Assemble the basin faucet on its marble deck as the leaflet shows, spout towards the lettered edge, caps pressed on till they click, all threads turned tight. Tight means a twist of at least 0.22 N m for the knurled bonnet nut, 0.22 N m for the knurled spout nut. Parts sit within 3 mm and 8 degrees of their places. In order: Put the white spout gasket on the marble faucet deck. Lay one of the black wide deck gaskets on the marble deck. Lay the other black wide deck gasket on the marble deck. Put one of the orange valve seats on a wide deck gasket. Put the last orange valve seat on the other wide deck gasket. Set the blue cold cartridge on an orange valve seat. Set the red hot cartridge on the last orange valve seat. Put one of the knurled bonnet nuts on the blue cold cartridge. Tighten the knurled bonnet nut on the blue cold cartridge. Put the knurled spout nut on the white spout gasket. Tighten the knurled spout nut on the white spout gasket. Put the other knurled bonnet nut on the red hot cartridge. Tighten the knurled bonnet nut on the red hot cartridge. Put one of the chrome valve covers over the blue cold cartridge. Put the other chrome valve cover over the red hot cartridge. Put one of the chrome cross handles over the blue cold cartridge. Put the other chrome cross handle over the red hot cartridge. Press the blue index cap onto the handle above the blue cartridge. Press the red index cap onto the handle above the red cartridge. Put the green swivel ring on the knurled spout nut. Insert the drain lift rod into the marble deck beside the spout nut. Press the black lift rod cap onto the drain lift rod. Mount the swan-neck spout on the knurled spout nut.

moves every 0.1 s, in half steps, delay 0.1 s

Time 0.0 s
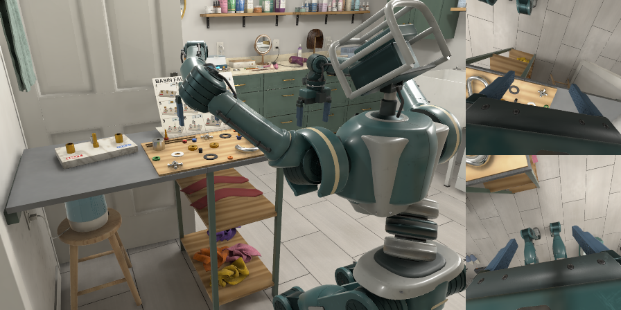C523 R574599554500600499590500544110e648554559 L473582512500600500410500456110e482540438

hold
R500496500 L500496500
R500484500e500484500 L500484500e500484500
R500468500e500468500 L500468500e500468500
R500456500e500458500 L500456500e500458500
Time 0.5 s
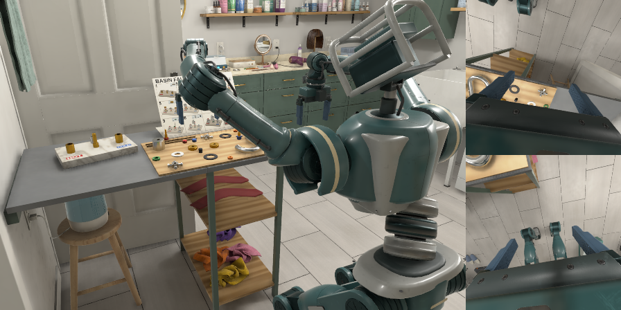C523 R574596554500600499590500544110e648553559 L473580512500600500410500456110e483539438

R500450500e498456499 L500450500e503456502
R500452500e498456499 L500452500e502456501
R500456500e500458500 L500456500e500458500
R500460500e500458500 L500460500e500458500
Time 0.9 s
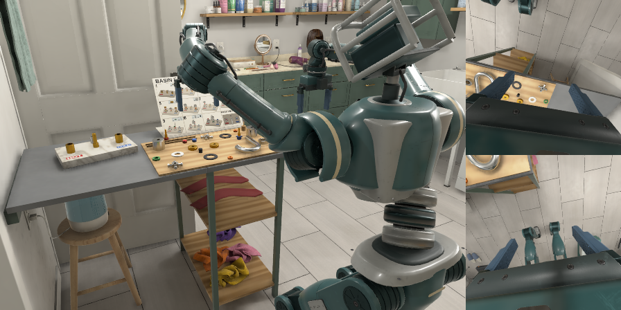C523 R574586554500600500590500544110e647544559 L473569512500600500410500456110e483529439

R500462500e500460500 L500462500e500460500
R500460500e500460500 L500460500e500460500
R500460500e500460500 L500460500e500460500
R500462500e500460500 L500462500e500460500
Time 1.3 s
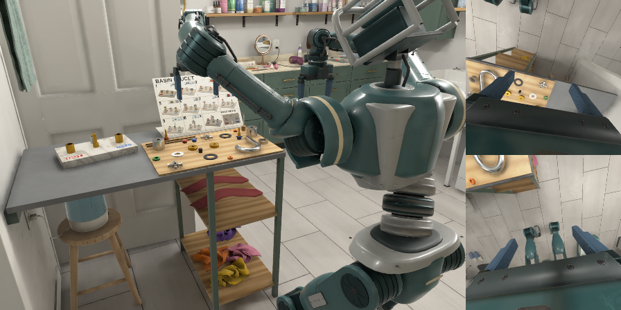C523 R574577554500600499590500544110e648535559 L473560512500600500410500456110e483520439

R500468500e502462501 L500468500e497462498
R500482500e500474503 L500482500e497474498
hold
hold
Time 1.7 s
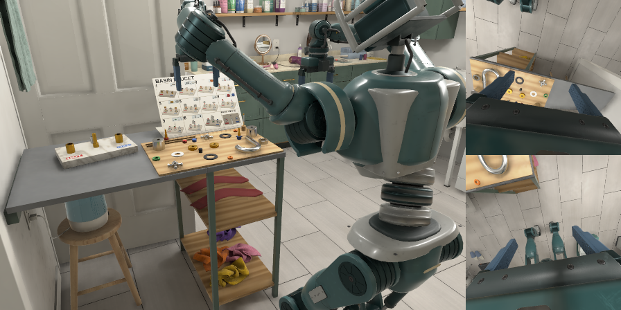C523 R574572554500600499590500543110e648527559 L474555512500600500410500456110e482512438

hold
hold
hold
B500501499
B501503496
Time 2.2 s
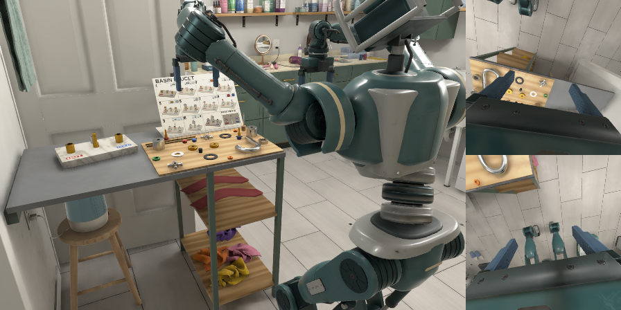C523 R574572554500600499590500543110e648527559 L473555512500600500410500456110e482512438

B502507492
L500500500 B504511487
B505515482
B506518478
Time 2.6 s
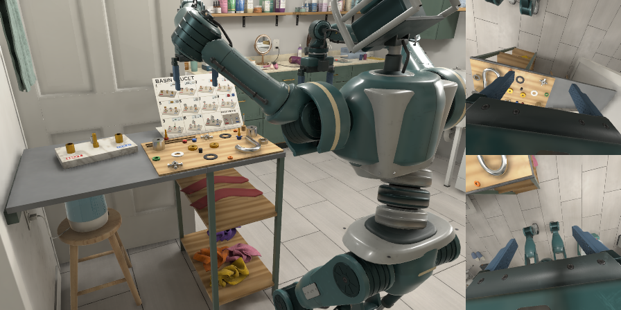C523 R574572554500600499591500541110e647527558 L472555515500600500409500458110e479512441

B506521475
B507523471
B509526467
B510529464
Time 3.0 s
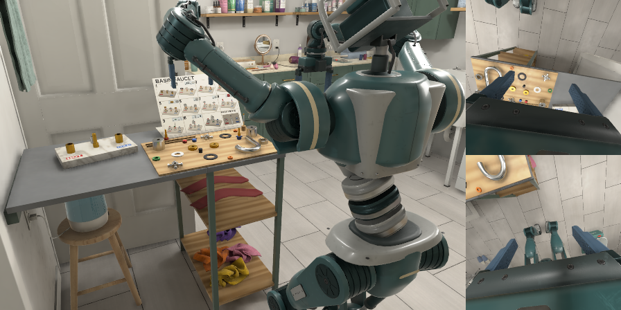C523 R572572554500600499594500534110e646527553 L468555523500600500406500465110e470512449

B511532461
B511534459
B512535457
B513536455
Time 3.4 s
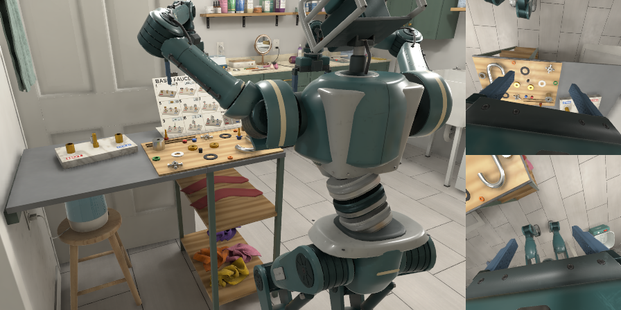C523 R570572555500600499597500523110e643527545 L463555536500600500403500476110e456512462

B513536455
B513537454
B513538453
B513539453
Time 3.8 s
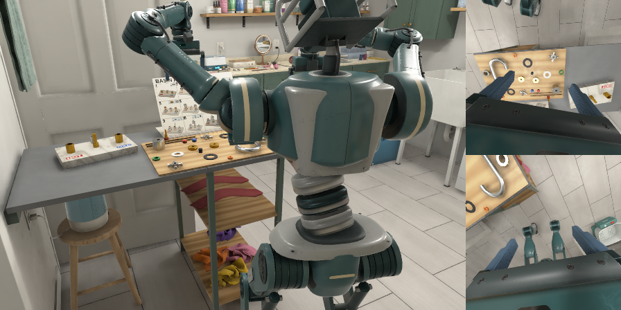C523 R568572557500600499600500510110e639527537 L459555553500600500401500490110e442512481

B513538454
B513537455
B512535456
B511534458
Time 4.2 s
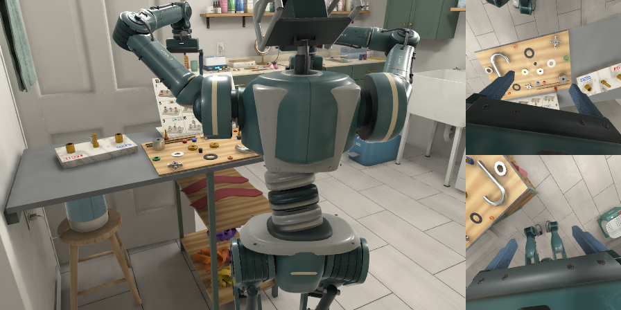C523 R565572559500600499600500495110e632527529 L457555570500600500400500504110e430512501

B511532460
B511530463
B510528465
B508525469
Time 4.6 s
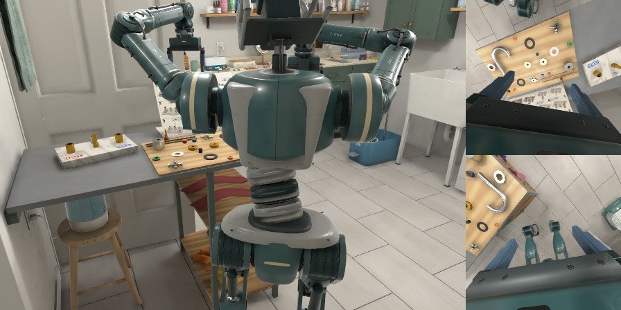C523 R563572561500600500599500483110e627527523 L457555585500600500401500516110e422512520

B507522473
B506519477
B505516480
B504513484
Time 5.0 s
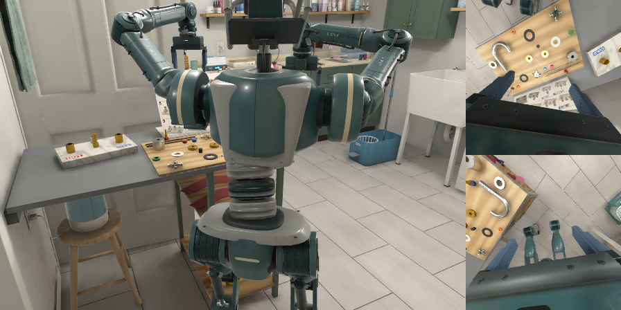C523 R562572562500600499597500475110e622527519 L459555596500600500403500525110e418512534

B503509489
B501505494
hold
hold
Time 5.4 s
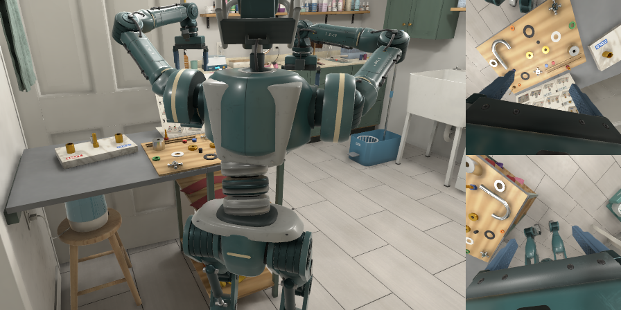C523 R562572563500600499596500471110e620527518 L460555600500600500404500528110e417512540

hold
hold
R519508485 L496520494500490500500
R540514465 L491542489500480500500
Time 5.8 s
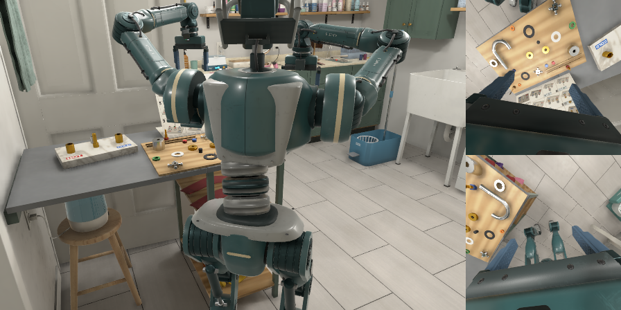C523 R562572563500600499596500471110e620527518 L460555600500600500404500528110e417512539

R559520450 L487564483500470500500
R570526441 L482582479500460500460
R576528436e565528423 L480592475500456500460
R578528436e560530418 L480594475500456500462
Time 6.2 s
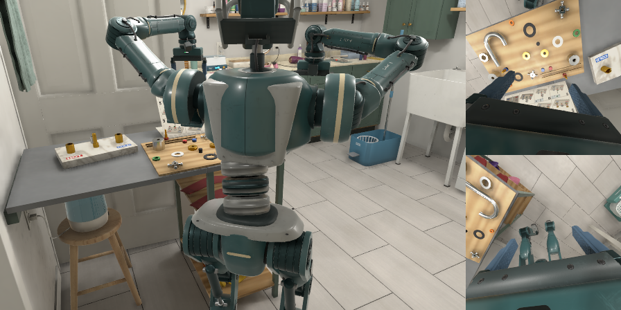C523 R574576553500600500596500471110e632532507 L457568597500600500400500507106e411517537

R576528436e552534416 L480590477500458500500
R578528436e548540408 L480594477500458500500
R576528436e540544407 L480594477500456500500
R576528434e533548401 L480592475500456500500
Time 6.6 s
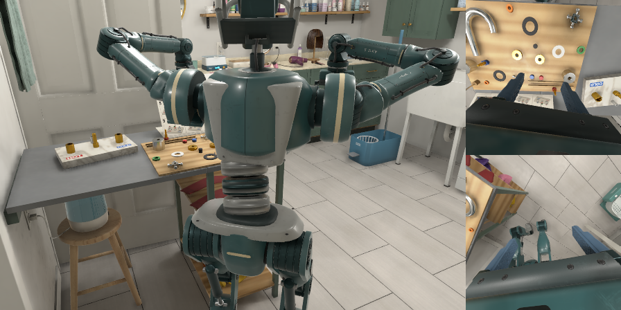C523 R590582539499600500596501472110e643539488 L452589592500600500403500474070e404524535

R576528436e525550398 L480590477500458500500
R578528436e515550395 L480592475500458500500
R576526436 L480592475500458500500
R576526436 L480588477500458500500
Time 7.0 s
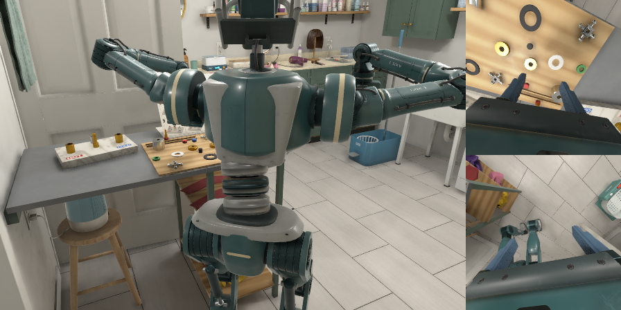C523 R606589524499600500596501471110e649550465 L448609587500600500417500444068e399532534

R576528436 L483576481500464500500
R576528436 L487560485500472500500
R578528434 L491540489500480500500
R576528438 L493524492500486500500
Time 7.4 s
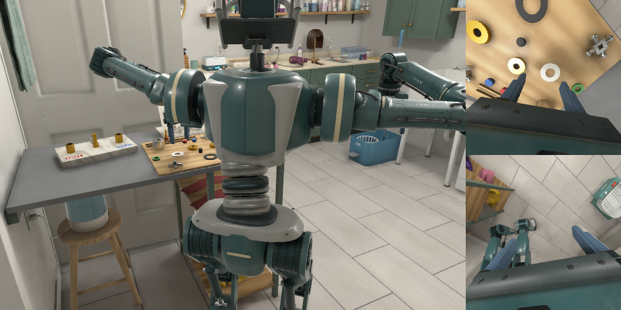C523 R622594510499600500596501472110e646562443 L444626582500600500435500424068e397538534

R562524447 L496512496
R545516461 L498504500
R532510476e484504471
R521506484e489494481
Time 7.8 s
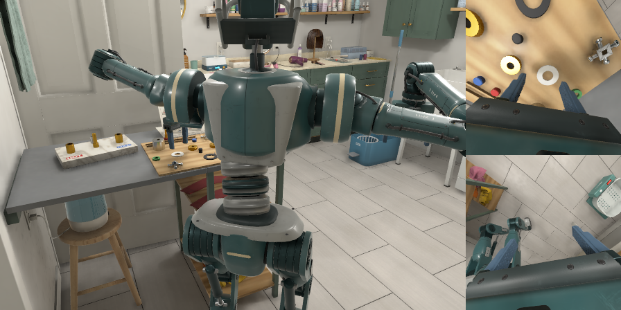C523 R635600498499600500596501472110e639569428 L443629581500600500440500420068e396539534

R510502493
hold
hold
R500500500
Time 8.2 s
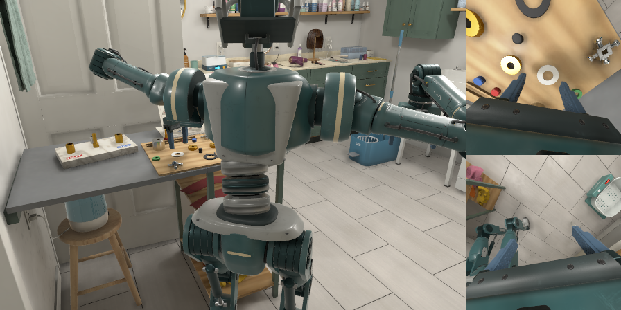C523 R638600496500600499596500472110e637568426 L443629581500600500440500420068e397539535

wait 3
L498502496
L495504492502500500500
L493508488
L493510488
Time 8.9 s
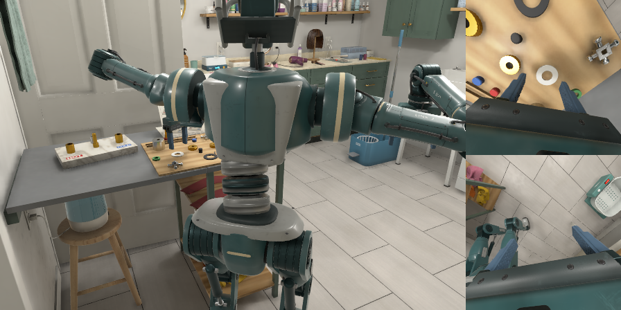C523 R638600496500600499596500472110e637568426 L443629581500600500440500420068e396539534

L495508492
L496506498
hold
hold
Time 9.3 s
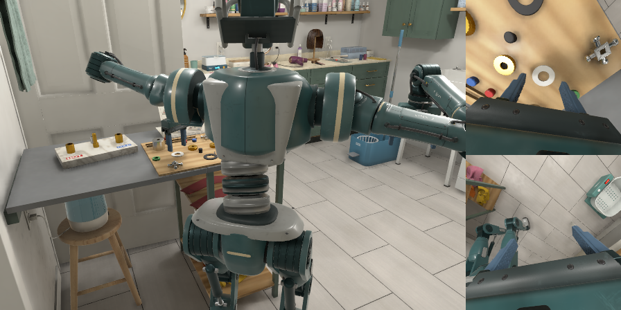C523 R638600496500600499596500472110e637568426 L442631579500600501440501420068e394541532

hold
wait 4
Le494518494
Le485544487
Le483558485
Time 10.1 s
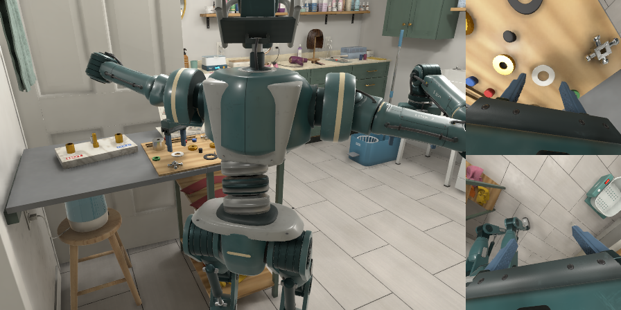C523 R638600496500600499596500472110e637568426 L442631579500600500440500420068e394542532

L500500500e485556485
Le489550489
Le493538492
L498500498500498500500
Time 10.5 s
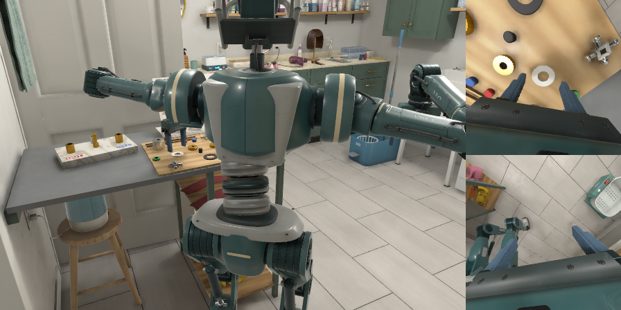C523 R638600496500600499596500472110e637569426 L442631579500600501439501420068e390554528

hold
hold
hold
L500510500
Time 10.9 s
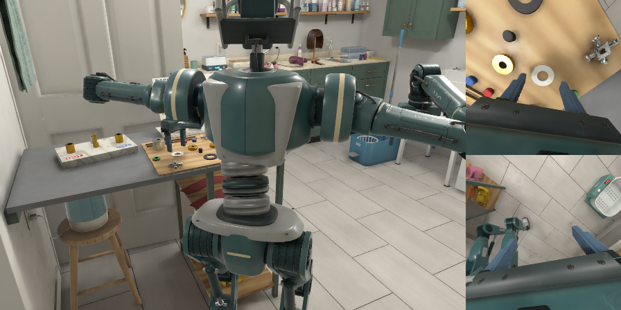C523 R638600496500600499596500472110e637569426 L442631579500600501440501420068e390557527

L500522500498500502500e505484514
L500528502e510480521
L500528502e507484516
L500524500e507490514
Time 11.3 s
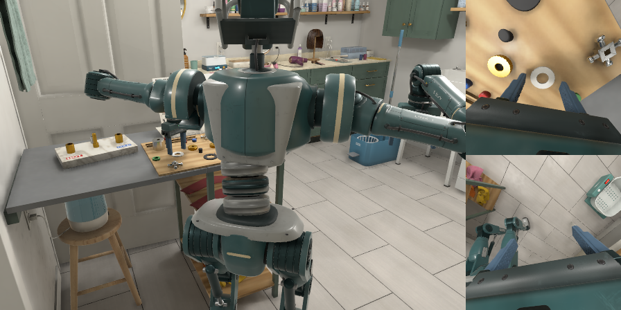C523 R638600496500600499596500472110e637569426 L442635579499600500440499420068e391555530

L500516500e502496506
Le502498504
L500506500
L500506500500500500475
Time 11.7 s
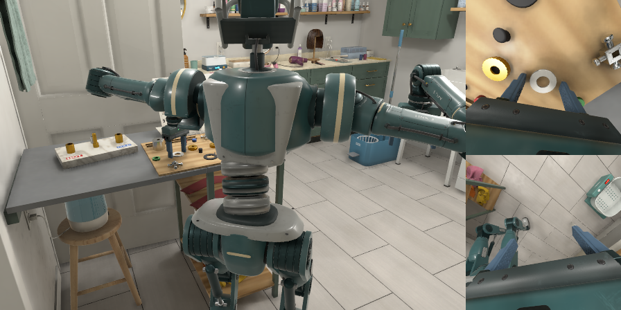C523 R638600496500600499596500472110e637569426 L442638579500600500440500420067e392553532

R500500502
hold
hold
hold
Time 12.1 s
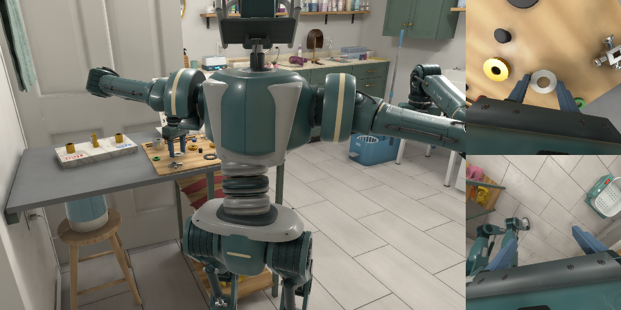C523 R638600496500600499596500472110e637569426 L442638579500600500440500420051e392553532

hold
hold
L498506498498500500490
hold
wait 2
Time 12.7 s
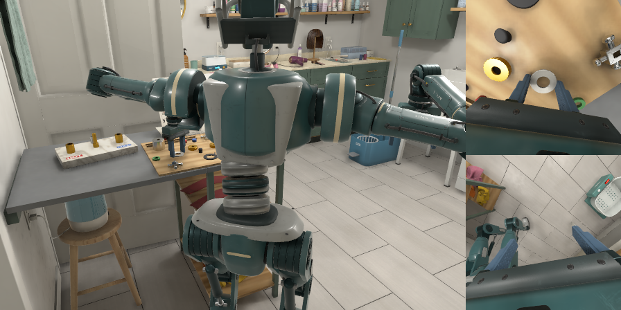C523 R638600496500600499596500472110e637569426 L442638579500600500440500420050e392553532

hold
Le504492506
Le509476511
Le513462515
Le517454519
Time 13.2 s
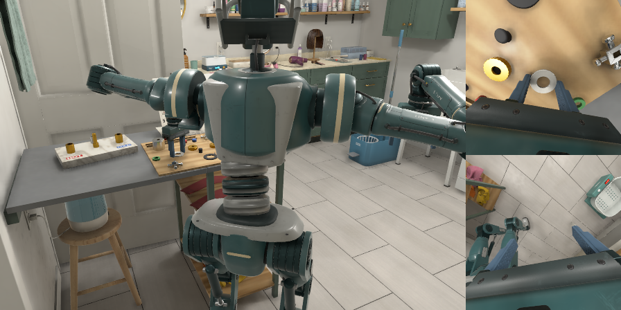C523 R638600496500600499596500472110e637569426 L442638579500600500440500420050e393551533

Le519454519
hold
hold
hold
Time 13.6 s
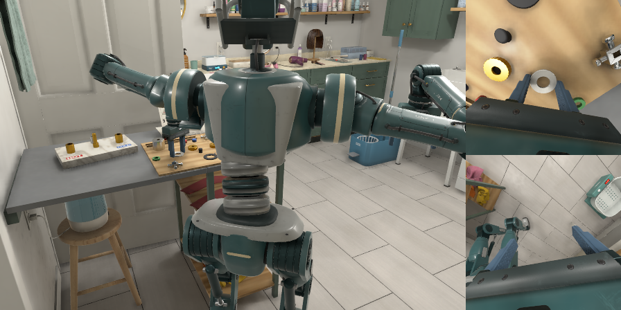C523 R638601496500600499596500472110e637569426 L442638579500600500440500420050e396543536

L484488499500512500500e493498484
L470472498500524500500
L456458503500542500500
L444458504498556500500
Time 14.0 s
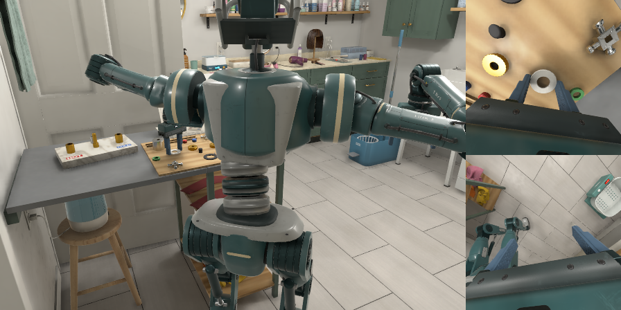C523 R638600496500600499596500472110e637569426 L437634579500600500430500428050e394543532

L436462507498562500500
L436468507500564502500
L436472507500564502500
L434476507498564500500
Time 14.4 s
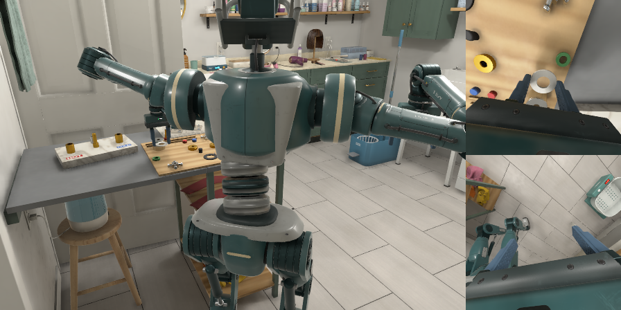C523 R638600496500600499596500472110e637569426 L424626581500600500406500467050e392536524

L434478507498564500500
L436478507500564500500
L436480507500564500500
L436482507500564500500
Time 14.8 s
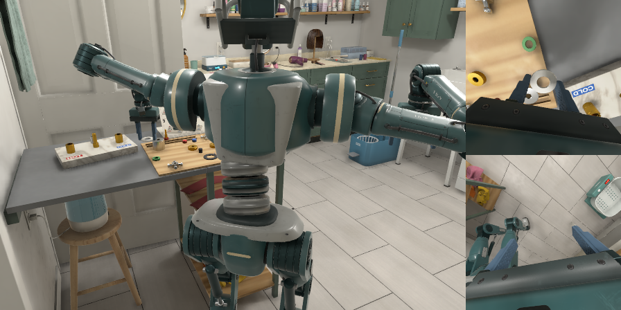C523 R638600496500600499596500472110e637569426 L410621583500600500401500514050e392533518

L434482509500564502500
L436482507500564502500
L436484507500564500500
L436486507500564500500
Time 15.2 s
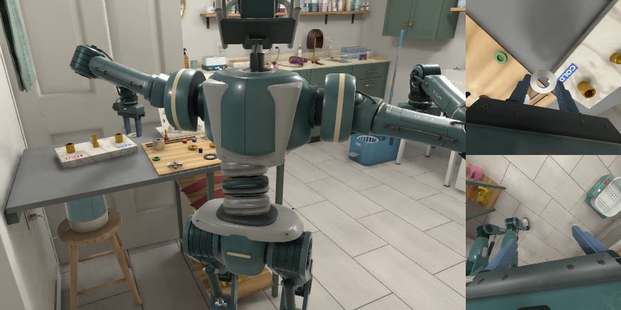C523 R638600496500600499596500472110e637569426 L396617584500600500419500558050e391534515

L436488509500566500500
L436488509500564500500
L436488507500564502500
L434490507500564502500
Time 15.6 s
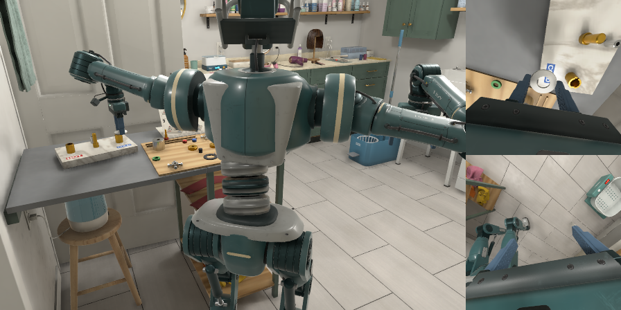C523 R638600496500600499596500472110e637569426 L382614586501600500455500589050e389538515

L434492507500564500500
L438496506500562500500
L448498506500554500500
L458498505500542502500
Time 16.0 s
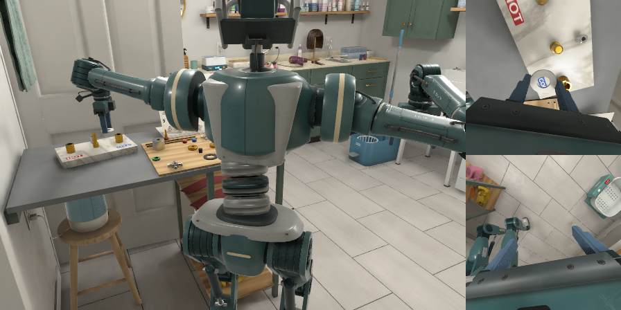C523 R638600496500600499596500472110e637569426 L368613588500600500500500600050e388544517

L472500504500528502500
L482502501500518500500
L490502501500508500500
hold
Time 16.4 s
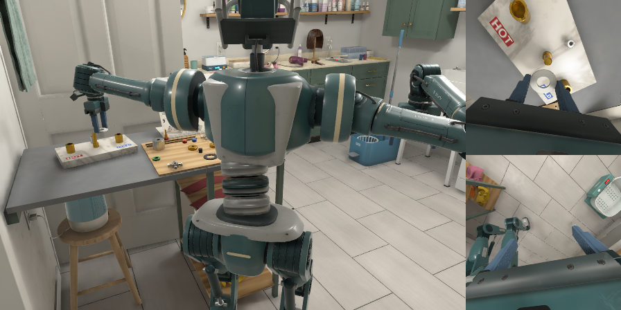C523 R638600496500600499596500472110e637569426 L362613588500600500519500598050e388548519

hold
hold
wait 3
L476502506500502500500
L457504509
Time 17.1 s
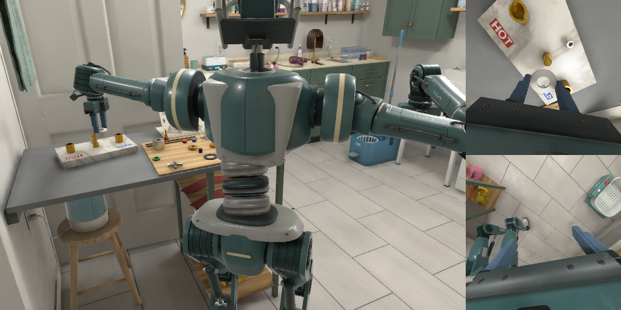C523 R638600496500600499596500472110e637569426 L362613589500600500520500598050e388548519

L458510507
L472512504
L486518501
L496528500
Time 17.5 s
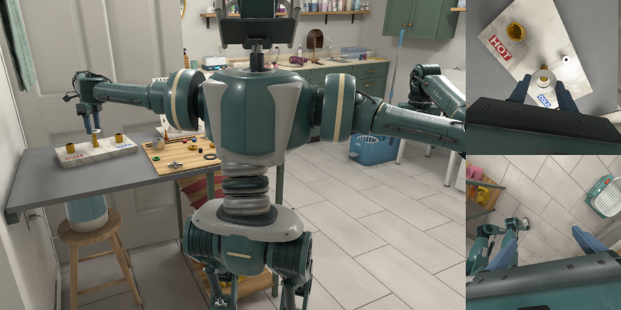C523 R638600496500600499596500472110e637569426 L354615590500600500520500598050e388557523

L500538500
L500544500
L500542500
L500536500
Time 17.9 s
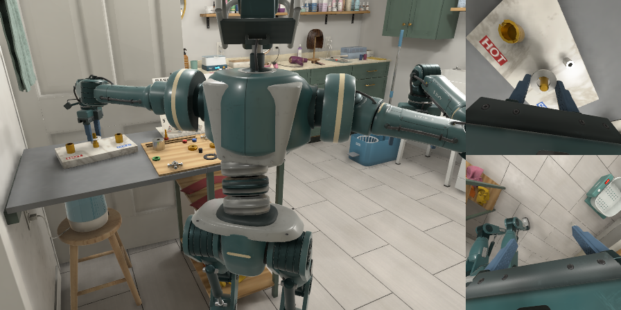C523 R638600496500600499596500472110e637569426 L353623590500600500520500598050e389559524

L500524500
L500516500
hold
hold
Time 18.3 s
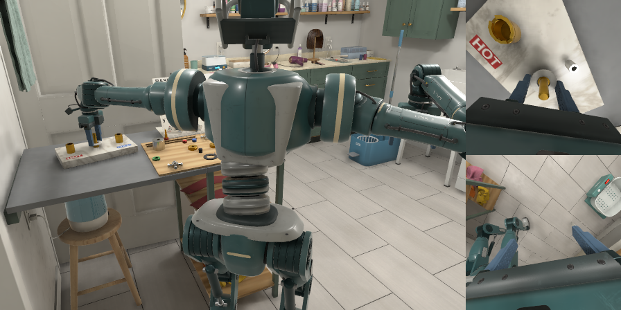C523 R638600496500600499596500472110e637569426 L353628590500600500520500598050e389561525

hold
hold
L500510500
L500520498
L500522498
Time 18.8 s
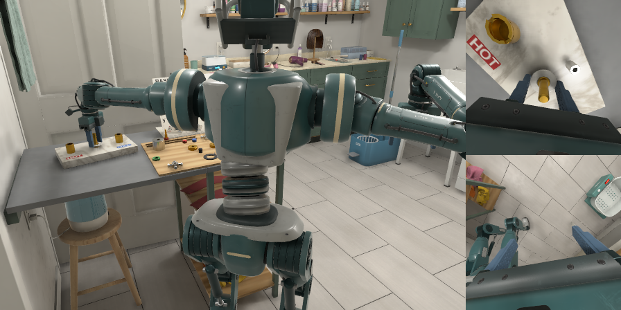C523 R638600496500600499596500472110e637569426 L354629590500600500520500598050e389562525

L500516498
L502508498498498500500
hold
hold
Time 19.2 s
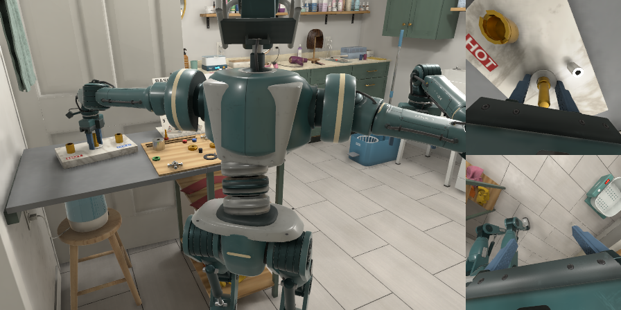C523 R638600496500600499596500472110e637569426 L353631590500600501519499598050e389563525

L500502500500500500500
hold
hold
hold
L500500500
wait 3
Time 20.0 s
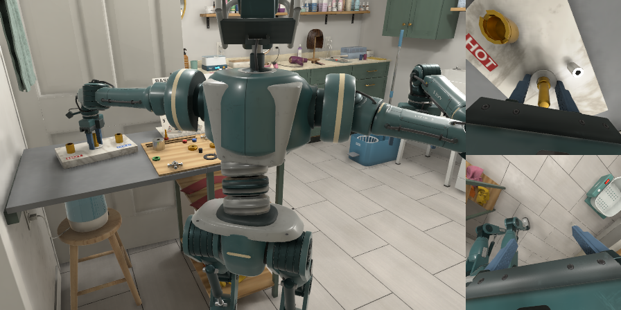C523 R638600496500600499596500472110e637569426 L353631590500600501519499598050e389563525

L500500500500500500512
hold
hold
hold
hold
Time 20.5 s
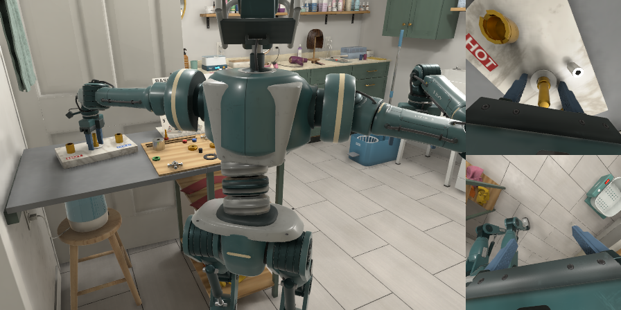C523 R638600496500600499596500472110e637569426 L353631590500600501519499598062e389563525

L500486500498500500500
L502462500
L523440508500504500500
L558428520500510500500
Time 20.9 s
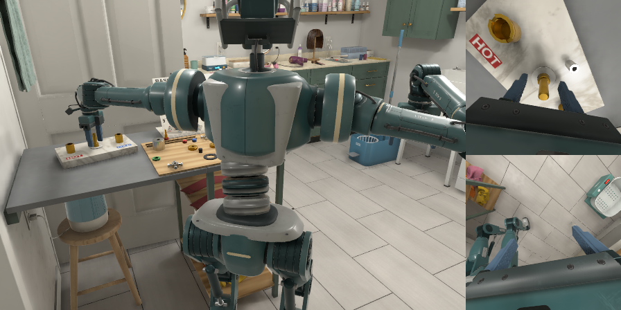C523 R638600496500600499596500472110e637569426 L354626590500600500520500598062e389562525

L588440528500514500500
L609466534500516498500
L619488538500516498500
L621498540500516498513
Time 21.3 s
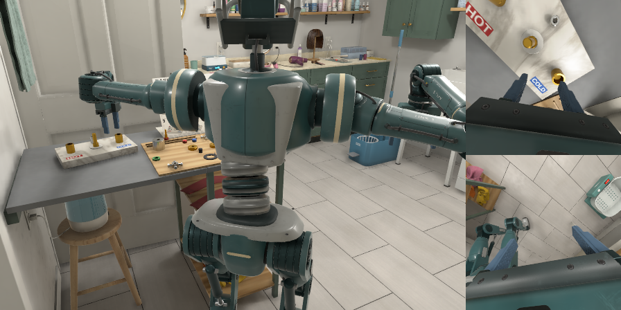C523 R638600496500600499596500472110e637569426 L375615597500600500530500595062e388556523

L621504540500518498500
L621510540500518500500
L621514540500518500500
L621514540500518498500
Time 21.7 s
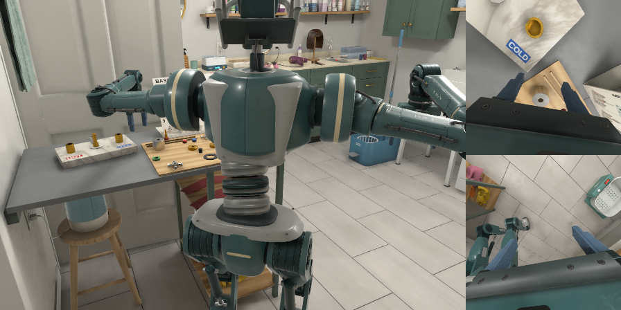C523 R638600496500600499596500472110e637569426 L401616605499600500542500591075e391569530

L621516540500518498500
L619520538500518500500
L621520538500518500500
L619520538500518500500
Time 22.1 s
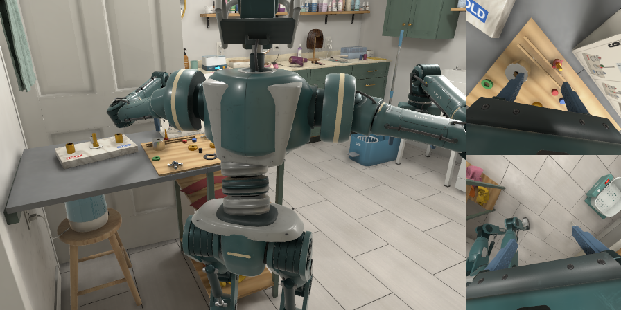C523 R638600496500600499596500472110e637569426 L427620613500600500554500584075e402582543

L619522540500518500500e564516560
L619522538500516500500e568508557
L621520538500516498500
L621522538500518498500
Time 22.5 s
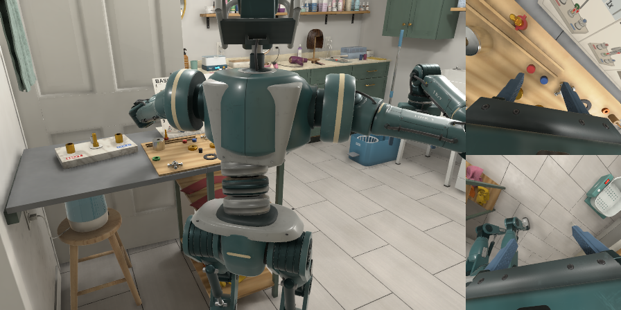C523 R638600496500600499596500472110e637569426 L453625621500600499565501576075e417587556

L619522538502518500500
L619522538502518500500
L607518533502516500500
L588514528500514500500
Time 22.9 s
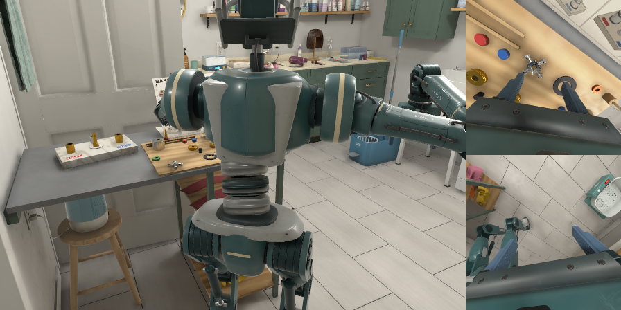C523 R638600496500600499596500472110e637569426 L479629629500600499574501567075e437589566

L560508520500510500500
L539504511
L521502507502502500500
L508502503
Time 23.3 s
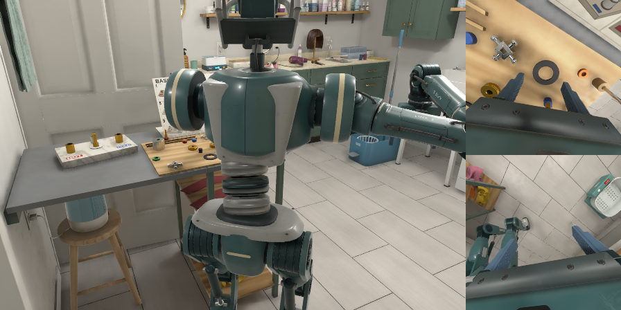C523 R638600496500600499596500472110e637569426 L491631633500600499578501562075e451587571

hold
hold
hold
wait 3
Le488482505
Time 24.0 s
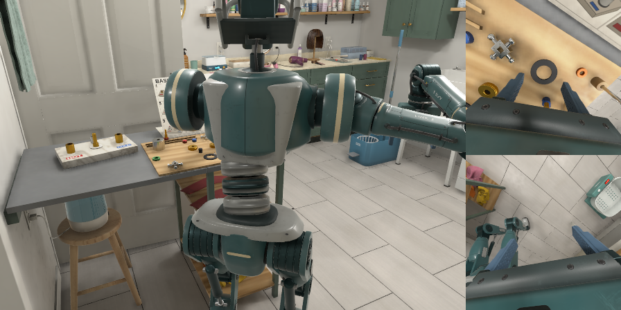C523 R638600496500600499596500472110e637569426 L492631633500600500578500562075e452587571

Le480468507
Le482466507
L500498500e484464507
Le486464507
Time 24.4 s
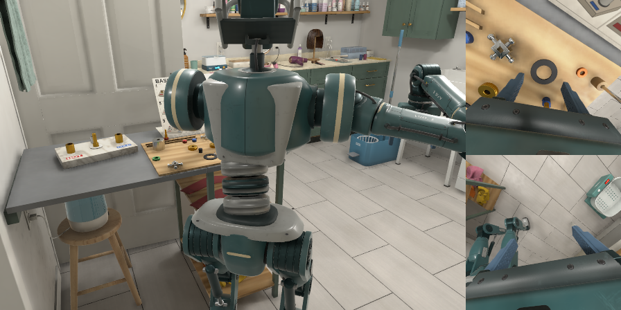C523 R638600496500600499596500472110e637569426 L492631633500600500579501562075e449582572

Le488464505
L500498502e492466503
Le494460504
Le496458504
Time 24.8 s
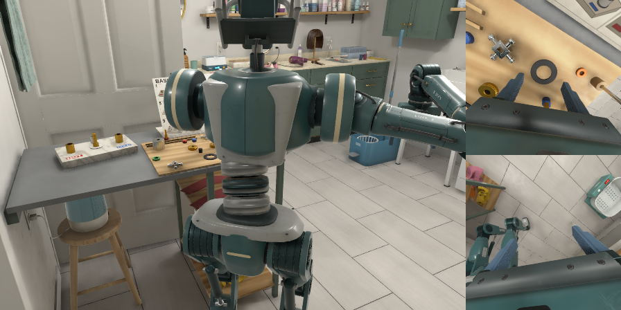C523 R638600496500600499596500472110e637569426 L492631633500600500578500562075e447574574

Le498464502
Le502466504
Le504462502
Re500498498 Le506462500
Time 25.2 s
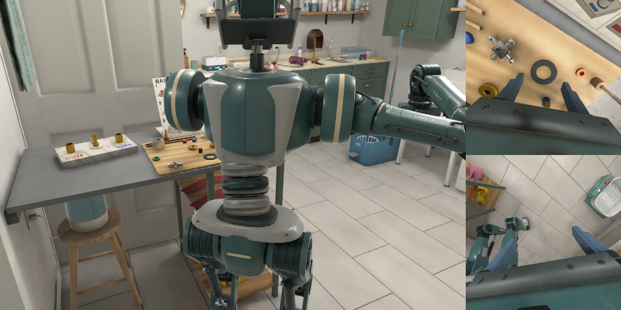C523 R638601496500600499596500472110e637569426 L492631633500600499578501562075e447566575

Le506460502
Re502506502 L498500500e504476502
Le504478500
L500498502502500500500
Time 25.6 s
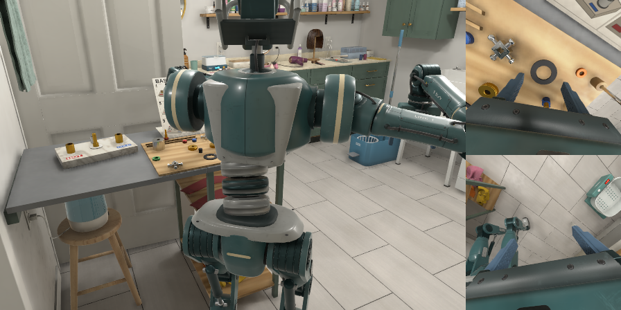C523 R638600496500600499596500472110e637569426 L492631633500600499578501562075e448559575

hold
hold
L494504504
L491508509
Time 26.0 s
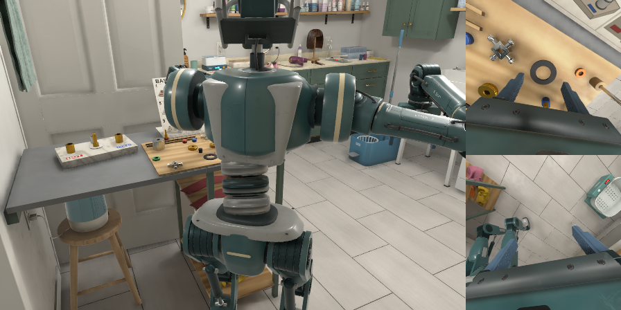C523 R638600496500600499596500472110e637568426 L492631633500600500578500562075e448558575

L492512507
L498516502
L500522500
L502526500
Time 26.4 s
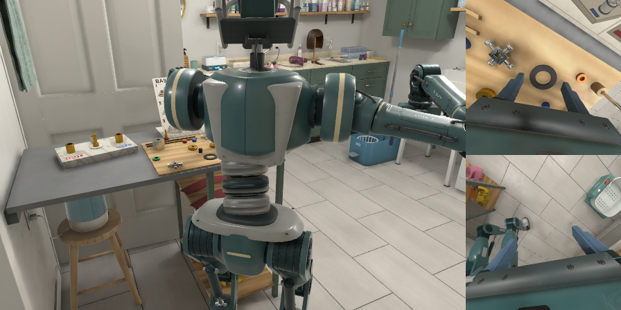C523 R638600496500600499596500472110e637568426 L490634634500600500578500562075e449560575

L500522500
L500516500
L500508500
hold
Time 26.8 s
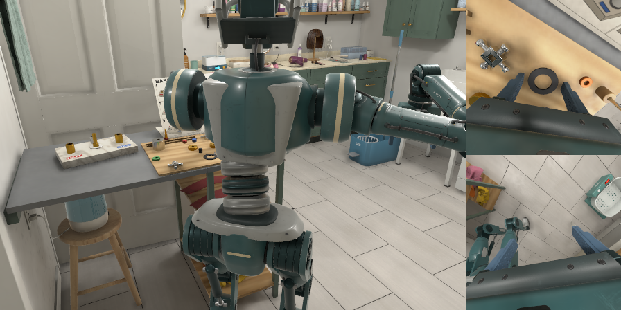C523 R638600496500600499596500472110e637568426 L491638634500600500578500562075e450563575

hold
L500502500498500500474
hold
hold
hold
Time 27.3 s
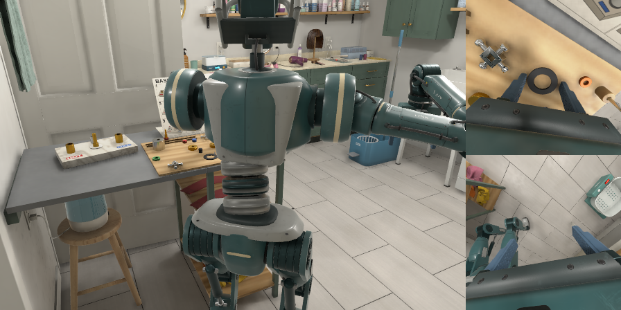C523 R638600496500600499596500472110e637568426 L491638635500600500578500562062e450563575

hold
hold
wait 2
L490478497
L475452494500496500500
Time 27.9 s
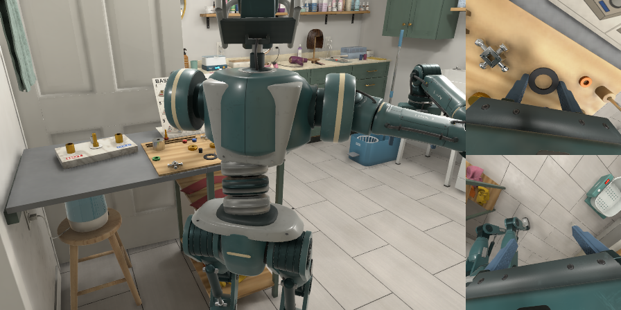C523 R638600496500600499596500472110e637568426 L490638634500600499578500562058e450563575

L441440484502488500500e433458485
L404446471500482500500e404454469
L383454464500478500500
L377462463498476500500
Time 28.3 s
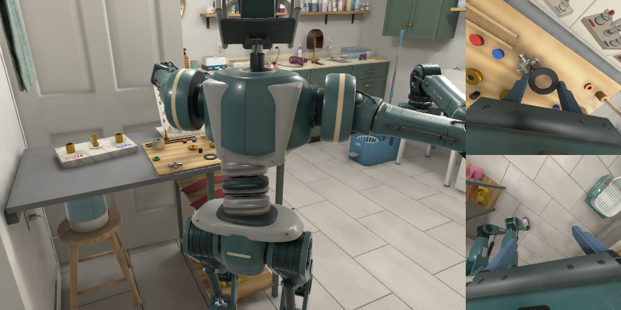C523 R638601496500600499596500472110e637568426 L475626630500600500572500570058e436555572

L377470463498476500500
L375476463498476500500e414492440
L375478463500478500500e421492435
L373482463500478500500
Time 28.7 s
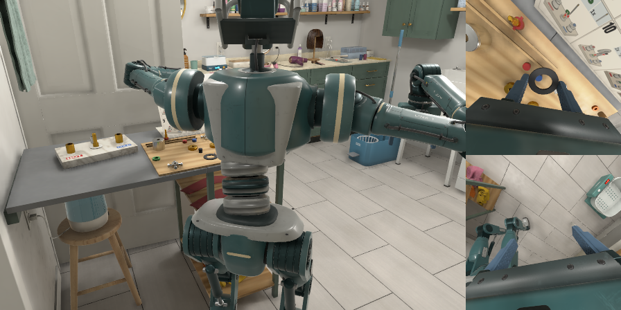C523 R638600496500600499596500472110e637568426 L448620622500600500558500581058e414552559

L375486463498476500500
L375486463498476500500
L375488463500476502500
L373492461500476502500
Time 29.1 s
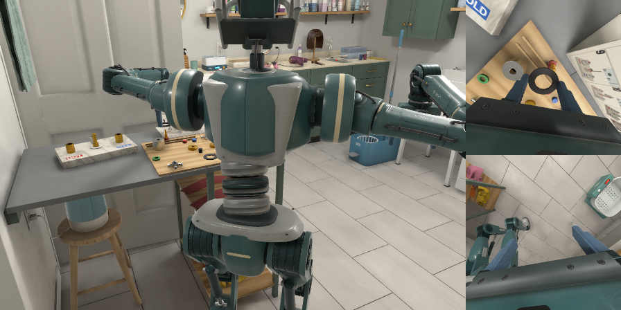C523 R638600496500600499596500472110e637568426 L421617614501600500543500590058e400554545

L373498461500476500500
L379502462498476500500
L398506469498480502500
L418510476500486502500
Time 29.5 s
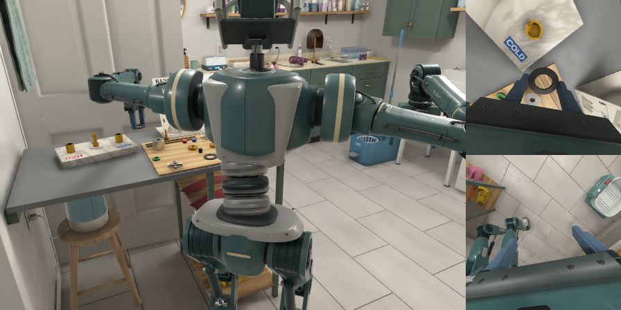C523 R638600496500600499596500472110e637568426 L394616606501600500526500597058e392558532

L445510484500490502500
L467508490
L486504497500498500500
L496502498500498500500
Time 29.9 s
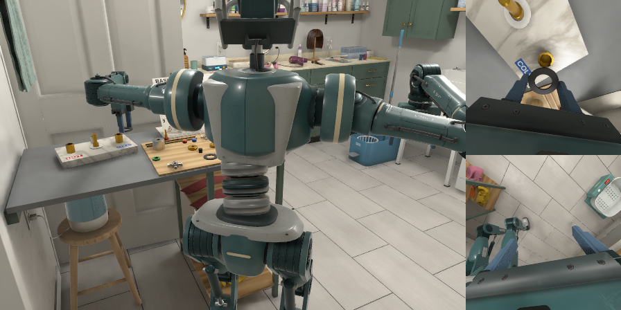C523 R638600496500600499596500472110e637568426 L383618603500600500520500598058e390560529

hold
hold
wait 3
L476500504
L456502505
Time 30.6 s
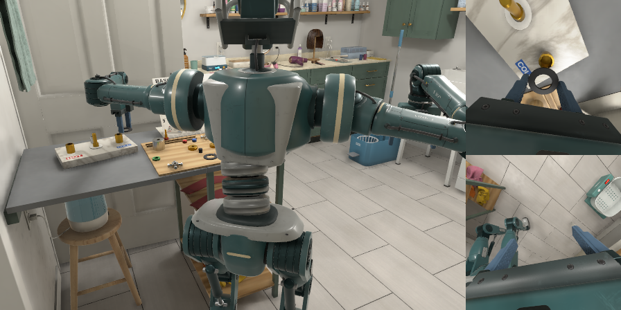C523 R638600496500600499596500472110e637568426 L383618603500600500519500598058e390560529

L458506505
L470508504
L484508501
L496510500
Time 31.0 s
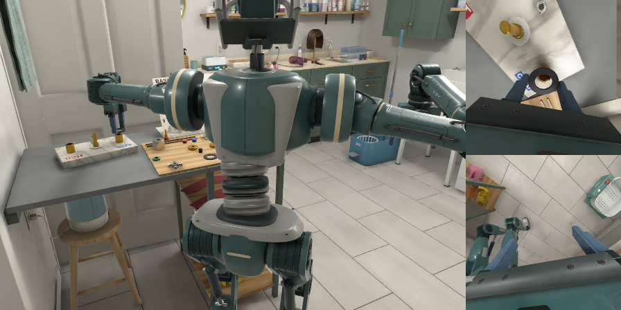C523 R638600496500600499596500472110e637568426 L375619604500600499519500598058e391559531

L500510500
L500510500
L500508500
L500508500
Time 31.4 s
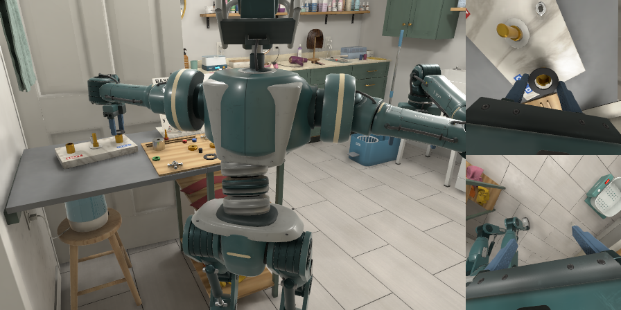C523 R638600496500600499596500472110e637568426 L374622604500600500519500598058e392559532

L500506500
L500506500
hold
hold
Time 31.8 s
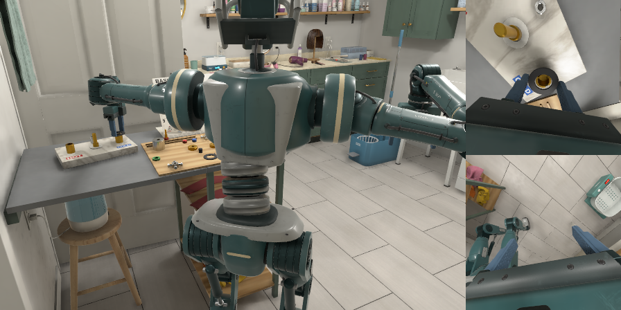C523 R638600496500600499596500472110e637568426 L374623604500600500519500598058e392560532

hold
L500512500
L500526500
L500534500
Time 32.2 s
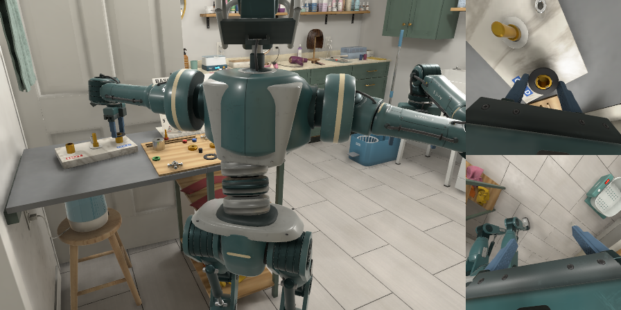C523 R638600496500600499596500472110e637568426 L374625604500600500519500598058e392560532

L500532500
L500526500e502498506
Re500504498 L500516500e502496504
L500508500e500498502
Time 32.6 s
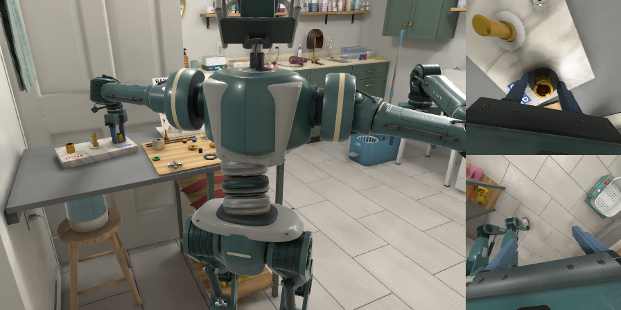C523 R638600496500600499596500472110e637568426 L374631604500600499519501598058e392560533

hold
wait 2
L500502500
hold
L500502500
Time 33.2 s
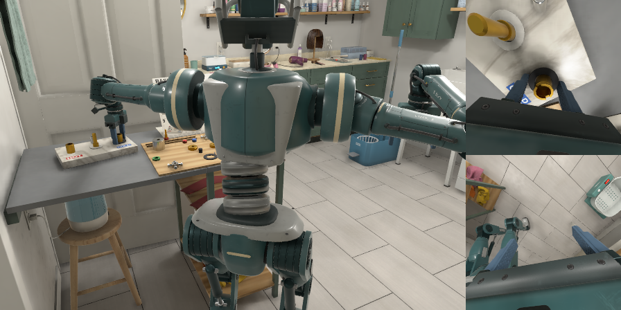C523 R638600496500600499596500472110e637569426 L374632604500600500519500598058e392560533

hold
hold
L500502500500500500511
hold
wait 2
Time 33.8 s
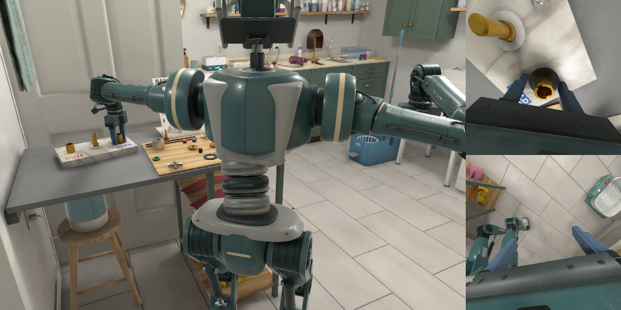C523 R638600496500600499596500472110e637569426 L374632604500600500519500598067e392560533

L508492499
L524476494
L553466484500498500500
L586468472
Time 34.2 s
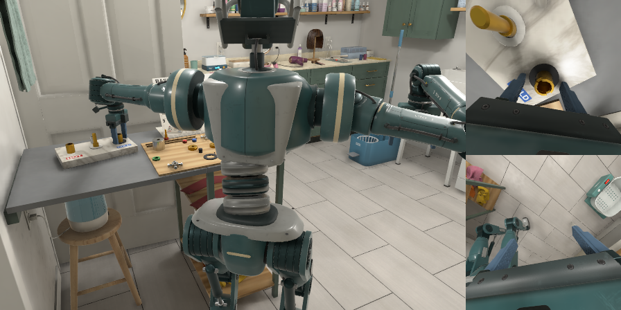C523 R638600496500600499596500472110e637569426 L377630603500600500519500598069e392560531

L606478466500498500500
L614486466500498500500
L616492466500496498506
L616496464
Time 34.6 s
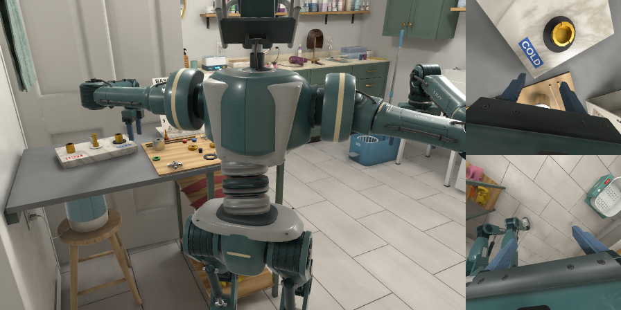C523 R638600496500600499596500472110e637569426 L398624596500600501518500598069e388561523

L616500464498498498500
L616502464498498500500
L616506466500496500500
L618508466
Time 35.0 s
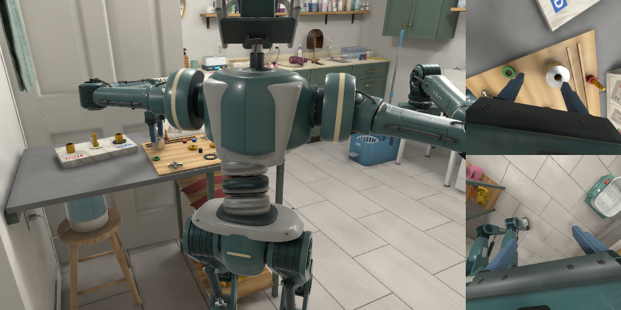C523 R638600496500600499596500472110e637569426 L423624588499600500516500599075e388561523

L618510464
Re502500500 L616510464498498498500e524482558
L618512466500496498500e535474570
L616512468e544476577
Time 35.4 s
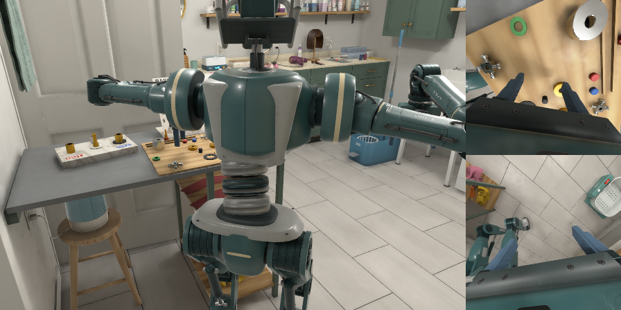C523 R638600496500600499596500472110e637569426 L448626580500600500514500599075e392559533

L604518467e549482575
L586518472498498498500e551484567
L563514480e542492549
L541512487
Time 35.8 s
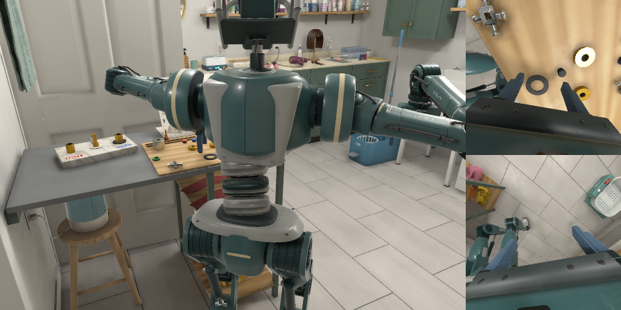C523 R638601496500600499596500472110e637569426 L470629573499600500512500599075e403554548

L522508492
L508502497
L502500500
hold
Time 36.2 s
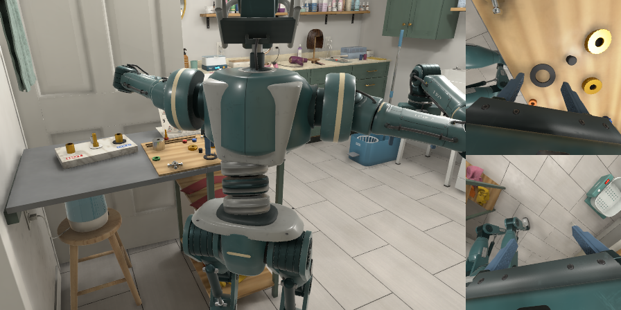C523 R638600496500600499596500472110e637568426 L476631571500600500511500599075e407554553

hold
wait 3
L500510500
L500522500
L500530498
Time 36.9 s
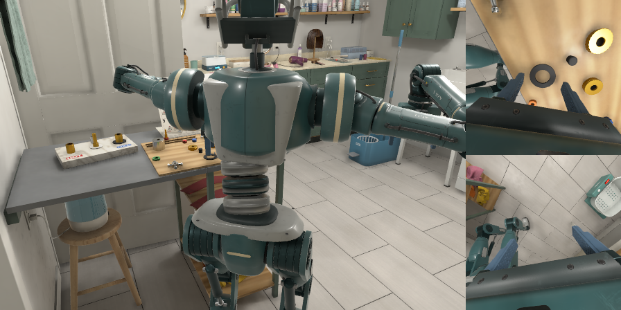C523 R638600496500600499596500472110e637568426 L476632571500600500511500599075e407555553

L500530498
L500524500502500500500
L500516500
hold
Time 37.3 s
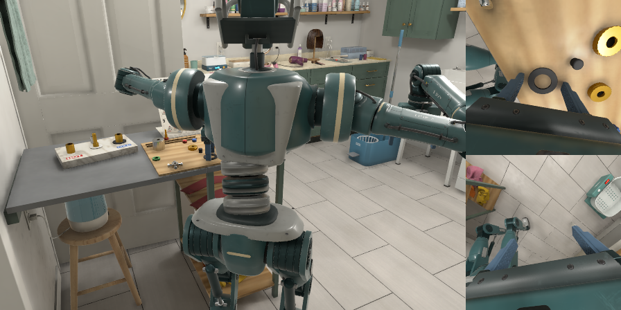C523 R638600496500600499596500472110e637568426 L476638571500600500511500599075e408557554

hold
L500500500500500500474
hold
hold
hold
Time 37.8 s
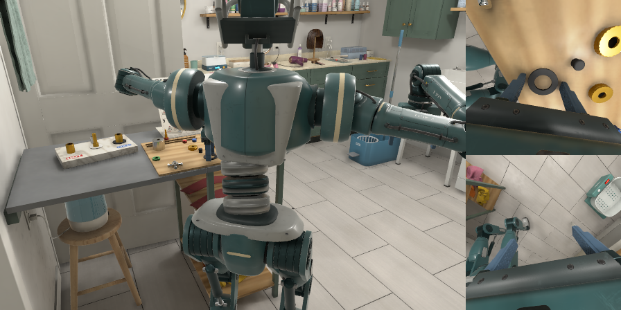C523 R638600496500600499596500472110e637568426 L476638571500600500511500599064e408557554

hold
hold
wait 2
L500480500
L500460500
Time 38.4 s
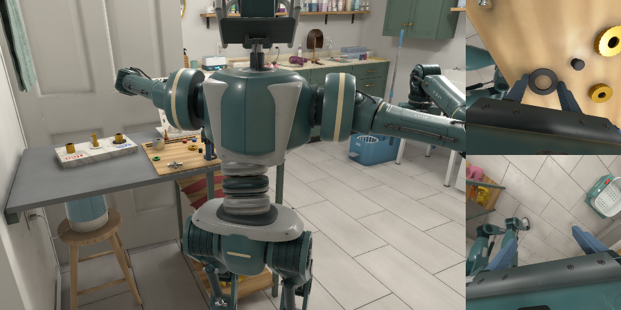C523 R638600496500600499596500472110e637568426 L476638571500600500511500599058e408557554

L500452500
L500456500
L500472500
hold
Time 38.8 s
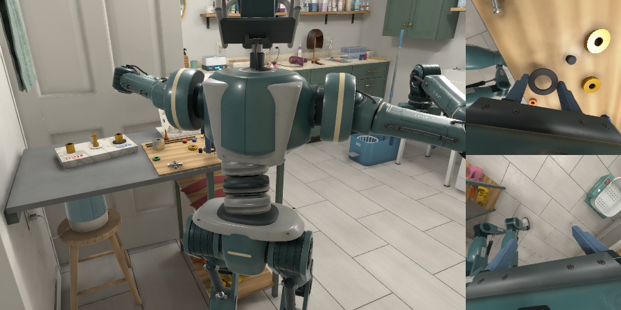C523 R638600496500600499596500472110e637568426 L476629571500600501511499599058e406554552

hold
hold
B501502495
B505507482
B510513467
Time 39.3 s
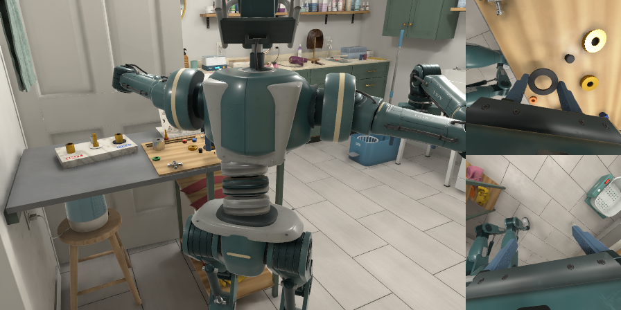C523 R638600496500600499596500471110e637568425 L476628572500600501512499599058e406554553

B512515462
B509512471
hold
hold
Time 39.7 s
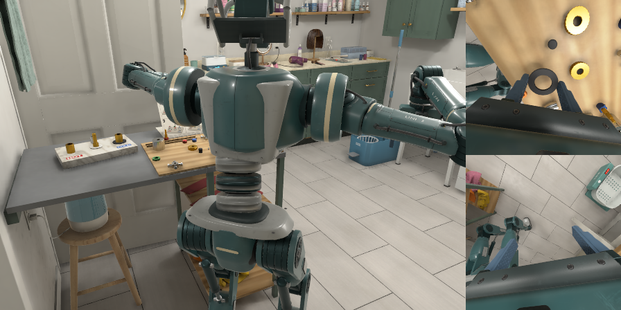C523 R636600490500600499593500462110e628568419 L482628581500600500521500598058e411554568

hold
hold
L500500500
hold
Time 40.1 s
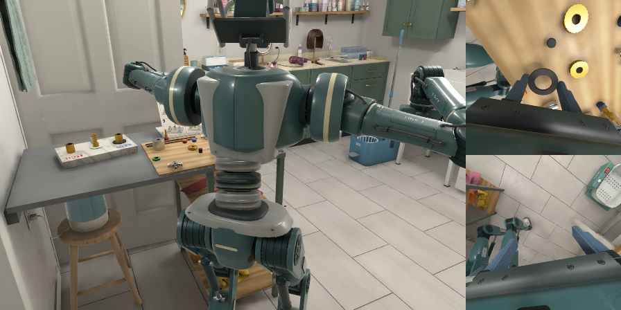C523 R636600489500600499592500462110e628568419 L482628580500600500521500598058e411554568

hold
hold
L478486500500498500500
L449472499
L412464497500496500500
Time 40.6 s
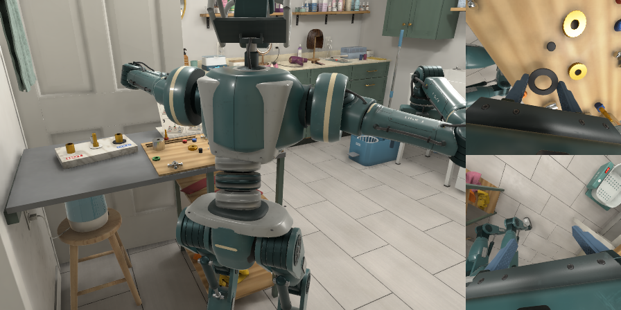C523 R636601489500600499592500462110e628568419 L479626580500600500521500598058e409554567

L386464496500492500500
L373466496498492500500
L371468494498492502500
L369472496498492502500
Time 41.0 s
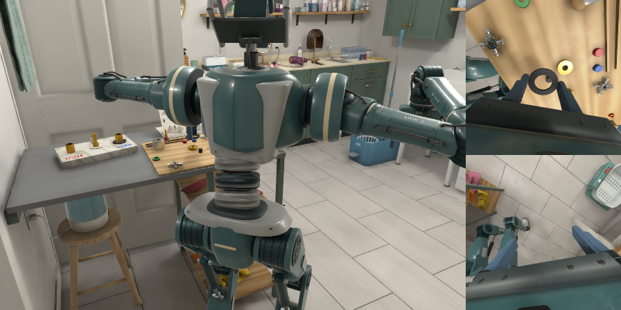C523 R636600489500600499593500462110e628568419 L455618580501600500516500599058e391560545

L367474497500492502500e473548389
L367476497500492502500e485546403
L369478494498492502500
L369482494498492502500e496502432
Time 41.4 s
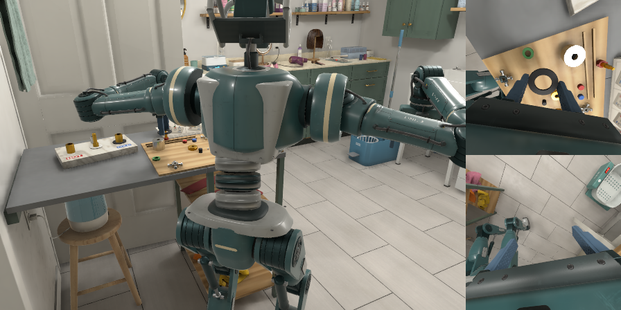C523 R636600489500600499592500462110e628569419 L427613579501600501510499599058e384570520

L367484497498492502500e496480442
L367484497500494502500e496464452
Re500504502 L367484497500494502500e498476464
L369486496500492502500e501492482
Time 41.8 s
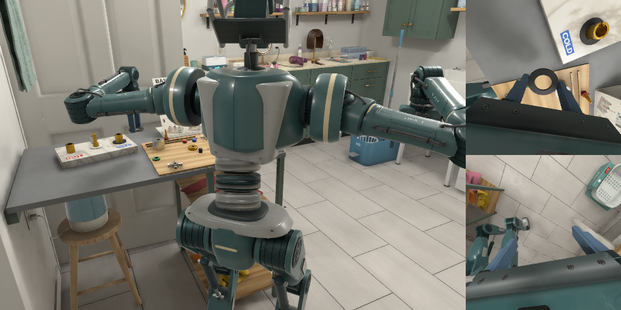C523 R636601489500600499592500462110e628569419 L398609578501600500505500600058e383567507

L368492499500492502500e501496492
L365498497500492502500
L367500497500492502500
L370508498500492502500
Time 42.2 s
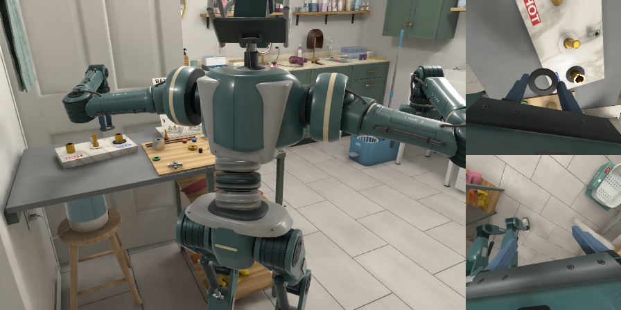C523 R636600489500600499592500462110e628569419 L370607577501600500499500600058e383566505

L374518498500492502500
L396530498
L425538499499496504500e500502536
L456536502e502510524
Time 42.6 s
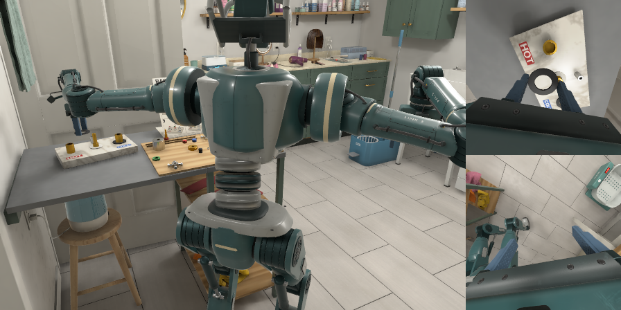C523 R636600489500600499592500462110e628569419 L346612576501600500494500600058e383564512

L480528503e500508514
L494516503e501502504
Le500500502
hold
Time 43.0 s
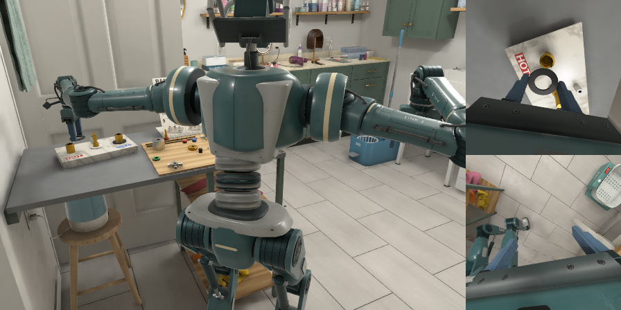C523 R636600489500600499592500462110e628569419 L341618577500600500493500600058e383565515

hold
L500500500
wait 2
L475502498
L455504496502500498500
L457508495
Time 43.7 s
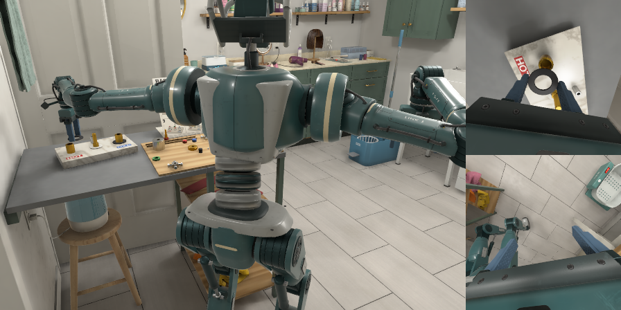C523 R636600489500600499592500462110e628568419 L338618576500600500493500600058e384565516

L469508497
L484508499500500502500
L494510499
L500510498
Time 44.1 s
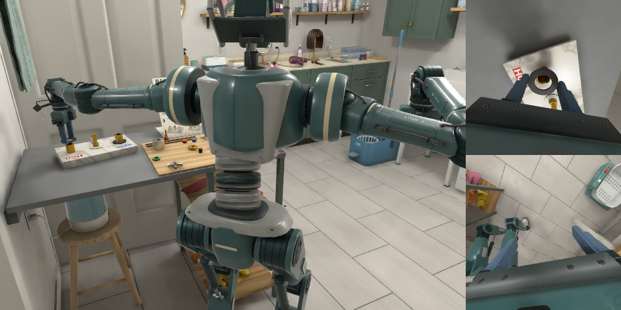C523 R636600489500600499592500462110e628568419 L332620576500600501493499600058e384564522

L500510500
L500508500
L500508500
L500506500
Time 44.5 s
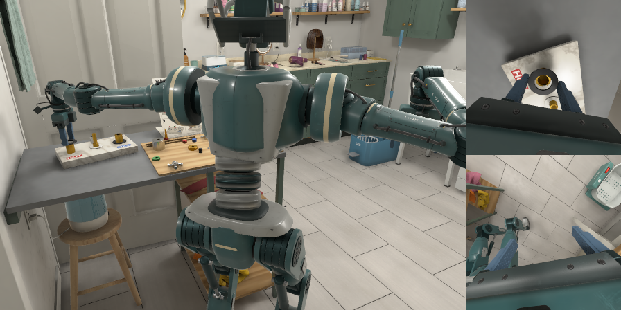C523 R636600489500600499592500462110e628569419 L332622576500600500493500600058e384564522

L500504500
hold
L500502500
hold
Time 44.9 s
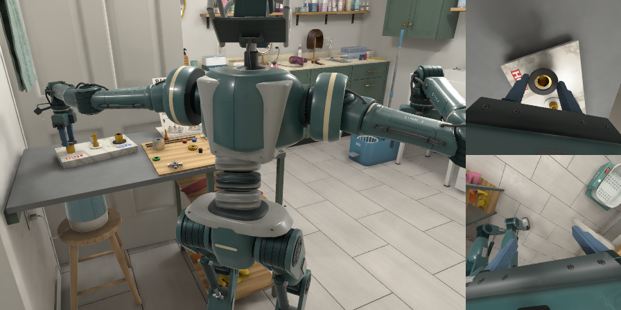C523 R636600489500600499592500462110e628568419 L332622576500600501493499600058e384565522

hold
L500512500
L500526500
L500532500
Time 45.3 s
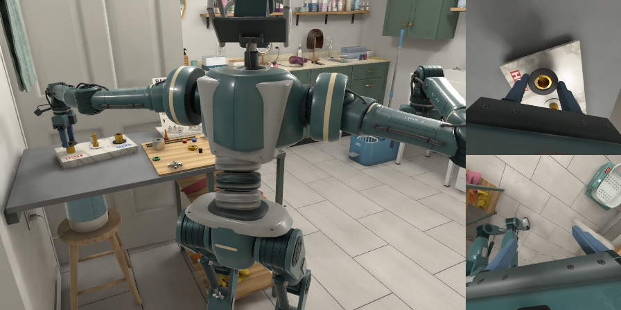C523 R636600489500600499592500462110e628568419 L332625576500600501493499600058e384565522

L500532502
L500524500
L500516500
hold
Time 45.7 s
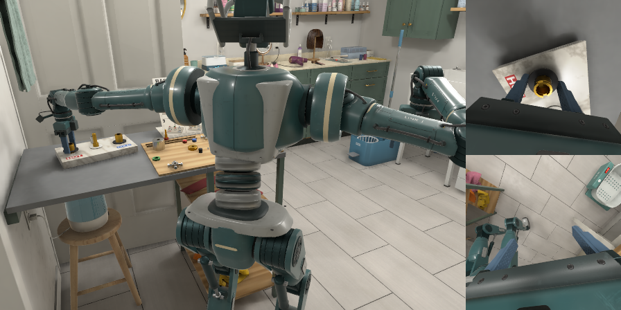C523 R636600489500600499592500462110e628568419 L333631576500600501493500600058e385566523

hold
hold
L500502500
L500504500
hold
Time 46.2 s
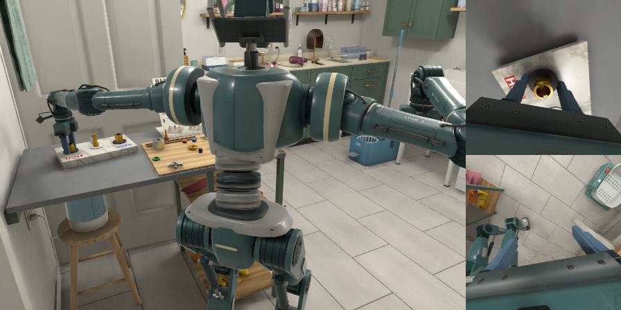C523 R636600489500600499592500462110e628568419 L332631576500600501493499600058e385566523

hold
hold
L500502500
L500504500
hold
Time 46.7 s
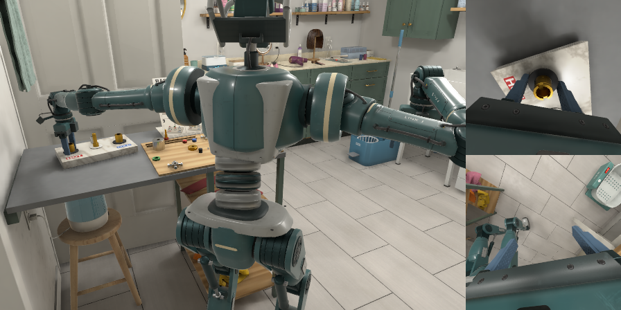C523 R636600489500600499592500462110e628568419 L332632576500600501493500600058e385566523

hold
L500500500
hold
L500500500500500500511
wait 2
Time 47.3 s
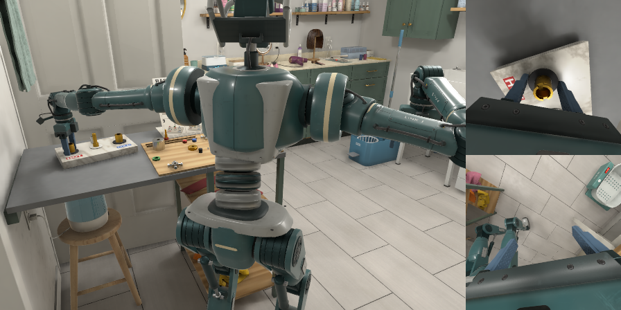C523 R636600489500600499592500462110e628568419 L332632576500600501493499600064e385566523

hold
L500496500
L504474501500498500500
L513448506500494500500
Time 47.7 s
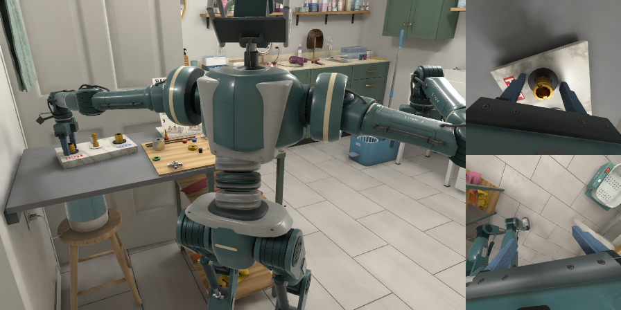C523 R636600489500600499592500462110e628568419 L333631576500600501493499600069e385566523

L537426516500482500500
L566418529500466500500
L590430539500454500500
L603452545500448500500
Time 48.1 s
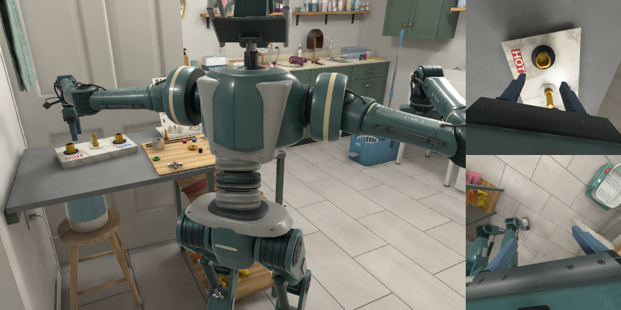C523 R636600489500600499592500462110e628568419 L343615581500600501475499597069e384564518

L614470551500444500500e500504502
L616484551500442498500e501508518
L619494552500440498500
L621500554500440498469
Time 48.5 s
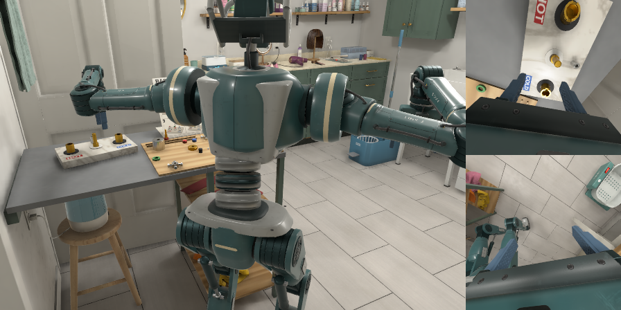C523 R636600489500600499592500462110e628569419 L367609591499600501438499578069e384564517

L621506552500442498500
L621508552500442498500
L619512552500442498500
L618514550500442498500
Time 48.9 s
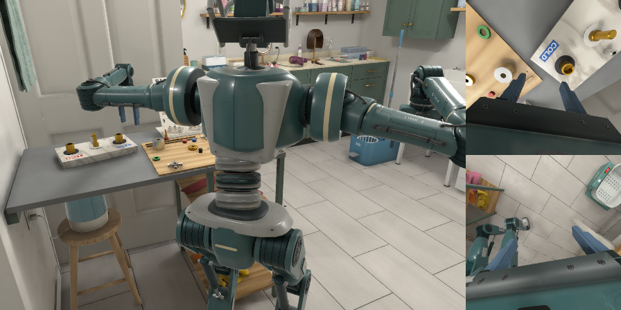C523 R636600489500600499592500462110e628569419 L393610602500600500410500544069e385563526

L619518552502442500500
L616518551502442500500
L616520551500440498500
L614520551500442498500
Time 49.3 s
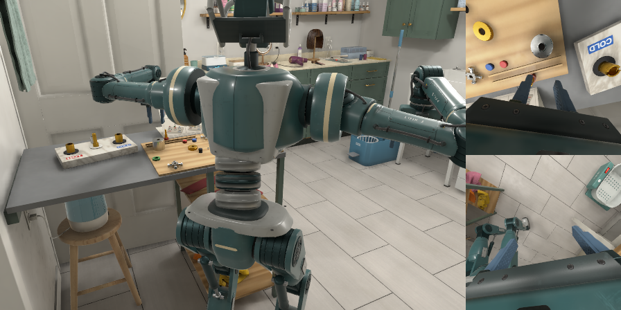C523 R636600489500600499592500462110e628569419 L419614613500600500400500502038e390560541

L616522551502442500500
Re500500498 L616524551502442500500e559490581
L614524551502442500500
L614522551502442500500
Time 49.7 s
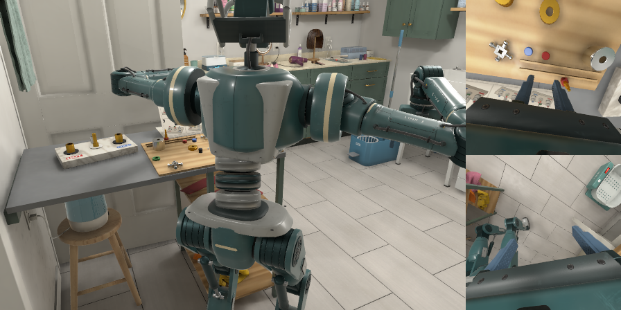C523 R636600489500600499592500462110e628569419 L444619624500600500408500460038e401559560

L616524549500442498500
L616524551502442498500
L614524551502444500500e602504559
L614524551502444500500
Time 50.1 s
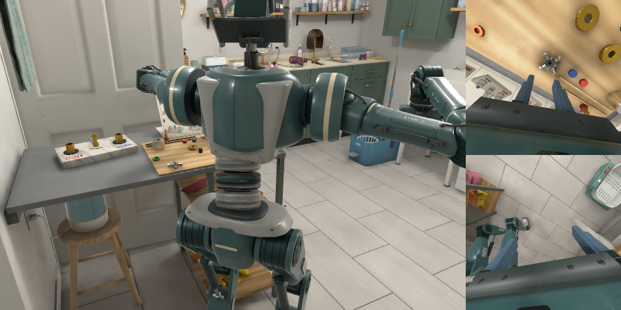C523 R636600489500600499592500462110e628568419 L469624635500600499434500425038e420559576

L616522551502442500500
L612522548502444500500
L595516542502452500500
L577510533502462500500
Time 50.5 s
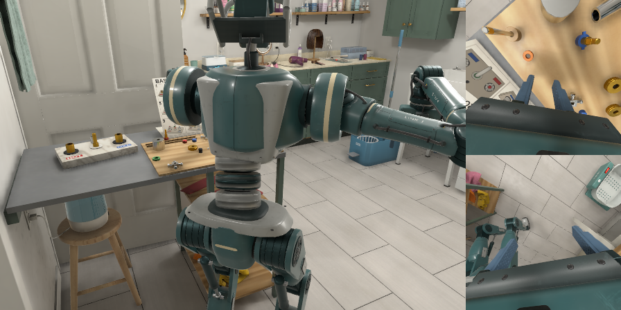C523 R636600489500600499592500462110e628568419 L494629645500600500470500405038e446562586

L551506524502474500500
L529502515502484500500
L512502508502492500500
L503500504
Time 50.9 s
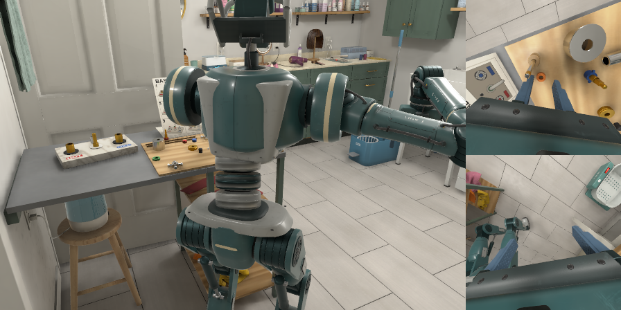C523 R636600489500600499593500462110e628568419 L504630649500600500488500401038e463565587

L500500500500500500500
hold
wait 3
L496508503
L493518505
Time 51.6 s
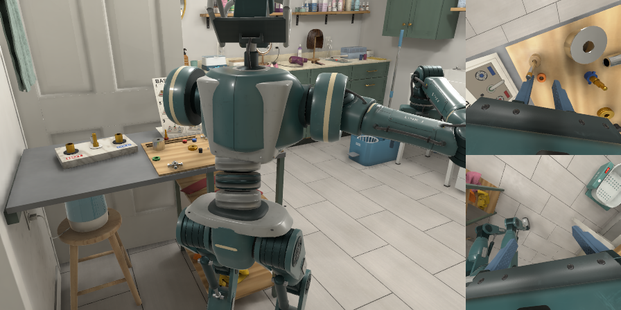C523 R636600489500600499592500462110e628568419 L504630650500600500488500401038e464565587

L495526505
L496526503
L498522500
L498514500
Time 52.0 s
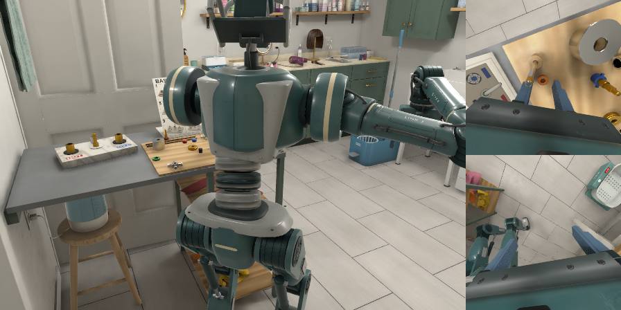C523 R636600489500600499592500462110e628568419 L503636650500600500488500401038e465568587

hold
L500502500
L502500500500500500474
hold
L500500500
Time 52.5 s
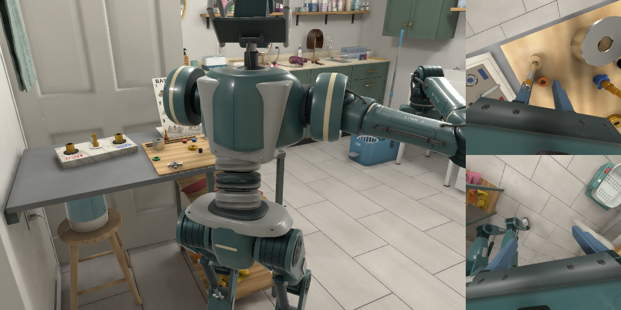C523 R636600489500600499592500462110e628568419 L503637650500600500488500401038e466569586

hold
hold
hold
hold
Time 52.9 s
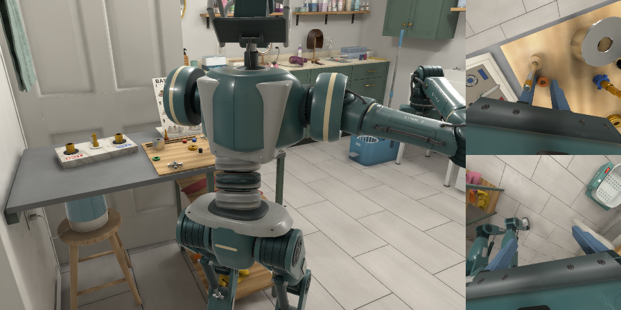C523 R636600489500600499592500462110e628568419 L503637650500600500488500401024e466569586

hold
hold
hold
L483484495500508500500
L461466488500518500500e438470505
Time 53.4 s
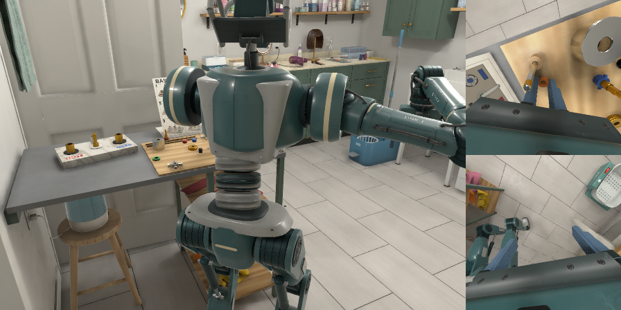C523 R636600489500600499592500462110e628568419 L503637650500600500487500401020e466569586

L429458478500534500500
L405462466498546500500
L392468462498552500500
L390472460498556500500
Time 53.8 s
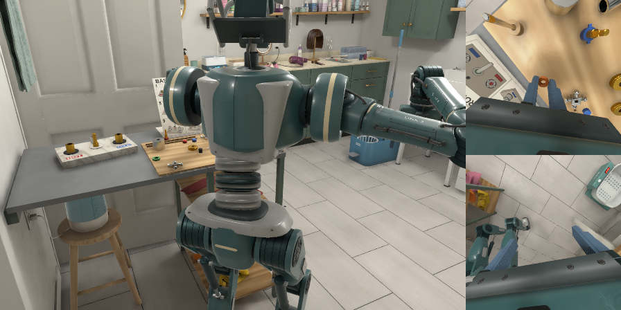C523 R636600489500600499592500462110e628569419 L486628645500600501461501408020e445563586

L388476461498558500500
L386480461498558500500e404486450
L386482461498556500500e411490446
L385482459498556500500e416494439
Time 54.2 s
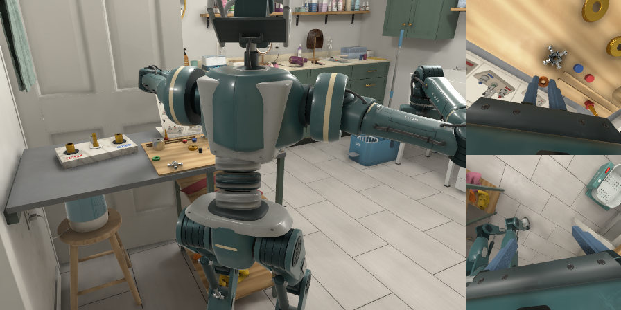C523 R636600489500600499592500462110e628568419 L461624636500600501426500433020e422559577

L385486459498556500500e424496436
L388486461498556500500
L388488461498556500500
L385488459500558500500
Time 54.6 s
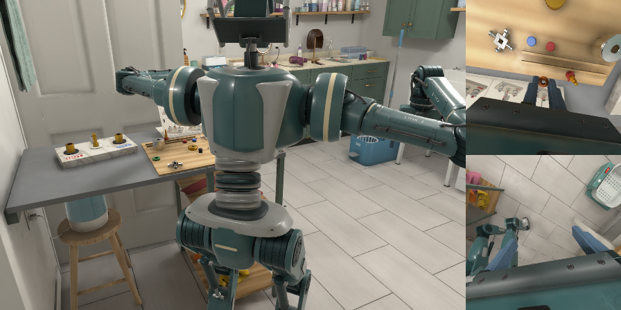C523 R636600489500600499592500462110e628569419 L437620628500600500405500470020e405559563

L387490459500558500500
L388490461498556500500
L386492461498558502500
L385494459500558502500
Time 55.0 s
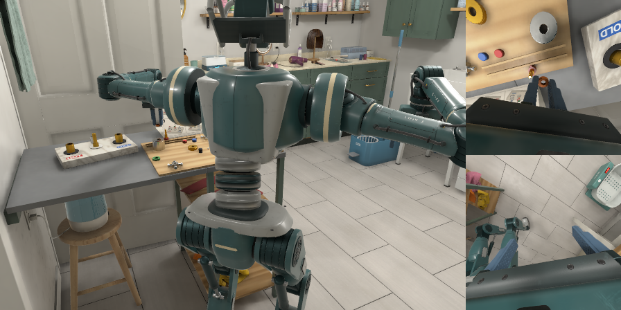C523 R636600489500600499592500462110e628569419 L412618619501600500401501512020e394560548

L385496459500558500500
L390496462498556500500
L407498467498548500500
L426502472500538500500
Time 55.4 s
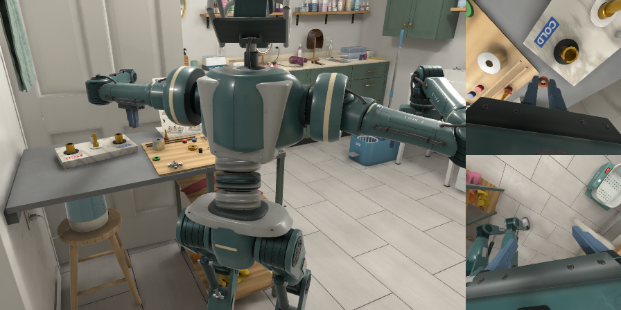C523 R636600489500600499592500462110e628569419 L387617611501600500414501552020e388561537

L450502480500526502500
L468502489500516502500
L485500496500508500500
hold
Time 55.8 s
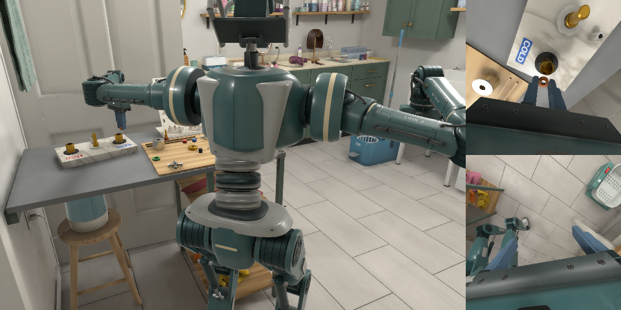C523 R636600489500600499592500462110e628569419 L378618607500600500425500566020e387561533

hold
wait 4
L492502491
L483504483e497506484
L483506483e497508484
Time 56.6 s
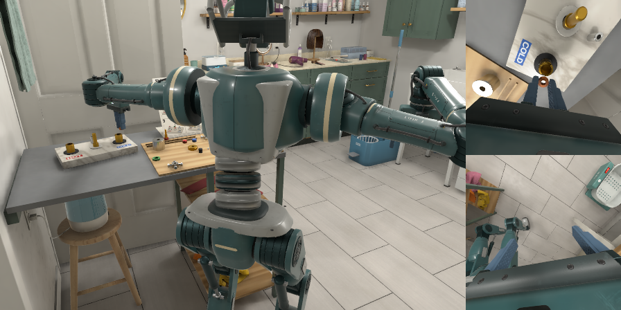C523 R636600489500600499592500462110e628569419 L377618606500600500425500566020e387561532

L488506488e498506490
L495508495498500502500
L498512498
L500512500
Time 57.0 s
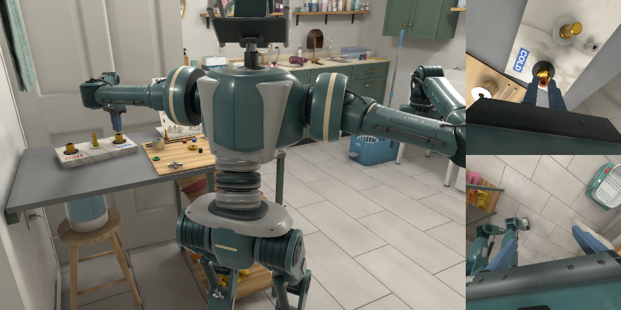C523 R636600489500600499592500462110e628568419 L374619604500600500425500566020e386562530

L500508500
L500506500
L500508500
L500508500
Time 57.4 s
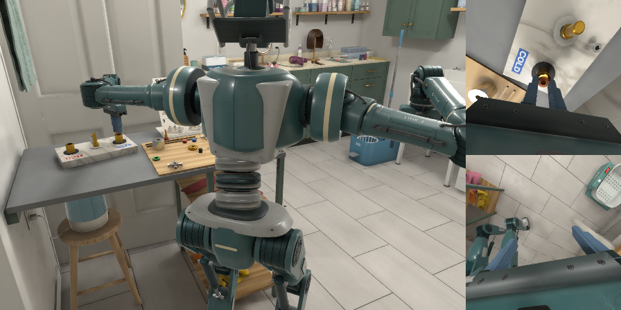C523 R636600489500600499592500462110e628569419 L374621604500600499425500566020e386562530

L500506500
hold
L500502500
hold
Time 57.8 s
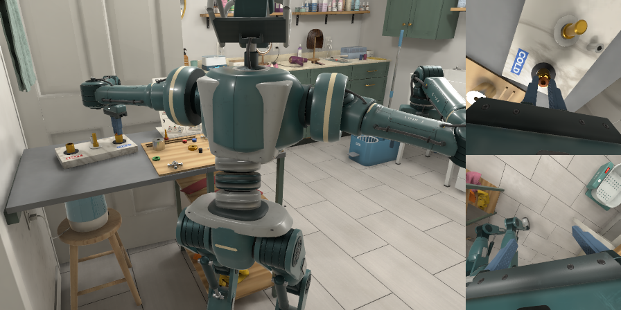C523 R636600489500600499592500462110e628569419 L374622604500600499425500566020e386562530

hold
L500500500500500500512
hold
hold
hold
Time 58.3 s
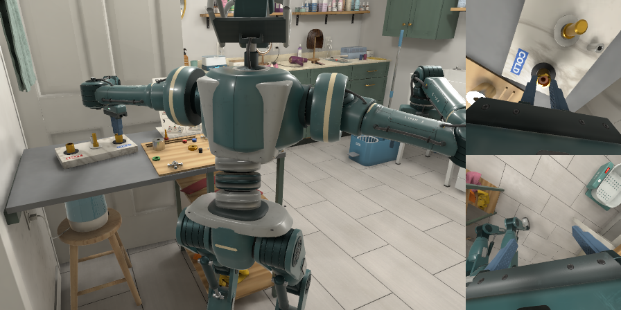C523 R636600489500600499592500462110e628569419 L374623604500600499425500566030e386562530

L504496499
L519486495
L542476487500502500500
L577480476500504500500
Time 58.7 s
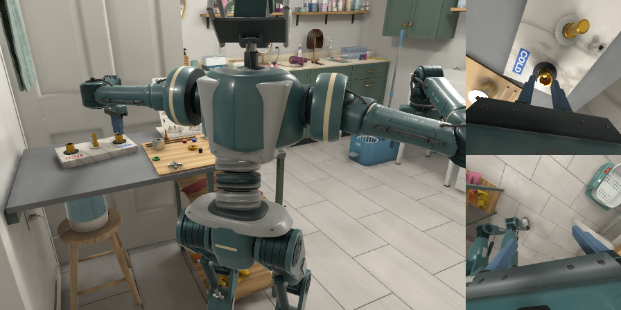C523 R636600489500600499592500462110e628569419 L376621603500600499425500566032e386562529

L608490469500506500500
L620500465500506500500e496506474
L624506464500504498506e497506482
L622510465500504498500e499502496
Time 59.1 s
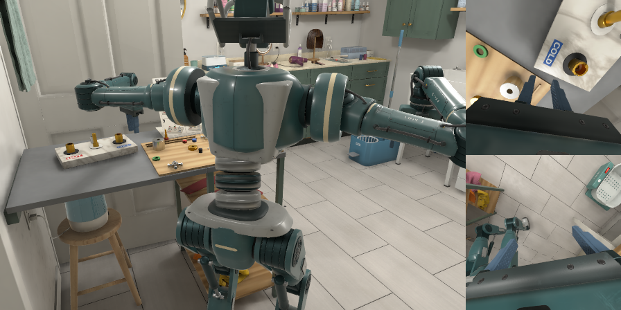C523 R636600489500600499592500462110e628569419 L397619597499600500428499569032e384563523

L622514465500506498500e501500508
L624516464500506498500e504498522
L625516462498506498500e509496539
L624518464498506498500
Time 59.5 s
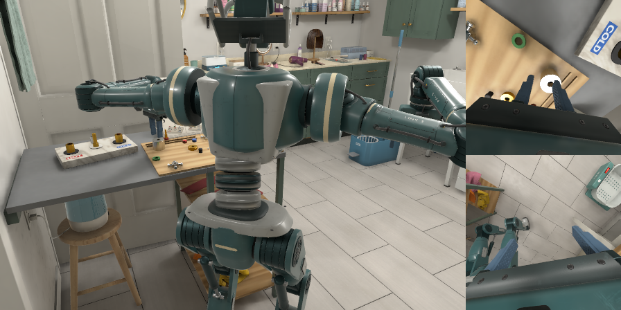C523 R636600489500600499592500462110e628569419 L423621589499600501430499572038e385563525

L622518465500504498500
L624518464500504498500
L624518464500506498500
L622520465500506498500
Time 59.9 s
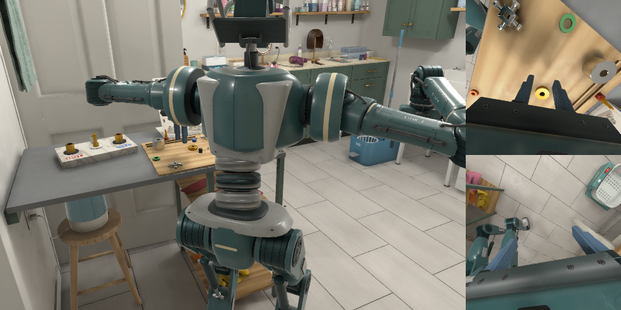C523 R636600489500600499592500462110e628569419 L450625581499600500433500574038e389561538

L623520462500506498500e568498612
L624518464500506498500e587496615
L618516465500504500500e598498607
L602514470500504498500
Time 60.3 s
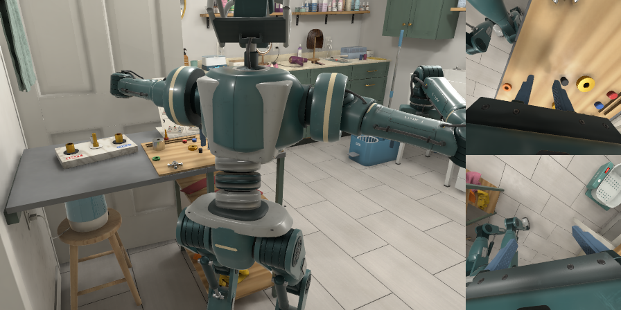C523 R636600489500600499592500462110e628569419 L476629572499600500436500577038e403560562

L581510476500504498500
L556506484
L533504490
L515502495
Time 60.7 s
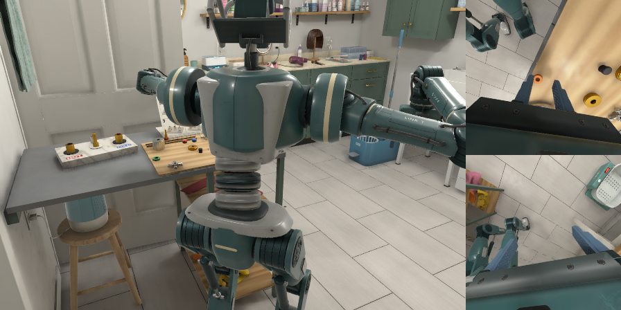C523 R636600489500600499592500462110e628569419 L494631567499600500438500578038e421562576

hold
hold
L500500500500502500500
hold
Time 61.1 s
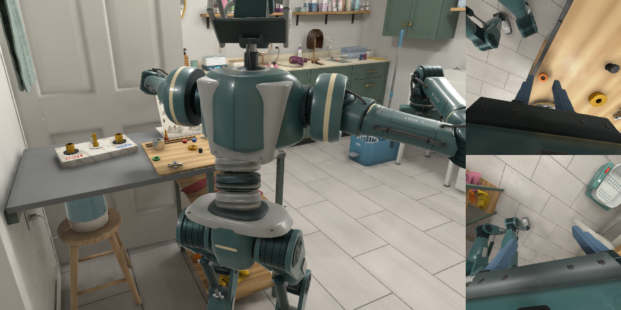C523 R636600489500600499593500462110e628569419 L496631566500600500438500578038e423562577

hold
hold
L500508502
L500516502
L500522500
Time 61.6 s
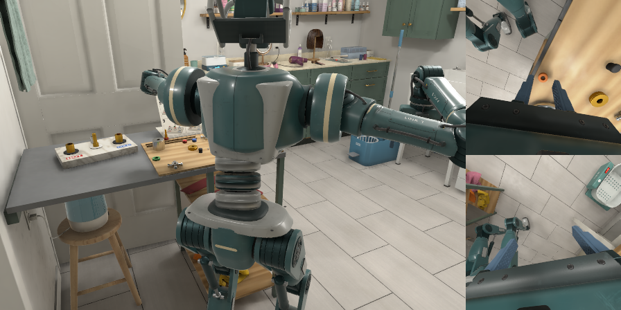C523 R636600489500600499592500462110e628569419 L496632566500600500438500579038e423562578

L500522500
L502518502
L500512502
L500506500
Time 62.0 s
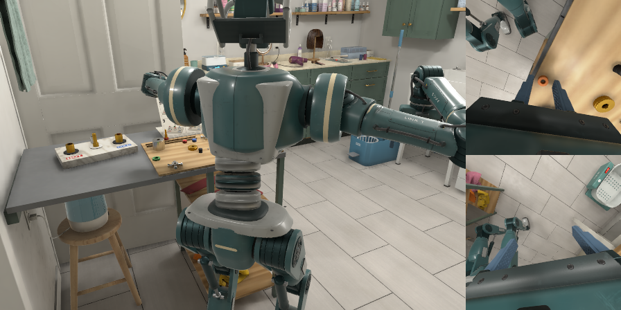C523 R636600489500600499592500462110e628569419 L496637567500600500439500579038e424564578

hold
hold
L500500500500500500474
hold
hold
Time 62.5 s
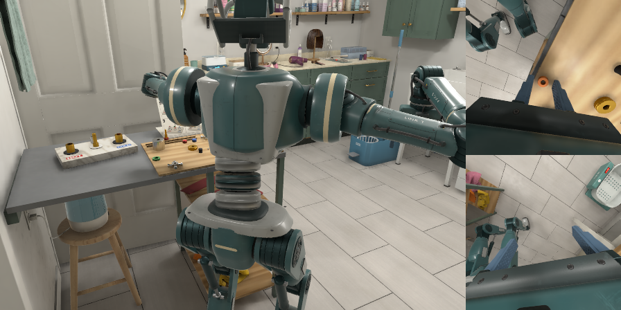C523 R636600489500600499592500462110e628569419 L496637567500600500438500579033e424565578

hold
hold
hold
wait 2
L476488502
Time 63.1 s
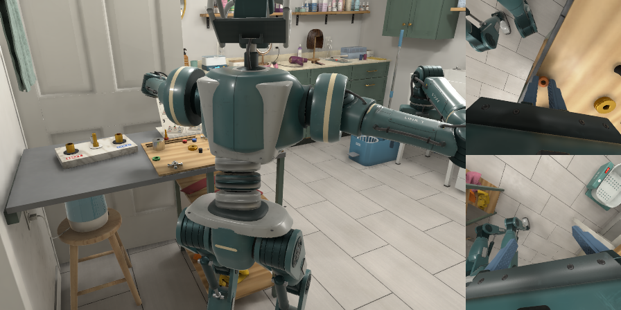C523 R636600489500600499592500462110e628569419 L496637567500600500438500579020e424565578

L446476503
L412470505
L386470508500502500500
L372474510
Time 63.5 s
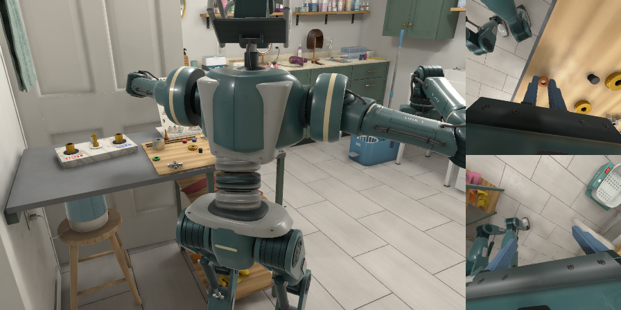C523 R636600489500600499592500462110e628569419 L482632568500600500439500579020e412563570

L370478508
L368480509498502502500
L370482508
L370484508500502502500e464510364
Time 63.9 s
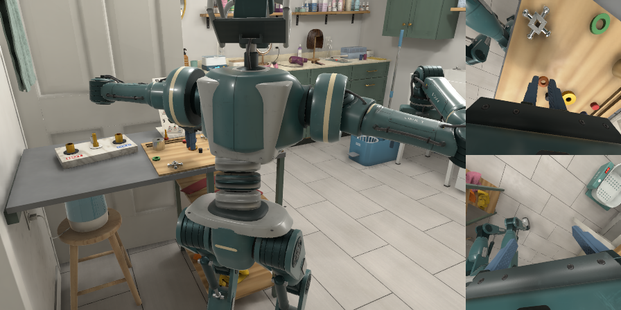C523 R636600489500600499592500462110e628569419 L454627570501600500440501580020e389561540

L367484507e478512376
L368484509498502502500e488510395
L370486508498502502500e498508419
L368486511e501504433
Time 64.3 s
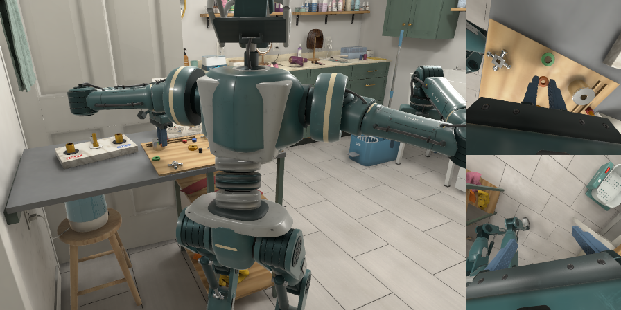C523 R636600489500600499592500462110e628568419 L426624572501600500441501581020e383563513

L368488509500502500500e504502451
L368488509e503500469
Re500498500 L370488510500502502500e502500486
L370488510e500500500
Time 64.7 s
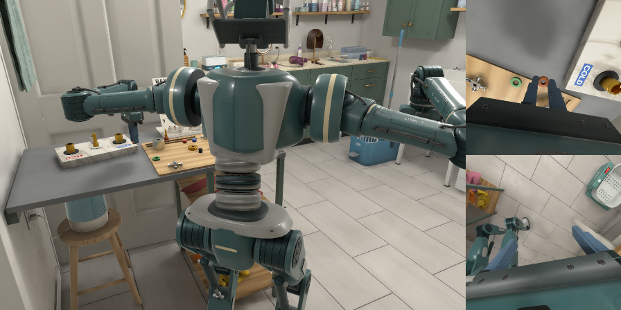C523 R636601489500600499592500462110e628569419 L397621574501600500442501581020e384564501

L370490510500502502500e499498508
L370492512e498500523
L368492513500502502500
L368494511
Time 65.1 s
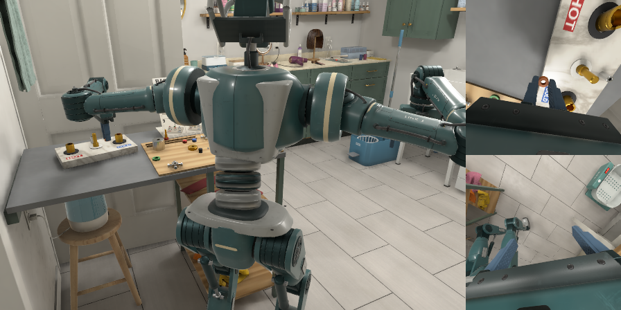C523 R636600489500600499592500462110e628568419 L369619576501600500443501582020e384564502

L372494512500502502500
L392498511
L415500511501502504500
L441500508
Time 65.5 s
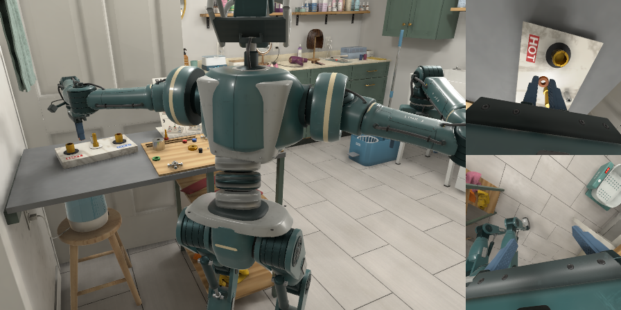C523 R636600489500600499592500462110e628568419 L343618577502600500444501583020e383562513

L465500508
L483500507
hold
L500500500
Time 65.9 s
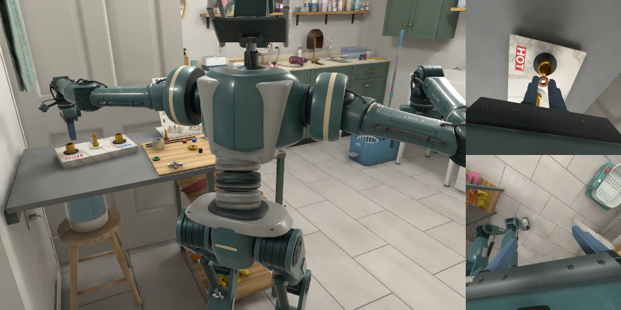C523 R636600489500600499592500462110e628568419 L336618579500600500444500583020e384562521

hold
hold
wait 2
L491502493
L481504487
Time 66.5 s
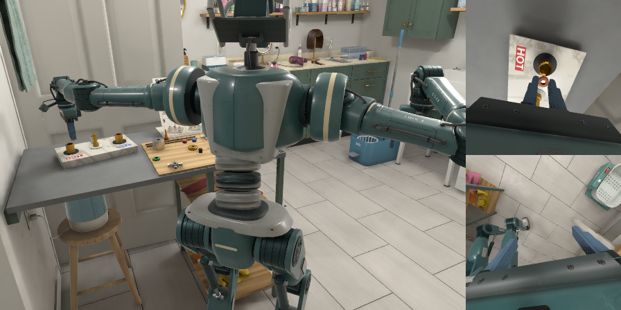C523 R636600489500600499592500462110e628568419 L336618579500600500444500583020e384562521

L481506487
L486506492
L493508495
L498510498
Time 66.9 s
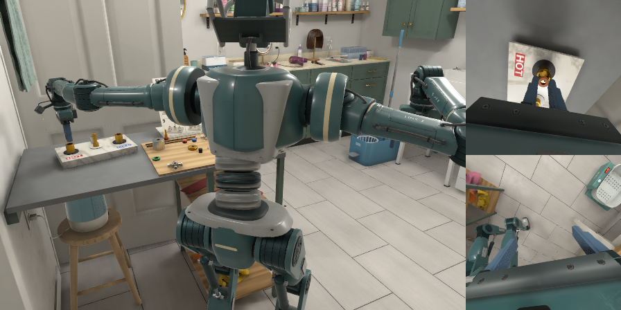C523 R636600489500600499592500462110e628568419 L333619576500600500444500583020e384562522

L500510500
L500508502
L500508500
L500508500
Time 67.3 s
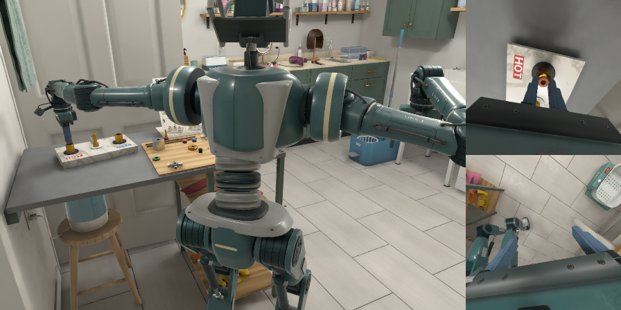C523 R636600489500600499592500462110e628568419 L333621576500600500444500583020e384562522

L500506500
L500506500
hold
hold
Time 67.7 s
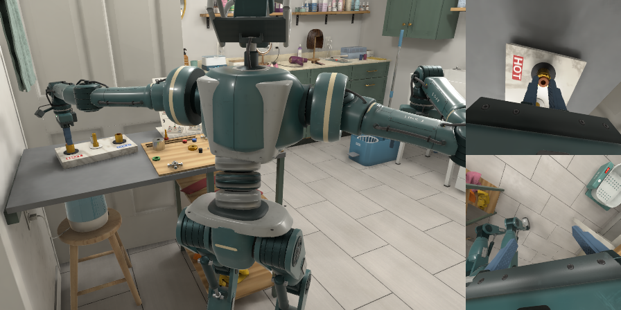C523 R636600489500600499592500462110e628568419 L333623576500600500444500583020e384562522

hold
L500500500500500500512
hold
hold
hold
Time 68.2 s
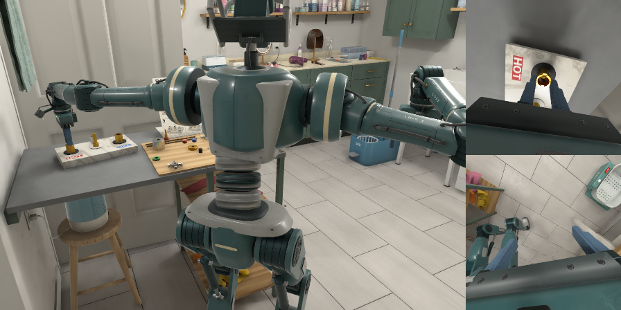C523 R636600489500600499592500462110e628568419 L333623576500600500444500583032e384562522

L507488503
L519466505500502500500
L547452512498506500500e497502472
L583452522500508500500e495502460
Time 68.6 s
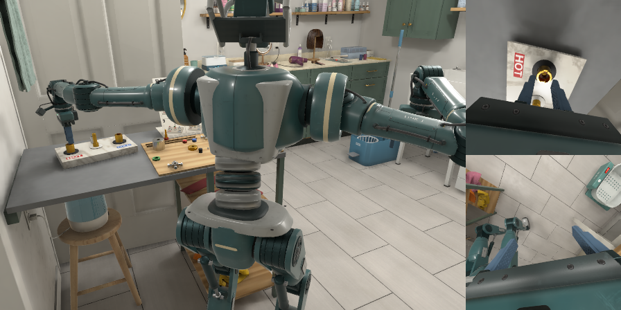C523 R636600489500600499592500462110e628568419 L334620577500600500445500583032e384562520

L609462532500510500500e496500466
L619474532500512498500
L624486535500512498500
L626494535500512498500
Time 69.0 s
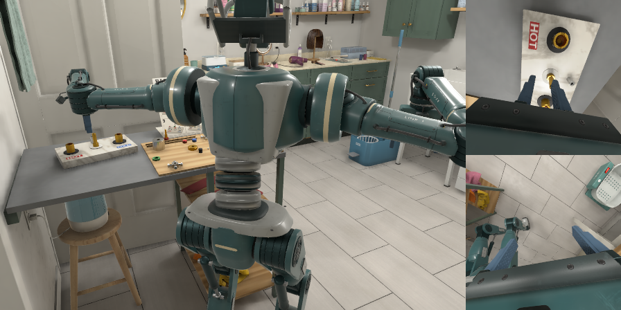C523 R636600489500600499592500462110e628568419 L356611582499600500451500587032e383562513

L626498535500512498503
L626500535500512498500
L626502535500512498500e504506536
L626504535500512498500
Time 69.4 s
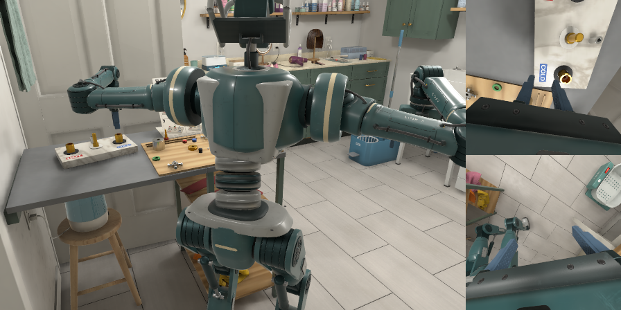C523 R636600489500600499592500462110e628568419 L383610589499600500459500591035e383561515

L626506537500512498500
L626508535500512498500
L624510533500512498500
L624510533500512498500
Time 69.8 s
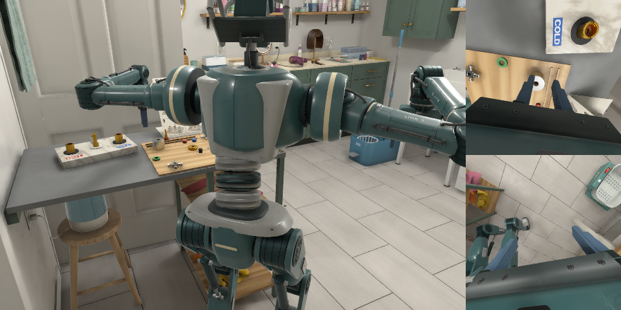C523 R636600489500600499592500462110e628568419 L410611597500600500468500595035e385561527

L624510535500512500500
L624510535500512500500
L622510534502512498500
L624512533502512498500
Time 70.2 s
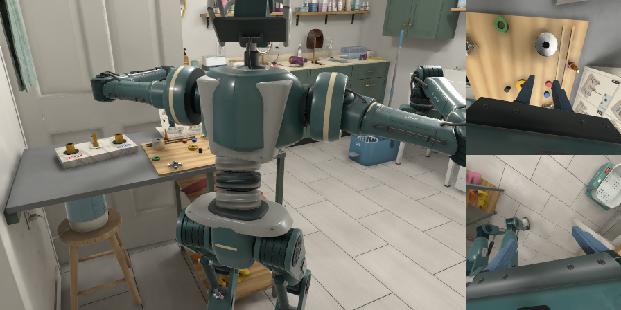C523 R636600489500600499592500462110e628568419 L437613604499600499476500597035e392560545

L624512533500512498500
Re500500498 L624512535500512498500e574496587
L624512535500512500500
L624512533502512500500
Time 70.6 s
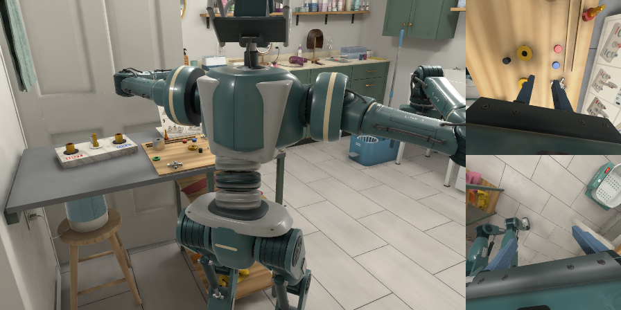C523 R636600489500600499592500462110e628568419 L464616611500600499485501599035e406559564

L621514532502512500500
L624512533502512498500
L611510531500512498500e598502548
Re500506500 L592508525500510500500e583498536
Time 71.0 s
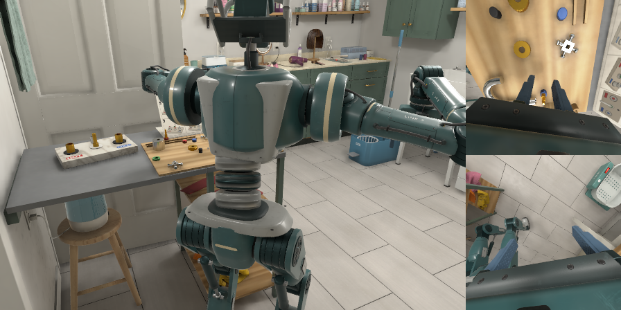C523 R636600489500600499592500462110e628568419 L491619618500600499494501600035e427560579

L566506519502506500500
L543502513502504500500
L521500506
L509500503
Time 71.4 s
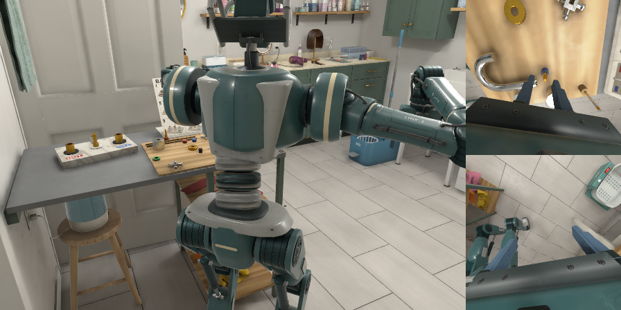C523 R636600489500600499592500462110e628568419 L506620622500600499500501600035e442561585

hold
hold
hold
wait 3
L496514503
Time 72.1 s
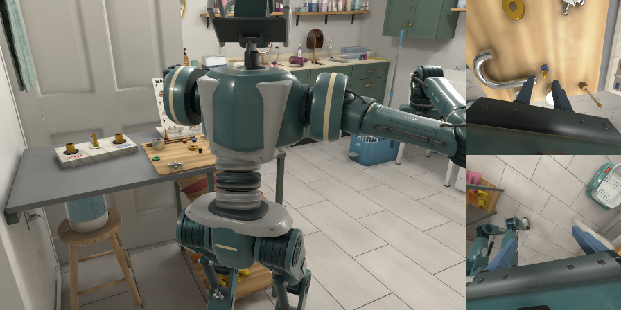C523 R636600489500600499592500462110e628568419 L508620623500600500500500600035e443561585

L494528503
L494538503500498500500
L496540503
L498530502
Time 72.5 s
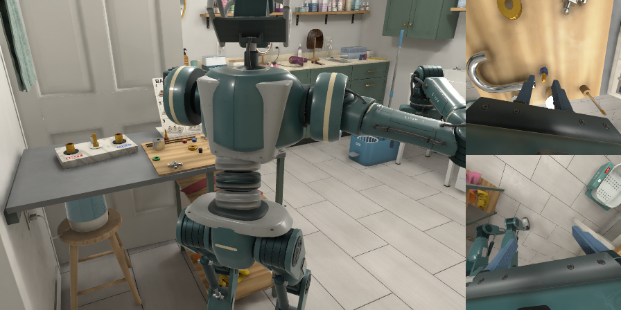C523 R636600489500600499592500462110e628568419 L507625623500600500499500600035e443563585

L500520500
L500510500
hold
hold
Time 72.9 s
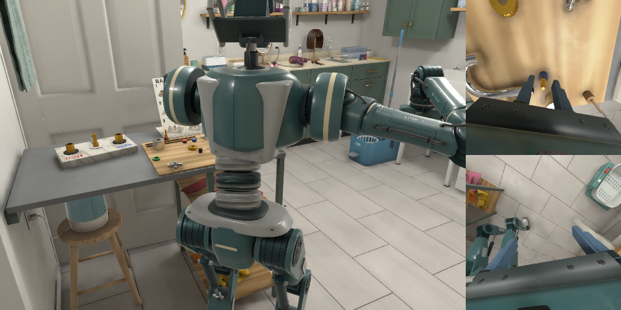C523 R636600489500600499592500462110e628568419 L507630623500600500499500600035e443565585

L500500500500500500465
hold
hold
hold
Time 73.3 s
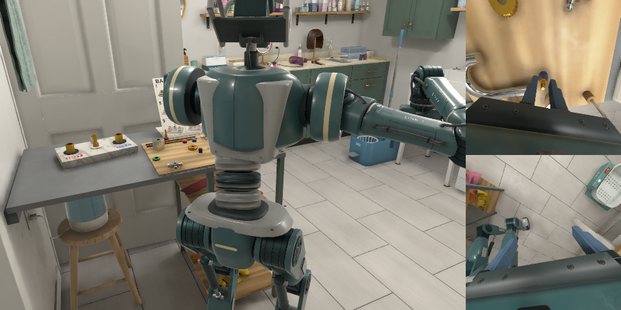C523 R636600489500600499592500462110e628568419 L506630623500600500499500600018e443565585

hold
hold
hold
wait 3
L477486496500498500500
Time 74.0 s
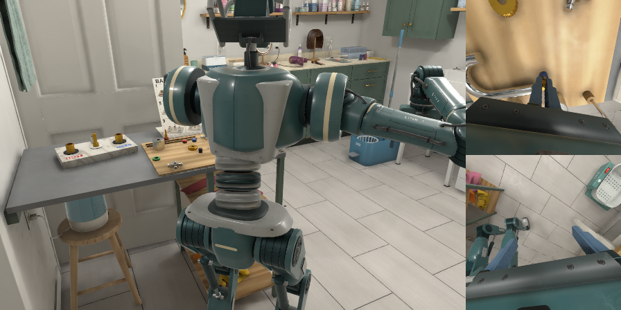C523 R636600489500600499592500462110e628568419 L506630623500600500499500600007e443565585

L450472492500494500500
L415464488500488500500e425478477
L390466485500486500500e404476462
L375470483500484500500
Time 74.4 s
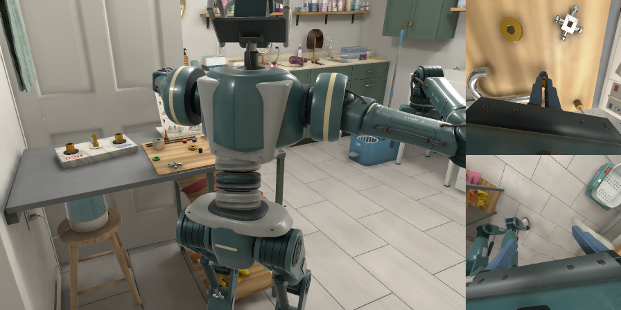C523 R636600489500600499592500462110e628569419 L493624622500600500493500600007e433563582

L373474483498484500500
L375476483498484500500
L375478481498484500500
L371480482500484500500
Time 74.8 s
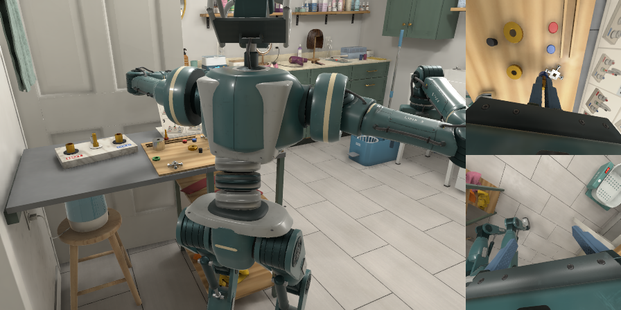C523 R636600489500600499592500462110e628569419 L466619618501600500481500598007e412560570

L371482482500484500500
L373484482498484502500
L373484482498484502500
L373484483500484500500
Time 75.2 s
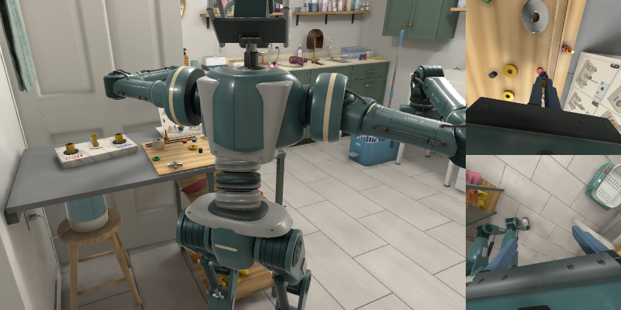C523 R636600489500600499592500462110e628569419 L438615614500600500469500595007e397560554

L371486482500482500500
L373488482500482502500
L371488482500484502500
L371490482500484500500
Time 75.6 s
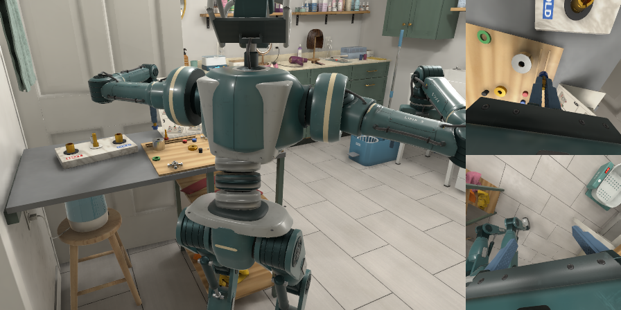C523 R636600489500600499592500462110e628569419 L410612610500600500457500590007e389560540

L375492483500484500500e489506470
Re500498500 L394496484498486502500
Re498494498 L417498488500488502500e496504490
L444500492500492502500
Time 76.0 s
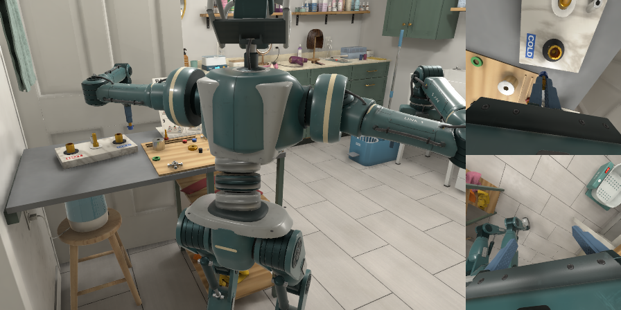C523 R636600489500600499592500462110e628569419 L385610607501600500448501585007e387560533

L467502496
L484500499
hold
L500500500500498500500
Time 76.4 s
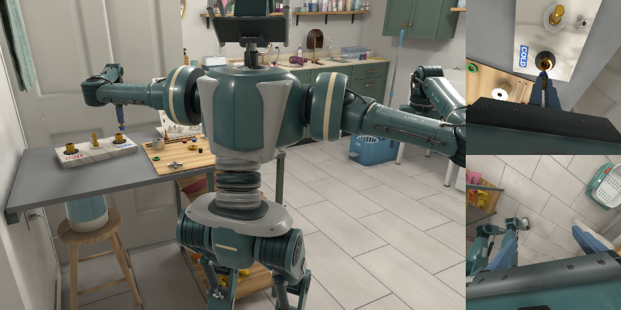C523 R636600489500600499592500462110e628568419 L378611606500600500445500584007e387561532

hold
L500500500500500500500
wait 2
L491502493
L480504487
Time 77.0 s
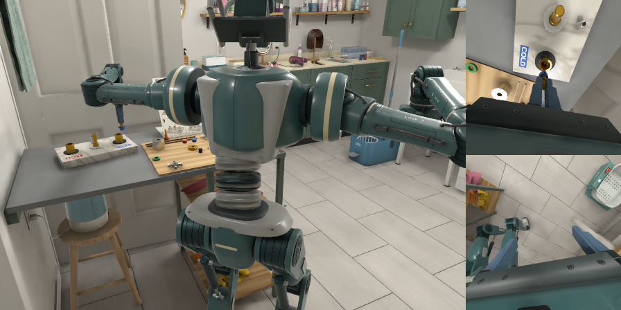C523 R636600489500600499592500462110e628568419 L378611606500600500445500583007e387561532

L480504487498498500500
L486506490
L493508495
L496510499
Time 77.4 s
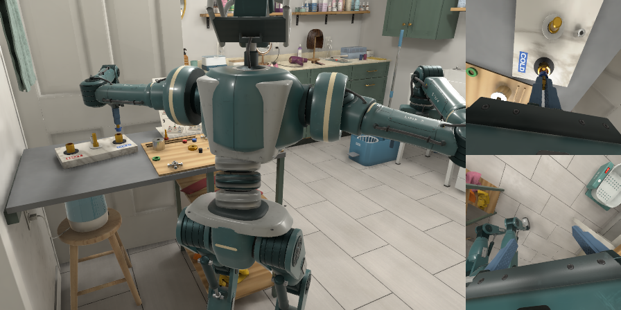C523 R636600489500600499592500462110e628568419 L375612604500600499444501583007e386561531

L498510500
L500508500
L502506500
L502508500
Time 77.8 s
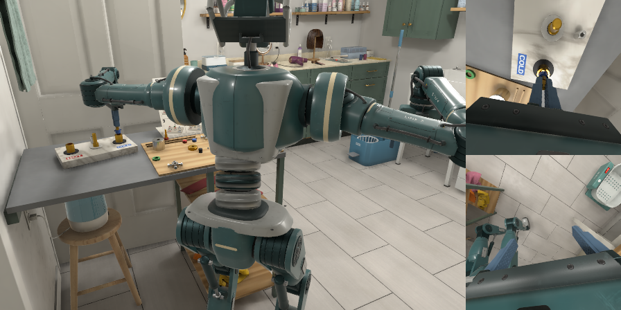C523 R636600489500600499592500462110e628568419 L374614604500600499444501583007e386561531

L500508500
L500506500
hold
hold
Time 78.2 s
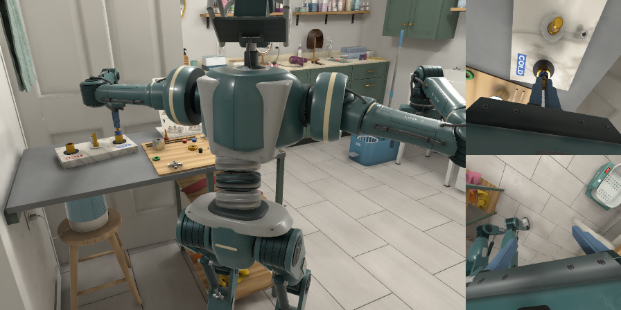C523 R636600489500600499592500462110e628568419 L374615604500600499444501583007e386561531

hold
L500510500
L500518500
L500516500
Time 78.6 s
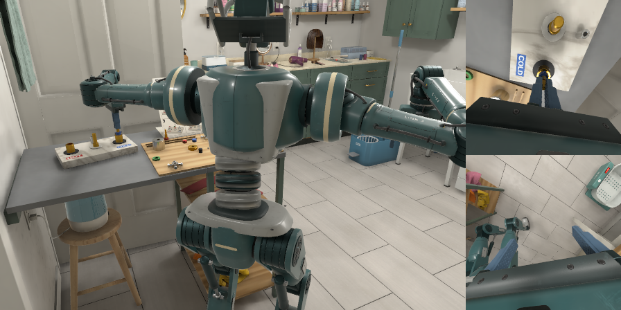C523 R636600489500600499592500462110e628568419 L374617604500600499444501583007e386561531

L500512500
hold
hold
hold
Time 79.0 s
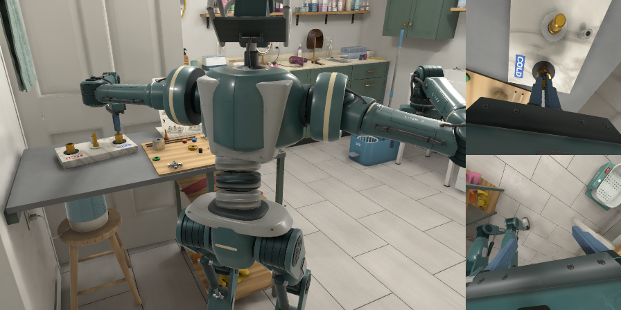C523 R636600489500600499592500462110e628568419 L374619604500600499444501583007e386561531

L500502500
L500504500
hold
hold
L500500500
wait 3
L500502500500500500519
hold
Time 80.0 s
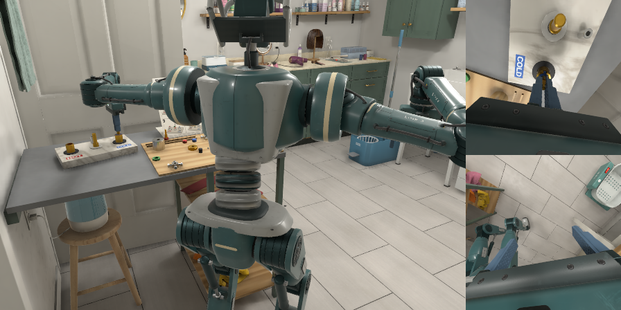C523 R636600489500600499592500462110e628568419 L374619604500600499444501583007e386561531

L500500500
hold
hold
hold
L500492500
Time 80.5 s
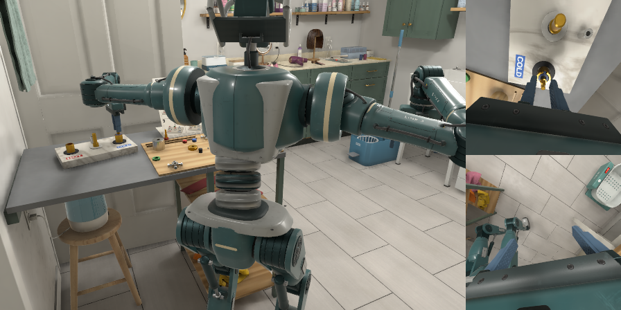C523 R636600489500600499592500462110e628568419 L374619604500600499444501583026e386561531

L500474500
L509454505500492500500
L530436511500476502500
L552436521500460502508
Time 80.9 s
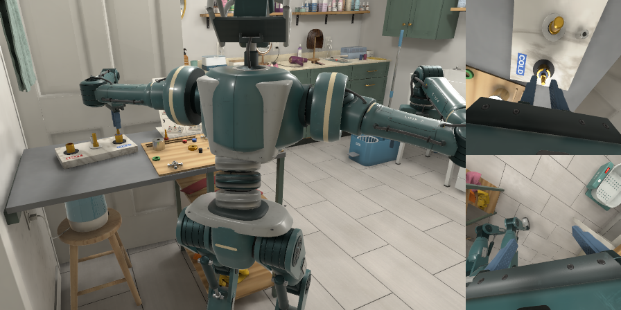C523 R636600489500600499592500462110e628568419 L375614604500600499442501582026e386561531

L568460527500448500500
L577490531500440500500
L581510533500436500500
L581522533502436500500
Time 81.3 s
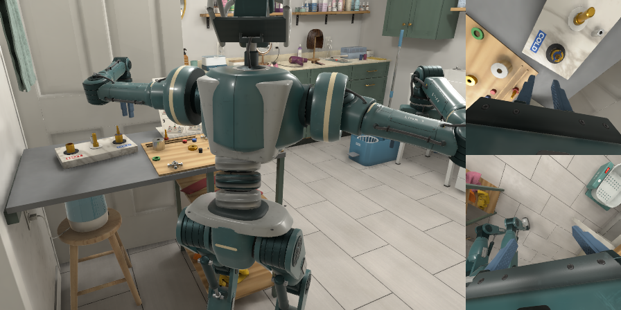C523 R636600489500600499592500462110e628568419 L389605609499600499417500555034e388560536

L581530533502436500500
L581534533500436500500
L581540533500436500500
L574542530502440500500
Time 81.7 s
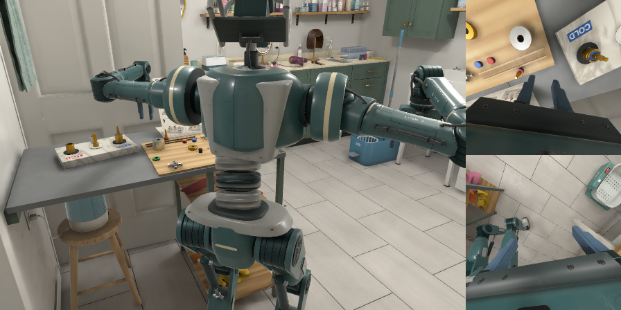C523 R636600489500600499592500462110e628568419 L406611616499600499401500510034e391560544

L563538524502450500500
L546530518502462500500
L531522513502474498500
L517514507500484498500
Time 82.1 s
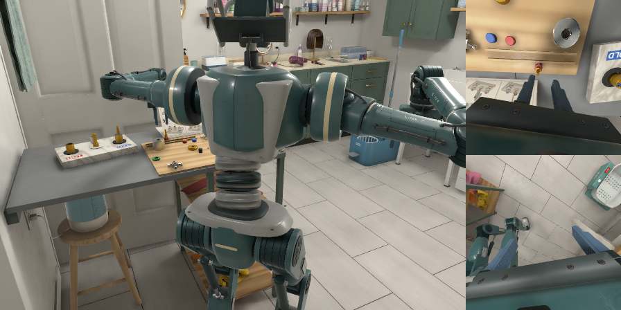C523 R636600489500600499592500462110e628568419 L420619622499600500404499473034e395560551

L507506503500494500500
L502500502
hold
hold
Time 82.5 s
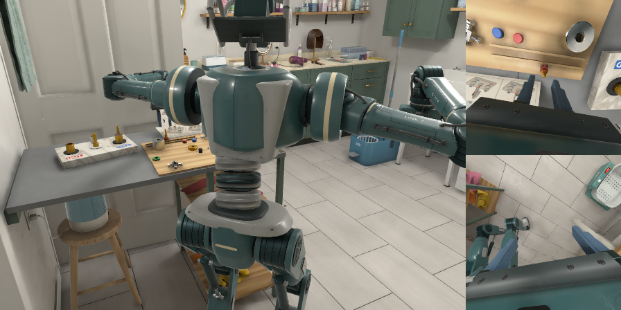C523 R636600489500600499592500462110e628568419 L422620623500600500406500466034e396561553

hold
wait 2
L499514496
L499528494
L497536494
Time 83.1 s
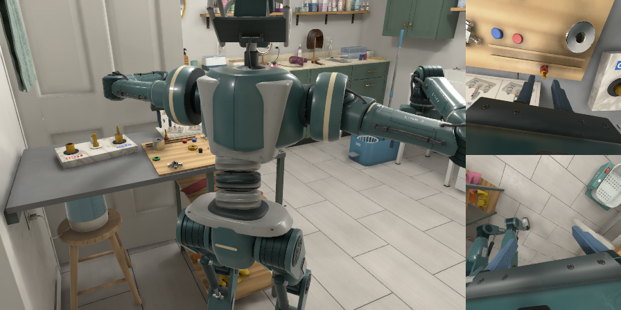C523 R636600489500600499592500462110e628568419 L422622622500600500406500466034e396561553

L497538496
L500530498
L502520500
L500510500
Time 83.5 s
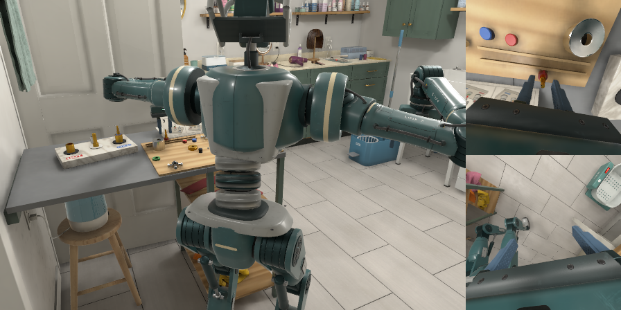C523 R636600489500600499592500462110e628568419 L422629622500600500406500466034e396562553

hold
L500500500
L500500500500498500466
hold
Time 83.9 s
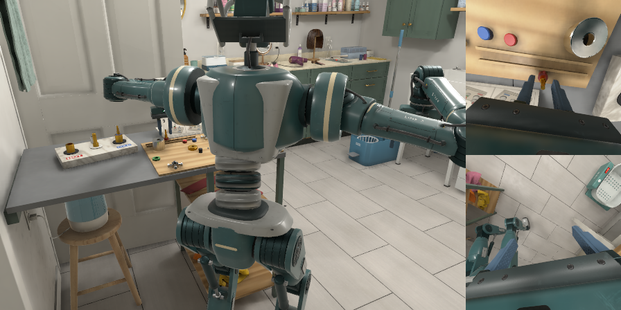C523 R636600489500600499592500462110e628568419 L422630622500600500406500466033e396562553

L500500500500500500500
hold
hold
hold
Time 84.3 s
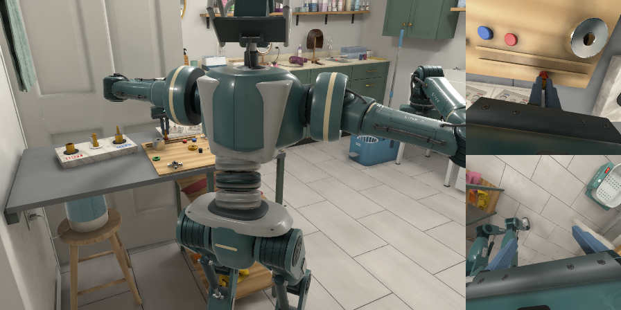C523 R636600489500600499592500462110e628568419 L422630622500600500406500466007e396562553

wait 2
L498474500
L493444497500502500500
L473416486500512500500
L449406474500524500500
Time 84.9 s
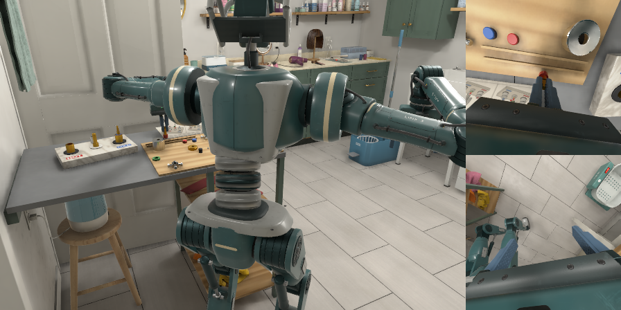C523 R636600489500600499592500462110e628568419 L422624621500600500406500466007e396561552

L424414462500534500500
L409434453498540500500
L400454448498544500500
Re498500500 L393466446498548500500e478508441
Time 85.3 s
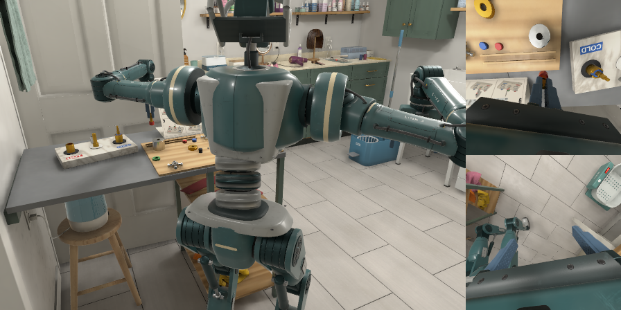C523 R636600489500600499592500462110e628568419 L406606614500600500401500490007e390559541

L389476444500550500500
L391484444500550500500
L386492443498550500500
L389496444498550500500
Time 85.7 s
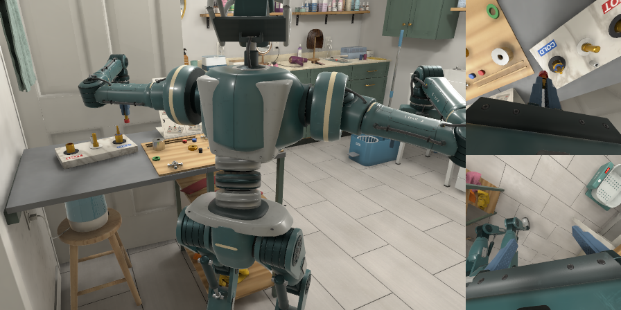C523 R636600489500600499593500462110e628568419 L382601602500600500403500526007e385561528

L389504444500552500500
L390510442500552502500
L389518444500550502500
L393524447500548500500
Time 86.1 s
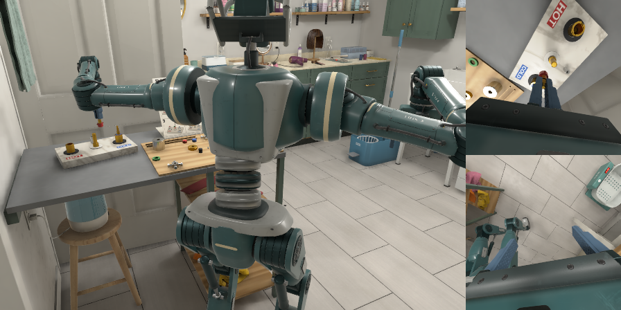C523 R636600489500600499592500462110e628568419 L358601589501600500420501560007e384561521

L413530456500540500500e502504502
L436534469500530502500e501510508
L460530483501518504500e500504502
L480524491500510502500e500504502
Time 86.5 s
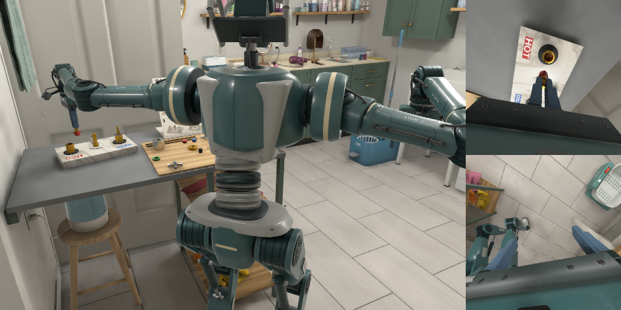C523 R636600489500600499592500462110e628569419 L339608580501600500441501581007e384562521

L493514497e502502498
hold
hold
hold
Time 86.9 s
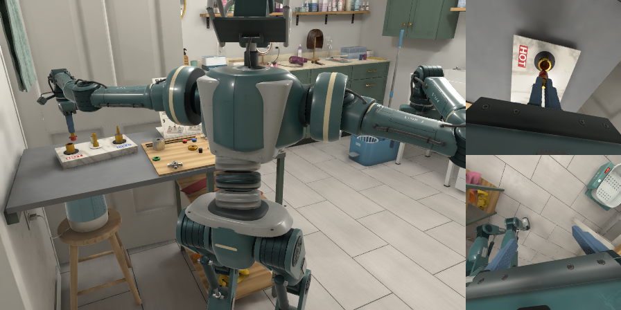C523 R636600489500600499592500462110e628569419 L336611579500600500445500583007e384562521

L500500500
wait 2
L491502493498502502500
L483504487497502505500
L483506487496502503500
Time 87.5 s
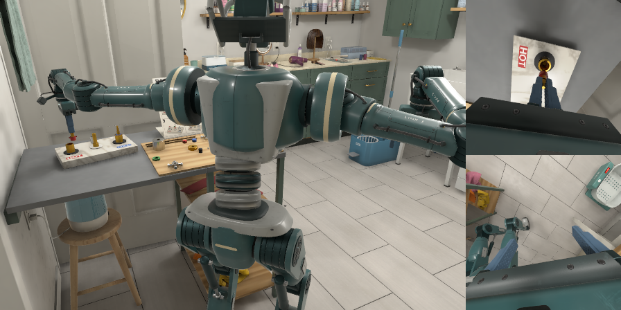C523 R636600489500600499592500462110e628569419 L336611578500600500445500584007e384562521

L488506490496502503500
L493508497
L498510500
L500510500
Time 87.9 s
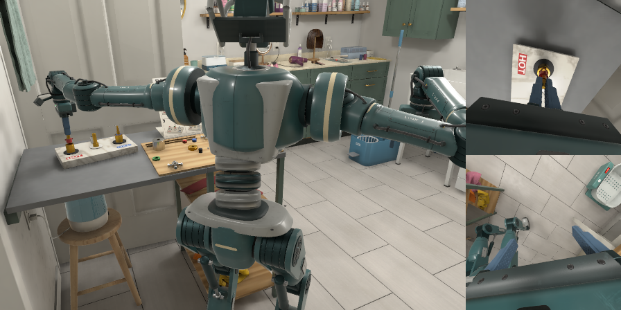C523 R636600489500600499592500462110e628569419 L333613576498600497446501584007e384562522

L500508500
L500506500
L500506500
L500508500
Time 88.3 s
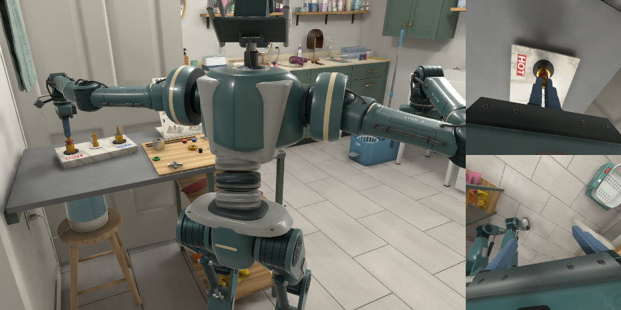C523 R636600489500600499592500462110e628569419 L333615576498600498446501584007e384562522

L500506500
hold
L500500500
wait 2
L500510500
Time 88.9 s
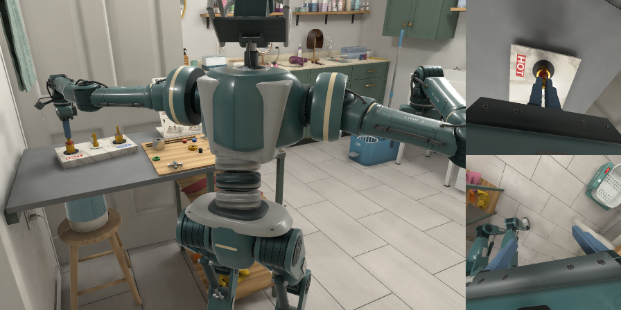C523 R636600489500600499592500462110e628569419 L333616576498600498446501584007e384562522

L500518500
L500518500
L500512500
hold
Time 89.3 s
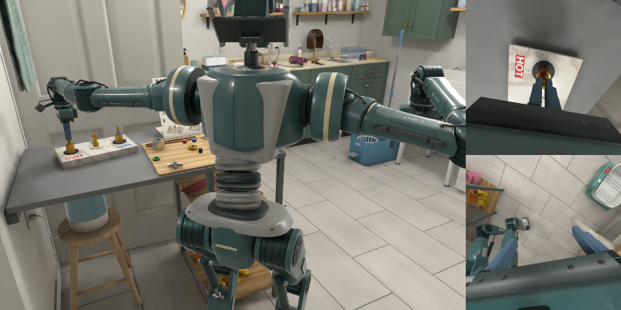C523 R636600489500600499593500462110e628569419 L333618576498600498446501584007e384562522

hold
L500506500
L500504500
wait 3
L500506500
hold
hold
L498506500
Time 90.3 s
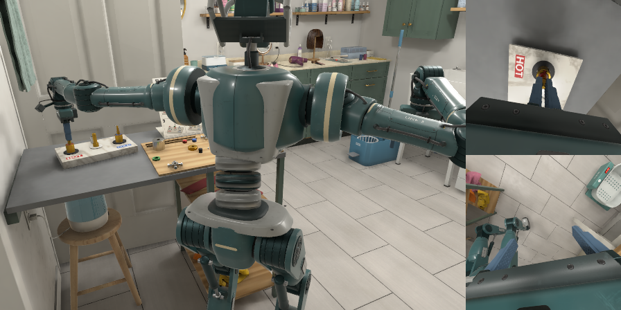C523 R636601489500600499592500462110e628569419 L333618576497600498446500584007e384563522

L498506502
L500506502
L502506502
L502506500
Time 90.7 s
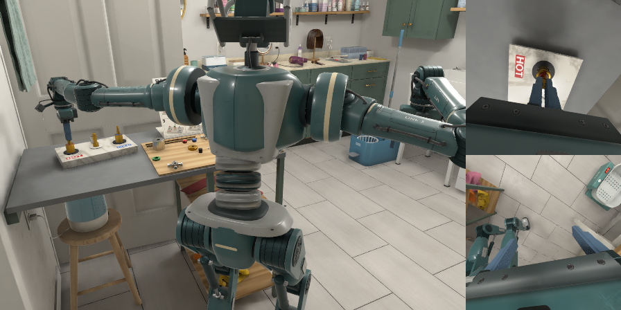C523 R636601489500600499593500462110e628569419 L333618576497600498446501584007e384562522

hold
L502506498
L500506498
hold
L498506498
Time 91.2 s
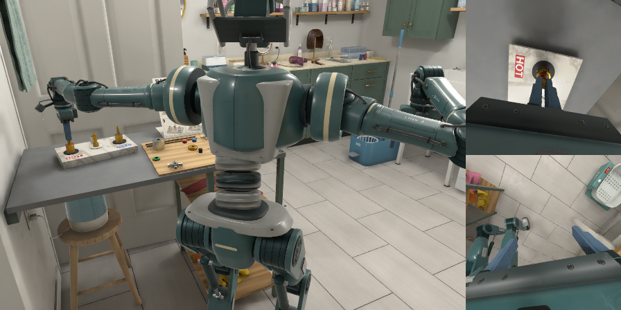C523 R636601489500600499592500462110e628569419 L333618576497600498446500584007e384563521

hold
L496506499
L496506501
hold
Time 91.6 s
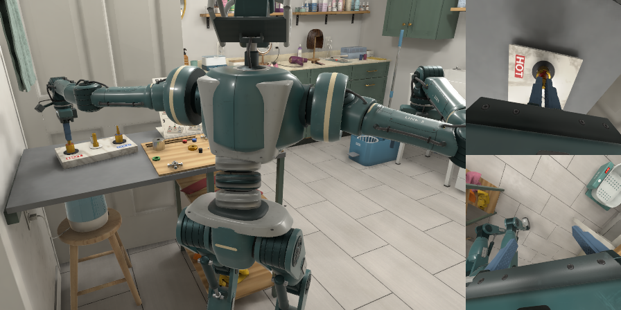C523 R636601489499600499592500462110e628569419 L333618576498600498446501584007e384562522

L496506503
L497506505
L501506504
hold
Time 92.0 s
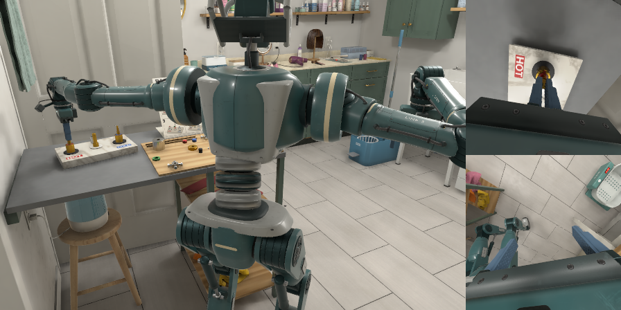C523 R636601489499600499593500462110e628569419 L333618576498600497446501584007e384562523

L503506504
L503506506
L505506505
L507506503
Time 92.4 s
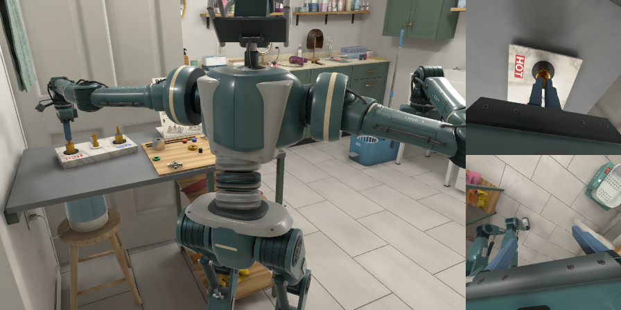C523 R636600489500600499593500462110e628569419 L333618576497600497446501584007e384562522

L509506503
hold
L508506501
hold
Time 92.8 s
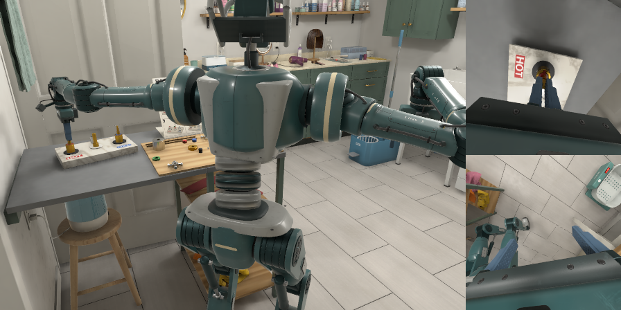C523 R636600489500600499593500462110e628569419 L333618576496600498446500584007e384562521

L508504499
L508504497
L506506497
hold
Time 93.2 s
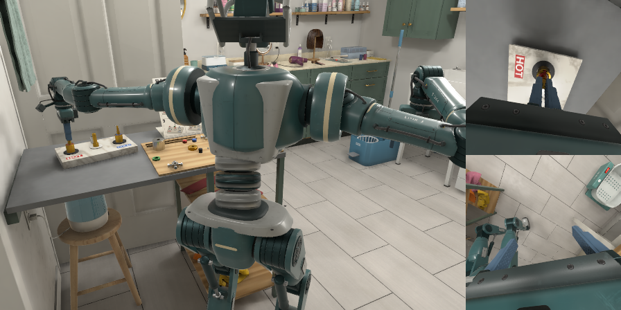C523 R636600489500600499592500462110e628569419 L333618576496600498446499584007e384563520

L503504495
L501504494
L499506496
hold
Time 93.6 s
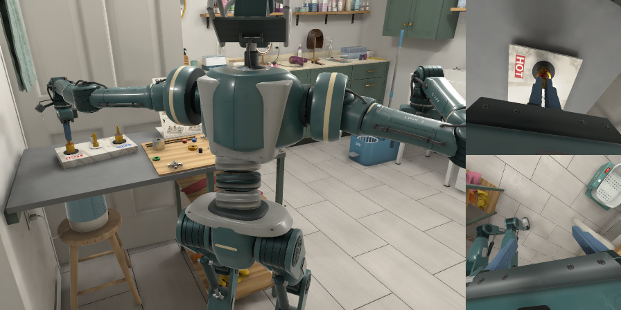C523 R636600489500600499592500462110e628569419 L333618576497600499446499584007e384563520

L495506497
hold
L494506499
L494506501
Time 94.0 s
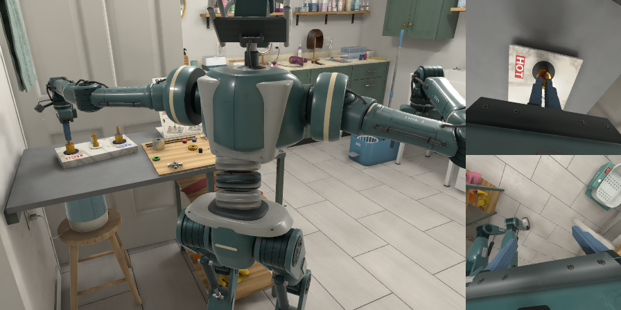C523 R636601489499600499592500462110e628569419 L333618576498600498446500584007e384562522

L492506501
L494506503
L495506505
L495508505
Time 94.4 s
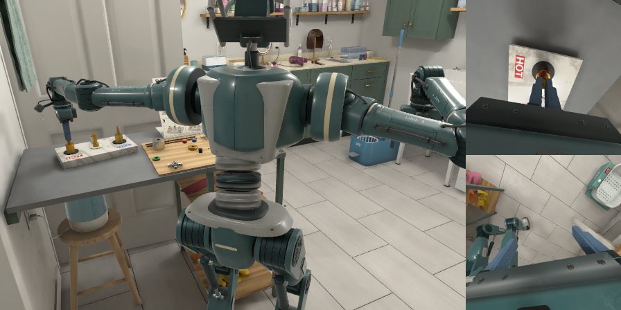C523 R636601489499600499593500462110e628569419 L332618576499600497446502584007e384562523

L497508507
L497506509
L500506510
hold
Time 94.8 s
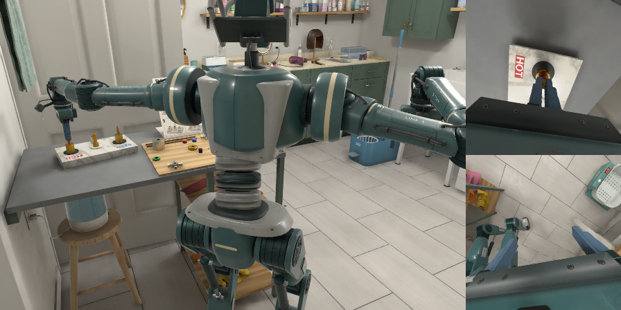C523 R636601489499600499593500462110e628569419 L332618576498600496446502584007e385562524

L502508512
L504506513
L506506513
L508506511
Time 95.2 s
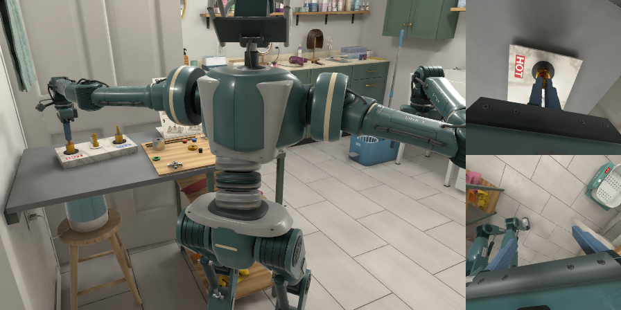C523 R636600489500600500593500462110e628569419 L333618576497600496445502584007e384562524

hold
L506506509
L505504507
L503504506504500497500
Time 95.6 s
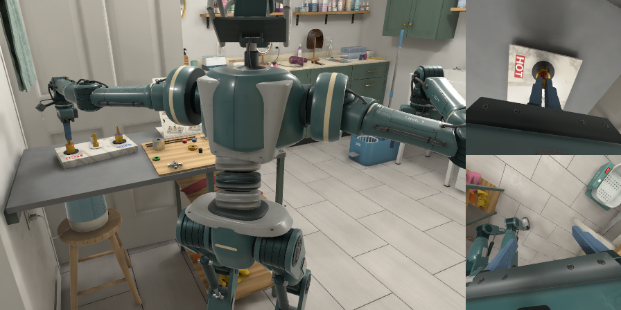C523 R636600489500600499592500462110e628569419 L333618576496600496446501584007e384562523

L501504504
L500504502
L498506500
hold
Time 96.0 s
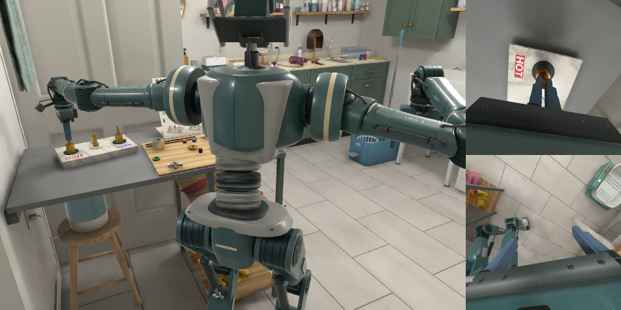C523 R636600489500600499592500462110e628569419 L333618576497600497445501584007e384562522

L498504498
L500506500500498500500
hold
L502506498
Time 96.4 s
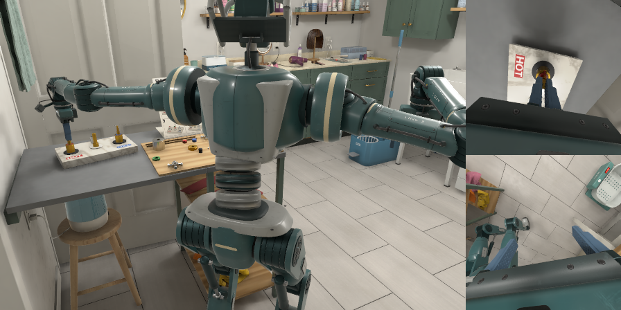C523 R636600489500600499592500462110e628569419 L333618576498600498445500583007e384562522

L501506496
L501506494
L501506494
L501506492
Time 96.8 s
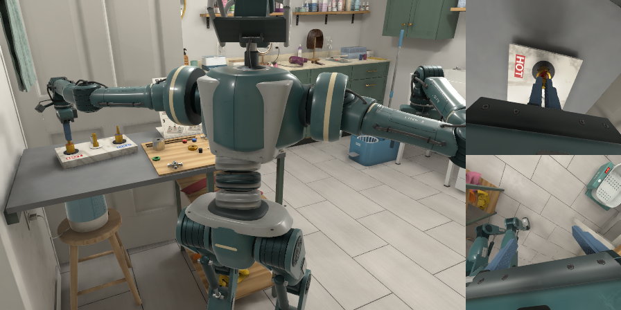C523 R636600489500600499592500462110e628569419 L333618576497600499445499583007e384562521

L500506490
hold
L498506488
L498506486
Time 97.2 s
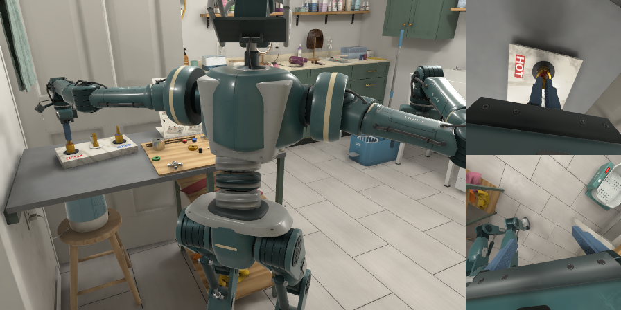C523 R636600489500600499592500462110e628569419 L333618576497600500445499583007e384563520

L497506484
L495506483
L493508483
L493508485
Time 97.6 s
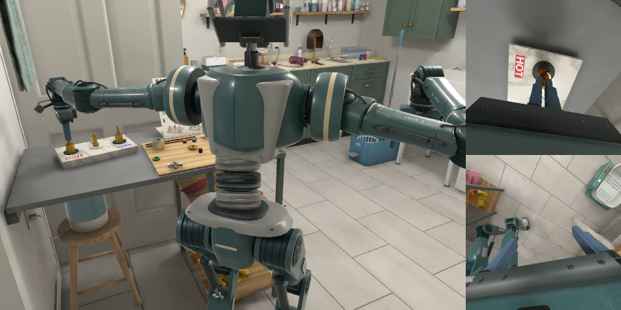C523 R636600489500600499592500462110e628569419 L333618576498600501445498584007e384563519

L494506487
L494508491
L495508493
L495508497
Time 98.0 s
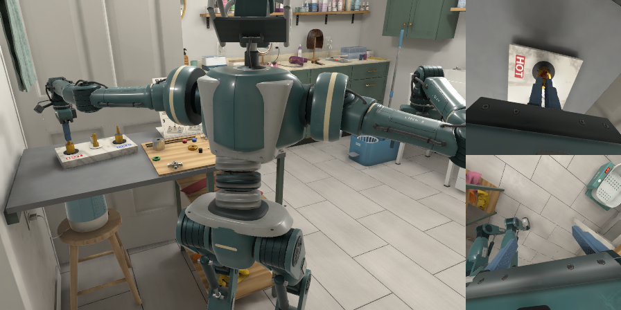C523 R636601489499600499592500462110e628569419 L333618576498600500445499584007e384563520

L495508497
L496508499
L498508498
hold
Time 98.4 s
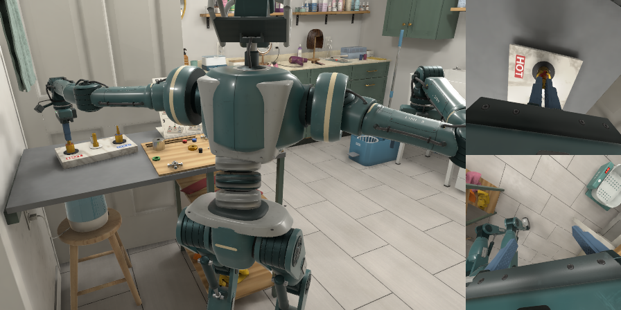C523 R636601489499600499593500462110e628569419 L333618576498600498445500583007e384562522

L498506498
L496506499
L493506497
L492508499
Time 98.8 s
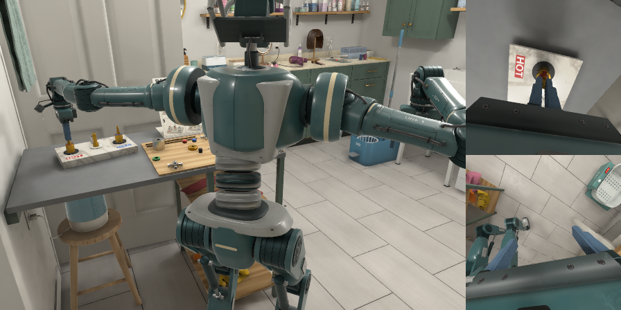C523 R636601489499600499592500462110e628569419 L333618576498600498445501583007e384562522

hold
L492506499
L490506500
L488508500
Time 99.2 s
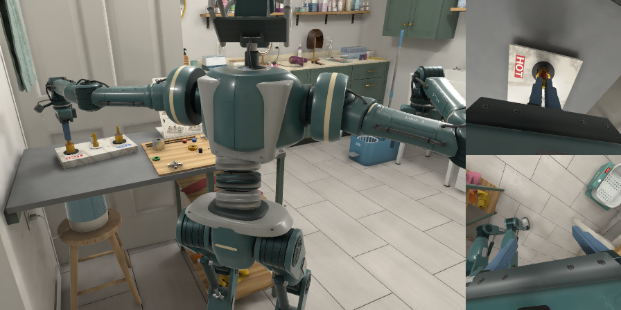C523 R636601489499600499592500462110e628569419 L332618576499600498445501583007e384562523

L486508502
hold
L488508502
L492508501501498506500
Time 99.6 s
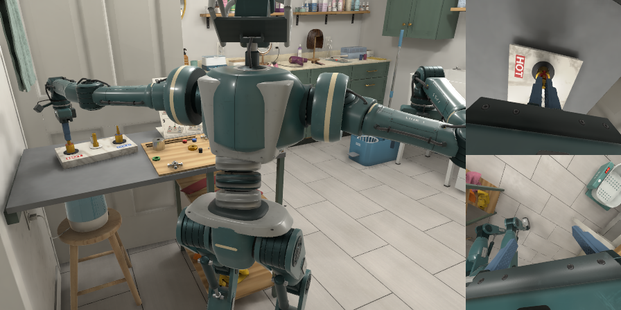C523 R636601489499600499592500462110e628569419 L332618576500600497445502583007e385562525

L496508501
L498508498501498504500
L500508498
L502506498
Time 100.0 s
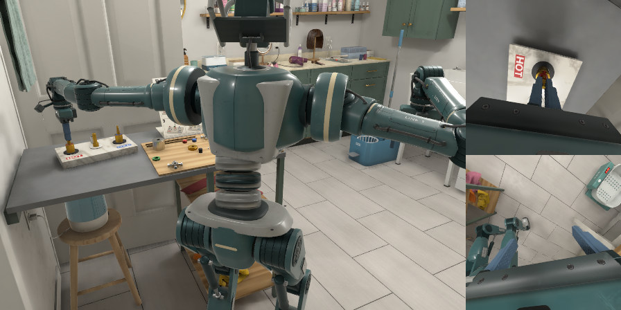C523 R636601489499600499593500462110e628569419 L332618576498600498444500583007e384562523

L502506498
hold
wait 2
L500508502
hold
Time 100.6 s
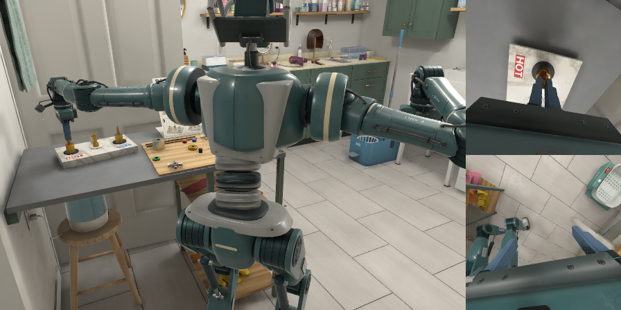C523 R636600489500600499592500462110e628569419 L333618576497600498443500582007e384562521

L501506504
L501506506
L503506506
L503506508
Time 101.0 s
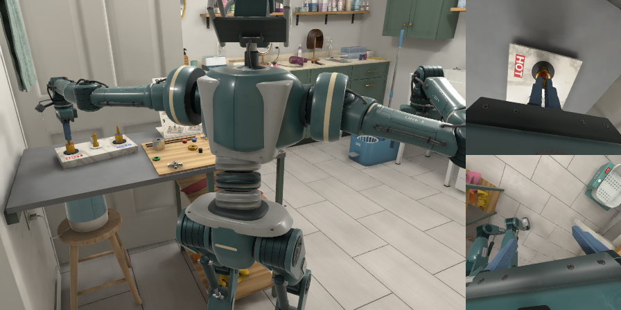C523 R636600489500600499593500462110e628569419 L333618576497600497443501582007e384562522

hold
L504506510
L506506511
L508506513
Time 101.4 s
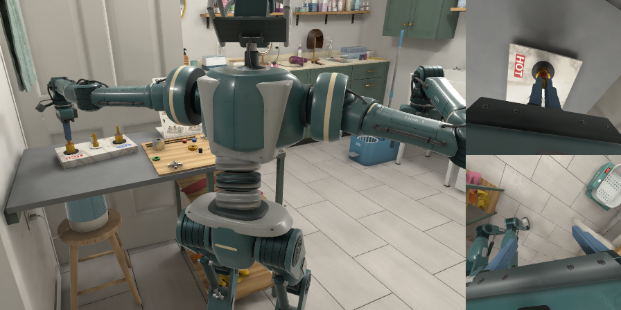C523 R636600489500600499593500462110e628569419 L333618576497600497443501582007e384562523

L511506514
hold
L510504512
L508504509
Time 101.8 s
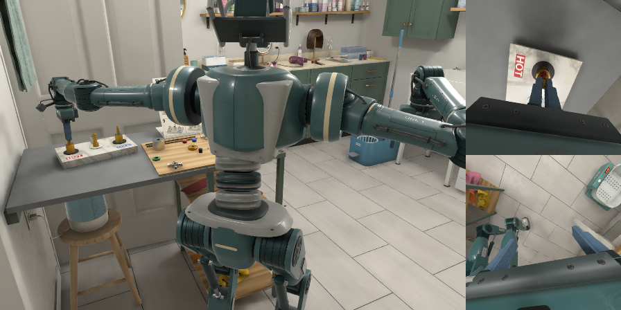C523 R636600489500600500593500462110e628569419 L333618576496600496443501582007e384562522

L505504507
L503504506503500495500
L501504504
L498504502502500498500
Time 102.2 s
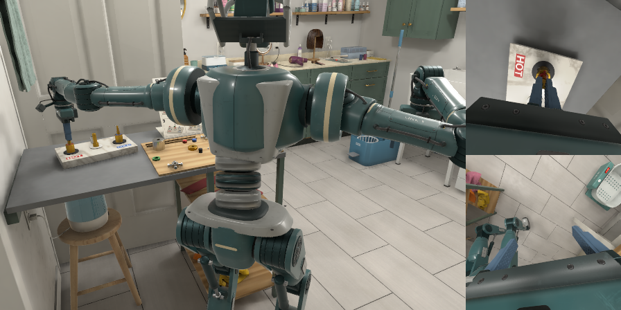C523 R636600489500600499592500462110e628569419 L333618576497600497442501582007e384562522

L498506500
hold
L498506498
hold
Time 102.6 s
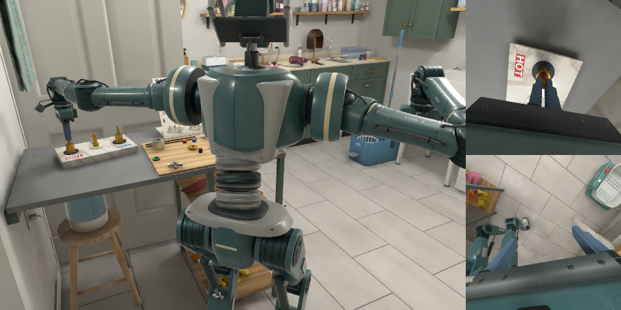C523 R636600489499600499592500462110e628569419 L333618576498600498443501582007e384562523

L500506500
L502506500
L502506498
L503506495
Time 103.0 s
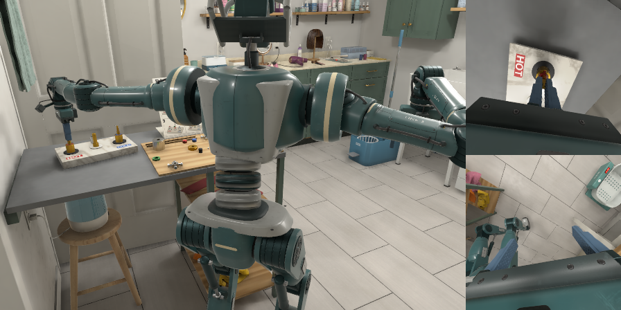C523 R636600489500600499592500462110e628569419 L333618576497600498442500582007e384562522

hold
L505506495
hold
L505506493
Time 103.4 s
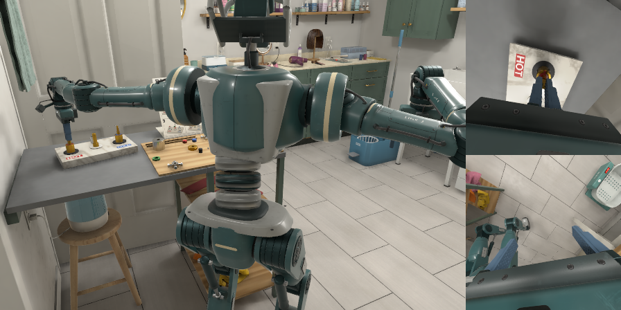C523 R636600489500600499592500462110e628569419 L333618576497600499442499582007e384562520

L507506491
L507506491
L506506489
L505506491
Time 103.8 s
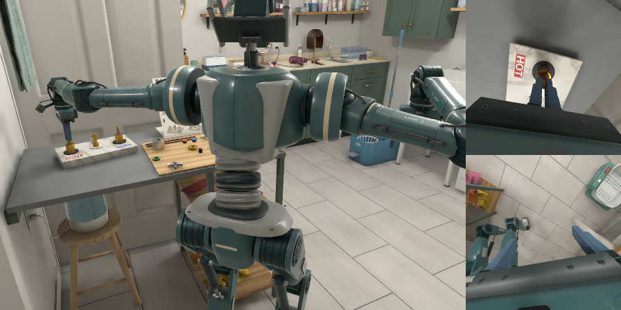C523 R636600489500600499592500462110e628569419 L333618576496600500442498582007e384562519

L501506494495498497500
L499506494
L495506497
L496506499
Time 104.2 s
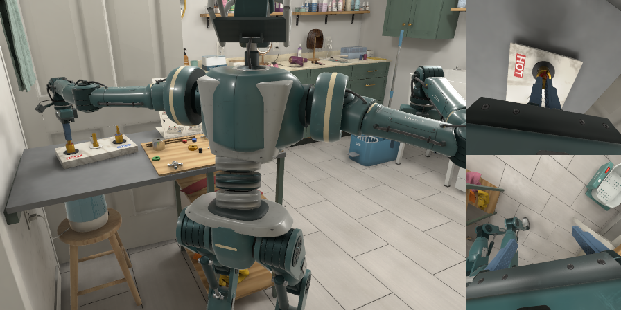C523 R636601489500600499592500462110e628569419 L333618576497600499442499581007e384562520

L496506501
L496506501
hold
hold
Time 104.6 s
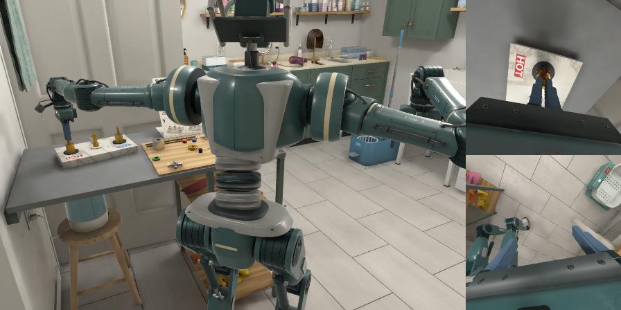C523 R636601489499600499592500462110e628569419 L332618576498600498442501581007e384562522

L498506498
L497508496
L495506497
L493506495
hold
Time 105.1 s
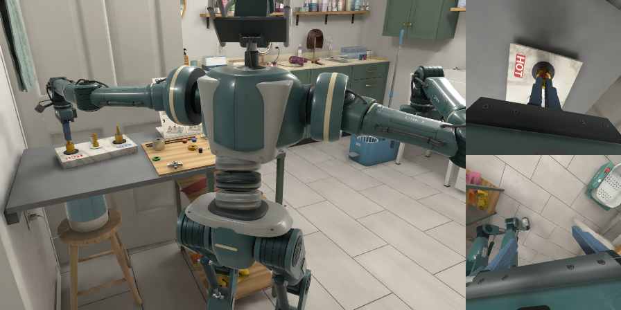C523 R636601489499600499592500462110e628569419 L332618576498600498442500581007e384562522

L491508493
L489508494
L487506494
L485508495
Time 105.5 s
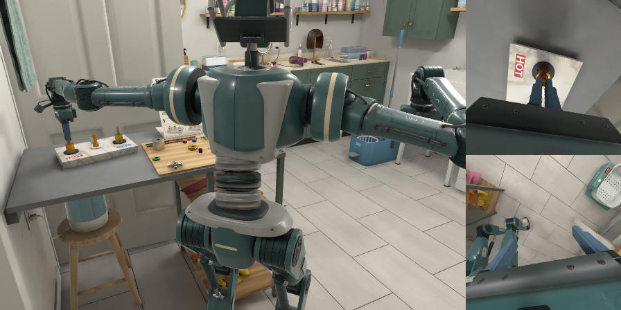C523 R636601489499600499592500462110e628569419 L332618576499600499442501582007e384562523

L485508495
L487508496
L491508495
L493508497
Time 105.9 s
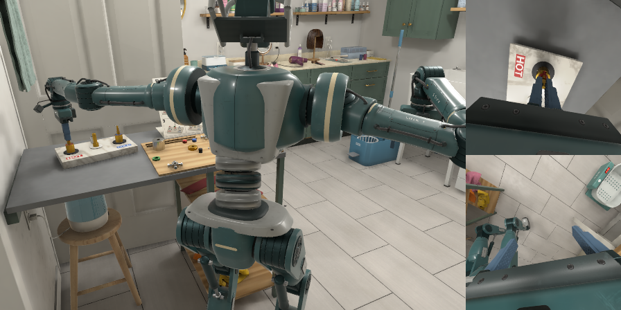C523 R636601489499600499592500462110e628569419 L332618576500600498442501582007e385562524

L497508496
hold
L497508496
hold
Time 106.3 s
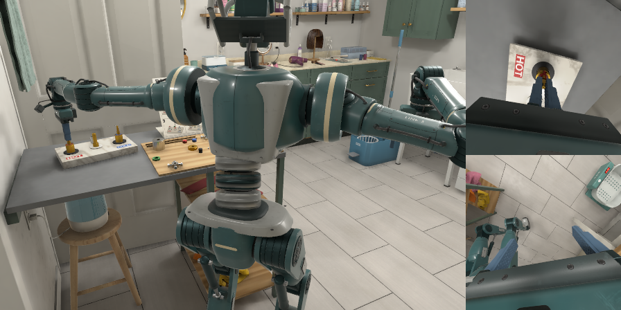C523 R636601489499600499593500462110e628569419 L332618576498600498442500581007e384562522

L497508496
hold
L498502500500500500500
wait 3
L500500500
hold
hold
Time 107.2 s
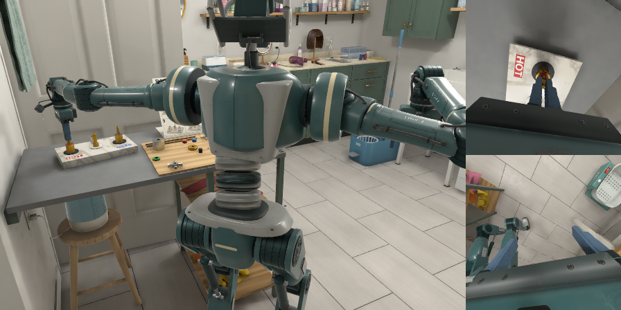C523 R636600489500600499592500462110e628569419 L332618576498600498442500581007e384562522

hold
L500500500500500500519
hold
hold
hold
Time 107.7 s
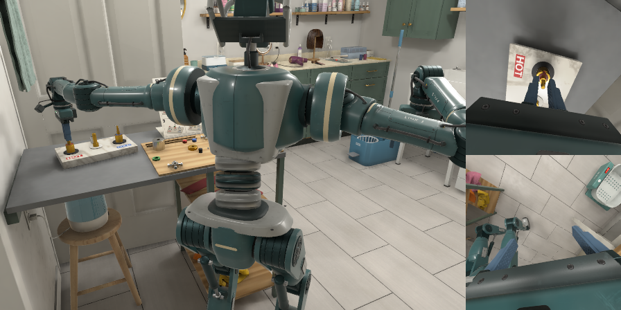C523 R636600489500600499592500462110e628569419 L332618576498600498442500581023e384562522

L500496500
L500476498498498500500
L510456498498496500500
L548454508500486500500
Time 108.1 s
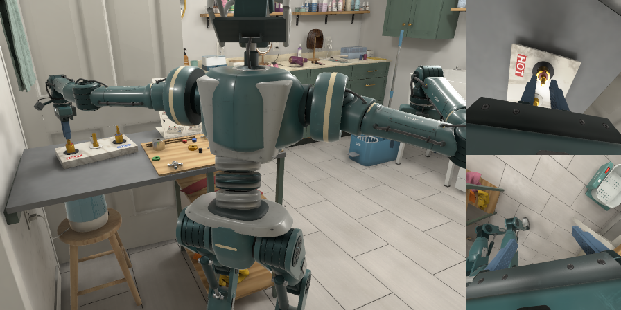C523 R636600489500600499593500462110e628569419 L332615576497600498441501581026e384561522

L588460515500476500500
L613480521500470500500
L624500523502468500500
L626512523502466498500e500510476
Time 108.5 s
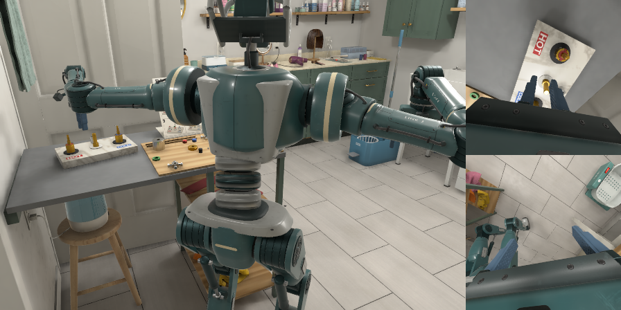C523 R636600489500600499592500462110e628569419 L352608579497600497428500569026e383561513

L626518523502466498531e500510490
L628522524500466498500e501512504
L628524524500466498500
L628526524502466498500
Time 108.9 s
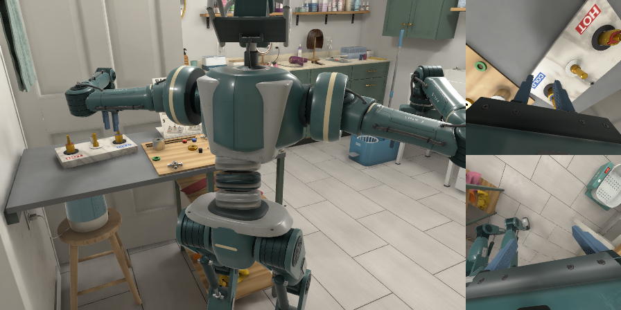C523 R636600489500600499592500462110e628569419 L379612584498600498413499549045e383563510

L628528522502466498500
L628530522502466498500
L626530523502468498500
L626528525502468498500
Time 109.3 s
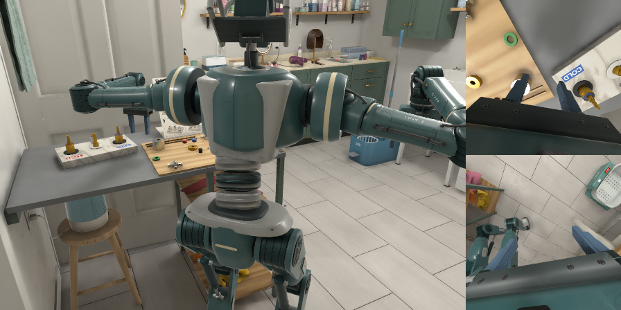C523 R636600489500600499592500462110e628569419 L406618588499600498403499525057e383562517

L626528523500466498500
L626530523500466498500
L626530523502468500500
L626528523502468500500
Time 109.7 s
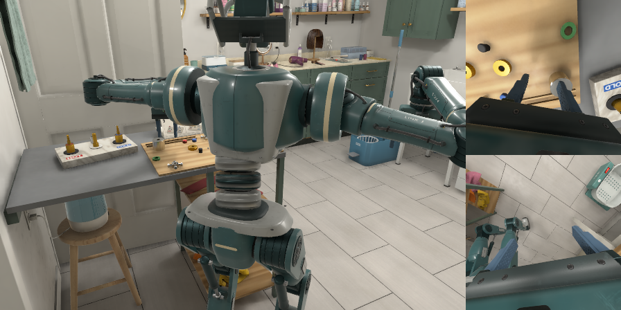C523 R636600489500600499592500462110e628569419 L434624593499600498400499500057e387561533

L624526523502466498500
Re500500498 L624526523502466500500e560498599
L620524522502468500500e569496596
L605518518502472500500
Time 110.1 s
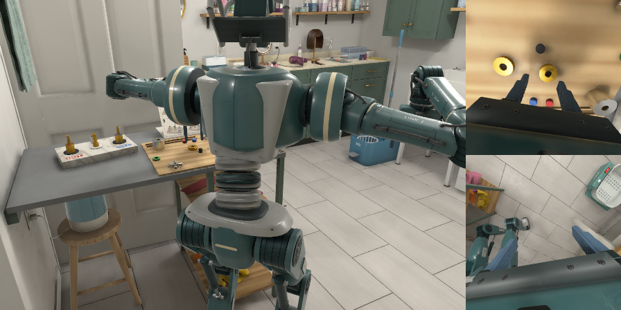C523 R636600489500600499592500462110e628569419 L461630598499600499403499476057e398561555

L582514514502478498500
L555508511502484498500
L536504506500490500500
L517500503500496500500
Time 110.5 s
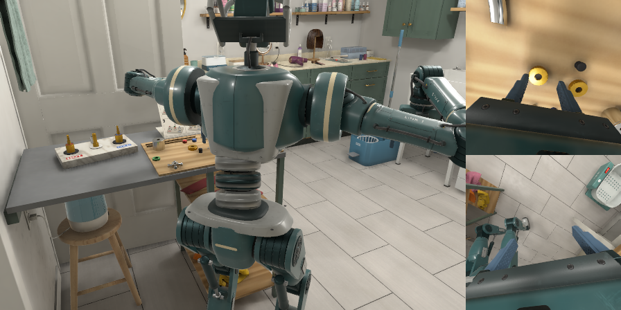C523 R636600489500600499592500462110e628569419 L477632600500600499408499461057e410561569

hold
hold
hold
hold
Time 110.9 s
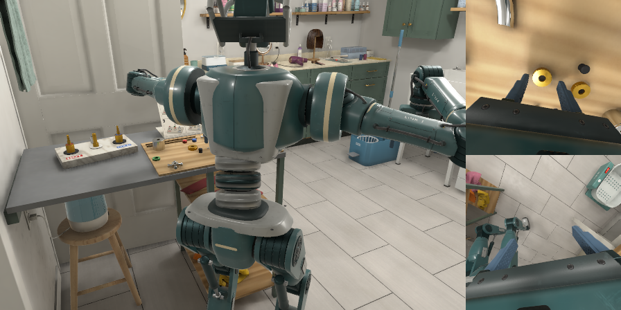C523 R636600489500600499592500462110e628569419 L478632601500600499408499460057e412561570

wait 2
L502508500
L504516499502500500500
L504520499
L502522500
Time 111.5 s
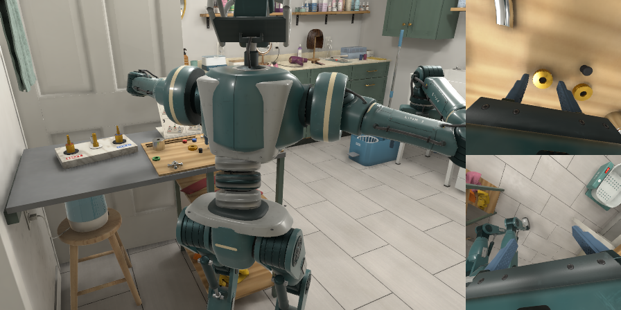C523 R636600489500600499592500462110e628569419 L478634600500600500408500460057e412562570

L500518500
L500510500
hold
hold
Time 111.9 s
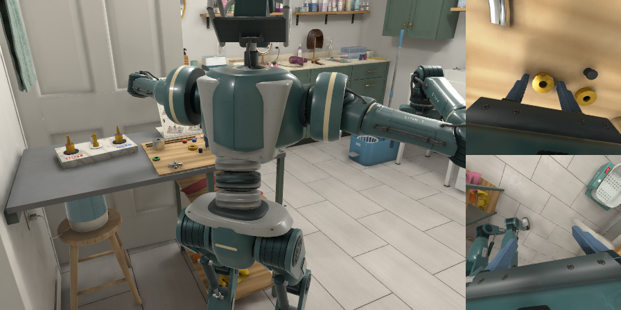C523 R636600489500600499592500462110e628569419 L479638601500600500408500460057e413563571

L500500500500500500474
hold
hold
hold
hold
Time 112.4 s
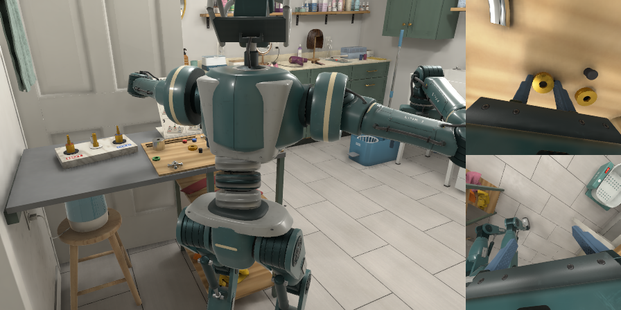C523 R636600489500600499592500462110e628569419 L479638601500600500408500460041e413563571

hold
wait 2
L480484499500488500500
L457468499500474500500
L427458499500456498500
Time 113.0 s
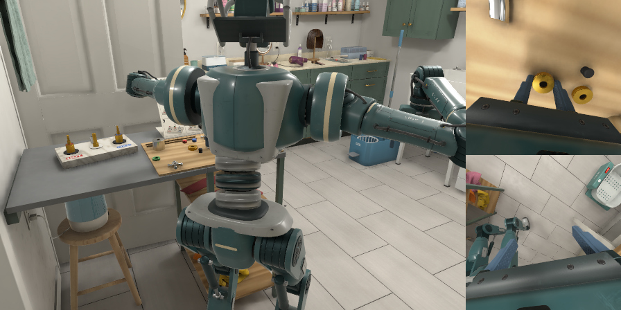C523 R636600489500600499592500462110e628569419 L476635601500600500411500455040e412563570

L406456498500442500500
L396458498500436500500
L394462496500436500500
L394466498500436500500
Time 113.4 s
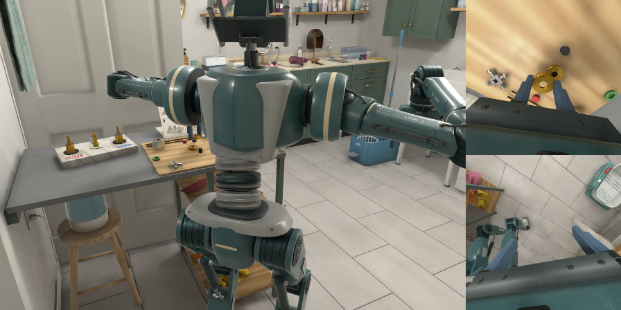C523 R636600489500600499592500462110e628569419 L455626600501600500438501421040e399561556

L394468498498436502500
L394470498498436502500
L396470496500436500500
L396472496500436500500e480506443
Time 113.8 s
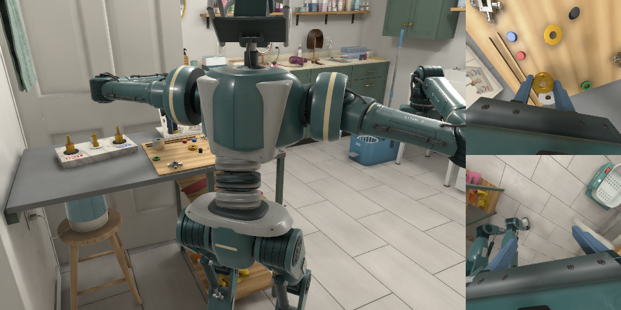C523 R636600489500600499592500462110e628569419 L432619600500600500482500402040e390560541

L396474498500436502500e485510450
L394476498500436502500e491508459
L394476498500436500500e492506465
L394478496500436500500e493504473
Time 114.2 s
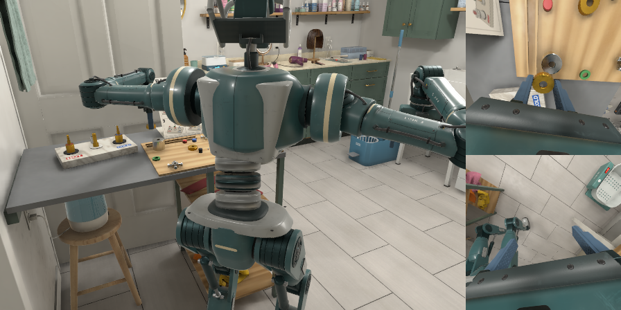C523 R636600489500600499592500462110e628569419 L409614599501600500531500405040e386562529

L394480496500436502500e497504480
L396482498500436502500e498504486
L400486497500438502500
L415492499498448502500
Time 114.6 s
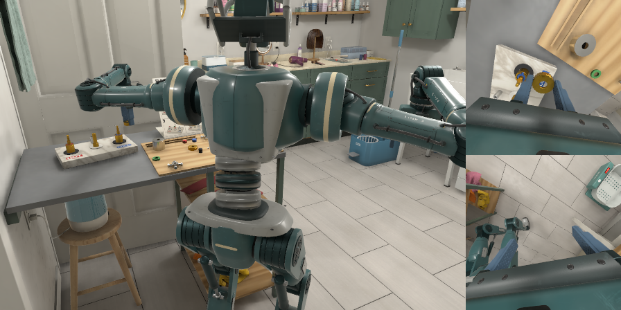C523 R636600489500600499592500462110e628568419 L386610599501600500572500431040e385563525

L431494500498458502500
L453498500500472502500
L473500499500484500500
L487500498500492500500
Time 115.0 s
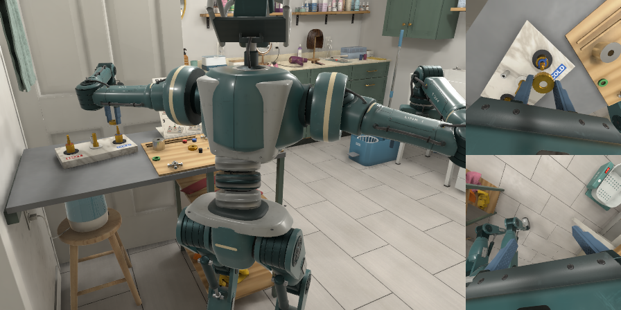C523 R636600489500600499592500462110e628569419 L373609599500600500589500454040e385562526

L496500501
hold
hold
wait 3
L509502515
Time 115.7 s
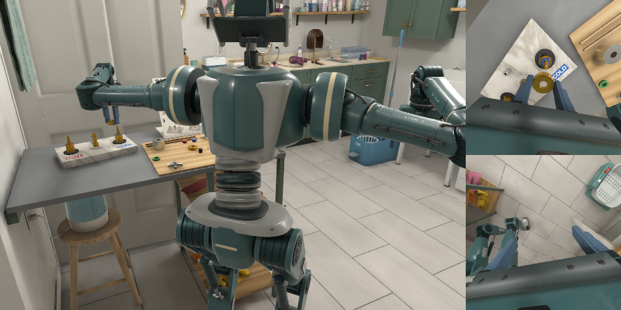C523 R636600489500600499592500462110e628569419 L372609599500600500590500455040e385562526

L513504528
L513506526500500502500
L509508517
L503518508
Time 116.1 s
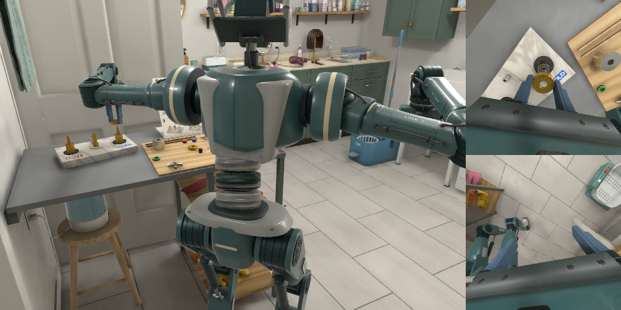C523 R636600489500600499592500462110e628569419 L374610603500600500590500455040e386561530

L501528504
L500536500
L500540500
L500538500
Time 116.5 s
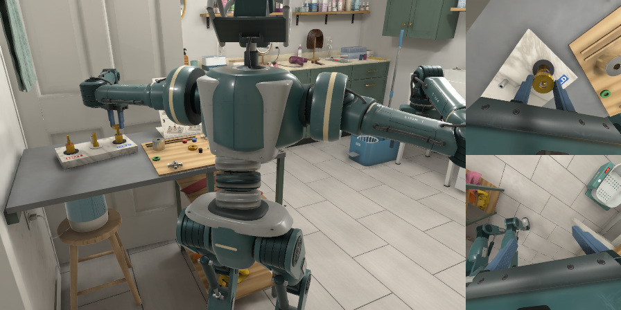C523 R636600489500600499593500462110e628569419 L374617604500600500590500455040e386561530

L500532500
L500522500
L500516500
hold
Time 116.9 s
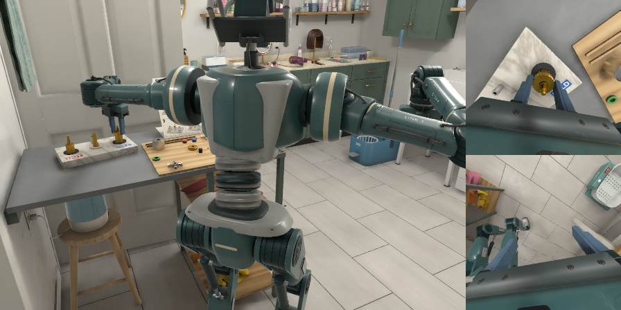C523 R636600489500600499592500462110e628569419 L374623604500600500590500456040e386561531

L500508498
hold
hold
hold
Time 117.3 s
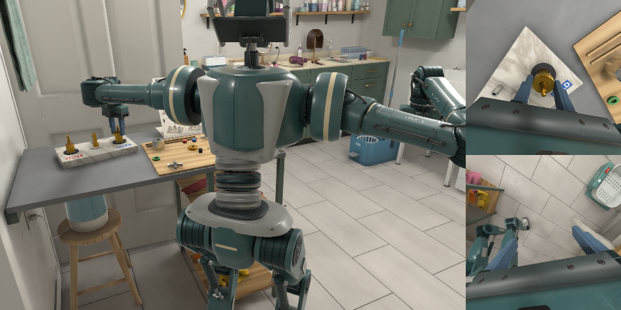C523 R636600489500600499593500462110e628569419 L374624604500600500590500456040e386561531

hold
L500502500
L500504500500508500500
L500504500500544500500
L500504500500584500500
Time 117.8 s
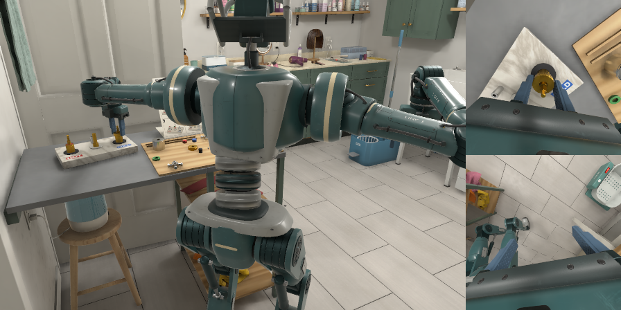C523 R636600489500600499592500462110e628569419 L374624604500600500587500450040e386561531

L500504500500602500500e502504498
L500504500500606500500
L500504500498608500500
L500504500498608500500
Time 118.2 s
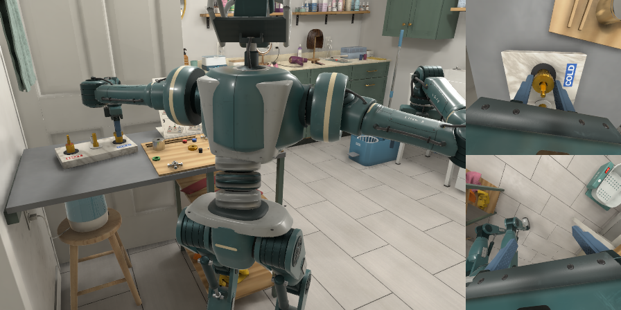C523 R636600489500600499592500462110e628569419 L374624604500600501529501404040e386561530

L500504500498606500500
L500504500498606498500e502504502
L500504500498608498500
L500504502498608500500
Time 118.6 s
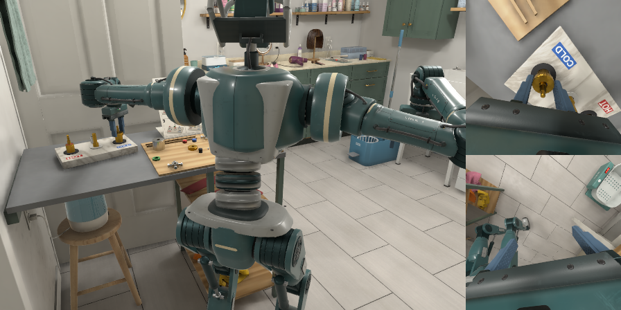C523 R636601489500600499593500462110e628569419 L374624604500600501453501412040e386561530

L500504502498608500500
L500504502498608500500
L500504502498608502500e503504504
L500504502498608502500
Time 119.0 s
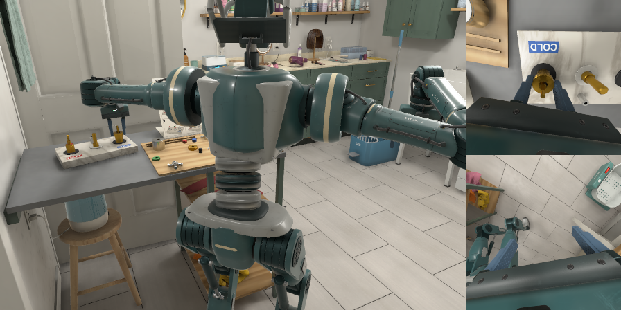C523 R636600489500600499592500462110e628569419 L374624604500600501404500472040e386561530

L500504502498610500500
L500504502500606500500
L500504502500608500500
L500504502498608500500
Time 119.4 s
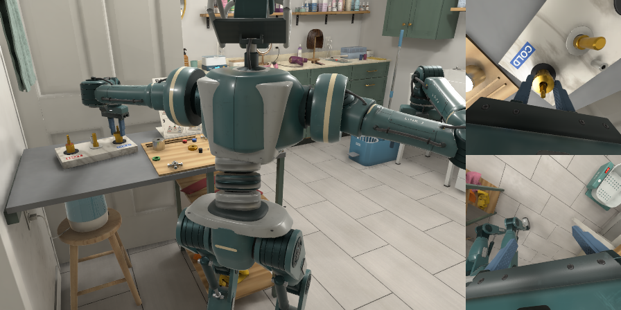C523 R636600489500600499592500462110e628569420 L374624604500600501413500549040e386561530

Re498500500 L502504502498608500500e500506502
L502504502500606500500
L502504502500608498500
L502504502498608498500
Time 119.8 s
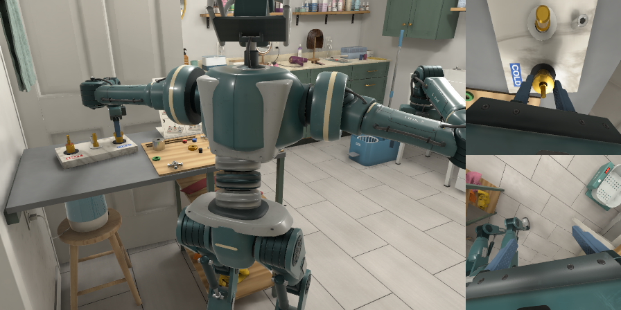C523 R636600489500600499593500462110e628569420 L374624604499600501474499597040e386562530

L502504502498608500500
L502504502498608500500
L502504500498608498500
L502504500498606500500e501506504
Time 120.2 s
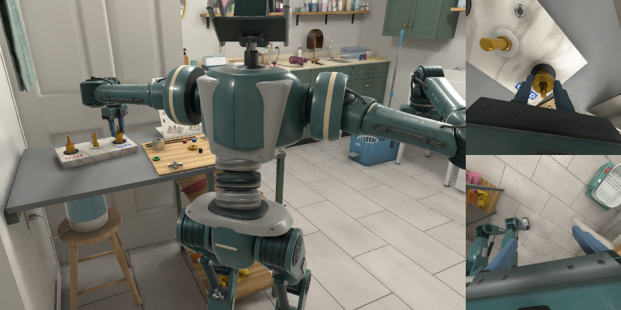C523 R636600489500600499592500462110e628569420 L374624604500600501551499586040e386561530

Re499496496 L502504500498594500500
L502504500498578500500
L502504500498546500500
L502504500498518500500
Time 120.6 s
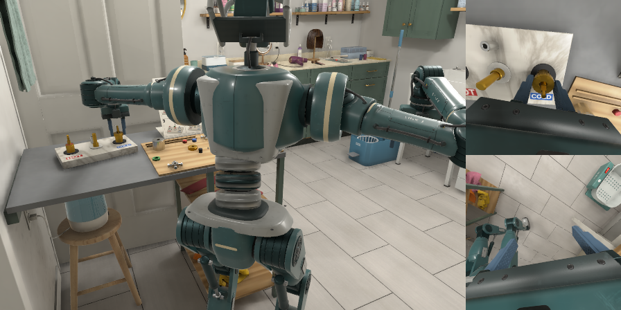C523 R636600489500600499592500462110e628569419 L374624604500600501592500539040e386561530

hold
hold
L500500500500500500500
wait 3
L500500500500500500510
L500500500500500500507
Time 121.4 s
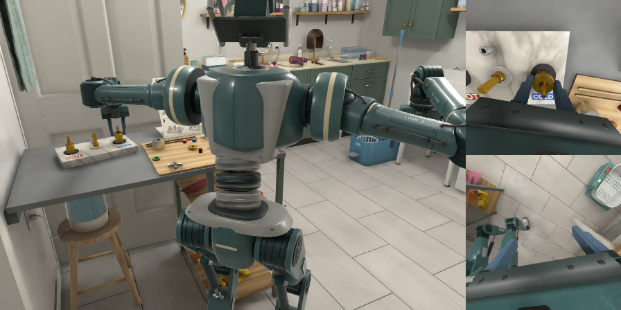C523 R636600489500600499592500462110e628569419 L374624604500600501593500536040e386561530

hold
hold
L500500500500498500500
L500502500498464500500
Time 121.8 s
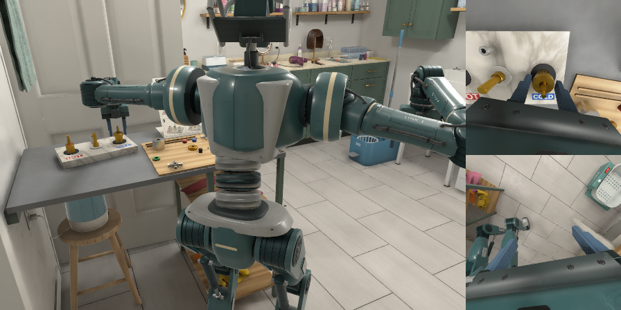C523 R636600489500600499592500462110e628569419 L374624604500600501593500536047e386561530

L500504500498418500500
L502502500500396500500
L500500500502392502500
L500500500500388502500
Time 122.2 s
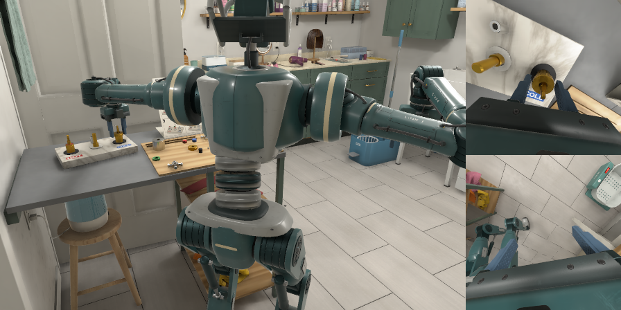C523 R636600489500600499593500462110e628569419 L374625604500600500565500576047e386561531

L500500500500388500500
L500500500502390500500e502504500
L500500500502390500500
L500500500500390500500
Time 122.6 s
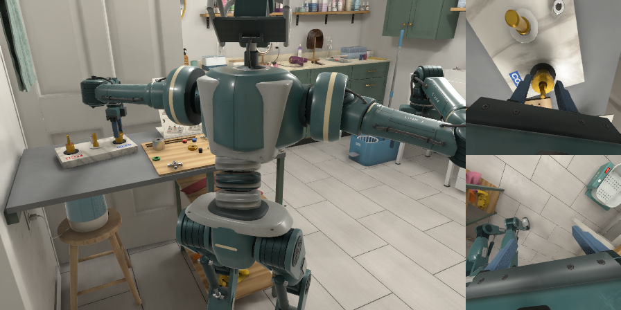C523 R636600489500600499592500462110e628569419 L374625604500600500487500599047e386561531

L500500500500388500500
L500500500500388500500
Re500500502 L500500500500388500500e500506498
L500500500502388500500
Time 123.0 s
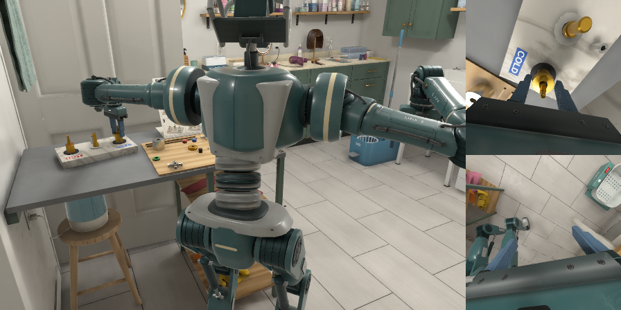C523 R636600489500600499592500462110e628569419 L374624604500600500418500557047e386560531

L500500500502390502500
L500500498500390500500
L500500500500388500500
L500500500500390500500
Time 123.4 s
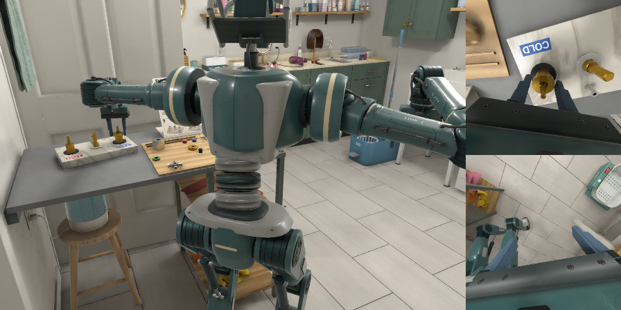C523 R636600489500600499592500462110e628569419 L374624604500600500403500477047e386561530

L500500500500390500500
L500500500502388500500
Re498500500 L502500500502388500500e500506498
L500500500500390500500
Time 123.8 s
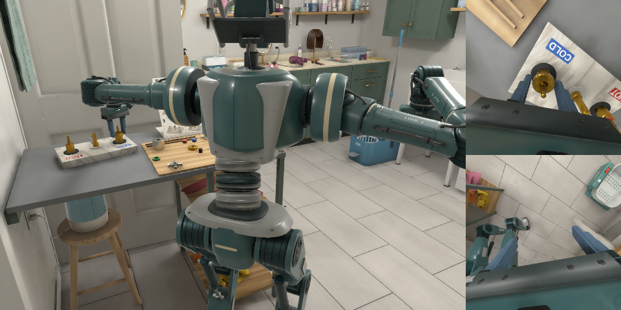C523 R636600489500600499592500462110e628569419 L374624604500600500452500413047e386560531

L500500502500390502500
L500502498500390502500
L500500500502390500500
L500500500502388500500
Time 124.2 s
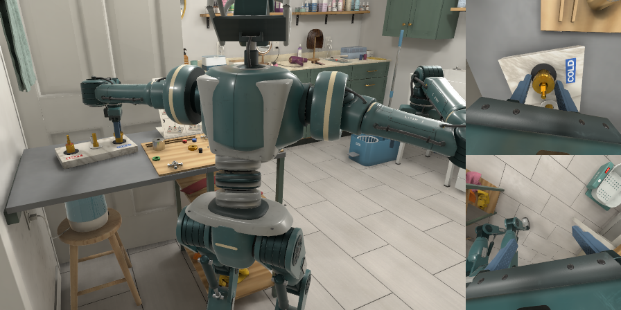C523 R636600489500600499592500462110e628569419 L374625604499600500531500405047e386561531

L500500500500390500500
L500500502500400500500e502506502
L500500500500414502500
L500500500500446502500
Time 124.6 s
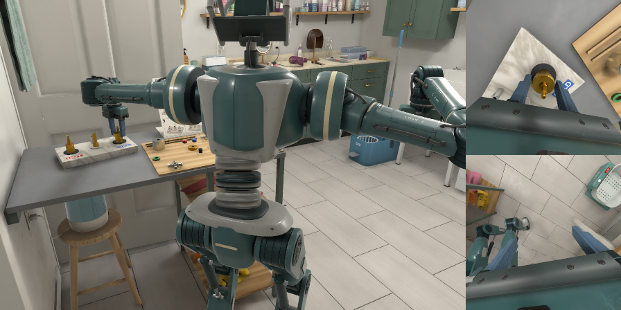C523 R636601489500600499593500462110e628569420 L374625604500600500591500458047e386561531

hold
L500500500502496500500
hold
hold
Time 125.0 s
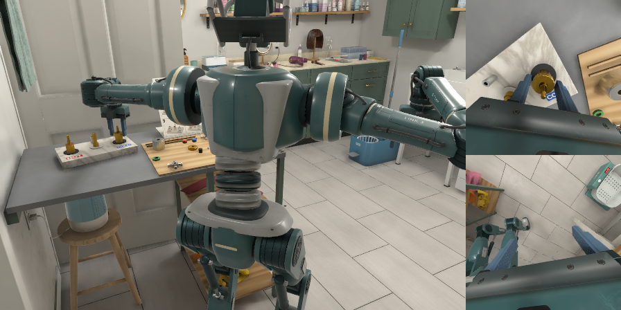C523 R636600489500600499593500462110e628570420 L374625604500600500598500481047e386561531

L500500500500500500485
hold
hold
hold
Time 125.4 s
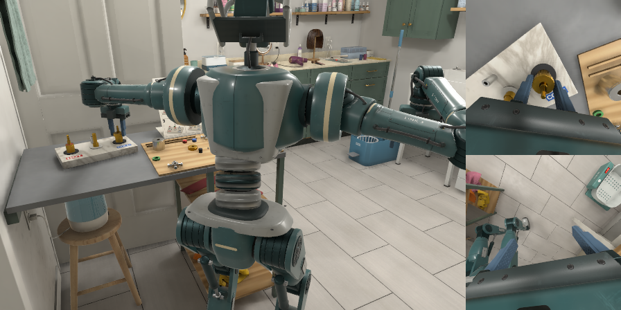C523 R636600489500600499593500462110e628570420 L374625604500600501598501481041e386561530

L500500500500504500500
L500500500498538500500
L500500500498582500500
L500500500498606498500
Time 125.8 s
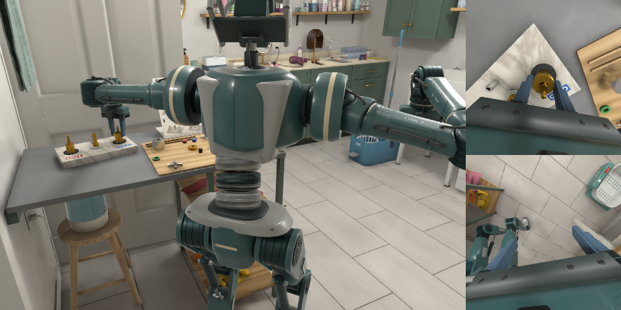C523 R636600489500600499592500462110e628570420 L374625604499600500592501462041e386561530

L500500500500610498500
L500500500500610498500
L500500500498612498500e502504500
Re500494498 L500500500498612500500
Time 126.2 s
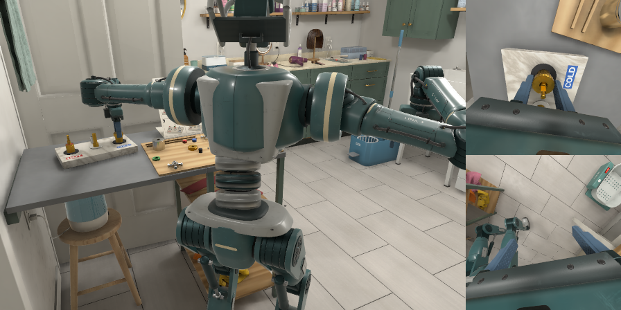C523 R636600489500600499592500462110e628570420 L374625604500600501535501406041e386560530

L500500500498612500500
L500500500498610500500
L500500500498612500500e503504504
L500500500496612501500
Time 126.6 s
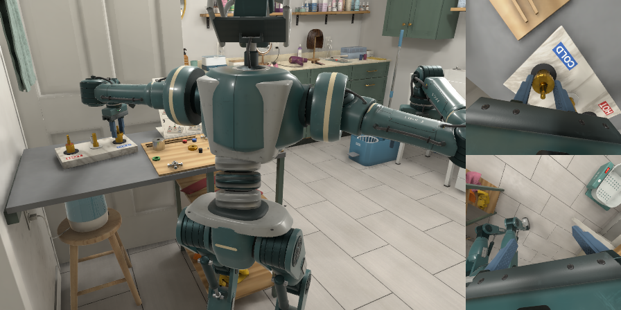C523 R636600489500600499593500462110e628569419 L374625604500600501453501412040e386560530

L500500502496610501500
L500500502498610500500
L500500502500610500500
Re498500500 L500500502500610500500e500506500
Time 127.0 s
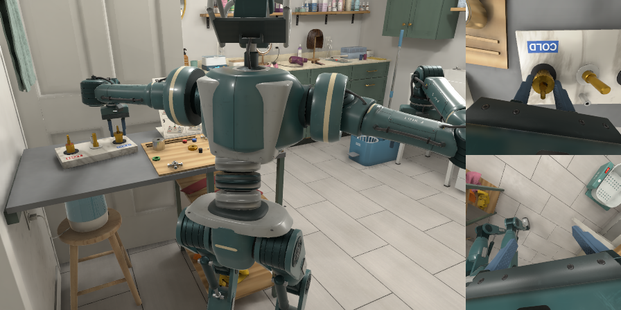C523 R636600489500600499592500462110e628569419 L374625604500600500403500475041e386561530

L500500502500610500500
L500500502500612500500
L500500502500612500500
L500500502500612500500
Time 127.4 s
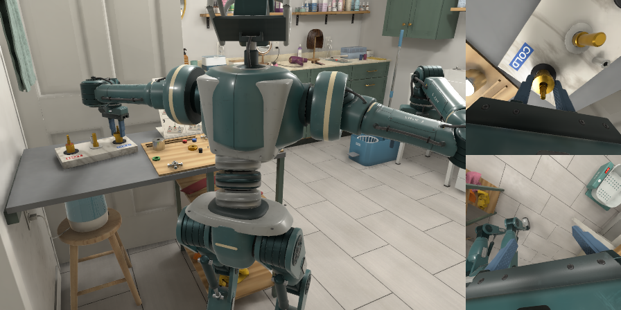C523 R636600489500600499593500462110e628569419 L374625604500600500416500555040e386561530

L500500502498612500500
L502500502498610500500
L502500502500612500500e500506500
Re499496496 L502500502500612500500
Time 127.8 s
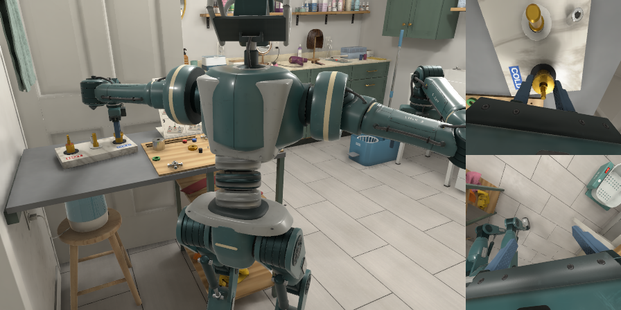C523 R636600489500600499593500462110e628569419 L374625604500600500484500599041e386560531

L502500502498610500500
L502500500498610498500
L502500500498610498500e502504502
L502500500498602500500
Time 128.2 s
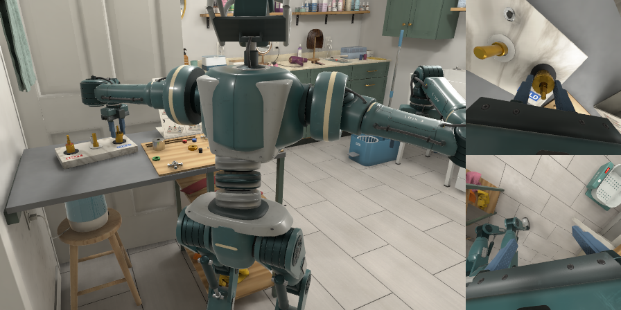C523 R636600489500600499593500462110e628568419 L374625604500600500562500578041e386561530

L502500500498588500500
L502500500498554500500
L502500500500522500500
hold
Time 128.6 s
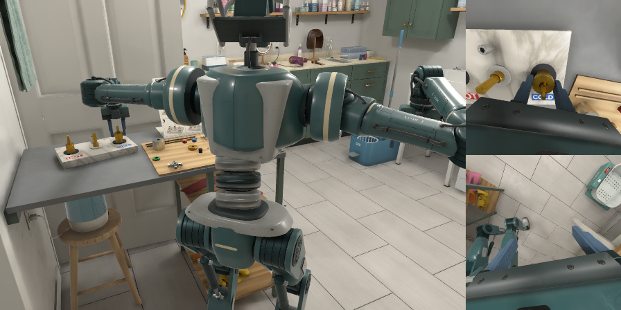C523 R636600489500600499592500462110e628569419 L374625604500600500593500536041e386561531

hold
L500500500500498500510
L500500500500498500507
L500500500500496500500
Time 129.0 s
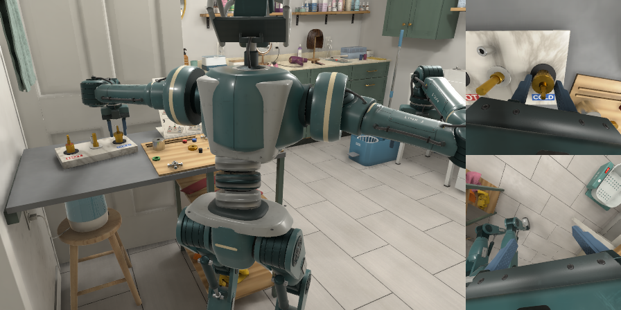C523 R636600489500600499592500462110e628569419 L374625604500600500593500536050e386561531

L500500500500462500500
L500500500500418502500
L500500500500396502500
L500500500500392500500e502504500
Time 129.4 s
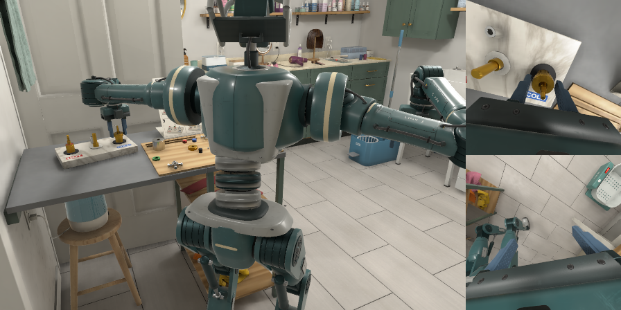C523 R636600489500600499592500462110e628569419 L374625604499600500572500570048e386561531

L500500500500390500500
L500500500500388500500
L500500500502388500500
L500500500502388500500
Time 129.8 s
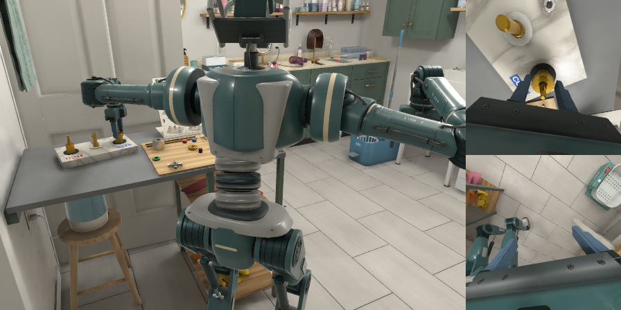C523 R636600489500600499592500462110e628569420 L374625604500600500497500600048e386561531

L500500500500390500500
Re498500500 L500500500500388500500e500506500
L500500500500388500500
L500500500500388502500
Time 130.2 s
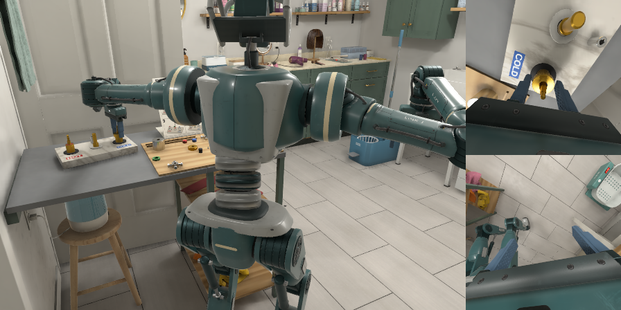C523 R636600489499600499593500462110e628569420 L374625604500600500424500565048e386561531

L500502498500390502500
L502500500502390500500
L500500500502390500500
L500500500500388500500
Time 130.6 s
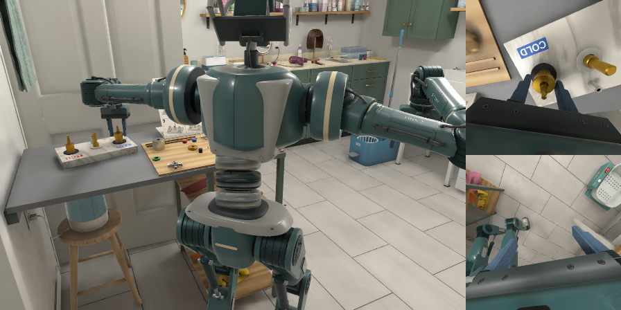C523 R636600489500600499592500462110e628569420 L374625604500600500401500488048e386561531

L500500500500388500500e502506500
Re499494496 L500500500502388500500
L500500500502388500500
L500500500500390500500
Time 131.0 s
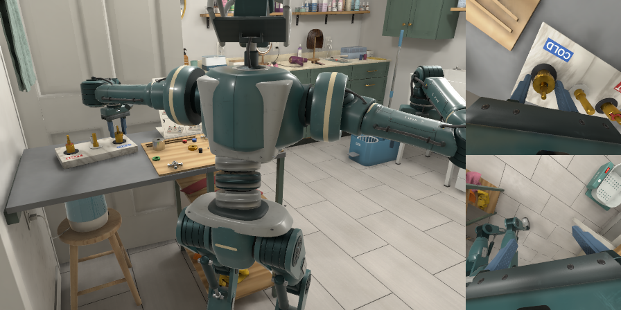C523 R636600489500600499592500462110e628569419 L374625604500600501443500418048e386561530

L500500500500390500500
L500498500500390500500
L500500500500390502500e502504498
L500500500502390502500
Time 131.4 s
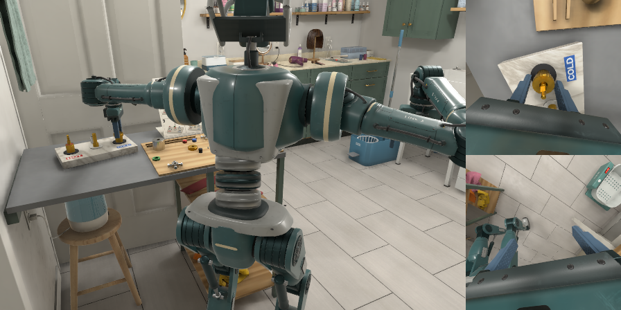C523 R636600489500600499593500462110e628568419 L374625604500600500522500402048e386560531

L500500500502388500500
L500500500500390500500
L500500500500400500500
L500500500502414500500
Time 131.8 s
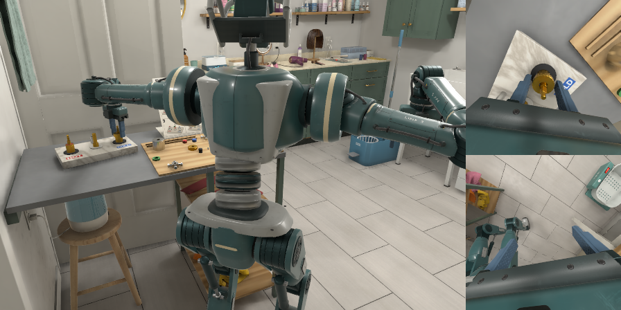C523 R636600489500600499592500462110e628569419 L374625604500600500586500450047e386561531

L500500500502446500500
L500500500500478500500
hold
hold
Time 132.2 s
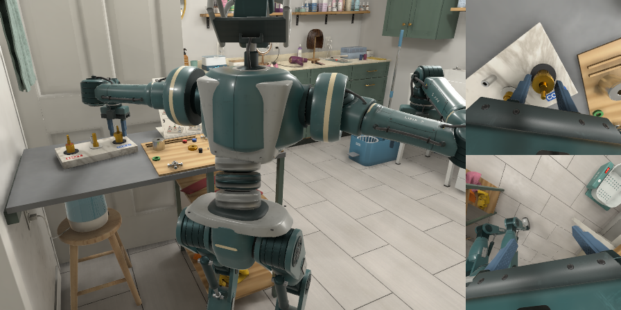C523 R636600489500600499593500462110e628569419 L374625604500600500598500481047e386560531

L500500500500502500485
hold
hold
hold
L500500500500502500500
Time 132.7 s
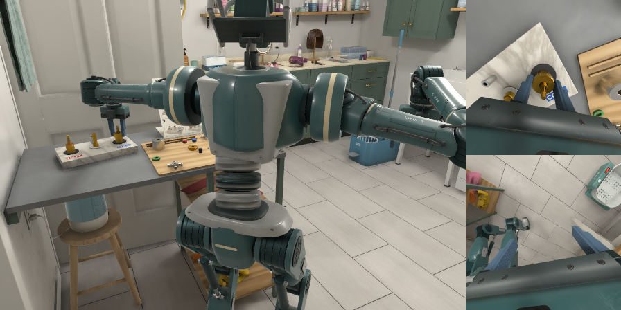C523 R636600489500600499592500462110e628569419 L374625604500600500598500480041e386560531

L500500500500538500500
Re500500502 L500500500500582500500e500506500
L500500500498604500500
L500500500498610500500
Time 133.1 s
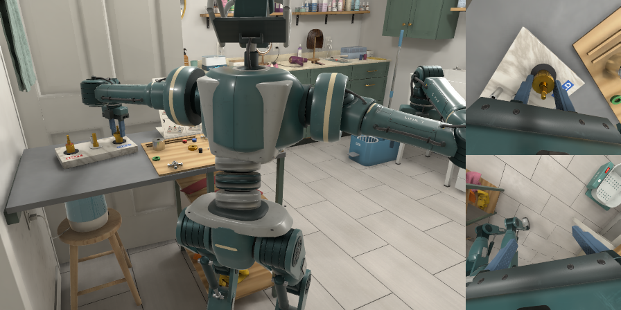C523 R636600489500600499592500462110e628569419 L374625604500600500583500444041e386561531

L500500500500612500500
L500500500500610498500
L500500500498610500500
Re500500502 L500500500498612500500e500506502
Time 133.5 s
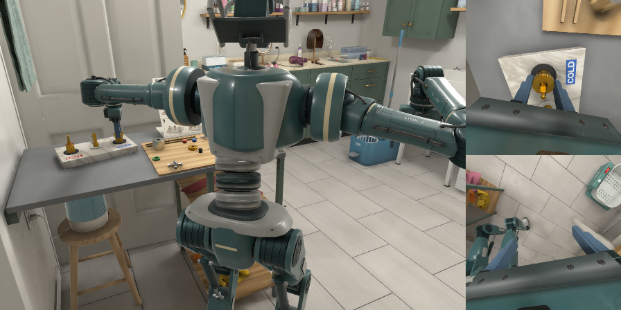C523 R636600489500600499592500462110e628569419 L374625604500600501514501401041e386561530

L500500500498612500500
L500500500498610498500
L500500500498612500500
L500500502498610500500
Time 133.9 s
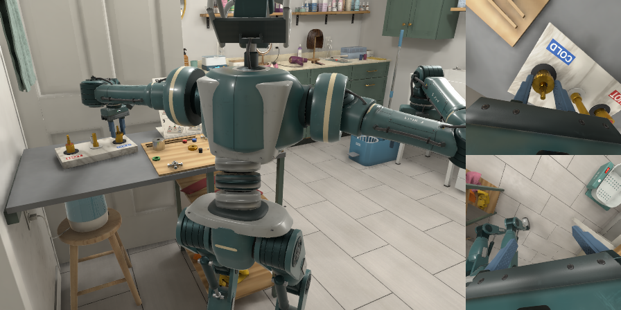C523 R636600489500600499592500462110e628569419 L374625604500600501436501423041e386561530

L500500502498612500500
L500500502498612500500
Re498500500 L500500502498612502500e500506502
L500500502500610502500
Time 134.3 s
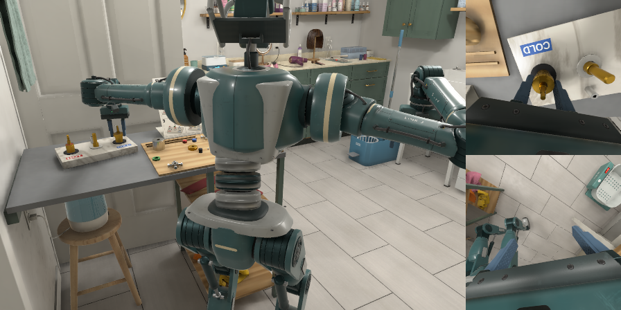C523 R636600489500600499592500462110e628569419 L374625604500600500400500495041e386560531

L500500502500610500500
L500500502500612500500
L500500502500612500500
L500500502500612500500
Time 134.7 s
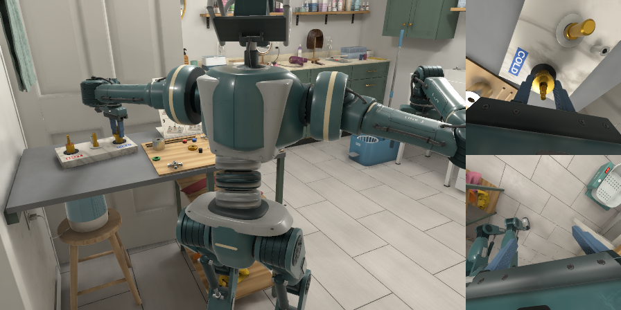C523 R636600489500600499593500462110e628569419 L374625604500600500429500571041e386561531

L502500502498612500500
L502500502498610500500e503506504
L502500502498612500500
L502500500498612498500
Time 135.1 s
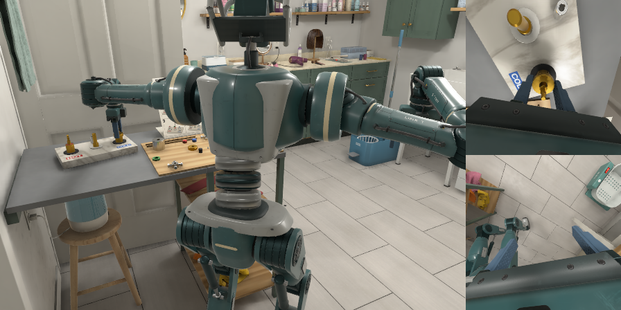C523 R636601489500600499593500462110e628569420 L374625604499600500505500600041e386561530

L502500500498610498500
L502500500498610500500
L502500500498602500500
L502500500498588500500
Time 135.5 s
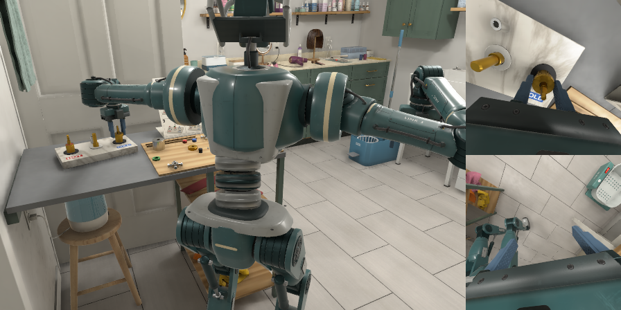C523 R636600489500600499592500462110e628569420 L374625604500600501577500564041e386561530

L502500500498554500500
L500500500498520500500
hold
hold
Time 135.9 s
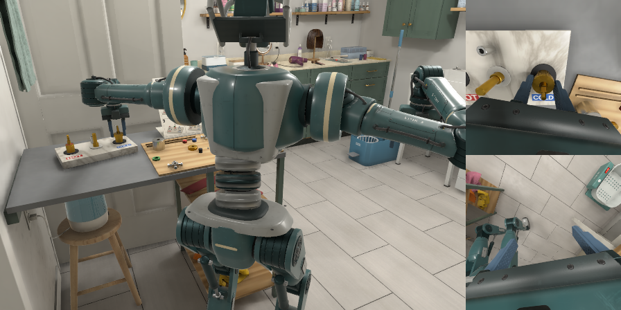C523 R636600489500600499593500462110e628569420 L374625604500600500593500536041e386561531

L502500500500500500510
L502500500500500500507
L500500500
hold
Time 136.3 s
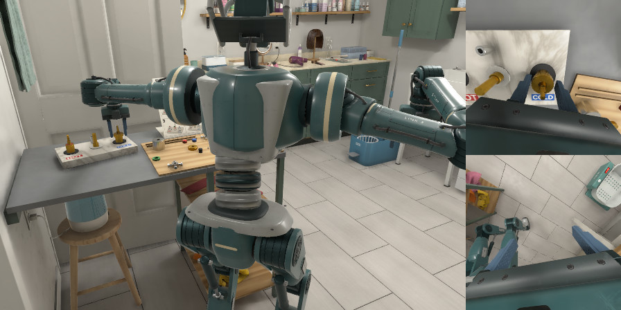C523 R636600489500600499592500462110e628569420 L374625604500600500593500536047e386561531

L498500500500484502500
L500500500500448502500
L500500500500416500500e502504500
Re500494498 L500500500500402500500
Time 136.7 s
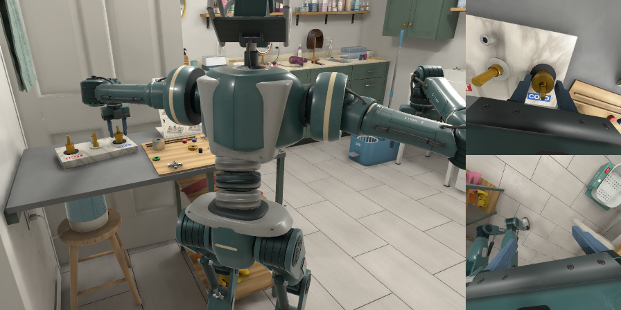C523 R636600489500600499592500462110e628569420 L374625604499600500581500559047e386560531

L500500500500402500500
L500500500502402500500
L500500500502402500500e502504498
L500500500500402500500
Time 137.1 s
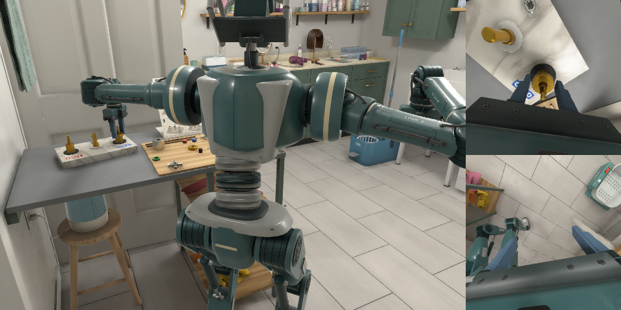C523 R636600489500600499593500462110e628569419 L374625604500600501521499598047e386560531

L500500500500402500500
L500500500500404500500
L500500500500402500500
Re500500502 L500500500500402500500e500506500
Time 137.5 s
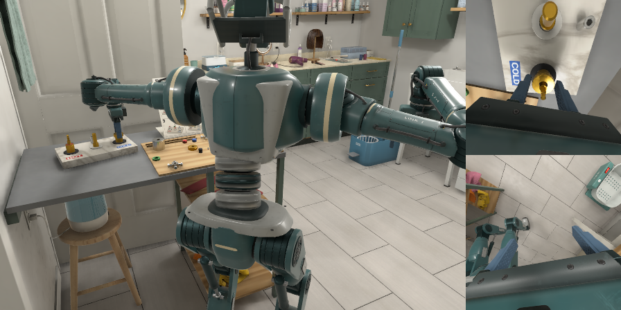C523 R636600489500600499592500462110e628569419 L374625604500600500449500586047e386561531

L500500500500402502500
L500500500500402502500
L500500498500406500500
L500500500502416500500
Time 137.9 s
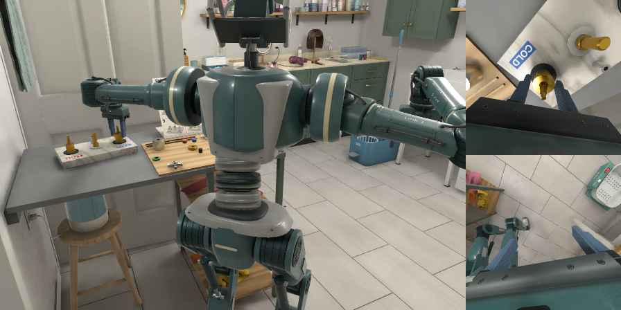C523 R636600489500600499592500462110e628569419 L374625604499600500405500530047e386561531

L500500500502438500500
L500500500500468500500
hold
hold
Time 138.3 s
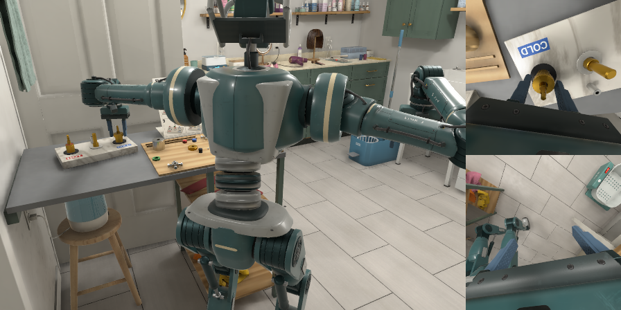C523 R636600489500600499592500462110e628569419 L374625604500600500400500493047e386561531

L500500500500502500485
hold
L500500500500500500500
hold
L500500500500502500500
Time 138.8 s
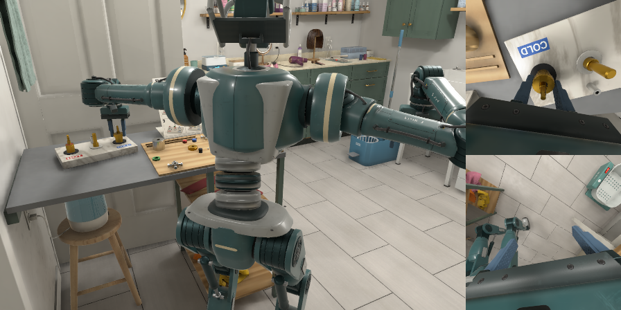C523 R636600489500600499592500462110e628569419 L374625604500600500400500493040e386561531

L500500500500532500500
L500500500500572500490
L500500500500592500500
L500500500500596500500
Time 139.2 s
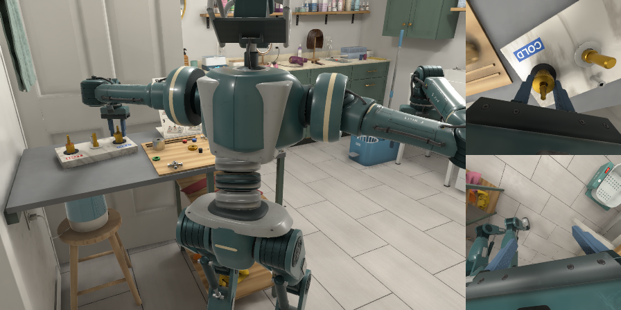C523 R636600489500600499592500462110e628569419 L374625604500600500402499519040e386561531

Re498500500 L500500500498596500500e500506500
L500500500498598500500
L500500500498598498500
L500500500498596498500
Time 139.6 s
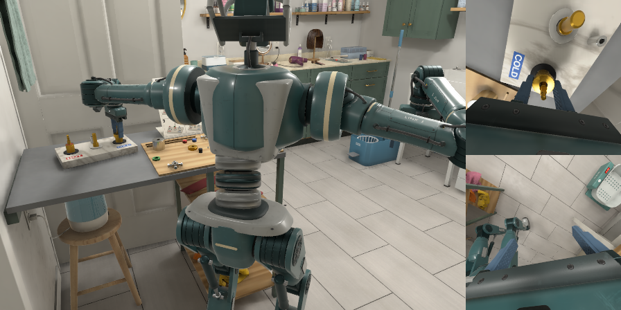C523 R636600489500600499593500462110e628569420 L374625604499600501440499580040e386561530

L500500500498598500500
L500500500498598500500
L500500500498584500500
L500500500498568500500e500504502
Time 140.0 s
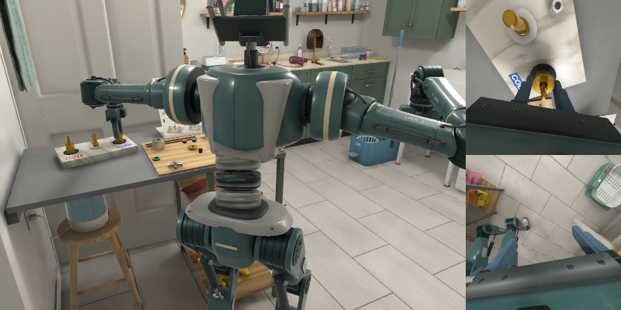C523 R636600489500600499592500462110e628569419 L374625604500600501508499600040e386561530

Re499496496 L500500500498550500500
L500500500498534500500
L500500502498518500500
hold
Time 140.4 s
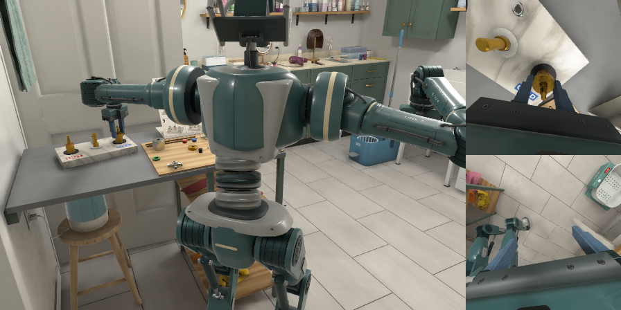C523 R636600489500600499592500462110e628568419 L374625604500600501546499589040e386561530

hold
L500500500500512502500
L500500500500520502500
hold
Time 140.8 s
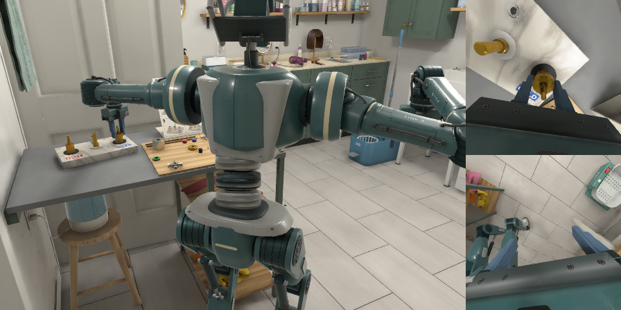C523 R636600489500600499593500462110e628568419 L374625604500600501550500586040e386561530

L500500502498506500500
hold
hold
L500500500500502500511
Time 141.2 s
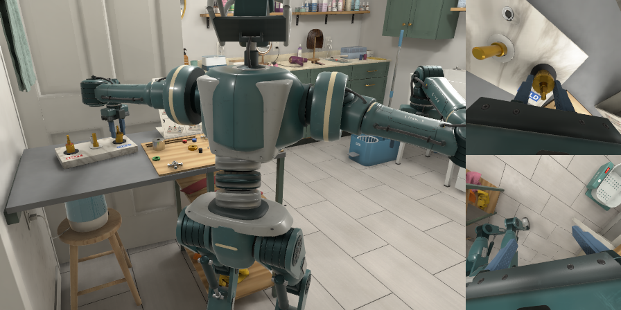C523 R636600489500600499593500462110e628568419 L374625604500600500555500584040e386561531

hold
hold
L500500500
L500496500
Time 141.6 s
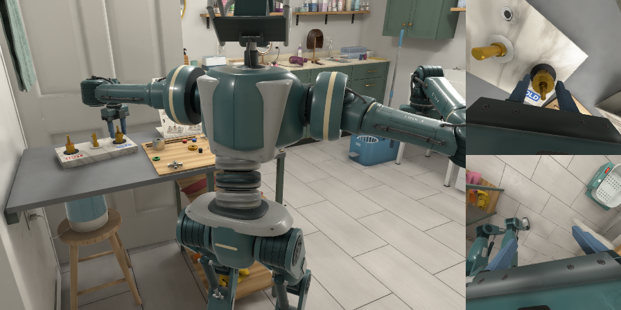C523 R636600489500600499592500462110e628568419 L374625604500600500555500583051e386561531

L500474500
L510454500
L553458501500490500500e499506492
L598474505500482500500e499506496
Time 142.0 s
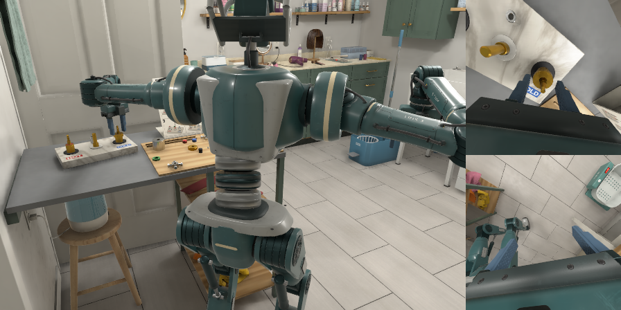C523 R636600489500600499592500462110e628568419 L375620604500600500556500583051e386560530

L621490505500478502500e501502506
L625498505500478500500e505498517
L627504504500478498500
L625506505500478498509
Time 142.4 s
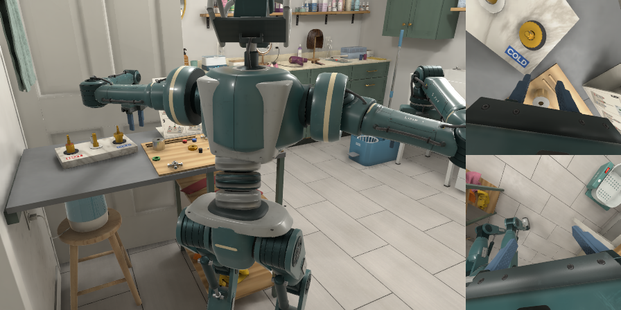C523 R636600489500600499592500462110e628569419 L399617605499600501543500590051e386561531

L627508506500478500500
L627508506500478500500
L625508505500476498500
L625508505500476498500
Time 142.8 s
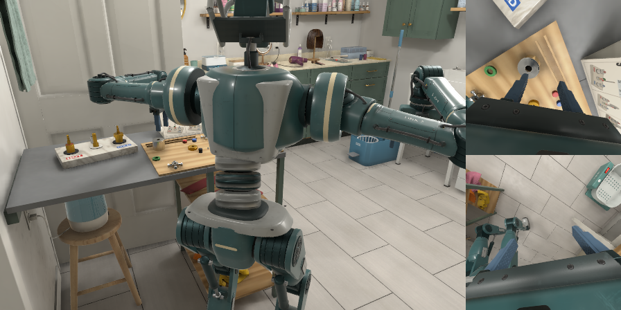C523 R636600489500600499592500462110e628569419 L426618606499600501527500596060e390560540

L625510505500478498500
Re500502500 L627510504500478498500e550492575
L623510505500478498500e558490577
L623510505502478500500e566494576
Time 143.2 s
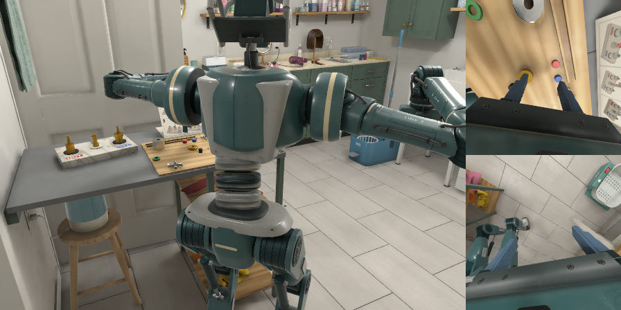C523 R636600489500600499593500462110e628569419 L453620606500600500510500599060e398560556

L624514503500478500500e574500574
L625512505500478498500e586500572
L625512507502476498500
L621514505502478500500
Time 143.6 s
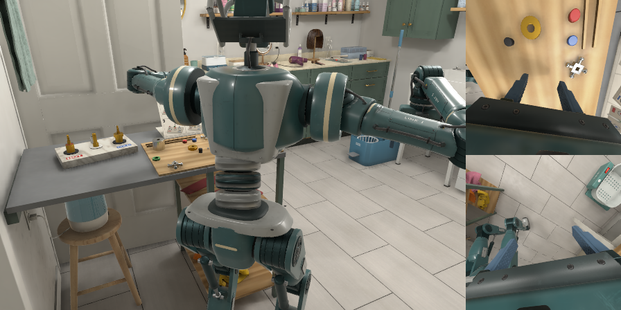C523 R636600489500600499592500462110e628569420 L480623607500600500493500600060e415559572

L622516503500478500500
L625516505500478498500
L623516505502478498500e609508534
L618516504502478498500e608508524
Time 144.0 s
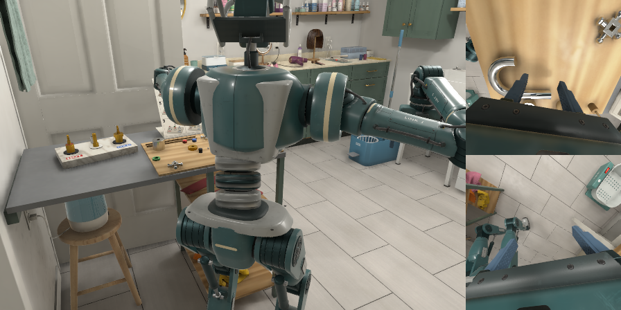C523 R636600489500600499592500462110e628569420 L507626608499600500476500597060e438561584

L602516503502482500500e600508515
L578516503500486500500
L551510503500490498500
L533506502502494498500
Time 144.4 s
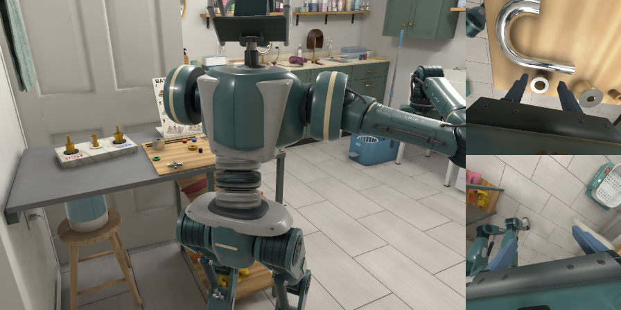C523 R636600489500600499593500462110e628569419 L529629608499600500463500593060e459563587

L516502501
hold
hold
hold
hold
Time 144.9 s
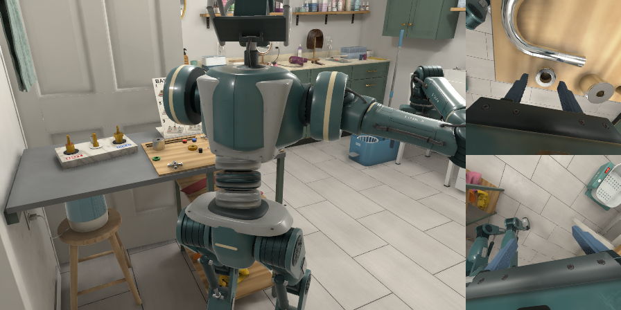C523 R636600489500600499593500462110e628569419 L534630609500600501461500592060e463564587

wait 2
L496510503498500500500
L495522505
L497528505
L499528504
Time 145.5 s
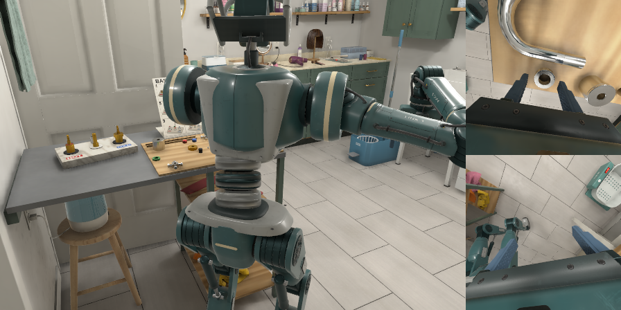C523 R636600489500600499592500462110e628569419 L533632609500600500461500592060e463565587

L498522502
L498516500
L500506500
hold
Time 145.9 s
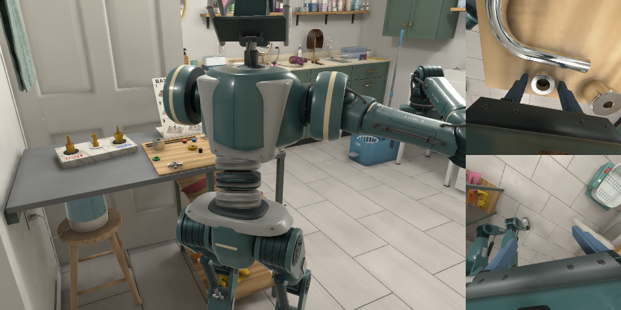C523 R636600489500600499592500462110e628569419 L533637610500600500461500592060e463568587

L502500500500500500474
hold
L500500500
hold
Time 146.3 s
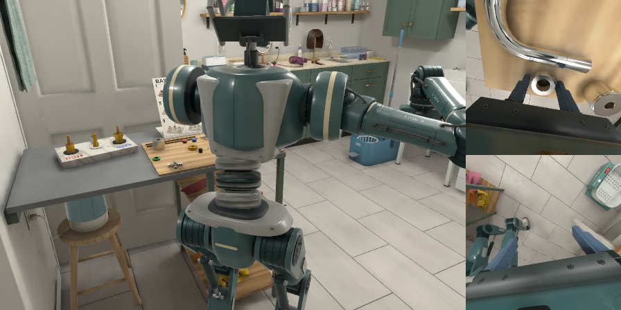C523 R636600489500600499592500462110e628569419 L533638610500600500461500592047e464568587

hold
hold
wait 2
L496472501500496500500
L484444499500490500500e478464504
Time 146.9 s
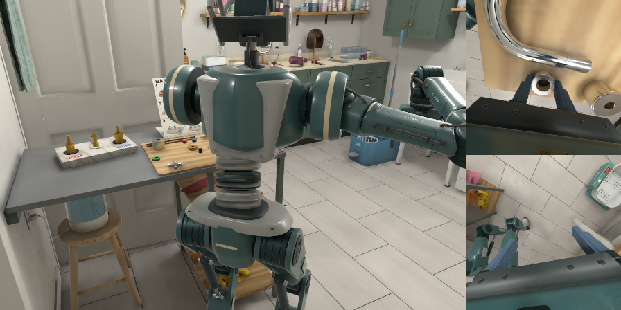C523 R636600489500600499592500462110e628569419 L533637610500600500460500592043e464568587

Re500500498 L452430492500470500500
L416430486500446500500
L400442485500436500500
L394458484498432500500
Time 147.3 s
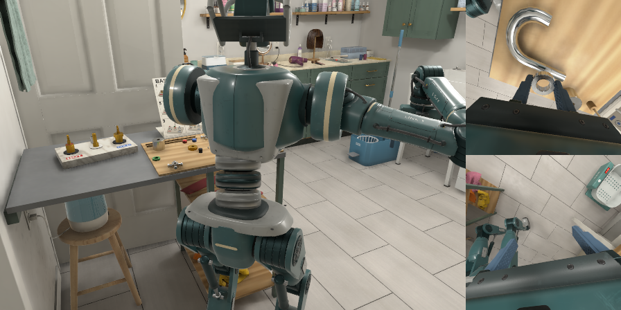C523 R636600489500600499593500462110e628569419 L520623608500600501436500577043e452559587

L394468484498430500500
L394474484498430502500
L394476484500430502500
L394480484500432500500
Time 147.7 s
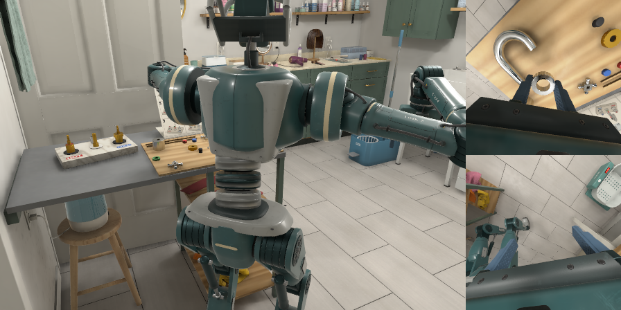C523 R636600489499600499592500462110e628569419 L497616604500600500406500535043e430556581

L394484484500432500500
L391484482498430500500
L394486484498432500500
L394488484500432502500
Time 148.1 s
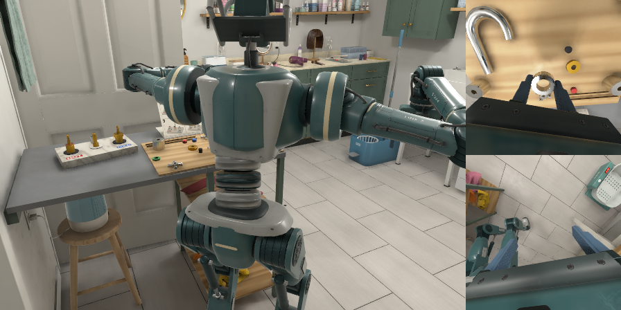C523 R636600489499600499592500462110e628569419 L474612601501600500401501484043e410557568

L396490484500432502500
L395490482500432502500
L395492482500432500500
L396492484500432500500
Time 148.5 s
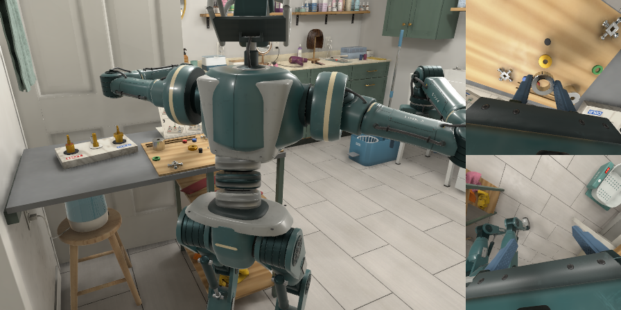C523 R636600489500600499592500462110e628569419 L451610597500600500422500437043e396558552

L394492484498432502500
L396494484498432502500e473514428
L395496482500432500500e477518427
L395496482500434500500e484518434
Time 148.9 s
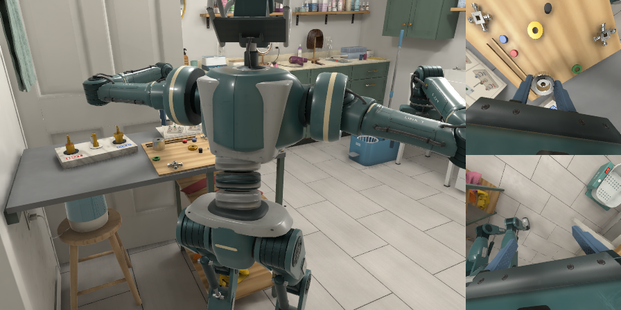C523 R636601489500600499592500462110e628569419 L428609594500600499464499407043e387560535

L396496484500434502500
L396498484500432502500
L395500482500432502500
L395500482500432502500
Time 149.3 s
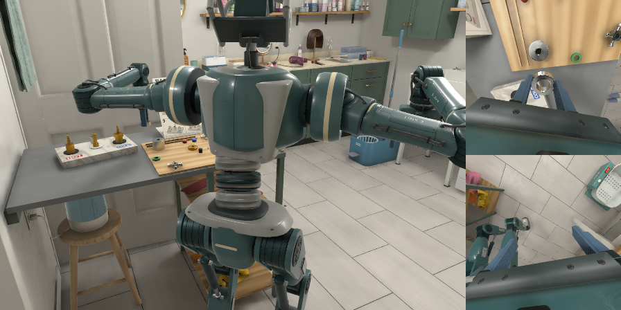C523 R636600489500600499593500462110e628569419 L406608590500600500514499401043e384563521

L398500483500432502500e498512466
L398502483500434502500
L396504484500432502500
L393504482500432502500
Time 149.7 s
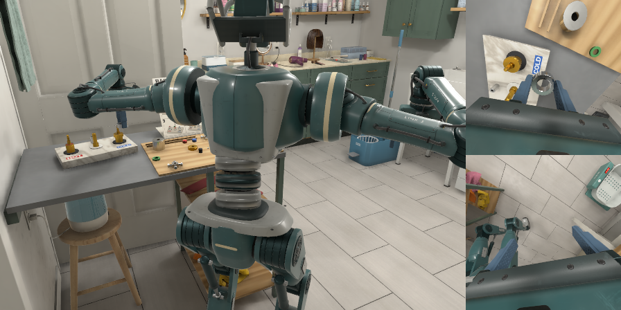C523 R636600489500600499592500462110e628569419 L383609587500600500561500421043e383565514

L396504484500434502500
L400506485500434502500
L415508488500444502500
L434508491500456502500e500502514
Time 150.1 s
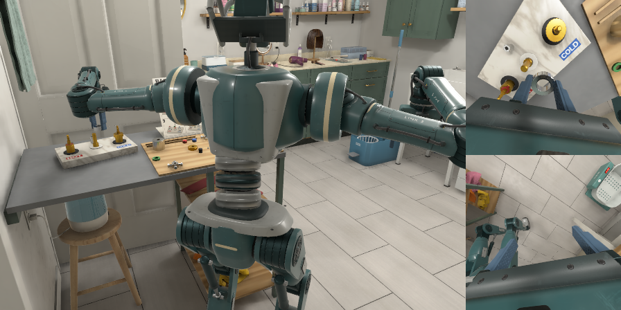C523 R636600489500600499593500462110e628569419 L360610583500600499592499461043e383564513

L454506494500470502500e502508510
L471504497500482502500e501506508
L488502500e501500504
L498500500500498500500e500496500
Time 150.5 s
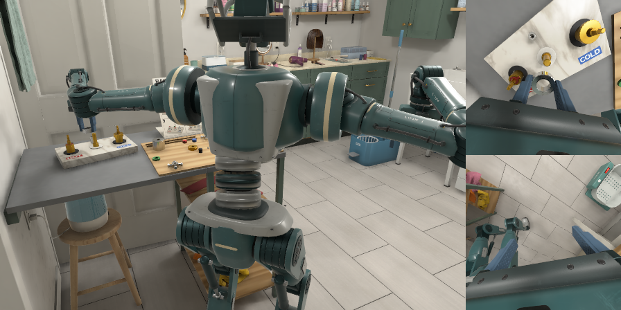C523 R636600489500600499592500462110e628569419 L351612582500600499598500480043e384565515

hold
hold
hold
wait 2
L506502521
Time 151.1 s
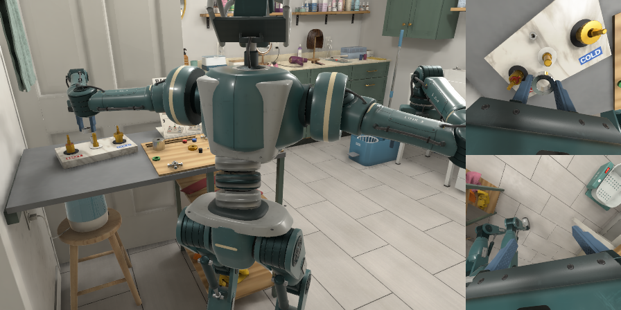C523 R636600489500600499592500462110e628569419 L351612582500600499598500480043e383564515

L510504543502500500500
L509510541
L507514527
L504522513
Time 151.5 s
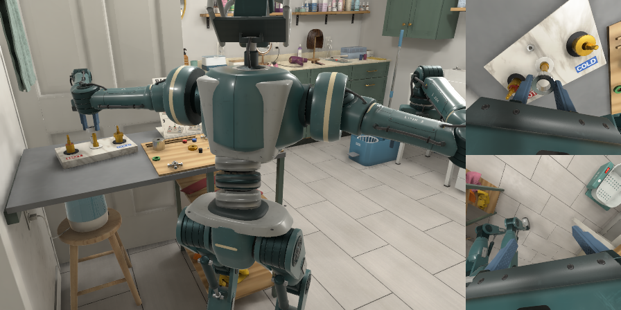C523 R636600489500600499592500462110e628569419 L353613588500600500598500480043e384564521

L501528504
L500538500
L500542500
L500540500
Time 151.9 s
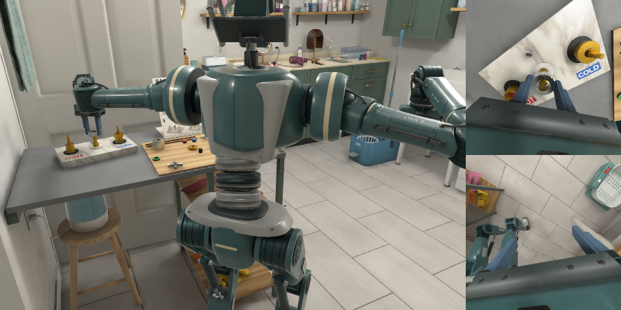C523 R636600489500600499593500462110e628569419 L353619590500600500598500480043e384564522

L500534500
L500524500
L500514500
L500506500
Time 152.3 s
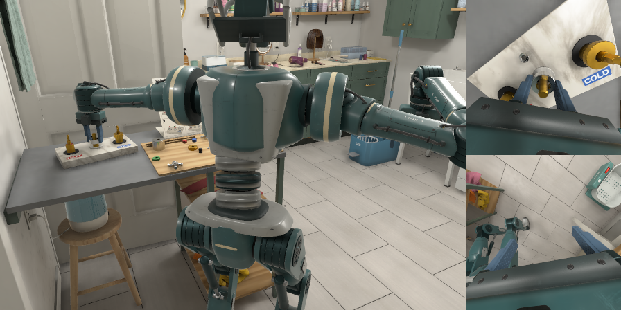C523 R636600489500600499592500462110e628569419 L353627590500600500598500480043e384564522

hold
hold
L500506500
L500512500
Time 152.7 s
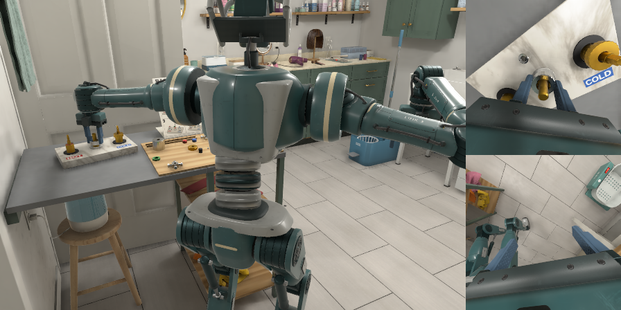C523 R636600489500600499592500462110e628569419 L353628590500600500598500480043e384564523

L500510500
L500504500500508500500
L500502500500544500500e500510500
L500502500500584500500
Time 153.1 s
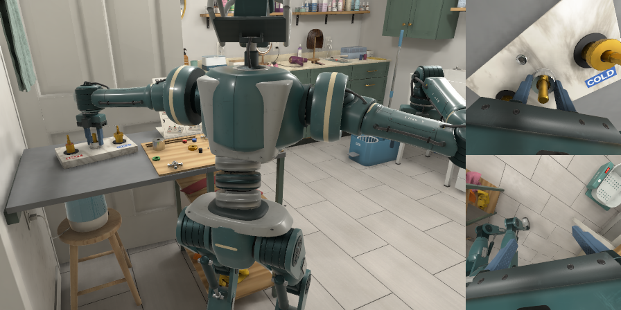C523 R636600489500600499593500462110e628569419 L354630590500600500597500474043e384564523

L500502500500602500500
L500502500500606500500
L500502502500606500500
L500502502500606500500
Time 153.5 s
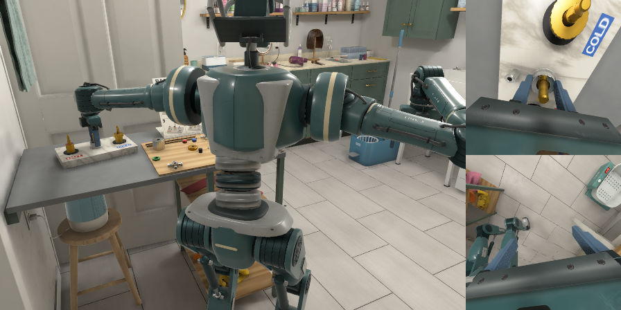C523 R636600489500600499592500462110e628569419 L354630590500600500553500415043e384565522

L500502500500606500500e500504498
L500502500498606500500
L500502500498606500500
L500502502498606500500
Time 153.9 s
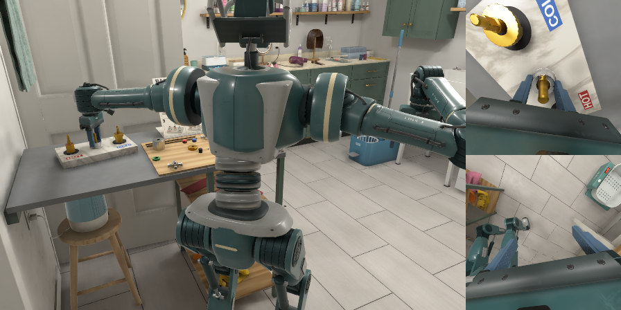C523 R636600489500600499592500462110e628569419 L354630590500600501476501403043e384565522

L500502502498606500500
L500502500498606500500e500504502
L500502500498606500500
L500502500498606500500
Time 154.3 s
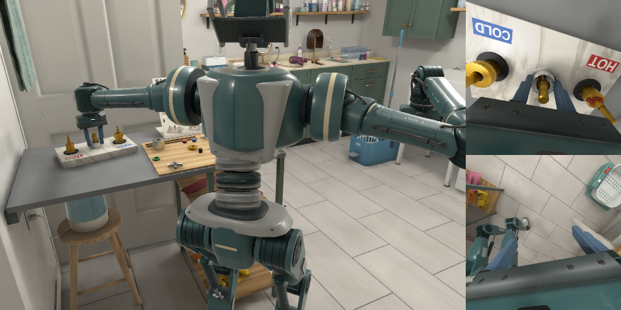C523 R636600489500600499593500462110e628569420 L354630590500600501414500448043e384564522

L500502502498606500500
L500502502500606500500
L500502502500606500500e500504500
L500502502500604500500
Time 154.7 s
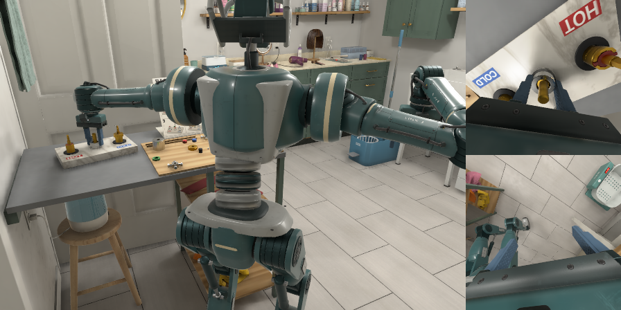C523 R636600489500600499593500462110e628569419 L353630590500600500403500525043e384564522

L500502502500606500500
L500502502498606500500
L500502502498606500500e501502504
L500502502500606500500
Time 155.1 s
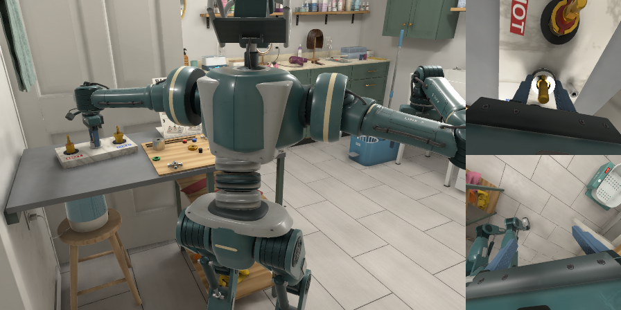C523 R636600489500600499592500462110e628569420 L353630590499600500450499587043e384564522

L500502502500604498500
L500502502498606498500
L500502502498606500500e501502504
L500502502498604500500
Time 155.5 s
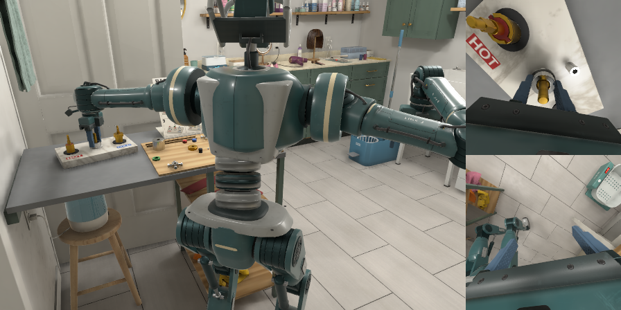C523 R636600489500600499593500462110e628569420 L353630590500600500527500596043e384564523

L500502502498592500500
L500502500500576500500
L500502500500546500500
hold
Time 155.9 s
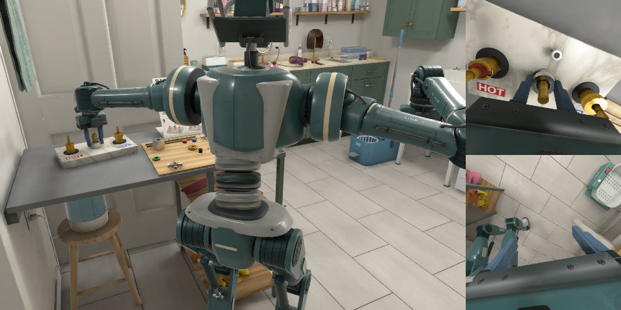C523 R636600489500600499593500462110e628569419 L353630590500600501578500562042e384564523

L500502502500502500500
hold
L500500500
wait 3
L500500500500500500510
L500500500500500500508
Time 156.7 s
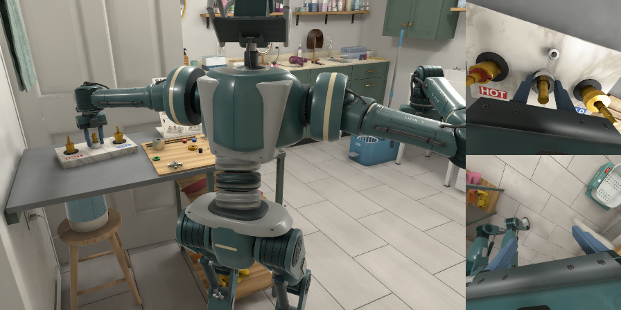C523 R636600489500600499592500462110e628569419 L353630590500600501580500560042e384564523

hold
hold
L500500500500496500500
L500502500500462500500
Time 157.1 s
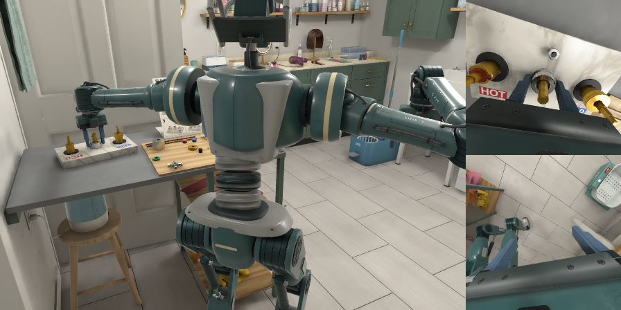C523 R636600489500600499592500462110e628569419 L353630590500600501580500560050e384564523

L500502500500420500500
L500502500500396500500
L500500500500388500500
L500500500500388502500e500504500
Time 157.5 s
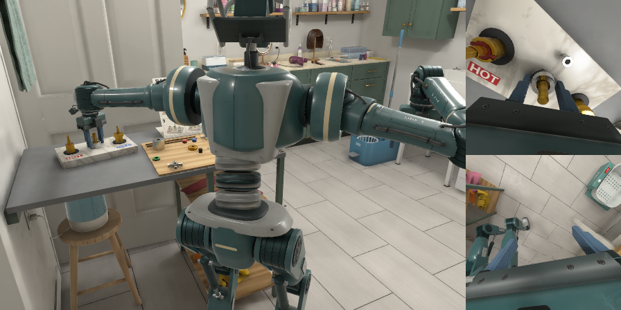C523 R636600489500600499592500462110e628569419 L353630590500600500542500591050e384563523

L500500500500390502500
L500500500500390500500
L500500500500390500500
L500500502502390500500
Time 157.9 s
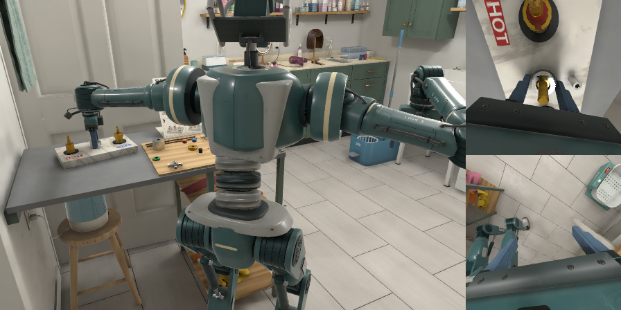C523 R636600489500600499593500462110e628569419 L353630590500600500460500592050e384564523

L500500500502390500500e500504498
L500500498500388500500
L500500500500388500500
L500500502500390500500
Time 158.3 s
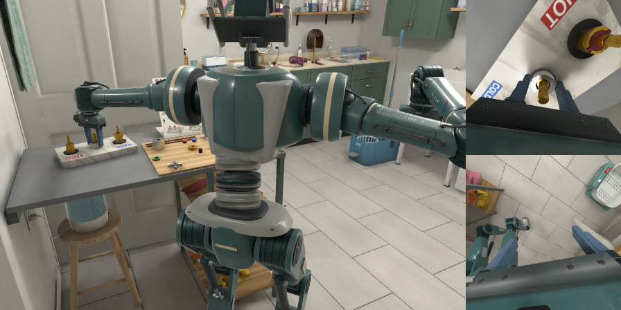C523 R636600489500600499592500462110e628569419 L353630590500600500405500532050e384564523

L500502500500390500500
L500500500500388500500e502504498
L500500498500390500500
L500500498500388502500
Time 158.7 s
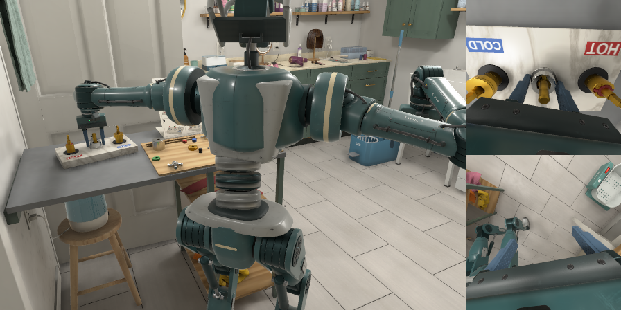C523 R636600489500600499592500462110e628569419 L353630590500600500412500452050e384563523

L500500500500390502500
L500500500502388500500
L500500500502390500500e500504498
L500500500500388500500
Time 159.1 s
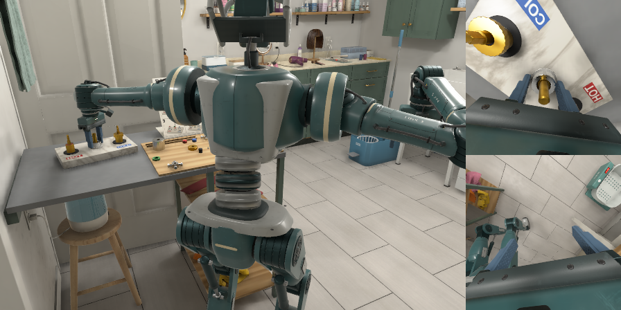C523 R636600489500600499593500462110e628569419 L353630590500600500476500403050e384563523

L500500500500390500500
L500500500500388502500
L500500500500388502500e500502500
L500500500502390500500
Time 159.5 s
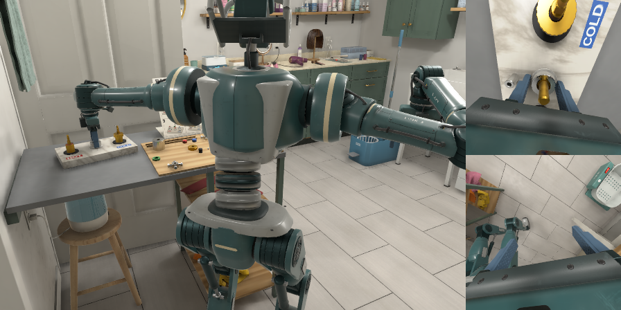C523 R636600489500600499592500462110e628569420 L353630590500600500557500418050e384563523

L500500500502390500500
L500500500500400500500
L502500500500414500500
L500500500500446500500
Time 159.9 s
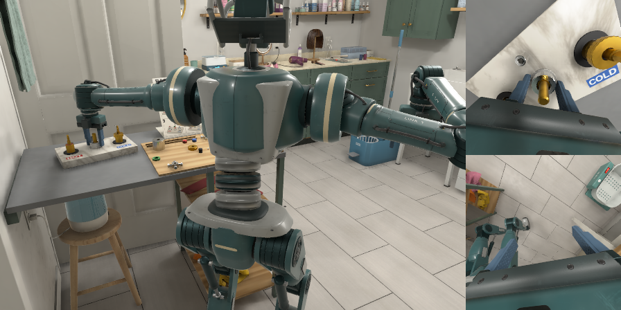C523 R636600489500600499592500462110e628569420 L353630590500600500599500483050e384563523

hold
L500500500500496500500
L500500500
L500500500500500502485
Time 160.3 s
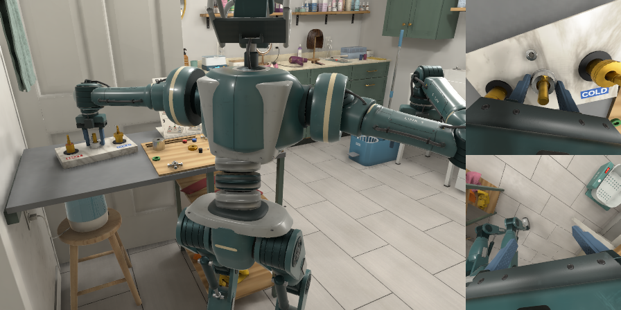C523 R636600489500600499592500462110e628569420 L353630590500600500600500508050e384562523

hold
hold
hold
L500500500500504500500
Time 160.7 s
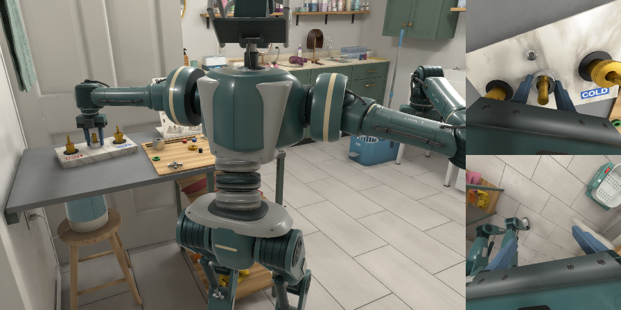C523 R636600489500600499592500462110e628569420 L353630590500600500600500508043e384562523

L500500500500538498500e502508500
L500500500500582498490
L500500500500606500500
L500500500500610500500
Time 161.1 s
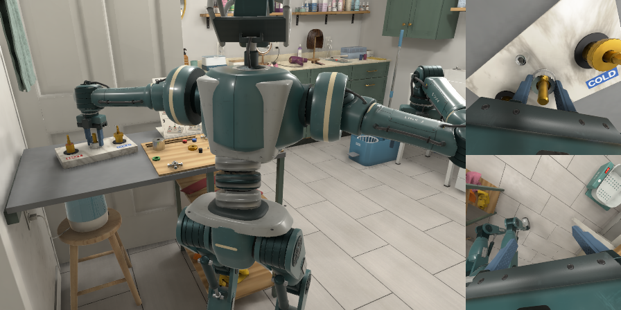C523 R636600489500600499592500462110e628569419 L354630590500600500595500468043e384563523

L500500500498610498500
L500500500498610500500e500504502
L500500500498612500500
L498500500498610500500
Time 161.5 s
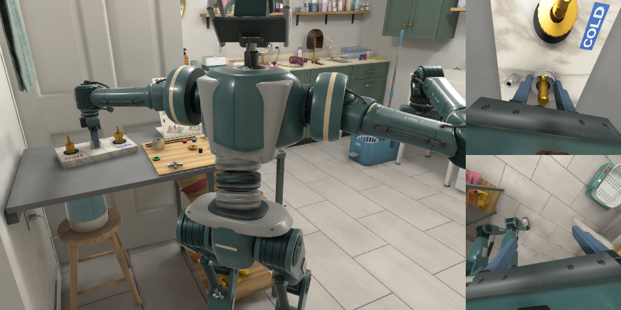C523 R636600489500600499592500462110e628569419 L354630590500600501540501409043e384563522

L498500500498610500500
L498500500498612500500e501504504
L498500500498612500500
L498500500498612500500
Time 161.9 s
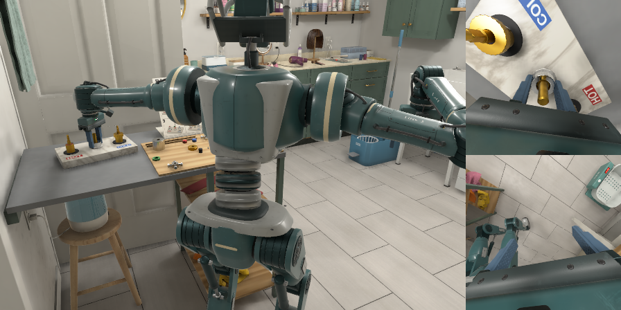C523 R636600489500600499592500462110e628569419 L354630590500600501459501409043e384563522

L498500502498612500500
L498500502498612500500
L498500502498612502500e500502502
L498500502498610502500
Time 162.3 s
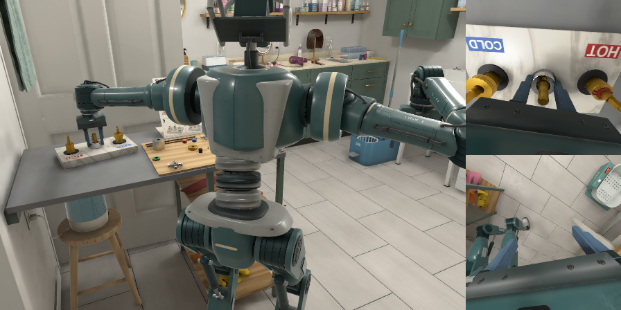C523 R636600489500600499593500462110e628569419 L354631590501600500405501469043e384563523

L498500502500610502500
L500500502500612500500
L500500502500612500500e500504502
L500500502500610500500
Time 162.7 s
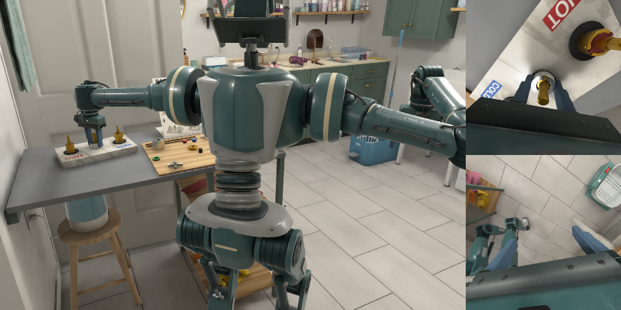C523 R636600489500600499592500462110e628569420 L353631590500600500413500549043e384563523

L500500502500610500500
L500500502500610500500
L500500502500610500500
L500500502500612500500e500504500
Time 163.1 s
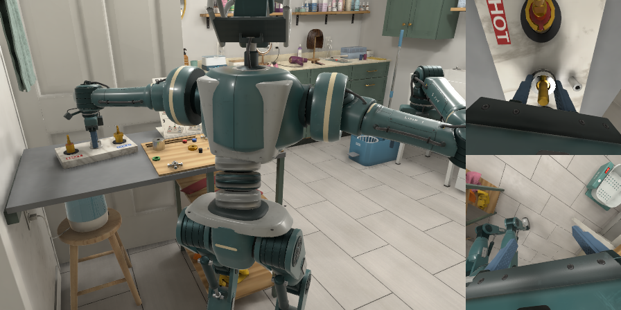C523 R636600489500600499593500462110e628569419 L353631590500600500478500597043e384563523

L500500502498612500500
L500500500498610500500
L500500500498600500500
L500500500498586500500
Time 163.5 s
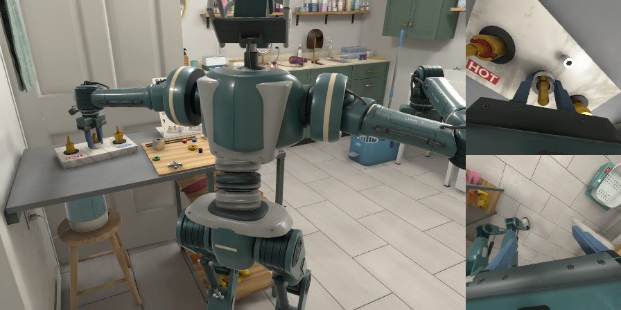C523 R636600489500600499592500462110e628569420 L353631590500600501556499583043e384563523

L500500500498556500500e501506504
hold
L500500500500504500500
hold
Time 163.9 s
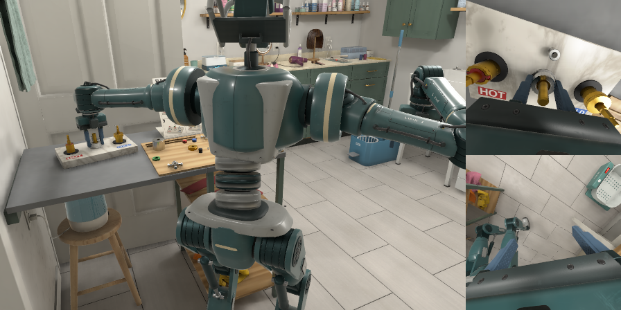C523 R636600489500600499592500462110e628569420 L353631590500600500580500560043e384564523

hold
L500500500500500500510
L500500500500500500508
hold
hold
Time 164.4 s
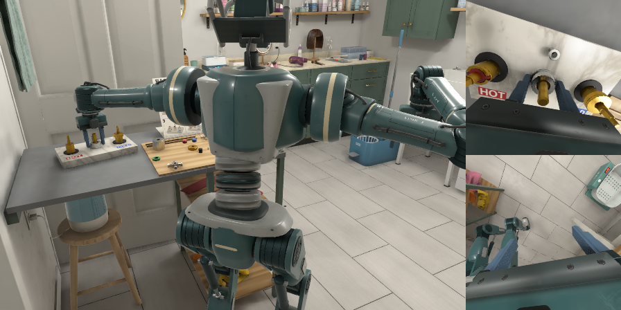C523 R636600489500600499592500462110e628569419 L353631590500600500580500560051e384564523

L500500500500496500500
L500500500500462502500
L500500500500418502500
L500500500500396500500
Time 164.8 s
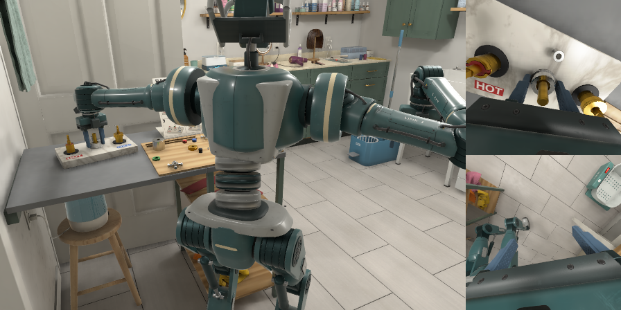C523 R636600489500600499592500462110e628569419 L353631590500600500566500575051e384564523

L500500500500390500500
L500500500500388500500e500504502
L500500500502390500500
L500500500502390500500
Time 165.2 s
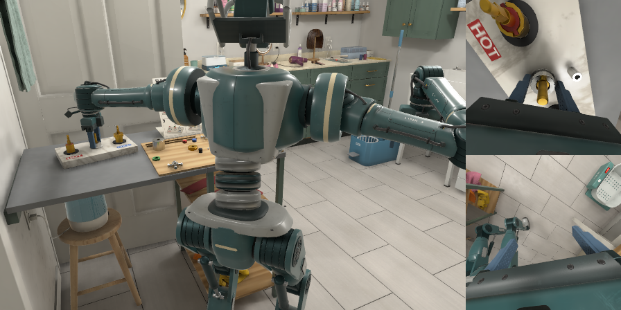C523 R636600489500600499592500462110e628569419 L353631590500600500490500600051e384564523

L500500500500388500500
L500500500500390500500
L500500500500390500500e500504502
L500500498500388500500
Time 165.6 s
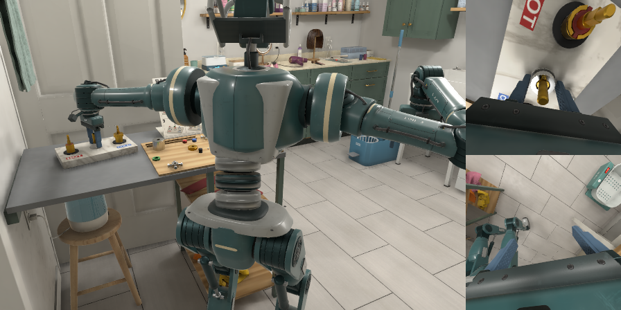C523 R636600489500600499592500462110e628569420 L353631590500600501420500560051e384563523

L500500500500390500500
L500500500500390500500
L500500502500390500500
L500500500500388502500e500504500
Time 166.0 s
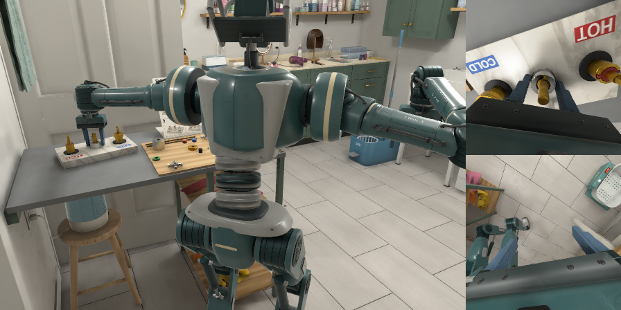C523 R636600489500600499593500462110e628569419 L353631590500600500402500481051e384563523

L500500500500388502500
L500500500502390500500
L500500500502390500500
L500500500500390500500
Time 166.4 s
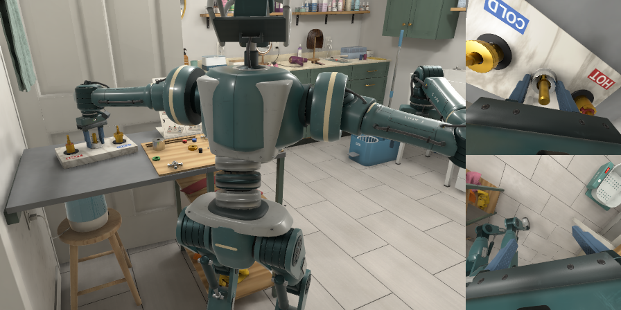C523 R636600489500600499593500462110e628569419 L353631590500600501448500414051e384563523

L500500500500390500500e500504502
L500500500500388500500
L500500498502388500500
L500500500502390502500
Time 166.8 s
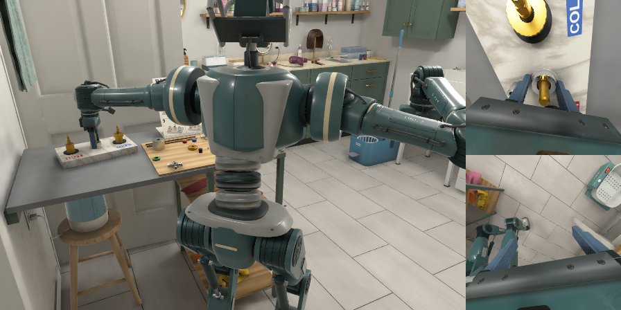C523 R636600489500600499592500462110e628569419 L353631590500600500529500404051e384563523

L500500500500390502500
L502500500500388500500e500504500
L500500500500390500500
L500500500500400500500
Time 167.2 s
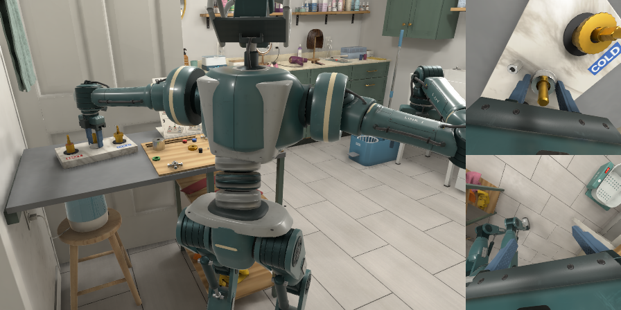C523 R636600489500600499593500462110e628569419 L354631590500600500590500457051e384563523

L500500500500414500500
L500500500502446500500
L500500500502478500500
hold
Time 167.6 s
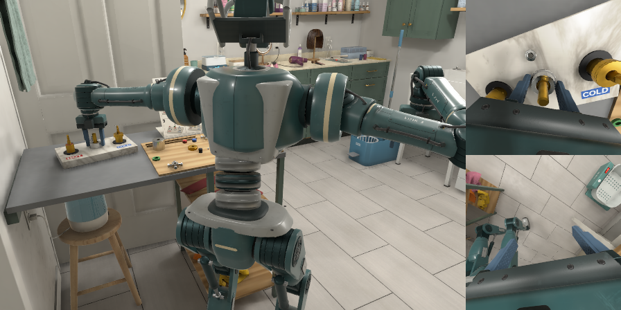C523 R636600489500600499592500462110e628569420 L353631590500600501600500508051e384563523

hold
L500500500500500500485
hold
hold
hold
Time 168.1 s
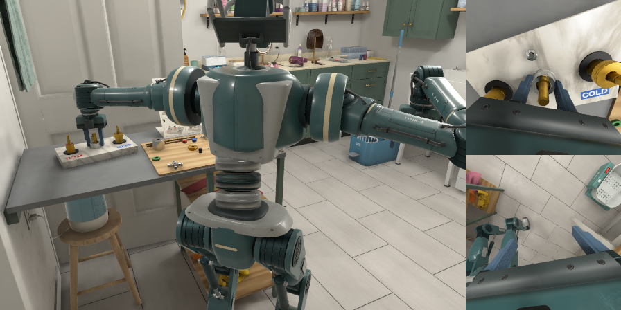C523 R636600489500600499592500462110e628569420 L353631590500600501600500508043e384563523

L500500500498518500500
L500500500498560500500
L500500500500596500490e500506500
L500500500500610500500
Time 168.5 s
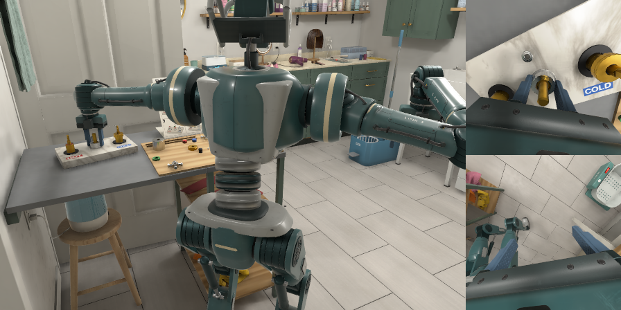C523 R636600489500600499592500462110e628569420 L353631590500600500599500489043e384562523

L500500500500610500500
L500500500500612500500
L500500500500610500500
L500500500500612500500e500506500
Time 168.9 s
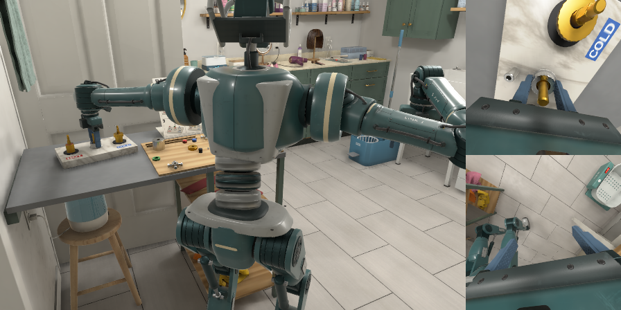C523 R636600489500600499593500462110e628569419 L354631590500600500559500419043e384563523

L500500500498612500500
L498500500498612500500
L498500500498610500500
L498500500498610500500
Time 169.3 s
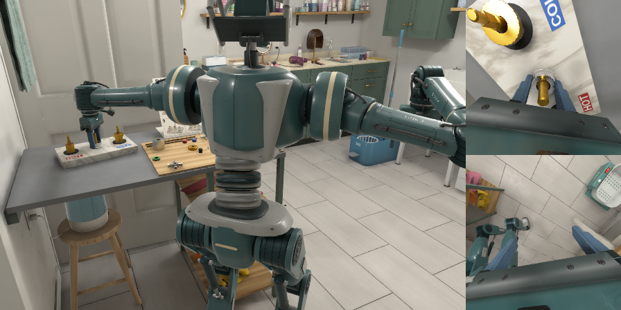C523 R636600489500600499593500462110e628569419 L354631590500600501479501402043e384563522

L500500502498612500500e501504504
L500500502498612500500
L498500502498612500500
L498500502498610500500
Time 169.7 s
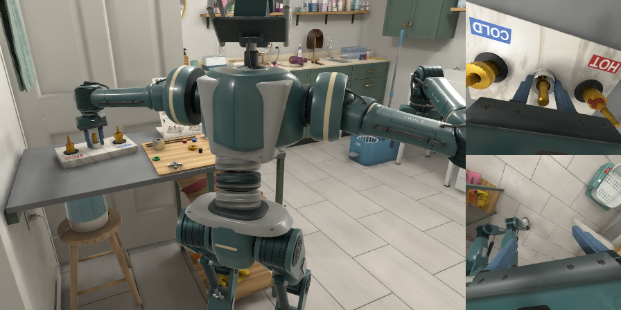C523 R636600489500600499593500462110e628569419 L354631590500600501414501450043e384564522

L500500502498612502500
L500500502500612502500e500506498
L500500502500612500500
L500500502500610500500
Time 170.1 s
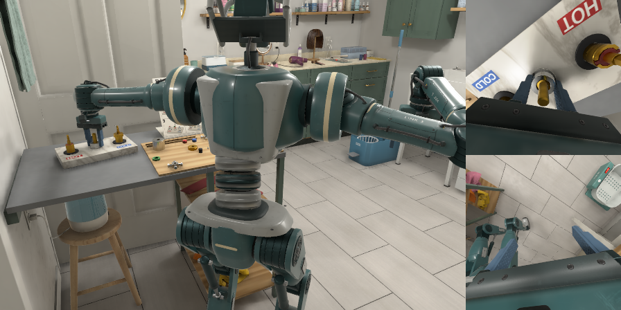C523 R636600489500600499592500462110e628569419 L353631590500600500405500530043e384564523

L500500502500610500500
L500500502500610500500
L500500502500612500500e500504500
L500500502498612500500
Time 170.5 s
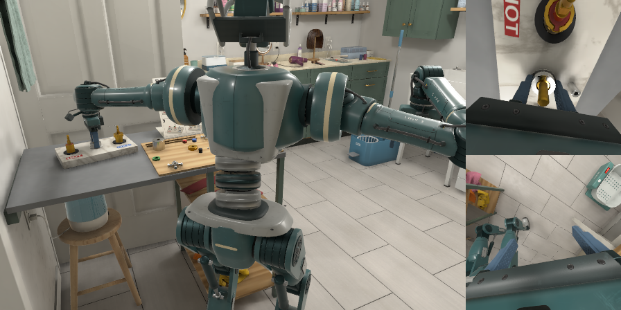C523 R636600489500600499593500462110e628569419 L353631590500600500458500591043e384563523

L500500502498612500500
L500500502498610500500
L500500500498606500500
L500500500498594500500e500506502
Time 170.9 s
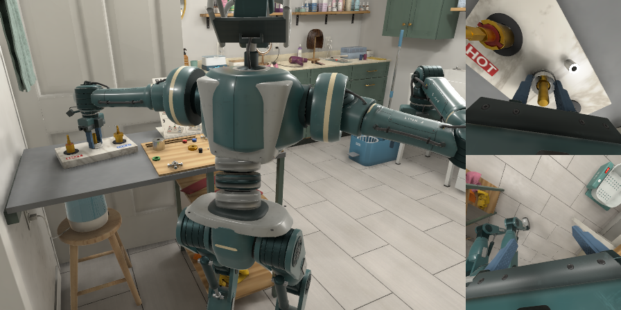C523 R636600489500600499592500462110e628569419 L353631590500600501539499592043e384563523

L500500500498572500500
L500500500498538500500
hold
hold
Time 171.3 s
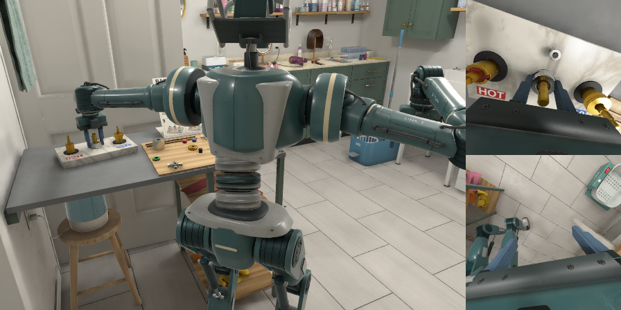C523 R636600489500600499592500462110e628569420 L353631590500600501580499560043e384564523

L500500500500500500510
L500500500500500500508
L500500500498496500500
L500500500498466502500
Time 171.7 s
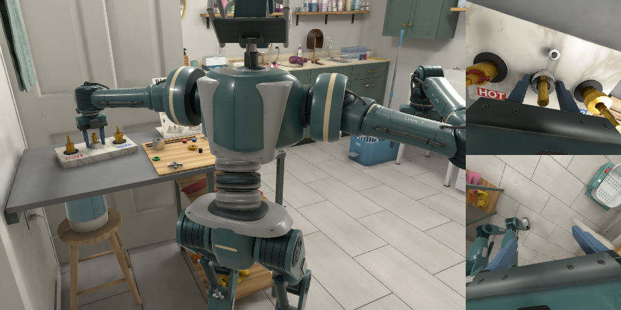C523 R636600489500600499592500462110e628569420 L353631590500600501580499560052e384564523

L500500500500428502500
L500500498500406500500
L500500500500402500500
L500500500500402500500e500504502
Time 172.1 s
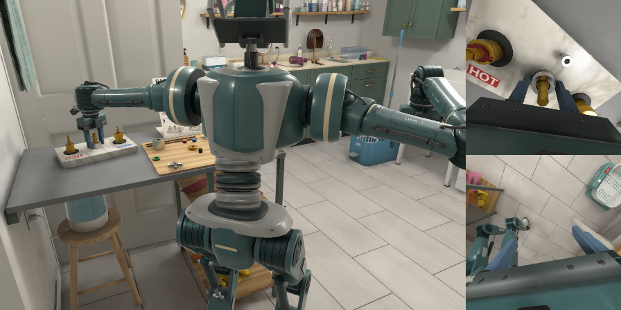C523 R636600489500600499592500462110e628569420 L353631590500600500546500589051e384563523

L500500500502400500500
L500500500502402500500
L500500500500402500500
L500500500500402500500
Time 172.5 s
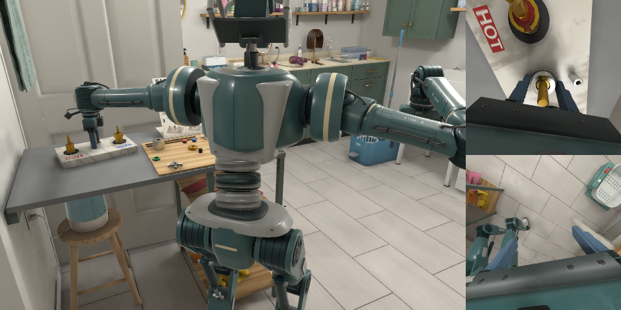C523 R636600489500600499593500462110e628569420 L353631590500600501474499597051e384564523

L500500500500402502500e500504500
L500500498500400500500
L500500500500402500500
L500500500500402500500
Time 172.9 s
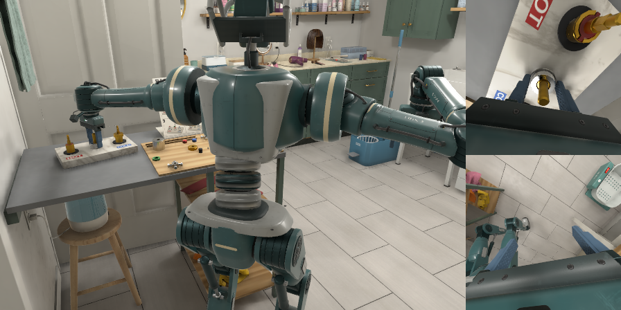C523 R636600489500600499592500462110e628569419 L354631590500600501416500554051e384564523

L500500502500402500500
L500500500500410500500
L500500500500424500500e502506498
L500500500500452500500
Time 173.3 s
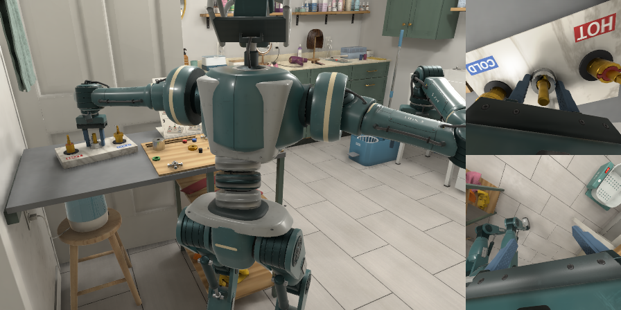C523 R636600489500600499592500462110e628569419 L353631590500600500401500485051e384563523

L500500500
hold
hold
L500500500500500500485
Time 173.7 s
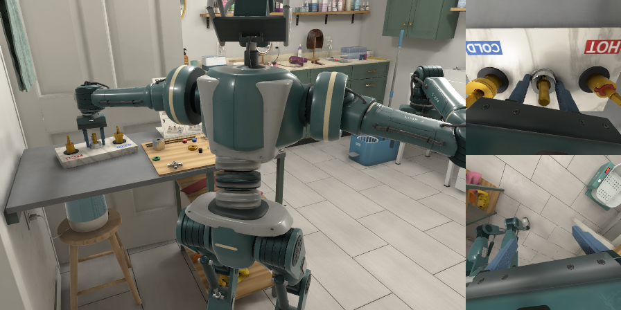C523 R636600489500600499593500462110e628569419 L354631590500600500406500465051e384564523

hold
hold
L500500500
L500500500500502500500
L500500500500534500500
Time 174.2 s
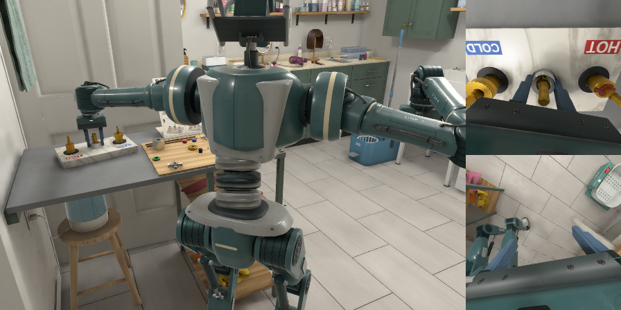C523 R636600489500600499592500462110e628569419 L353631590500600500407500464043e384564523

L500500500500572500490
L500500500500594500500
L500500500500596500500
L500500500500598500500
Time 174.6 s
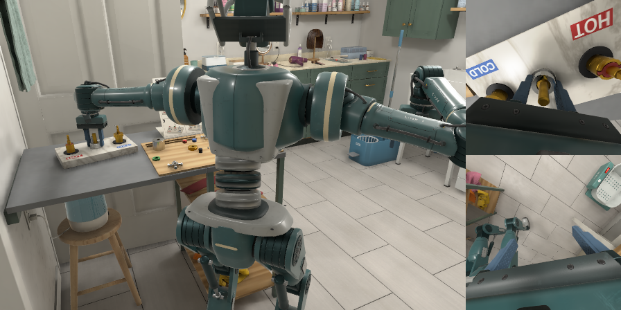C523 R636600489500600499592500462110e628569419 L354631590500600500400500508043e384563523

L500500500500598500500e500506498
L500500500500600498500
L500500500498598498500
L498500500498598500500
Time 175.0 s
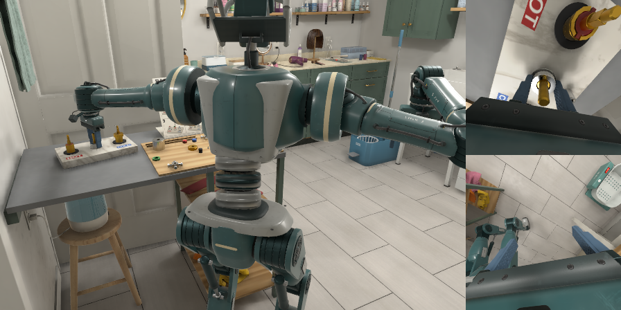C523 R636600489500600499593500462110e628569419 L354631590500600501432499573043e384564523

L498500500498598500500
L498500500498586500500
L498500500498568500500e500504502
L498500500498550500500
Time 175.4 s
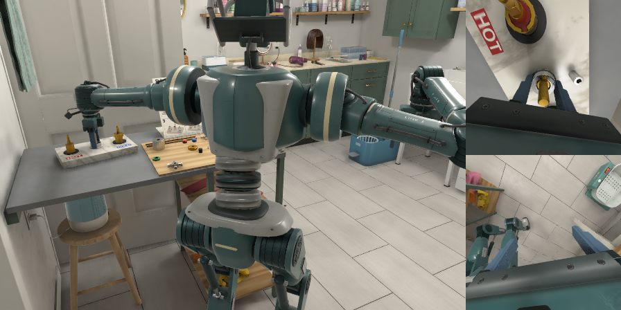C523 R636600489500600499592500462110e628569419 L354631590500600501495499600043e384563523

L500500502498534500500
L500500500500520500500
hold
hold
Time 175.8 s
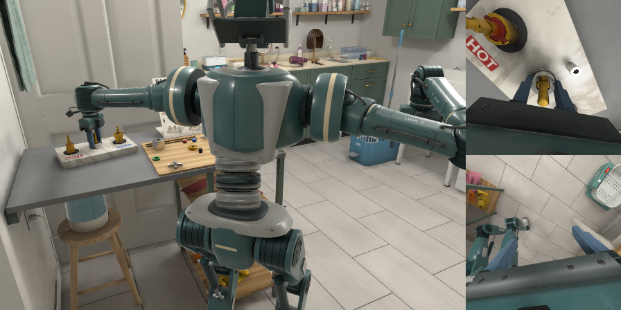C523 R636600489500600499592500462110e628569420 L353631590500600500521500598042e384564523

L500500500500502500511
hold
hold
hold
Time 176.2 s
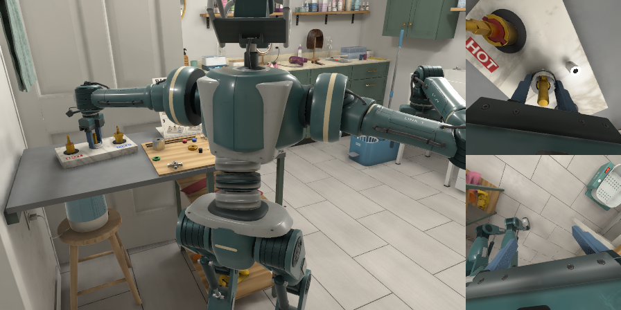C523 R636600489500600499592500462110e628569420 L353631590500600500522500598051e384564523

L500498500
L502480502
L506454501500498500500
L522426500500488500500
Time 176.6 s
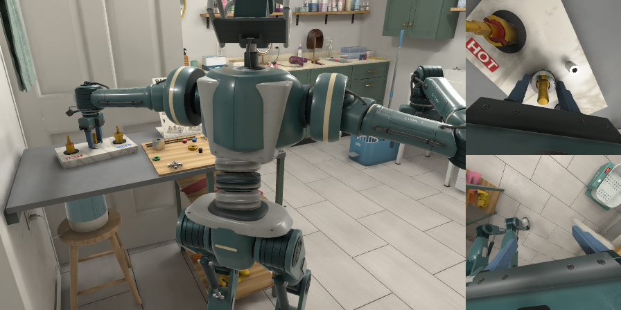C523 R636600489500600499592500462110e628569420 L354629590500600500523500597053e384564522

L543408503500476498500
L568418504500462500500e499502482
L592438506500448500500e499508484
L607464506500440500500
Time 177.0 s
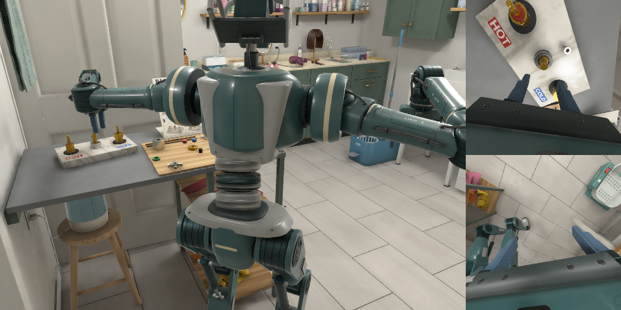C523 R636600489500600499592500462110e628569420 L363612590500600501506499600053e384563519

L613486507500438498503
L615504506500436498500
L617516506500436498500
L617524508500438498500
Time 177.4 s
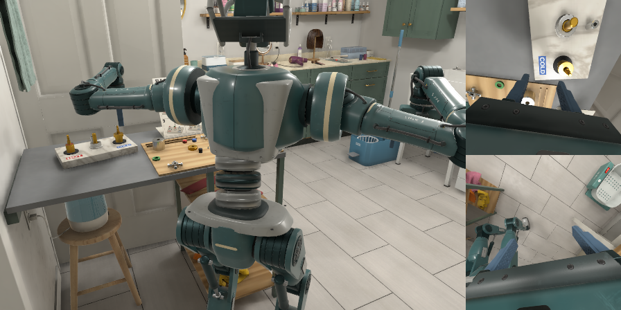C523 R636600489500600499593500462110e628569419 L386608592499600501461499592056e384563517

L615530508500438498500e503500528
L615536506500436498500e507502537
L617540506500436498500
L615540508500438498500
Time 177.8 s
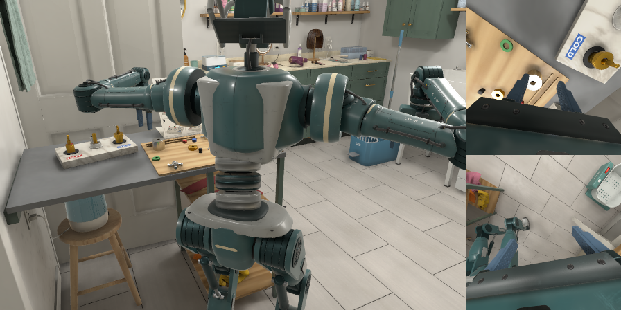C523 R636600489500600499592500462110e628569420 L411614593499600500423499564056e384563523

L615546508500438498500
L615546506502438498500
L612546505502440498500
L598542505502448498500
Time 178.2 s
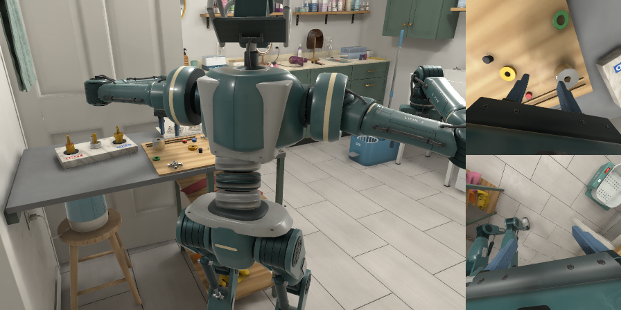C523 R636600489500600499592500462110e628569419 L436623594499600500403499523056e388561537

L578534505500458500500
L555522503500470500500
L537514502502480498500
L516508501500490498500
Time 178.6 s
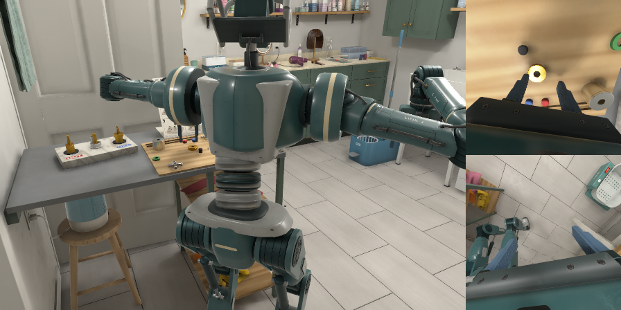C523 R636600489500600499592500462110e628569419 L453630595499600500400499491056e395561551

L506502501
hold
hold
hold
hold
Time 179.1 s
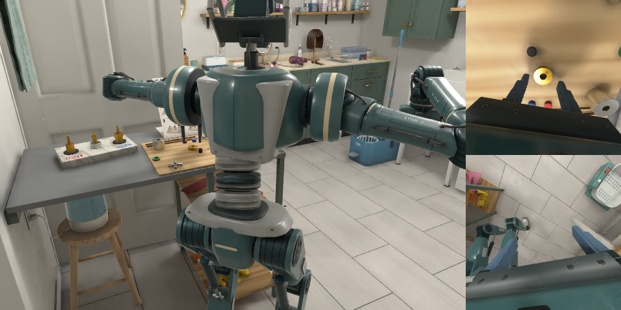C523 R636600489500600499592500462110e628569419 L455631595500600500401500486056e396561552

hold
L500508498
L501518496502500500500
L501526496
L501528496
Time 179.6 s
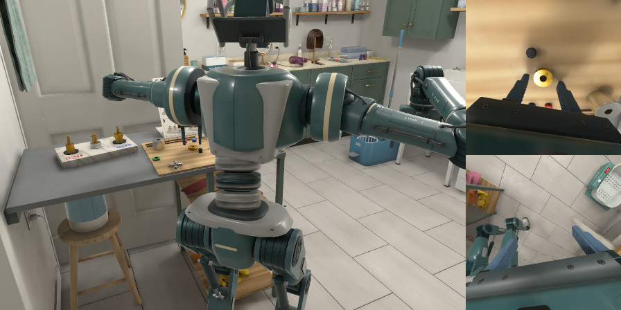C523 R636600489500600499592500462110e628569419 L455633595500600501401500487056e396561552

L500522500
L500514500
hold
hold
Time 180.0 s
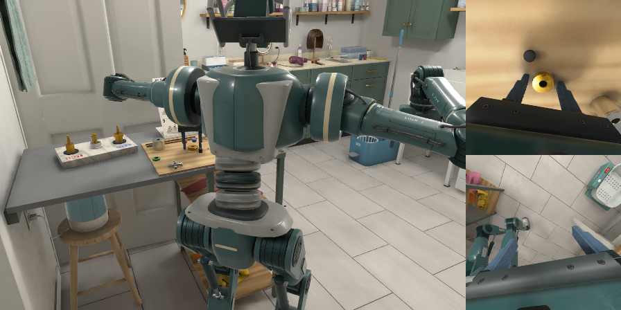C523 R636600489500600499592500462110e628569419 L456638594500600501401500486056e396562553

L500500500500500500474
hold
hold
hold
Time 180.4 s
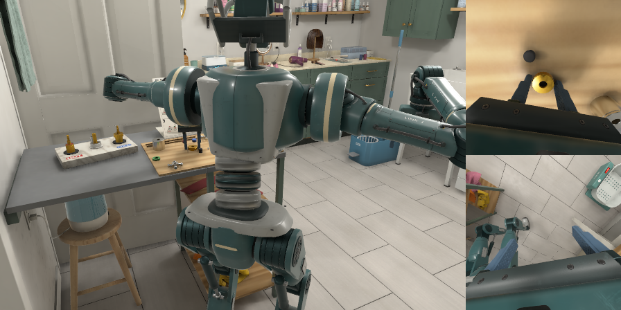C523 R636600489500600499592500462110e628569419 L456638594500600501401500486041e396562553

hold
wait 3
L483484497500486500500
L464468492500470500500
L441460488500454500500
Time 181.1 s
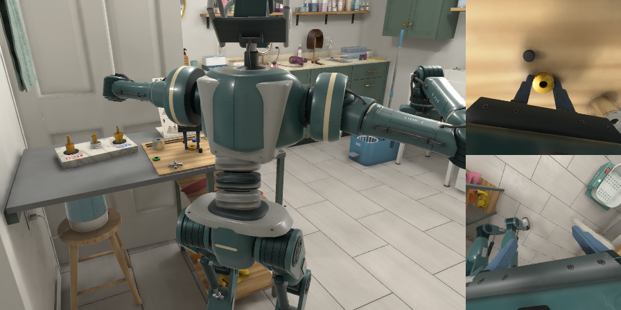C523 R636600489500600499592500462110e628569419 L454636594500600500402500482040e396562552

L424458485500442500500
L418460484500436500500
Re500500502 L416464482500434500500e473506426
L416466482500434500500e479508428
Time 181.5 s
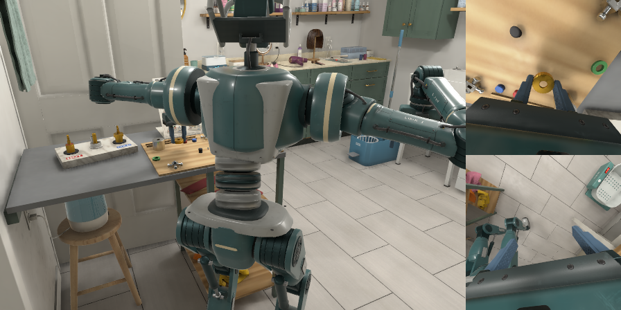C523 R636600489500600499593500462110e628569419 L439628591500600501417501445040e388561537

L416468482500434500500e484510432
L416470482498434500500e487508437
L416472482498434500500e493512446
L418472484500434502500
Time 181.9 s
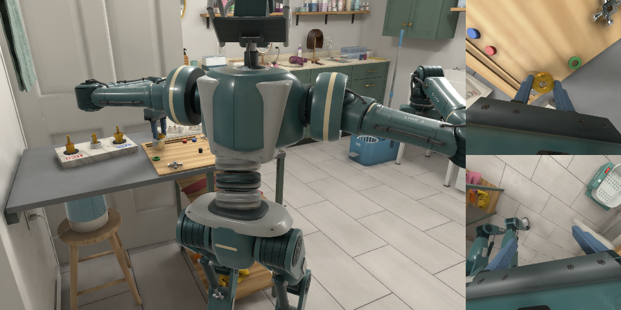C523 R636600489500600499592500462110e628569419 L421621587501600500454501411040e384563522

L418474484500436502500
L416476482500436500500
L416476482500434500500
L416478482500434502500
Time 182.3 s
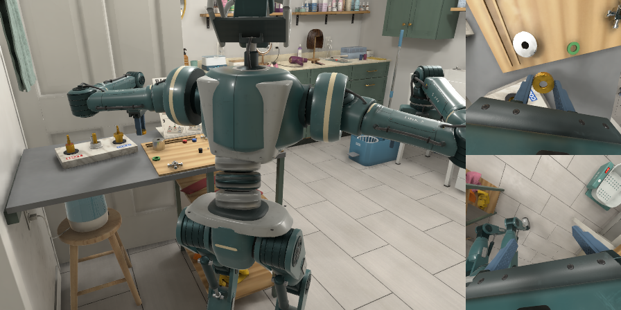C523 R636600489500600499592500462110e628569419 L403615584501600500502500400040e383564512

L416478484500434502500e501504480
L418480484500434500500e501508484
L418480484500436500500e502508486
L418484482500436502500
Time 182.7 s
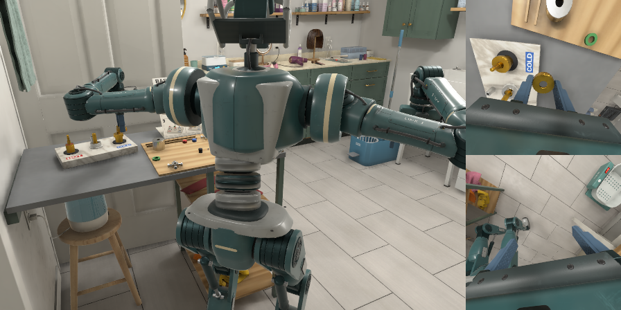C523 R636600489500600499592500462110e628569420 L384610580501600500550500413040e383565506

L418486482500434502500
L418486484500434500500
L418490484500436500500
L418492484500436502500
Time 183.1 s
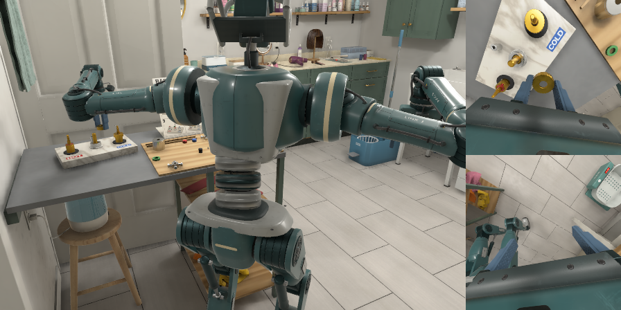C523 R636600489500600499593500462110e628569419 L366607577501600500585500448040e383564505

L418496484500436502500
L418500484500434500500e500502522
L420504483500436500500
L433510487498446502500
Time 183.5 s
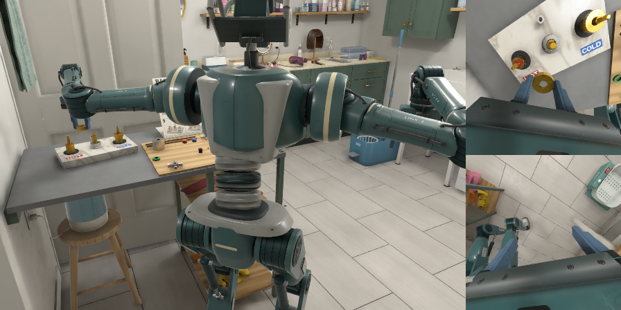C523 R636600489500600499592500462110e628569419 L348606573501600501600499496040e383564509

L445512489498458502500
L462510492500472502500
L477508496500484502500
L489504498500492502500
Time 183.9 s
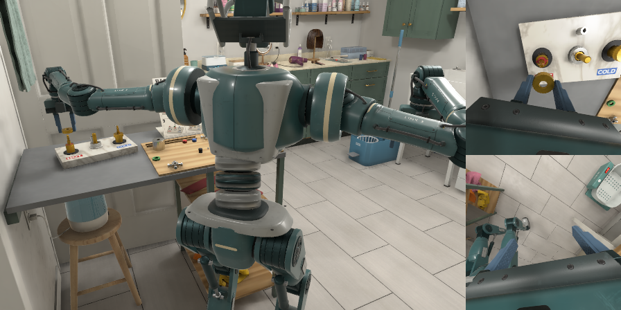C523 R636600489500600499592500462110e628569419 L336608571501600500596499528040e383563514

L498502500
hold
hold
hold
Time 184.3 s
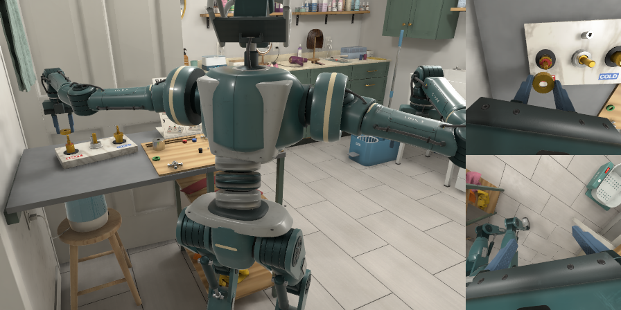C523 R636600489500600499592500462110e628569419 L334609571500600501595500532040e383563514

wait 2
L495502515
L491504528498500500500
L493508530
L493512519498500500500
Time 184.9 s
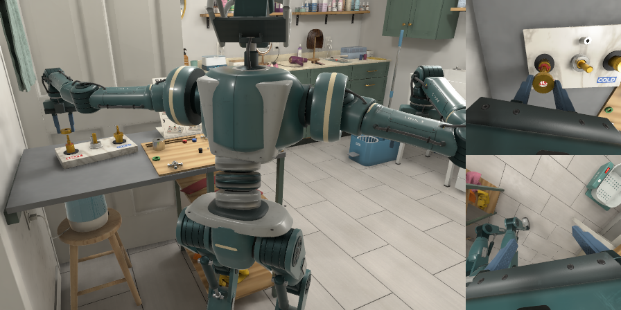C523 R636600489500600499592500462110e628569419 L333610574500600500595500532040e384562519

L495520509
L498528502
L500534500
L500538500
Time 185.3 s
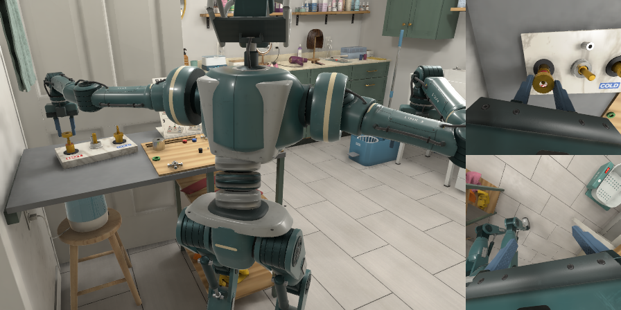C523 R636600489500600499593500462110e628569419 L332615576500600499595500532040e384562523

L500536500
L500532500
L500522500
L500516500
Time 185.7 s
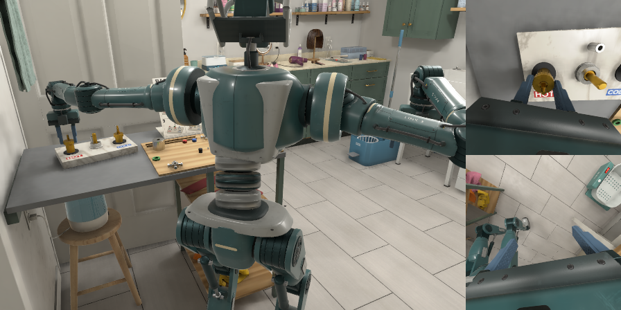C523 R636600489500600499592500462110e628569419 L332623576500600499595500532040e384564523

hold
hold
hold
L502502500
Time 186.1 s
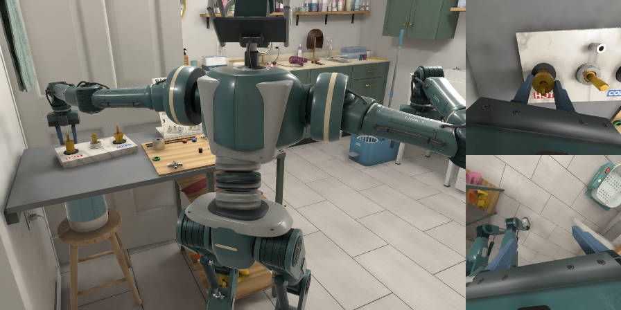C523 R636601489499600499593500462110e628569419 L332623576500600500595500532040e384564523

L502496500
L502494500
L502496500
L500502500
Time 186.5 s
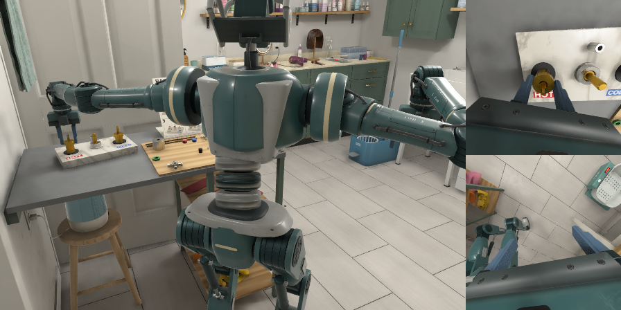C523 R636600489500600499592500462110e628569419 L333623576500600499595500532040e384564523

L498506500
L500508500
L500506500
L500504500
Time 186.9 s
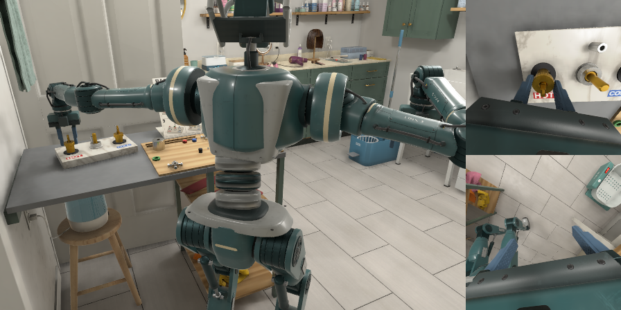C523 R636600489500600499592500462110e628569419 L333624576500600499595500532040e384564523

hold
hold
L500502500500546500500
L500502500500592498500
L500502500500608498500
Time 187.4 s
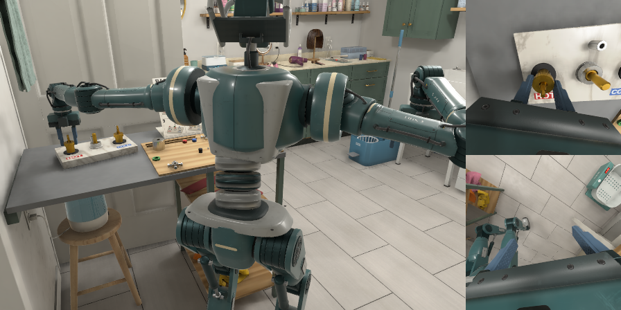C523 R636600489500600499593500462110e628569419 L333624576500600499598500520040e384564523

L500502500500608498500
L500502500500610498500
L500502500499610496500e501506506
L498502500497610496500
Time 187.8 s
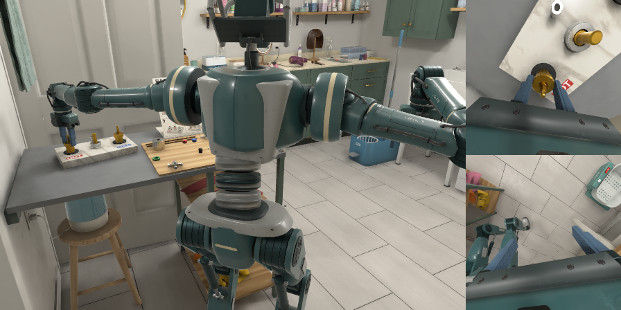C523 R636600489500600499592500462110e628569419 L333624576499600500582501442040e384564522

L498502500498608498500
L498502500498610498500
L498502500500608498500
L498502500500608498500
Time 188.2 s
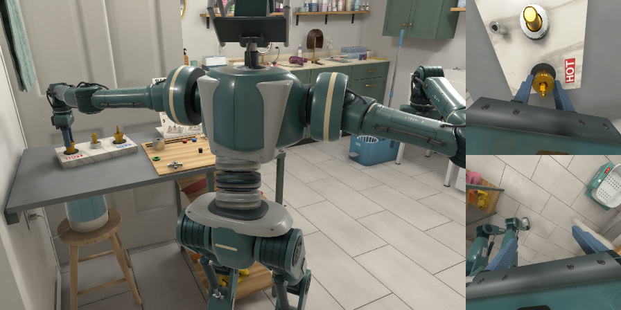C523 R636600489500600499593500462110e628569419 L333624576500600500512500401040e384564522

L498502502500610500500
L498502502500610500500
L498502502500610498500
L498502502500610498500
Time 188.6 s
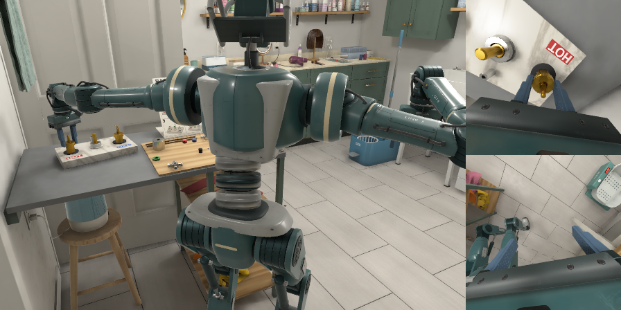C523 R636600489500600499592500462110e628569419 L333624576500600499436500423040e384564522

L498502502500608498500e502506502
L499502504502608498500
L499502504502610498500
L499502504500610498500
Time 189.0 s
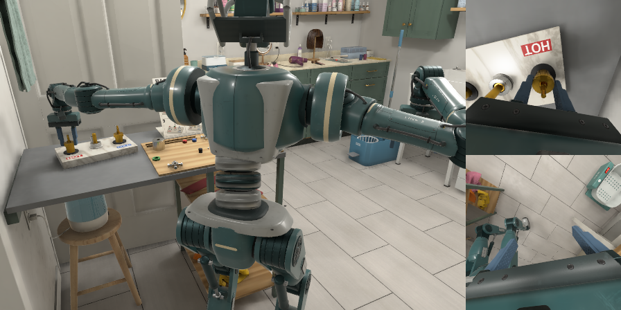C523 R636600489500600499592500462110e628569419 L333624576500600499400500494040e384564523

L499502504500608498500
L501502504500608498500
L501502504500610498500
L501502504499612496500
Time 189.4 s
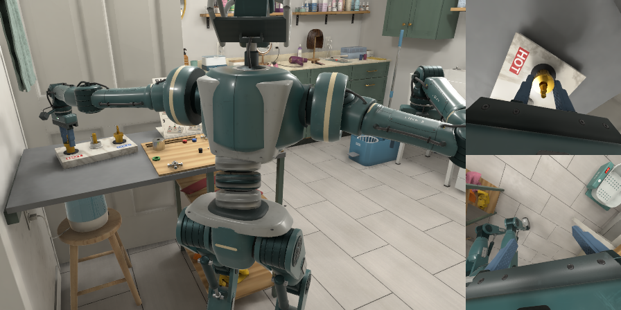C523 R636600489500600499592500462110e628569419 L333624576499600499427500569040e384564522

L500502502499610496500
L500502502500608498500
L500502502500608498500e501508504
L500502502498596498500
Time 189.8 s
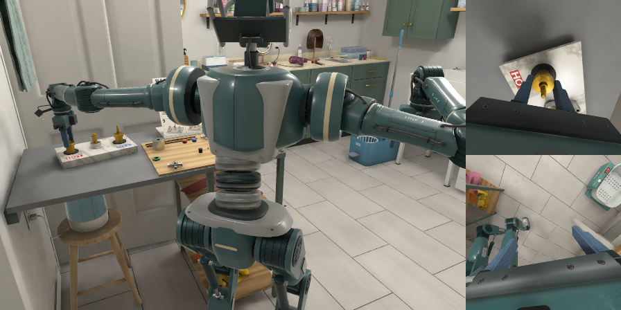C523 R636600489500600499592500462110e628569419 L332624576500600500502500600040e384563522

L500502502500580500500
L500502502500546500500
L500502502500516500500
hold
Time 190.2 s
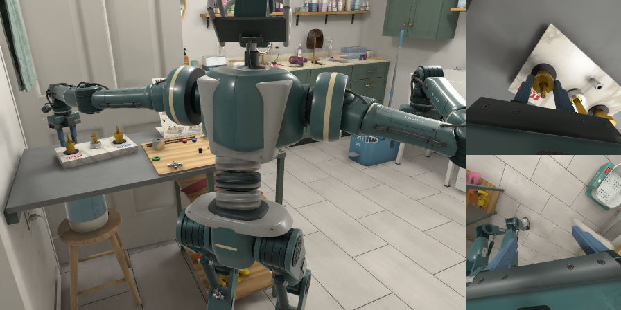C523 R636600489500600499592500462110e628569419 L333624576500600499555500583040e384564523

hold
L500502502500500500510
L500502502500500500508
hold
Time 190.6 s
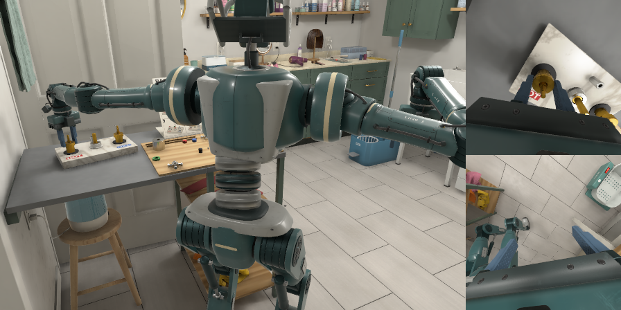C523 R636600489500600499592500462110e628569419 L333624576500600499557500583040e384564523

hold
L500500500500492500500
L500500500500452500500
L500500500500412502500
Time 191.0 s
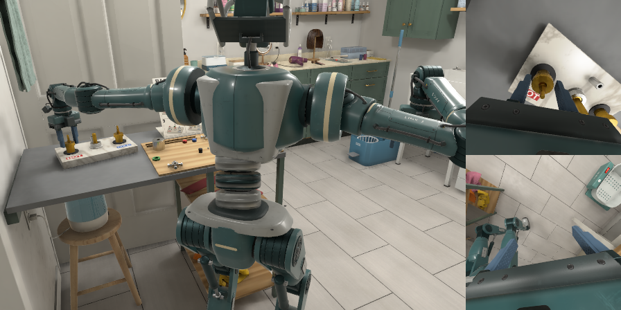C523 R636600489500600499592500462110e628569419 L333625576500600499555500584048e384564523

L500500500500394502500
L500500498500388502500
L500500500500388500500
L500500500500388500500
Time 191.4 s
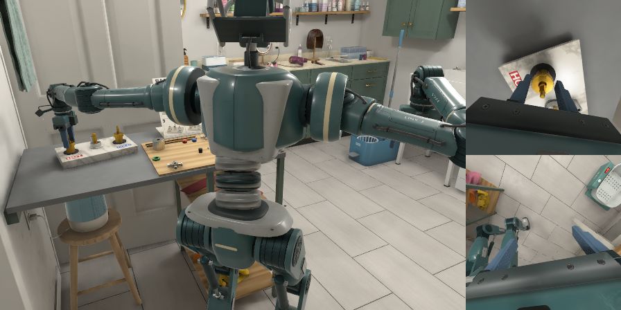C523 R636600489500600499592500462110e628569419 L333625576500600499484500599048e384564523

L500500500500388502500
L500500500500390502500
L500500498500390500500e500506502
L500500500500388500500
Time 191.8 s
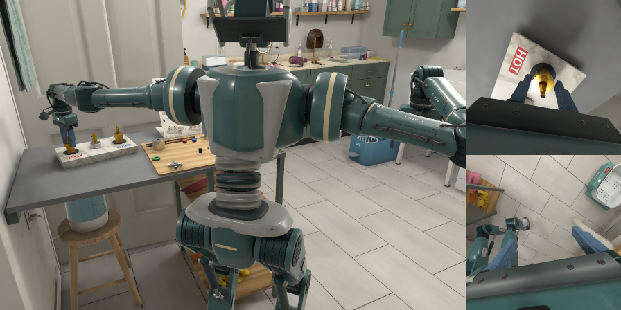C523 R636600489500600499592500462110e628569419 L333625576500600500417500555048e384564523

L500500500500388502500
L500500500498388502500
L500500500500390502500
L500500500500390502500
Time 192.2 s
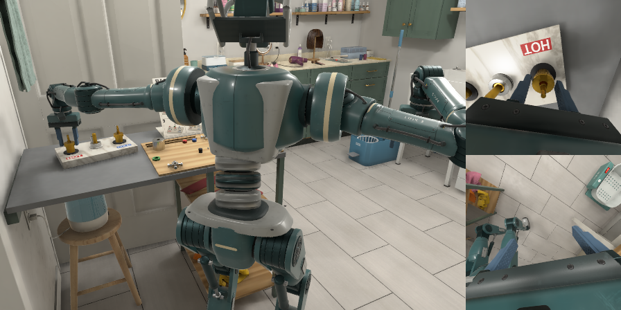C523 R636600489500600499592500462110e628569419 L332625576500600499403500475048e384564523

L500500498500390502500
L500500500500390500500
L500500502500390500500e502506502
Re500502500 L500500500500388502500
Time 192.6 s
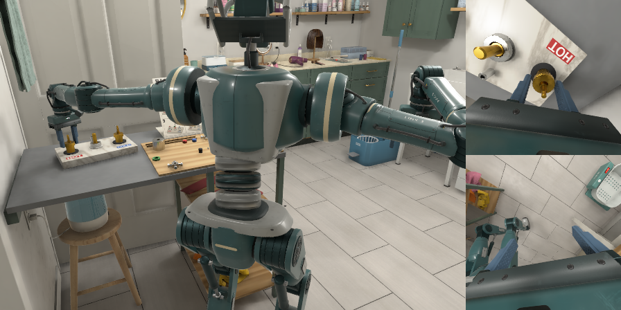C523 R636600489500600499592500462110e628569419 L332625576500600499453499412048e384564523

L500498500500388502500e502504498
L500500500500390502500
L500502500500390502500
L500500498500390502500
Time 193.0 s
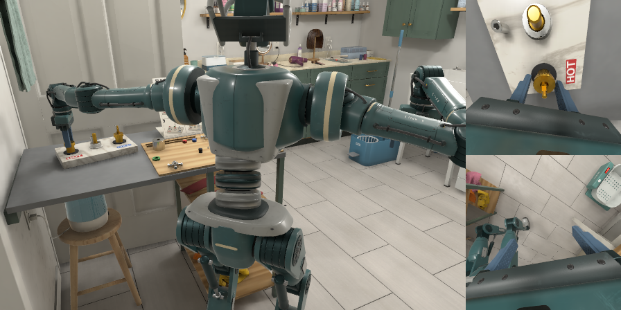C523 R636600489500600499592500462110e628568419 L333625576500600499535499406048e385564523

L500500500500390502500
L500500500500390502500
L500500502500388502500
L500500500500390502500
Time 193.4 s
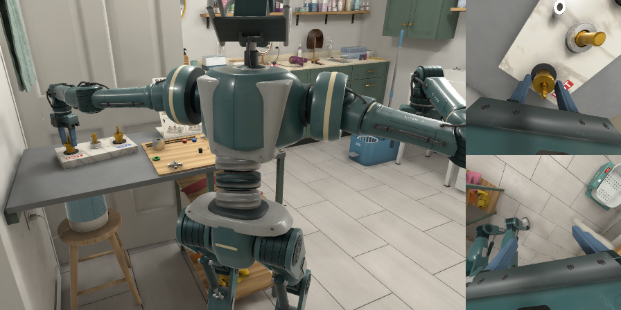C523 R636600489500600499592500462110e628569419 L333625576500600499592499462048e384564523

L500500500500402502500
L500500500500418502500
L500500500500452500500
L500500500500484500500
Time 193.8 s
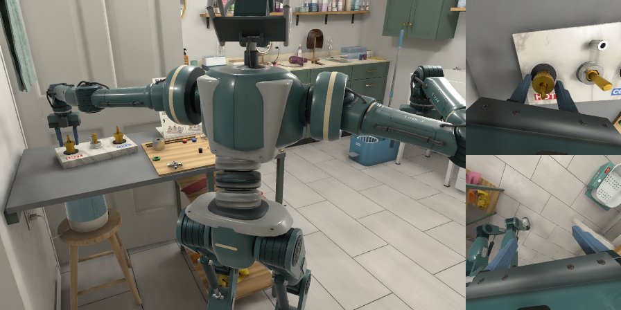C523 R636600489500600499592500462110e628569419 L333625576500600499594500534048e384564523

hold
hold
L500500500500500500485
hold
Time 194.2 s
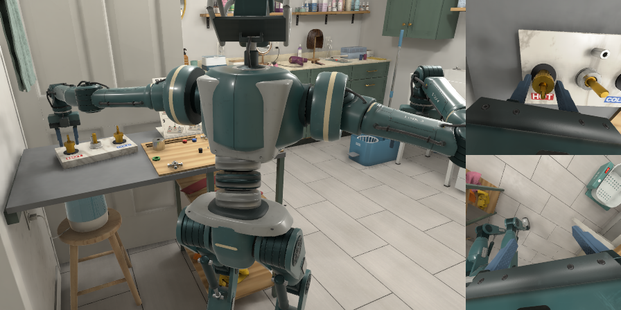C523 R636600489500600499593500462110e628569419 L333625576500600499592500540048e384564523

hold
hold
L500500500500508500500
L500500500500548500500e500510498
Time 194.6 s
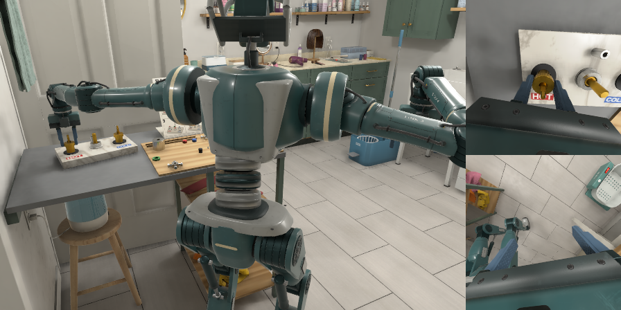C523 R636600489500600499593500462110e628569419 L333625576500600499592500540040e384564523

L500500500500588498490
L500500500500608498500
L500500500500612498500
L500500500500612498500
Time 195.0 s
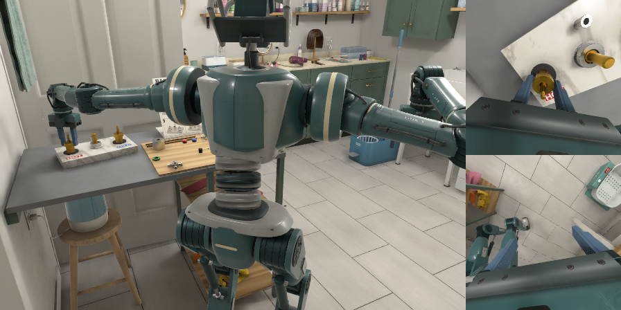C523 R636600489500600499592500462110e628569419 L333625576499600499597500476040e384565523

L498500500499610496500
L498500500499610496500
L498500500500610498500
L498500500498610498500
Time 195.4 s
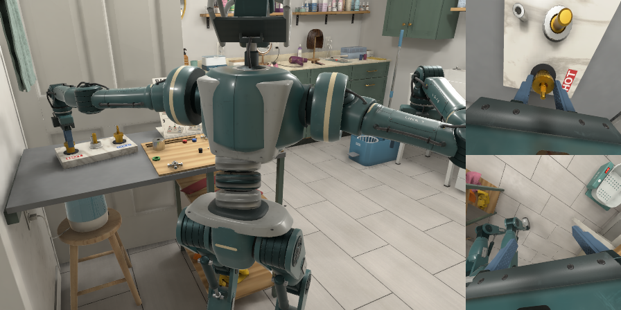C523 R636600489500600499592500462110e628569419 L333625576500600500548500413040e384564522

L496500501498612500500
L496500501500612500500
L496500503500612500500
L496500503500612500500e499504506
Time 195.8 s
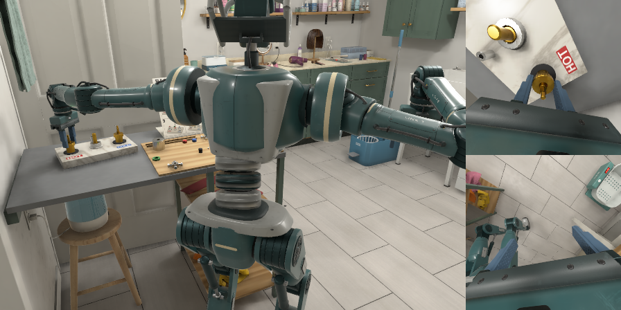C523 R636600489500600499592500462110e628569419 L333625576500600499467500405040e384564522

L496500503500612500500
L496500503500610500500
L499500504500610498500
L499500504500612498500
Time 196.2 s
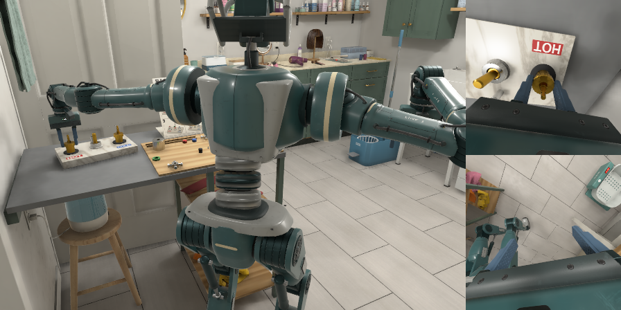C523 R636600489500600499593500462110e628569419 L333625576500600499408500461040e384564522

L499500504502612498500
L499500504502612498500
L499500504500612498500
L501500504500612498500e499506504
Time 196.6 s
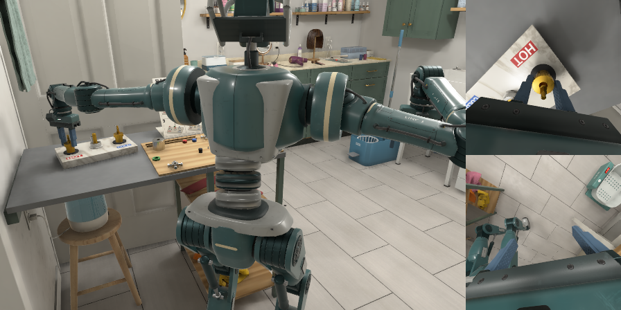C523 R636600489500600499593500462110e628569419 L333625576499600499409500542040e384564522

L501500504499610496500
L501500504499610496500
L501500504500610498500
L501500504500610498500
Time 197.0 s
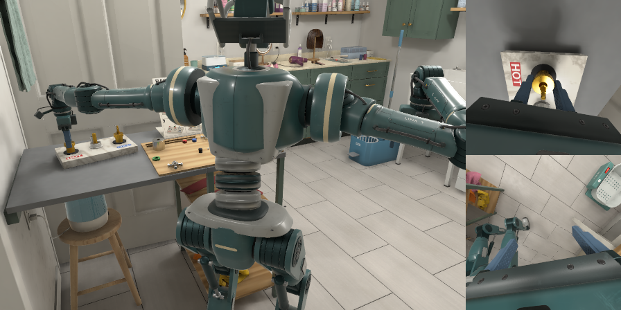C523 R636600489500600499592500462110e628569420 L332625576500600500469500595040e384564522

L502500502498610498500
L502500502498598498500
L502500502500582498500
L502500502500548500500
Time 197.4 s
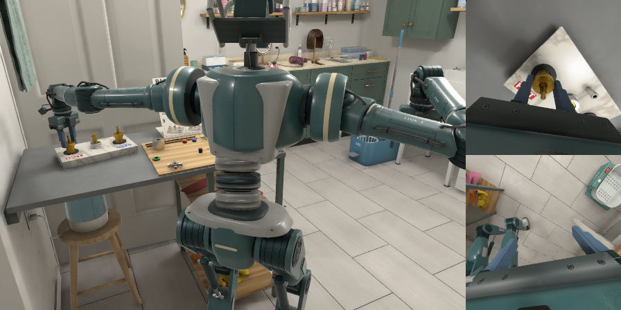C523 R636600489500600499592500462110e628569420 L332625576500600499544500590040e384564523

L500500502500518500500
hold
hold
L502500502500498500510
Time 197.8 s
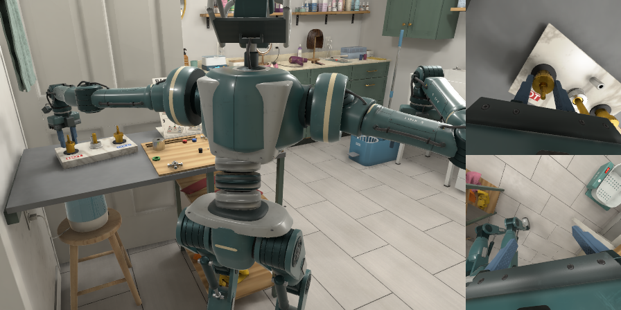C523 R636600489500600499593500462110e628569420 L332625576500600499556500583040e384564523

L502500500500498500508
L500500498
hold
L500500500500492500500
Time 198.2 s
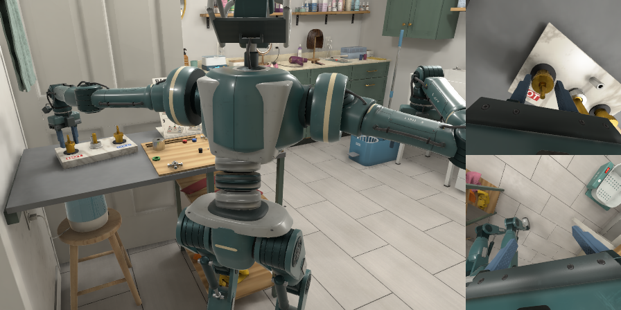C523 R636600489500600499592500462110e628569420 L333625576500600499556500583048e384564523

L500500500500454500500
L500500500500414502500
L500500500500394502500e498508502
L500500500500388502500
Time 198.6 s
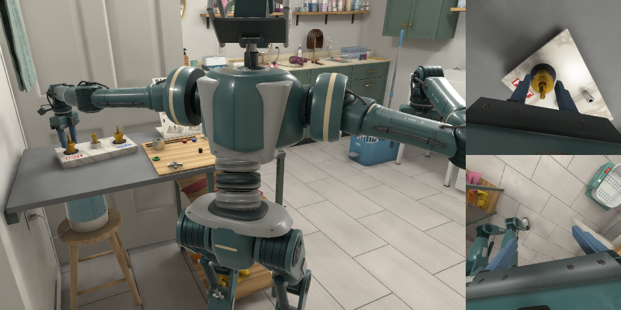C523 R636600489500600499592500462110e628569420 L333625576500600499516501599048e384564523

L500500500500388500500
L500500500500390500500
L500500500500390502500
L500500500500388502500
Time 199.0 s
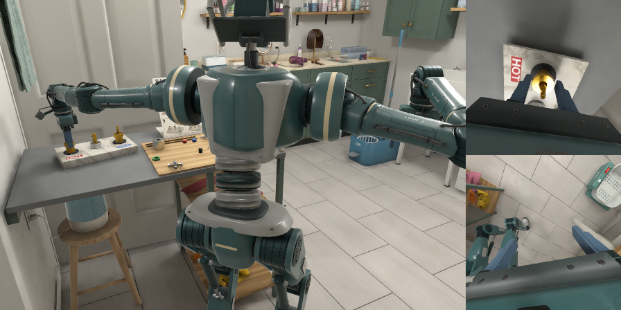C523 R636600489500600499593500462110e628569419 L333625576500600500438501578048e384564523

L500500500500388502500
L500500500500390502500
L500500500500390500500
L500500500500388500500
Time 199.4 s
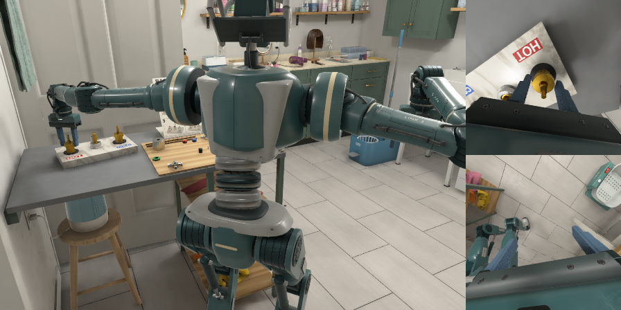C523 R636600489500600499592500462110e628569419 L333625576500600499400500506048e384564522

L500500500500388502500
L500500500500388502500e498506502
L500500500500390500500
L500500502500390502500
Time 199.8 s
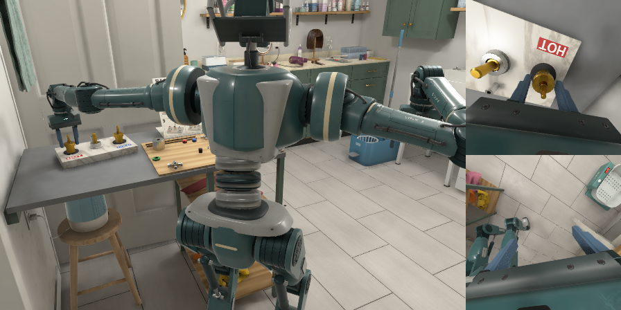C523 R636600489500600499592500462110e628569419 L333625576500600499429500429048e384564523

L500500500500392502500
L500500498500390502500
L500500498500390502500
L500500500500390502500
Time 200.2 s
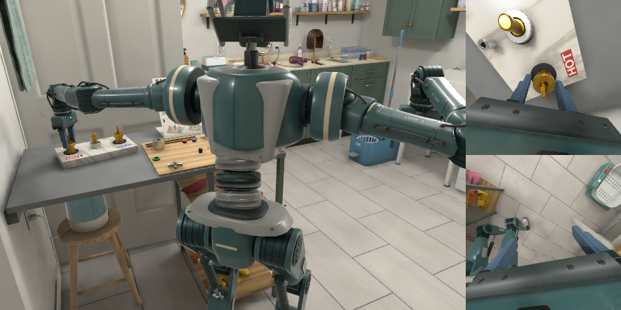C523 R636600489500600499593500462110e628569419 L333625576500600499504499400048e384564523

L500500500500388502500
L500500502500390502500e502508500
L500500502502388502500
L500500500500388502500
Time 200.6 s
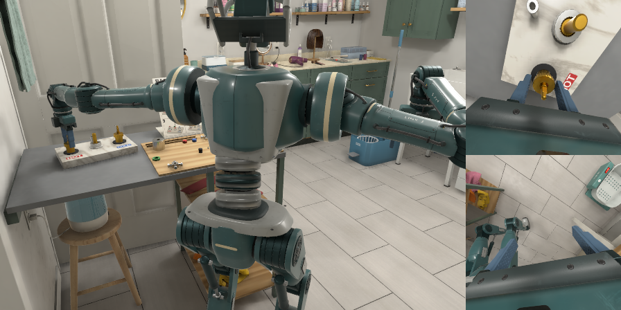C523 R636600489500600499592500462110e628569419 L333625576500600499577500436048e384564523

L500500498500390500500
L500500500500392502500
L500500500500402502500
L500500500500420502500
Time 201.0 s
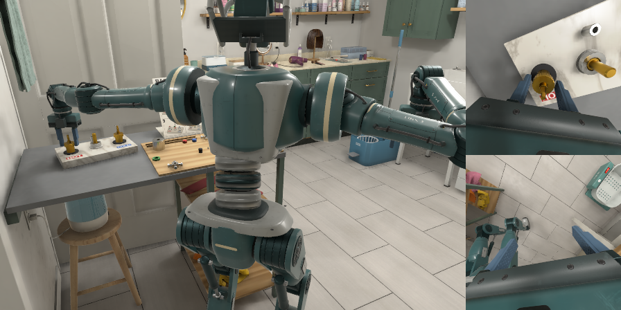C523 R636600489500600499592500462110e628569419 L333625576500600499599500512048e384565523

L500500500500452500500
hold
L500500500500498500500
hold
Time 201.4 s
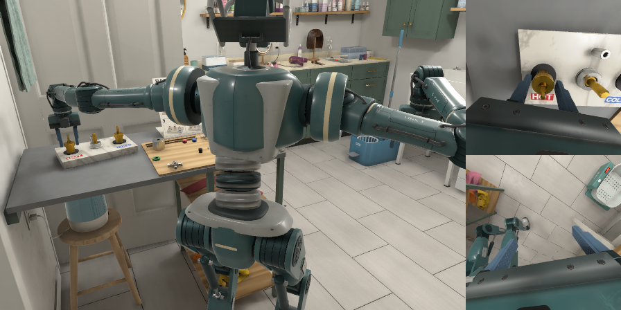C523 R636600489500600499592500462110e628569419 L333625576500600499591500540048e385564523

L500500500500500500485
hold
hold
hold
L500500500500508500500
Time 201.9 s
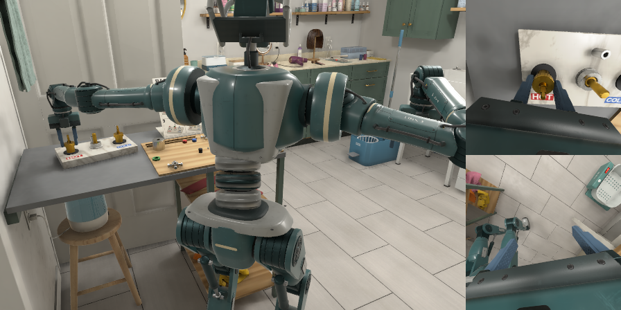C523 R636600489500600499593500462110e628569419 L333625576500600499591500540040e384564523

L500500500500546500500
L500500500500588500490
L500500500500608498500
L500500500500610498500
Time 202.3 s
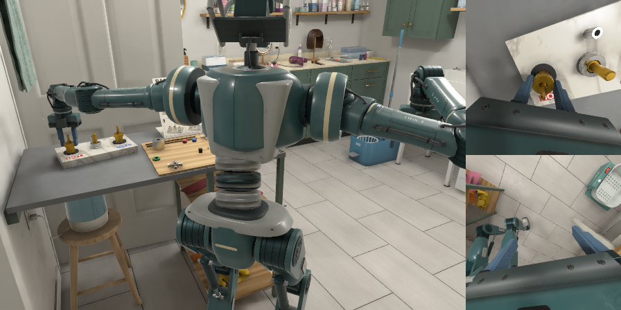C523 R636600489500600499592500462110e628569419 L333625576500600499600500497040e384564523

L500500500500610498500
L498500500499610496500
L498500500499612496500e501508508
L498500500498612498500
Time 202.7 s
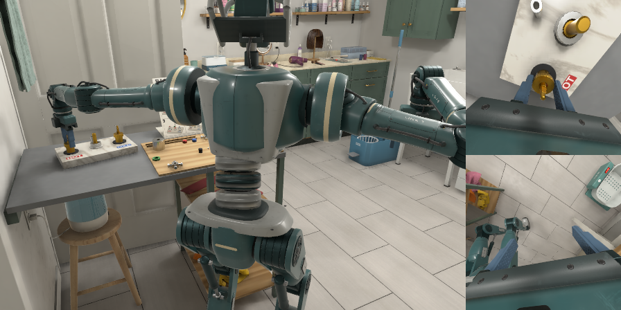C523 R636600489500600499592500462110e628569419 L333625576500600500565500424040e384564522

L498500500498610498500
L498500500500612498500
L498500502500610498500
L496500503500612500500
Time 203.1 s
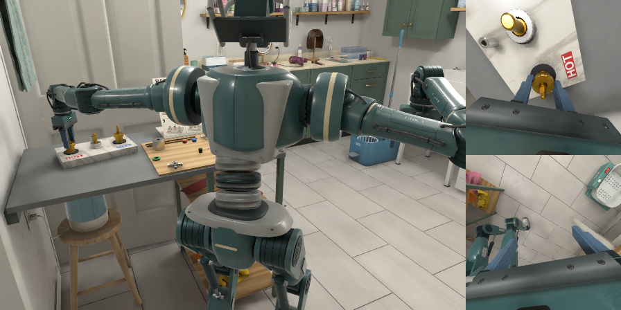C523 R636600489500600499592500462110e628569419 L333625576501600499488500401040e384565522

L496500503500612500500
L496500503500610500500
L498500502500612500500
L499500504500610498500
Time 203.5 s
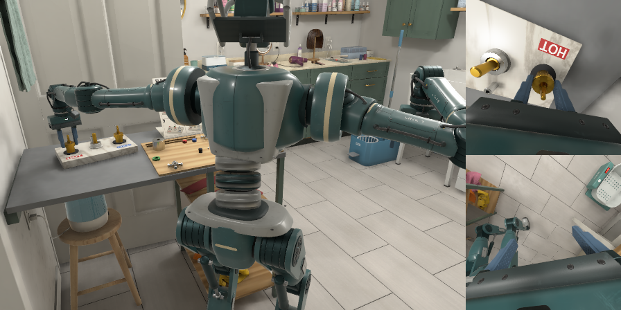C523 R636600489500600499593500462110e628569419 L333625576500600499418499442040e384564523

L499500504500610498500
L499500504502612498500
L499500504502612498500e500506500
L499500504502610498500
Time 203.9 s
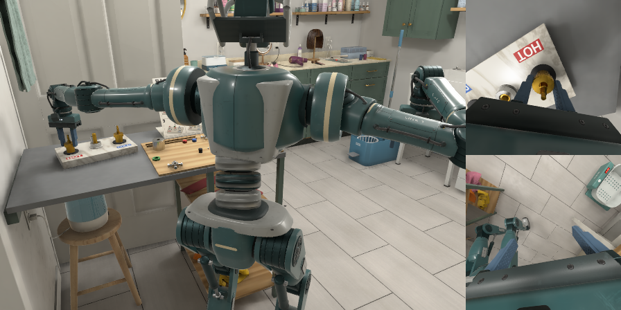C523 R636600489500600499593500462110e628569419 L333625576499600499402500522040e384564523

L501500504499610496500
L501500504499612496500
L501500504500612498500
L501500504500610498500
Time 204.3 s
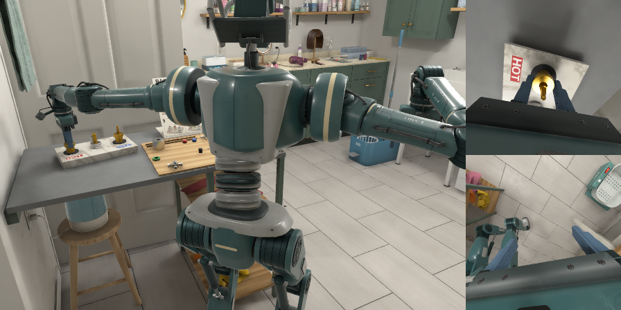C523 R636600489500600499592500462110e628569420 L332625576500600499450500587040e384564522

L500500502500612498500
L500500502500608498500
L500500502498598498500
L500500502498582498500
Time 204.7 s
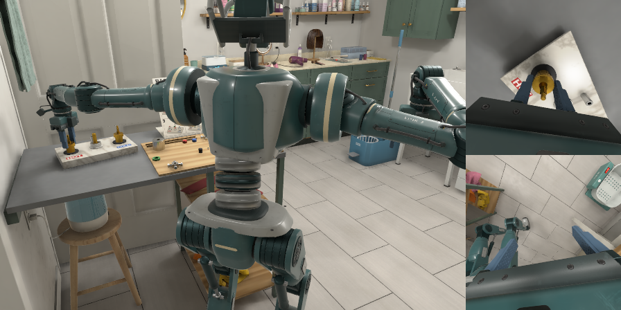C523 R636600489500600499592500462110e628569420 L332625576500600500529500596040e384564523

L500500502500548500500
hold
L500500502500502500500
hold
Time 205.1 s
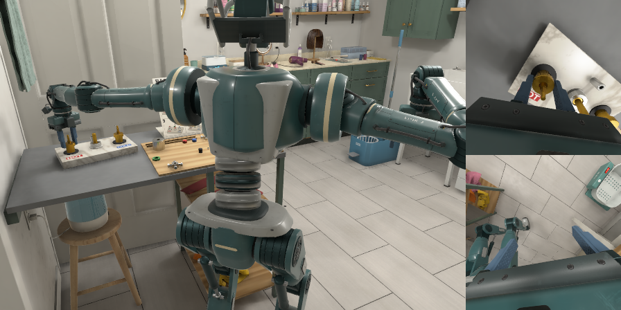C523 R636600489500600499592500462110e628569420 L332625576500600499556500583040e384564523

hold
L500500502500500500510
L500500502500500500508
hold
L500500498
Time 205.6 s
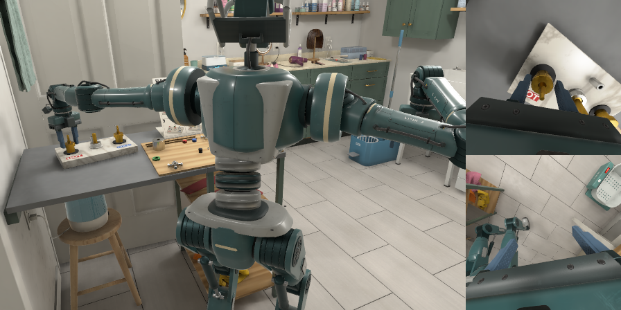C523 R636600489500600499592500462110e628569419 L333625577500600499556500583048e384564523

L500500498500492500500
L500500498500456500500e502508498
L500500500500416502500
L500500500500398502500
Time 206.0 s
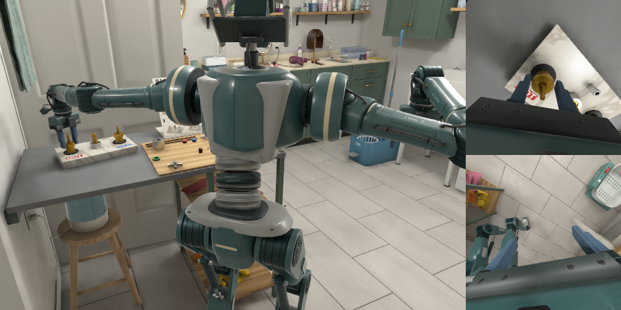C523 R636600489500600499592500462110e628569419 L333625576501600500536500593048e384564523

L500500498500394502500
L500500500500394502500
L500500500500394500500
L500500500500396500500
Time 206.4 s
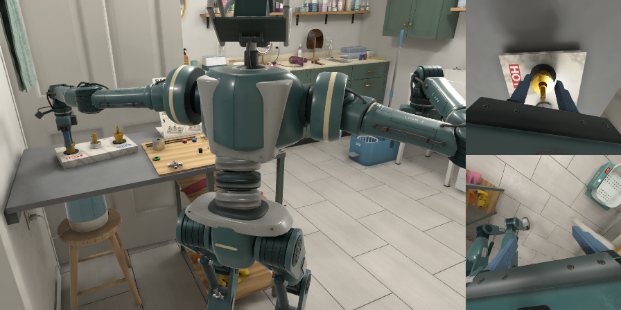C523 R636600489500600499593500462110e628569419 L333625576500600500459500591048e384564523

L500500500500396502500
L500500500500396502500
L500500500500394500500
L500500500500394500500
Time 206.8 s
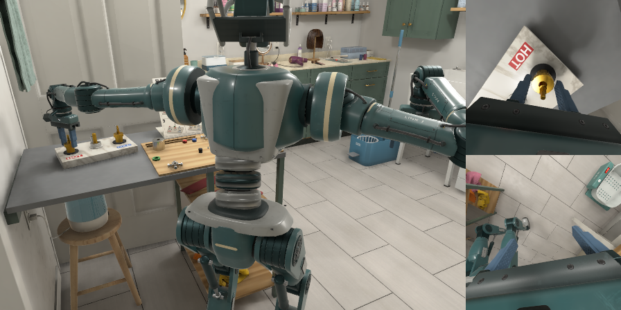C523 R636600489500600499592500462110e628569419 L332625576500600500406500535048e384564523

L502500500500396502500e498506498
L500500500500408502500
L500500500500422500500
L500500500500454500500
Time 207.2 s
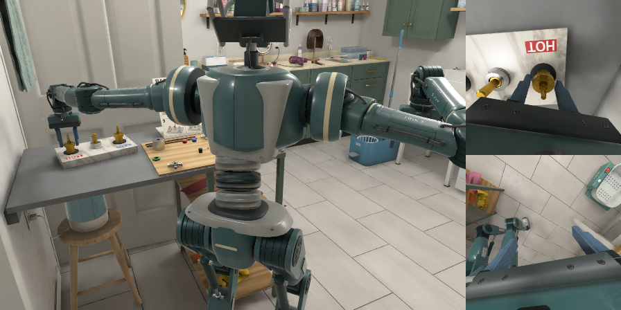C523 R636600489500600499592500462110e628569419 L332625576500600500407500464048e384564523

hold
hold
hold
L500500500500500500484
hold
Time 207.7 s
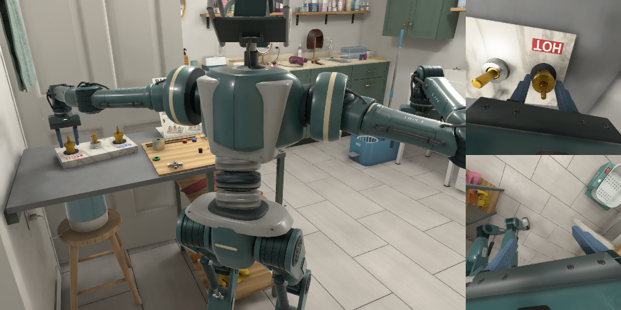C523 R636600489500600499592500462110e628569419 L333625576500600500413500452048e384564523

hold
hold
L500500500500524500500
L500500500500568498500
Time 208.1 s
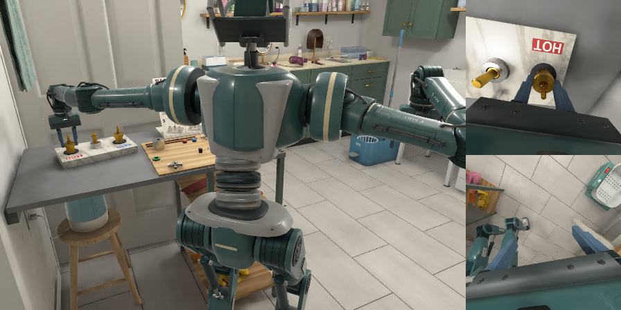C523 R636600489500600499593500462110e628569419 L333625576500600500413500451040e384564523

L500500500500598498490
L500500500500606498500
L500500500500606498500
L500500500500608498500
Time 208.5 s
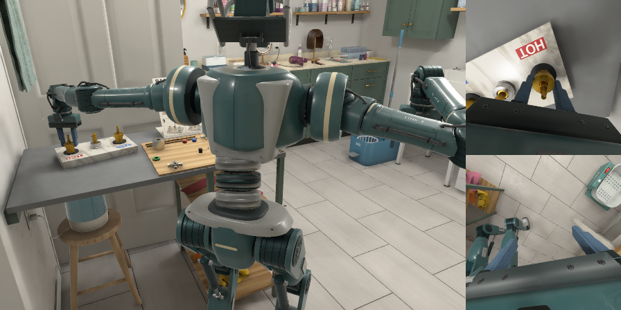C523 R636600489500600499592500462110e628569419 L333625576500600499401500513040e384564523

L498500500500610498500
L498500500500608498500e501506504
L498500500498598498500
L498500500498580500500
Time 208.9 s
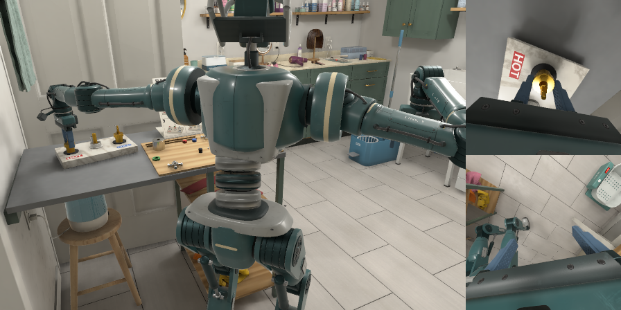C523 R636600489500600499592500462110e628569419 L333626576500600500441500581039e384564523

L498500500500560500500
L498500500500544500500
L498500502500526500500
L498500502500512500500
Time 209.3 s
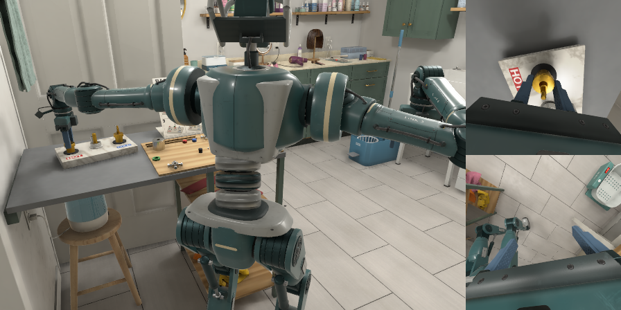C523 R636600489500600499592500462110e628569419 L333626576500600499484501599039e384564523

hold
L500500500500500500500
hold
hold
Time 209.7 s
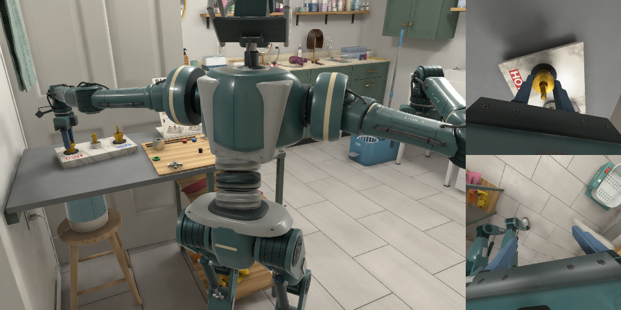C523 R636600489500600499593500462110e628569419 L333626576500600499488501599039e384564522

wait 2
L500500500500502500500
L500500500500518500500
L500500500500532500500
L500500500500526500500
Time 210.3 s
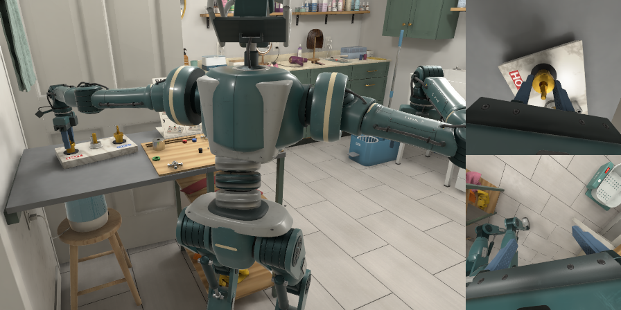C523 R636600489500600499593500462110e628569419 L333626576500600499495501600039e384564522

hold
hold
L500500500500506500511
hold
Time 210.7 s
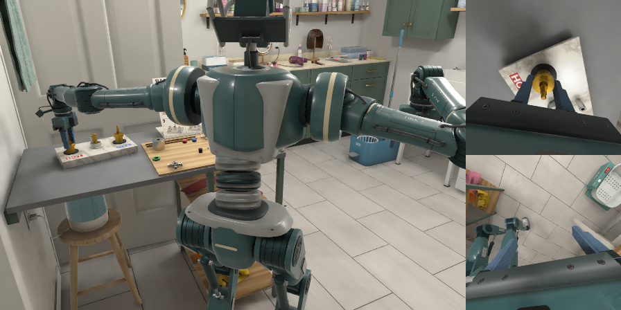C523 R636600489500600499592500462110e628569419 L333626576500600500502500600040e384564522

hold
hold
L502496500
L509476503
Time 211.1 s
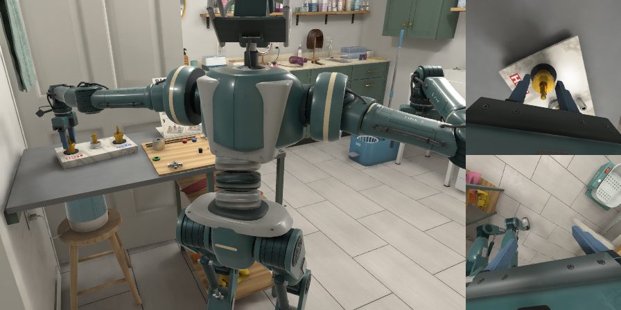C523 R636600489500600499592500462110e628569419 L333626576500600500504500600051e384564522

L521452506
L556440519
L590440529
L612454535
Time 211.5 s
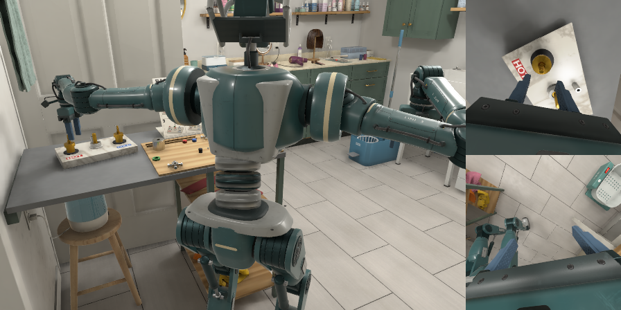C523 R636600489500600499592500462110e628569419 L342615579500600500504500600051e384563518

L622470538500502498500
L627484541e500508502
L627492541500502498500
L627498541
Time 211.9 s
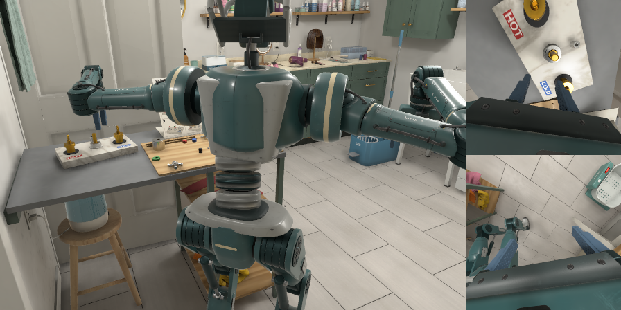C523 R636600489500600499592500462110e628569419 L368609587499600500505500600051e383563514

L629502541500502498517
L631504540
L631508540
L627510541500502498500
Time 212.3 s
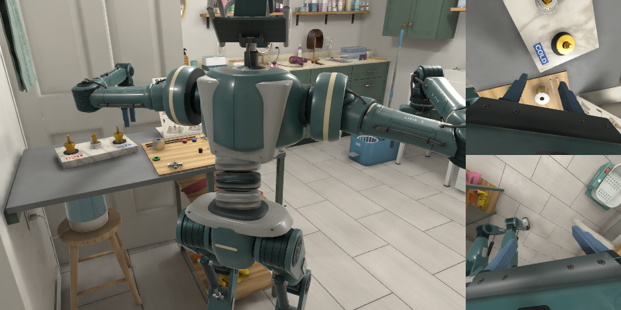C523 R636600489500600499592500462110e628569419 L396609595500600500507500600067e384562520

L627510541
L629512541
L627512539502502500500
L627514539
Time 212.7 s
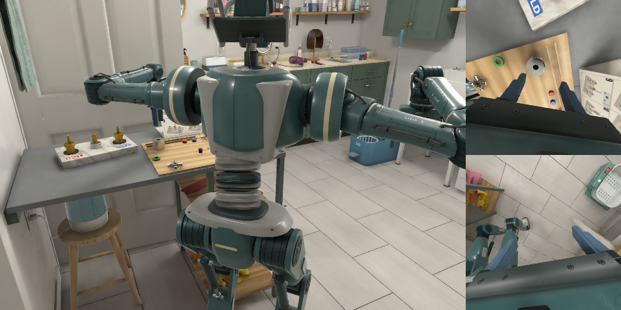C523 R636600489500600499593500462110e628569419 L423611604500600499508501600068e388560536

L625514539
Re500500498 L627516541500502498500e557490592
L625516541e566488590
L625514541
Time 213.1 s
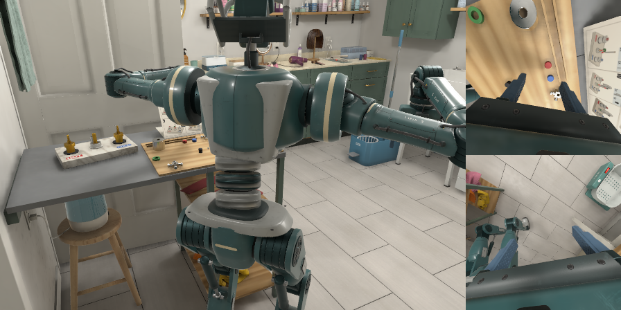C523 R636600489500600499592500462110e628569419 L451615612500600499509501600068e398559555

L624518537500502500500
L627518539
L625518539502502500500
L625516539e604504559
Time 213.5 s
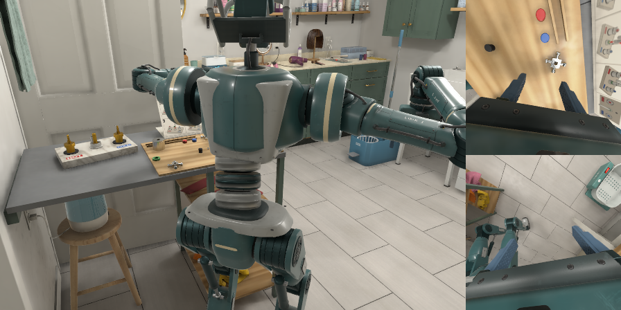C523 R636600489500600499592500462110e628569419 L478618620500600499510501600068e417558573

L624518537502502500500e612504551
L625518539e619506542
L620516538e623508531
L603512533502502498500
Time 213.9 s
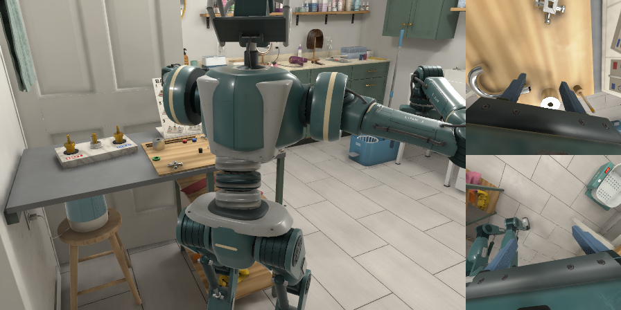C523 R636600489500600499592500462110e628569419 L505622629499600499511501599068e442560585

L582508526
L554504519
L533502513
L513502506
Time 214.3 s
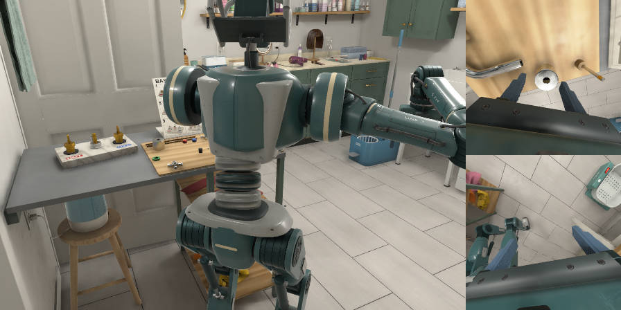C523 R636600489500600499592500462110e628569419 L521624633500600500512500599068e462562587

hold
hold
hold
L500500502
hold
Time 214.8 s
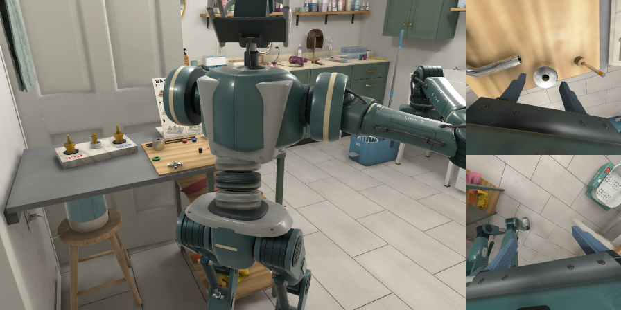C523 R636600489500600499593500462110e628569419 L522624634500600500512500599068e464562587

hold
hold
L498512502
L497524505498500502500
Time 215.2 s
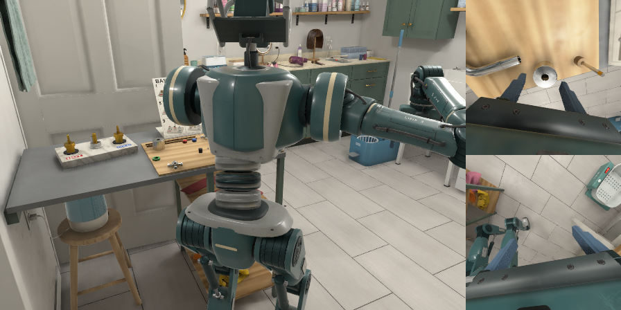C523 R636600489500600499592500462110e628569419 L522624634500600500512500599068e464562587

L497534505
L499534504
L498528502
L500518500
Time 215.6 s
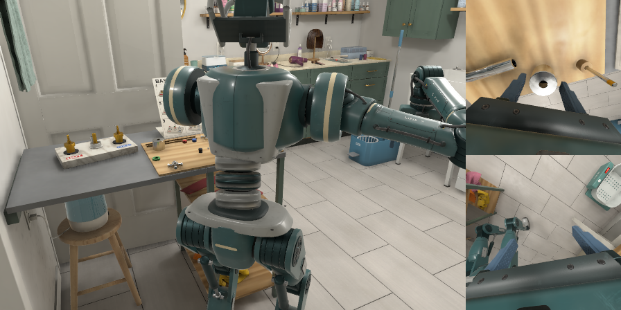C523 R636600489500600499592500462110e628569419 L522631635499600499512501599068e466565587

L500508500
hold
hold
L500500500500500500474
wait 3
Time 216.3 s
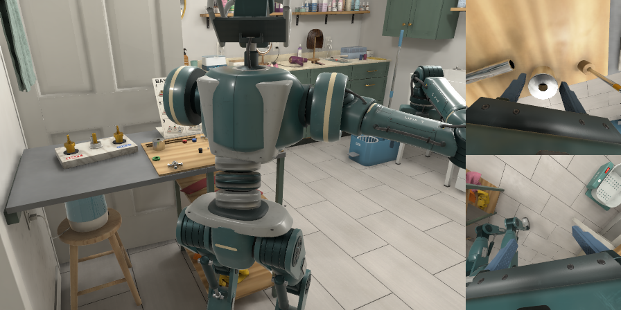C523 R636600489500600499592500462110e628569419 L522633635499600500512501599068e466567587

hold
hold
hold
hold
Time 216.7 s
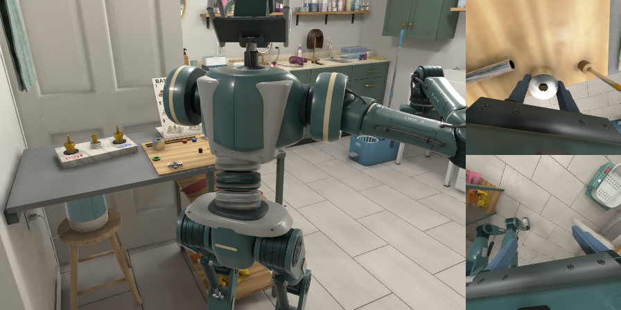C523 R636600489500600499592500462110e628569419 L522633635499600500512501599051e466567587

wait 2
L479486496
L452470490
L418460484500498498500e404470498
L393458478500496498500
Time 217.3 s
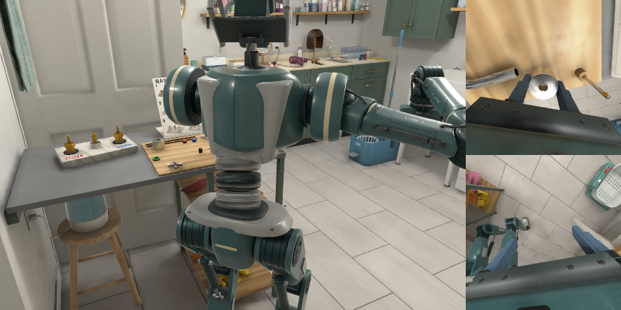C523 R636600489500600499592500462110e628569419 L515628633499600500512500599051e460565587

L378462475500494500500
L377464473
L376466473498496500500
L376468473498494500500e398482449
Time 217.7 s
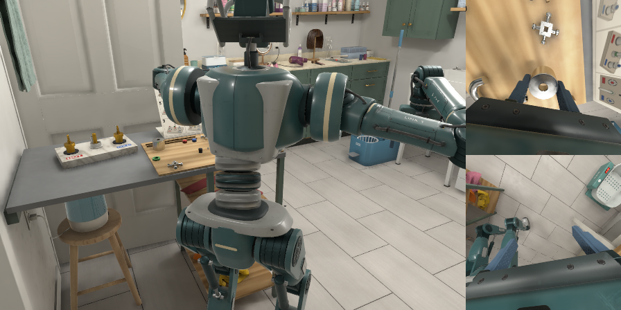C523 R636600489499600499593500462110e628569419 L489620628500600501508499600051e434560582

L373470471
L375472471498496500500
L376474473498494500500
L377474473
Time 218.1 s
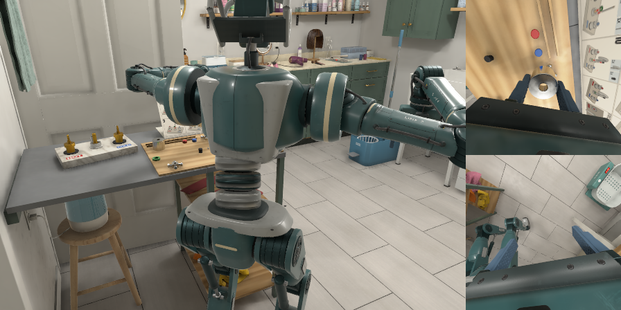C523 R636600489500600499592500462110e628569419 L462614622500600500504500600051e412557570

L373474471500496502500
L373474471500494502500
L376478473
L376480473498496500500
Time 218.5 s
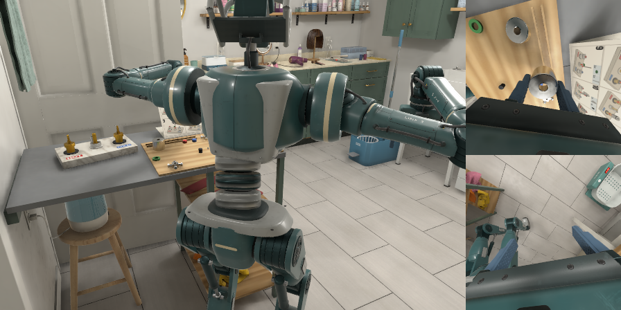C523 R636600489500600499592500462110e628569419 L435609616500600500501500600051e397558554

L376480473498494500500
L375480471500494500500
L373484471500496502500
L377486473500496502500
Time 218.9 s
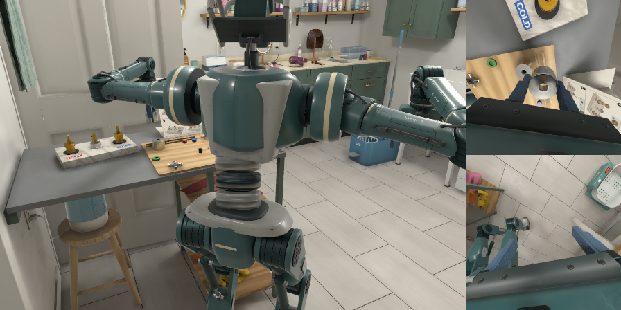C523 R636600489500600499592500462110e628569419 L407604610500600500497500600051e389560540

L394492476500496500500
Re500500502 L418496482500496500500e494510479
L443498488
L466500492
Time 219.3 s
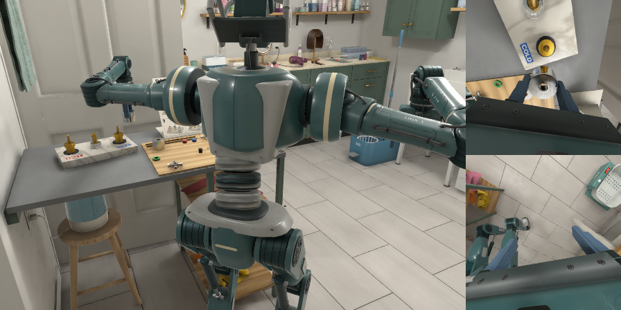C523 R636600489500600499592500462110e628569419 L386603606500600500495500600051e387561532

L485502496
L496500499
hold
hold
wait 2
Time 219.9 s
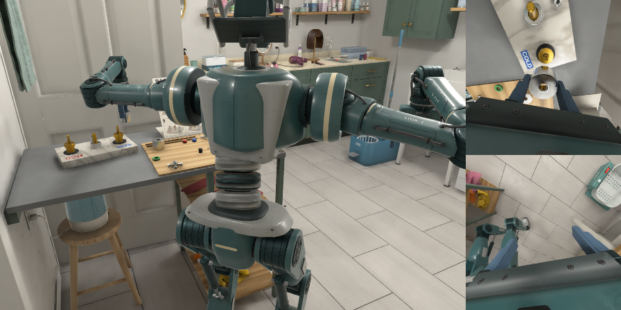C523 R636600489500600499592500462110e628569419 L383603605500600500495500600051e386561531

hold
L477502498
L455506496498500502500
L455512496
L471516499
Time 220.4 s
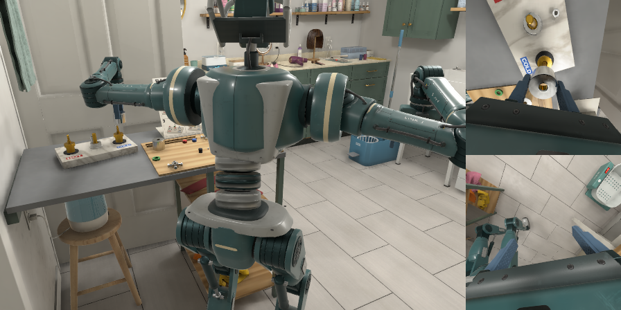C523 R636600489500600499593500462110e628569419 L377604604499600499494501600051e386561531

L486522498
L496528499
L500534500
L500536500
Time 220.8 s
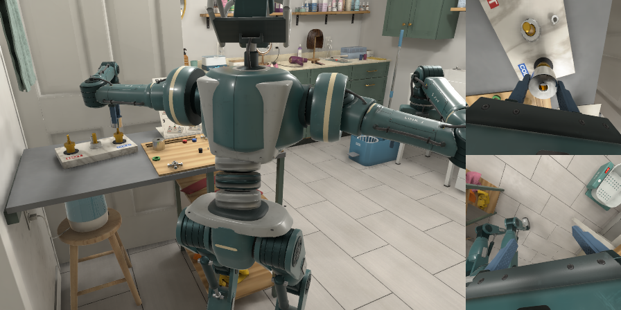C523 R636600489500600499592500462110e628569419 L374609604499600499495501600051e386561531

L500532498
L500526500
L500520500
L500514500
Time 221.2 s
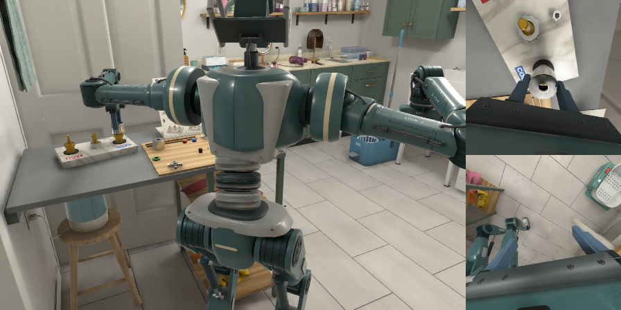C523 R636600489500600499592500462110e628569419 L374616604499600499494501600051e386561531

L500508500
hold
L500500500
hold
L500502500
L500512500
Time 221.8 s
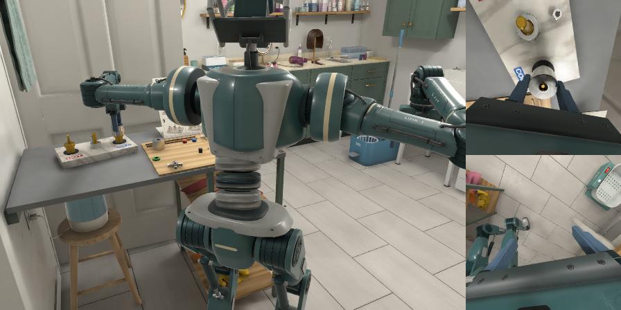C523 R636600489500600499592500462110e628569419 L374618604499600499494501600051e386561531

L500524500
L500530500
L500532500
L500526500
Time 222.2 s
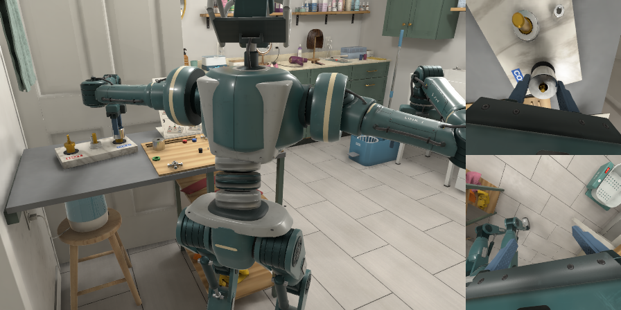C523 R636600489500600499592500462110e628569419 L374622604499600499494501600051e386561531

L500516500
hold
hold
hold
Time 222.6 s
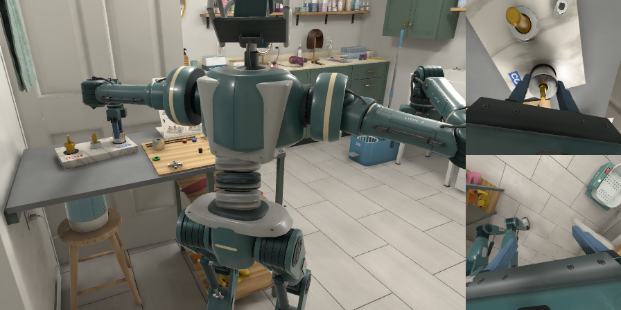C523 R636600489500600499592500462110e628569419 L374626604499600500494500600051e386561531

L500502500500500500511
hold
hold
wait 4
L500500500
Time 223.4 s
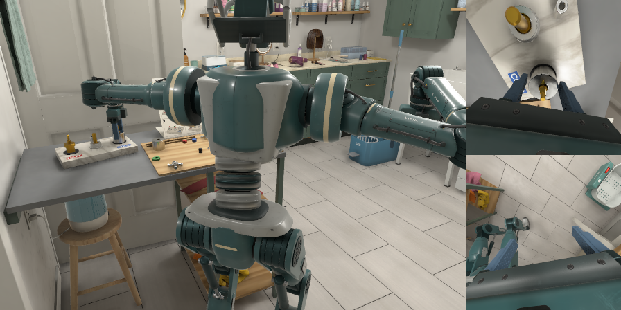C523 R636600489500600499592500462110e628569419 L374626604499600500494500600062e386561531

L500490500
L500472500
L516454497
L540446495500498500500
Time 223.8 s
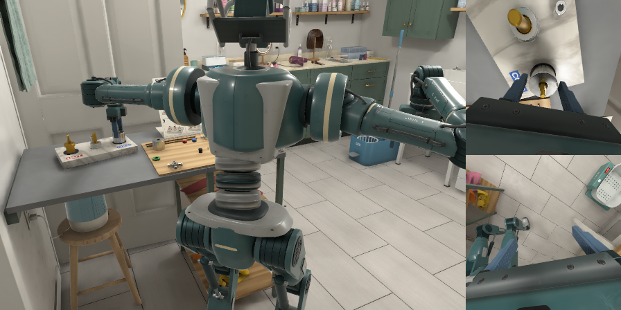C523 R636600489500600499592500462110e628569419 L374623604499600499494500600062e386561531

L564456495500496500506e498506490
L582482492500494500500e501512492
L588506491500494498500e499508494
L588518491500494498500
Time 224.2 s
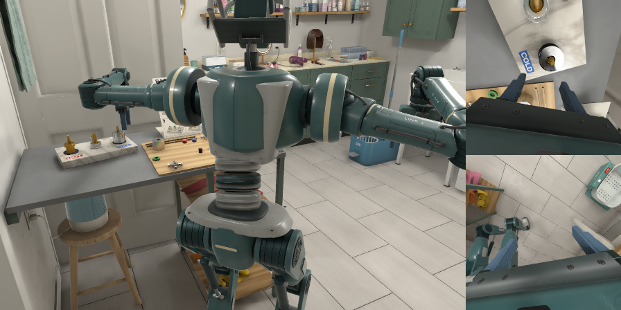C523 R636600489500600499592500462110e628569420 L387615603499600500492500600068e385562528

L587526489
L588528491500496500500
L580528492500496498500
L566522493500496498500
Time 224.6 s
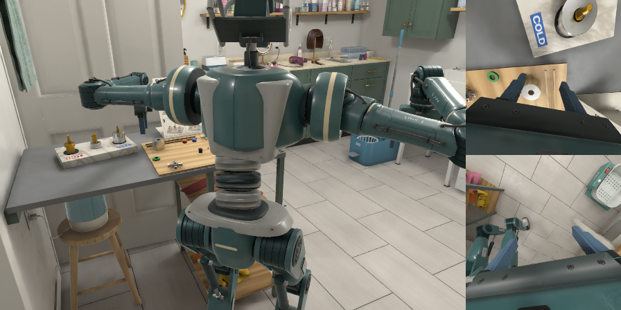C523 R636600489500600499593500462110e628569419 L406620600499600500488500599068e386562529

L548516494
L530510497
L518506499
hold
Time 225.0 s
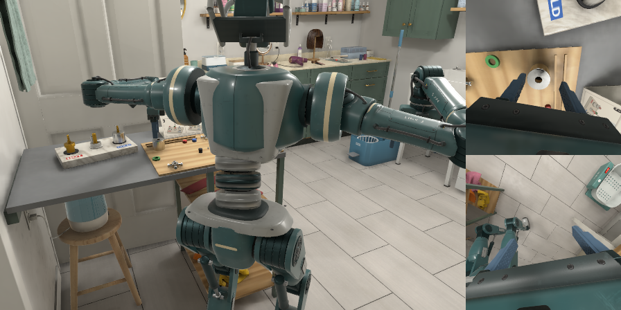C523 R636600489500600499592500462110e628569419 L417623599500600500486500599068e386561532

L500500500500498500500
hold
L500500500
hold
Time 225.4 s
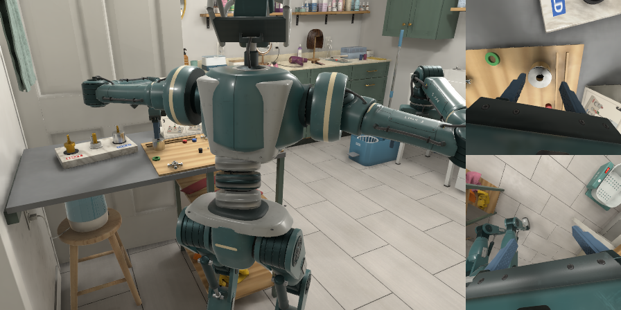C523 R636600489500600499592500462110e628569419 L418624599500600500485500599068e386561532

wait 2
L501504494
L504510487502500498500
L502514489
L501518496
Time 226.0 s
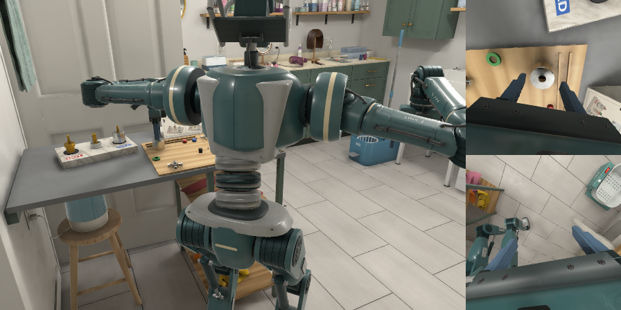C523 R636600489500600499592500462110e628569419 L419625597501600500485500599068e386561531

L500528500
L500534500
L500528500
L500518500
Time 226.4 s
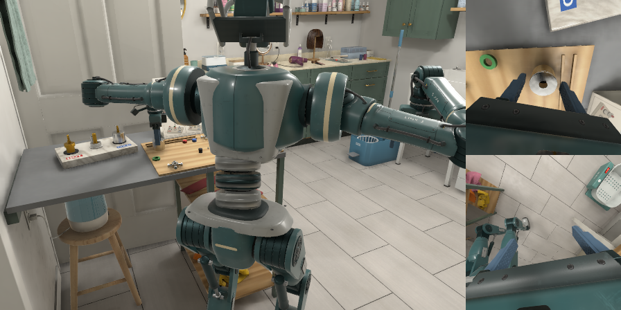C523 R636600489500600499592500462110e628569419 L419631597501600500485500599068e386561531

L500510500
hold
hold
L500498500500502500474
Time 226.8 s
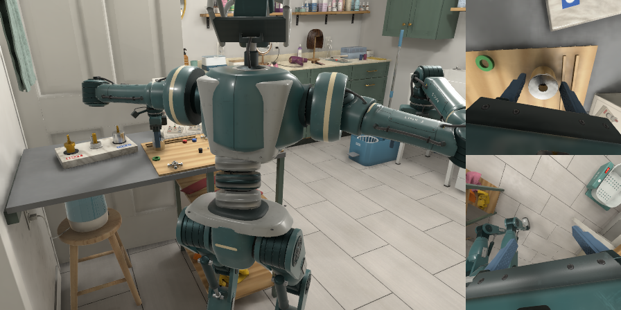C523 R636600489500600499592500462110e628569419 L419633597501600500485500599068e386561532

hold
hold
hold
hold
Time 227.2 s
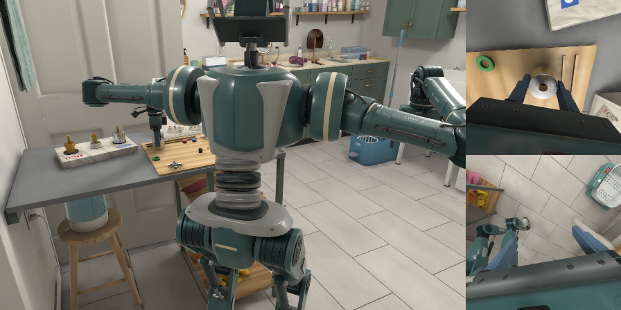C523 R636600489500600499592500462110e628569419 L419633597501600500486500599051e386561531

hold
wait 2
L487478496500498500500
L468456491
L436442485500496500500e490508453
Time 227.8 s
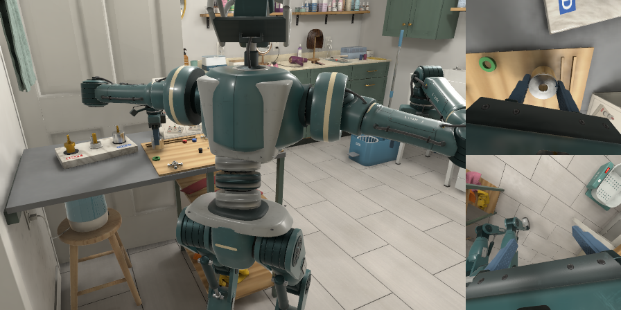C523 R636600489500600499592500462110e628569419 L417629597501600500485500599051e386561530

L407438478500494500500e491516447
L392442474500492500500
L388452473498492500500
L386458473498492502500
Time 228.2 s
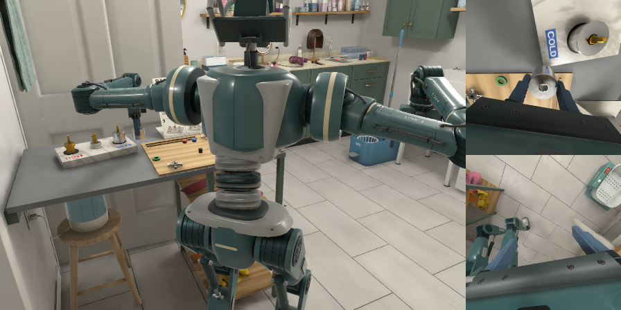C523 R636600489500600499593500462110e628569419 L397617592501600501481499598051e384563519

L383460472500492502500
L379464472500492502500
L379468472500492500500e500504498
L381472472498492500500
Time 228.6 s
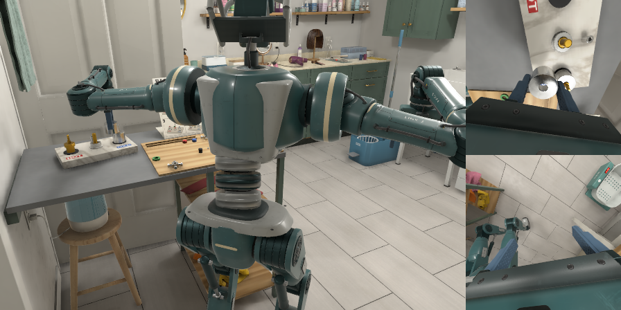C523 R636600489500600499592500462110e628569419 L371609586501600500475500597051e383563513

L384476474498492502500
L401486477500494502500
L420492482500496502500
L445498489500496502500
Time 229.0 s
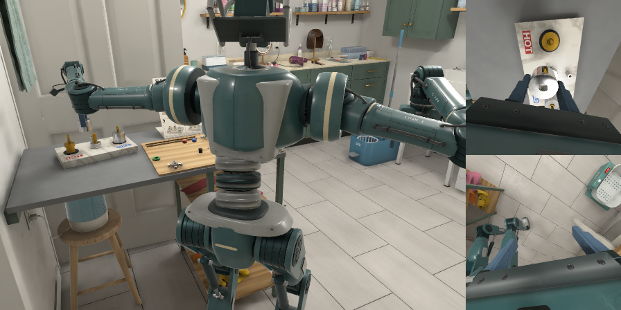C523 R636600489500600499593500462110e628569419 L348604581502600501470500595051e383562516

L464500494
L484500499
hold
hold
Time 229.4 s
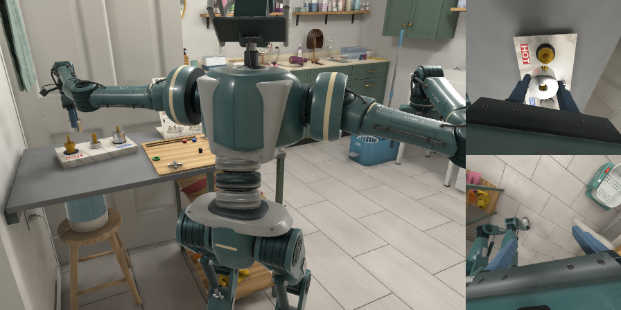C523 R636600489500600499592500462110e628569419 L341604579501600501469500595051e384561519

hold
L500500500
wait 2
L478504492498500500500
L458506483
L458508483
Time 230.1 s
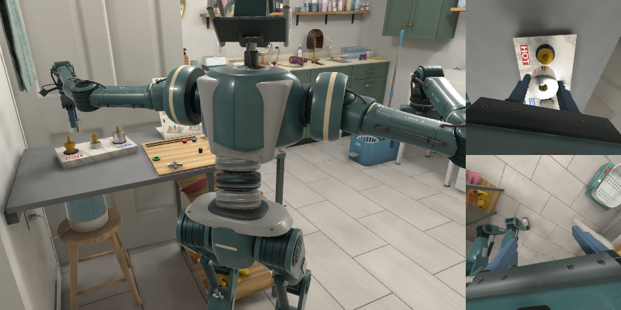C523 R636600489500600499592500462110e628569419 L339604579500600500469500595051e384561520

L472510489498500502500
L485518495
L496526499
L500534498
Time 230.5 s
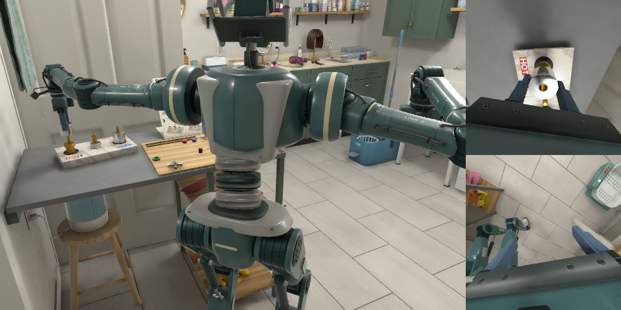C523 R636600489500600499593500462110e628569419 L333607576500600499469501595051e384560523

L500536500
L500532500
L500526500
L500520500
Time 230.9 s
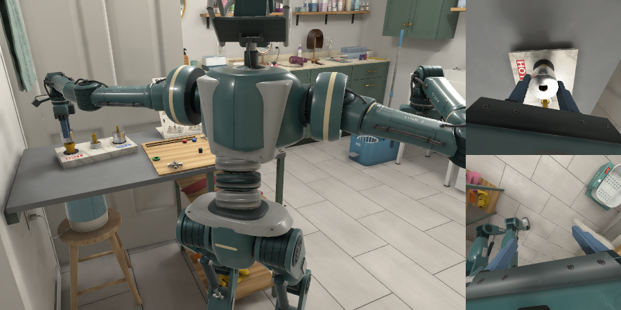C523 R636600489500600499592500462110e628569419 L333615576500600499469501595051e384562522

L500512500
L500506500
hold
hold
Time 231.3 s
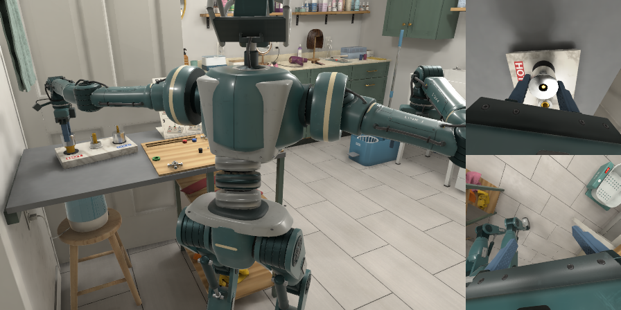C523 R636600489500600499592500462110e628569419 L332618576500600499469501595051e384562522

hold
L500512500
L500524500
L500532500
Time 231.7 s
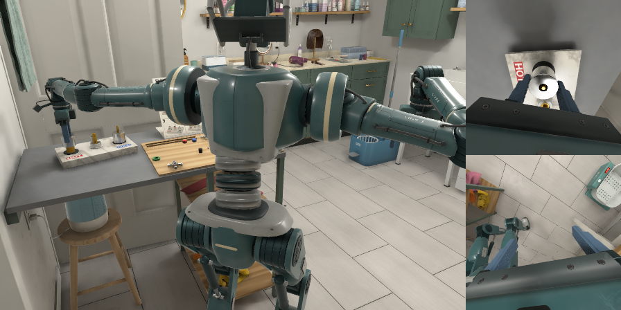C523 R636600489500600499592500462110e628569419 L333620576500600499469501595051e384562522

L500532500
L500524500
L500514500
L500506500
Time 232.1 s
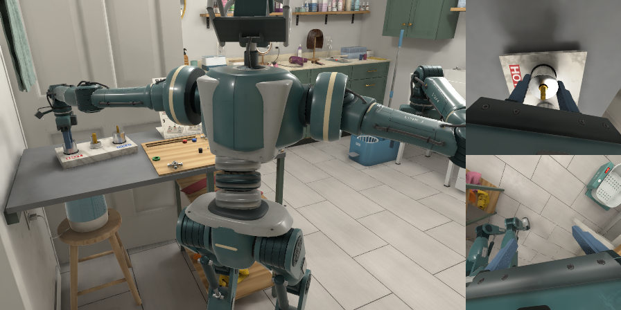C523 R636600489500600499593500462110e628569419 L333626576500600499469501595051e384564523

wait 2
L498502500500500500500
hold
L500502500
hold
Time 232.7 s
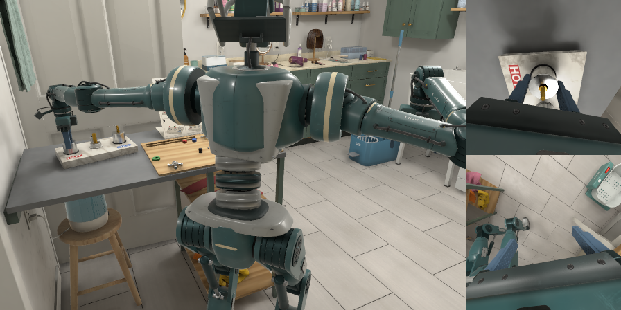C523 R636600489500600499592500462110e628569419 L332626576500600500469500595051e384564523

L500500500
hold
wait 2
L500500500500500500511
hold
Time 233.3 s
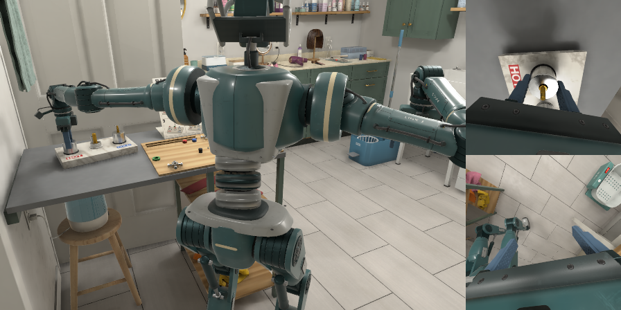C523 R636600489500600499592500462110e628569419 L332626576500600500469500595051e384564523

hold
hold
L500496500
L506476501
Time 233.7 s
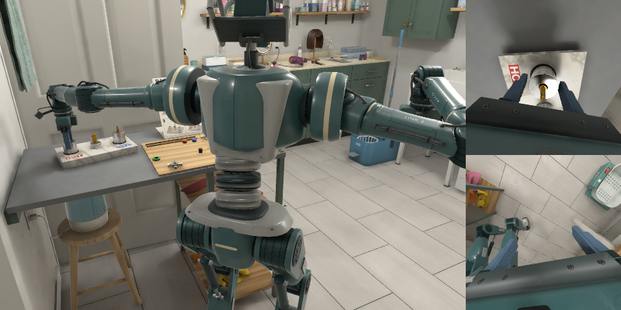C523 R636600489500600499592500462110e628569419 L332626576500600500469500595062e384564523

L519452507498502500500
L552436519500504500500
L583436532500506500500
L602450539500508500500
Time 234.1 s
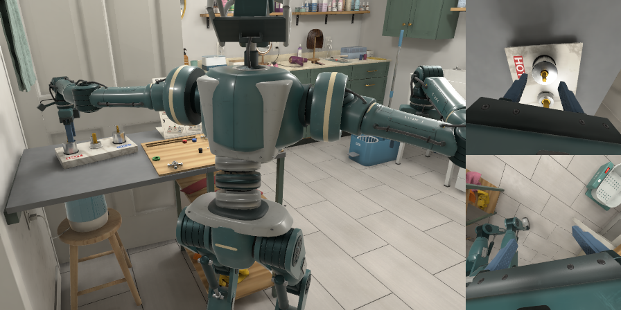C523 R636600489500600499592500462110e628569419 L338616578500600499470500595062e384562519

L611468544500510500500
L617484545500510498500
L622496546500510498512
L622502546500510498500e502504526
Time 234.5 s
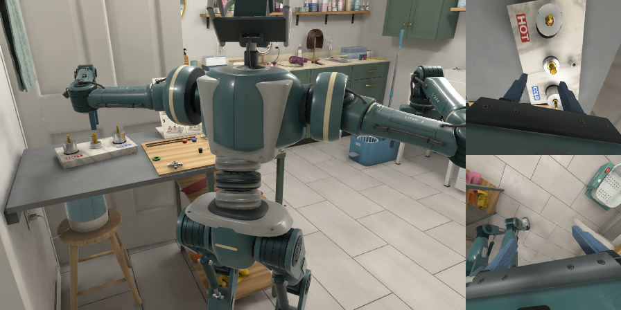C523 R636600489500600499592500462110e628569419 L361608587499600500477500597062e383561516

L622508548500510498500e504504536
L622512548500510498500e506498546
L620514546500510498500e509494549
L619518544500512498500e514496556
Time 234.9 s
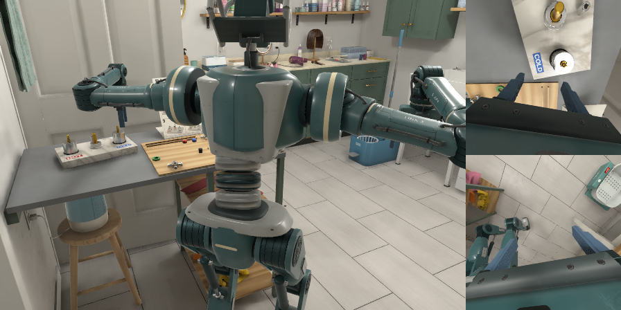C523 R636600489500600499592500462110e628569419 L388610597499600499484500599074e384561523

L619522544500512498500
L618522547502510500500
L618524547502510500500
L615528543500510498500
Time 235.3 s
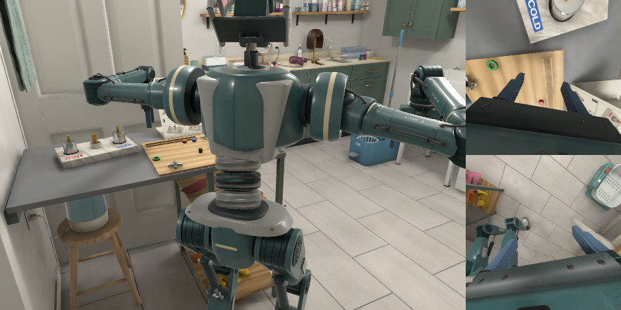C523 R636600489500600499593500462110e628569419 L414614606499600499492501600074e388560537

L615530543500510498500
L615532545500510500500
L615532543502510500500
L615536543502510500500e565502580
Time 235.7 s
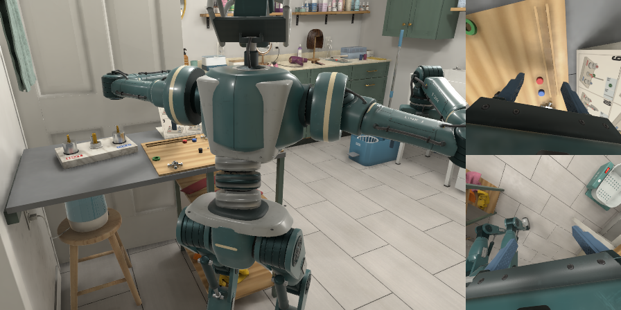C523 R636600489500600499593500462110e628569419 L439620616499600499499501600074e398560555

L609536542502508500500e572502575
L591532535500506498500e565506560
L570528526500506498500
L545520516
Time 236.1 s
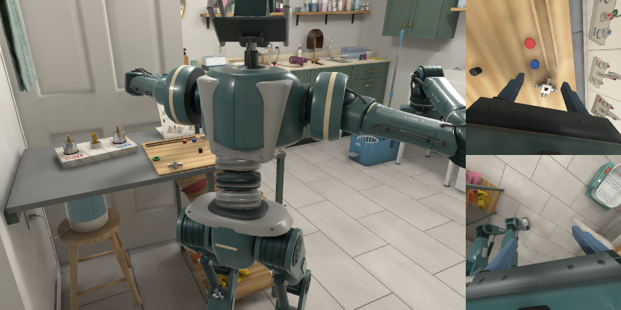C523 R636601489500600499592500462110e628569419 L462628624499600499506501600074e413561570

L528512511502502500500
L513506506502502500500
hold
hold
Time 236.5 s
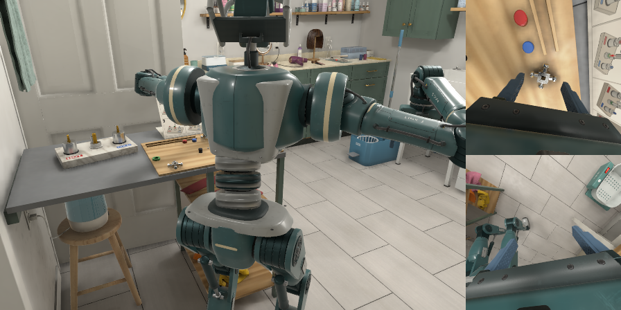C523 R636600489500600499592500462110e628569419 L469631627500600500508500600074e418563574

hold
hold
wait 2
L498508500500498500500
L496518501
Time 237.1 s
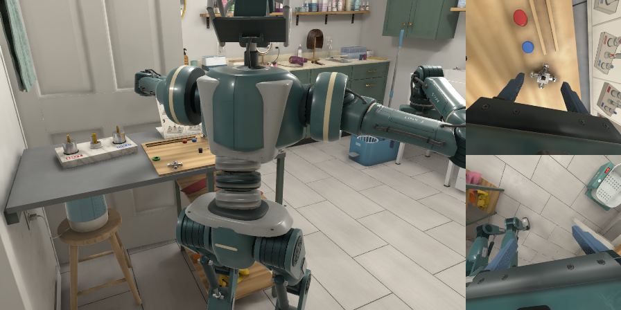C523 R636600489500600499592500462110e628569419 L469631627500600500508500600074e418563574

L496526501500498500500
L498526500
L500520500500498500500
L500514500
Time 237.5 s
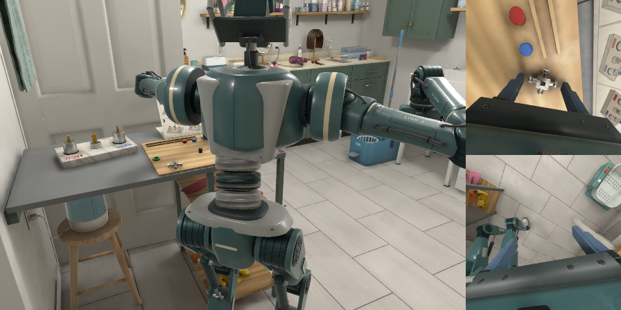C523 R636600489500600499593500462110e628569419 L469636627500600500507500600074e418564574

L500508500
hold
hold
L500498500500500500474
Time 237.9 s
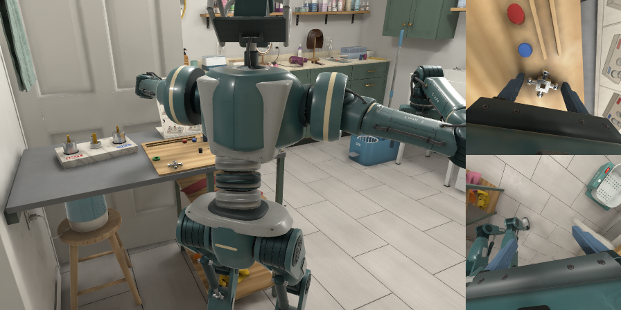C523 R636600489500600499592500462110e628569419 L469638627500600500506500600074e419565575

hold
hold
hold
hold
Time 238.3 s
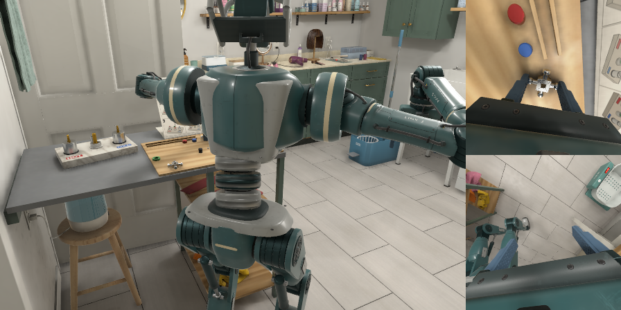C523 R636600489500600499592500462110e628569419 L469638627500600500506500600058e419565575

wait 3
L487480496500498500500
L468458493500494500500
L439444486500486500500
L411442479500480500500
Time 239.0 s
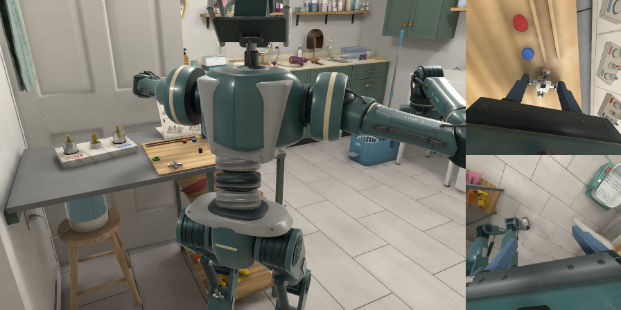C523 R636600489500600499592500462110e628569419 L465633626500600500504500600057e416564573

L395446478500478500500
L390452476500478500500
L388458475498476500500
L390462476498476500500
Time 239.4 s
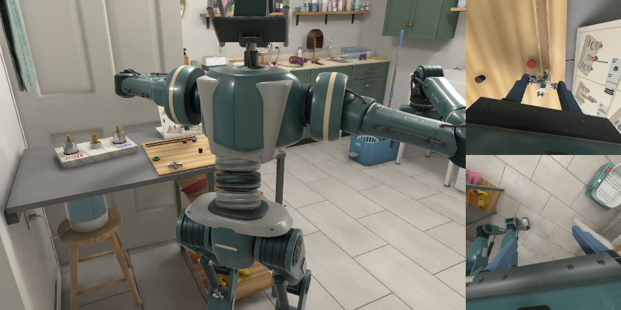C523 R636600489500600499593500462110e628569419 L444622622500600500488500599057e402560560

L388466477500476500500
L386468475500476500500
L386472473500476500500
L386474475500476502500
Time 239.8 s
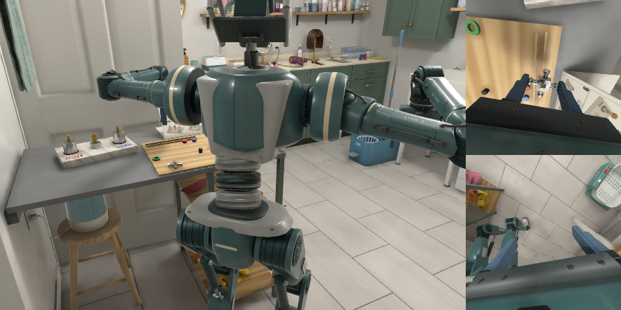C523 R636600489500600499592500462110e628569419 L419614616501600500470500595057e393560547

L386476475498474502500
L388480475498476500500
L403486478500480500500
L424492483500484502500
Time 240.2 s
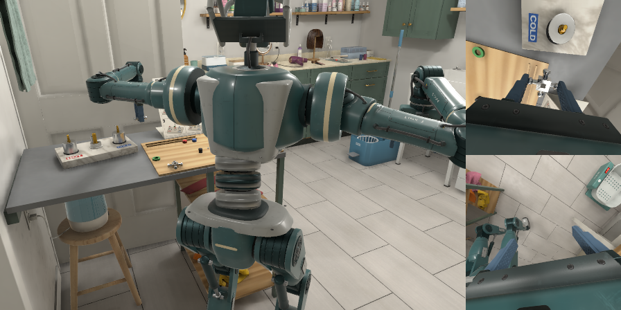C523 R636600489500600499592500462110e628569419 L395609611501600499453501588057e388559537

Re498500500 L449498489500488502500e496508490
L468500493
L486500498500498500500
hold
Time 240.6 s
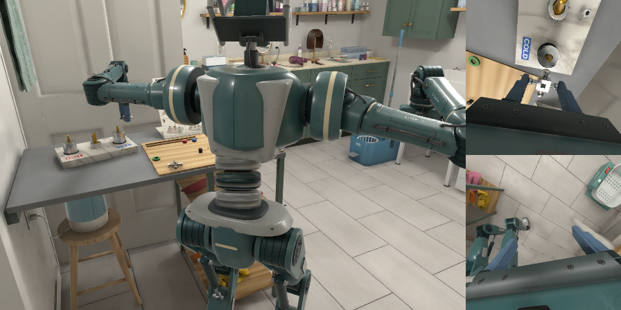C523 R636600489500600499593500462110e628569419 L382608609500600500445500584057e387560534

hold
hold
hold
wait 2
L480500487
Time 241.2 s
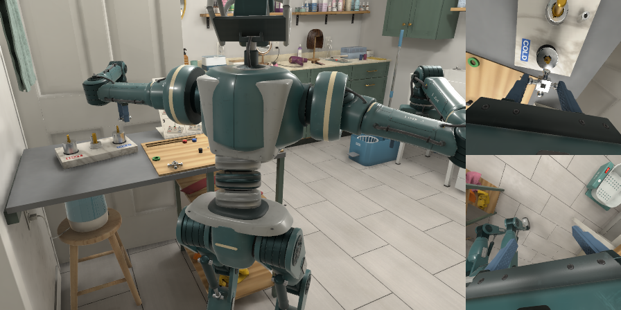C523 R636600489500600499592500462110e628569419 L382608608500600500445500584057e387560534

L461504476500498500500
L463506476
L475508484
L486508492500500502500
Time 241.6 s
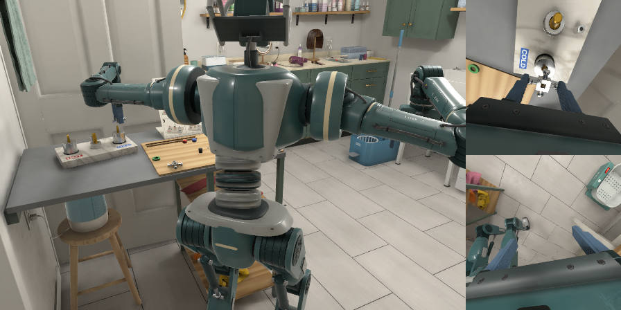C523 R636600489500600499593500462110e628569419 L376609605500600500444501583057e386561531

L495510497
L500510498
L500508500
L500506500
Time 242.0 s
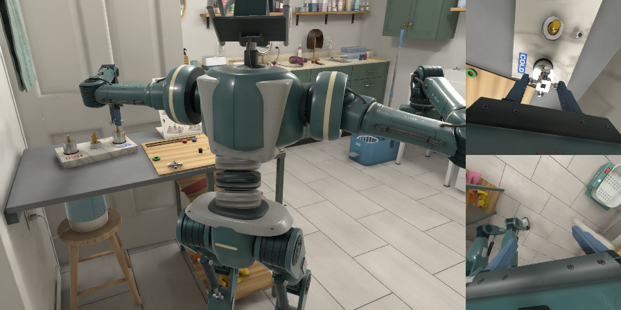C523 R636600489500600499592500462110e628569419 L374611604500600500444500583057e386561530

L500508500
L500508500
L500506500
hold
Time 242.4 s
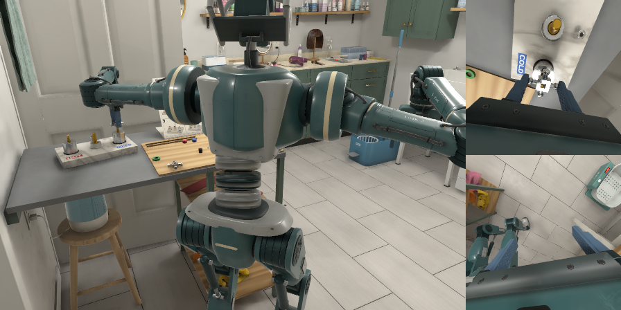C523 R636600489500600499593500462110e628569419 L374613604500600500444500583057e386561530

hold
hold
L500508500
L500516500
L500520500
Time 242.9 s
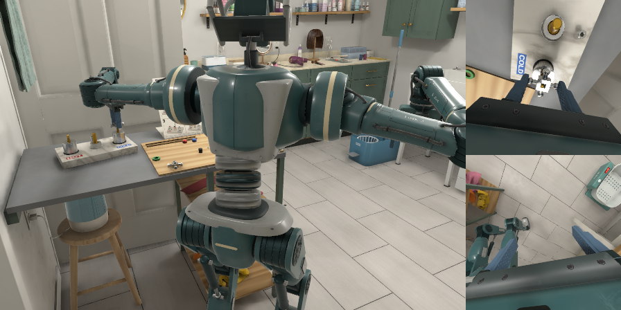C523 R636600489500600499593500462110e628569419 L374614604500600500444500583057e386561530

L500520500
L500518500
L500510500
L500504500
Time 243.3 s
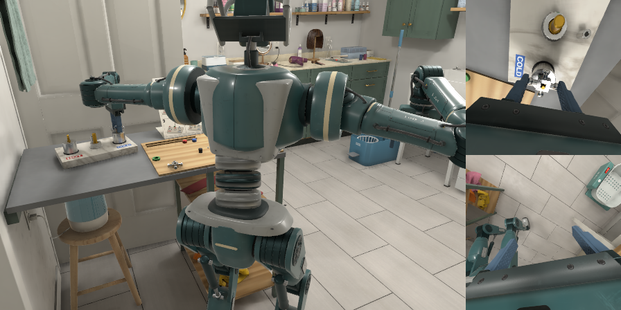C523 R636600489500600499593500462110e628569419 L374619604500600500444500583057e386561530

hold
hold
L500502500500500500511
hold
hold
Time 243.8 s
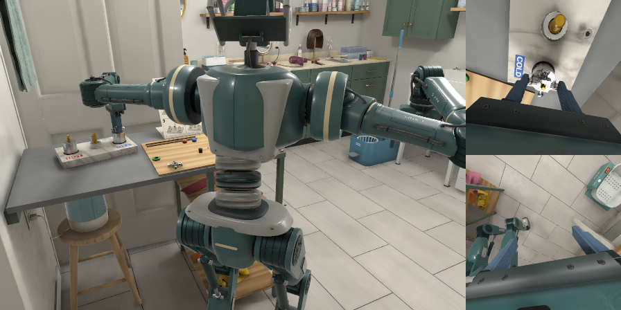C523 R636600489500600499593500462110e628569419 L374619604500600500444500583060e386561530

hold
L500488500
L500466500
L500450500
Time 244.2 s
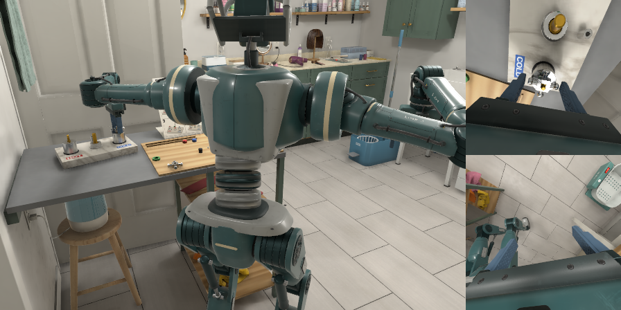C523 R636600489500600499592500462110e628569419 L374618604500600500444500583068e386561530

L500446500
L500458500
hold
L500496500
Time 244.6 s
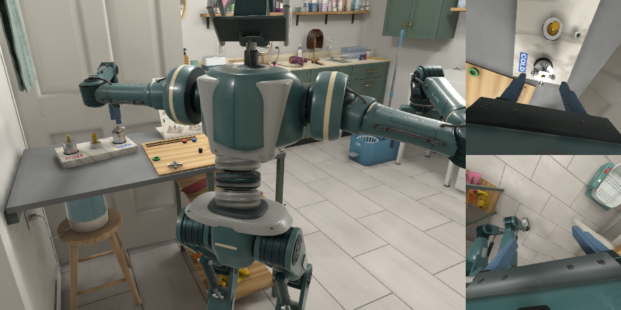C523 R636600489500600499592500462110e628569419 L374608604500600500444500583068e386561530

L500500500
hold
B499498504
B496491515
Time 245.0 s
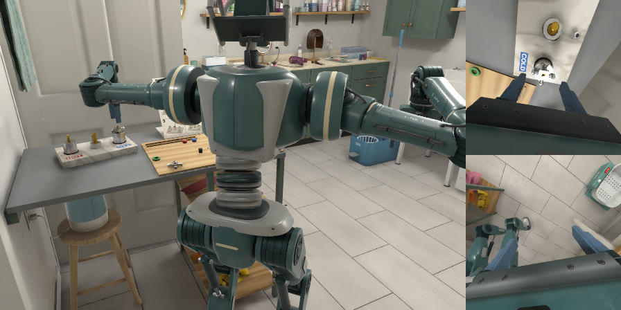C523 R636600489500600499593500462110e628569419 L374607604500600500444500583068e386561530

B492482529
B489475541
B488472546
B489473545
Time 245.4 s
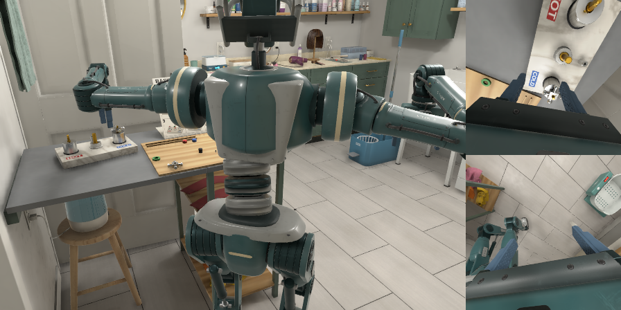C523 R640600495500600499596500471110e637569424 L369607584500600500437500577068e387561516

B491479537
B494487524
hold
hold
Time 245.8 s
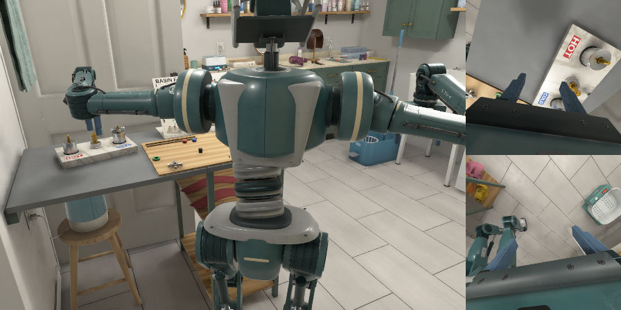C523 R644600501500600499598500480110e650569431 L366607563500600500429500571068e391561494

hold
hold
hold
hold
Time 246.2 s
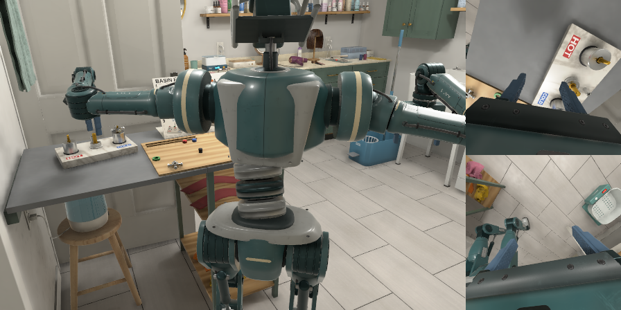C523 R644600501500600499598500480110e649569431 L365607564500600500430500571068e391561495

L524508496500506500500
L550516491500512500500
L578524485500518500500
L598530482500522500506
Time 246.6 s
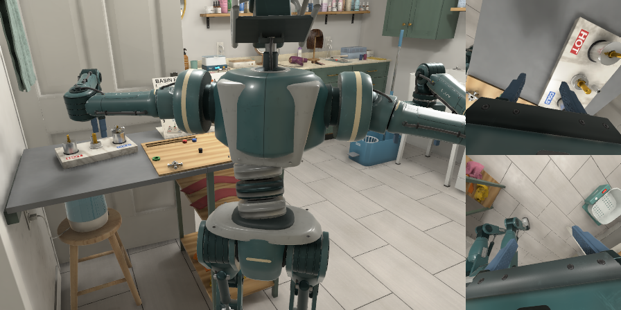C523 R644600501500600499598500480110e649569431 L373610563499600500434500575068e391561492

L608534480500524500500
L610536478500524498500e502508476
L610536480500524498500
L610536480500524498500
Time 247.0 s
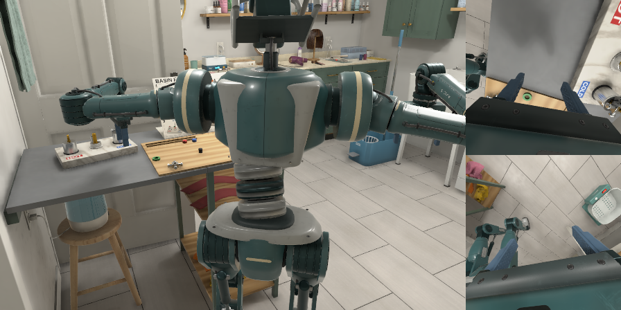C523 R644600501500600499598500480110e649569431 L396617558499600500448499586074e391562484

L612536480500526498500
L610534480500526498500
L610534480500526498500e502502528
L608532480500524498500e501504540
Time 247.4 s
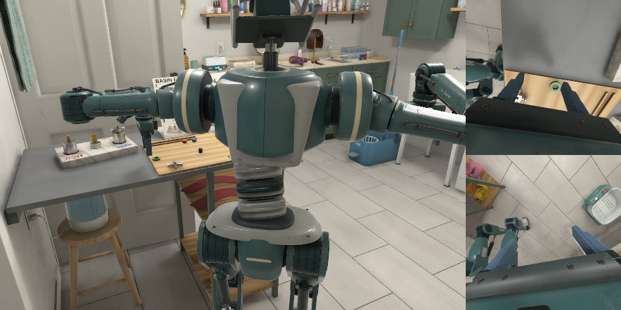C523 R644600501500600499598500480110e649569431 L420625553499600500466500594074e391561485

L594524484500520500500
L574518487500516500500
L550512491500512498500
L530506495500508498500
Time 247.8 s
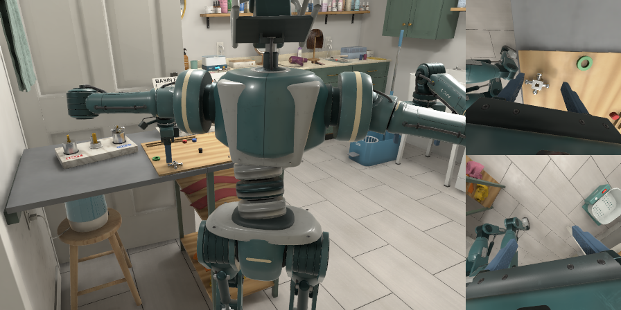C523 R644600501500600499598500480110e649569431 L439630550499600500479499598074e391561494

L516502496
hold
hold
hold
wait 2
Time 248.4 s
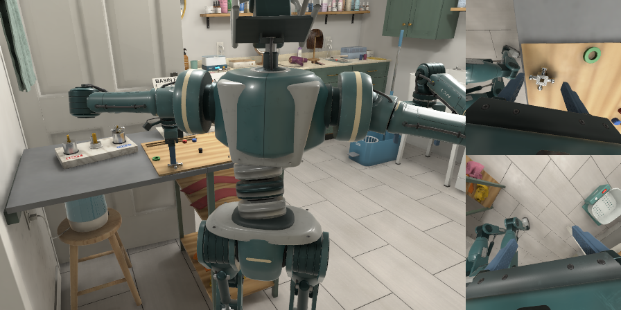C523 R644600501500600499598500480110e649569431 L442630549500600500482500598074e391561496

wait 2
L504510500498498500500
L508522500498496500500
L506528500
L504528500500498500500
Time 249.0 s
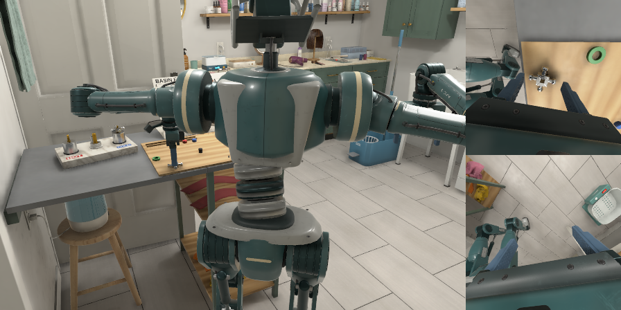C523 R644600501500600499598500480110e649569431 L443633549500600499480501598074e391561498

L502524498
L500516500
L500508500
hold
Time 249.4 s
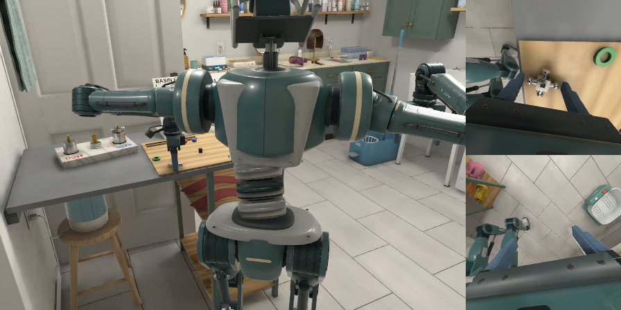C523 R644600501500600499598500480110e649569431 L443638549500600499479501598074e392561500

hold
L500500500500500500474
hold
hold
hold
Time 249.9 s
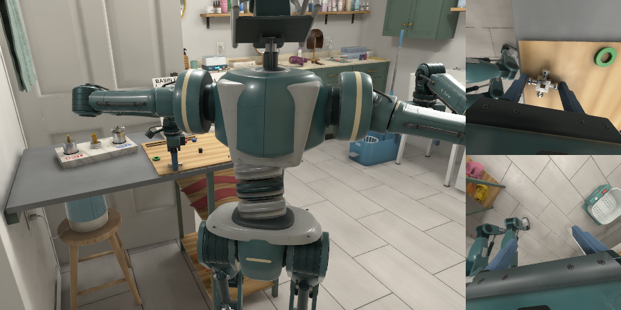C523 R644600501500600499598500480110e649569431 L443638549500600499479501598059e392561500

hold
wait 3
L500480500
L500460500
L500450500
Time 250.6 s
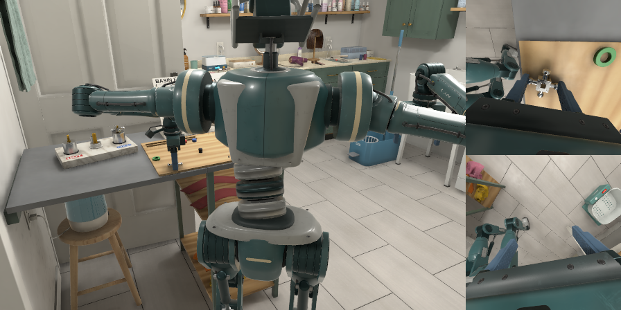C523 R644600501500600499598500480110e649569431 L443636549500600499479501598057e392561500

L500454500
L500472500
hold
hold
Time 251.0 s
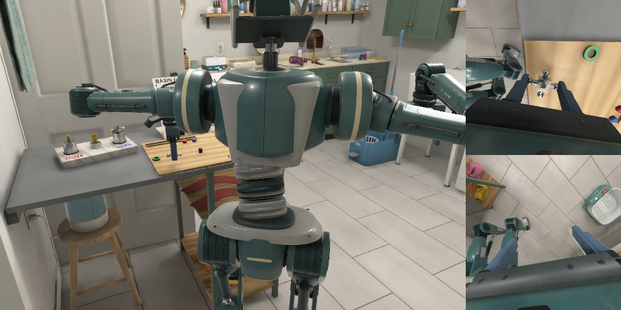C523 R644600501500600499598500480110e649569431 L443628549500600499479501598057e391560497

hold
hold
B501501499
B507505489
B518512472
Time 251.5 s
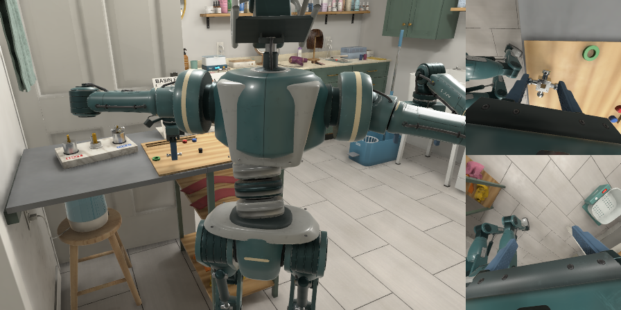C523 R644600501500600499598500480110e649569431 L443627550500600499480501598057e391560497

B529519455
B535523446
B534522447
B527518457
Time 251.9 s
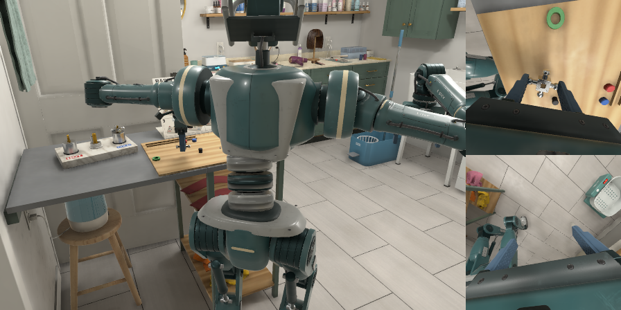C523 R642600498500600499594500467110e640569428 L450628574500600499493501600057e391560525

B516511473
hold
hold
hold
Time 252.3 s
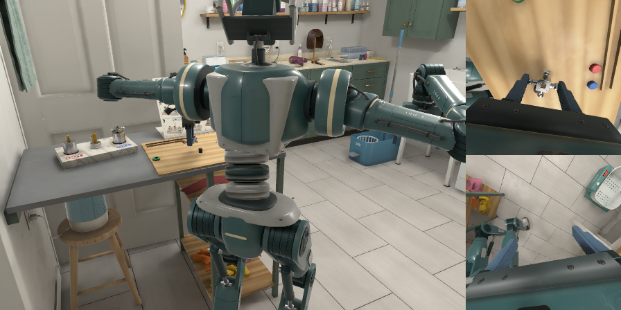C523 R642600497500600499592500460110e632569427 L455628585500600499500501600057e394560546

hold
hold
hold
hold
L473496499500496500500
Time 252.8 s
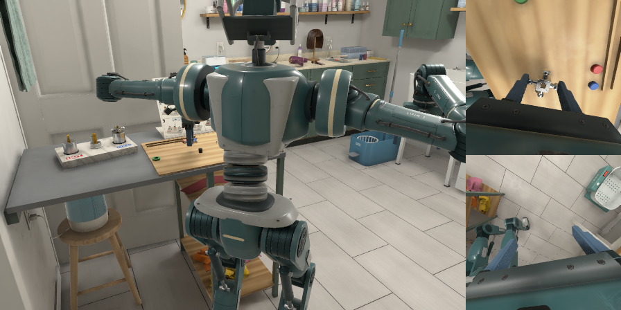C523 R642600497500600499592500460110e633569427 L455628585500600499500501600057e393560544

L442490497500492500500
L409482495500486500500
L387478495500484500500
L377476495500482500500e494504403
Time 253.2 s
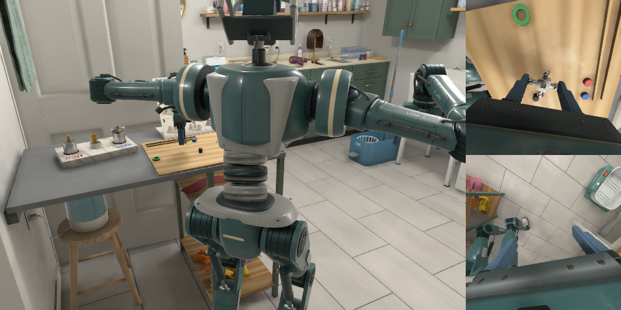C523 R642600497500600499592500460110e633569427 L443625584500600500494500600057e390560533

L375476494500482502500e498506415
L376476493500482502500e504506434
L377474495500482502500e504504446
L375472496500482500500
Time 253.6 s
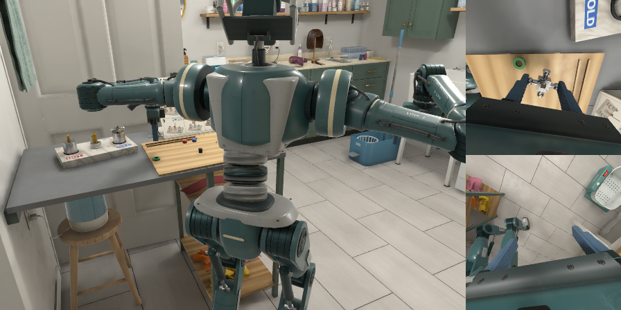C523 R642600497500600499592500460110e633569427 L417620583500600500481500598057e390561514

L375474496500482500500
L377476495500480502500
L377476495500480502500e500500500
L377476497500482502500e498502511
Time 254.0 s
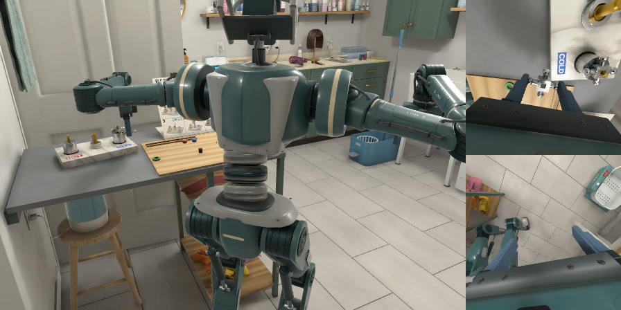C523 R642600497500600499592500460110e632569427 L389615583501600500467500594057e390560508

L377478497498482502500e497498525
L375482497498482502500
L377486497500482502500
L398490497500484502500
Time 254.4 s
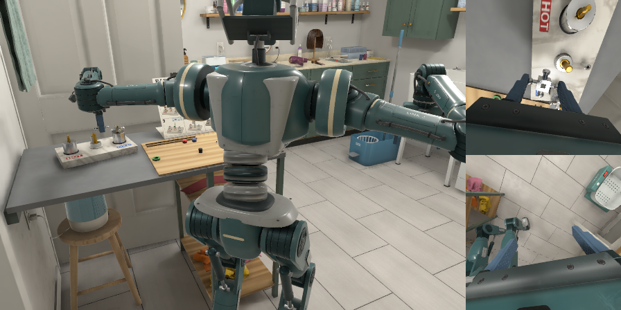C523 R642600497500600499592500460110e633569427 L362610582501600500454501589057e390559513

L418494499500488502500
L443498503500492502500
L466500502
L484502503498498502500
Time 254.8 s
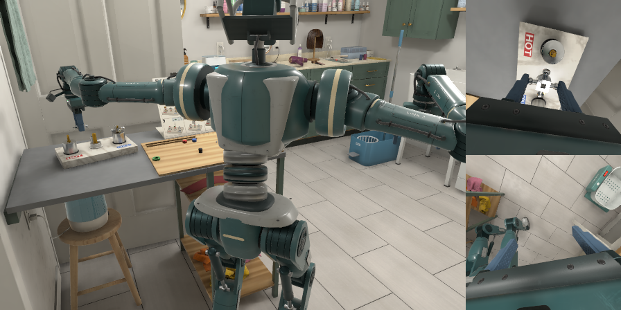C523 R642600497500600499592500460110e632569427 L343609581501600500446500584057e389558522

hold
L500500502500500502500
hold
hold
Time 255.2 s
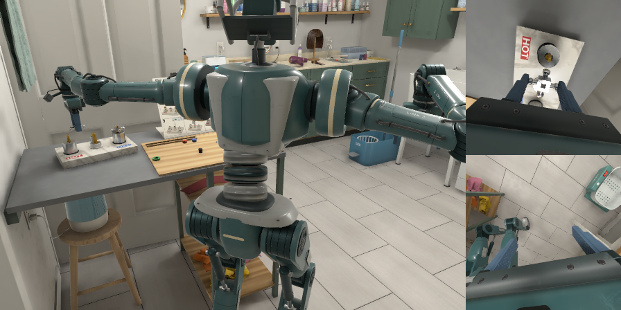C523 R642600497500600499592500460110e632569427 L341609581500600500445500583057e389558524

hold
hold
L477502488500498498500
L456504474
L456506474498498500500
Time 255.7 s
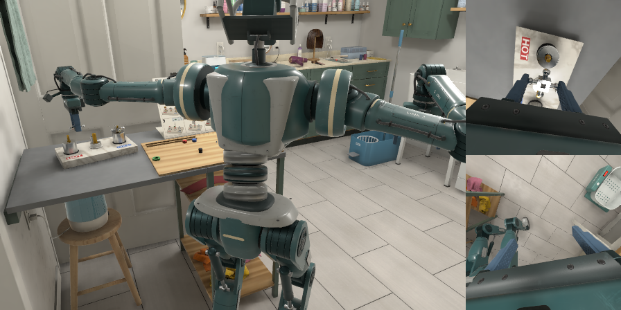C523 R642600497500600499592500460110e632569427 L340609580500600500445500583057e390558525

L470508483498498500500
L484508491
L495510497
L500510500
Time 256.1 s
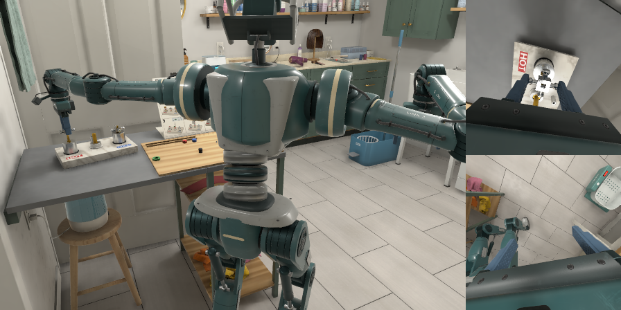C523 R642600497500600499592500460110e632569427 L332611576501600499443501582057e390558529

L500508500
L500506500
L500506500
L500506500
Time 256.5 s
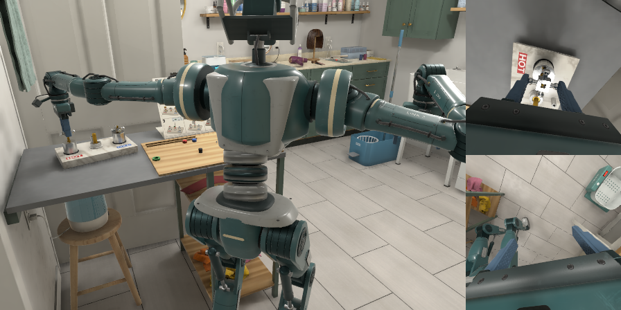C523 R642600497500600499592500460110e633569427 L332613576501600499444501583057e390559529

L500506500
hold
hold
hold
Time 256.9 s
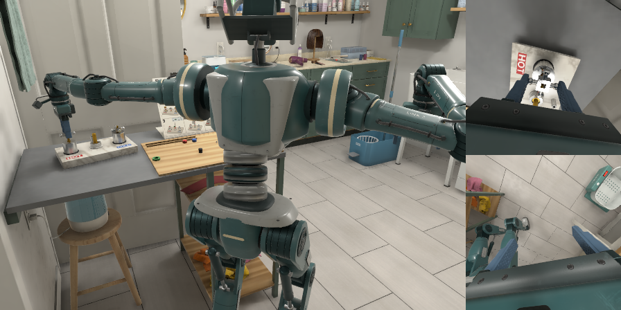C523 R642600497500600499592500460110e633569427 L332614576501600499444501583057e390559529

hold
hold
hold
L502500498
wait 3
L500506500
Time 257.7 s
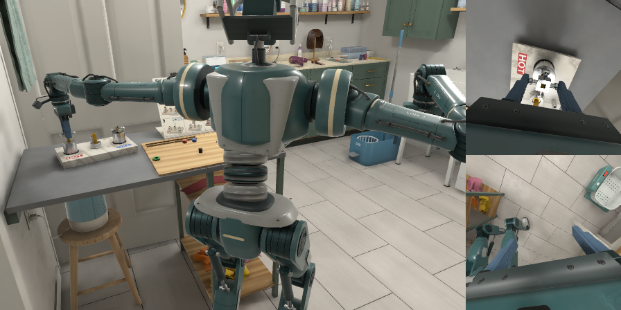C523 R642600497500600499592500460110e632569427 L333614576501600499444501583057e390559529

L500516500
L500522500
L500524500
L498528500
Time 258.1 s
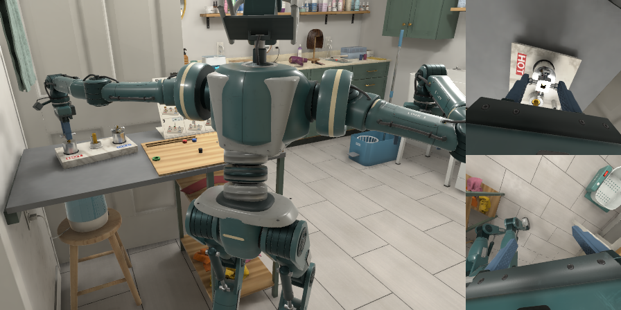C523 R642601496499600500592500460110e632569427 L333616576500600500443500582058e390560529

L500524498
L500506500
hold
hold
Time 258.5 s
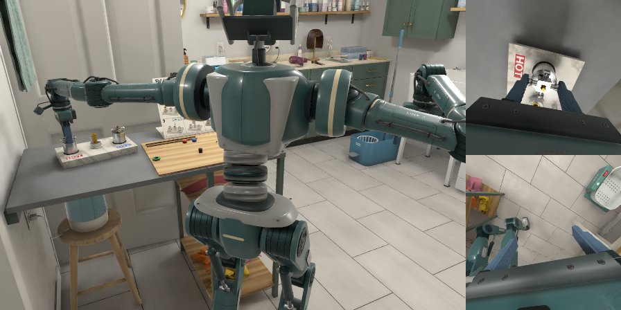C523 R642600497500600499592500460110e632569427 L333620576501600499443501582057e390561529

hold
L500500500500500500511
hold
hold
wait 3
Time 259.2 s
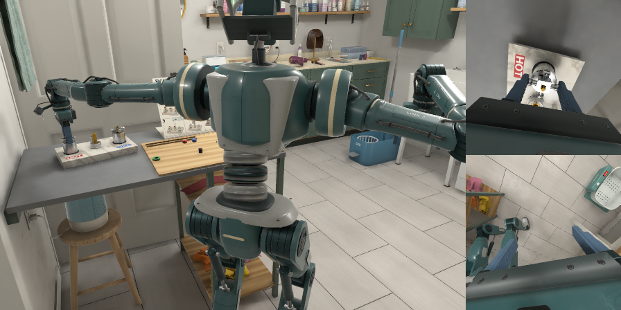C523 R642600497500600499592500460110e633569427 L332620576501600499444501583059e390561529

hold
hold
L504486501500502500500
L509462502500504500500
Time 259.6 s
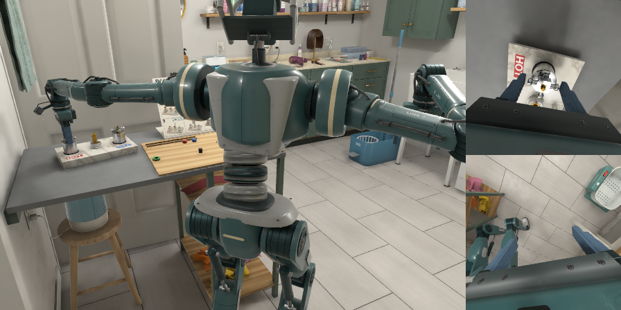C523 R642600497500600499592500460110e633569427 L333620576501600499444501583068e390561529

L531446510500510500500
L563440522500522500500
L588452532500530500500
L599474536500534500500
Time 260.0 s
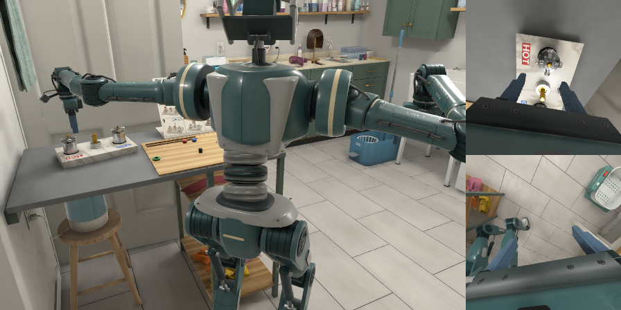C523 R642600497500600499592500460110e633569427 L342608579500600499454501589068e389558523

L603494537500536500500e499508476
L603506537500536498500
L603514537500538498461
L605520537500538498500
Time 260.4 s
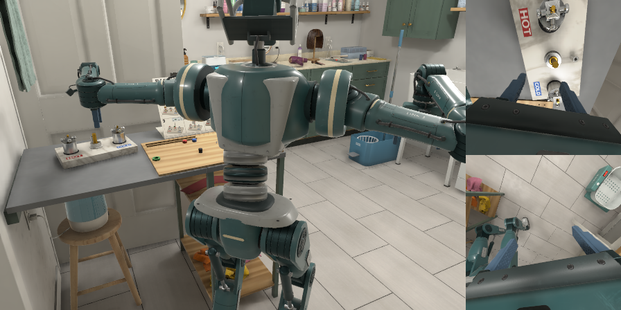C523 R642600497500600499592500460110e633569427 L364607587499600499479501598068e389558518

L605522537502536498500
L605524537502536498500
L605528539500536498500
L605530539500536498500
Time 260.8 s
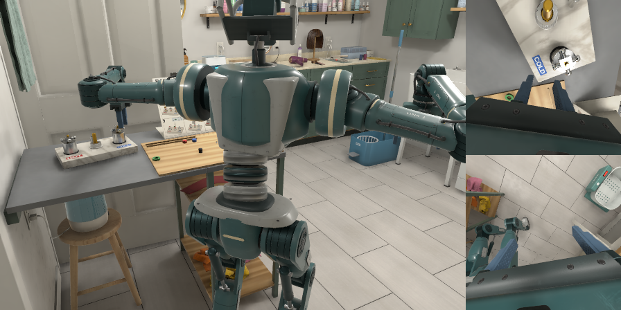C523 R642600497500600499592500460110e633569427 L387612595499600500507500600035e389559520

L603530537500536498500e500506545
L603532537500538498500e502506553
L603532539500538500500e507504560
L603532539502536500500
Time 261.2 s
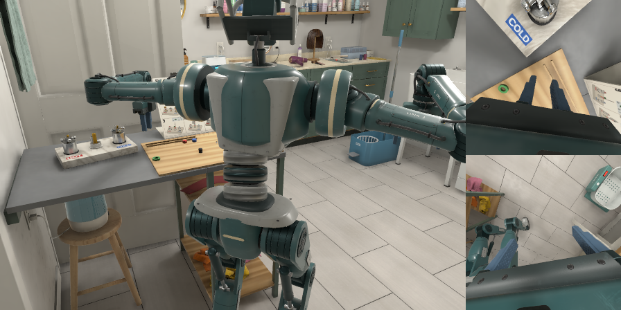C523 R642600497500600499592500460110e633569427 L410618603500600499534501594029e390559530

L602532535502534498500
L602530535500536498500
L603532537500536500500
L603530539500536500500
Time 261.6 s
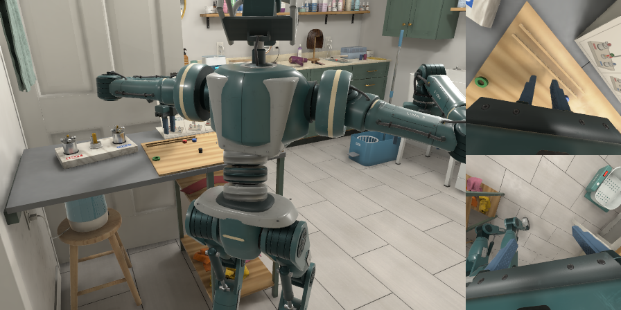C523 R642600497500600499592500460110e633569427 L432625611500600499558501581029e394560545

L594526535502534498500
L579518528502528498500
L557510520500520500500
L535506514500512500500
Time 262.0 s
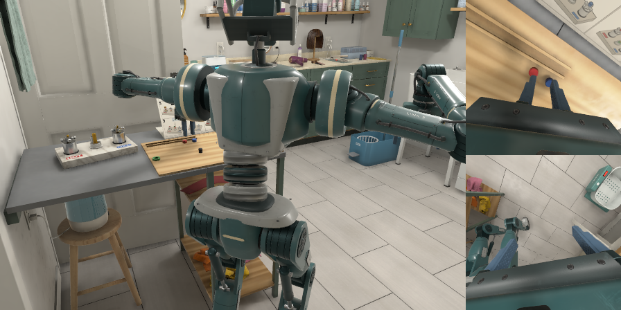C523 R642600497500600499592500460110e633569427 L451630617500600500575500566029e401561561

L520504506502506500500
hold
hold
hold
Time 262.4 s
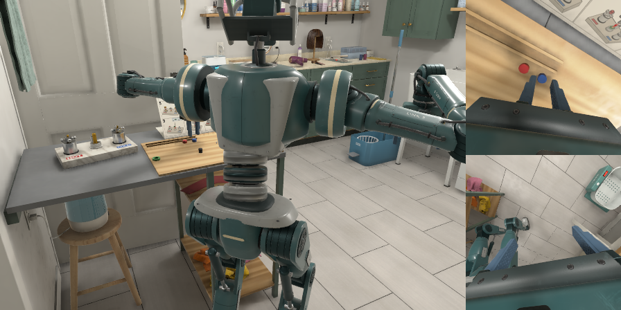C523 R642600497500600499592500460110e633569427 L455631619500600500578500563029e404562565

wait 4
L502508498498500500500
L503518495
L503526495
L501526496e501496504
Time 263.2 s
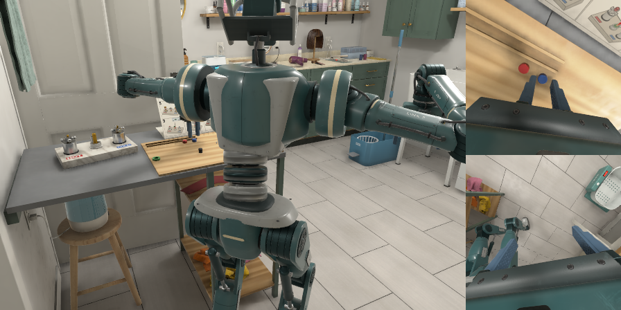C523 R642600497500600499592500460110e633569427 L455633618500600499578500563029e404562566

L500522498
L500512500
L500506500
L500502500
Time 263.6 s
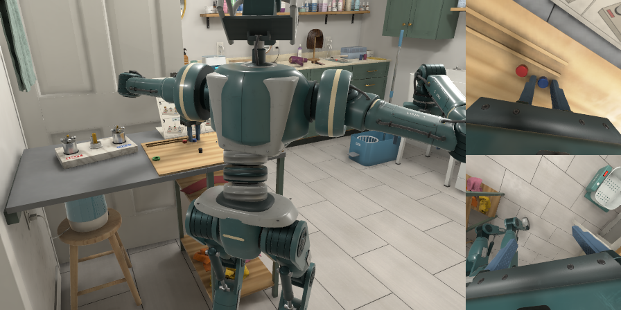C523 R642600497500600499592500460110e633569427 L455637618500600499578500563029e405562567

L500500500500500500482
L500500500
hold
hold
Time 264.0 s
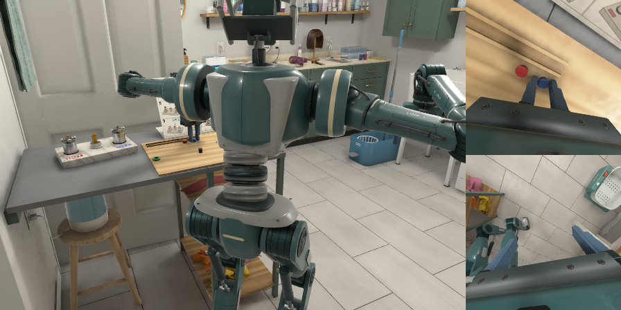C523 R642600497500600499592500460110e633569427 L455638618500600499578500563021e405562567

hold
hold
L487478498500498500500
L470456493500492500500
L439442487500484500500
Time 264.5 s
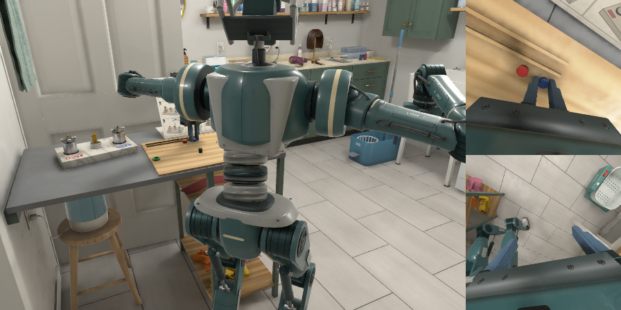C523 R642600497500600499592500460110e633569427 L454636618500600499578501563020e404562566

L411438482500476500500
L398442479500472500500
L392450478500470500500
L388456479498470500500
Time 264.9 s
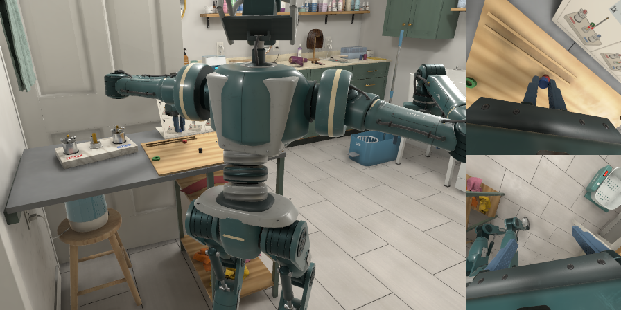C523 R642600497500600499592500460110e633569427 L437623614500600500566500575020e396560552

L388460477498470500500
L386462477500470500500e483502442
L386466477500468502500e488506449
L385472475500468502500e494504458
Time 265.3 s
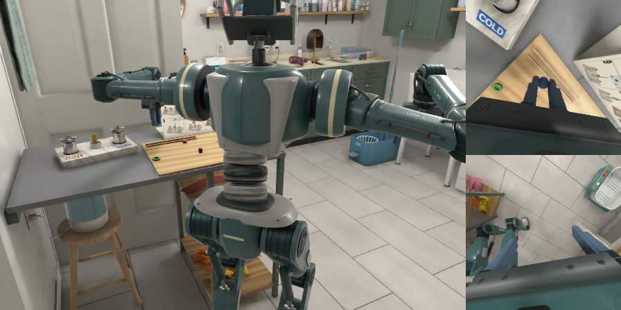C523 R642600497500600499592500460110e633569427 L413614609501600500548500588020e391559538

L388476477500468500500e496504468
L402484480500474500500
L422492484498480502500
L447496490498486502500
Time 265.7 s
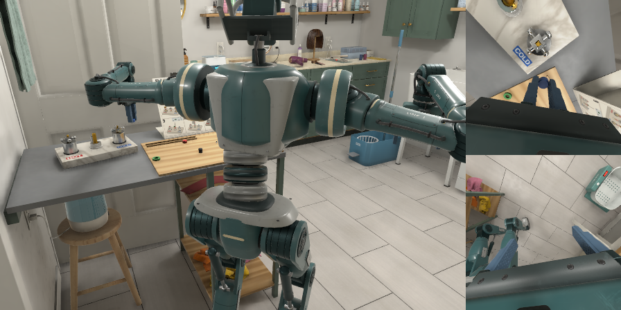C523 R642600497500600499592500460110e633569427 L389609605501600500527500596020e390560530

L468500494500490502500
L485502497
hold
L500500500
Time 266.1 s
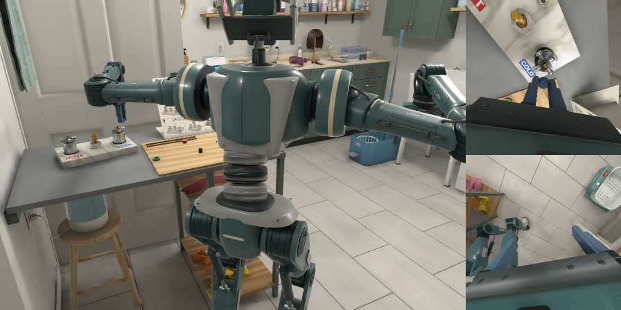C523 R642600497500600499592500460110e633569427 L381609603500600500519500598020e390560529

hold
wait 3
L482502503
L466504504500500498500
L468506504
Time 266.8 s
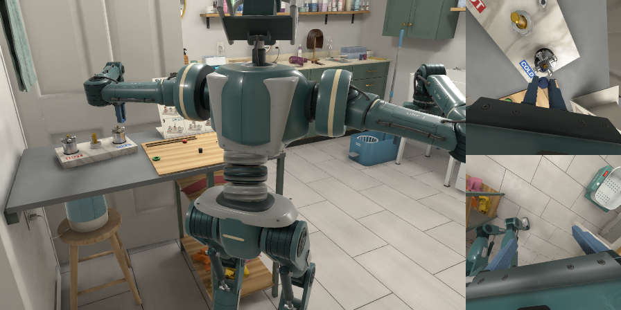C523 R642600497500600499592500460110e633569427 L379609603500600500519500598020e390560530

L480508502
L490508500
L496510501
L500510500
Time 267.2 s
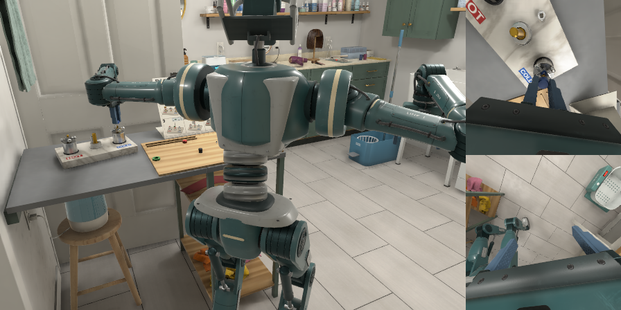C523 R642600497500600499592500460110e633569427 L374610604501600500519500598020e390560531

L500508500
L500508500
L500508500
L500508500
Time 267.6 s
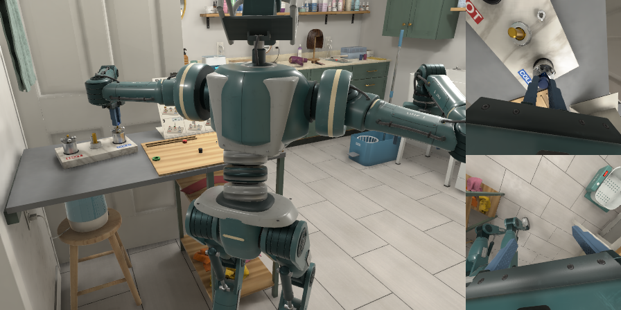C523 R642600497500600499592500460110e633569427 L374612604501600500519500598020e390560531

L500506500
hold
hold
hold
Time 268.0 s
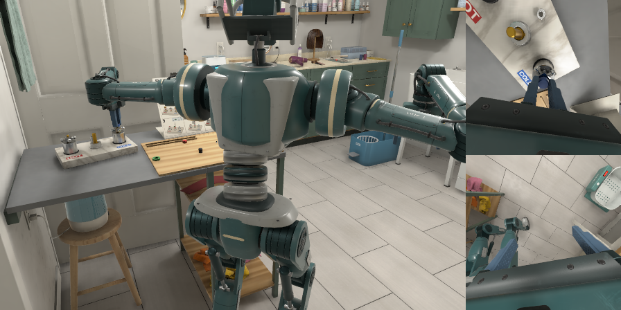C523 R642600497500600499592500460110e633569427 L374613604501600500519500598020e390560531

L500508500
L500514500
L500516500
L500520500
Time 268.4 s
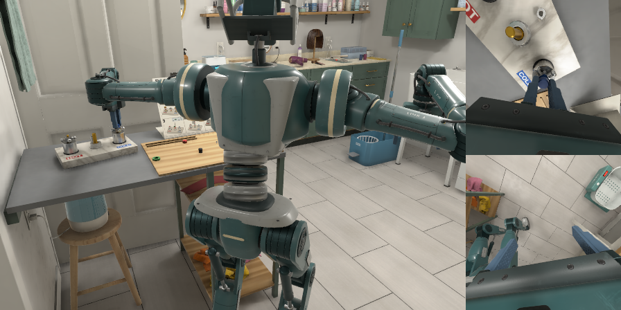C523 R642600497499600499592500460110e633569427 L374614604501600500519500598020e390560531

hold
hold
L498504502500500500500
hold
hold
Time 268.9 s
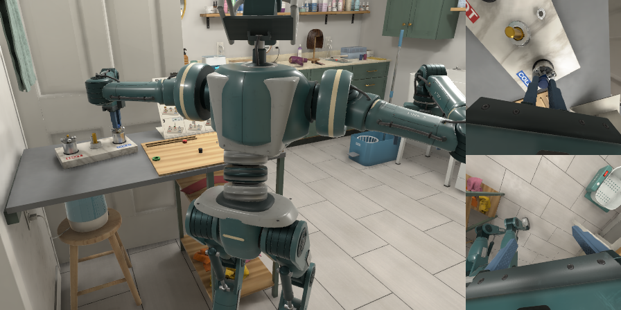C523 R642601496499600499592500460110e632569427 L374615604500600500519500598020e390560531

hold
L500502500
hold
hold
hold
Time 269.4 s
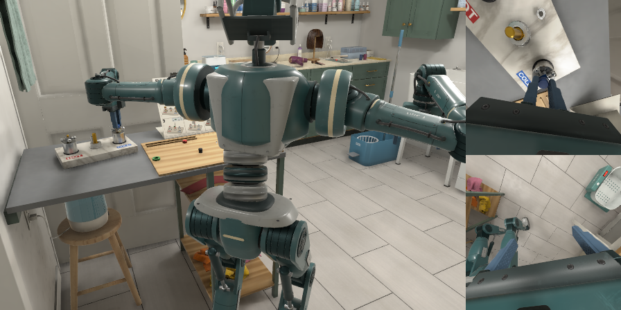C523 R642600497500600499592500460110e633569427 L374615604500600500519500598020e390560531

L500500500
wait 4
L500500500500500500511
hold
hold
hold
L500492500498500500500
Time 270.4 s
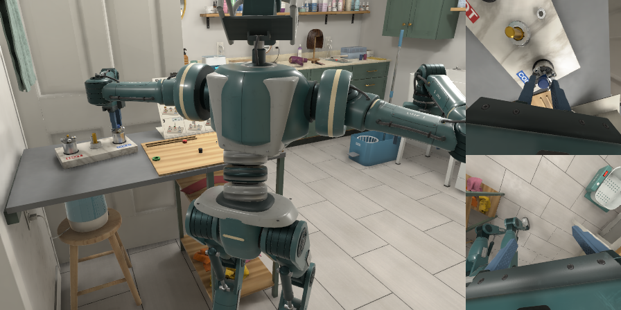C523 R642600497500600499592500460110e633569427 L374615604500600500519500598031e390560531

L500474500
L519464502498508498500
L554466508500522498500
L582478513500532500500
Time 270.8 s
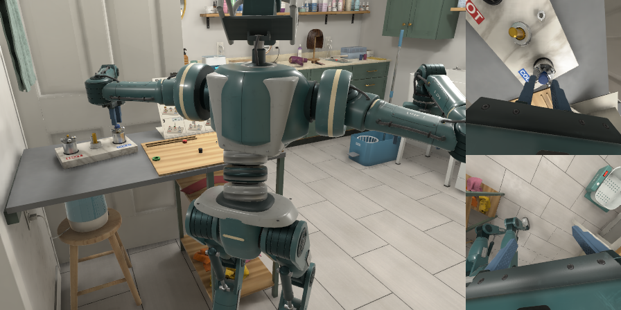C523 R642600497500600499592500460110e633569427 L376610604501600499521501598031e390559531

L592498515500536500500
L595514516500538500506
L594522514500538500500
L594526514500538500500
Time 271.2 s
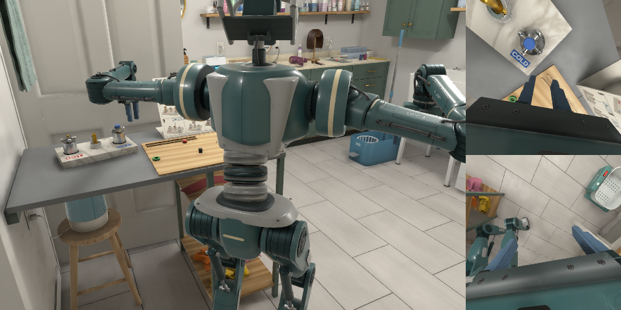C523 R642600497500600499592500460110e633569427 L395609607500600499546501589034e390559533

L595530516500536498500
L595534516500538498500
L594538514502538498500
L594542514502536500500
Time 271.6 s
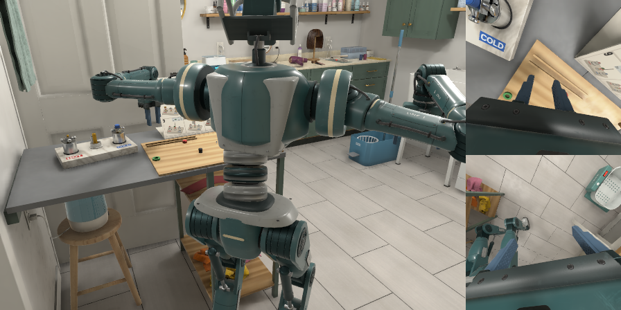C523 R642600497500600499592500460110e633569427 L416615610500600499569501572037e392558540

L594546514500536500500
L586546514500534498500
L574542512500530498500
L554534508502522500500
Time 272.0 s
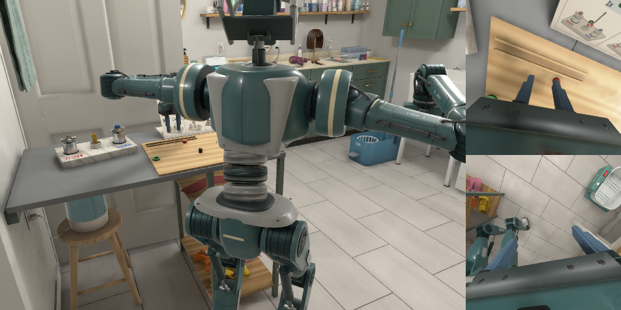C523 R642600497500600499592500460110e633569427 L436625613500600499586500551037e396559551

L536526505502514500500
L519516502500508500500
L507508503
hold
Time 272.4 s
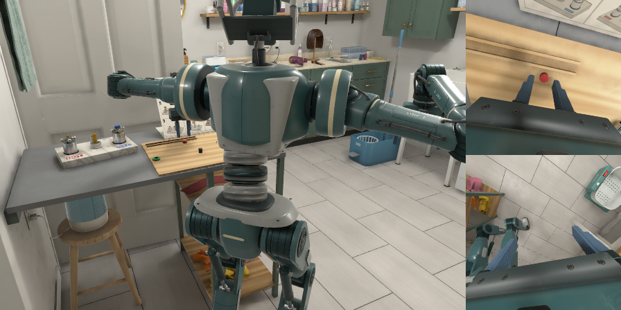C523 R642600497500600499592500460110e633569427 L444631614500600500592500540037e399561557

L500500500
hold
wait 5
L498500502
hold
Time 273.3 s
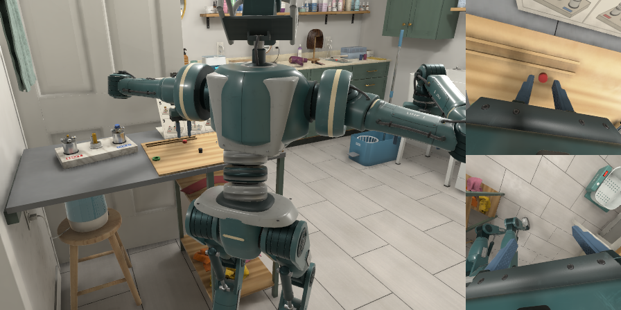C523 R642600497500600499592500460110e633569427 L445631614500600500592500540037e399561557

hold
hold
L502508498
L502518498
L502526498
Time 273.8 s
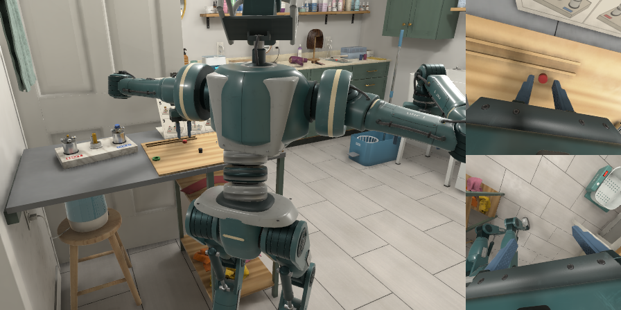C523 R642600497500600499592500460110e633569427 L445632614500600500592500540037e399561557

L500526498
L500520500
L500514500
hold
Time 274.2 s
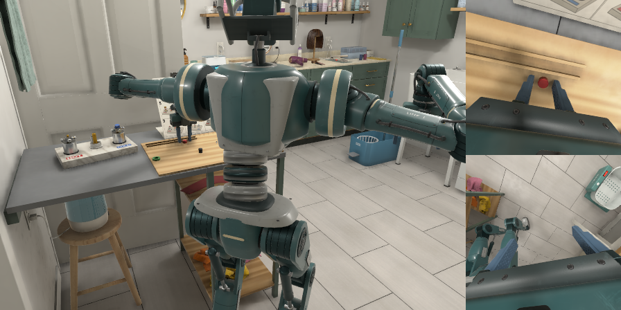C523 R642600497500600499592500460110e633569427 L445637614500600500592500540037e400562558

hold
L500500500502500498474
hold
L500500500500500500500
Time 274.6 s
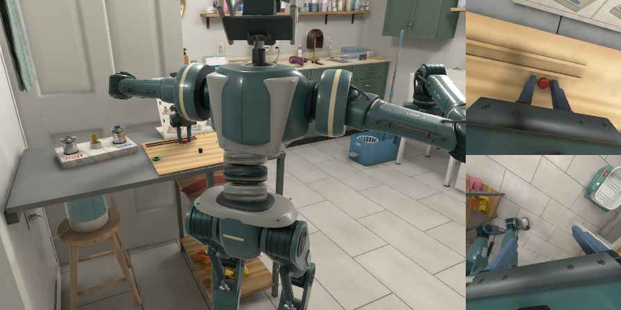C523 R642600497500600499592500460110e633569427 L445638614501600500592499540027e399562558

hold
hold
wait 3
L485478495500494500500
L465458486500486500500
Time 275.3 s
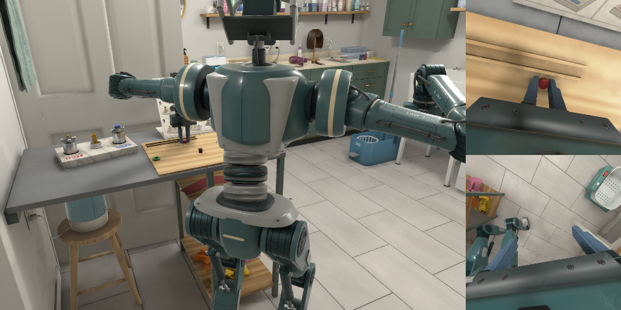C523 R642600497500600499592500460110e633569427 L445638614501600500592499540020e399562558

L432444474500472500500
Re500500502 L404444466498460500500e468492419
L389448462498456500500
L385454461500454500500
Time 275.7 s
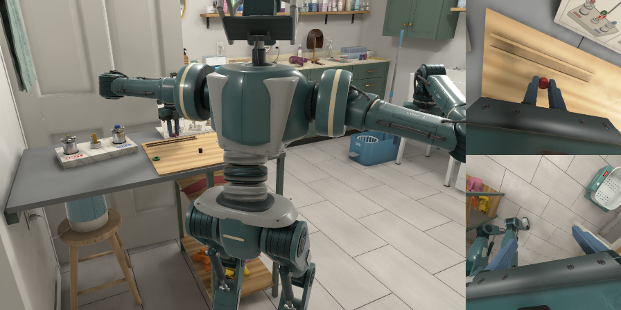C523 R642600497500600499592500460110e633569427 L431627609500600500582499557020e394559545

L382458458500452500500
L384462457498452500500e488500429
L382466458498450500500e494504438
L382470459498452502500e498502449
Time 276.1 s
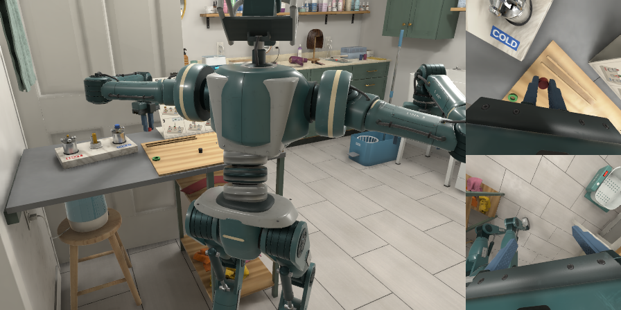C523 R642600497500600499592500460110e633569427 L405617601501600500557499582020e390558527

L380472458500452502500
L382474458500452502500
L380476458498450500500
L380480458498450500500
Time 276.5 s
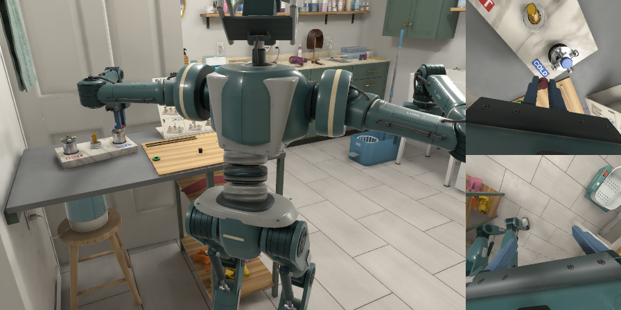C523 R642600497500600499592500460110e632569427 L379611592501600500523499597020e389558518

L378486458500450502500
L382492459500452502500
L398500465498460502500
L422506474498468502500
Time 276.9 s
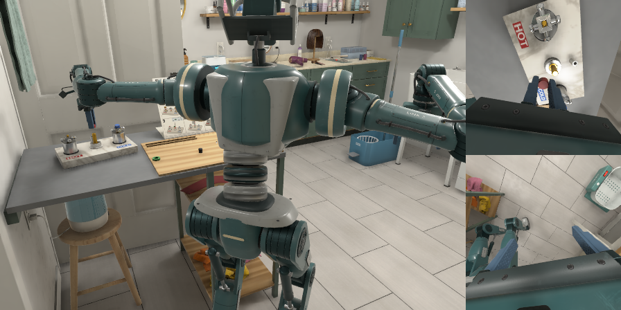C523 R642600497500600499592500460110e632569427 L353608582502600500485500599020e389557518

L446508484500478502500
L468506490500488502500
L485504497498494502500
hold
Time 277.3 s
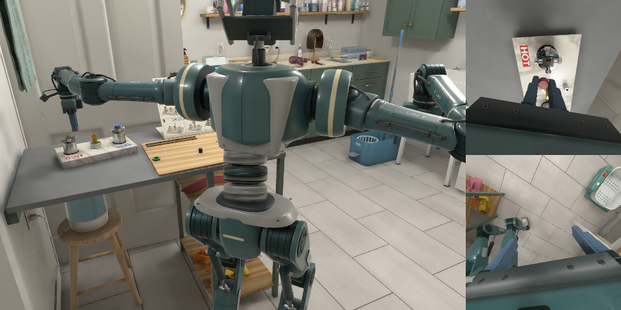C523 R642600497500600499592500460110e632569427 L340609578501600500468500595020e389557522

hold
L500500500
hold
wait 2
L481502496
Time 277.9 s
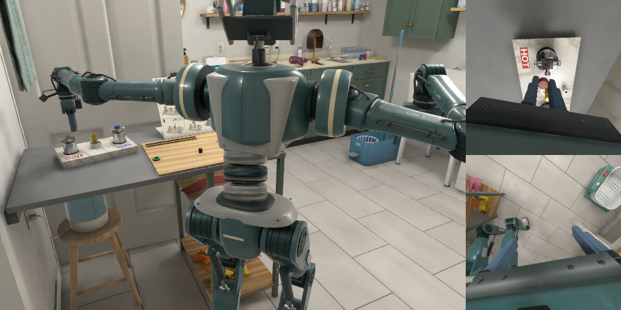C523 R642600497500600499592500460110e633569427 L340609578500600500467500594020e389557523

L463504489502500502500
L466506490
L477506494
L487508498
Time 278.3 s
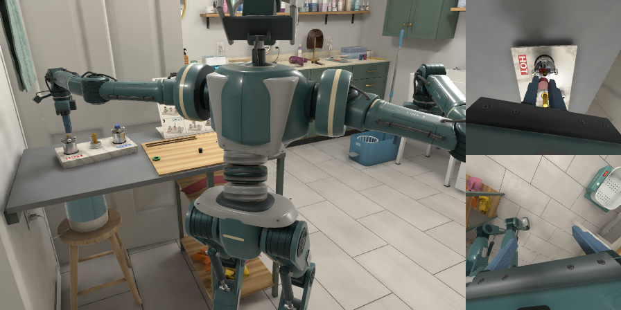C523 R642600497500600499592500460110e632569427 L334610576500600501467499594020e390557526

L496510499
L498510500
L500508500
L500508500
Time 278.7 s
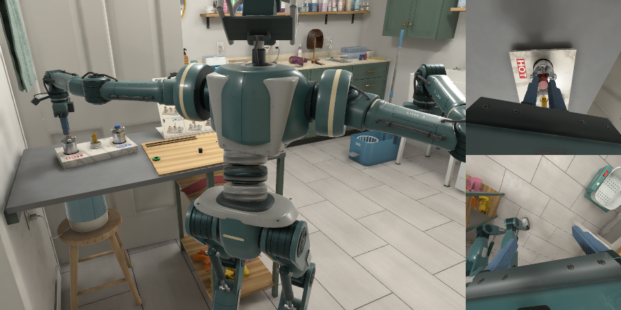C523 R642600497500600499592500460110e633569427 L332612576500600501467499594020e390558528

L500508500
L500506500
L500504500
hold
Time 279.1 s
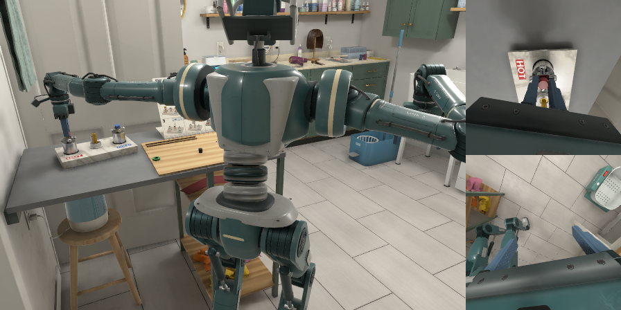C523 R642600497500600499592500460110e633569427 L332614576500600501467499594020e390558528

L500502500
hold
hold
L500506500
L500514500
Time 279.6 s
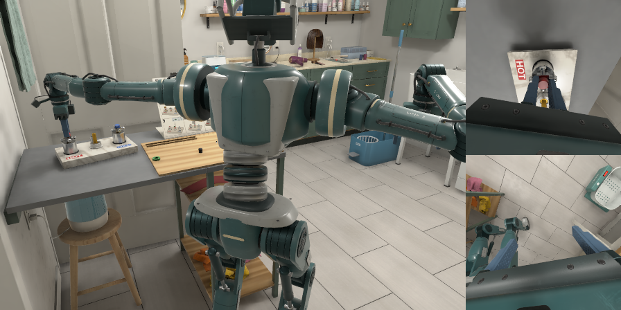C523 R642600497500600499592500460110e633569427 L332614576500600501467499594020e390558528

L500518500
L500522500
L500522500
hold
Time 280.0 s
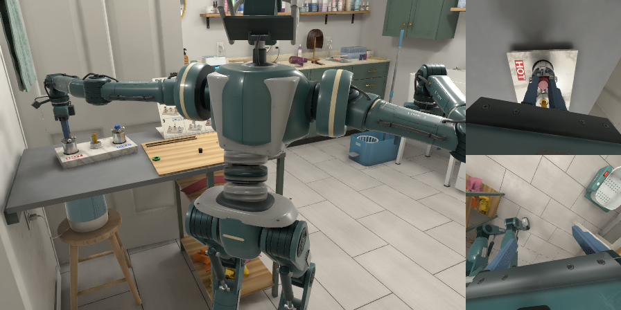C523 R642601496499600500592500460110e632568427 L332615576499600501467498594020e390559528

hold
L496504501500500500500
hold
hold
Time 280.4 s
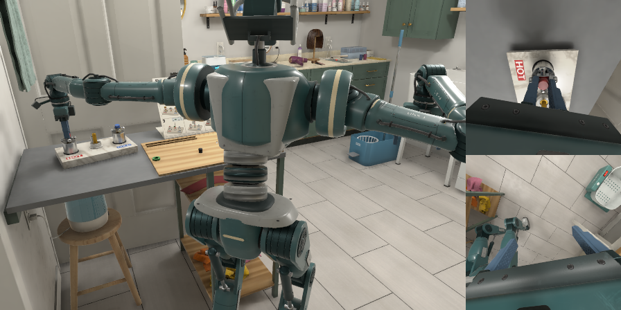C523 R642601497500600499592500460110e632569427 L332615576500600501467499594020e390559527

hold
L498502500500500500500
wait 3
L500500500
hold
hold
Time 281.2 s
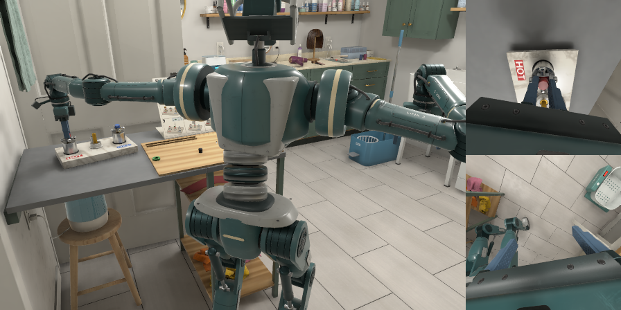C523 R642600497500600499592500460110e632569427 L332615576499600501467499594020e390559527

hold
hold
L500500500500500500511
hold
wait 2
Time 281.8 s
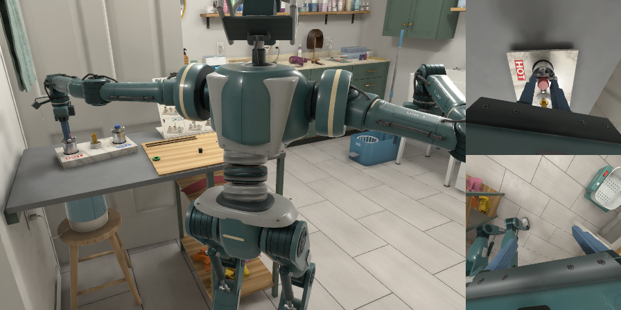C523 R642600497500600499592500460110e633569427 L332615576499600501467499594031e390559527

L500492500
L500476500500502498500
L516464499
L550464496498504500500
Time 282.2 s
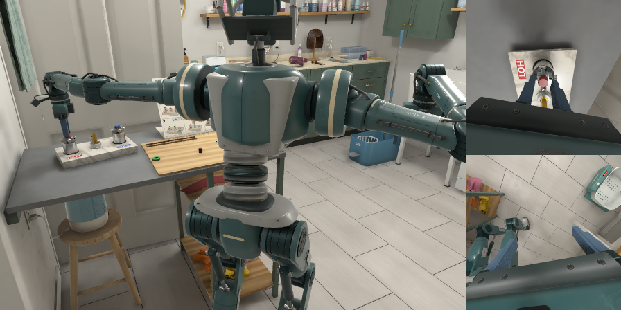C523 R642600497500600499592500460110e632569427 L333612576500600501467499595031e390558527

L578470491
L600490491500506500500
L614516490500508500517
L620534489500508498500
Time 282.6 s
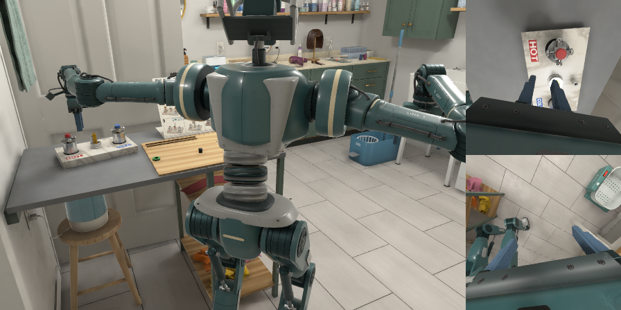C523 R642600497500600499592500460110e632569427 L351608574499600501471499596031e390556512

L624540488500506498500
L622542491500506498500e511510453
L622546491502508498500e509516464
L620546491502508498500e507514474
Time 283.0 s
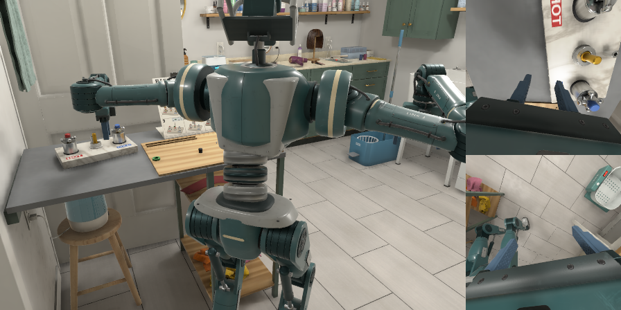C523 R642601497500600499592500460110e633569427 L377616572498600500476499597048e392557499

L622548491500508498500e504506487
L622548489500508498500e500506498
L620544489500506498500e496506509
L604536492500506498500e493502518
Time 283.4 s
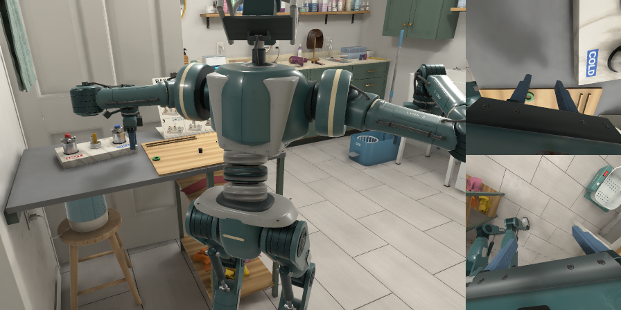C523 R642600497500600499592500460110e632568427 L403626569499600501482499598048e393559496

L582526492500506498500e492502522
L558516495e493502518
L538508497500502498500e496504511
L518504499
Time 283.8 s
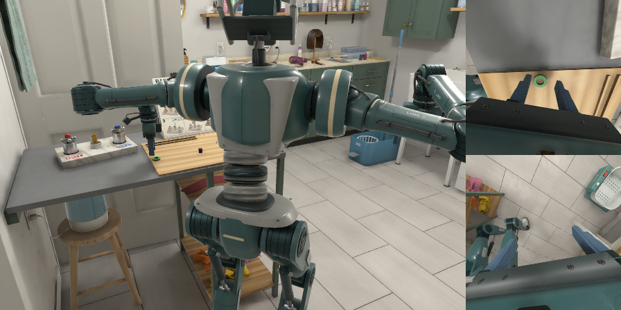C523 R642600497500600499592500460110e633569427 L419631568499600501485499599048e392559500

hold
L500500500
hold
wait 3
L504510499
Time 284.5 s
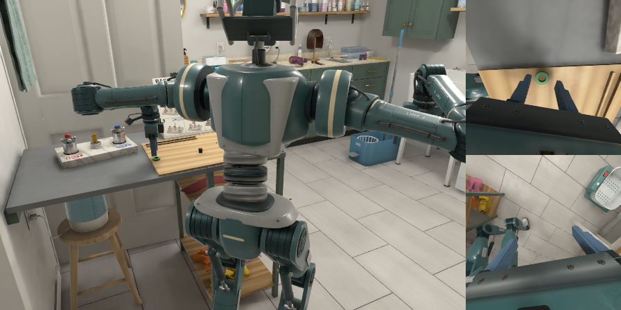C523 R642600497500600499592500460110e633569427 L421631568500600500485500599048e392560501

L506520499
L504524499
L504526499
L502520500
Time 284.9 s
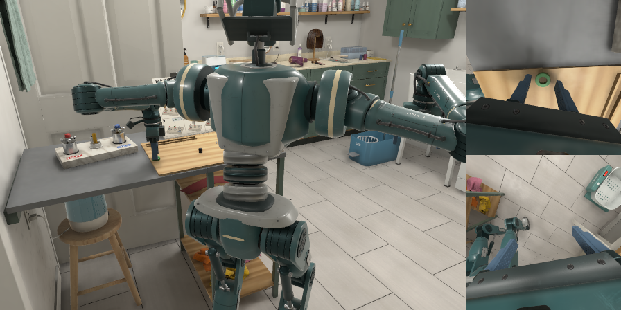C523 R642600497500600499592500460110e633569427 L422635568500600500485500599048e391560502

L500514500
hold
hold
hold
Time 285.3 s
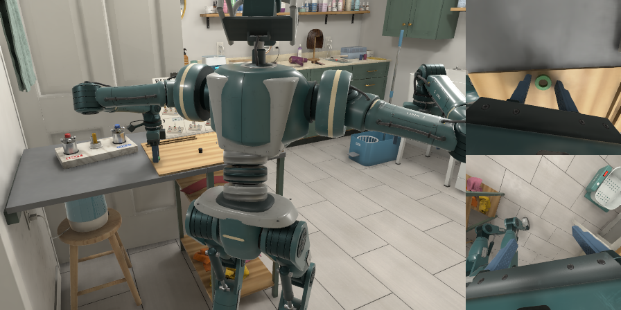C523 R642600497500600499592500460110e633569427 L422638568500600500485500599048e391560503

L500500500500500500474
hold
hold
hold
hold
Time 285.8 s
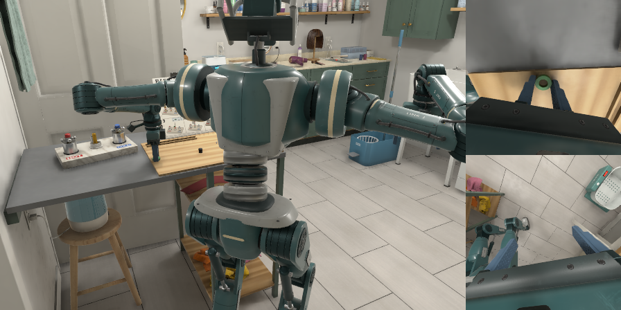C523 R642600497500600499592500460110e633569427 L422638567500600500485500599031e391560503

hold
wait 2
L485480505e502504489
L464460513500502500500e503502485
L435448523e502496487
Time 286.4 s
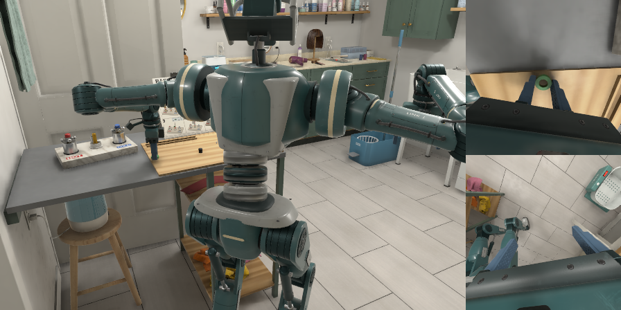C523 R642600497500600499592500460110e633569427 L420635568500600500485500599031e391560502

L411444533500504500500e499496496
L397446538e497500507
L393452539500504500500e494500522
L391456539e490498532
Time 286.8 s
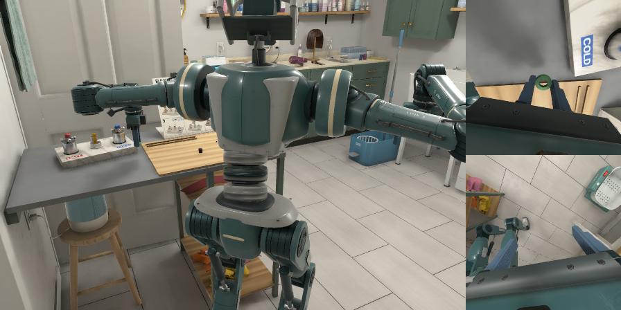C523 R642600497500600499592500460110e632569427 L400623576501600500488500599031e392560501

L390458542500504502500e490498543
L390464542500504502500
L392470541500504502500
L405478535
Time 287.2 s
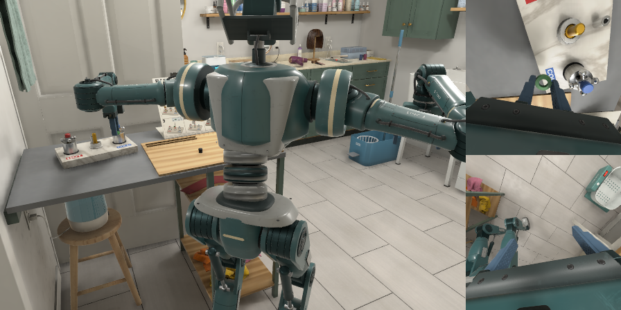C523 R642600497500600499592500460110e632568427 L376615585501600500491500600031e390559510

L424486527498502502500
L449496520
L468502512500502502500
L483502505
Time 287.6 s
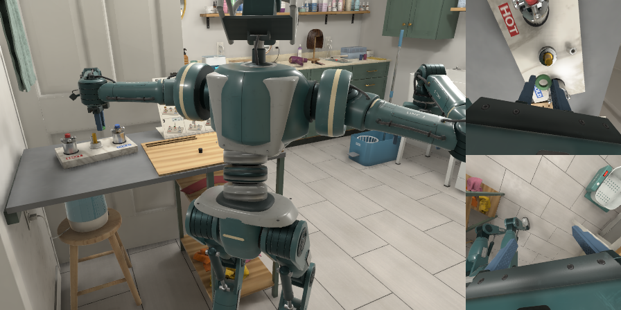C523 R642600497500600499592500460110e632568427 L362612590501600500492500600031e389558521

hold
hold
hold
hold
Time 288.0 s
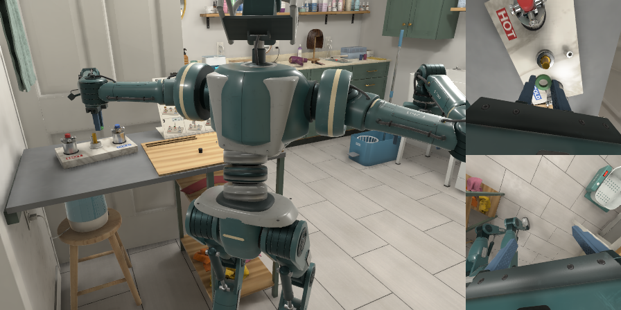C523 R642600497500600499592500460110e632568427 L360612591500600500493500600031e389558522

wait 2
L483502497
L467504496
L467506496
L477508498
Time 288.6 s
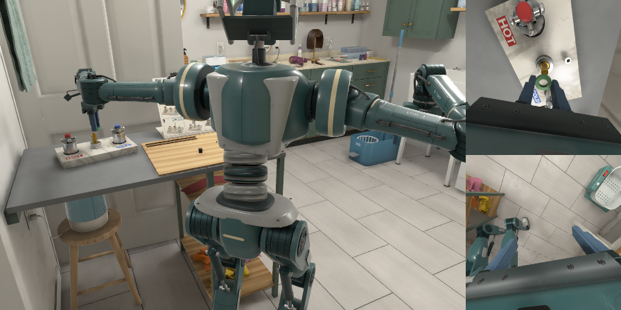C523 R642600497500600499592500460110e632568427 L356613590501600500493500600031e389558523

L487510498500500502500
L496510501
L500510500
L500510500
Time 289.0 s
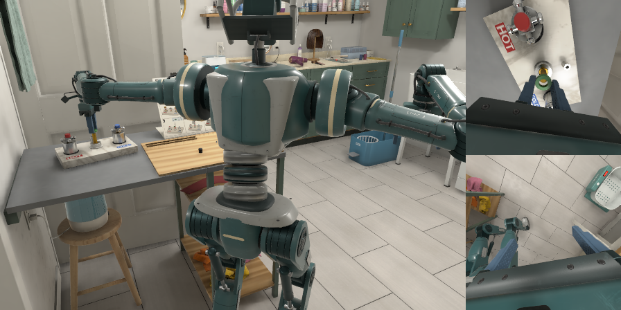C523 R642600497500600499592500460110e632568427 L353615590500600500493500600031e390558524

L500508500
L500508500
L502508500
L500508500
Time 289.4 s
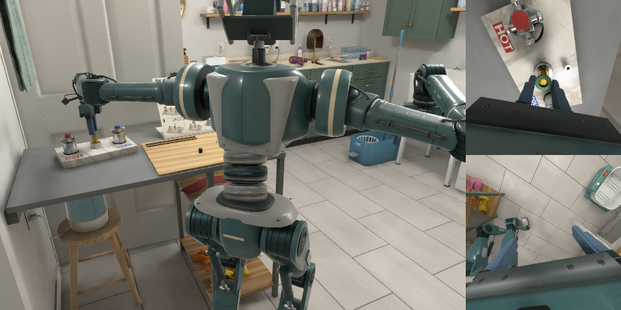C523 R642600497500600499592500460110e632568427 L353617590500600500493500600031e390558524

hold
hold
hold
L500514500
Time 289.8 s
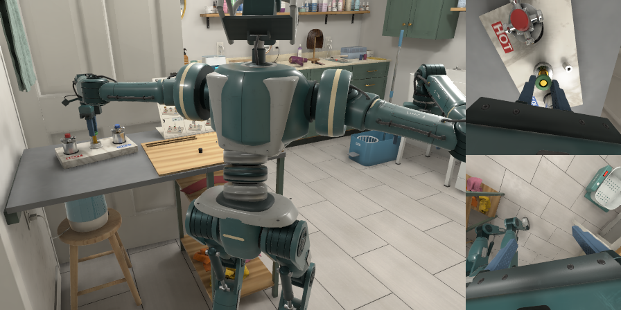C523 R642600497500600499592500460110e632568427 L353618590500600500493500600031e390558524

L500528500
L500536500e499510504
Re500506502 L500538500e501514504
L500530500
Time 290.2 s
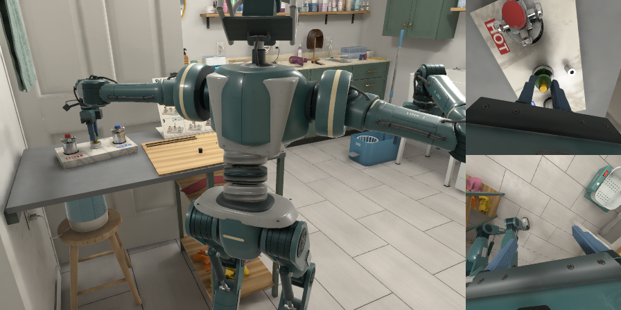C523 R642601497500600499592500460110e633569427 L353624590500600500493500600031e390559525

L500518500
L500508498
hold
hold
L500502500
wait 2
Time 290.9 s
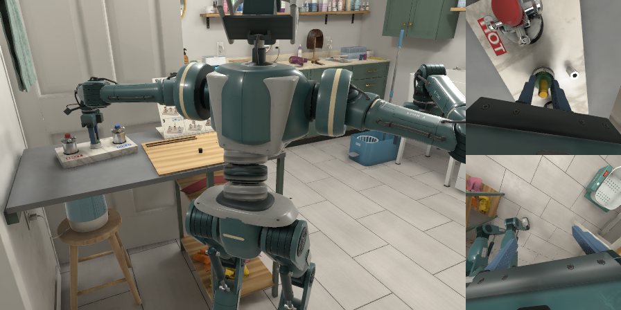C523 R642600497500600499592500460110e632569427 L354627590500600500493500600031e390561525

hold
L500500500
hold
hold
hold
L500500500500500500511
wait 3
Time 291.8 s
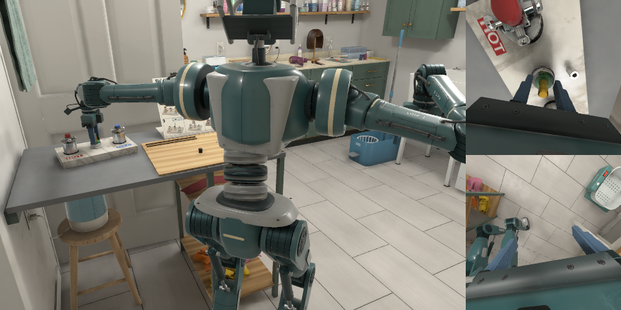C523 R642600497500600499592500460110e632569427 L354627590500600500493500600042e390561525

L500494500
L502474500
L511448504
L540426517
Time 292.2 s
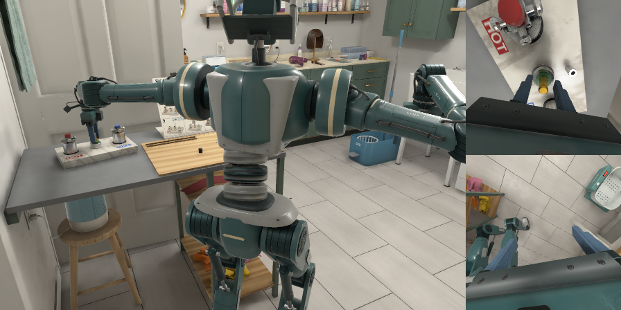C523 R642600497500600499592500460110e632569427 L354623590500600500493500600042e390560525

L569418530500498500500
L593430537
L606446545
L613462548498498500500
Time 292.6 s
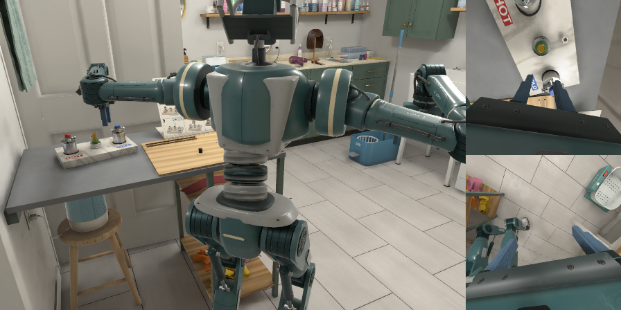C523 R642600497500600499592500460110e632569427 L370607596499600501492499600042e389558524

L617472549e502508540
L619480548500498498500
L620484550500498498492
L622490550
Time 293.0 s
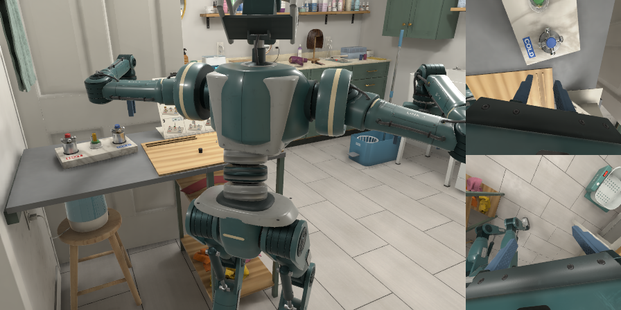C523 R642600497500600499592500460110e633569427 L395601607499600500491500600042e390558532

L619494548
L617496549502498498500
L617498549
L619500548500498500500
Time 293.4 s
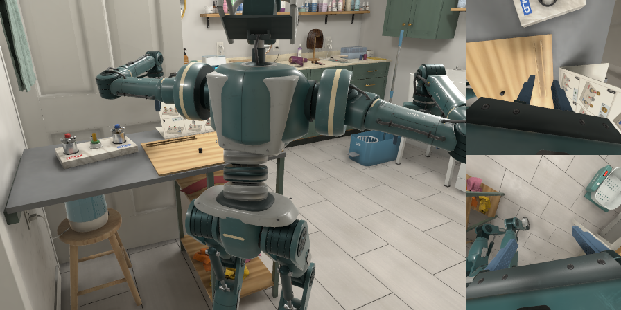C523 R642600497500600499592500460110e632569427 L421600617500600500489500599034e394558547

L619504548500498500500
L619506548
L619508548
L619510548500498500500e567500583
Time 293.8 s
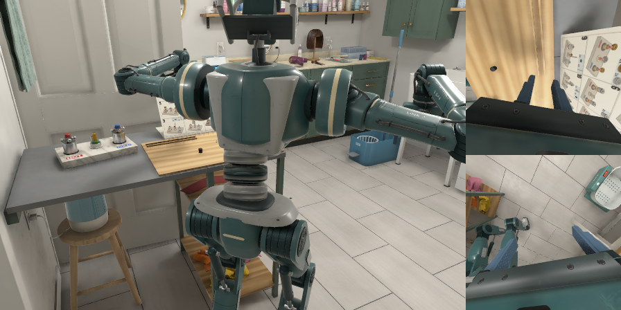C523 R642600497500600499592500460110e632569427 L448600628499600500489500599034e404559565

L617510549e574500577
L617512549502498500500e581502572
L617516549e589502569
L619518546
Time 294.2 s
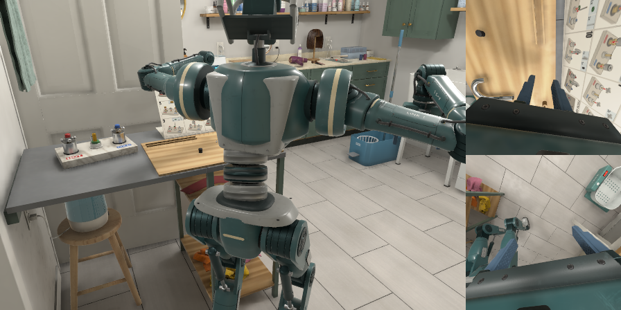C523 R642600497500600499592500460110e632569427 L473603638499600500487500599034e421559582

L617520547500498498500
L615524547
L613526546502498500500
L593526537
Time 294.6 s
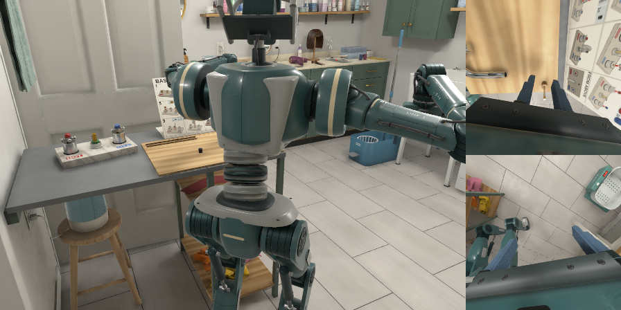C523 R642600497500600499592500460110e632569427 L499608648500600499486501599034e444560594

L571522529
L547516520
L527512513
L511506506
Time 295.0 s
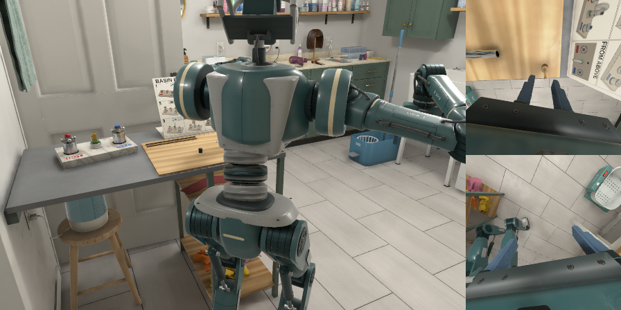C523 R642600497500600499592500460110e632569427 L513612654500600500485500599034e464561597

hold
hold
L498500500
hold
hold
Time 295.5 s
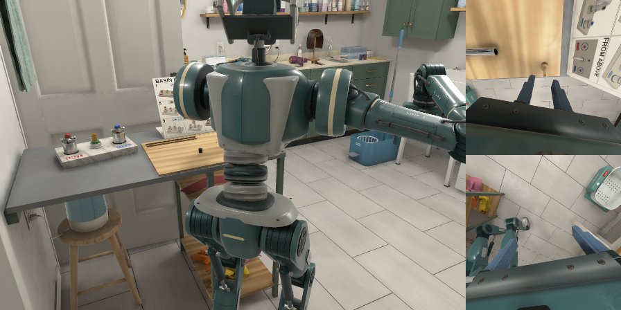C523 R642600497500600499592500460110e632569427 L514612654500600500485500599034e465562597

hold
L496514503
L495530505
L495542505
L498542502
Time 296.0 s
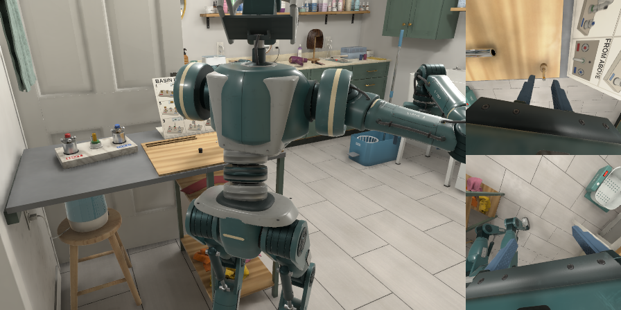C523 R642600497500600499592500460110e632569427 L513616655500600500485500599034e465563597

L500534500e500506500
L500522500e502502502
hold
hold
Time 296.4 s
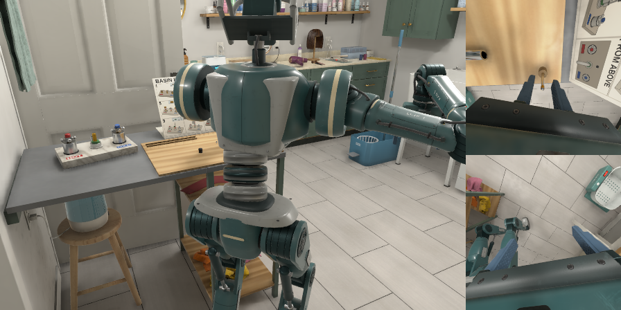C523 R642600497500600499592500460110e633569427 L513623655500600500485500599034e466566597

hold
L500500500500500500466
hold
hold
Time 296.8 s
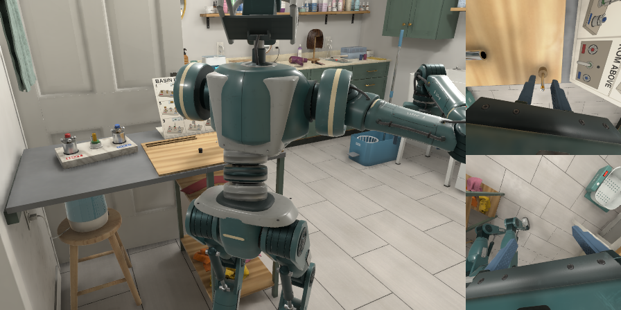C523 R642600497500600499592500460110e633569427 L513623655500600500485500599027e466566597

hold
hold
hold
hold
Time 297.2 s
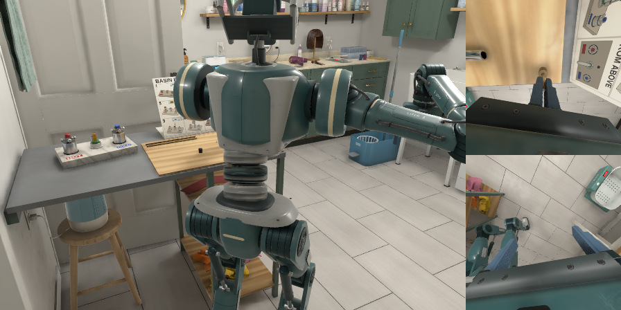C523 R642600497500600499592500460110e632569427 L513623655500600500485500599005e466566597

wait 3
L500474500
L500442500
L500408500
L492392500
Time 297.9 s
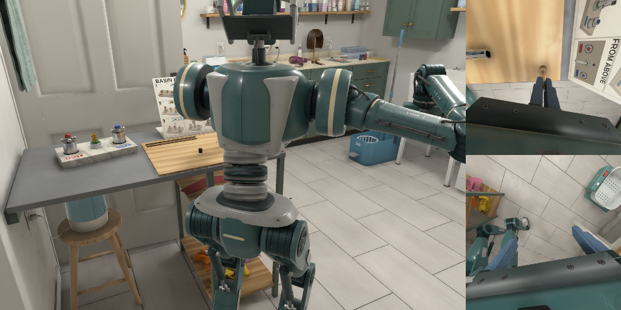C523 R642600497500600499592500460110e633569427 L513617655500600500485500599005e465563597

L455408486500498500500
L413442472
L385468465498496500500e384490480
L381480462498496500500e381494466
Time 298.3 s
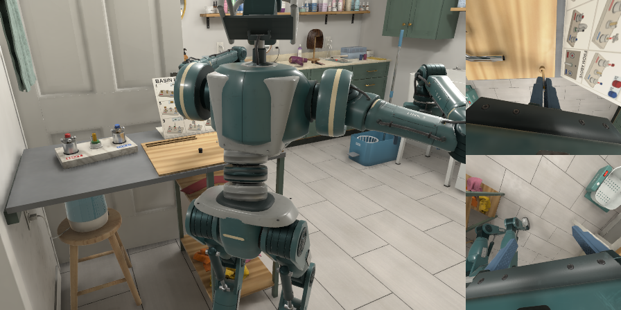C523 R642601497499600499592500460110e633569427 L504598652500600501484499599005e455556596

L380486460498496500500e386498457
L378488460498496500500
L381488462498496500500
L380492460498496500500
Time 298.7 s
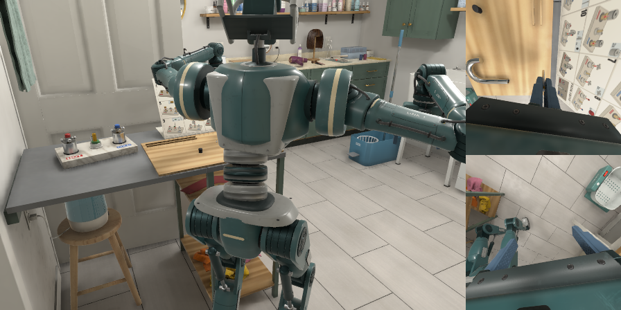C523 R642600497500600499592500460110e632569427 L478594644500600501481499598005e430555588

L380492460498496500500
L376492461498496500500
L379492462500496500500
L381494462500496500500
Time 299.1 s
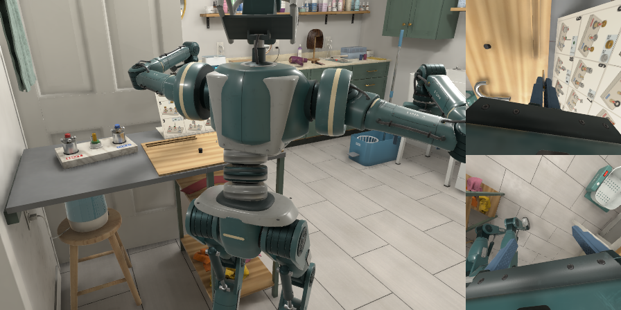C523 R642600497499600499592500460110e632569427 L451592635500600500478500598005e412556575

L381496462498496500500
L378496460498496500500
L380498460500496500500
L380500460500496502500
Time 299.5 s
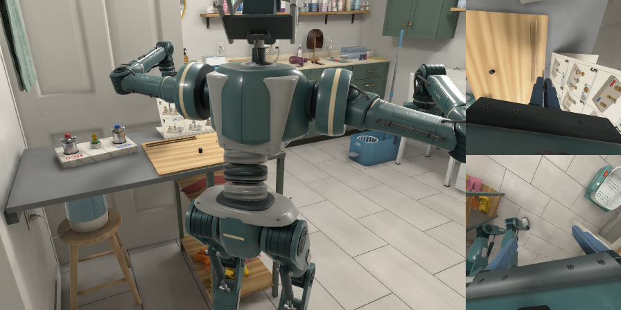C523 R642600497499600499592500460110e632569427 L425591627501600500475501597005e401557560

L381500462500496502500
L381502462500496500500
L381506462500496500500e482506461
L381508462500496502500e488508468
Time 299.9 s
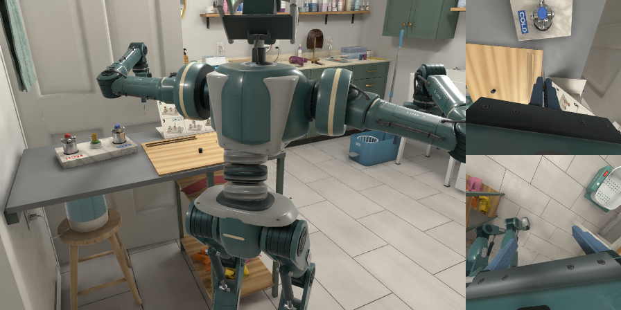C523 R642600497499600499592500460110e632569427 L399592619501600500472500596005e394557547

L381512462500496502500e489504476
L383516461500496500500e493500483
L383524461500496500500e497500493
L389530464500496502500e498500502
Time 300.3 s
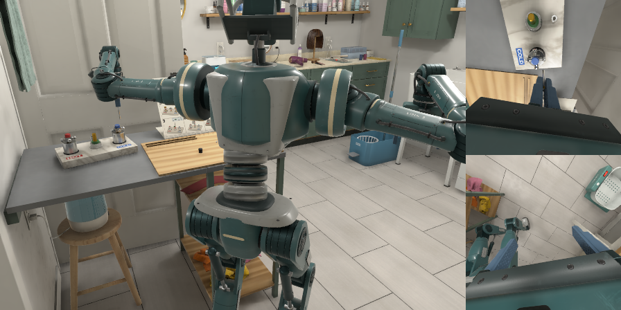C523 R642600497500600499592500460110e633569427 L373594611501600500470500595005e392558541

L409536471
L435540480498498502500
L463536489
L485528497
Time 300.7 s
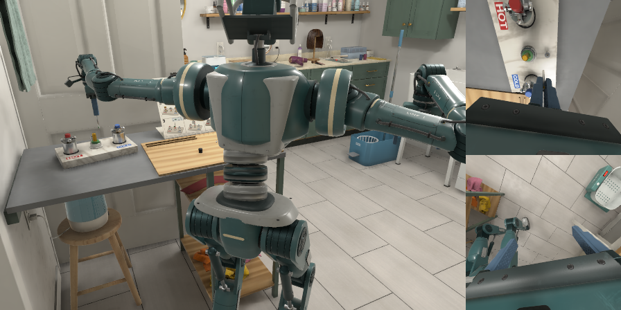C523 R642600497500600499592500460110e632569427 L352602604501600500467501595005e393558542

hold
L500504500
hold
hold
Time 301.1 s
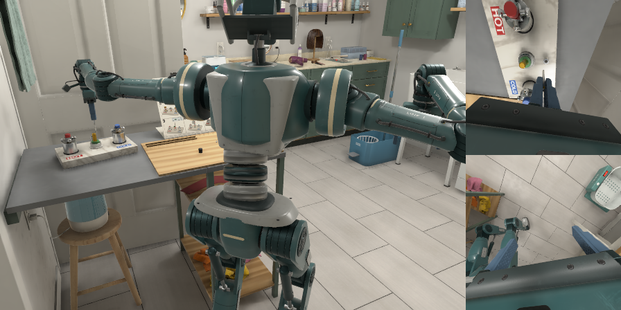C523 R642600497500600499592500460110e632569427 L351606603500600499467501595005e393558542

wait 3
L485502499
L473504495502500502500
L474506493
L482508493
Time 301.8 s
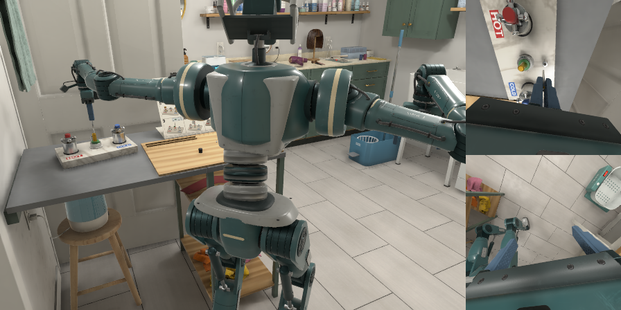C523 R642600497500600499592500460110e632569427 L348606603500600500467500595005e393558544

L491510498500500502500
L498510500
L500510500
L500508500
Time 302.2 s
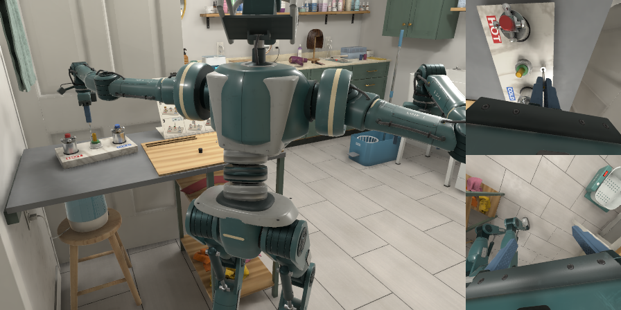C523 R642600497500600499592500460110e632569427 L345608602499600501467499594005e393558544

L500508500
L500508500
L500508500
L500506500
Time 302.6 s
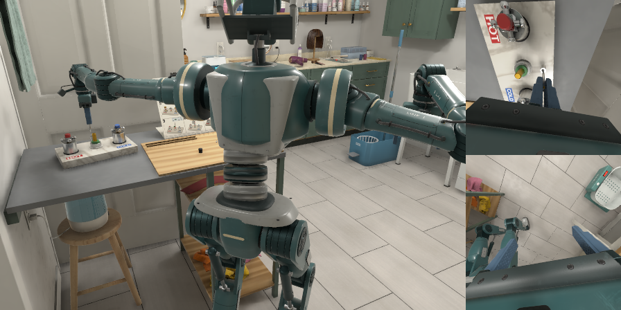C523 R642600497500600499592500460110e632569427 L345610602499600501467499594005e393559544

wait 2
L500500500
hold
L500502500
L500510500
L500518500
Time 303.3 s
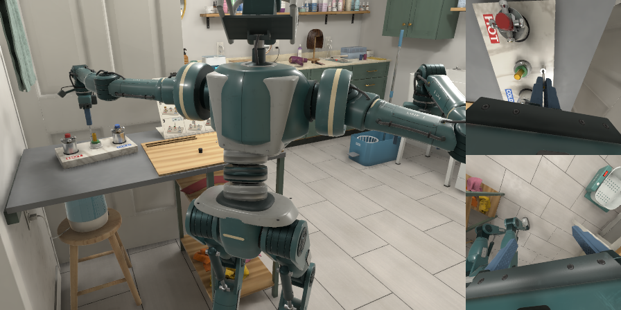C523 R642600497500600499592500460110e632569427 L345611602499600501467499594005e393559544

L500524500
L500526500
L500522500
L498512500
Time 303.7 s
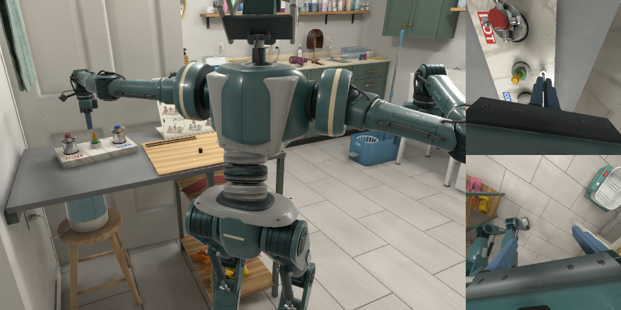C523 R642600497500600499592500460110e632569427 L345616602499600500467499594005e393559544

L500504500
L500504500
hold
hold
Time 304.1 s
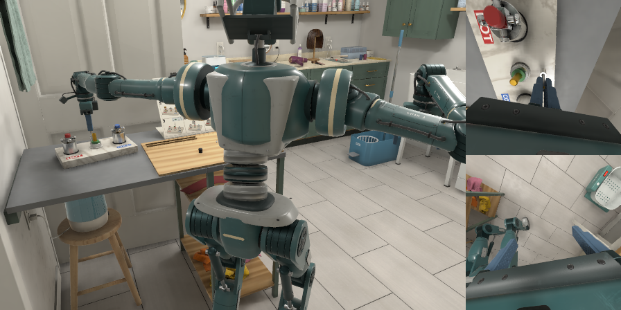C523 R642601497499600499592500460110e632569427 L345617602499600501467499594005e393559544

L500500500
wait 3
L500502500500500500519
hold
hold
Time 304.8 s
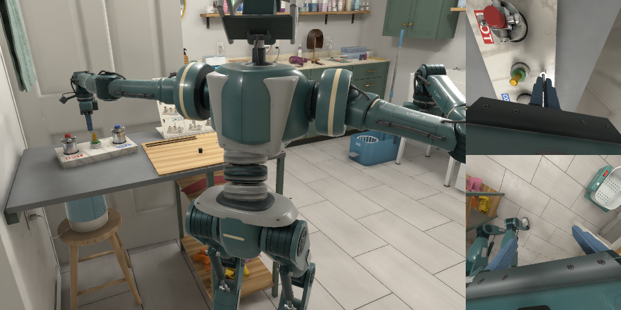C523 R642600497500600499592500460110e632569427 L345617602499600501467499594007e393559544

hold
hold
hold
L504492499
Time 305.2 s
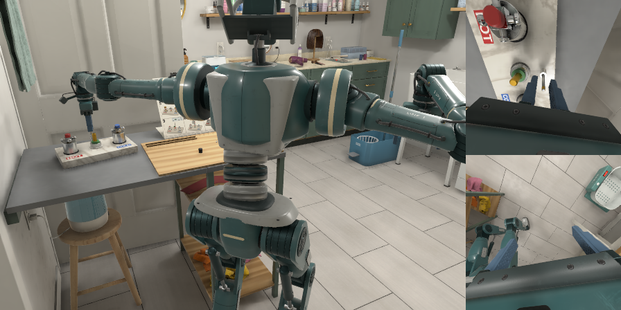C523 R642600497500600499592500460110e632569427 L345617602499600501467499594024e393559544

L518474499
L540462494500502500500
L571462490500504500500
L595468488
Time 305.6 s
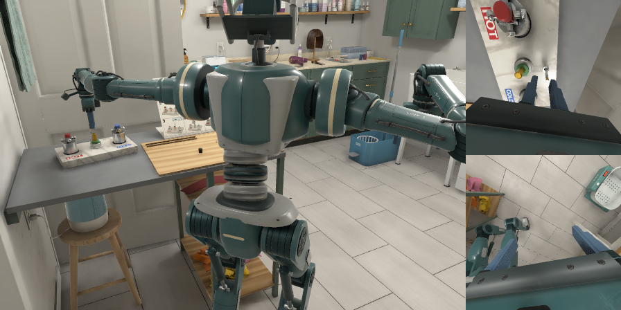C523 R642600497500600499592500460110e632569427 L350613602499600501468499595024e392559539

L611480485500504498500
L621490483500506498510
L625498484500506498500e496506456
L627504484500506498500e499508472
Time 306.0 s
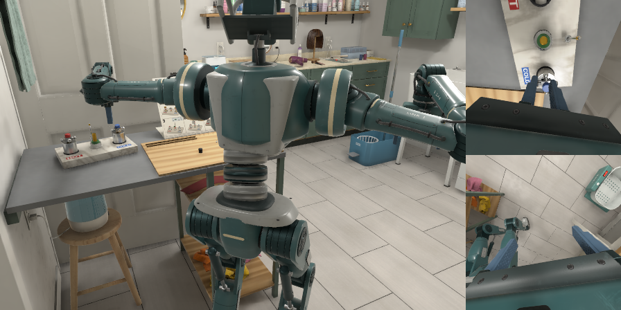C523 R642600497500600499592500460110e633569427 L373608598498600501471499596024e390558525

L627510484500506498500e499504482
L627512484499506496500e501502494
L625516484499504496500e499500504
L625520484498504498500e499500516
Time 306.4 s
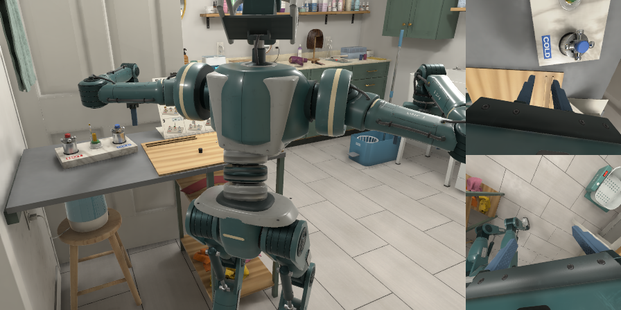C523 R642600497500600499592500460110e633569427 L400609594499600501475499597034e389559520

L627524484498506498500e499498529
L625528484500506498500e500500541
L623534484500506498500e505500556
L624536486500506498500e507500570
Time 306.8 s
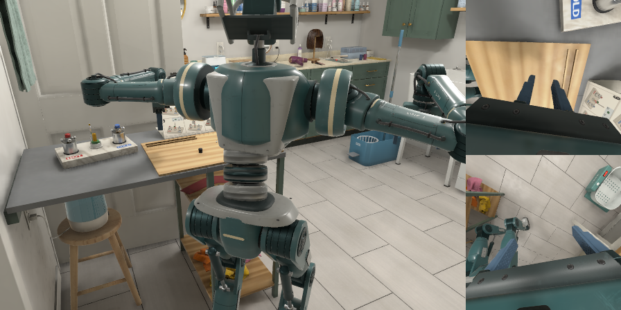C523 R642600497500600499592500460110e633569427 L427614591498600501479499598034e390559526

L621542485500506498500e514500583
L615546486500506498500e521502590
L595544488
L573540490500502498500
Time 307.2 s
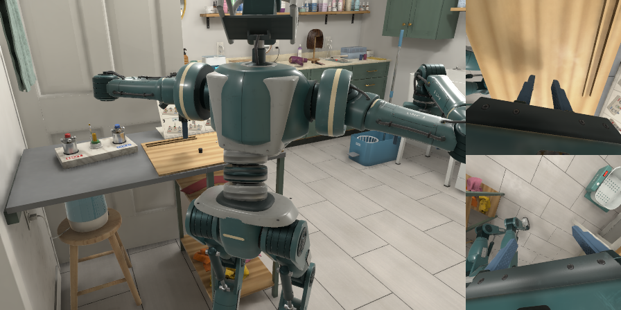C523 R642600497500600499592500460110e633569427 L453623587499600501483499599034e393559543

L548530493500502498500
L528520497500502498500
L514510499
hold
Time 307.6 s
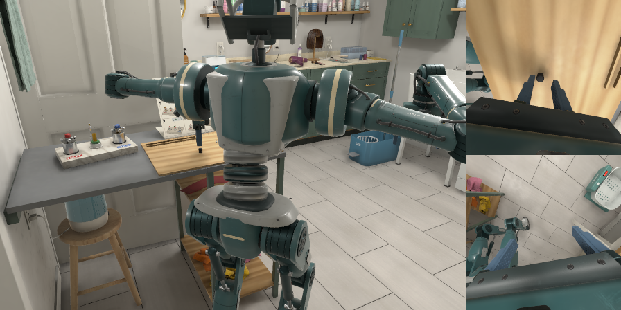C523 R642600497500600499592500460110e633569427 L464629585500600500485500599034e398560555

hold
hold
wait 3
L499510496
L501520494
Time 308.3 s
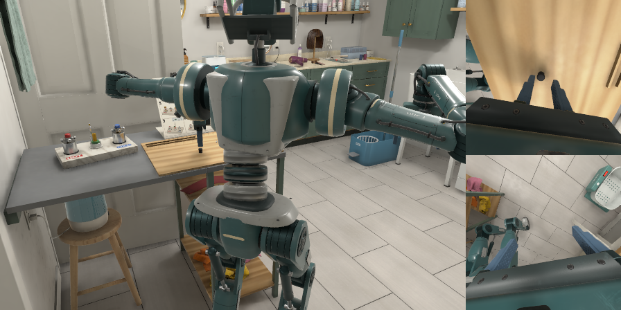C523 R642600497500600499592500460110e633569427 L465630585500600500485500599034e398560555

L501528494
L501530496
L500524498
L500516500
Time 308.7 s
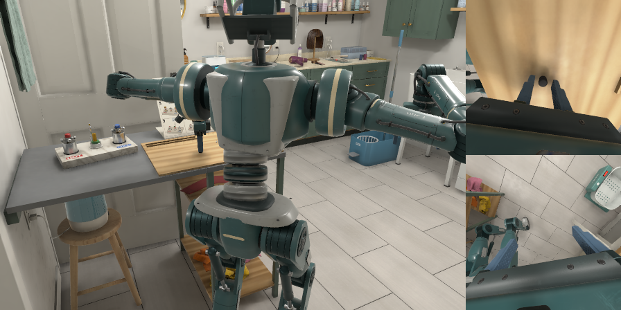C523 R642600497500600499592500460110e633569427 L465636584500600500485500599034e398561556

hold
hold
hold
L500500498500500500475
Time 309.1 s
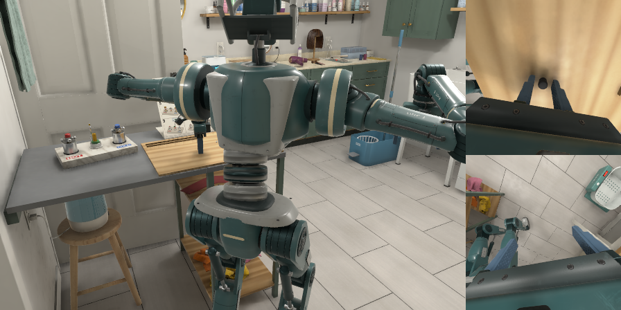C523 R642600497500600499592500460110e633569427 L465637584500600500485500599034e399561557

hold
L500500500
hold
hold
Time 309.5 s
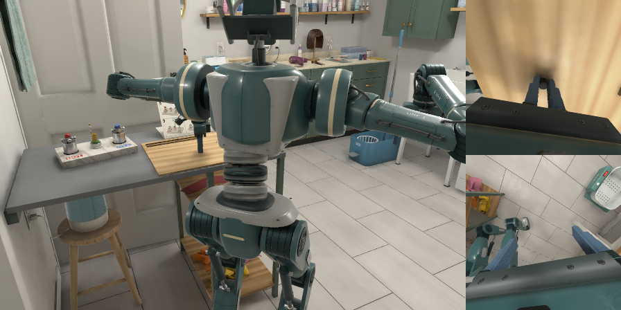C523 R642600497500600499592500460110e632569427 L465637584500600500485500599017e399561556

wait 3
L480482502
L452464507500502500500
L419454514
L394452518498502500500e465490403
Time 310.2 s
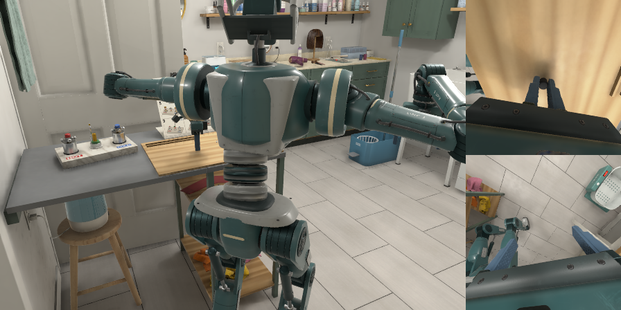C523 R642600497500600499592500460110e633569427 L460633585500600500485500599016e396560551

L379452519e473496401
L377456517500502500500e483498412
L373458518e492496424
L375462518500504502500e496500446
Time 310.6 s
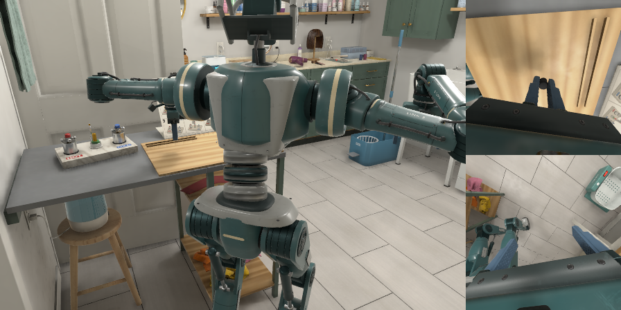C523 R642600497500600499592500460110e633569427 L436623589501600500487500599016e390558530

L376462520
L378464521
L376466520498502502500
L376468520498504502500e500500502
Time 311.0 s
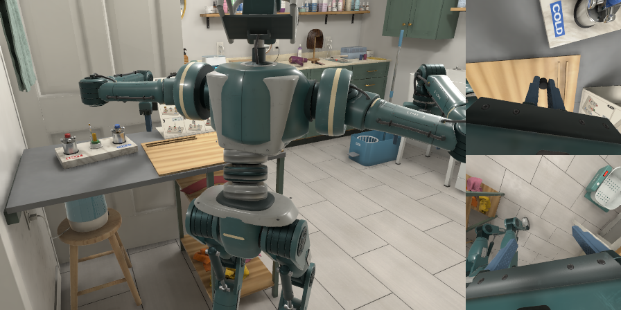C523 R642600497500600499592500460110e632569427 L408615594501600500488500599016e389558521

L374470520500504502500e499504518
L374472522e501502528
L372476523500502502500e502498544
L378482521500504502500
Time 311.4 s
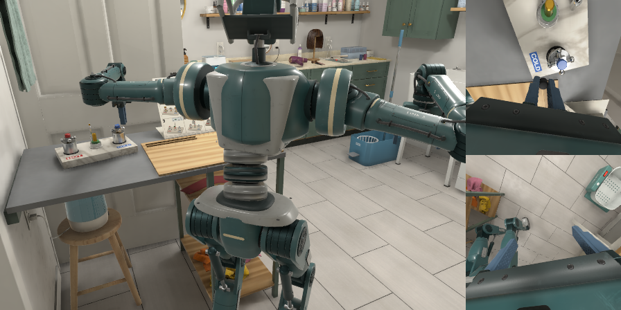C523 R642600497500600499592500460110e632569427 L381608598501600500490500600016e389558524

L396486518
L416492516
L443498513498502502500
L465502509
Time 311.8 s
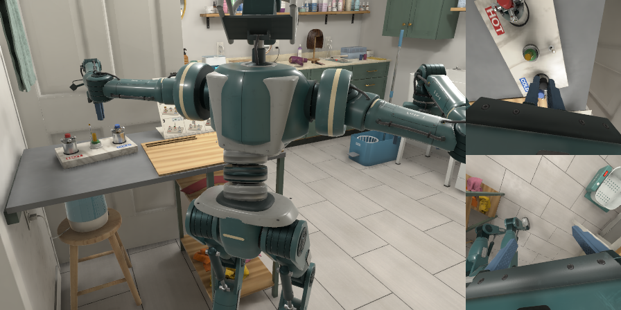C523 R642600497500600499592500460110e632569427 L357604602501600500492500600016e391557535

L483502505
hold
hold
hold
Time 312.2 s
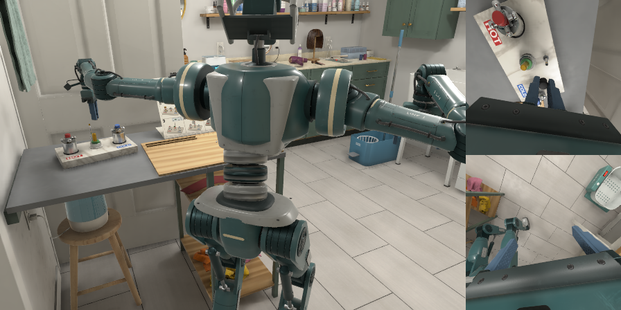C523 R642600497500600499592500460110e632569427 L352605603500600500493500600016e392557540

hold
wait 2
L480502500
L463504497502500500500
L465506497
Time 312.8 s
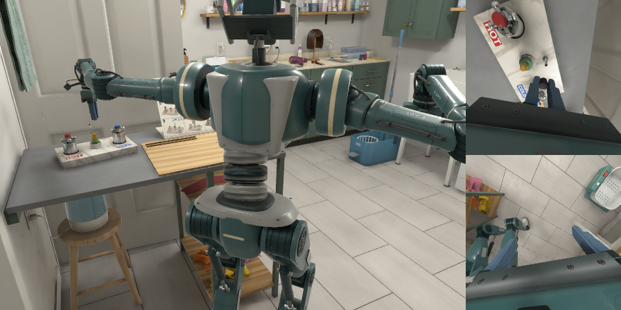C523 R642600497500600499592500460110e632569427 L351605603500600500493500600016e392557541

L475506497
L488508500500500502500
L496510501
L498510500
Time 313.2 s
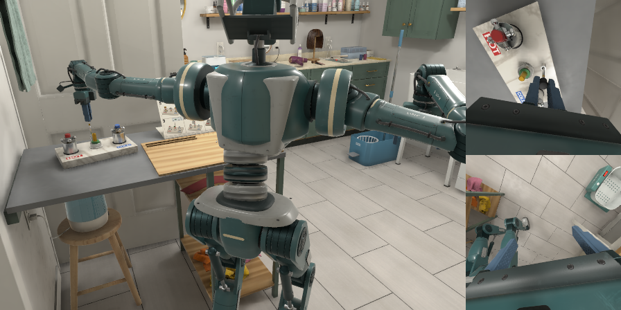C523 R642600497500600499592500460110e632569427 L345606602500600501493499600016e394557545

L500508500
L500508500
L500508500
L500508500
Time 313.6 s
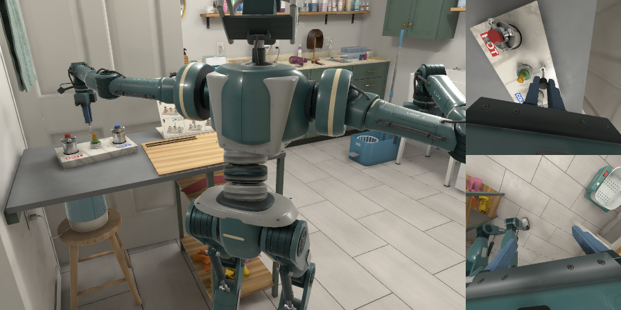C523 R642600497500600499592500460110e632569427 L345608602500600500493500600016e394558545

L500506500
hold
hold
hold
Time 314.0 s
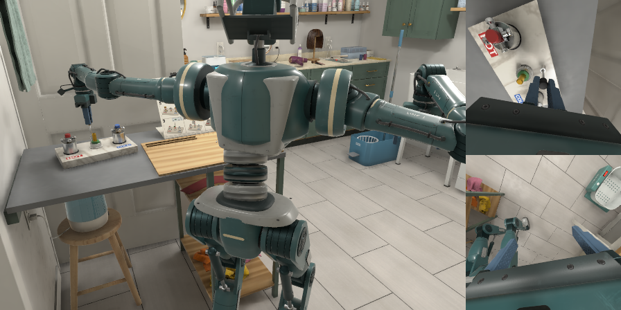C523 R642600497500600499592500460110e632569427 L345610602500600501493499600016e394558545

L500508500
L500514500
L500516500
L500520500
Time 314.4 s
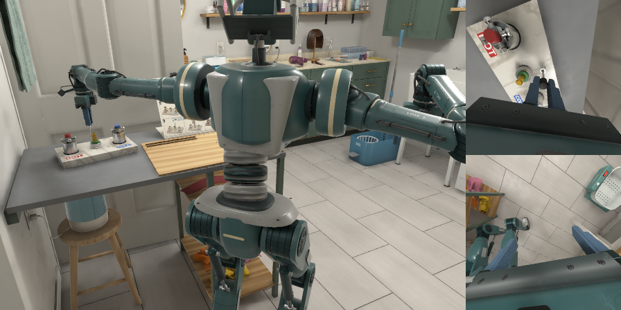C523 R642600497499600499592500460110e632569427 L345611602500600501493499600016e394558545

hold
hold
hold
L496506503500500500500
hold
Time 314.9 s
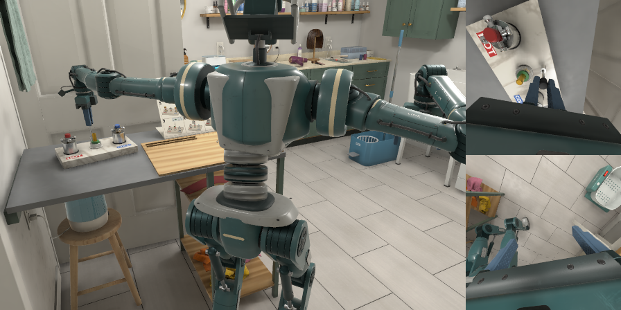C523 R642601496499600500592500460110e632569427 L346611602500600501493499600016e393558545

hold
hold
L498502500
hold
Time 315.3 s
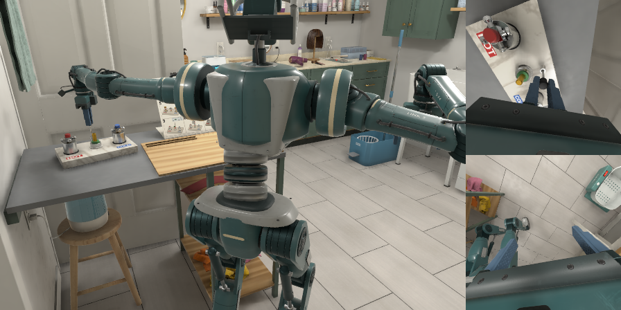C523 R642601496499600499592500460110e632569427 L345611602500600501493499600016e393558545

hold
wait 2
L500500500
hold
hold
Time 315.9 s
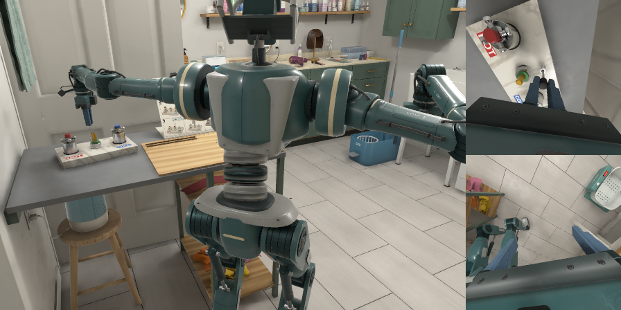C523 R642600497500600499592500460110e633569427 L345611602500600501493499600016e393558544

hold
L500500500500500500512
hold
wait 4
L506502501
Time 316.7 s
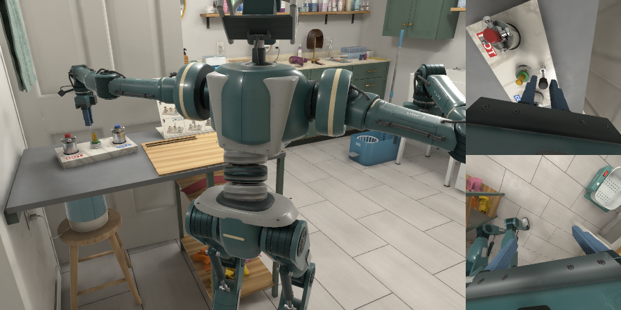C523 R642600497500600499592500460110e633569427 L345611602500600501493499600028e393558544

L526506497
L550504494
L578492491
L596482490
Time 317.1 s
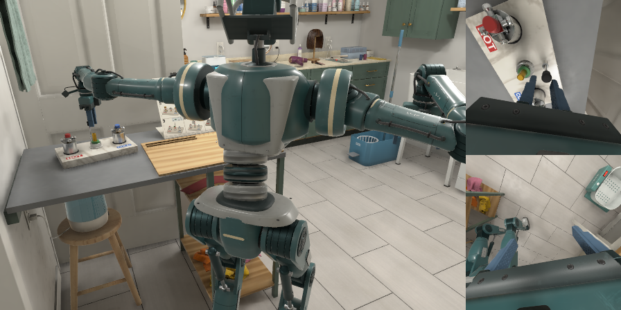C523 R642600497500600499592500460110e633569427 L351612602500600501493499600028e392557538

L602482489
L602488489
L604496490e498504466
L604504490
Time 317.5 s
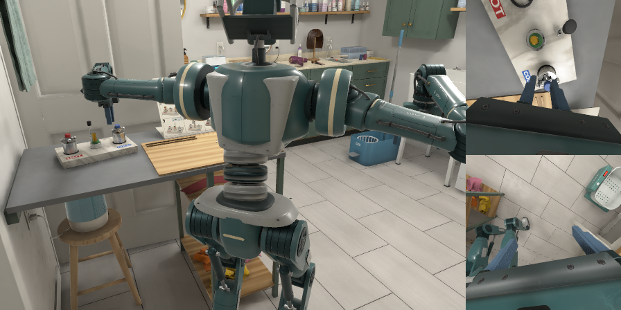C523 R642600497500600499592500460110e633569427 L372608599499600501493499600028e390555526

L602516491
L598528489
L592544491
L578554493
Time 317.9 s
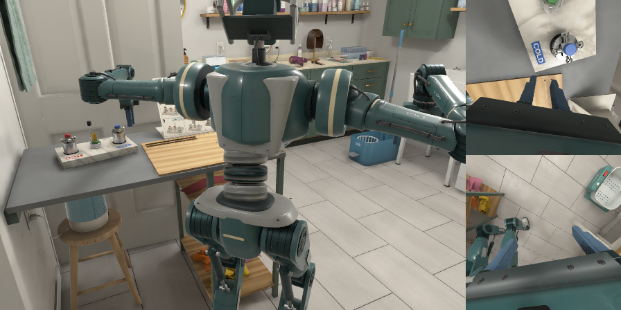C523 R642600497500600499592500460110e633569427 L394611597499600501493499600028e389555522

L554550496
L532538498
L514518499
L504504499
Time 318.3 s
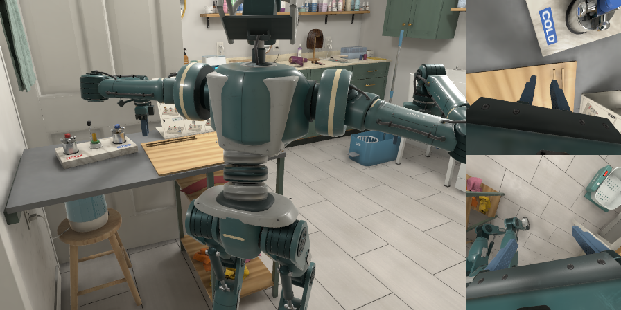C523 R642600497500600499592500460110e633569427 L407622595500600501493499600028e390555523

L500500500
hold
B500499503
B500497514
B501494531
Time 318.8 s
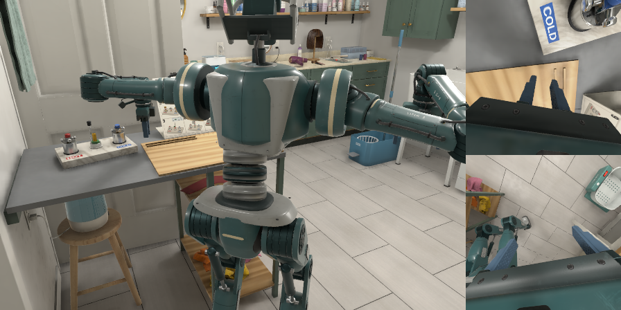C523 R642600497500600499592500461110e633569427 L407622595500600501492499600028e390555523

B501490547
B501488558
B501487564
B501487563
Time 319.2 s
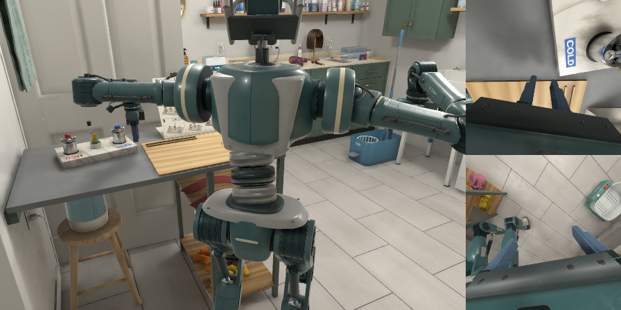C523 R643600512500600499596500473110e643569442 L398622579500600501480499598028e389555505

B501488555
B501491544
B501495528
hold
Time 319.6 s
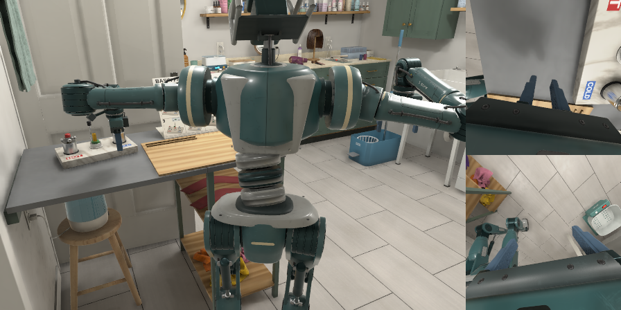C523 R642600532500600499599500489110e654569463 L389622557500600501463499593028e393555483

hold
hold
hold
hold
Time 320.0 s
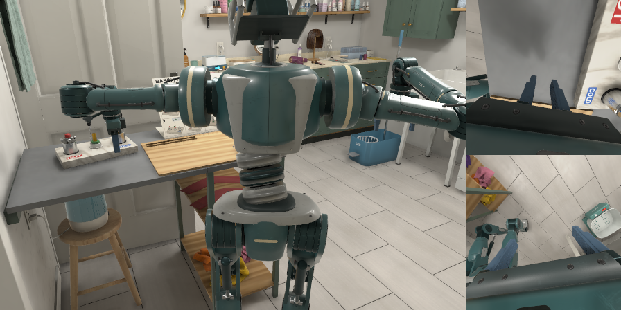C523 R641600534500600499600500491110e654569465 L388622554500600501462499592028e393555480

L527502508500492498500
L558502518503482494500
L589504530505470493500
L614506539507462491500
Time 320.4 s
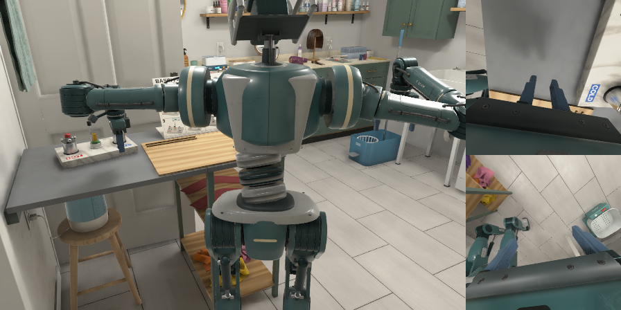C523 R641600534500600499600500491110e654569465 L394623556502600502456499590028e393555482

L624506542507460489500
L624504542509458489522e490514547
L626506542511458489500
L624506542511458489500
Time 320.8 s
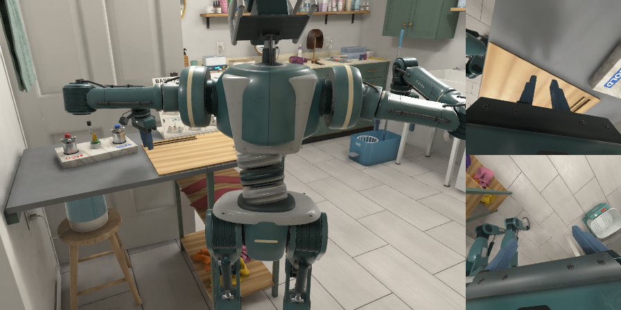C523 R641600534500600499600500491110e654569465 L420624565507599509431499573032e391557490

L624506540511458489500
L622504542511458491500
L622504542511458493500
L624506542513456494500
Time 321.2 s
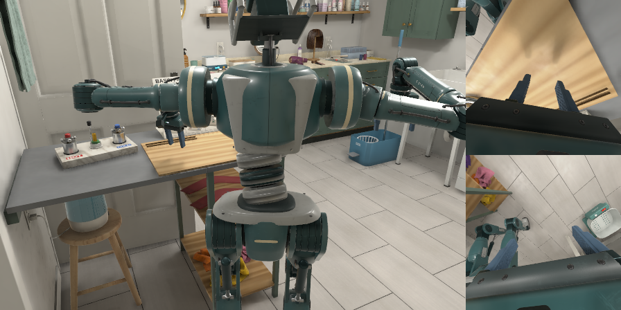C523 R641600534500600499600500491110e654569465 L446625573509598519412499548050e391559509

L622504542515456494500e544520641
L621504544515458494500
L622504542515458496500
L622506540512458498500
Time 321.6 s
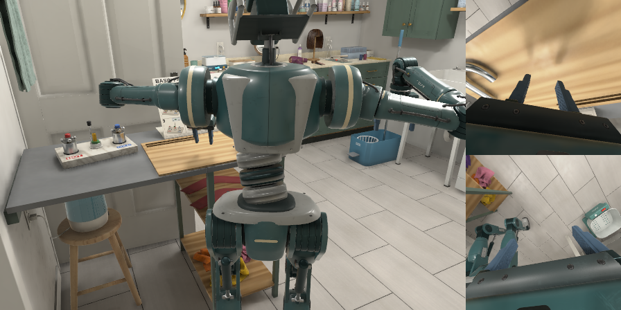C523 R641600534500600499600500491110e654569465 L473626582505595531402499519050e401565540

L622504540514458498500e629530626
L620504540514458500500e639524607
L618504539514458500500e649526584
L616504537514460502500e647524563
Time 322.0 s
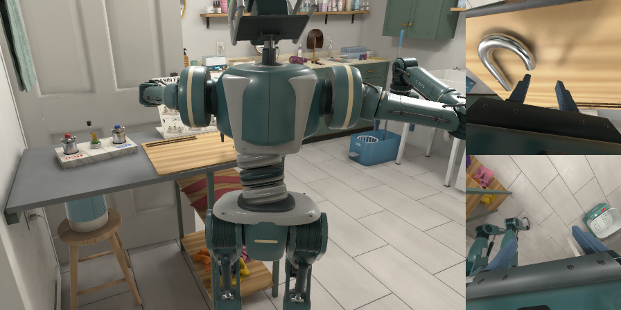C523 R641600534500600499600500491110e654569465 L499627591494591540401499487050e428571567

L599504529512466502500e628516541
L578504522508474501500
L553502515506482501500
L533502510504490501500
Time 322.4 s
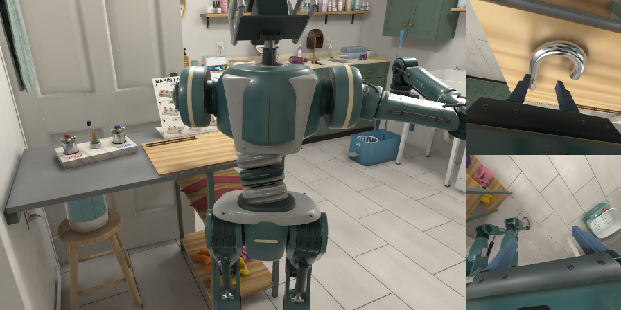C523 R641600534500600499600500491110e654569465 L520628598481588544408500461050e456575576

L515500506502496500500
hold
hold
hold
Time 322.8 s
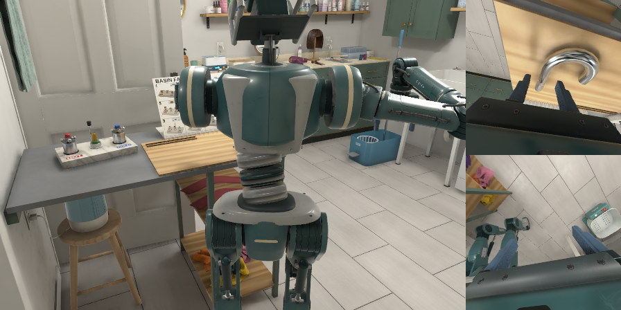C523 R641600534500600499600500491110e654569465 L525628599478587545410500457050e462576577

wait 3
L495510505
L493520511500502500500
L490530517
L490532519
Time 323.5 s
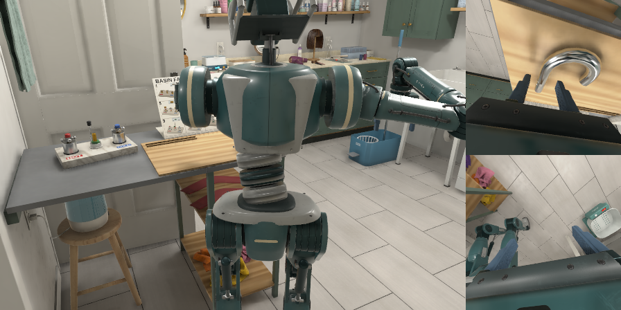C523 R641600534500600499600500491110e654569465 L524630600479587545410500457050e461577577

L492528515500502500500
L494520511
hold
hold
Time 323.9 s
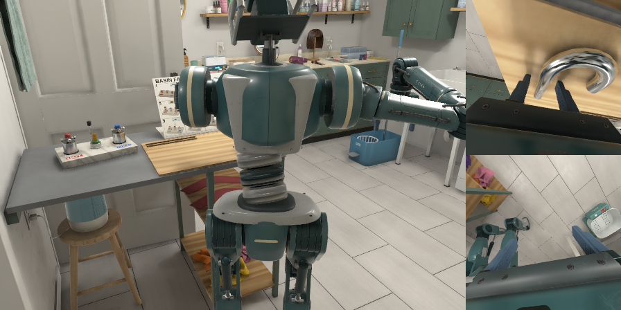C523 R641600534500600499600500491110e654569465 L522636604479587545409500458050e460579576

L500500498500500500460
L500500500500500500460
L500500500500500500462
hold
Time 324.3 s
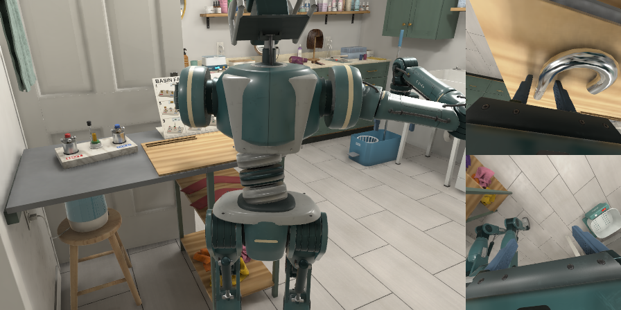C523 R641600534500600499600500491110e654569465 L522636604479587545409500458038e459580576

hold
hold
hold
hold
L484484498496510499500
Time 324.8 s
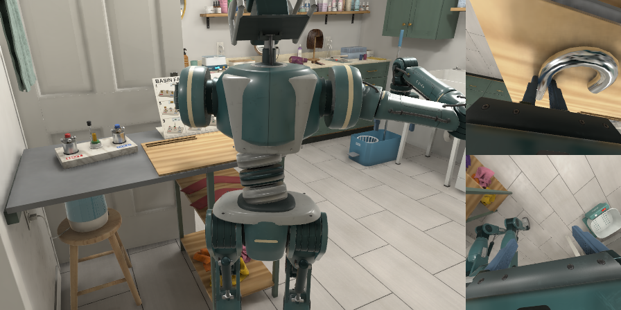C523 R641600534500600499600500491110e654569465 L522636604479587545409500458022e459580576

L464466495488524496500
L437456492481540493500e395458484
L417458487474552495500
L409460484470558496500
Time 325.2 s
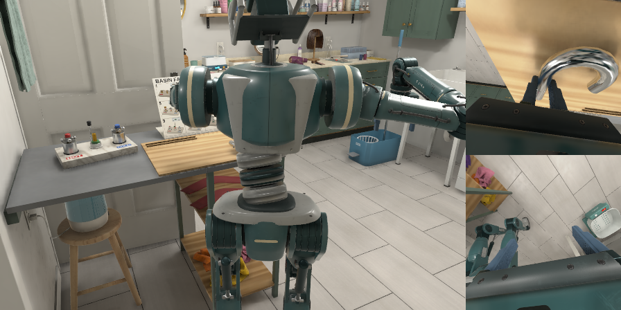C523 R641601534500600499600500491110e654569465 L515631603489590541403500475022e446575574

L408464482470560500500
L406468482469560504500
L401470483469560506500
L399470483470560510500
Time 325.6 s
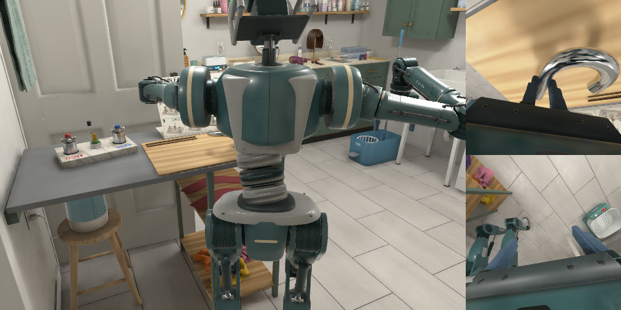C523 R641600534500600499600500491110e654569465 L495623599504597522402500519022e422567563

L397472483472560513500
L395472482474560517500e464472465
L395472484475560521500
L393472486477560523500
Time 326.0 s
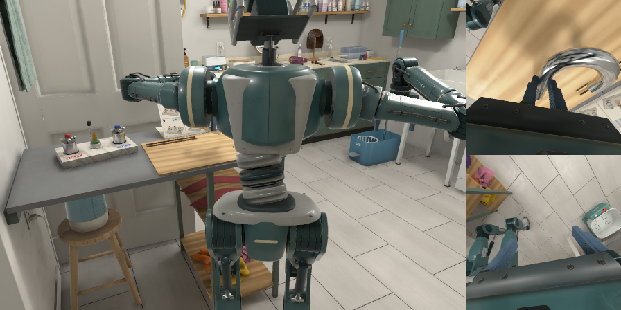C523 R641600534500600499600500491110e654570465 L473617596501600501420500560022e410562553

L393474486479558525500
L391474488483558526500
L390472490486560528500
L392474492490560531500
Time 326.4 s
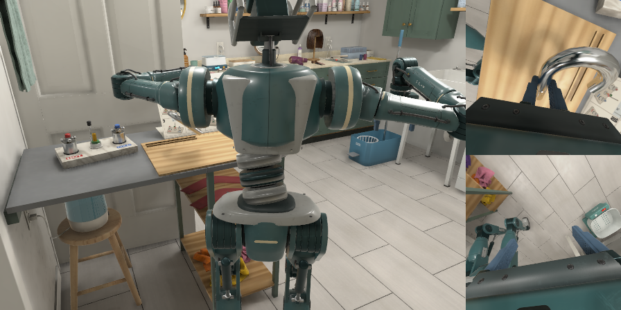C523 R641600534500600499600500491110e654570465 L450611593482598490454500589022e405559547

L392474494494560531500
L390474494496560532500e467492441
L392474496500560532500e467492429
L395476499504558531500
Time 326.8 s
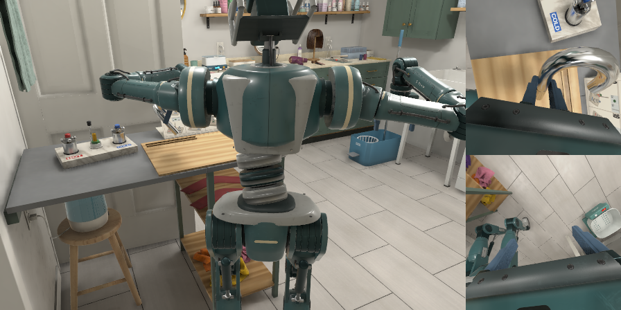C523 R641600534500600499600500491110e654569465 L426606591458591500499500600022e399557537

L395476499506560531500
L397476499508560529500
L399478501513560528500
L401478501517560524500
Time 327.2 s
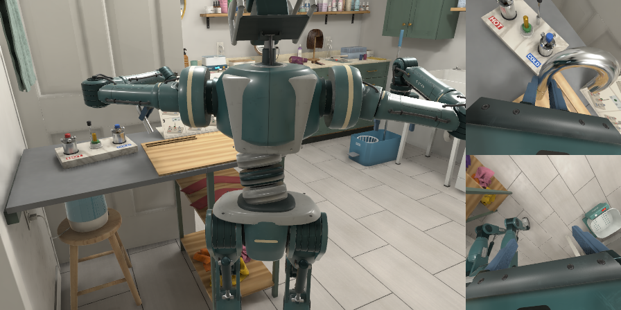C523 R641600534500600499600500491110e654569465 L404601591445579526542500591022e392559516

L403478502519560523500
L405482502521560521500e517516367
L411484501522558519500e525516388
L424488498522552515500
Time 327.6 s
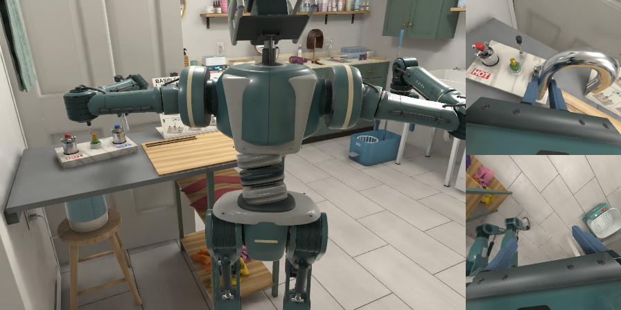C523 R641600534500600499600500491110e654569465 L383597592452564559577500563022e392562487

L442492499519540509500
L460496499514528504500
L474496501510516503500
L488496500
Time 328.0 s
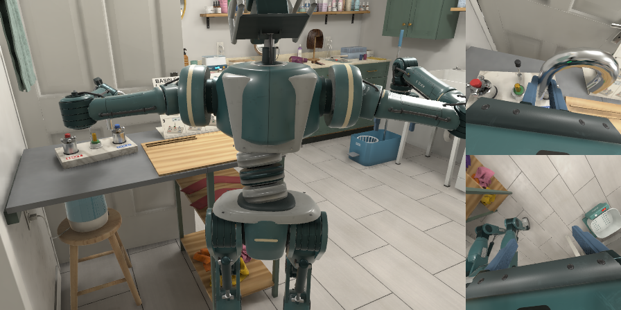C523 R641600534500600499600500491110e654569465 L370595592469552580593500536022e395561474

L496498499502502500500
hold
hold
hold
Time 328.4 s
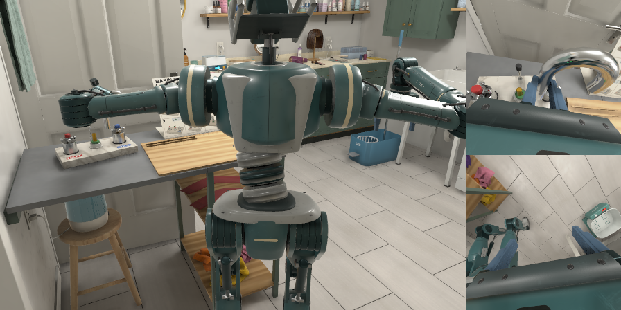C523 R641600534500600499600500491110e654569465 L368595592471549582594501533022e396560473

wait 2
L472500498e498498504
L446502497e495492509
L442504497
L452504498
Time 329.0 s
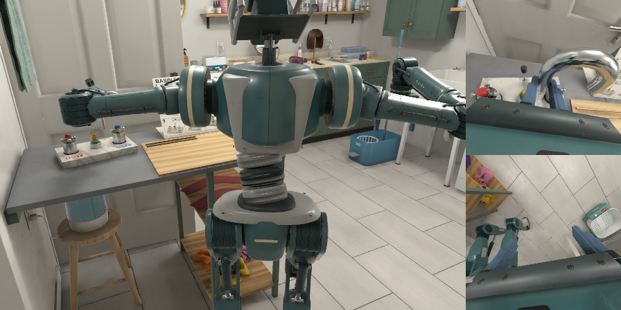C523 R641600534500600499600500491110e654569465 L362595591471550582594500533022e395559474

L464508497
L476510497
L488510498
L496510499
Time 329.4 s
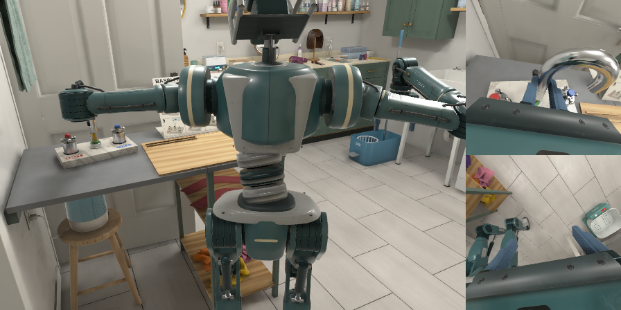C523 R641600534500600499600500491110e654569465 L354597591471549582594500533022e394557477

L500508500
L502508500
L502508500
L502508498
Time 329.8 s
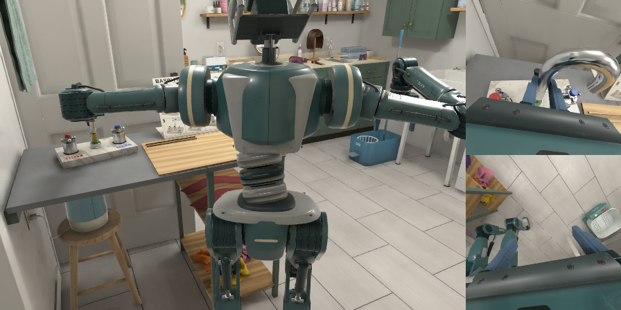C523 R641600534500600499600500491110e654569465 L353599591471549582594501533022e394557477

L500508498500500500500
L502510500
hold
hold
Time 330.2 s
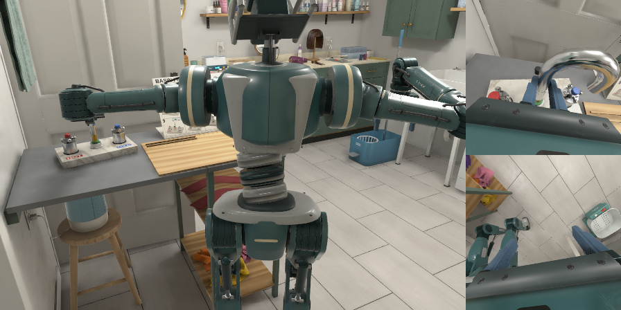C523 R641600534500600499600500491110e654569465 L353601591470549582594501534022e394557477

hold
L502510500
L502522500
L502530500
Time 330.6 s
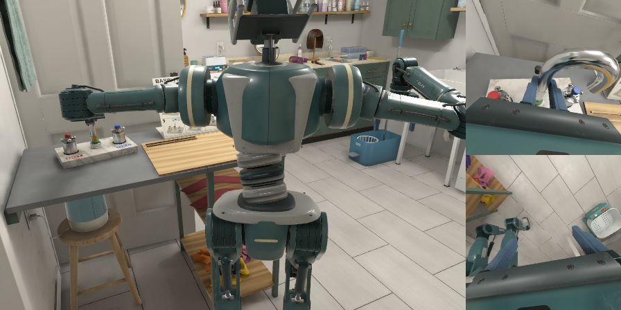C523 R641600534500600499600500491110e654569465 L353602591470549582594501534022e394557478

L502528500
L502520500
L502512500e499496504
L502506500e499490504
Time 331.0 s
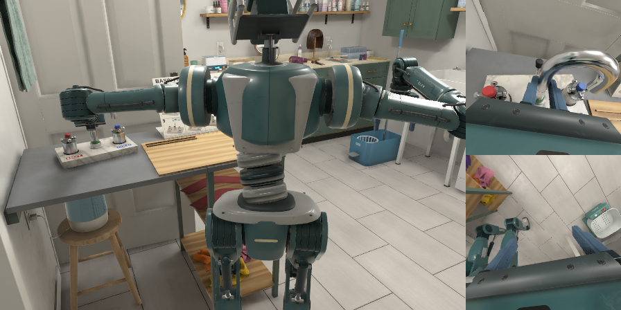C523 R641600534500600499600500491110e654569465 L353608591470549582594501533022e394558479

Le500492502
hold
hold
L500500500500500500500
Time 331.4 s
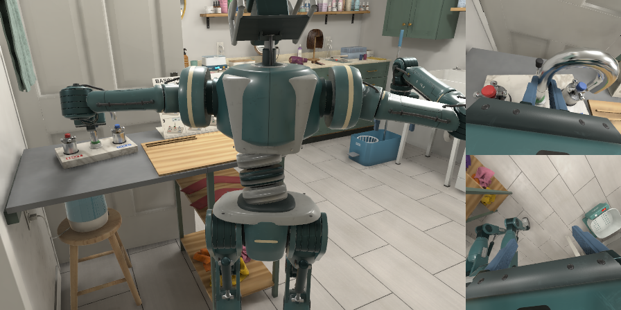C523 R641600534500600499600500491110e654569465 L353608591470549582594501534022e394557479

hold
hold
hold
L500500500500500500518
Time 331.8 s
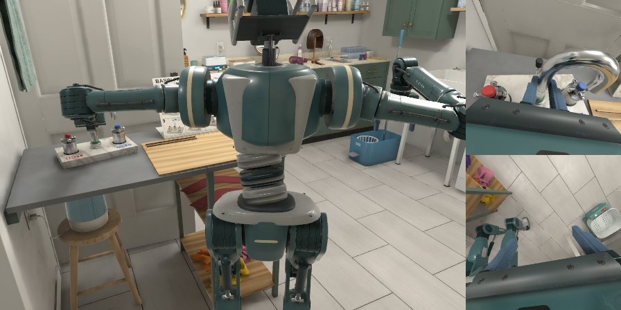C523 R641600534500600499600500491110e654569465 L353608591470549582594501533022e394557479

hold
hold
hold
hold
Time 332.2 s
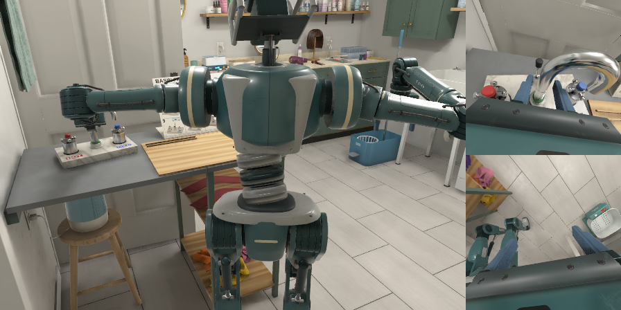C523 R641600534500600499600500491110e654569465 L353608591470549582594501533040e394557479

L499490496
L497478490498500498500
L518484468481496491500
L546502441462490485500
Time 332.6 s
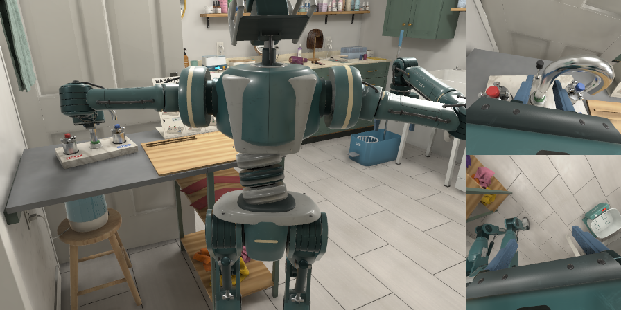C523 R641600534500600499600500491110e654569465 L353605589471551581594501534040e394555479

L568512438454488480500
L587514451452486478460
L597510482454486478500e490492529
L597502511458488480500
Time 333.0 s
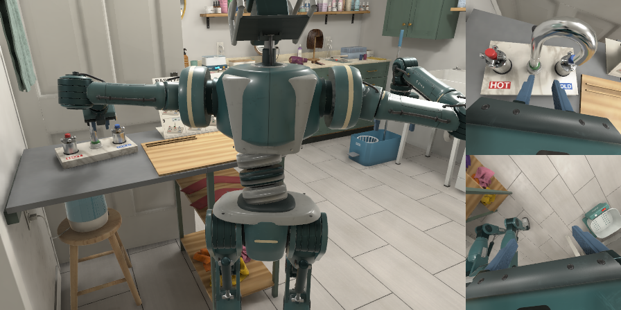C523 R641600534500600499600500491110e654569465 L369607578474579556591500542031e396548474

L592494540460490479500
L583492559462490479500
L562488581462490479500
L537490591463488477500
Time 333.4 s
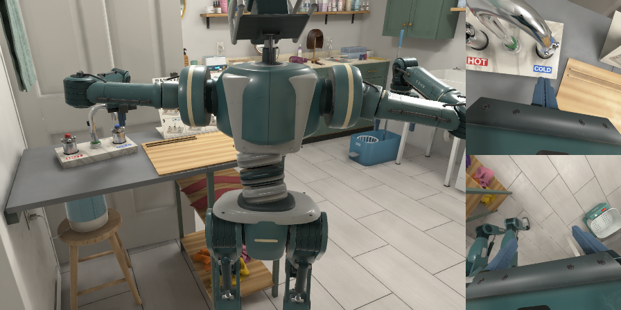C523 R641600534500600499600500491110e654569465 L388606587483594529587500549000e391551493

L509494584467490478500
L487498571472492482500
L472500561476492485500
L453504554483496490500
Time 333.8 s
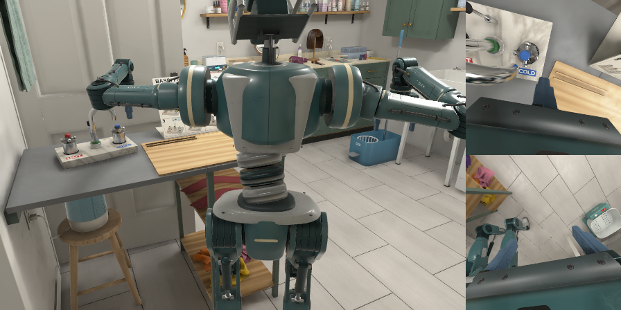C523 R641600534500600499600500491110e654569465 L389605604498600505584499555000e394562525

L429506547
L422504512
L427502470
L455502444
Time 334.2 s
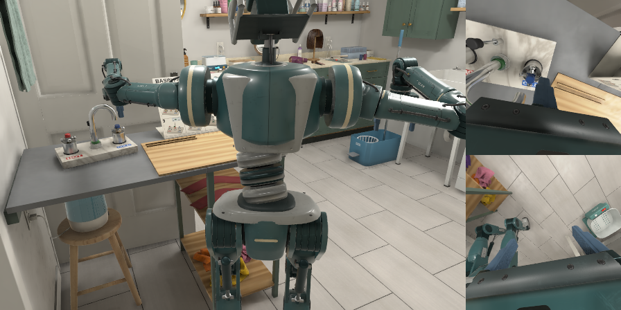C523 R641600534500600499600500491110e654569465 L375606611502600499583499556000e403563543

L499502433
L521500428
L524498426
L512498423
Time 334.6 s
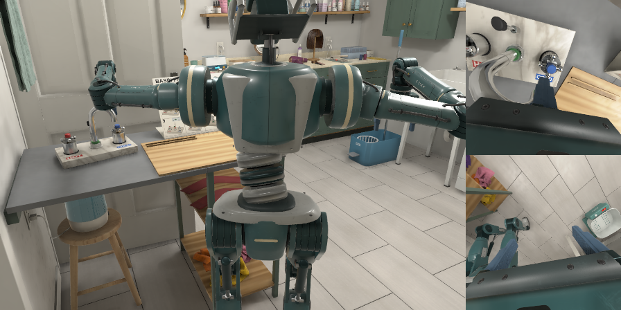C523 R641600534500600499600500491110e654569465 L375606596500600500583500556000e395562527

L498500423
L487500432
L483500445e493486449
L485500462
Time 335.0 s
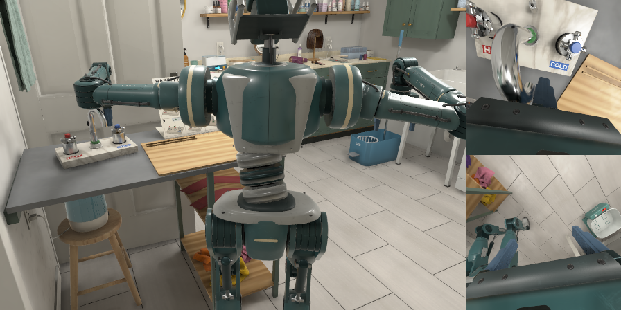C523 R641600534500600499600500491110e654569465 L374606581500600500583500556000e391557510

L487500474
L490500485
hold
hold
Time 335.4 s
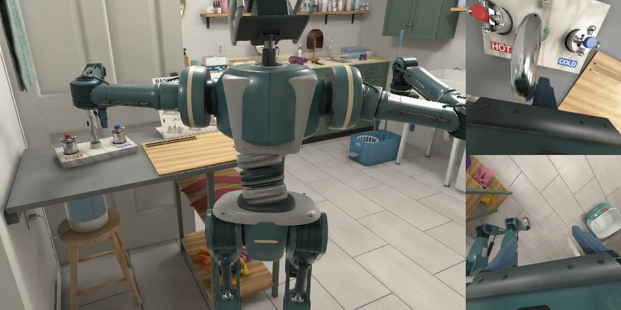C523 R641600534500600499600500491110e654569465 L371606576500600500583500556000e390555504

hold
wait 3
L496500498
L493500495
hold
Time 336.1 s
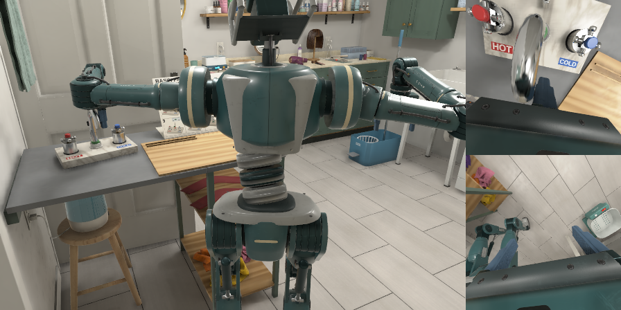C523 R641600534500600499600500491110e654569465 L371606575500600500583500556000e390555504

hold
hold
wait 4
L521498491
L543496479
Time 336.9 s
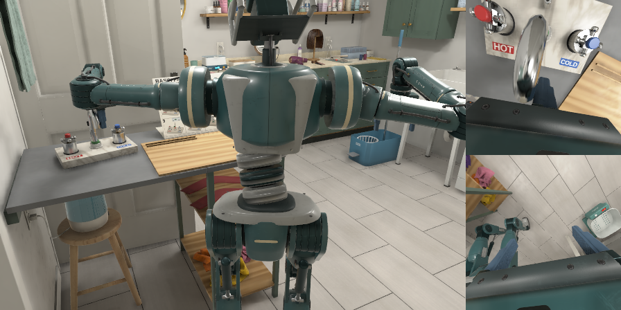C523 R641600534500600499600500491110e654569465 L371606575500600500583500556000e390555504

L556492459
L560486441500498500540
L559484431500500500540
L559484431500500498540e515482427
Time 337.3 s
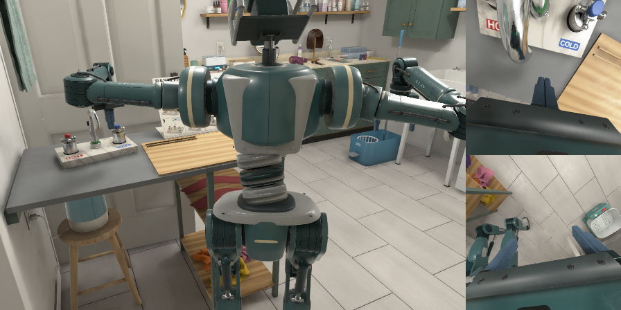C523 R641600534500600499600500491110e654569465 L383604565500600500583500556005e391551493

L548486442500500498540e516488442
L536490456500500498540e514490455
L524494471498500500540e508498471
L516496482498500500540e506496485
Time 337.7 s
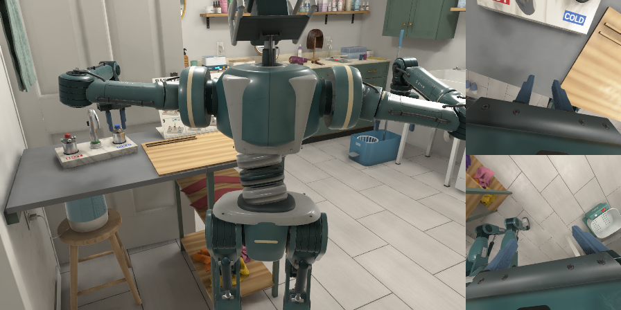C523 R641600534500600499600500491110e654569465 L393601554500600500583500556041e394547480

L507498491500500498540e503500492
L502500496500500498540e500504498
L500500500500500500540e500498502
L500502500500500500538
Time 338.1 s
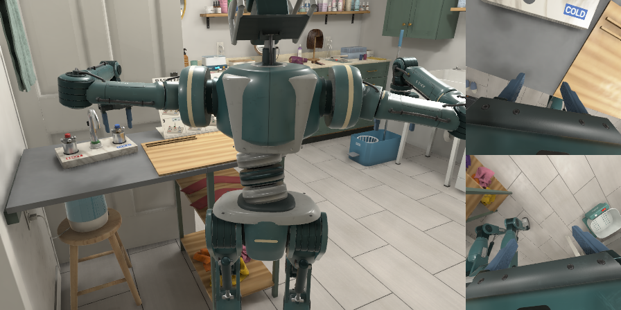C523 R641600534500600499600500491110e654569465 L394601552501600500583499556077e395548477

L500498500500500500500
hold
hold
hold
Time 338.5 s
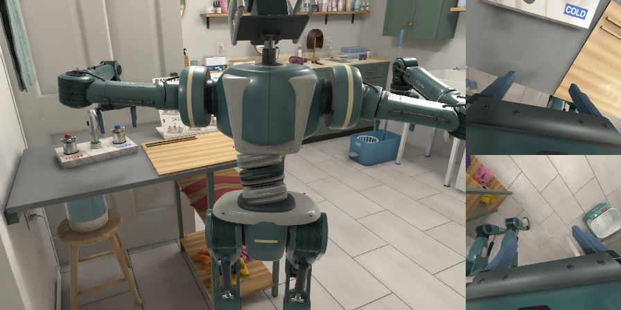C523 R641600534500600499600500491110e654569465 L394601552501600500583500556110e395547477

hold
hold
hold
hold
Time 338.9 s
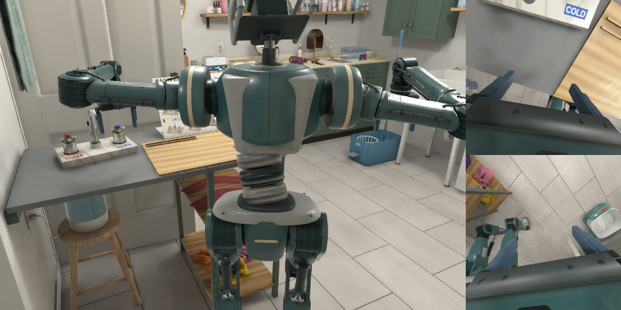C523 R641600534500600499600500491110e654569465 L394601552501600500583500556110e395547477

hold
hold
hold
hold
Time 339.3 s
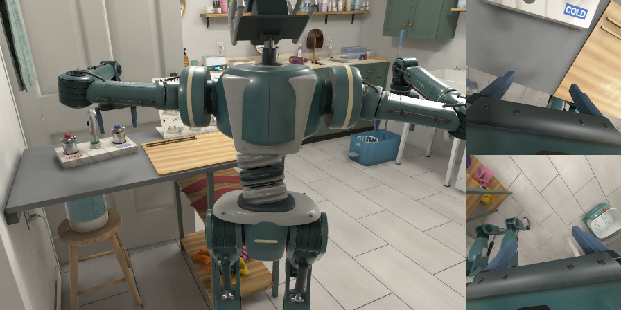C523 R641600534500600499600500491110e654569465 L394601552501600500583500556110e395547477

done
